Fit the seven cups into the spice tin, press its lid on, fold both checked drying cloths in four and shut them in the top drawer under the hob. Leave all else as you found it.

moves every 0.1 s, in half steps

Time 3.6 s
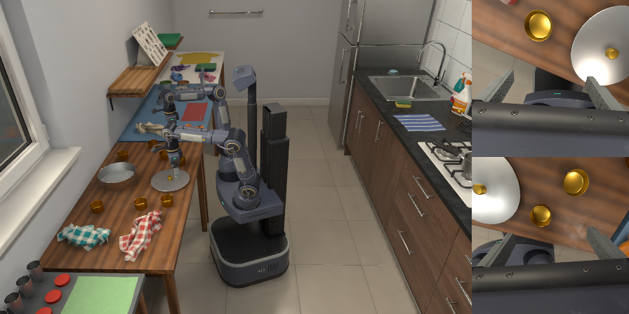C532 R399753717500600500470500595110e464708758 L414762629500600500470500595110e490709614

R502498500500500500490 L502498500500500500490
R506506497 L495500495
R513516490500500500475 L486504486500500500475
R518528486 L479510474
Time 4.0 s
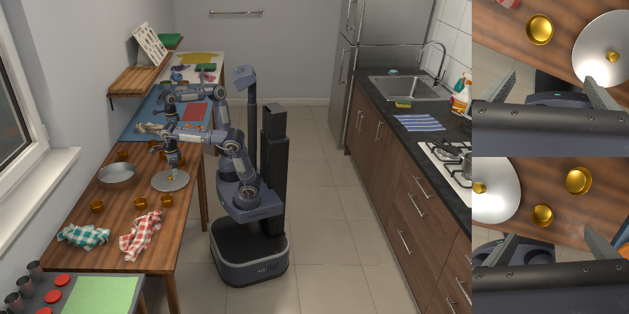C532 R400755716500600500470500595095e465708758 L411763627500600500470500595097e489709614

R522540485500500500464 L472516469500500500461
R520548485 L470522468
R518554486500500500474 L470530468500500500471
R515558488 L472540469
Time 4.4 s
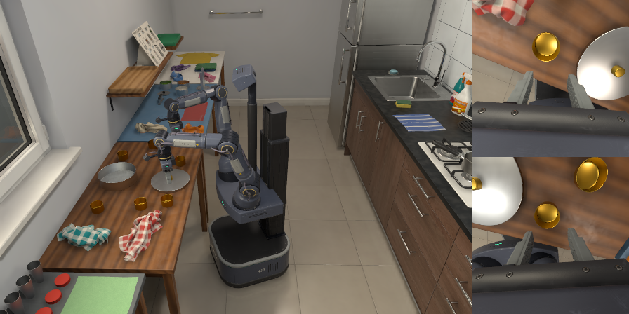C532 R404767712500600500469500595047e467708759 L404769620501600500470500595047e483711613

R513560490500500500480 L477548475500500502480
R509556495 L486550484
R508554497498500502489 L491548489498500500489
R504548500 L495544493498500500500
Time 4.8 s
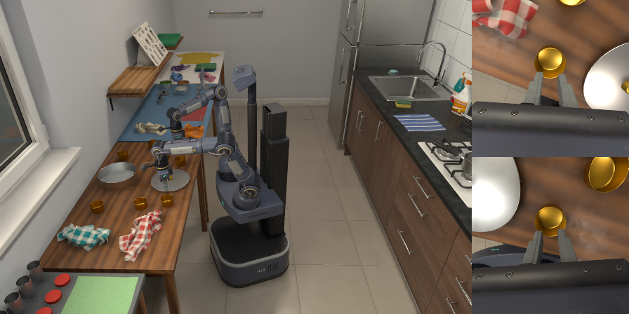C532 R406780711500600500469500595022e466708759 L401780616501600500470501595022e479713612

R502538500500500500500 L498536498
R502524500 L502524500
L502508500
hold
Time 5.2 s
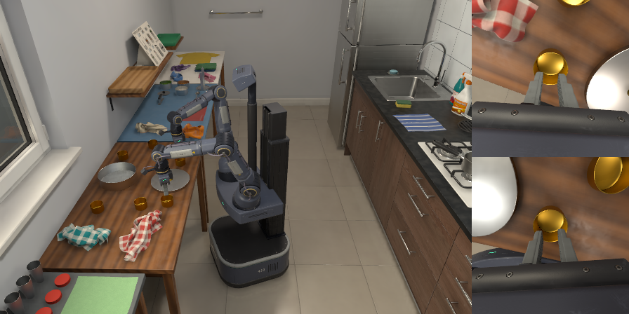C532 R406784711500600500469500595022e466708759 L400784616500600500470500595022e478713611

hold
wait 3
R504498500
hold
L504496500
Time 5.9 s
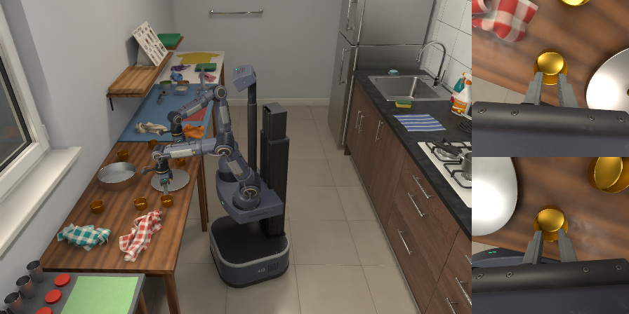C532 R406784711500600500469500595022e466708759 L401784616500600500470500595022e478713611

hold
L502498502
R500502500 L500502502
R500510502 L500512500
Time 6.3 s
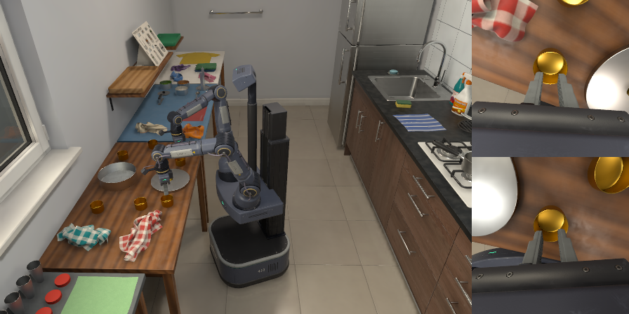C532 R406784711500600500469500595022e466708759 L401784616500600500470500595022e478713611

R502520502 L502522500
R502530500 L502528500
R502534500 L502534500
R502536500 L502536500
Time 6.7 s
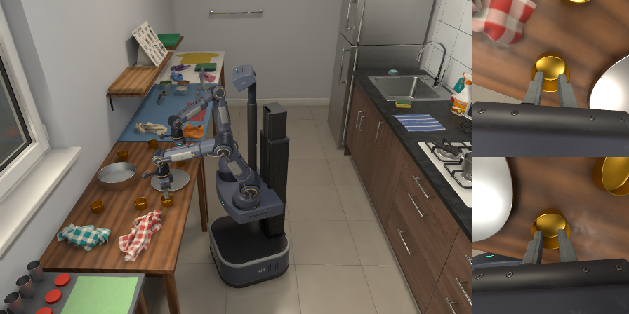C532 R406791711500600500469500595022e464708758 L401791616500600500470500595022e477714611

R502536500 L502536500
R502530502 L502532500
R502522502500500500524 L502524502500500500524
R502512500 L502510502
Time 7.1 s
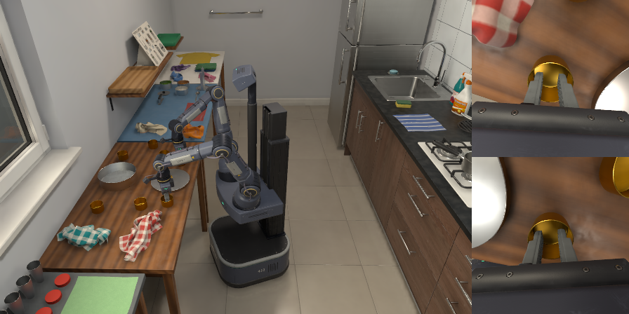C532 R406797711500600500469500595022e462708757 L401797616501600500470500595022e475715611

L502502500
hold
hold
hold
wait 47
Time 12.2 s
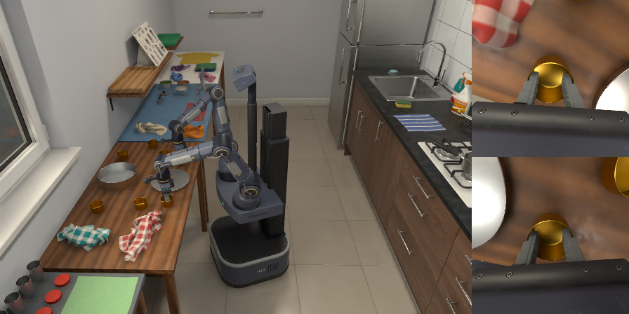C532 R406798711500600500469500595035e462708757 L401798616500600500470500595035e475715610

R500488500 L502488500
R500480500 L502478500
R502476500 L500476502
R502478500 L500478502
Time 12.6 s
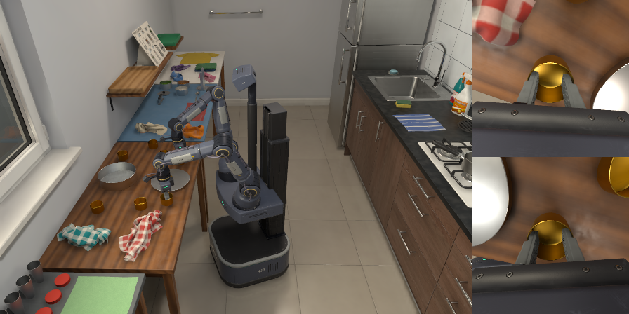C532 R406794711500600500469500595035e463708757 L401794616500600500470500595035e476714611

R502486502 L502486500
L502494500
hold
hold
R502498500
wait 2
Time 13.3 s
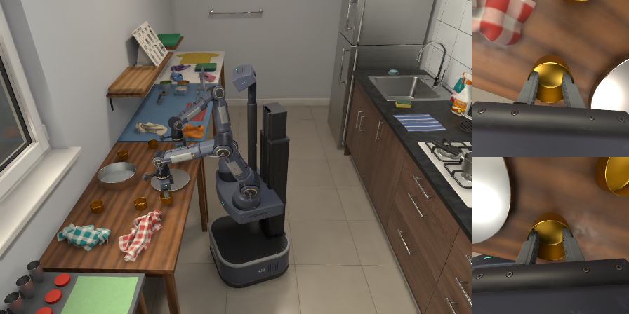C532 R406793711500600500469500595035e464708758 L401792616500600500470500595035e476714611

R500496500 L502498500
R500490500e500492500 L502490500e500492498
R502482500e500482500 L502480500e500482498
R502474500e500472500 L502472500e500472500
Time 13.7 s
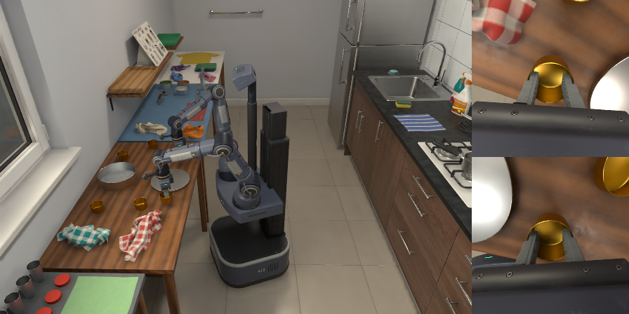C532 R406790711500600500469500595035e464706758 L401790616500600500470500595035e476712611

R502464500e500464500 L502466500e500464500
R502456500e500460500 L502456502e500460500
R502448500e502458502 L502448500e502458500
R502448502e502460502 L500446500e502458500
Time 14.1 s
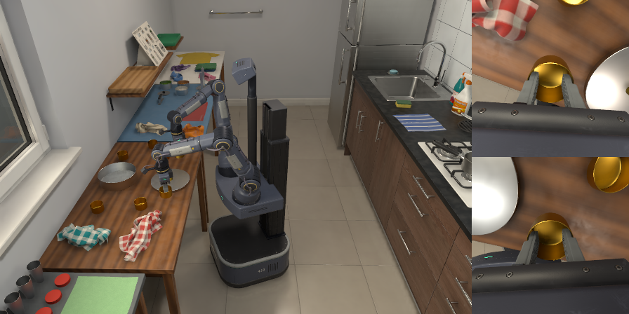C532 R406781711500600500469500595035e464698758 L401781616501600500470500595035e477704611

R502454502e502458500 L500452500e500458500
R502458500e500458500 L502458500e500458500
R502458500e498460500 L502460500e500460500
R500456500e500460500 L502456500e500458500
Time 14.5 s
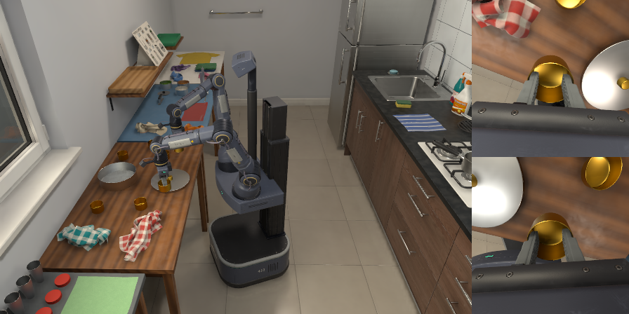C532 R406772711500600500469500595035e464689758 L401772616500600500470500595035e477695611

R502458500e500460500 L502458502e500460500
R502462500e498460500 L502462502e500460500
R502460502e500460500 L502460500e500460500
R502460500e500460500 L502458500e500460500
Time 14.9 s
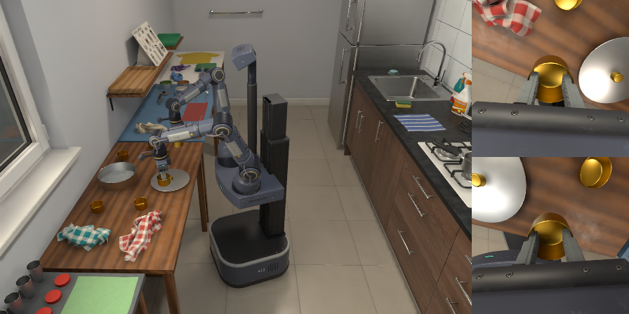C532 R406763711500600500469500595035e464680758 L401763616500600500470500595035e477686611

R502460500e500460500 L502460500e500460500
R502458500e500460500 L502458500e500460500
R502458500e500460500 L500458500e498460500
R502458500e500458500 L500456502e500460500
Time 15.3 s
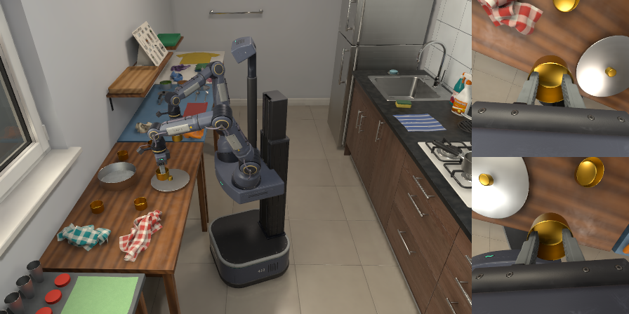C532 R406754711500600500469500595035e464672758 L401754616500600500470500595035e477677611

R502462502e498460498 L502462502e500462498
R502460500e498460500 L502460500e500460498
R502460500e498460500 L502460500e500460500
R500458500e500460500 L502458500e500460500
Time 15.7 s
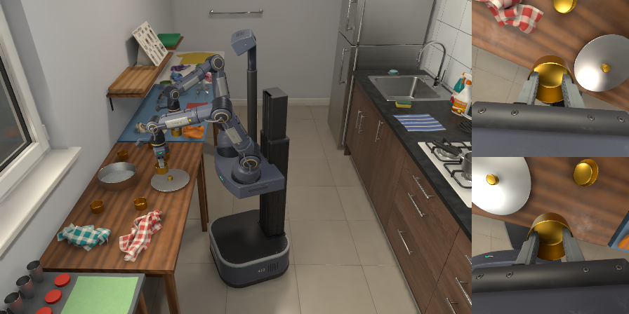C532 R406745711500600500469500595035e464663758 L401745616500600500470500595035e477668611

R502458500e500460500 L502458500e500460500
R502456500e500458500 L502456500e500458500
R502458502e500458500 L502458500e500458500
R502458502e500458500 L502458500e500458500
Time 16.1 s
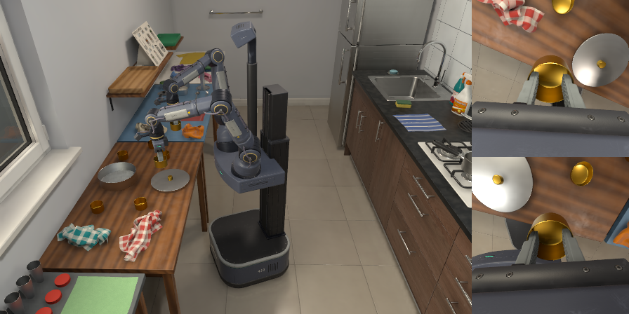C532 R406736711500600500469500595035e464654758 L401736616500600500470500595035e477659611

R502464500e498460498 L502464502e498460500
R502472500e496460497 L502472502e496462499
R502482500e496474499 L502482500e498476498
Re498490500 Le500490500
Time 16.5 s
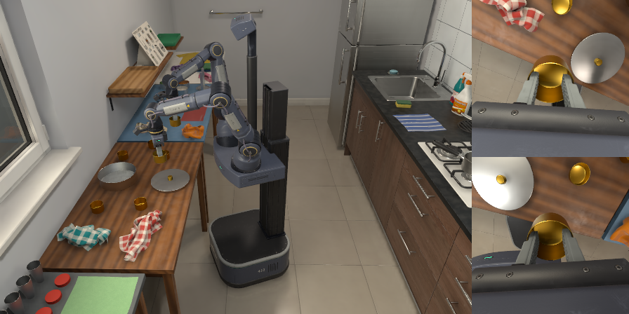C532 R406730711500600500469500595035e463646758 L401730616500600500470500595035e476652610

hold
hold
hold
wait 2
B501501498
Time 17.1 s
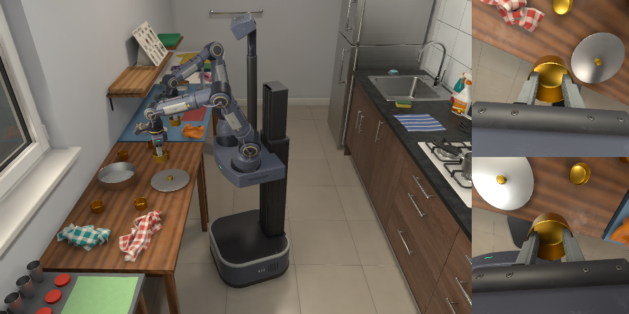C532 R406730711500600500469500595035e463646758 L401730616500600500470500595035e476651611

B503502496
B504503495
B505504494
B506505493
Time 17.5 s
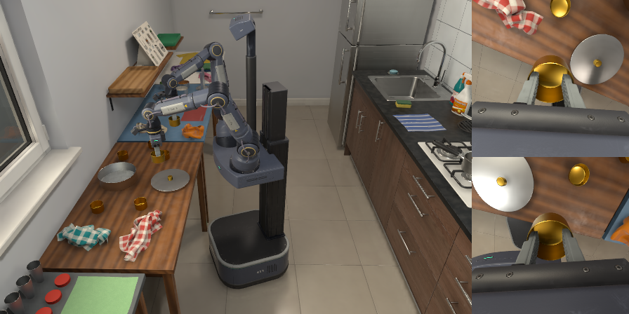C532 R405730711500600500471500596035e463646757 L398730616500600500471500596035e474651609

B507505492
B507505491
B508505491
B508506490
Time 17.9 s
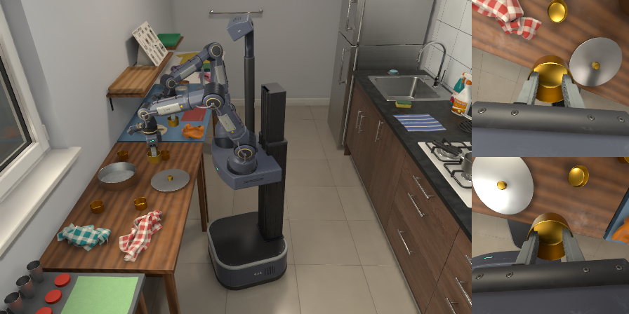C532 R403730710500600500474500596035e463646755 L394730615500600500474500597035e469651607

B508506490
B508506490
B508506491
B508506491
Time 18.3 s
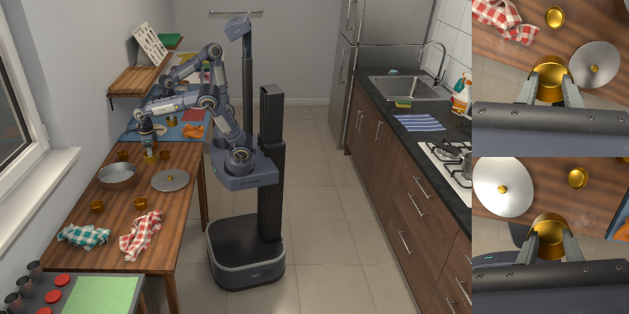C532 R401730710500600500477500597035e462646752 L389730615500600500477500597035e464651605

B507505492
B506504492
B505503494
B504503495
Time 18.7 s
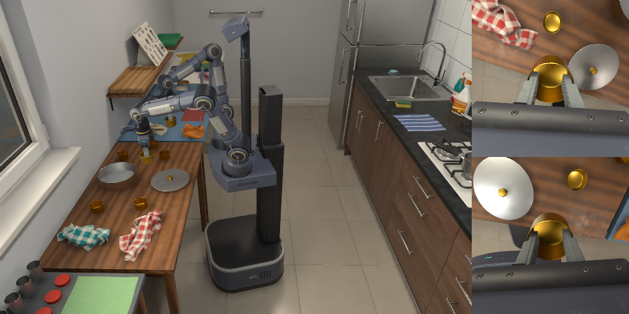C532 R400730710500600500479500598035e462646751 L385730615500600500479500598035e460651603

B503502497
B502501498
hold
R502498502 B501501499
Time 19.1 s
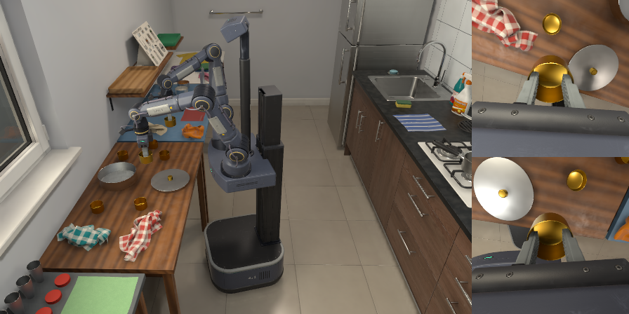C532 R399730710500600500479500598035e461646750 L384730615500600500479500598035e459651603

B502502497
B503503496
B504503495
B505504493
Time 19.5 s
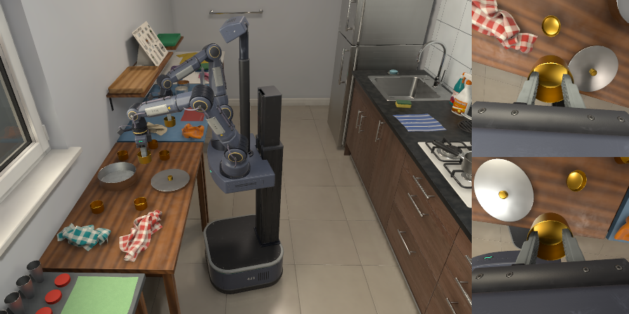C532 R399730709500600500481500598035e461646749 L382730615500600500481500598035e457651602

B506505492
B507505491
B508506491
B509506490
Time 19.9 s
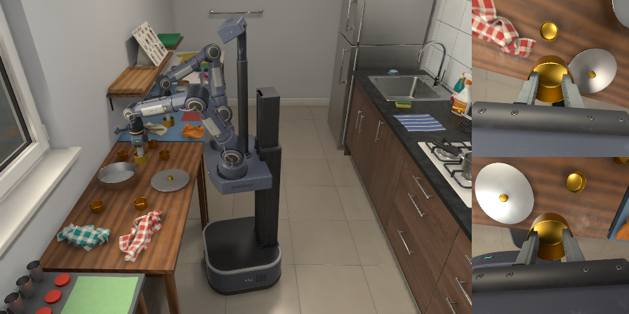C532 R397730709500600500483500599035e460646747 L378730616500600500483500599035e453651600

B508506490
B508506490
B508506490
B507505491
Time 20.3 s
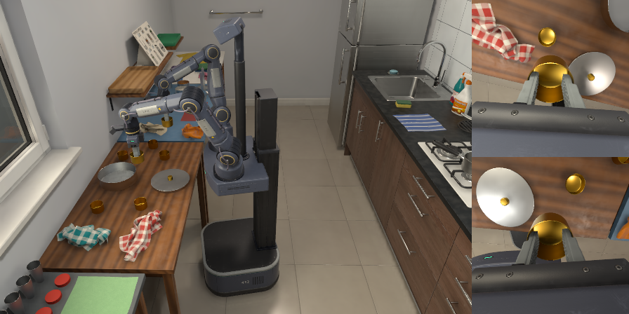C532 R395730709500600500486500599035e460646745 L373730616500600500486500599035e447651598

B507505492
B506504493
B505504494
B504503495
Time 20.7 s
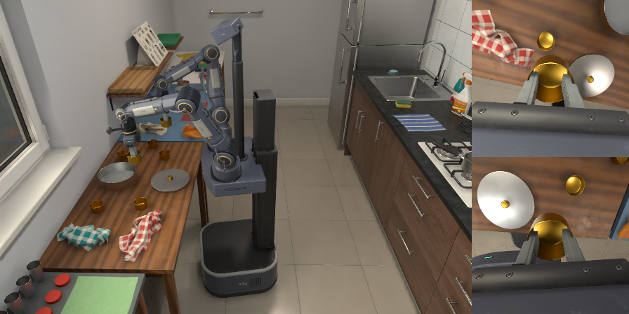C532 R393730709500600500488500599035e459646744 L370730616500600500488500599035e443651597

B503502497
hold
B501500499
B501501498
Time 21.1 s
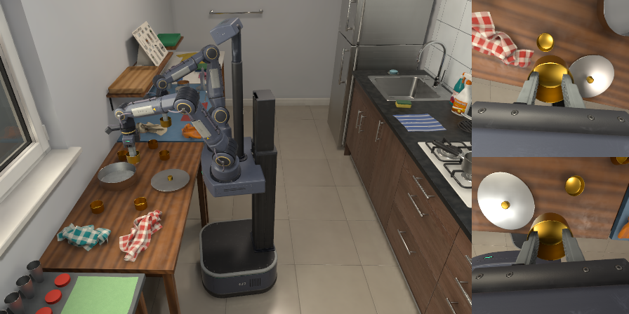C532 R393730709500600500489500599035e459646743 L369730617500600500489500599035e442651596

B502502497
B503503496
B505503494
B506504493
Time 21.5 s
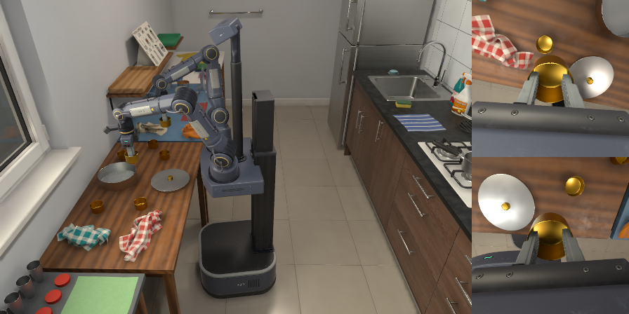C532 R392730709500600500490500600035e458646742 L367730617500600500491500600035e440651596

B507505492
B507505491
B508506490
B508506491
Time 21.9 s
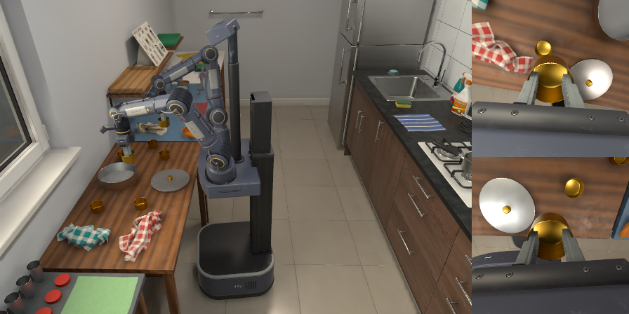C532 R390730709500600500493500600035e457646741 L362730618500600500493500600035e435651595

B508506490
B508506490
B508506490
B507505491
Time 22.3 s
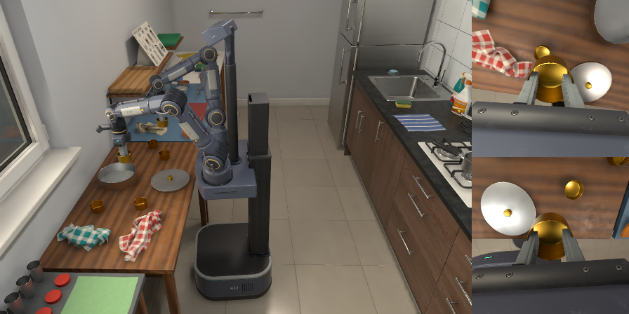C532 R388730709500600500496500600035e457646738 L358730618500600500496500600035e430651593

B507505492
B506504493
B505504494
B503503496
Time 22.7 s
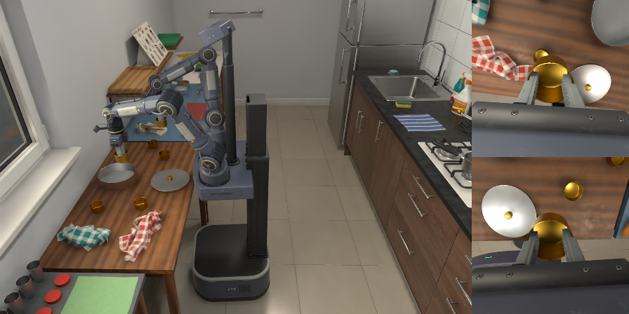C532 R387730709500600500498500600035e456646737 L354730619500600500498500600035e426651592

B502502497
hold
B501501499
B502501498
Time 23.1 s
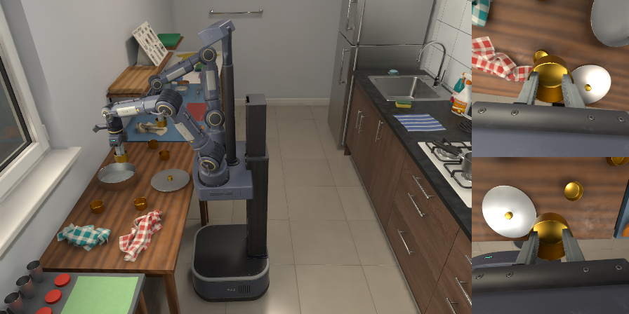C532 R387730709500600500499500600035e456646736 L354730619500600500499500600035e425651592

B504502496
B505503494
B506505492
B507505492
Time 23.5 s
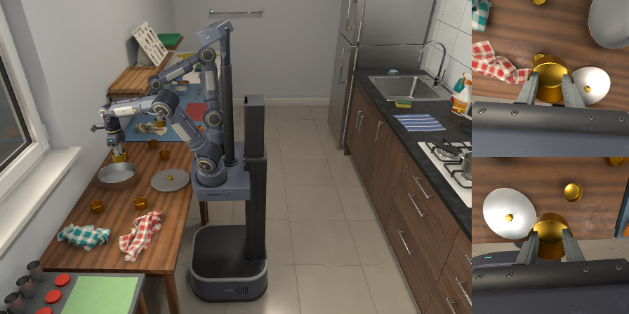C532 R385730709500600500501500600035e455646735 L351730620500600500501500600035e421651591

B507505491
B508506490
B508506491
B507505492
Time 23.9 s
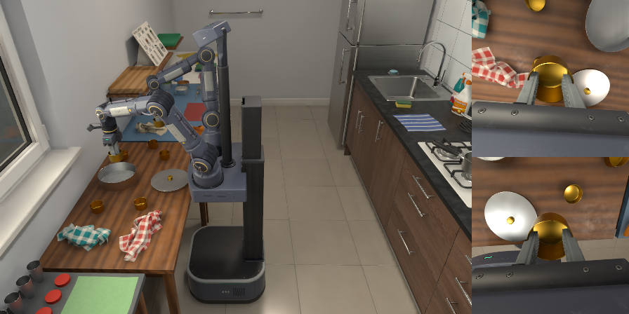C532 R383730709500600500503500600035e454646734 L346730621500600500504500600035e416651591

B506504493
B504503494
B503502496
hold
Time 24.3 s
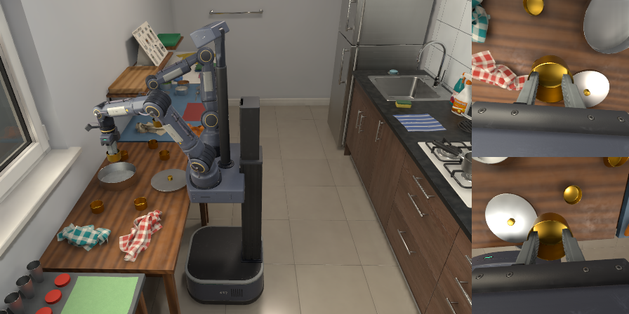C532 R383730709500600500505500600035e453646733 L344730622500600500505500600035e413651590

hold
hold
hold
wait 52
R487504494 L500504498
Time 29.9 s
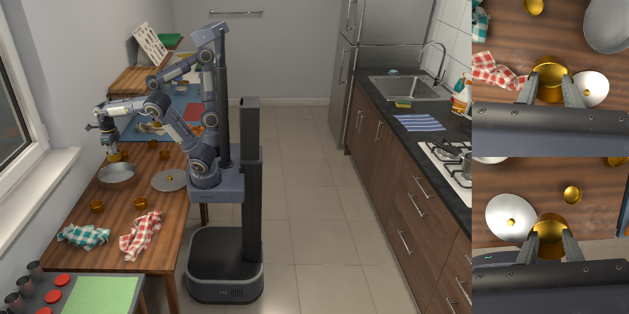C532 R382730709500600500505500600035e453646732 L344730622500600500505500600035e413651590

R472508487 L498510496
R462512483 L495516495
R457512481 L495516493
R451514480 L495518493
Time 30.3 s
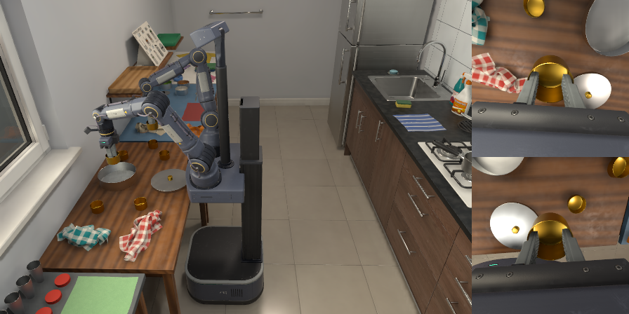C532 R373733705500600500505500600035e443646731 L343734621500600500505500600035e411652590

R445518479 L495520493
R438522475 L493524491
R436522474 L491524491
R432524472 L491526491
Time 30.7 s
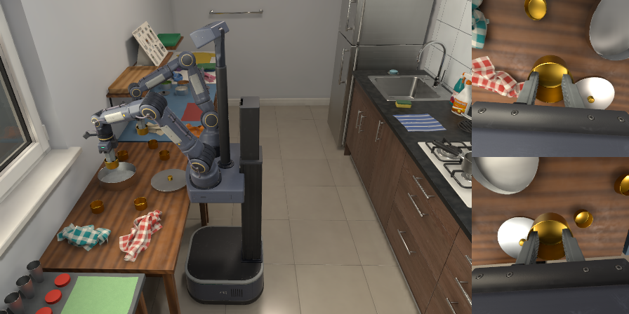C532 R359738700501600500505500600035e428649728 L341739619500600500505500600035e409654590

R430528471 L491528491
R430530469 L491528489
R428532469 L489528489
R428536469 L489528491
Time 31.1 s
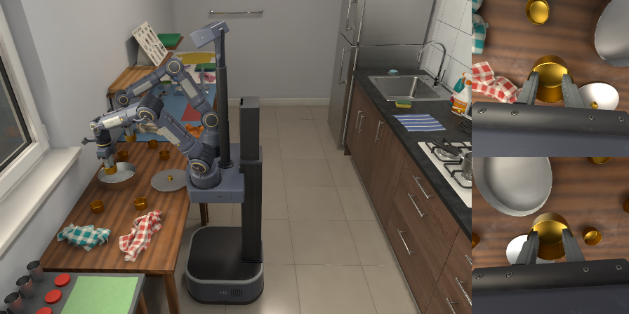C532 R342745694501600500505500600035e412656722 L338746617500600500505500600035e405656591

R428540469 L491530491
R428542469 L491530489
R432542470 L491530489
R436544472 L491528491
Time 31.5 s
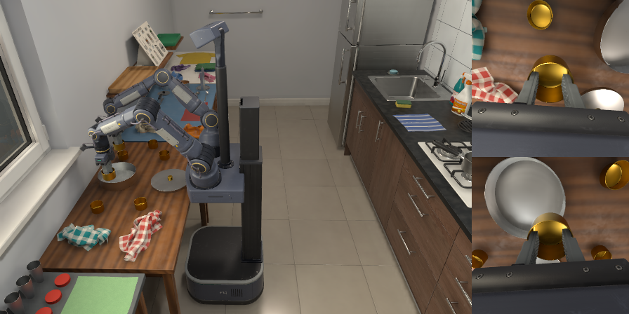C532 R326755687501600500505500600035e397667715 L335753615500600500505500600035e402659591

R438546472 L491526491
R446548473 L491526491
R450550474 L491526493
R457550477 L493524493
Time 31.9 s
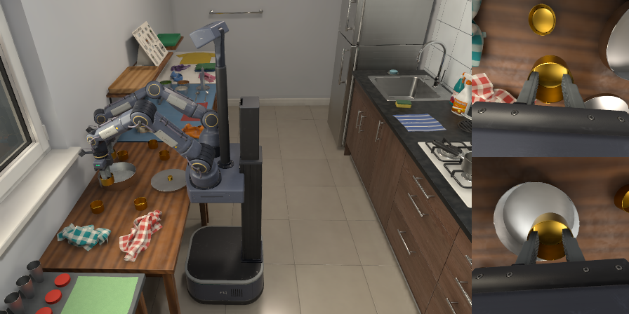C532 R314766681501600500505500600035e385681707 L333759613500600500505500600035e398662591

R465548480 L493520493
R472546483 L495518495
R478546487 L495518495
R485540490 L495514495
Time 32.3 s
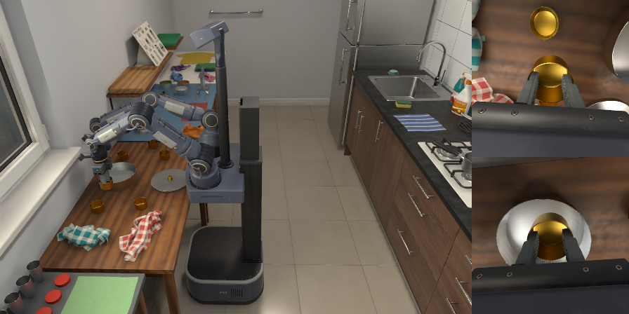C532 R308777678501600500505500600035e379693702 L331764611500600500505500600035e395664591

R489532491 L496510497
R495516495
L502502500
hold
hold
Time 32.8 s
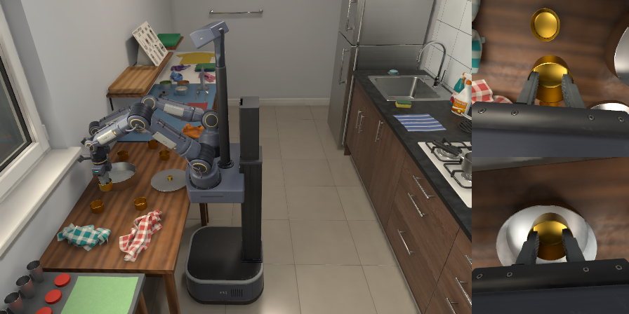C532 R306780677500600500505500600035e377697700 L330765611500600500505500600035e394665591

hold
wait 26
R500506502
R500514502
R500520502
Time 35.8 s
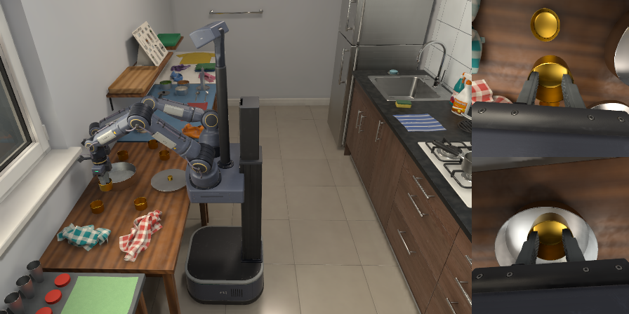C532 R306782677500600500505500600035e377698700 L330765611500600500505500600035e394665591

R502524502
R502528502
R502530502
R502530502
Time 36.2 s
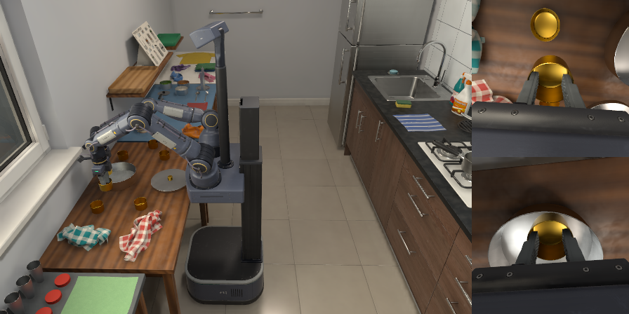C532 R306789677500600500505500600035e376701700 L330765611500600500505500600035e394665591

R502532502
R502528500
R502524500
R502520502
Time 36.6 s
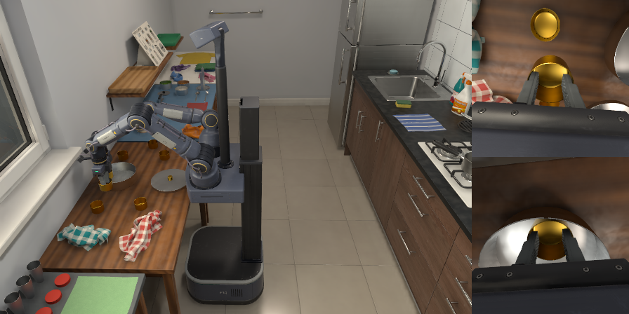C532 R306795677500600500505500600035e375705700 L330765611500600500505500600035e394665591

R502516502
hold
hold
R502502500500500500493
hold
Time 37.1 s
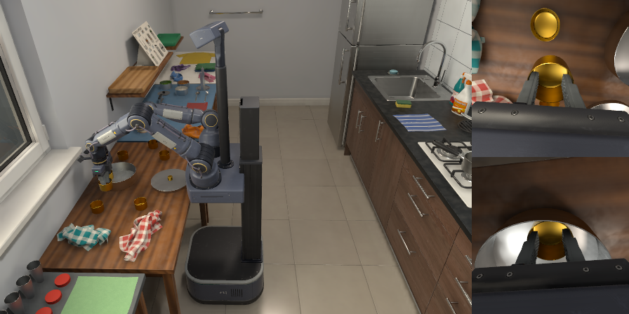C532 R306797677500600500505500600035e375707699 L330765611500600500505500600035e394665591

hold
hold
R502498502500500500496
hold
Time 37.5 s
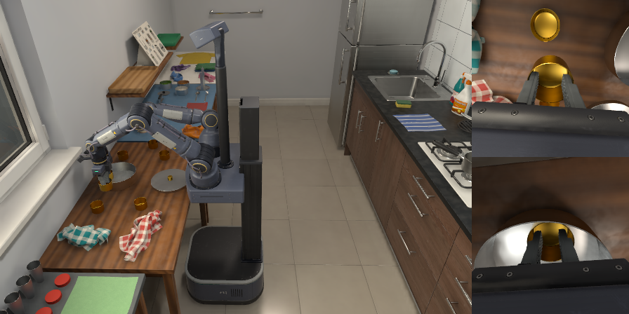C532 R306797677500600500505500600024e375707699 L330765611500600500505500600035e394665591

hold
hold
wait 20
R504480500
R504462501
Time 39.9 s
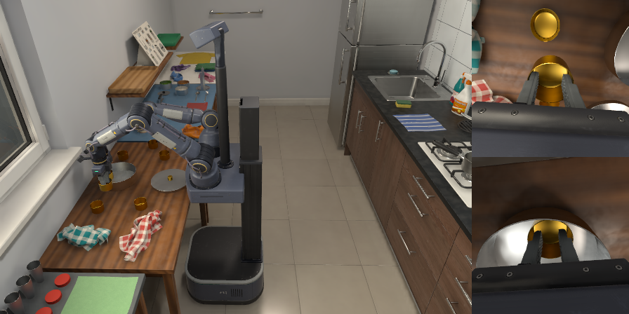C532 R306794677500600500505500600024e375706700 L330765611500600500505500600035e394665591

R502448504
R505442507
R506436517
R506434533 L500498504
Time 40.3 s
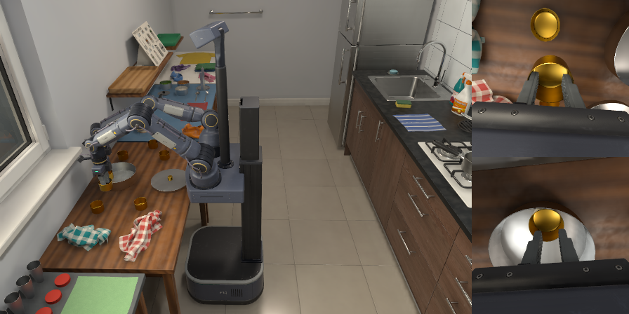C532 R307782680500600500505500600024e377698701 L330765611500600500505500600035e394665591

R509440553 L497498521
R511452569 L491500539
R514468581 L485502556
R513476589e515478559 L480504569
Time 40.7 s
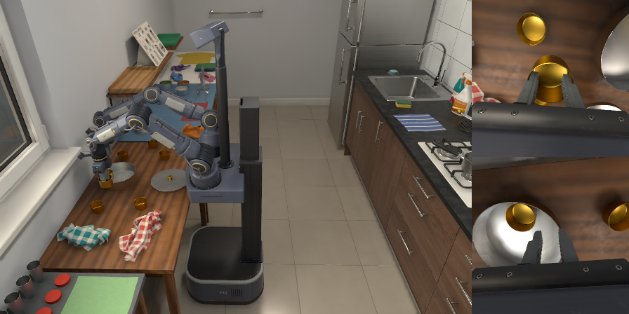C532 R309773695500600500505500600024e381689710 L328766620500600500505500600035e392667595

R514486593 L478508579
R513492591 L475510586
R513500589 L473514588
R513506585 L471516586
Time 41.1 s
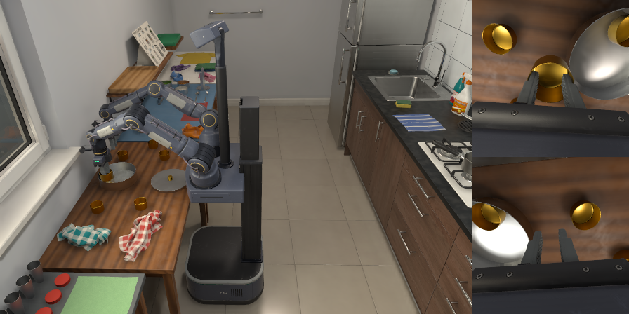C532 R312772715500600500505500600024e385686722 L322769639501600499505501600035e385673606

R512514581 L468522585
R511520575 L468526581
R509528559 L468530568
R507536543 L471532556
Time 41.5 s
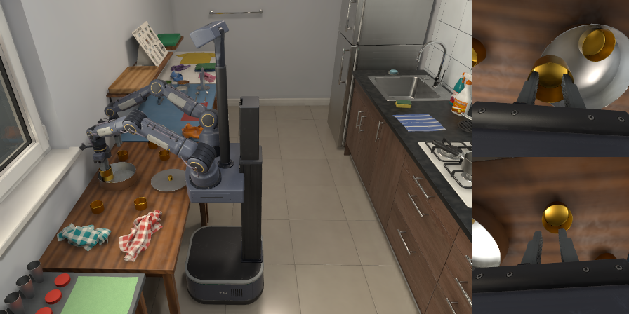C532 R314778730500600500505500600024e386687730 L315775656501600499505501600035e379685619

R505538524 L475534539
R503534510 L481530525
R502520502 L489516511
hold
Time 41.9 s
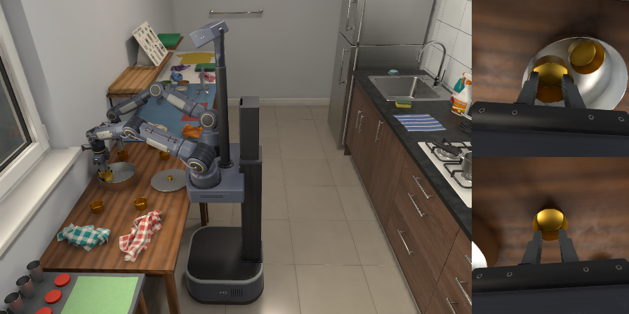C532 R314784732500600500505500600024e385691732 L311780661501600499505501600035e376695625

L502498498
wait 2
R502498498
hold
R503498496 L502498498
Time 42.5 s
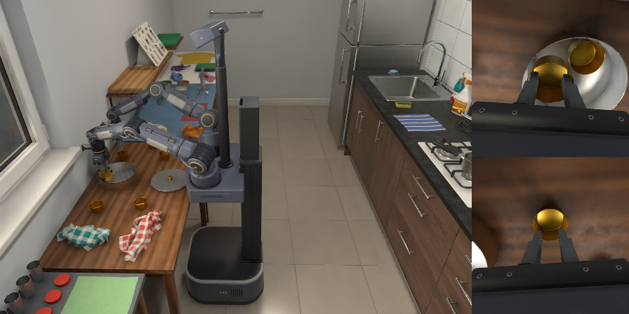C532 R314784732500600500505500600024e385691732 L311780661500600499505501600035e376695625

hold
hold
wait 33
R502504500 L502504498
R502510500 L502512498
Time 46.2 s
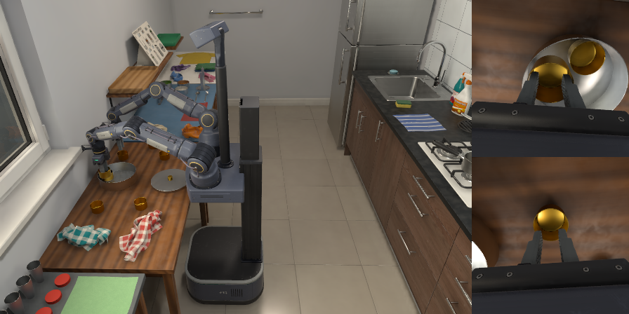C532 R314785732500600500505500600024e385691732 L311781661500600500505500600035e376695625

R502516500 L502520500
R502518498 L502524500
R500522498 L502526498
R500524500 L502528498
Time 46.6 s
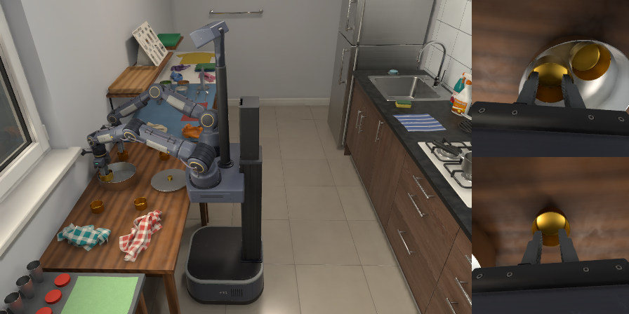C532 R314789732500600500505500600024e384694732 L311787661500600499505500600035e375698626

R502524500 L502530498
R502524498 L502530498
R502522498 L504528498
R502520500 L502524498
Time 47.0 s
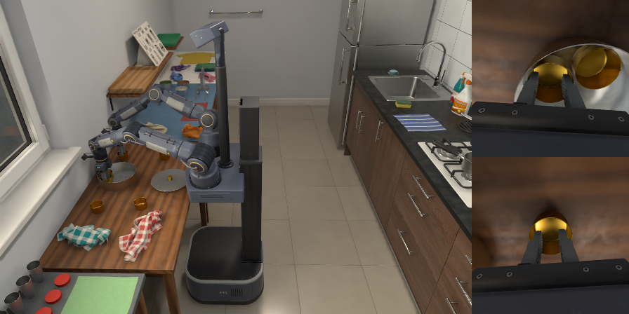C532 R314795732500600500505500600024e382697732 L311794661500600499505501600035e374702626

R502516500 L502520498
R502512500 L502516500
R502506500 L502506500
hold
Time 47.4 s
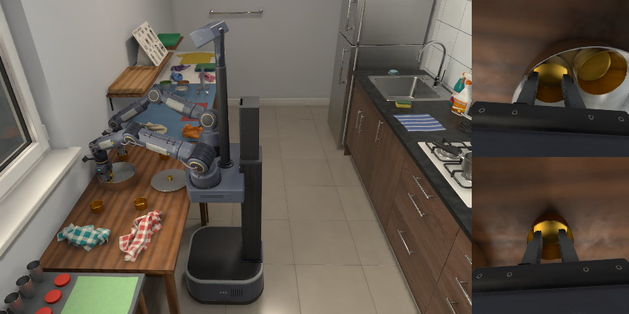C532 R314798732500600500505500600024e382699732 L311797661500600499505501600035e373705627

hold
R502498498500500500522 L502500498500500500493
hold
hold
L504500498500500500504
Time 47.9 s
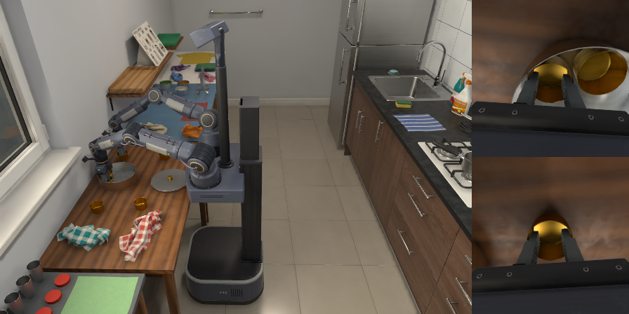C532 R314798732501600500505500600034e382699732 L311797661501600500505500600033e373705627

L504500498500500500504
L502498500500500502506
hold
L502496500500500500500
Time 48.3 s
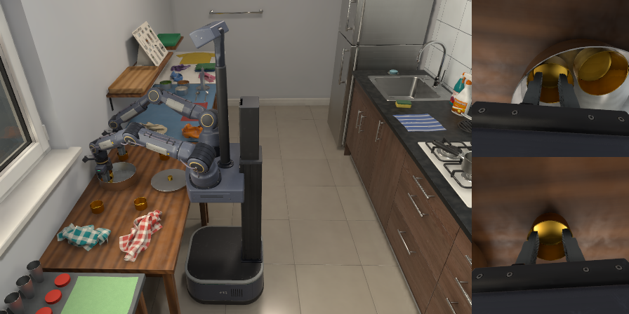C532 R314798732501600500505500600035e382699732 L311797661500600499505501600024e373704627

hold
hold
hold
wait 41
L502480498
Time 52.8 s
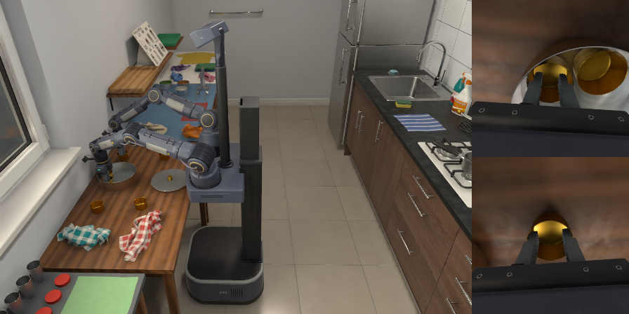C532 R314798732501600500505500600036e382699732 L311796661500600499505501600024e373705627

L501458496
L503442494
R502494500 L504434487
R502478500 L506430471
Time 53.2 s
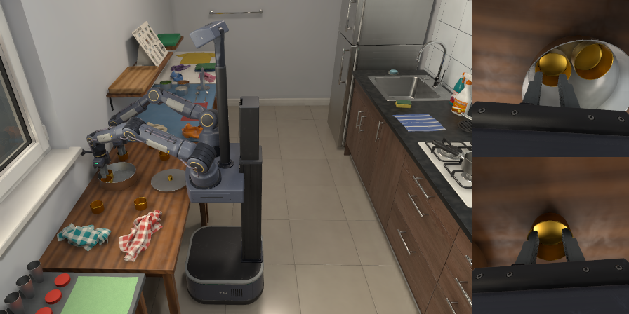C532 R314797733501600500505500600036e382699732 L311783659500600500505500600024e375697625

R502460498 L508434453
R503444494 L512444432
R504434487 L514458416
R503430475 L513474408
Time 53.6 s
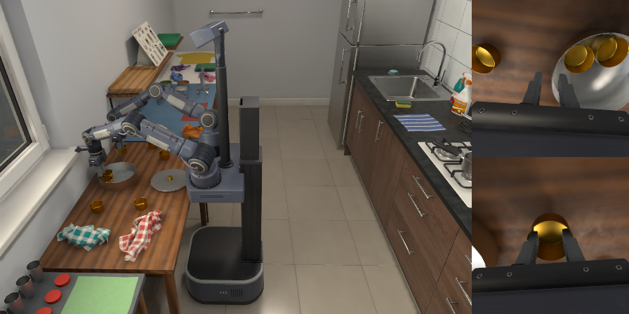C532 R314785731500600500505500600036e384692732 L313773643500600500505500600024e378685615

R505432459 L512484402
R508444438 L512492400
R513460424 L510500402e508490438
R513474414 L506510406
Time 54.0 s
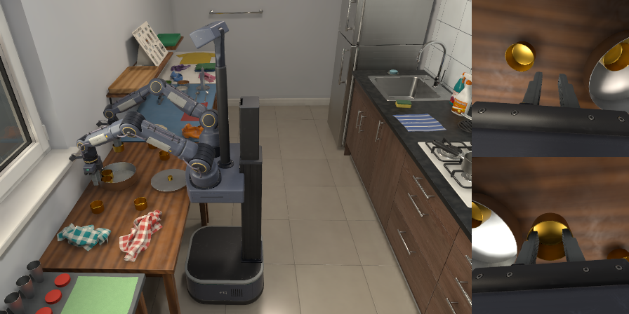C532 R315774717500600500505500600036e387684726 L314772622500600500505500600024e381679601

R511486412 L506518417
R511496412 L501528429
R512506418e492502467 L499538448
R511514426 L496542468
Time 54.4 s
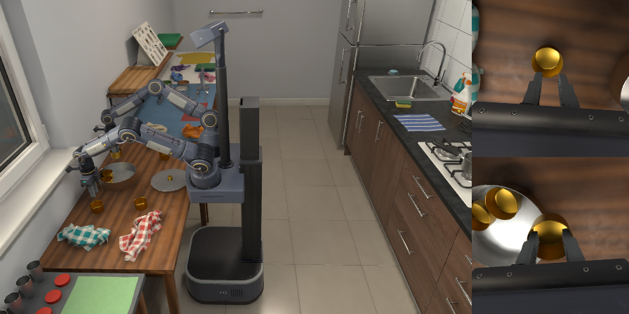C532 R317774698500600500505500600036e386682717 L314779608500600500505500600024e381681593

R510520436 L498540486
R508526453 L500524496
R505526473 L502506500
R504516487
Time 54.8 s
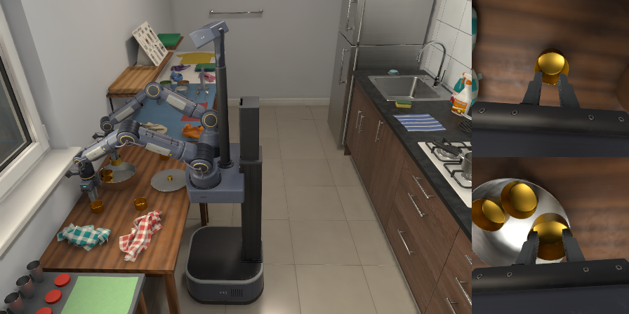C532 R318780689501600500505500600036e384684712 L313784607500600500505500600024e379684592

hold
hold
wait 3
R502498504 L502498502
hold
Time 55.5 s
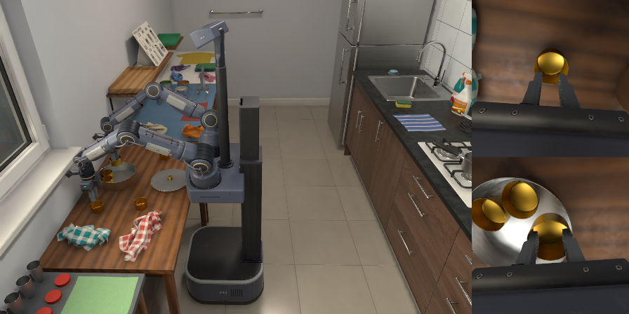C532 R318780689501600500505500600036e384684712 L313784607500600500505500600024e379684593

hold
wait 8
R502500500 L502500502
R500506500 L502504502
R500512500 L502510500
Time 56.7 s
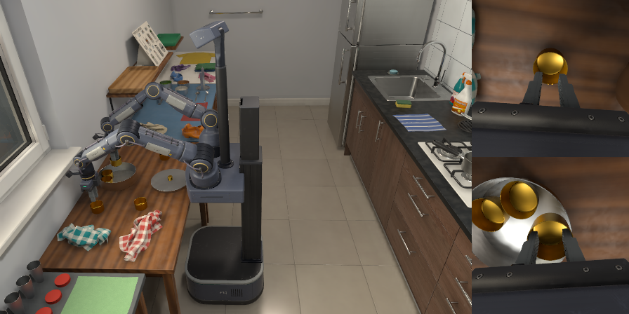C532 R318781689501600500505500600036e383684712 L313784607500600500505500600024e379684593

R502520500 L502516500
R502524500 L502520500
R502526502 L502522500
R502528502 L502524500
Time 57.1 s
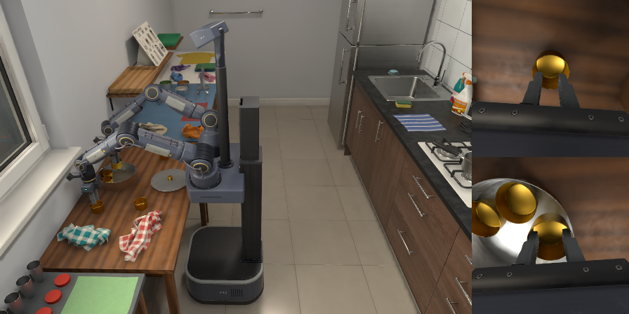C532 R318786689501600500505500600036e382687711 L313789607500600500505500600024e377687593

R502530500 L502524502
R502528500 L502524502
R502528500 L502522500
R502524500 L502520500
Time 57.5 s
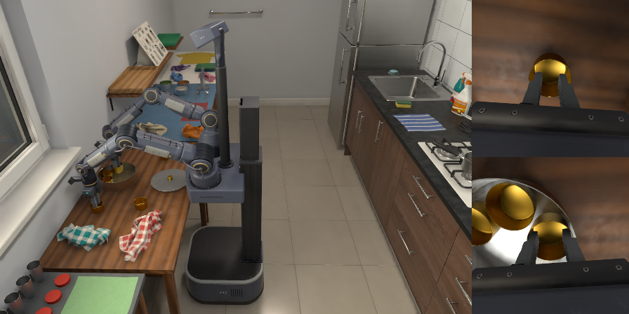C532 R318793689501600500505500600036e380691711 L313794607501600500505500600024e376690593

R502518500 L502516500
R502516502 L502512500
R502508502 L502506500
hold
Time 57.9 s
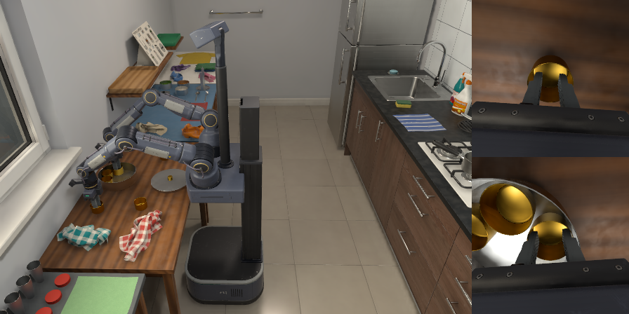C532 R318796689500600500505500600036e379693710 L313797607500600500505500600024e375692593

hold
R502506502500500500493 L500498500500500500522
hold
L502498502
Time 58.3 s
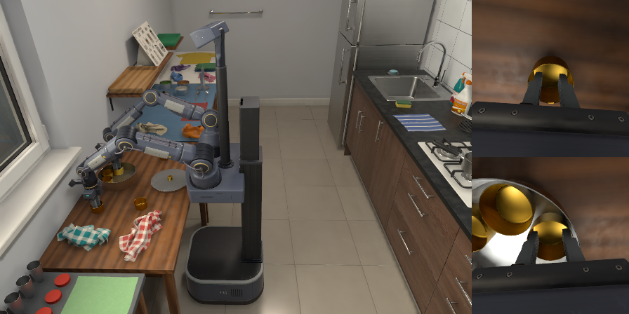C532 R318796689500600501505499600030e379693710 L313798607500600500505500600024e375692593

R504502500498500500493 L502498502
R504496500498500500495
R502496500
hold
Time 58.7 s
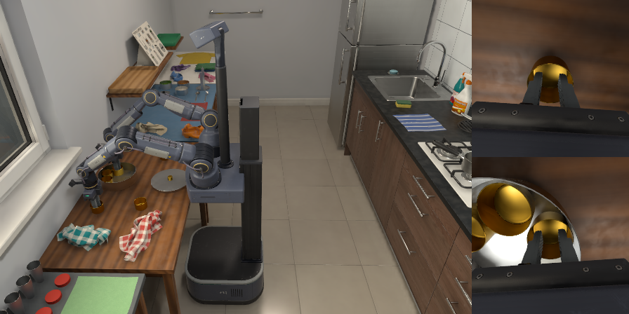C532 R318796689500600500505500600024e379693711 L313797607500600500505500600026e375692593

hold
hold
hold
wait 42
R502482500
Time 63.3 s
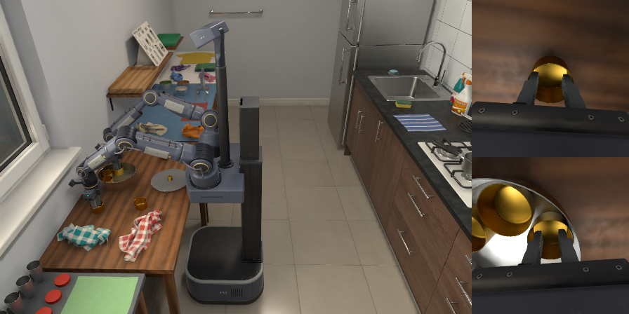C532 R318796689500600500505500600024e379693711 L313798607500600500505500600035e375692593

R502464502
R504452503
R507446507 L502496500
R512442519 L502482500
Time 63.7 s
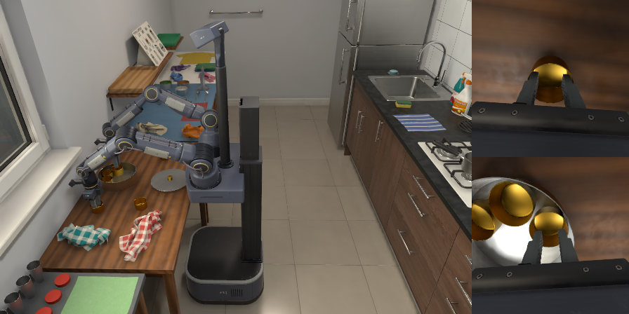C532 R318787690500600500505500600024e382687712 L313797607500600500505500600035e375692593

R518444532 L502462502
R526450547 L503446506
R534458558 L503438510
R537468568 L509436521
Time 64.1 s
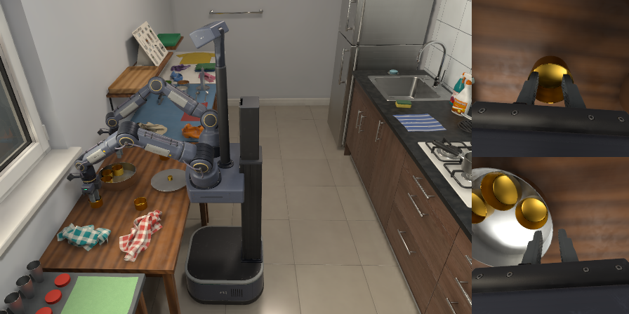C532 R324776699500600500505500600024e389677718 L313787608500600500505500600035e378686593

R540474576 L511436537
R540480580 L515446555
R543484583 L519456570
R542490581e537484550 L522472580
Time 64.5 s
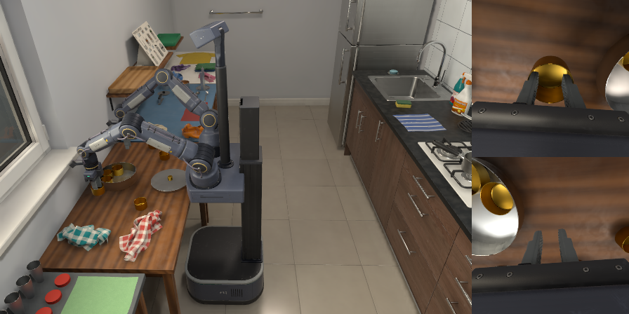C532 R332772716500600500505500600024e397670728 L316776619500600499505500600035e382678598

R543492583 L523480586
R543496585 L525490586
R543498583 L525498584
R542502581 L522504580
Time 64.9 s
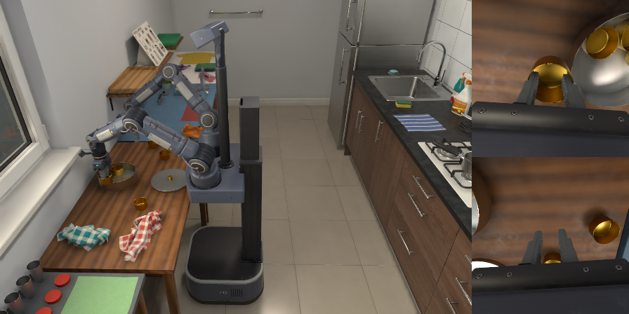C532 R342771735500600500505500600024e406667738 L322773638500600499505501600035e383676608

R538504578 L519508574
R536506576 L518514566
R533510572 L517518556
R530514565 L513522541
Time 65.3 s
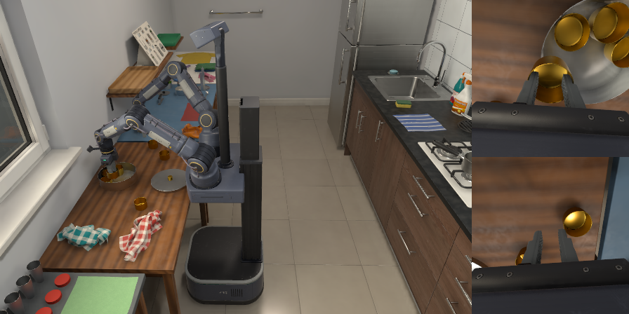C532 R350773752500600500505500600024e412667745 L326776653500600499505501600035e383678617

R528518559 L509526527
R523524552 L505518511
R515530538 L502504502
R507534523
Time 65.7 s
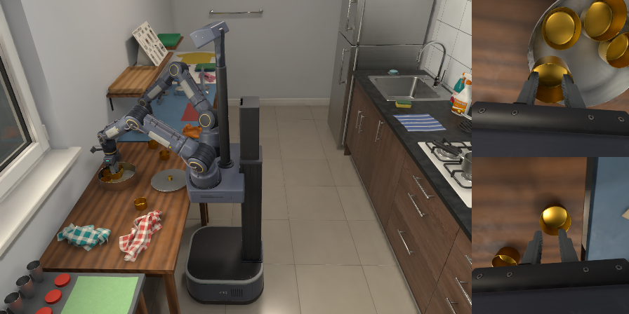C532 R354779763500600500505500600024e413669750 L327780657500600499505501600035e382680620

R503534510
R502518502
R502504500
hold
R502498498
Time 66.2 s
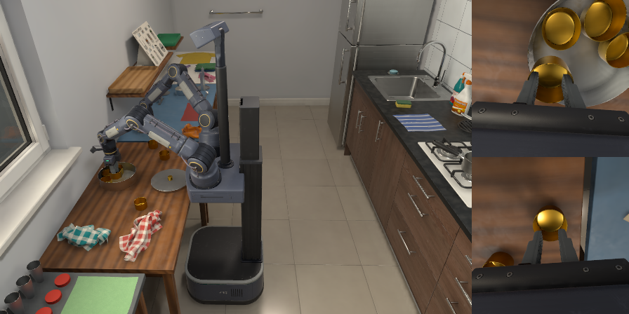C532 R355784765500600500505500600024e411672751 L327780657500600499505501600035e382680620

hold
hold
L501498496
R501498496
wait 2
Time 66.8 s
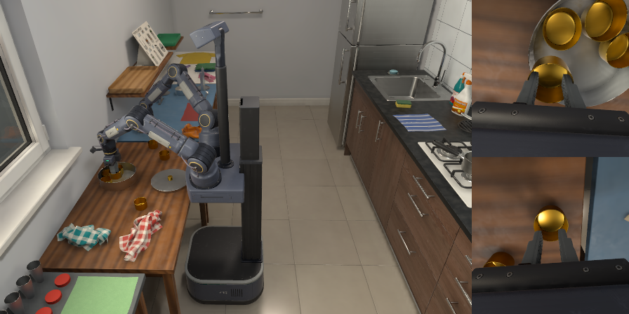C532 R355784765500600500505500600024e411672751 L327780657500600499505501600035e382680620

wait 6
L502500498
R502504498 L502506498
R502510498 L504512498
R502516500 L504518498
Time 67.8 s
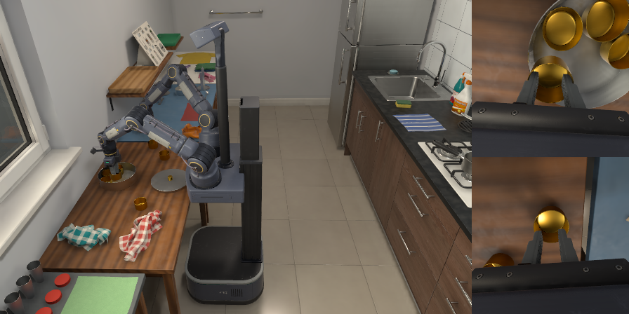C532 R355786764500600500505500600024e411673751 L327782657500600499505501600035e382681620

R504518500 L504524498
R504522500 L502528498
R502524498 L502528498
R500524498 L502528498
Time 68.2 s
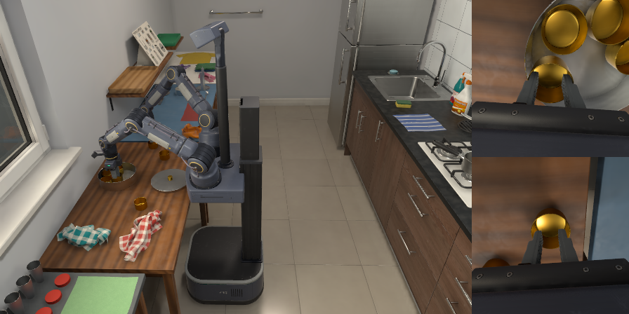C532 R355791765500600500505500600024e409675752 L327789657500600499505501600035e380684621

R502524498 L502530498
R502522500 L502528498
R502520500 L502526498
R502516498 L502520498
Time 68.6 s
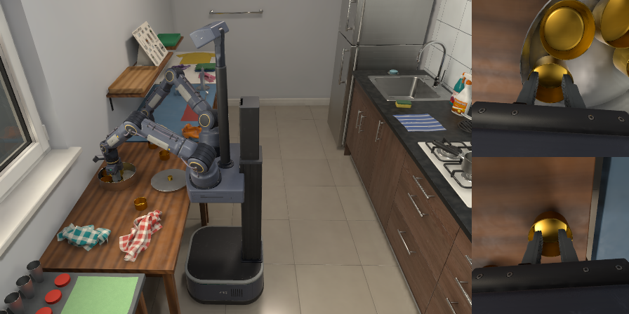C532 R355796765500600500505500600024e406678753 L327795656501600499505501600035e378688622

R502510498 L502514498
R502504500 L502508498
hold
R500500498
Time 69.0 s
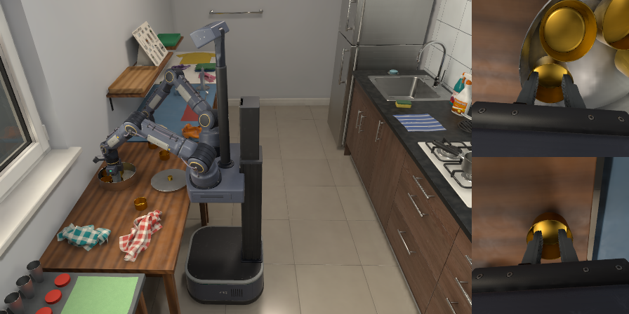C532 R355797765500600500505500600024e405680753 L327796656500600499505501600035e378689622

R500498496500500500522 L502506500502500500493
R502498498
hold
L502504500502500500504
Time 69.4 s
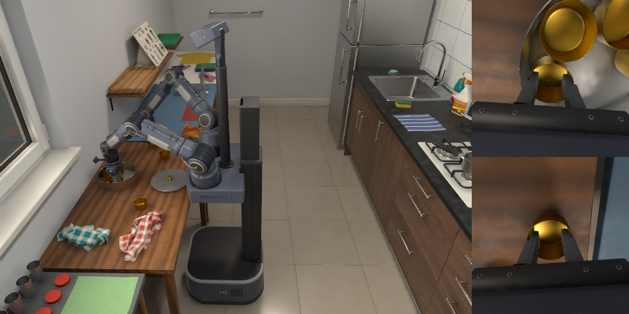C532 R355798765500600500505500600034e405680753 L327796656501600499505501600035e378689622

hold
hold
hold
hold
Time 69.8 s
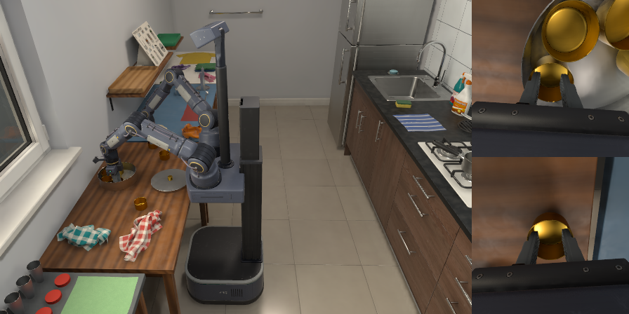C532 R355798765500600500505500600035e405680753 L327796656501600499505501600030e378689622

L504506500502500502504
hold
hold
hold
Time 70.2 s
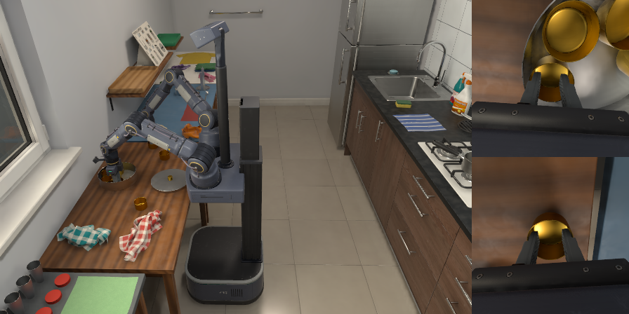C532 R355798765500600500505500600035e405680753 L326796656500600499505501600024e378689622

hold
hold
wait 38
L504486501
L504468501
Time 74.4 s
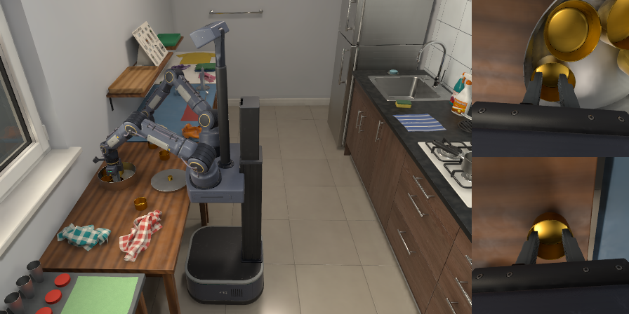C532 R355798765500600500505500600035e405680753 L327795656500600500505500600024e378688622

L506448497500500500500e510474485
R502494498 L511438491
R502480498 L520434479
R501466496 L532434470
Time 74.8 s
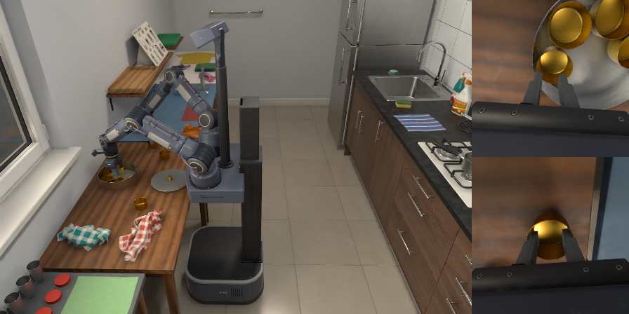C532 R355796765500600500505500600035e406679753 L329783655500600500505500600024e382679618

R499454494 L547444454
R499448488 L557458442
R495444476 L564470435
R492446465 L568480433
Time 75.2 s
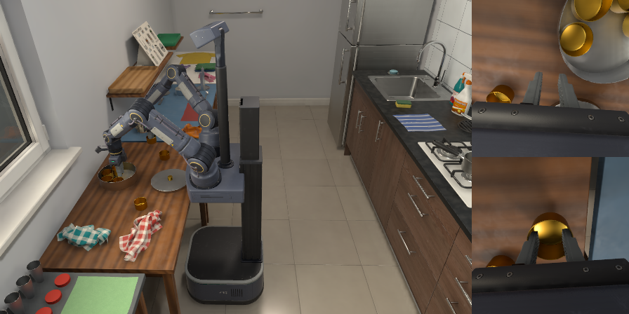C532 R354785762500600500505500600035e410672750 L340773643500600500505500600024e392666608

R484452450 L568488431
R480460436 L568492429
R476470424 L568500429
R476476420 L564506433
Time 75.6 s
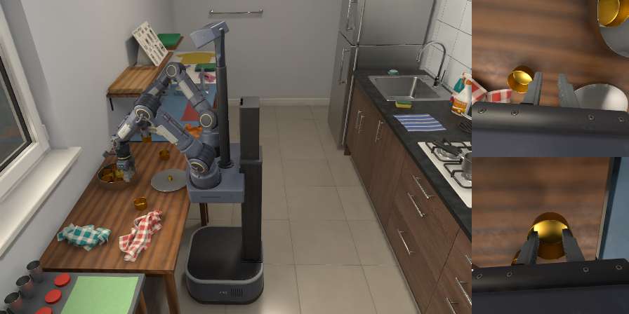C532 R349777749500600500505500600035e409668744 L354771628500600500505500600024e402658597

R475482416 L560512436
R473486415e478500470 L555518439
R471488413e474504471 L542528450
R473492411 L531538460
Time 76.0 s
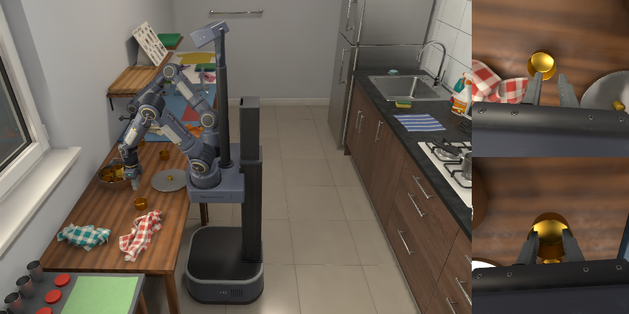C532 R343774731500600500505500600035e405667737 L366776615500600500505500600024e407655591

R470494409 L517542476
R473496411 L507538489
R473498411 L503522496
R473500411 L502506500
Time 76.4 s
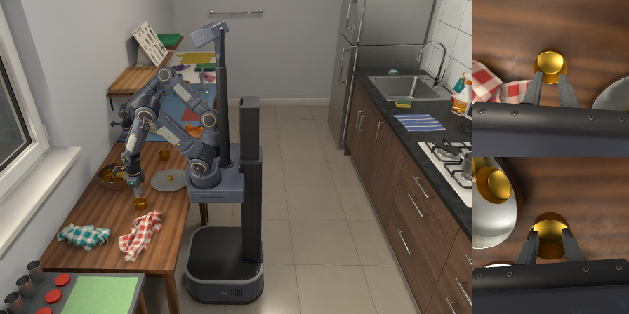C532 R336773711500600500505500600035e398669727 L368784611500600500505500600024e403658591

R473500413
R474502419
R474506421
R477506426
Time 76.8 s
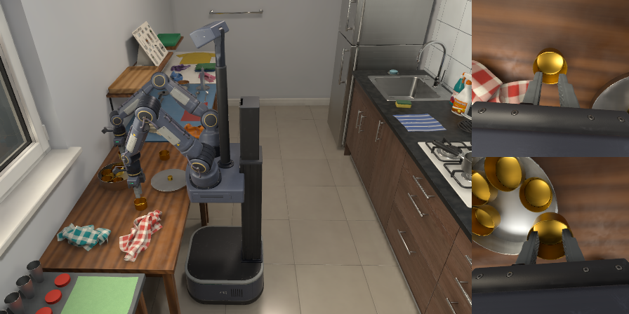C532 R329774693501600500505500600035e391673716 L368784611500600500505500600024e403658591

R479506432
R482508434
R485512443
R486514449
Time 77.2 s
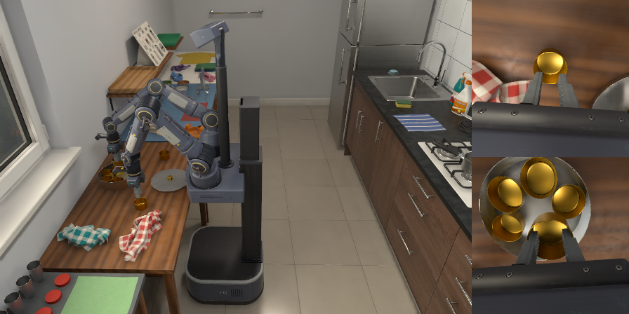C532 R325776679501600500505500600035e387679707 L368784611500600500505500600024e403658591

R489518463
R493520473
R496510486
R500502496
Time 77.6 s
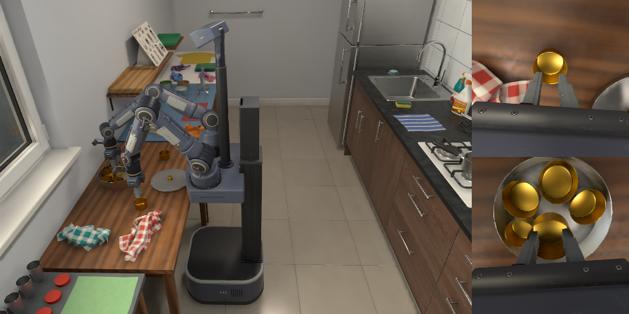C532 R322780672501600500505500600035e384683703 L368784611500600500505500600024e403658591

hold
hold
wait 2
R502498504 L502500502
hold
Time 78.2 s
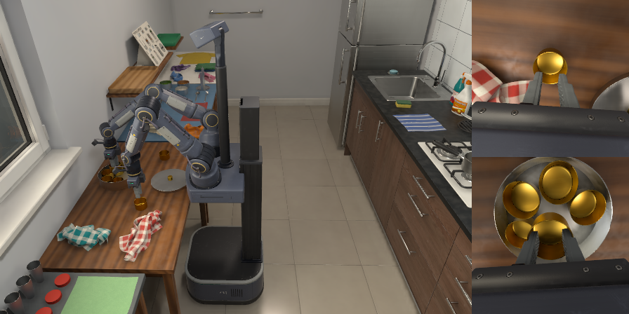C532 R322780673500600500505500600035e384683703 L368784612500600500505500600024e403658591

hold
hold
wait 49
R501508506 L502504502
R501518508 L502508502
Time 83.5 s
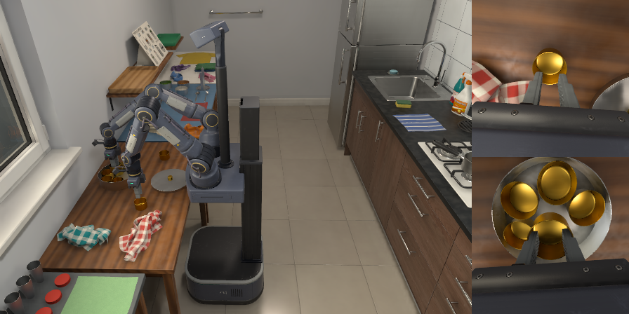C532 R322781673500600500505500600035e384683703 L368784612500600500505500600024e402658592

R501520506 L500512500
R502514502 L500514500
R502514502 L502516500
R502518502 L502518500
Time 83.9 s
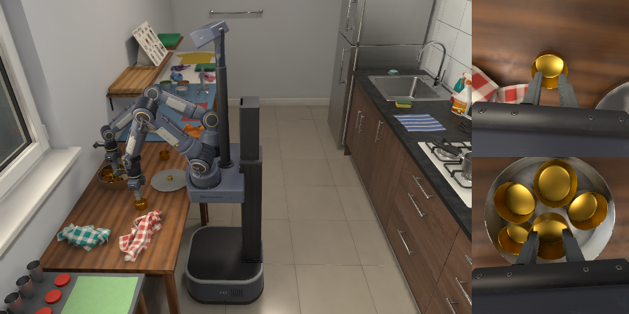C532 R322786674500600500505500600035e383685703 L368788612500600500505500600024e400660593

R502522500 L502520500
R502524500 L502520500
R502526500 L502520500
R502524502 L502518500
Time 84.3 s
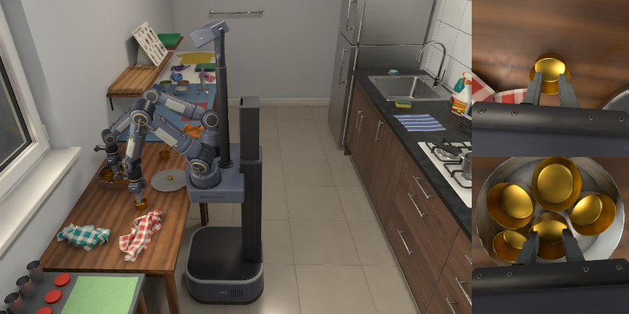C532 R322791674500600500505500600035e381688702 L368793611500600500505500600024e396662594

R502524502 L502516500
R502522500 L500516500
R502516500 L500512500
R502512500 L502508500
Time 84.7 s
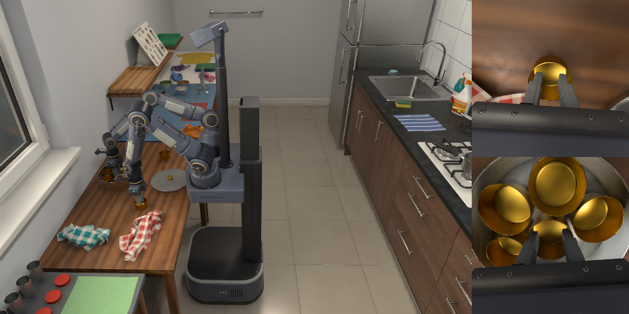C532 R322796674500600500505500600035e380691702 L367796611500600500505500600024e393665596

L502504502
L502502502
hold
R502498500500500500493 L502498500500500500522
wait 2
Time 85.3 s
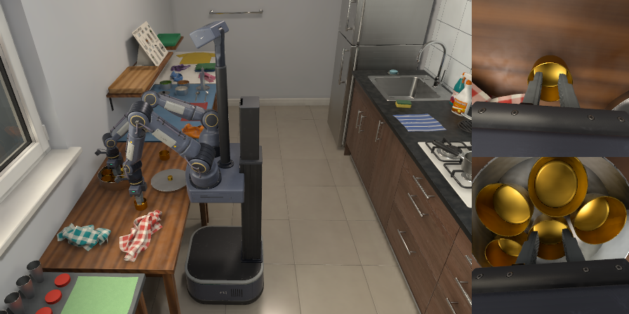C532 R322796674500600500505500600035e379692702 L367796611500600500505500600024e393665596

R502498502500500500504
hold
hold
hold
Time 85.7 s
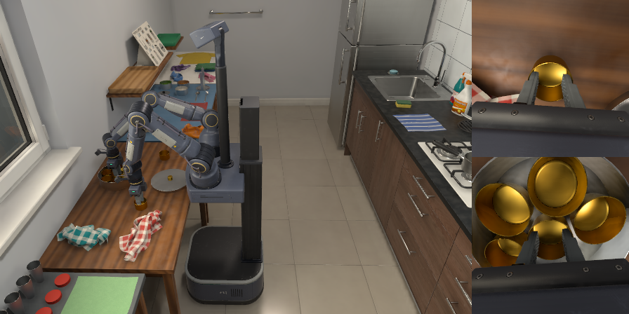C532 R322796674501600500505500600035e379692702 L367796611500600500505500600035e393665596

hold
R502498500500500500504
hold
hold
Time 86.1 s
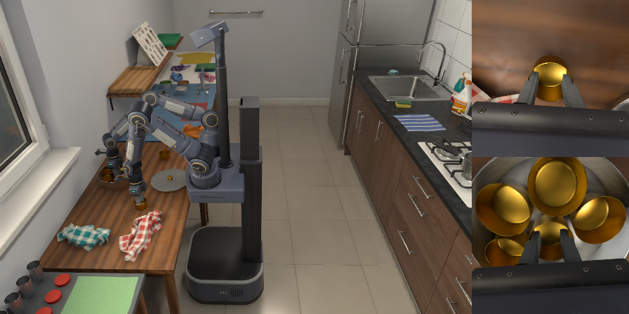C532 R322796674501600500505500600029e379692702 L367796611500600500505500600035e393665596

hold
hold
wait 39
R502482500
R502462502
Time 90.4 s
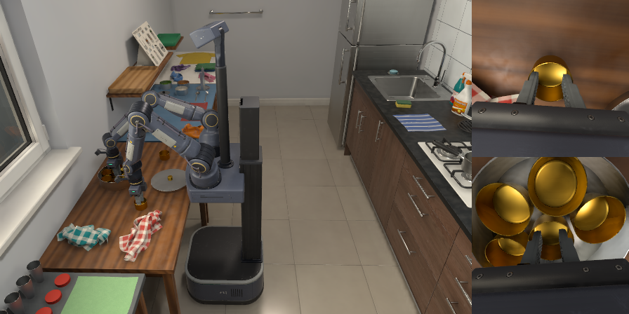C532 R322795674501600500505500600025e380691702 L367796611500600500505500600035e393665596

R504448503
R509442509
R520440518e523460525
R532440528 L502496500
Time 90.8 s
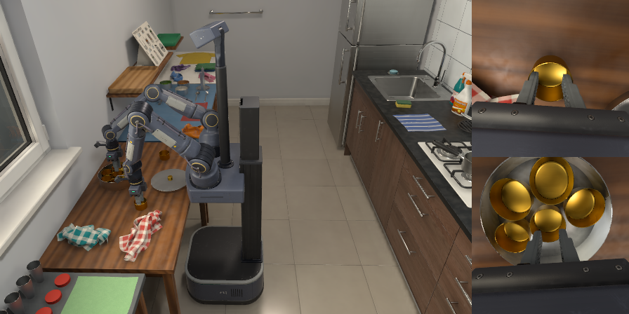C532 R324783676500600500505500600025e384682705 L367796611500600500505500600035e393665596

R543450541 L502484502
R555460550 L500468502
R562470559500500500500 L500454504
R566476562 L499446508
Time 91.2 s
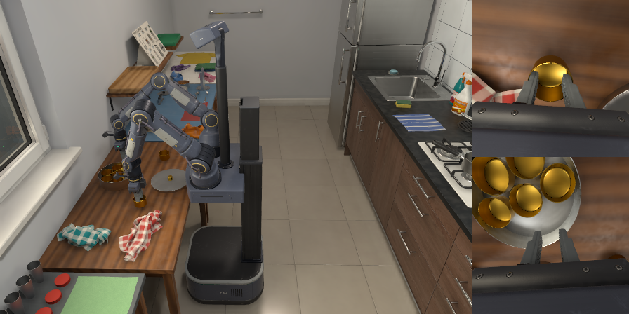C532 R336774686500600500505500600025e394670714 L367790612500600500505500600035e398661594

R569482566 L492444519
R571486570 L486444530
R571492568 L477450545
R571496568 L471460556
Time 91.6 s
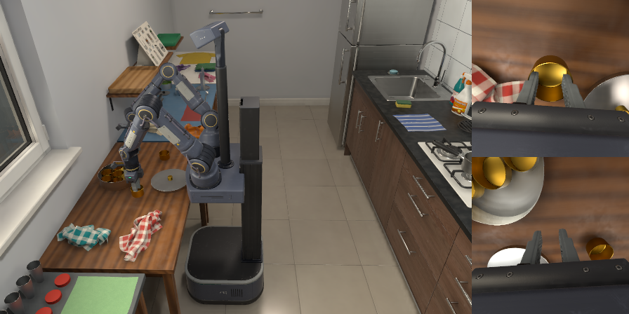C532 R351771700500600500505500600025e406661723 L364778618500600500505500600035e404657594

R569500566 L468472565
R569502568 L465478573
R564506562 L463486573
R560510561 L461490575
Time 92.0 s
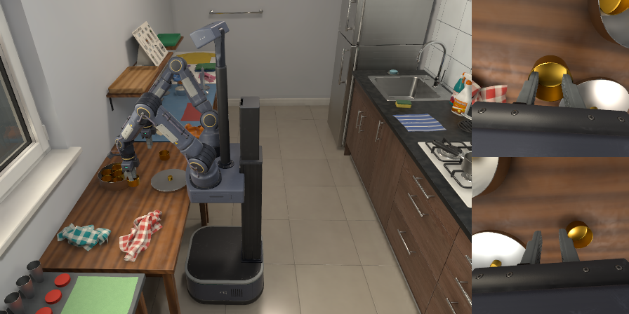C532 R366772715500600500505500600025e417656731 L356774634501600499505501600035e400659602

R556514558 L461496575
R551518552 L463498573
R542526545 L463502573
R531532534 L466504569
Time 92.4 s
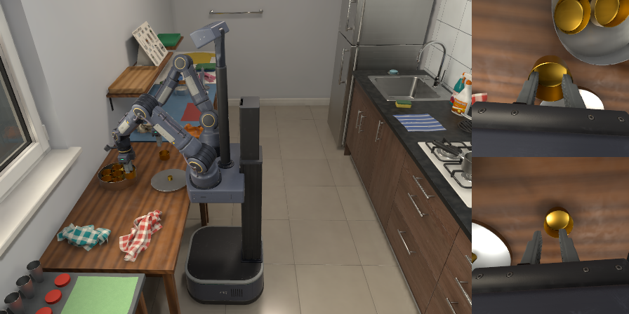C532 R377777726500600500505500600025e423655736 L348773650501600499505501600035e394664613

R517536522 L468508565
R509536509 L469510560
R504522501 L472514552
L477516545
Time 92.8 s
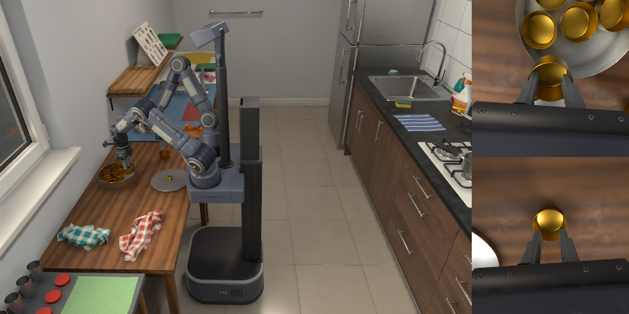C532 R379784730500600500505500600025e419658737 L341776664501600499505501600035e389672622

L484520534
L491522523
L495514509
hold
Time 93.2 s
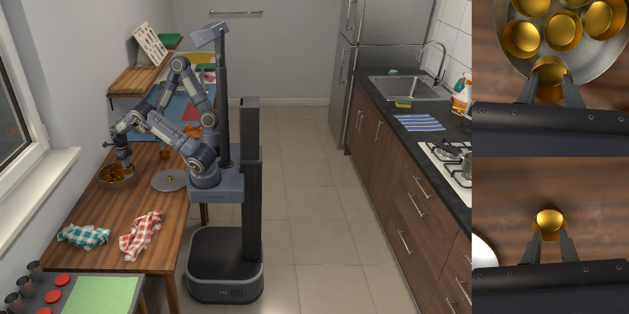C532 R379784730500600500505500600025e419658737 L338780670501600499505501600035e387677627

L502498498
hold
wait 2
R500498498
R500498496 L501498496
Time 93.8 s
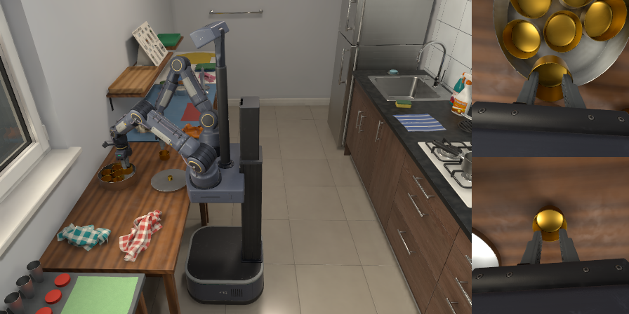C532 R379784730500600500505500600025e419658737 L338780670500600499505501600035e387677627

hold
hold
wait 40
R502504498 L504508498
R502508498 L506516497
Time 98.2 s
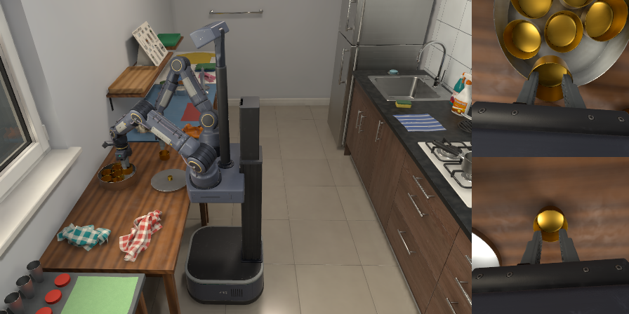C532 R379784729500600500505500600025e418658737 L338781669500600499505501600035e386677627

R502512498 L504516498
R504514500 L502512498
R504516500 L502514498e490512497
R502518498 L502518498
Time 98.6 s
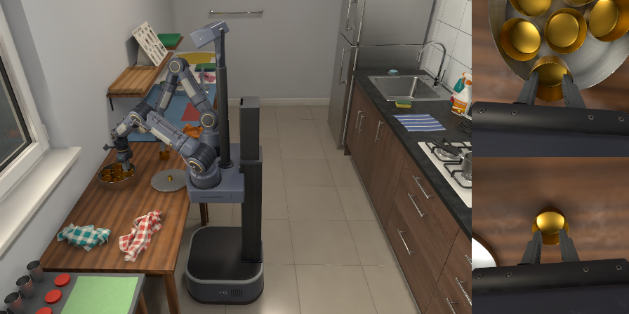C532 R379788729500600500505500600025e415660737 L339785669500600499505501600035e385679627

R502518498 L502522498
R502518498 L502522500
R504518500 L502522500
R502518498 L502522498
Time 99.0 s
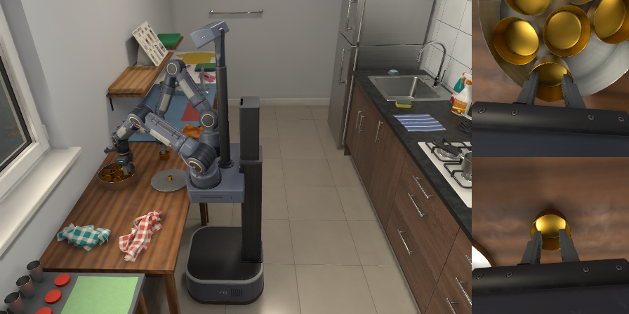C532 R379792729500600500505500600025e411662737 L339790669500600499505501600035e384682628

R502518498 L502522498
R502516498 L502518498
R502512500 L502514498
R502508498 L502512498
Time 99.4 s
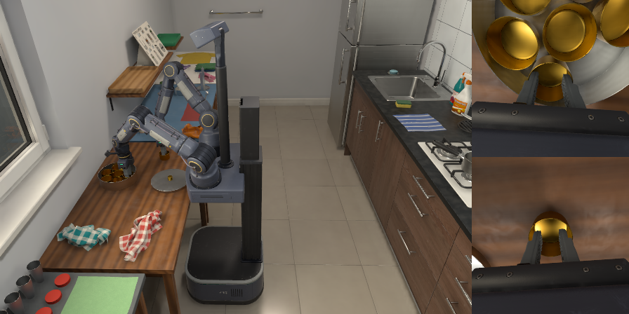C532 R379796729500600500505500600025e408664736 L339794669500600499505501600035e382684629

R502504498
hold
hold
R502498500500500500521 L502498500500500500493
hold
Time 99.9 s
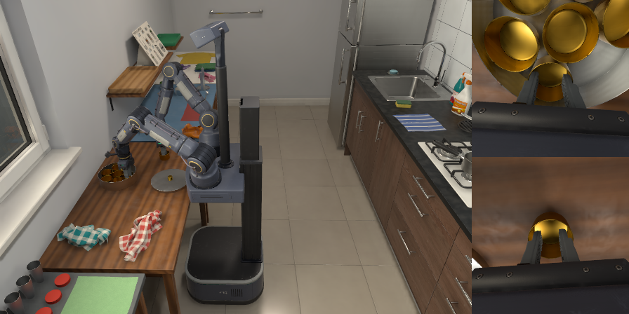C532 R379797729500600500505500600025e407665736 L339795669500600499505501600035e382685629

R502498498
L502498498500500500493
hold
L502498498500500500496
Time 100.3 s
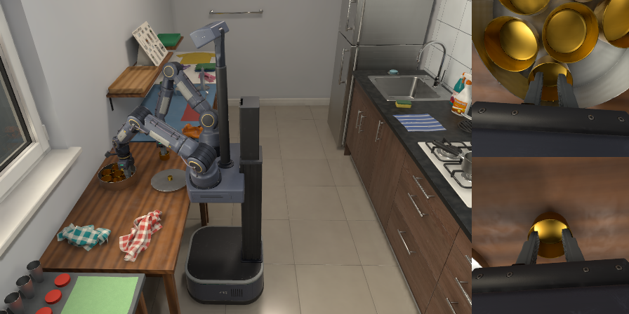C532 R379796729500600500505500600035e407665736 L339795669501600499505501600021e382685629

hold
hold
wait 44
L502486500
L502474500
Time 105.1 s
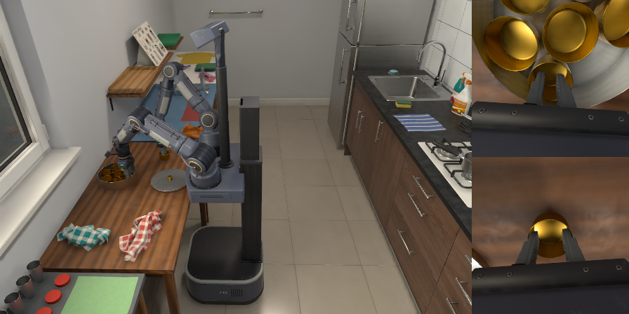C532 R379796729500600500505500600035e407665736 L339794669501600499505501600017e382684629

L502468500
R502496498 L502468498
R502484498 L503464496
R502468498 L507458491
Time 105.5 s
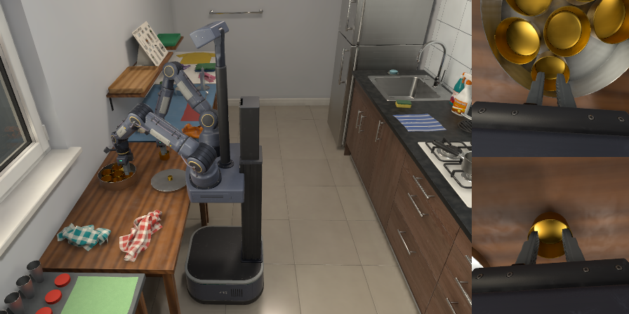C532 R379795729500600500505500600035e408664736 L339787669501600499505501600017e384680627

R500454496 L514452482
R497448492 L523450473
R490444487 L535454461500502500500
R479442478 L546456450500504500507
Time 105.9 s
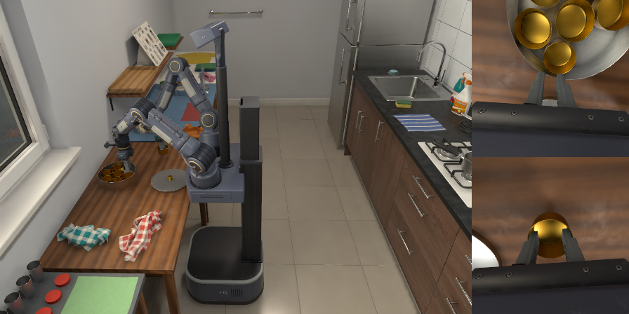C532 R378784728500600500505500600035e417658736 L344777664500600499505501600017e390671622

R467450466 L555466443500508500500
R458458455 L563472438500512500515
R451468448e482504484 L567480437500514500500
R449478444 L569484439500516500507
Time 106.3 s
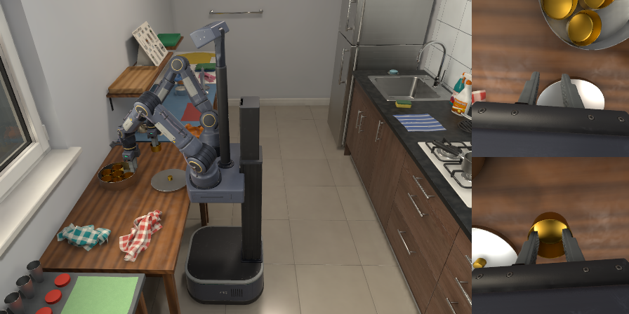C532 R369775719500600500505500600035e417656733 L356771651500600500513500599032e399660610

R444484442 L573488440500516498500
R442488439 L575492442500514498507
R442494441 L570496447500514500500
R444498441 L568498451500514500505
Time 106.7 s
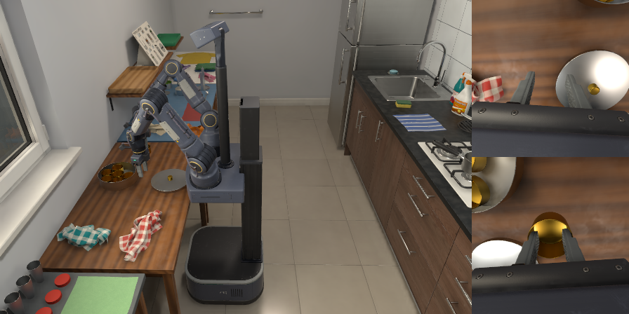C532 R356773707501600500505500600035e408660727 L371769638500600500525500597046e409653600

R444500442 L565500458500512498500
R447502446 L556502465500510498503
R451506450 L547502470498508500500
R454508451 L539500475498506500500
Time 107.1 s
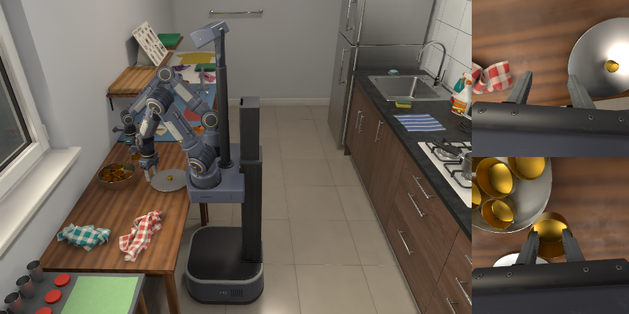C532 R344774695501600500505500600035e399666719 L384770629500600500533500594054e416649594

R461510459 L523500487500504500500
R465514464
R472518473
R481518480 L502498502
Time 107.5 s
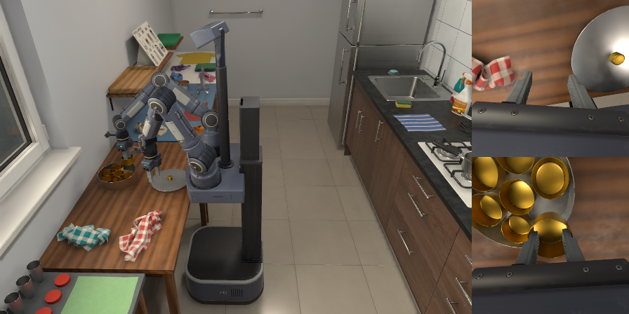C532 R335777687501600500505500600035e392672714 L386770628500600500535500594054e418649593

R493512489
hold
hold
hold
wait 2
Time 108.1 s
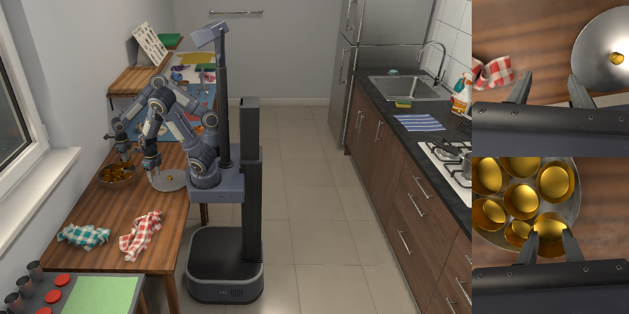C532 R334779685500600500505500600035e391673712 L386770628500600500534500594054e418649593

R502498502
hold
R502498502 L500500502
hold
hold
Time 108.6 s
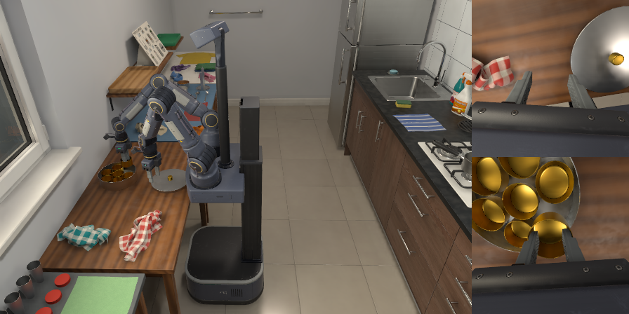C532 R334779686500600500505500600035e391673713 L386770628500600500534500594054e418649593

hold
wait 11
R502508500
R502518500
R500518502
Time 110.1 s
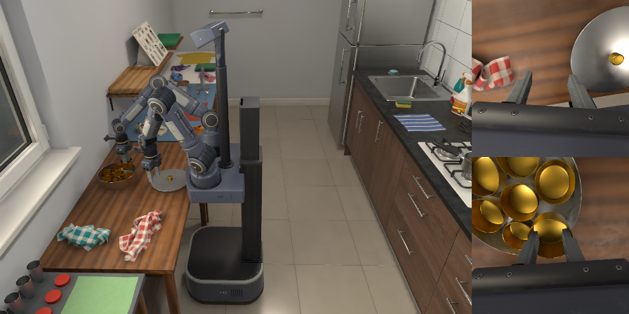C532 R334782686501600500505500600035e390674712 L386770628500600500534500594054e418649593

R500514502
R502516500
R502520500
R502522500
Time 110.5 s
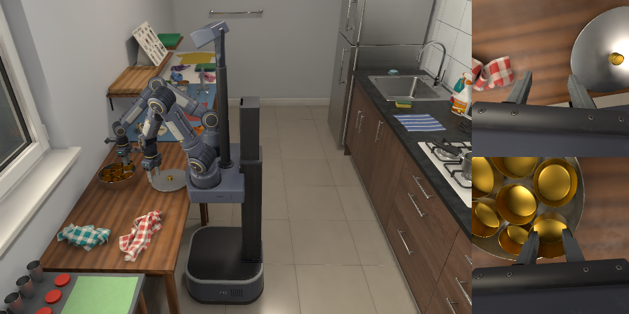C532 R334786686500600500505500600035e389676712 L386770628500600500534500594054e418649593

R502524500
R502526500
R502524500
R502522502
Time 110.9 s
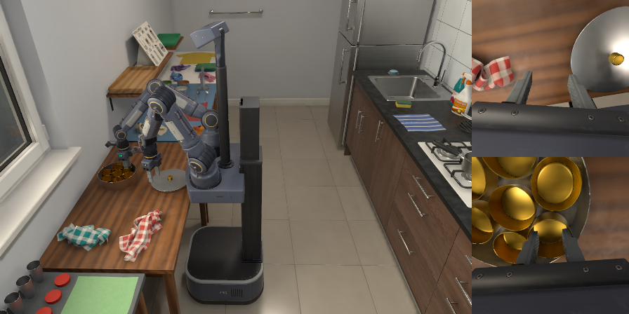C532 R334791686500600500505500600035e386679711 L386770628500600500534500594054e418649593

R502522502
R500518500
R500512500
hold
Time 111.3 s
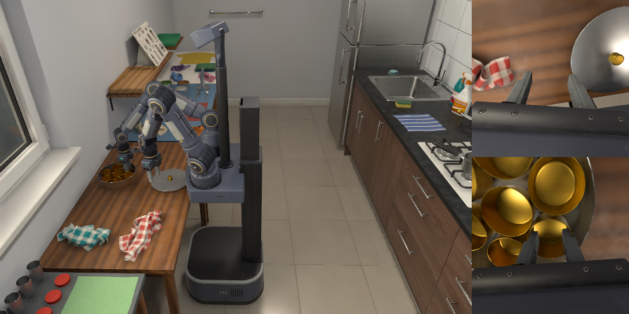C532 R334795686500600500505500600035e385682711 L386770628500600500534500594054e418649593

hold
R502498500500500500493
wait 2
R502498500500500502504
hold
R502498500500500500500
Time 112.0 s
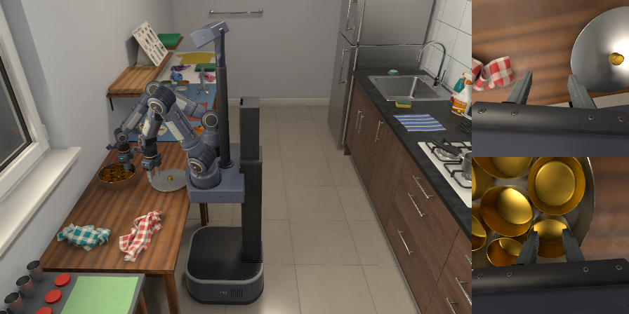C532 R334795686500600500505500600035e385682710 L386770628500600500534500594054e418649593

hold
R502498500500500500493
hold
hold
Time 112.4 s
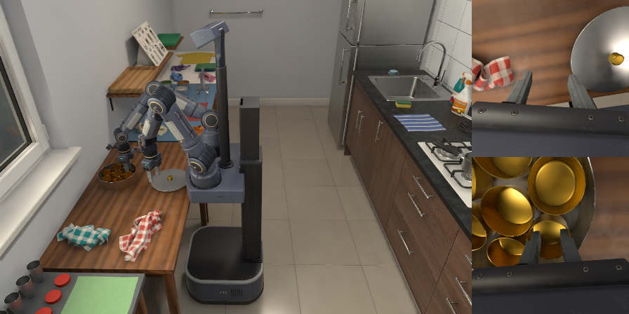C532 R334795686500600500505500600029e385682710 L386770628500600500534500594054e418649593

hold
R502500500500500500495
hold
hold
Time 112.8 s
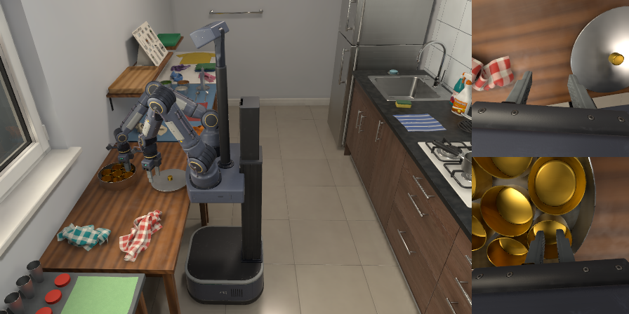C532 R334795686500600500505500600018e385682710 L386770628500600500534500594054e418649593

hold
R502486500
R502472500
R502466500
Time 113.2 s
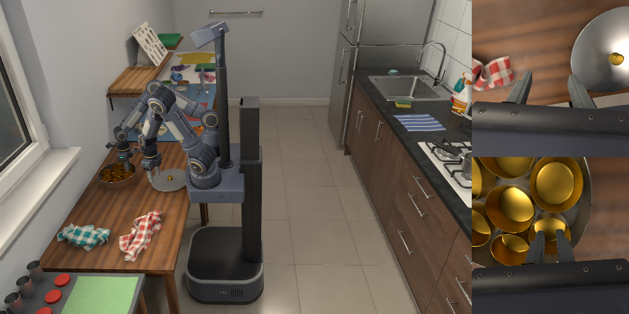C532 R334792686500600500505500600018e386680711 L386770628500600500534500594054e418649593

R502468502
R502464502
R507456505 L502498502
R514448514 L506498513500504500500
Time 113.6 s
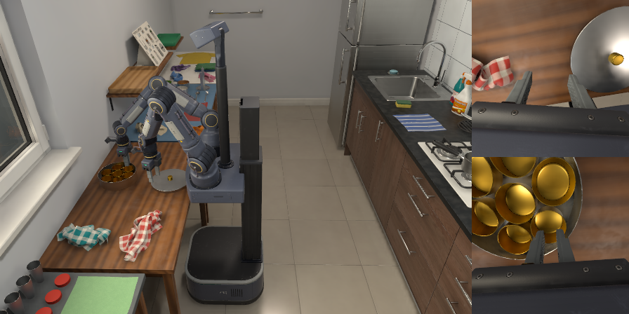C532 R335783687500600500505500600018e389675712 L386770629500600500535500594054e418649593

R521444526e530466530 L509500527500506500500
R529444541 L513502539500510500500
R537448552500500500509 L516502548500512500500
R546452561 L517502556500514500500
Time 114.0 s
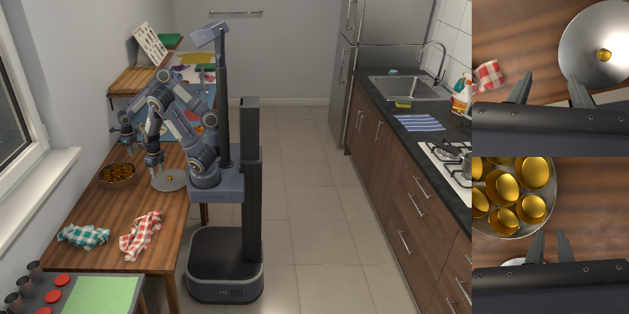C532 R342772696500600500505500600018e398667719 L389771638500600499542500591054e416649598

R553458568500500500519 L518504560500516500500
R556464574 L518508564500516500500
R556470574500500498526 L518512564500516500500
R556476574 L518516564502516500500
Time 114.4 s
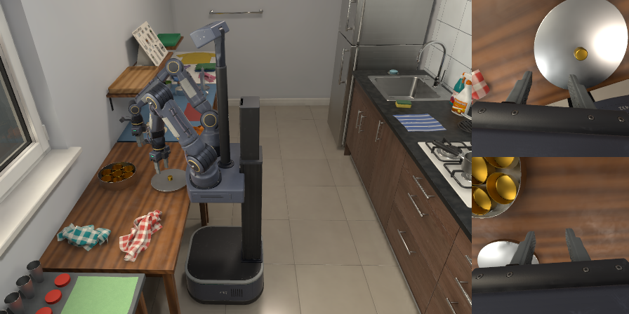C532 R354764712500600500505500600046e412658729 L393773652500600499553501585054e412651608

R556480576500500500509 L520520562502516500500
R553482572 L517528556500516500500
R551484568502500500507 L514534549500516500500
R546488561 L511540537502514500500
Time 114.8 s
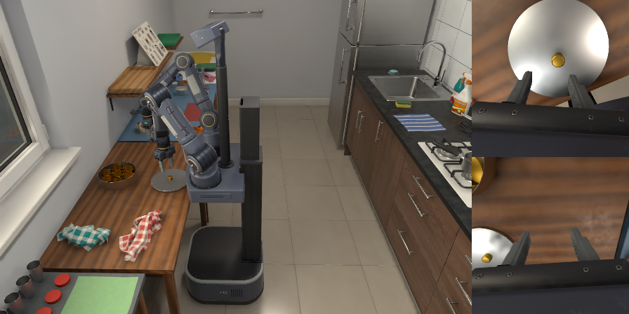C532 R365761727499600500505500600062e425653735 L396780664501600499563500578054e408655621

R539492554500500498504 L507540525502512502500e477528539
R534492546 L506538513500510500500
R529494537 L503532506500508500500
R516496518 L502518500
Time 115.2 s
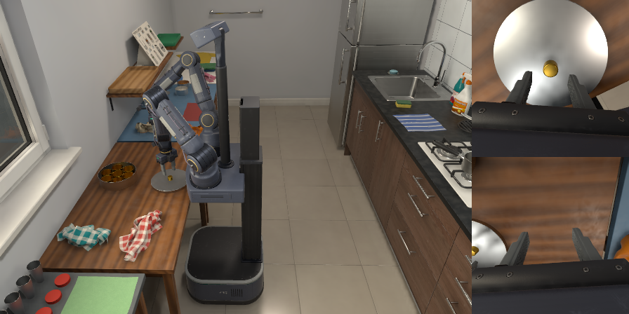C532 R372760737500600500505500600066e432652737 L397787666500600499568500573054e404660628

R507498505
hold
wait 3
R501498496
hold
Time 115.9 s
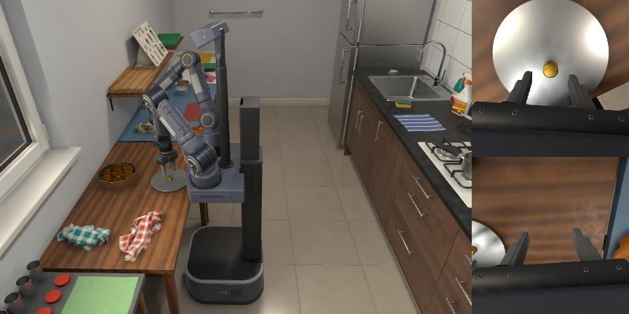C532 R372760737500600500505500600066e433652737 L397788666500600499568500573054e404661629

R501498496
hold
hold
hold
L502506498500502500497
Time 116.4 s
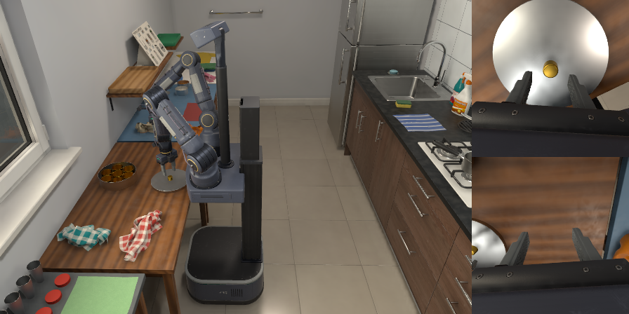C532 R372760737500600500505500600066e433652737 L397788666500600499568500573054e404661629

L502516498502502500494
L500524498
L500528498500500502495
L502530500
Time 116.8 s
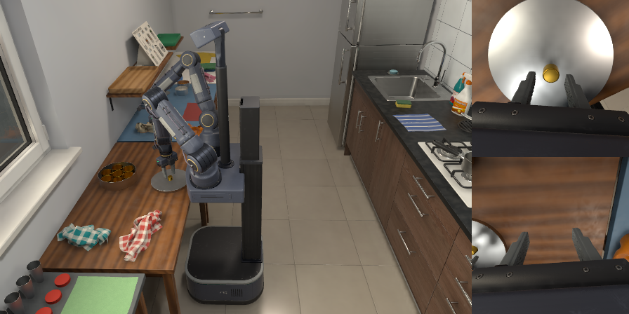C532 R372760737500600500505500600066e433652737 L397793666500600500569500573044e402663632

L502528500500500500497
L500524498
L500520498
L502510498
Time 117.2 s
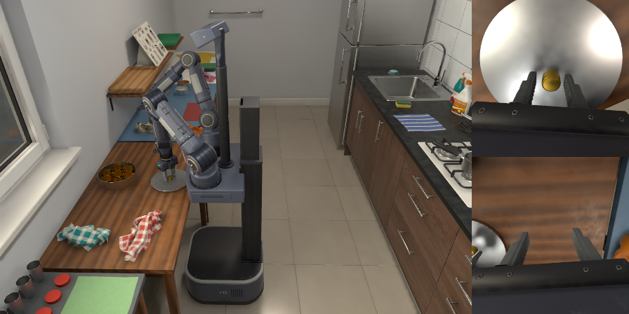C532 R372760737500600500505500600066e433652737 L397798666500600499568500573041e400667637

L504502498502500502500
hold
L502498498500500500460
L500500498500498500460
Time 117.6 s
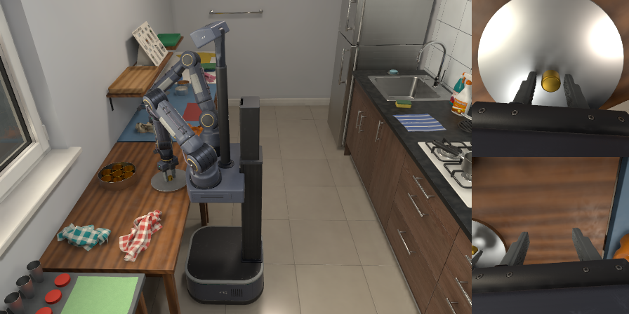C532 R372760737500600500505500600066e433652737 L397799666500600500569500573041e401667637

L502500498500498500460
L504498500500500500463
hold
hold
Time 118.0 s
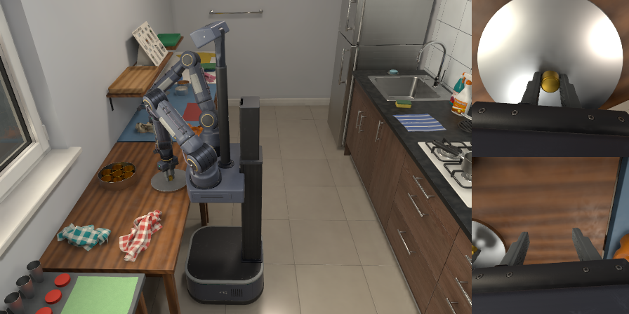C532 R372760737500600500505500600066e433652737 L397799666500600500568500573027e401667638

hold
hold
L500486498
L500472498
L500462498
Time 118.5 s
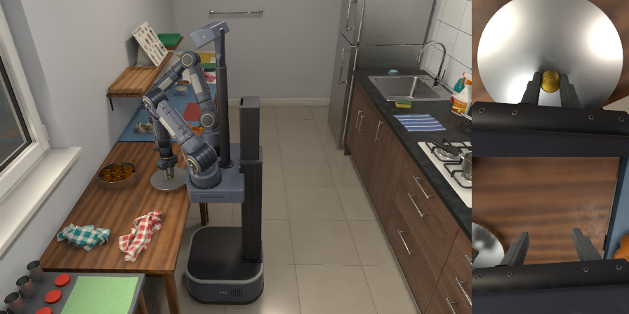C532 R372760737500600500505500600066e433652737 L397795666500600500568500573027e401665635

L498456498
L490452499
L480452501
L466456502
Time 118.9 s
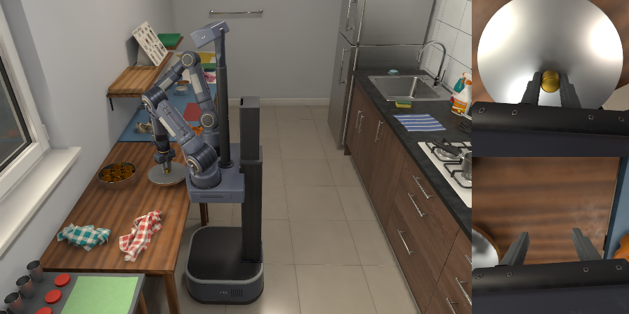C532 R372760737500600500505500600066e433652737 L393785667500600500568500573027e403660627

L456462504
L446468505
L440474504
L434480502
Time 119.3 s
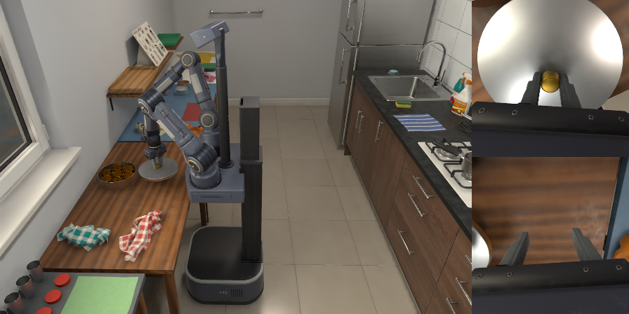C532 R372760737500600500505500600066e433652737 L381779668500600500568500573027e400661620

L432484503
L430488505
L428490505
L426494505
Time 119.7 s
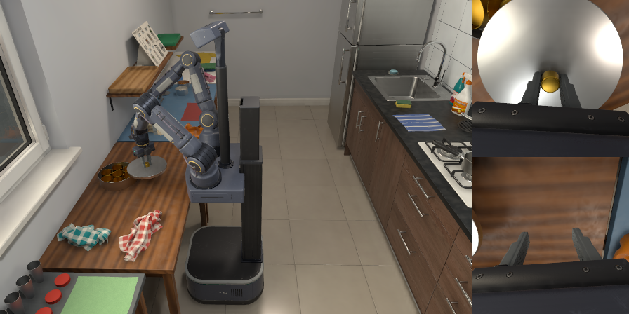C532 R372760737500600500505500600066e433651737 L365776670500600500568500573027e395665618

L426494503
L430496505
L430498505
L432500505
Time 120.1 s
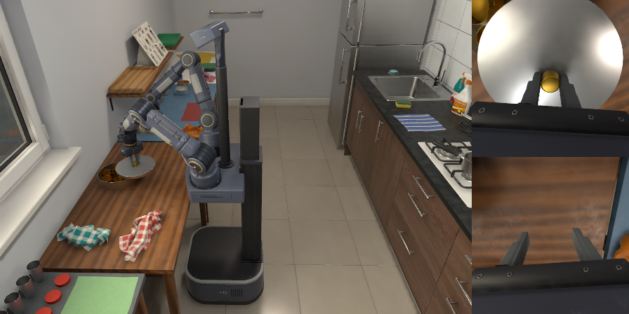C532 R372760737500600500505500600066e433651737 L349776671500600500568500573027e388672619

L432500503
L438500504
L440502504
L444504503
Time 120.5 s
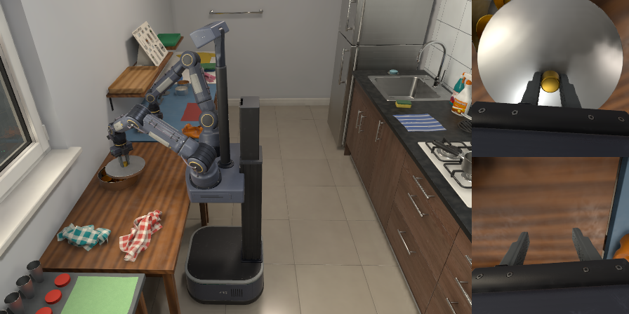C532 R372760737500600500505500600066e433651737 L335777672500600500568500573027e383680622

L448504503
L454506502
L460508501
L468512500
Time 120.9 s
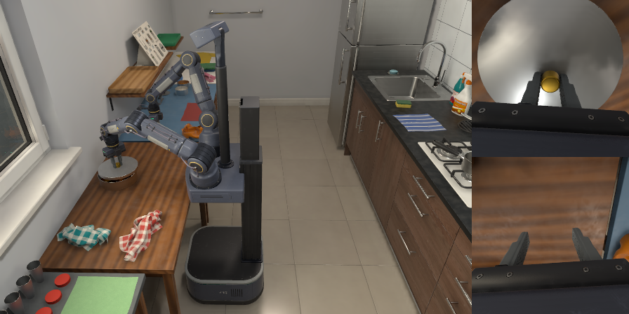C532 R372760737500600500505500600066e433651737 L325779673500600500568500573027e379688625

L478512501
L488508500
hold
hold
hold
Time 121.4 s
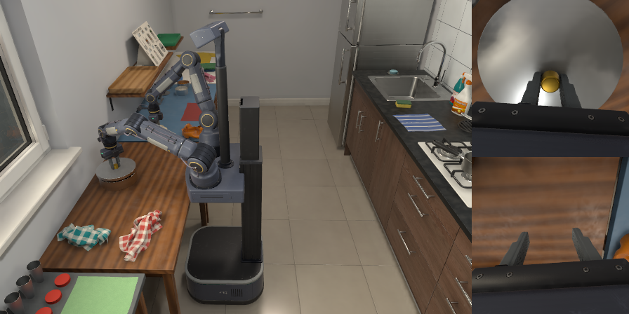C532 R372760737500600500505500600066e433651737 L322781674500600500568500573027e377692626

L502502500
L502508500
L504510500
L504508500
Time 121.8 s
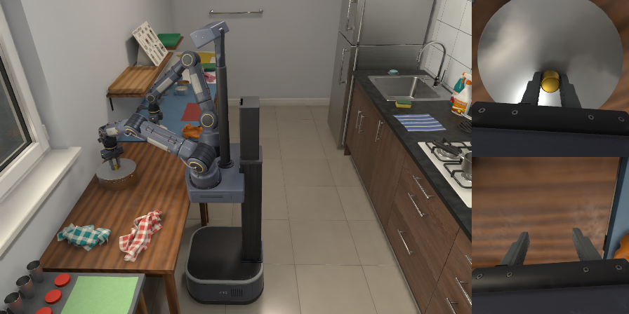C532 R372760737500600500505500600066e433651737 L322783674500600500568500573027e377693626

L502506498
L502508498
L502510498
L502510498
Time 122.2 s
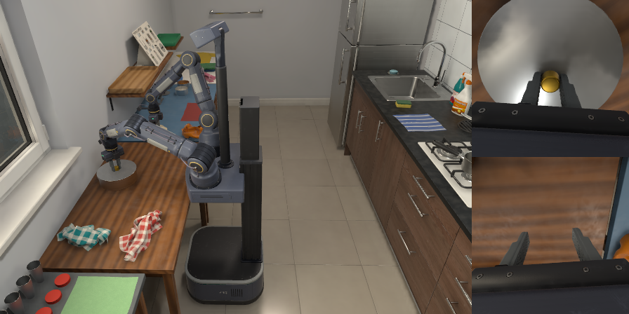C532 R372760737500600500505500600066e433651737 L322785674500600500568500573027e377694627

L502510498
L502510498
L502508498
L502506498
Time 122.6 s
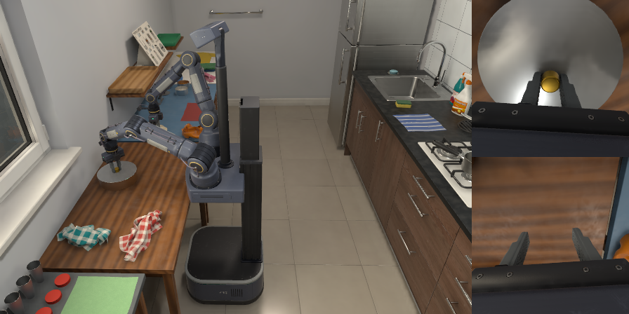C532 R372760737500600500505500600066e433651737 L322787674500600500568500573027e376695627

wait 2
L502506498
L502508498
L502512498
L502514498
L502518498
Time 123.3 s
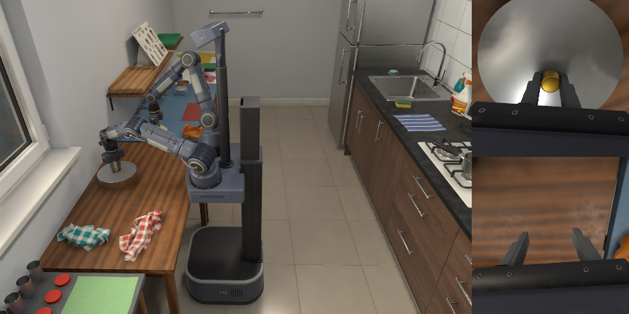C532 R372760737500600500505500600066e433651737 L322787674500600500568500573027e376696627

L504520498
L504520498
L504522498
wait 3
L504520498
L504516498
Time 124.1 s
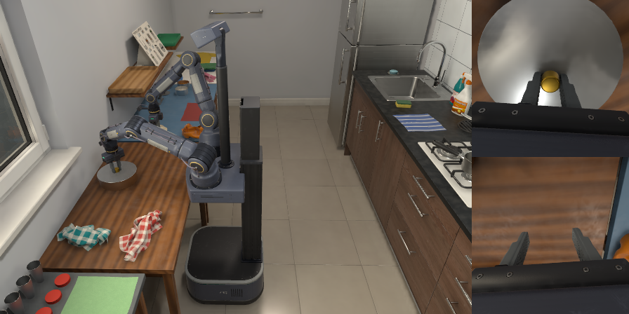C532 R372760737500600500505500600066e432652737 L322787674500600500568500573027e376696627

L504512498
L504506498
L504502498
L504496498
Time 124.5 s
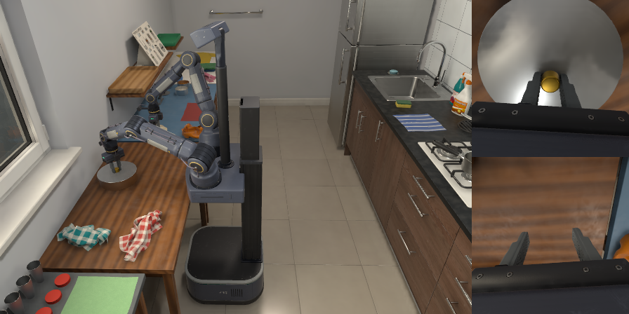C532 R372760737500600500505500600066e433652737 L322787674500600500568500573027e376696627

L504494498
L504490498
hold
hold
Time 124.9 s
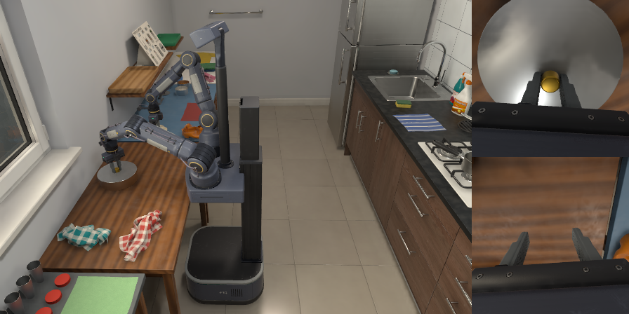C532 R372760737500600500505500600066e433651737 L322787674500600500568500573027e376695627

L500492500
hold
hold
hold
L502496498
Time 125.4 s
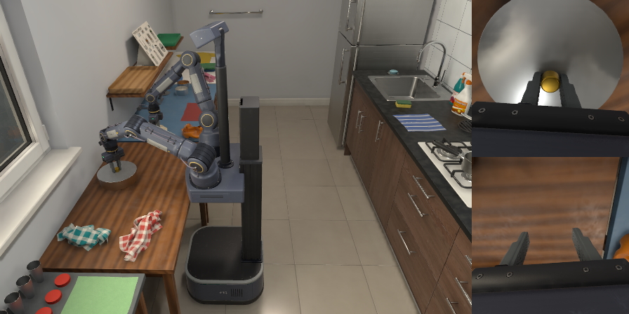C532 R372760737500600500505500600066e433651737 L322787674500600500568500573027e377695627

L502498498
L502500498
L502500498500500500534
L502500498
hold
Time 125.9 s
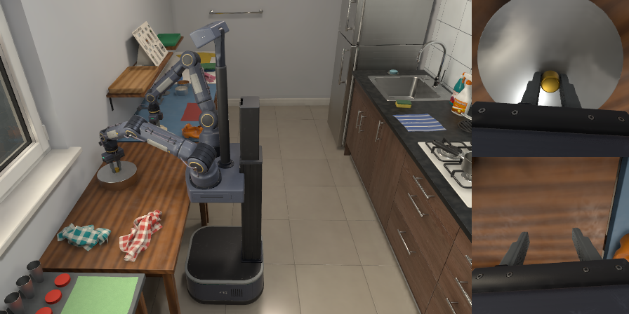C532 R372760737500600500505500600066e433651737 L322787674500600500568500573027e376696627

hold
hold
hold
L504498498
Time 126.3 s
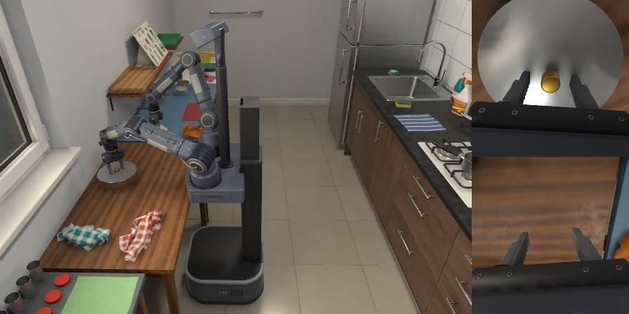C532 R372760737500600500505500600066e433651737 L322787674500600500568500573061e376696627

L504484498
L502468498
L502460500e503488492
L502458500
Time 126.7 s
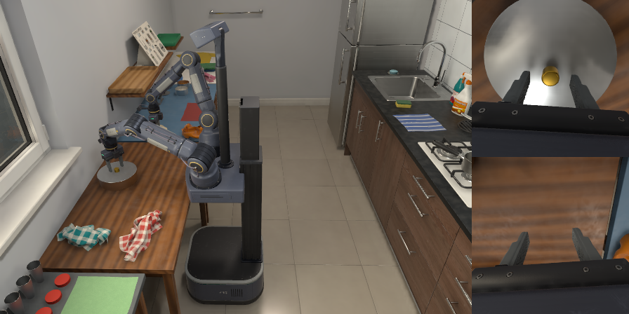C532 R372760737500600500505500600066e433651737 L322782674500600500568500573061e377693626

L503460494500498500500
L507460491500496498504
L512458480500492498500
L517458472500490498507
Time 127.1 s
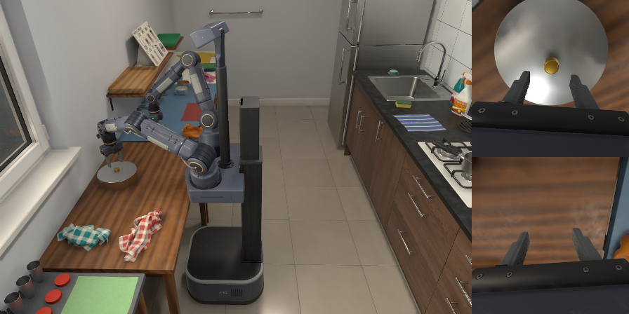C532 R372760737500600500505500600066e433652737 L323774672501600500566500575061e379688624

L523458459500490498500
L528460450498490498503
L531462442498488498500
L534464435500488496504
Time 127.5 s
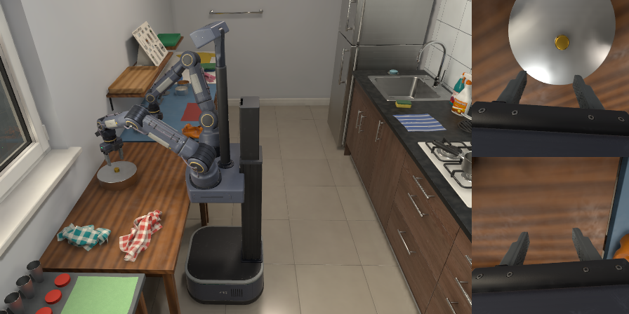C532 R372760737500600500505500600066e433652737 L329765662502600499559500581071e384677615

L538468431500488496500
L541470426498486496504
L545474424498484496500
L546476420500486496504
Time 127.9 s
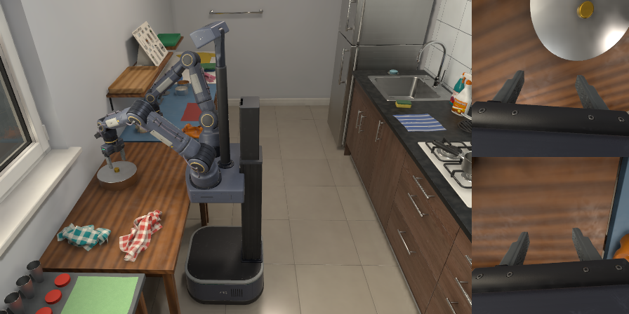C532 R372760737500600500505500600066e433652737 L337759646504600499550499586079e391667603

L546478418500486496500
L548480415498484496505
L548482415498484496500
L548484415498484496504
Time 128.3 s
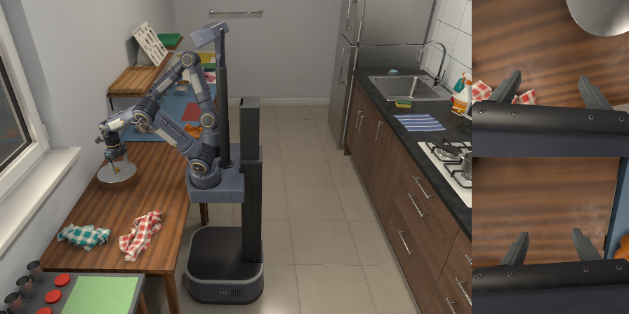C532 R372760737500600500505500600066e433652737 L347754628507600498540499592088e401659592

L548486413498484496500
L548486415500486496504
L548488415500486496500
L548490417498484496504
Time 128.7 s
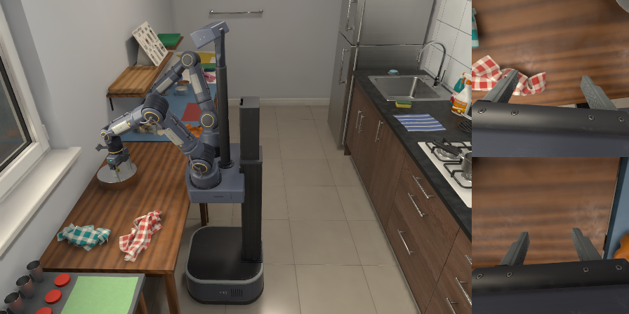C532 R372760736500600500505500600066e433652737 L357752609509600499529499596096e413653583

L547492422498486496500
L545492422498486496503
L541494426498486496500
L540494431498488496503
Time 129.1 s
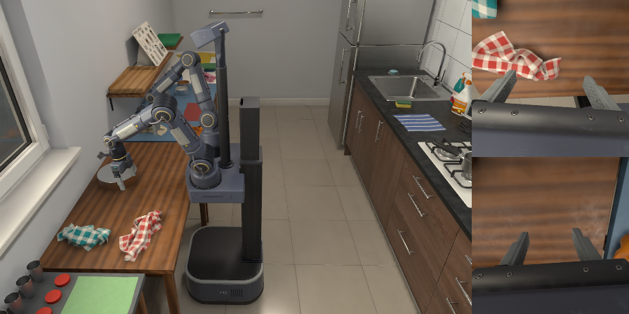C532 R372760736500600500505500600066e433652737 L366750592512599498518500598103e423650577

L538496435500488496500
L535496439500488496500
L531496446498490498500
L530498452498492498504
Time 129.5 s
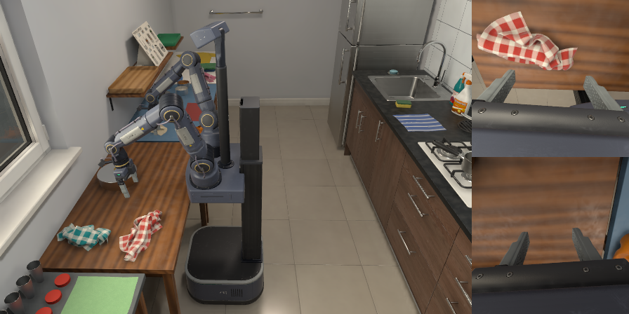C532 R372760736500600500505500600066e433652737 L373750578514599499510500600106e431649574

L525498459498494498500
L520498465500494498500
L512498480
L505500493
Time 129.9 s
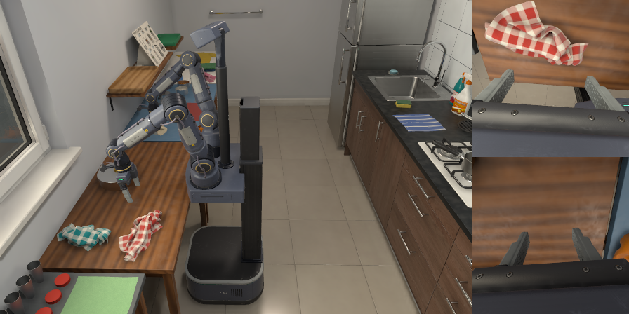C532 R372760736500600500505500600066e433652737 L377750571515599499506500600110e434649573

hold
hold
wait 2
L502498502
L500498504
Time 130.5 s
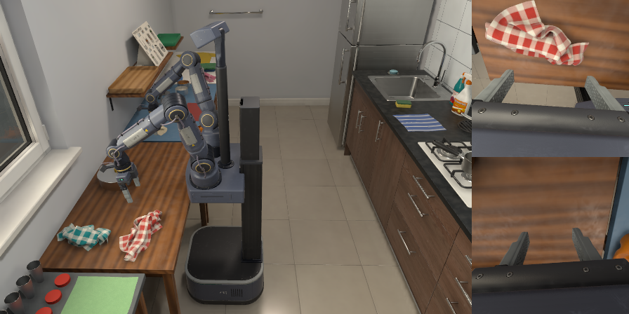C532 R372760736500600500505500600066e433652737 L377750571515599499506500600110e434649573

hold
hold
hold
R502498484500494500500 L497504494498498502497
R504498465500490500497 L493508489498496502500
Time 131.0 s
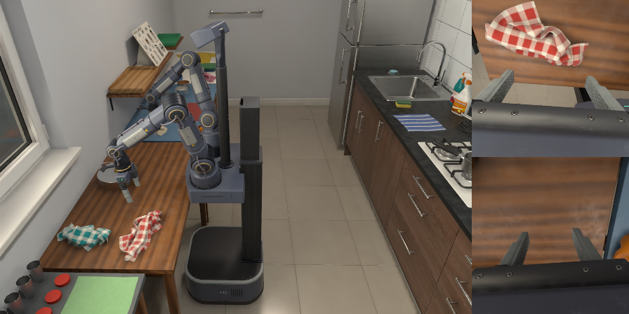C532 R372760735500600500503500600066e433652737 L376750571515599499505501600110e433649573

R506498453500486500500 L490510485500494502500
R505498445500484500500 L486512486500494502490
R504498439500482502500 L486514484500494502500
R506498433500480500500 L484516482500494504493
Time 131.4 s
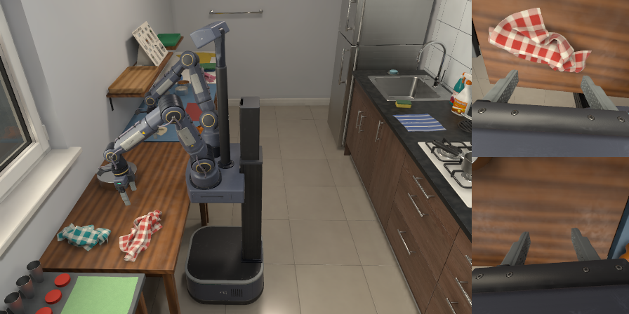C532 R372760724500600500491500600063e432651735 L373753568514599499501501600097e429650573

R509498426500478500500 L481518480499492504500
R510500422500476500495 L481522480499492504493
R508500416500474500500 L481526480499492504500
R509500414498474500500 L481528480499492504493
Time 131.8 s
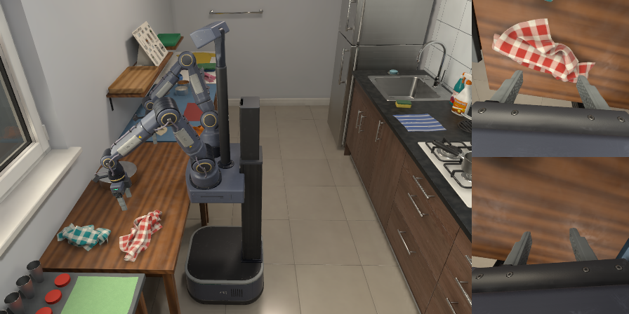C532 R374760706500600501474499596058e428651731 L368758563511599499495501600083e424652572

R509500412498474500500 L481528480500492504500
R510502406500472500495 L482530482500492504492
R510502402500470500500 L484534482499492504500
R512504402498470500500 L484536484499490504492
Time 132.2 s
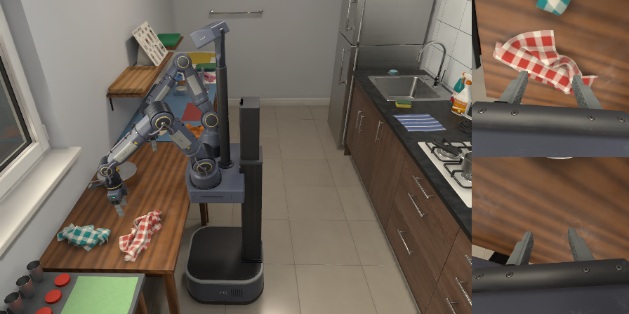C532 R375760686500600501454499589053e421652725 L364765559509600500489501599068e418656570

R512506400498470500500 L486536486499490506500
R512506400500470500496 L489536489499492506493
R514506400500468500500 L491536491499492504500
R514510400498468500497 L491536491500492504494
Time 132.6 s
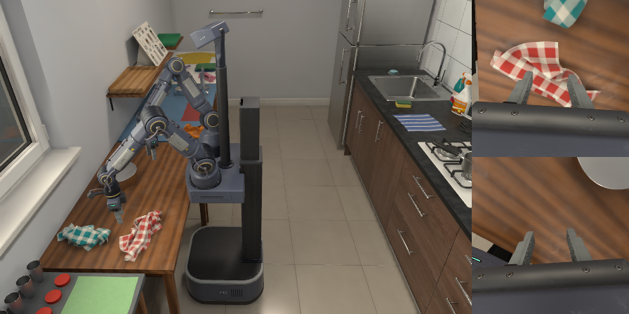C532 R377762663500600501434499575049e412654713 L361774556505600500482501598052e412659569

R514512400498470500500 L493534495500492504500
R514512402500470500500 L496534497499492504494
R514514402500470500500e462532436 L498532498499492504500
R512516404498470500495e464534436 L498528498499494504496
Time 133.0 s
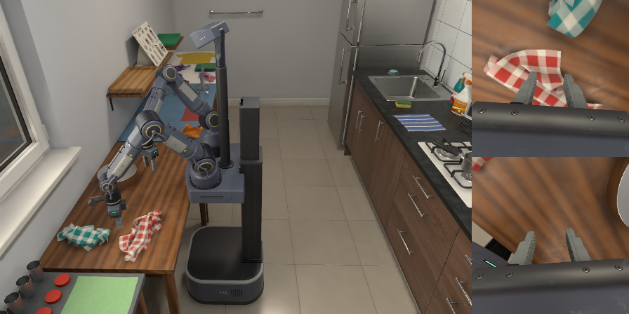C532 R379765641500600501419500558046e404660699 L359782555502600500476501597040e408663567

R513518408498470500500 L500526500500494502500
R515520409498470500500 L500524500500494502496
R515524413498472500500 L500520500498496502500
R514526418498474500496 L500516502498496502500
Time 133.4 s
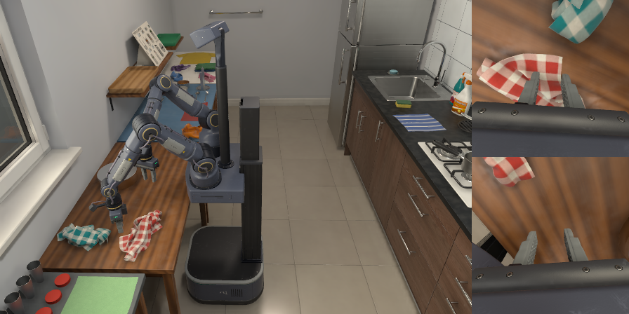C532 R382770621501600500408500538041e399668684 L359787555501600500472501596032e404666567

R511528426500476502500
R512530432500476502500
R510534438498478500500 L502498502
R509538446498480500497
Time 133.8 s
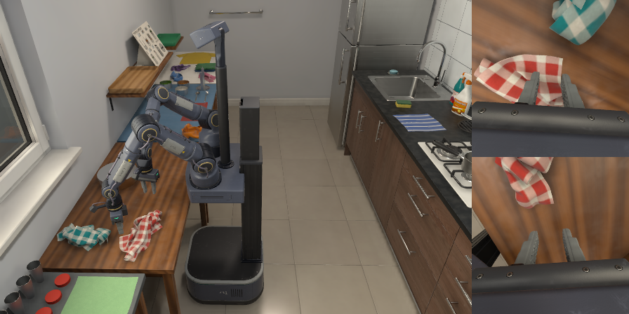C532 R383777605500600501402500521037e397677670 L359789555500600499471501596032e404666567

R509540457498480500500
R508542467498482500500
R504540481498486500500
R503536492500488502500
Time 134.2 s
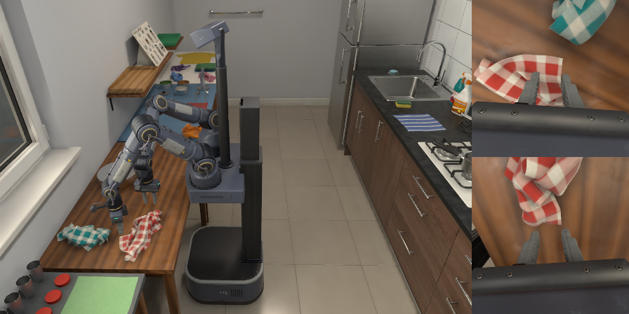C532 R385786597501600500400501508034e395685663 L359789555500600499471501596032e404666567

R502520498
R502504500
R500498502498500500500
hold
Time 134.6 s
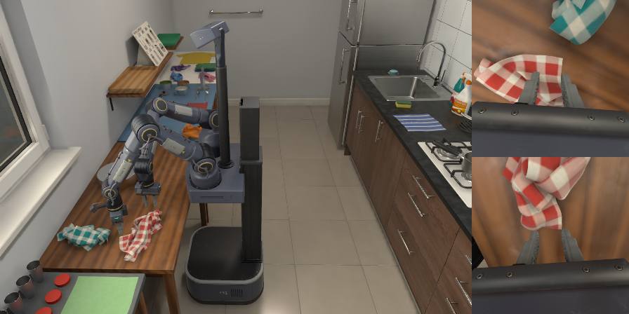C532 R385789597500600500400500505034e395687661 L359789555500600499471501596032e404666567

R502500502 L500500500
R502510502 L500508500
R500520502 L502520502
R500528502 L500530502
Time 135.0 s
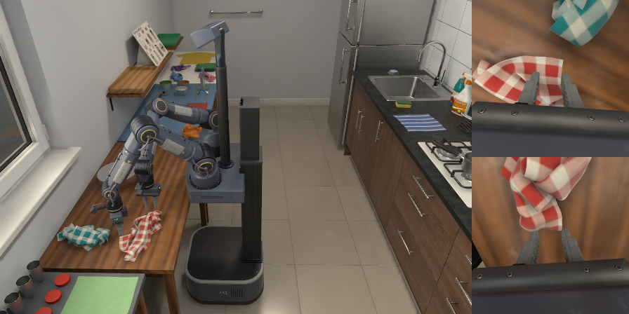C532 R384791597500600500400500505034e395688661 L359791555501600500471501596032e402668566

R500534502 L500534502
R500538502 L500536502
R500536502 L500536502
R500532502 L500532502
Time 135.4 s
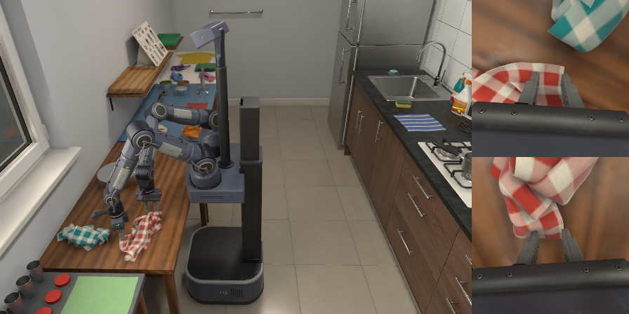C532 R384799597500600500400500505034e394693658 L358799555501600500471501596032e397673565

R502524502 L500522502
R502512504 L500512502
R502504504500500500497
hold
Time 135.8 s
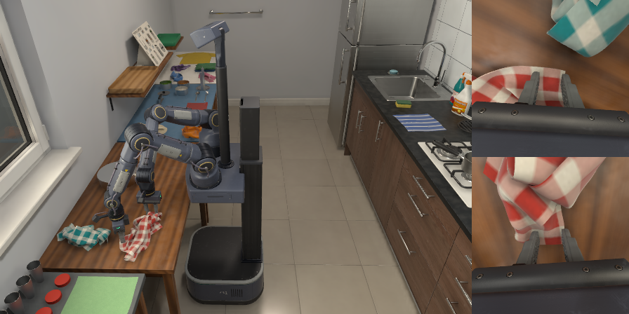C532 R384802597500600500400500505034e393695658 L358802555501600499471501596032e396675565

hold
R502504502500500500495 L502500502500500500493
Re494510503
hold
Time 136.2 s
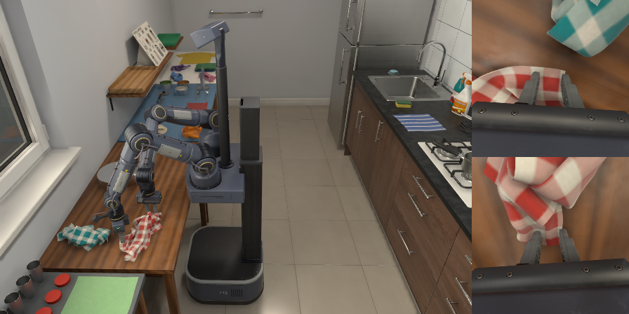C532 R384802597500600500400500505027e393695658 L358802555501600500471500596032e396676565

L500500502500500500504
hold
hold
hold
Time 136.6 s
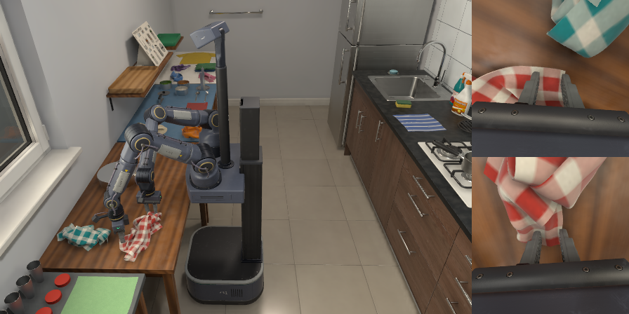C532 R384802597500600500400500505027e393695658 L358802555501600500471500596032e396676565

hold
L502502502500500500510
hold
L504500501500500500490
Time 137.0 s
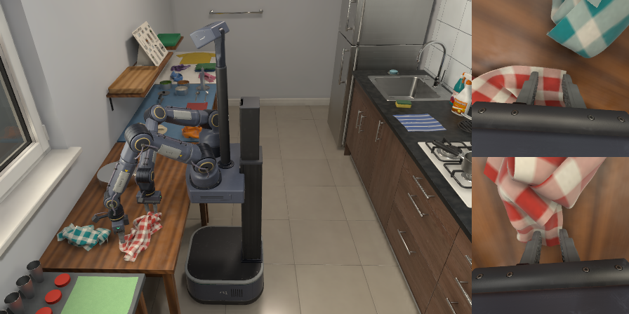C532 R384802597500600500400500505027e393695658 L358802555500600500471500596036e396676565

hold
hold
hold
hold
hold
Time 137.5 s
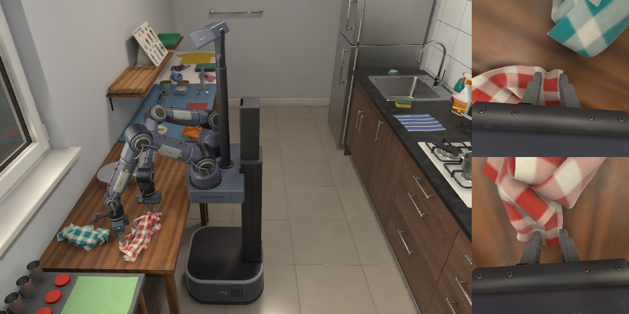C532 R384802597500600500400500505027e393695658 L358802555500600500471500596026e396676565

R500504504500500500493 L502502502500500500494
hold
hold
hold
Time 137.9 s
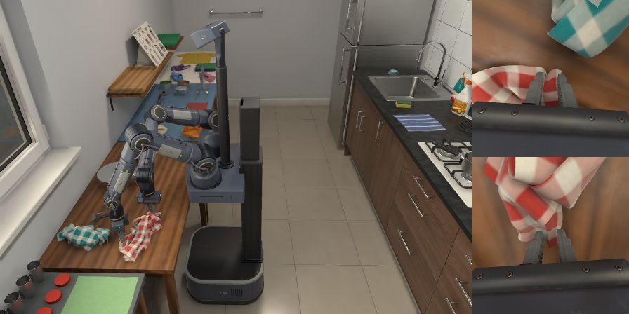C532 R384802597500600500400500505021e393695658 L358802555500600500471500596021e396676564

R502504504502500500494 L502500502500500500494
hold
R502504502
hold
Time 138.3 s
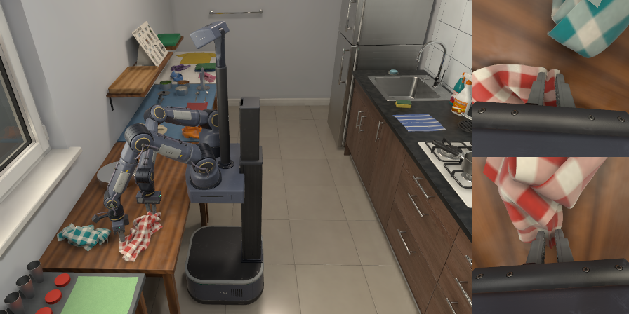C532 R384802597500600500400500505015e393696658 L358802555500600500471500596015e396676564

R502504502500500500495 L502502502500500500495
hold
hold
hold
R502504504500500500497 L502500502500500500496
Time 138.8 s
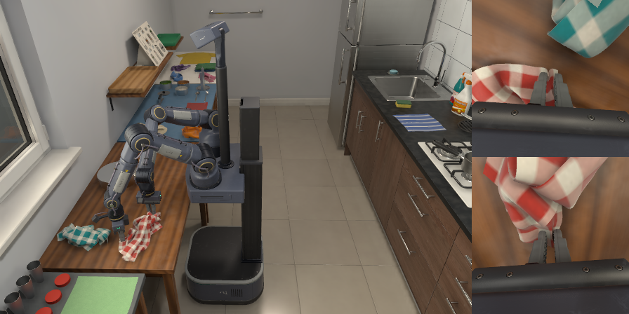C532 R384802597500600500400500505011e393696658 L358802555500600500471500596011e396676564

hold
L502502504500500500503
hold
R502504504500500500497 L502500504500502500495
hold
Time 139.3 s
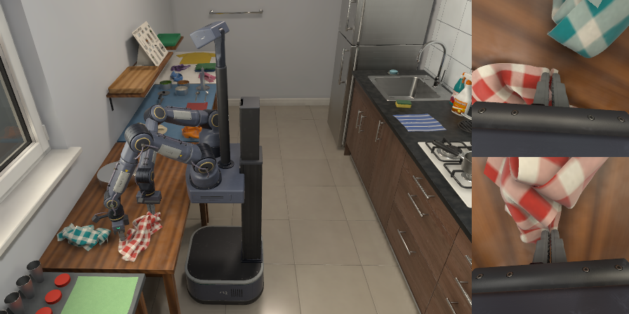C532 R384802597500600500400500505003e393695658 L358802555500600500471500596004e396676565

L502502502500500500500
hold
hold
hold
hold
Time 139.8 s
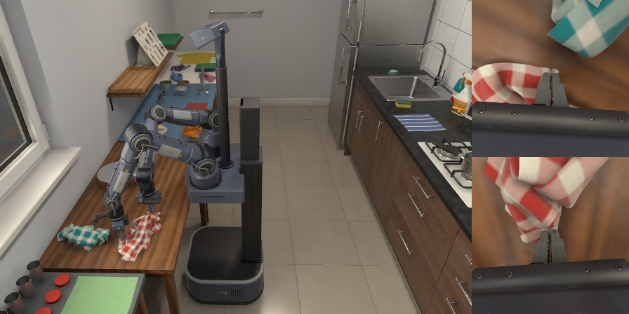C532 R384802597500600500400500505003e393695658 L358802555500600500471500596002e396676565

hold
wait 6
R500492504 L502488504
R500476504 L502476504
R502462504 L502466502e518480498
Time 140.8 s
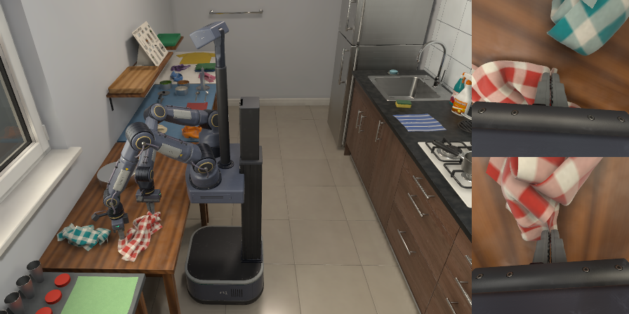C532 R384799597500600500400500505003e393694659 L358799555500600500471500596002e397674565

R502456504 L504460503e522478499
R503454506 L502456504
R501450508 L502454504
R501444510 L505450505500494500500
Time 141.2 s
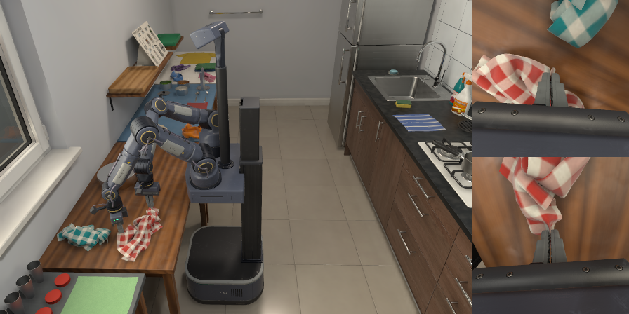C532 R384789598500600500400500505003e394688662 L358790555500600500470500595002e403668566

R501440512 L505446505500486500500
R502438514 L505444505500480500500
R500436516 L505440507500480500500
R501436522 L507438509500480500500
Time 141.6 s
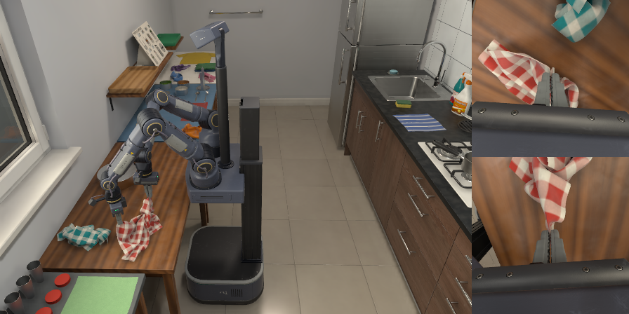C532 R384775601500600500400500505003e396679668 L359777556500600500457500590002e410661569

R501432526 L507436511500478500500
R502430528 L510434515500476500500
R502430532 L510432517500476500500
R501432538 L510432519500476498500
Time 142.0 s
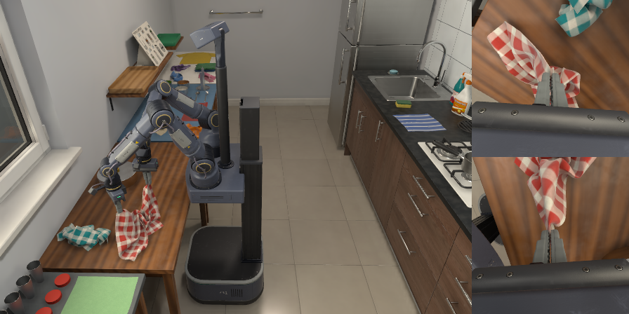C532 R384760607500600500400500505003e399671676 L361763559500600500442500581002e419654572

R499430542 L511430523500476498500
R500430546 L513430527500474500500
R500432550e513470555 L514432529500474500500
R501436554 L514434532500474500500
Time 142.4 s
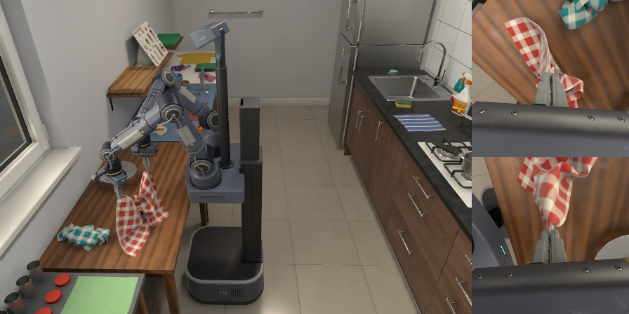C532 R384745618500600500400500505003e403663688 L363748565500600500427500569002e429649575

R499440557 L515436536500476500500
R500440563 L517436540500474500500
R500444566 L518438544500474500500
R498448567 L516442548500476500500
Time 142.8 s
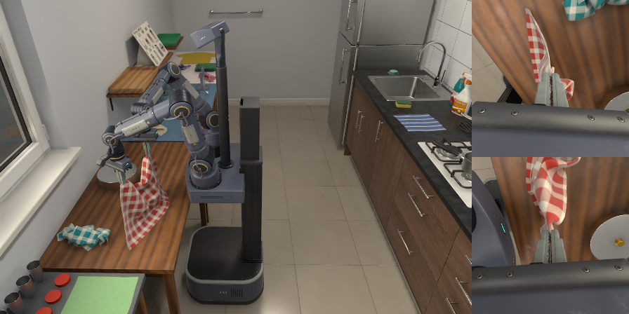C532 R383733631500600500400500505003e409656701 L367734574500600500415500553002e439647576

R499450569 L516446550500474500500
R501456568 L517450554500474500500
R501462570 L517456556500476500500
R499464573 L515460559500476500500
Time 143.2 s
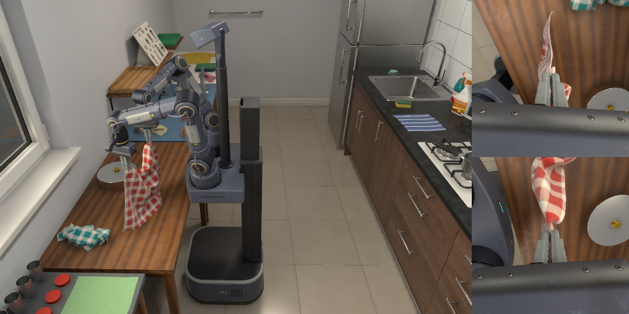C532 R383723647500600500400500505003e417651714 L370724585500600499407500536002e445646576

R499468571 L515464559500476500500
R499472569 L515468559502478500500
R499474569 L515472559502478500500
R499478569 L515476559500478500500
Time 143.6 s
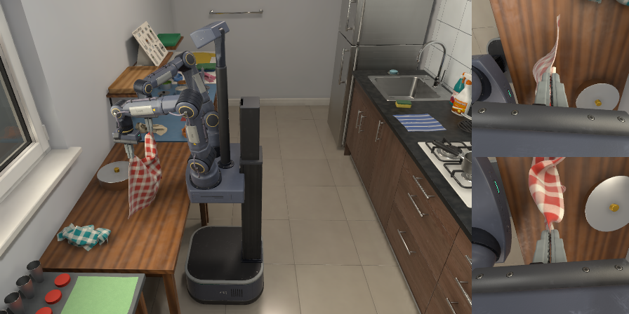C532 R382717662500600500400500505003e427649724 L373717598500600500402500519002e447646576

R500482566 L513480559500478500500
R500484563 L513484555500480500500
R499486559 L512486551500484500500
R501488554 L512490547
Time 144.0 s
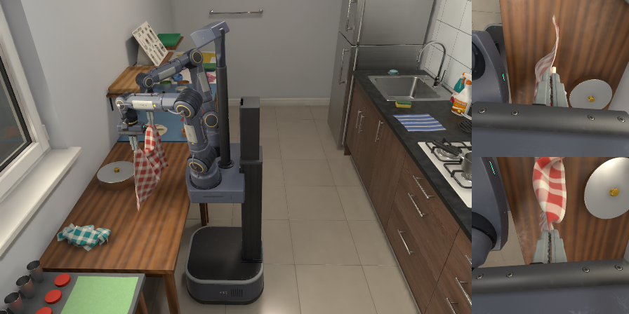C532 R382714675500600500400500505003e436647730 L376714610500600499400500506002e446646576

R501490552 L510490547502496500500
R500492546 L509492541
R499494542 L509494537500500500500
R501496536 L508496533
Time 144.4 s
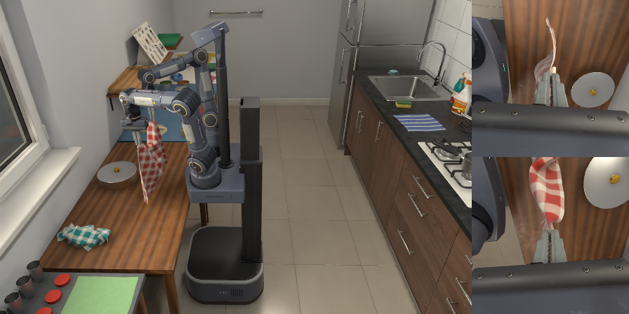C532 R382713685500600500400500505003e443647732 L378713618500600499400500505002e444645578

R502496530 L507496527
R502496518 L506496515
hold
hold
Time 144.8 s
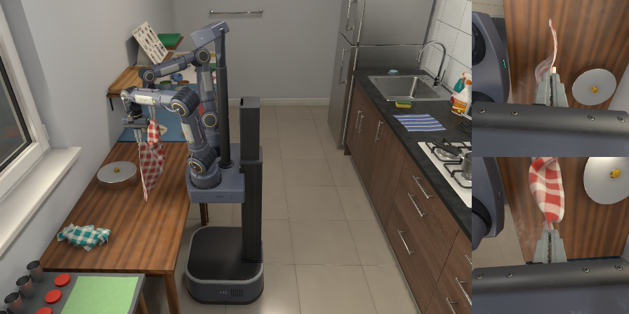C532 R382712688500600500400500505003e446647733 L378712621500600499400500505002e443645579

hold
hold
hold
hold
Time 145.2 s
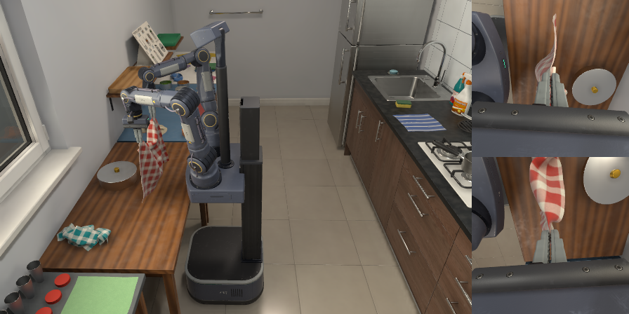C532 R382712688500600500400500505003e446647733 L378712621500600499400500505002e443645579

R502500500
hold
hold
hold
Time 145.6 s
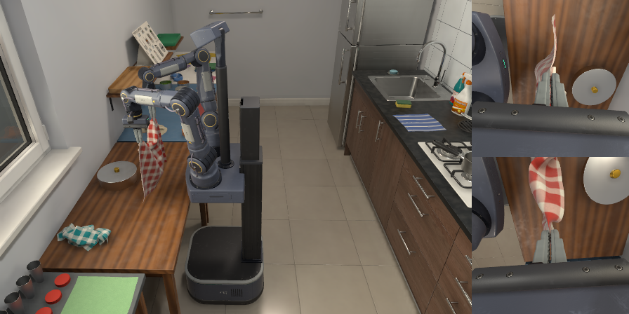C532 R382713688500600500400500505003e446647733 L378712621500600499400500505002e443645579

hold
hold
hold
hold
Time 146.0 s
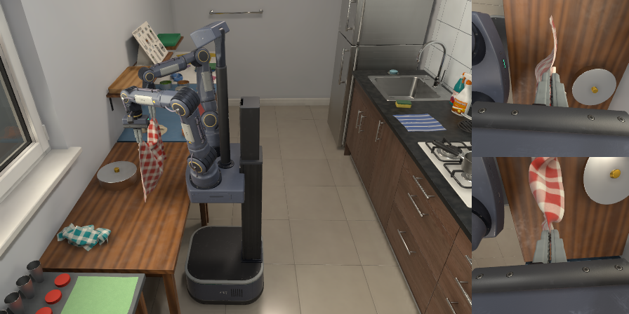C532 R382713688500600500400500505003e446647733 L378712621500600499400500505002e443645579

hold
hold
hold
hold
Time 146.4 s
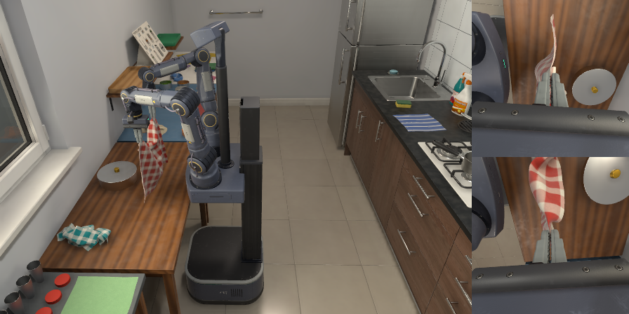C532 R382713688500600500400500505003e446647733 L378712621500600499400500505002e443645579

hold
hold
hold
hold
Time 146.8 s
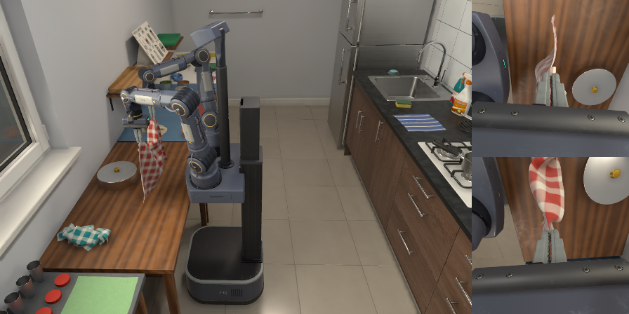C532 R382713688500600500400500505003e446647733 L378712621500600499400500505002e443645579

hold
hold
hold
hold
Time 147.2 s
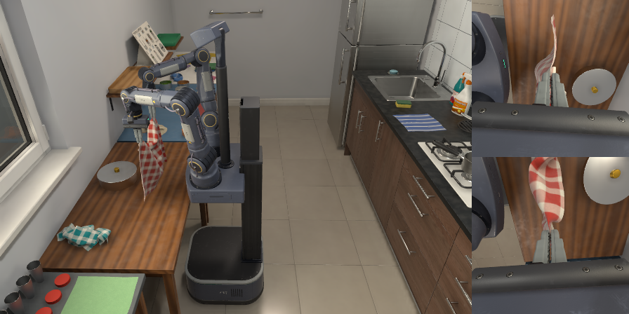C532 R382713688500600500400500505003e446647733 L378712621500600499400500505002e443645579

hold
hold
hold
hold
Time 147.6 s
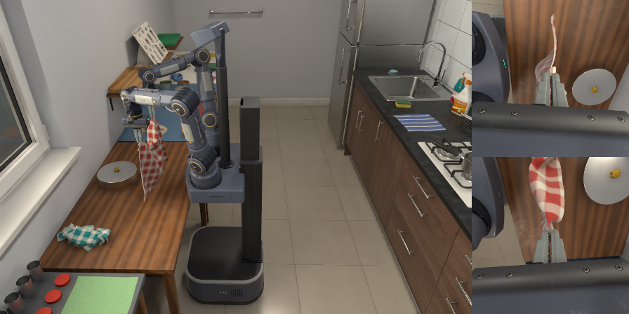C532 R382713688500600500400500505003e446647733 L378712621500600499400500505002e443645579

hold
hold
B497498500
B489490500
L504498501 B477480500
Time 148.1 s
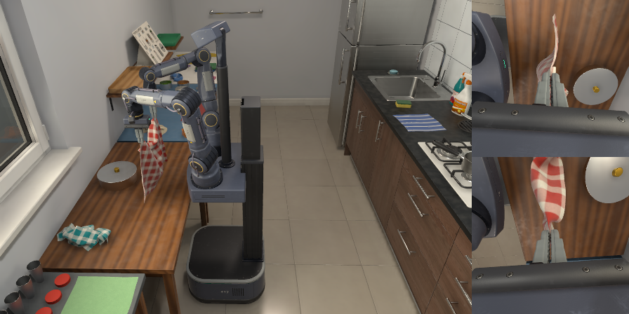C532 R384713690501600501400501505003e448647734 L381713623501600500400501505002e445645580

B466472500
B460467500
B459465500
B461466501
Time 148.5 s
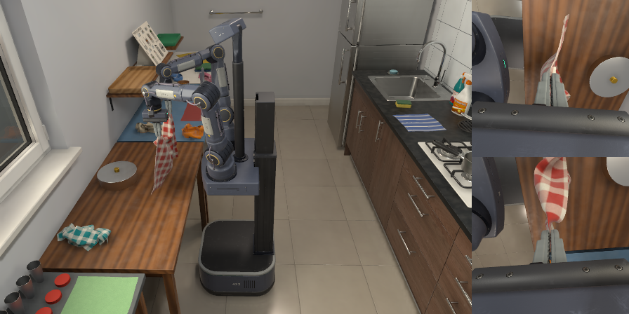C532 R404712705500600500400500505003e465647747 L400712638500600499400500505002e463645593

B469473501
B477481500
B490492499
hold
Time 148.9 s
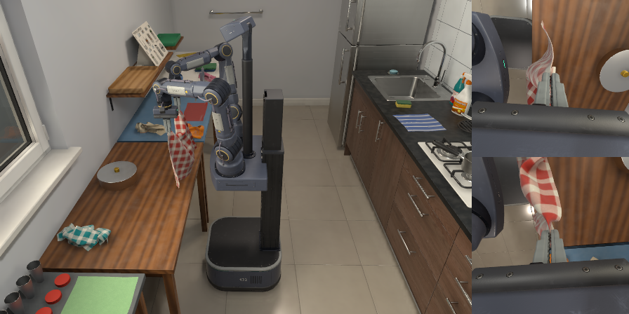C532 R412712711500600500400500505003e475647755 L408712644500600499400500505002e473645601

hold
hold
hold
hold
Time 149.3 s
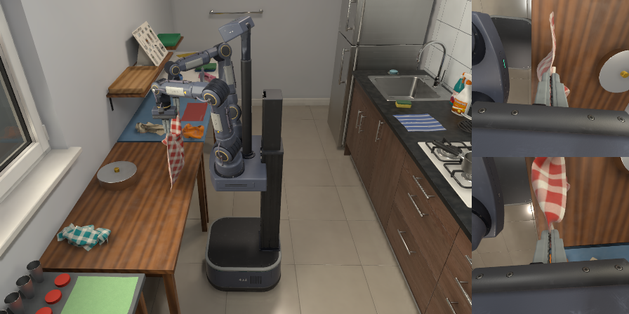C532 R411713711500600500400500505003e475647755 L408712644500600499400500505002e472645601

R503502512 L504502500
R505504524 L504504501
R506504533 L504504503
R507506539 L507506505
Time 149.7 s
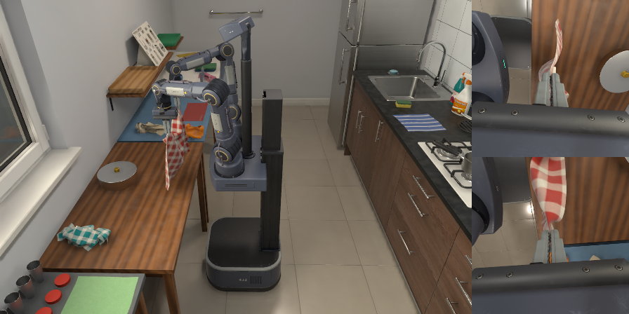C532 R412714716500600500400500505003e478646756 L408714644500600499400500505002e472645601

R508508545 L507508505
R508508549 L506508503
R509508555 L506508503
R509508557 L507510505
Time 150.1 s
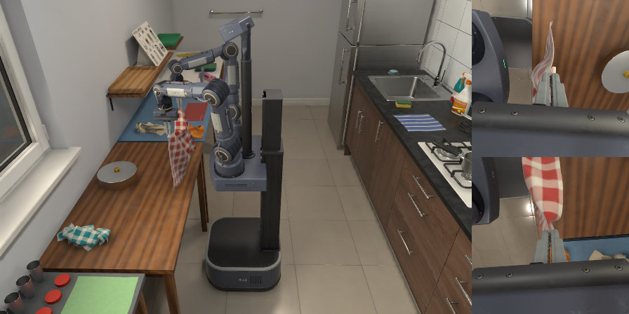C532 R413716728500600500400500505003e485646756 L409716645500600499400500505002e472645601

R509510559 L507510505
R509510559 L507510505
R509510557 L507510505
R509508557 L507510505
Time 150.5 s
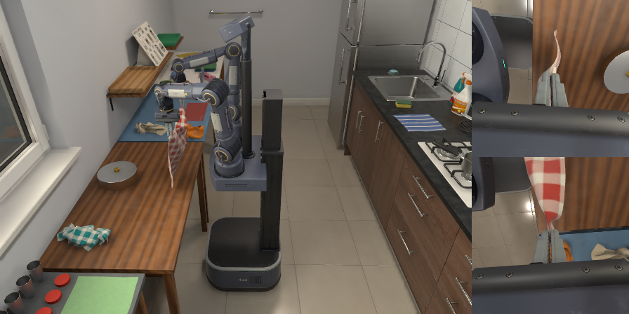C532 R415718741500600500400500505003e490646755 L410718646500600499400500505002e472645601

R509508555 L507510505
R506508552 L506508503
R506508546 L504508503
R507506541 L504508503
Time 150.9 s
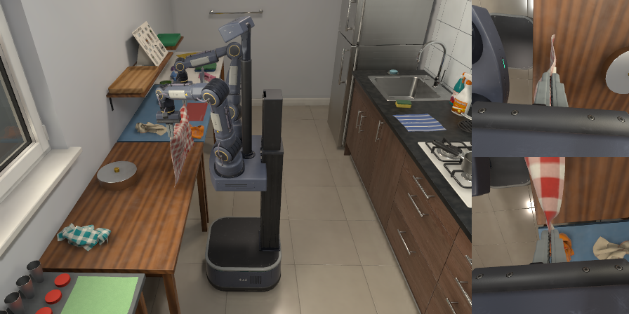C532 R416720752500600500400500505003e493646754 L411720647500600499400500505002e472645602

R506504535 L504506503
R505504528 L504504501
R504502516 L504502500
hold
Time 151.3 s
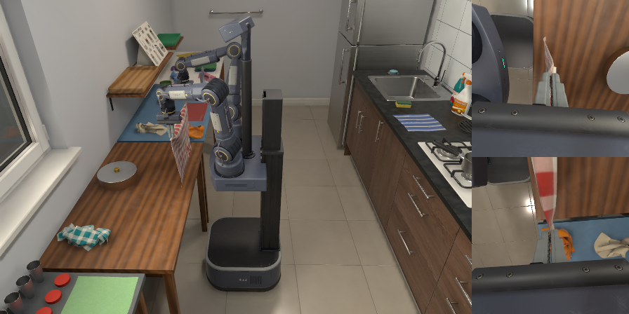C532 R417721757500600500400500505003e493646754 L411721648500600499400500505002e471645602

hold
hold
hold
hold
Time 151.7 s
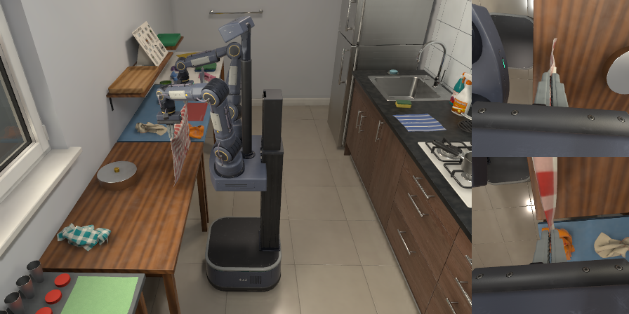C532 R417721757500600500400500505003e493646754 L411721648500600499400500505002e472645602

L502498498
hold
hold
hold
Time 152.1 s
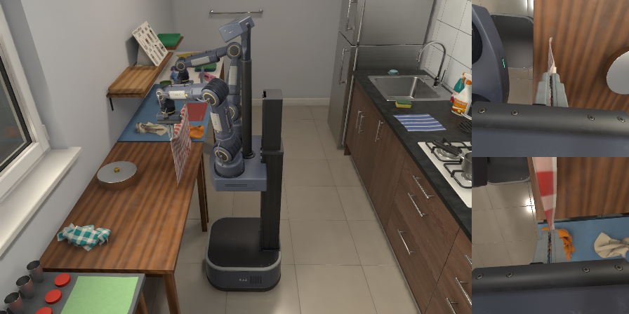C532 R417721757500600500400500505003e493646754 L411721648500600499400500505002e472645602

hold
hold
hold
hold
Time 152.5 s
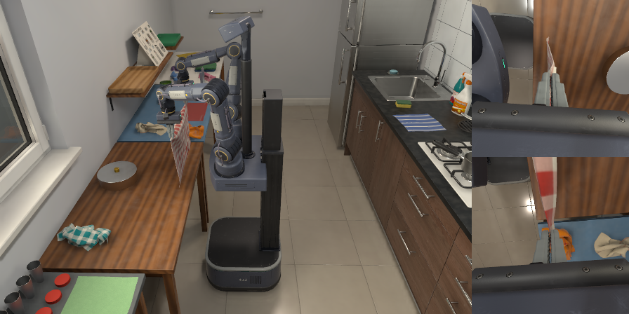C532 R417721757500600500400500505003e493646754 L411721648500600499400500505002e472645602

hold
hold
hold
hold
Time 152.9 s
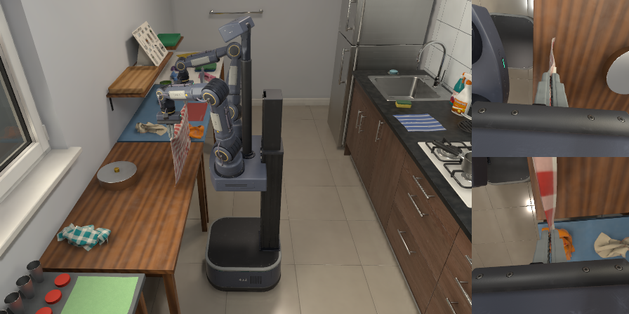C532 R417721757500600500400500505003e493646754 L411721648500600499400500505002e472645602

hold
hold
hold
hold
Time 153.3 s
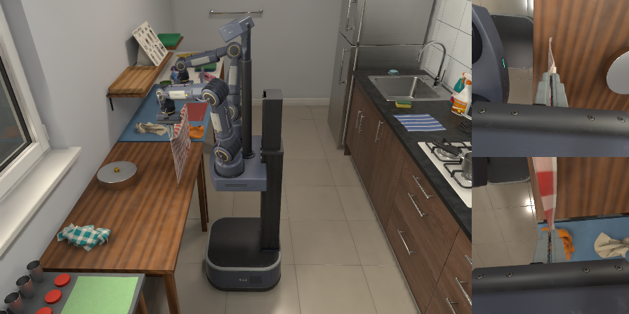C532 R417721757500600500400500505003e493646754 L411721648500600499400500505002e472645602

hold
hold
hold
hold
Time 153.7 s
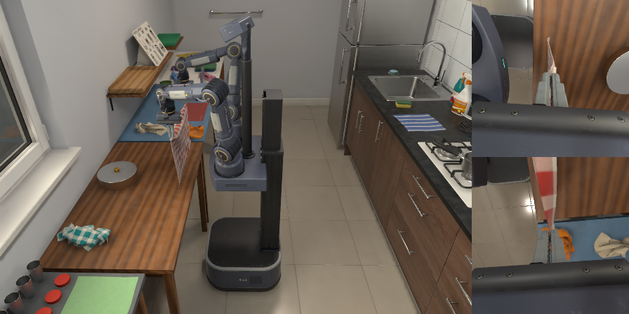C532 R417721757500600500400500505003e493646754 L411721648500600499400500505002e472645602

hold
hold
hold
hold
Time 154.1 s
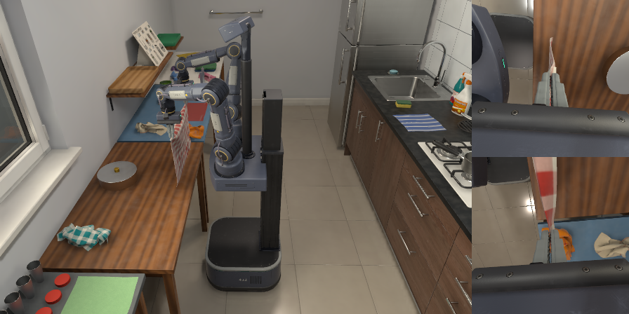C532 R417721757500600500400500505003e493646754 L411721648500600499400500505002e472645602

hold
hold
hold
R498512500 L500512496
R494524501 L495524495
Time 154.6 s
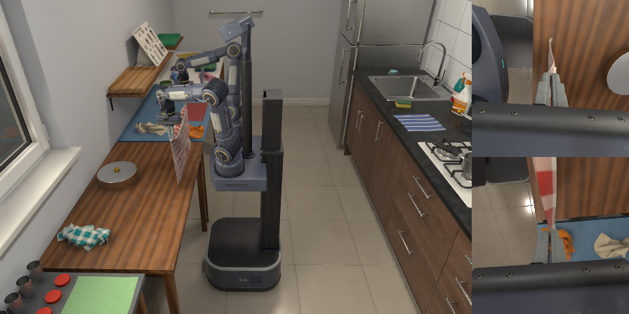C532 R416723757500600500400500505003e493646754 L411723647500600499400500505002e471645602

R490530501 L489530495
R486530500 L485530496
R480528501 L480528499
R476528501 L476530499
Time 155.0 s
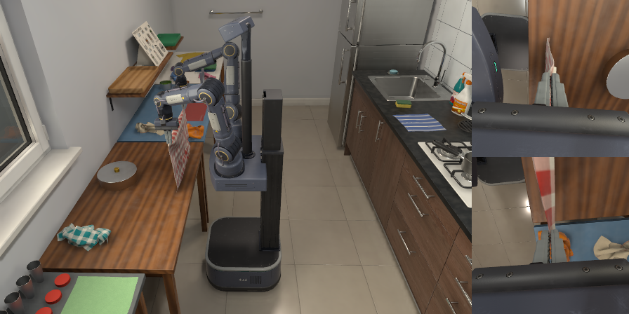C532 R412730757500600500400500505003e487646756 L406730647501600499400501505002e467645604

R472530502 L472530500
R470530502 L470530500
R468532502 L470532500
R468532500 L468534500
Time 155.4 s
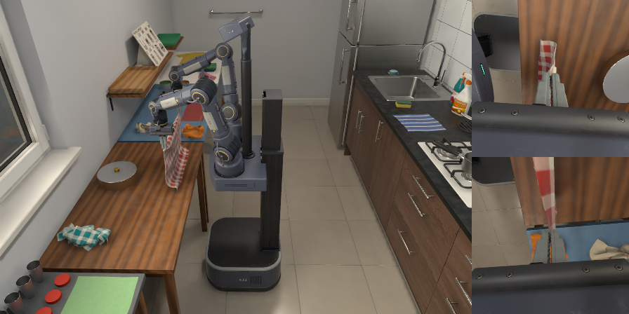C532 R405737757501600500400501505003e478648758 L399737647501600499400501505002e459646607

R468534500 L466534500
R464534501 L464534501
R464534503 L464534501
R462534501 L464534499
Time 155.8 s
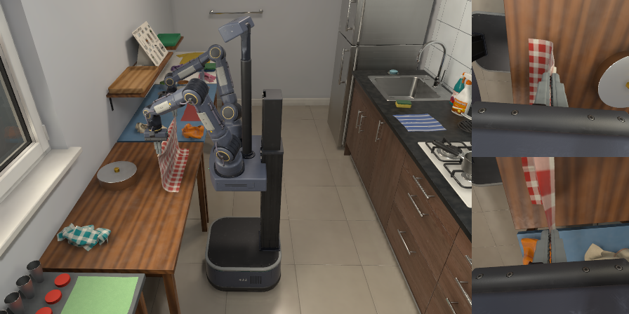C532 R397745758501600500400501505003e468650761 L391745648501600499400501505002e450648611

R462536501 L462534499
R462534501 L462536501
R462536503 L462536501
R462536501 L462536499
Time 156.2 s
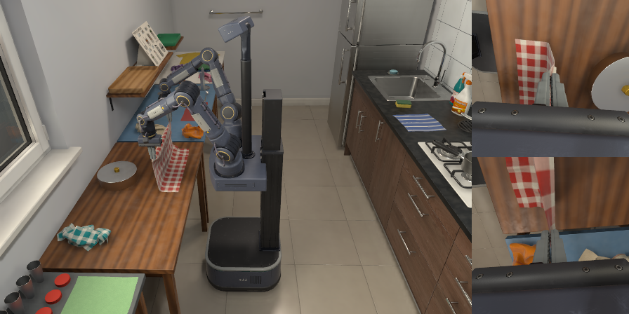C532 R388754758501600500400501505003e457655763 L382753648501600499400501505002e441652615

R464534501 L462534499
R464534501 L464534501
R462534503 L464534501
R464532503 L464534499
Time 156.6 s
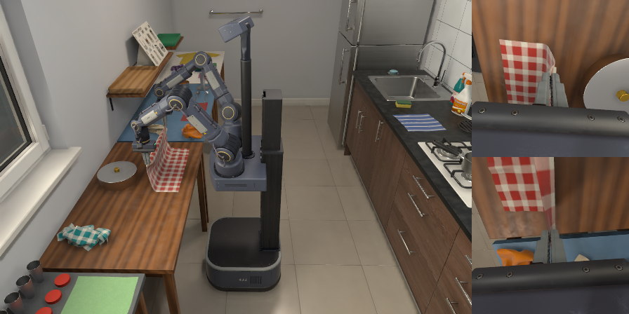C532 R379761759501600500400500505003e447661764 L374761649501600499400501505002e432657618

R464532501 L464534499
R464532501 L464532501
R466530500 L466530500
R468528500 L468528500
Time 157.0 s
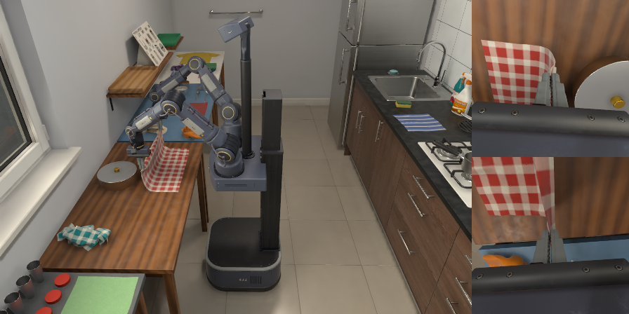C532 R371769759501600500400501505003e438667764 L365769649501600499400501505002e424663621

R470526502 L470526500
R470526502 L470526500
R472524500 L472526500
R474522499 L474524499
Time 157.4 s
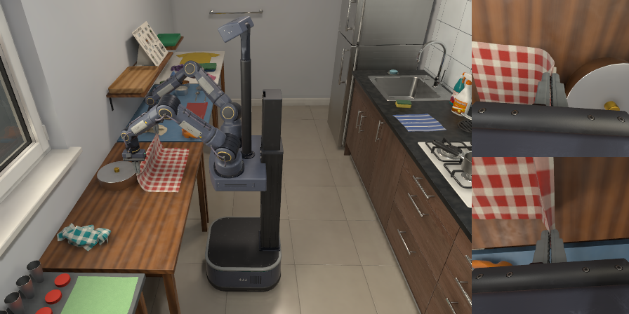C532 R364775760501600500400501505003e431673764 L359775649501600500400501505002e418670623

R478520501 L478520499
R480518501 L480516499
R488510500 L488510500
hold
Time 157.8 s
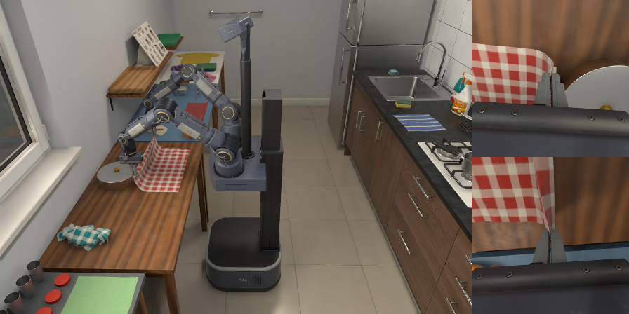C532 R360778760500600500400500505003e427678764 L355778650501600500400501505002e414674625

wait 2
R502498500
hold
L504498498
R510496499500500502500 L512496497500500502500
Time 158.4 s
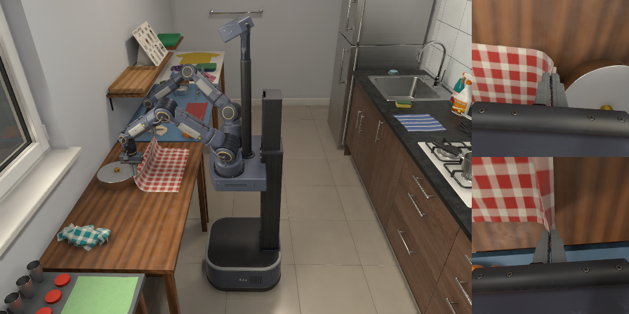C532 R361778760500600500400500505003e427678764 L355778650500600500400500505002e414674625

R520492498501500506500 L520492498501500506500
R528490497501500508500 L528490497499500508500
R532490496501500508500 L532490496499500508500
R534492496501500508500 L532492496501500508500
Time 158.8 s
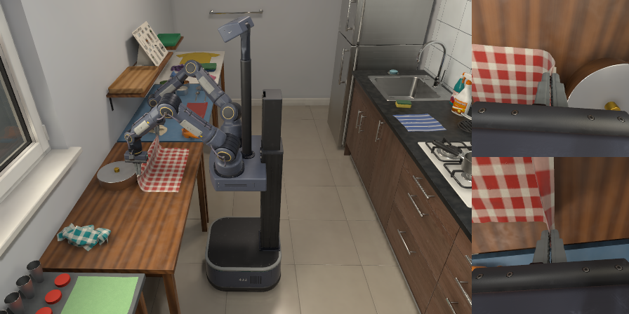C532 R367776759494600501400494505003e433672764 L361776649494600500400494506002e419668624

R534494496501500508500 L534494496501500508500e523478489
R536494496501500508500 L536496496499500508500e523476491
R538496495499500510500 L538496495499500510500
R538498495500500512500 L540498497501500510500
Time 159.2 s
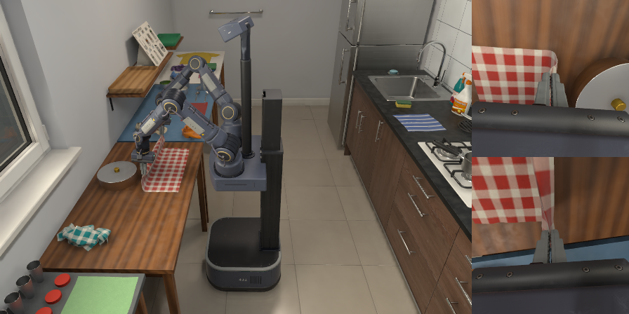C532 R374776758487599501401487505003e439666765 L369776648487599500401487506002e424663622

R540502495501500510500 L540500495501500510500
R539506493501500510500 L540504495501500512500
R539510493501500512500 L541510493500498512500
R539514493500500512500 L541514493500498512500
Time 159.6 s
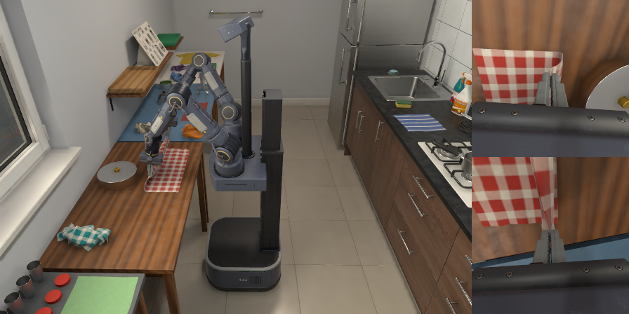C532 R382778757479598502402479505003e445661764 L377777647479598500402479505002e430658624

R539518493500500512500 L539518493500500512500
R539520493501500512500 L540522495500500512500
R537522493501500512500 L540524495499500510500
R535522494501500510500 L538522495501500510500
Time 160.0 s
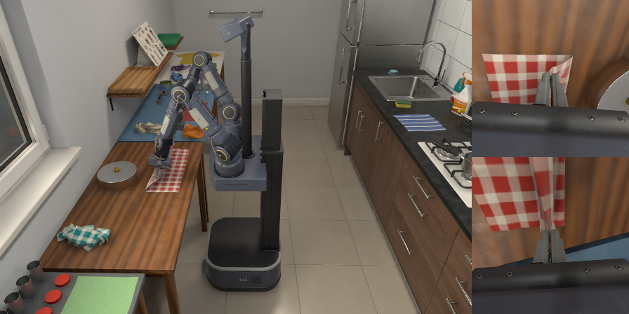C532 R390783755470595502405470505003e447659761 L385782646471596501405471505002e434655633

R536524496499500510500 L536524496501500512500
R534524496500500512500 L532524498500500512500
R532526496501500512500 L532524498500500512500
R526524499501500510500 L528526497500500512500
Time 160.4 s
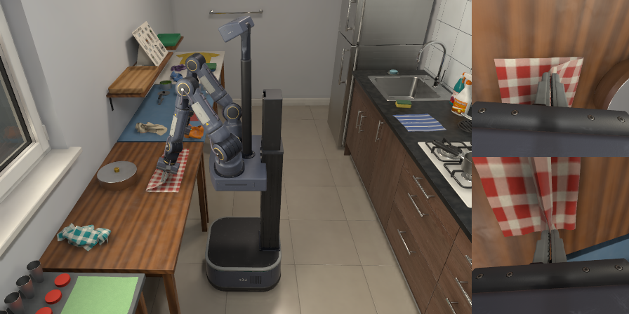C532 R397788754462593502407462505003e438658745 L392788645462593501408462505002e437658652

R524524501501500510500e449528432 L526528497501500510500
R527526503501500510500 L526528499501500510500e500548581
R524524499501500512500 L526526497499500510500
R522522501501500510500 L524524499499500510500
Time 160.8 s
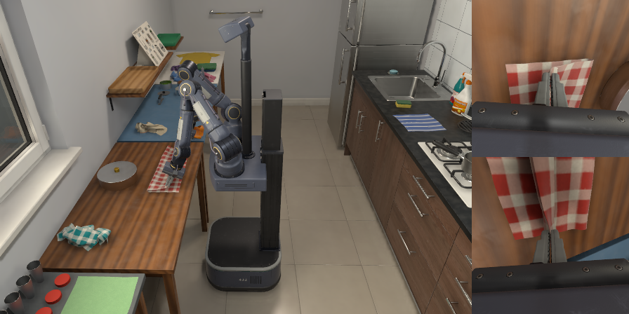C532 R402794754455589502411455504003e428665733 L397794645455590501411455505002e437668670

R520522499501500510500 L522522499501500510500
R520522498501500508500 L520520498501500508500
R518518500501500508500 L518520498501500506500
R512510500 L512512499500500504500
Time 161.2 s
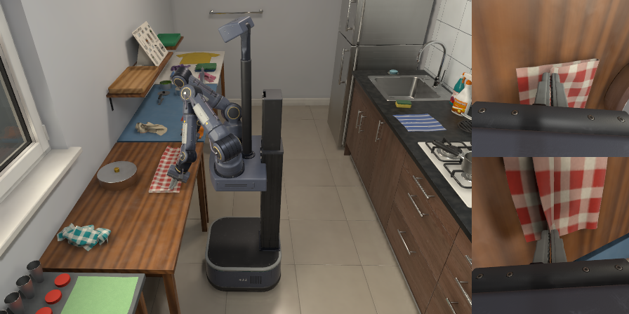C532 R406799754450587503413450504003e420673731 L401799645451587502413451505002e437678680

hold
R502500498
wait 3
R502498498500500500519 L502500500500500500520
R504496500 L502498500
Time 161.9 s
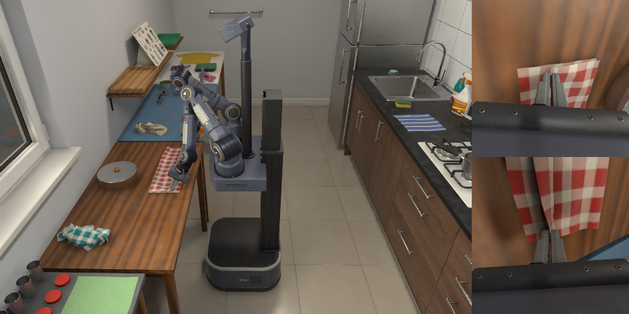C532 R406799754450587503413450504003e419674731 L401799645451587502413451505002e437679681

R504494500 L504496498
L504496498
R504496498 L504496500
R510486497 L510486499
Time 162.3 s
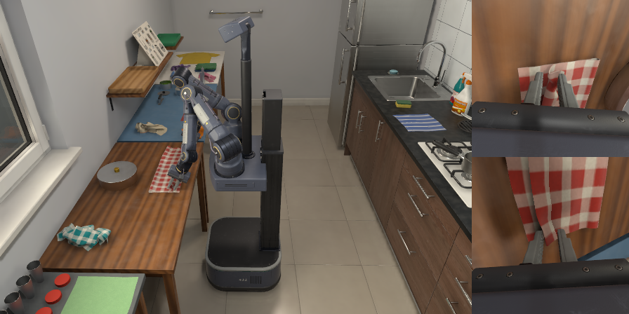C532 R407798754450587503413450504022e420674731 L402798645451587502413451505022e437678681

R516472498 L516472498e524474497
R520466498 L520466498e530468494
R520468499 L520470499e527468489
R512482499 L512482499
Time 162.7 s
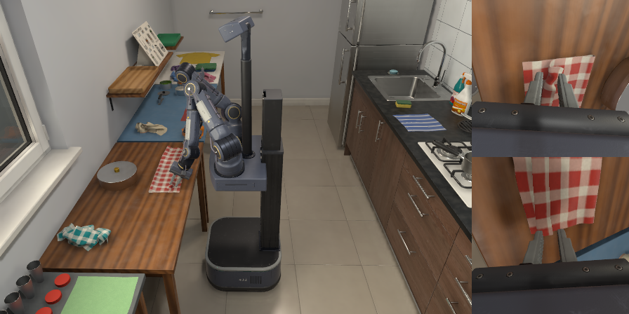C532 R410792754450587503413450504022e426667732 L405792645450587502413450505022e443672679

hold
R502498498
hold
hold
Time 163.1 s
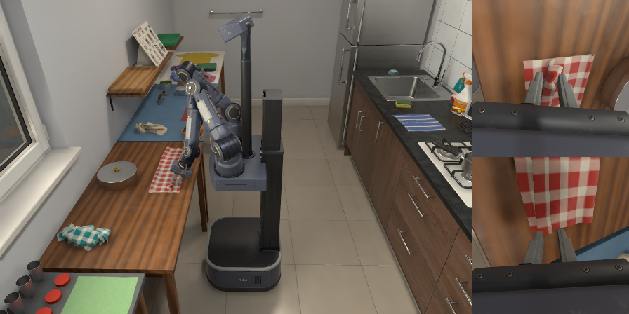C532 R410791754450587503413450504022e427666732 L406791644451587502413451505022e443671678

R498498502499500492500 L496496500499500492500
R494496503498500484500 L492494501500500484500
R492494501499500478500 L490494501501500478500
R492496501499500476500 L488494500499500476503
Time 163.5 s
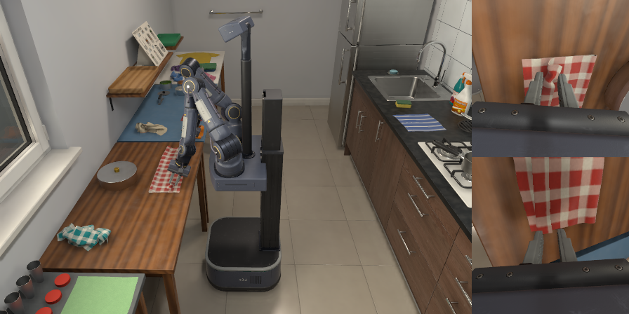C532 R409791754460592502409460505022e432661735 L404790645460592502408460505022e441663667

R494496503499500480500 L490494499499500480500
R497498504500500484500 L492494499500500484500
R498502500498500484500 L494496499498500486500
R494498503500500486503 L494498501498500486500
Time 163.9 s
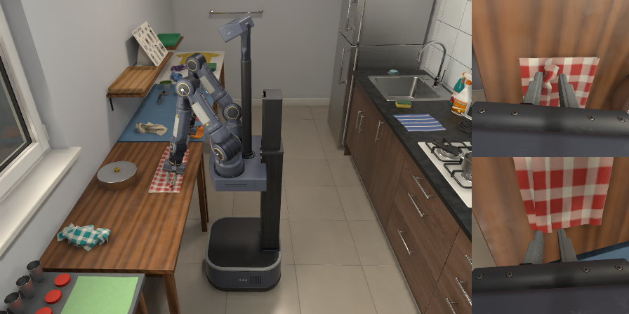C532 R408791755473596501404473505022e440658749 L402789645473596501404473505025e437657648

R491494507502500486500 L492498501500500484500
R493494505502500484500 L490496499500500482500
R494496501500500482500 L490496499500500482500e472512409
R492500499497500476500 L488498498499500478500
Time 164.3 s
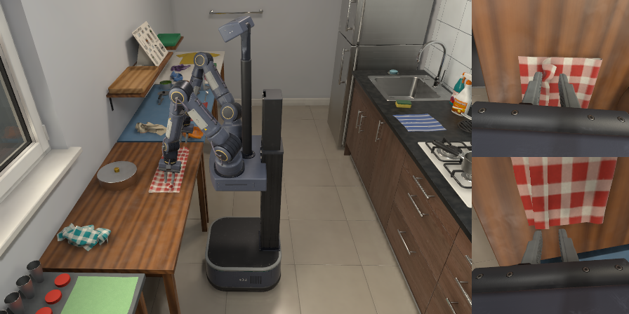C532 R406790757485599502401485505025e448662767 L399789645485599500401486505025e431658630

R488502501497500472500 L484500498500500472500
R486504502498500468500 L480502501500500468500
R484506502498500466500 L480504501500500466503
R486508504498500466500 L480508501500500466500
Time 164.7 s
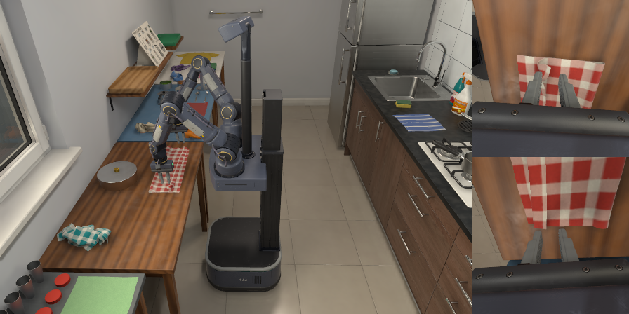C532 R402791757509600500401509505025e442670772 L395789645509600499401509505025e422665617

R490508503500500468500 L482510500500500468500
R494508501500500470500 L488510500498500468500
R498510498498500470500 L494510501498500470500
R500510500498500470500 L498512500500500472500
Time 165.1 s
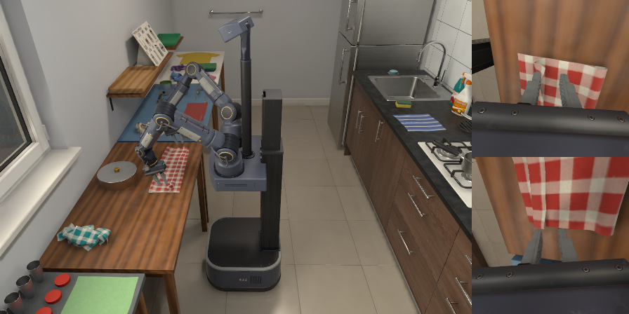C532 R401793758533595498406533505025e432679772 L391792646533594497406533505028e413676617

R502510500500500472500 L500514500500500472500
R502512498501500474500 L502514498498500472500
R502512500499500474500 L502514498499500474500
R502510500499500478500 L502514500499500478500e474552503
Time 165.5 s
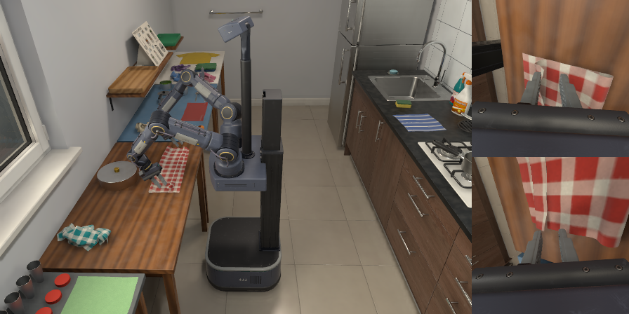C532 R401796758552585497415552505025e424689771 L391795645552585497415552505028e406688618

R502510500499500480500 L502514500498500482500
R502506500500500486500 L504510498499500488500
hold
L502500500500500498500
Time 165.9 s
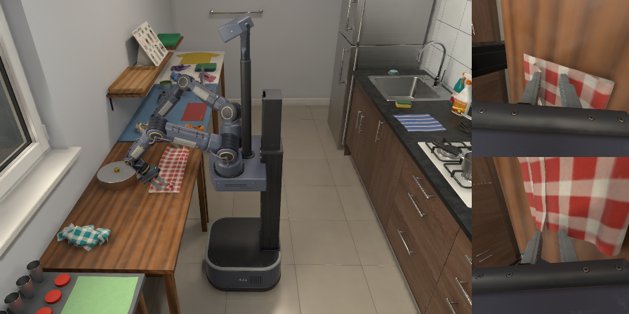C532 R400798758561580497421561504025e420695769 L391797646560580496420560504028e403694619

R502500498
hold
L502498498
R502498500
hold
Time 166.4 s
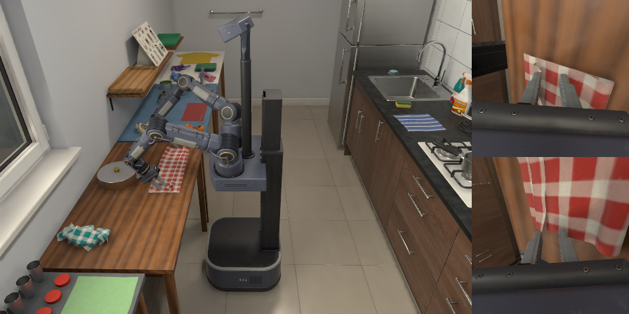C532 R401798758560580497420560504025e420695769 L391797646561579496421561504028e403694619

R502498502 L502498498
hold
hold
hold
R506500497 L506500499
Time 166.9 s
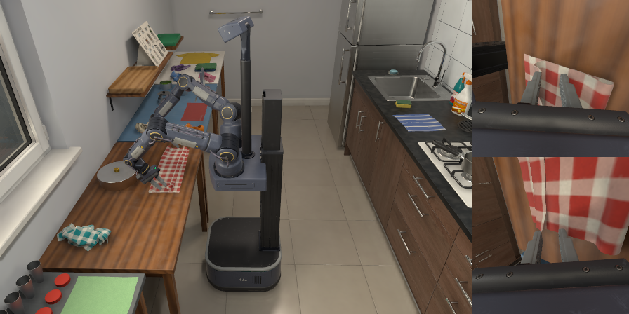C532 R401798758560580497420560504025e420695769 L391797645561579496421561504028e403694619

R511502495 L512500499
R515502494 L516498498
R517502494 L516498498
R518500496 L518500500
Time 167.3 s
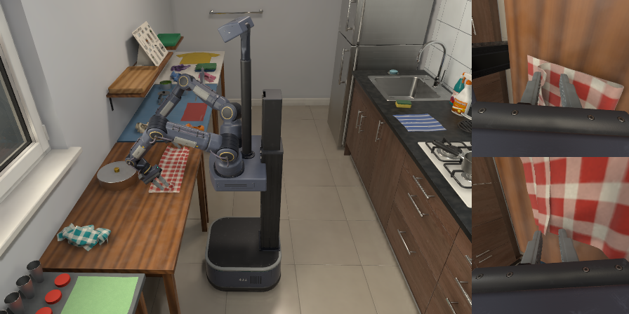C532 R404799757560580497420560504025e421694770 L394797645561580496421561504028e404693619

R518498498 L520500499
R518498498 L518500500
R520498498 L518500498
R520498499 L516500498
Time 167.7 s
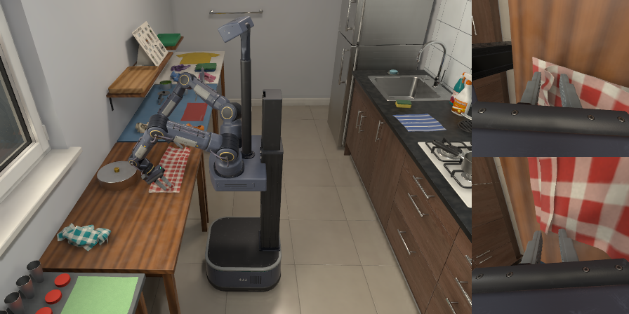C532 R407798757560580497420560504025e422692770 L398797645561579496421561504028e404691618

R520498499 L516498498
R516498500 L516498498
R514498500 L514500500
R510500501
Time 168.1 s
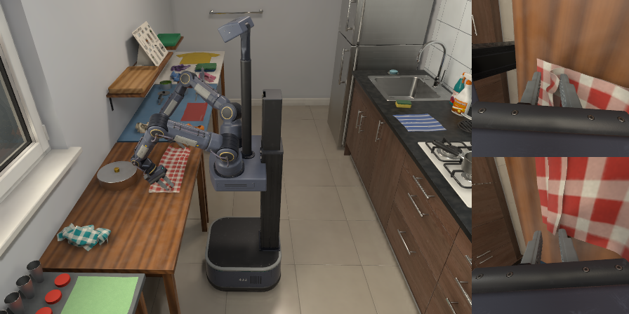C532 R411798757560580497420560504025e423691771 L401798645561579496421561504028e405690618

hold
hold
R502498500500500500493 L502498498500500500492
hold
hold
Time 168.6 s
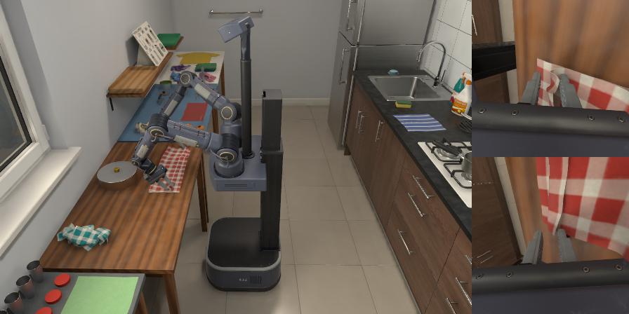C532 R411798757560580497420560504017e424691771 L401797645561579496421561504023e405690618

hold
R500498498500500500493 L502500500500500500490
hold
hold
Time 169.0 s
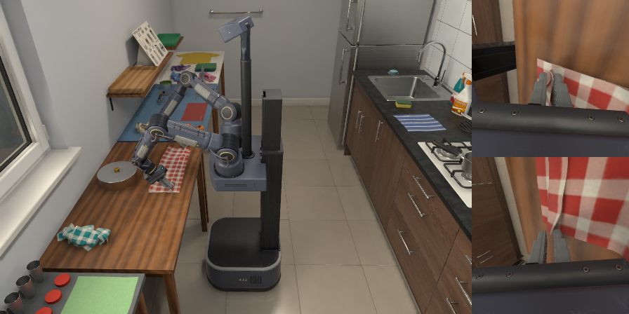C532 R411798757560580497420560504011e423691771 L401798645561579496421561504010e405690618

R502498500500500500497 L502498500500500502495
R504498500500500500497 L502498500500500502495
R502498500500500500497
hold
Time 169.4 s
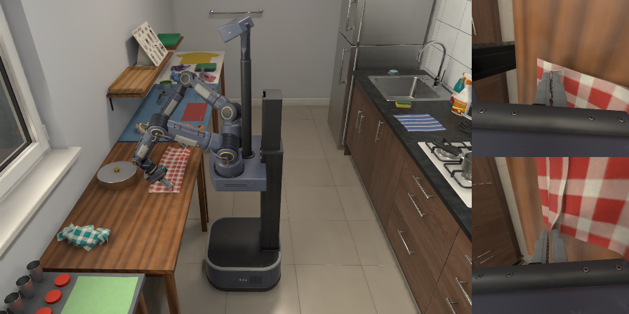C532 R411798757560580497421561504005e423691771 L401797645560580496420560504002e405689618

hold
R502500500500500500504
hold
R502498500500500500504
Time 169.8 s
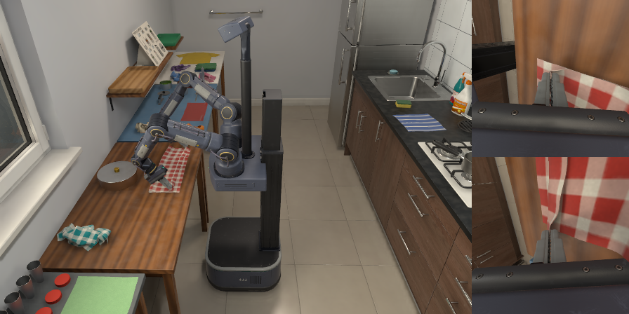C532 R411798757561579497421561504002e423691771 L401797645560580496420560504002e405689618

R502498498
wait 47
L502500500
hold
hold
hold
R502492502501500508500e511490509 L500492498501500506500
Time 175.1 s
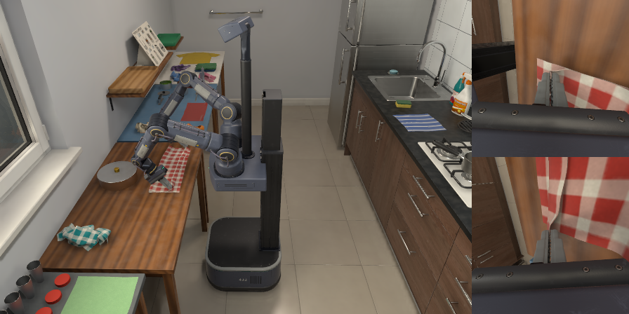C532 R411798757560580497420560504002e423691771 L401798645560580496420560504002e405689618

R500484502502500516500 L500486498502500514500
R500480502501500520500 L500482498502500518500
R498482502501500520500 L501484496501500520500
R498482502501500520500 L500486496501500522500
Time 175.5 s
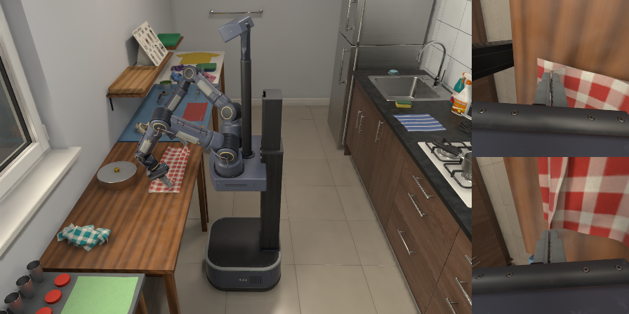C532 R410795758548588498412548505002e429684773 L401794645548588497412548505002e409682616

R500484502501500522500 L500486496501500524500
R500486502501500524500 L501486496501500524500
R500488500501500526500 L503488496501500526500e529464490
R500490500502500528500 L503492496501500526500
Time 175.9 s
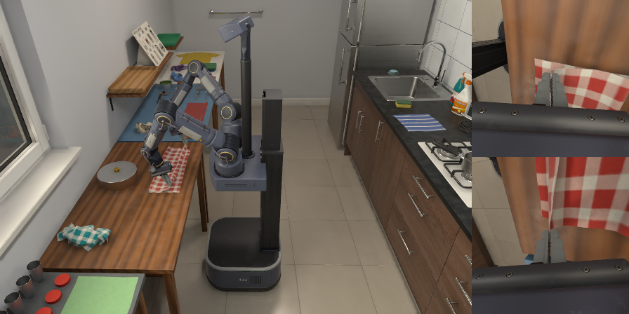C532 R410792758531595499405531505002e437675774 L401792644531595498405531505002e416673615

R502492500502500528500 L503496496502500528500
R506498501502500528500 L507502495500500528500
R508502501502500528500 L511504495500500528500
R510506501502500528500 L514506496502500528500
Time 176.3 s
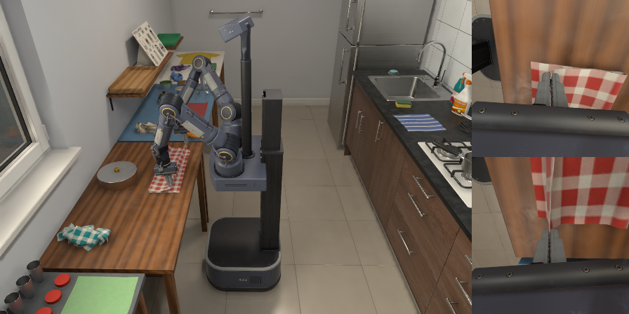C532 R411792758510600500401510505002e444668773 L402792643510600499401510505002e422666617

R514508500502500528500 L514508496502500528500
R514510500500500528500 L512510499502500528500
R510508499500500528500 L510508501501500526500
R506506499501500522500 L508508501501500520500
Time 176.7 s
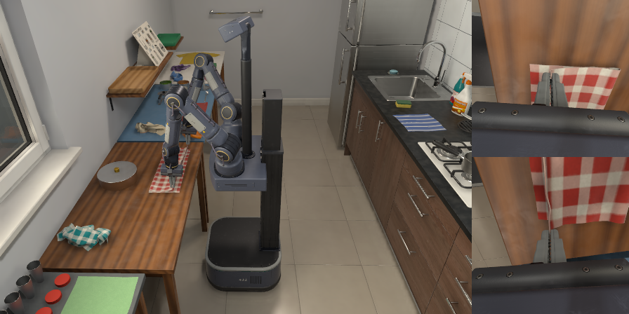C532 R413794758489599501401489505002e448664770 L404795643490599500401490505002e426661628

R504504500502500514500 L506506499500500514500
R504504501503500512500e490496483 L504504500500500512500
R504504500501500512500e495500495 L504504500500500512500
R510506497499500510500 L504504500501500512500
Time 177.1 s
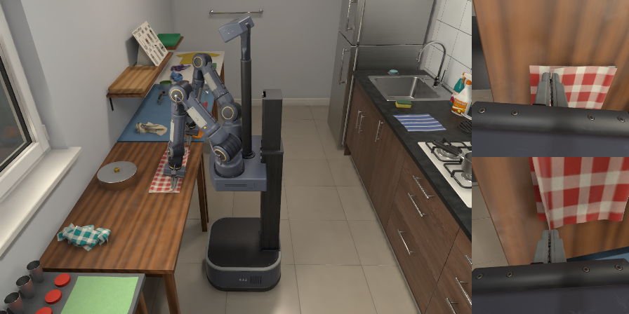C532 R414796758481598502402480505002e446663766 L405796643481598500402481505002e430661644

R505506495500500512500e515516538 L504506500502500514500
R504506500500500514500 L504506500500500514500
R502506500500500516500 L504506500500500514500
R502506500502500518500 L504508498500500518500
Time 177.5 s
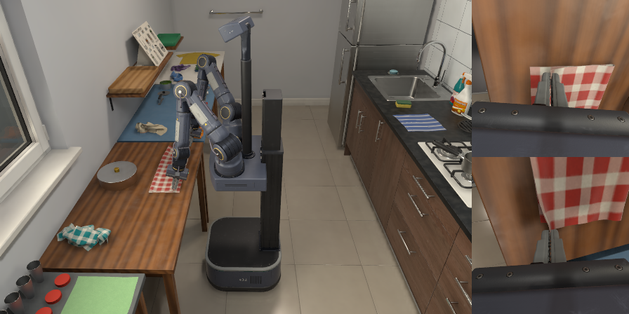C532 R415797758471596502405471505002e451668778 L405797643470596501405470505002e432665660

R502508498502500520500 L504510498501500520500
R502510498501500520500 L504510500500500518500
R500508498500500518500 L504508498500500516500
R500502498e520530532
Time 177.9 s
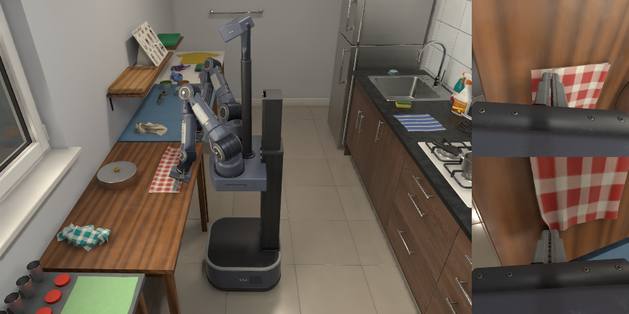C532 R415799758458591503409458505002e458678791 L406799643459591501409459505002e435676676

hold
hold
hold
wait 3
R502496498500500500516 L502498498500500502515
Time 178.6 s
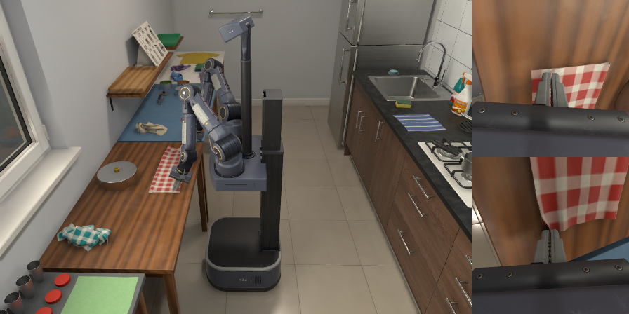C532 R415799758458591503409458505002e459679792 L406799643458591501409458505002e435676677

L502496498
R502496498e509504507
R504496498e509504507 L502496500
R508486499e516490500 L508488499
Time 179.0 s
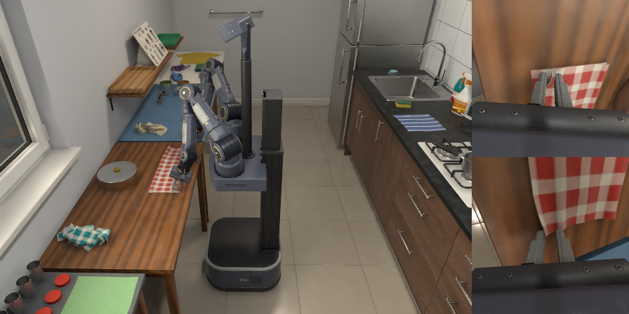C532 R415799758458591503409458505018e461680793 L406799643458591501409458505017e436676678

R512474499e523474491 L514476498
R516470498e522466483 L516470498
R516470496500498500500e519464477 L516470498500502498500
R506474497500494500500e511464472 L512476500500506498500
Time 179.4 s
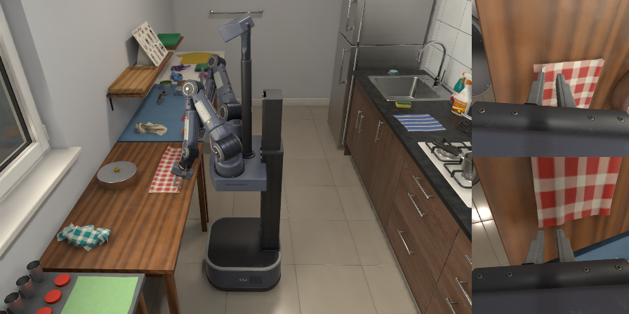C532 R418793758458591503409458504018e465673789 L409793643458591502409458505017e441669674

R497476494502490498503e502462466 L508482501498510498503
R489474493503486496500e497458458 L507482507496514499500
R487474490501482494504e492456451 L509482511494518499505
R484474486501480494500 L512480515494520497500
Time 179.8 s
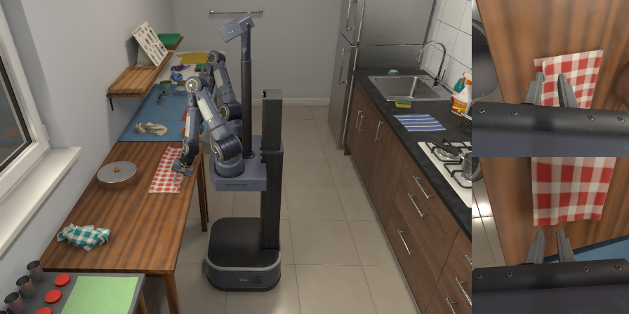C532 R416788757461592499408461495021e465664781 L411789645460591503410460516022e446664672

R480474482503480494503 L510482519494520497500
R482480482503484496500 L506488517496516499500
R484486486502488498500 L504492514498512498500
R490494487500488496500 L503492512498510498500
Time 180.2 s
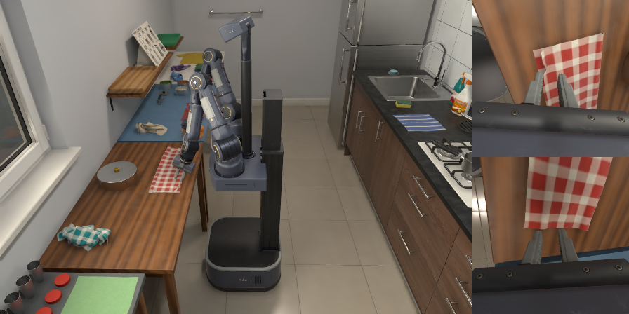C532 R411784753465593496408465482024e460657769 L412786648462592505412462529022e451659669

R492494487501490494500 L503494512498510498503
R488490487502490498500 L506494513498510498504
R480488484502488500503e460482410 L504494516496512499500
R480488484503486496500e457486395 L504494520496514499500
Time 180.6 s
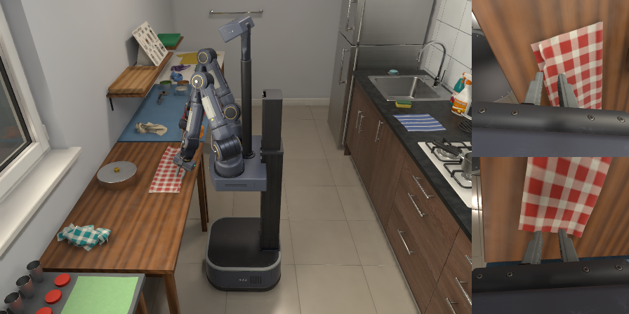C532 R408783751468594493409467475024e452653753 L413785652463593505414464537025e454657667

R477486479503482496505e466490404 L505494522496516499503
R477488475503480494500e469498417 L505494528494520497500
R470488470505474493507 L504494536492526497503
R465490462505470491500 L503496540491530495500
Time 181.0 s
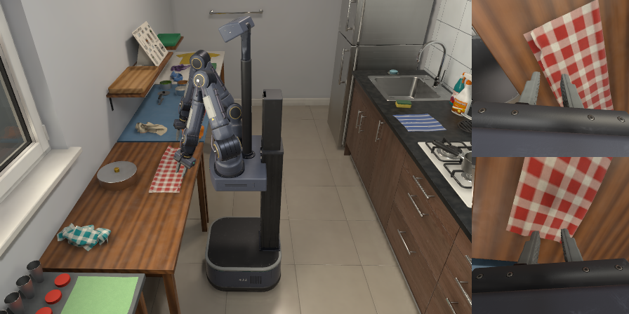C532 R402780746473596491413472459032e445652734 L413784658466594506420468551031e456655665

R463492458505468489500 L503498542491532495503
R462496456505468489500 L502498544491530495500
R464498454505468491505 L502500544491530495500
R466500454505468491500 L502500544491532495500
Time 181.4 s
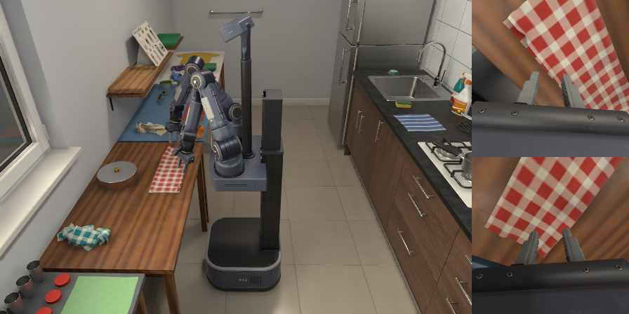C532 R393779736483598489424480438037e439656719 L414784668471596507434475571034e454653660

R466502454505468491503 L502502544491532495505
R468504452503468492500 L500504544491532495500e453506464
R472506451503468492500 L497504543491532495500
R474508451505468491500 L497504541491530495500
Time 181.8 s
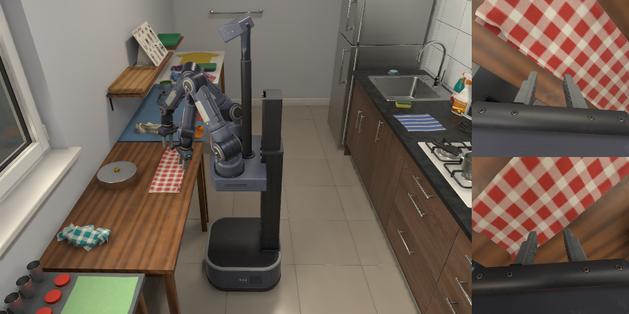C532 R386780726493599490440488421040e434661709 L413785678476597506453483587039e444654653

R476510453505470491505 L499506540491530495505
R480512452503470492500 L499508540493530495500
R482514454503472492500 L497508539493528495500
R486514455503472492500 L497508537492526497500
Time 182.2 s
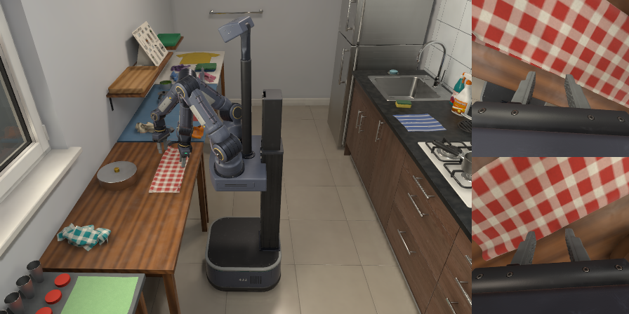C532 R381783716502600492459494409045e430667702 L413786687481598505473490596044e436659651

R491516457503474492503e487534459 L496508535492526497504
R493516461503476494500e489534459 L496508531494524497500
R495516462503478494500e490528469 L495510527496522497500
R499510474501484496500e494518483 L497506521496516497500e473520497
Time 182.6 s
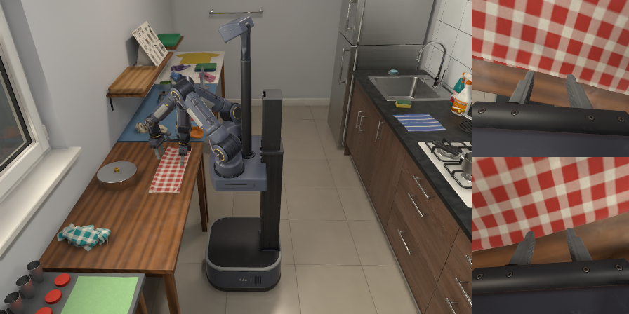C532 R379787707510599496477498403048e428674694 L411788694484599502491496599048e430663653

R500504488 Le474516485
Le477512479
R503502492500496500500 L500502504500504500500
R504508481501488496500e499522474 L498506512498512500500
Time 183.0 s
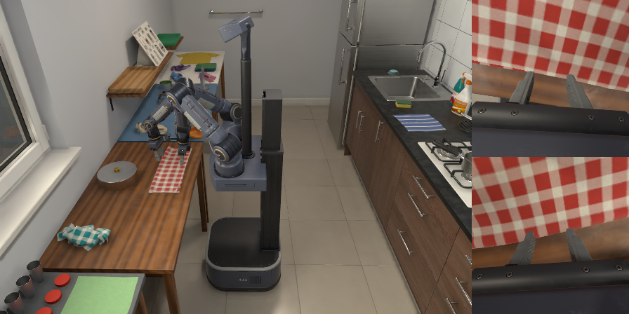C532 R379788705511599496481499402048e427675692 L411789695485599502495498600048e426666650

R502508482501488496500e500524468 L498506514496512499500e482518500
R501504490 Le474520485
Le468522472
Le468524468
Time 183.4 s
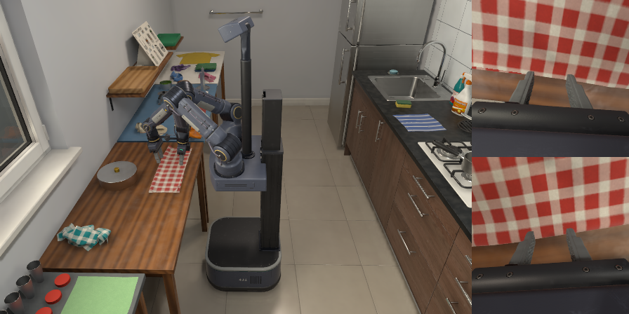C532 R378789702513599498486500401048e427678688 L410790697486599500500500600048e421670648

R504500498500498500503 L500500504500502500503e470524473
R505504489502492498500 L499502510500508500500e481520490
R504508485502490498500 L497504510498510500500e488514501
hold
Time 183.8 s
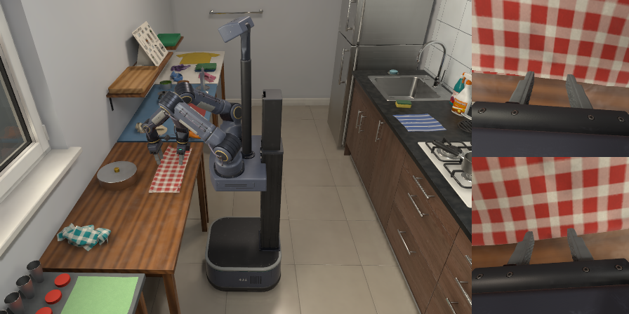C532 R379790701514599499491500400051e427679687 L410790699486599500505500600049e416675645

L502500502
hold
hold
hold
hold
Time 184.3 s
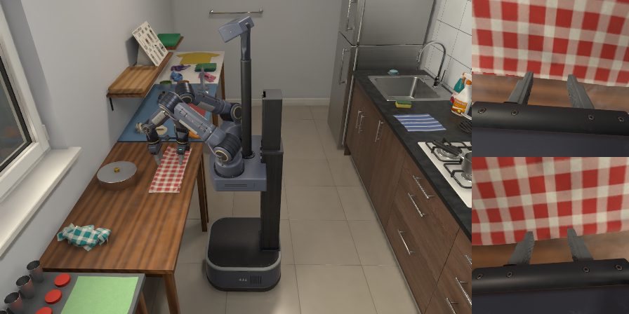C532 R379791700514599499491500400051e427679687 L410791699486599500505501600051e416675646

R502506500 L502508500
R500516500 L502518500
R500526500 L500526500
R500530500 L500528500
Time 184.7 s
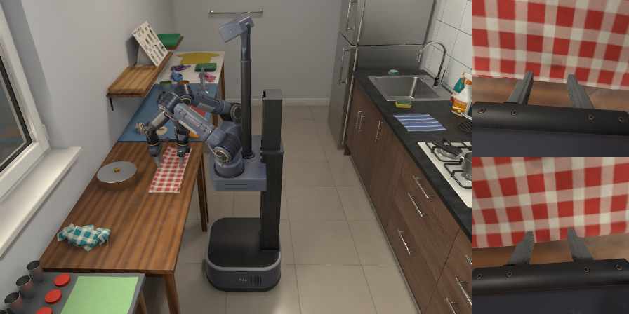C532 R379795700514599499491500400051e426682687 L410795699486599500505501600051e416677648

R500532500 L502530500
R502530500 L502530500
R502526500 L502528500e487524506
R500520500 L502520498e486524502
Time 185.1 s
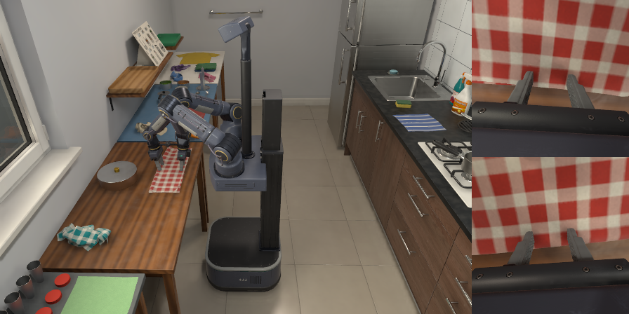C532 R379801701514599499491500400051e423686687 L410802699486599500505501600051e414681651

R500510500 L502510498e490514497
R502502500 L502504498500500500497e496506499
hold
R502502500500500500493 L502504498500500500490
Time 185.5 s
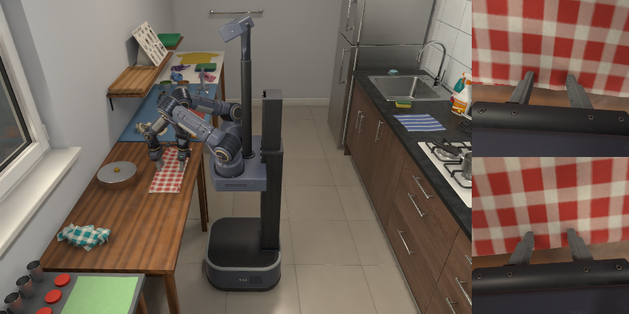C532 R379802700514599499491500400051e422687687 L410802699486599501505500600043e413682650

L502504498500500500494
L502504498498500500503
R502502500500500500504
L502504500500500500500
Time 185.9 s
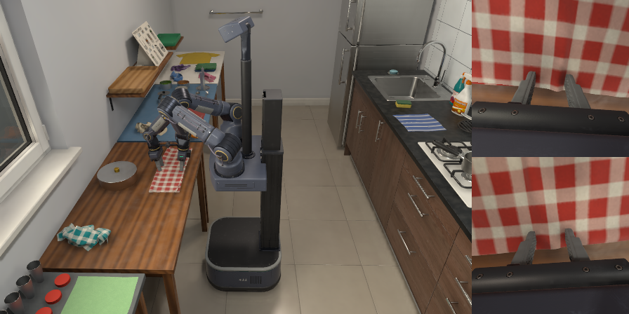C532 R378802700514599499492500400044e422687687 L410802699486599500505501600044e413682650

hold
R502502500500500500494 L502504498500500500493
hold
hold
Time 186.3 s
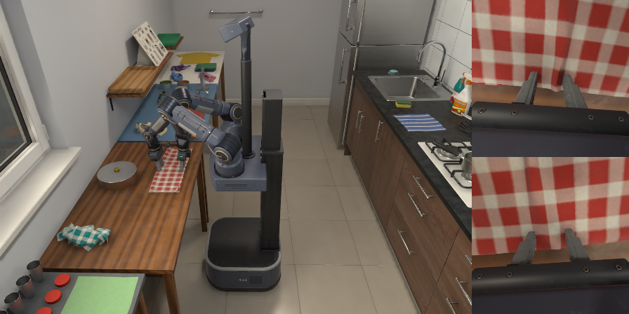C532 R378802700514599499492500400040e422687687 L410802699486599501505500600038e413682650

hold
hold
hold
R502502500502500500494 L502504500500500500494
hold
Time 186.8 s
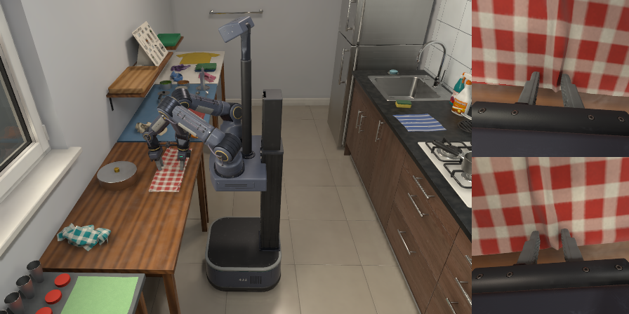C532 R378802700514599499492501400032e423687686 L410802699486599501505500600032e413682650

hold
R502502502500500500494 L502504498498500500494
hold
L502504500500500500500
hold
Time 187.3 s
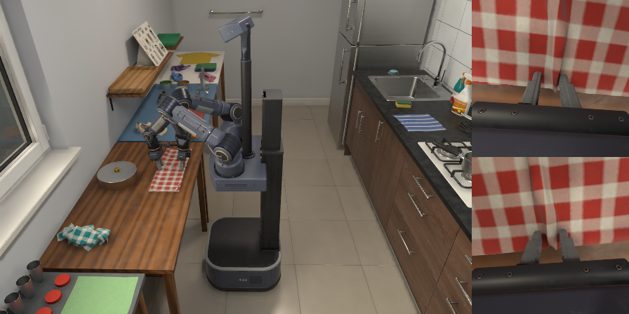C532 R378802700514599499492500400027e423687687 L410802699486599500505500600027e413682650

R502502502500500500494 L502504498500500500494
hold
hold
R502502500500502500494 L502504500500500500493
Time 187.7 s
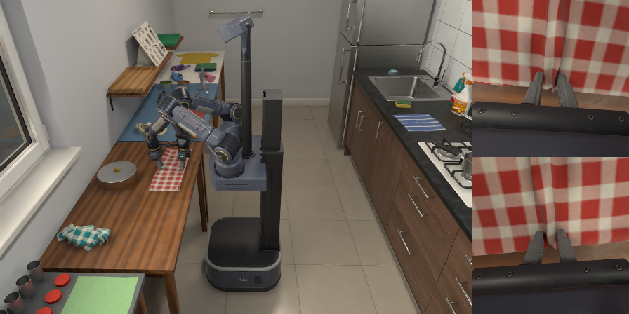C532 R378802700514599499492500400021e422687687 L410802699486599501505500600022e413682650

hold
hold
R502502502500500500494 L502504498498500500494
hold
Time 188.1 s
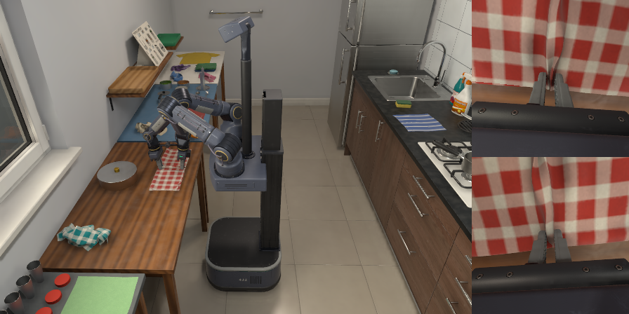C532 R378802700514599499491500400011e422687687 L410802699486599500505500600012e413682650

R502502500
R502502500502500500496 L504504498500500500494
L504504498500500500494
R502502500500500500500
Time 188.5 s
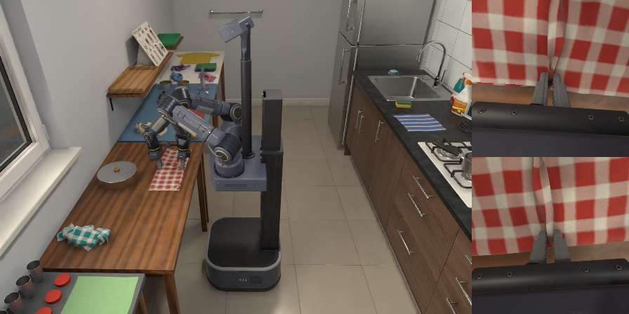C532 R378802700514599499491501400010e423687686 L410802699486599500505500600007e413682651

hold
R502502500500500500497
hold
R502502500500500500497
R502502502500500500497
R502502502500500500497
R502502500500500500497
R502502500500500500497
R502502500500500500497
hold
R502502500500500500497
R502502500500500500497
R502502500500500500497
R502502500500500500497
R502502500500500500497
R502502500500500500497
R502502500500500500497
hold
R502502500500500500497
R502502500500500500497
R502502500500500500497
R502502500500500500497
hold
R502502500500500500497
hold
hold
R502502500500500500497
R502502500500500500497
hold
hold
R502502500500500500497
hold
hold
R502502500500500500497
hold
R502502500500500500497
hold
hold
R502502500500500500497
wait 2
R502502500500500500497
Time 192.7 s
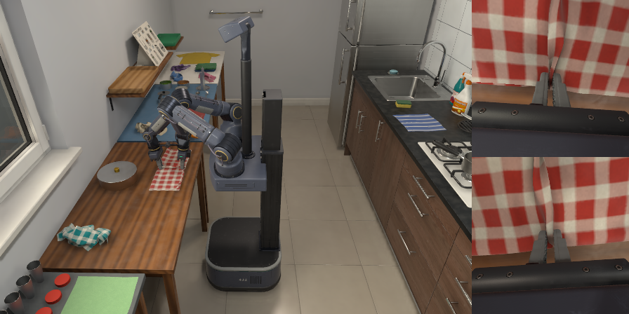C532 R378802700514599499491500400010e422687687 L410802699486599500505500600007e413682651

hold
R502502500500500500497
hold
R502502500500500500497
R502502500500500500497
hold
R502502500500500500497
hold
hold
R502502500500500500497
hold
R502502500500500500497
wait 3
R502490500 L504492498
R502478500498500500500 L504480498502500500500
R502468500498500500497 L502470500502500502500
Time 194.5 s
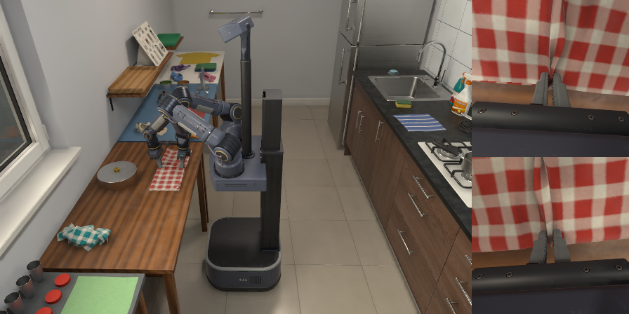C532 R379799700514599498491500400010e423685687 L410799698486599501505500600006e413681649

R502464500498500500500 L502466502502500504500
R500462500 L502462502
R500460502498502500500 L502460500502502502500
R502458500496502500500 L502460500502502504500
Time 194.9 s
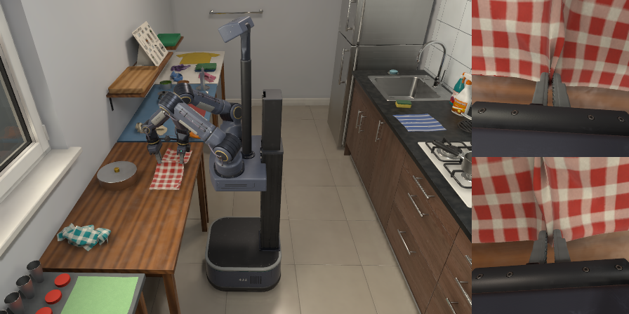C532 R378791701514599497491498400010e426680688 L410791699484599503506498600006e416675646

R502458500496500500500 L502458500502500504500
R502454500 L504454500502500504500
R502454500498500500500 L502454500504500503500e512478470
R500452500496500500500 L502452502
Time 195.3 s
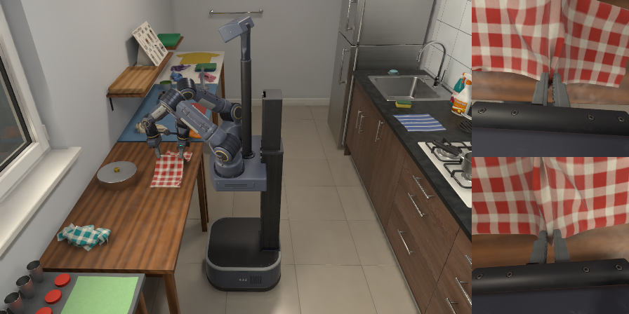C532 R379781700514599494491496401010e430674690 L410781699481598506506495600006e420669641

R500452500496500500500 L502452500502502504500
R500452500496502500500 L502452500502502504500
R502452500496502500500 L502452500504500503500
R502450500 L500452500504500503500
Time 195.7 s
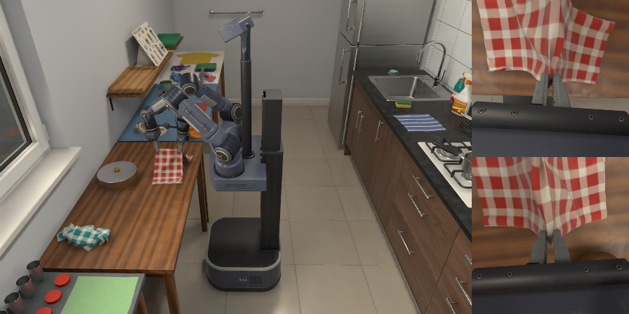C532 R379770700513599491490493401010e434669693 L410770699478597509507493599006e424664635

R502450500498500500500 L502452500502500504500
R502452500496500500500 L502452502502502504500
R502454502496500500500e513486504 L502454502502502504500
R500454500e513492494 L502454502504500503500
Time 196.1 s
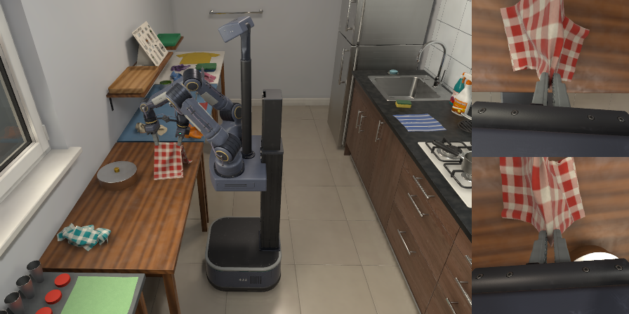C532 R379760701513599489490490401010e438664694 L410760699476596511508491599006e429659630

R500456500498500500500e514492496 L502456500
R502460500496502500500 L502460498502500502500
R502460500 L502460502502500504500
R502462500498500500500 L502462500502502504500
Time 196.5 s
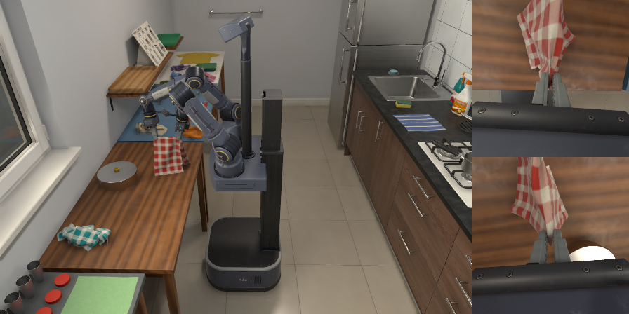C532 R378751701513598487489488401010e441661695 L410751699473596513509489599006e434656625

R502464500498500500500 L502464500
R502468500498500500500 L502470500502500502500e508496485
R500472500498500500500 L502472502e506496487
R502484502 L502482502502500502500e505498493
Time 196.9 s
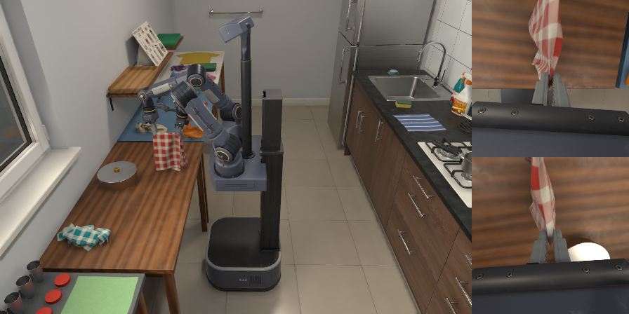C532 R378745700513598486490487401010e443659697 L410745699473595515509487599006e436654622

R502494502 L502494500
hold
hold
hold
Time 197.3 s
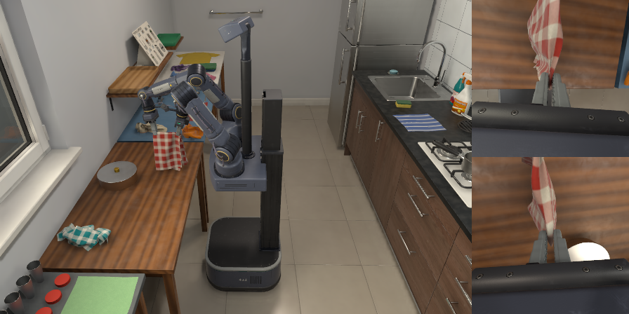C532 R379745701513598486490487401010e443659697 L410745699472595515509487599006e437654621

hold
hold
hold
hold
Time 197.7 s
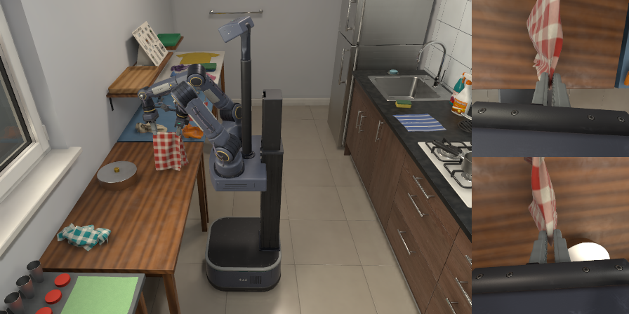C532 R379745701513598486490487401010e443659697 L410745699472595515509487599006e437654621

hold
hold
hold
hold
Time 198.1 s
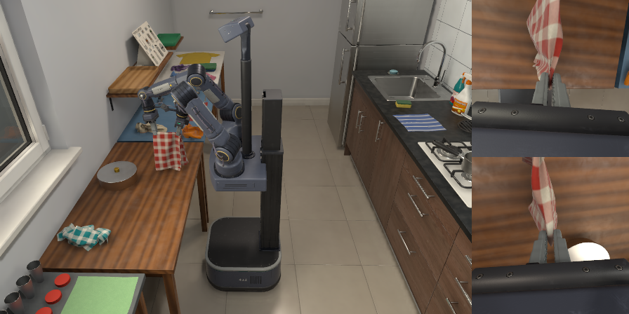C532 R379745701513598486490487401010e443659697 L410745699472595515509487599006e437654621

hold
hold
hold
hold
hold
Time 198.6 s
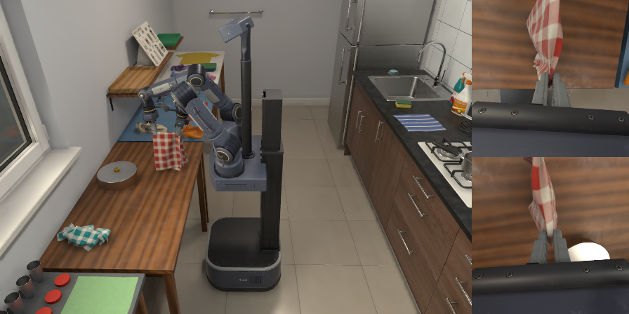C532 R379745701513598486490487401010e443659697 L410745699472595515509487599006e437654621

hold
hold
hold
hold
R501506512 L503506512498500500500
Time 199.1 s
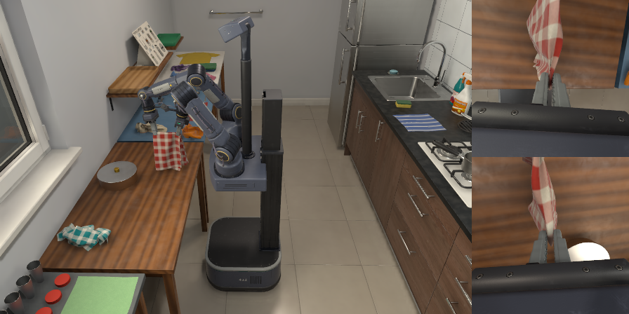C532 R379745701513598486490487401010e443659697 L410745699472595515509487599006e437654621

R501512524498500500500 L503512524
R500518530 L504518532498500498500
R502520532 L506520532496498499500
R502522532 L506522532
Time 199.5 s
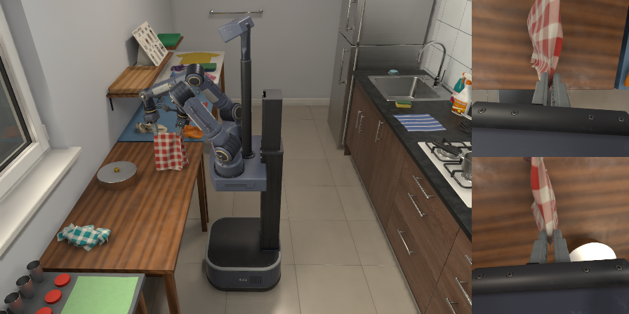C532 R379749706513598485490486402010e441659699 L410749705473595513508489599006e433656629

R502524534 L506526532498500500500
R502528534498500500500 L504530534496500499500
R502530534 L504532536
R503532536 L504534536498498498500
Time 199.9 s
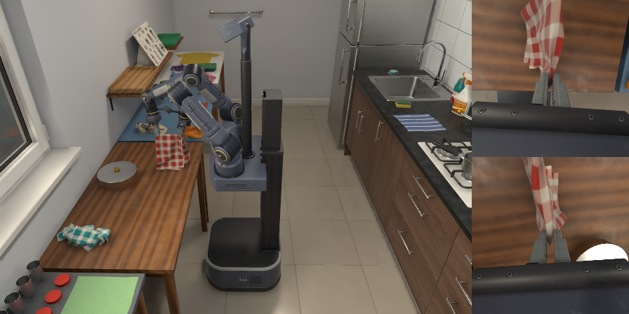C532 R379755714513598484490485402010e438661702 L410755712473596510508492599006e429660639

R503534536 L506534535496498499500
R503534536498502502500 L505534538
R503536536 L505536538496500500500e482532549
R503538538 L507540537496500499500
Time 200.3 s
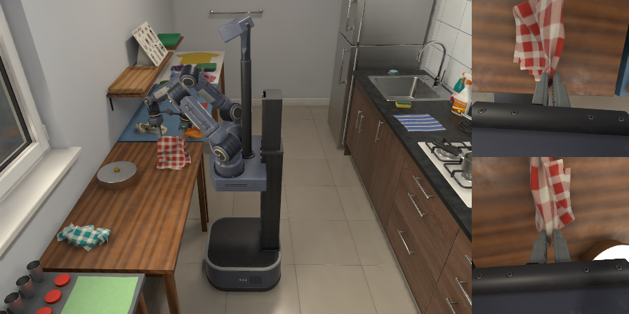C532 R379763722512598483489484402010e433663706 L411763720474596507507495600006e426666650

R503538538500500500500 L505540538496498499500
R503538538 L505538538
R503536538498500500500 L505538540498500498500
R503538540 L505540540496500499500
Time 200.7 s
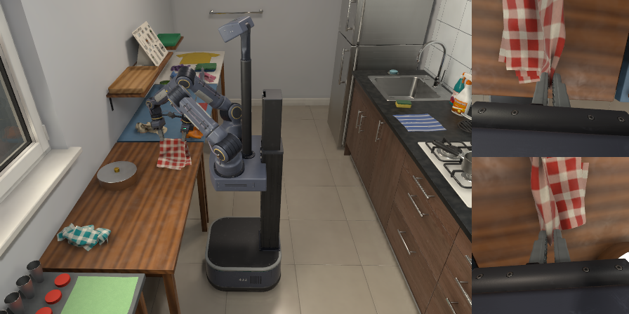C532 R380772731513598482489483402010e427667711 L411772729475597504506498600006e425673661

R503536538 L505538540496500499500
R503536540 L505538540496498499500
R503536540498500502500 L505536538
R503536538 L505538540498500498500
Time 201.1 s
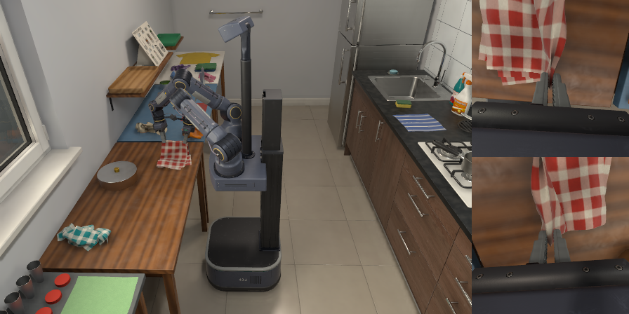C532 R380780740513597481489482402010e422672717 L412781738475597500505501600006e425682672

R503534536 L505536540496500499500
R503532536 L504534536
R503532538498502500500 L504532536496500500500
R503530538 L504532536496498499500
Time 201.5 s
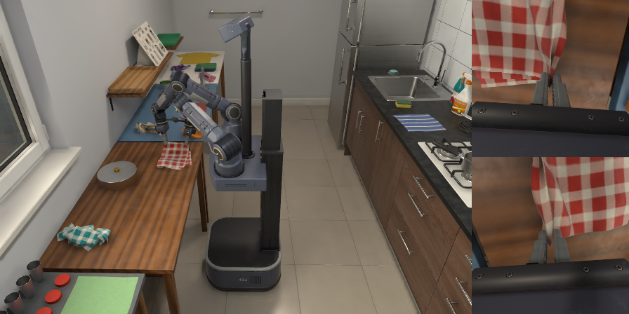C532 R381788748512597480489481402010e417677723 L412789746476597497505504600006e427691681

R503528536 L504530536498498498500e506550533
R500526532 L504526534498500500500e508548531
R502524532 L504524534498500500500
R502522532 L506522533498500498500
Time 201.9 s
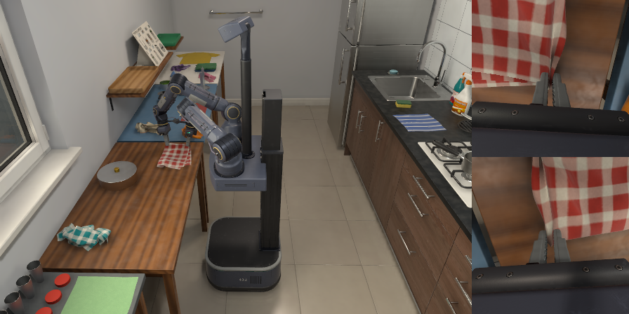C532 R381795756512597479488481403010e414682729 L413795754477597494504507600006e430701688

R502520530498500500500 L506522530498500498500
R503518526 L503518528
R503514524 L503516524498498500500
R502506514 L504508514
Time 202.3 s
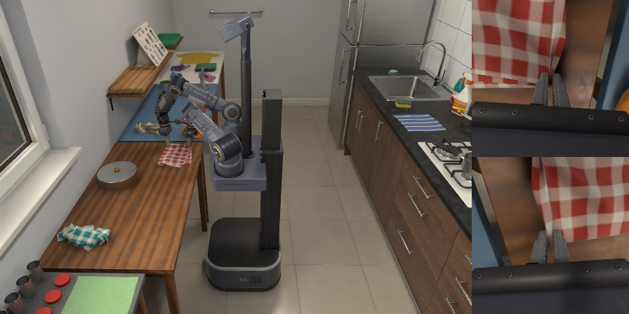C532 R382799763513597478488480403010e412686734 L413799761477597492503509600007e434710694

hold
hold
hold
R500496498500500502519 L504498498500500500520
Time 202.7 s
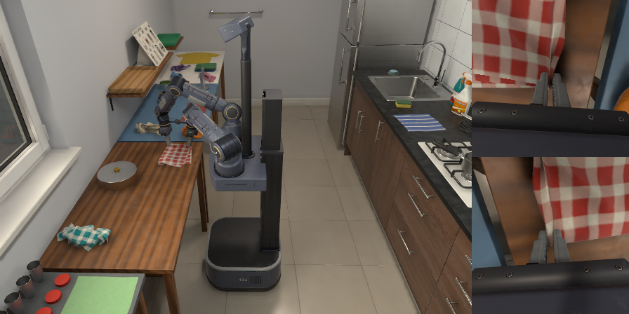C532 R382799763512597478488480403010e412687735 L413800761477597492503509600007e434711695

R500494500 L504496500
hold
R500494500 L504494500
R498480502 L506480499
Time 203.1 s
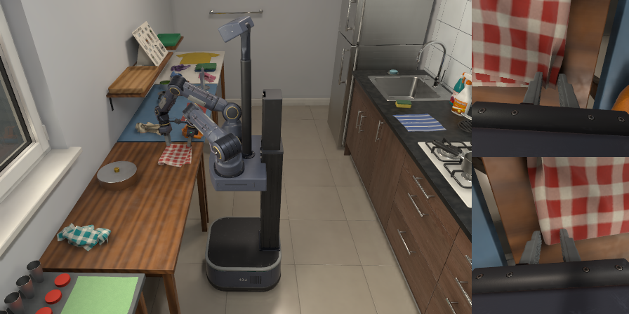C532 R381798764512597478489480403029e412686735 L414799762477597492503509600027e435711695

R499464504 L508464501
R497456506 L510456501
R497458506 L512456499e493484491
R499466506 L509460489500500498500e481484480
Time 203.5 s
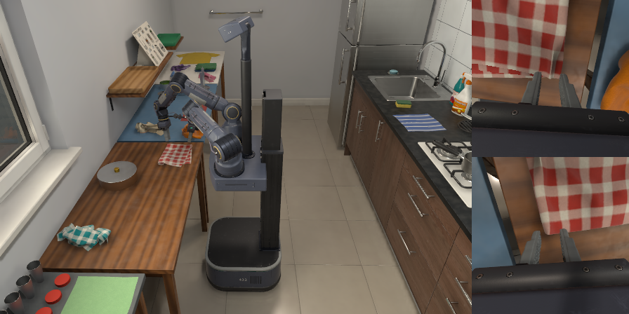C532 R380790766512597478489480403029e414682735 L416790762477597492503509600027e435706694

R500472502500500498504 L505466475502500498505e474474473
R500474500 L505466461502500498500e469464464
R502472498500500500507 L504466453500500498510e468462458
R502468498502504500500 L503466445500500498500
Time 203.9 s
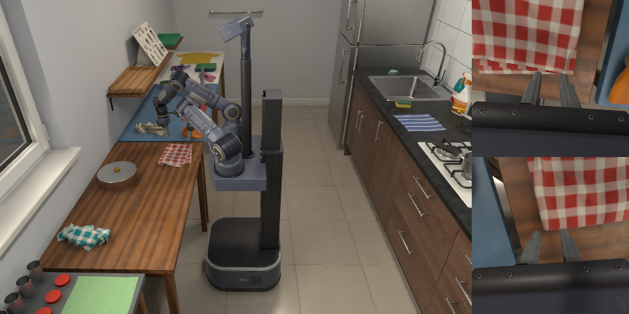C532 R380784766512597478488480403035e416679734 L416783753479597493503508600029e428698686

R502464498502510500510 L500466437502500498514
R500462496502518500500 L499468428501500496500
R499462492504524500504 L498468424500500496506
R499460488504526498500 L496470420500500496500
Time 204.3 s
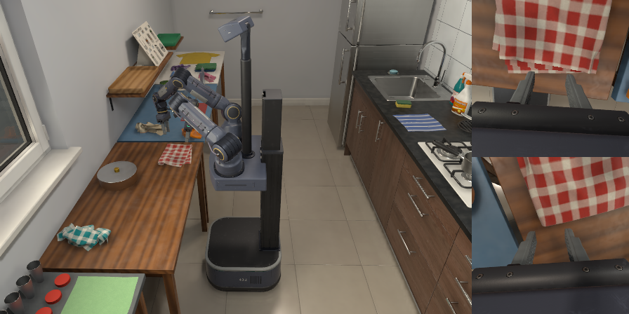C532 R380776765510597479474482405043e419674732 L416776738481598494504507600047e422687673

R498458484504528498504 L493470412501500496506e474460419
R499460478504528498500 L489472411501500494500e475466414
R501458474504530498505 L486470403501500494506e481464410
R502460468504532498500 L486472401e488464407
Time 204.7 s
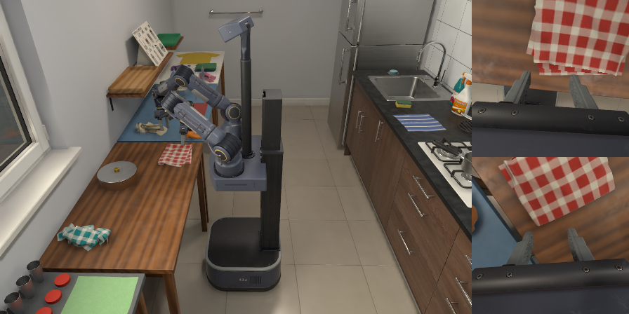C532 R379767760507598480453485413052e423670726 L412770718485599495504506600059e417677654

R501466462504532498505 L484474401500500496506e494470406
R503472457504532498500 L479476400499500494500e498474404
R502474453504534500505 L475478396501500494507e505474399
R504476449504534500500 L473478397501500496500e512476400
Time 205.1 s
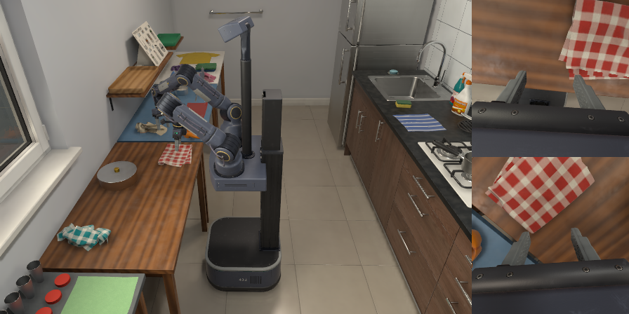C532 R379761751503598481432488428062e428665717 L407765696488599496505505600072e417671632

R506480449506534497505 L471478399501500496506e518482405
R506484449506534497500 L467480401501500496500e523486408
R507486447504534498505 L465482402500500496506e525490414
R509488444504536498500 L461482402500500496500
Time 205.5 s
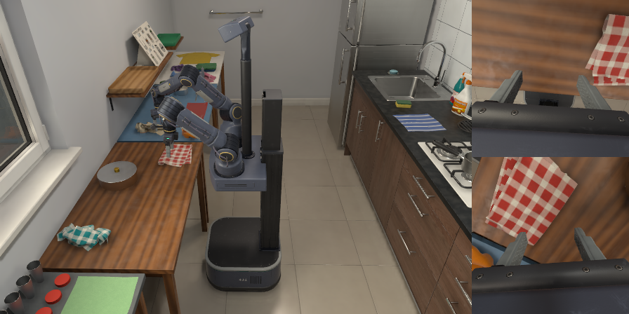C532 R380758739500599484415492448072e433663706 L399761674491600497505504600084e422667611

R509490444504536498505 L460484404501500494506
R509490446504534498500 L457486411
R507492447504534498504 L453488417500500496505
R510494448506536497500 L452488421500500496500e515510456
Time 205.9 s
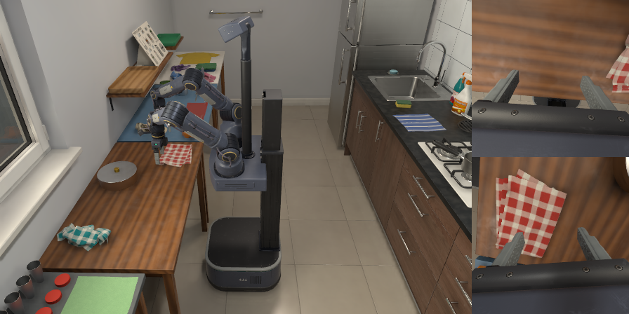C532 R381756727498599488404495472081e439663695 L388758655495600498505502600095e428666597

R510494448504536498505 L450488426501500496505e509514459
R510496448504534498500 L449490430e504514467
R510496450504532498505 L450492440500500498504e497516478
R510496450504534498500 L449492444500498496500
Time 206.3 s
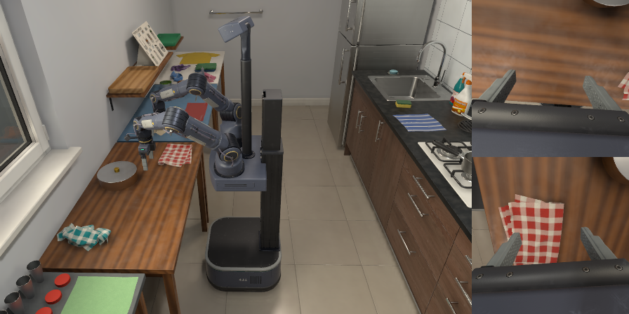C532 R383756716498600492400498498091e444666683 L376756641498600499506501600104e430669590

R510496450504532498504 L452492452500498498504
R510498454504530498500 L453494460500500498500
R511498456504530498504 L458496467
R511498456502530498500 L460496473500500498500
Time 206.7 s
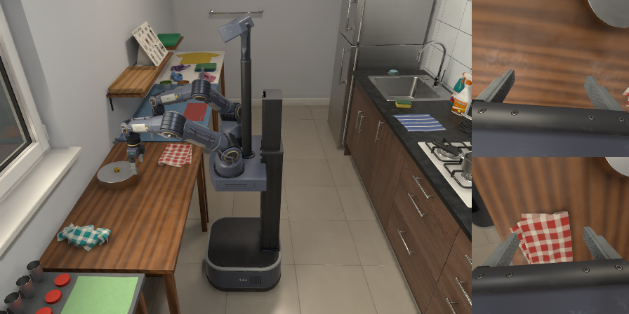C532 R385755705498600495402499522099e450670674 L366755632500600499505501600108e427673588

R509498459502528498503 L467496478
R509498463504526498500 L483498490
R510498465504524498503 L496498499
R508500467502522498500
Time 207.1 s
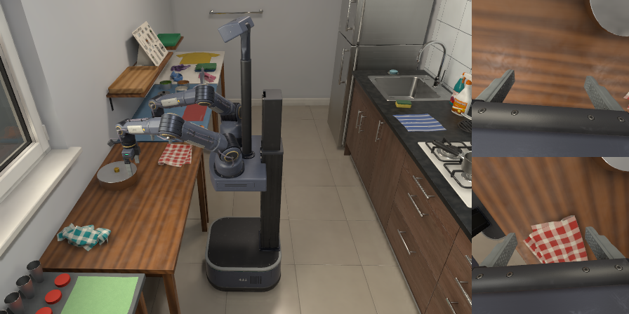C532 R386755697499600498408500540105e455674667 L362755629501600499505501600108e425675588

R508500471502522498503
R506498471502520500500
R507498473502518500500
R507500479502516500500
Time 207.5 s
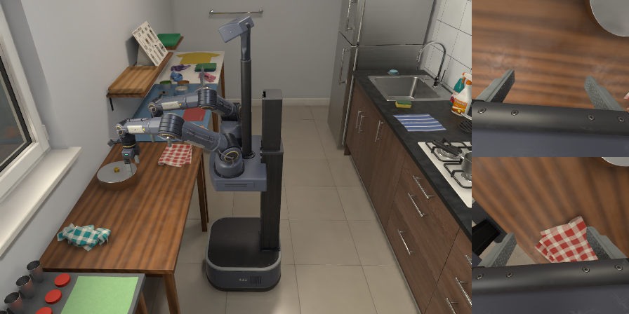C532 R387755690500600500416500554108e458677663 L362755630500600499505501600108e425675588

R506500483502512500500
R505498489
R504498498498502500500
hold
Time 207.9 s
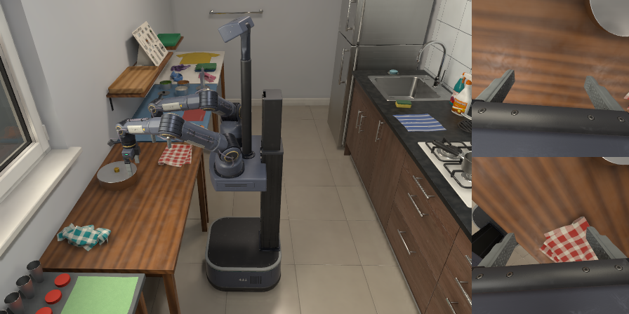C532 R388755688500600500418500557108e459679661 L362755630500600499505501600108e425675588

hold
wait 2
R500498504 L502498504
hold
L502496504
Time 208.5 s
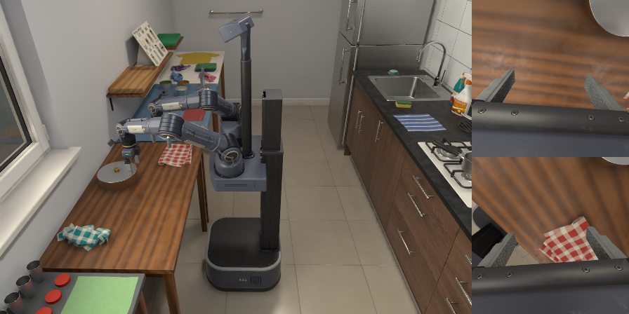C532 R387755689500600500418500557108e459678662 L362755630500600499505501600108e425675588

hold
hold
R502500502
B501503500
B504510500
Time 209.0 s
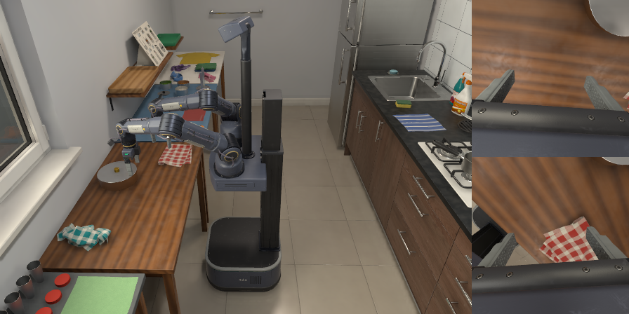C532 R387755688500600500418500557108e459678661 L362755630500600499505501600108e425675588

B508520500
B511530500
B515539500
B518547500
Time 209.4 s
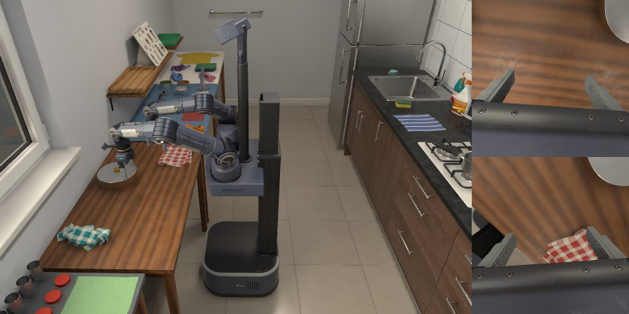C532 R382755676500600500418500557108e453679649 L357755618500600499505501600108e419675576

B521554499
B522558499
B523561500
L502500500 B523561500
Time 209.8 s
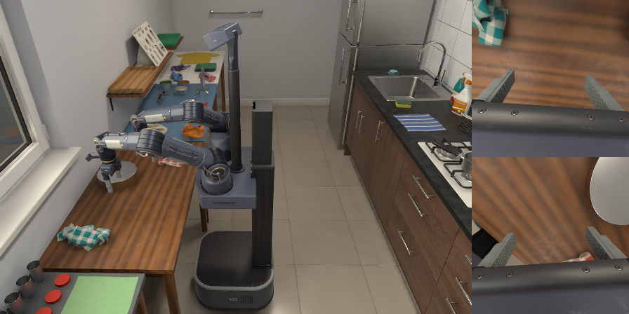C532 R371755652500600500418500557108e443678625 L346755593500600499505501600108e408675551

B523560500
B522558500
B520551500
R505498505500500500500 B517546499
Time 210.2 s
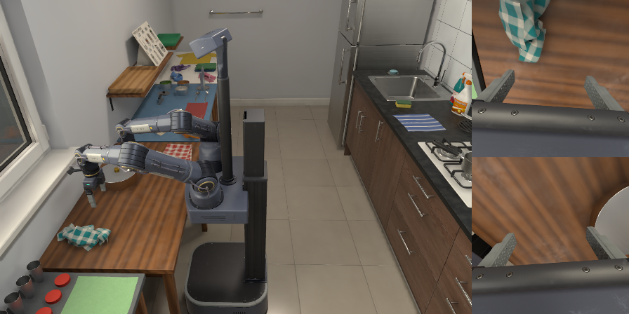C532 R360755627500600500418500557108e432678600 L335755569500600499505501600108e397675527

B514537500
B511528500
B507518500
hold
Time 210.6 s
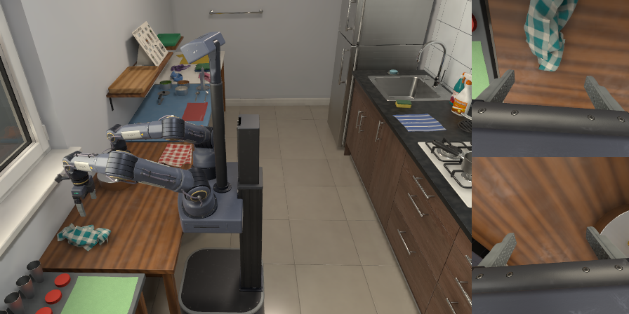C532 R355755615500600501418500557108e426678588 L329755556501600499505501600108e392675515

R502498504
hold
hold
hold
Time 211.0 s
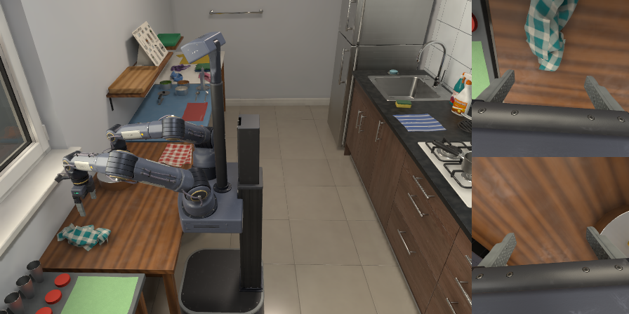C532 R355755615500600500418500557108e426678588 L330755556500600499506501600108e392675514

R502498502 L506500501502494502500
L510500503505490505496
L512500502505486507500
L512502502507484507492
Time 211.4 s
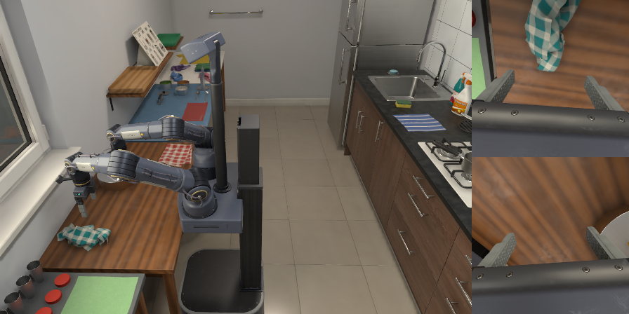C532 R355755615500600500418500557108e426678588 L331755556497600502499498600108e394673513

L514504502509482507500
L516506500509478509487
L516506500509478509500
L518506500511476509494
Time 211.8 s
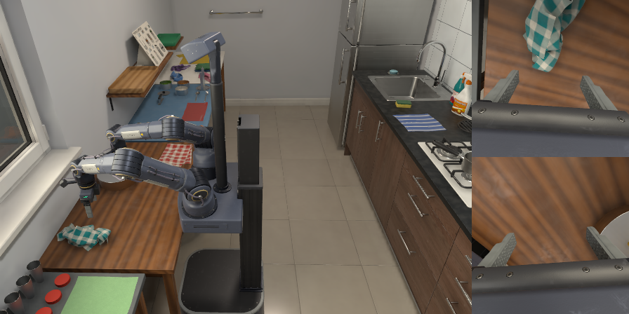C532 R355755615500600500418500557108e426678588 L334757556491599508484491598095e400670510

L518506502511474511500
L518508502511472511494
L518508500511472511500
L518508498512472513494
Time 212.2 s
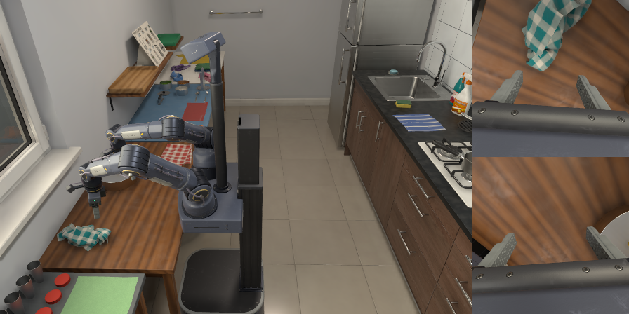C532 R355755615500600500418500557108e426678588 L337759556481597514465480592083e406666509

L518510500514472512500
L520512499514470512494e526486499
L518512498512468513500e523484503
L516512500512468515493
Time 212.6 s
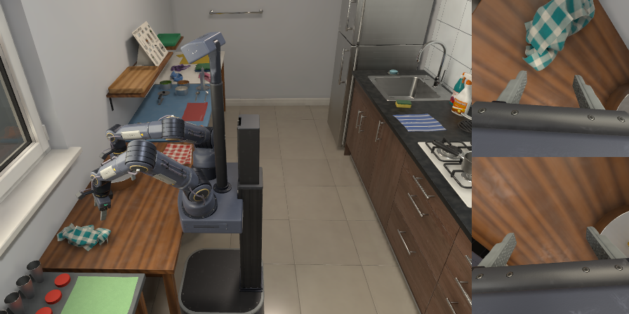C532 R355755615500600500418500557108e426678588 L341762555468593517447468579071e413662509

L516514500514470512500
L516514498514470512494
L514512498512472513500
L514512500509474511500
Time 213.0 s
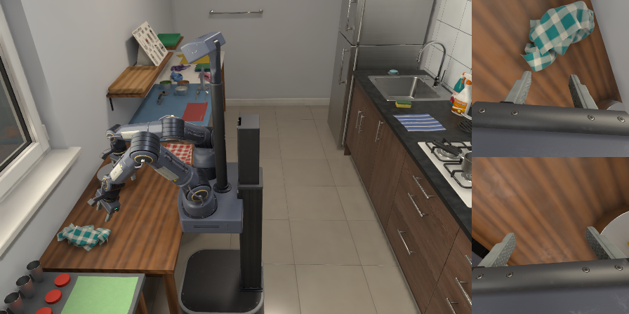C532 R355755615500600500418500557108e426678588 L344765554455588517435455561058e415657515

L512510499509478509494e497482541
L510508499509482507500e495492521
L510510499507484505500e494504497
L508510501505486505500
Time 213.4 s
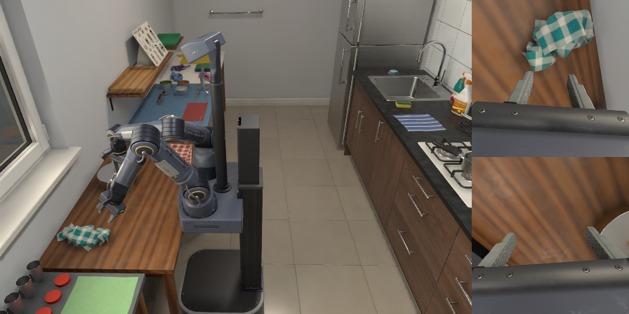C532 R355755615500600500418500557108e426678588 L346768554448584516430448549052e415655520

L506510501507484505494e492530453
L506510501507482507500e492550422
L508512501507480509495e491576398
L508512499509478509500e493604384
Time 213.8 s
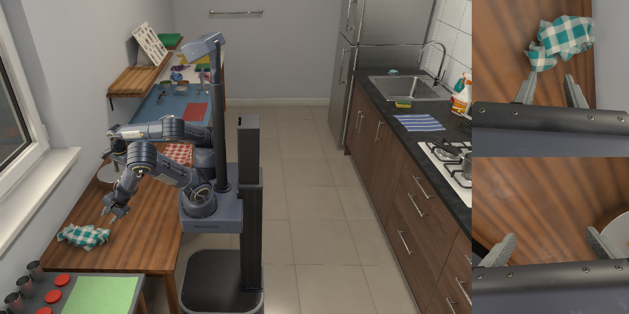C532 R355755615500600500418500557108e426678588 L347771554443581513427442537041e413665504

L506512497511478511496e495636380
L504512498509478511500e493648396
L504512500509476511497e490652421
L504512501509478511500e493644442
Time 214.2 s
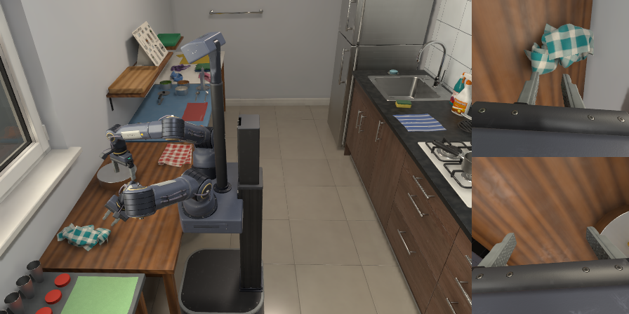C532 R355755615500600500418500557108e426678588 L348774553435576509426435519034e411695482

L504510500507482509497e497630464
L504510500505484507500e497610478
L504510500505486505500e500594486
L504506501504490503500e501564494
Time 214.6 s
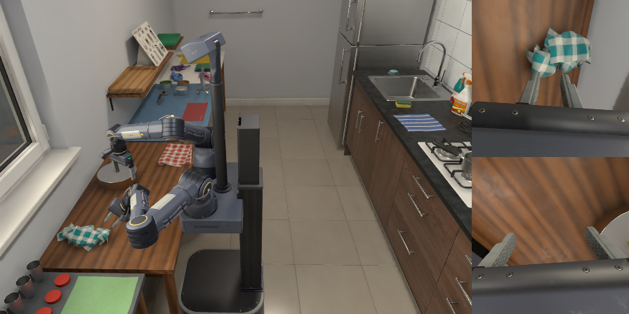C532 R355755615500600500418500557108e426678588 L349776552430572504429430506031e411720476

hold
hold
hold
hold
hold
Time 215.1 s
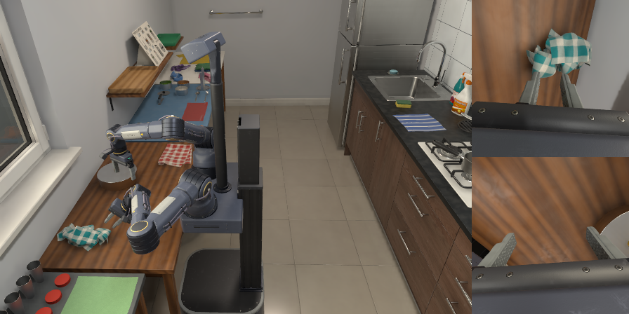C532 R355755615500600500418500557108e426678588 L349777552430571503429430504031e411723476

L502502502496502499500
L506506501492506497500
L510512501487510494500
L514516498482514488500e491482505
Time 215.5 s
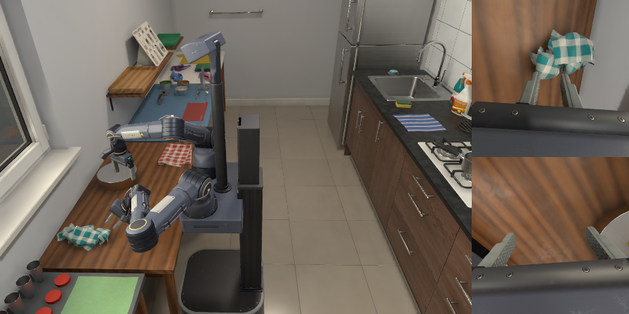C532 R355755615500600500418500557108e426678588 L350778552432573502427432511031e409721477

L516520496478520485500e491482507
L519522494474524483500
L523524491469526480500
L527526489467530478500
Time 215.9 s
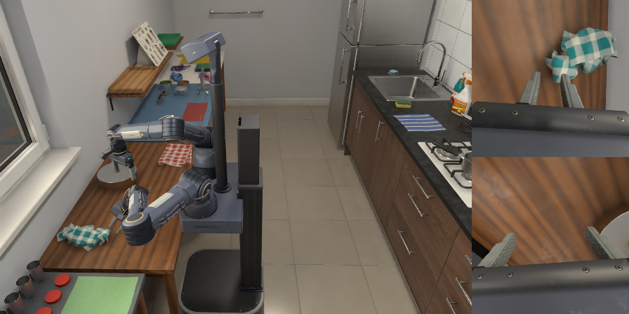C532 R355755615500600500418500557108e426678588 L353783550442581497424447536031e407715479

L530526482465532474500
L533524476462536471500
L533520474462538469500
L534514469462538467500
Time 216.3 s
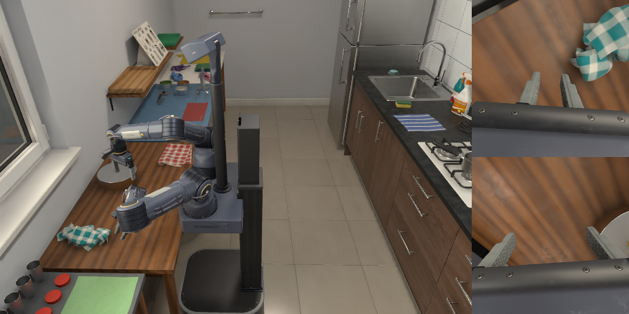C532 R355755615500600500418500557108e426678588 L360789545458590487430477568031e402705484

L536508465463540464500e485446528
L537504461467540462500e490442532
L537500459468540458500e490440535
L535496459474536455500e493440539
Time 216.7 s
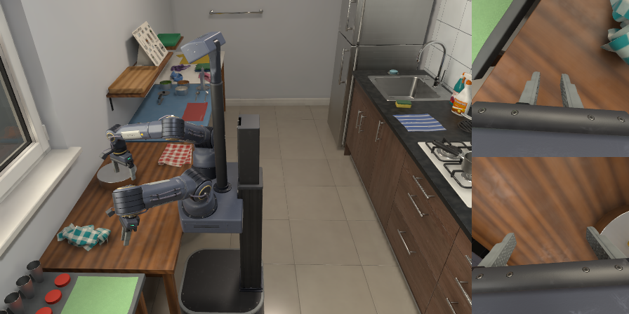C532 R355755615500600500418500557108e426678588 L368791536478593472453515587031e400693491

L533490460478534454500e495438541
L530482464485532458500e499440542
L526476468491530459500e505442542
L521472475495526462500e509444541
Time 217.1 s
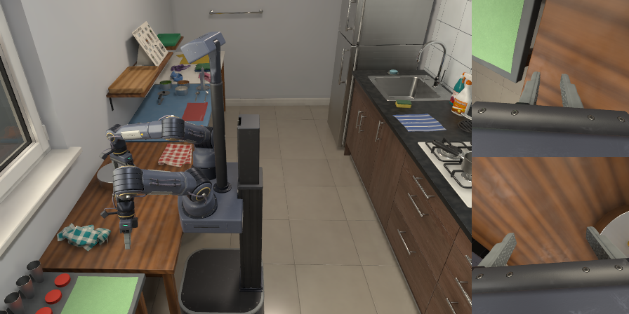C532 R355755615500600500418500557108e426678588 L374788528500593463484536592031e400679500

L515466478500524466500e513446543
L510462485506522471500e517448540
L505460491511522474500e521450538
L498458498514520480500e523456535
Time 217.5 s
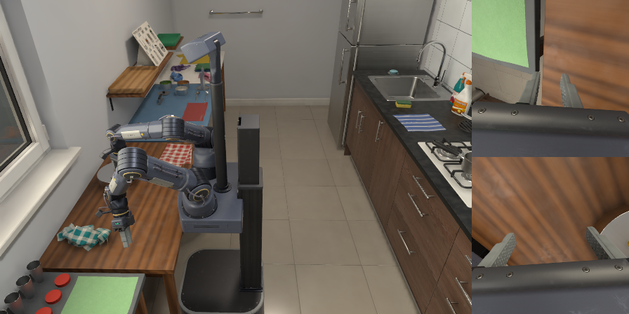C532 R355755615500600500418500557108e426678588 L376780524515593465509534594031e405667509

L492458503516518486500e526460533
L487456506519520492500e530462532
L481456508522520495500e532466528
L479456511522518499500e531468524
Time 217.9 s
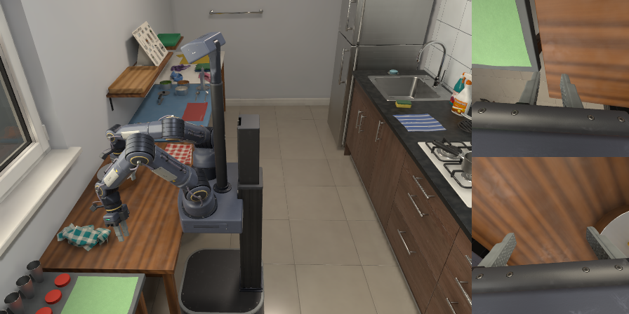C532 R355755615500600500418500557108e426679588 L372771525518595476525519595031e411659515

L477458511521518503500e531472520
L475458511519518508500e531476518
L473458513517516510500e530480516
L477460513515514510500e526484513
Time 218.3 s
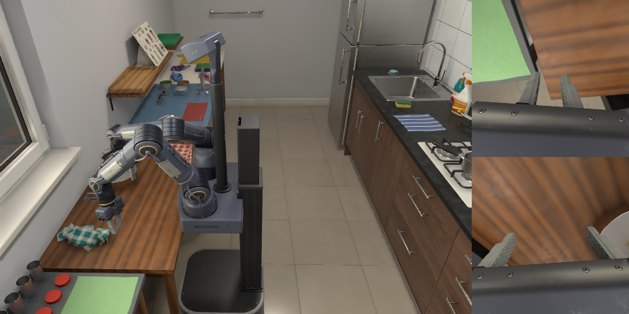C532 R355755615500600500418500557108e426678588 L367762527511599489536506593031e418653519

L479464511513514510500e524486511
L481470508511512511500e519488510
L483472506509510509500e517492506
L487476506507508507500e513494504
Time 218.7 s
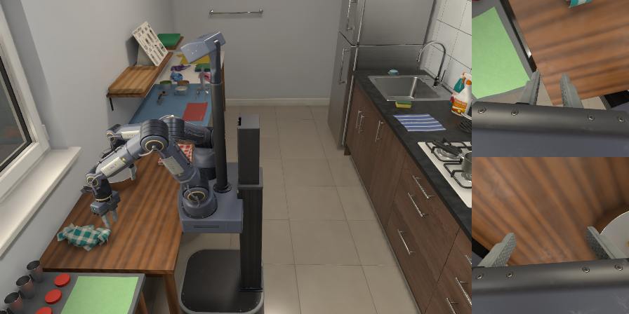C532 R355755615500600500418500557108e426678588 L362755529503600497545501589031e423651521

L493484505505506505500e510496503
L495490505503504506500e506498501
L498494502
hold
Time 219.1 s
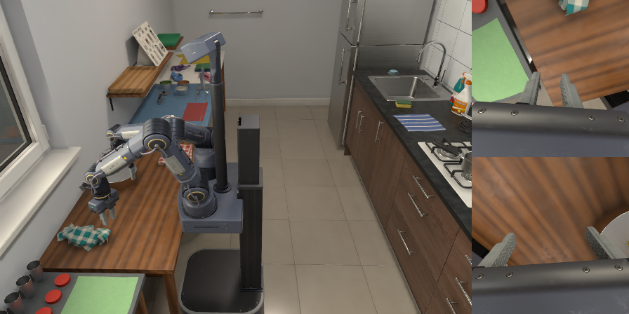C532 R355755615500600500418500557108e426678588 L360753529500600500547500588031e425650522

hold
hold
R502500502
R502506498496500500500
R503514494492502499500
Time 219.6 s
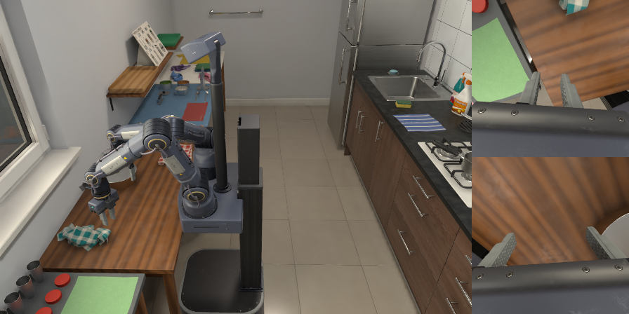C532 R355756614500600499418501558108e426678588 L360753529500600500547500588031e425650522

R504522487488502498500
R504530481484504498500
R503536477479506497500
R505542473475506497500e475506507
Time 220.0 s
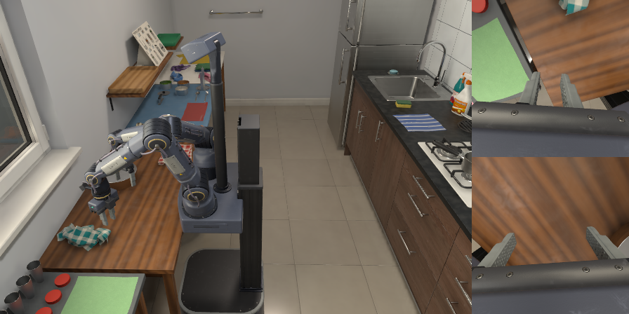C532 R355764609502599485420511560108e422678590 L360753529500600500547500588031e425650522

R504544469474506499500
R501546464470508502500
R495544460466510504500
R485540458467512508500
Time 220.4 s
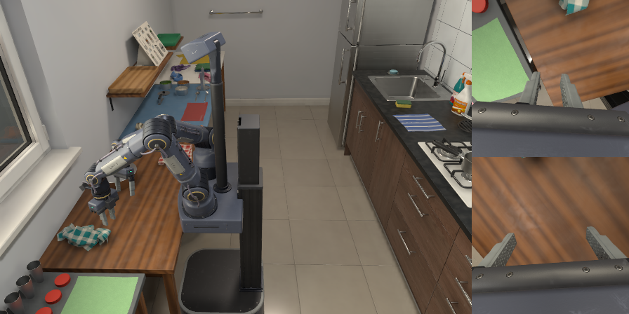C532 R354774601498593463424523561108e416679593 L360753529500600500547500588031e425650522

R474534457468512514500
R463524458468512520500e463496529
R449516464471512528500e462492535
R434508470476514537500e464492537 L502498504
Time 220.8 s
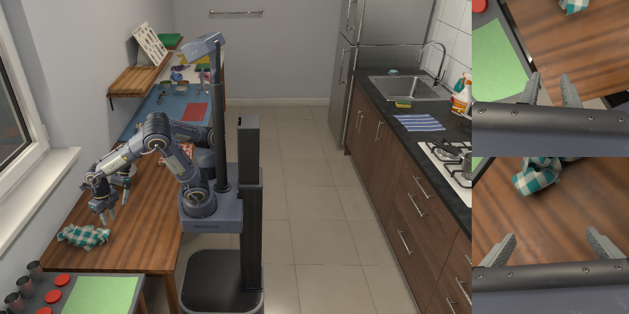C532 R344779592479580444425524562108e408678599 L360753529500600500547500588031e425650522

R423498477485516542500e469490538
R414490491494518545500e471488540 L502498502
R410484503502520544500e471486544
R417484514509522539500e473486544
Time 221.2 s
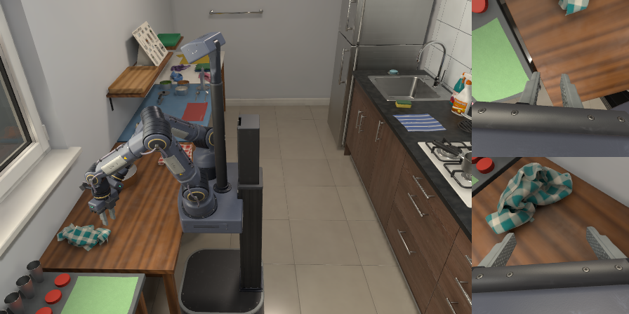C532 R325778591448567448431502572108e402676607 L360753529500600500547500588031e425650522

R426484523516524532500e477486543
R441488532521524522500e481486545
R462496533523520509500e481486545
R479502529522518497500e484486546
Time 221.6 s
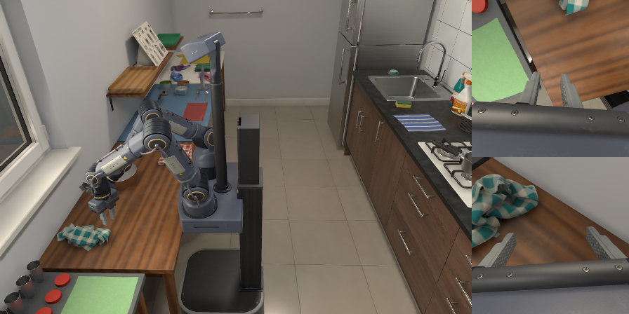C532 R314777597433567468444482581108e397673617 L360753529500600500547500588031e425650522

R497506521519514488500e486488546
R513510510516508480500e486488548
R530508494511500472500
R546506478504492467500e488490548
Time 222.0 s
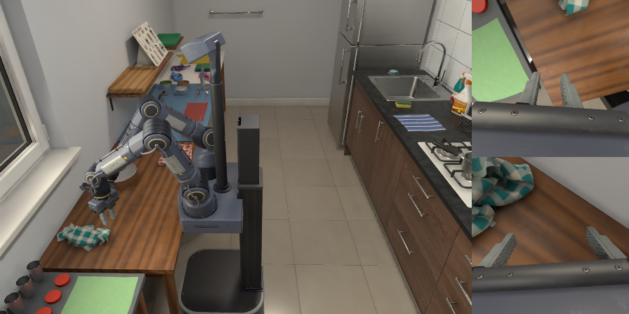C532 R318779597445580477444484581108e395670627 L360753529500600500547500588031e425650522

R554498463496484464500e488492550
R559490452487480463500e488496548
R561482440479476462500e486502546
R559476438471474465500e481508545
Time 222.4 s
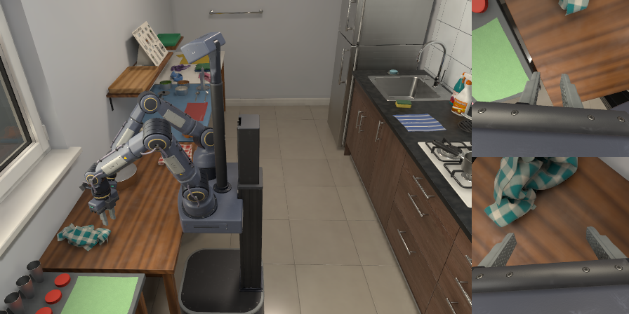C532 R330777586473588461431510572108e393669637 L360753529500600500547500588031e425650522

R549472441466478470500e479514541
R540470447460482473500e475520539
R527472456459488475500e470526536
R512476468459494479500e470532534
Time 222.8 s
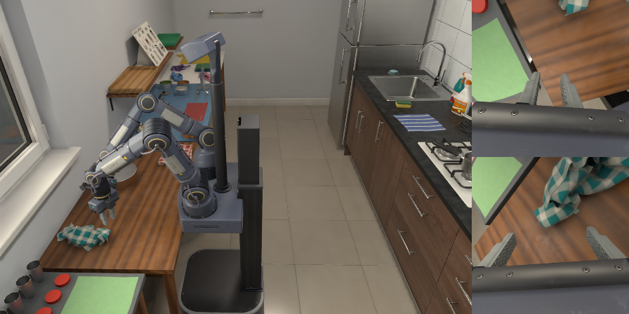C532 R337771574495576435428543555108e388672645 L360753530500600500547500588031e425650522

R501484480461500481500e470538532
R491490489466506484500e471538530
R483494496468508486500e473538526
R480498502472510487500e475538525
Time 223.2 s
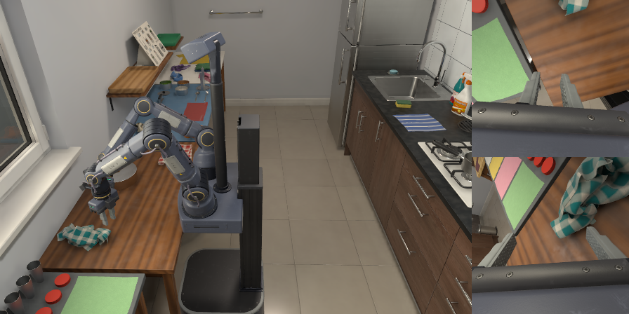C532 R335769572499557418437563544108e383680652 L360753529500600500547500588031e425650522

R481500506474512489500e479536523
R483500508479510491500e482530518
R485502508483508492500e486526516
R487500506487508496500e489520511
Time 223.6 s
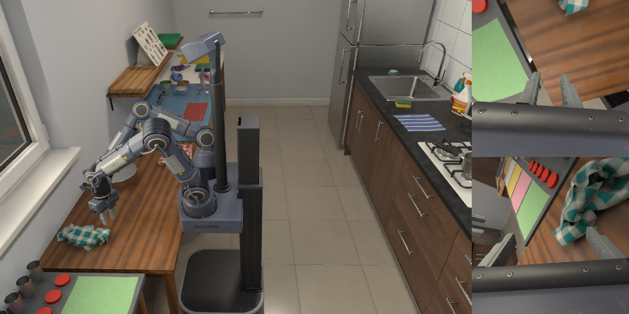C532 R331769573496545411444573539108e379686656 L360753530500600500547500588031e425650522

R493500505492506497500
R497498504
R500498502
hold
hold
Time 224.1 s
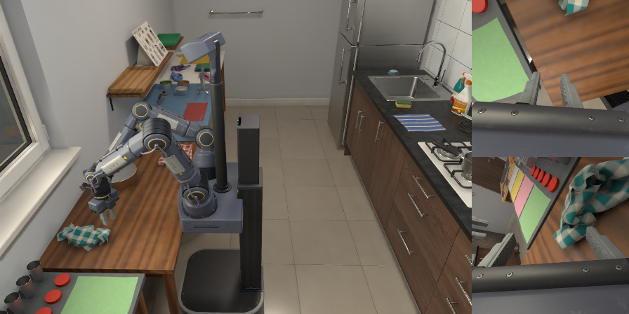C532 R330769574495542409446575538108e378688657 L360753530500600500547500588031e425650522

hold
R504508498500500500493
R503516494
R505524489
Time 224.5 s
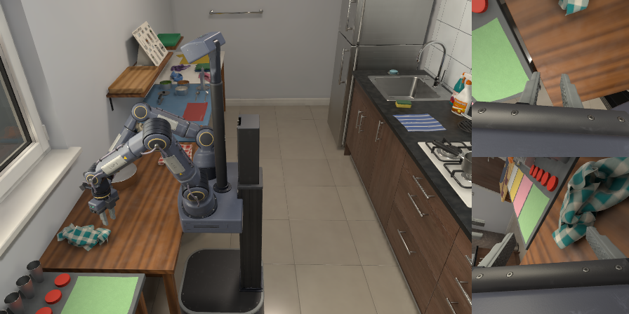C532 R330772573495542410446575538108e377689657 L360753530500600500547500588031e425650522

R504528487
R504532483500500500493
R505532479500500502493
R505530475500500502493
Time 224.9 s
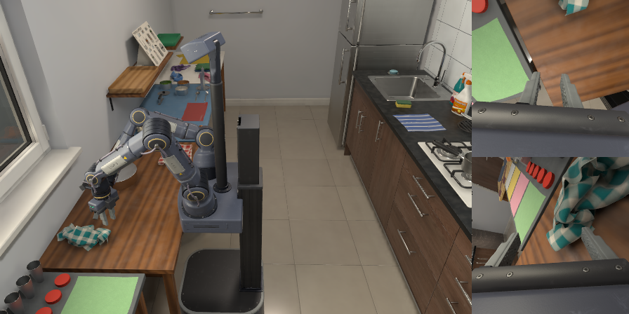C532 R330779568495542410445575538091e375695655 L360753530500600500547500588031e425650522

R505528473500500500493
R502526471500500500493
R503520473500500500493
R501514478500500500493
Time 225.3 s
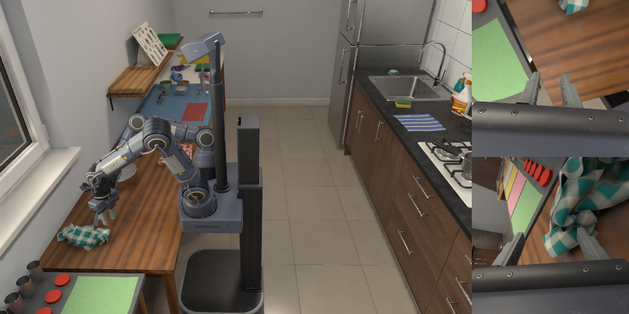C532 R330784562496542410445575538077e373701650 L360753529500600500547500588031e425650522

R502508482500502500493
R503504490500502500493
R502500498500500500493
R502500498500500500493
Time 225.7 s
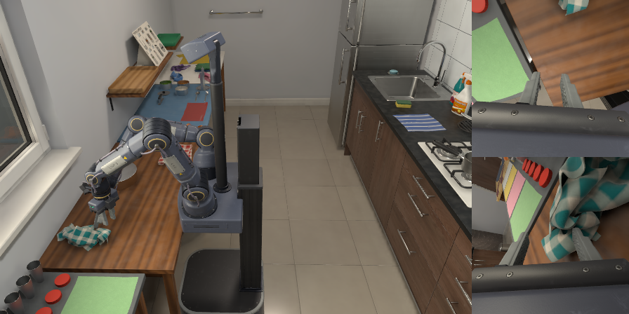C532 R330786560495543410446575538063e372702649 L360753529500600500547500588031e425650522

R501502492500500500493
R500506486500500502493
R502508484500500502493
R502508482498500500493
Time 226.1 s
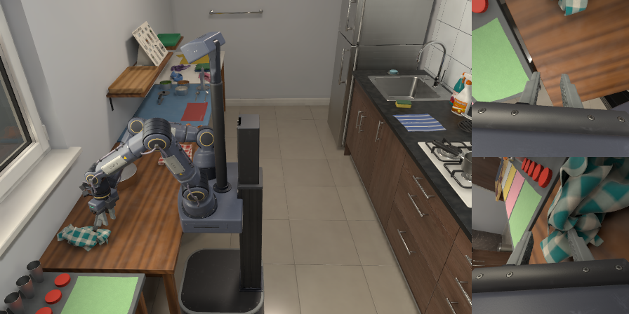C532 R330787556495543410445574538049e372704647 L360753529500600500547500588031e425650522

R500506482498500500493
R500508482500500500493
R502508482500500500493
R502506486500500500493
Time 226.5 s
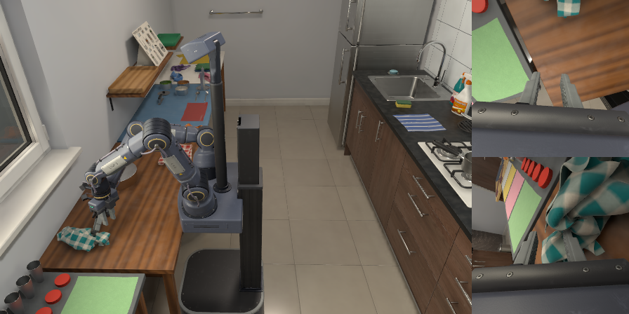C532 R330789552495542409445575538035e372707644 L360753529500600500547500588031e425650522

R501502490500500500493
R501500496500500500493
R502500500500500500493
R502498502500500500493
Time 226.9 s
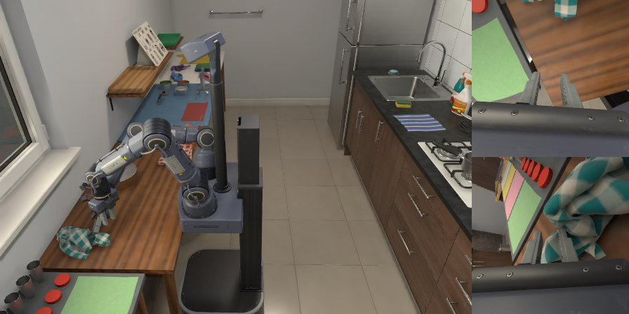C532 R330790551495542410445575538021e371708642 L360753529500600500547500588031e425650522

R502498502500500500494
hold
hold
R503494506505496505500
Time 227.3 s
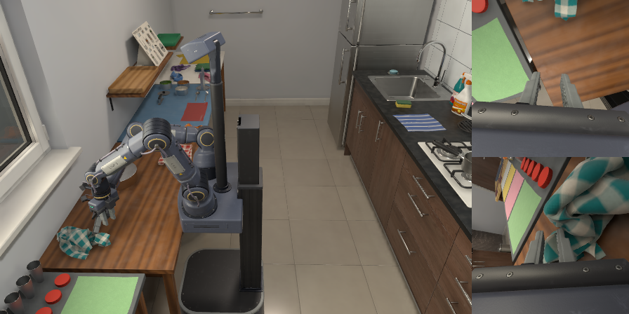C532 R330790551496543410445574538018e371708642 L360753529500600500547500588031e425650522

R503490512509490509500
R504488516511488511500
R506490515514488512504
R504490518516486514500e513468476
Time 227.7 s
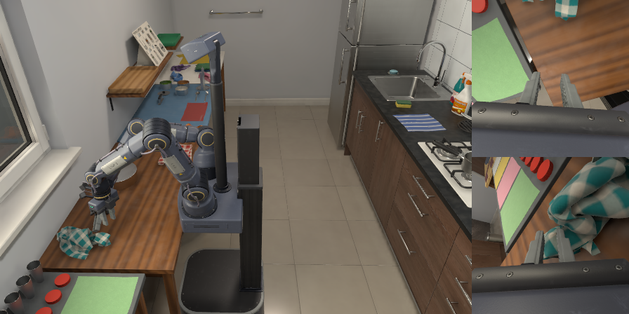C532 R331788554499551414435565539018e373703640 L360753529500600500547500588031e425650522

R504488518516484514505
R502488518516482514500
R501492520518482514507
R499494520518482516500
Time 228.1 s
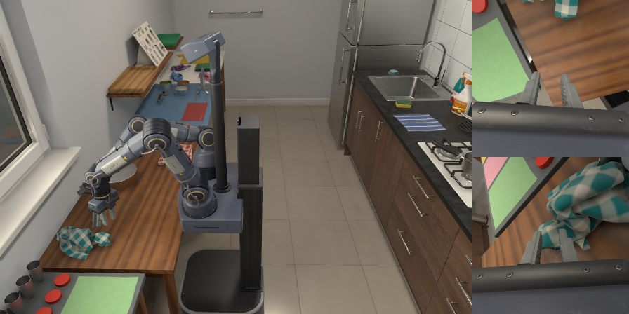C532 R330786558504562422424553538025e376696635 L360753529500600500547500588031e425650522

R497496521518482516500
R493496523520482516500
R493496525520482518503
R493498525520480518500
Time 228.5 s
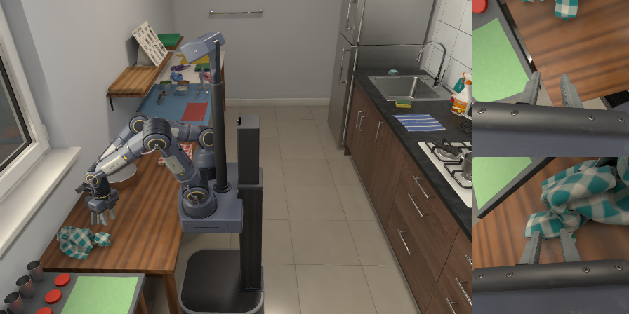C532 R329786563506574433413537533028e379692631 L360753529500600500547500588031e425650522

R493498525518480516500
R495498521518482516500
R496498517518482518500
R497502510518482516500
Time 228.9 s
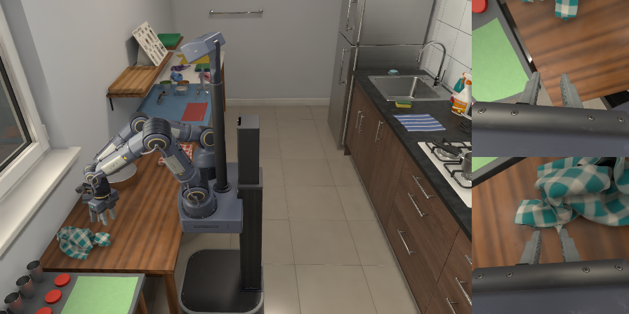C532 R327786567505583445405522524028e381690626 L360753529500600500547500588031e425650522

R497506506518484516504
R497510504518484514500
R495514505518484514505
R494518503516486514500
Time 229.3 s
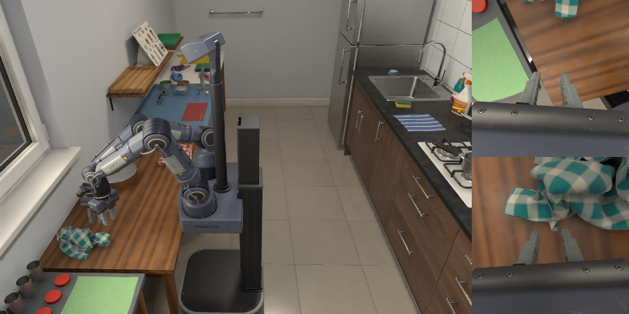C532 R326789568502591458401509514033e384691620 L360753529500600500547500588031e425650522

R496518502514486512500
R496516500511488511500
R496514500511490511500
R498508500
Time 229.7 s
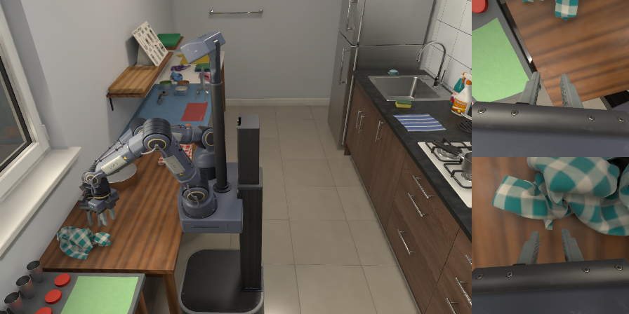C532 R325792567498594466400500506033e385693615 L360753529500600500547500588031e425650522

R500502500502498502500
hold
hold
R504502498504500500500
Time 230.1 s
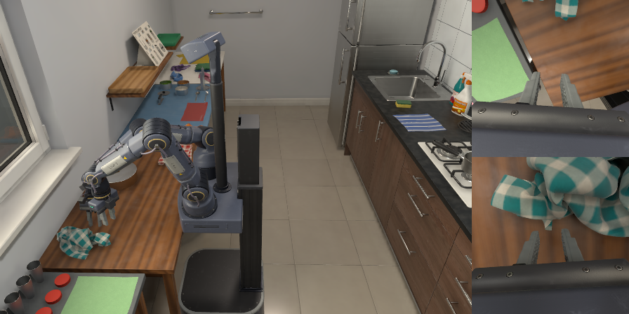C532 R325793567498594467400500505033e385694615 L360753529500600500547500588031e425650522

R505508493508500501500
R505514491512500500500
R505516491514500498500
R505518491516500500500
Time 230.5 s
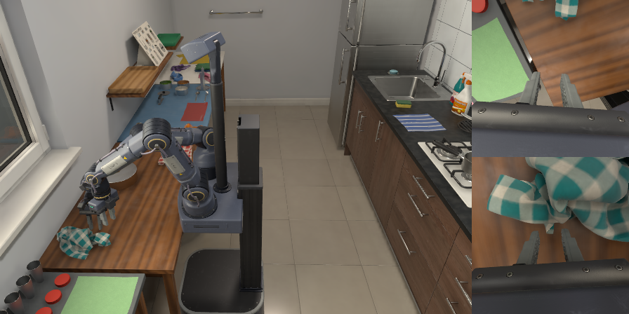C532 R325796565499597476400500505033e386698609 L360753529500600500547500588031e425650522

R505520493516500500500
R503520496516500500500
R502518498514500500500
R504516498512500500500
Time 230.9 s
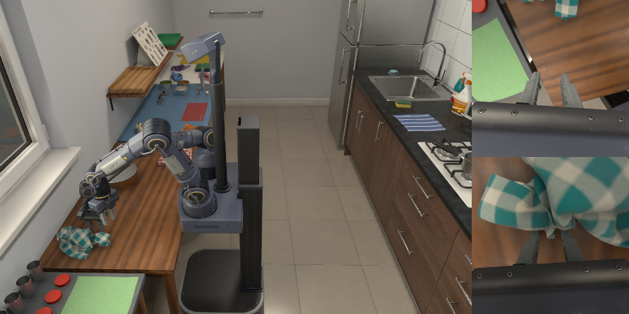C532 R326801564499599487400500505033e388705603 L360753529500600500547500588031e425650522

R504514500510500501500
R502508500506500499500
R500502502502500500500
hold
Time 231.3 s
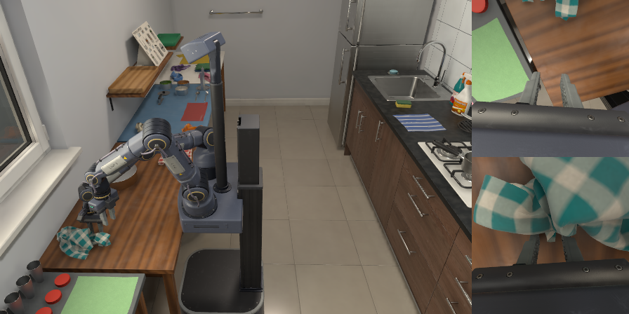C532 R326802564500600491400500505033e388709602 L360753529500600500547500588031e425650522

R502498502500500500494
hold
hold
hold
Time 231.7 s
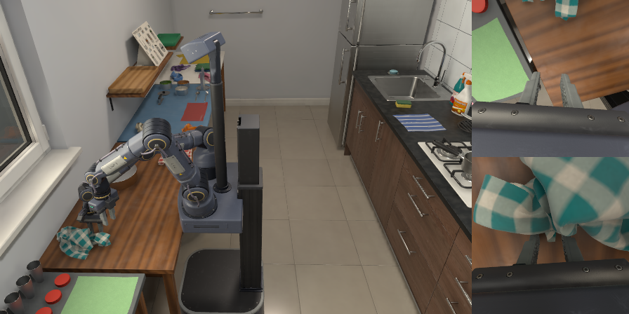C532 R326802564500600491400500505031e388709602 L360753529500600500547500588031e425650522

hold
hold
R502498502500500500493
hold
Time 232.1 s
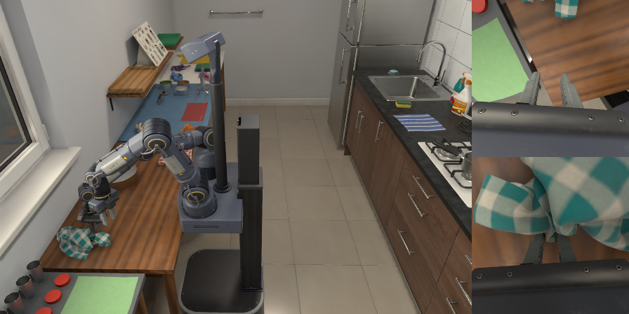C532 R326802564500600491400500505020e388709602 L360753529500600500547500588031e425650522

hold
R502498502500500502493
hold
hold
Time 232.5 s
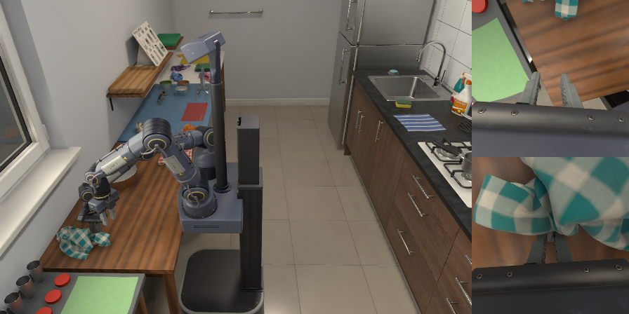C532 R326802564499600492400500505013e389709601 L360753529500600500547500588031e425650522

hold
R502498502500500500495
hold
R502498502500500500497
hold
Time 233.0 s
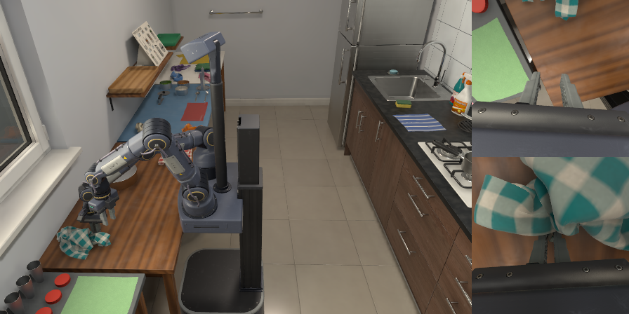C532 R326802564499600492400500505009e388709601 L360753529500600500547500588031e425650522

R502498502498500500497
hold
R500498502500500500500
hold
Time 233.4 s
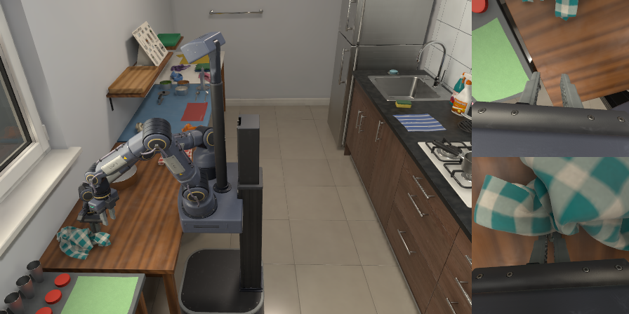C532 R326802564499600491400500505009e388708601 L360753529500600500547500588031e425650522

hold
hold
R509490511498500500500
R517482522496500500500e508460503
R519476526494500501497e511452507
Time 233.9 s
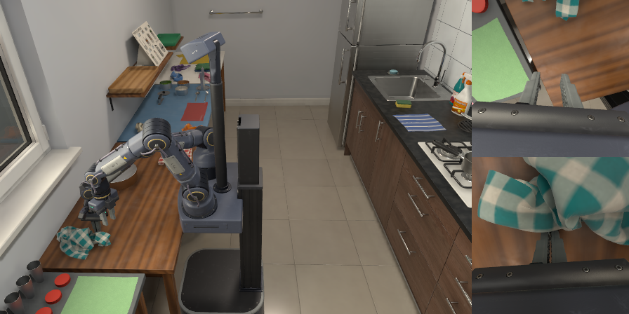C532 R327801566499600490400500505003e389704602 L360753529500600500547500588031e425650522

R519476526494500501500
R519474526494502501500
R519472526494502501500
R521470526494500499504
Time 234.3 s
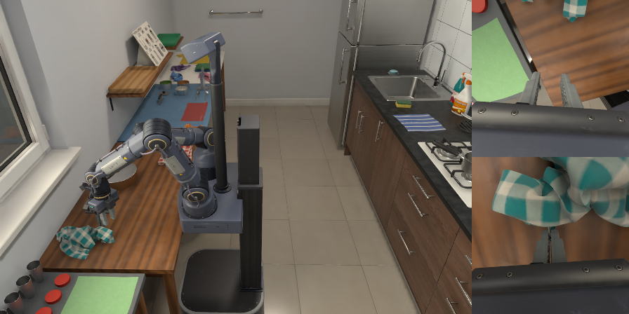C532 R331795571498599485400499507002e392693605 L360753529500600500547500588031e425650522

R521468526494500499500
R522466528492500501500
R524464527492500501500
R522464528494500499500
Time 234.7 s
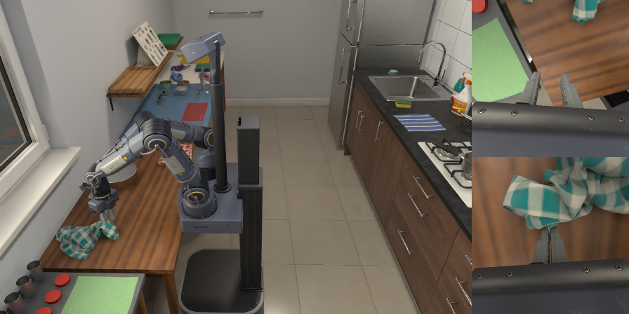C532 R336788576498598480400499506002e394682612 L360753529500600500547500588031e425650522

R522462528494500499500
R524462527492502501500
R524460529492502501500
R524458529492500499500
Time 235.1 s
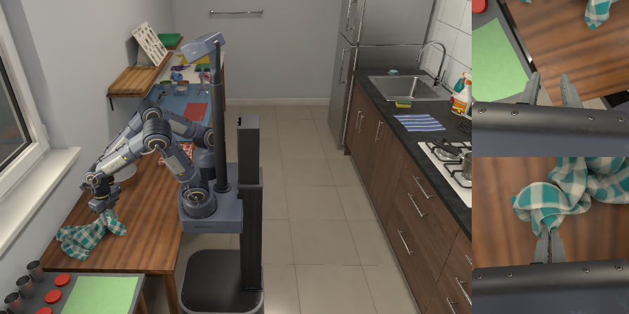C532 R340780582497597475400499507002e397672619 L360753529500600500547500588031e425650522

R522454530492500501500e519458536
R524454529492500501500e523458535
R526454527492500499500e523462539
R524452529490502499500e524464545
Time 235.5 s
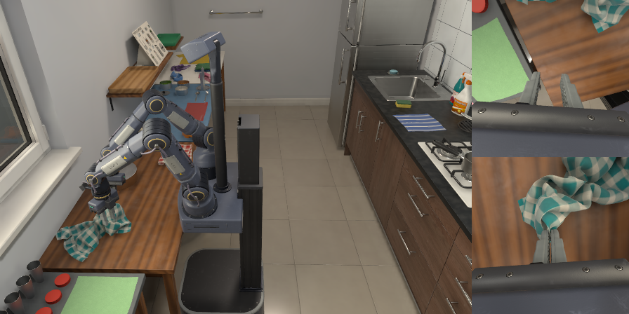C532 R345770588497595469400499508002e402663628 L360753529500600500547500588031e425650522

R524452529490502501500
R526450529492500501500
R526450527492500499500
R524450527490500499500
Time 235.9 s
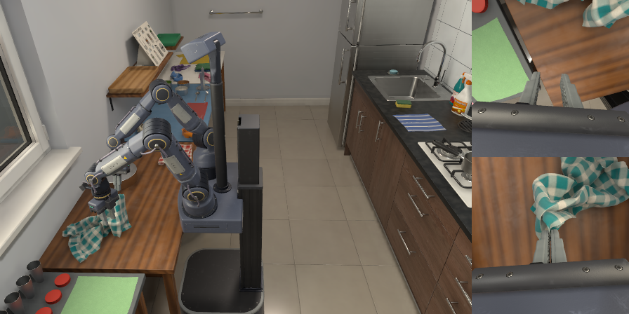C532 R350760594496592462400499509002e409655638 L360753529500600500547500588031e425650522

R526450527490500501500
R526448529492500501500
R526448529492500501500
R526448527490502499500
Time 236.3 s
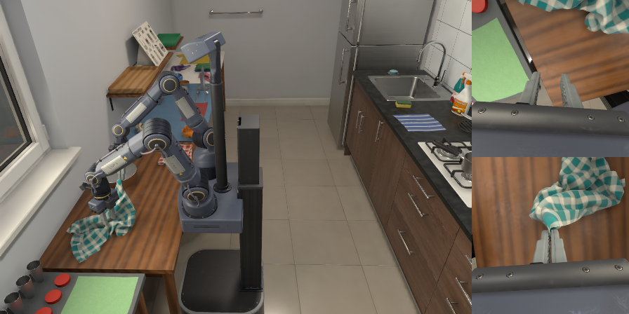C532 R356749600495590456400499509002e417649649 L360753529500600500547500588031e425650522

R528448527490502499500
R528448527490500501500e545482537
R526448527490500501500
R525448525492500499500
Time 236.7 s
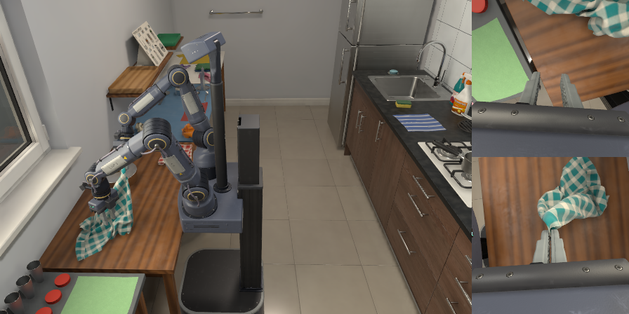C532 R361737605494586449400499510002e427645658 L360753530500600500547500588031e425650522

R526446527492500499500
R525446525490502501500
R525446525490502501500
R523446523490500501500
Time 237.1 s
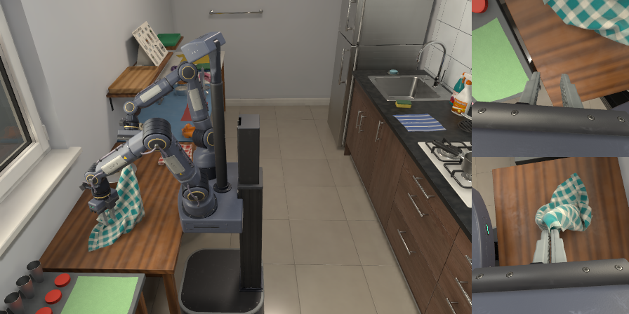C532 R366726611493582443401499511002e438644667 L360753530500600500547500588031e425650522

R523446519492500499500
R521444520492500499500
R520446518490500501500
R518446516490500501500
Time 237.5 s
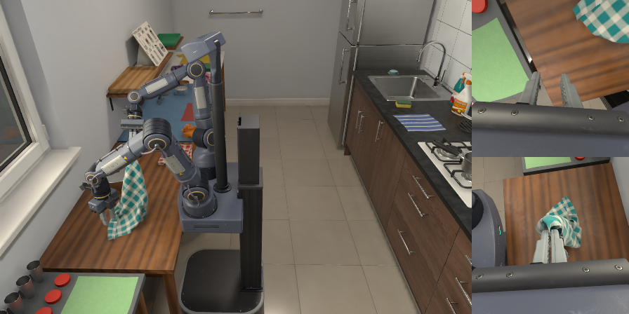C532 R371714615492578438401499511002e446644674 L360753530500600500547500588031e425650522

R518446516490500501500
R516446514492502501500
R514446512492502501500
R513446510490500501500
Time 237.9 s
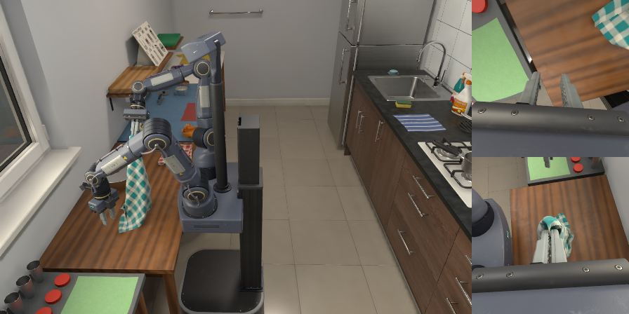C532 R374703618491574433401499512002e453645680 L360753530500600500547500588031e425650522

R513448510490500499500
R513448510492500499500
R513448510492500501500
R513448508492500501500
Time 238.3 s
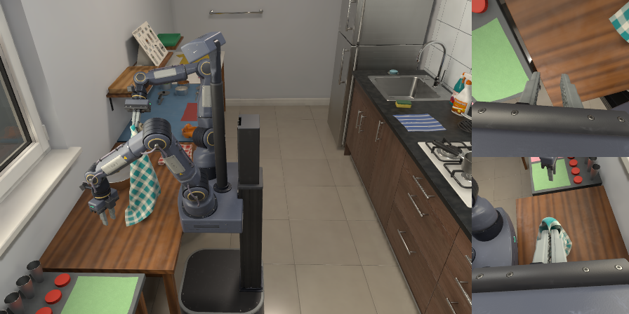C532 R376691620491569429401500513002e457647683 L360753530500600500547500588031e425650522

R511450509492500501500
R509450509492500501500
R509452507492502501500
R511454507492502501500
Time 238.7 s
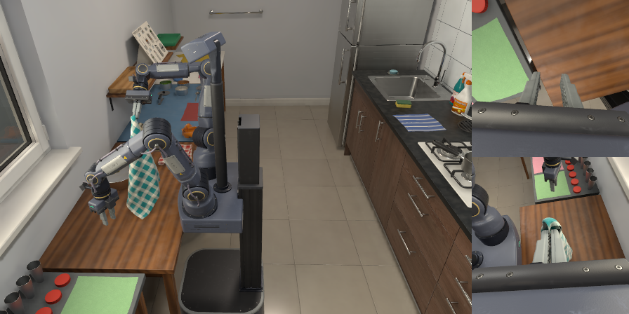C532 R378681622490565425401500513002e460648685 L360753530500600500547500588031e425650522

R511456507492500501500
R509458505494500501500
R506458503494500501500
R506458503494500501500
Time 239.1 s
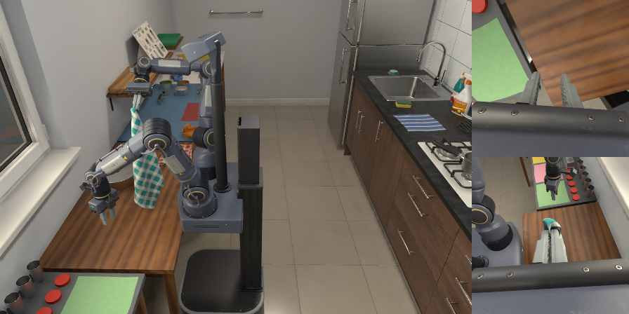C532 R380671623489561422401500514002e461648686 L360753530500600500547500588031e425650522

R506460503494500501500
R506464503494500501500
R506468503494500501500
R504480501
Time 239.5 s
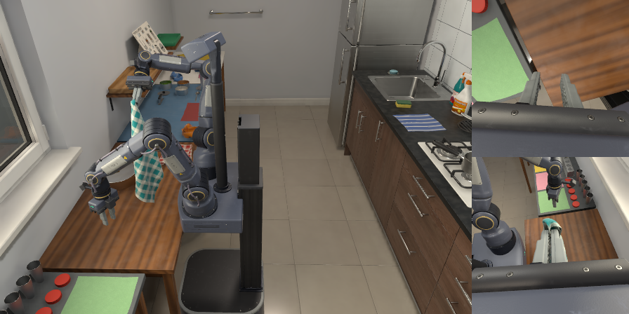C532 R380663624489558419401500514002e462648686 L360753530500600500547500588031e425650522

R502492500
hold
hold
hold
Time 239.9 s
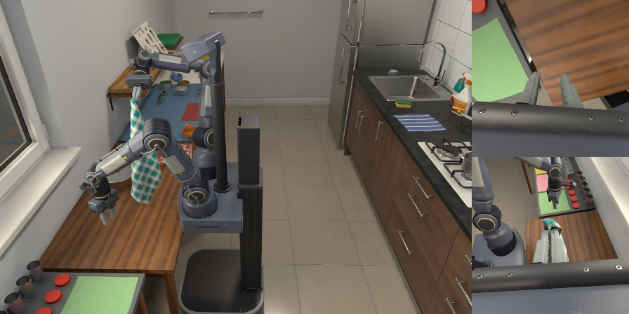C532 R380663624489558419401500514002e461648686 L360753530500600500547500588031e425650522

hold
R504500500
hold
hold
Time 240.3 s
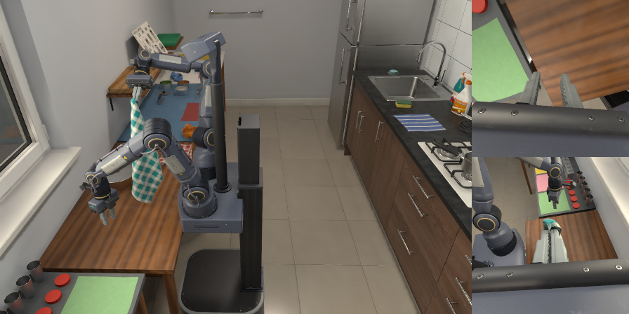C532 R381663624489558419401500514002e462648686 L360753530500600500547500588031e425650522

hold
hold
hold
hold
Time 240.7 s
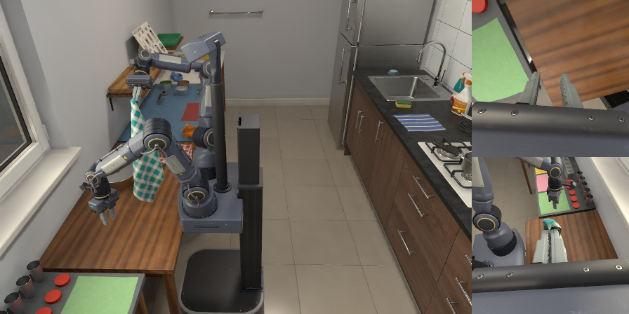C532 R381663624489558419401500514002e462648686 L360753530500600500547500588031e425650522

hold
hold
hold
hold
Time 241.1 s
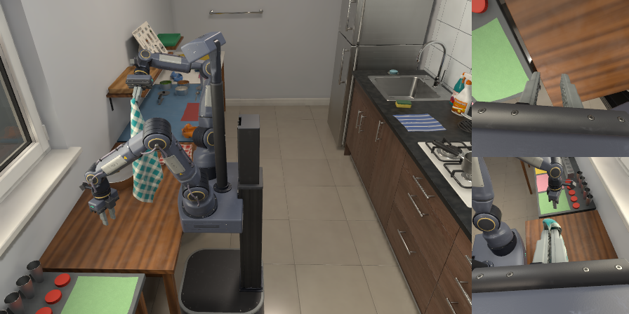C532 R381663624489558419401500514002e462648686 L360753530500600500547500588031e425650522

hold
hold
hold
hold
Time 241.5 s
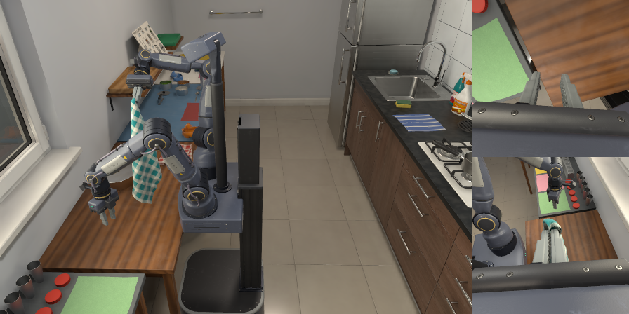C532 R381663624489558419401500514002e462648686 L360753530500600500547500588031e425650522

hold
hold
hold
hold
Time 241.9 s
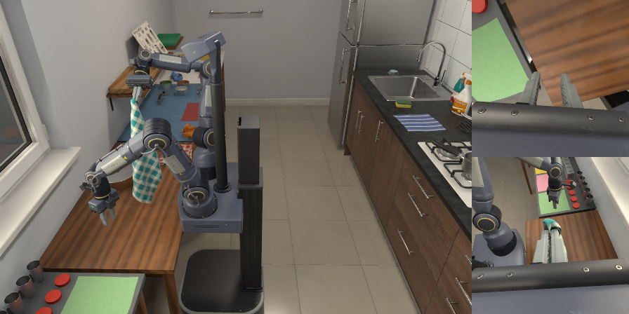C532 R381663624489558419401500514002e462648686 L360753530500600500547500588031e425650522

hold
hold
hold
hold
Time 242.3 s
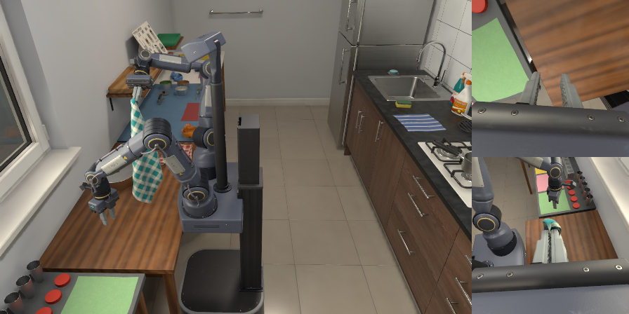C532 R381663624489558419401500514002e462648686 L360753530500600500547500588031e425650522

hold
hold
hold
hold
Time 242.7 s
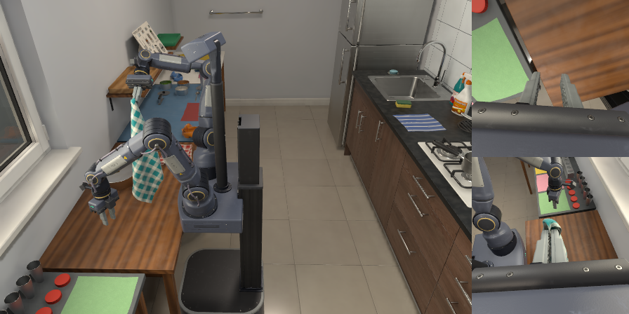C532 R381663624489558419401500514002e462648686 L360753530500600500547500588031e425650522

hold
hold
hold
hold
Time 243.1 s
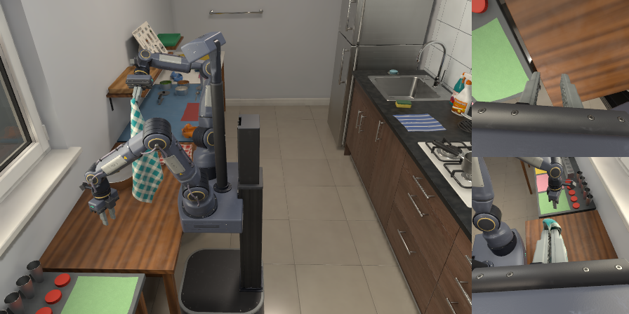C532 R381663624489558419401500514002e462648686 L360753530500600500547500588031e425650522

hold
hold
hold
hold
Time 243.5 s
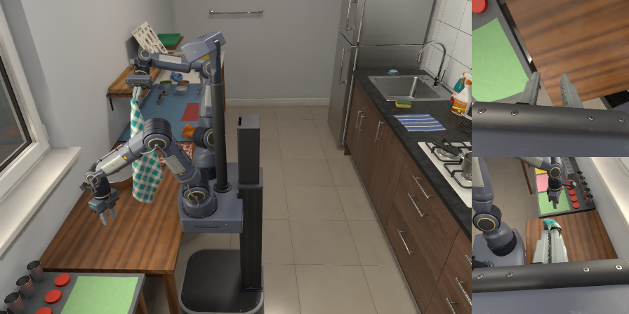C532 R381663624489558419401500514002e462648686 L360753530500600500547500588031e425650522

hold
hold
hold
hold
B495496500
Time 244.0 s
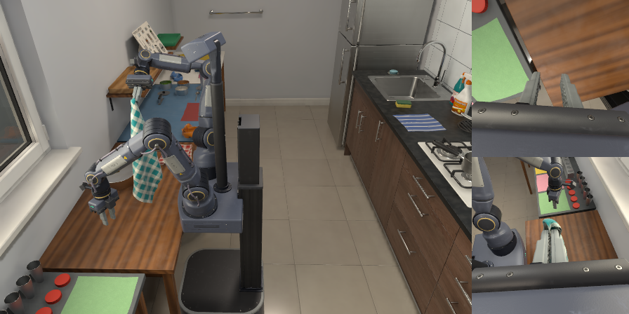C532 R381663624489558419401500514002e462648686 L360753530500600500547500588031e425650522

B484487500
L506496503500500500500 B472478500
R513496508498502502500 B464471500
B460467500
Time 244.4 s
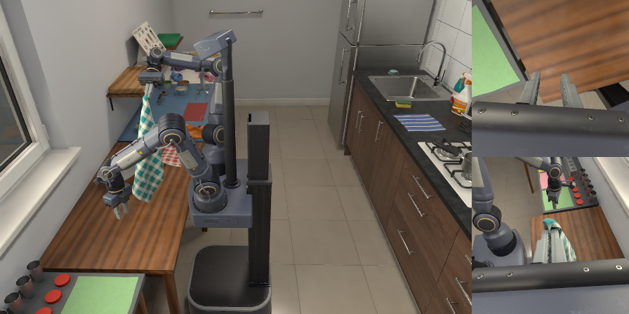C532 R395663633488557419401500514002e474649695 L375752540500600500547500588031e437650530

B459466500
B464471499
B472477499
B484486500
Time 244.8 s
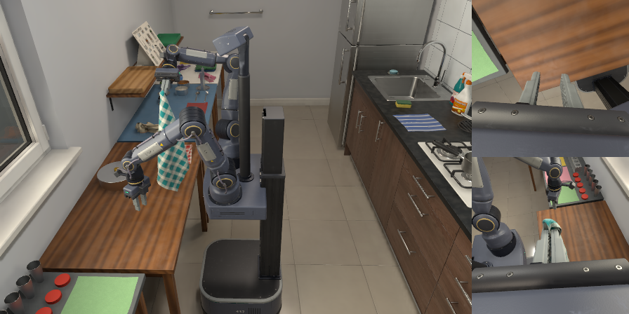C532 R410663645488557419401499515002e490648707 L390752551500600500547500588031e452650542

hold
hold
hold
hold
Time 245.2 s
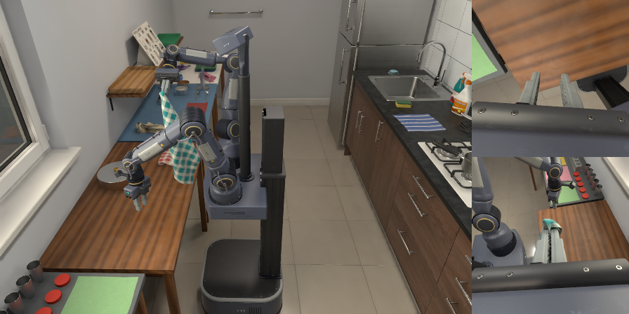C532 R409663645488557419401500514002e491648708 L389753551500600500547500588031e453650543

hold
hold
hold
hold
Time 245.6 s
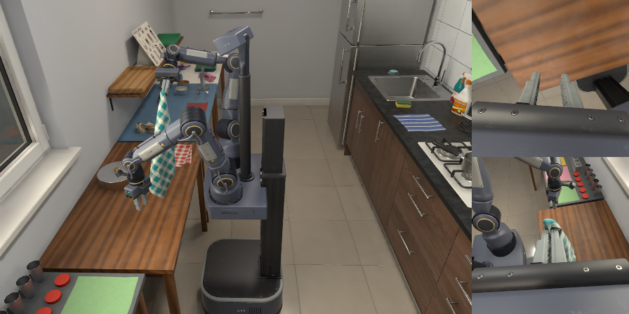C532 R409663645488557419401500515002e491648708 L389753551500600500547500588031e454650543

hold
hold
hold
hold
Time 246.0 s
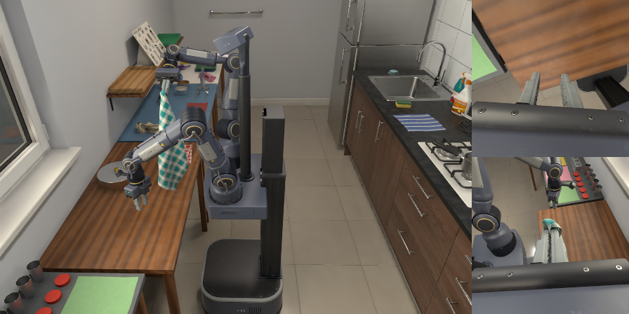C532 R410663645488557419401500515002e491648708 L389753551500600500547500588031e454650543

hold
hold
hold
hold
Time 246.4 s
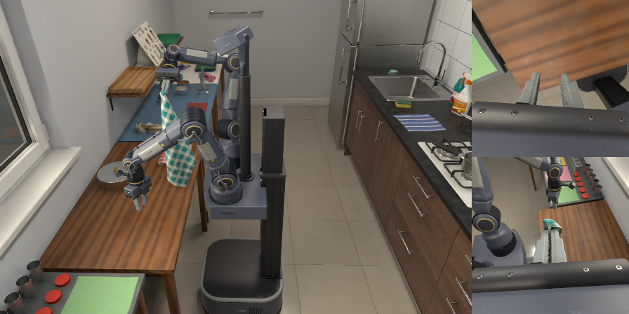C532 R409663645488557419401500515002e491648708 L389753551500600500547500588031e454650543

hold
hold
hold
hold
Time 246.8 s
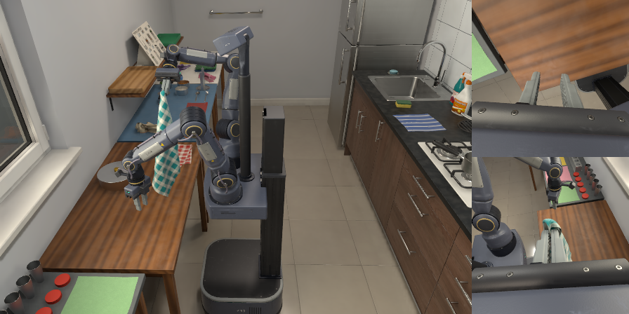C532 R409663645488557419401500515002e491648708 L389753551500600500547500588031e454650543

hold
hold
hold
hold
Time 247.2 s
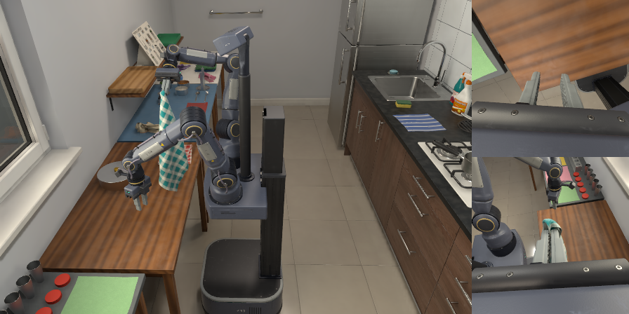C532 R410663645488557419401500515002e491648708 L389753551500600500547500588031e454650543

hold
hold
hold
hold
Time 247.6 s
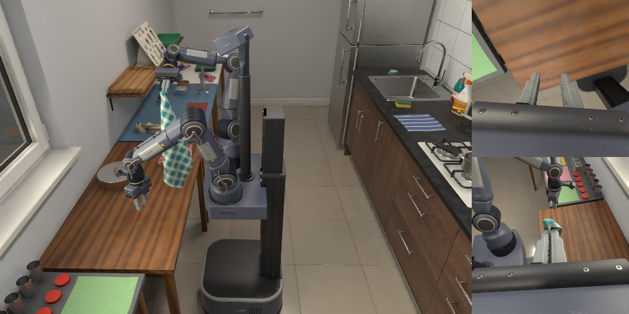C532 R410663645488557419401500515002e491648708 L389753551500600500547500588031e454650543

hold
hold
hold
hold
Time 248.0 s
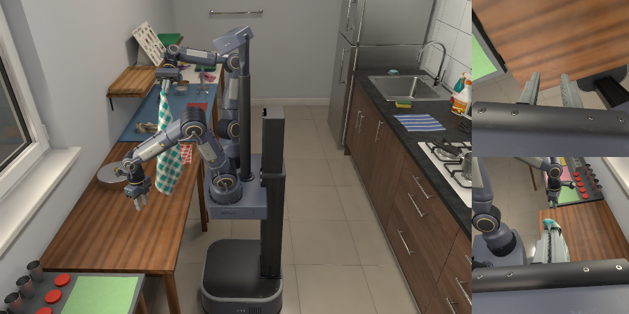C532 R410663645488557419401500515002e491648708 L389753551500600500547500588031e454650543

hold
hold
hold
hold
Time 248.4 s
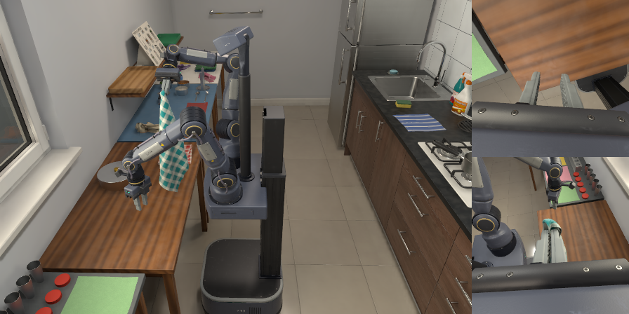C532 R410663645488557419401500515002e491648708 L389753551500600500547500588031e454650543

hold
hold
hold
hold
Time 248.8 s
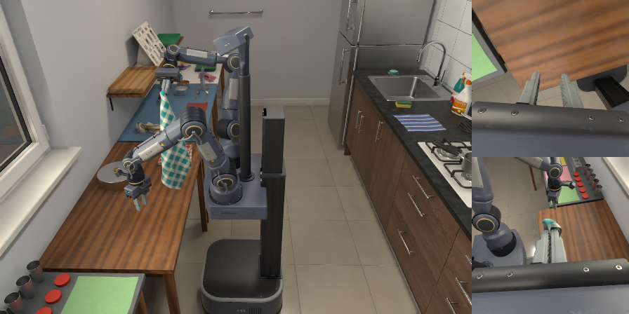C532 R410663645488557419401500515002e491648708 L389753551500600500547500588031e454650543

hold
R500498500500504498500 L502500504502502502500
R498498498498510496500 L503500506502504504500
R496498499498514496500 L503500508502504504500
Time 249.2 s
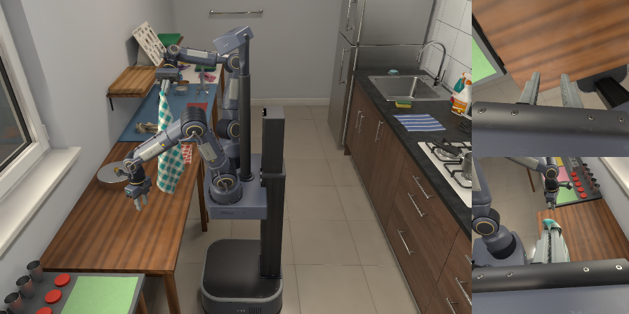C532 R409663645485557419402502519002e491649708 L389753552499600501549500587031e454650543

R496498499497516494500 L503502510504506503500
R494496499497516494500 L503502512506506503500
R492496501497518494500 L504500514507506505500
R492496501497520492500 L504500514505508505500
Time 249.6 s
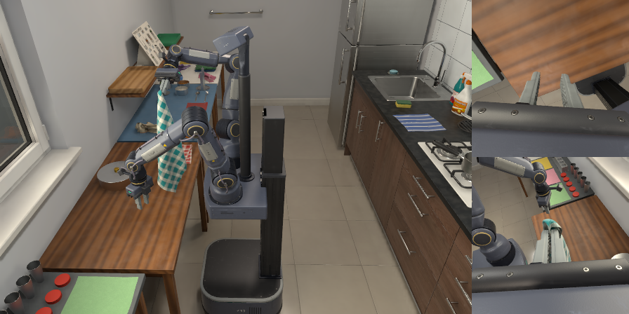C532 R407662644478556420405507532002e493649709 L390753554496600506553498585031e455649542

R494498499497522492500 L504502514507508505500
R492498499497522492500 L502504516507508505500
R490496499497524492500 L504502516507510507500
R490496499495524491500 L504502518509510507500
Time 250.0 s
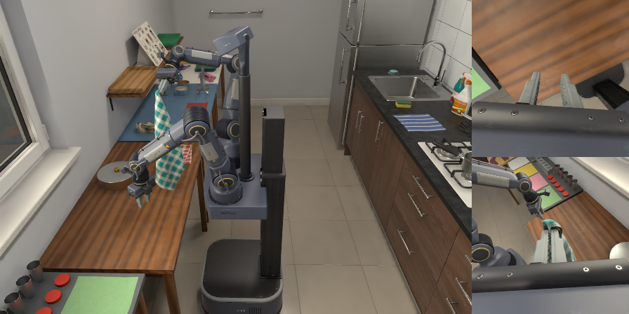C532 R404662644467556424413514547002e495650710 L390754558492599511559496581031e457649542

R492496499495526491500 L504502518509510507503
R490496499497526490500 L504502518507510507500
R488496500497528490500 L506502517509510507500
R488498500495528491500 L504502520509510507500
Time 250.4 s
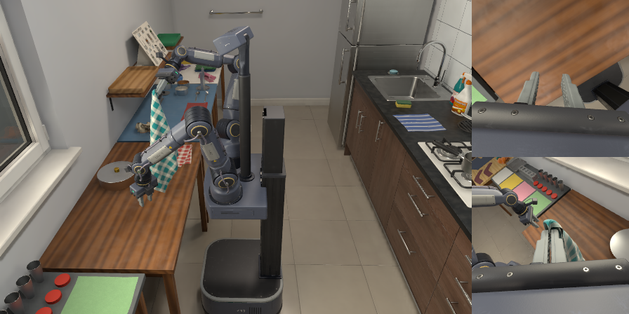C532 R401661644457556430426522563002e497651711 L391755562488598518565493576034e458649541

R490498501495528491500 L504504520509510507500
R490496501495530489500 L504504520509512509500
R488496500495530489500 L504502520509512509500
R488498500497530490500 L507502521509512507500
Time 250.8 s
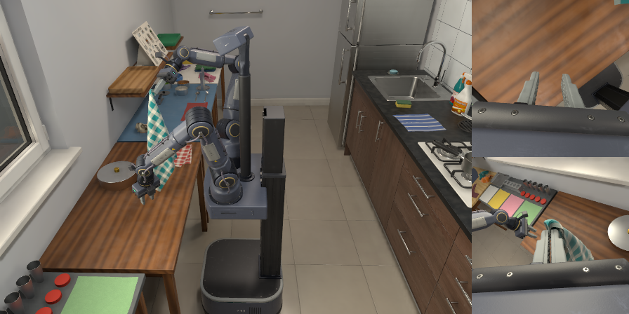C532 R398661644447558438444531577002e498651710 L391756566485595526572493569034e459649541

R488498501497532488500 L507504521511512507500
R488496501495532489500 L505504522511512507500
R488496501495530489500 L505502522509512509500
R490498501495530489500 L505502522509512509500
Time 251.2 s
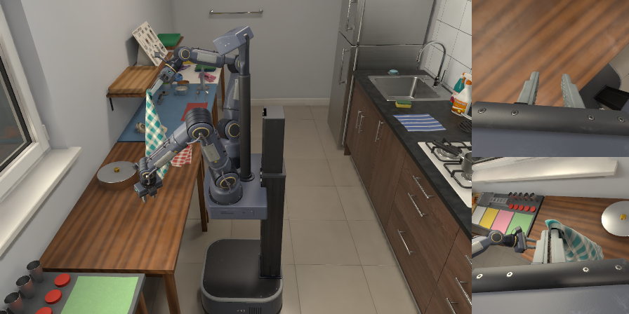C532 R395661645439561450466538586002e497650709 L392757571482592535579492561034e459650540

R490498501495532489500 L505502522509512509500
R490498501497532488500 L507504523511512507500
R490498503497532488500 L507502521511512507500
R488498503495532489500 L504502520509512509500
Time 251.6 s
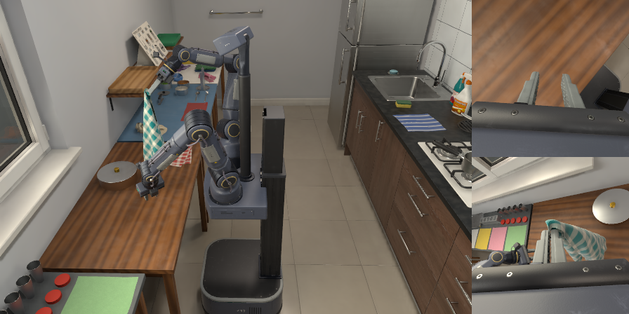C532 R392661645434565463492543590002e494648707 L393758576481588543584492553034e459651538

R490498501495530489500 L504502520509510509503
R492498501495530489500 L507502521509510507500
R492498501495528491500 L506502519509510507500
R492498503497528490500 L506502519509512507500
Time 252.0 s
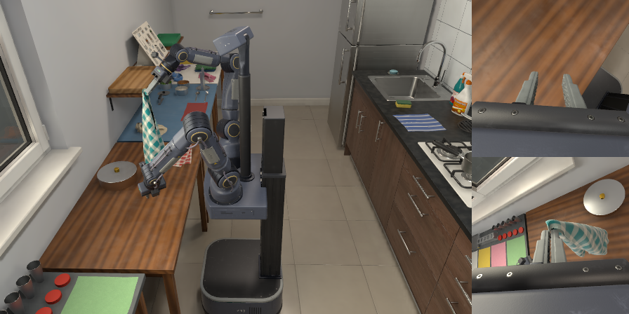C532 R390660645432569475515546587002e489647705 L394759580480584551589493546037e458652536

R492498503497528490500 L504502520509512507500
R492498501495528491500 L504502518509510507500
R494498501495526491500 L506500517509510507500
R496498502497524490500 L508500517507510507500
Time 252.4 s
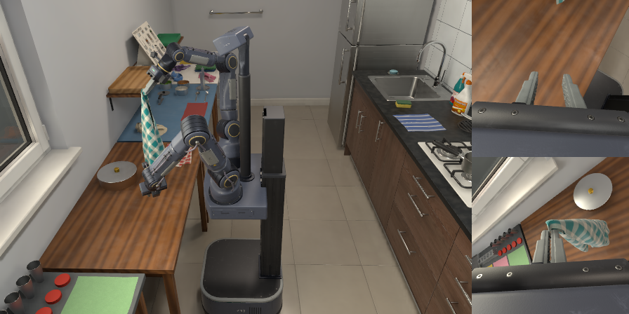C532 R388660646434574486536547580002e482646702 L395759584480579558592495538037e456654533

R496498502497524490500 L506502517507508507500
R496498500497522492500 L504502516507508505500
R496498500497522492500 L506500515507508505500
R496500502497520492500 L506500515507508505500
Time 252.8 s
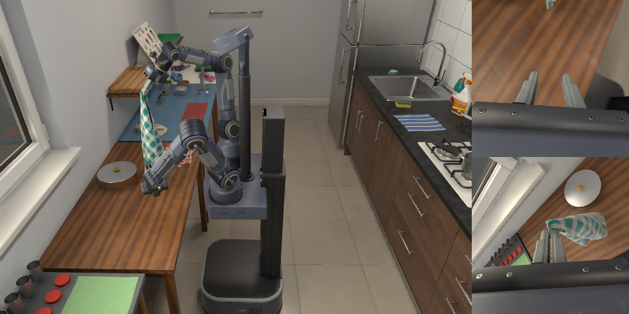C532 R386660646438578496552546572002e476645698 L396760587481575563595497532037e454656531

R498498502497518494500 L506500513507508505500
R498498502497518494500 L505500511505506505500
R498498500497516494500 L505500511504506503500
R498500502497514494500 L503500510504506503500
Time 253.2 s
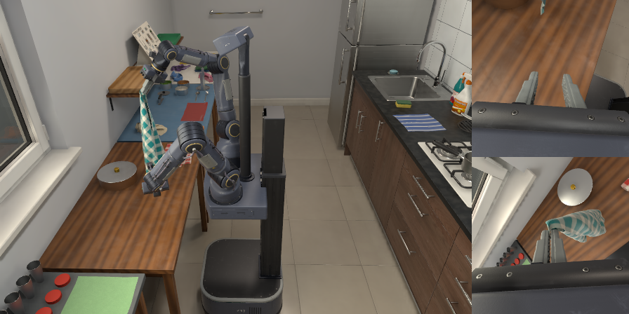C532 R385660646441581501563545563002e472644695 L396760590482572567596499527037e453657529

R500500502500510496500 L503500508504504503500
R500498502500506498500 L503500506
hold
hold
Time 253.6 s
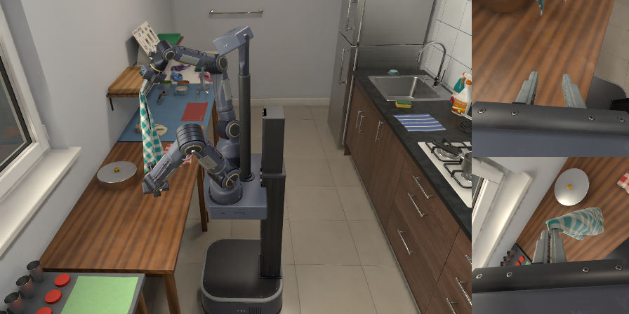C532 R385660646443582504566544561002e470644694 L397760590482571568597500526037e452658528

hold
hold
hold
hold
hold
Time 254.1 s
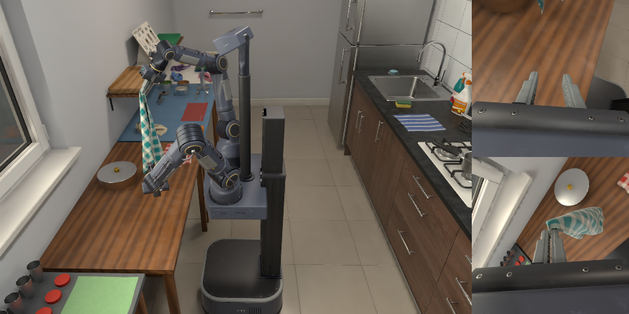C532 R385660646443582503566544561002e470644694 L397760590482571568597500526037e452658528

L497500508504504501500
L492500515508506501500
L488500520512508500500
L487500524514508500500
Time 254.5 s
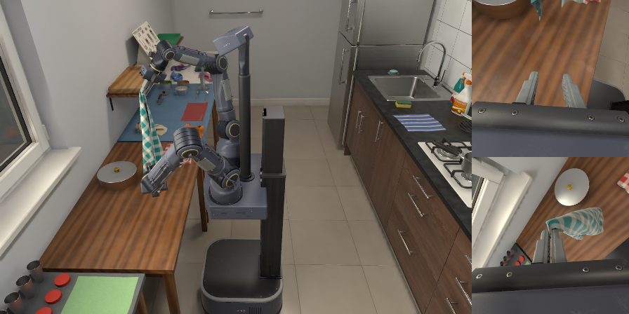C532 R385660646443582503566544561002e470644694 L395760593484567573598499522037e448662525

L485502526514510500500
L485502526514510500497
L485502528516510502500
L488500530518510502500
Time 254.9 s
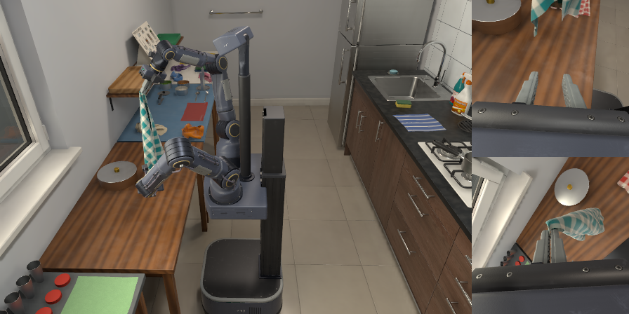C532 R385660646443582503566544561002e470644694 L391761599490558581599497514037e440670521

L488500530518512502500
L488500532518512500500
L488500534518512500500
L488500534518512502496
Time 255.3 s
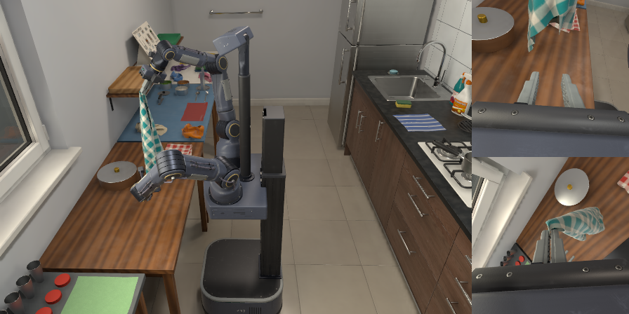C532 R385660646443582503566544561002e470644694 L388761606498546589600495505034e432679518

L490498535518512502500
L492498535518512502500
L494498535518512502500
L494498535518512500500
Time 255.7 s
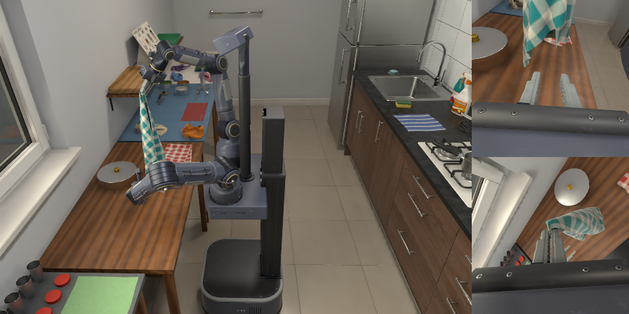C532 R385660646443582503566544561002e470644694 L386761613506533594600496495030e424690517

L494498535518510500500
L496498535518510502496
L500498532516510502500
L500500532516510500500
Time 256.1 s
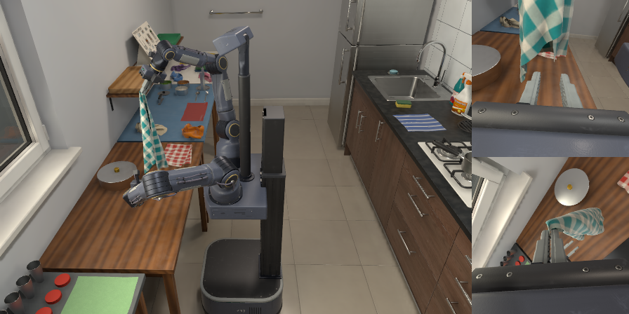C532 R385660646443582503566544561002e470644694 L385761620514520597599497486026e418700518

L500500530516510500500
L502498528514508500500
L503498526512508500500
L503498522510506501500
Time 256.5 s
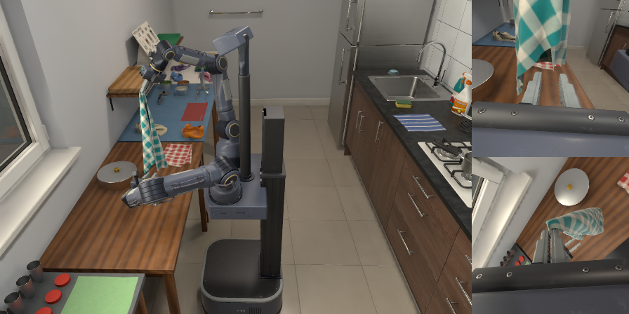C532 R385660646443582503566544561002e470644694 L385761627521509597598499479026e413709521

L501498512
hold
hold
L502500502
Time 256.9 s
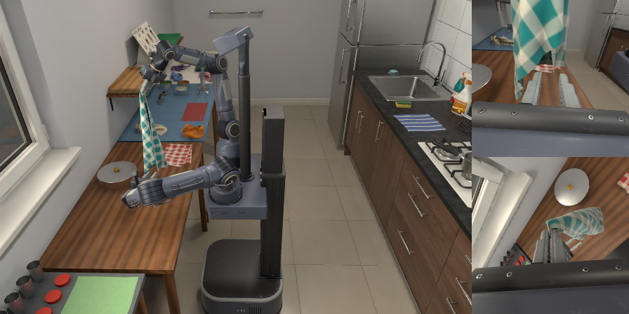C532 R385660646443582503566544561002e470644694 L385761628522507597597500478026e412711522

hold
hold
hold
hold
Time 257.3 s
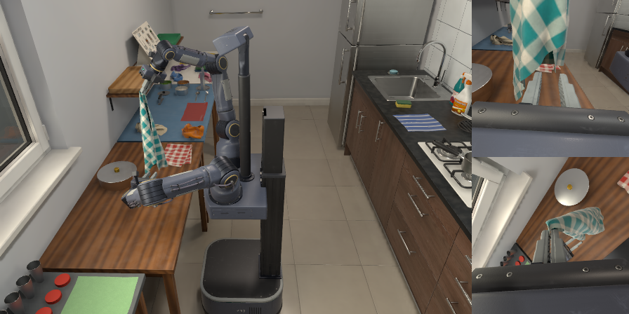C532 R385660646443582503566544561002e470644694 L385761628522507597598500478026e412711522

hold
hold
hold
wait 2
L507500507500502500506
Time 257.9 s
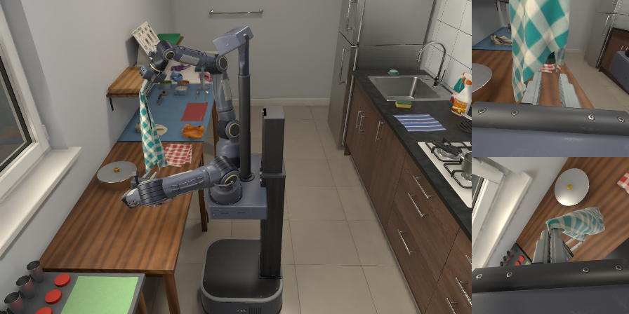C532 R385660646443582503566544561002e470644694 L385761628522507597597500478026e412711522

L514500514e493498509
L517502522
L517502524
L513500527
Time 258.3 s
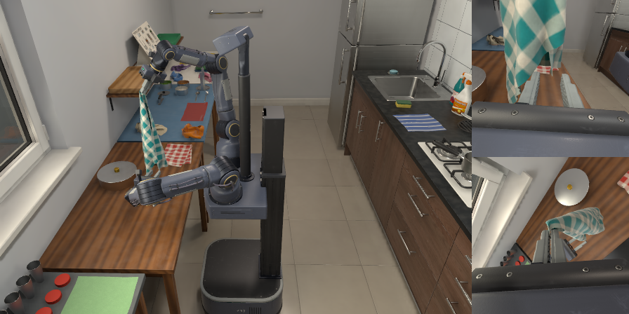C532 R385660646443582503566544561002e470644694 L388762633523507597597500477032e410711523

L511500527
L510500529
L508500531
L506500532
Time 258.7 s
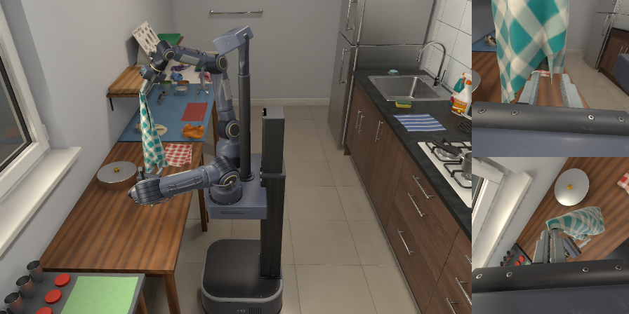C532 R385660646443582503566544561002e470644694 L390762639523507597597500477032e408713526

L504498530
L502498528
L501500522
L501500512
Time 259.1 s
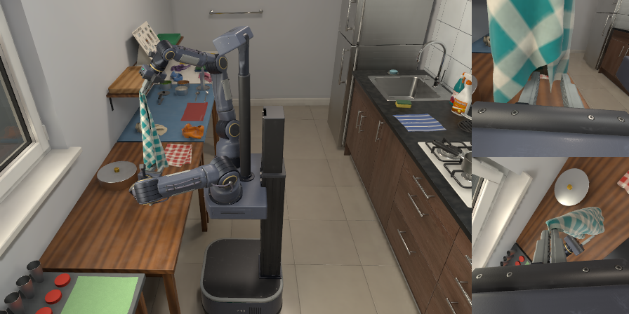C532 R385660646443582503566544561002e470644694 L390762645523507597597500477032e406715529

R504498500
hold
L502498500500500500484
hold
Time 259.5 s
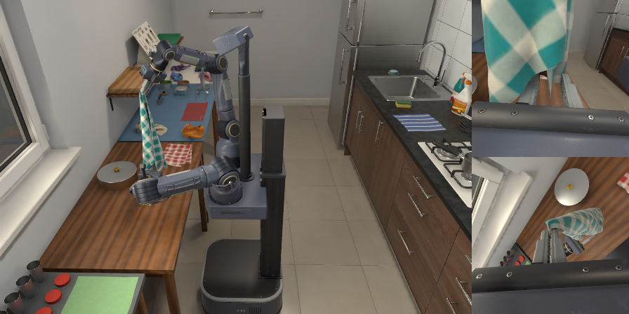C532 R385660646443582503566544561002e470644694 L390762645523507597597500477029e406715529

hold
hold
L502500502500500500484
hold
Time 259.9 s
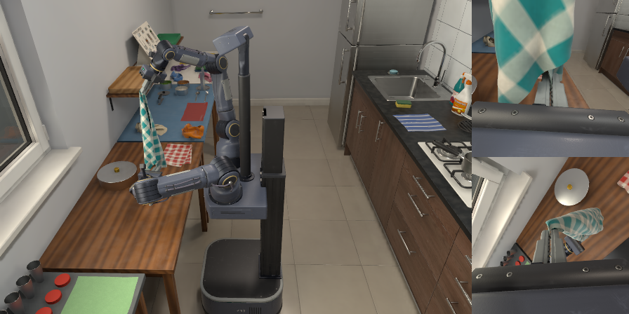C532 R385660646443582503566544561002e470644694 L390762645523507597597499477002e405715529

L500498500
hold
hold
hold
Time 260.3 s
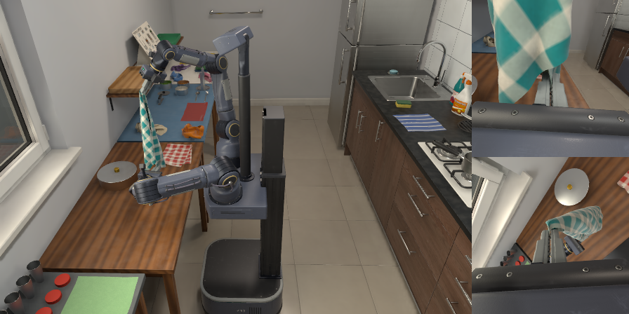C532 R385660646443582503566544561002e470644694 L390762645523507597597499477002e405715529

hold
hold
hold
hold
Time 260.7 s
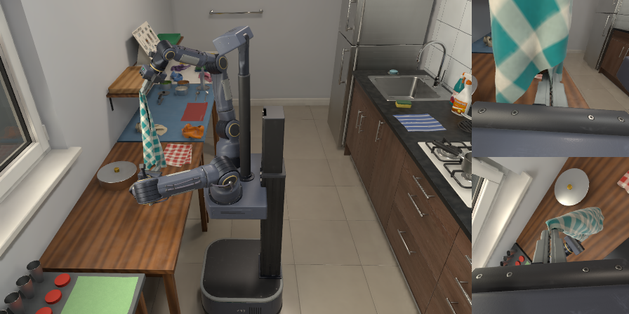C532 R385660646443582503566544561002e470644694 L390762645523507597597499477002e405715529

hold
hold
hold
hold
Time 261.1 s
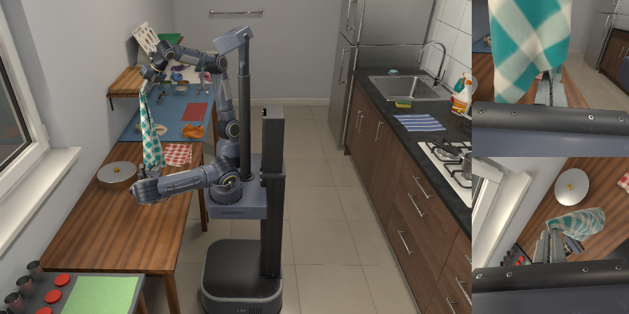C532 R385660646443582503566544561002e470644694 L390762645523507597597499477002e405715529

hold
hold
hold
hold
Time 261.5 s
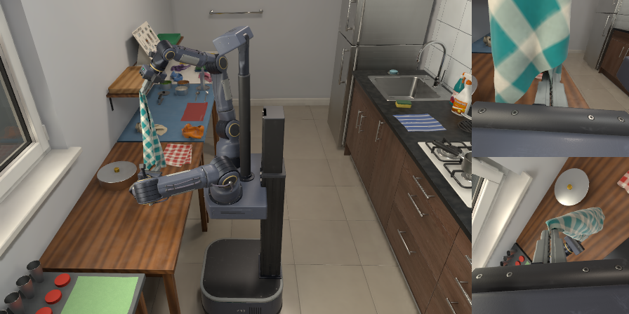C532 R385660646443582503566544561002e470644694 L390762645523507597597499477002e405715529

hold
hold
hold
hold
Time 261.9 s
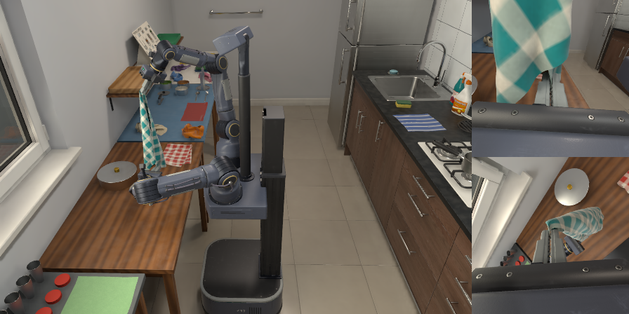C532 R385660646443582503566544561002e470644694 L390762645523507597597499477002e405715529

hold
hold
hold
hold
R502498502500502498500 L510498497496498502500
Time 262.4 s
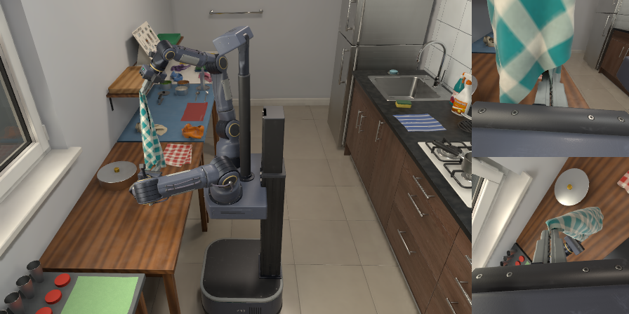C532 R385660646443582504566544561002e470644694 L390762645523507597597500477002e405715529

R502498504498504498500 L517496492494498503500
R504500503498506498500 L519494488492498501500
R505500505498508496500 L519492488490498501500
R505500505498508496500 L518492486490498501500
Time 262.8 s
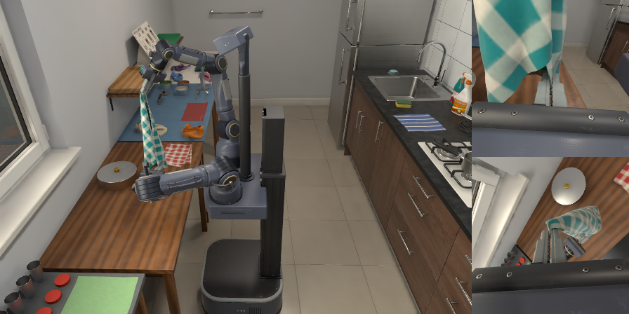C532 R385660647445583505570543556002e469644693 L394761642521514597598499479002e408710527

R505500505498508496500 L520492483490498501500
R505500505498508496500 L520490479488498503500
R505500507498508496500 L519488477488498503500
R505500509497510494500 L517488476488498501500
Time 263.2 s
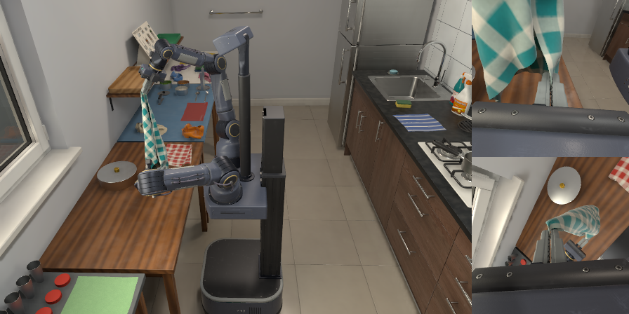C532 R386661648448585506575542551002e469644693 L398759637519523596598500481002e413701524

R505500509497510494500 L515488474488498501500
R505502509497510494500 L514486468486498502500e530442500
R507502509495510495500 L513484462486498502500e536438499
R507502511495510495500 L513482458486498504500e542438499
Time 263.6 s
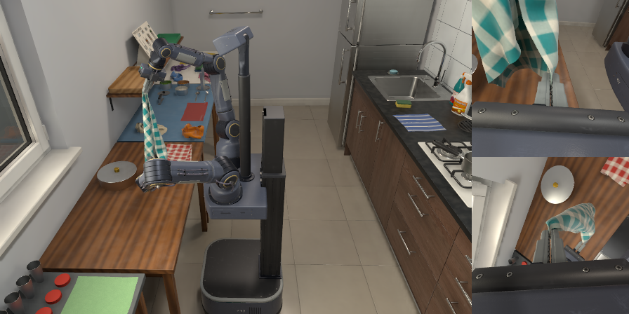C532 R386661650452588508580540544002e467644692 L400756629516532593599499483002e420689523

R505502511498510496500 L513482456486498504500e546440498
R507504511497512494500 L512480452484498502500
R507504511495512495500 L510478448484498502500
R508504513495512495500 L506478453484498502500
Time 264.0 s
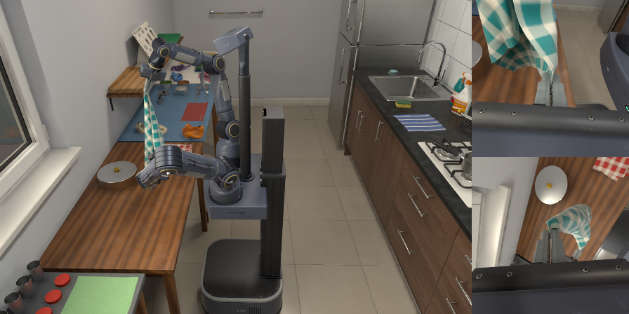C532 R387662652457590509585538536002e467644692 L402752619514543589599500485002e431675523

R508504515497512494500 L502476453482496502500
R508506517497512492500 L500472454480496502500
R508506517495512493500 L500468452478498503500
R508508519495512495500 L497464448476498503500
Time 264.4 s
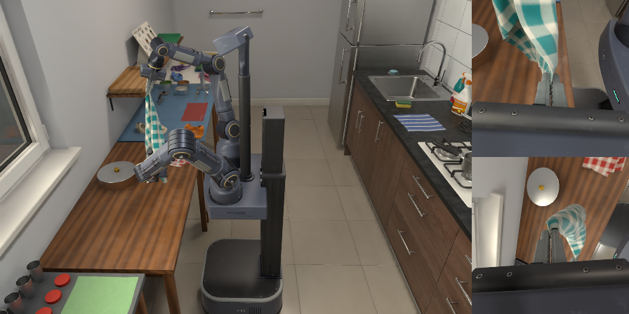C532 R389664656462592510590534526002e467644692 L401746608511557582599500487002e444663527

R511508521495512495500 L495462446474496503500
R511512523495512493500 L495462446474496501500
R511514523495514493500 L495460448476498501500
R511514523497514494500 L496460450476498501500
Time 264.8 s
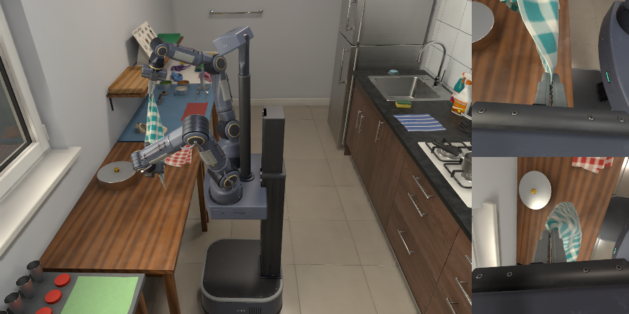C532 R390667660468594510594530516002e468644694 L400737596508571570600499490002e456653534

R513514523497512494500 L496458452474496501500
R513514523495512493500 L497460458474496503500
R511516523495512493500 L495462462476496503500
R510518519495512493500 L494464468476496501500
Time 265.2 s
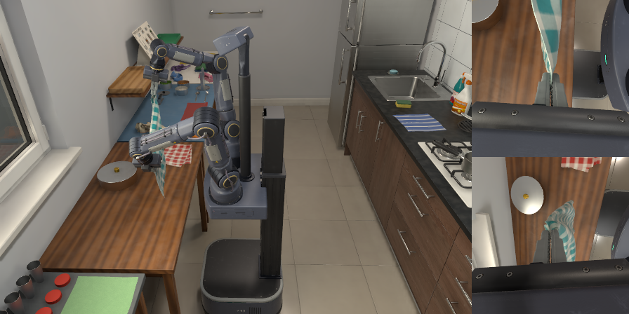C532 R393671665474596509596526507002e470645696 L398729587504584555600500493002e466649539

R510518517497514494500 L497466476476498501500
R510518517497514494500 L498470482478498503500
R510520515495512493500 L498472486480500502500
R510522515495512493500 L497472490482500500500
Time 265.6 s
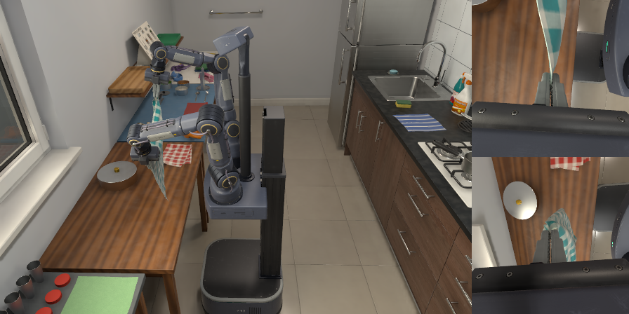C532 R394675668480598509598521496002e471645697 L397722583502591541600500494002e469647541

R508522513495512495500 L497474492484500500500
R508524513495512495500 L499476490484500500500
R510526513497512494500 L499476490482500500500
R509526511497512494500 L499476492482500500500
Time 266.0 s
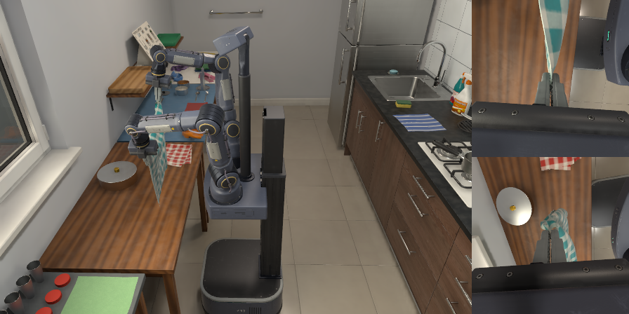C532 R396681671485599508598516487002e473645698 L396717581502596528600500494002e469647542

R507528511495512495500 L499478492484500502500
R507530511495510495500 L499478492484500502500
R507528509497510494500 L497480494484500500500
R507528509497510494500 L498482496486500500500
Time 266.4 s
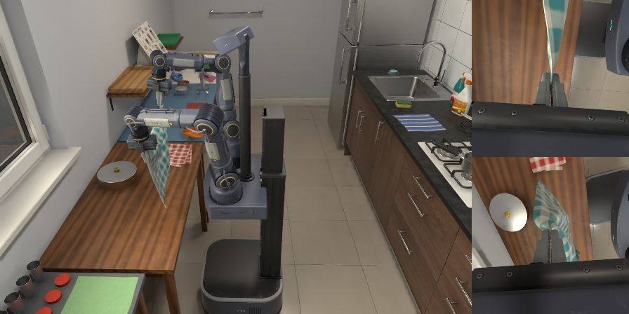C532 R397688673490599506597511478002e474645699 L395713579501599517600500494002e468647542

R507530509495510495500 L497482494486500502500
R507528509495510495500 L500482496486500502500
R507526507497510494500 L500484498486498500500
R505528505498510496500 L500486496486500500500
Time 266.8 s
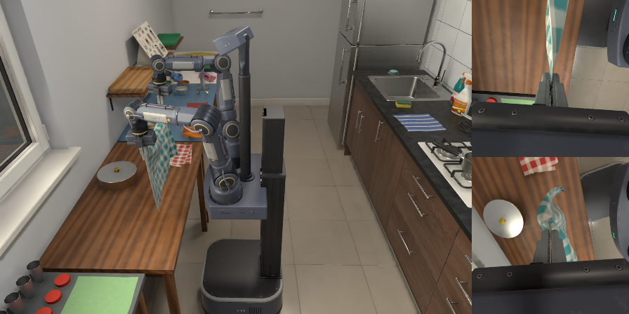C532 R398694675494600504595507471002e474645699 L394709578501600506600500495002e466648542

R507530505498508496500 L500486496488500501500
R507526505498508496500 L500486498490500501500
R507526505498508496500 L500488500488500500500
R505524505498508496500 L500490500488500500500
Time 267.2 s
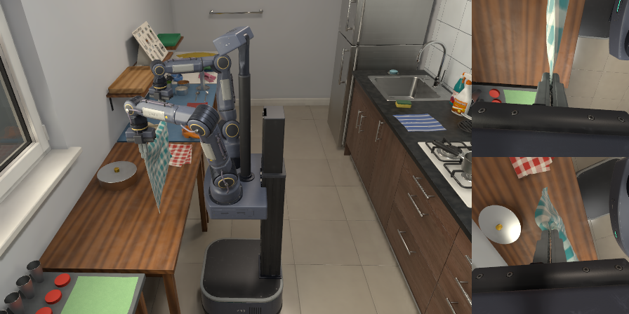C532 R398701676497600502594503465002e474645700 L394707578500600497600500494002e463648542

R505522505498508496500 L500492498490500501500
R504520503498506496500 L500492498492500501500
R504518501498504498500 L502492500492500501500
hold
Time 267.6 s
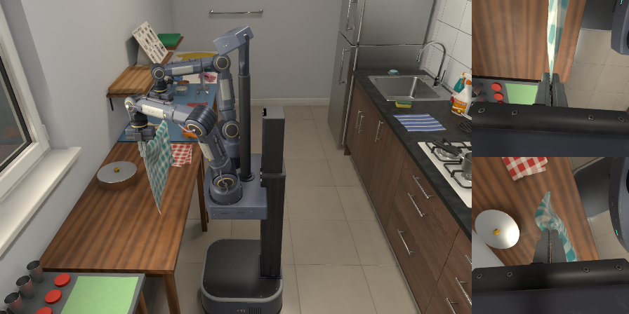C532 R399705677499600500592501461002e474645700 L393705578499600491600500494002e461648543

R504502501500502500500 L502498500
hold
R502500500
hold
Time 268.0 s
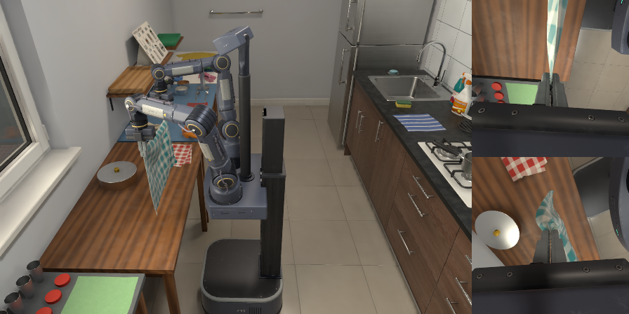C532 R399705677500600500592501460002e474645700 L393705578499600491600500494002e461648543

hold
R502498500
R500498500 L502500500
hold
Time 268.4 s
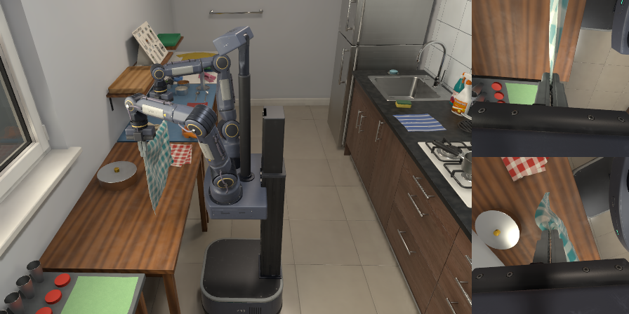C532 R399705677499600500592501460002e474645700 L393705578499600491600500494002e461648543

hold
hold
hold
hold
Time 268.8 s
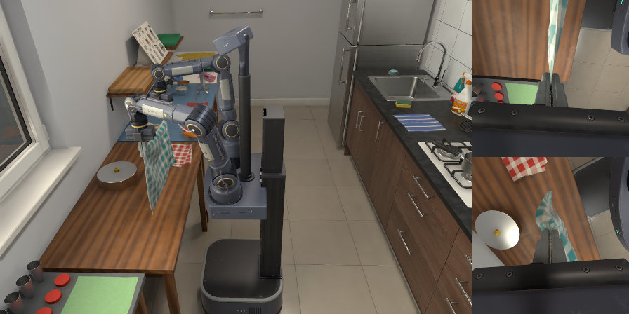C532 R399705677499600500592501460002e474645700 L393705578499600491600500494002e461648543

hold
hold
hold
hold
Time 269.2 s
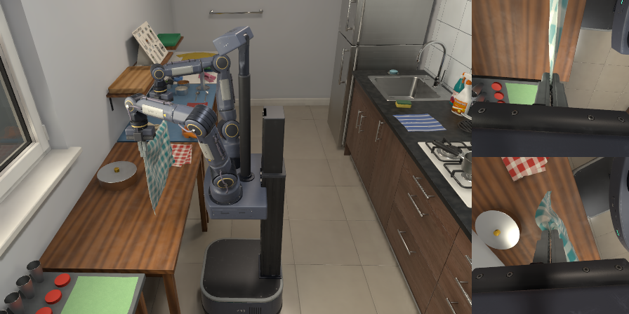C532 R399705677499600500592501460002e474645700 L393705578499600491600500494002e461648543

hold
hold
R508502501 L510504497
R514504500 L516508496
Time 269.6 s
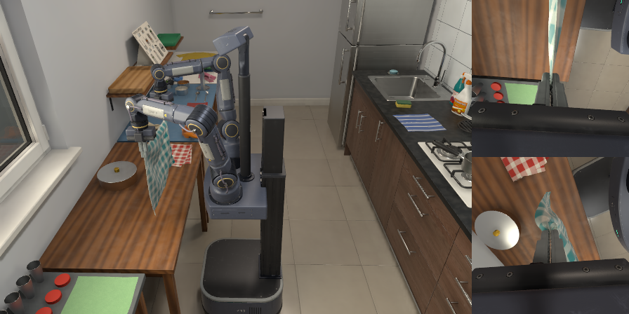C532 R399706677500600500592500460002e474645700 L394706577500600491600500494002e462648543

R518506502 L518508498
R518508502 L516510496
R519508504 L518512496
R517508504 L518512496
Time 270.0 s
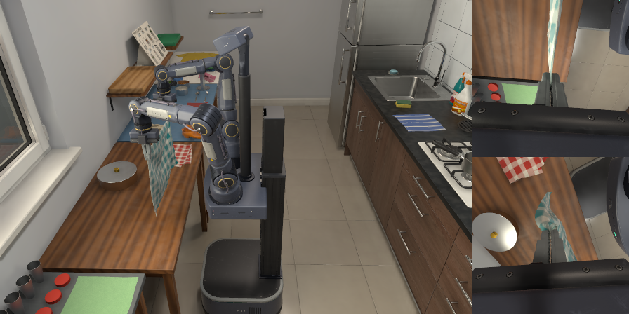C532 R403708677499600500592501460002e478645701 L398709577499600491600500494002e465647543

R519510504 L518512496
R519512504 L518516496
R518514502 L518516498
R516514502 L518516498
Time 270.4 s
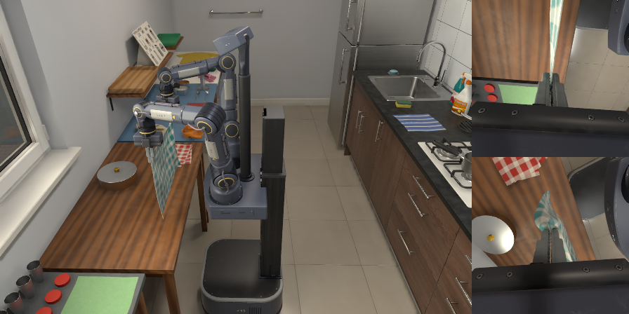C532 R406711678499600500592501460002e481646702 L401712576499600491600500494002e469647543

R514514502 L516516496
R514516502 L514516496
R514516500 L512518499
R512518500 L512520500
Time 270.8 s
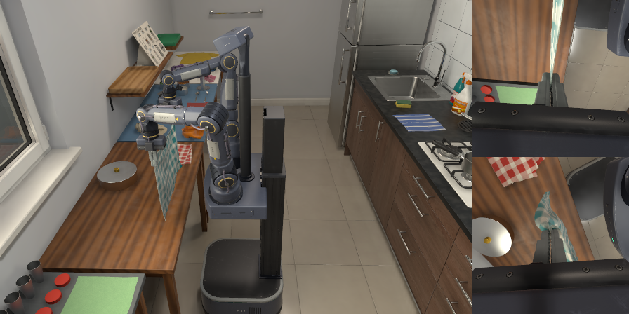C532 R409714678499600500592501460002e483646702 L404717576499600491600500494002e472646543

R510520501 L512520499
R510520501 L510520499
R508522499 L506522499
R502524500 L502524500
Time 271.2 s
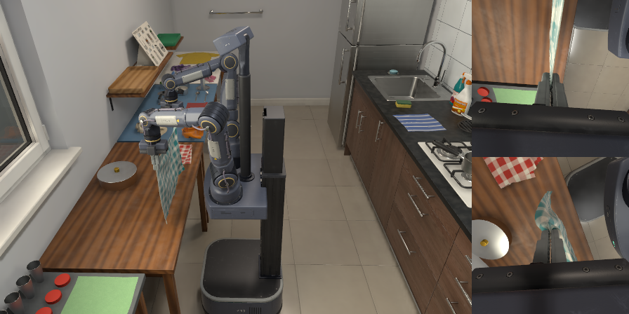C532 R410720677499600500592501460002e484646702 L405722575499600491600500494002e472646544

R490526501 L492524499
R478526503 L480526501
R472528502 L470528500
R468530502 L466530500
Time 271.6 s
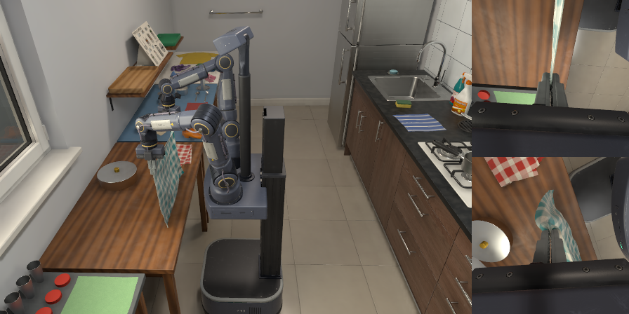C532 R405726678500600500592500460002e478646701 L400728576500600491600500494002e466647542

R468528502 L468530500
R470528502500500500500 L470528502
R470528502 L472528502
R470528504 L472528500
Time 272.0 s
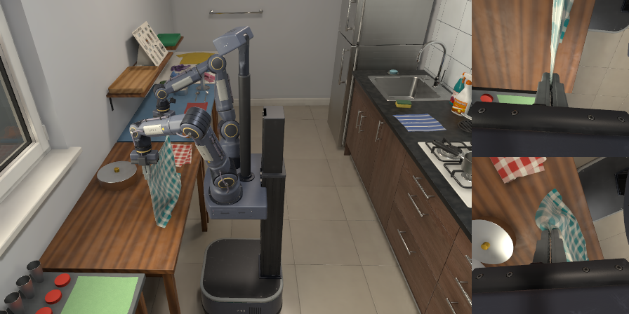C532 R398732678500600500592500460002e469646699 L393735576500600491600500494002e456650541

R470530502 L470530500
R470530502 L470530500
R470528502 L472528500
R470528502 L470528502e457520493
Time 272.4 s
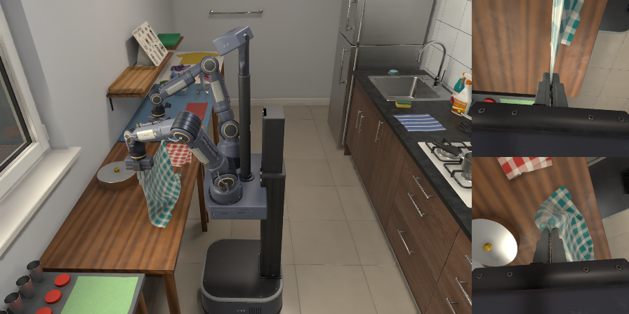C532 R391739679500600500592500460002e461647698 L386741576500600491600500494002e447653541

R470530504 L468528502
R470530504 L470530500
R470528502 L472528500
R472526502 L472528502
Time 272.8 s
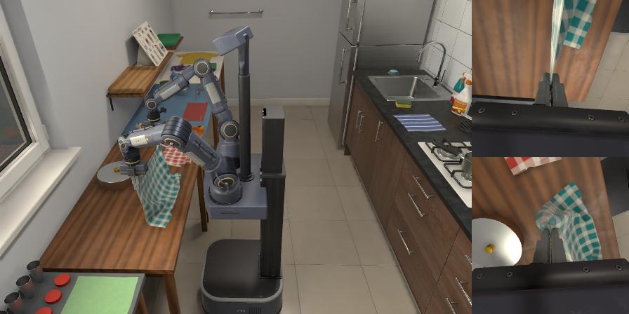C532 R384746679500600500592500460002e452650696 L378748577500600491600500494002e438658540

R472526502 L470528502
R470526502 L470526500
R472526502 L472526500
R472526503 L474526501
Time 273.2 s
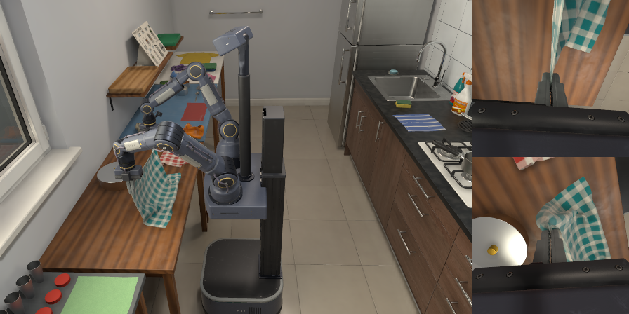C532 R377752679500600500592500460002e444653695 L372754577500600491600500494002e431662541

R474526503 L474524501
R474524501 L474522499
R474522501 L474522499
R474520503 L474522501
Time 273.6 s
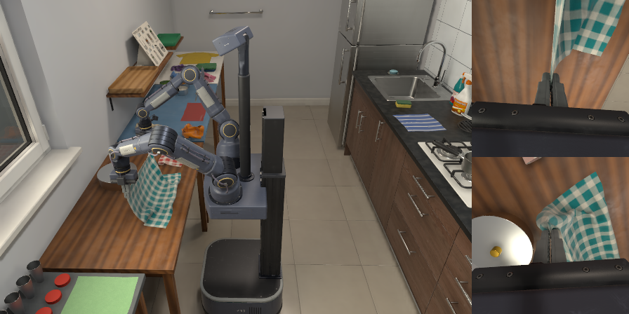C532 R371758680500600500592500460002e437657694 L365760578500600491600500494002e425667542

R476520503 L476520501
R478520501 L478520501
R480518501 L480518499
R482518502 L482518500
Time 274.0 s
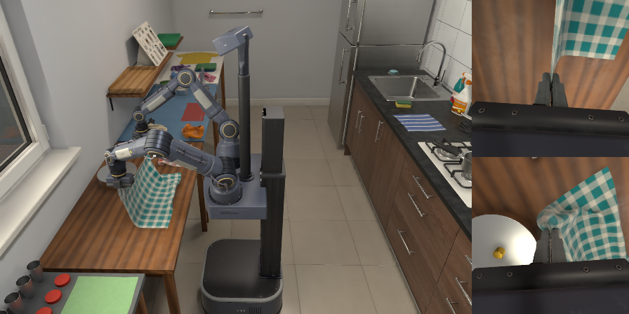C532 R365762680500600500592500460002e431661693 L360764578499600491600500494002e420671543

R482516502 L482516500
R484514502 L484514500
hold
hold
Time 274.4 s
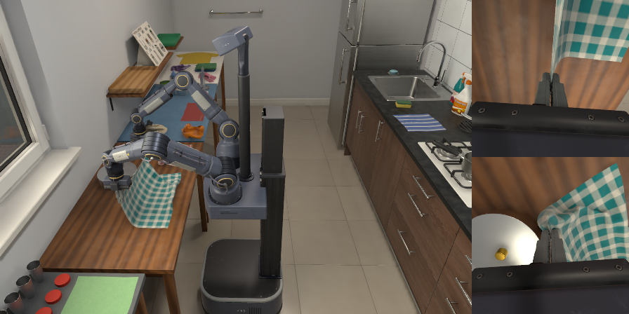C532 R363765680500600500592500460002e428663692 L357767578499600491600500494002e417674544

R502498502
L502498500
hold
hold
hold
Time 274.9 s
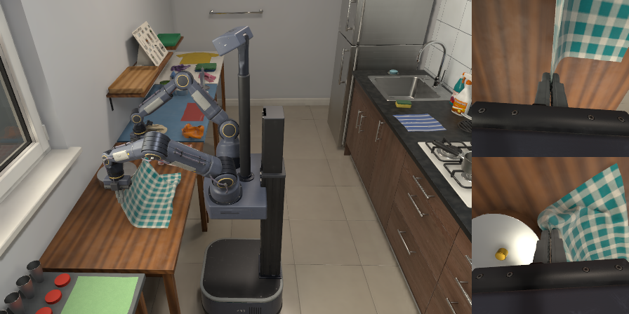C532 R363765680500600500592500460002e428663692 L357767578499600491600500494002e417674544

R498498502502506500500 L498498498
R494496503502512500500 L494498499
R492498503500516500500 L492498499
R492498503500520500500 L492498499
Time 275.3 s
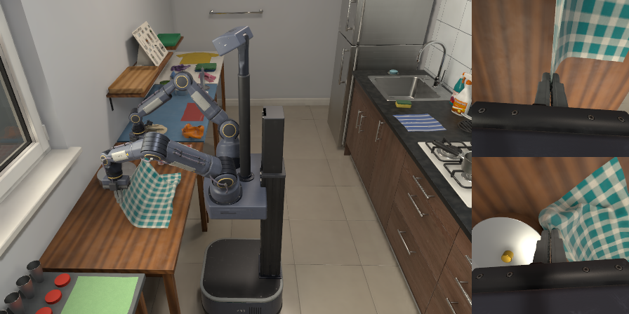C532 R361765681500600500587500452002e427664691 L356767578499600491600500494002e416674545

R490498503500522500500 L492498499
R491496505500524502500 L490498499
R489498507502526502500 L488496501
R487496506500526500500 L488496501
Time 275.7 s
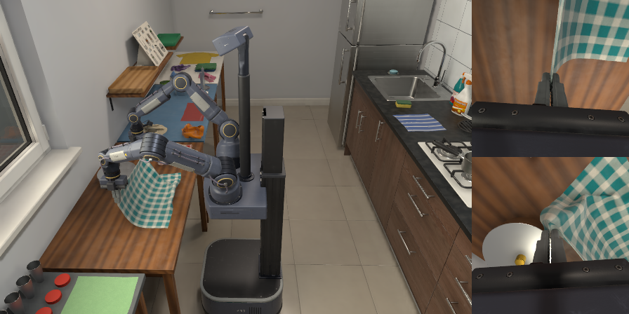C532 R358764682500600500577500436002e426665690 L353766578499600491600500494002e414675546

R488498503500526500500 L488498500
R491498505500526500500 L488498500
R488496503500526500500 L488496500
R488496503502524500500 L490496499
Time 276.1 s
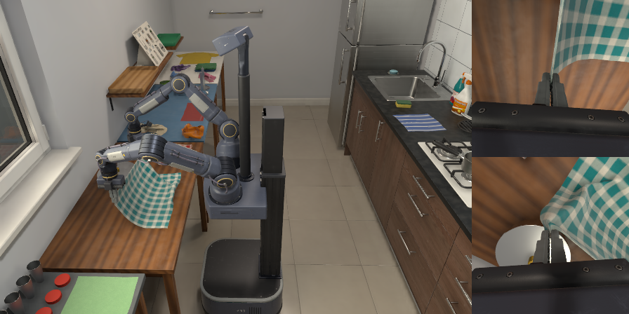C532 R355764683500600500562500422002e424666688 L350766578499600491600500494002e413677547

R490498503502524500500 L490498499
R493498505500520500500 L492498499
R493498505500518502500 L492498499
R494498503500514502500 L494498499
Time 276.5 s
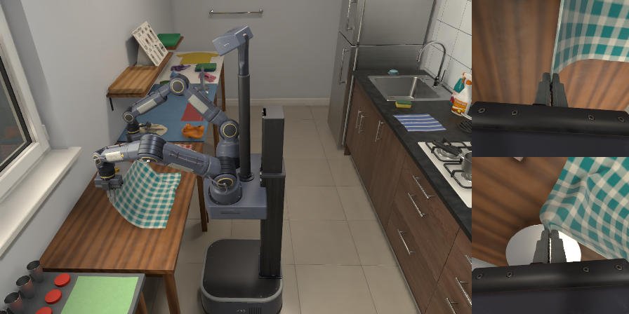C532 R353764683500600500550500413002e422667687 L348766578499600491600500494002e412678547

R498498500500508500500
R500498502
R502498502
hold
L504498500
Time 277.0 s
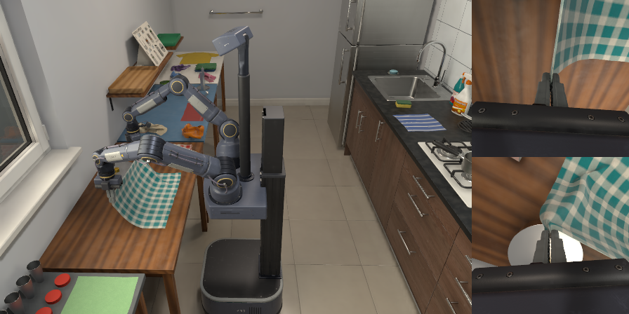C532 R353764683500600500548500412002e422667686 L347766578499600491600500494002e411678547

R510498501 L510498499
R518500500 L516498498
R522500499 L522500499
R524502499 L524502499500500502500
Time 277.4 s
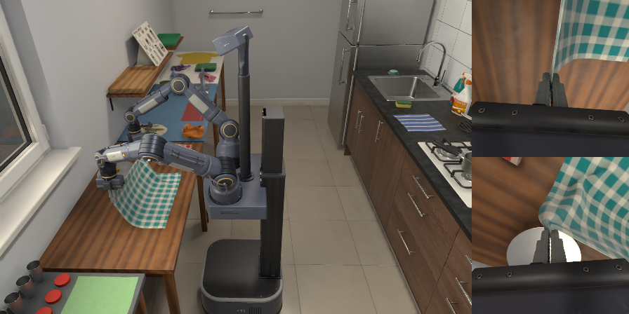C532 R356764683500600500548500412002e424666687 L350766578499600491600500494002e413677547

R526502501 L526502499e512494484
R528502500 L528502498
R528504498 L528502498502500502500
R530504500500498498500 L530504496
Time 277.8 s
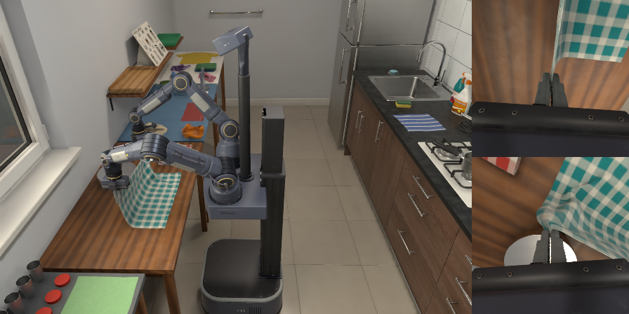C532 R361765683500600500548500412002e427663687 L355767578498600492600502494002e416674543

R532504500 L532504498500500502500
R534508500 L534504498
R536508499 L536506497500500502500
R536508499502498500500 L536508497
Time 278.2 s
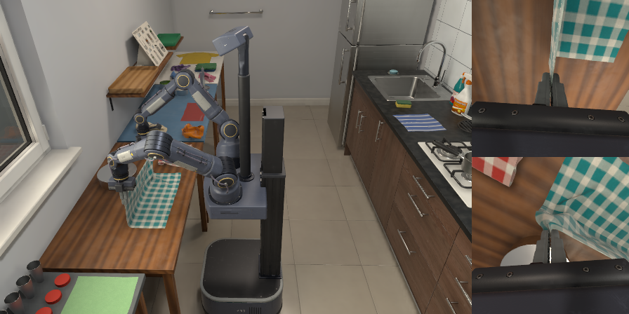C532 R368767682501600499549499413002e430660688 L362768577496600492600503494002e420671542

R538510499 L538510497500500502500
R540512499e513492510 L540510497500500504500
R542512499e511494511 L540512497
R540514499500498498500e511494505 L540512497500500502500
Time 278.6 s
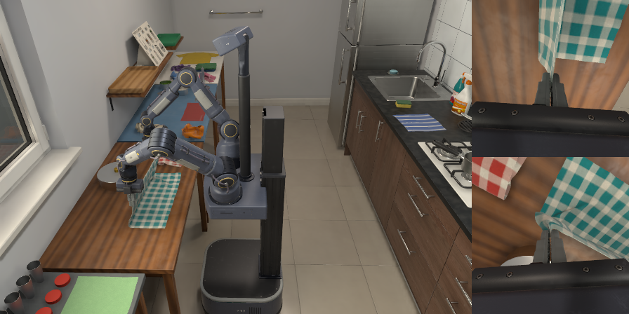C532 R376769682501600500550500413002e434658689 L371771577494600493600505494002e424668540

R540516499 L540516497500498502500
R540518499 L540518497
R538520499 L538518497500500502500
R538522499 L536520497502500504500
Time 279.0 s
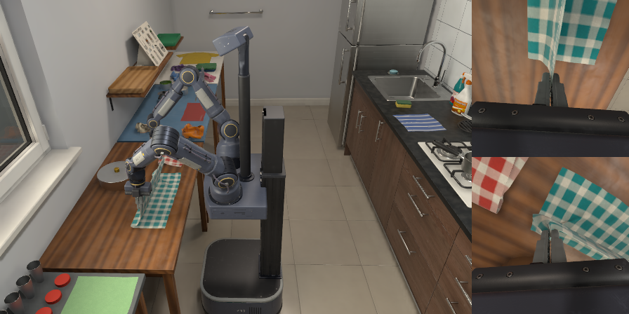C532 R385774681502600500550499414002e436657689 L379775576493599493600507495002e427666540

R536522499 L534522498
R534524500500498498500 L534524498500500502500
R532528500e492502483 L532526498
R532530500e489504479 L530528498500500504500
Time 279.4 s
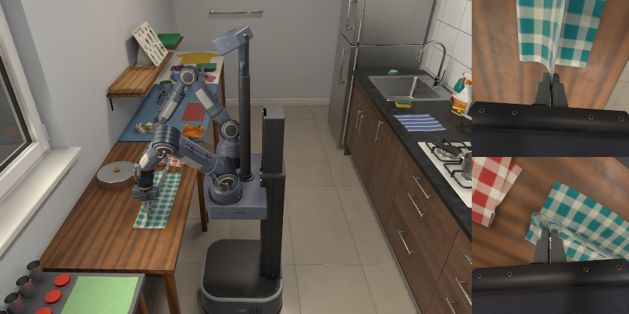C532 R392780681503600500551498414002e435657688 L386780576491599494599509495002e428665540

R528528498e488504481 L528528497
R526528499500498500500e484506482 L528528497500500502500
R524530501 L524528497500500502500
R522530501 L522528499
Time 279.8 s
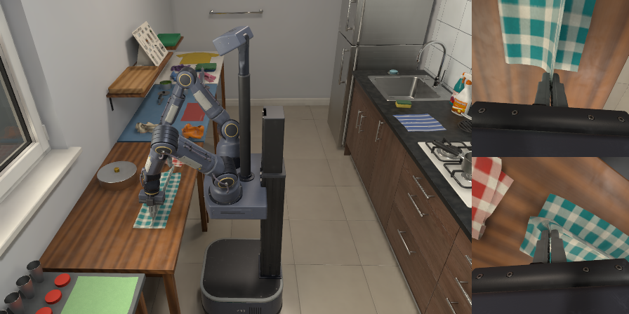C532 R397786680502600499552498414002e432658684 L392787575489599495599511495002e426666541

R522528501 L520528499500500502500
R518526500 L518526498
R516526500502498500500e479516480 L514524496500500504500
R514526500e479516480 L514526496
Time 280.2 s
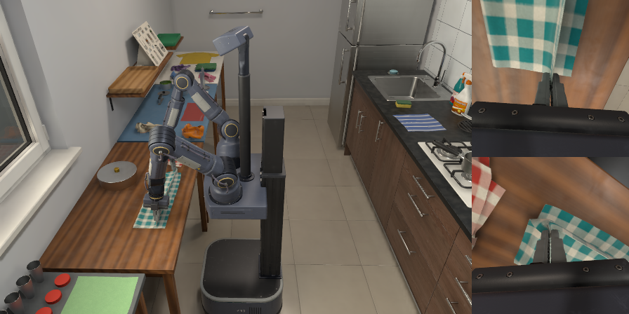C532 R401792680503600500552498415002e429661682 L395793575488599495599512495002e423668542

R512524500e481516490 L512524499
R512522502e481516496 L510522499
R510520503e484516498 L510520499500500502500
R508518501500500498500e486514498 L508516499
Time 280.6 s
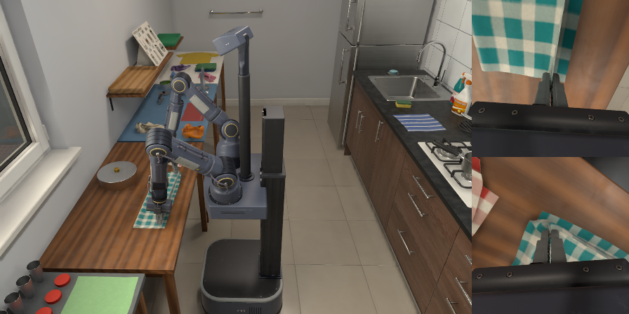C532 R404797680503600500552499415002e425664681 L398798574487599496599513495002e420670544

hold
L502502498
R500500502
L500500498
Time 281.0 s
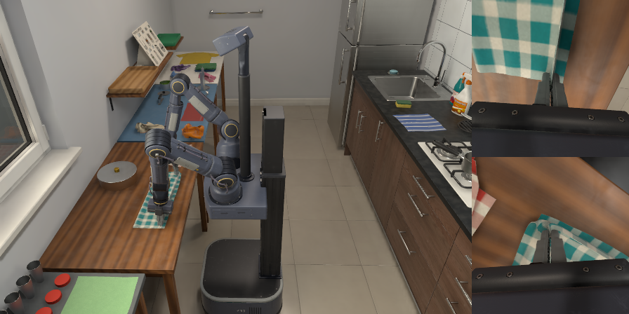C532 R404799680504600500552498415002e424665681 L398799574486599496599513495002e419671544

R500500500500498502524 L498500498498500502524
hold
R500498502500500500500
R500498502
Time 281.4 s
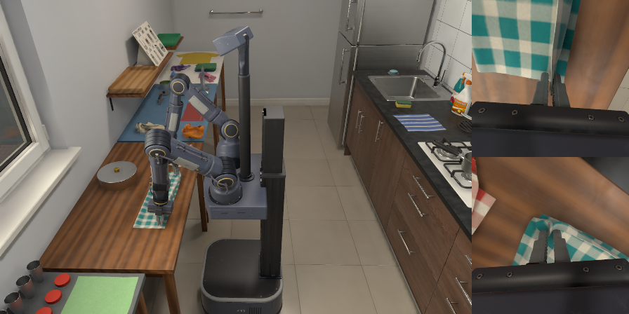C532 R404799680503600500553498415016e424665681 L398799574486599495599514495013e419671544

L500498500500500500500
hold
hold
hold
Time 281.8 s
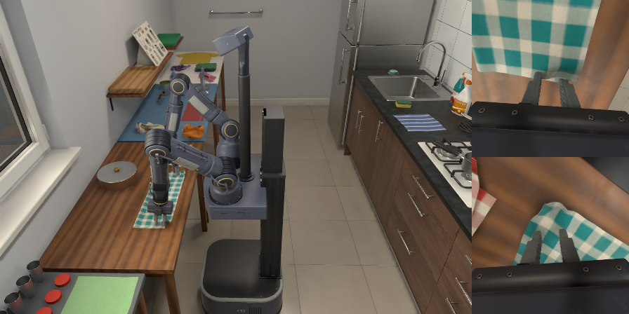C532 R404799680503600500553498415026e424665681 L398799574486599496599514495026e419671544

L502498502
R507494505 L510494501
R516488512 L518486500
R520480516 L524478499
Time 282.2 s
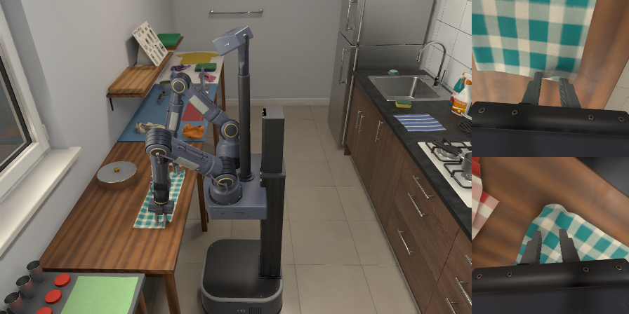C532 R405798681503600500553498415026e425664682 L400798574486599496599514495026e420670544

R518474516 L522472499
R516468514 L520468499
R516464512 L516464498
R511466509 L514464498
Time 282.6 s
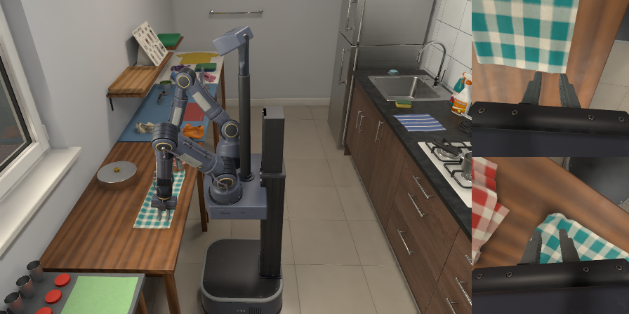C532 R409791684503600500553498415026e432658685 L404791574486599495599514495026e428664543

R507468505 L508468499
R504478501 L504480500
hold
L502498500
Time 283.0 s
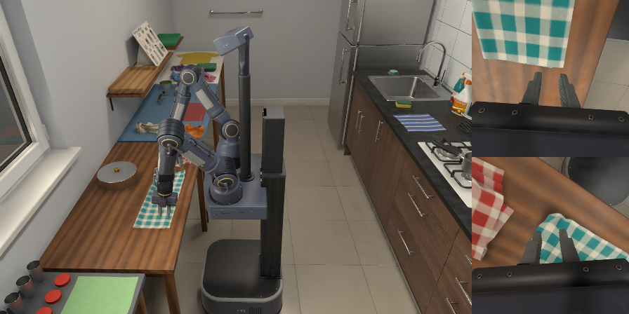C532 R410786685503600500553498415026e437655685 L405787573486599495599514495026e432660542

hold
hold
R490500501500494500500
R476500503500488500496
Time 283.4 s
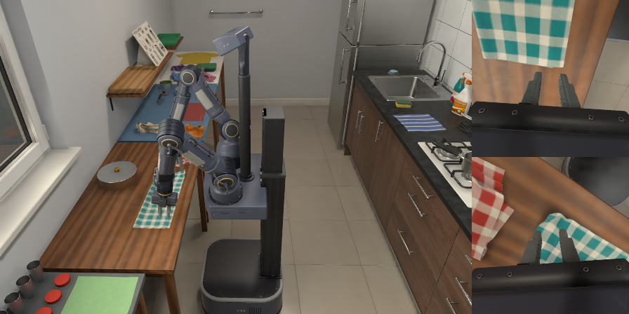C532 R409787685503600500554498416026e436655685 L405786573486599495599514495026e432660542

R466500502500482500500
R460500501500478502493
R458500503500476502500
R458502503500474502500
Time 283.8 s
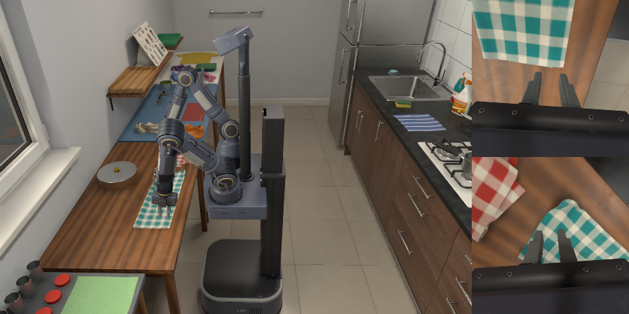C532 R400787685503600500567498425019e433658686 L405786573486599495599514495026e432660542

R454502502498472502497
R454504502498472502494
R456506504500470502500
R456506502500468502497e478522517
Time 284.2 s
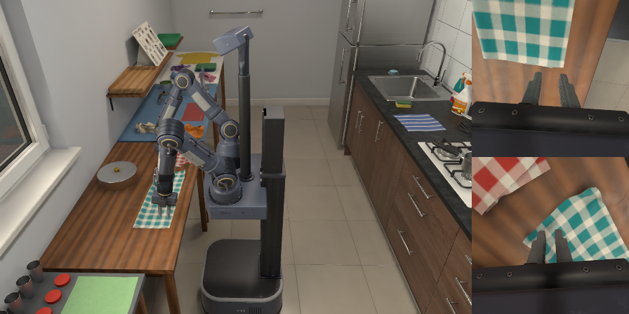C532 R390788686502600500581499442013e429662688 L405786573486599495599514495026e432660542

R456508502500468502500
R460512503498468502500
R462518501498468502500 L502500500
R466524502500470502497
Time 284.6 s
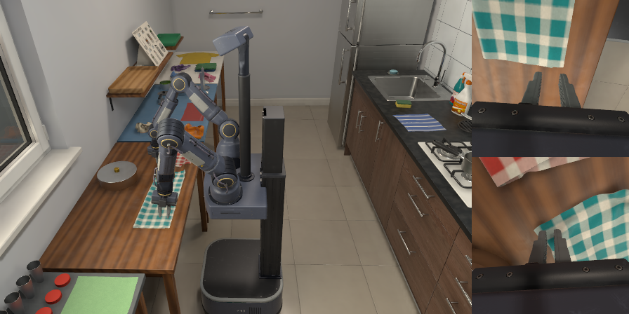C532 R380791687501600500593499464010e424667692 L405786573486599495599514495026e432660542

R476528501500476502500
R486528500500482502497
R494526501500490500500
R496522500
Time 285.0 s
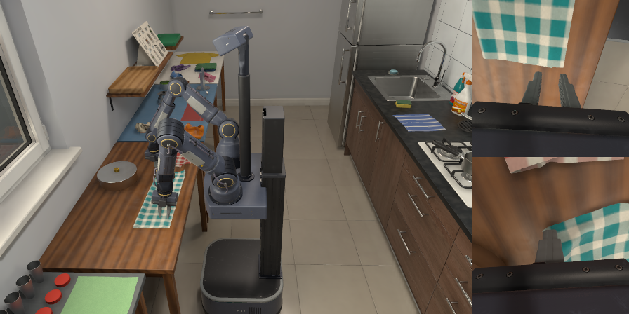C532 R376797687500600500597500477000e419673693 L405787573486599495599514495026e432660542

R498522500
R500520500
R502512500
hold
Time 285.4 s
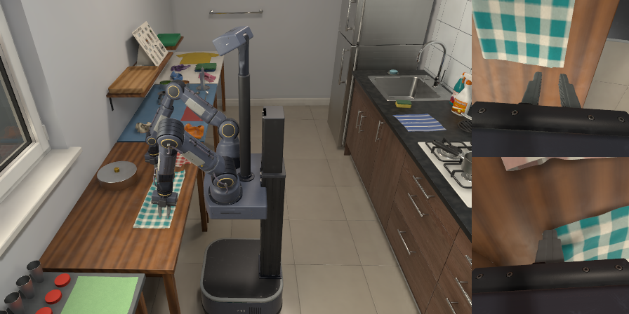C532 R376802687500600500597500477000e416676693 L405787573486599495599514495026e432660542

R501498506
R499498510
R498498512
R498498514
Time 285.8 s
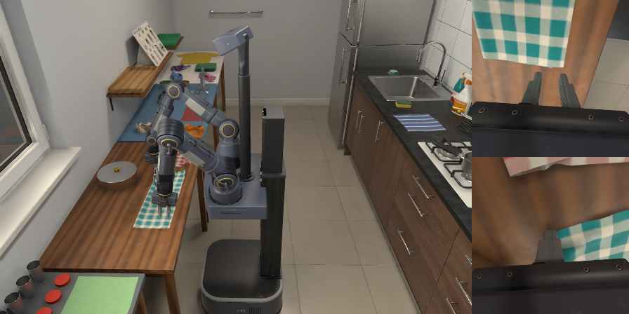C532 R375802689500600500597500477000e417676694 L405787573486599495599514495026e432660542

R498498514
R500498512
R501484508
R500464504
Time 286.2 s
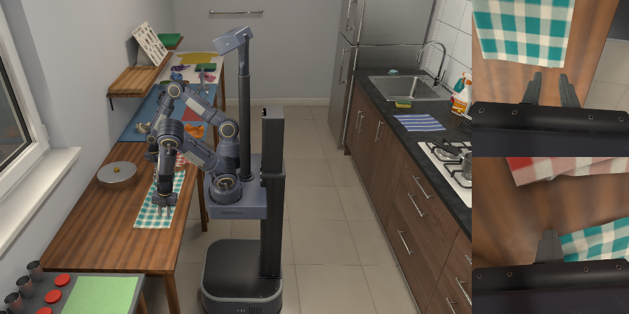C532 R375800691500600500597500477000e417676695 L405787573486599495599514495026e432660542

R502450500
R504444500
R502446502
R502452502
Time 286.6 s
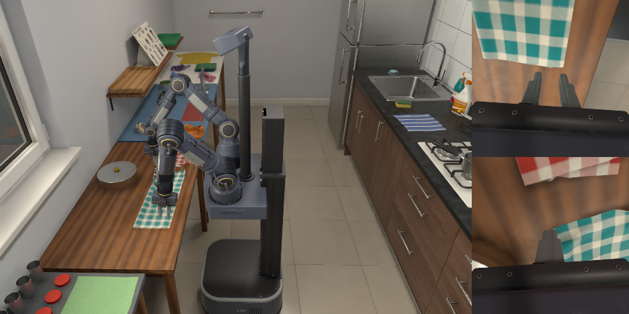C532 R375789692500600500597500477000e424669695 L405787573486599495599514495026e432660542

R502470502
R502488500
hold
hold
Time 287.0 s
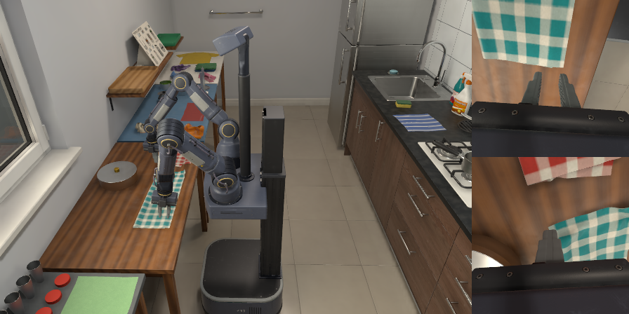C532 R375785692500600500597500477000e426666695 L405787573486599495599514495026e432660542

R502486500502494504506 L498484500502494502500
R504472498504486503508e518484502 L492470501504486503503
R503462496506484503500 L490462501507482505500
R503462496507482505509 L488460501509482505505
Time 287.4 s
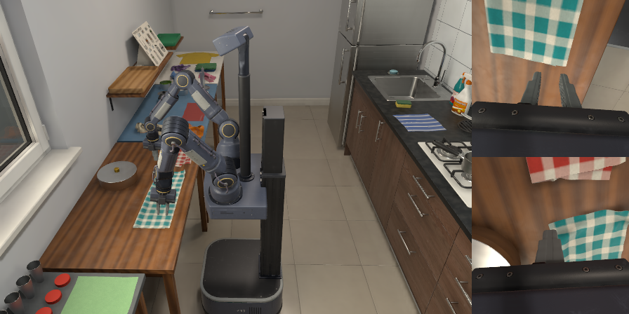C532 R375780691498600503599503485000e429663695 L403781574484599497599516504029e438657541

R503458496507480505500 L486456502509480507500
R503454496509478505504 L484452502509478507500
R503452494509476507500 L484450504509476507500
R503450494509474507504 L484448502511474507505
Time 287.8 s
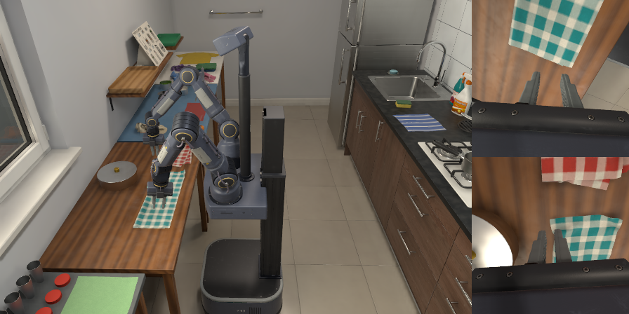C532 R376771690492599509600507502012e436658694 L399771574479598501596520521031e448653541

R505446493511474507500 L482444502511472509500
R505446493511474507505 L482444502511472509500
R503444494511472507500 L480444502511470509500
R503444494511470507504 L480444502511470509505
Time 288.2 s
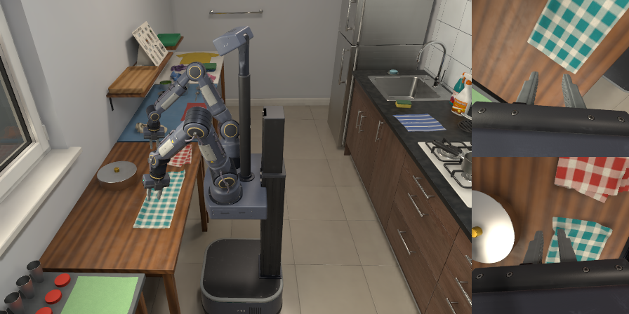C532 R376759688485598514597511524021e445652693 L395759575473596504587523543036e459649541

R503444494511470507500 L478444505513470508500
R503446494511470507505 L478444505513470508500
R503444494513470508500 L480442502513468510500
R503446494513470508505 L480444502511468511505
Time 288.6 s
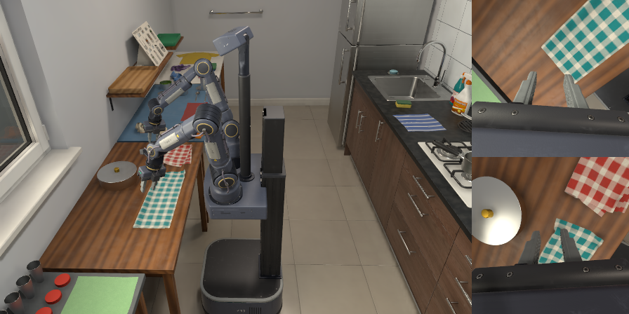C532 R376747687476595519588513546030e454648694 L390747576465594506573523565041e468647543

R505446493511468509500 L478446503513468510500
R505448495511468507505 L478448505513468508503
R503450496511470507500 L480448502513468508500
R503452494511470509504 L480450502511470509500
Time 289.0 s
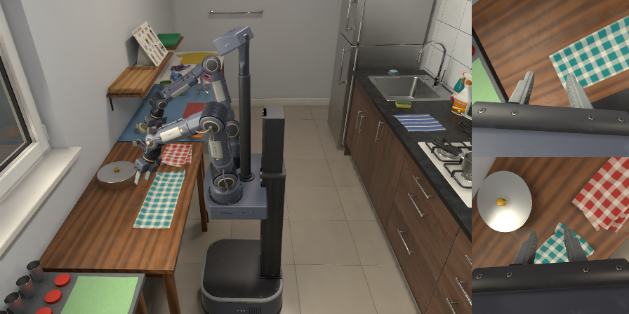C532 R377735686466592520573513567040e464646696 L385735576458590506553520583049e473646544

R503452494513470508500 L480452502511470511500
R503454496511470507504 L480454502511470509505
R503456496511472507500 L480456502511470509500
R503458496511472507504 L480458502511470509500
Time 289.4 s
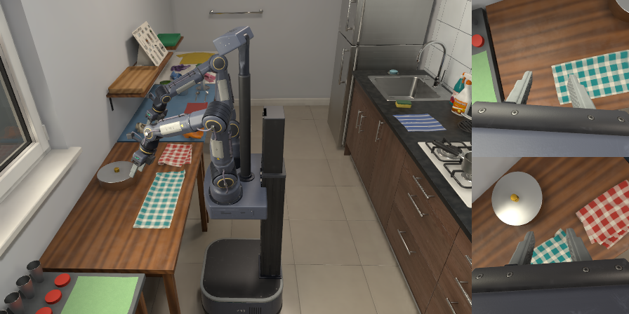C532 R377725685456588519555510583048e472645699 L380725577451587503531515594054e475646544

R503460496511474507500 L482460502511472509500
R503462496509474507503 L484462502511474509504
R503466496509476507500 L486466502509476509500
R504470498509478505503 L486468502509478507500
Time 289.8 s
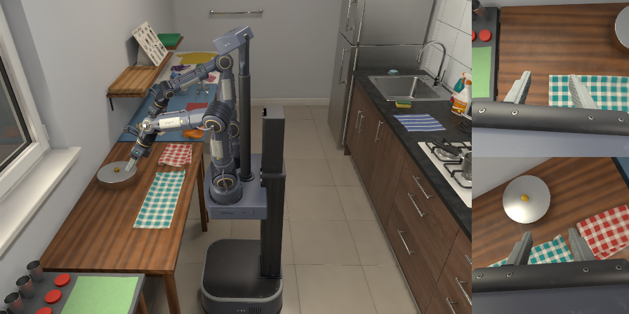C532 R378717684448584516537505593055e478645701 L376717577445584499511508599058e476646544

R504472498507480505500 L488472501509480507500
R504472498507480505500 L488474501509480507500
R503476496507482505500 L490476501507482505500
R501480496507486505500 L492480501506484503503
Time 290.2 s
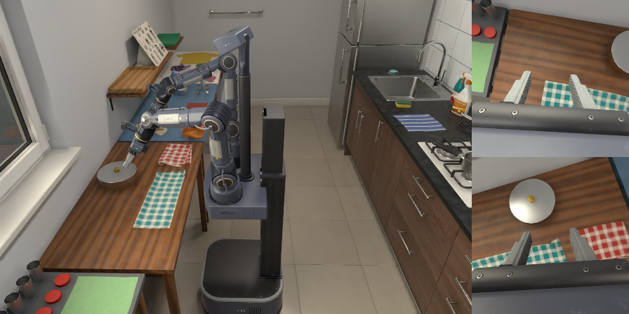C532 R378712683443581512523501597058e483646702 L373712578442581496495502600058e474646544

R502488498502492502500 L496488500
R504496500500498500503 L500496500500498502500
R502498502
hold
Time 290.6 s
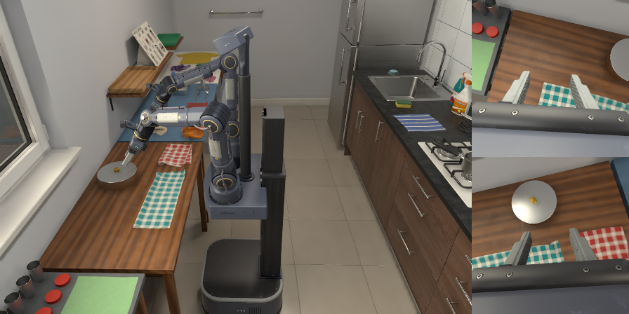C532 R378710683442581512520500598058e484646702 L372710578441581495491500600061e474646544

hold
hold
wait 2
B500500501
B500501505
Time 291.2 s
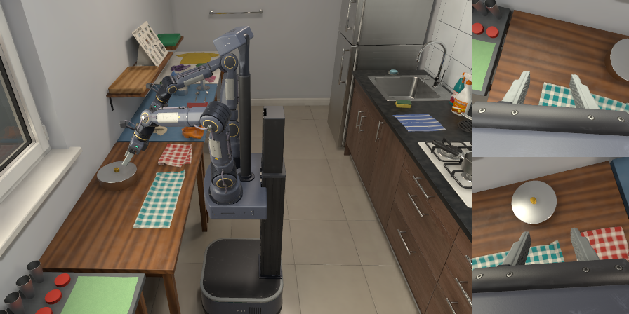C532 R378710683442581512520500598061e483646702 L372710578441581495491500600061e474646544

B499502511
B498503518
B497503524
B496504529
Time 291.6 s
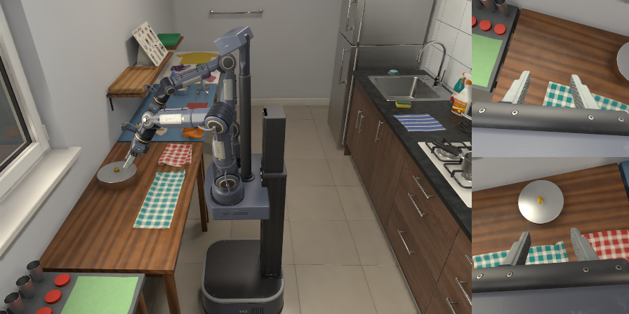C532 R376710675442581509515500599061e480646701 L376710570442581492486500599061e479646542

B496505534
B495506539
B494507546
R504498500 B494507550
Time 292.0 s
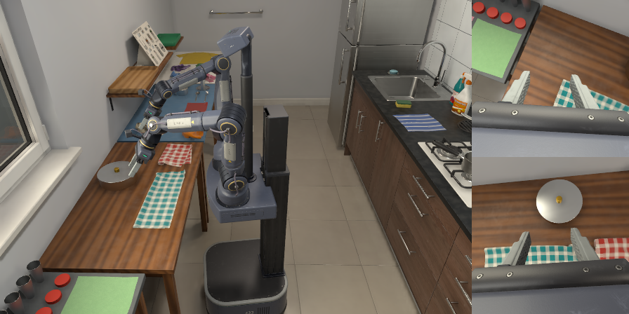C532 R372710659441581502503500600061e473646696 L385710554443581485475500597061e491646538

B493508556
B493509560
B492509564
B491509567
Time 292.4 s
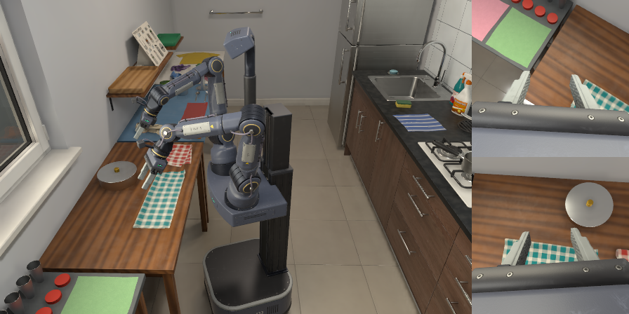C532 R371710632442581491485500599061e463646687 L402710532447581475458500591061e509646535

B491510571
L502498502 B491511574
B490511577
B490511580
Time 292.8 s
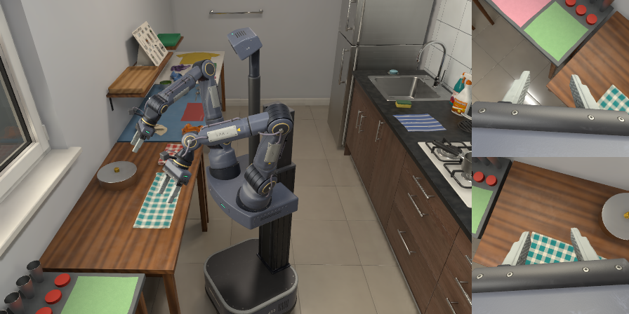C532 R376710600445581478463500593061e454646674 L428710509454581464439500579061e532646536

B490512582
B490512582
B489512585
B489512586
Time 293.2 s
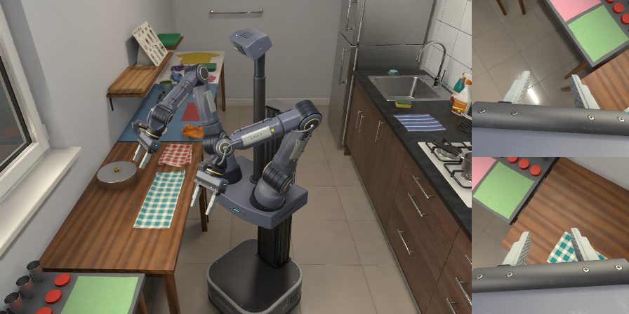C532 R390710565452581465441500581061e447646657 L463710491464581453421500561061e557646543

B489512585
B489512586
B489512583
B489512584
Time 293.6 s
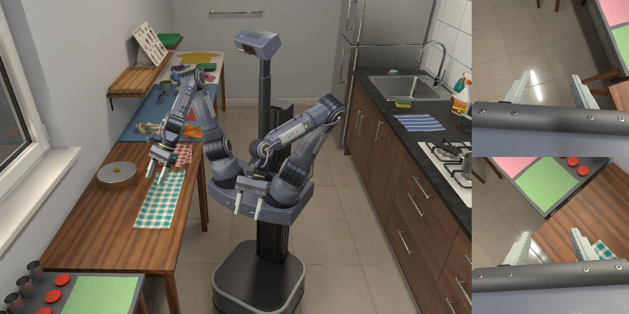C532 R413710536463581454423500563061e445646638 L503710482477581446408500539061e580646556

B489512583
B490511579
B491511577
B491511576
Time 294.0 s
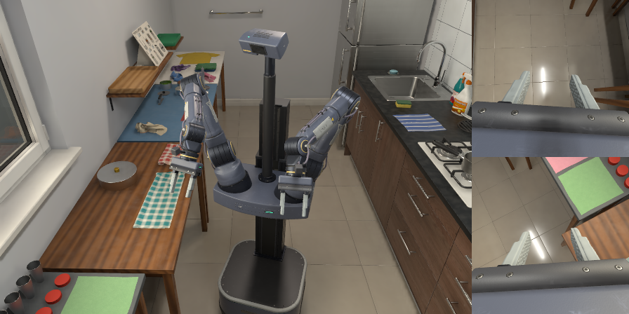C532 R441710513475581447409500542061e447646620 L542710483491581442401500515061e598646574

B491510572
B491510569
B491509566
B492509561
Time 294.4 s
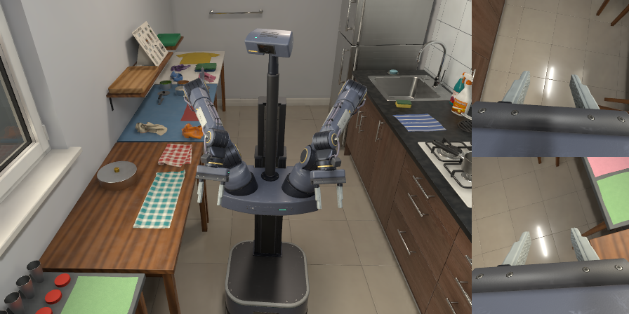C532 R469710500487581443402500522061e452646606 L574710492504581441400500494061e610646593

B493508557
B494508552
B495507547
B495506543
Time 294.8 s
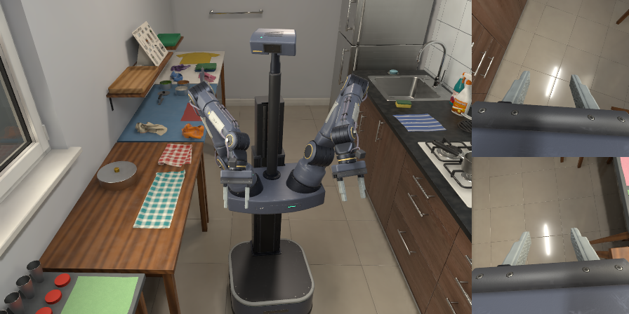C532 R493710494496581441400500506061e458646596 L597710503513581443403500478061e616646608

B495505536
B496505531
B497504526
B498503519
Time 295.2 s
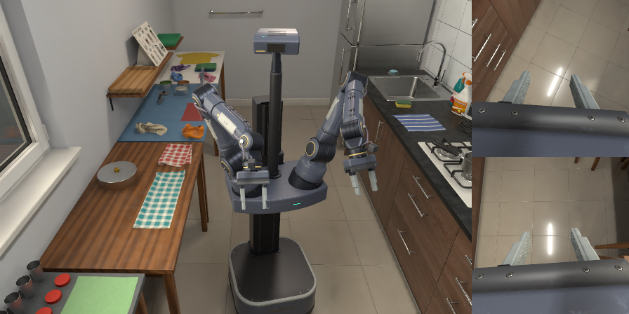C532 R507710492502581441400500496061e463646590 L610710511519581444405500468061e619646618

B498502514
B499501508
hold
hold
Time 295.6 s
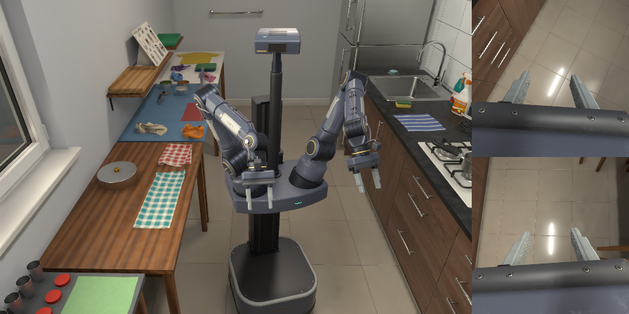C532 R511710492504581441400500493061e464646589 L613710514520581445406500466061e619646621

hold
hold
hold
B500500503
B499501509
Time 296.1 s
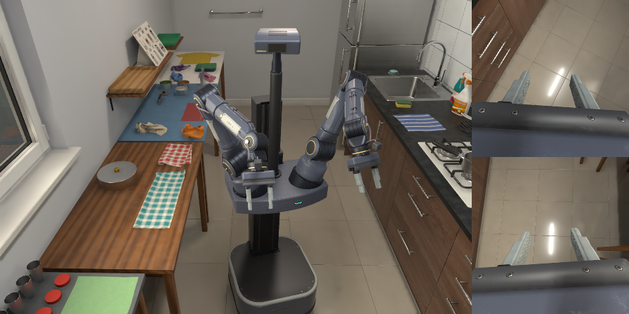C532 R511710492504581441400500493061e464646588 L614710514521581445406500465061e619646621

B498501517
B497502525
B496502533
B495502540
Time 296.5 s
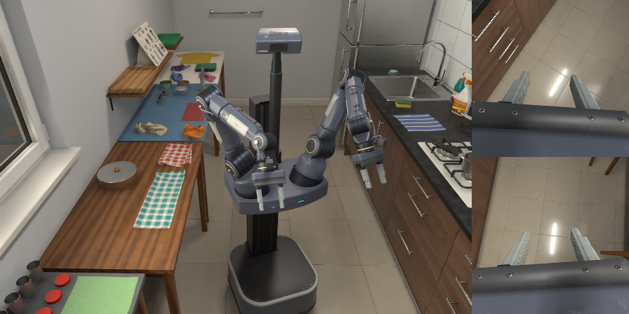C532 R523710492509581442401500484061e467646585 L623710523525581447410500457061e619646628

B494503547
B494504553
B493504559
B492504564
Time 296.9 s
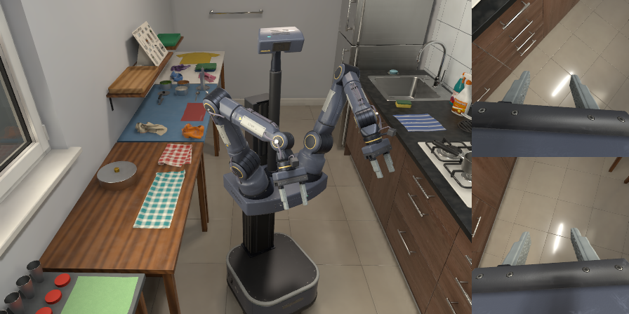C532 R546710494519581444405500468061e474646577 L639710542534581452418500443061e618646644

B491504570
B491504573
B491504577
B491505578
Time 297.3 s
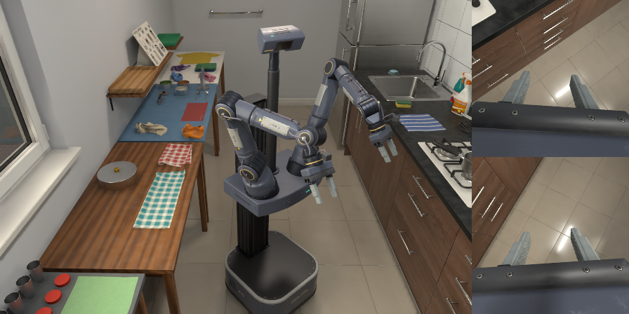C532 R575710503531581450415500447061e486646568 L655710571544581461433500426061e611646666

B490505579
B489505584
B489505584
B490505581
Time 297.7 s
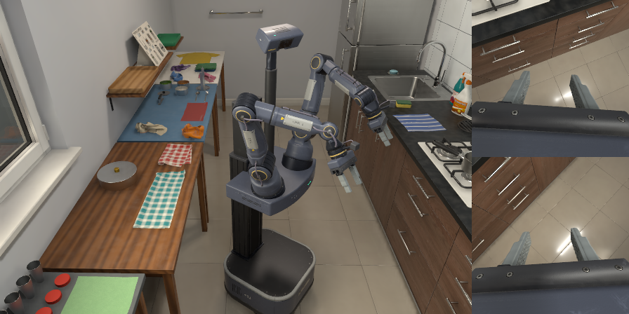C532 R603710521542581459431500428061e501646562 L664710607552581473454500411061e599646687

B490505582
B491504579
B491504577
B491504573
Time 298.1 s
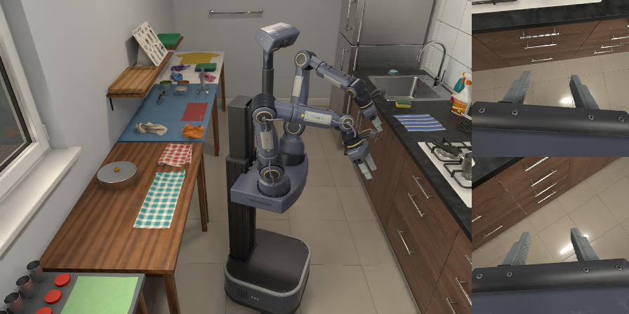C532 R626710544551581470450500414061e518646559 L665710641557581486476500403061e582646704

B491504570
B492504564
B493504558
B494504554
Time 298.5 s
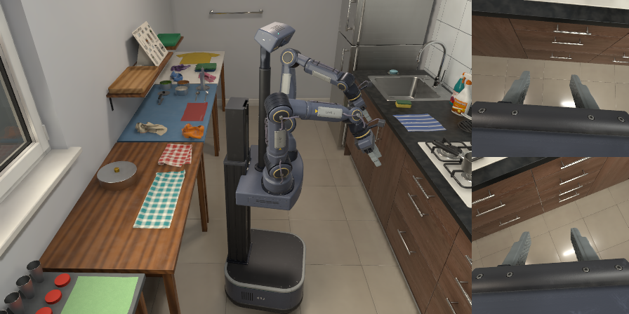C532 R640710566556581481467500406061e531646560 L659710669559581497495500400061e565646715

B495503546
B495502539
B496502532
B497502525
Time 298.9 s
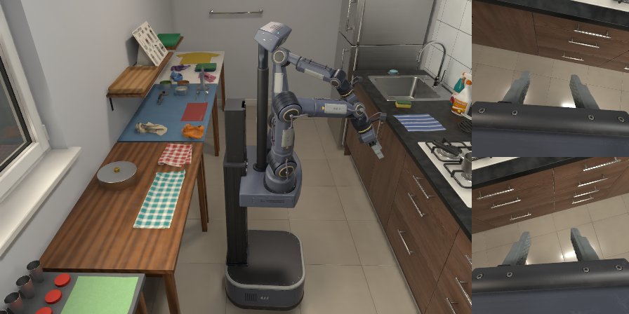C532 R646710580557581487478500402061e539646562 L654710684559581504506500400061e554646720

B498501518
B499500510
hold
hold
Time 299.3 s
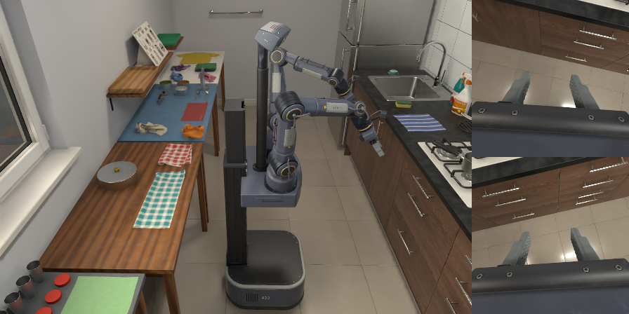C532 R647710583558581489481500402061e542646563 L652710688559581505509500400061e550646721

hold
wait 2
R502500504502500500500
R513504510504500500500
R524508517508502497500
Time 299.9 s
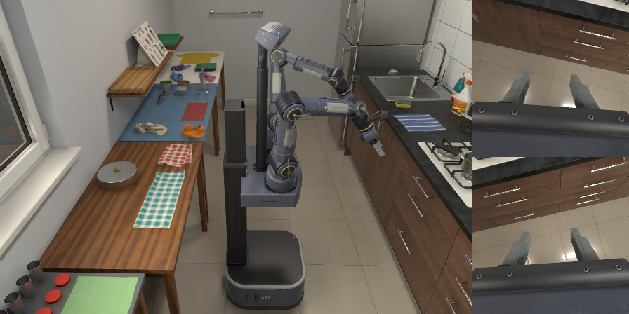C532 R649711584558581490481501402061e543646563 L652710688559581505509500400061e551646721

R535510524512504497500
R544514531516504496500
R555520537517504494500
R566526544521504493500
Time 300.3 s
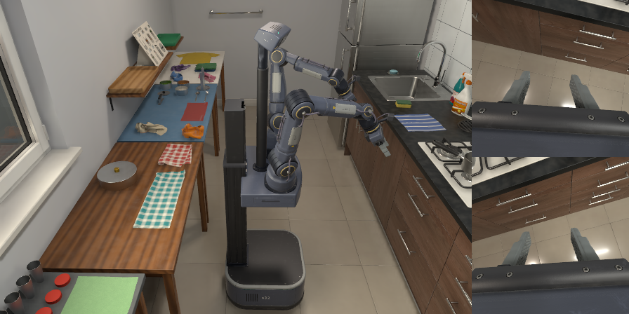C532 R659714590560580497478513403061e553645566 L652710688559581505509500400061e551646721

R573532549525506493500
R577538551527508493500
R581544552532510494500
R585552554533512494500
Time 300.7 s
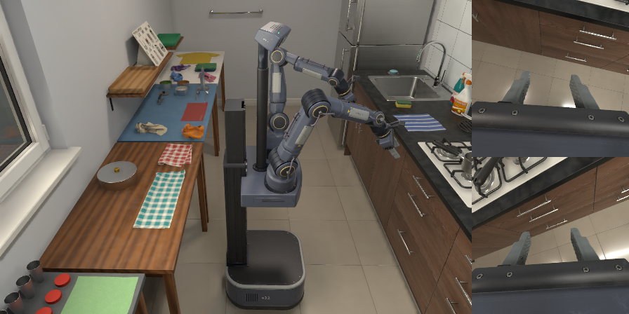C532 R676723601564576509473533410061e571648571 L652710688559581505509500400061e550646721

R588560556535512492500
R588566556537514491500
R585572550539516493500
R580578546539518493500
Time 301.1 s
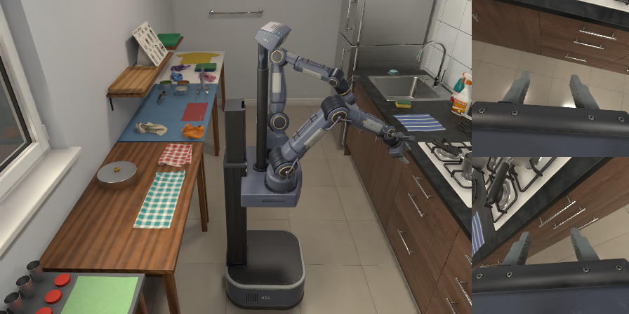C532 R696738613569569522466557425061e592658577 L652710688559581505509500400061e550646721

R576584541539518493500
R569586534539520493500
R562590527539522493500
R551586524537520491500e565584518
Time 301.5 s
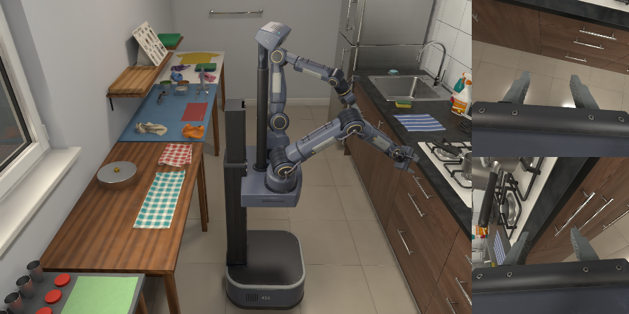C532 R712757620576558529460577451061e609675580 L652710688559581505509500400061e550646721

R545588519535520492500
R536586512533520494500
R525578507530520494500
R518574502526518495500e532576514
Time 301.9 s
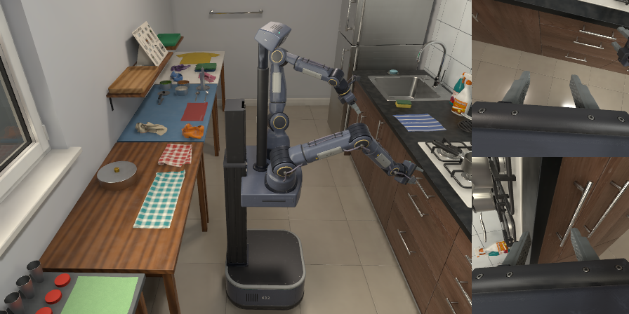C532 R721776623583547530458588478061e620693583 L652710688559581505509500400061e550646721

R512564500524516495500e526570513
R508558499522514495500e519564508
R504546498516512496500
R500538498512510497500
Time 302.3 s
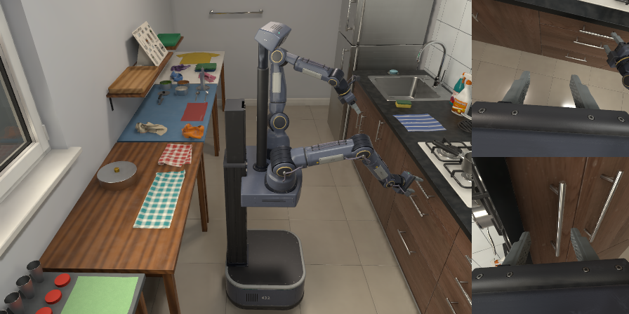C532 R723789623588540528460592496061e625707585 L652710688559581505509500400061e550646721

R500526498510508499500
R500516498506504499500
R500504498
hold
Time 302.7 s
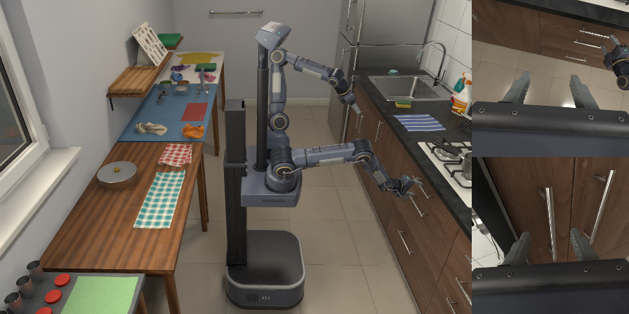C532 R724793622589537526461592502061e626711585 L652710688559581505509500400061e550646721

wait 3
R496498500
hold
hold
R508502501500500500493
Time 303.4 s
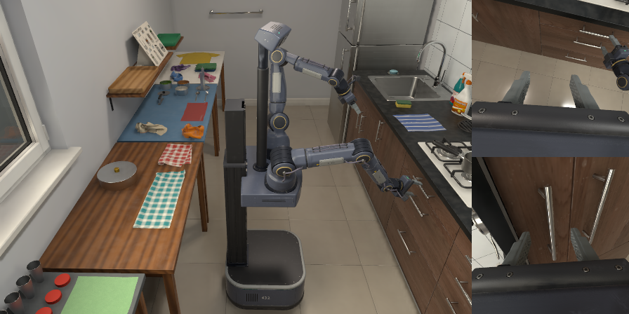C532 R723793623589537526461592502061e626711585 L652710688559581505509500400061e550646721

R517506504
R521510507
R523510509
R523510507502502500493
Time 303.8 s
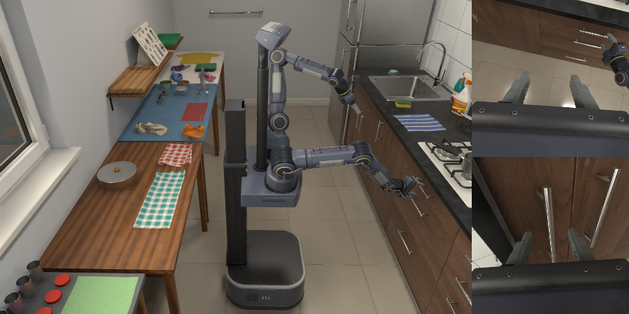C532 R728796624589538526461592501054e626716587 L652710688559581505509500400061e550646721

R519508506
R517506506500500500493
R517506506
R519506506500500498494
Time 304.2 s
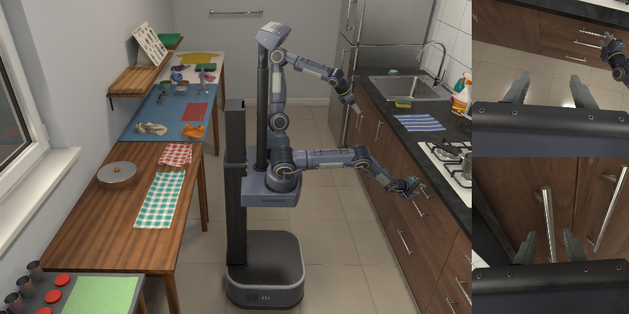C532 R733798625589538526460592502040e627722589 L652710688559581505509500400061e550646721

R521506505500500498493
R519506506
R515506506
R506502503
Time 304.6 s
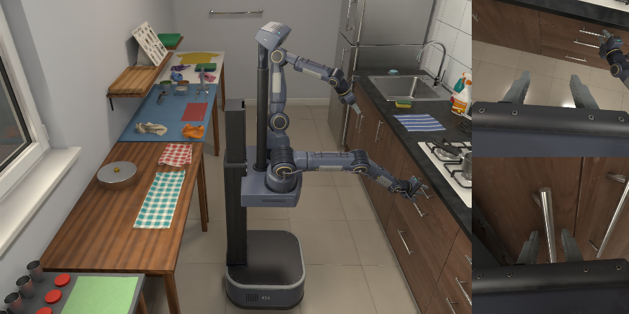C532 R737800627589537526461592502033e627729591 L652710688559581505509500400061e550646721

hold
hold
R498498500500500500493
hold
hold
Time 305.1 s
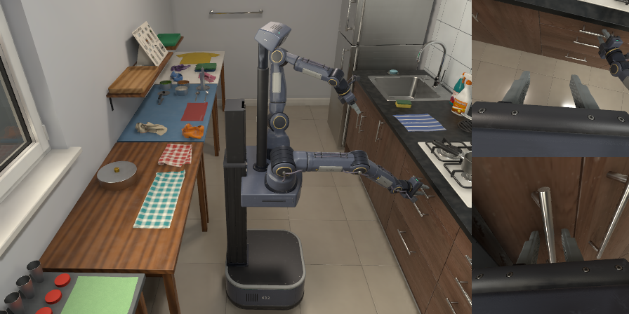C532 R738800627589537526461592502033e627729591 L652710688559581505509500400061e550646721

hold
R498498498500500500493
R498498498500500500493
R498496498500500500494
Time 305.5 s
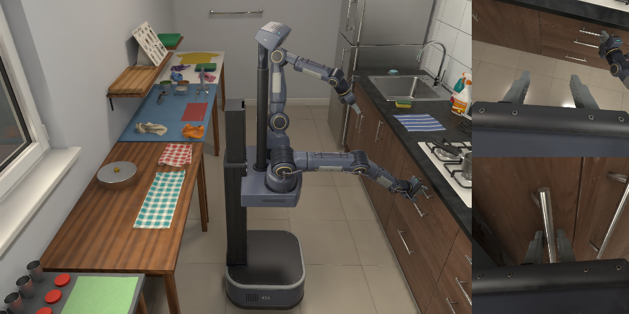C532 R738800627589537526461592502016e627729591 L652710688559581505509500400061e550646721

hold
R498498500
R498498500500500500494
R498498500
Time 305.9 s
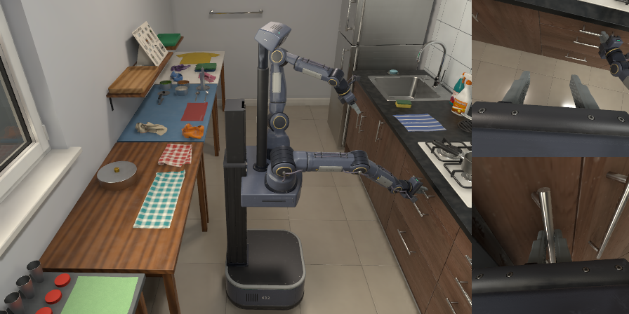C532 R738800627589537526461592502012e627729591 L652710688559581505509500400061e550646721

R498498500500500500496
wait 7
R490498501 L496500499500502502500
R482498500 L496500499500504504500
R474498501 L494500499500504504500
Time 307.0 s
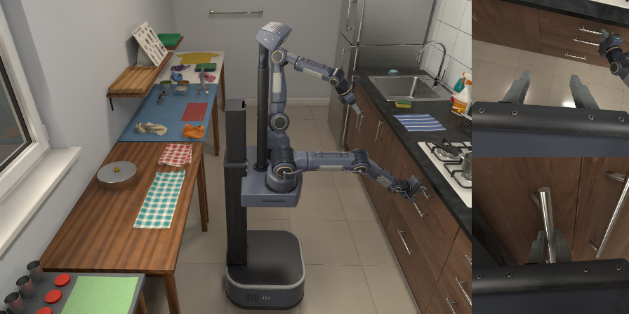C532 R737800627589537526461592502012e627728591 L652711688557582504507500400061e550646721

R468498502e502474502 L492500499501506506500
R460498501e500470502 L492500497501506506500e508498501
R460498501e500472498 L494502497501506506500e512504500
R462498501e500476498 L494504497501506508500
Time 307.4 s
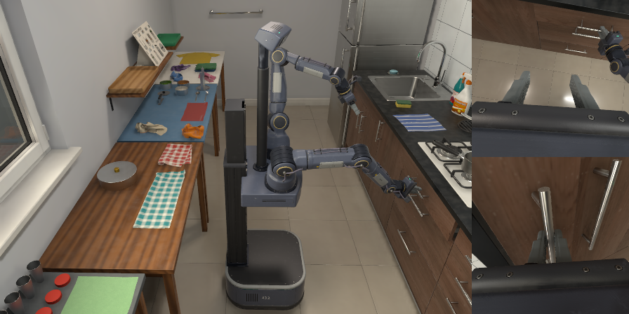C532 R729800627589537526461592502012e627721591 L651711687553585502502501400061e551646721

R464498501 L496502497501508508500
R462498501 L494502497503508508500
R460498501 L492502497503508508500
R458498501 L492502497501508508500
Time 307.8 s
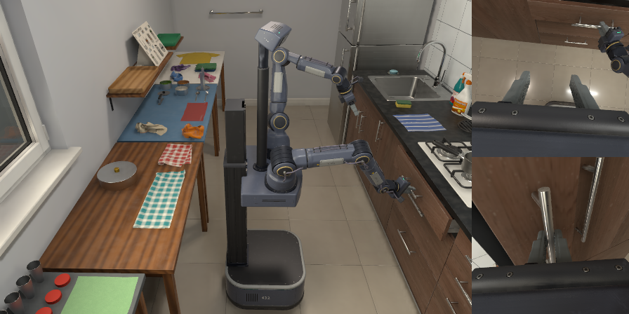C532 R721800628589537526461592502012e627716590 L650712687548588501496503400061e553646721

R456498502 L494502497501508510500
R454498502 L494502497501508510500
R454498502 L492504497501508510500
R452498502 L492504497501508510500
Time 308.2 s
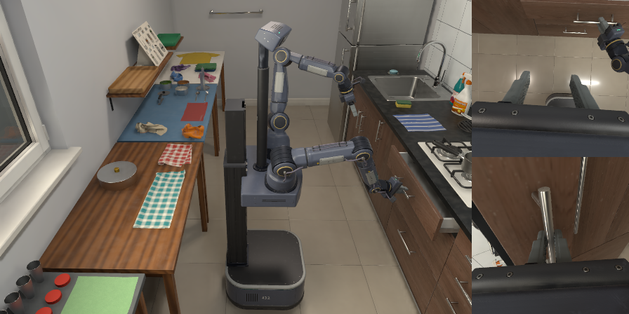C532 R711800628589537526461592502012e626711589 L649713686541591499490503401061e555646722

R454498502 L492502497501510510503
R452498502e497484504 L494502497503510510500
R452498502e497486506 L494504497503510508500
R452498502e498490500 L492504497501510510500
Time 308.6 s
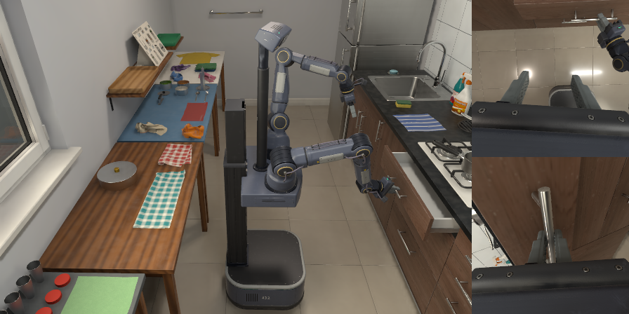C532 R701800629589537526461592502012e625707590 L648714686534594498482504402064e558647722

R452498502e498490500 L492502497501508510500
R452498502e498492502 L493504495501508510500
R452498502e498494502 L491504495501510510500
R452498502e498494502 L492502497501510510500
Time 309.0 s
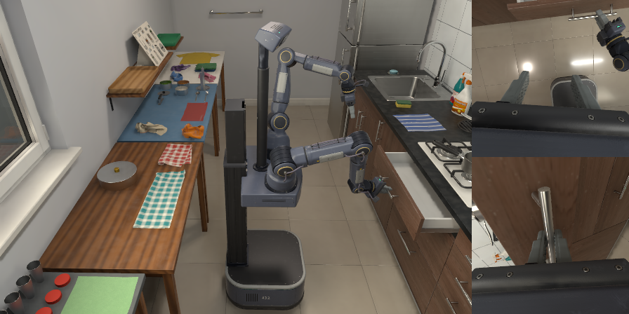C532 R691800629589537526461592502012e625705590 L647715685526596496475503403064e561647722

R452500502e498496502 L492502497501508510500
R454500502e499494504 L494504497501508510500
R456500502 L494502497503508508500
R456500504 L494502497503508508500
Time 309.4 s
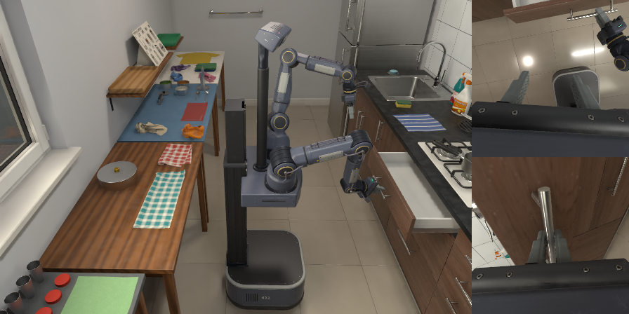C532 R681800630589537526461592502012e624703591 L646716685520598497469503405064e564648722

R456500504 L494504497501508508500
R458500503 L494504499501508508500
R462500503 L494502499501508508500
R464500503 L494502497501506508500
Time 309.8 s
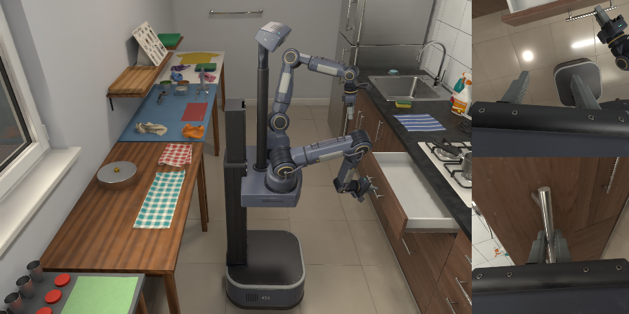C532 R673800630589537526461592502012e624703591 L645717685513599496463501407064e567649722

R466500502 L494502497501506506500
R468500502 L494502499501506506500
R470498502 L494500499501506506503
R476498501 L496500499503504506500
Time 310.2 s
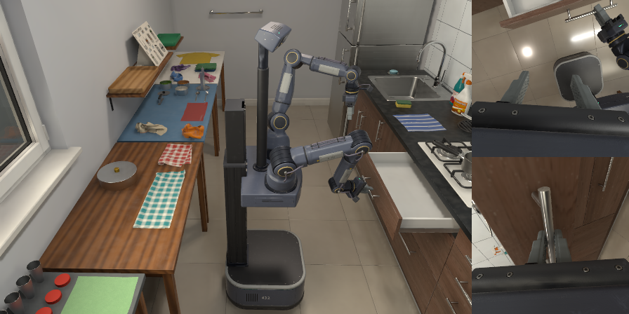C532 R667800630589537526461592502012e624704591 L644717684508600497459500409064e570649722

R480498502 L496502497503504506500
R486498502 L496500499
L496498499500500500503
hold
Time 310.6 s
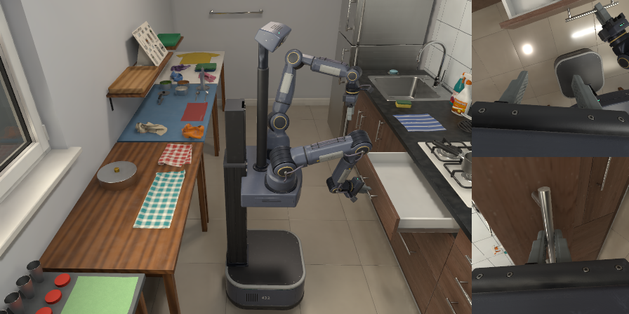C532 R665800631589537526461592502012e624704591 L644718684506600497458500409067e571650722

hold
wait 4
R492500501
R484500502
R478500503
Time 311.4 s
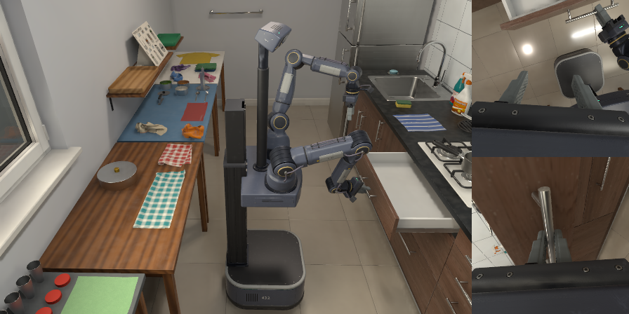C532 R664800631589537526461592502012e624704592 L644718684506600497458500409067e571650722

R474500501
R470498502e500504512
R468498502
R468500502
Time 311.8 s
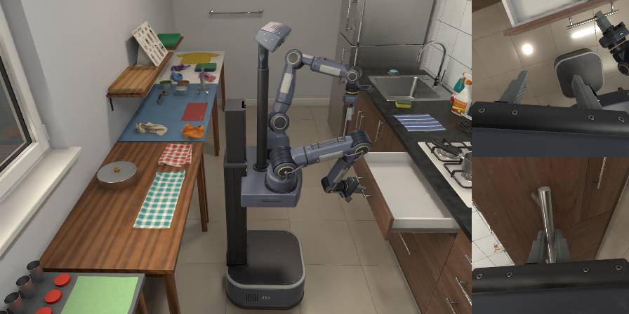C532 R658800631589537526461592502012e625705593 L644718684506600497458500409067e571650722

R468500502 L498498500
R466500502
R468498502
R472498502
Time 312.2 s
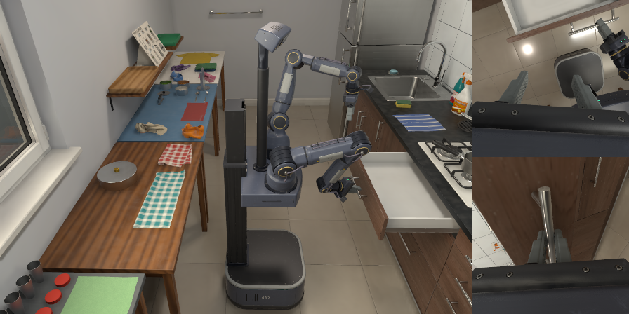C532 R652800631589537526461592502012e625707594 L644718684506600497458500409067e571650722

R474498503
R476500503
R480500502
R488500501
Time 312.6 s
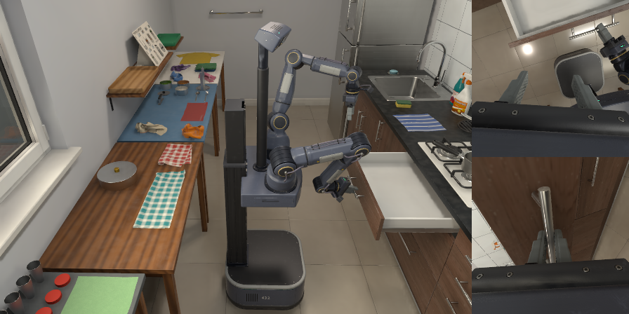C532 R648800631589537526461592502012e625709595 L644718684506600497458500409067e571650722

hold
hold
R490500501
R482500502
R476500503
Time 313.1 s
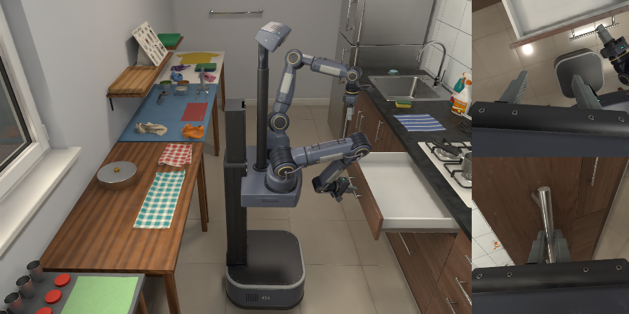C532 R647800631589537526461592502012e625709595 L644718684506600497458500409067e571650722

R472498502
R470500502
R472498502
R476500503
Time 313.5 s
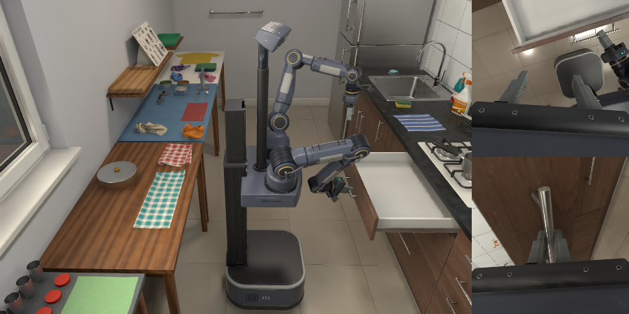C532 R641800632589537526461592502012e626712597 L644718684506600497458500409067e571650722

R480500502
hold
hold
hold
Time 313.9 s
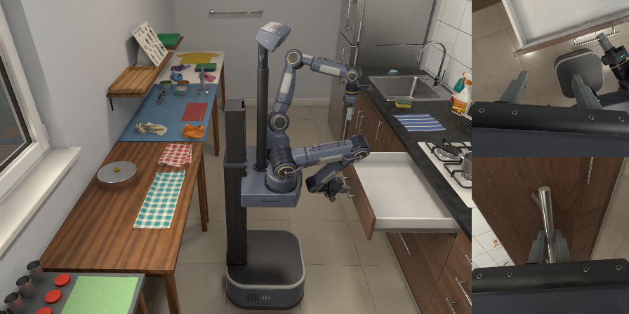C532 R639800632589537526461592502012e626713597 L644718684506600497458500409067e571650722

R496500502500498500527 L501502496500512500497
L503506494500522500500
L505508491500526500500
R498498500500500500500 L505508491500528500500
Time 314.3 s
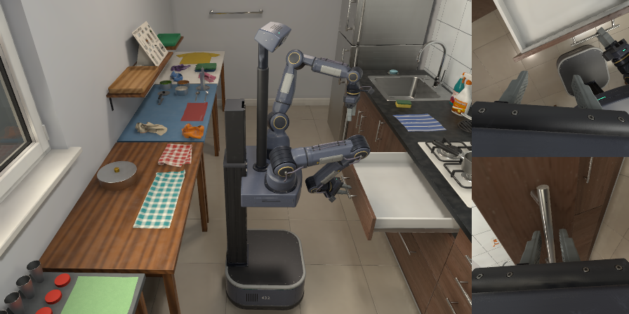C532 R639800632589537526461592502034e626714597 L645719683506600497446500416065e573651722

R496496497503498508500e497478494 L507508491500528498500
R489494493504494518500 L507510491498528498500
R485490494505490524500 L505510489500528500500
R485490492507490523500 L505508489500528500497
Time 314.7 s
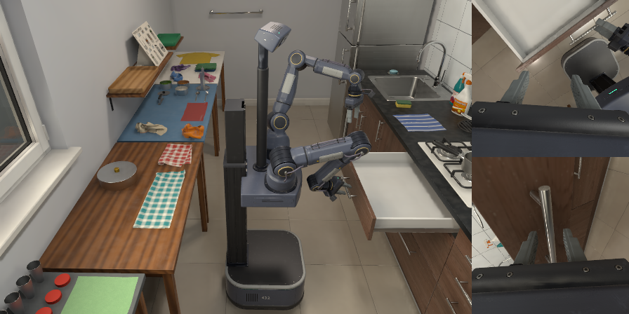C532 R637799632583546531451587503039e625706594 L647721681505600495429500429064e576652722

R483488490507492523500 L507510489500530500500
R478484489505492526500 L507510489500530500500
R478480489505494524500 L507510489500530498500
R478478487505496522500 L507510489500530498497
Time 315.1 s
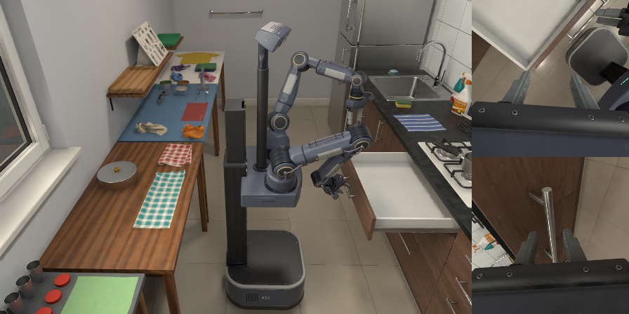C532 R633795630572558538436577504039e620693584 L649724679504600494415500447061e580654723

R478474485502498520500 L507510489500532500500
R482472486502498518500 L507510489500532500500
R488470487502498516500 L507512489500532500500
R490470487500500512500 L507512489500532500500
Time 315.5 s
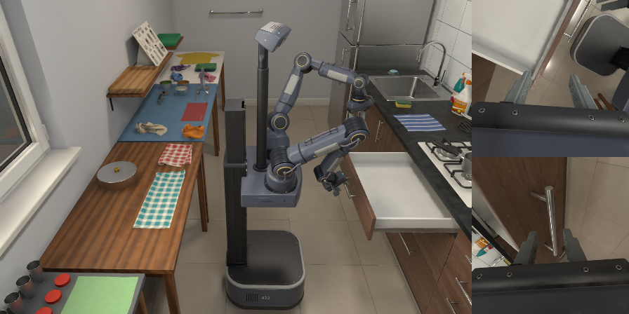C532 R629790626562567540426567504039e612679577 L651727676502600493405500470058e584656723

R491470489497502510500 L506512487498532500500
R493470489499502510500 L506510487498532498496
R493468489499500510500e452448488 L506512487500532498500
R493468489499500510500 L506512487500532500495
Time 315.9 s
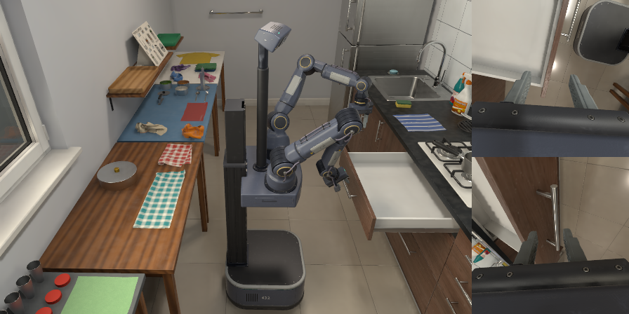C532 R628783624557572539421561504039e602668574 L653729674501600492400500494058e589658723

R495468491499502510500 L506512487500534500500
R497470492499502510500 L506512487500534498500e527520503
R499470492499500508500 L506512485500534498500
R499474494499500506500 L506512487500532500497
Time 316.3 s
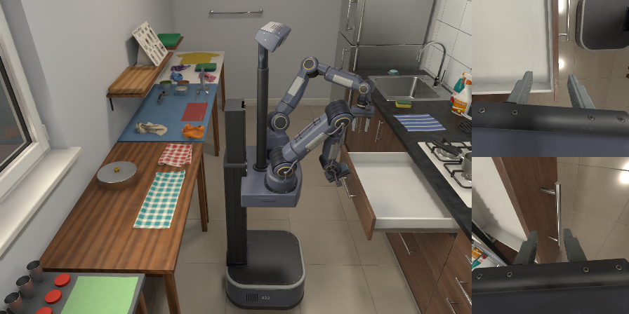C532 R627776622552576538416555504039e591659571 L654733671498600492402500520053e594662723

R498486496 L506512487500534500500
R498494498500500502500 L506514487500534500500
L506514487500534500500
L506514485500534500500
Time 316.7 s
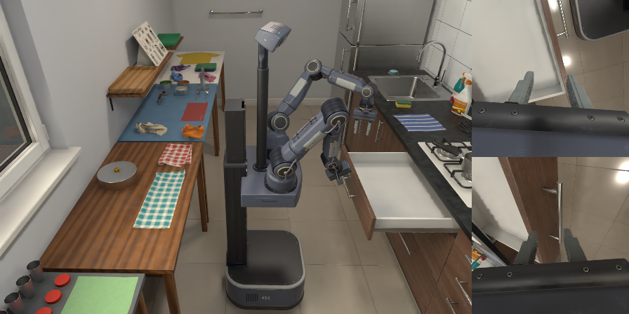C532 R627775621551577538415553505039e587657570 L656736668496600492411500545050e599666722

L506512485500534500500
L506512485500534500496
L506514485500534500500
R498500500 L506514485498534500495
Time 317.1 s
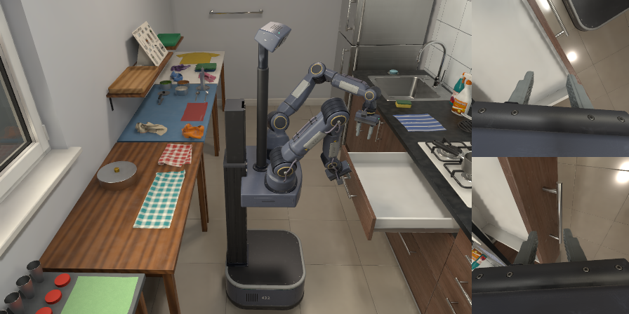C532 R627775621551577538415553505039e587657570 L658739665494600494425499566050e604669721

L506512485498532500500
L506512485500532500500
L506512485500532500500
L506514485500532500500
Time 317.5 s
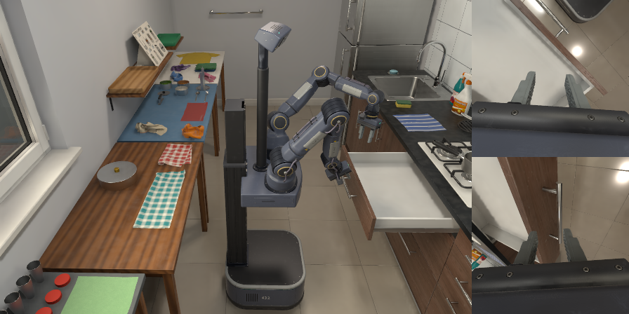C532 R627775621551577538415553505039e588657570 L660742661492600495444500583045e609673718

L504514485500530500500
L504512485500530500497
L504512485500530500500
L504512485500530500500
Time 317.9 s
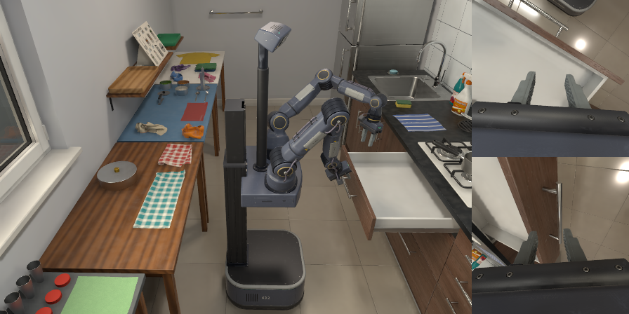C532 R627775621551577538415553505039e588657570 L661745658490599497465499594045e613677716

L506512487500530500496
L504512487500528500500e519522492
L504512485500528500500
L504512487500526500500
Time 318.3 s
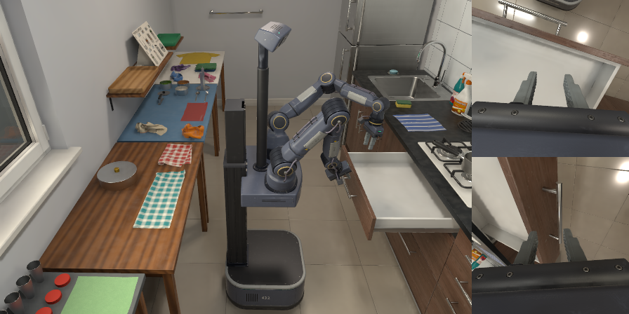C532 R627775621550577538415553505039e588657570 L663748655489599499486499599041e616681713

L504510487498526500500
L502510488498524498497
L501506492500514498500
hold
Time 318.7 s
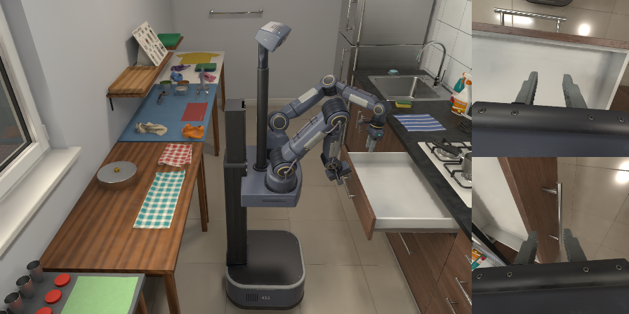C532 R627775621550577538415553505039e588657570 L664750653490599500503500600038e618683711

hold
L498498502500500500500
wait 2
R498498502498498500500
R497496510496488500500
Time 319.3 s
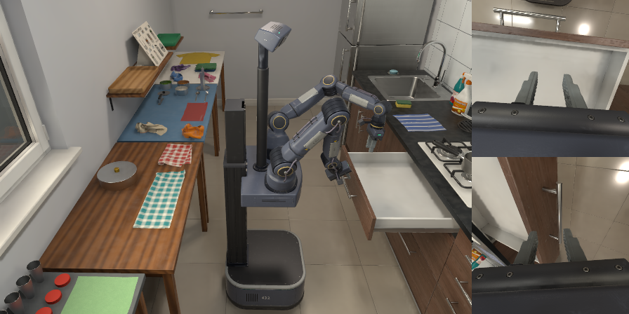C532 R627775622550578538415553504039e588657571 L664750653490599500503500600038e618683711

R496494519492476499500
R497492523486466498500
R495488525482456498500
R493484523475446497500
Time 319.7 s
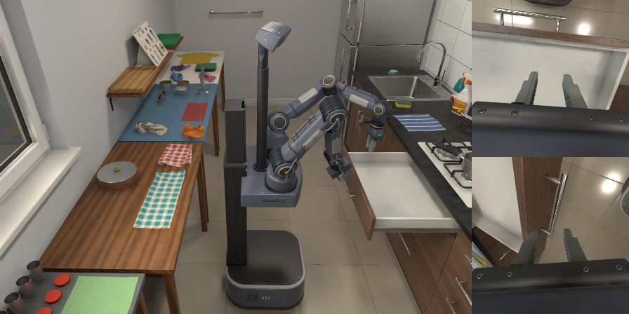C532 R627773626541581541418553478039e586655572 L664750653490599500503500600038e618683711

R492482517469438496500
R493478511465436496500
R498472498463436497500
R500466486459436495500
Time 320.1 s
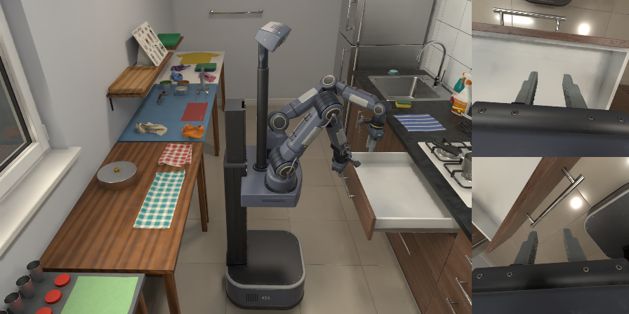C532 R626768628524591535442542430039e580651575 L664750653490599500503500600038e618683711

R503462477459442495500
R508458471459446495500
R512456466461452495500
R510458468465464496500
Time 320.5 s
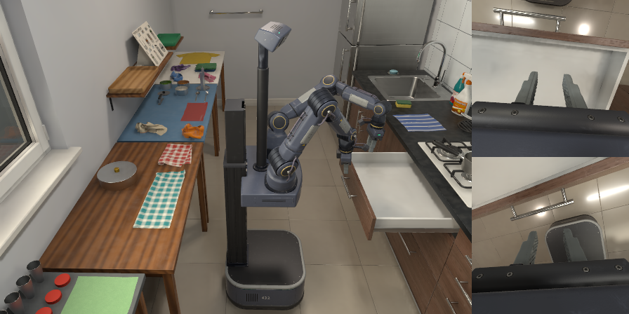C532 R628759622517597514479518404039e575649576 L664750653490599500503500600038e618683711

R509462473469472498500
R507468477478478499500
R504480485488488500500
R501490494494496499500
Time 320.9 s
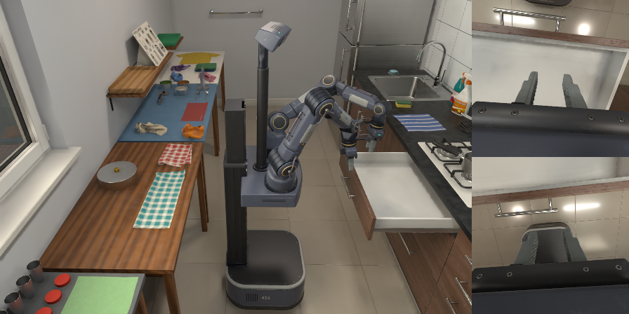C532 R630753617517599500495501400039e572648576 L664750653490599500503500600038e618683711

hold
hold
hold
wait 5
B499501496
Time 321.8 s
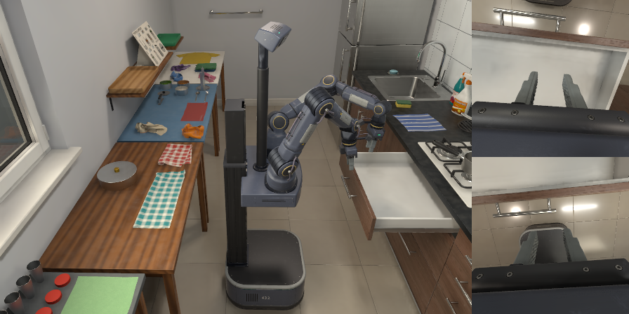C532 R630753617517598499495500400039e572648576 L664750653490599500503500600038e618683711

B498502489
B497503482
B496505476
B494506470
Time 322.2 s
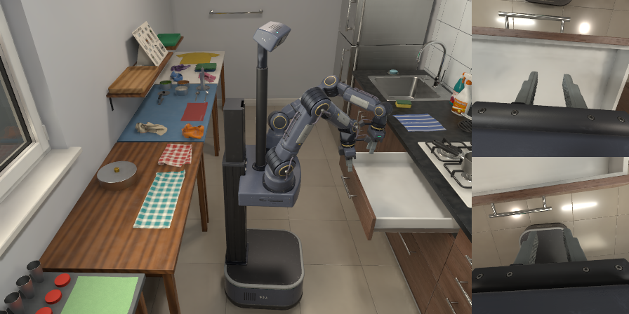C532 R627753613517598499490500401039e568648576 L663750647490599501508500600038e621683708

R498500500 B493507463
B493508458
B492510452
L498500500 B490511446
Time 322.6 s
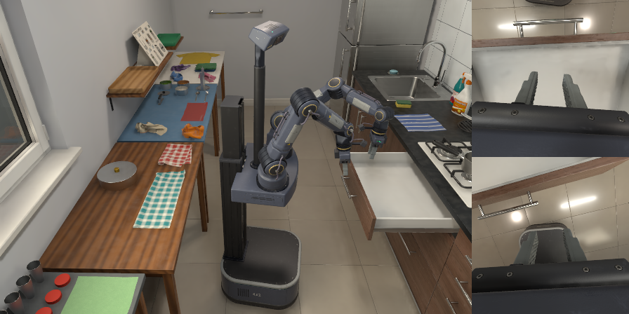C532 R620753605517599496477500403039e556648575 L660750634490599502520500598038e625683700

B489512441
B489513436
B489513433
B488514429
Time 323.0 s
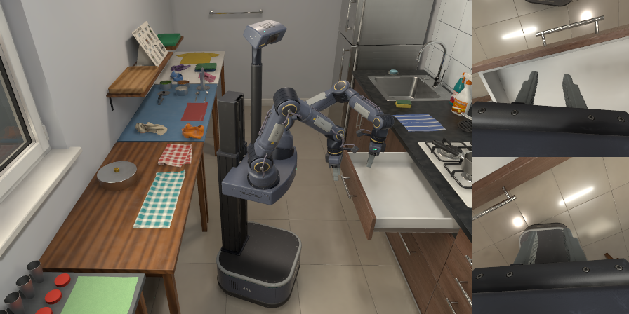C532 R607753595516598493459500409039e539648577 L651750616491599504539500592038e630683687

B487515424
B487516422
B487516421
B486517419
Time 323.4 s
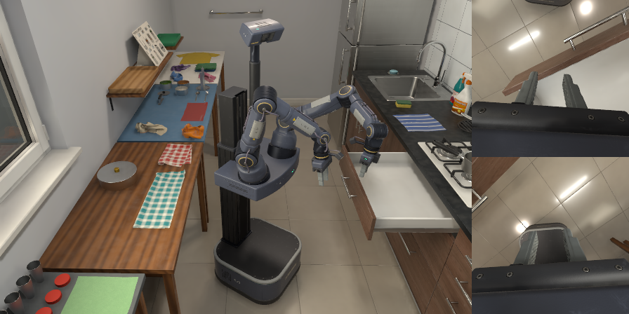C532 R588753585514598490439500421039e518648585 L636750595492599506559500580038e633683669

B486517416
B486517416
B486517415
B486517418
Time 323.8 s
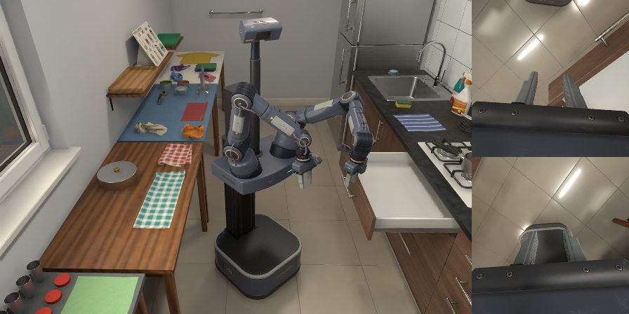C532 R566753580511598486421500439039e498648598 L615750578494599508578500563038e631683650

B486517417
B486517417
B487516422
B487515423
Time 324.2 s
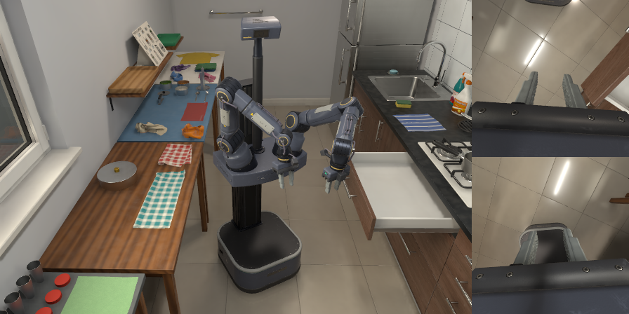C532 R545753581507598484408500460039e483648615 L592750567496599509591500542038e624683633

B487515426
B488514430
B489513435
B489512437
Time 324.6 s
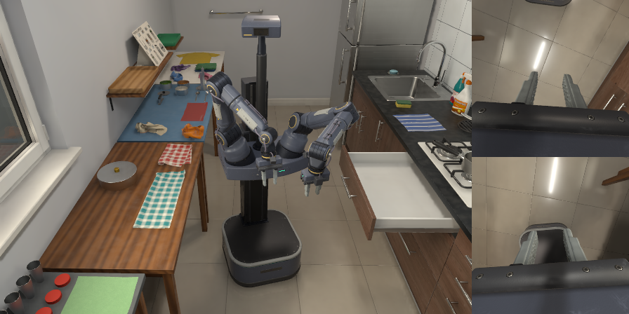C532 R527753586504598483402500481039e473648632 L569750562498599510598500521038e615683620

B490511444
B491510449
B492509454
B493508461
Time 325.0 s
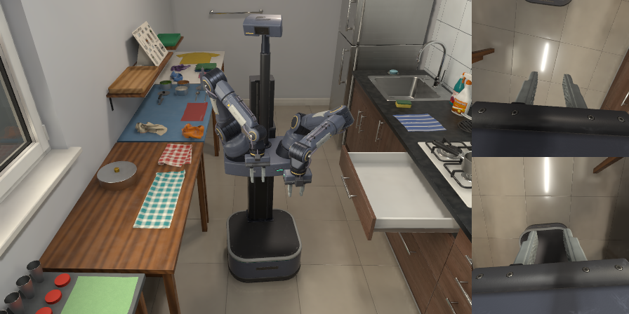C532 R514753592501598483400500497039e469648646 L552750562500599510600500505038e607683611

B494507466
B495505473
B496504479
B498503486
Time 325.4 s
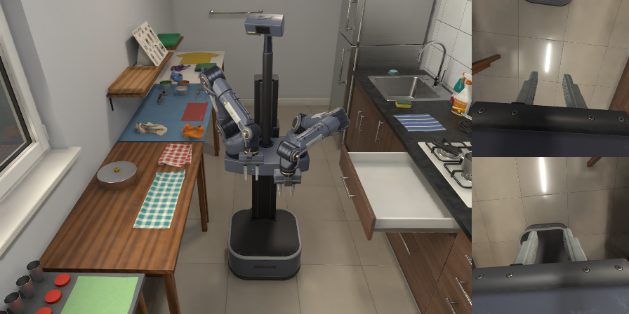C532 R508753597499598483400500506039e467648654 L543750563501599510600500497038e602683607

B499502492
B499500496
B499499494
B498497488
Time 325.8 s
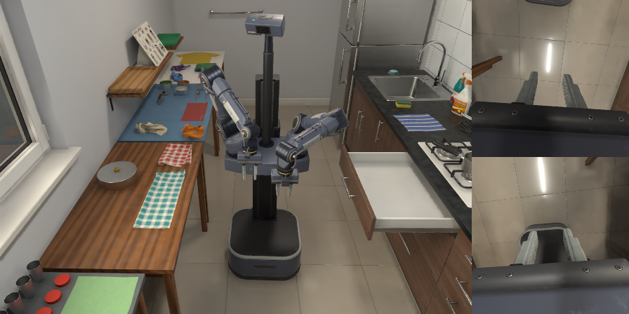C532 R506753598499598483400500508039e467648656 L540750563501599510600500494038e600683606

B497496481
B496495474
B494494467
B493492461
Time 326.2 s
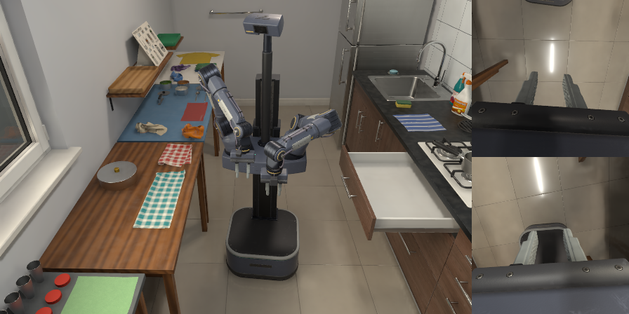C532 R496753602497599483401500516039e462648664 L528750565501599510599500487038e591683604

B492491456
B491490450
B490489444
B490489439
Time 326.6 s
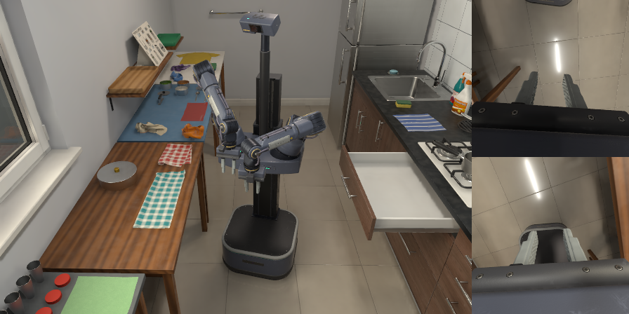C532 R479753613495599483405500530039e454648679 L504750571503599510596500472038e572683601

B489488434
B487487429
B486486425
B486485422
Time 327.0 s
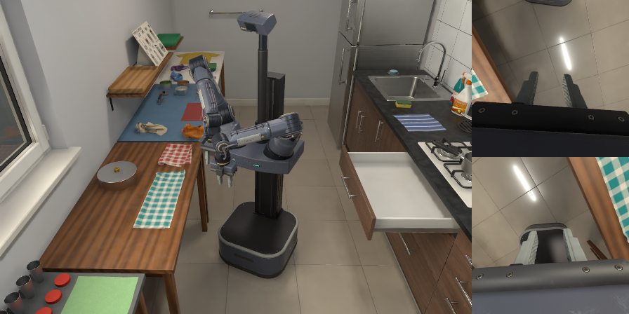C532 R457753633492599485413500549039e447648702 L474750586505599509588500452038e547683600

B486485420
B486485421
B485484418
R502498502 B485484415
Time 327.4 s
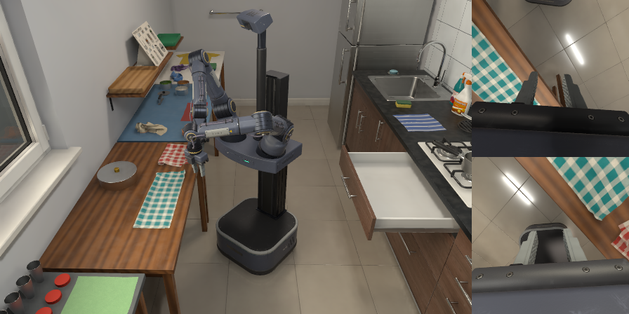C532 R438753661488599488428500569039e445648731 L443751612507599508574500432038e517683608

B485485416
B485485418
B485484418
B485484417
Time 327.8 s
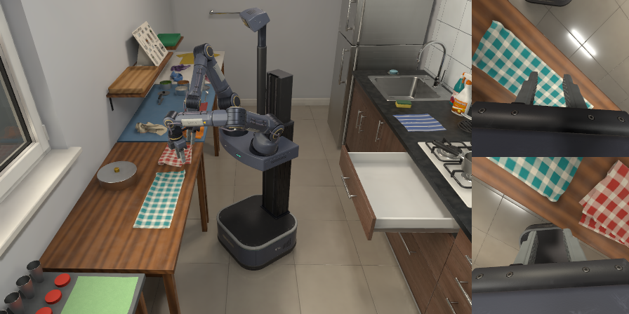C532 R426753693485599491448500585039e451648760 L418750645509599506554500416038e489683622

B486485419
B486486423
B487486427
B487486429
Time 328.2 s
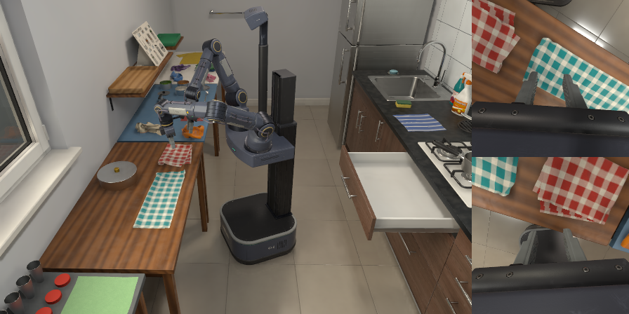C532 R423753726484598494469500595039e462648784 L404750681510599503533500405038e467683642

B488487432
B489488437
B490489443
B491490449
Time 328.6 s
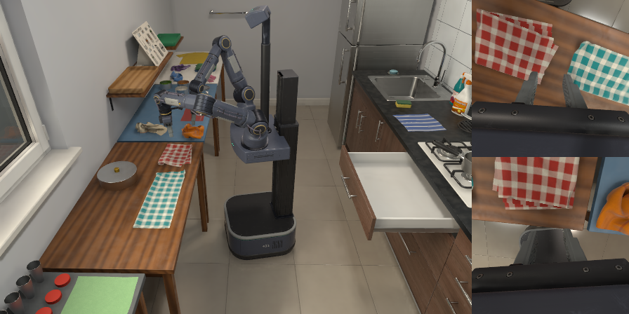C532 R426753752483598498488500599039e476648802 L398750712510599501514500401038e453683661

B491491452
B493492458
B494493466
B495495472
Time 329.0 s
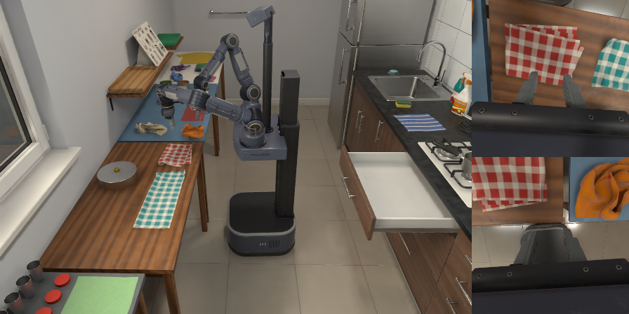C532 R431753770483598500501500600039e487648812 L398750733510599500501500400038e446683676

B496496479
B498497485
B499498491
B503499497
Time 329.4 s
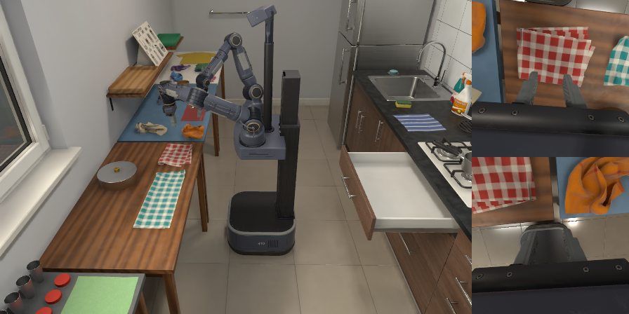C532 R433753776483598501506500600039e491648816 L399750741510599499496500400038e443683682

B515499500
B529498501
B537497500
B534498500
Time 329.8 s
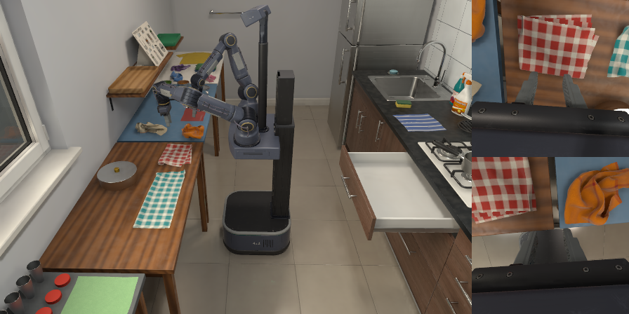C532 R423753777483598501506500600039e480648817 L388750742510599500496500400038e433683683

B522499500
hold
hold
hold
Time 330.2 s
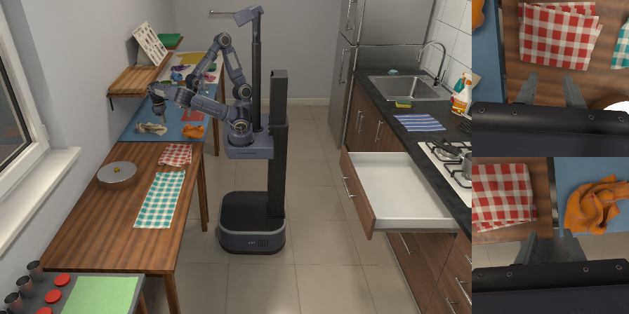C532 R418752778483598501506500600039e476647818 L383750743510599499496500400038e428683684

hold
hold
hold
hold
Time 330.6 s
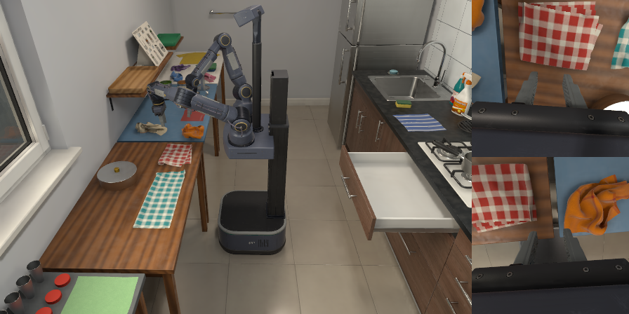C532 R417753778483599501506500600039e475648818 L383750743510599499496500400038e427683684

R501512494498500500500 L500512512498500500500
R500528488496500500500 L497528523496500500500
R500536488494500501500 L496538531494500501500
R502540484492500503500 L496540533492500501500
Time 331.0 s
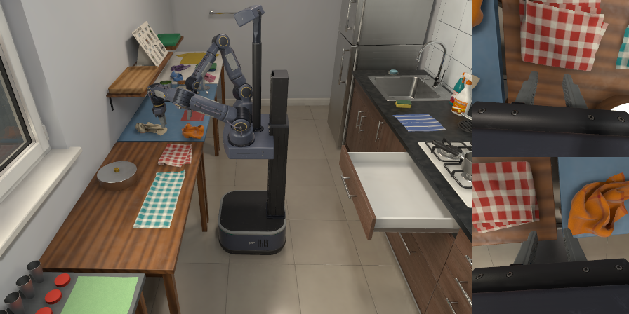C532 R417758776483598498506503600039e472649816 L382756747510599497496497400038e425686689

R502544484492500503500 L497544537492500501500
R502544482490500503500 L497548537492500501500
R500544482490500503500 L497548537490500501500
R500546482490500503500 L499550536490500501500
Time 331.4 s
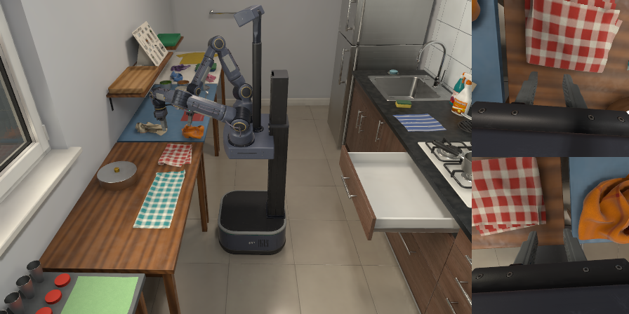C532 R417768772480598492506510599039e465651813 L381766755510599490496490401038e421692699

R500546482490500503500 L500548532490500501500
R500544482490500501500 L500546528490500501503
R500540484490500501500 L501544526490500501500
R498538486490500503500 L501542522492500501500
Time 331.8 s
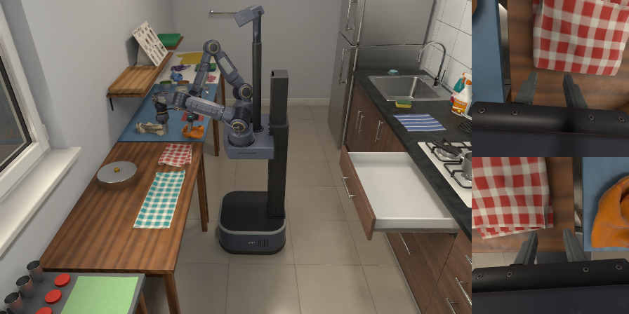C532 R416778768479597485506517598039e457655808 L381777762509598482496483402041e419699710

R498534486 L502536516
R497530488500500500503 L504534514
R495528489 L506532513e493528511
R493526491 L505530511
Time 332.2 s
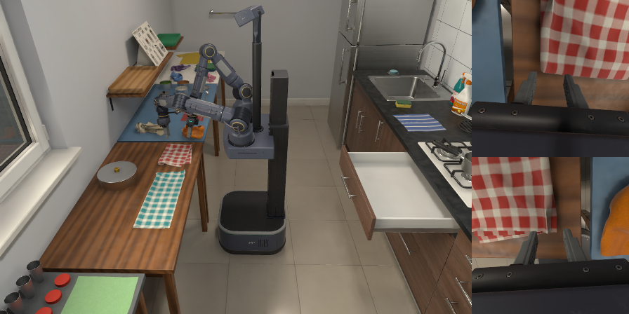C532 R415785766479596483506519598041e452659802 L381785765509598481496481402041e418704715

R493522493 L505524507
R495518495 L507520505
R495514495 L506516503
R495512495 L506514501
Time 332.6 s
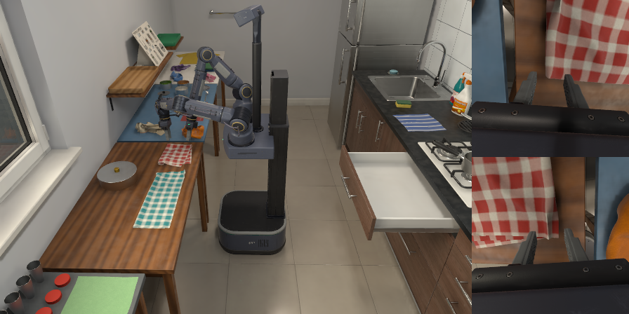C532 R413790765479596483506519598042e449662798 L382790767509598481496481402041e417707716

hold
hold
L502498500
hold
R502500500
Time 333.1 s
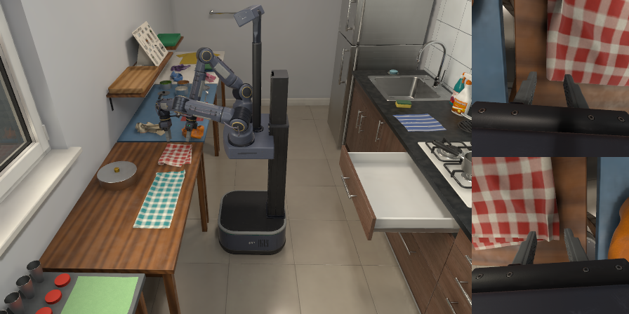C532 R413791764479596483506519598042e448663797 L382791767509598481496481402041e417707716

R502506500500498498500 L502504498500500498500
R502512498499498494500 L503512496500500496500
R502518498499498492500 L503518494499498494500
R501520496499498490500 L501518494499498494500
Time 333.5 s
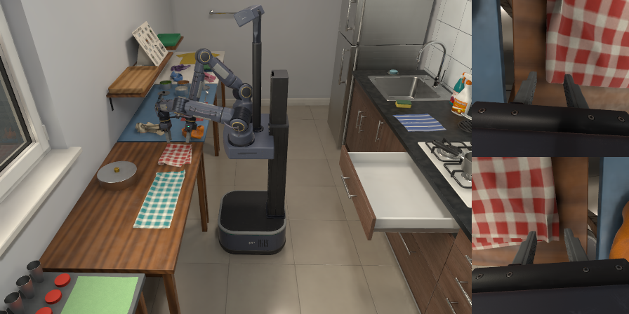C532 R413793764482597482506519598042e445665800 L382793766512597480496481402041e417710716

R502520498499498492500 L501520496
R504522498500500496500 L502520498500500498500
R504522498500500498500 L502520498
R502518498 L502520498
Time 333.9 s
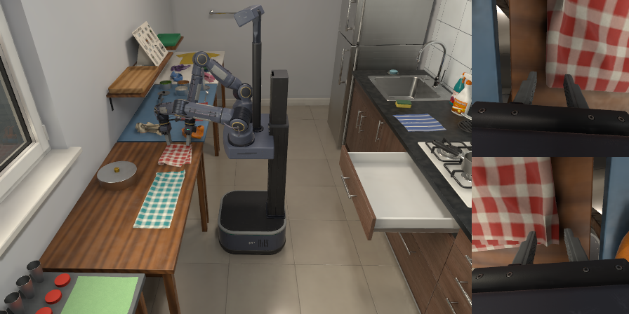C532 R413798763487597481506519598042e441670801 L382798766514597480496481402041e416713717

R500516500 L502516498
R502512500 L502512498
R502506500
L502502500
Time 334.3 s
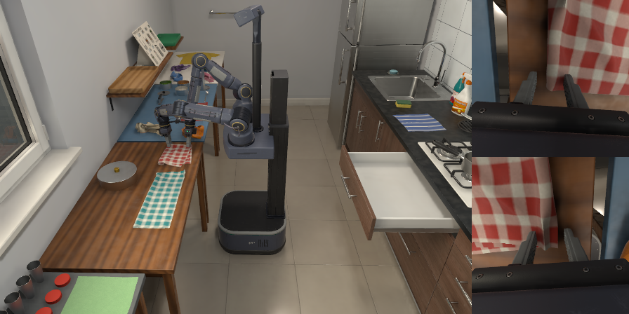C532 R413801763487597481506519598042e439672800 L382801765514597480496481402041e416715718

R502500500500500500494 L502500500500500500495
hold
hold
hold
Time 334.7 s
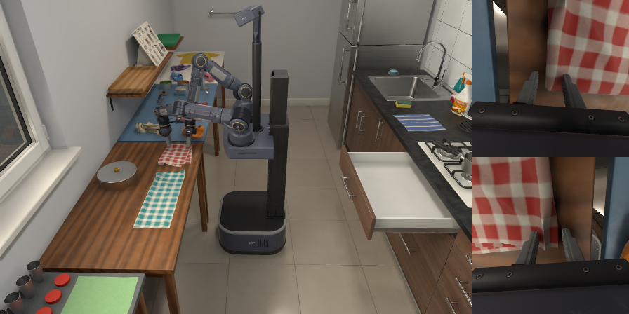C532 R413801764487597482506519598036e439672800 L382801765514597480496481402036e416715718

L502500500
hold
R502500498500500500494 L502500498500500500494
R501500496 L501500496
R501498494500500500494 L501498494500500500494
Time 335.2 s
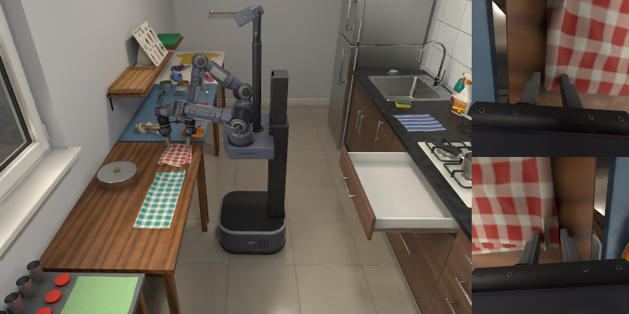C532 R413801763487597482506519598024e439672799 L382801765514597480496481402024e416715717

R501498492 L501498494
R501498492500500500492 L503498494500500500492
R501498494 L503498494
R501498494500500500495 L501498494500500500495
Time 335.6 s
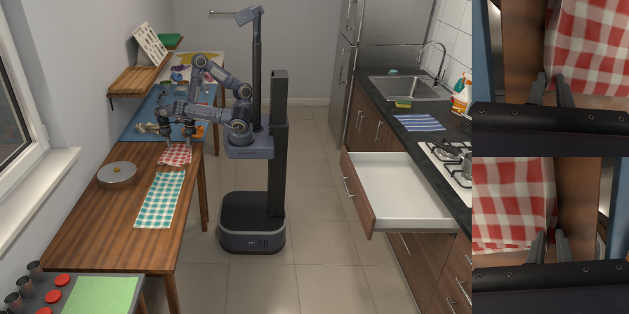C532 R413801762487597482506519598011e439672799 L382801763515597480496481402011e416714716

R501498494 L501496494
R501498494500500502496 L501496494500500500496
R503498494 L501498494
R503500496
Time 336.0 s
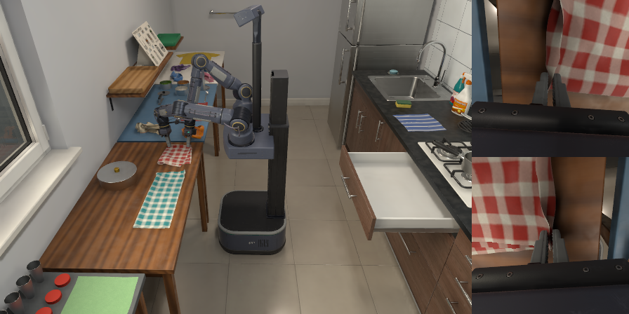C532 R413801760486597482506519598007e439672797 L382801762515597480496481402007e416714715

R502500498
hold
R502500500500500500496 L502500498500500500496
hold
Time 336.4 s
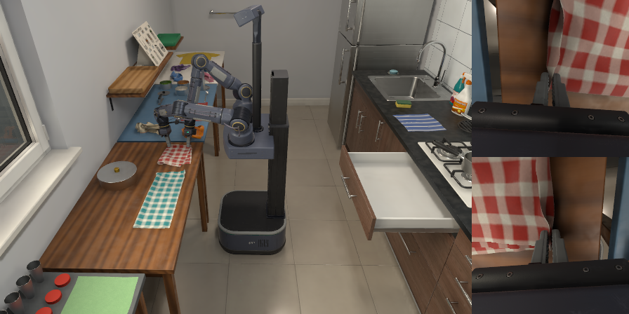C532 R413801760486597482506519598006e439672797 L382801762515597480496481402005e416714715

hold
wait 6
R502492498 L502494498502500502500
R501484496 L501486496
R501480496502500502500 L501482496
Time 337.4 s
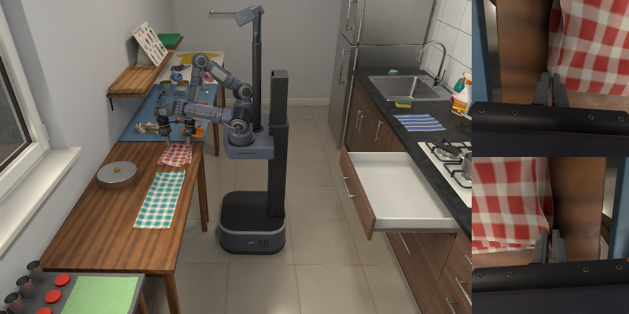C532 R413799760487597482506519598005e440671797 L382799762514597481496482402005e416712714

R501478496 L503480496
R503476494502500502500 L503476494502500502500
R503474492 L501474494
R501472490502500502500e511488509 L501470492502500502500
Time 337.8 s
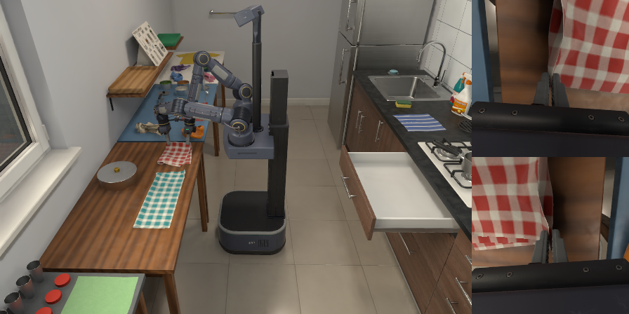C532 R413794759485597483506518598005e443667797 L382795761513597482496483402004e416709711

R501470490502500502500 L501468490502500502500
R500468488502500502500 L500468488502500502500
R502466484502500502500 L502466486502500502500e503484475
R502462482502500502500 L502462482502500502500
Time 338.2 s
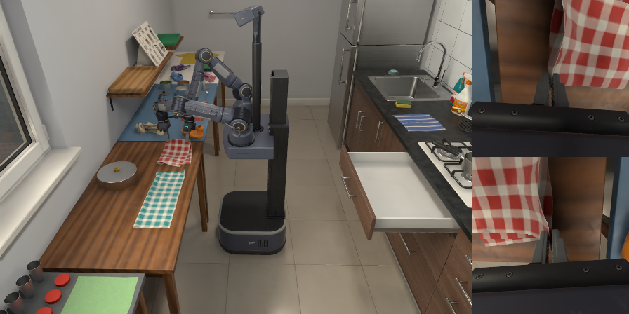C532 R412788756484598485506516599005e447664798 L382788758512598484496484401004e417704706

R501460478504500501500 L501460478502500502500
R501460476504500503500 L501458474504500501500
R501458474 L500456472
R500454472502500502500 L500454472502500502500
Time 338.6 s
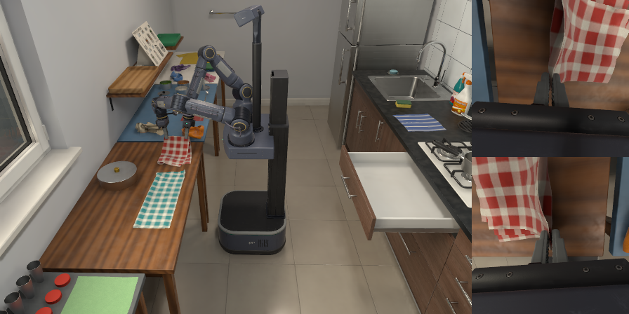C532 R412779751482598488505513599005e452659797 L382779753511598487496487401004e419698699

R500454470502500502500 L500454472502500502500
R500454470502500504500 L502452471502502502500
R500450472504500503500 L502452469502500502500
R500448472 L500448472504500501500
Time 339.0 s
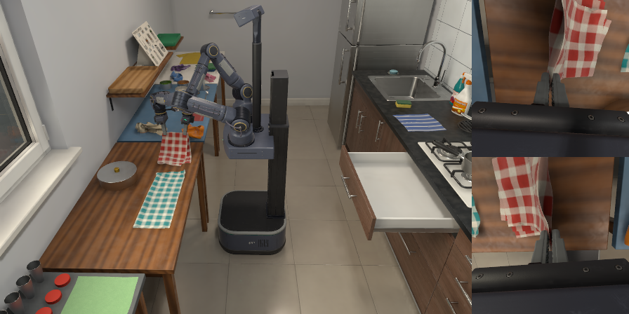C532 R412768744480598490505511599005e457656795 L382769746509599488496489401004e422690692

R500450472502500502500 L500448472
R500446470502500504500 L502446469502500502500
R502444468504500503500 L504444469502500502500e518478467
R504444467 L502444468502500502500
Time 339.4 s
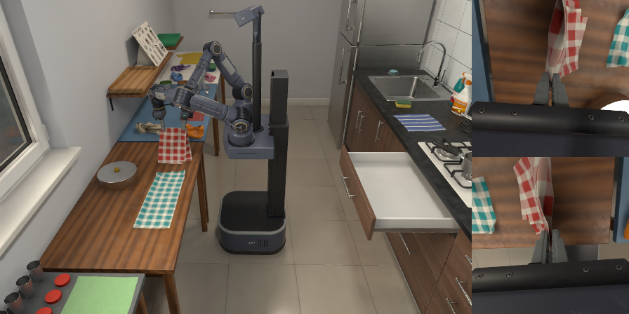C532 R412757738479597493505509599005e461653794 L381757740508599491496491400004e426684686

R502444469502500502500 L502444469502500502500
R503444475502500504500 L503444475504500501500
R504446481504500503500 L506444481
R504446485 L504446485502500502500
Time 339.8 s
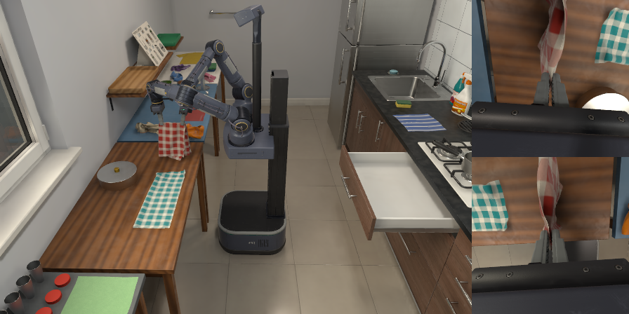C532 R412745732477597495505506600005e464651792 L382745734507600494496494400004e431679681

R505448491502500502500 L505448491502500502500
R505450495502502504500 L505450495502500502500
R506452497 L506450497502500502500
R506454497504500501500 L506454497502500502500
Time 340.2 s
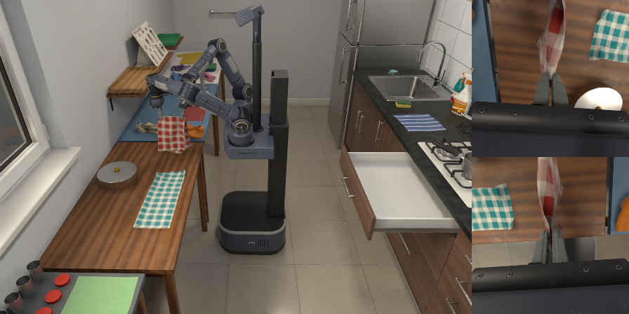C532 R413734730475597497506505600005e468649793 L382734732506600495496496400004e435674679

R506454499 L508454499502500502500
R506456499502500502500 L508456499502500502500
R508460499502500504500e505498505 L508458499502500502500
R508462499 L508462499502502502500
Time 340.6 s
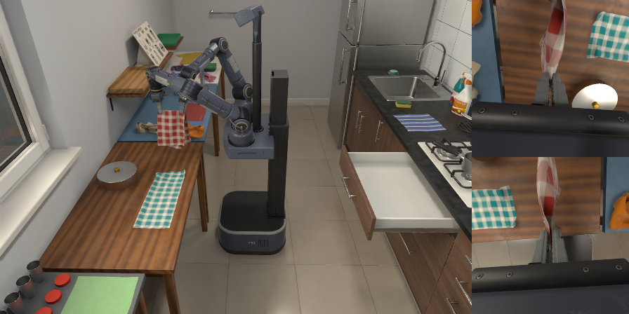C532 R414724729474597499506503600005e470648794 L383725731505600497496498400004e438671679

R506464499502500502500 L506464501502500502500
R508466499502500502500 L506468501502500500500
R506468501502500502500 L506470501502500500500
R506472501502500502500 L508470499502500502500
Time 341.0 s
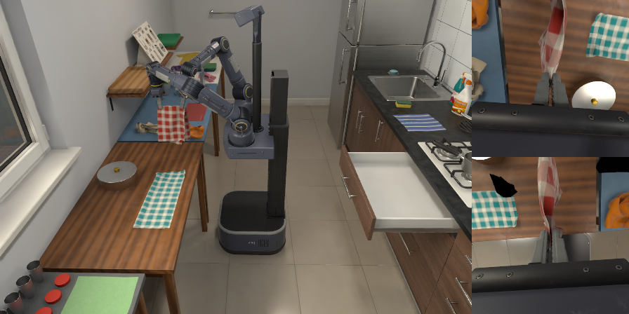C532 R415717729473596500506501600005e472648794 L384717731504600499496499400004e439669679

R506476501 L508474501
R506484501
L502494502
hold
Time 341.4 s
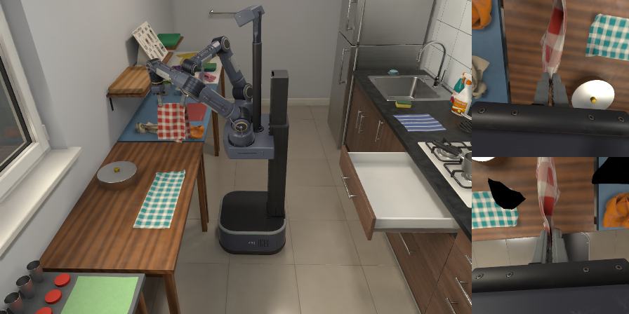C532 R415714729473596501506501600005e473647795 L385714731503600500496500400004e441668679

hold
hold
hold
hold
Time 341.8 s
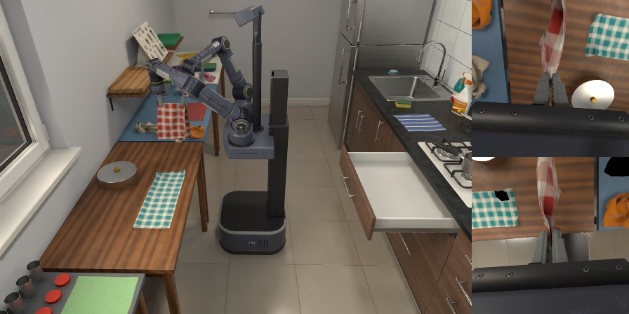C532 R415714729473596501506501600005e473647795 L385714731503600500496500400004e440668679

hold
hold
hold
hold
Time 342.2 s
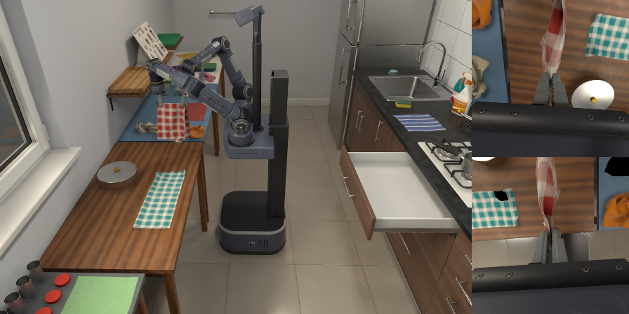C532 R415714729473596501506501600005e473647795 L385714731503600500496500400004e440668679

hold
hold
hold
B497500500
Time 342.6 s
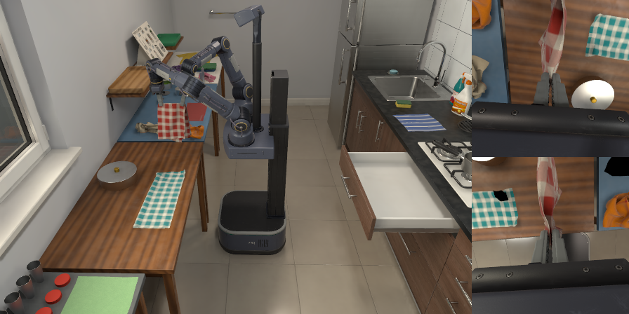C532 R415714729473596501506501600005e473647795 L385714731503600500496500400004e440668679

B486502501
R504498503 B472504502
B461505503
B462504503
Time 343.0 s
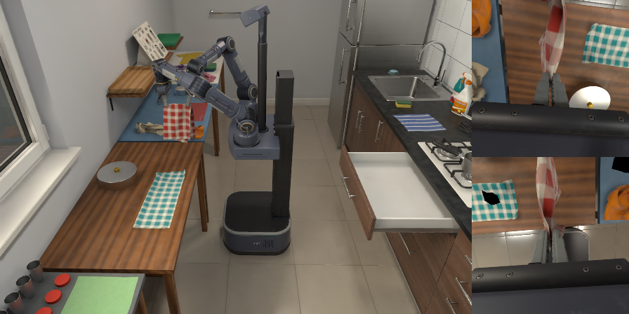C532 R426714727472596501505501600005e483647793 L396714728503600500496500400004e452667677

B471503502
hold
L490506503 B499501504
B502501510
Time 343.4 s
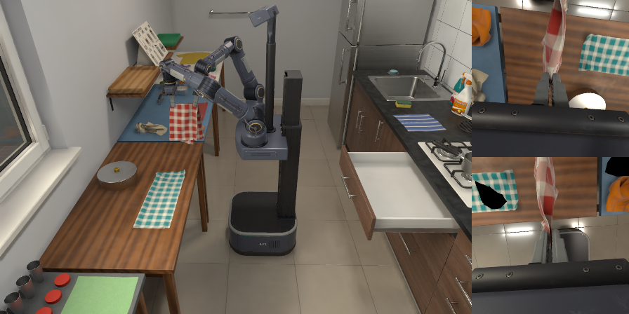C532 R433714725473596501504501600005e490647791 L403714726503600500497500400004e459668675

B502502517
B503503524
B504505530
B504506536
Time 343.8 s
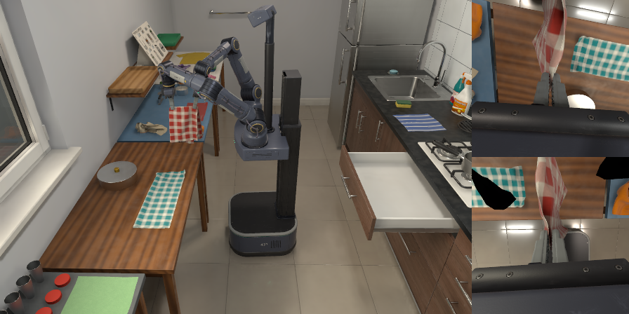C532 R434714717473596499497501600005e486647786 L404714716503600500504500400004e463668669

B505506542
B506507549
R502498500 B506508554
B506508559
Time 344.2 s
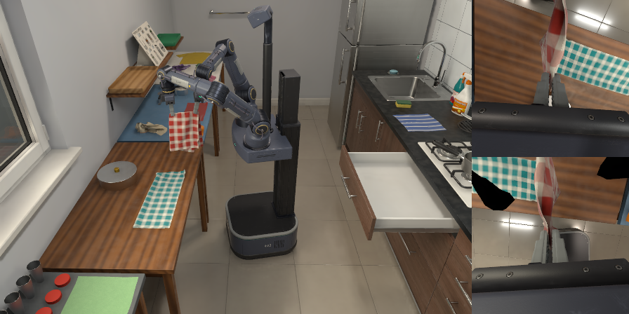C532 R437714699473596495483501599005e478647776 L407714694503600500518500402004e473668656

B507509564
B508510567
B508511572
B508511574
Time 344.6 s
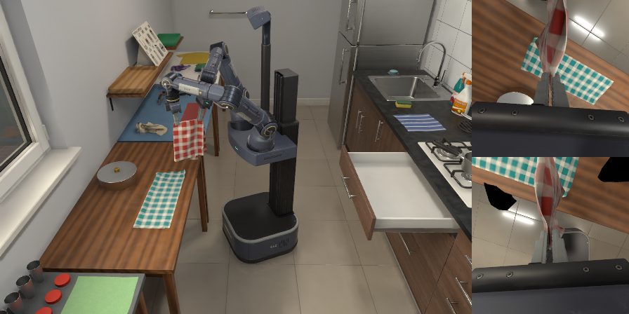C532 R445714676475596489463501593005e470647759 L417714665503600501538500407004e489668641

B509511578
B509511580
B509512583
B509513584
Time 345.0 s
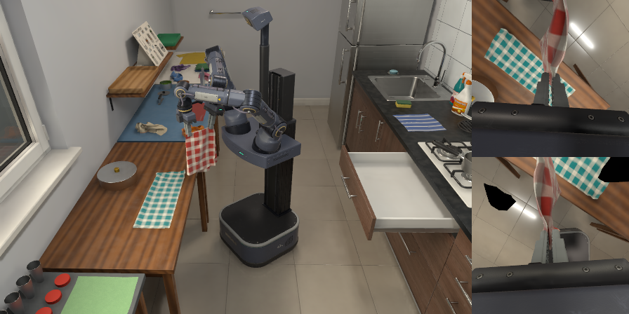C532 R461714652478596484442501581005e465647739 L437714634503600502559500419004e513668629

B510513584
B510512583
B509512582
B509513584
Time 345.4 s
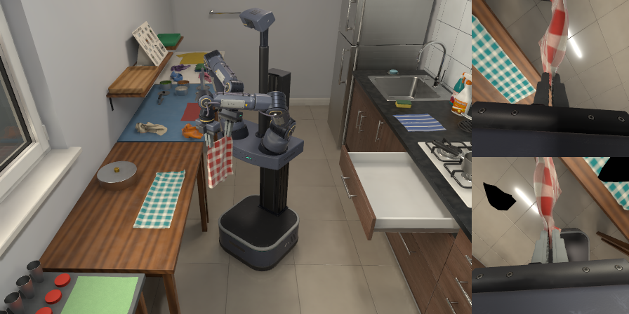C532 R484714631483596479423501564005e466647716 L465714608502600503578500437004e540668622

B509512581
B509511579
B508511576
B508511572
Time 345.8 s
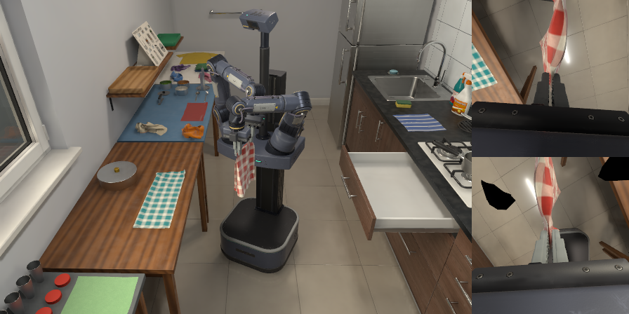C532 R510714617488596475410500544005e472647695 L497714590501600503590500457004e566668621

B508511571
B508510566
B507509559
B506508557
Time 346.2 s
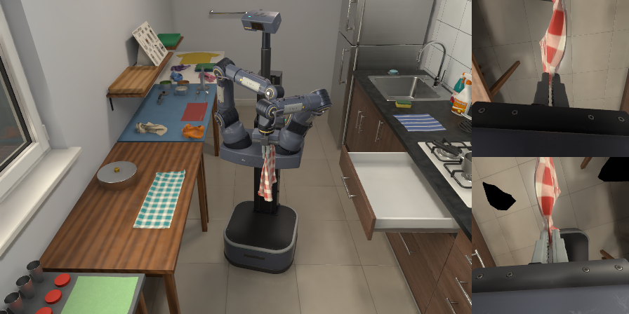C532 R534714610494596473403500524005e481647679 L526714581501600503597500477004e588668626

B505507550
B505506545
B505505537
B504505532
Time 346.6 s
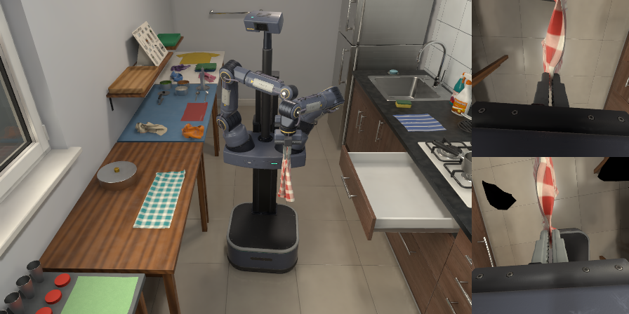C532 R550714609497596473401500511005e488647670 L547714579500600503600500490004e601668632

B503504526
B502503520
B501502513
B501501506
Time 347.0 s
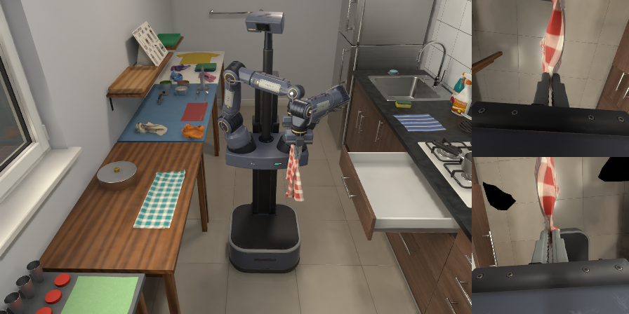C532 R558714609499596473400500505005e492647666 L557714579500600503600500497004e608668635

B501499504
B501499507
B502498514
B503498522
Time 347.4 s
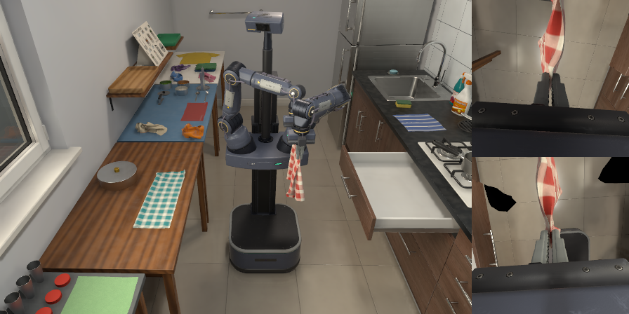C532 R560714609500596473400501502005e493647664 L559714579500600503600500499004e609668636

B504497529
B505496534
B506496540
B507495546
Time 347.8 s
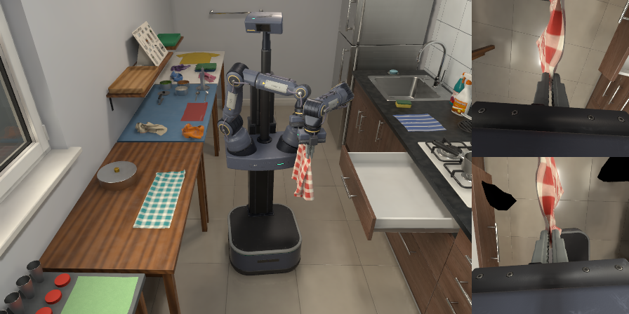C532 R569714610503596473400501492005e496647658 L571714580500600503600500510004e615668642

B508494553
B509494559
B509494562
B510493566
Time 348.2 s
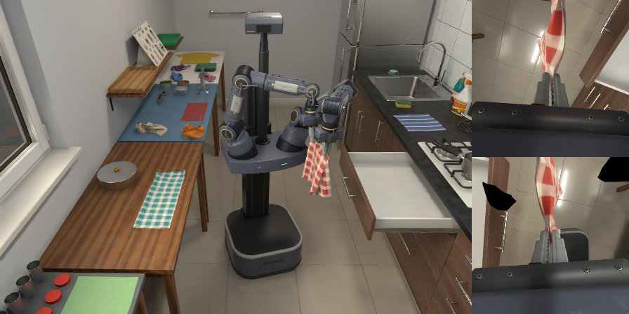C532 R583714614507596474403501475005e503647649 L591714585499600503596500527004e623668654

B511493571
B511493574
B511492576
B512492581
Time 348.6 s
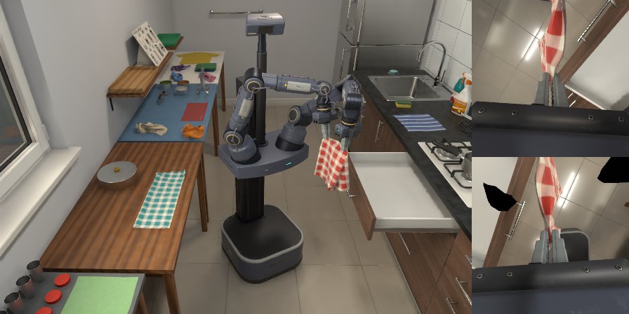C532 R600714622513596476411500454005e514647638 L614714596498600503588500547004e630668670

B513492583
B513492583
B512492583
B513492585
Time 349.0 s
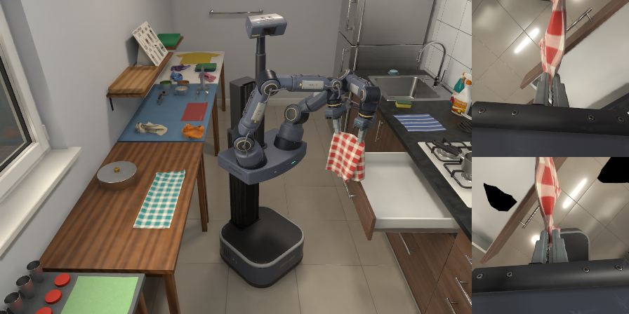C532 R617714636519596480426501433005e530647630 L637714614498600503573500568004e633668690

B513492583
B512491583
B512492580
B512492579
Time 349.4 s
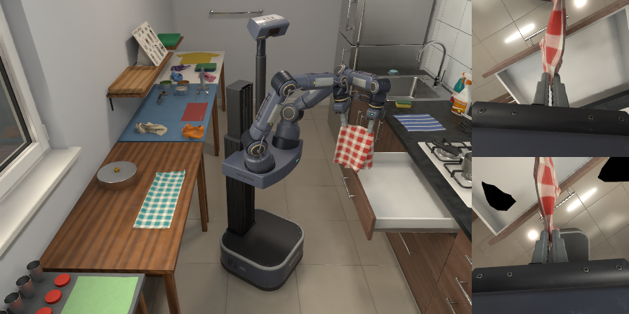C532 R629714653523596485445501416005e546647626 L654714637497600502554500584004e632668709

B512492577
B511493573
B510493569
B510494565
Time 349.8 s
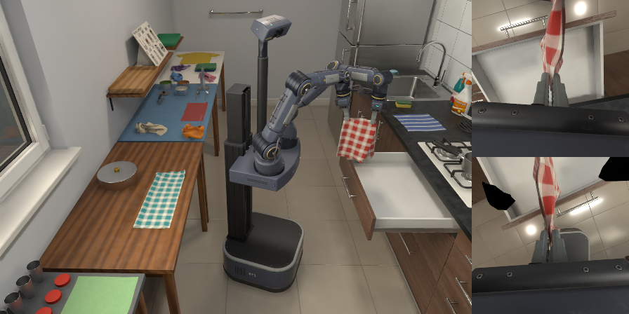C532 R636714671526596491465500406005e562647625 L664714660497600501534500594004e626668726

B509494563
B508494556
B507495550
B507495545
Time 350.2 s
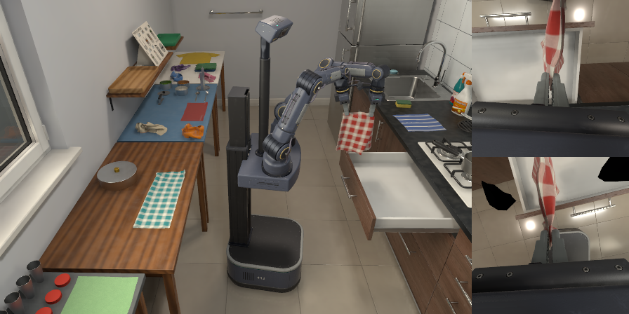C532 R639714686527596496482501402005e574647628 L668714680497600501517500599004e620668738

B506496539
B505496533
B504497527
B503498520
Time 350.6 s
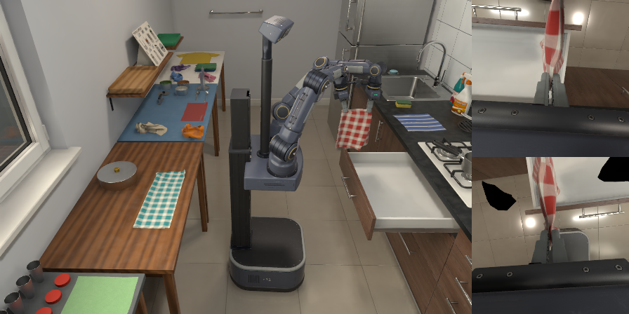C532 R639714694527596498492500400005e580647630 L669714692497600500506500600004e615668745

B502499513
B501499506
B506500502
B518500500
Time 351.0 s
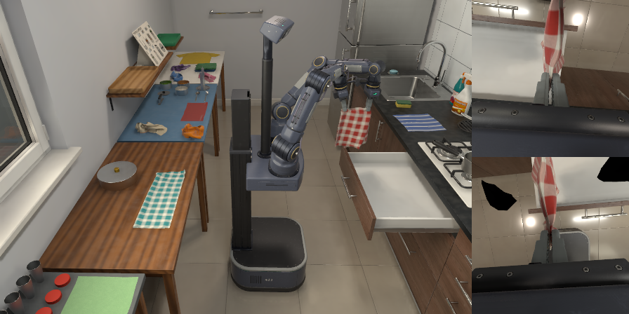C532 R639714696528596499495501400005e583647631 L669714695497600500504500600004e614668746

B533500500
B546500500
B552500500
B550500500
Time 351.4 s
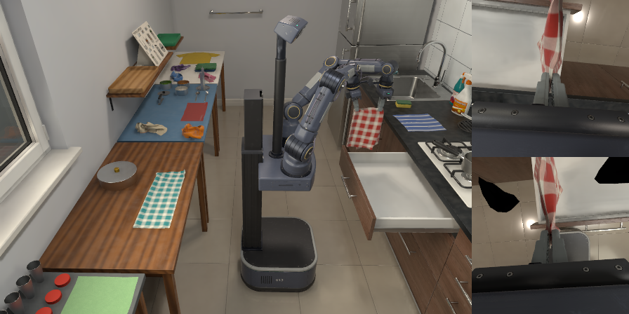C532 R659714695527596499495501400005e601647630 L689714694496600500504500600004e633668745

B542500500
B531500500
B515500500
hold
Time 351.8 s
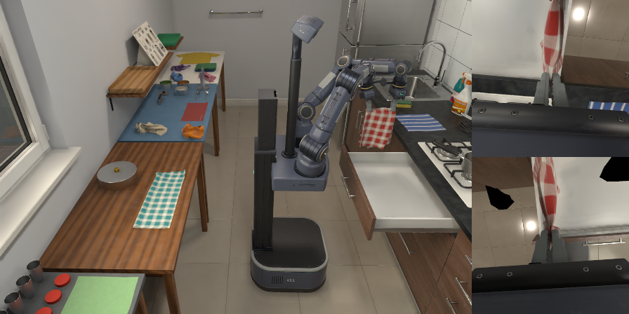C532 R672714695527596499495501400005e614647629 L702714693496600500504500600004e646667745

hold
hold
hold
hold
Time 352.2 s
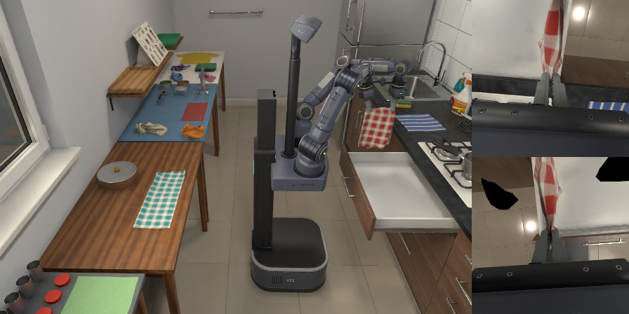C532 R672714695527596499495501400005e614647629 L702714693497600500504500600004e646668744

hold
hold
hold
hold
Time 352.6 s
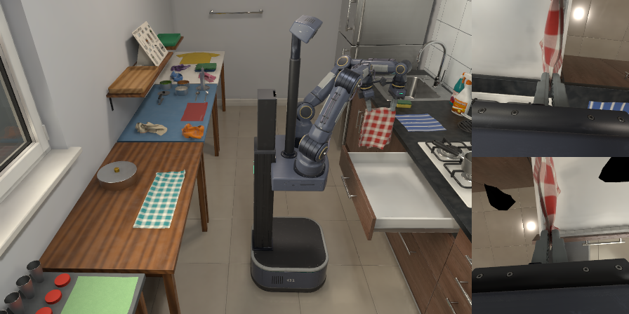C532 R672714695527596499495501400005e615647629 L702714693497600500504500600004e646668744

hold
hold
hold
hold
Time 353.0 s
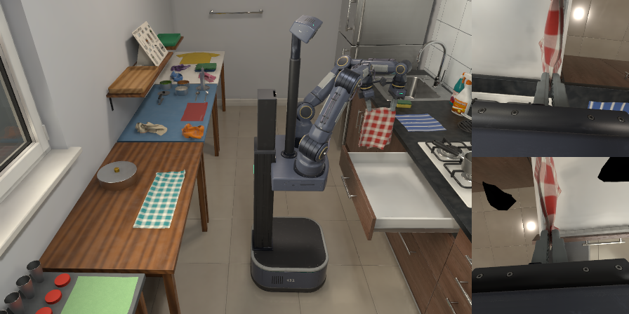C532 R672714695527596499495501400005e614647629 L702714693497600500504500600004e646668744

hold
hold
hold
hold
hold
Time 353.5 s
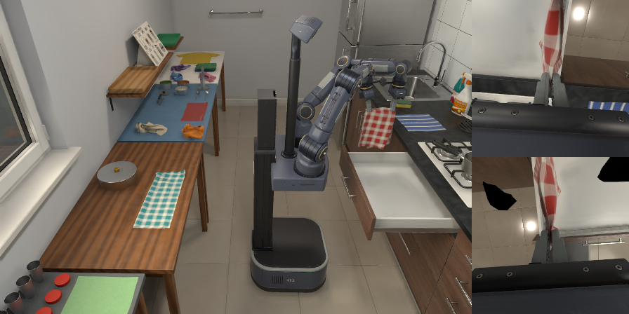C532 R672714695527596499495501400005e614647629 L702714693497600500504500600004e646668744

B500496500
B500483501
B501467501
R499498488 B501456502
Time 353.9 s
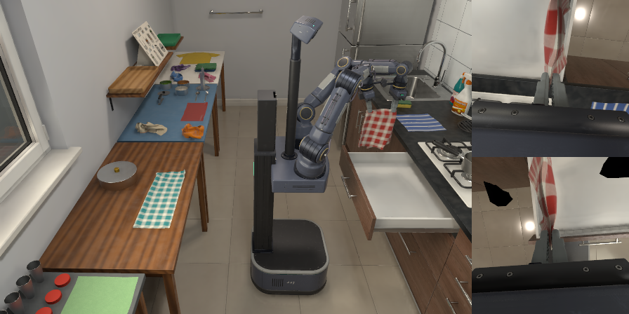C532 R671714689527596499495500400005e614647621 L701714687497600500503501600004e646668737

B500456502
B500463501
B500478501
hold
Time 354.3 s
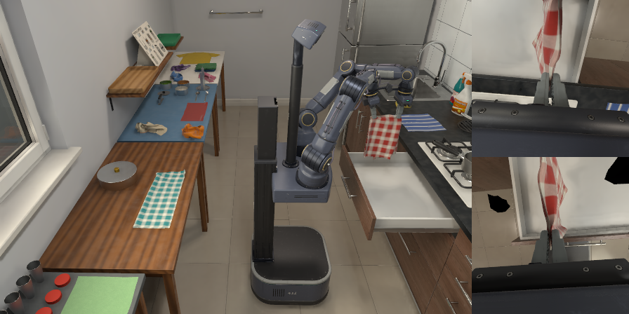C532 R671714671527596500496501400005e614647606 L700714670497600501503499600004e644668722

hold
hold
hold
hold
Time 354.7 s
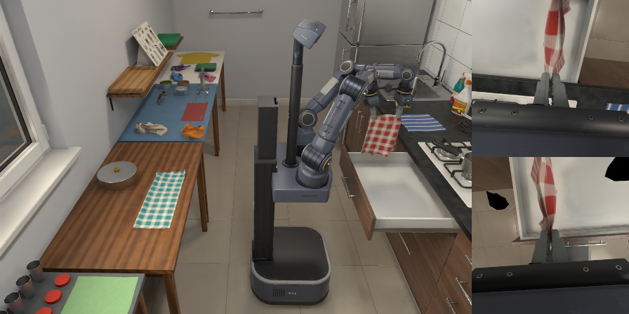C532 R671714673527596499496500400005e614647606 L701714671497600500503500600004e644668722

hold
hold
hold
R497500490 L497500490
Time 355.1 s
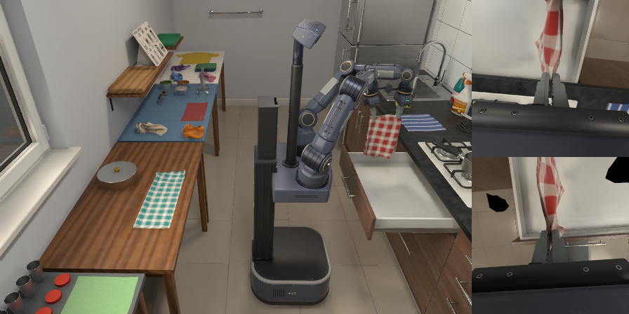C532 R671714672527596499496501400005e614647606 L701714671497600500503500600004e644668722

R498502480 L495500478
R496504468 L496502468
R495504460 L497506460
R494506454 L496508454
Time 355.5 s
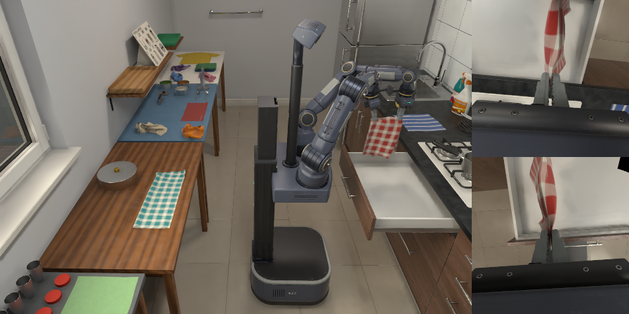C532 R670715666528596499496501400005e612646602 L700715665496600500503500600004e646668718

R496510450500500502500 L494508448
R495512446 L493512446500500498500
R495514442 L495514442
R493516440 L494516438
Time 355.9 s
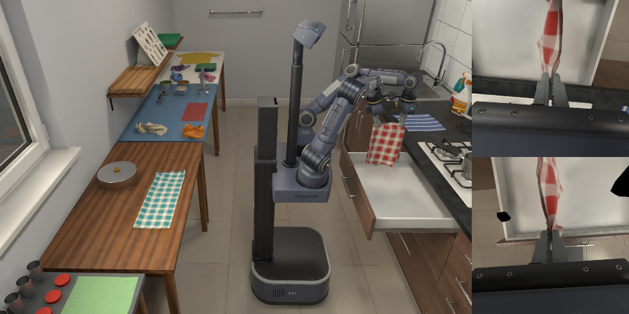C532 R669718655527596500496501400005e608645594 L699718653497600500503500600004e649670711

R494518438 L494518438
R495520440500502502500 L495520440
R495524440 L495524440500502498500
R495526442 L495524440
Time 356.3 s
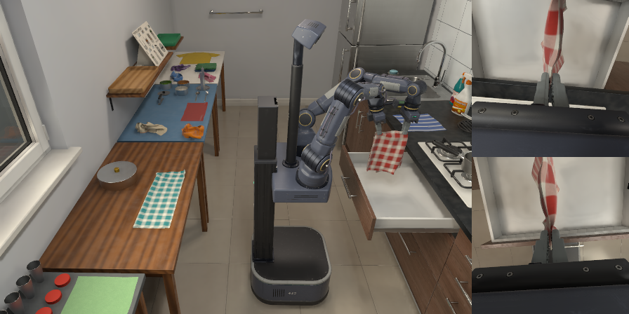C532 R668723642526597500495501400005e603644586 L698723640497600500504500600004e653672702

R495526444 L495524444
R494526448498500502500 L495526448
R494528452 L496528450
R496528456 L496530456e514524468
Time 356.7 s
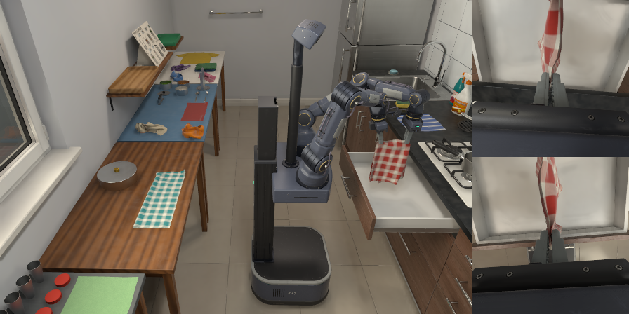C532 R667729630525597499495501400005e599644581 L697729628498600501504500600004e655676693

R495530460 L495532460
R496528466 L496528464
R496528468 L496526468
R497526474500500502500 L497524474
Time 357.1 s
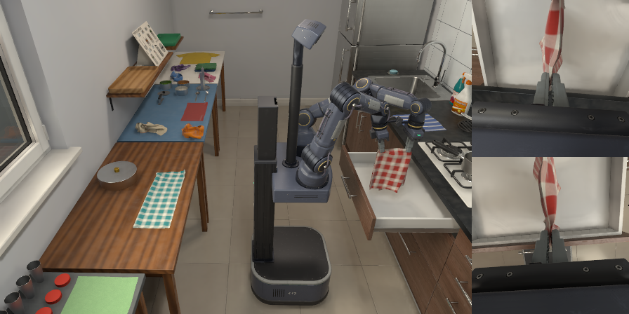C532 R667736622525597499495501400005e598645578 L697736620498600500504500600004e657680687

R497522478 L498522480500500498500
R496516484 L498516486
R497510488 L497512488
R497506494
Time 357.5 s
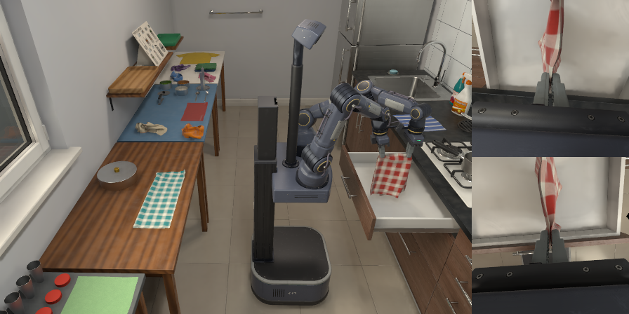C532 R667740618524597499495501400005e598645577 L697740616498600500504500600004e658682684

hold
L498498502
hold
hold
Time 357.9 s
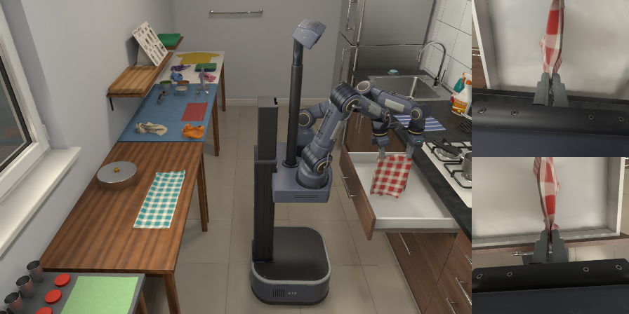C532 R667740618524597499494501400005e598645577 L697740616499600500504500600004e658682684

hold
R499498504
hold
hold
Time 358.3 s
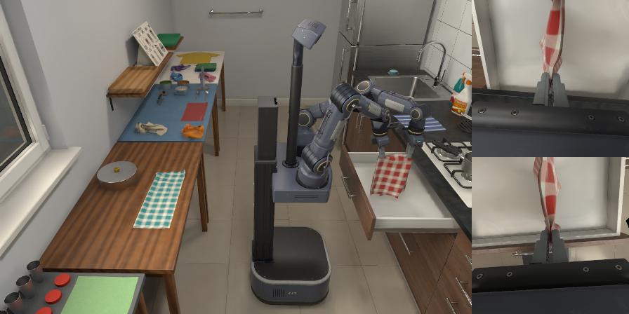C532 R667740618524597499494501400005e598645577 L697740616498600500504500600004e658682684

hold
hold
hold
R498498502
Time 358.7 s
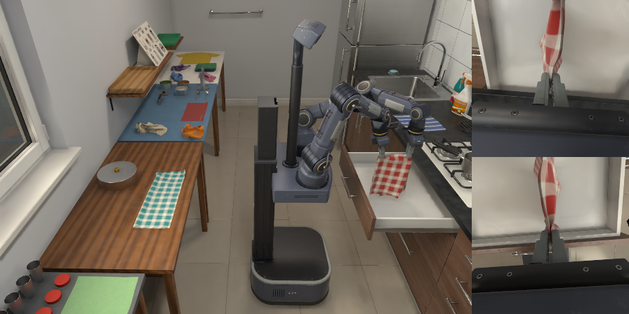C532 R667740618524597499495501400005e598645577 L697740616498600500504500600004e658682684

hold
hold
hold
hold
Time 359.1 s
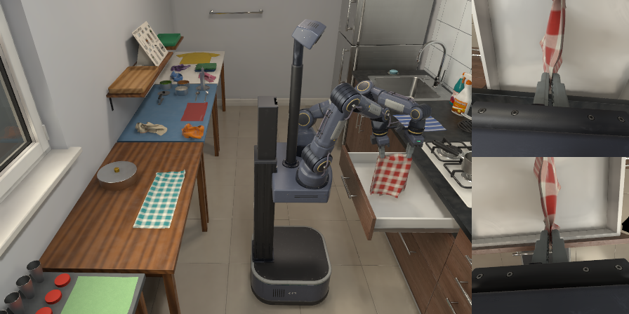C532 R667740618524597499494501400005e598645577 L697740616498600500504500600004e658682684

hold
hold
R497510504 L497510506
R497522508498500500500 L497522510498500500500
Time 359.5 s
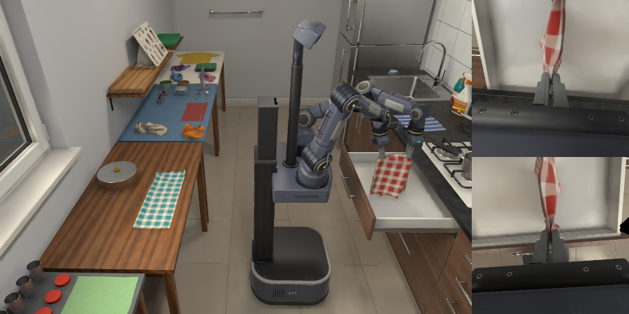C532 R667741618524597499495501400005e598645578 L696741616498600500504500600004e658682684

R500528514 L500528512
R500526516498500500500 L500528516498500500500
R498526518 L498526518498500500500
R497524523498500500500 L499524522498500500500
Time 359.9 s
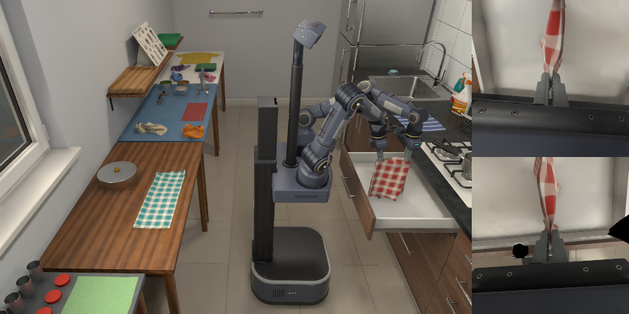C532 R667747622523597498494499400005e604645581 L697747619498600499504501600004e660684688

R497522527 L499522526498500500500
R500522532498500500500 L498520531496500500500
R500520534498500500500 L498520534
R501518536498500500500 L501520536498500500500
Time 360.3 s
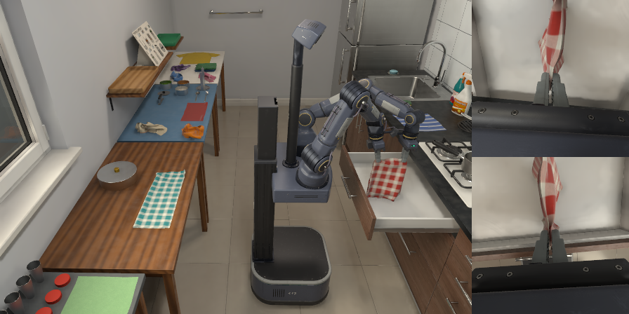C532 R667752628523597496494497400005e610646587 L697752626498600497505503600004e660684695

R499518538498500500500 L501518538498500500500e505508538
R499518538498500500500 L499516540498500500500
R499516540498500500500 L499516540498500500500
R501516540498500500500 L499516538498500500500
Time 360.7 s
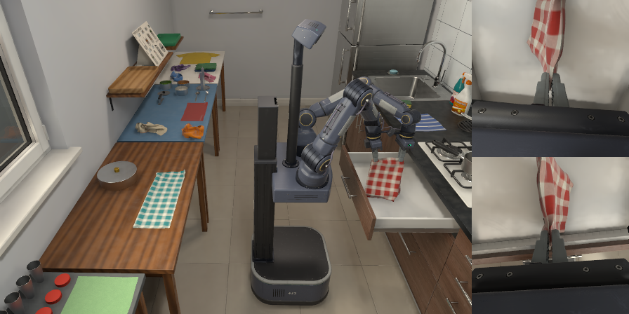C532 R668756637522597494494496400005e616648595 L698757634497600495505505600004e661684704

R499520538498498500500 L499520538498500500500
R499522538498500500500 L501522540496500500500
R499524538496500500500 L501524540
R501526538 L499526538498500500500
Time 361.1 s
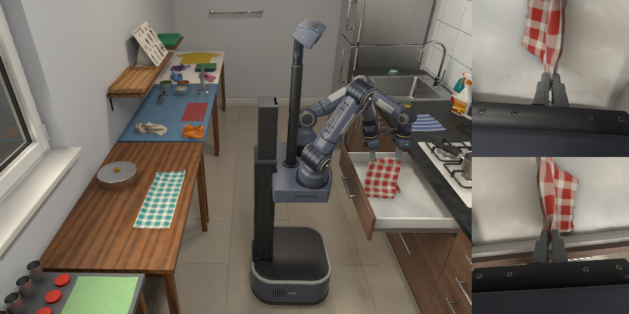C532 R668761645522597492494493400005e621650604 L698762643497600493505507600004e660685712

R501528536498500500500 L499528536498500500500
R501528536498500500500 L499528536496500500500
R499528536 L501528536
R499528536498500502500 L500528534498498500500
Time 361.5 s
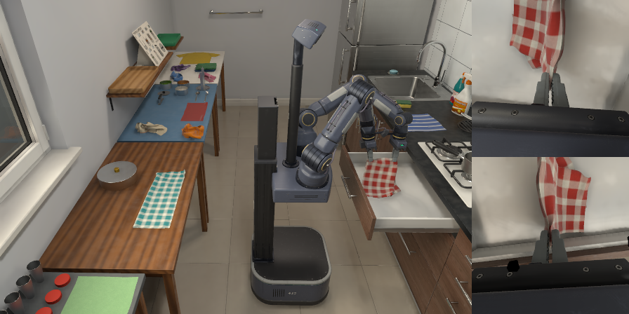C532 R669768653521597490494492401005e626654614 L698768651497600491505509599004e659687719

R500528534 L500528534498498500500
R500530534498498500500 L498530534498500500500
R498530534496498500500 L498530534498500500500
R498528534 L500528532496500500500e498520531
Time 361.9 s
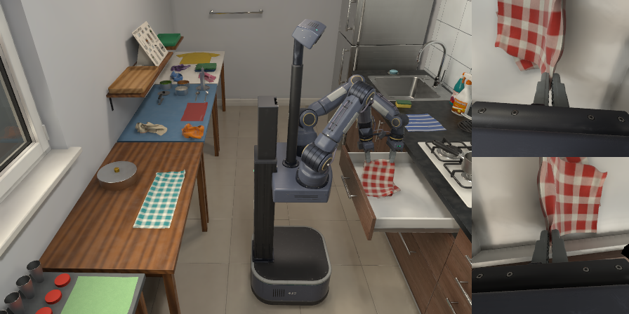C532 R669775661520597488494489401005e630660623 L699775659496599490504511599004e659689725

R500528532498500500500 L500528534e498522531
R500528532 L500528532498500500500
R498526532498500500500 L498526532498500498500
R498526532498500500500 L500526532
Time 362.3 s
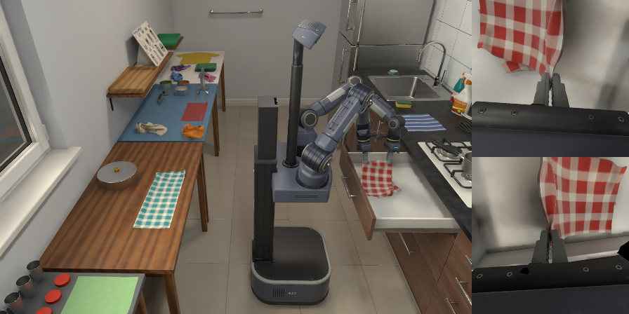C532 R669781669520597487494487401005e632666631 L699781666496599487505513599004e658693731

R500524530498500500500 L500524532498500500500
R500524528498500500500 L500524528
R500522530 L500524530498500500500
R500522528498500500500 L500522528498500500500
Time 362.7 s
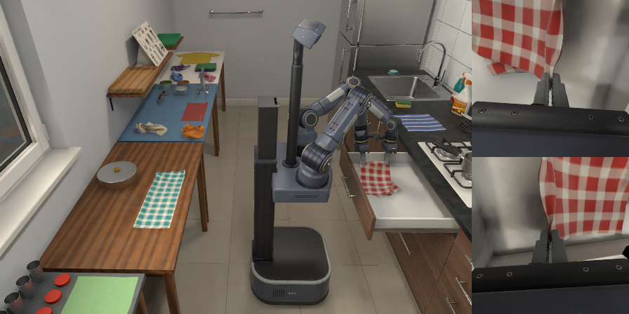C532 R670787676519597485494486401005e634672638 L700787673496599486505514599004e656695736

R499520526 L499520526498500500500
R499520526498500500500 L499520526498500500500
R499518526 L499518524
R499516524e512528517 L499516524498498500500
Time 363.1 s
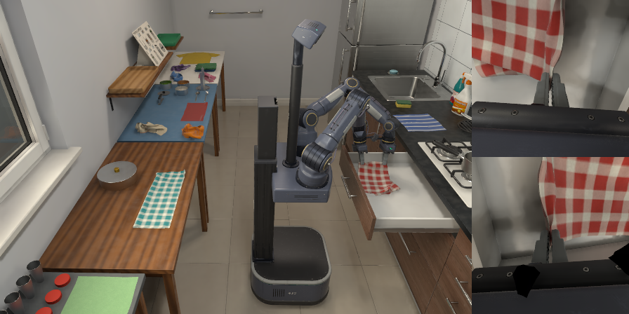C532 R670792682518597483494484401005e635677644 L700792679496599484505516599004e655698740

R499516522498500500500e512528515 L499516522
R501514520e506524515 L499514520498500500500
R500508512e501514512 L500508512
Re500504504
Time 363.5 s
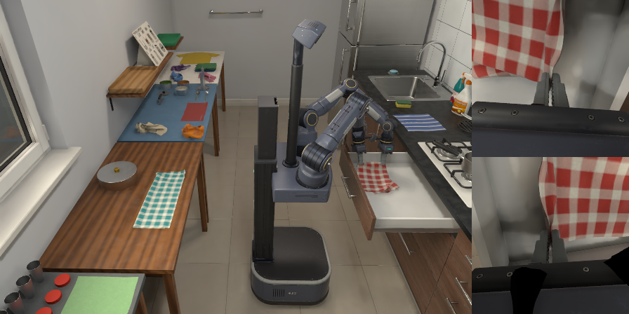C532 R670795686518597482494483402005e636682647 L700795684495598483504518598004e654700743

L498498498
hold
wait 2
R498498496 L498498496
R499498494
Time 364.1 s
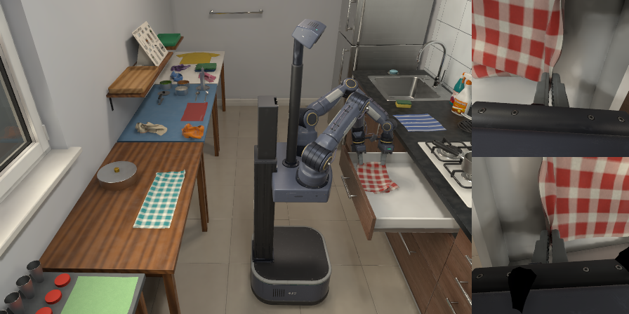C532 R670795686518597482494483402005e636682647 L700795684495598483504517598004e654700743

L500496496
hold
L498498498
hold
R498502502 L498502502
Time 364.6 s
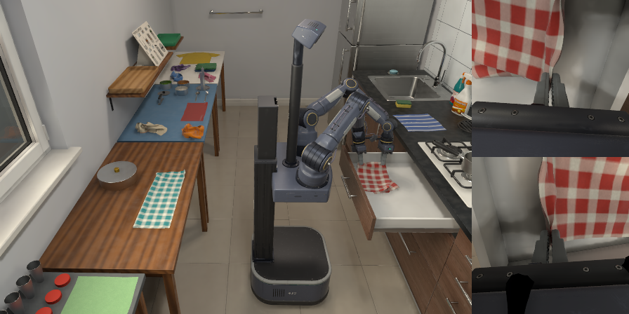C532 R671795686518597482494483402005e636682646 L700795683495598483504517598004e654700743

R499506508500500502500 L499506508
R500510514 L500510514
R500512518500500504500 L500512518
R499514520 L501514520
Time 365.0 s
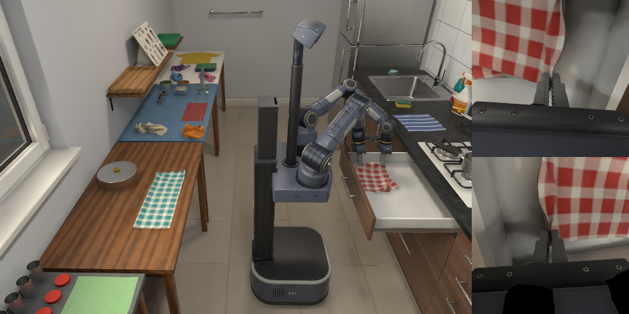C532 R671797689516597482494483402005e637685648 L701797686495598483504518598004e654701744

R498516518500500502500 L501516520500500502500
R499516520500500502500 L501516520
R498516518500500504500 L498514518
R500514516 L498514516
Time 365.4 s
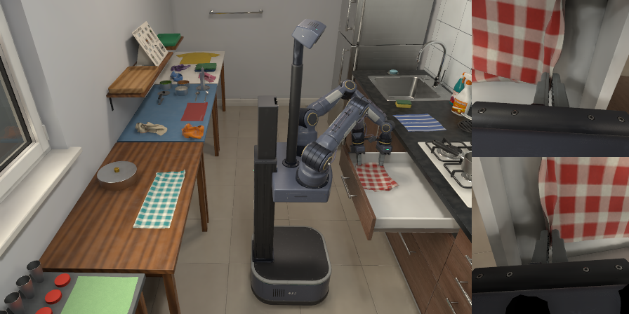C532 R671801693514597482494483402005e638691651 L701801691494598483504518598004e653704746

R500512514500500502500 L498514514
R497508510 L499508510
hold
hold
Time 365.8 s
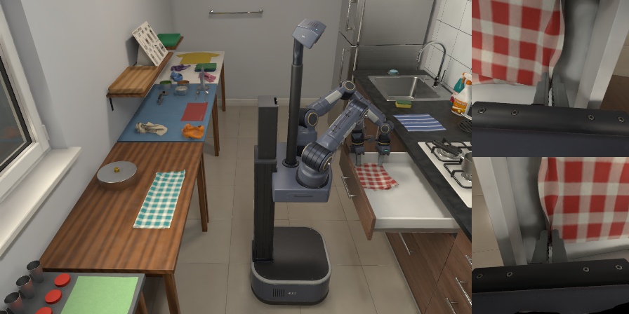C532 R671803696513598482494483402005e638694652 L701803693494598483504518598004e653705747

hold
R500500498500500500514 L498500500502500500514
hold
hold
L498498498500500500500
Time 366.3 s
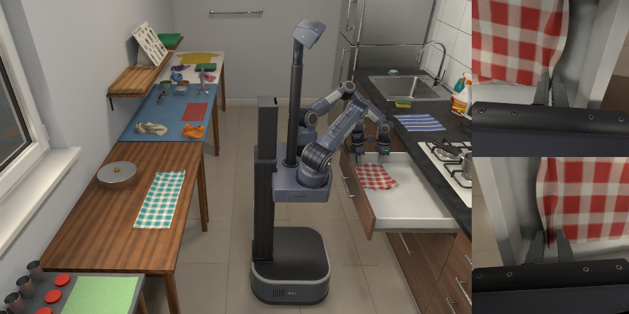C532 R671803696513598482494483402019e639694652 L701803694494598483504517598004e653705747

hold
hold
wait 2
R498492500 L500494498
R496484500 L500484500e497502504
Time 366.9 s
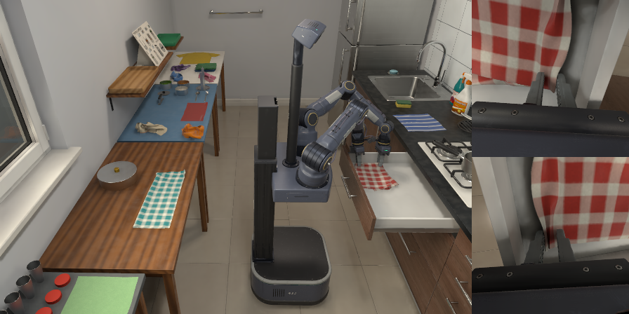C532 R671803696513598482494483402019e639694652 L701803694494598483504517598018e653705747

R494478501 L500476500
R494474501 L500476500
R496474500 L500476500
R496478500 L500476502
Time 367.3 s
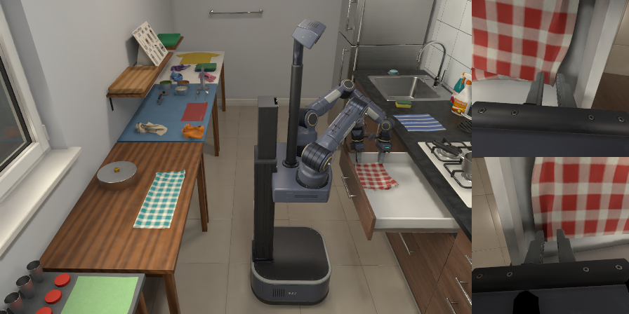C532 R671798696513598482495483402019e637690651 L701798694494598483504517598018e652703748

R496474499 L498472500
R498468496 L498468496
R499460492 L497458492
R501450490 L497450488
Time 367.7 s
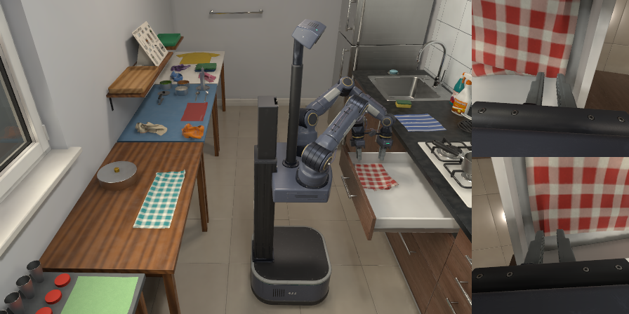C532 R670791696513598482495483402019e636686649 L701791694494598483504517598018e650699748

R500442488 L497444488
R500442488 L497444488
R503448490 L497446490
R501456492 L497454492
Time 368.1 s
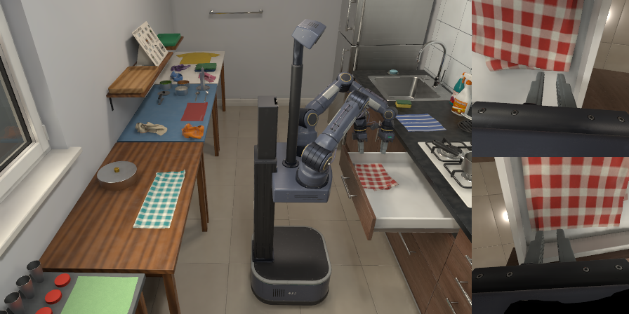C532 R671779694513598482495483402019e635679645 L701779692495598483504517598018e648692747

R499470494 L497470494
hold
hold
hold
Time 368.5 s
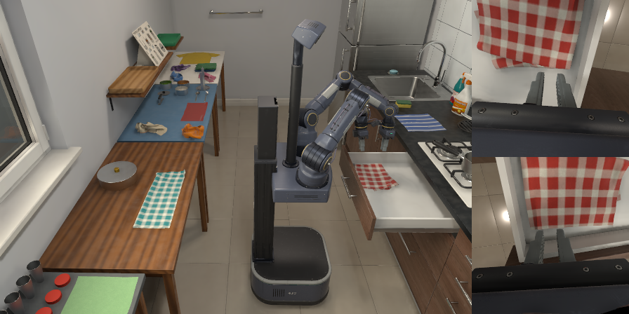C532 R671775693513598482495483402019e634677644 L701776691494598483504517598018e647690746

hold
R502498482500494500500 L496488500
R506498465500486502503 L496480502502500500503
R509498457500480502500 L494474503
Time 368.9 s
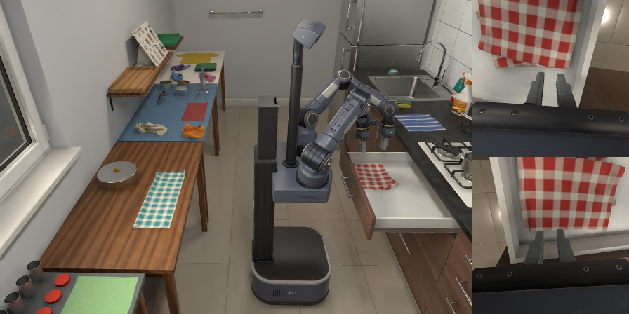C532 R672775689513598483502483401019e635675641 L701773692494599484504517599018e646689746

R509500457500478502500 L495470505502500500505
R510500452500476502500 L495468507502500500500
R512500448500472502500e518484451 L495468505
R513500446500470502500e520486449 L495468505504500501500
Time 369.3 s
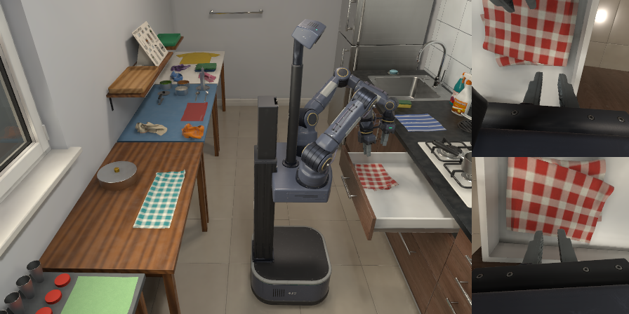C532 R675776678515598486521483404022e637671632 L700766693494599485504515599023e644685747

R515500444500470502504 L495466507504500500504
R515500446500468502500 L495466507504500500500e490490501
R516502448500468502500 L493468505
R518504447500466502500 L495470505504500500500
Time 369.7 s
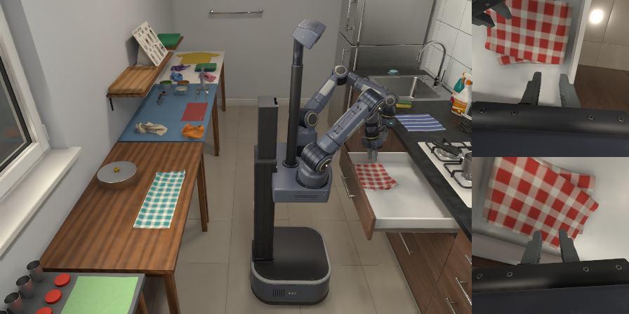C532 R679776667516598490544484412026e640668620 L699760695494599487504513599027e641682747

R518502449500466502503 L495474505504500500504
R520502449500464502500 L494478503
R519504455500464502500 L496480502504500500500
R519504459498464502500 L496484502
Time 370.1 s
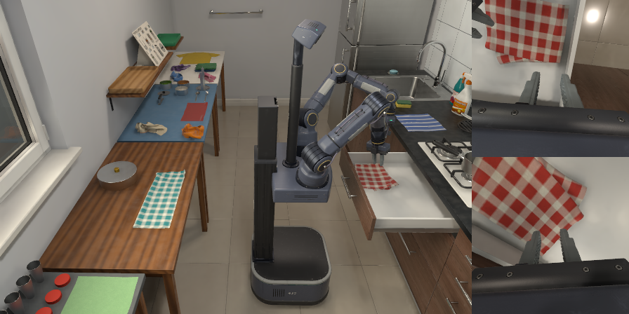C532 R683777656517598495567485427029e643668610 L699755696495599490504510599031e639679746

R519506461498464502504 L496490500504500501505
R520508467500466502500
R520508469500466502500
R519512471500466502500 L498498498
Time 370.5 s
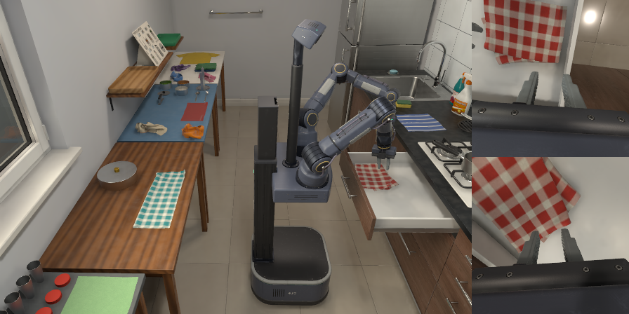C532 R688779649516599499584486448033e646670601 L698754696494599492504509600036e639678745

R519518475500468502503 L498498498500500500504
R519522477500468502500
R518522480500468502500
R516522482500472502500
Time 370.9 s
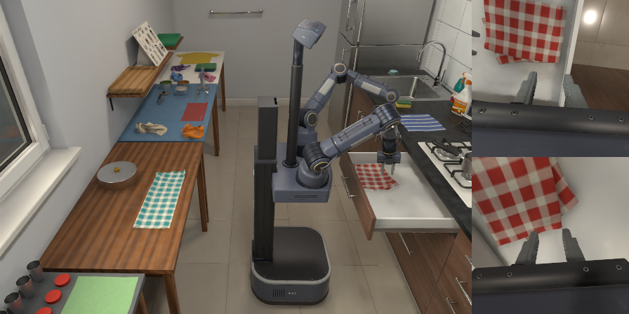C532 R692784645514599502595488470036e650675594 L698754696494599491504509600040e639678745

R516524484500474502503 L498498498500500498503
R515524488500474502500
R515520490500476502500
R511518493500480502500
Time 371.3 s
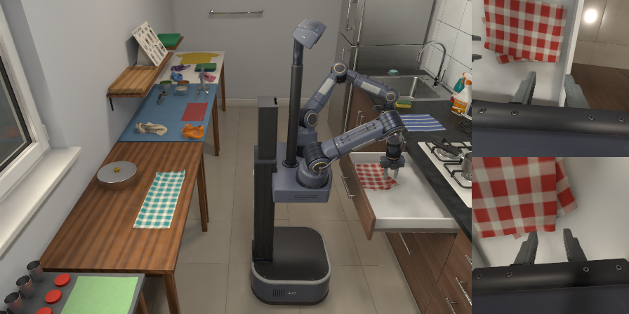C532 R696790642511599505599490488039e653681590 L698754696495599491504509600043e639678745

R509516493500484500500
R503510496
R500502498500498500500
hold
hold
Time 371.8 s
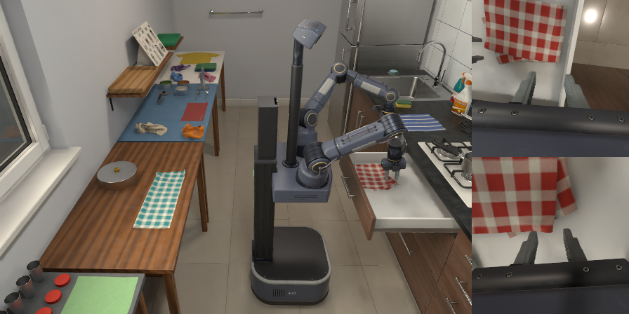C532 R697791642510599505599490494039e655683589 L698754696495599491504509600043e639678745

R498506500500502500500
R498514498498504502500
R498520498499506504500
R498524498499508504497
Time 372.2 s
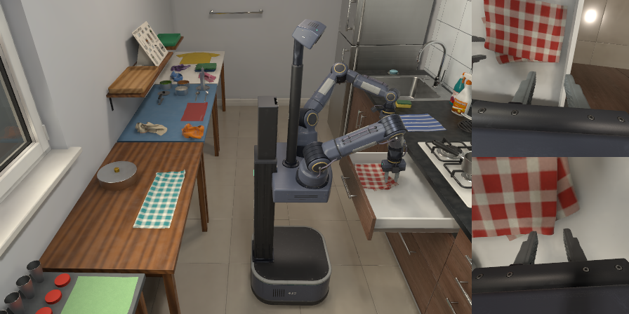C532 R697795642508600504599492491039e656685590 L698754696495599491504509600043e639678745

R498526498500508502500
R498526500500506502500e512524502
R498526498
R498524498
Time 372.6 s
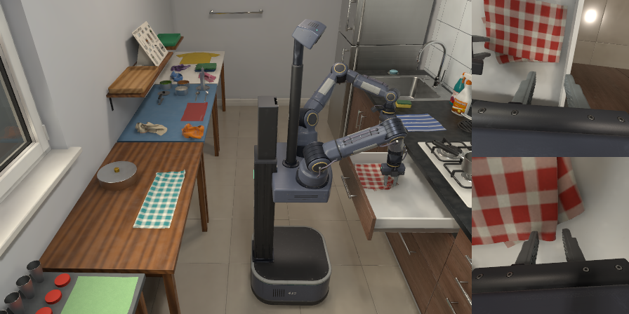C532 R697801641507600504599494487036e658690591 L698754696495599491504509600043e639678745

R498520498
R498514500
R498508500
hold
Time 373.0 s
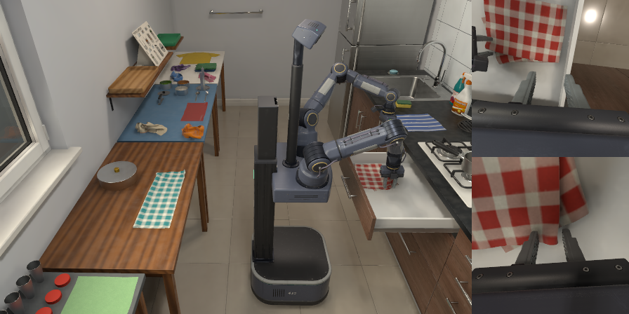C532 R696804642507600504599494487036e659692592 L698754696495599491504509600043e639678745

hold
R498498498500500500492
hold
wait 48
R500500498500500500490
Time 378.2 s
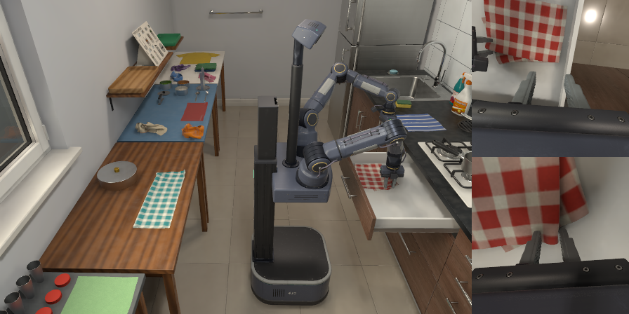C532 R696804642507600504599494487028e659692592 L698754696495599491504509600043e639678745

R500500498500500500490
R498498500500500498490
R498498500
R498498498500500500500
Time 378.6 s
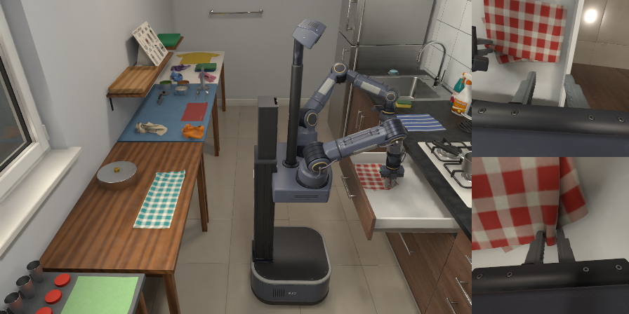C532 R697804642508600503599493487018e659692593 L698754696495599491504509600043e639678745

R498500498500500500503
hold
hold
R498498500500500500494
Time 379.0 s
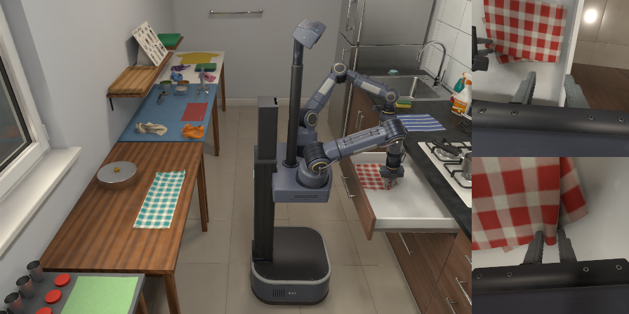C532 R696804642508600503599493487021e659692593 L698754696495599491504509600043e639678745

R498498498500500500490
R498498498500500500490
R500498498500500500490
hold
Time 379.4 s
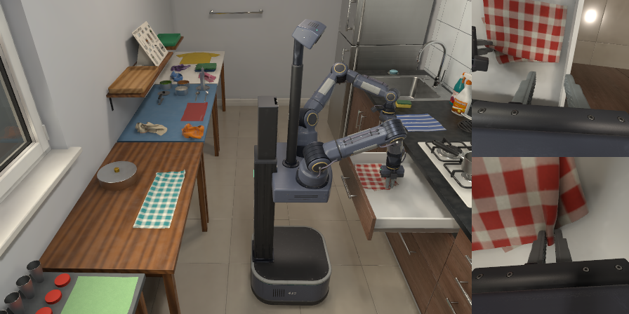C532 R697804641507600503599493487012e659692593 L698754696495599491504509600043e639678745

hold
R498498500502500500495
hold
R498498498500500500500
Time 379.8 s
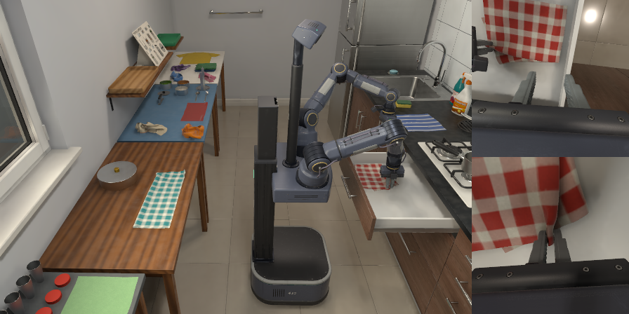C532 R697804642507600504599493487010e659692592 L698754696495599491504509600043e639678745

hold
hold
R498500498500500500495
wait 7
R500490500500498498500
R500482500500496498500
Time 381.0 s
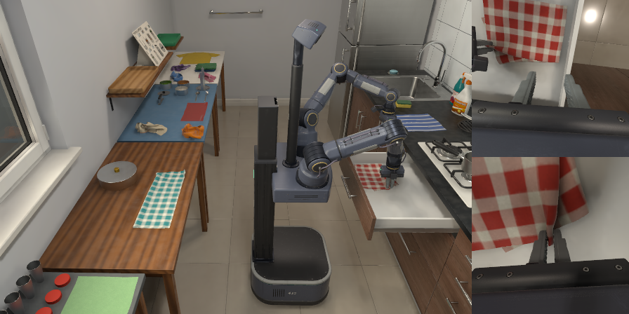C532 R697804641507600504599493488010e659691592 L698754696495599491504509600043e639678745

R500476502500496498500
R500476502500496500500
R502476504500494500500
R504478503500494498500
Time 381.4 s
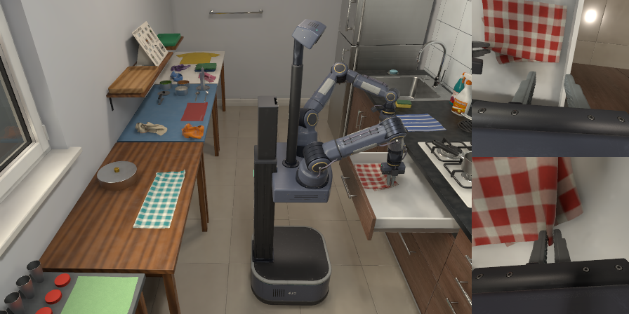C532 R697799642508600504599493492010e658689591 L698754696495599491504509600043e639678745

R506484503500494498500
R511490505500492498500
R521494505500492498500
R529494506498494498500
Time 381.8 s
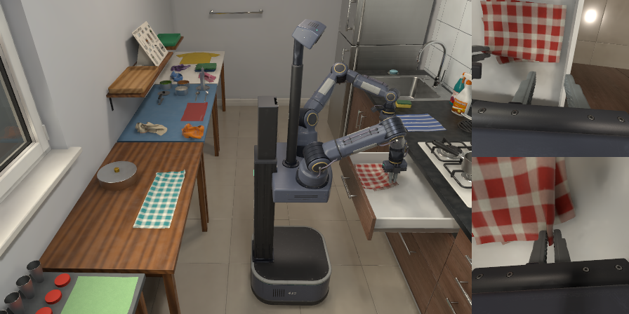C532 R700796643509600504600491497010e658689592 L698754696495599491504509600043e639678745

R533494508498494498500
R531494508500492496500
R525498507500492496500
R517500506500494498500
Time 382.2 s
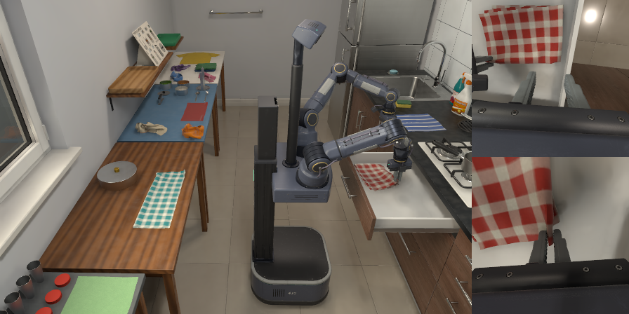C532 R707796645510599503599490503010e660692594 L698754696495599491504509600043e639678745

R513504504500494498500
R509508505500494498500
R504512503500494498500
R502514504500494498500
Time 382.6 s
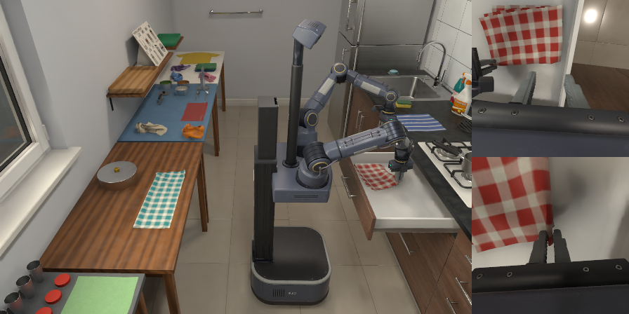C532 R710798646511599503599489507010e661695595 L698754696495599491504509600043e639678745

R502514502500496498500
R500512502500496498500
hold
hold
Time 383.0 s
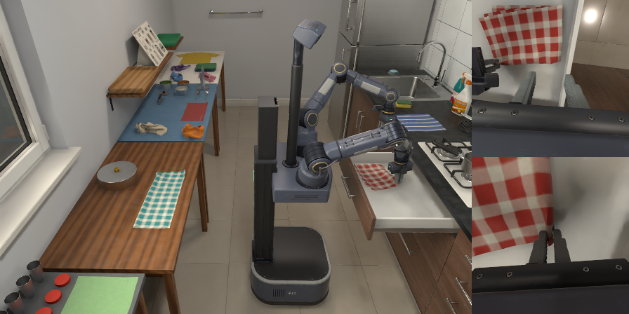C532 R710800647512599503599488510010e661697596 L698754696495599491504509600043e639678745

hold
hold
R498500500500504500500
R496500502502506500500
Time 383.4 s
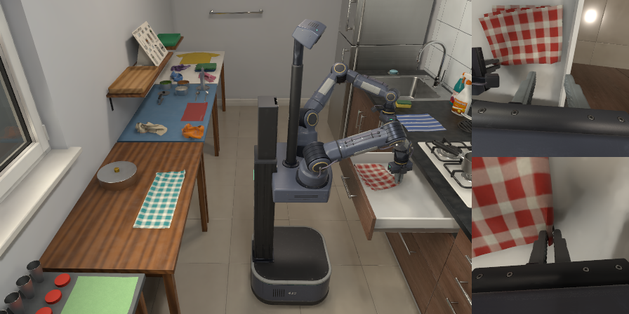C532 R710801647512599503599488508010e661697596 L698754696495599491504509600043e639678745

R497500504502508500500
R497500506502508500500
R495500507500508500500
R495500507500508500500
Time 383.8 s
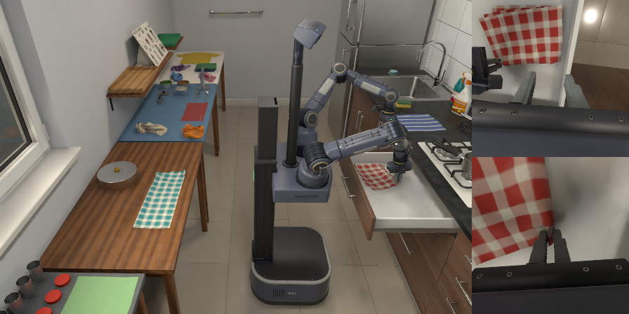C532 R709801649512599503599488502010e661697598 L698754696495599491504509600043e639678745

R495500505502508500500
R496500502502508500500
hold
R498500500500502500515
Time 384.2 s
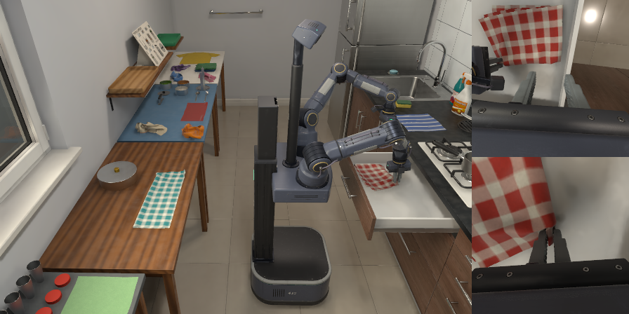C532 R709801650512599503599488498010e661697599 L698754696495599491504509600043e639678745

R498500498500500500500
hold
hold
hold
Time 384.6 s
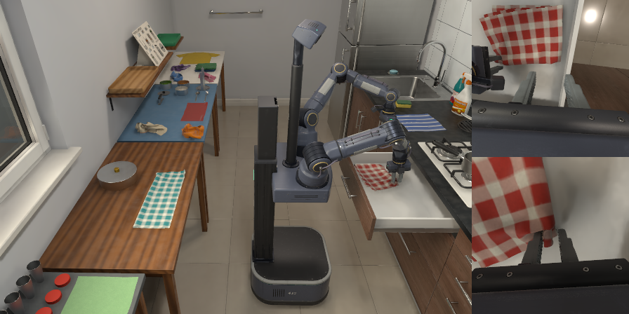C532 R709801650512599503599488498025e661697599 L698754696495599491504509600043e639678745

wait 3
R498496498
R498484498
R498470500
R498464500
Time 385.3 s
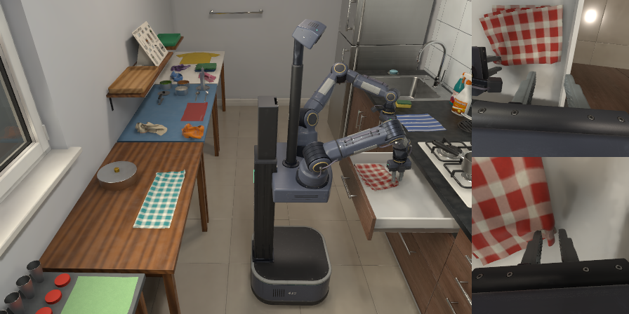C532 R709798649512599503599488498025e661695598 L698754696495599491504509600043e639678745

R498464498e495486489
R493468493e494486485
R490472485
R485468478
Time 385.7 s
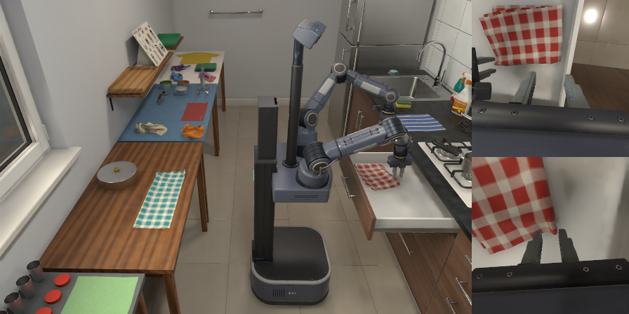C532 R708791648512599503599488498025e659690595 L698754696495599491504509600043e639678745

R483460474
R480454472
R480452470
R480454470
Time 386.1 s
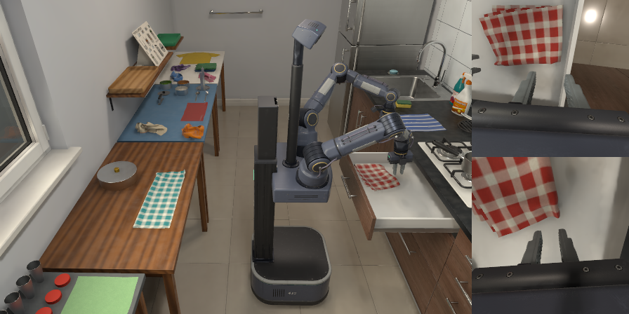C532 R704782642512599504599488498025e654682589 L698754696495599491504509600043e639678745

R483458474
R485464478
R486472482
R491484489
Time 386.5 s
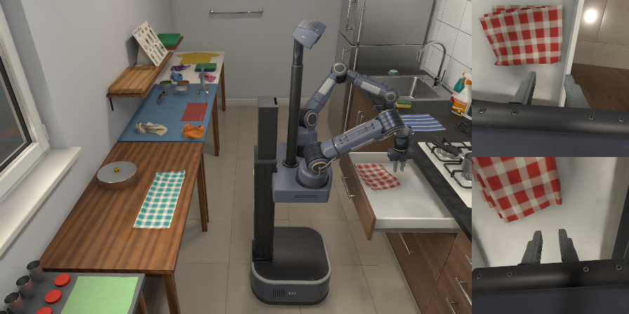C532 R701774638512599504599488498025e649676584 L698754696495599491504509600043e639678745

hold
R500498500
hold
R498498498500502500500
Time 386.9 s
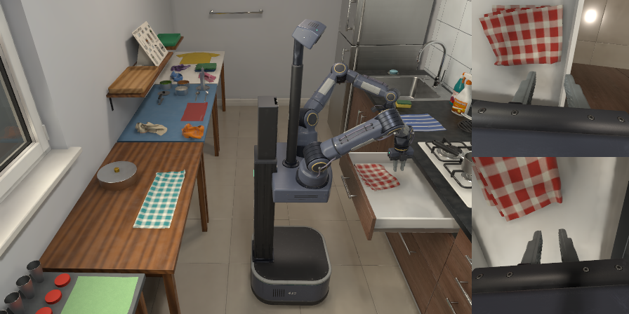C532 R701774637512599503599488498025e649676584 L698754696495599491504509600043e639678745

R489492495502510500500 L498498500502500502500
R483484492502518500503
R481480490502522500500
R479480491502524500504
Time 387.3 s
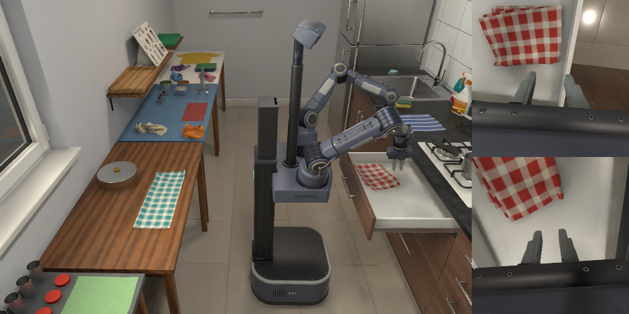C532 R698771636512599503598488486025e646673583 L698754696494600492504508600043e640678745

R477478491504526500500 L498498498502500502500
R477478493504528500506 L498498498502500502503
R477478493504530500500
R475478495504530500500 L498500500502500500500
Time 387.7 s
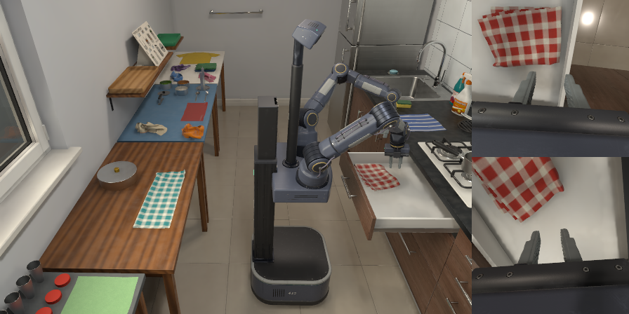C532 R693767635514599503593488465031e641667583 L698754696493600493504507600043e640678744

R473480493504532501500e481482494 L498498500502500502500
R473480493504532501505e481482494 L498498498502500502500
R473482495504532500500e480482501
R474484499504534500500 L498500498502500502500
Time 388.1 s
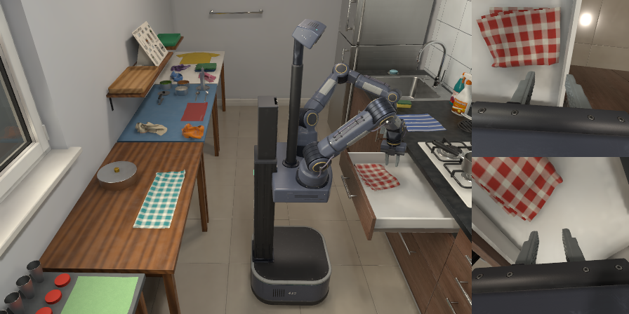C532 R688762634514599503582490443036e636662582 L698754696492600495504506600046e641678744

R474486499504534501500 L497498494
R474488499504534501504 L498498486502500502500
R472492500504534500500 L499500476
R472494502504534500500 L500500468502500500503
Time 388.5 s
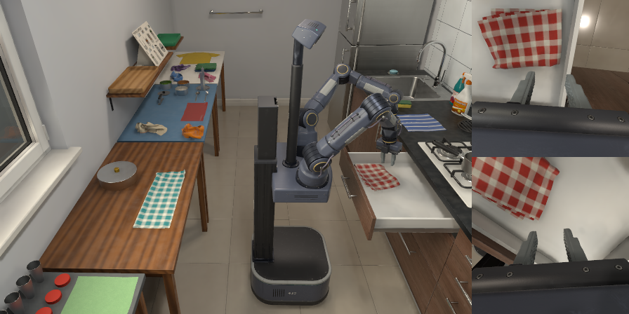C532 R682760634515599502564492424040e631658583 L698755693491599496504504600046e643679742

R474492503504534500500 L501500460502500500500
R472492505504534500504 L500500454502500502500
R475494507504534500500 L501502447502500502500
R475496509504532501500 L501502443
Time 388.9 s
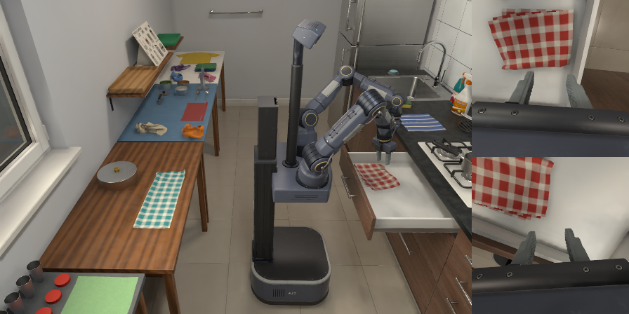C532 R677759635516599501542495409044e627655586 L699755683490599498504503600049e648679736

R475494511504532501500 L500502439502500502500
R477494511504530500504 L500500437
R477496513504528500500 L500502436502500500500
R477496513504528500500 L502502435502500500500e531518456
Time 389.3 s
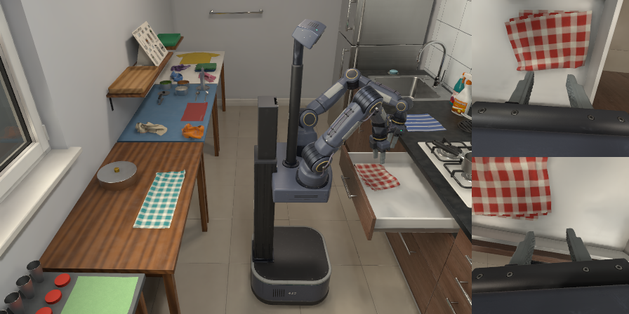C532 R672758638516599501520498402048e624652589 L699756670489599499504501600049e653681726

R479498513502526500500 L502502439
R481498512502526500503 L500502439
R481498512504524501500 L501502441502500500500
R485498512504520501500 L500502450502500502500
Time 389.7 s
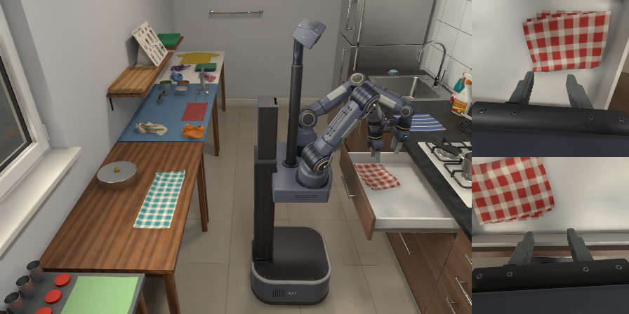C532 R668758641516599500500500400051e622651592 L700756657488599500504500600049e658684717

R491498507502512500500 L500500468
hold
hold
hold
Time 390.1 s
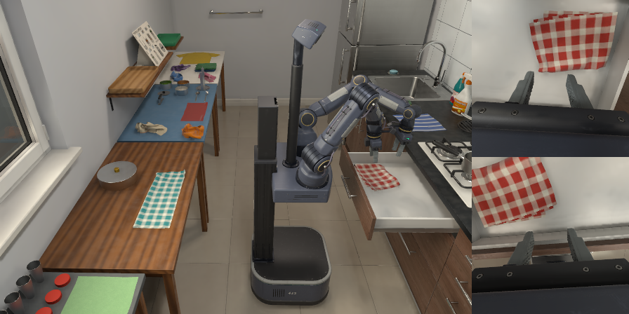C532 R668758642516599500495501400051e622651593 L700757653488599501504500600049e660685713

hold
B499500500
B491499500
B477498499
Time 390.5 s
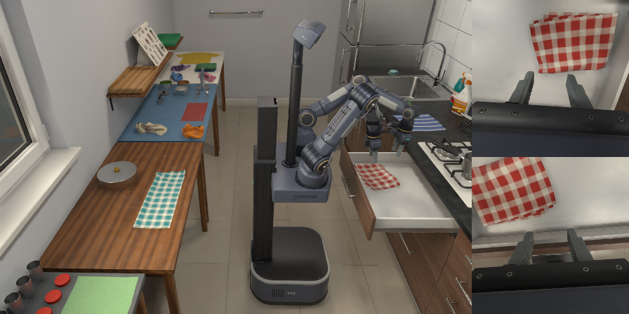C532 R666758642515599500495501400051e620651593 L698757652487599501504500600049e658685713

B462496499
B452495499
B446495498
B448495498
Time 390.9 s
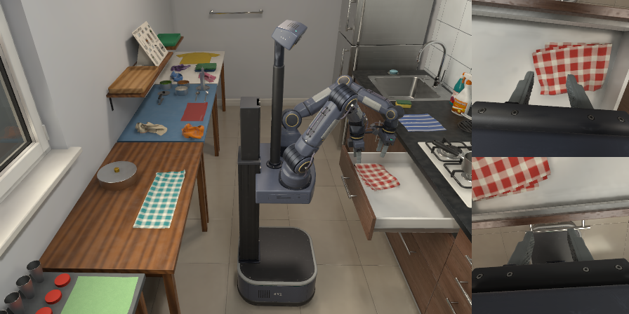C532 R643758640516599500494501400051e600651591 L675756651488599501504500600049e639685712

B457496499
B471497499
B486499499
B496500497
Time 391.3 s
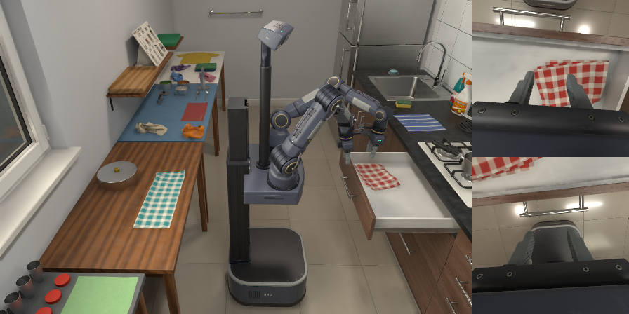C532 R632758640516599500494501400051e587651591 L665757650488599501505500600049e626685711

B501500492
B501499485
B500499479
R494498499 B501498472
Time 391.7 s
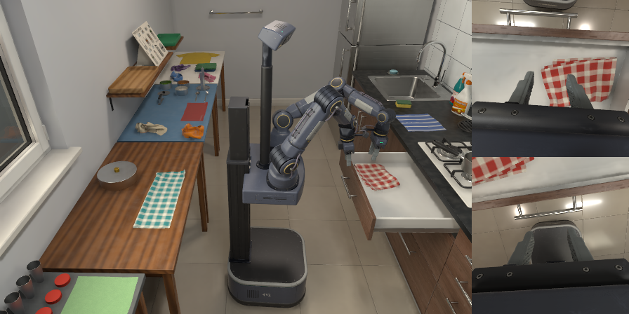C532 R632758634516599499489501401051e584651588 L665757643488599501510500600049e628685707

B501498465
B501498460
B502498453
B502497448
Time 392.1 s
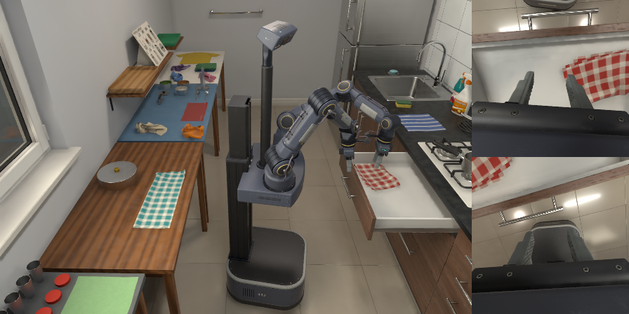C532 R630758621515599497476501403051e577651582 L664757625488599503523500597049e635685694

B502497443
B502497437
B502496432
B502496430
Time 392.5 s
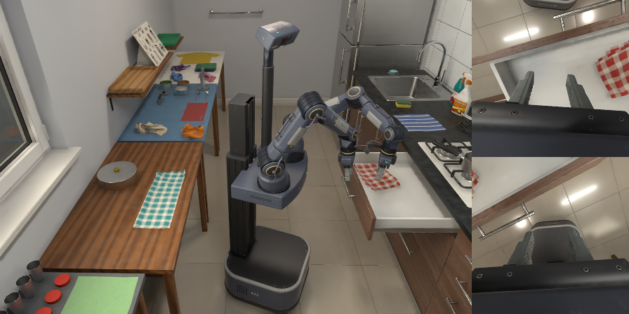C532 R624758601514599494457501409051e565651573 L658757598489599505541500591049e643685673

B502496427
B503496423
B503496421
B502496418
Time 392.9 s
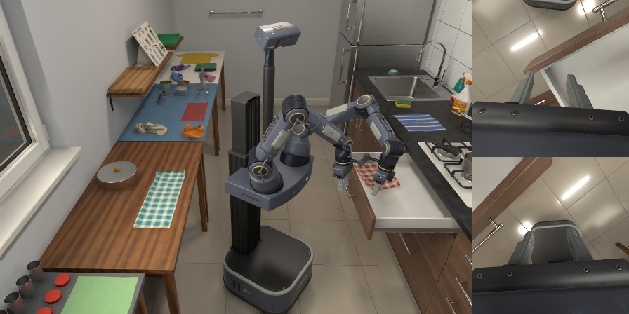C532 R611758579513599491437501422051e548651566 L644757568490599508562500579049e647685645

B502495418
B503495416
B503495416
B503496415
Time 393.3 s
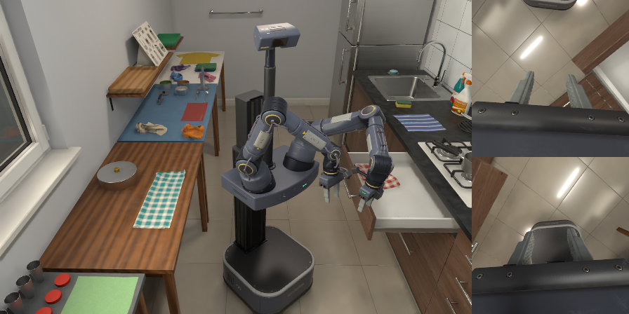C532 R592758560510599488419501441051e528651564 L621757541493599510580500560049e643685615

B502496416
B502495420
B502495420
B503496423
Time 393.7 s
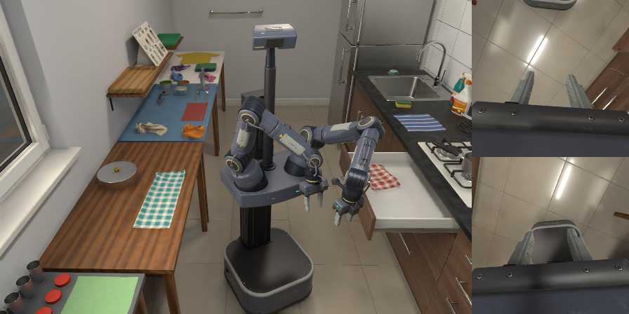C532 R569758546507599486407501462051e507651566 L592757521495599512592500539049e632685586

B503496427
B502496429
B502497433
B502497437
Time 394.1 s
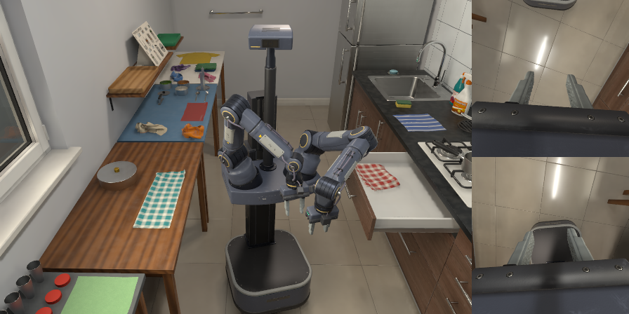C532 R548758539504599485401501483051e492651572 L565757510498599512598500519049e618685565

B502497442
B501497449
B501497454
B501498458
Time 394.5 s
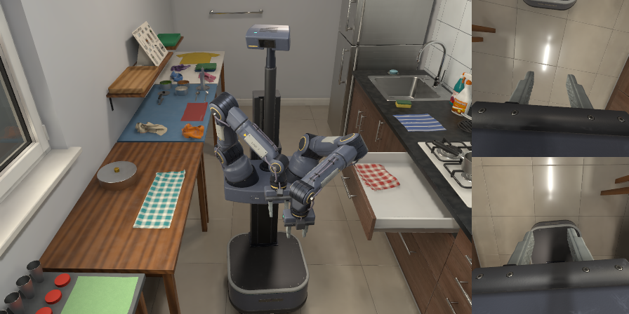C532 R532758537501599484400501498051e480651579 L544757506500599512600500503049e603685551

B501498465
B501498471
B501499477
B501500484
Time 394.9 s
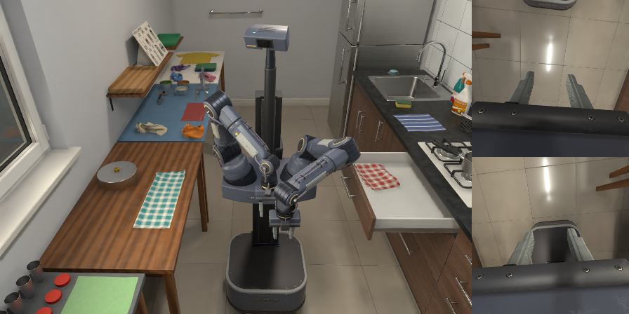C532 R523758537500599484400501506051e475651583 L533757505501599512600500495049e595685545

B501500491
B500500496
B500499495
B501499490
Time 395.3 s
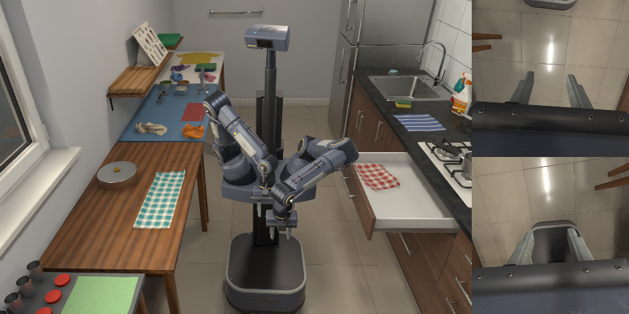C532 R521758537500599484400501508051e473651584 L530757505501599512600500493049e593685543

B503499483
B504499475
B504499468
B505498463
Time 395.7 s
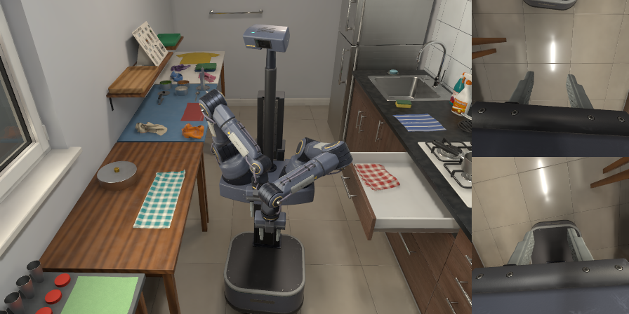C532 R512758537498599485401501517051e469651587 L519757503502599512599500485049e585685537

B506498457
B506497451
B507497445
B508497442
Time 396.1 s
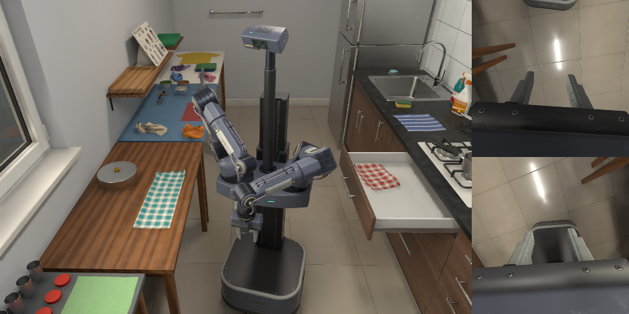C532 R496758538496599485405501532051e461651594 L497757504504599512595500470049e569685528

B509497436
B509496431
B509496427
B510496426
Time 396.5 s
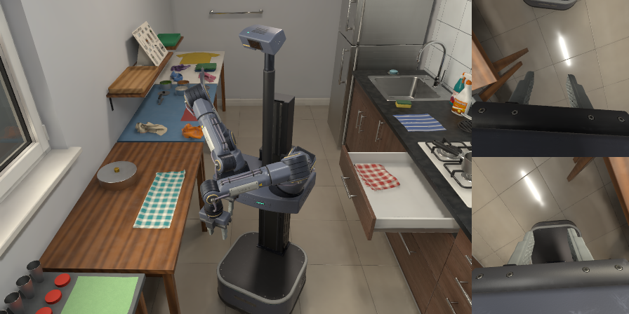C532 R473758544493599486414501551051e452651606 L468757511506599511587500450049e544685519

B510496423
B510496421
B511495417
B511495415
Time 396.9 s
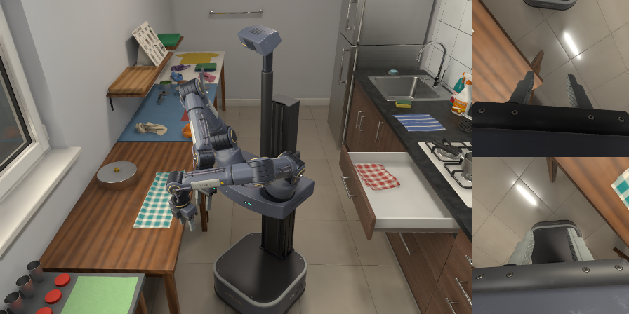C532 R451758557490599488429501571051e445651621 L437757525509599509572500430049e513685515

B511495416
B511496416
B511496418
B511495418
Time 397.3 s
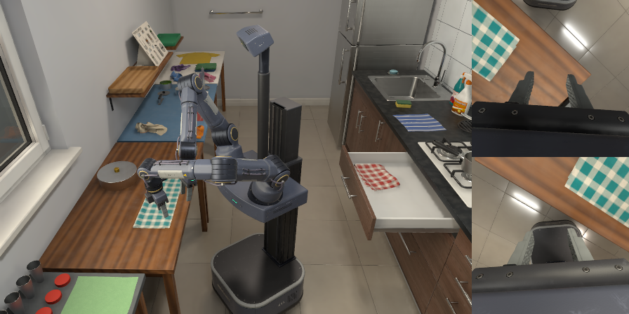C532 R431758575487599491449501586051e442651639 L409757548511599506552500414049e480685519

B510495421
B510496420
B510496425
B510496428
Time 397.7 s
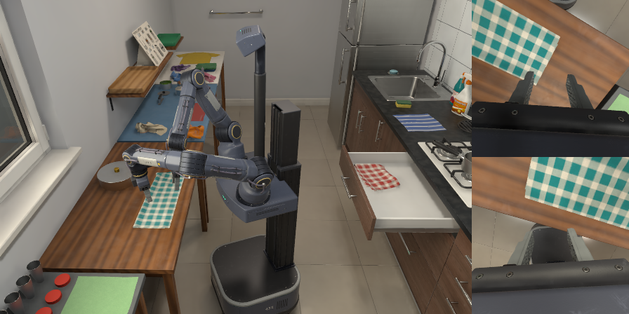C532 R417758596485599495471501596051e443651656 L390757576512599504530500405049e451685530

B509496430
B508496435
B508497440
B507497444
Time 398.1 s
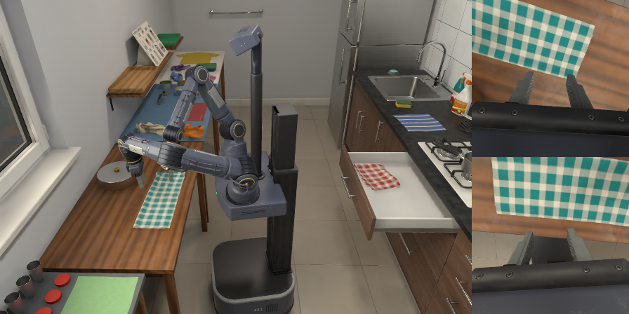C532 R410758616485599497491501600051e447651670 L379757601512599501511500401049e430685545

B507498449
B506498455
B505498460
B504498466
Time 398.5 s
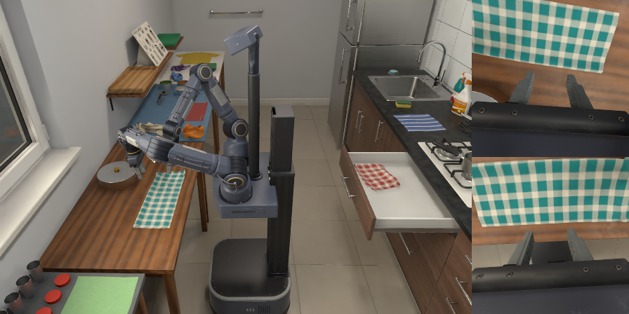C532 R407758630484599500504501600051e452651679 L375757619512599499497500400049e417685558

B504499473
B503499480
B502499487
B501500493
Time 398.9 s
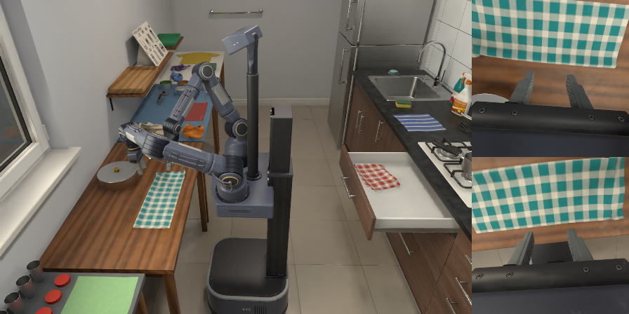C532 R406758636484599500509501600051e454651683 L373757627512599499492500400049e411685564

hold
hold
hold
hold
R500520496 L502520504
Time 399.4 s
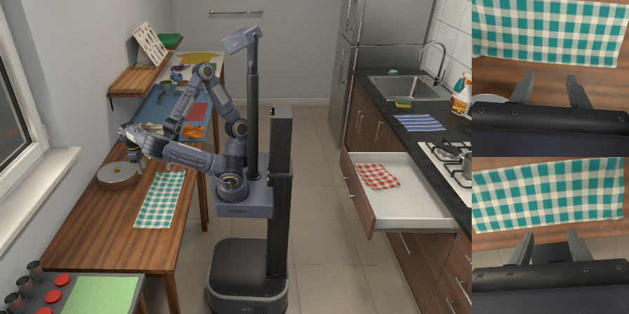C532 R406758636484599501509501600051e454651683 L373757627512599499492500400049e411685564

R499542492 L503542510
R499554490500498498500 L503558510500498500500
R497558488 L503562512
R497562488 L504564514500498500500
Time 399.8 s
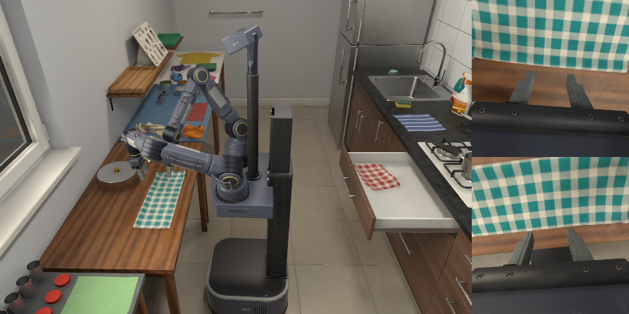C532 R405769634486599500509501600051e447655677 L374768629513599499493500400049e408690566

R499562488500498500500 L504564514
R499562488500498498500 L503564512500498498500
R497558490500498498500 L503562510
R497554492 L503556510
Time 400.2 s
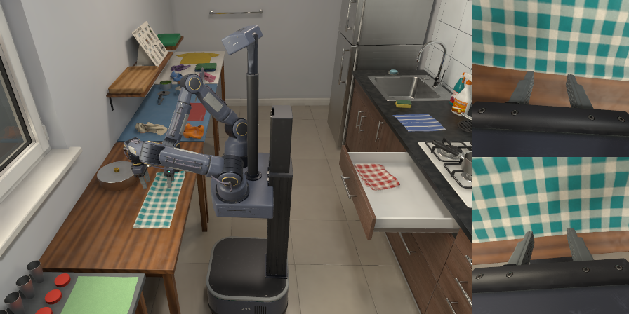C532 R404783631487599500507500600051e439661669 L374783631514599499494500400049e405697570

R499548494498498500500 L503548508500498500500
R501540496498498498500 L502540504e490532503
R502532498500498498500 L502534502
R500526500 L502526500
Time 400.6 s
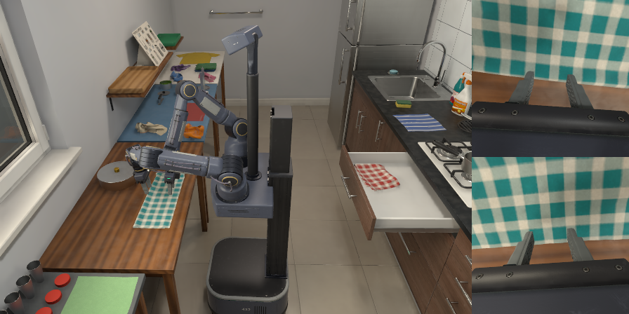C532 R404792630488599500506501600051e433667664 L374792632514599499495500400049e403704571

R502520500 L502520500
R502514500 L500514500
R502510502 L502510500
L502504500
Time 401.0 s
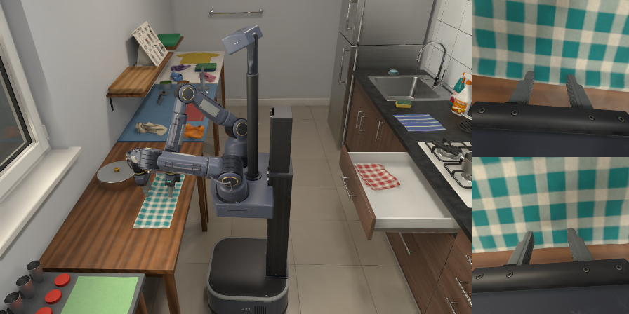C532 R404796630488599500506501600051e432669662 L374796632514599499495500400049e402706572

R502500500
hold
hold
R502506502 L502506500
R502512502 L500512500
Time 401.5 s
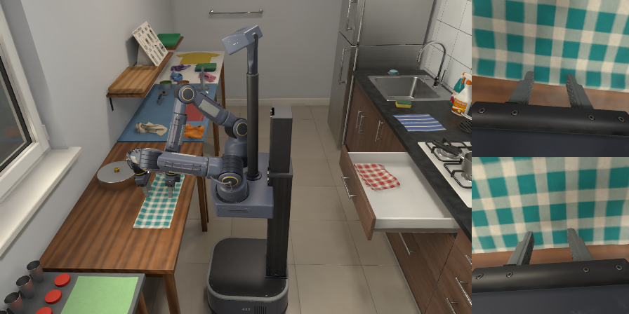C532 R404797630488599500506501600051e432670662 L374797632514599499495500400049e402706572

R502516502 L500516500
R502518502 L500516500
R502516502 L500516500
R502512502 L500512500
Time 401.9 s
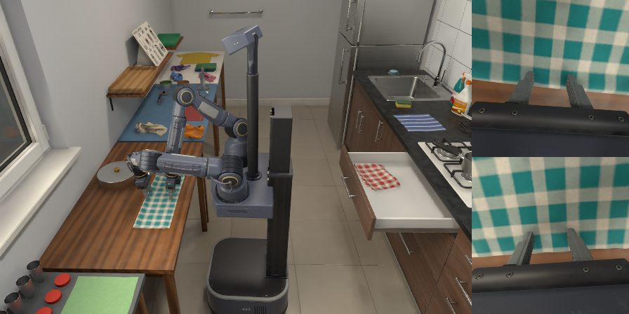C532 R404801631488599500506501600051e430672659 L374801632514599499495499400049e402708572

R502508500 L502506500
hold
R502500500500500500497
R502500500500500500490 L502498500500500500493
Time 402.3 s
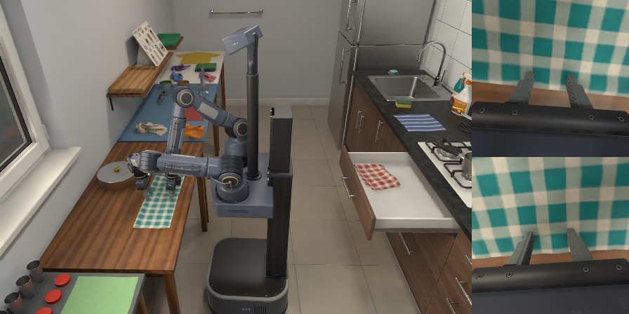C532 R404802631488599500506501600051e430673658 L374802632514599499495500400049e402709572

R502500500500500500490
R502500500500500502490
R502500502498500502503 L502498502500500500504
R502500502498500500500
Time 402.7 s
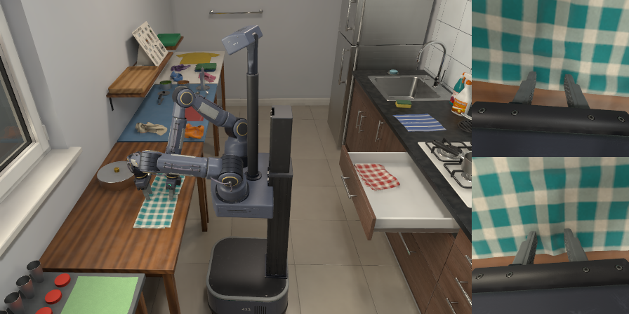C532 R404802631487599499506501600041e430672658 L374802632514599499495500400042e402709572

hold
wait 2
R502500500500500500493 L502500500500500500494
hold
R502500500500500500492 L500498500500500500494
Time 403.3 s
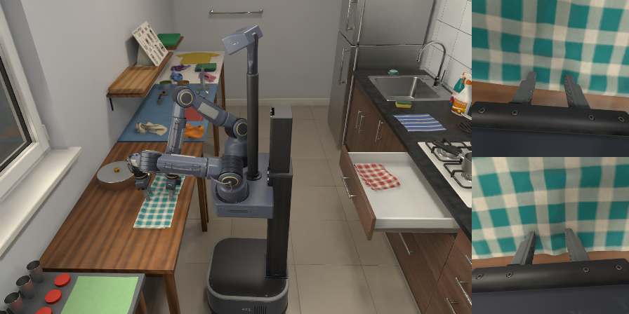C532 R404802631488599500506501600044e430672658 L374802632514599499495500400041e402709572

hold
hold
hold
R502500502500500500496 L502500500500500502494
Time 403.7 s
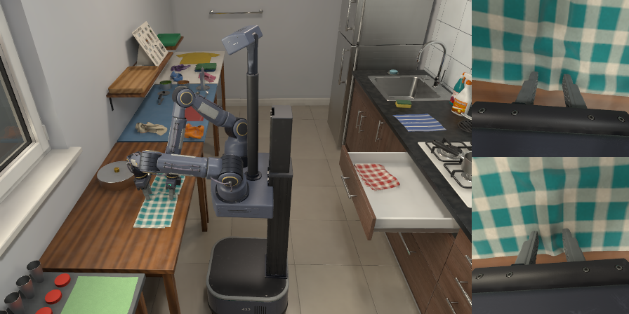C532 R404802631488599500506501600036e430672658 L374802632514599499495500400037e402709573

hold
L502498500
hold
hold
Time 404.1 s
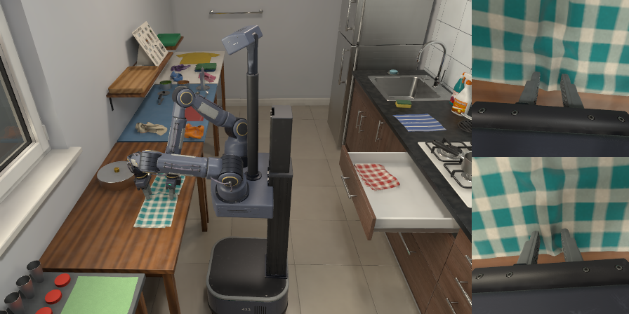C532 R404802631488599500506501600032e430672658 L374802632514599499495500400031e402709572

hold
R502500500500500500494 L502498500500500500495
hold
R500500500500500500494
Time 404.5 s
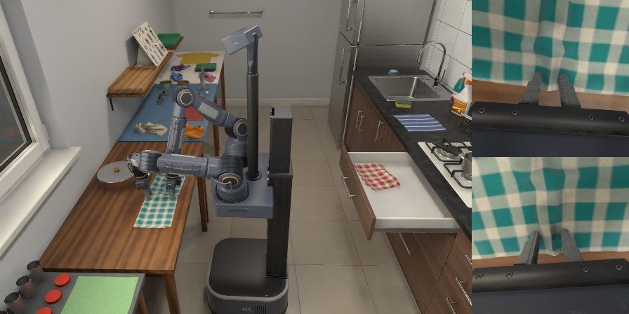C532 R404802631488599500506501600029e430672659 L374802632514599499495500400026e402709572

hold
R502500500
hold
R502500500500500502494 L502500500500500500494
hold
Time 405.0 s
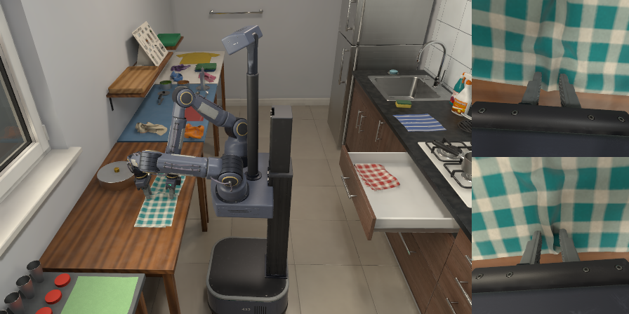C532 R404802631488599500506501600026e430672658 L374802632514599499495500400026e402709572

R502500500500500500500
hold
hold
hold
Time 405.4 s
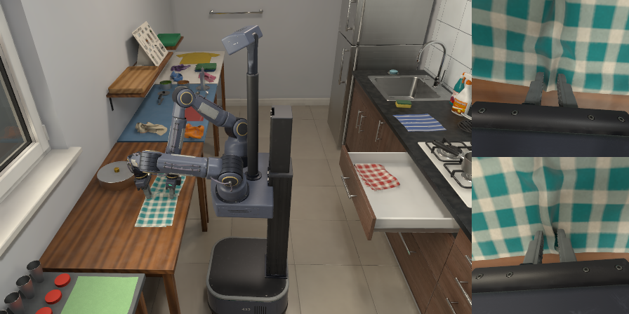C532 R404802631488599500506501600021e430672658 L374802632514599499495500400020e402709572

R500500502500500500494 L502498502500500500495
Re493504509
hold
R502500500
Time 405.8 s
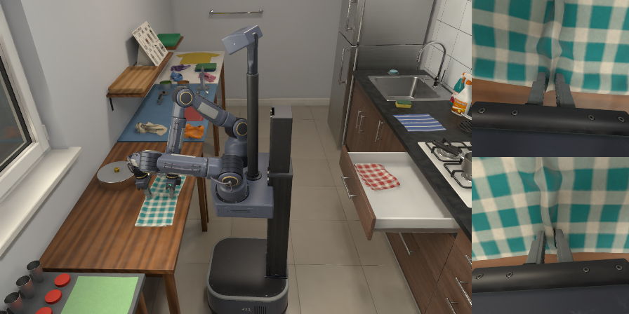C532 R404802631488599500506501600015e429673659 L374802632514599499495500400015e402709572

hold
R502500500500500500495 L502498500500500500494
hold
hold
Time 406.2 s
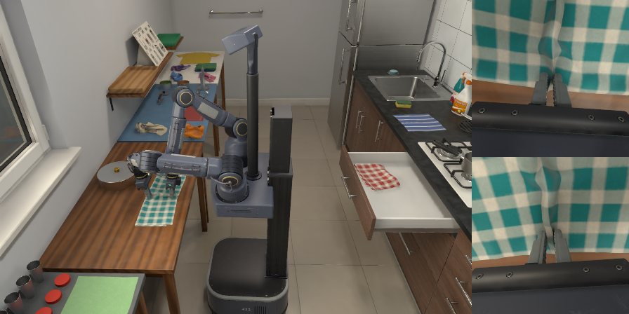C532 R404802630488599500506501600012e429673659 L374802632514599499495500400009e402709572

hold
R502500502500500500495 L500500500500500500497
hold
L502498500500500500503
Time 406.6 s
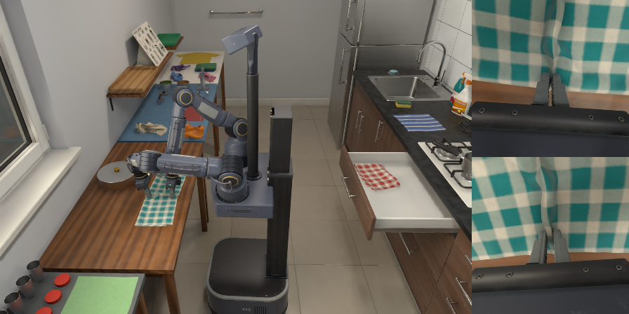C532 R404802631488599500506501600010e429673659 L374802632514599499495500400004e402709572

hold
R502500500500500502495 L502498500500500500495
hold
R502500502500500500500
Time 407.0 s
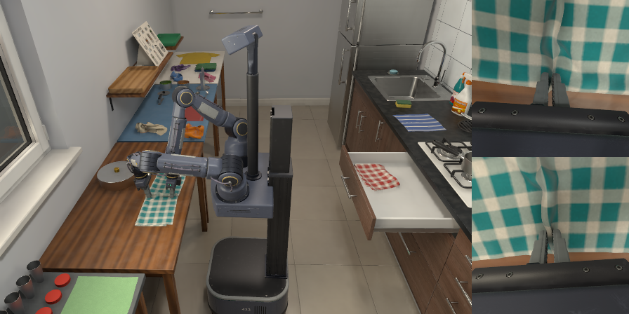C532 R404802631488599500506501600009e430672658 L374802632514599499495500400005e402709572

L502500502
hold
hold
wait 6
R500492500 L502490500
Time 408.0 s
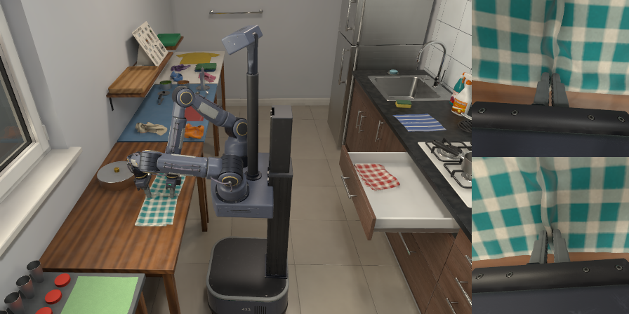C532 R404802631488599500506501600009e430672659 L374802632514599499495500400004e402709572

R500482500 L502480500
R502476500 L502474502
R504474500 L502474502
R502472500 L500472502500500502500
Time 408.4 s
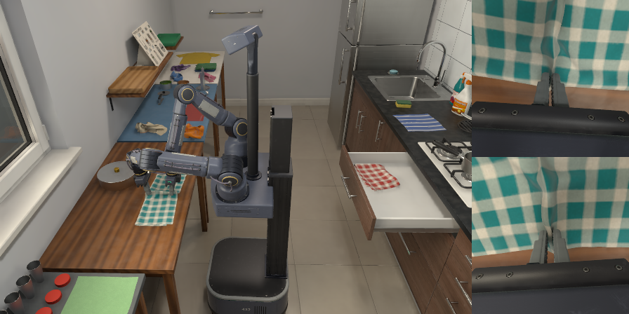C532 R404796631488599500506501600009e431670662 L374796632514599499495500400004e402706572

R500470502 L500470500
R500468502 L502468500
R502466500500500502500 L502466502
R502466500 L502466502
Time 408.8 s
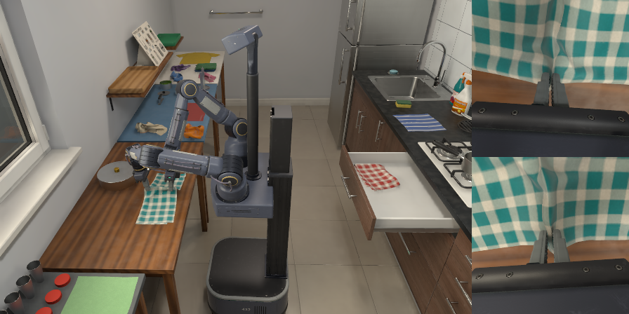C532 R404789631487599500506501600009e435665665 L374790633513599499495500400004e403702571

R502464500 L502464502
R502462502 L502460502
R502462502 L502460502e505486495
R502460502 L502460500e505486495
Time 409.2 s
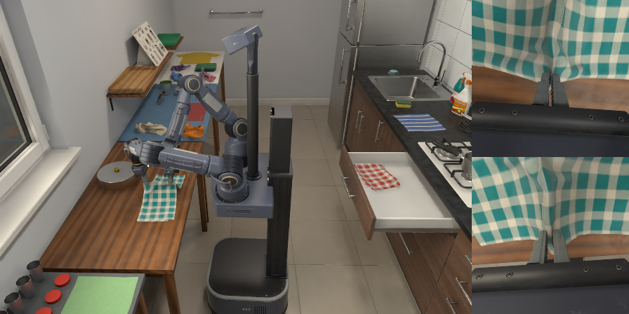C532 R404781631487599500506501600009e438661670 L374781633513599499495500400004e405698570

R502458500 L502460500500498502500e506484497
R502456500500500502500 L502456502
R502456500 L502456502
R502456500 L500454500
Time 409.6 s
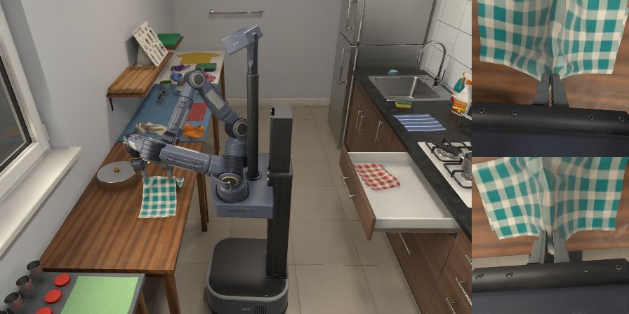C532 R404772631486599500506501600009e443657674 L374772633512599499496500400004e407693569

R500454500 L500454500
R502454502 L502454502
R502454502 L502454502500500502500
R502454500 L502454502
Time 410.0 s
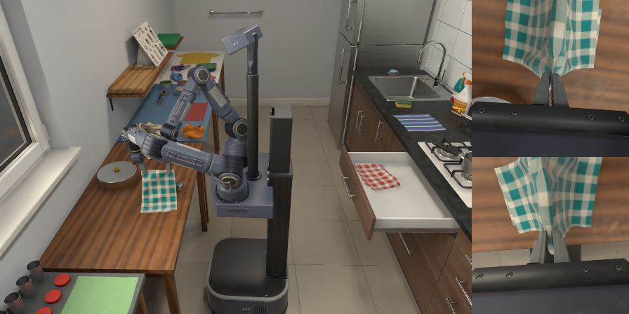C532 R404762631486599500506501600009e449654678 L374762633512599500496500400004e409688569

R502454500500500502500 L502454500
R502454500 L502454500
R502454500 L502452500
R502454500 L502454502
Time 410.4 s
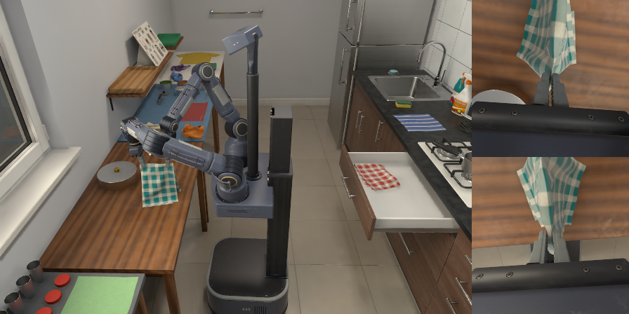C532 R404752631485599500506501600009e454651681 L374752633512599500496500400004e411684569

R500452500 L502452500498500502500
R502454502 L502454500
R502454502500500502500 L502454500
R504456500 L504454501e506492501
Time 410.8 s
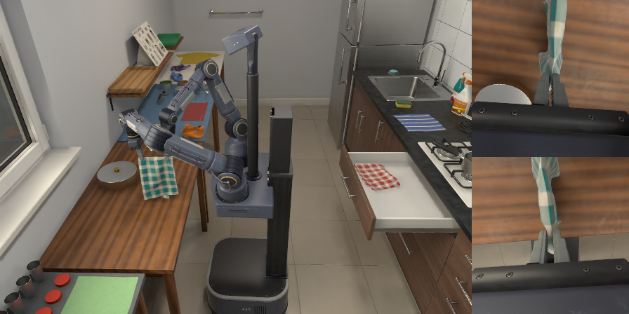C532 R404742631484599500506501600009e458649684 L374742633511599499496500400004e413680570

R504456500 L504456501
R504456500 L504458500
R506458501 L506458499500500502500
R508458501 L508456499
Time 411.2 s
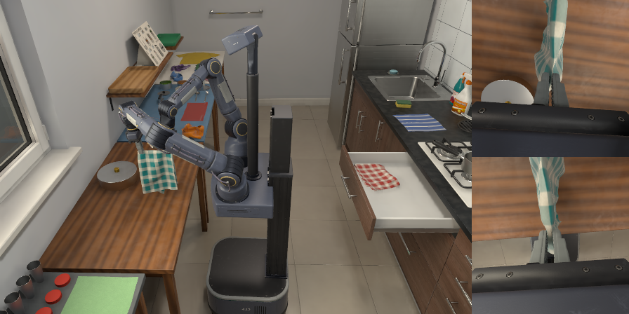C532 R405733631484599500506501600009e462647686 L375733633510600499496500400004e415677571

R508462501500500502500 L510460499
R508462499 L508460501
R508462499 L508462501
R508464501 L508464499
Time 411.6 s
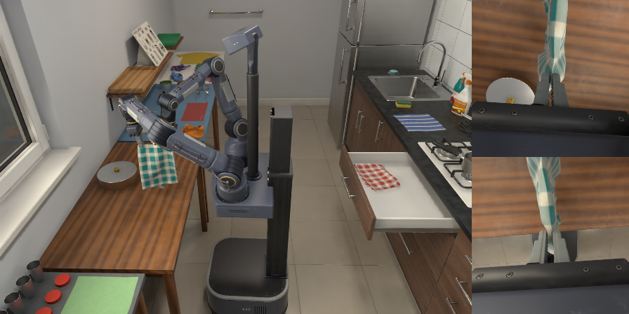C532 R406724631483599500506501600009e466646688 L376725633510600499496500400004e417674571

R508466501 L510466499
R508468499 L510468501
R508470499 L508470501500500502500
R508472499 L508470499
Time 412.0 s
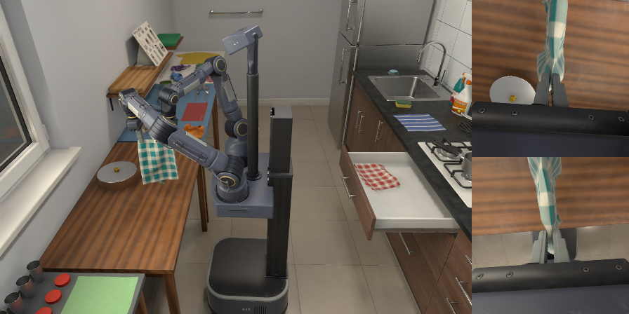C532 R408718631483599500506501600009e469645689 L377718633509600499496500400004e419672572

R508474499 L508472499
R508474501500500502500 L508474499
R506478501 L506478501
R504488500 L504488500
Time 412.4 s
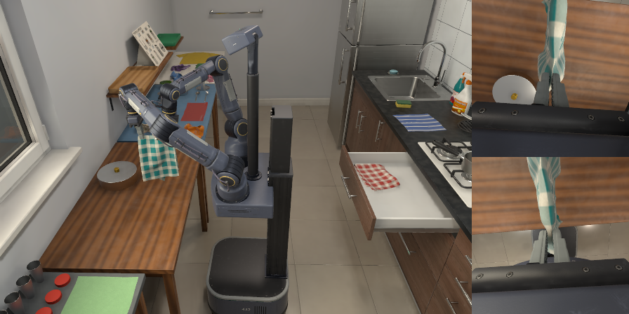C532 R409713631483598500505501600009e471645689 L379713633509600499496500400004e421670573

hold
hold
hold
hold
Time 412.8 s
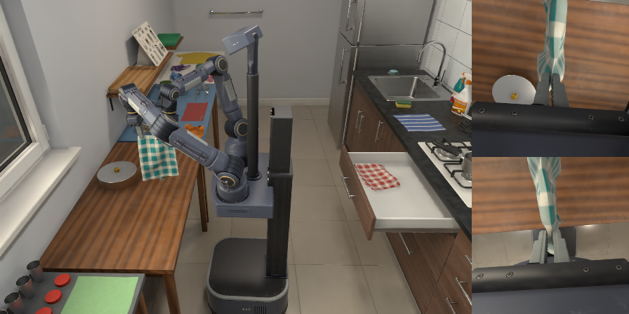C532 R409713631483598500505501600009e470645689 L378713633509600499496500400004e421670573

hold
hold
hold
R504500500
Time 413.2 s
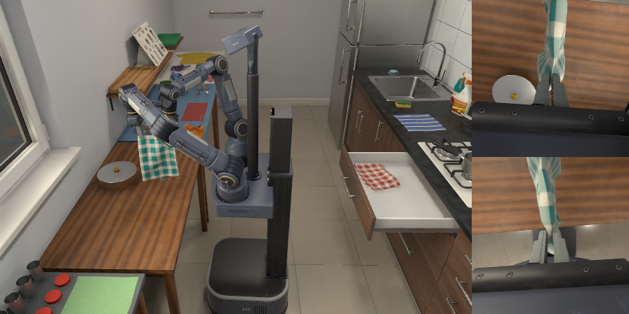C532 R409713631483598500505501600009e470645689 L378713633509600499496500400004e421670573

hold
hold
R502498500
hold
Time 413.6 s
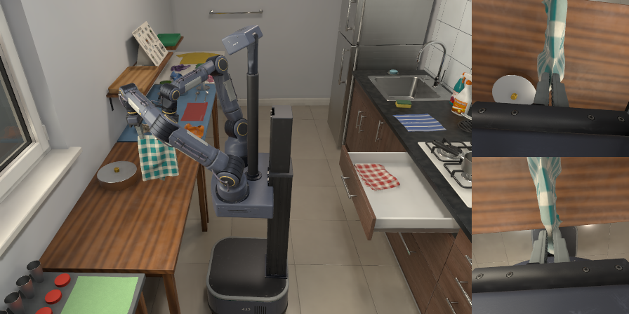C532 R409713631483598500505501600009e471645689 L378713633509600499496500400004e421670573

hold
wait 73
R500502500500500502500 L500498500500500504500
R496504500499500506500 L498498500501500506500
R494506499499500508500 L496496500501500508500
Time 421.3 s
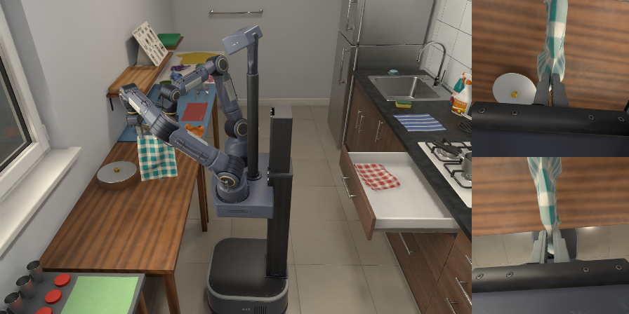C532 R408714631480598500505501600009e471645690 L378713633506600500496500400004e421669572

R494508501501500510500 L494496501499500510500
R492508499501500512500 L492496499500500512500
R490510499500500514500 L490496499502500514500
R486512502500500516500 L488496500502500514500
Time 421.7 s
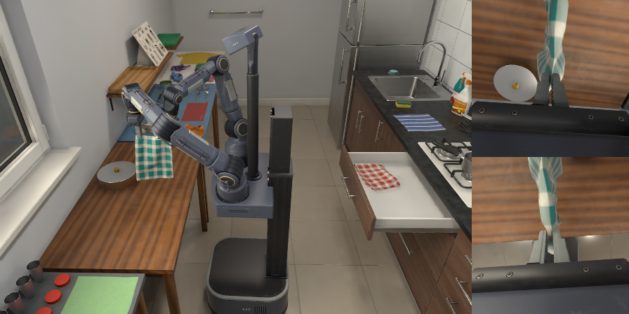C532 R406716631471596501505501600009e472645690 L375712633497600500496500400004e423668571

R486514502500502516500 L488496501500500516500
R484514500500502518500 L488496501500502518500
R484514500500500518500 L488494500500502518500
R482514500500500518500 L486496500500500518500e505496489
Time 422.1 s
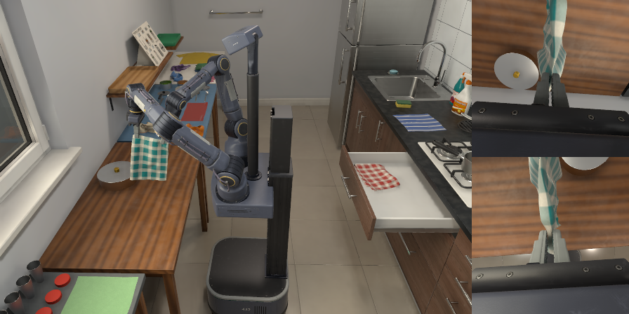C532 R401720631459591501506501600009e473644689 L372712633484599500495500400004e425665569

R480512501500500518500 L484496502502498518500
R480514501500500518500 L484496502502500518500
R480514501502500518500e492502497 L486494500500500518500
R478514503502500518500 L488494500500500518500
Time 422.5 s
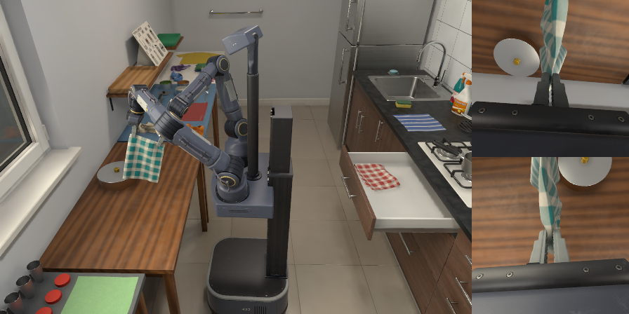C532 R396723632447585503506501600009e472644688 L368711634471596501495500400004e427664567

R478512501500500518500 L488496500500500518500
R480512501500500518500 L488496500500500518500
R480512501500500518500 L488494500502500516500
R482510500500500516500 L488494501502500516500
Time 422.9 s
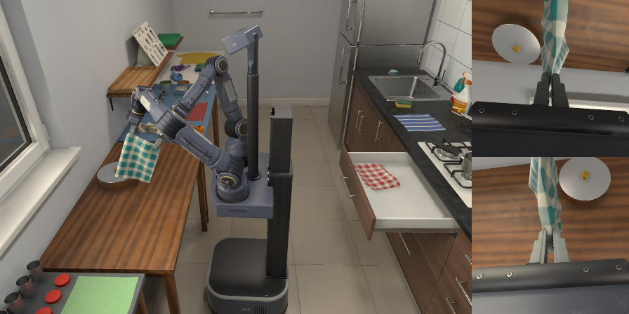C532 R391726632436577503506501600009e471644686 L365710634459591502495500400004e429662565

R482508500502500514500 L490496501500500514500
R484508502501500512500 L492496501500500512500
R488506501499500510500 L492496499501500512500
R490504499499500510500 L494498499501500510500
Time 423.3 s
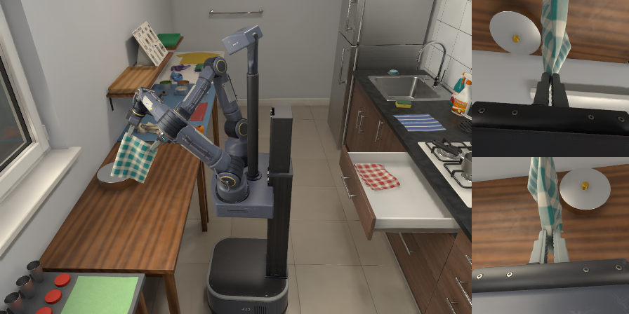C532 R388728632430571503506501600009e469645684 L363710634451587503495500400004e430661564

R492502499501500508500 L496498500501500506500
hold
L502498502500500502500
hold
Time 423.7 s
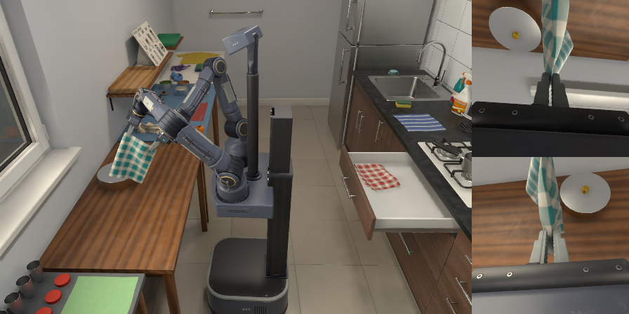C532 R387728632428570503506501600009e468645683 L362710634449586503495500400004e431661564

hold
L502498500
hold
hold
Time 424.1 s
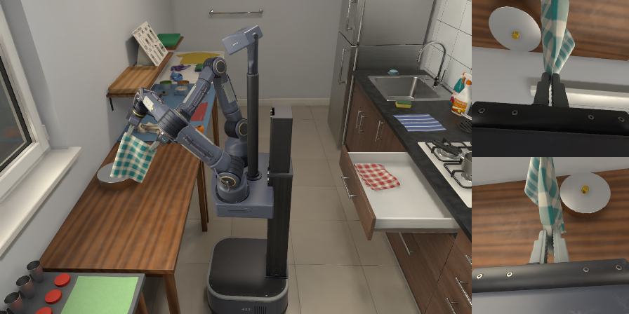C532 R387728632428570503506501600009e468645683 L362710634449586503495500400004e431661564

hold
hold
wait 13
R502500502500500500528
hold
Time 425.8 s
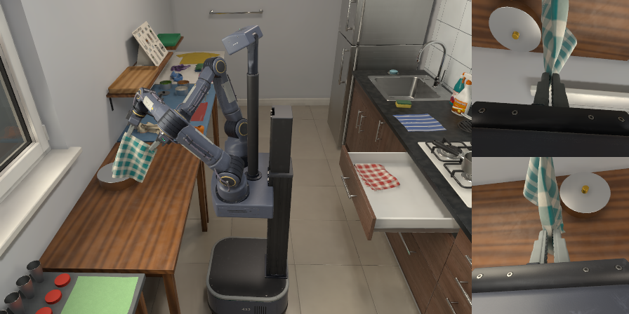C532 R387728632428570504506501600009e468645683 L362710634449586503495500400004e431661564

hold
R502498500
hold
hold
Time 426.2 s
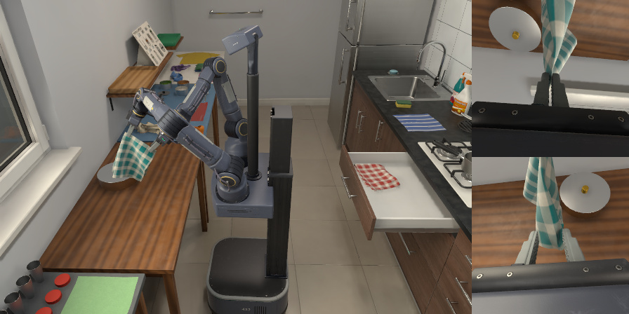C532 R387728632428570504506501600037e468645683 L362710634449586503495500400004e431661564

hold
R498502500
R494504501
R488506501
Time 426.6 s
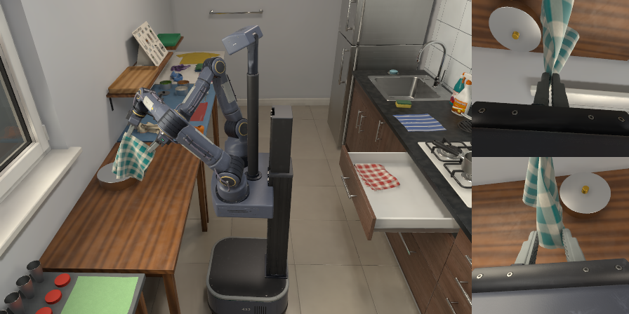C532 R385729632428570504506501600037e468645682 L362710634449586503495500400004e431661564

R486508500
R486510500
R486510500
R486508502
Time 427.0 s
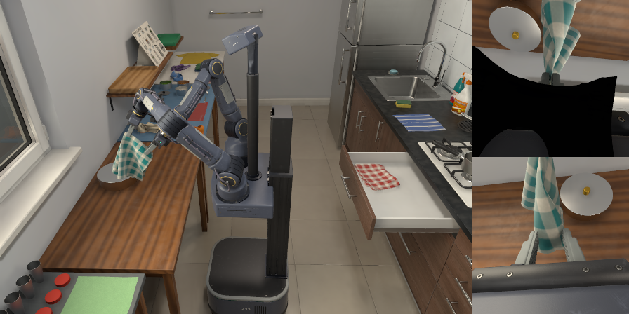C532 R382731632428570504506501600037e465646681 L362710634449586503495500400004e431661564

R490506501
R496504500
R500500500
hold
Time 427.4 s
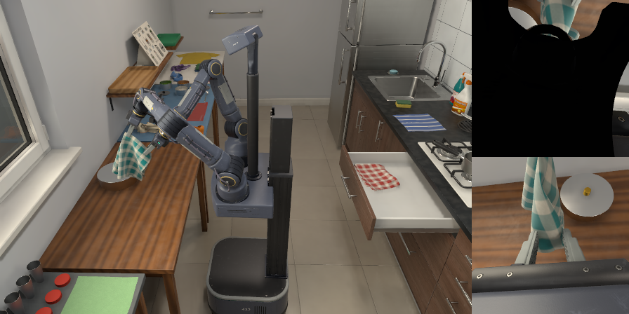C532 R380732633428570504506501600037e463646680 L362710634449586503495500400004e431661564

hold
hold
hold
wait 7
R506494499496496500500
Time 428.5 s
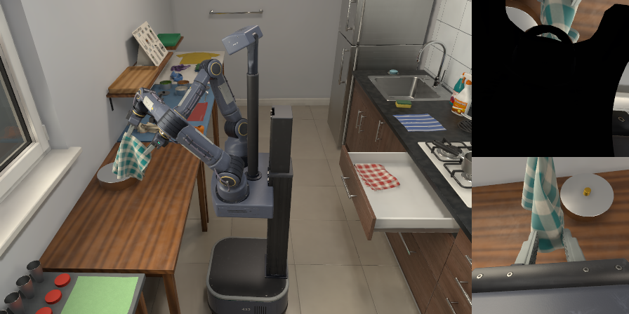C532 R380732633428570504506501600037e463646680 L362710634449586503495500400004e431661564

R512490500492492501500
R514488500488488501500
R514486500486486502506
R512488502484484502500
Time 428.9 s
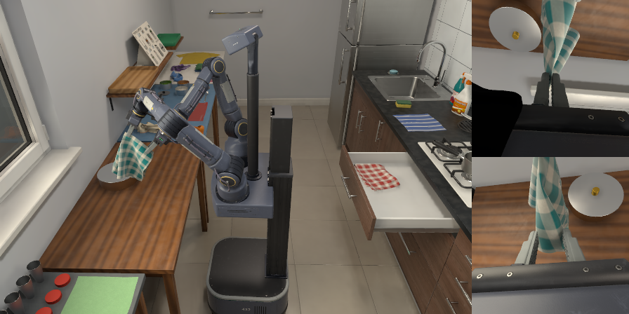C532 R383730632428569492497509600037e468645686 L362710634449586503495500400004e431661564

R512490502484484500513
R513490508484484500500
R511490511484484502520
R510492515484484502500
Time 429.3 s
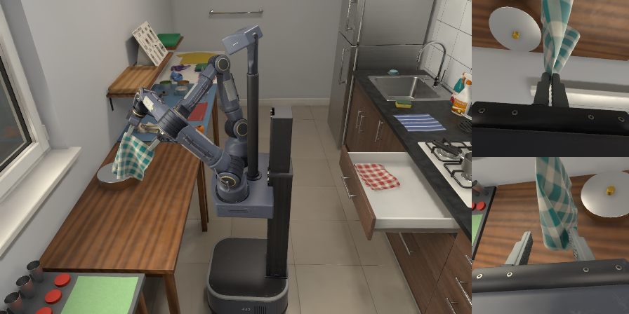C532 R385728634429566475485521597057e474645693 L362710634449586503495500400004e431661564

R508494517486484500506
R506496517488486500500
R506496513490490501500
hold
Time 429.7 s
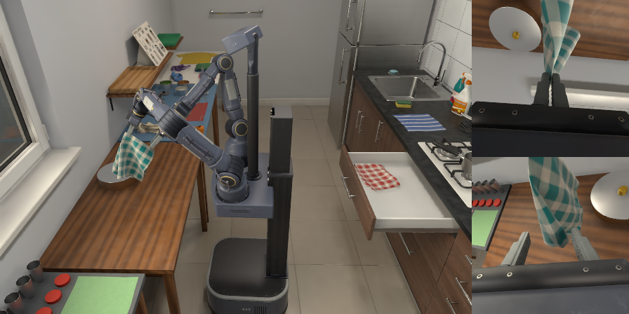C532 R386727638432563462475530592063e478645698 L362710634449586503495500400004e431661564

hold
hold
hold
hold
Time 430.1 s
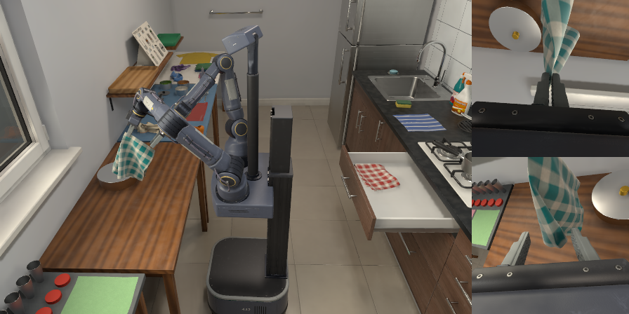C532 R386727638432562461475530592063e478645698 L362710634449586503495500400004e431661564

hold
hold
hold
hold
L500492498
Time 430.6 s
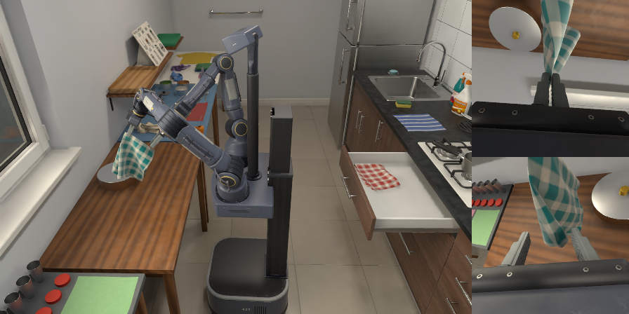C532 R386727638432562461475530592063e478645698 L362710634449586503495500400004e431661564

L496486497
L492480497
L487474496
L485468494
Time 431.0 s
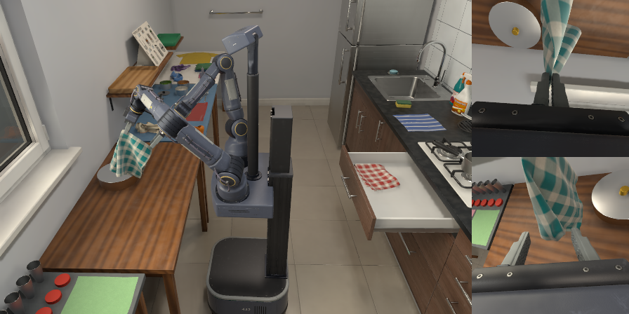C532 R386727638432562461475530592063e478645698 L359705633449586503495500400004e431661565

L485466494
L483462492
L481458492
L481458492
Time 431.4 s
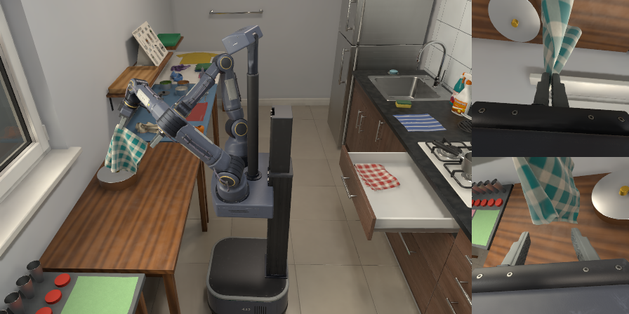C532 R386727638432562461475530592063e478645698 L355697632449586503495500400004e430661567

L481460492
L481462492
L483464494
L485468494
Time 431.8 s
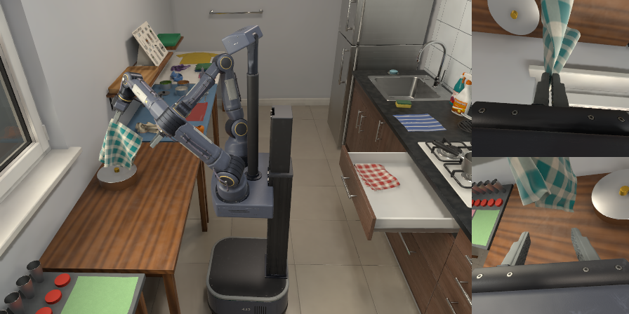C532 R386727638432562461475530592063e478645698 L350689630449586503495501400004e429662571

L487472496
L489478495
L494484497
L498490498
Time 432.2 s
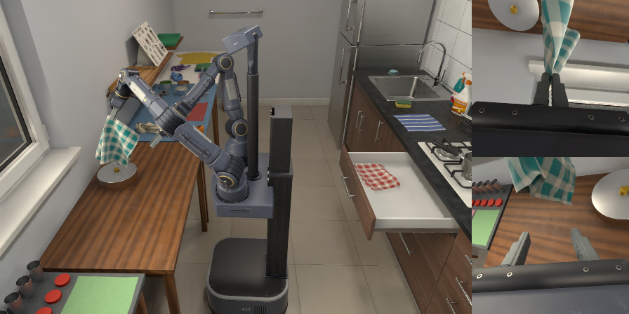C532 R386727638432562461475530592063e478645698 L348685630449586503495500400004e428663574

hold
hold
L504498498
hold
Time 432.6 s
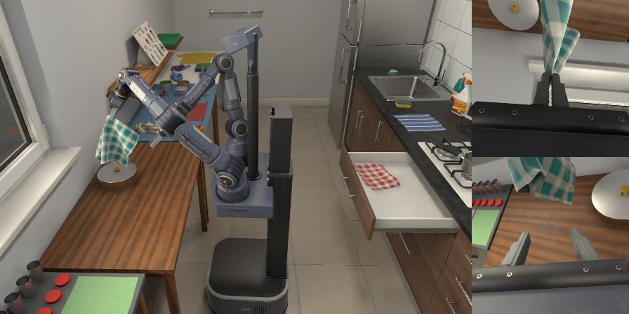C532 R386727638432562461475530592063e478645698 L348685630449586503495500400004e428663574

R502500500500498500500
R504504500500496498500
R505512495500494498500
R509522493500488498500
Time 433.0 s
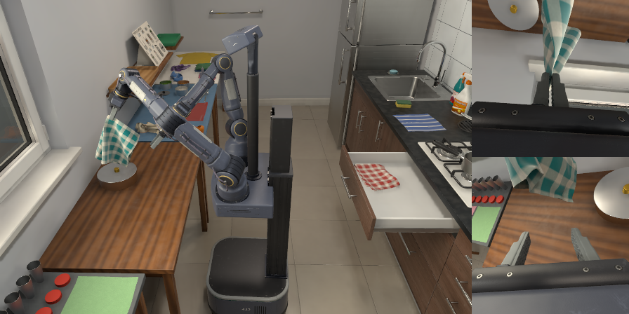C532 R387729637434563458472531591063e477646699 L348685630449586503495500400004e428662574

R511530489498484500500
R511534489496480500500
R513536488495478505500e467508496
R509536493493480509500e464512501
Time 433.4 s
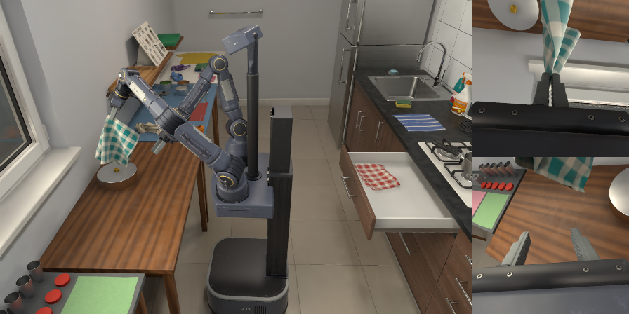C532 R389737635440560447458533585063e471647698 L348685630449586503495500400004e428662574

R504532498492482513500e458514503
R499528504492486519500e456518505
R490522515495492525500e457520507
R483520526498498529500e457522509
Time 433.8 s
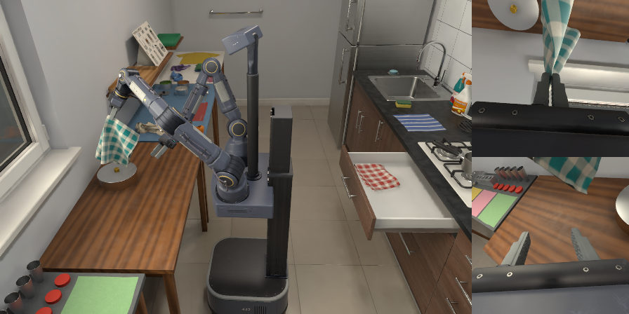C532 R387743637437548439446529579063e463650700 L348685630449586503495500400004e428663574

R480518535500504530500e457522511
R479516543506508530500e461524513
R480516549510512529500e466522514
R482514553511514525500e469522512
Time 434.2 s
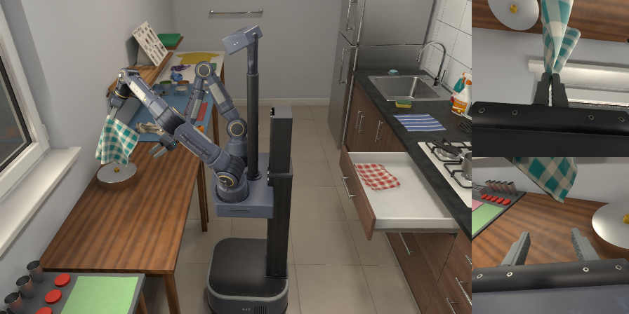C532 R382747647424536446447513584063e454655703 L348685630449586503495500400004e428662574

R486512548513514521500e477518511
R489510544512514517500e481516508
R494510533509512511500e485514506
R498504518507506507500e490508503
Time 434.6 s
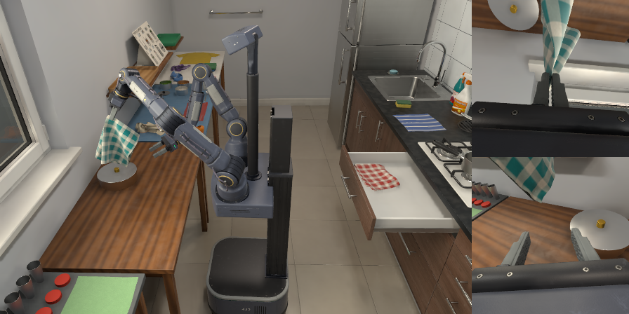C532 R380749656416531456454501589063e450658705 L348685630449586503495500400004e428662574

hold
R502500500
hold
hold
R499500492505502505497
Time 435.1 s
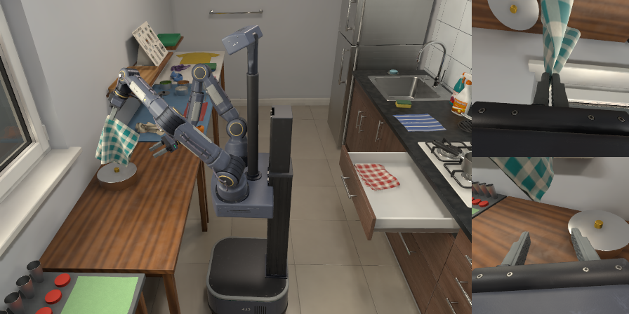C532 R380749656415531457455499589063e450659705 L348685630449586503495500400004e428662574

R496500484509504509495
R493502479512506513500
R491504479514506514500
R491504477516508516500
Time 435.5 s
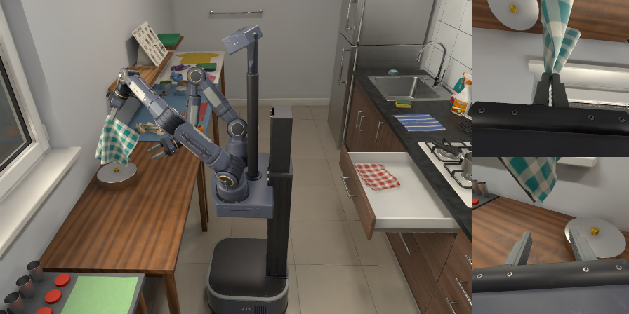C532 R378750652411526464459486590058e444661699 L348685630449586503495500400004e428662574

R489502477517508520493
R489504475517508520500
R487504475519508520496
R487502475519508522500
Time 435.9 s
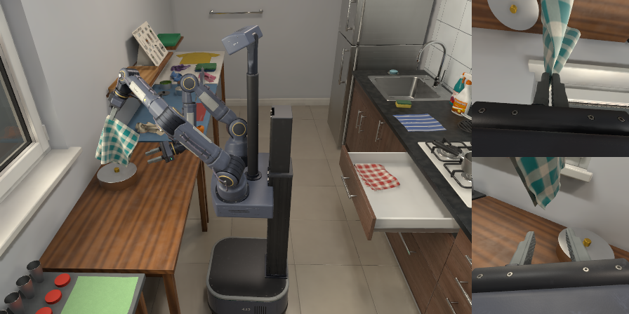C532 R375751647406517472468469589047e435666689 L348685630449586503495500400004e428662574

R487502475521510522495
R487502475521510522500
R485500476521510524496
R485500480521510522500
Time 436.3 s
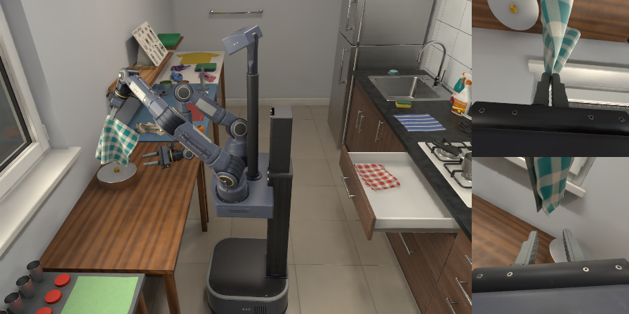C532 R371752642402505481481450584038e427673676 L348685630449586503495500400004e428662574

R486498482521510522496
R486498484519508522500
R484498486519508522497
R484498488519508520500
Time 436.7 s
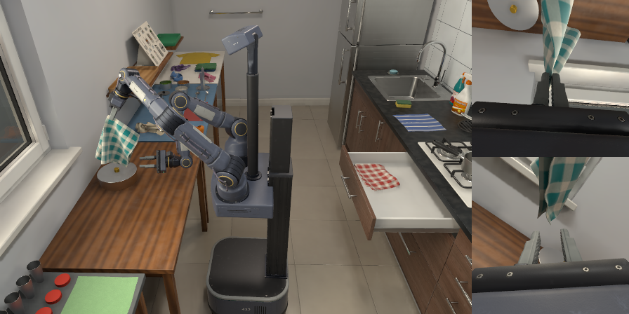C532 R367752638401492487495436576031e423680666 L348685630449586503495500400004e428662574

R486498488516508518497
R488498487514508516500
R489498491514506516500
R489498493514504514500
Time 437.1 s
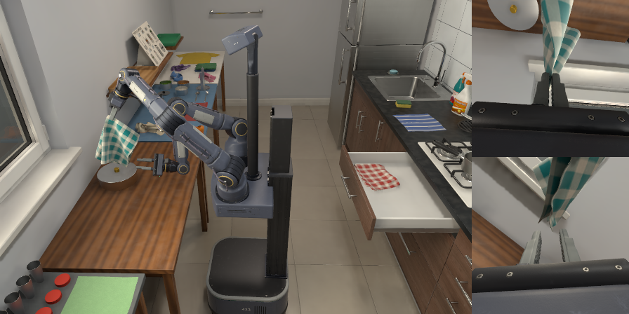C532 R364752636402481491508427568028e421686659 L348685629449586503495500400004e428662574

R493498495509504511500
R498498496505504505500
R500500500502502502497
hold
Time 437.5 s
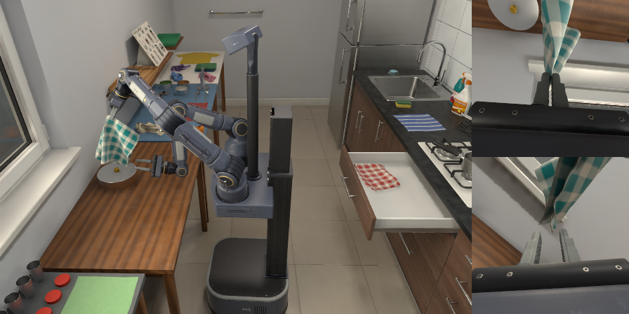C532 R363752635403478492512425565028e420688656 L348685629449586503495500400004e428662574

hold
hold
hold
hold
hold
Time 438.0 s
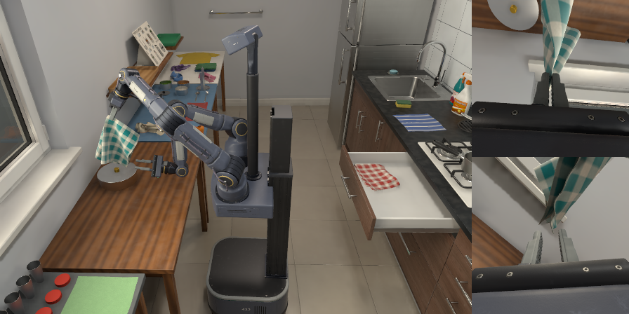C532 R363752635403478492512425565025e420688656 L348685629449586503495500400004e428662574

R492494499
R480490499
R474488499
R472486500
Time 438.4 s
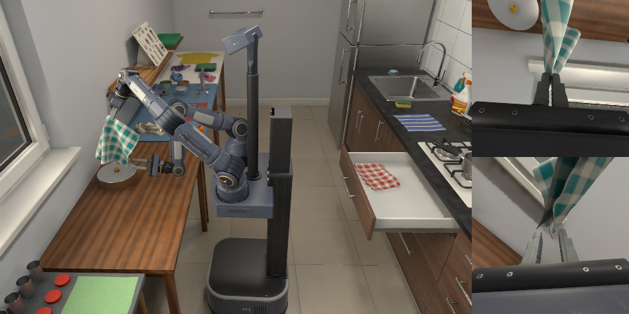C532 R358750635403478492512425565025e421687657 L348685629449586503495500400004e428662574

R470486500
R470486500
R474486499
R480488499
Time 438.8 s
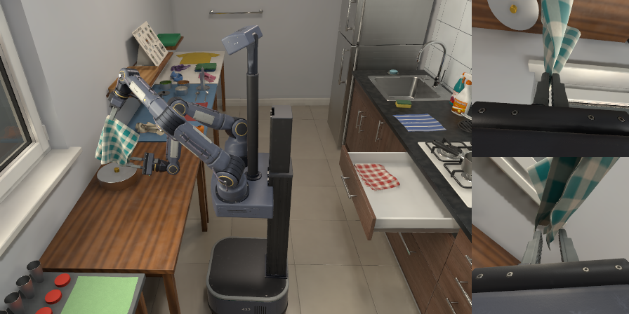C532 R351747635403478492512425565025e421685658 L348685629449586503495500400004e428662574

R490492499
hold
R502498500
R502498500500500500492
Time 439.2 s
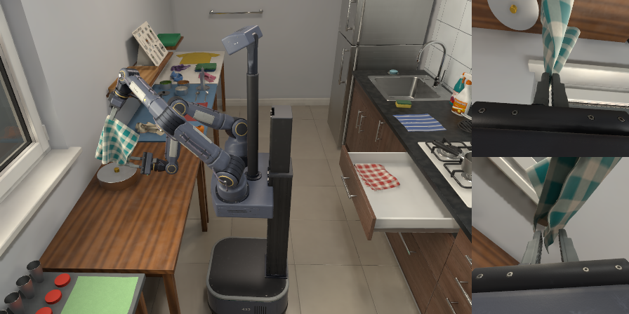C532 R350747635403478492512425565025e422685658 L348685629449586503495500400004e428662574

hold
hold
hold
hold
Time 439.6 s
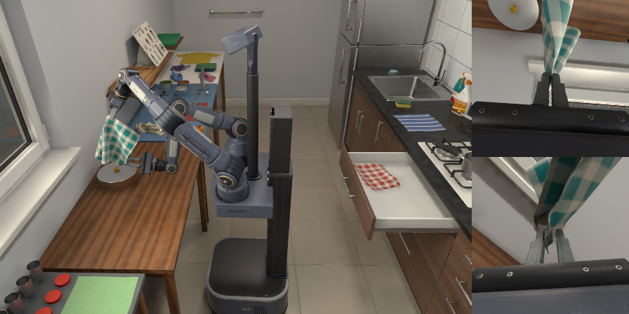C532 R350747635403478492512425565017e422685658 L348685629449586503495500400004e428662574

hold
R502498500500500500492
hold
R502498500500500500495
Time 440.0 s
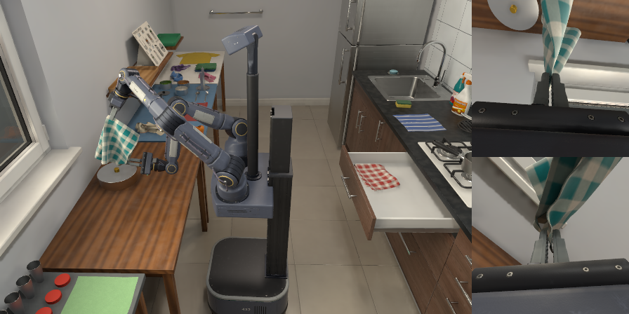C532 R350747635403478492511425565002e422685658 L348685629449586503495500400004e428662574

hold
hold
hold
hold
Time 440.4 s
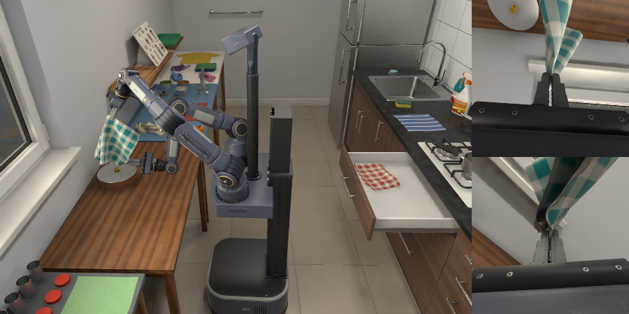C532 R350747635403478492511425565002e422685658 L348685629449586503495500400004e428662574

hold
hold
hold
hold
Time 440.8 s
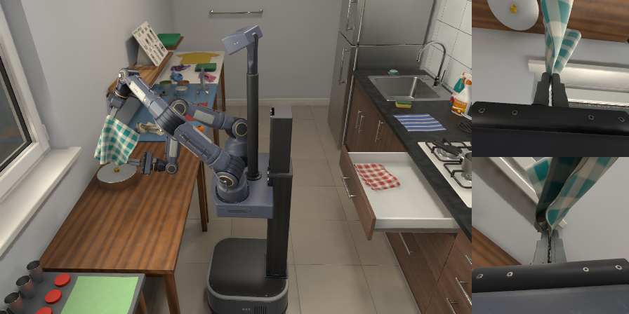C532 R350747635403478492511425565002e422685658 L348685629449586503495500400004e428662574

hold
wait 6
R490490513500502496500 L504498498502500498500
R477480527501504492500 L505498495504498498500
R472474532503504490500 L507500495506498497500
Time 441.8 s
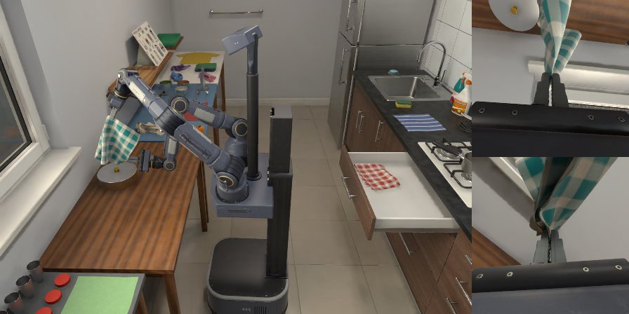C532 R347744639402482494510424565002e423682661 L348685629450586504496502400004e428662573

R472472532502504488500 L507500495506498497500
R474470532502502488500 L507500493505498495500
R474466532502502488500 L509500493507496495500
R478466531504500485500 L509500493507496495500
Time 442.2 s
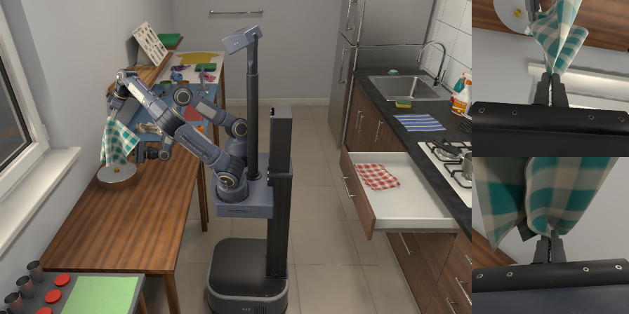C532 R340738645401491495504423563002e427674667 L349685627453588507499507400004e428662571

R480462531504498485500 L509500491507498495500
R481460529504498485500 L511502493507498495500e496506482
R485460524504498485500 L511502491507496495500
R489460522504496485500 L511502491507496495500
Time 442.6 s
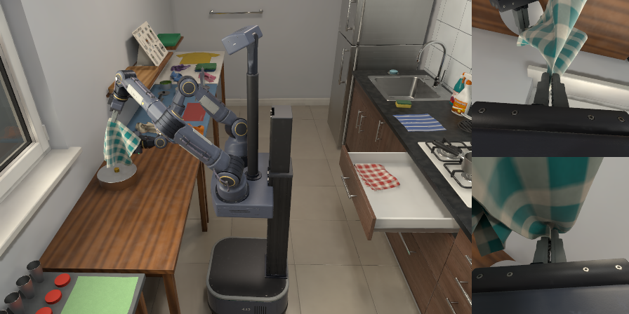C532 R336730651400503493494421561002e435665674 L351686625456589511501513401004e428663567

R493456521504494485500 L511502493509496495500
R498456518504492485500 L513502494509496495500
R502458516506490485500 L513504492509496495500
R506460515506490485500 L513504492509498495500
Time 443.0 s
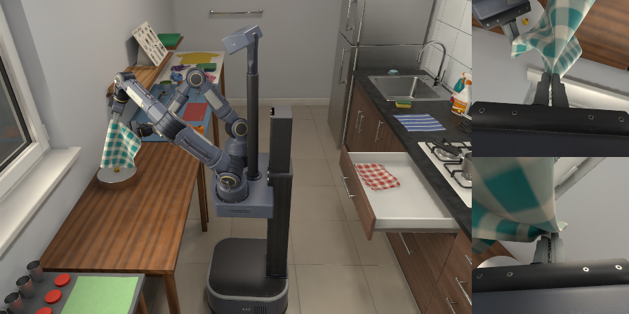C532 R336720655402514487481420557002e444657681 L353687624459590516505519402004e429662563

R508460513506490485500 L513504492509496495500
R513462510508490485500 L513504492509496495500
R517466510508488485500 L513504492509496495500
R521468509508488483500 L515504494509496493500
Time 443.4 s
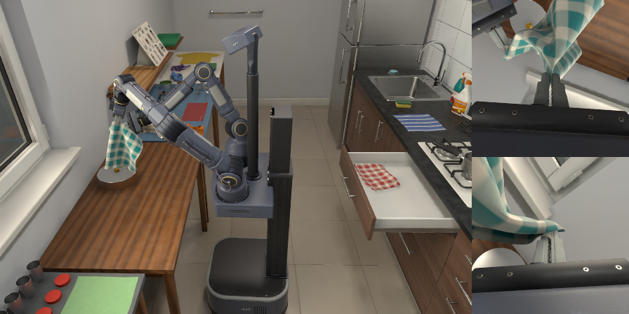C532 R339713658406527480467420550002e454651687 L356688622462590521509526404004e431662559

R524472511510490483500 L516506496509496493500
R528476511510490483500 L515506494509496495500
R532478510510488481500 L515506494509496495500
R533480510510488481500 L516506496509496495500
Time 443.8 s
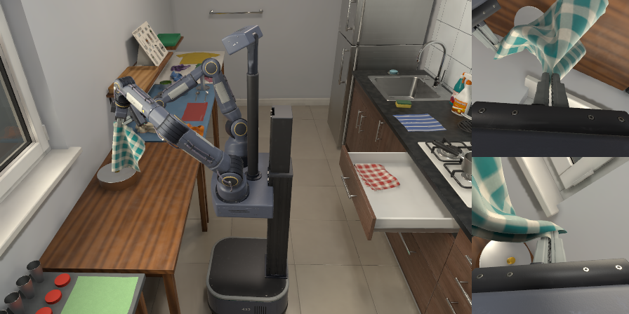C532 R345708660412541475452422541002e462648693 L359690621466590526513532406004e432662555

R536480512510490483500 L518506496511496495500
R535474504512490484500 L518506496509498495500
R536464496512488486500 L518510496509498493500
R535456490515486488500 L518510496509496493500
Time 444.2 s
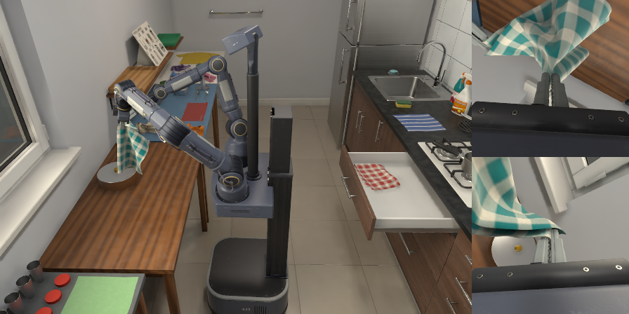C532 R352702661420553473440425530002e470647697 L362692620470590532517538409004e435662550

R535450490517486492500 L518510496509496495500
R537444487517486494500 L520508496509496495500
R536440485518488496500 L520510496509496495500
R536436485518488496500 L518510496507496495500
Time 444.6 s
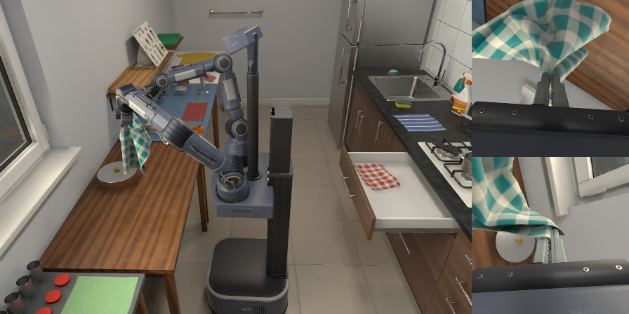C532 R359689658425561473435425513002e477645698 L366695619472589537521543412004e437661546

R537436487518488498500 L518510496507496495500
R537438491518490500500 L518510498507498495500
R537436491516492500500 L518510498507498495500
R535438494516494500500 L518508498507498495500
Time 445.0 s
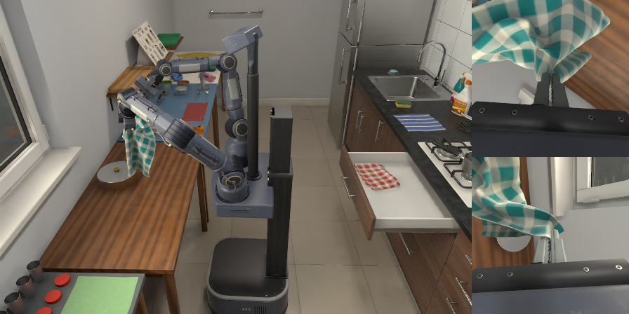C532 R367676656428565475433425499002e482644699 L369697618474587541524547415004e440661543

R536438496516496502500 L518510498508496497500
R536442497514498502500 L516510500508496497500
R534448498512498500500 L516508500505498495500
R532452500512500500500 L514508500505498495500
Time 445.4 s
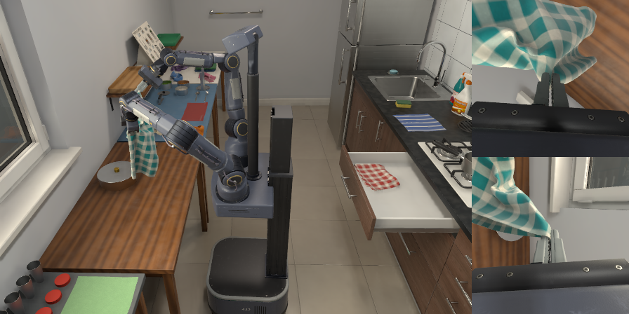C532 R374664655428567481434425490002e485644699 L372699618476586545528550418004e443661540

R529458502512500502500 L512506499506498497500
R518474502 L510502499
hold
hold
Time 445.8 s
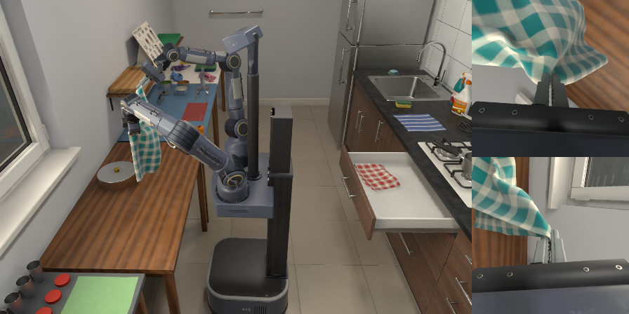C532 R377659655427567484435425486002e486644699 L373700618477585547529552419004e444661539

hold
hold
hold
hold
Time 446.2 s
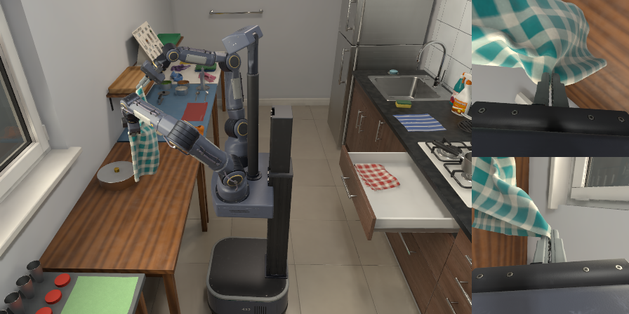C532 R377659655427567484435425486002e486644699 L373700618477585546529552419004e444661539

hold
hold
hold
hold
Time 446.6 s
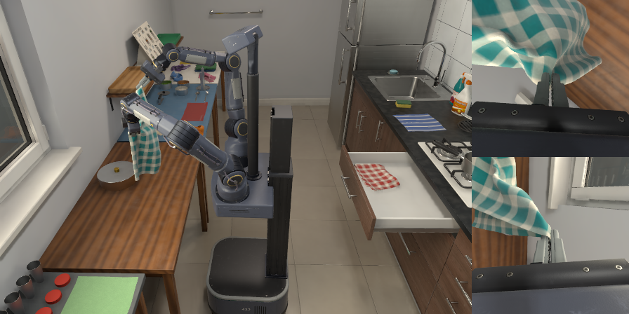C532 R377659655427567484435425486002e486644699 L373700618477585546529552419004e444661539

hold
hold
hold
hold
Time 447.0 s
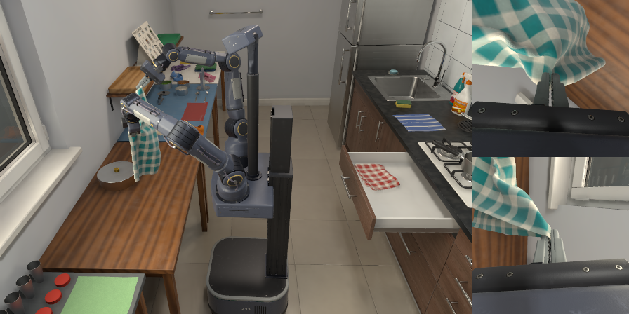C532 R377659655427567484435425486002e486644699 L373700618477585546529552419004e444661539

hold
hold
hold
hold
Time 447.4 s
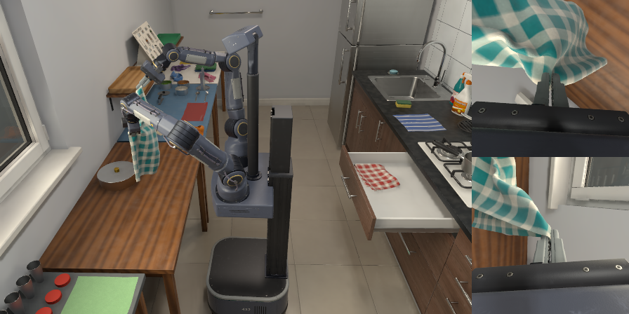C532 R377659655427567484435425486002e486644699 L373700618477585546529552419004e444661539

hold
hold
hold
hold
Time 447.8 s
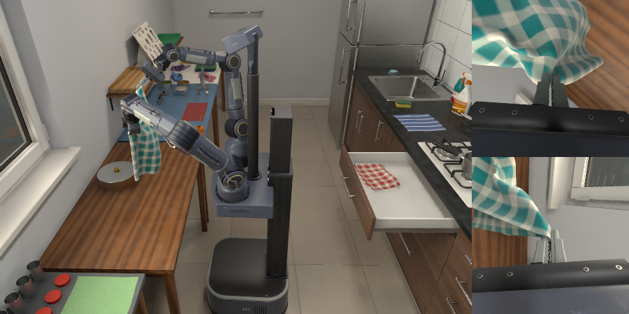C532 R377659655427567484435425486002e486644699 L373700618477585546529552419004e444661539

hold
hold
hold
hold
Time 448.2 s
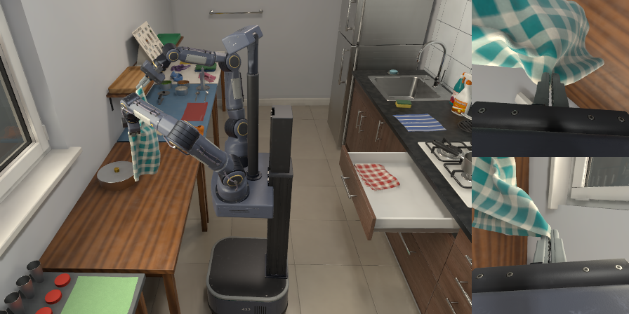C532 R377659655427567484435425486002e486644699 L373700618477585546529552419004e444661539

hold
hold
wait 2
L502498502500500500516
hold
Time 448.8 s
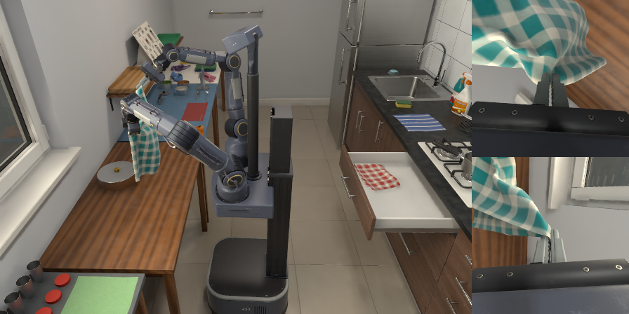C532 R377659655427567484435425486002e486644699 L373700618477585546529552419004e444661539

L502500500
hold
hold
hold
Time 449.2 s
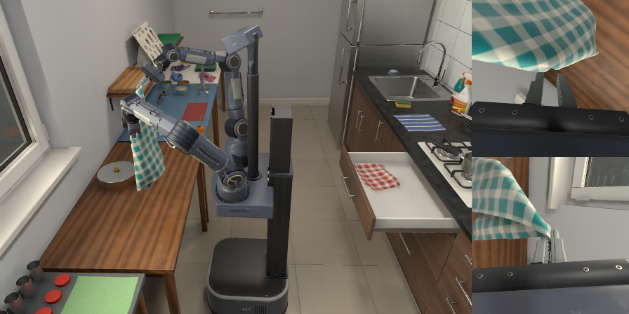C532 R377659655427567484435425486002e486644699 L373700618477585546529552419020e444661539

L504498500500500500513
L504496500
L504492498
L503492494502498498500
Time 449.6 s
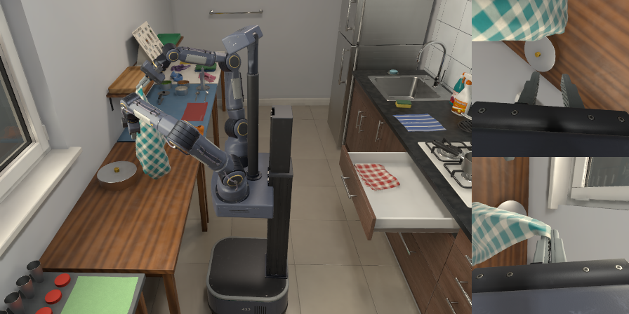C532 R377659655427567484435425486002e486644699 L373700618477586546529552419033e445660539

L504494487505496491500
L504496483508494485500
L504498481512492480500e488518485
L503500479511492478500
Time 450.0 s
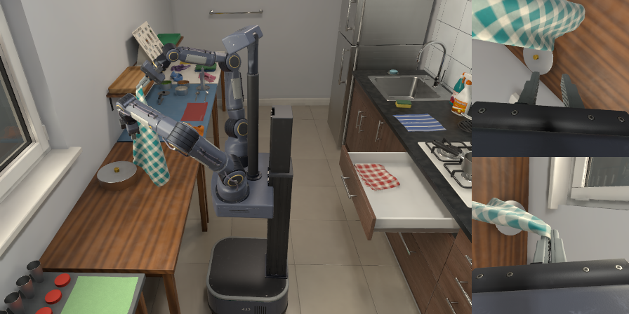C532 R377659655427567484435425486002e486644699 L374699615483585550538553424033e444662537

L505500477511492478500
L505502477513490476500
L507508475515490476500
L507522473515490474500
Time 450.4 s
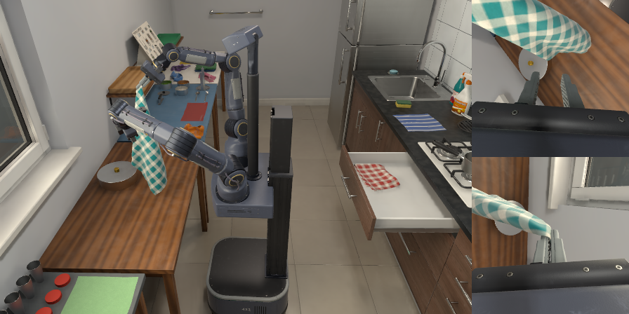C532 R377659655427567484435425486002e486644699 L374700609494581558552552432033e442666533

L508540471515488472500
L508556471517488472500
L508566471517488472500
L507572475516488470500
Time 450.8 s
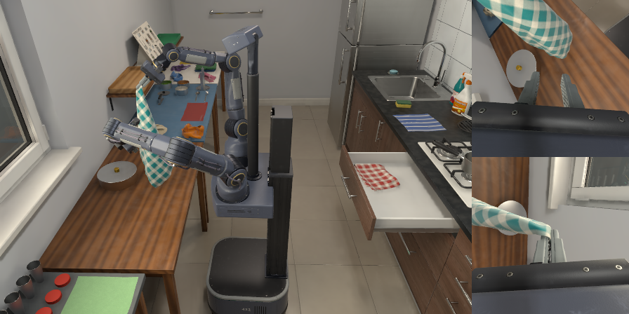C532 R377659655427567484435425486002e486644699 L375712603506574567569546444033e441672527

L506572483516488470500
L507568493517490472500
L508564497516488470500
L506560501516488470500
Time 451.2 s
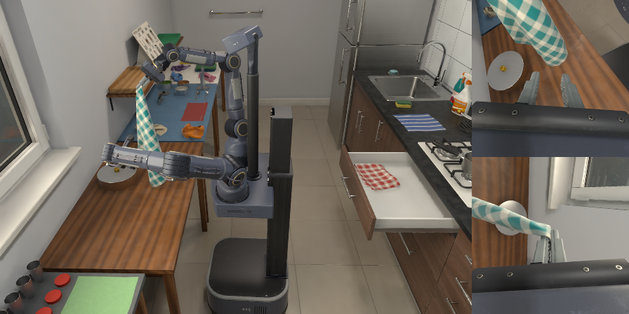C532 R377659655427567484435425486002e486644699 L376727600515562577583534456033e437682521

L504556501517488472500
L504556503515488474500
L507554505515490474500
L505550507515490476500
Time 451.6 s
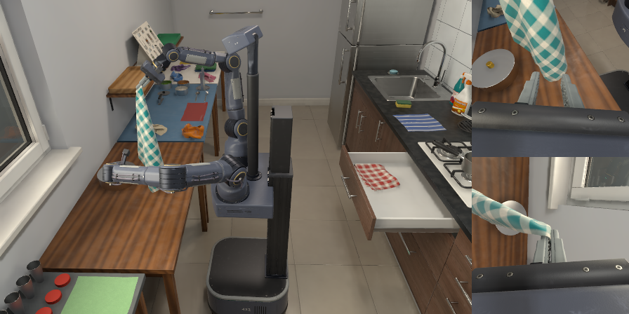C532 R377659655427567484435425486002e486644699 L377739601520549585592520466033e433693517

L503552506513490476500
L503546508511492478500
L503542510512492480500
L503536510510492483500
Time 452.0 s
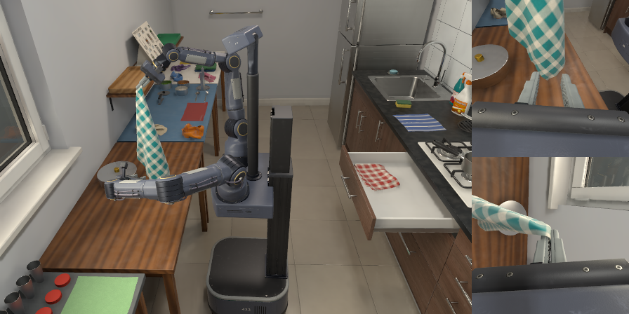C532 R377659655427567484435425486002e486644699 L377750602522537590596507474033e430704515

L503534510508494485500
L503522508505496489500
L502508504
hold
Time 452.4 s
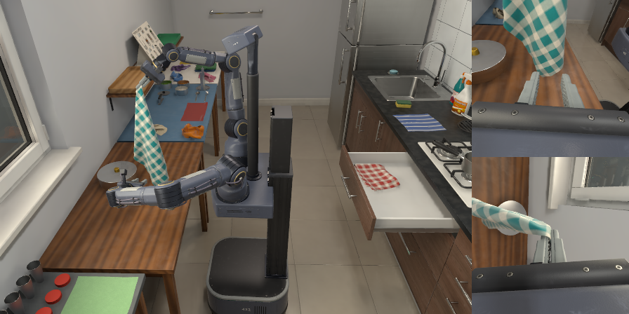C532 R377659655427567484435425486002e486644699 L377755604522531592597500477033e429709514

L502500502500500500500
hold
L502498502
hold
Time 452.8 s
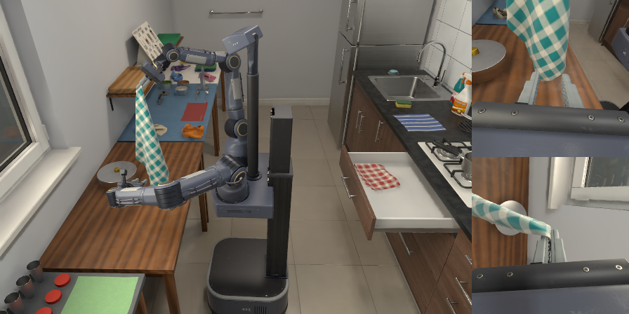C532 R377659655427567484435425486002e486644699 L377755604522531592597500477033e429709514

hold
hold
hold
hold
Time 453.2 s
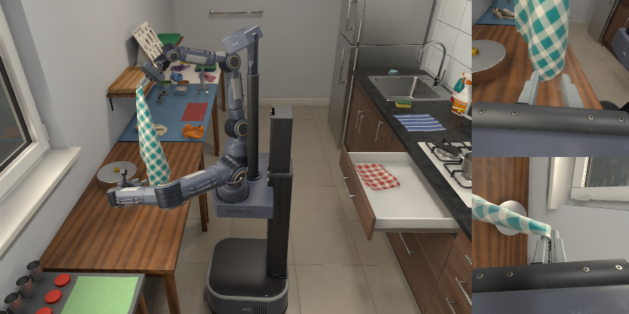C532 R377659655427567484435425486002e486644699 L377755604522531592597500477033e429709514

hold
hold
hold
hold
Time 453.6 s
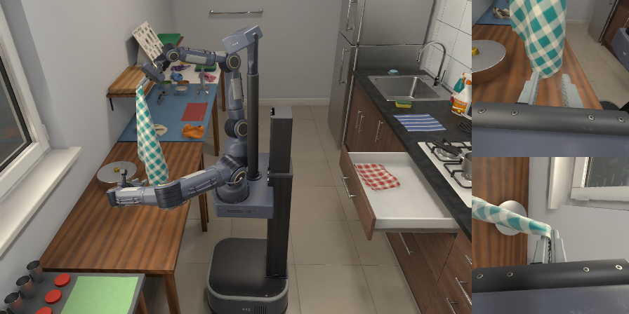C532 R377659655427567484435425486002e486644699 L377755604522531592597500477033e429709514

hold
hold
hold
hold
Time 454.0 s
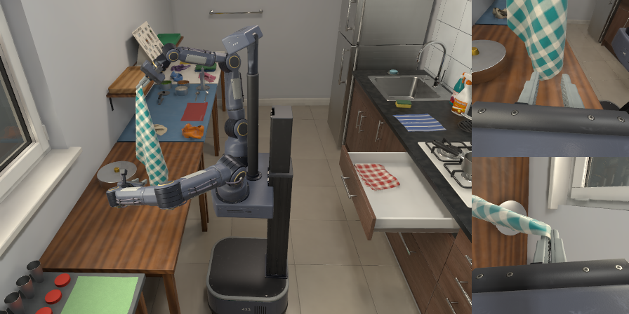C532 R377659655427567484435425486002e486644699 L377755604522531592597500477033e429709514

hold
hold
hold
hold
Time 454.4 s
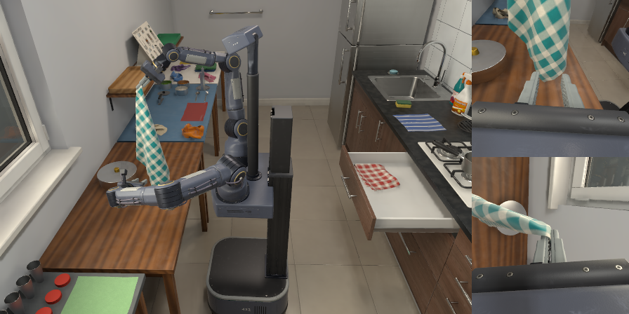C532 R377659655427567484435425486002e486644699 L377755604522531592597500477033e429709514

hold
hold
hold
hold
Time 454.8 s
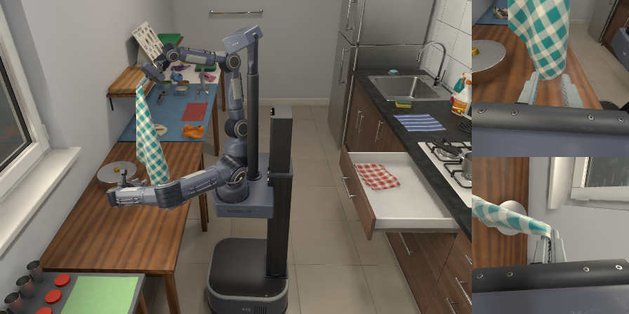C532 R377659655427567484435425486002e486644699 L377755604522531592597500477033e429709514

hold
hold
hold
hold
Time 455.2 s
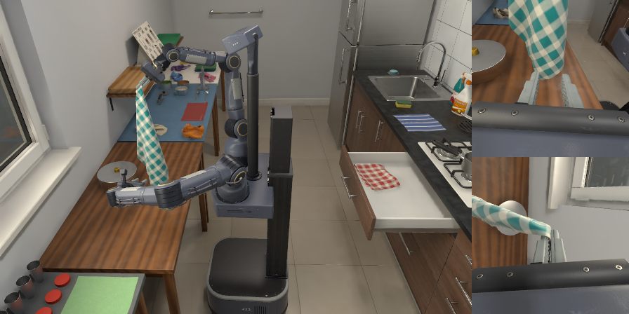C532 R377659655427567484435425486002e486644699 L377755604522531592597500477033e429709514

hold
hold
hold
hold
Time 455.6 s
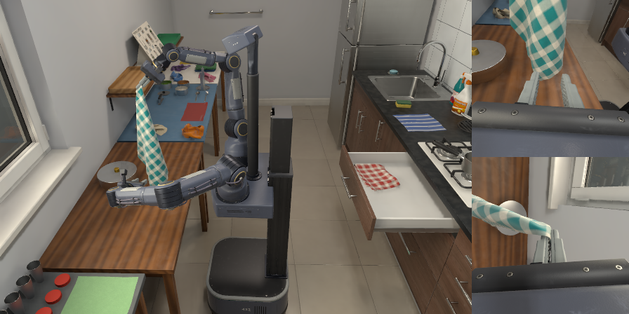C532 R377659655427567484435425486002e486644699 L377755604522531592597500477033e429709514

hold
hold
hold
hold
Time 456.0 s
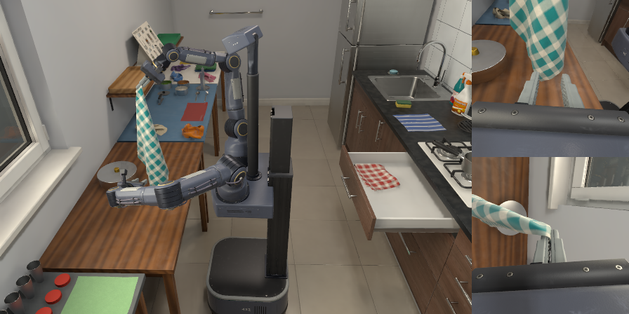C532 R377659655427567484435425486002e486644699 L377755604522531592597500477033e429709514

hold
hold
hold
hold
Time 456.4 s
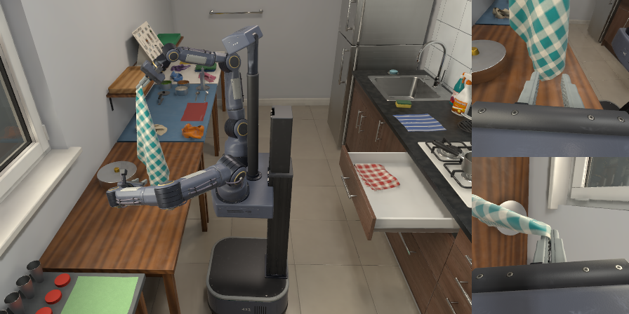C532 R377659655427567484435425486002e486644699 L377755604522531592597500477033e429709514

hold
hold
hold
hold
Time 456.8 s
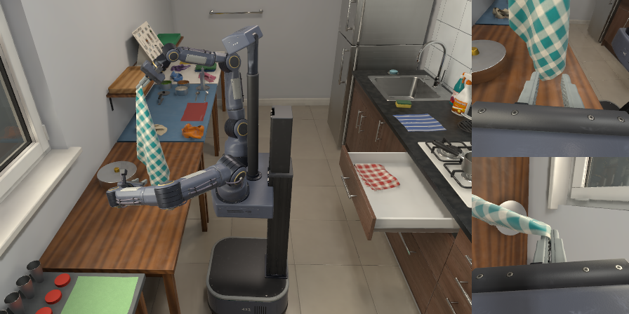C532 R377659655427567484435425486002e486644699 L377755604522531592597500477033e429709514

hold
hold
hold
hold
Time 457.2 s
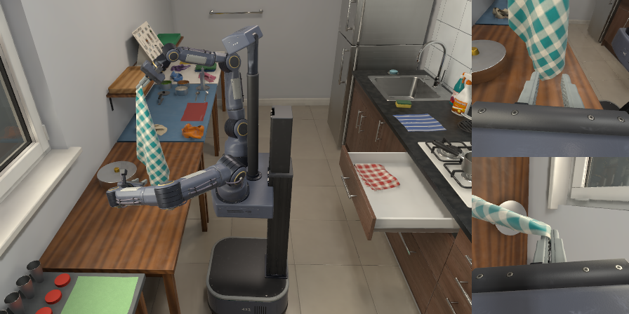C532 R377659655427567484435425486002e486644699 L377755604522531592597500477033e429709514

hold
hold
hold
hold
hold
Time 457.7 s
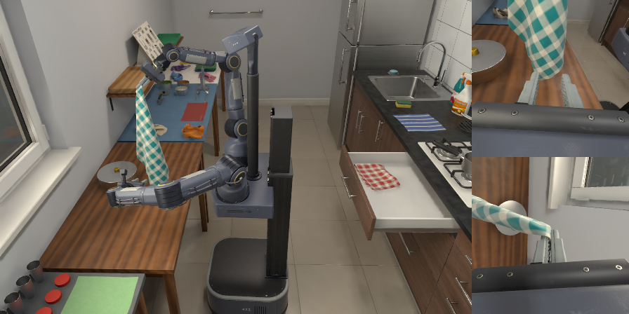C532 R377659655427567484435425486002e486644699 L377755604522531592597500477033e429709514

R506498501497506494500
R508496501495510491500
R508494499495510491500
R508496501493512489500
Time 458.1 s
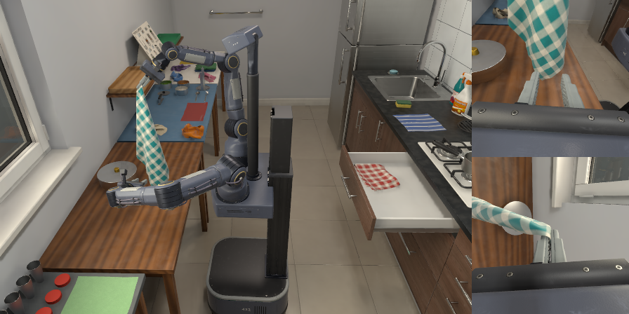C532 R378659655430570486430429493002e485644698 L377755604522531592597500477033e429709514

R508496501493514489500
R508496499493514489500
R510496499493512489500
R510496501490512487500
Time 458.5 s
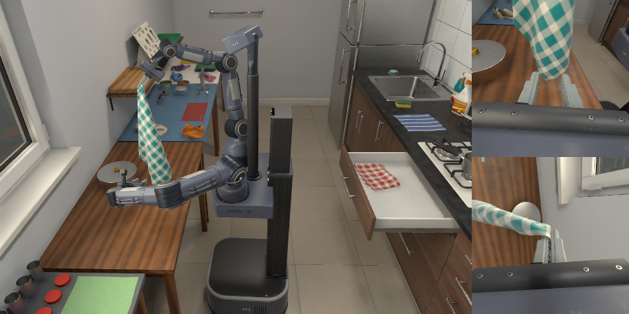C532 R379658654435575489424435504002e482644695 L377755604522531592597500477033e429709514

R508496501490514487500
R508496501492516487500
R508496499492514487500
R508496499490514487500
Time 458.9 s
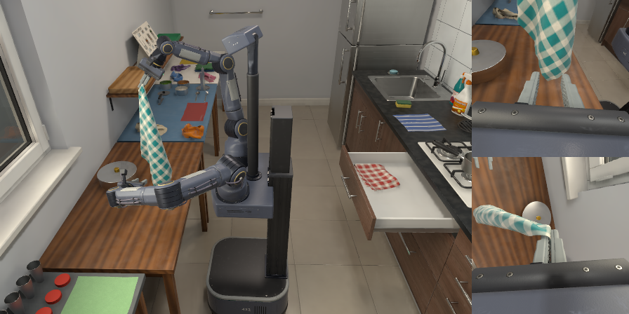C532 R381658654442581490419444517002e478644693 L377755604522531592597500477033e429709514

R508496501490516487500
R510496501490516487500
R510496501490516487500
R508496499490518487500
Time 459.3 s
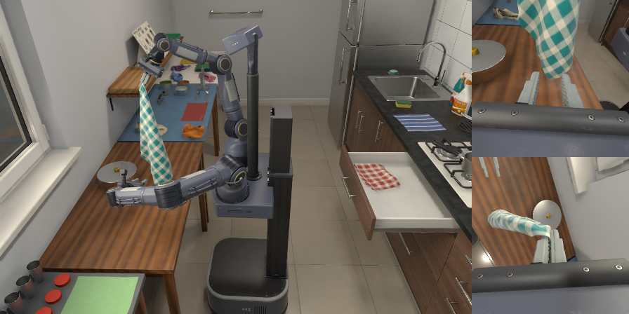C532 R382657654449585490417453530002e475644690 L377755604522531592597500477033e429709514

R508496499489524489500
R510498499489526491500
R510498501489528491500
R508496501487530492500
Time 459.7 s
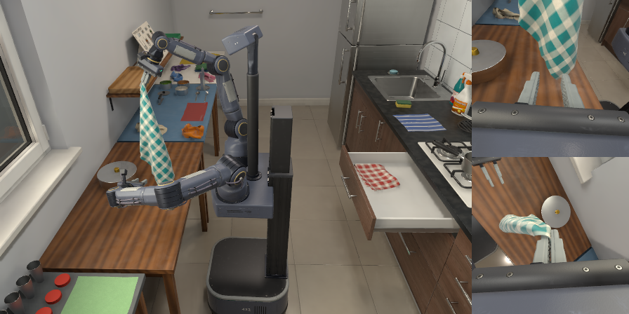C532 R383657653454588492422463550002e472644687 L378755604522531592597500477033e429709514

R508496499487530492500
R510496499487530492500
R510498499487530492500
R508498501487530492500
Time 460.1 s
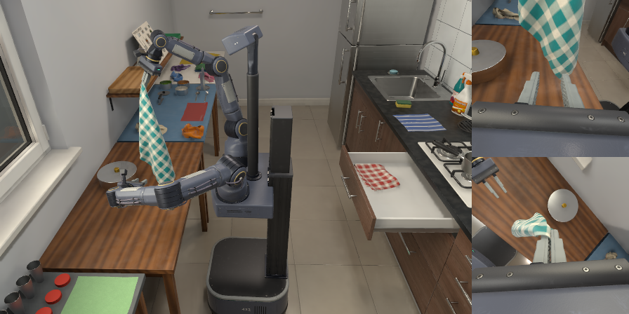C532 R385656653457590494433474570002e470644685 L377755604522531592597500477033e429709514

R508498501487528492500
R508496499487530494500
R506496499487530492500
R506498499487530492500
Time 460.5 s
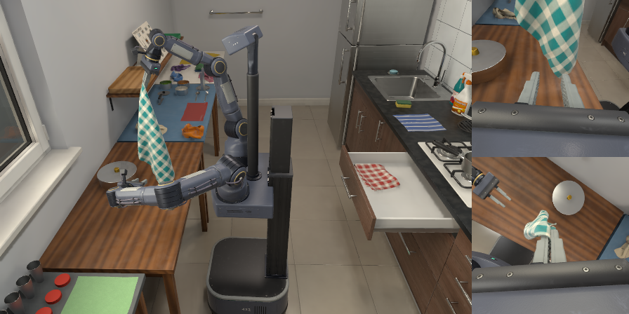C532 R386656652462592494450485585002e468645682 L378755604522531592597500477033e429709514

R506498501487532494500
R506496501487534496500
R506496499488534498500
R506498499488534498500
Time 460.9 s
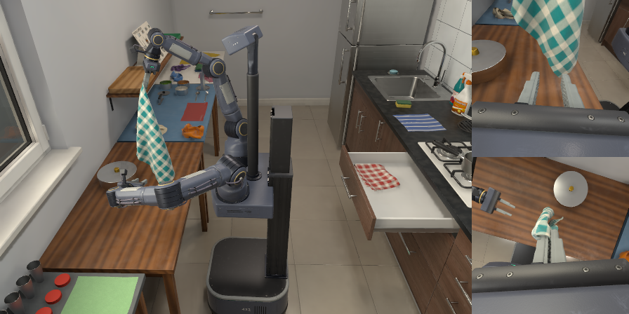C532 R386656652464593494473495596002e468645681 L377755604522531592597500477033e429709514

R506498501488534498500
R504498501488534498500
R504498500486534498500
R504498500486534498500
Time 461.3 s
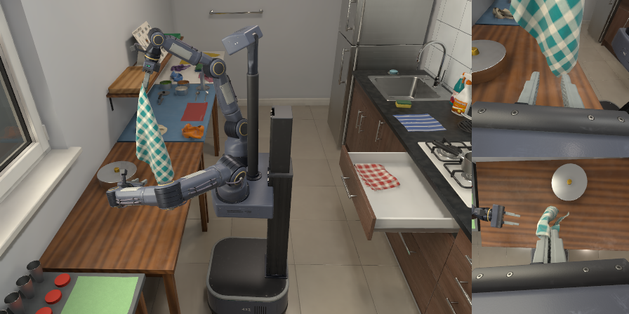C532 R387656652464593494499505600002e468645680 L377755604522531592597500477033e429709514

R506496501488534498500
R504496501488534498500
R504498500486534498500
R504500500486534498500
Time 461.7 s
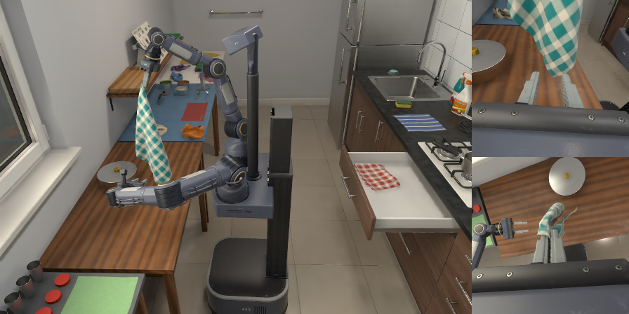C532 R387655651464593494524515596002e468645679 L377755604522531592597500477033e429709514

R504498501488534498500
R502498502488532498500
R502500500488532498500
R502500500488532498500e502498488
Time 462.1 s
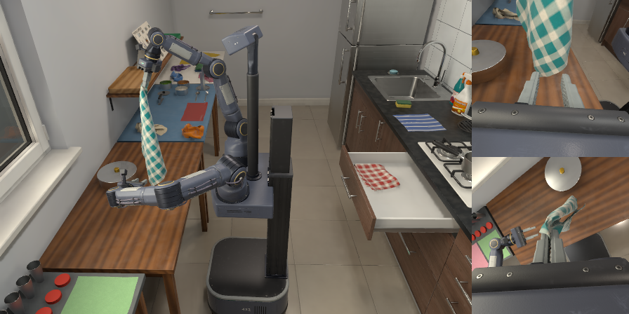C532 R387655651465593494548523585002e468645678 L377755604522531592597500477033e429709514

R504498501488532498500
R504498501488532500500
R502498502488532500500
R502498502488530498500
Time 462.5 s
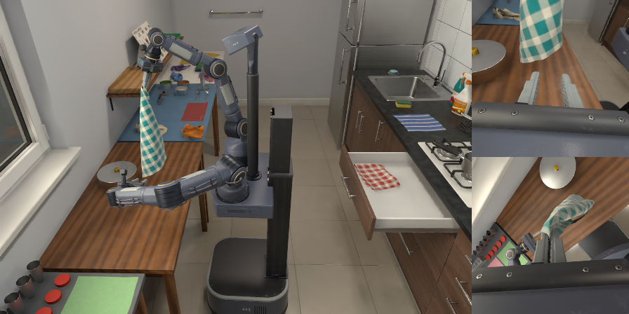C532 R387655651464593494567530568002e469644677 L377755604522531592597500477033e429709514

R502498500490530497500
R504500501490532497500
R504500501488530500500
R504498501488530500500
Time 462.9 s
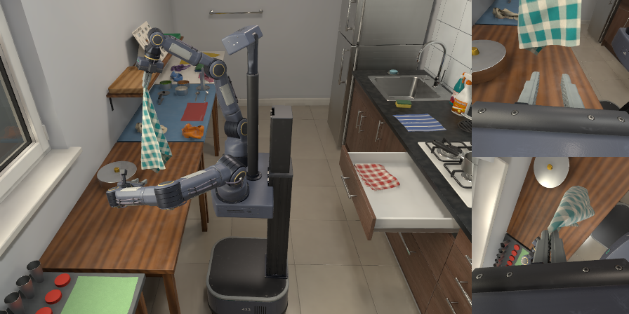C532 R387655651465593495581534548002e469644676 L377755604522531592597500477033e429709514

R502498502490530497500
R502498502490530497500
R502500502490528499500
R504498503488528500500
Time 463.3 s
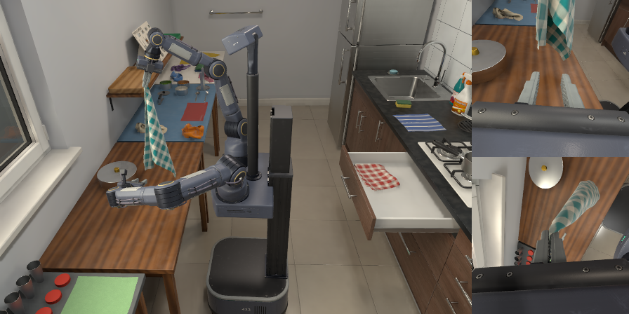C532 R387655650465593495590535525002e469644675 L377755604522531592597500477033e429709514

R504498503488526500500
R502498502490526499500
R502498502490526497500
R502498502490526497500
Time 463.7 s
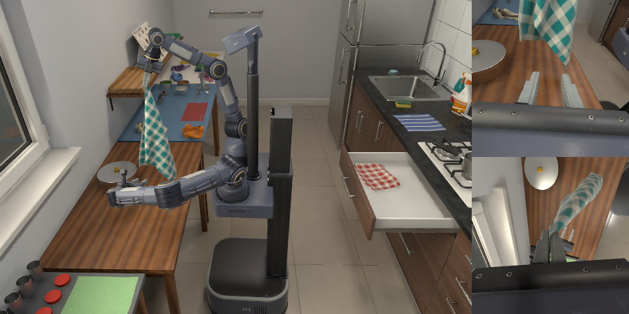C532 R387655650465593494593536504002e470644675 L377755604522531592597500477033e429709514

R502500502492526499500
R504500501492526499500
R504500501490524499500
R502498504490524499500
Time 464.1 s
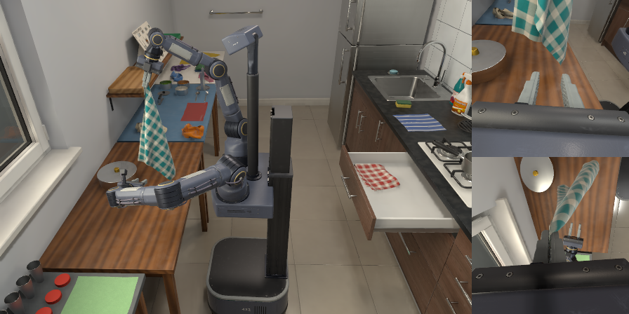C532 R387655650465593494592534483002e470644674 L377755604522531592597500477033e429709514

R502498504492524499500
R502498502492522499500
R502500502492520499500
R504498501492520499500
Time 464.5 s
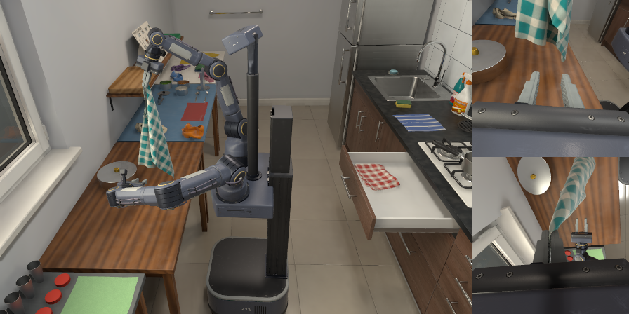C532 R387655651464593495588532466002e470644674 L377755604522531592597500477033e429709514

R504498501
R504498501498504500500
R502500502
hold
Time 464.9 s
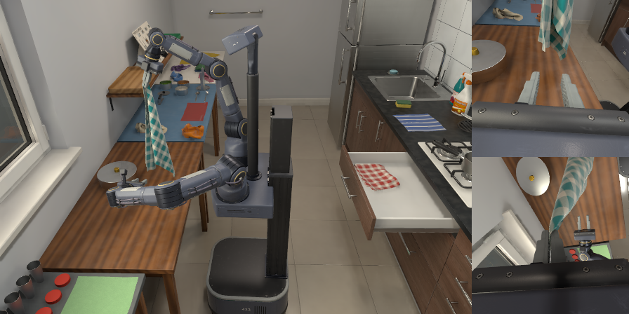C532 R387655650464593494586531460002e470644674 L377755604522531592597500477033e429709514

hold
hold
R504498503
hold
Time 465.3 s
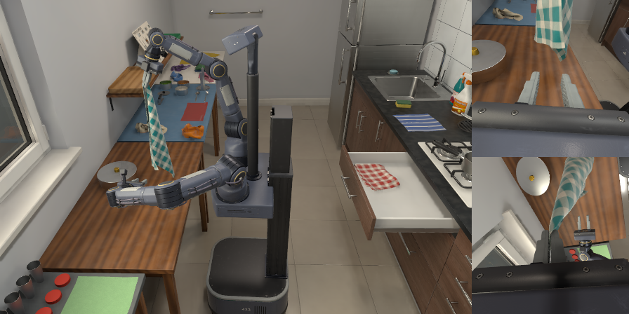C532 R387655650464593494586531460002e470644674 L377755604522531592597500477033e429709514

hold
R502498504
hold
hold
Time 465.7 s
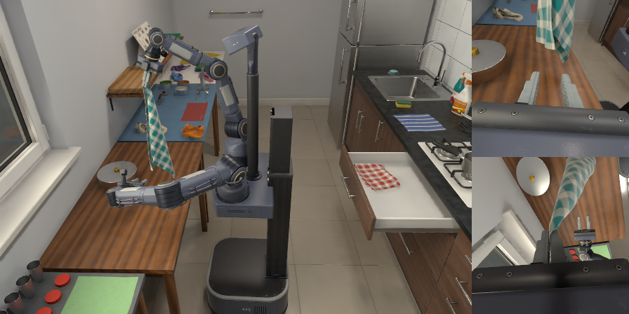C532 R387655651464593494586531460002e470644674 L377755604522531592597500477033e429709514

hold
hold
hold
hold
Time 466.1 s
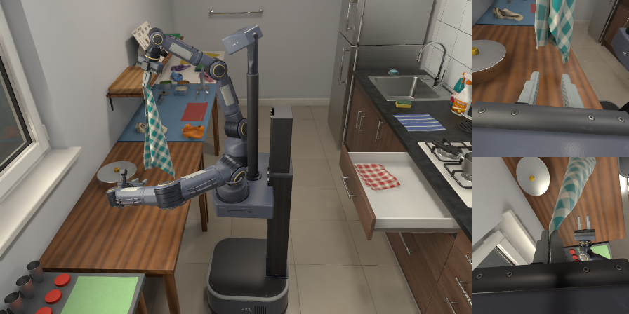C532 R387655651464593494586531460002e470644674 L377755604522531592597500477033e429709514

hold
hold
hold
hold
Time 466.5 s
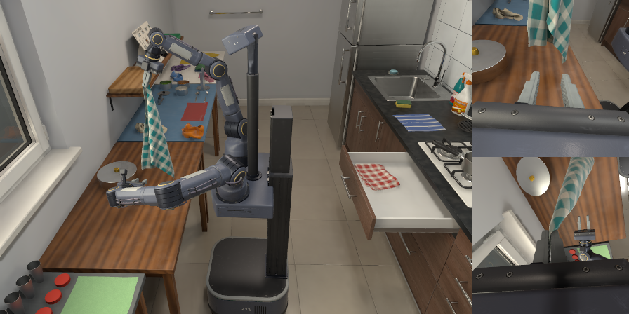C532 R387655651464593494586531460002e470644674 L377755604522531592597500477033e429709514

hold
hold
hold
hold
hold
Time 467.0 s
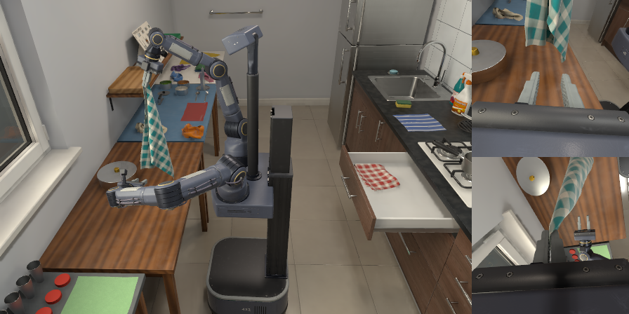C532 R387655651464593494586531460002e470644674 L377755604522531592597500477033e429709514

hold
hold
hold
hold
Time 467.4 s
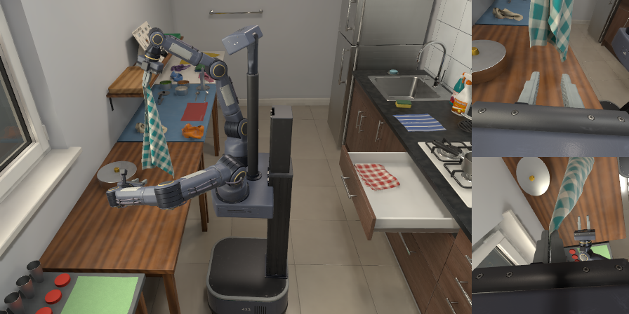C532 R387655651464593494586531460002e470644674 L377755604522531592597500477033e429709514

hold
hold
hold
hold
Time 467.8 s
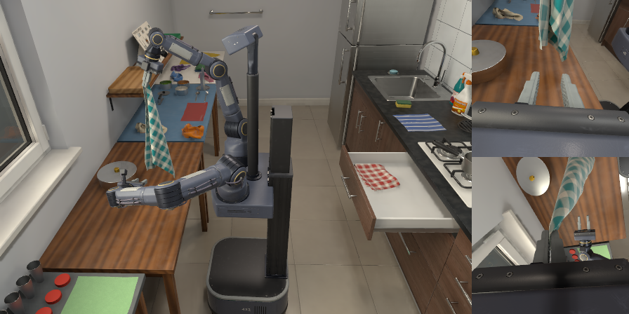C532 R387655651464593494586531460002e470644674 L377755604522531592597500477033e429709514

hold
hold
hold
hold
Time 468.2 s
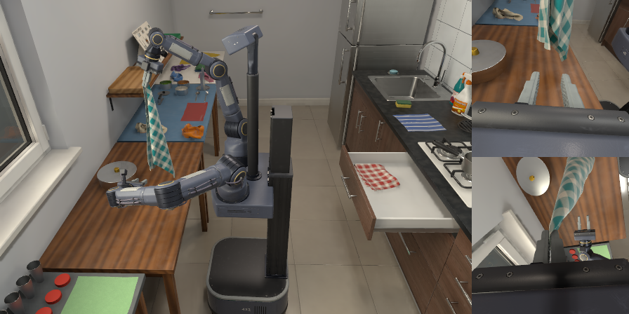C532 R387655651464593494586531460002e470644674 L377755604522531592597500477033e429709514

hold
hold
hold
hold
hold
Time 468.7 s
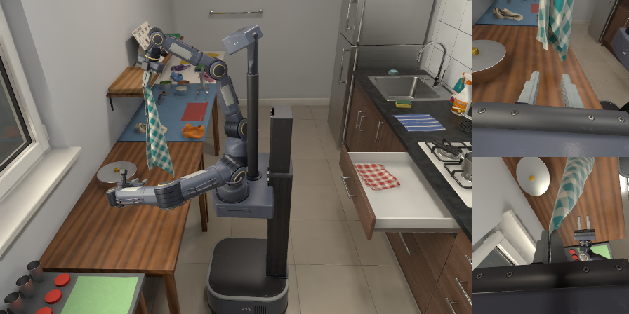C532 R387655651464593494586531460002e470644674 L377755604522531592597500477033e429709514

hold
hold
hold
hold
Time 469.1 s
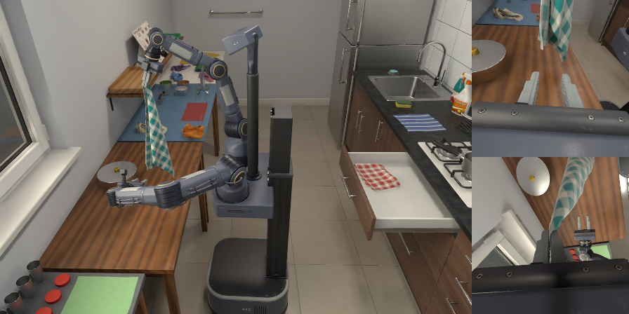C532 R387655651464593494586531460002e470644674 L377755604522531592597500477033e429709514

hold
hold
hold
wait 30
L503498512502496500500
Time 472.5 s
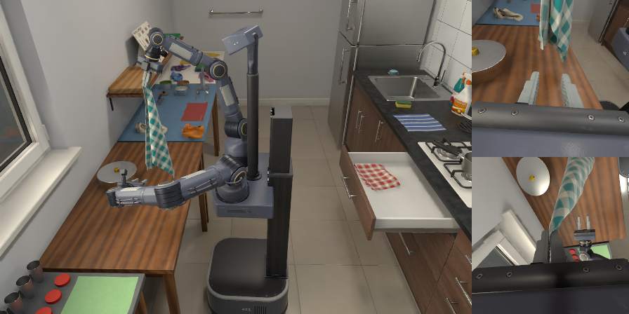C532 R387655651464593494586531460002e470644674 L377755604522531592597500477033e429709514

L505498524504494500503
L506496532504492500500
L504496536506490499504
L505496538506488499500
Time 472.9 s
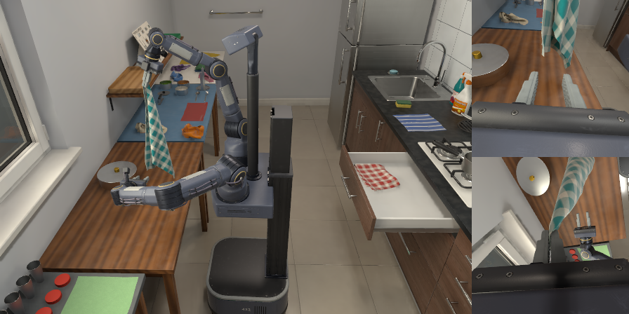C532 R387655651464593494586531460002e470644674 L378755610516528595599500483037e429710514

L505498540506488499500
L505496540506490499500
L505496538506490499503
L506498533506490501500
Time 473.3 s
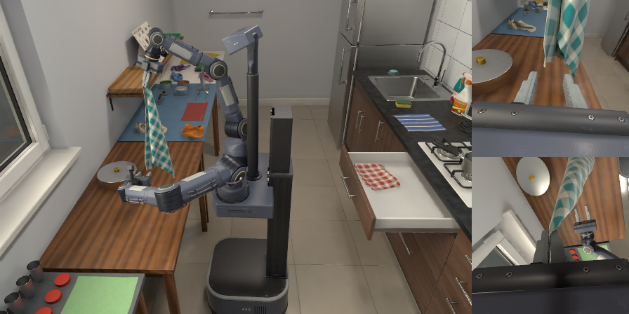C532 R387655651464593494586531460002e470644674 L379755618509523597600500491040e429712513

L505498526504492501500
L504498514502496500500
L503498506
hold
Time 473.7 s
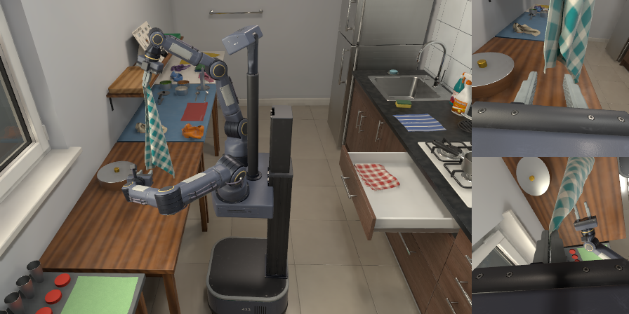C532 R387655651464593494586531460002e470644674 L379755622505521598600500495040e429714513

hold
L500500514
L497502527500500500496
L496504535
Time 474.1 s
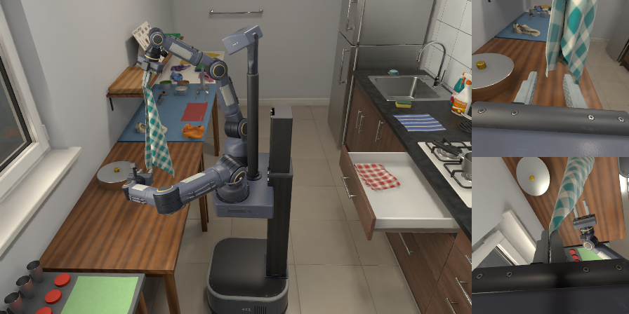C532 R387655651464593494586531460002e470644674 L379755625505521598600500495040e427715515

L497506539500500500494
L497506541
L497504541
L498504534
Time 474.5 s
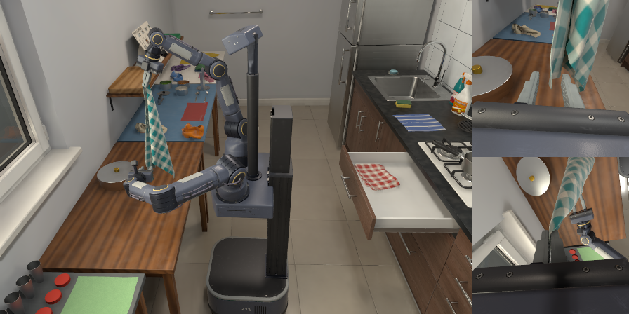C532 R387655651464593494586531460002e470644674 L378756634505521598600500494034e422717519

L498504529
L500502518
L501500506500500500497
hold
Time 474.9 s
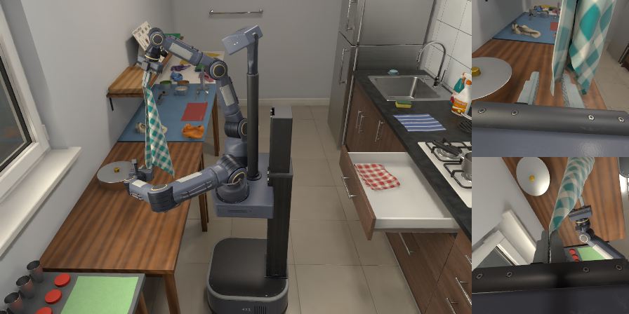C532 R387655651464593494586531460002e470644674 L377757637506521598600499494034e420718522

hold
L502498502500500500488
hold
hold
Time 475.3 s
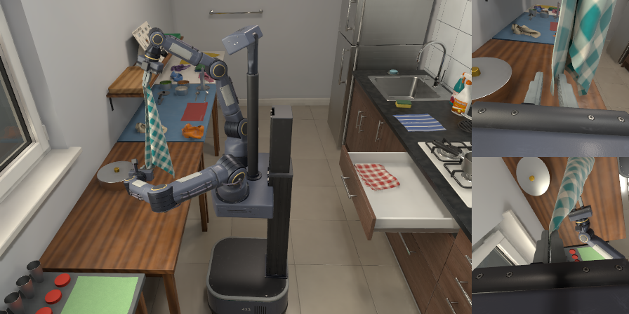C532 R387655651464593494586531460002e470644674 L377757637506521598600499494022e420718522

L502500502500500502489
hold
L502498500
L502498500500500500489
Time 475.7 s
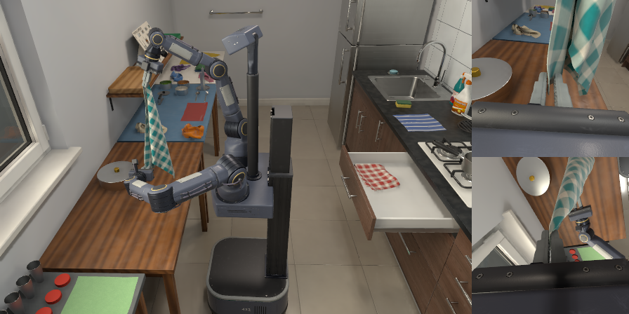C532 R387655651464593494586531460002e470644674 L377757637505521598600500494004e420719522

hold
hold
hold
hold
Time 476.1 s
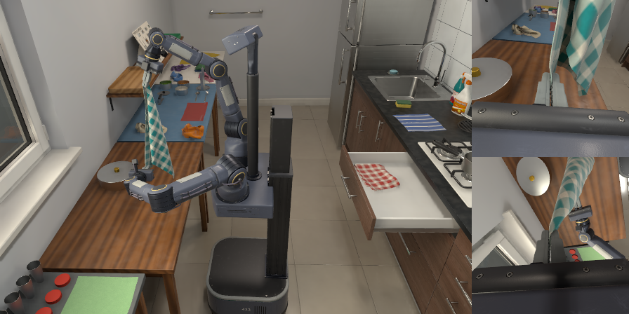C532 R387655651464593494586531460002e470644674 L377757637505521598600500494002e420719522

hold
hold
hold
hold
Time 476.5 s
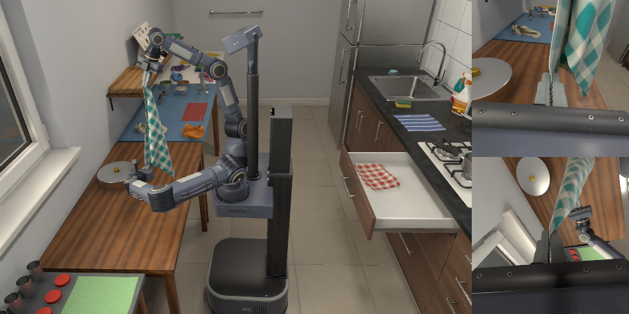C532 R387655651464593494586531460002e470644674 L377757637505521598600500494002e420719522

hold
hold
hold
hold
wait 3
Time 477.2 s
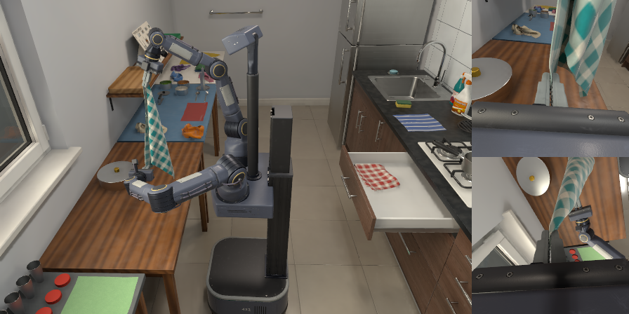C532 R387655651464593494586531460002e470644674 L377757637505521598600500494002e420719522

hold
hold
hold
hold
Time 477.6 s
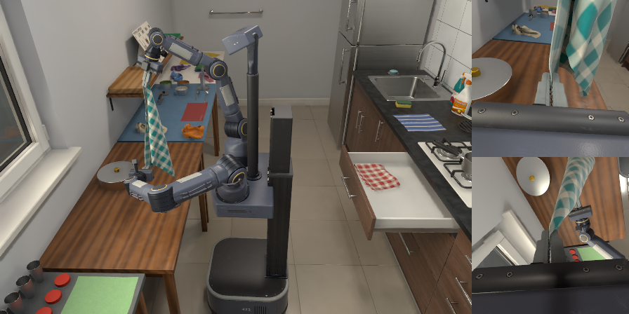C532 R387655651464593494586531460002e470644674 L377757637505521598600500494002e420719522

R504500501504492500500 L503490496496500500500
R504500501506484501500 L502484488494500501500
R504498501506480501500 L504480485492500501500
R504498501506480501500 L504480485492500499500
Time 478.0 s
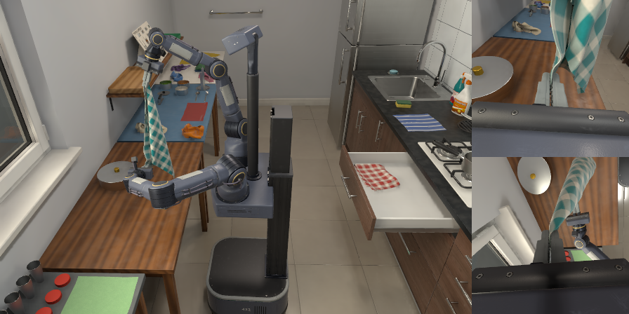C532 R387655651465593494590532472002e470644674 L378754634505525597600500495002e421713521

R502500504508480501500 L504480485492500499500
R502500504508478501500 L504480483494500501500
R504500503508476503500 L504478483494500501500
R504498503508476503500 L504478483492500501500
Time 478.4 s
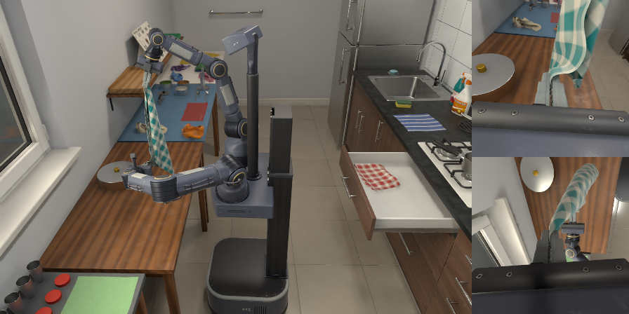C532 R387655651464593494593535490002e470644675 L378750630505530595600500495002e424706520

R505498505508476501500 L504478483492500501500
R505500505510476501500 L504478483492500501500
R504500503510476503500 L504478483492500499500
R506500503508476503500 L506476481490500499500
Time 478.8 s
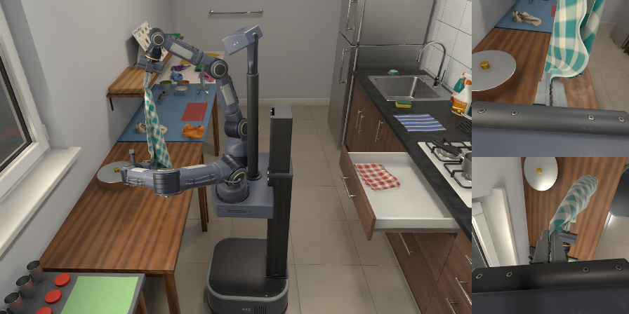C532 R388656652464593495593536510002e471644676 L378745626505536593600500495002e427698520

R505500505510474501500 L506474481490500501500
R505502507510474501500 L506476483492502501500
R505502505510472503500 L504476481492502501500
R505500505510472503500 L504474481490500501500
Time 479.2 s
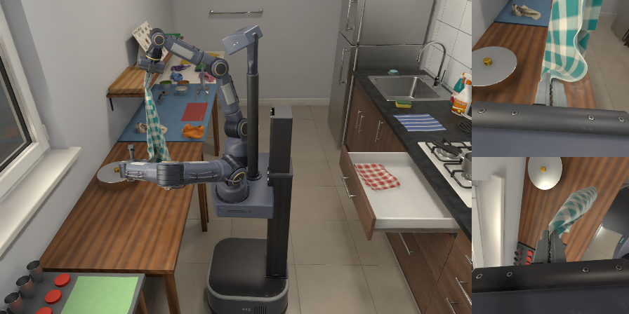C532 R388656653464593495588535531002e471643678 L379740622505543590600500494002e431690520

R505500505510472501500 L506474481490500499500
R505502507510474501500 L508476481490500499500
R505502507510474501500 L506474481490500501500
R507502507510472501500 L508472481488500501500
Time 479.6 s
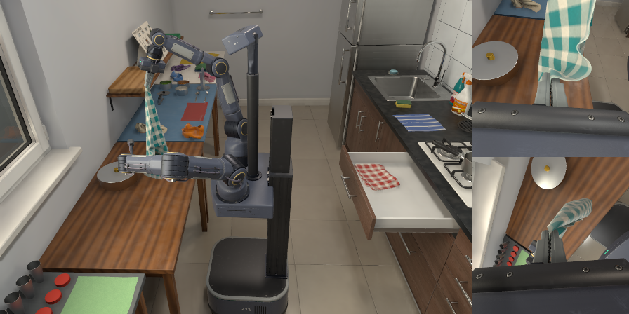C532 R389657654465594495579532551002e472643679 L380735617505550587600500495002e436682522

R505504507510470501500 L508472481488500500500
R505506509510470499500 L508470481488500500500
R505508509510470499500 L508470481488500501500
R507508509510470499500 L508470481486500502500
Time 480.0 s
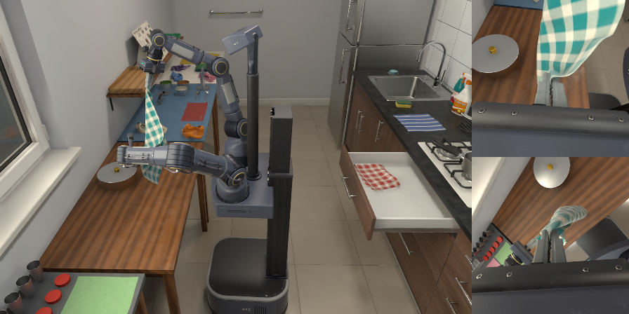C532 R389658655467594494565527571002e472643681 L381728612504558581600500495002e442674524

R507508511510470499500 L510470481486502500500
R507510511510470501500 L510470481488502500500
R505512511510470501500 L510472483488500501500
R506512513510470501500 L512472480486500502500
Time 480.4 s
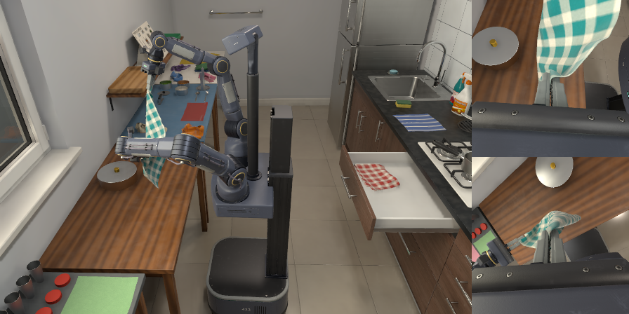C532 R390661657469595494547521586002e473643683 L383722608504566575600500495002e447667527

R508514513510470499500 L512474480486500500500
R508514513512468499500 L512476480488500500500
R508514513512468499500 L510478481488500500500
R508514513510470499500 L509480479486500502500
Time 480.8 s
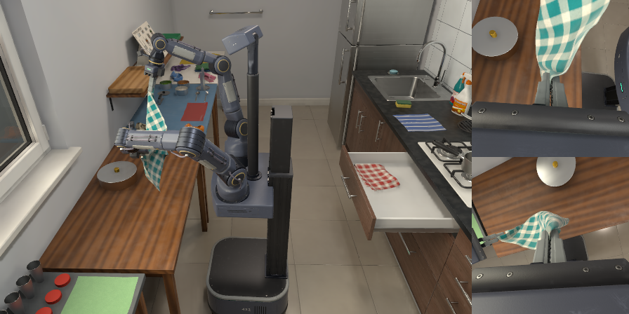C532 R391664660471596495526513596002e474643686 L384717603504573568600500495002e452662530

R508516513510468499500 L512480480486500502500
R510518513508468499500 L512482482486500500500
R510520515508468497500 L512482480486500500500
R508522517508468497500 L512482480486500500500
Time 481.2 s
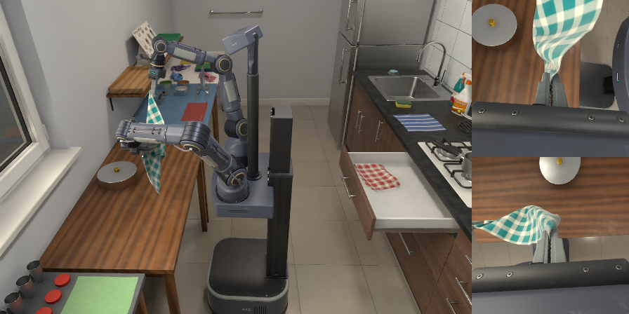C532 R393669663474596495502506600002e476643689 L386714599503580560600500495002e456658532

R510526517510466497500 L514484480484500500500
R512528517510466497500 L514484480484500502500
R512528517508468497500 L514484480486500502500
R512528519508468497500 L514486480486502500500
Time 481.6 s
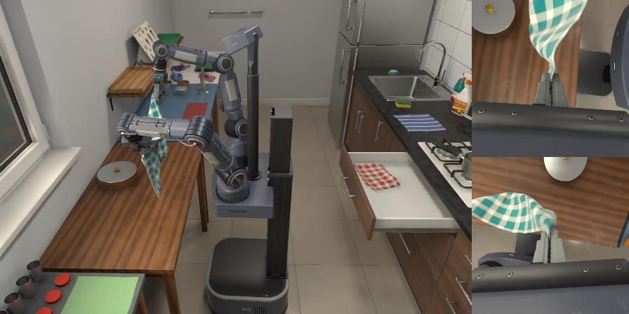C532 R395675667478597495477500597002e478643692 L389710594503586551600500495002e460655535

R512530519508468497500 L512488482486502500500
R512532517508468497500 L512488482486500500500
R512530517507468495500 L514490482486500500500
R512530517510468497500 L514492482486500502500
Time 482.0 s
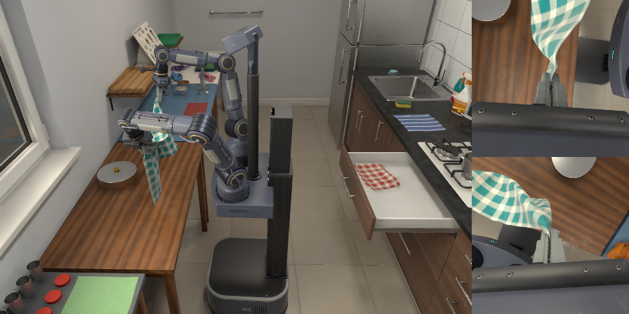C532 R397682670482598496453495588002e480644695 L391708590503591541600500495002e462653537

R512530517510468497500 L514494482486500502500
R512528517508470497500 L512496484486500500500
R510528517506470497500 L512496484486500500500
R510528515503470496500 L512498482488500500500
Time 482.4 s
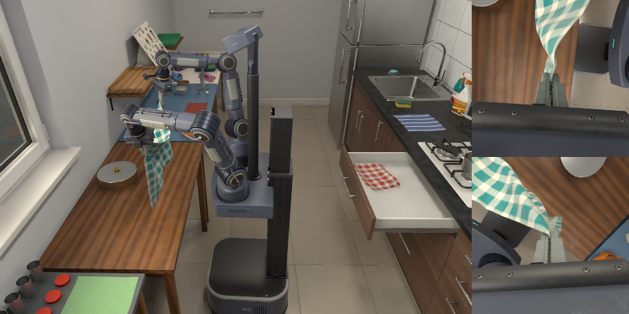C532 R399689674485599497434492575002e482644697 L393708586502595532600500495002e465652538

R512528513503472496500 L512500484488500501500
R512528513503474496500 L512502484488500501500
R512526515503474496500 L512502484488500501500
R512526515503472496500 L512502484488500500500
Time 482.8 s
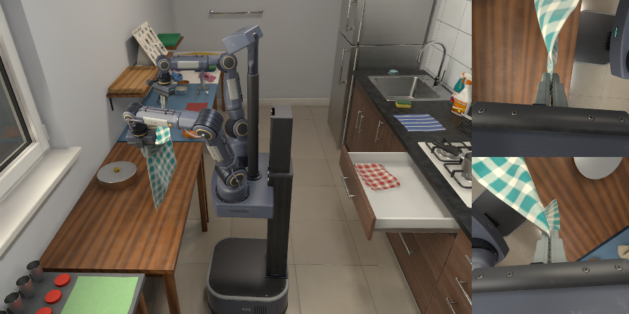C532 R401696677490599497420493559002e482644698 L395708582501597523600500495002e467650540

R512526513501472496500 L512502486490500499500
R511526511501474496500 L510504487490500501500
R510526513503476496500 L510504487490500501500
R510526513504476498500 L510504487490500499500
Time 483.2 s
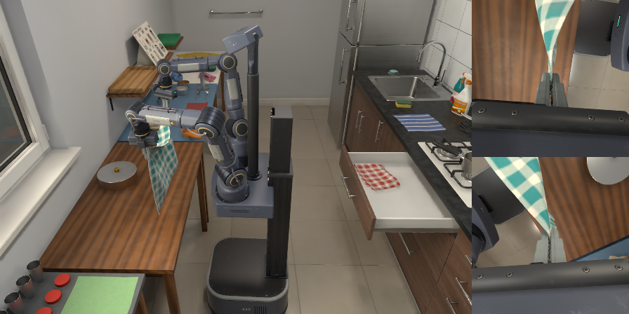C532 R403702679494600497409495542002e483644699 L397709579501599516600500495002e469650541

R511526511502476498500 L510506487490500499500
R511524511501476496500 L510508487488500501500
R511526511503476496500 L511508489490500501500
R509524511504478498500 L511506489490500501500
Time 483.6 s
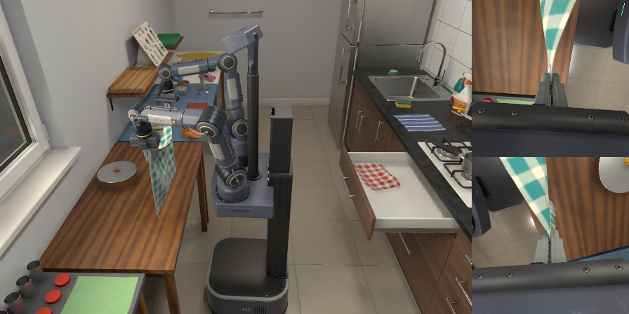C532 R405708681497600498403497525002e483645700 L399711577501600508600500495002e471649542

R509524511502478498500 L511508489490500501500
R509522511501478496500 L509508491492500501500
R509522509503480496500 L509508491492500499500
R509520509504482498500 L509508491492500499500
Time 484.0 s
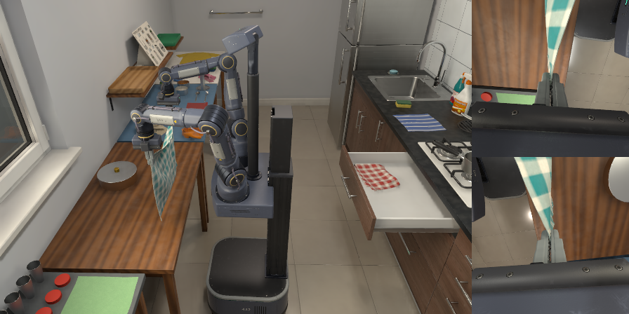C532 R406713684500600500400500509002e482645700 L400713574501600501600500495002e472648542

R507512505502488500500 L505504493
L504500498
hold
hold
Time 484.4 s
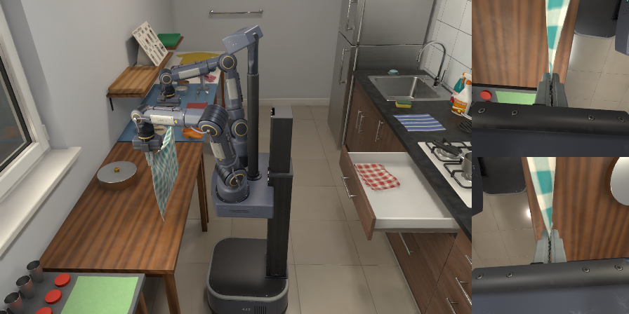C532 R406714684500600500400500505002e483645700 L401714574500600500600500495002e472648542

hold
hold
R502498498
hold
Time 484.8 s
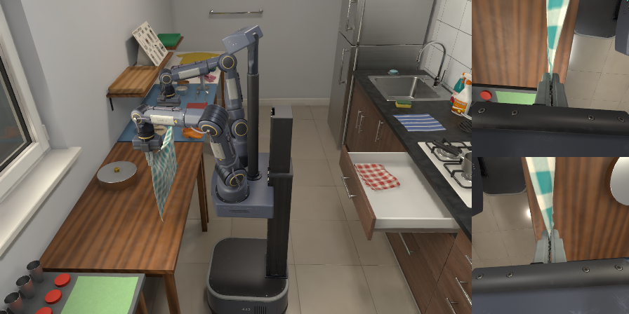C532 R406714684500600500400500505002e483645700 L401714574500600500600500495002e472648542

hold
hold
hold
hold
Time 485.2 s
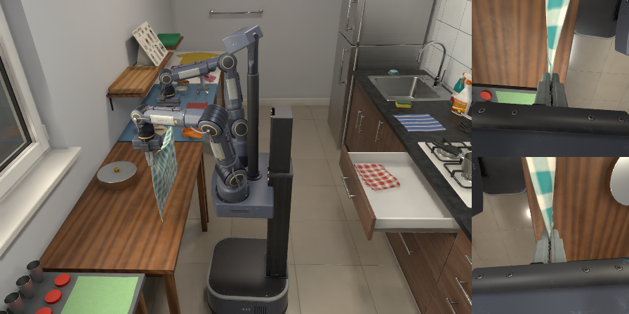C532 R406714684500600500400500505002e482645700 L401714574500600500600500495002e472648542

hold
hold
hold
hold
R500514502 L500514498
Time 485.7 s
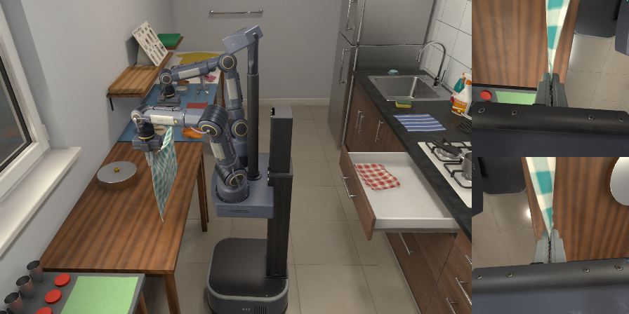C532 R406714684500600500400500505002e482645700 L401714574500600500600500495002e472648542

R499530504 L498530496
R495536505 L493538495
R490534503 L489534495
R484532502 L484530498
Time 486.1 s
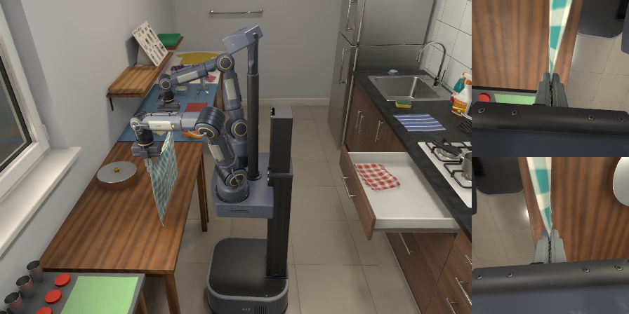C532 R404722685500600500400500505002e480645700 L398722573501600500600499495002e469650541

R478528503 L478528501
R468524502 L468526502
R462524501 L462526503
R458526501 L458526501e448528484
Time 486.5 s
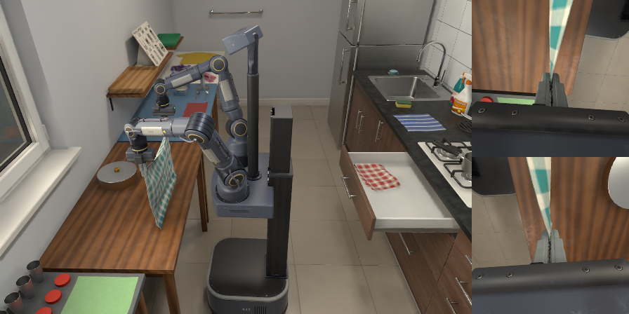C532 R396728685500600500400500505002e472646698 L390728573501600500600499495002e460653538

R458528501e453512482 L458526501e448530484
R458528503e453512482 L460528501
R458528503 L460528501
R460530503 L458530501
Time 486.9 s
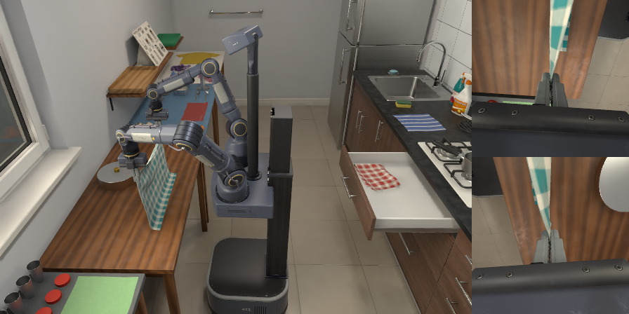C532 R387735686500600500400500505002e461649694 L381735574501600500600499495002e449659536

R460532501 L458530503
R460530501 L460530501
R458532503 L460532501
R458534503 L460534501
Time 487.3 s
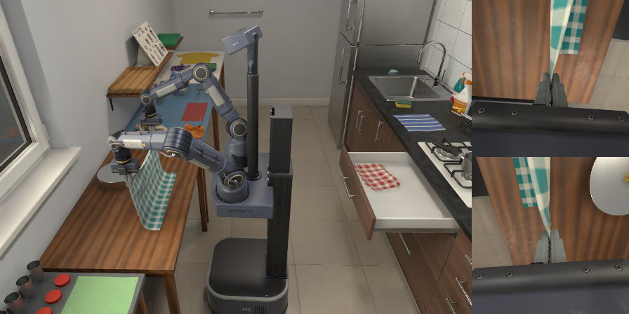C532 R377742686500600500400500505002e451654693 L371742574501600500600499495002e439666536

R460532501 L460532503
R462532501 L460532503
R462532503 L462532501
R462532503 L464532501
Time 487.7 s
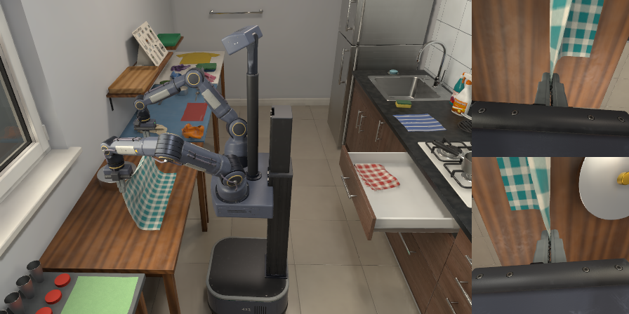C532 R368750687500600500400500505002e442660691 L362750575501600500600499495002e430672538

R464532503 L464532503
R464530501 L462530503
R464528501 L464528503
R466528502 L468528500
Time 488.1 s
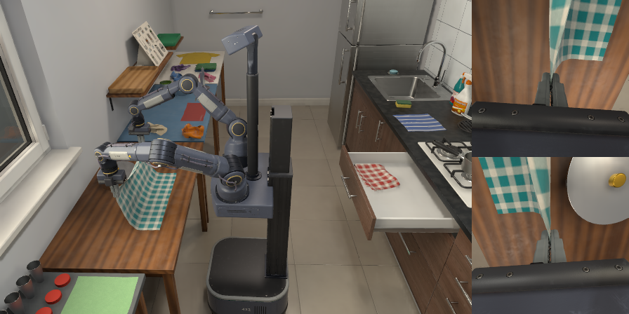C532 R360757687500600500400500505002e434667690 L354757575501600500600499495002e423679541

R468528502 L468526500
R472524502 L470524502
R474524503 L472524502
R474522503 L474522501
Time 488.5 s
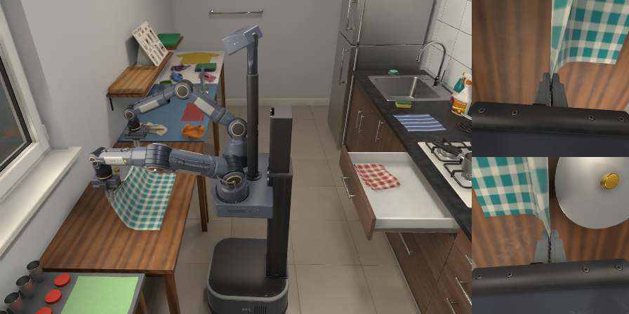C532 R353763687500600500400500505002e427675689 L347763575501600500600499495002e417685544

R478518501 L478518501
R488510500 L488510501
hold
hold
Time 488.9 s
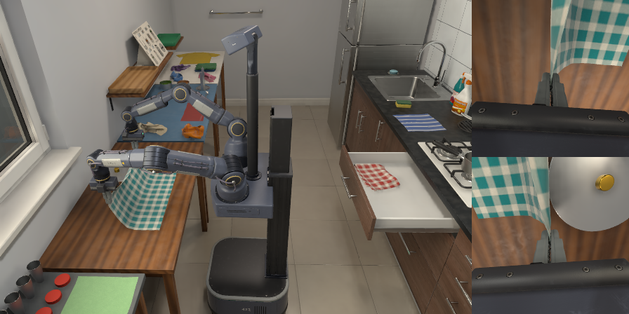C532 R350765687500600500400500505002e424679689 L344765576500600500600500495002e415688545

hold
hold
hold
R512500499500500502500 L512500499498500502500e505500489
R522502497499500504500 L522500497499500504500
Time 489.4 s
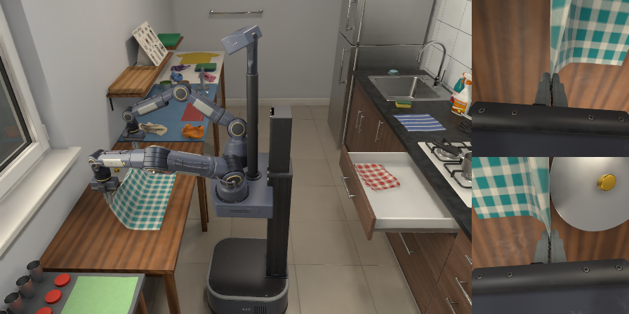C532 R352765687499600500400499505002e425677689 L346765575499600499600501495002e415688544

R528502497499500506500 L528500497501500506500
R530504496501500506500 L532504496501500506500
R534506496501500506500 L534506498501500508500
R536506497501500506500 L538506495501500508500
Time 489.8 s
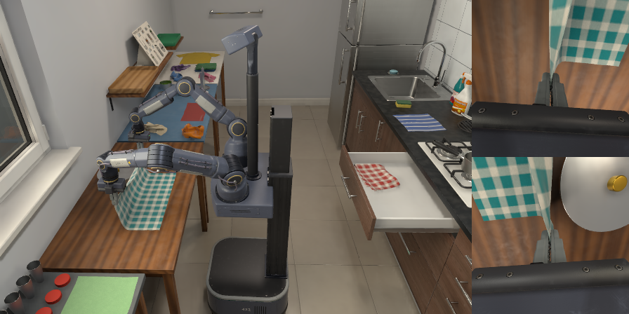C532 R358766686494600500400494506002e430671690 L352766575494600500600506495002e421683539

R538508499501500508500 L540508497501500506500
R540510499499500508500 L538510497501500508500
R540512497499500508500e526476497 L540512499501500508500
R542512497501500508500 L542512499499500508500
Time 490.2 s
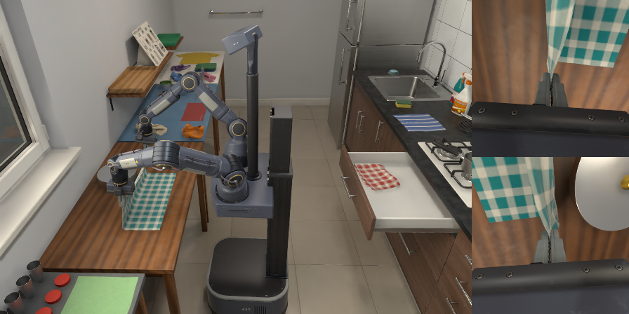C532 R366769685488599500401488506002e436665691 L361769574488599501599512495002e427678535

R542516499501500510500 L544516498499500510500
R542518501499500510500 L544518498501500510500
R544522500499500510500 L542520499501500510500
R542524499501500510500 L540522497499500510500
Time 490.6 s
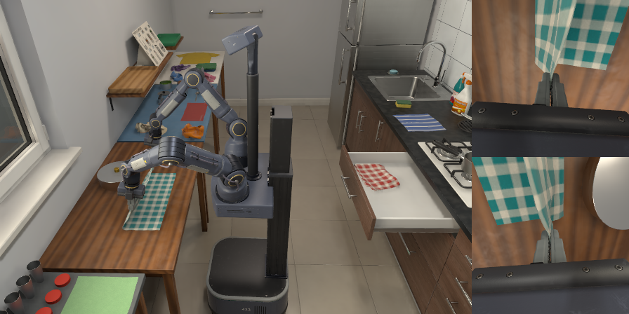C532 R376774685481598501402481506002e441660691 L370774573481598501598519495002e433673534

R540524497501500510500 L540526497499500510500
R538526499501500510500 L540528499501500510500
R534530500501500508500 L536530499501500510500
R532532500501498508500 L532530500499500508500e500498500
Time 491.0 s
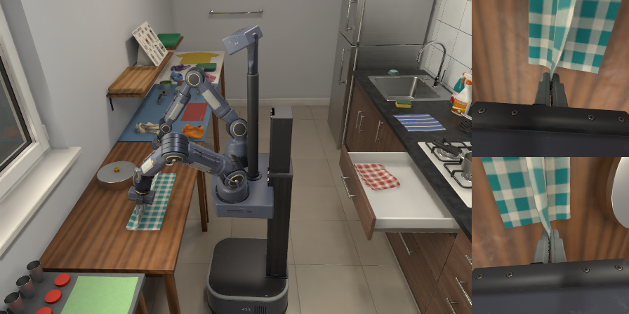C532 R383780684474597502404474505002e443659689 L378780573473596501596527495002e436670534

R530532500499500510500 L530532500499500508500
R528532500499500510500 L530534498501500510500
R526534499501500508500 L528532500501500510500
R522532499501500508500 L524532501499500508500
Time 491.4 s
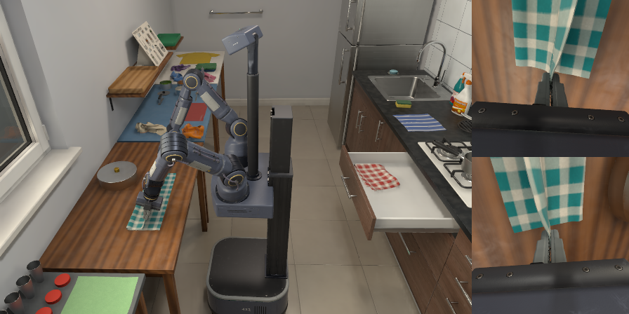C532 R389788684468595502406468505002e440660685 L384788572467594501594533495002e435670535

R520532499501500508500 L522532499499500508500
R518530500501500508500 L518530500501500508500
R516528500501500508500 L516528500501500506500
R514526500499500508500 L514526498501500506500
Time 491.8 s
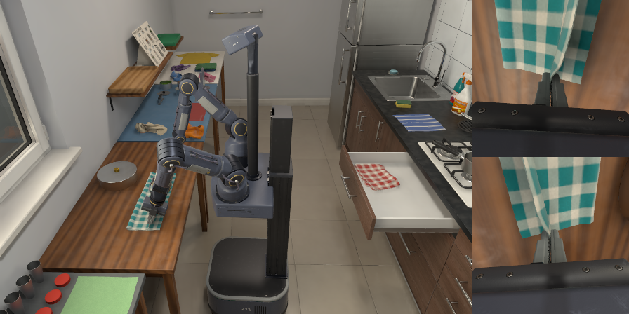C532 R392794684462593502408462505002e435664678 L387795572463593502593537495002e432675533

R510524501499500506500 L512524499499500506500
R510520501500500504500 L510520501499500506500
R506512501 L506510501
R504504501500500502500
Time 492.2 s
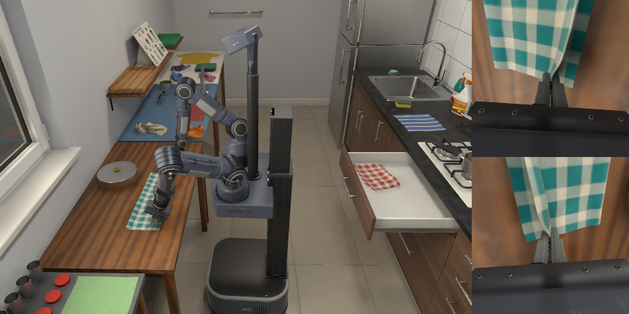C532 R393798684460591502409460505002e432668675 L389798572460591502591540495002e430681529

hold
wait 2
R500498500
hold
L500498500
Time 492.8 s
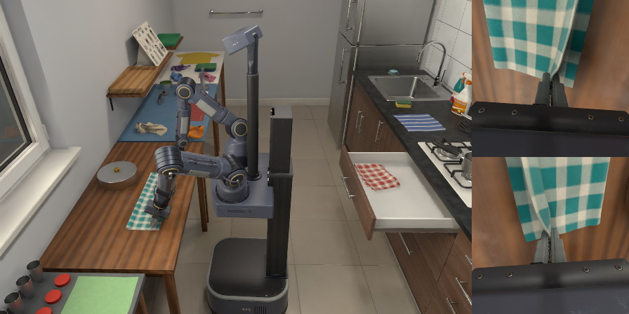C532 R393798684459591502409459505002e432668675 L389798572460592502591540495002e430681529

hold
hold
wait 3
R500492500500500498500 L498492500
R496484500500500496500 L494484501500500498500
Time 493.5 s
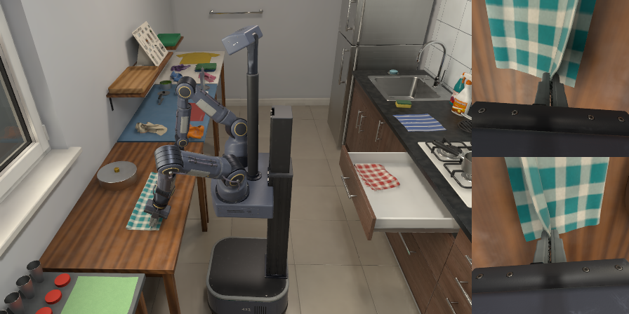C532 R393797684460592502408460505002e432667676 L388797572460592502592540495002e430680529

R488474501499500494500 L490474501499500494500
R484468502499500494500 L486468502501500492500
R480462501499500492500 L480462501501500490500
R474460499501500490500 L474458501499500490500
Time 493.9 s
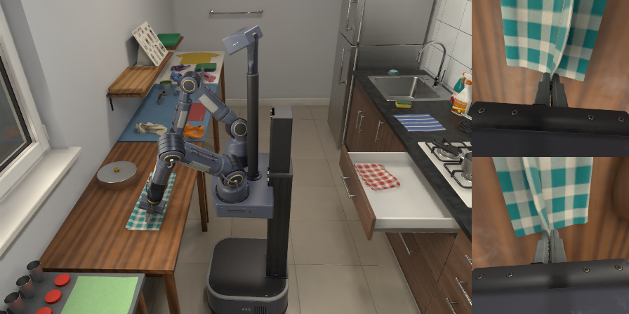C532 R389790684466594502406466505002e437662681 L384790572466594502594534495002e432672536

R466454502500500488500 L464454503499500490500
R460452503499500488500 L458452501499500488500
R454452502499500488500 L454452504500500488500
R450454502499500488500 L452454504500500488500
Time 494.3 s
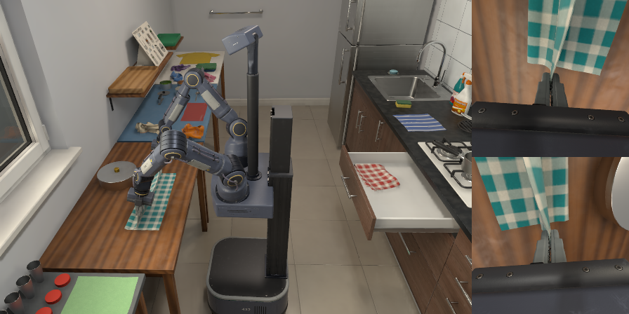C532 R379780685475597501403475505002e441660689 L374780573474597501596526495002e434669537

R446456503500500488500 L448458503500500488500
R448462503500500488500 L450462504500500488500
R452466500499500490500e477518497 L452466504499500488500
R454470502499500490500 L454468504499500490500
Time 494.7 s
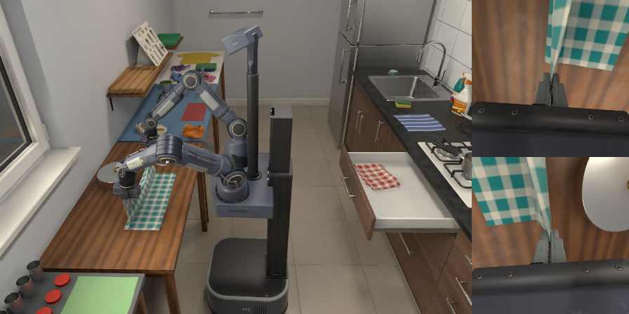C532 R368772685483599501402483505002e438663692 L363772574484599500599516495002e430673537

R458476503499500490500 L460476501499500490500
R464480503499500492500 L464480501499500492500
R474484501499500494500 L472484502499500494500
R482490500 L482490500
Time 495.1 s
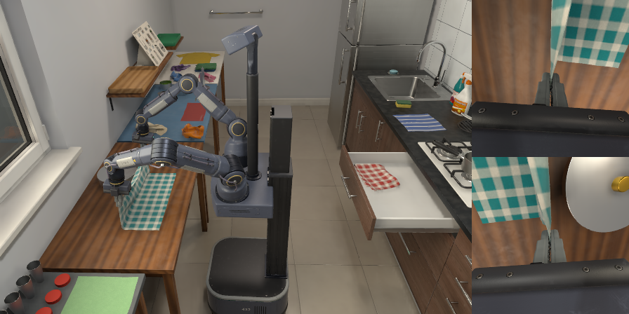C532 R360768686489599500401489505002e434667691 L355768574489599500599511495002e425677539

R496500500 L498498500
R510508501 L512506500
R520512501 L520512499e505504489
R524516501500500502500 L524518499500500502500
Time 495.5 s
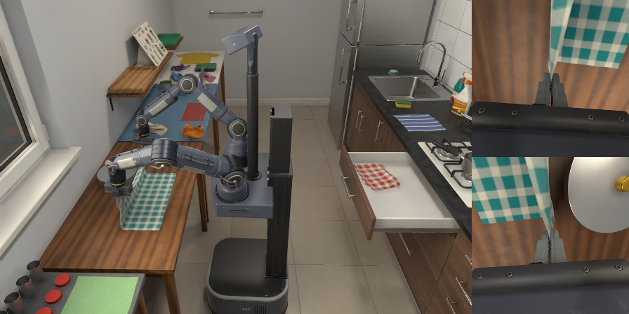C532 R362770686489599500401489505002e434668691 L357770574489599500599511495002e425678539

R528522498 L528522498
R532524498500500502500 L530522500500500502500
R534526500500500504500 L534526500500500502500
R536528499500500504500 L538528497500500504500
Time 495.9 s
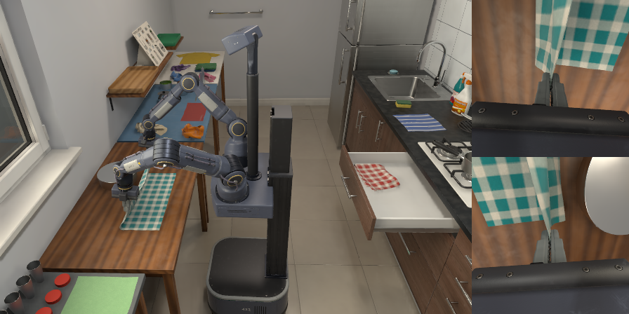C532 R369776685487599501401487505002e435666692 L364776573487599500599513495002e427677537

R538530499 L538530497
R540532499500500502500 L540532499500500502500
R540532499500500504500 L540534499500500502500
R542534499500500504500 L540534499500500504500
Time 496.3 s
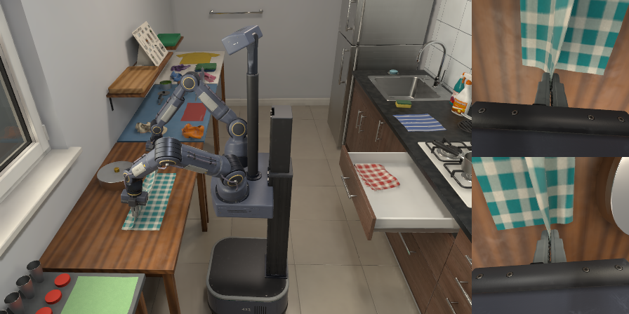C532 R377783685484599501401484505002e436665691 L372784573485599501599515495002e429675536

R540534499500500504500 L540534499500500504500
R538534499 L538532501
R536532499500500502500 L536530499500500502500
R534530500500500504500 L534530500500500504500
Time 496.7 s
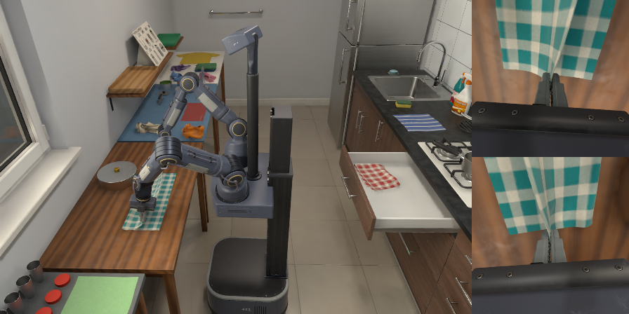C532 R385791684482598501402482505002e435665689 L380791572482598501598518495002e429675536

R532528500 L532528500
R528524498500500502500 L528524498498500502500
R524522499500500502500 L524522499498500502500
R522518499 L522518499500500502500
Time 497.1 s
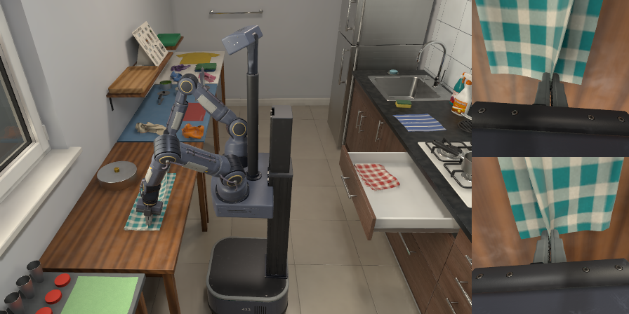C532 R391797684480598501402480505002e434667687 L386797572480598501598520495002e428675539

R518514500500500502500 L520514499500500502500
R514510500 L514510500
L508506501
hold
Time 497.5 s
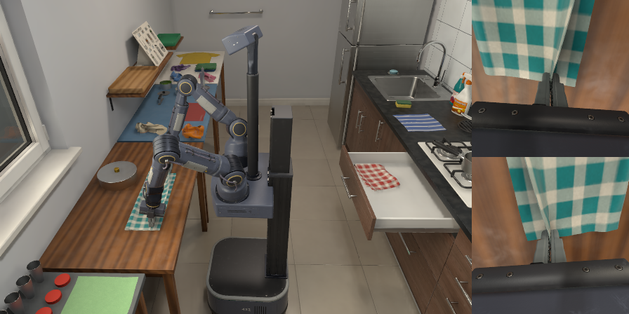C532 R393798684480598501402480505002e433668685 L388799572480598501598520495002e427675540

L502498500
R502500500
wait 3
R502498502500500500510 L502498500500500500510
R502498502500500500509 L502498500500500500509
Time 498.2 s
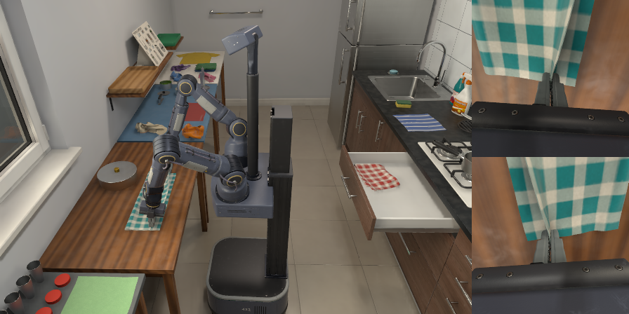C532 R393799684480598502402480505002e432668685 L388799572480598501598520495002e427675539

hold
hold
hold
hold
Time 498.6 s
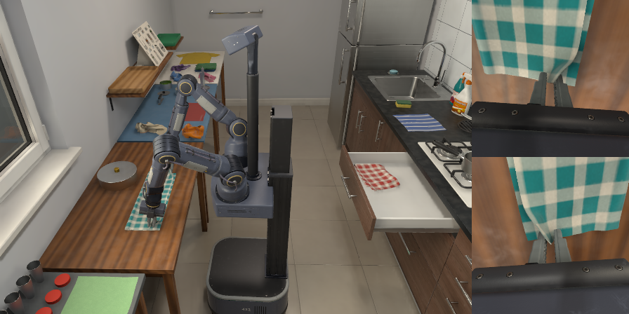C532 R393799684480598502402480505011e432668685 L388799572480598501598520495011e427675539

R502500500498500502508 L502500502500500500508
R504500500 L504500501
R508496501500500500511 L508496501500500502511
R512492500 L512492500e507496495
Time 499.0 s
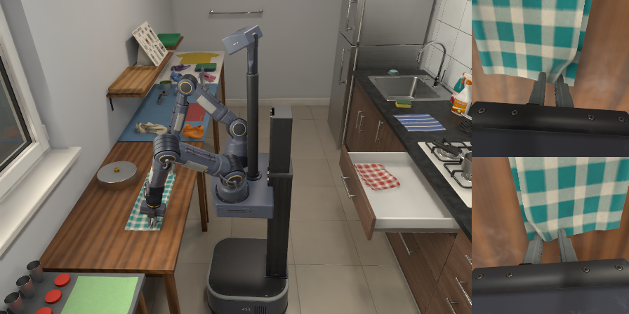C532 R394798684479598501402479505022e433667686 L389798572479598501598521495020e427674540

R516488500 L516488500500500500511
R516484500 L518484500
R516480500500500500503 L516480500
R516480498 L516478500
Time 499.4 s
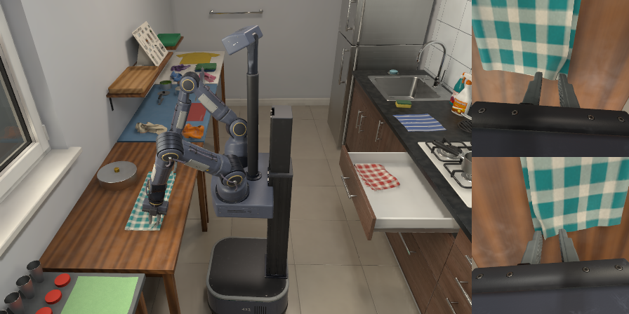C532 R397795684479598501402479505025e436664686 L392795572479598501598521495024e431672539

R512478499500502500500 L512478500500502500503
R508476499500506500500 L508478501500506500500
R504474498498512500504 L506476503500512498500
R501472494496520499500 L503470508500520496500
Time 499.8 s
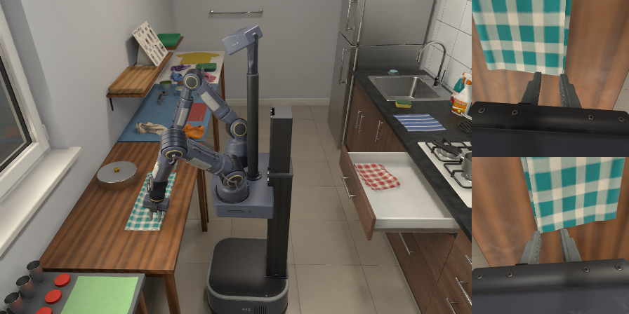C532 R398790683479598502403479512029e440660685 L394790572480598502597520488027e435668538

R500470488496526499500 L500470514497526494504
R498472482496528499500 L500472518497528494500
R497478478494528499505 L499478522499530494503
R499488476494530499500 L497488525500530496500
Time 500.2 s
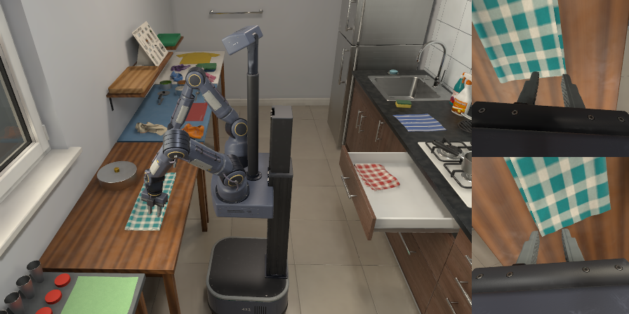C532 R398784679481598502408481534034e444657682 L393784576485599505593515467034e437668536

R500494468496530499500 L492496533500530496500
R501498460496530499500 L483498540499530494500
R500500452494530501504 L470498552499532494504
R499500442494530501500 L463500559499532494500
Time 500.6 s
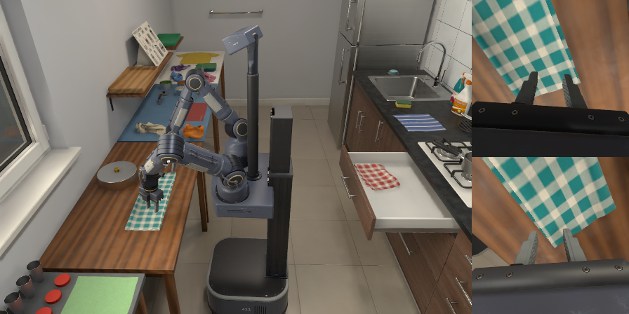C532 R397784669482598502418484555038e444657673 L388784586491599507583511445038e431672537

R498500436496532499503e501506431 L458500564499532494503
R498500434496532499500e505508429 L452498569500532496500
R499500432494530499500e506510437 L450498571498532496500
R500500434494530499500e507510443 L452500569498530496500
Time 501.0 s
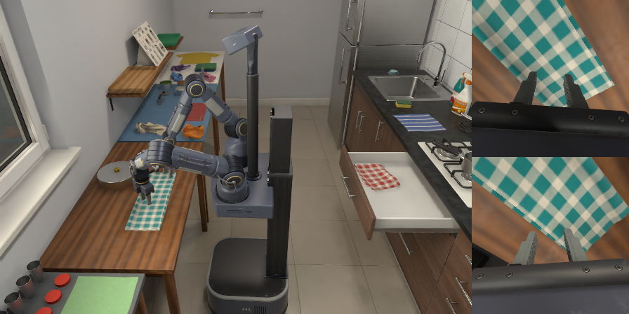C532 R396784654484599503433487573041e445658658 L378784601497600507568507427041e420681543

R498500438494530499505 L454500566500530496505
R499500442494530499500 L459500562500530496500
R500500450494530501500 L468500552500530496500
R500500456496530499500 L475500545500530496500
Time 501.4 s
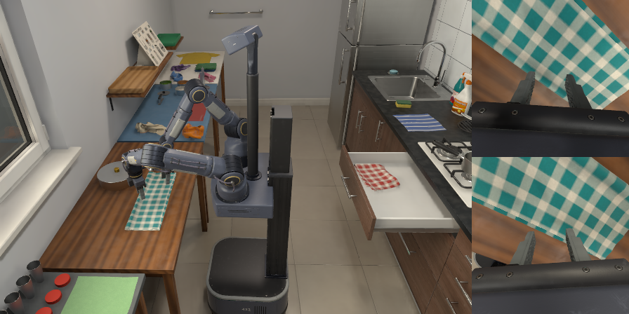C532 R395785642485599503452490587046e447661647 L369785614503600507549504413046e411690553

R499502462496530499504 L479504539500530496504
R498506468494528499500 L482506534498530496500
R497512472494528499500 L486508532498528496500
R497514472496528500500 L488512532500528496500
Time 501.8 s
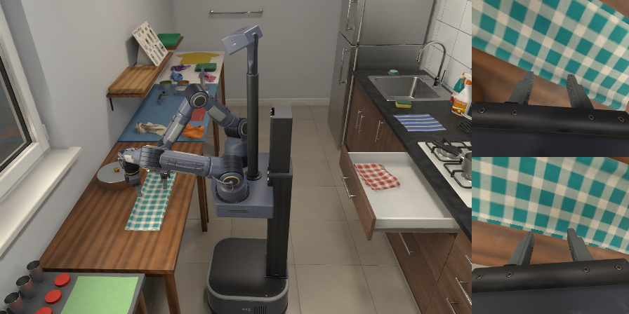C532 R394787635487599502473494596050e448664640 L365787621508600504529502404050e406697561

R497516474496526500504 L489516528500528496504
R497518478494524499500 L491516523500526496500
R498520482494524499500 L491516521500524496500e486536530
R496520482496524500500 L493516521500524496500e489536526
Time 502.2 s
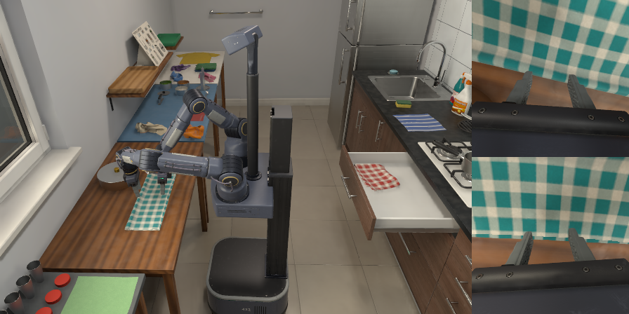C532 R393791630487599501492498600054e446668635 L363791627512599502509501400054e403704568

R496518484496522500503 L496516517498522496503
R499516488496520499500 L498514512498520498500
R499512492498516498500 L499510510500516498500
R501506496
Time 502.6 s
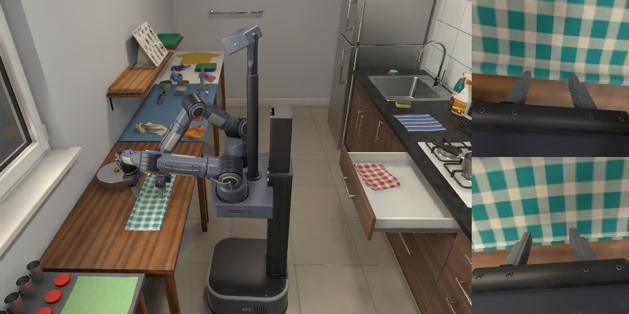C532 R392795627488599501505500600057e445672631 L362794629514599499495500400057e402709573

L502500502
hold
hold
R500504502 L502504500
R502510502 L502512500
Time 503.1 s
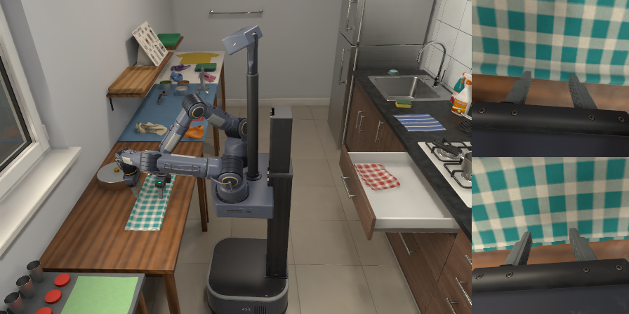C532 R392795627488599501505500600057e445673631 L362794629514599499495500400057e402709573

R502514502 L502518502
R502516502 L502520502
R502518502 L504522501
R502520504 L504522501
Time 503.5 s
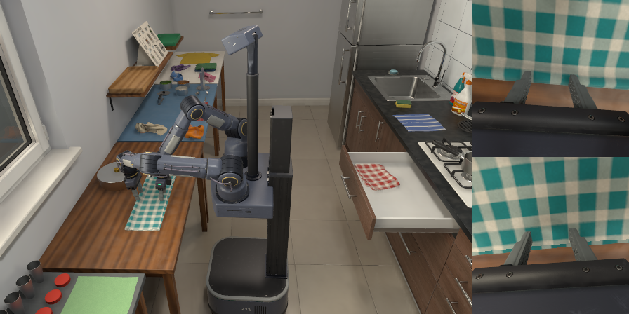C532 R393799627488599501505500600057e443675631 L362799629514599499496500400057e401712574

R502516504 L502518502
R502512502 L502512500
L504506500
hold
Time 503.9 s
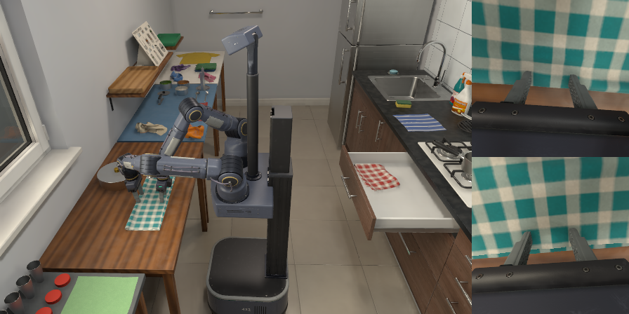C532 R393802628488599501505500600057e441677630 L363802629514599499496500400057e401714574

hold
R502500500500500500491 L500498502500500500491
hold
hold
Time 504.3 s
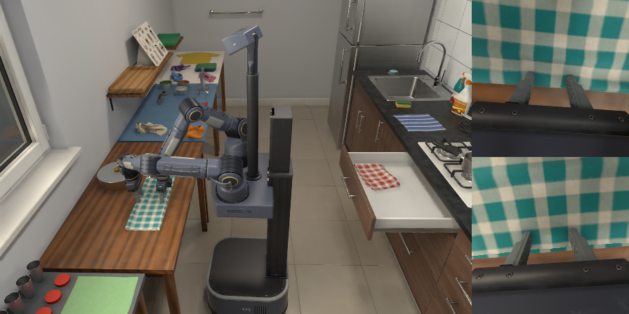C532 R393802628488599501505500600056e441677630 L363802629514599499496500400048e401714574

hold
R502500502 L502500500500500500503
R502500502500500502503
R502500502500500500495 L502498500500500500495
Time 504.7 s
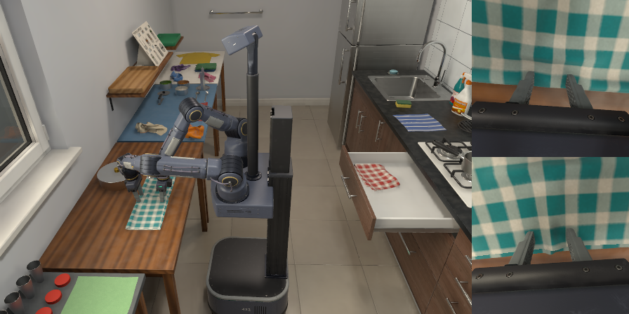C532 R393802628488599501505500600048e442677630 L363802629514599499496500400051e401714574

hold
hold
hold
hold
hold
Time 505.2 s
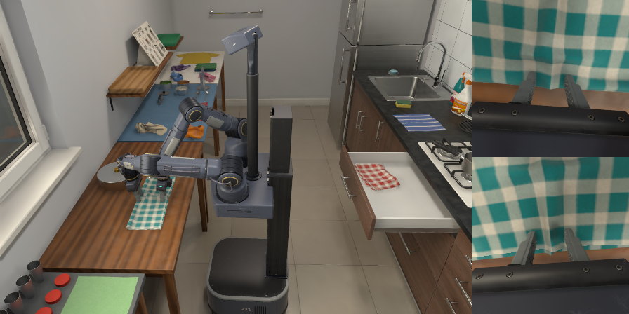C532 R393802628488599501505500600043e441677631 L363802629514599499496500400043e401714574

R502500500500500502493 L502500502500500502493
hold
R502500502 L502498500
hold
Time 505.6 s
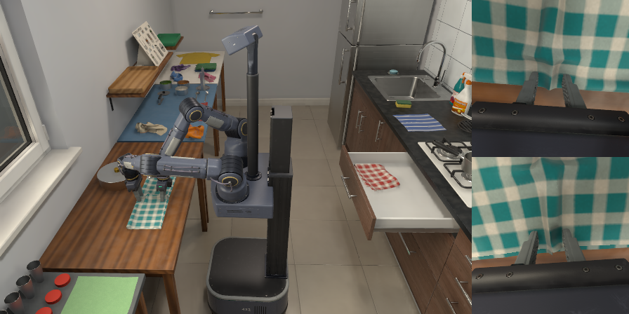C532 R393802628488599501505500600036e442677630 L363802629514599500496500400036e401714574

R502500502500500500494 L502498500500500500494
hold
hold
hold
R502500500500500500493 L502500502500500500494
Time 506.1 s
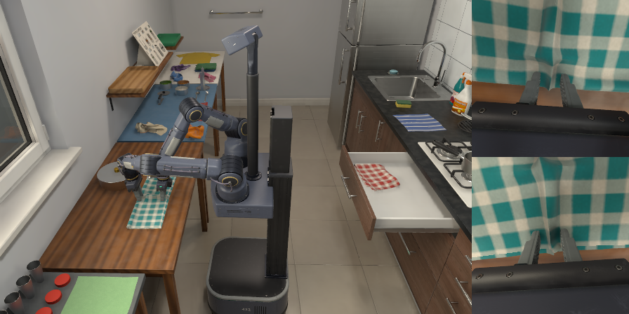C532 R393802628488599501505500600031e442677630 L363802629514599500496500400030e401713574

hold
hold
hold
R500500502500500500494 L502498502500500500493
hold
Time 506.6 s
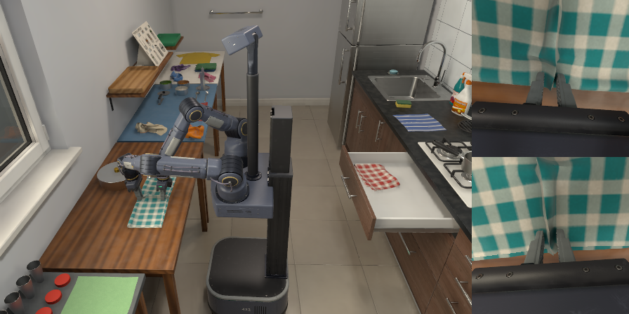C532 R393802628488599501505500600018e442677630 L363802629514599500495500400017e401714574

hold
hold
R502500500500500500493 L502500500500500500494
hold
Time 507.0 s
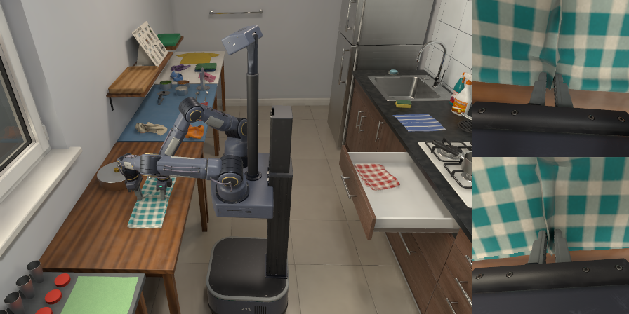C532 R393802628488599501505500600011e441677630 L363802629514599500495500400011e401714574

hold
hold
R502500502500500500496 L500498500498500500496
hold
R502500502500500500503 L502500502500500500503
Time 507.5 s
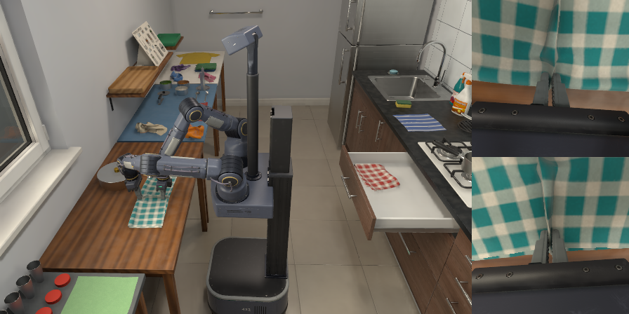C532 R393802628488599501505500600005e442677630 L363802629514599499496500400005e401714574

hold
R502500502500500500495 L502498500500500500495
hold
hold
hold
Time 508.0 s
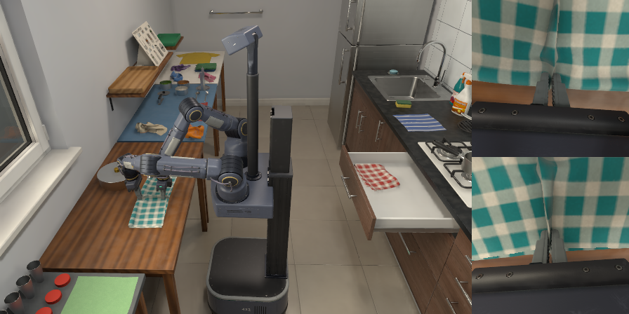C532 R393802628488599501505500600004e441677630 L363802629514599499496500400004e401714574

R500500500
hold
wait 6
R502492500 L502492502
R502484502 L502484502
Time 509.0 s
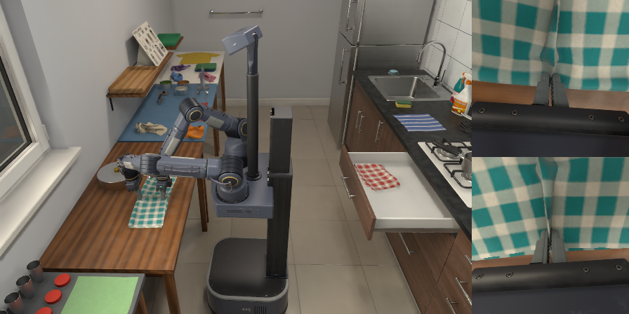C532 R393801628488599501505500600004e442677630 L363801629514599499496500400004e401713574

R502476502 L502476500
R502470500 L502470500
R502468500 L502466500
R500466500 L502466502
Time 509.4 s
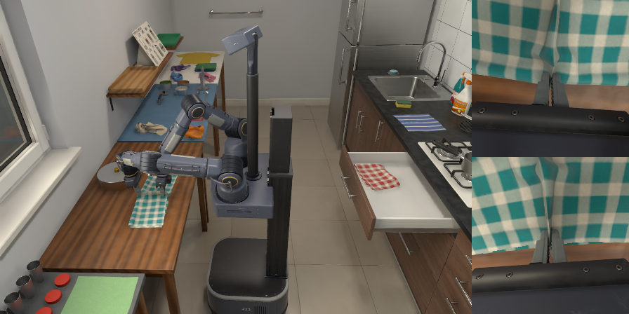C532 R393795628488599501505500600004e445673631 L363796629514599499496500400004e402710573

R500466502 L502466502
R502466500 L502464502
R502468500 L502466502
R502470502e516486500 L502470500
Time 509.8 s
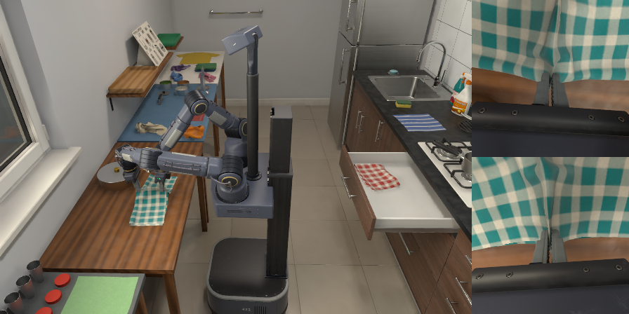C532 R393788628488599501505500600004e448669633 L363788629514599499496500400004e402705573

R502474502e514490500 L502476500
R502480500e508492501 L502480502
R502490502e502496502
hold
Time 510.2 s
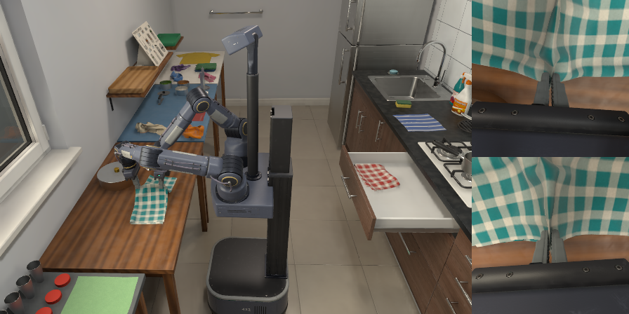C532 R393784628488599501505500600004e451666633 L363784629514599499496500400004e403703573

L502500500
hold
R502496500 L502496500
R502490500 L502490500
R500482500 L502482500
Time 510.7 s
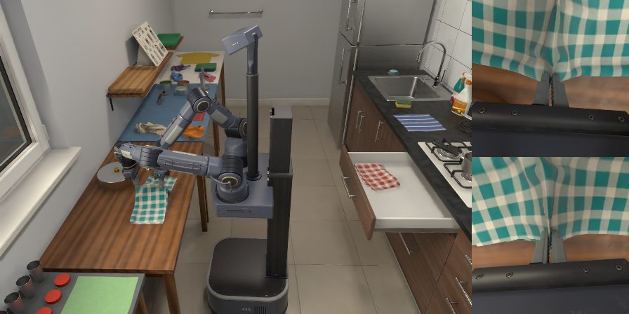C532 R393784628488599501505500600004e451666633 L363784629514599499496500400004e403703573

R502476502 L502476502e502496498
R502472502 L502472502e502496498
R502472502 L502470500
R500470500 L502468500
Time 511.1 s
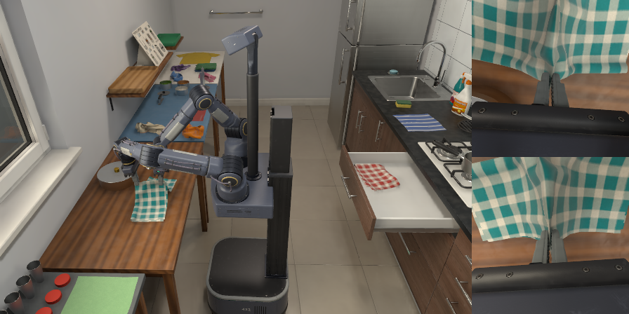C532 R393778628488599501505500600004e454663634 L363778629514599499496500400004e404701572

R502466500 L502466502
R502464502 L502464502
R502462502 L502462502
R500460500 L502462502
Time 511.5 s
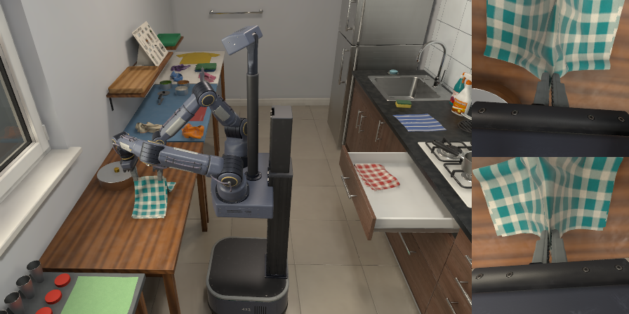C532 R393771628488599501505500600004e458660636 L363771629514599499496500400004e405697572

R502460500 L502460502
R502460502 L502458500
R502458502 L502456500
R502456500 L502456500
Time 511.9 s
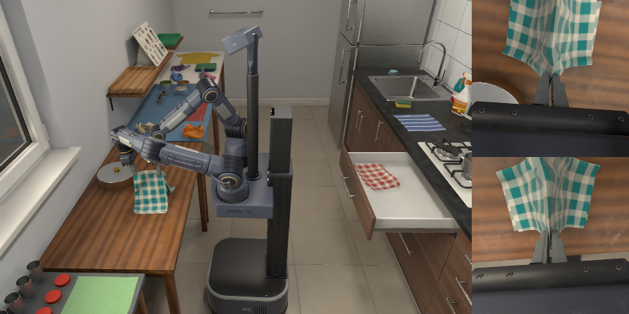C532 R393762628488599501505500600004e462656638 L363762629514599499496500400004e407693572

R502456502e517488506 L502456502
R500454502e519488506 L502454502
R502454500 L502454502
R502454500 L502454500
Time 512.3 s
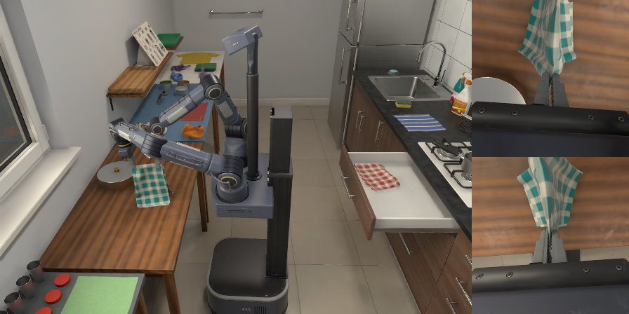C532 R393752628488599501505500600004e466654640 L363752629514599499496500400004e408689573

R502454500 L502454500
R502454502 L502452502
R502454502 L502452502
R504452500 L504454500
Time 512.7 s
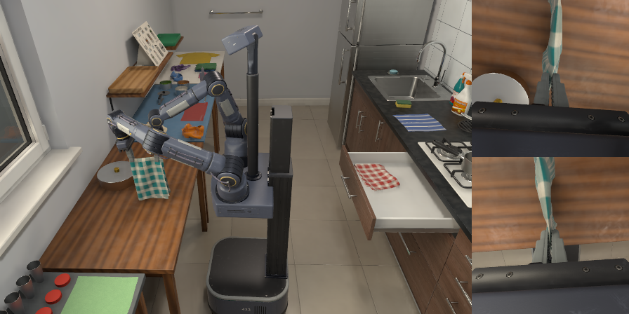C532 R393742628488599501505500600004e470651643 L363742629514599499495500400004e410685575

R506454499 L506454499
R508454501 L508454501e505492505
R512458500 L512456500
R514456500 L514458500
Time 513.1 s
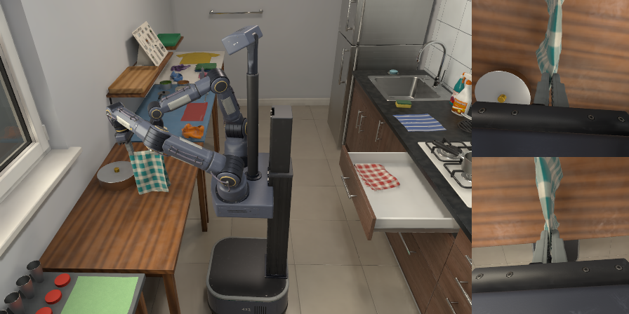C532 R394732628488599501505500600004e473649646 L364732629514599499495500400004e412682575

R516458500 L516458500
R516460500e519494508 L516460500
R518460500e519494508 L518460500
R518462500e517494510 L518462500
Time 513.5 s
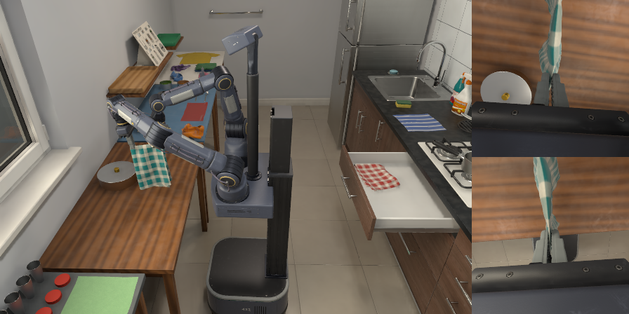C532 R397723628488599501505500600004e478647649 L367724629514599499496500400004e414679576

R518464500e515492510 L518464500
R516468500e513494510 L518466502
R516470500e513494510 L518468500
R516472500e511496509 L516472500
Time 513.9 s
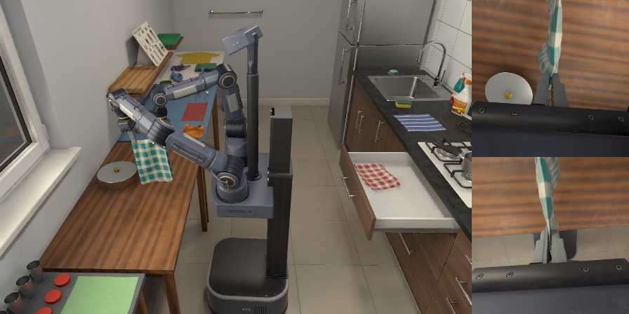C532 R401716627488599501505500600004e481645651 L370716629514599499496500400004e416675575

R514474500e511496509 L514474500
R512478500e507498507 L512478500
R508486501e504498503 L508486501
hold
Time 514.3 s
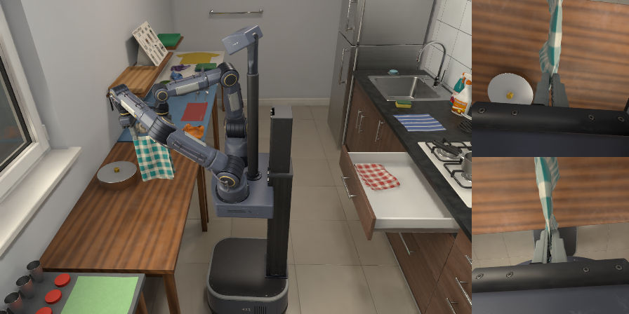C532 R403712627488599501505500600004e483644653 L373712629514599499496500400004e418674576

hold
hold
hold
hold
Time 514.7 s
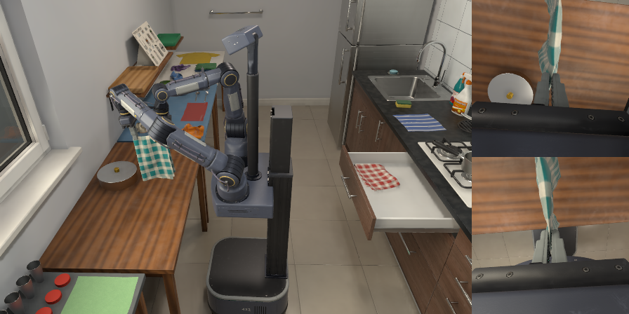C532 R403712627488599501505500600004e483644653 L372712629514599499496500400004e418674576

hold
hold
hold
hold
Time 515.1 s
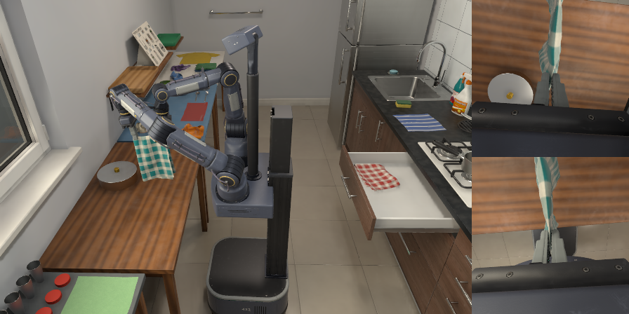C532 R403712627488599501505500600004e483644653 L372712629514599499496500400004e418674576

hold
hold
hold
hold
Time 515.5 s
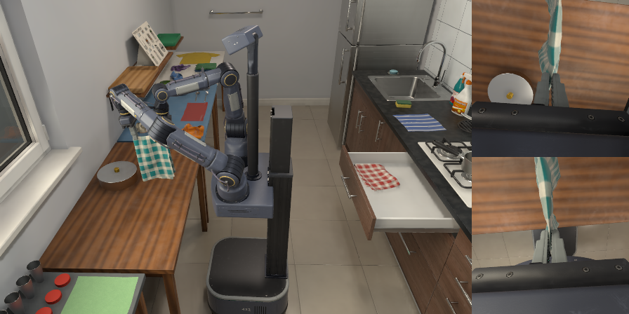C532 R403712627488599501505500600004e483644653 L372712629514599499496500400004e418674576

B496500501
B484500504
B468500507
R512494499498500502500 B457500510
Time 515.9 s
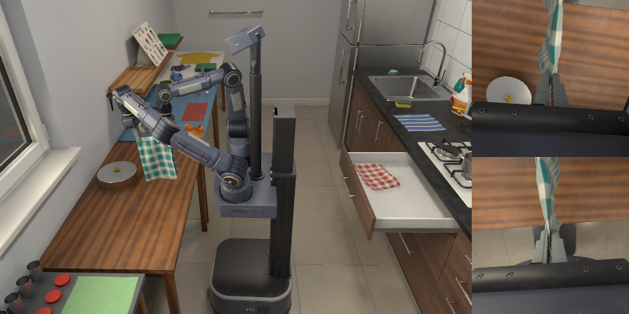C532 R409712626489599501504500600004e491644652 L379712627515599499497500400004e425673574

B455500511
B461500510
L496504500 B474499506
B490499503
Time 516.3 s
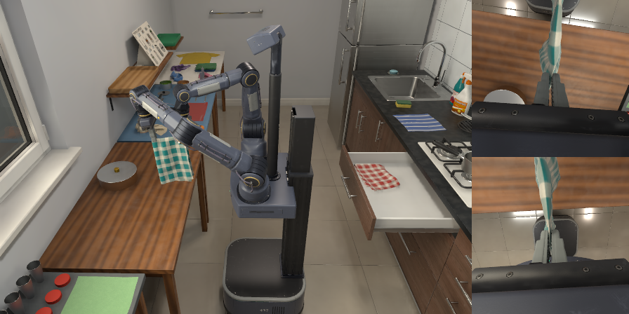C532 R427711621487599500501500600004e506644650 L397712622514599500499500400004e443674571

B499500505
B501501511
B500501517
B500500524
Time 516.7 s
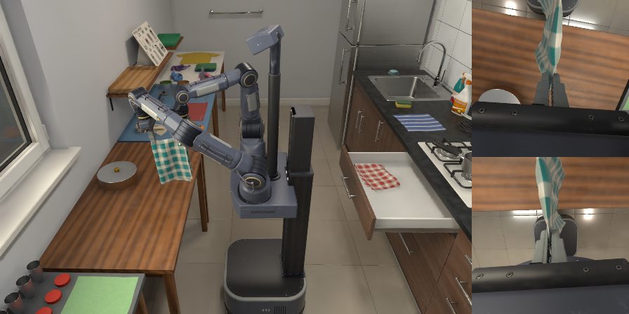C532 R426712618488599499498500600004e505644650 L396712618514599500503500400004e445674568

B500500531
B500501538
B500501542
L502498500 B500501549
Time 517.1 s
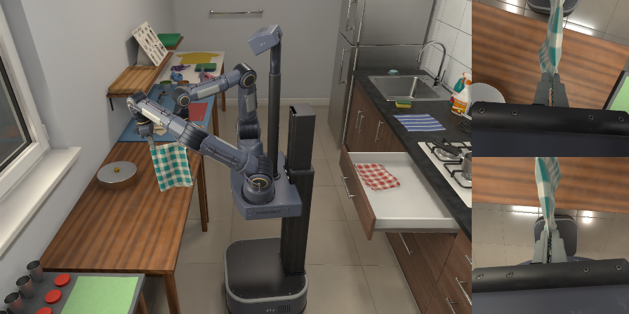C532 R427712607488599498487500599004e503644647 L398712603514599502513500401004e451674559

B500501555
B500501559
B500501564
B500501568
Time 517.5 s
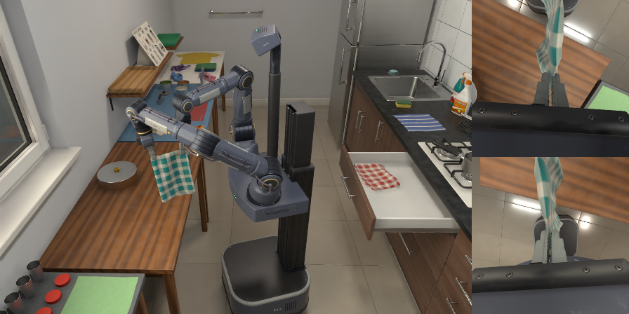C532 R432712589489599496470500595004e499644641 L403712580514599504531500405004e464674546

B500501572
B500501576
B500501579
B500502581
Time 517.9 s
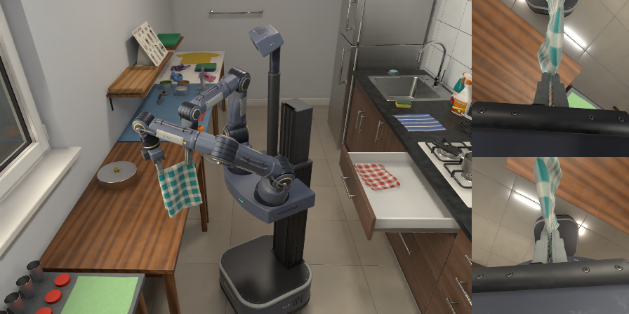C532 R442712567490599494449500586004e495644634 L416712552512599507552500414004e483674533

B500502581
B500502584
B500501583
B500501585
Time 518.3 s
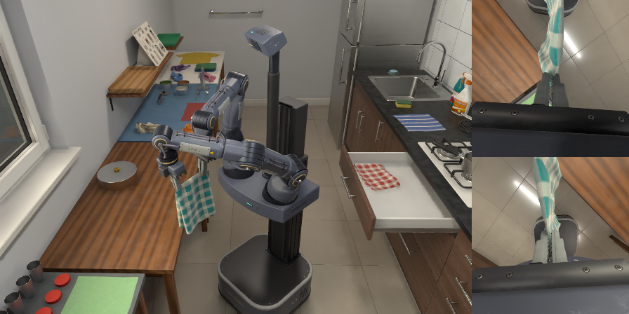C532 R459712547492599491429500570004e493644624 L438712525510599510572500430004e508673524

B499501581
B499502581
B500502581
B500501577
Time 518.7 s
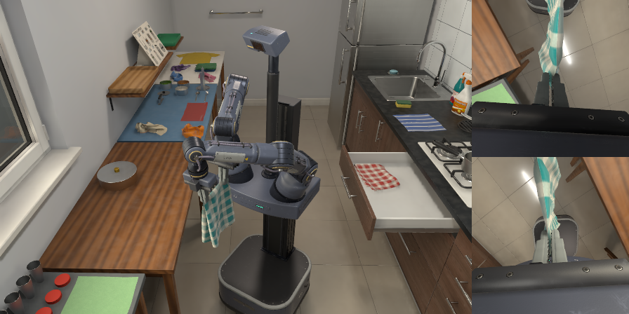C532 R480712532494599489414500550004e494644615 L465712506507599512587500450004e533673521

B500501575
B500501574
B500501569
B500501566
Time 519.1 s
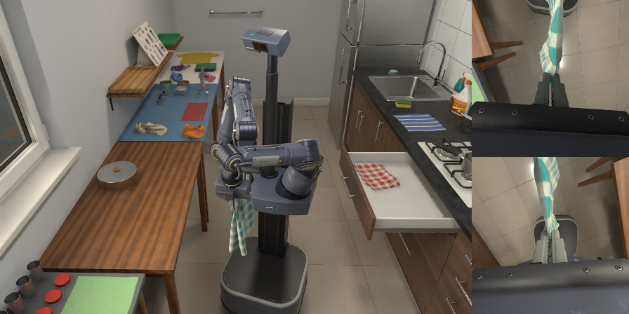C532 R502712523497599488405500530004e497644608 L492712494504599514596500471004e555673524

B500501561
B500501555
B500501549
B500501544
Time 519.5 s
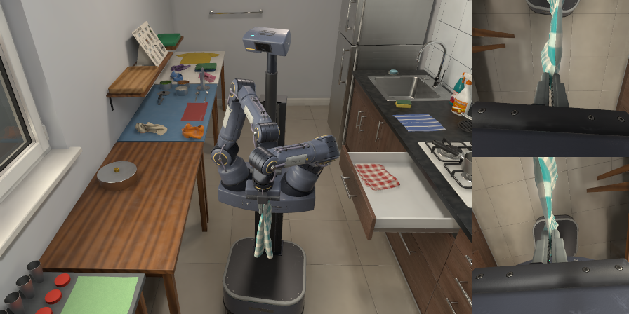C532 R519712519499599488401500513004e500644602 L515712489502599514599500488004e572673530

B500501538
B500501531
B500500525
B500500519
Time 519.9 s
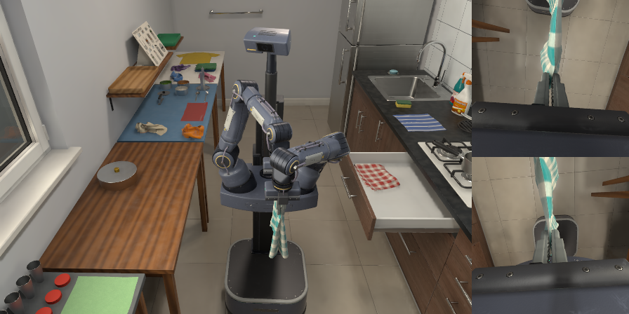C532 R530712519500599488400500503004e502644599 L529712489500599514600500498004e581674535

B500500512
B500500506
B500500504
B500500508
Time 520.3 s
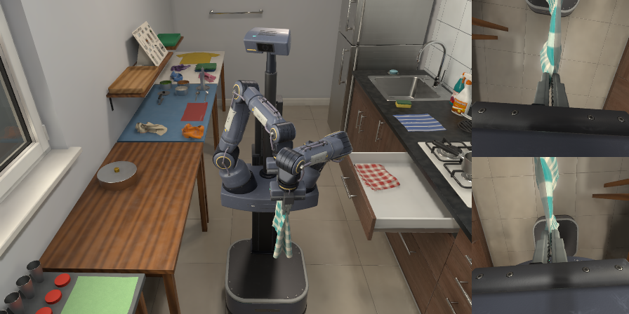C532 R532712519500599488400500500004e503644598 L532712489500599514600500500004e583674536

B500500515
B501500522
B501500528
B501500535
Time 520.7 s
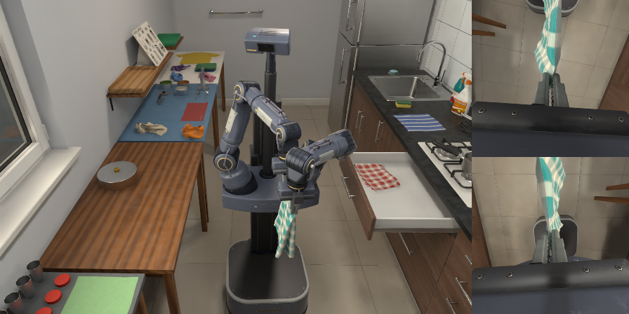C532 R539712519501599488400500494004e504644596 L540712489499599514600500507004e588674539

B501501542
B502501547
B502500553
B502500558
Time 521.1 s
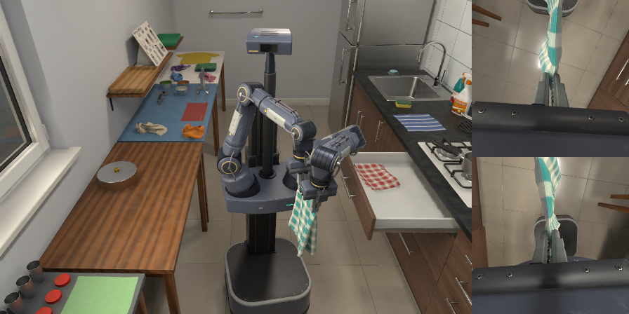C532 R553712520503599488402500480004e508644592 L559712491497599514598500521004e600674548

B502500563
B502501568
B502501572
B502501576
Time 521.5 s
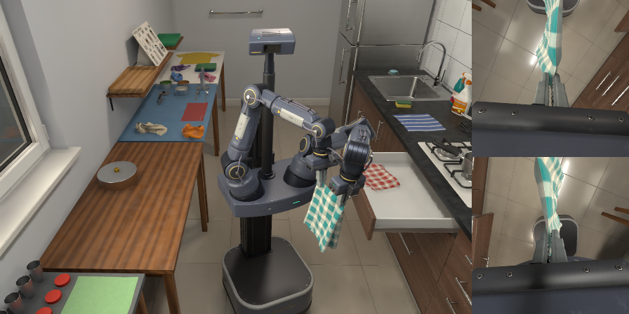C532 R573712526505599489408500460004e514644587 L585712498495599513592500540004e613673563

B502500578
B503500580
B503501581
B502501584
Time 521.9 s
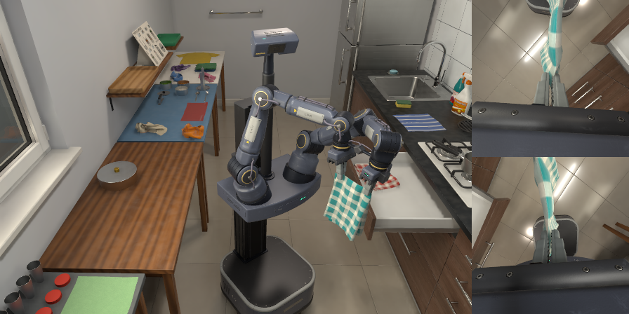C532 R595712538508599491421500439004e523644583 L613712514492599511579500561004e625673583

B502501583
B503500583
B503500584
B502501583
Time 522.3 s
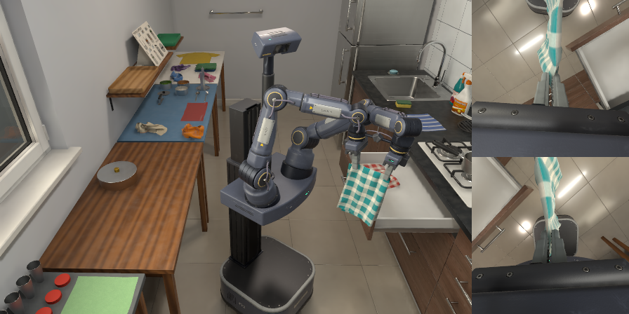C532 R614712556510599493439500421004e533644582 L638712538489599509561500579004e631673607

B502501579
B503500578
B503500576
B502501572
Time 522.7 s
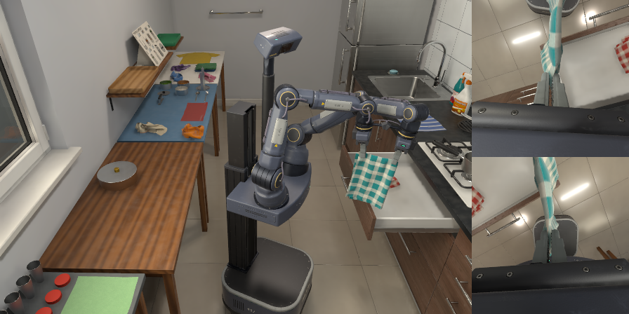C532 R627712577511599495459500409003e542644582 L654712564487599506540500591004e632673630

B502501569
B502500564
B502500557
B501501553
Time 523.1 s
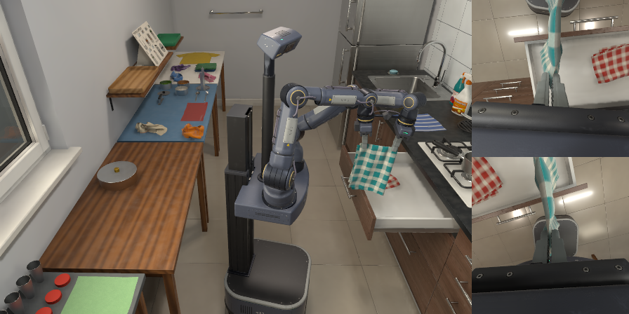C532 R634712596512599497477500403003e549644584 L663712589486599503522500598004e628673649

B501501548
B501500542
B501500536
B501500529
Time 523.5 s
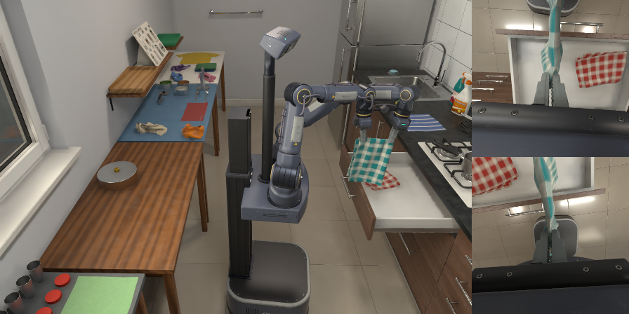C532 R636712609512599499490500400003e554644587 L666712606486599501509500600004e623674661

B501500522
B501500515
B500500509
B503500503
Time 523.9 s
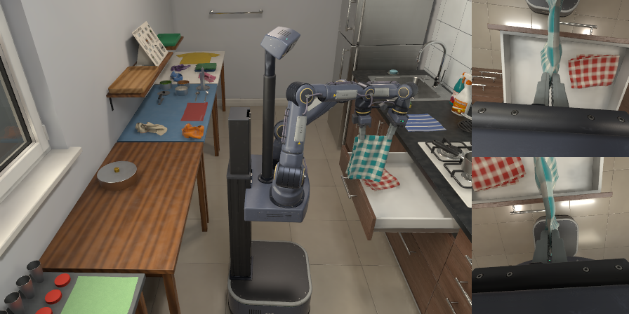C532 R637712614512599500496500400003e556644588 L667712613486599501504500600004e621674666

B514500500
B530501499
B542502499
B550502499
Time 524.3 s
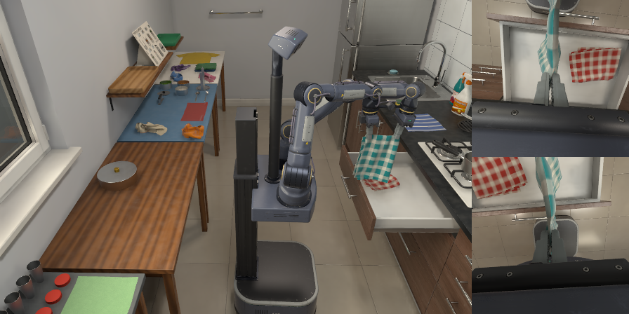C532 R648712614513599500495500400003e568644587 L678712612486599501504500600004e633674665

B550502500
B545501500
B532501500
B516501500
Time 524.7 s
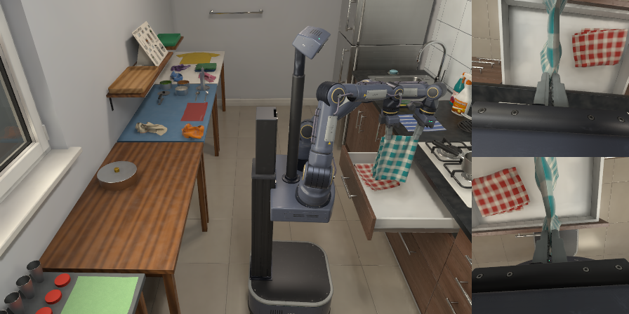C532 R668712613512599500495500400003e586644586 L698712611485599501504500600004e651673664

hold
hold
hold
hold
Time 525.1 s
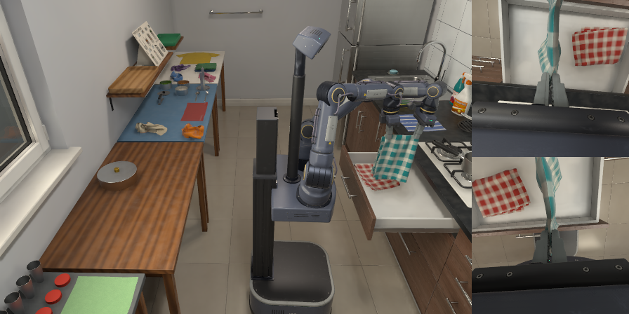C532 R667712613513599500496500400003e587644586 L697712611486599501504500600004e652673665

hold
hold
hold
hold
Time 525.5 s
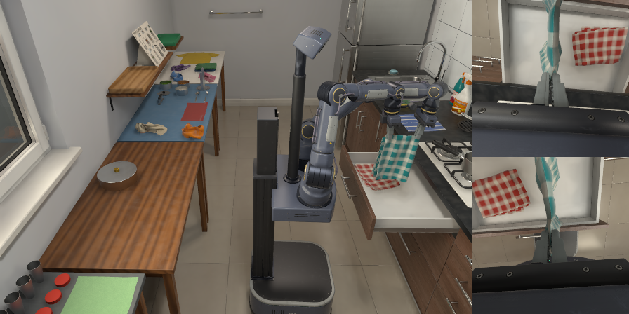C532 R668712613512599500495500400003e587644586 L698712611486599501504500600004e652673664

hold
hold
hold
hold
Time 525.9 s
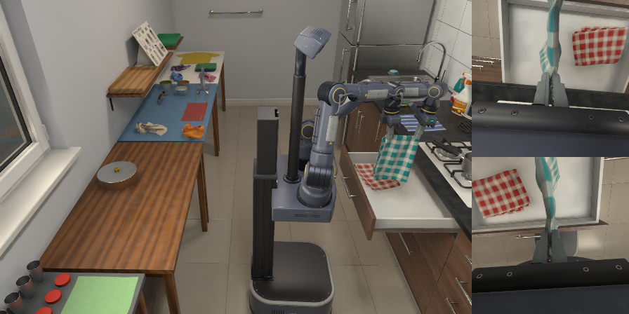C532 R668712613512599500495500400003e587644586 L698712611486599501504500600004e652674664

hold
hold
hold
hold
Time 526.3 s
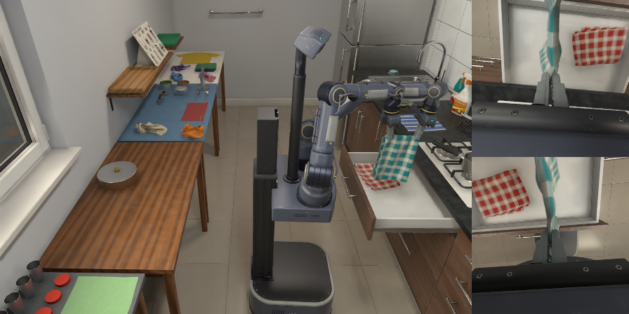C532 R668712613512599500495500400003e587644586 L698712611486599501504500600004e652674664

hold
hold
hold
hold
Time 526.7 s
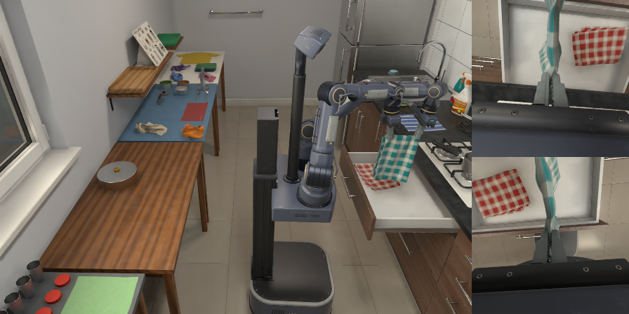C532 R668712613512599500495500400003e587644586 L698712611486599501504500600004e652674664

hold
hold
hold
hold
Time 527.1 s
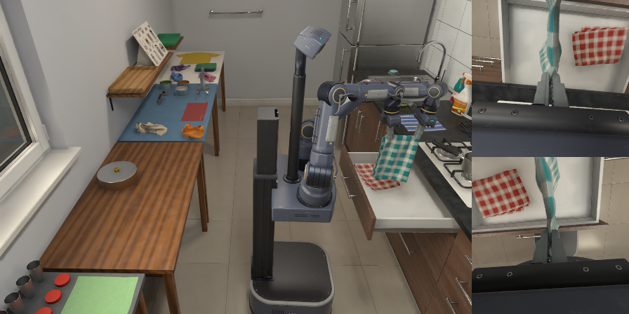C532 R668712613512599500495500400003e587644586 L698712611486599501504500600004e652674664

hold
hold
hold
hold
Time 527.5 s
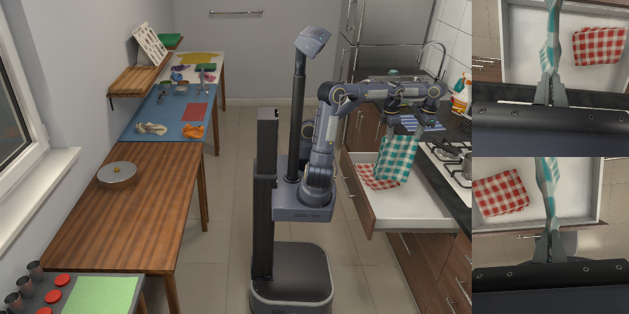C532 R668712613512599500495500400003e587644586 L698712611486599501504500600004e652674664

hold
hold
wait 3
R497502504 L497502504
R497508508 L495508511
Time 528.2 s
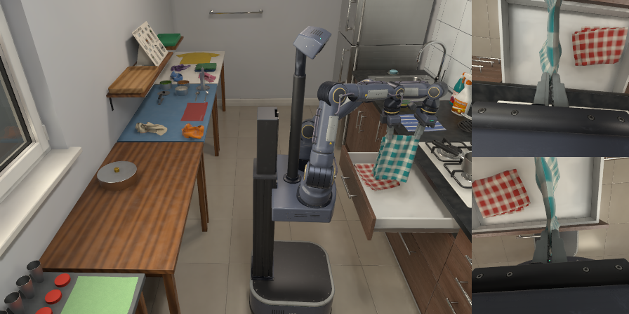C532 R668712613512599500495500400003e587644587 L698712612486599501504500600004e652673665

R494512517 L494512517
R493516523502500500500 L495516523502500500500
R494522529 L494520529
R492526533502500500500 L492526533
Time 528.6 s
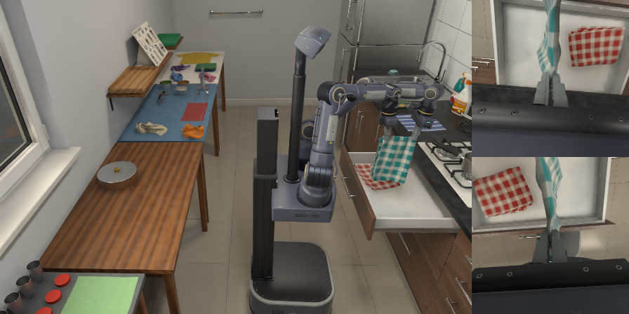C532 R667716618512599500495501400003e587645589 L697716616486599502504499600004e652673671

R493528537502500500500 L493528537502500500500
R493530539 L493530537
R495534541502500500500 L495534539502500498500
R495536541 L495534543
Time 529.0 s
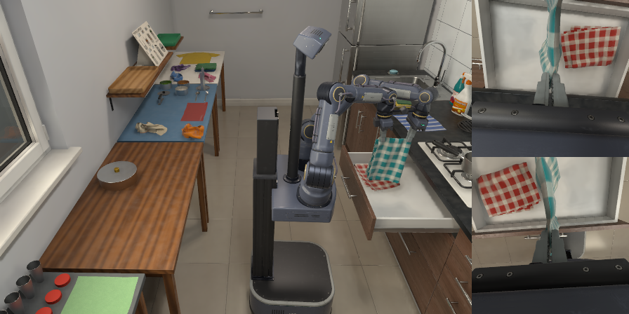C532 R666723627512599501495502400003e589648595 L696723625487599503504498600004e650672679

R497534541504500500500 L497534541502500500500
R499536540 L499536540
R501534538 L501536538502500500500
R499534538502500500500 L499534538502500498500
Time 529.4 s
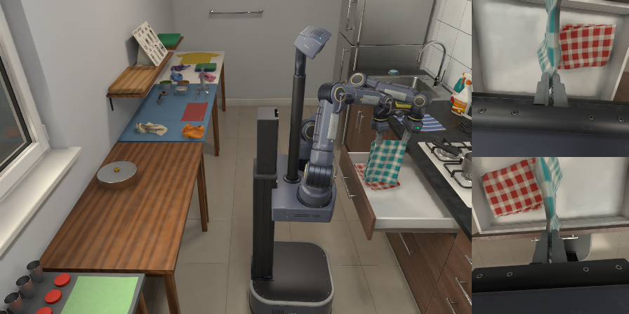C532 R666731636512599503495503400003e591651601 L696732634487599504504497600004e648673686

R498534534504500500500e506518532 L498532534504500498500
R498530529e505518528 L500528530
R499524524 L499524524
R499520520502500500500 L499520520
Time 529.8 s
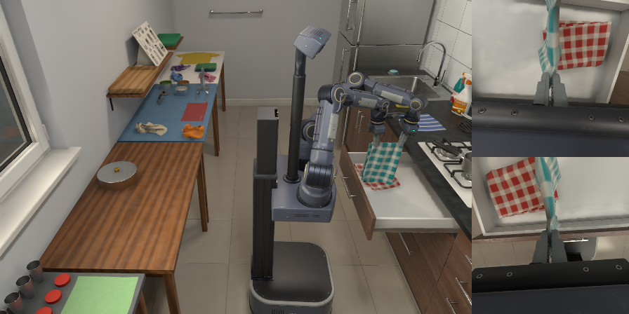C532 R667738643512599504495505400003e593655607 L697738641488599505504495600004e647674691

R498516516 L498516516
R499512508 L499512508502500500500
R498514498502500500500 L498514500
R497520490 L497520490502500500500
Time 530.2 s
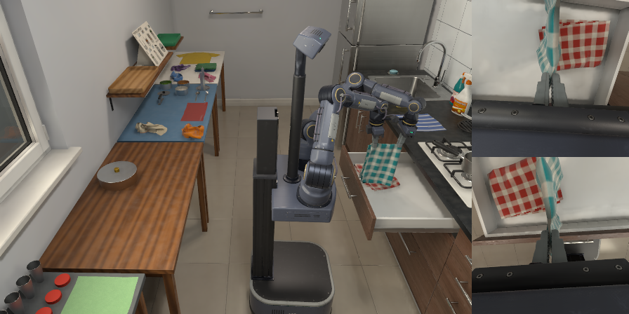C532 R667742645512599505495506400003e594656609 L697742644488599506504494600004e647675693

R496526486502500500500 L496526484504500500500
R498528482504500500500 L498528480e517518492
R497528476 L497528476502500500500
R497526472504500500500 L497528472504500500500
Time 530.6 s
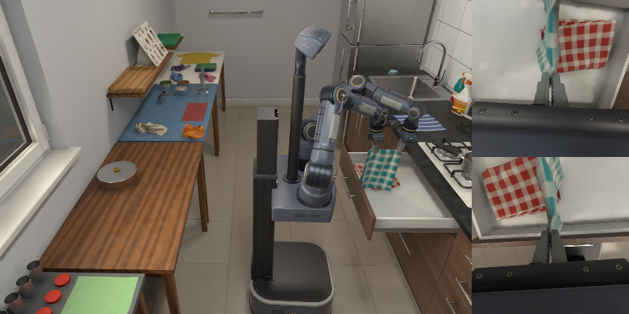C532 R667748642512599507495508400003e595656608 L697748640487599508504492600004e650678691

R496524466504500500500 L496524466
R497522460504500500500 L497522460504500498500
R496522456504500500500 L497520458504500498500
R496522452504500500500 L496522454504498500500
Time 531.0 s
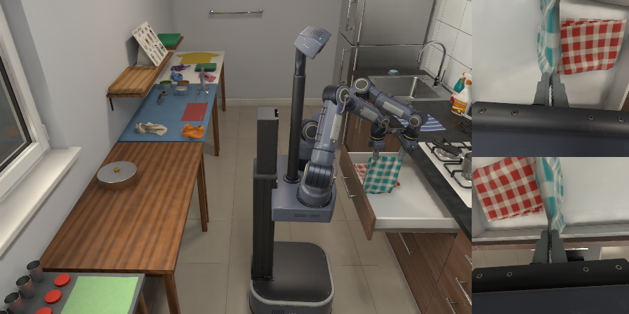C532 R666754634513599510494511401003e597654604 L696754632488599511505489599004e654680684

R496524454504500500500 L496524454504498500500
R496524456504500500500 L496526454504500500500
R496526454504500500500 L496528454504500500500
R496528454504500500500 L496528454504500500500
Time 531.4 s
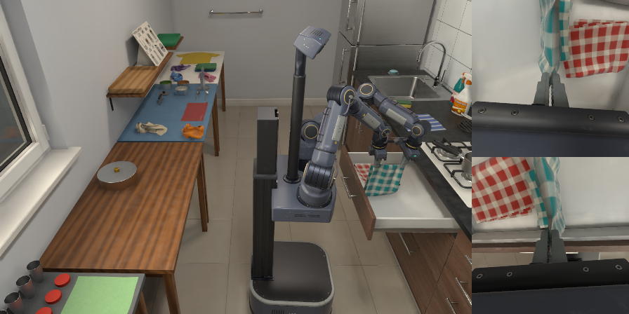C532 R666760624513598513494514401003e601652598 L696760622488598514504486599004e658684676

R497528458504500500500 L497528458504500500500
R495528460504500500500 L497528462504500500500
R495528462504500500500e528500480 L497528462504500500500
R497528464504500500500e530502480 L497528464504500500500
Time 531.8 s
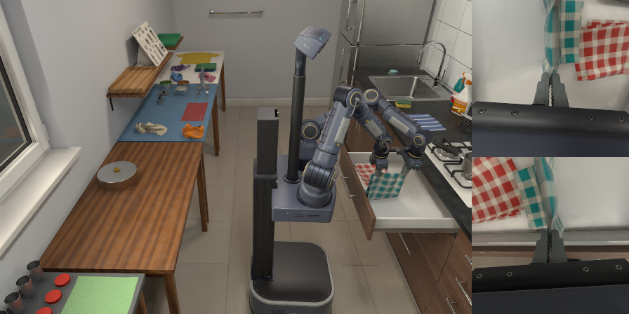C532 R665766615513598516494517402003e606651592 L695767613488598517504483599004e661688667

R498530466504500500500e531504478 L498528466504500498500
R496528468504500500500 L496528468504500500500
R497524472504498500500 L497524472504500500500
R497522476 L497522476
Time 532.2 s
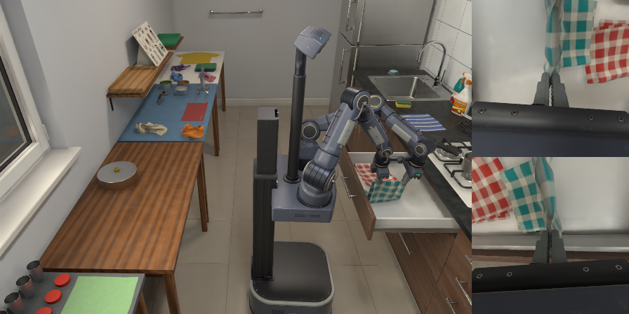C532 R665773608513597519495520402003e612652587 L695773607488597520504480598004e663693659

R497520478502500500500 L497522478502500500500
R498518482 L498518482502500500500
R497510490502500500500 L499510490
hold
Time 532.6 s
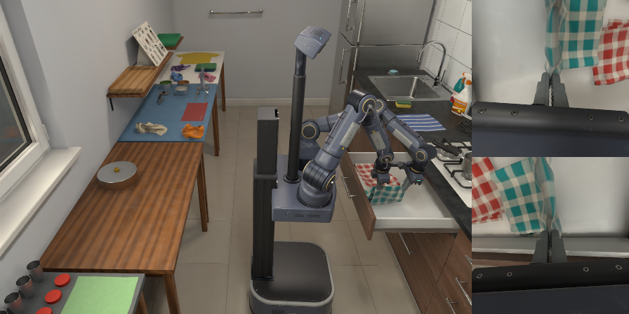C532 R665777605513597520495521402003e616653583 L695777603488597521504479598004e664696655

hold
hold
hold
L498498500
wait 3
R499506492 L499504494e505514493
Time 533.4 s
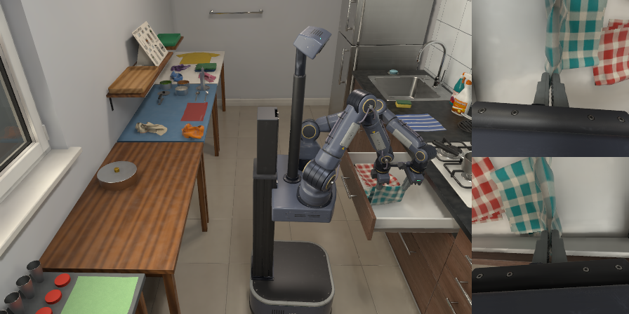C532 R665777605513597520495521402003e616653583 L695777603489597521504479598004e664695655

R498514484 L500512486
R499518478 L499520480
R499520476 L499522476
R499524474 L499524474
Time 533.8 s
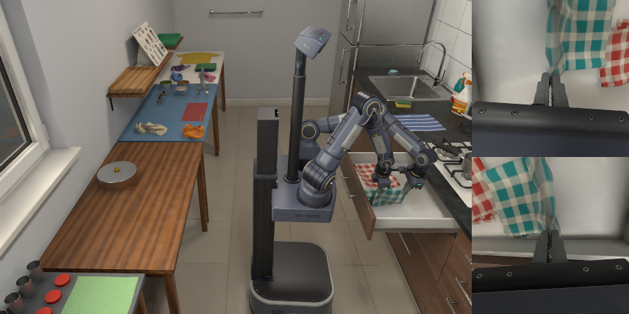C532 R665781600513597520495521402003e621655580 L695781599488597521504479598004e665700651

R498526472 L500526472500500498500
R498528470 L500526470
R498528468 L498528468
R498528468 L498530468500500498500
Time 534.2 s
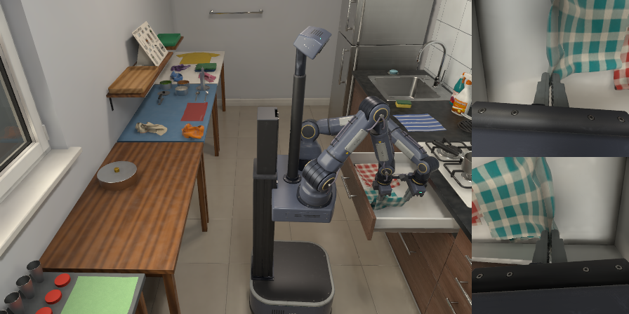C532 R665787594513597520495521402003e627658573 L695787592489597521504479598004e665705644

R498530466 L498530468
R496530468 L498528468
R496530468 L496530468
R496528468 L496528470500500498500
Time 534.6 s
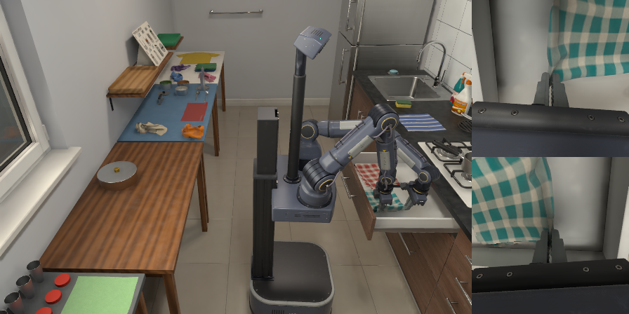C532 R664794586513597520495521402003e634663564 L694794585489597521504479598004e664711637

R496526470 L498524470
R497524472 L498524472
R497520476 L497522476
R498518480 L498518480500500498500
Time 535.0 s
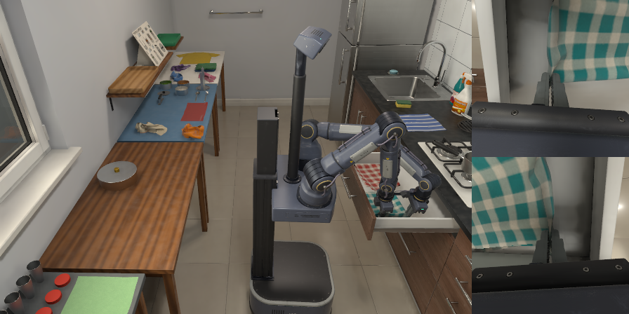C532 R664799580514597520495521402003e638667556 L694800579490597521504479598004e662716630

R498516484 L498514484
R497508490 L497508492
L498502498
hold
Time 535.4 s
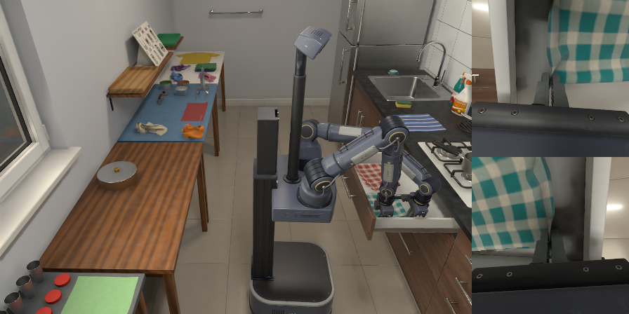C532 R664802578514597520495521402003e640669553 L694802576490597521504479598004e661718627

hold
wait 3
R500498502
hold
R498500502
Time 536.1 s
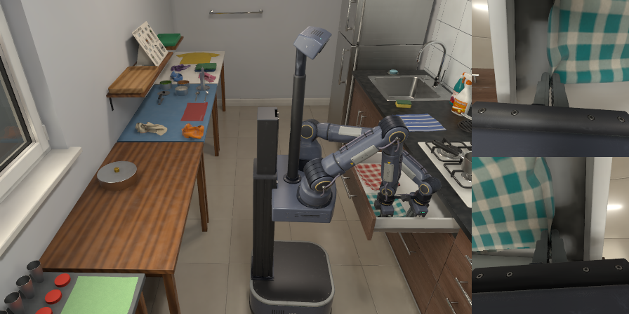C532 R664802578513597520495521402003e640669554 L694802576490597521504479598004e661719627

hold
hold
R498498502500500500510 L498498500500500500510
R498498502500500500506 L498498500500500500506
L498498502
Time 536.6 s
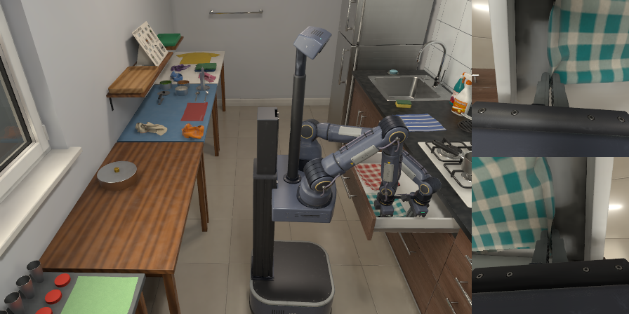C532 R664802578513597520495521402010e640669554 L694802576490597521504479598004e661719627

hold
R498498500500500500509 L498498502500500500508
L498498500
R500498498500500500510 L498498498500500500509
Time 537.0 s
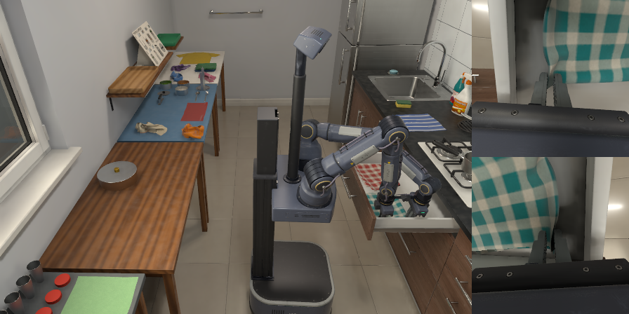C532 R664802578513597520495521402018e640669554 L694802576490597521504479598014e661719627

R500494498 L498494498
R498490498 L498490496
R497484494 L499484494
R497480490 L499480492
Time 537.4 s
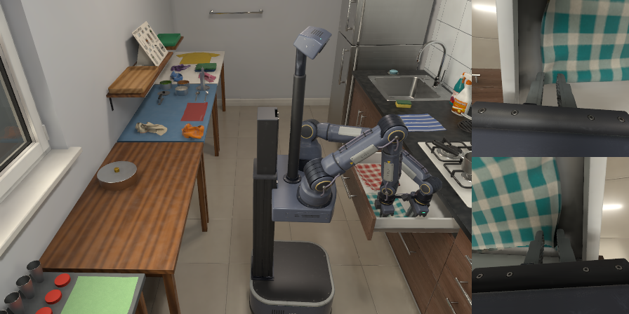C532 R664800577513597521495521402019e638667553 L694800575490597522504479598018e661718626

R499474490 L499474492
R497470494 L497468492
R498462496498500500500 L498460496
R498456500496500500500 L498454500496500500500
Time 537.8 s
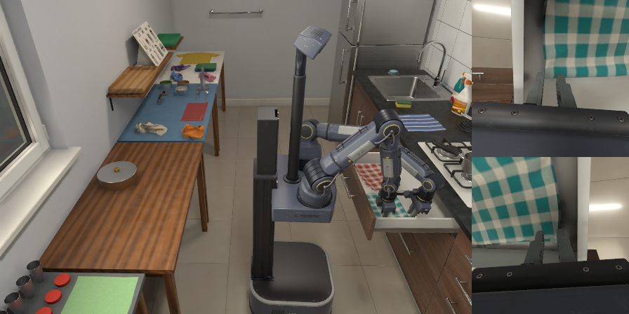C532 R664793575513597520495521402019e633662555 L694793573490597522504479598018e660715625

R500444504496500500500 L499444504494500501500e507472521
R499434506494500501500 L499436506494500499500
R499428508494500499500 L499428508494500499500
R497430508494500499500e436464548 L497426510494500501500
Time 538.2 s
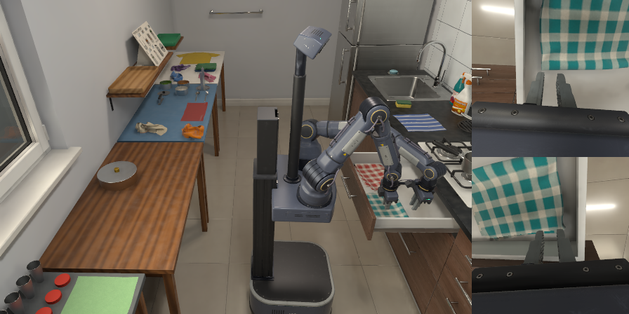C532 R664780576513598517495517402019e620652564 L694780574491598517504483598018e661706630

R499430510492500501500e437470544 L500426512494500501500
R500434512492500501500e442476534 L500428516494500501500
R498434512494500501500 L501428522494500501500
R494438517494500501500 L497430527494500501500
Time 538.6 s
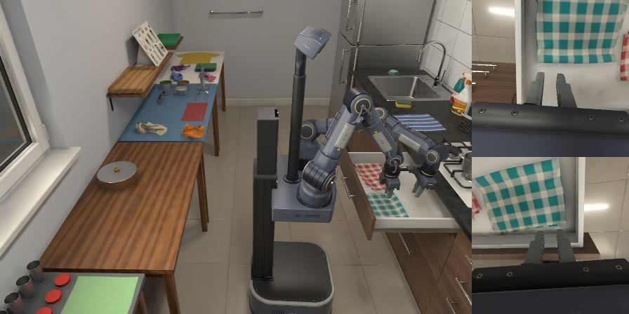C532 R664765578513598512495513401019e607646571 L694764577490599513504488599018e661697637

R494438519492500501500 L498428534494500501500
R495442521492500501500 L499432538494500501500
R495442521494500499500 L501432542494500501500
R493446521494500499500 L500436544494500501500
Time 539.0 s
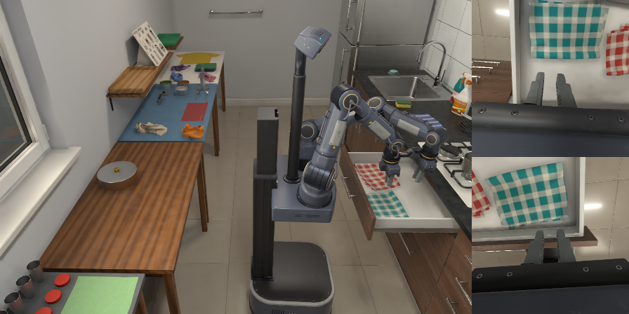C532 R663752582513599507495507400019e595643574 L695749585490599508504492600018e659688647

R491448523494500501500 L500438546494500501500e493472553
R493452525494500501500 L500440550494500501500e492476551
R493458523494500501500 L500444550496500500500e490476548
R491460523496500500500 L500448546496500500500
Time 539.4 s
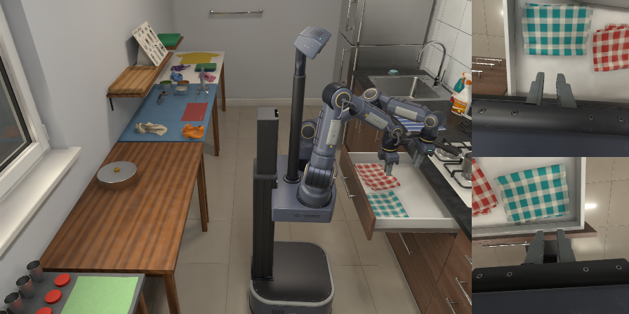C532 R662742587512599502495503400019e588642575 L695736596489599504504497600018e658681658

R493464521496500500500 L499452542496500500500
R492470519496500500500 L499458540496500500500
R496480513 L499474526
R497494504
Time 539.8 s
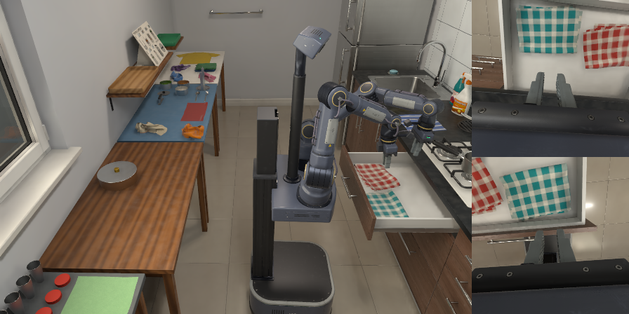C532 R660735591512599500495500400019e585642576 L696728604489599501504500600018e655677665

hold
L498498500
L498500502
L497510508
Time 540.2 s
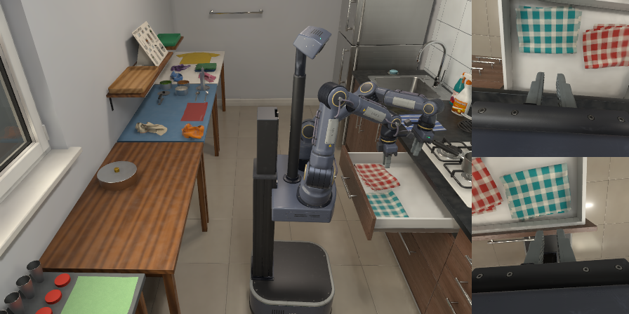C532 R661735591512599500495501400019e585642576 L696728604489599501504500600018e655677665

L494520517500500498500
L493530525
L492538529500500498497
L492546533
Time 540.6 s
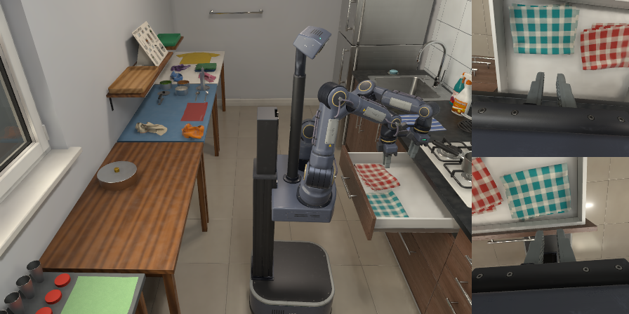C532 R661735591512599500495501400019e585642576 L695735609490600501504500600018e655677672

L491550537
L489554542500500498500
L487558542
L485562542500500498500
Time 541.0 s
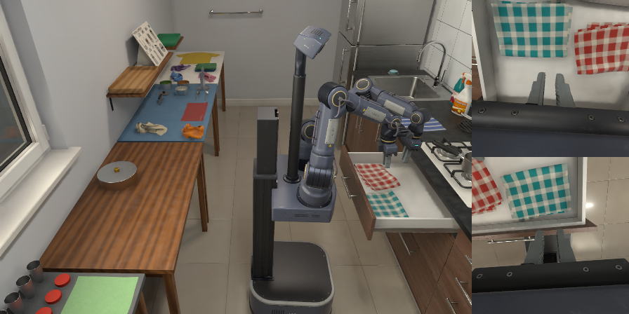C532 R661735591512599500495501400019e585642576 L693747618491600501504500600015e654678681

L485564542500500498496e497516541
L485566540500500498500e499518538
L483568540500500496500e498518534
L483568538
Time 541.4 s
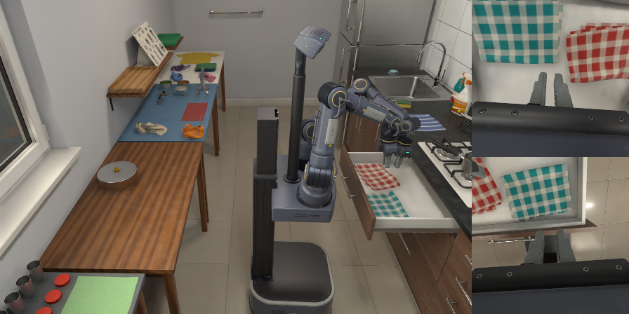C532 R661735591512599500495501400019e585642576 L690762627493600501504500600011e653682689

L482568534500500498500
L482568531500500498500
L479566527500500498497
L477564525500500496500
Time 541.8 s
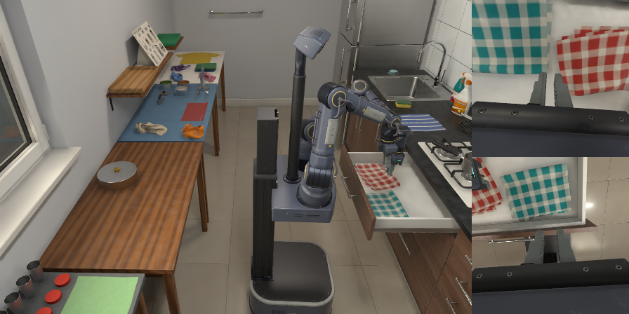C532 R661735591512599500495501400019e585642576 L687777634494600500504500600011e653685694

L475564523501500496496
L476560521
L476556517500500498500e508526513
L480552515
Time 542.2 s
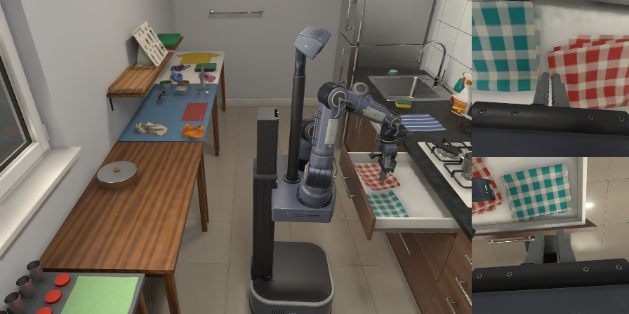C532 R661735591512599500495501400019e585642576 L682791639496600501504500600004e654690697

L485546510500500498495
L491538505
L494532503500500498500
L496526502
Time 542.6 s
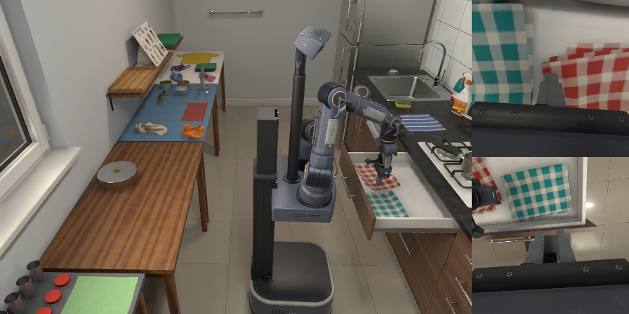C532 R661735591512599500495501400019e585642576 L680800640498600500504500600000e656694697

L496522502
L498516500
L498512500
hold
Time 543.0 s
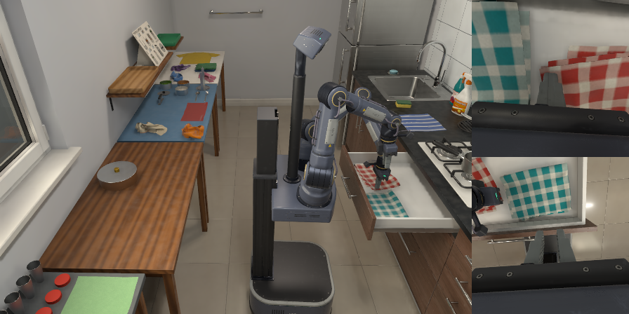C532 R661735591512599500495501400019e585642576 L679804641498600500504500600000e658696697

hold
hold
L498500498
L498504498
L498506498
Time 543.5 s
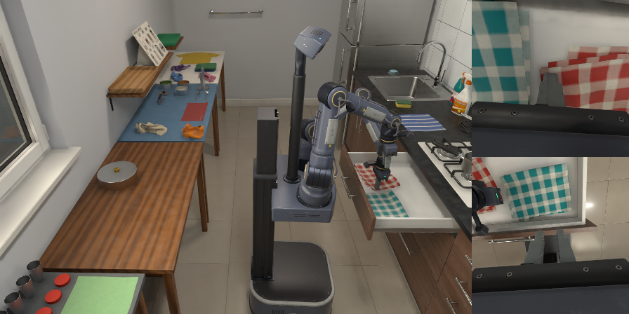C532 R661735591512599500495501400019e585642576 L679805641498600500504500600000e658697697

L500504500
hold
L498500498
hold
hold
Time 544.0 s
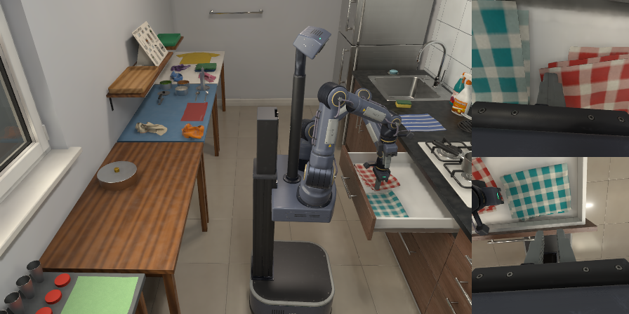C532 R661735591512599500495501400019e585642576 L679806641498600500504500600000e658697697

L496500500
L492500501
L490500501
L488500501
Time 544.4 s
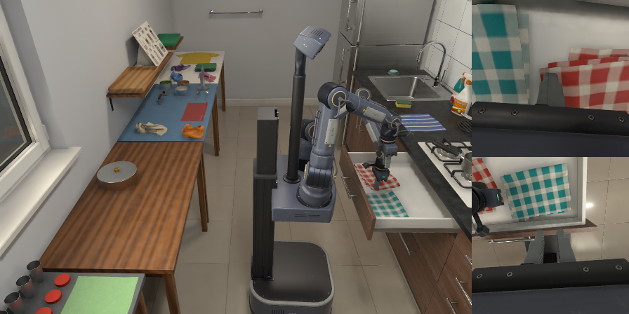C532 R661735591512599500495501400019e585642576 L678806641498600500504500600000e658697697

L486500504
L484500504
L486500504
L486500502
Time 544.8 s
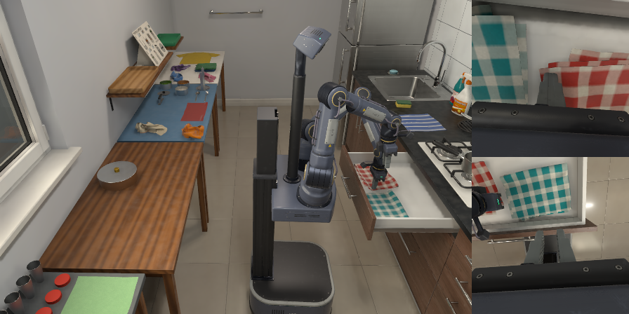C532 R661735591512599500495501400019e585642576 L676806642498600500504500600000e657696697

L486500502
L488500501
L488500501
L490500501
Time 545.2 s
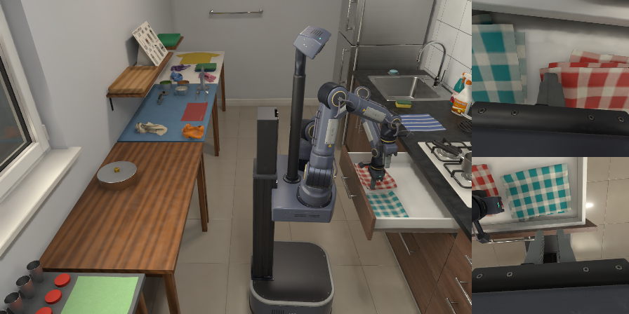C532 R661735591512599500495501400019e585642576 L673806642498600500504500600000e657695698

hold
hold
hold
R496506502 L498492498
R497516506500500500497 L498486498
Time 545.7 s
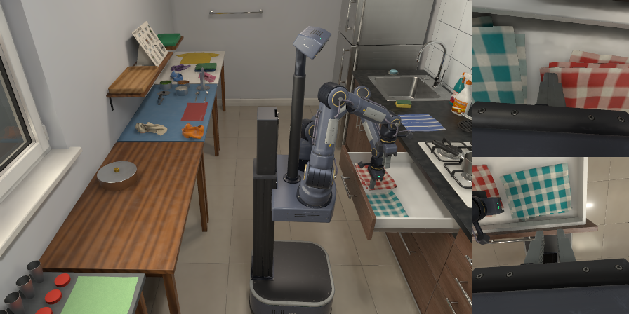C532 R660736592512599500495501400019e585642576 L673805642498600500504500600000e656694698

R497522510500500502500e511504525 L498480498
R498526512 L498478500
R496530517500500502500 L500474500e491490507
R497534521500500502500 L500470500e489488509
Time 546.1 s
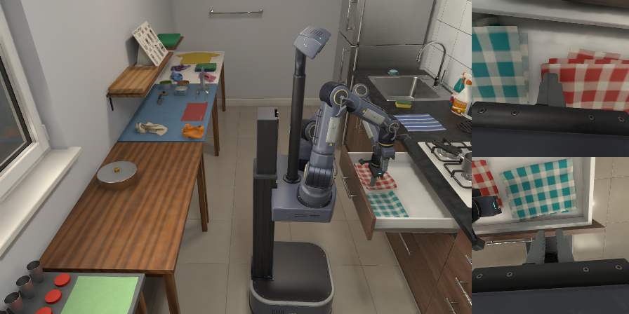C532 R660743595510599500495500400016e588643581 L673800642498600500504500600000e655692699

R497536525500500502500 L503466510e483480512
R497538527500500502496 L507462523500500498500e476476519
R496542533500500502500 L516458546e464474535
R497544537500500502500 L522456566e455474542
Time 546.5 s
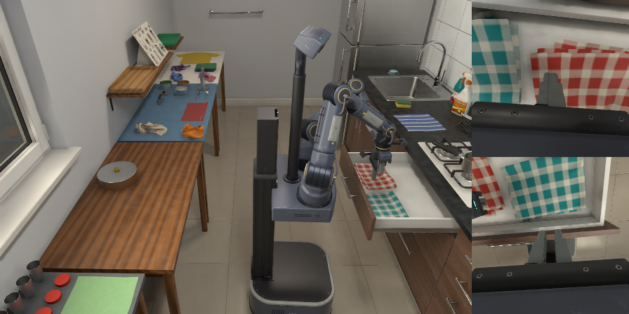C532 R660752602508600499495500400012e593646589 L676792650499600500504500600000e649686704

R497548541500500502500 L526460579e451478544
R497550543500500504497 L525466584e453482542
R500550546 L519478574e462490535
R500550548502500502500 L514490561e473498528
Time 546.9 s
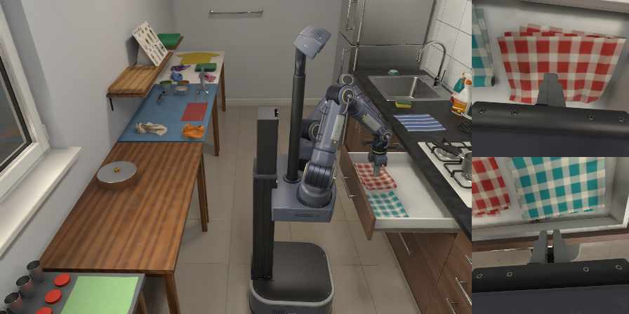C532 R661763612506600499494500400008e599651598 L681786666499600500504500600000e639682713

R499552553502500502500 L509496555e477500523
R497552557500500504500 L508498551502500498500e480502519
R499550559 L506502546
R500550561502500502503 L505502540
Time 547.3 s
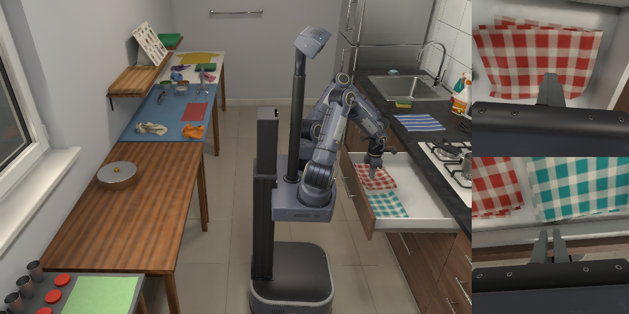C532 R661775625504600499494500400008e605659609 L683786678499600500504500600000e634682718

R498550565502500502503 L504504536
R500548564500500502492 L504506532
R500544563500500502500 L502508528
R500540561502500502500 L501508524
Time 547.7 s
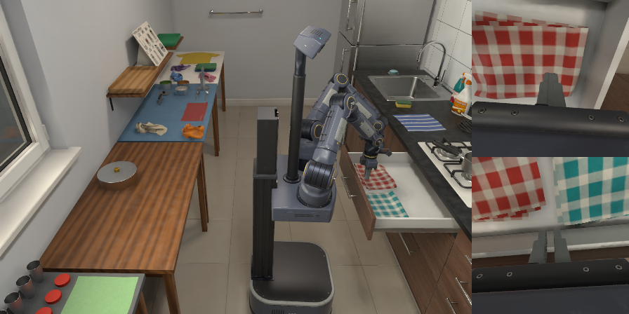C532 R661786639501600500494500400003e609669618 L685788685499600500504500600000e632683720

R499538557502500502500 L500508518
R500534550 L500506512
R500528544 L499502506
R498522534
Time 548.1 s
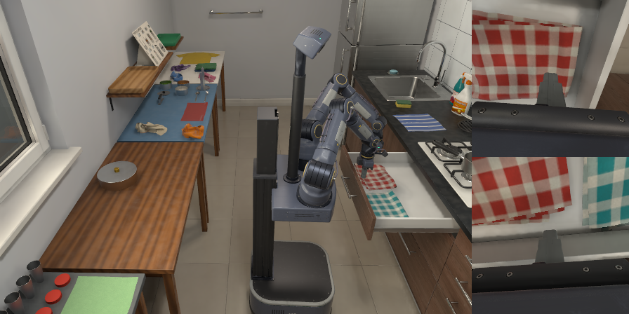C532 R662793650501600500494500400000e611678625 L685789687499600500504500600000e632684721

R498512518500498502500 L498498498
R499502506
R500498500502500500500
hold
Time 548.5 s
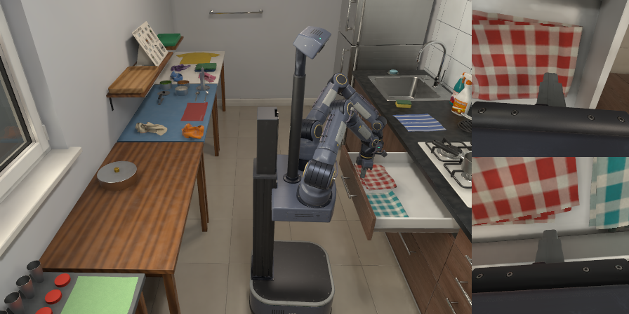C532 R662794652500600500495500400000e612681626 L685789687499600500504500600000e632684721

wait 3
R498498496
R497498494
hold
R500500498
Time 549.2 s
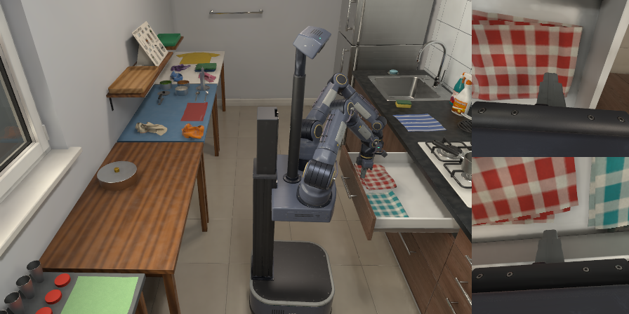C532 R662794652500600501495501400000e612680626 L685789687499600500504500600000e632684721

hold
hold
R498506500 L498508498
R500514500 L498520496
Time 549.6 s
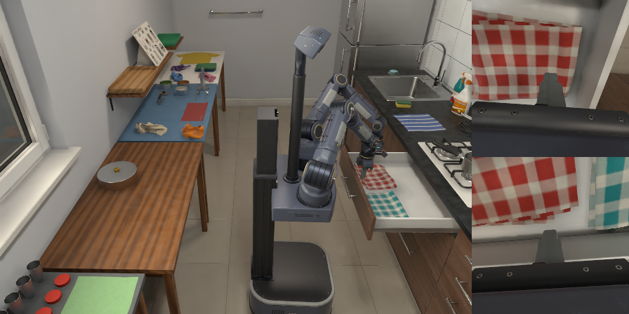C532 R662795652500600501495501400000e612681626 L685790687500600500504500600000e632685721

R500520502e504522514 L500530496
R500524504 L499534494
R500526504 L499534494
R502526502 L497534494
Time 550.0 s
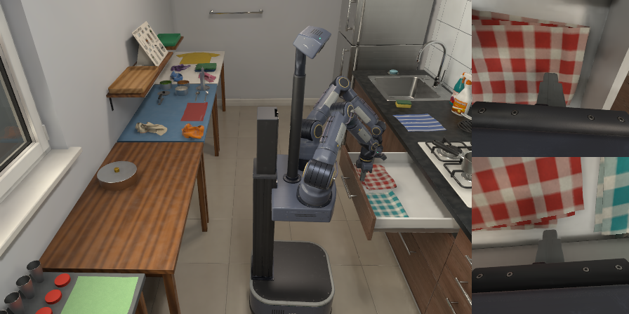C532 R662800653500600500495500400000e613685628 L685797687499600500504500600000e636689721

R502524502 L498530496
R500520502 L498526498
R498516498 L498520498
R498512498 L500514498
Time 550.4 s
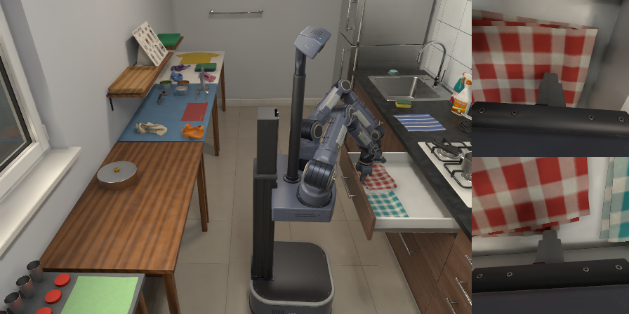C532 R663805653500600500495500400000e615688629 L685804686499600500504500600000e638693721

R498508498 L500508498
R498504498 L498504498
L498502498
R500500498
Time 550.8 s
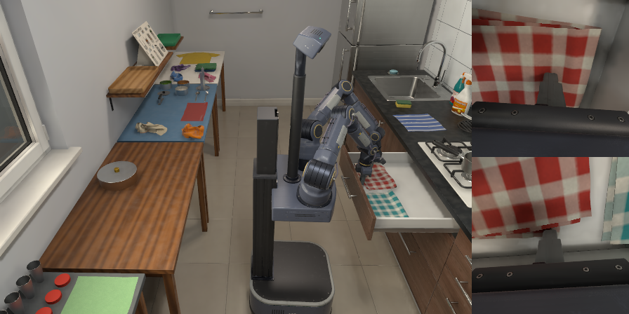C532 R663806653500600501495501400000e615689630 L685805686499600500504500600000e639694721

hold
hold
R498500498
R498502498 L498500500
hold
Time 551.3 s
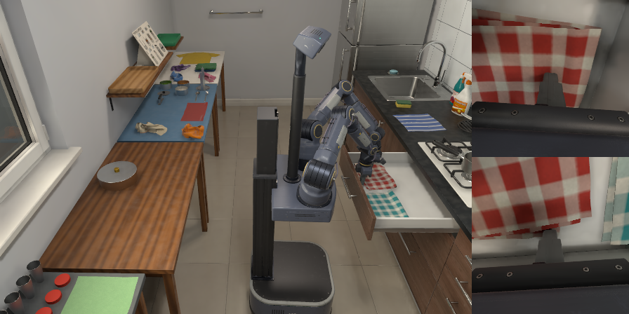C532 R663806653500600501495501400000e615689630 L685805686499600500504500600000e639694721

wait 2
L498498500
L499498504
L499498508
L497498510
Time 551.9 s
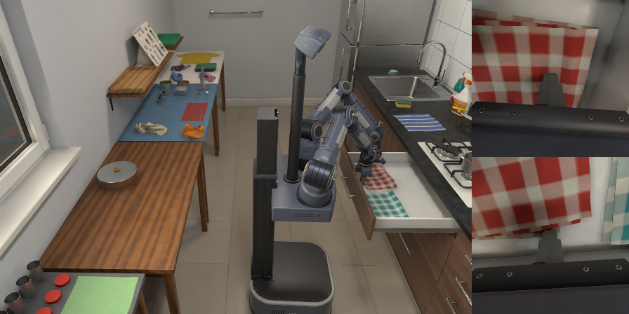C532 R663806653500600501495501400000e615689630 L685806687499600500504500600000e638694722

L497498508
L499498508
L499498508e493506509
L497498506
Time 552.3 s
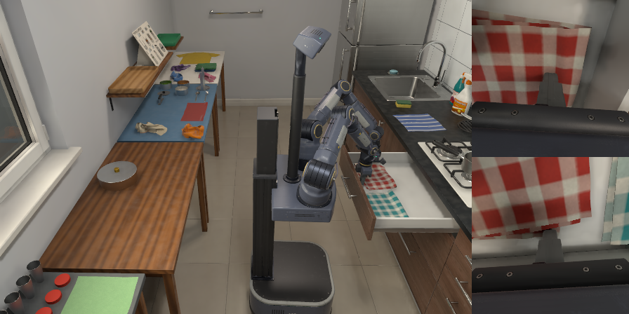C532 R663806653500600501495501400000e615690630 L685805690500600500504500600000e637695723

hold
hold
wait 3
L500498496
hold
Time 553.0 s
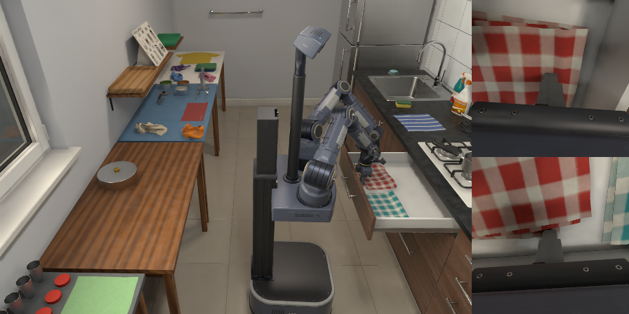C532 R663806653500600501495501400000e615690630 L685806690499600500504500600000e637695723

hold
hold
L498500500
L498502500
hold
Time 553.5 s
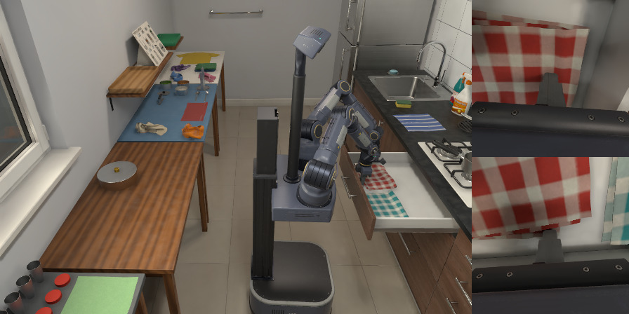C532 R663806653500600501495501400000e615690630 L685806690500600500504500600000e637695723

hold
L498500500
L499500504
L497500508
L497500510
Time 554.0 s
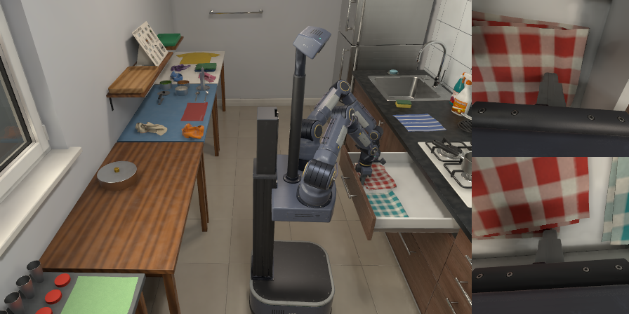C532 R663806653500600501495501400000e615690630 L685806691500600500504500600000e637695724

L497500510
L499498510
L499498508
L499500506
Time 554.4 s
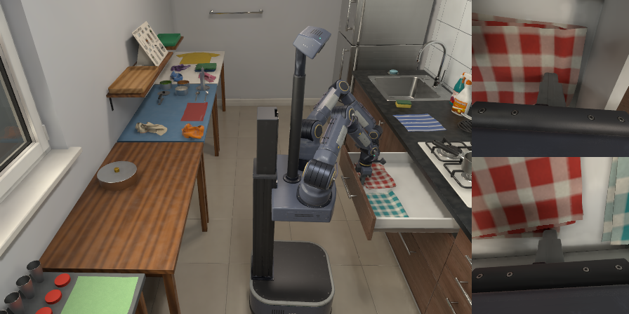C532 R663806653500600501495501400000e615690630 L685806693499600500505500600000e636695725

hold
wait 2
R498502496
R497502492
R499502488
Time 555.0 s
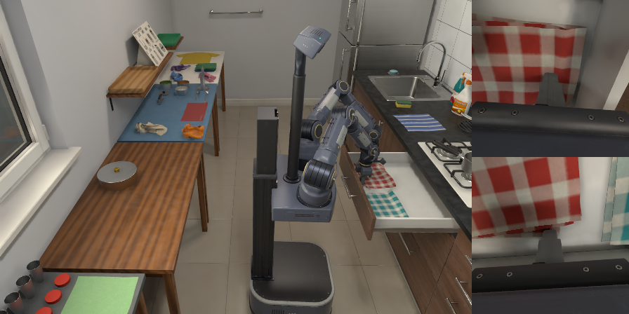C532 R663806653500600501495501400000e615689630 L685806694499600500504500600000e636695725

R498502486
R496502484
R496502484
R496502484
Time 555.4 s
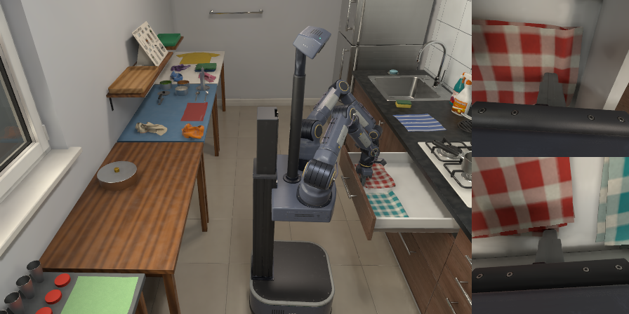C532 R663806651500600501495501400000e616688629 L685806694499600500504500600000e636695725

R496502486
R497502488
R497502488
R497502490
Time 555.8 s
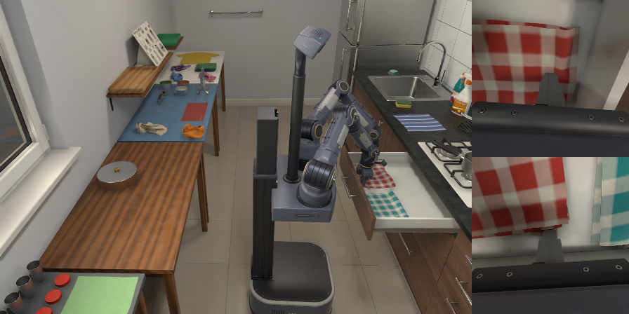C532 R663806649500600501495501400000e617687628 L685806694499600500504500600000e636695725

hold
hold
L498494500
L498486500
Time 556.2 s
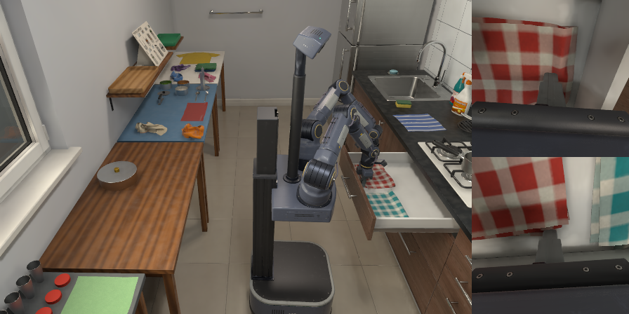C532 R663806648500600501495501400000e617687628 L685805694499600500504500600000e635695725

R498498496 L498480498
R498492496 L498476496
R498484496 L500470498500500502500
R498476498500500498500 L498464498
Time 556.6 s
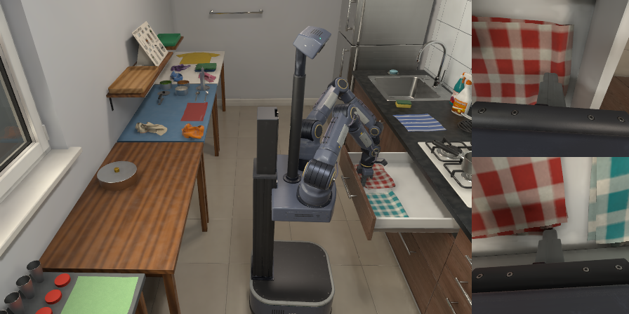C532 R663804648500600501495501400000e616686627 L685800694499600500504500600000e634692724

R498468498 L500458496500500502500
R498460498500500498500 L500452496
R499444494 L503448494500500502500
R497430490 L505442489
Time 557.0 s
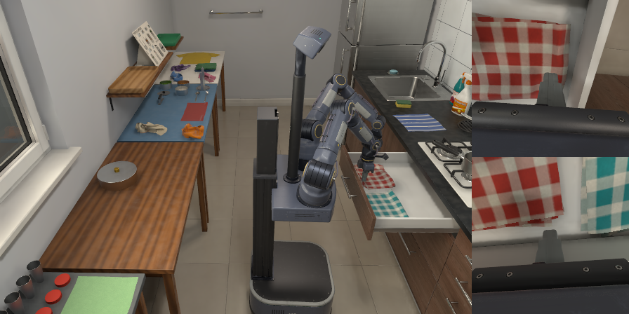C532 R663794647501600500495501400000e613680625 L686789693497600500504500600000e631686723

R498418484500500498500 L508438485500500502500
R497408478e464446472 L510432483e491478491
R497408474500500498500 L513430478500500502500
R498418470 L515428476500500502500
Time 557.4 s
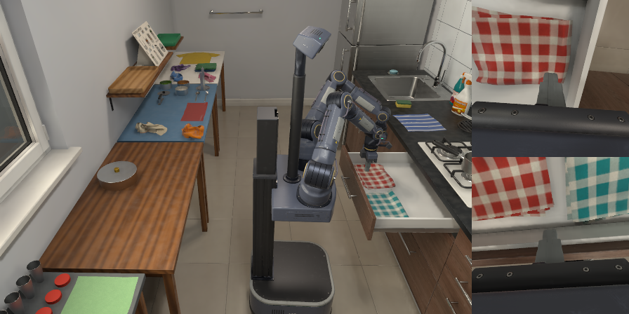C532 R662775643503600500495501400000e606668619 L688775689496600501504500600000e629680720

R500420466 L519424471500500502500
R501424462500500498500 L519424471500500502500
R503428461 L520426469500500502500
R503432459 L520428469500500502500
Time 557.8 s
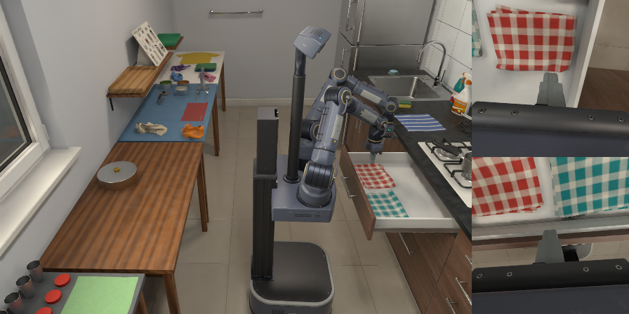C532 R663759635504600501495501400000e600658610 L693758683495600501504500600000e629675716

R503438457 L520428467500500502500
R503444457498500498500e482476472 L518430469500500502500
R505452459e483482476 L519438471
R503458463e489484473 L517444476
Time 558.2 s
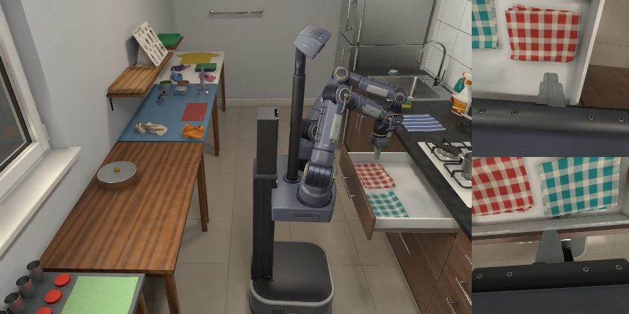C532 R664747626505600500495500400000e596652602 L697744677494600501504500600000e631672710

R502468469500500500500e493486477 L513454478500500502500
R501474476 L510464483
R500486486 L503480490
hold
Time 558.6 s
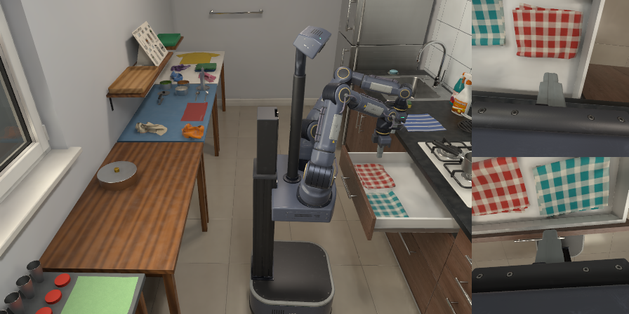C532 R665743622505600500495500400000e595650598 L699738674493600501504500600000e634671708

L498498498
hold
R498498498 B499500500
B491502501
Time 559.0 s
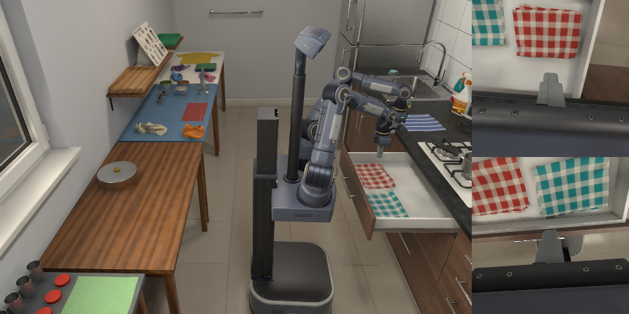C532 R665743622505600500495500400000e595650598 L699738674493600501504500600000e633671707

B477505502
B463507504
B453509505
B448510505
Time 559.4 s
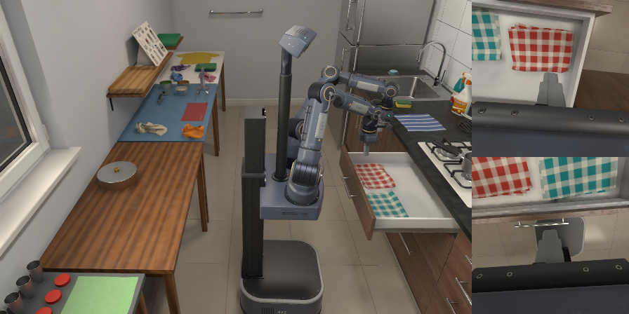C532 R647742628505600500496500400000e580650602 L681737680493600501503500600000e618671712

B450510505
B459508504
B473505503
B489502501
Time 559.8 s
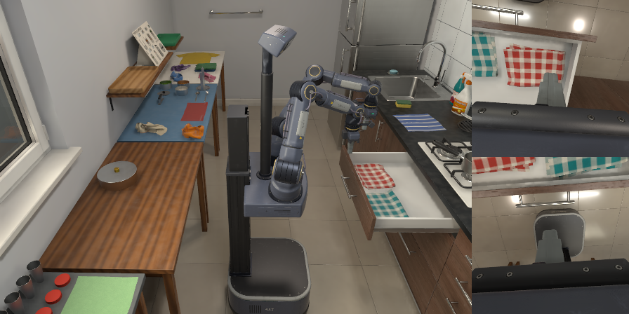C532 R632742633505600500497500400000e564650607 L665737686493600500502500600000e600671718

hold
hold
hold
hold
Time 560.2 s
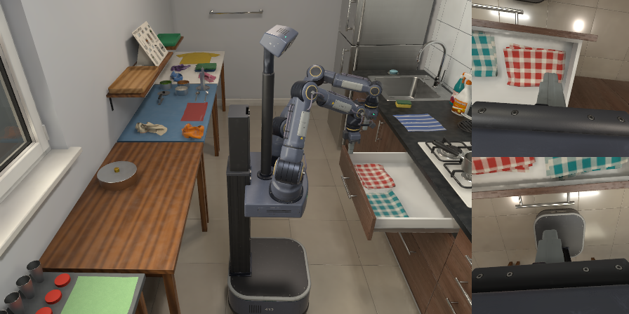C532 R633743633505600500497500400000e564650607 L666738685493600501502500600000e600671718

hold
hold
hold
R499508488500500498500 L496498499500500500510
R497520478500500496500 L494498499500500500509
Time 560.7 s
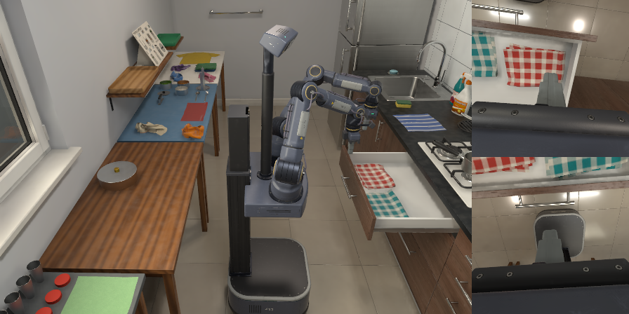C532 R633743632505600500497500400000e563650607 L666738686493600500502500600000e599671718

R497526472501500494500 L492496499
R498530468501500494500 L490496499500500500515
R499534464499500492500 L488496500
R499538462499500492500 L486498500500500500514
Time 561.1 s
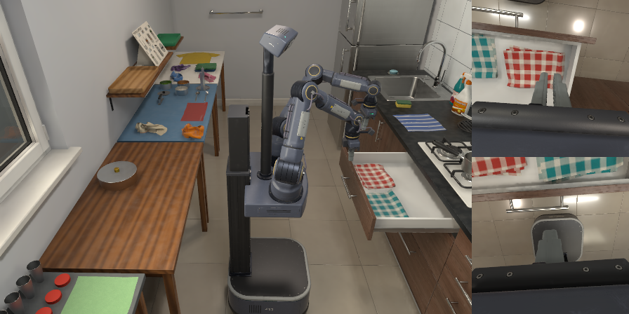C532 R633750626510599500497500400000e564649606 L664737686492600500502500600008e598670718

R499540462501502492500 L486496500
R499544460501502490500 L484496500500500500516
R501546460499500488500 L484496500
R501546462499500488500 L482496500500500500511
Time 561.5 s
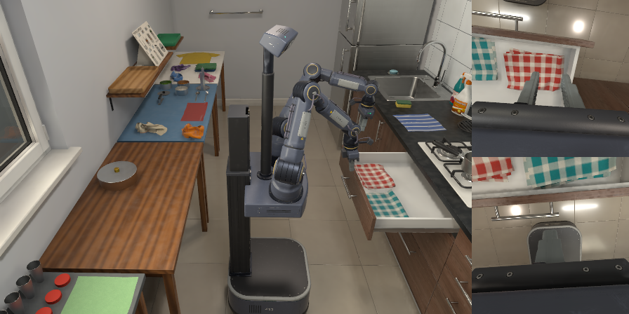C532 R633760617517599499497500400000e566650605 L661737686492600500502500600033e595668719

R501548464501500490500 L482496502
R500550466501500490500 L480496502500500500510
R502548469499502488500 L480496501
R503546473499502488500 L480496501500500500511
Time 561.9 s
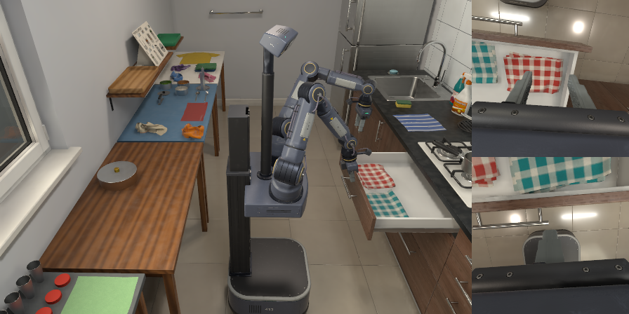C532 R634771610525597499496500400000e572652606 L657737687492600500502500600054e591666719

R501548476500500488500 L480496501
R501548480500500488500 L482496500502500500511
R502550482500500488500 L480496501
R502550486501500490500 L480496501500500500509
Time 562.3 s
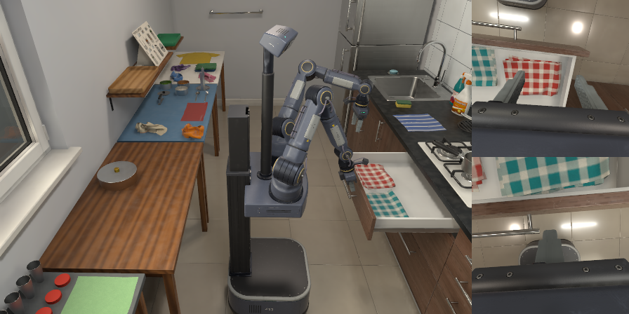C532 R634782606534594498496500400000e581656607 L654736688493600501502499600077e588664720

R504546487501500490500 L482496500
R504542487500500488500 L484496502500500500509
R505534491501500490500 L482496500
R505528493499500490500 L482496500500500500507
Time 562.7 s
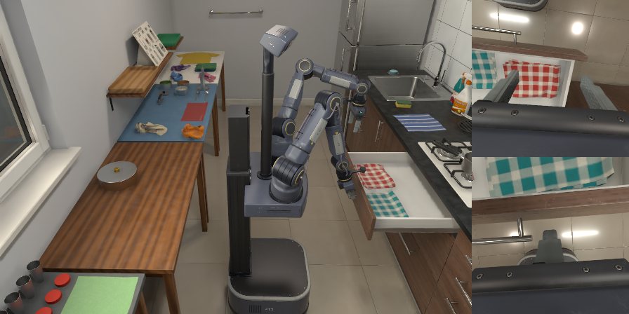C532 R636792604541591498495500400000e591663608 L650736688493600501502499600095e584662720

R506520497499500490500 L486496502
R508514497501502492500 L486496502500500500505
R512508499501502492500 L488496500
R510508499499500494500 L490496497500500500503
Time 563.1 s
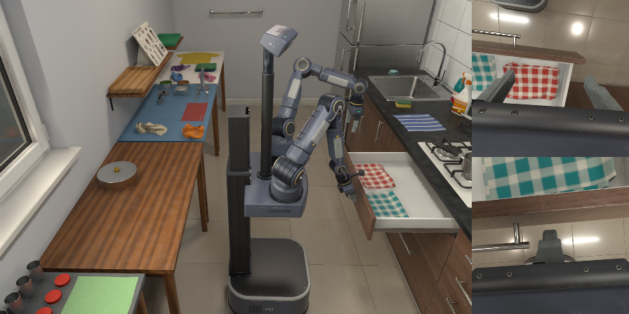C532 R638795603547588498495500400000e595667610 L648735689493600501502499600107e581661719

R510504499499500494500 L492498499
R510502497501500494500 L492498499
hold
hold
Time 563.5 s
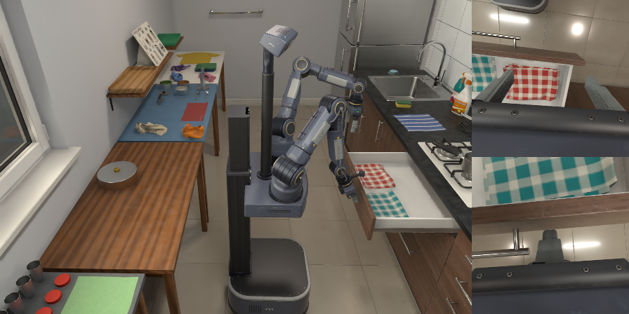C532 R640796603550587498495500400000e596669611 L646735689492600501502500600110e580660719

hold
R506498499500500498500
R514498498500500496500
R518500498500500496500
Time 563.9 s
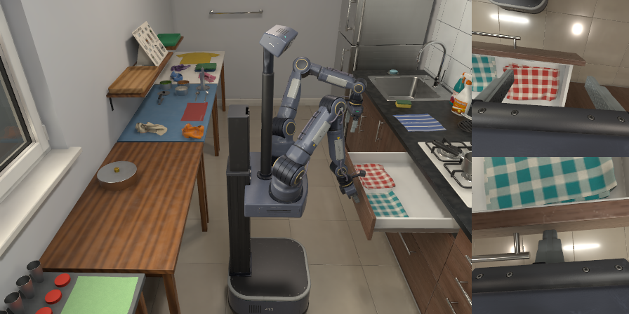C532 R642796603551586497495500400000e596669611 L646735689493600501502500600110e580660719

R520500498500500496500
R528500498499500494500
R534498498501500492500
R536498497501500490500
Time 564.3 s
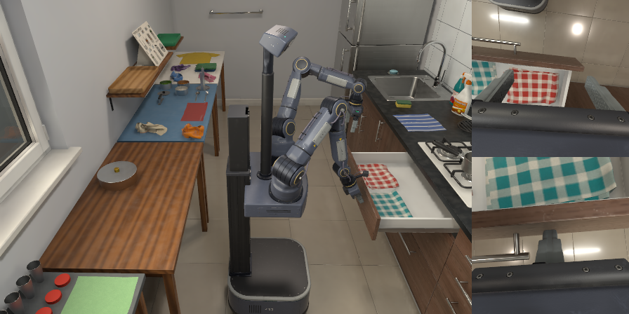C532 R647796603554584497495500400000e598671611 L646735689493600501502500600110e581660719

R538498497501500490500
R540498497499500490500
R542498497499500490500
R546498496501500490500
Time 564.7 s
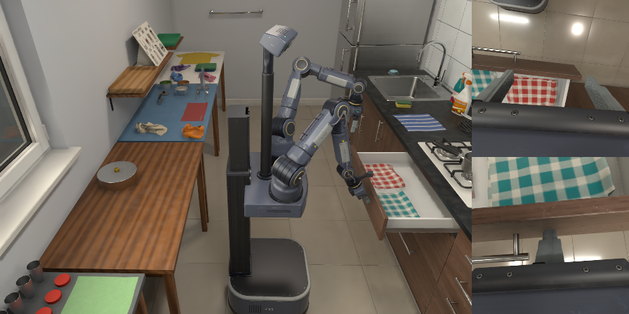C532 R656797603560580497495500400000e601674612 L646735689493600501502500600110e580660719

R548498496500500488500
R550498496500500488500
R550498498500500488500
R552496497500500488500
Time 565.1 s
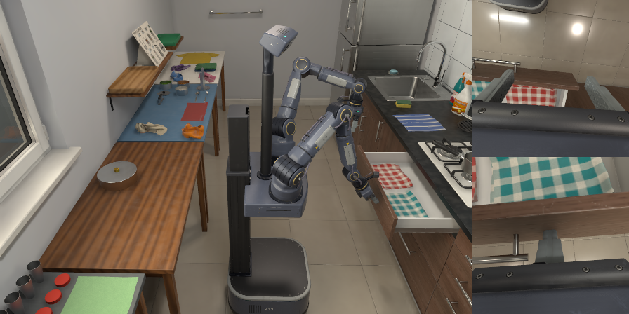C532 R667797602566575497495500400000e605678611 L646735689493600501502500600110e580660719

R552496497500500486500
R554496497498500486500
R556498497499500488500
R558498497500500488500
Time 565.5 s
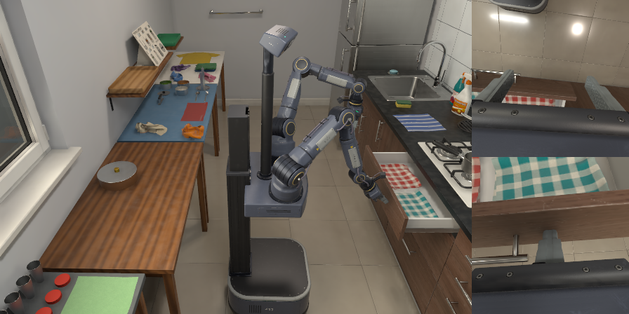C532 R679797601573569496495500400000e608683612 L646735689493600501502500600110e580660719

R558498497500500488500
R558498497500500488500
R558498497500500488500
R558498497500500488500
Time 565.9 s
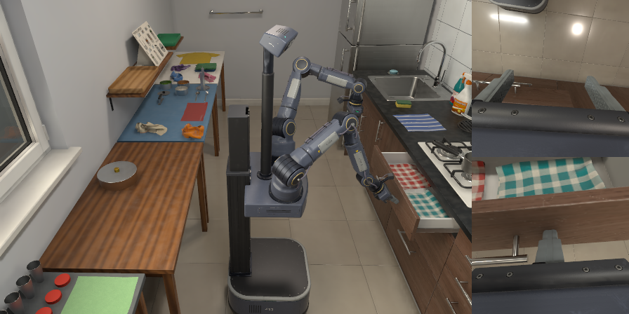C532 R692797601578562496495500400000e612689611 L646735689493600501502500600110e580660719

R556498497499500490500
R556498497499500490500
R554498497500500488500
R554498497500500488500
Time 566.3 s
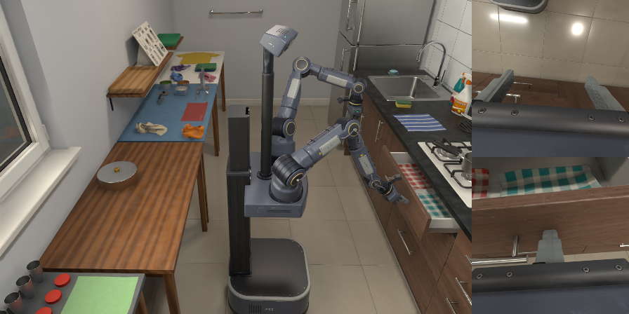C532 R704797600583555496495500400000e616696610 L646735689493600501502500600110e580660719

R552498495499500490500
R552498495499500492500
R548498496501500492500
R548498496501500492500
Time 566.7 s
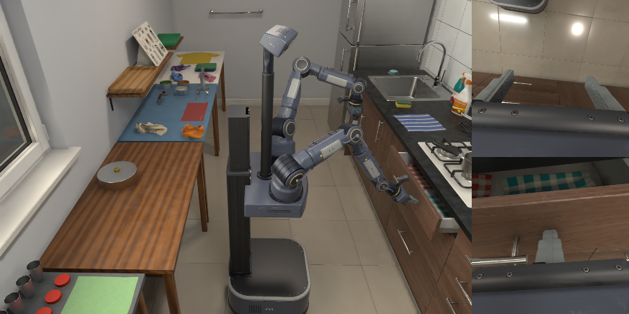C532 R715797600587550496495500400000e619703609 L646735689493600501502500600110e580660719

R546498496499500494500
R544498496499500494500
R542498497501500494500
R540498497501500494500
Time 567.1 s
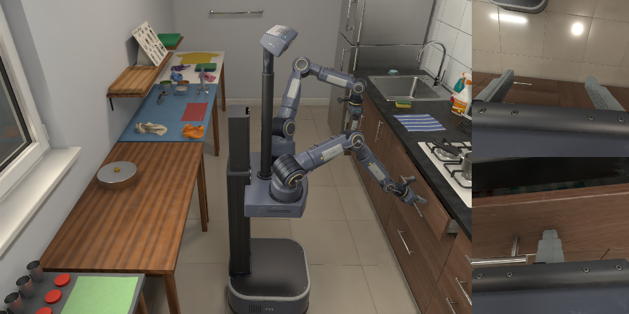C532 R725797599589546496495500400000e622710607 L646735689493600501502500600110e580660719

R536498497499500494500
R534498498499500494500
R532498498
R532498498500500496500
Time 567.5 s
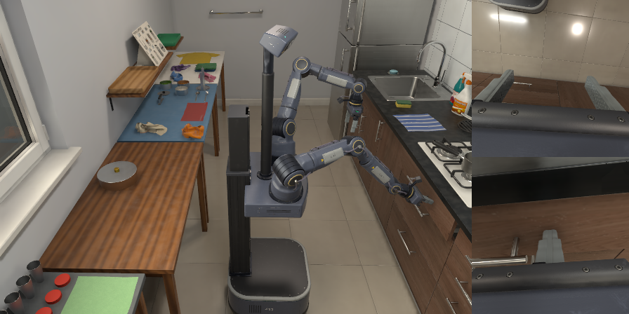C532 R733797599590543495495500400000e623717606 L646735689493600501502500600110e580660719

R528498497499500494500
R524498497
R520498498501500496500
R516498498
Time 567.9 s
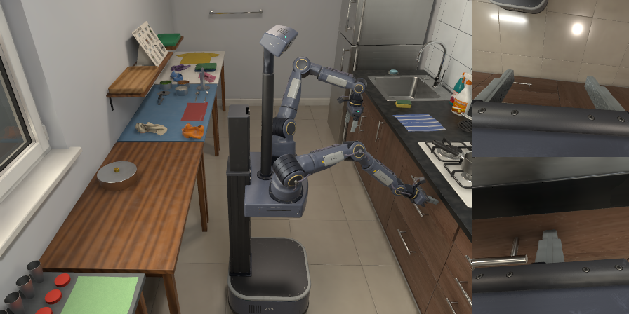C532 R739797598591540495495500400000e624723605 L646735689493600501502500600110e580660719

R512498499
R506498499500500498500
hold
hold
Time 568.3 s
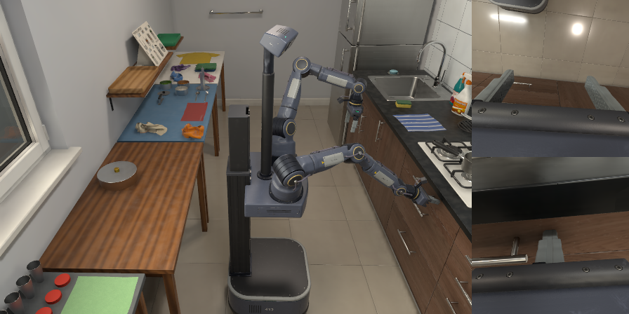C532 R740797598592539495495500400000e624726605 L646735689493600501502500600110e580660719

hold
hold
hold
R496498499
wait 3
R500496498
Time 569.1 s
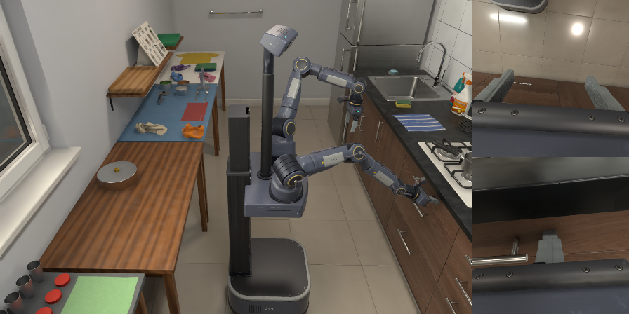C532 R740797598592539495495500400000e624725605 L646735689492600501502500600110e580660719

R502496498
R504498498
R506500497
R508500497
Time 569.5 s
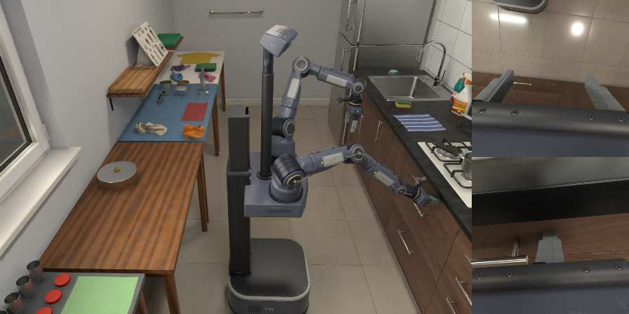C532 R741797598592539495494500400000e624726605 L646735689493600501502500600110e580660719

R510500497
hold
hold
R501498496
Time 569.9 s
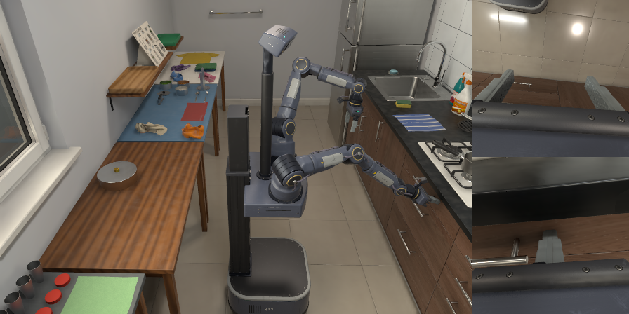C532 R741797598592539495494500400000e624727605 L646735689493600501502500600110e581660719

R491498495
R477496495500500502500
R465494496
R457490497500500502500
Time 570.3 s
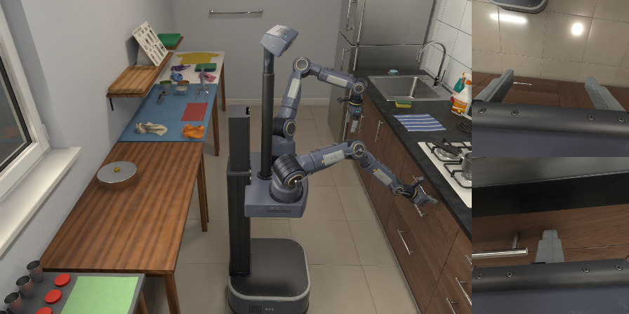C532 R736796598591540495494500400000e624721605 L646735689492600501502500600110e580660719

R453492496500500504500
R451492496500500504500
R449492496500500504500
R443490495500500504500
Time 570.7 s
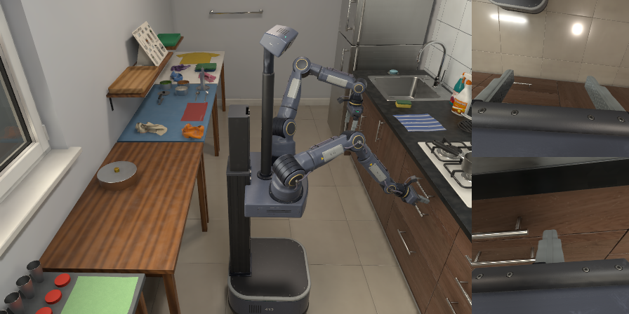C532 R725794598590543495495500400000e622710607 L646735689492600501502500600110e580660719

R441488493501500506514
R437486494499500508500
R437486494500500512528
R435484492502500514500
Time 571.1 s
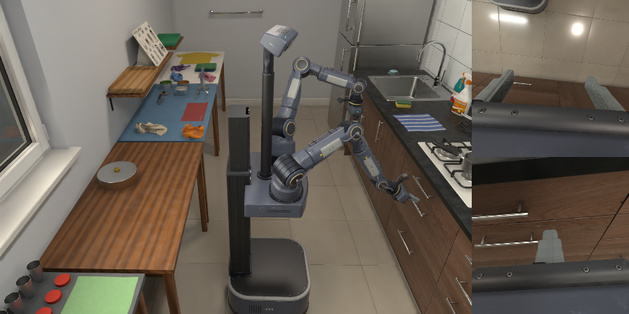C532 R711792597587550496495500400001e618698607 L646735689492600501502500600110e580660719

R434482490502500514540
R434480490500500514532
R434480490500500514532e473448497
R434478490502500514500
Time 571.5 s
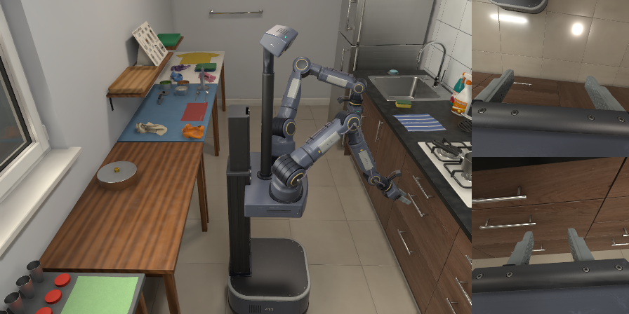C532 R696788595581558496495500400055e613686606 L646735689492600501502500600110e580660719

R436478490502500514517
R438476490500500512500
R440476489500500512514
R444478489501502512500
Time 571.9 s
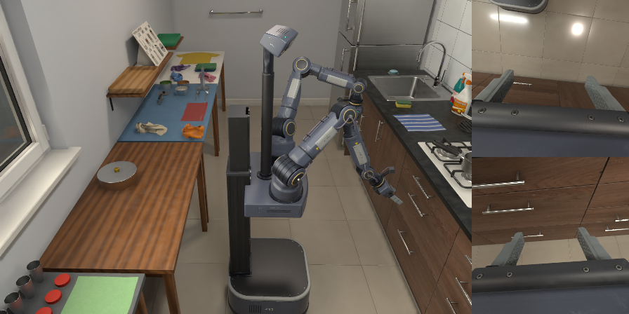C532 R683783594575566496495500400083e607674603 L646735689492600501502500600110e580660719

R444476489501502512514
R448478488500500512500
R454478490499500510514
R461482491501500508500
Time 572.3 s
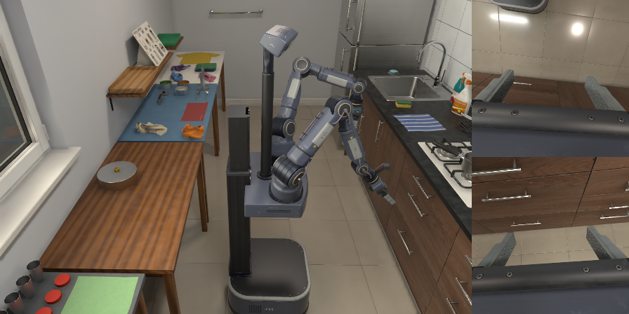C532 R673778592570572496495500400110e600665600 L646735689492600501502500600110e580660719

R465484492501500506500
R469486492501500506500
R477488493501500506500
R485492496
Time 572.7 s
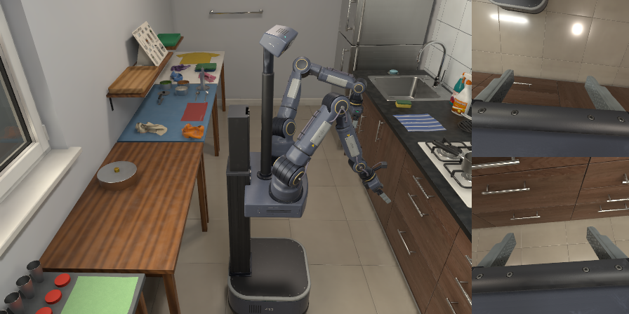C532 R667775591566575497495500400110e595661597 L646735689492600501502500600110e580660719

hold
hold
hold
hold
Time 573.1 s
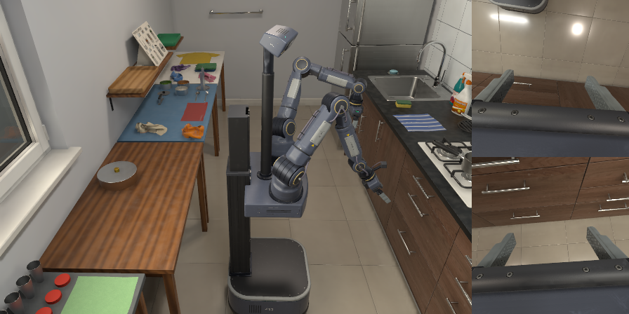C532 R667775591566575497495500400110e595660597 L646735689492600501502500600110e580660719

hold
hold
hold
hold
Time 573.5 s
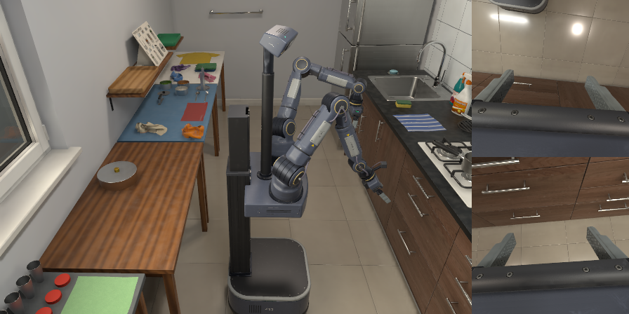C532 R667775591566575497495500400110e595660597 L646735689492600501502500600110e580660719

done
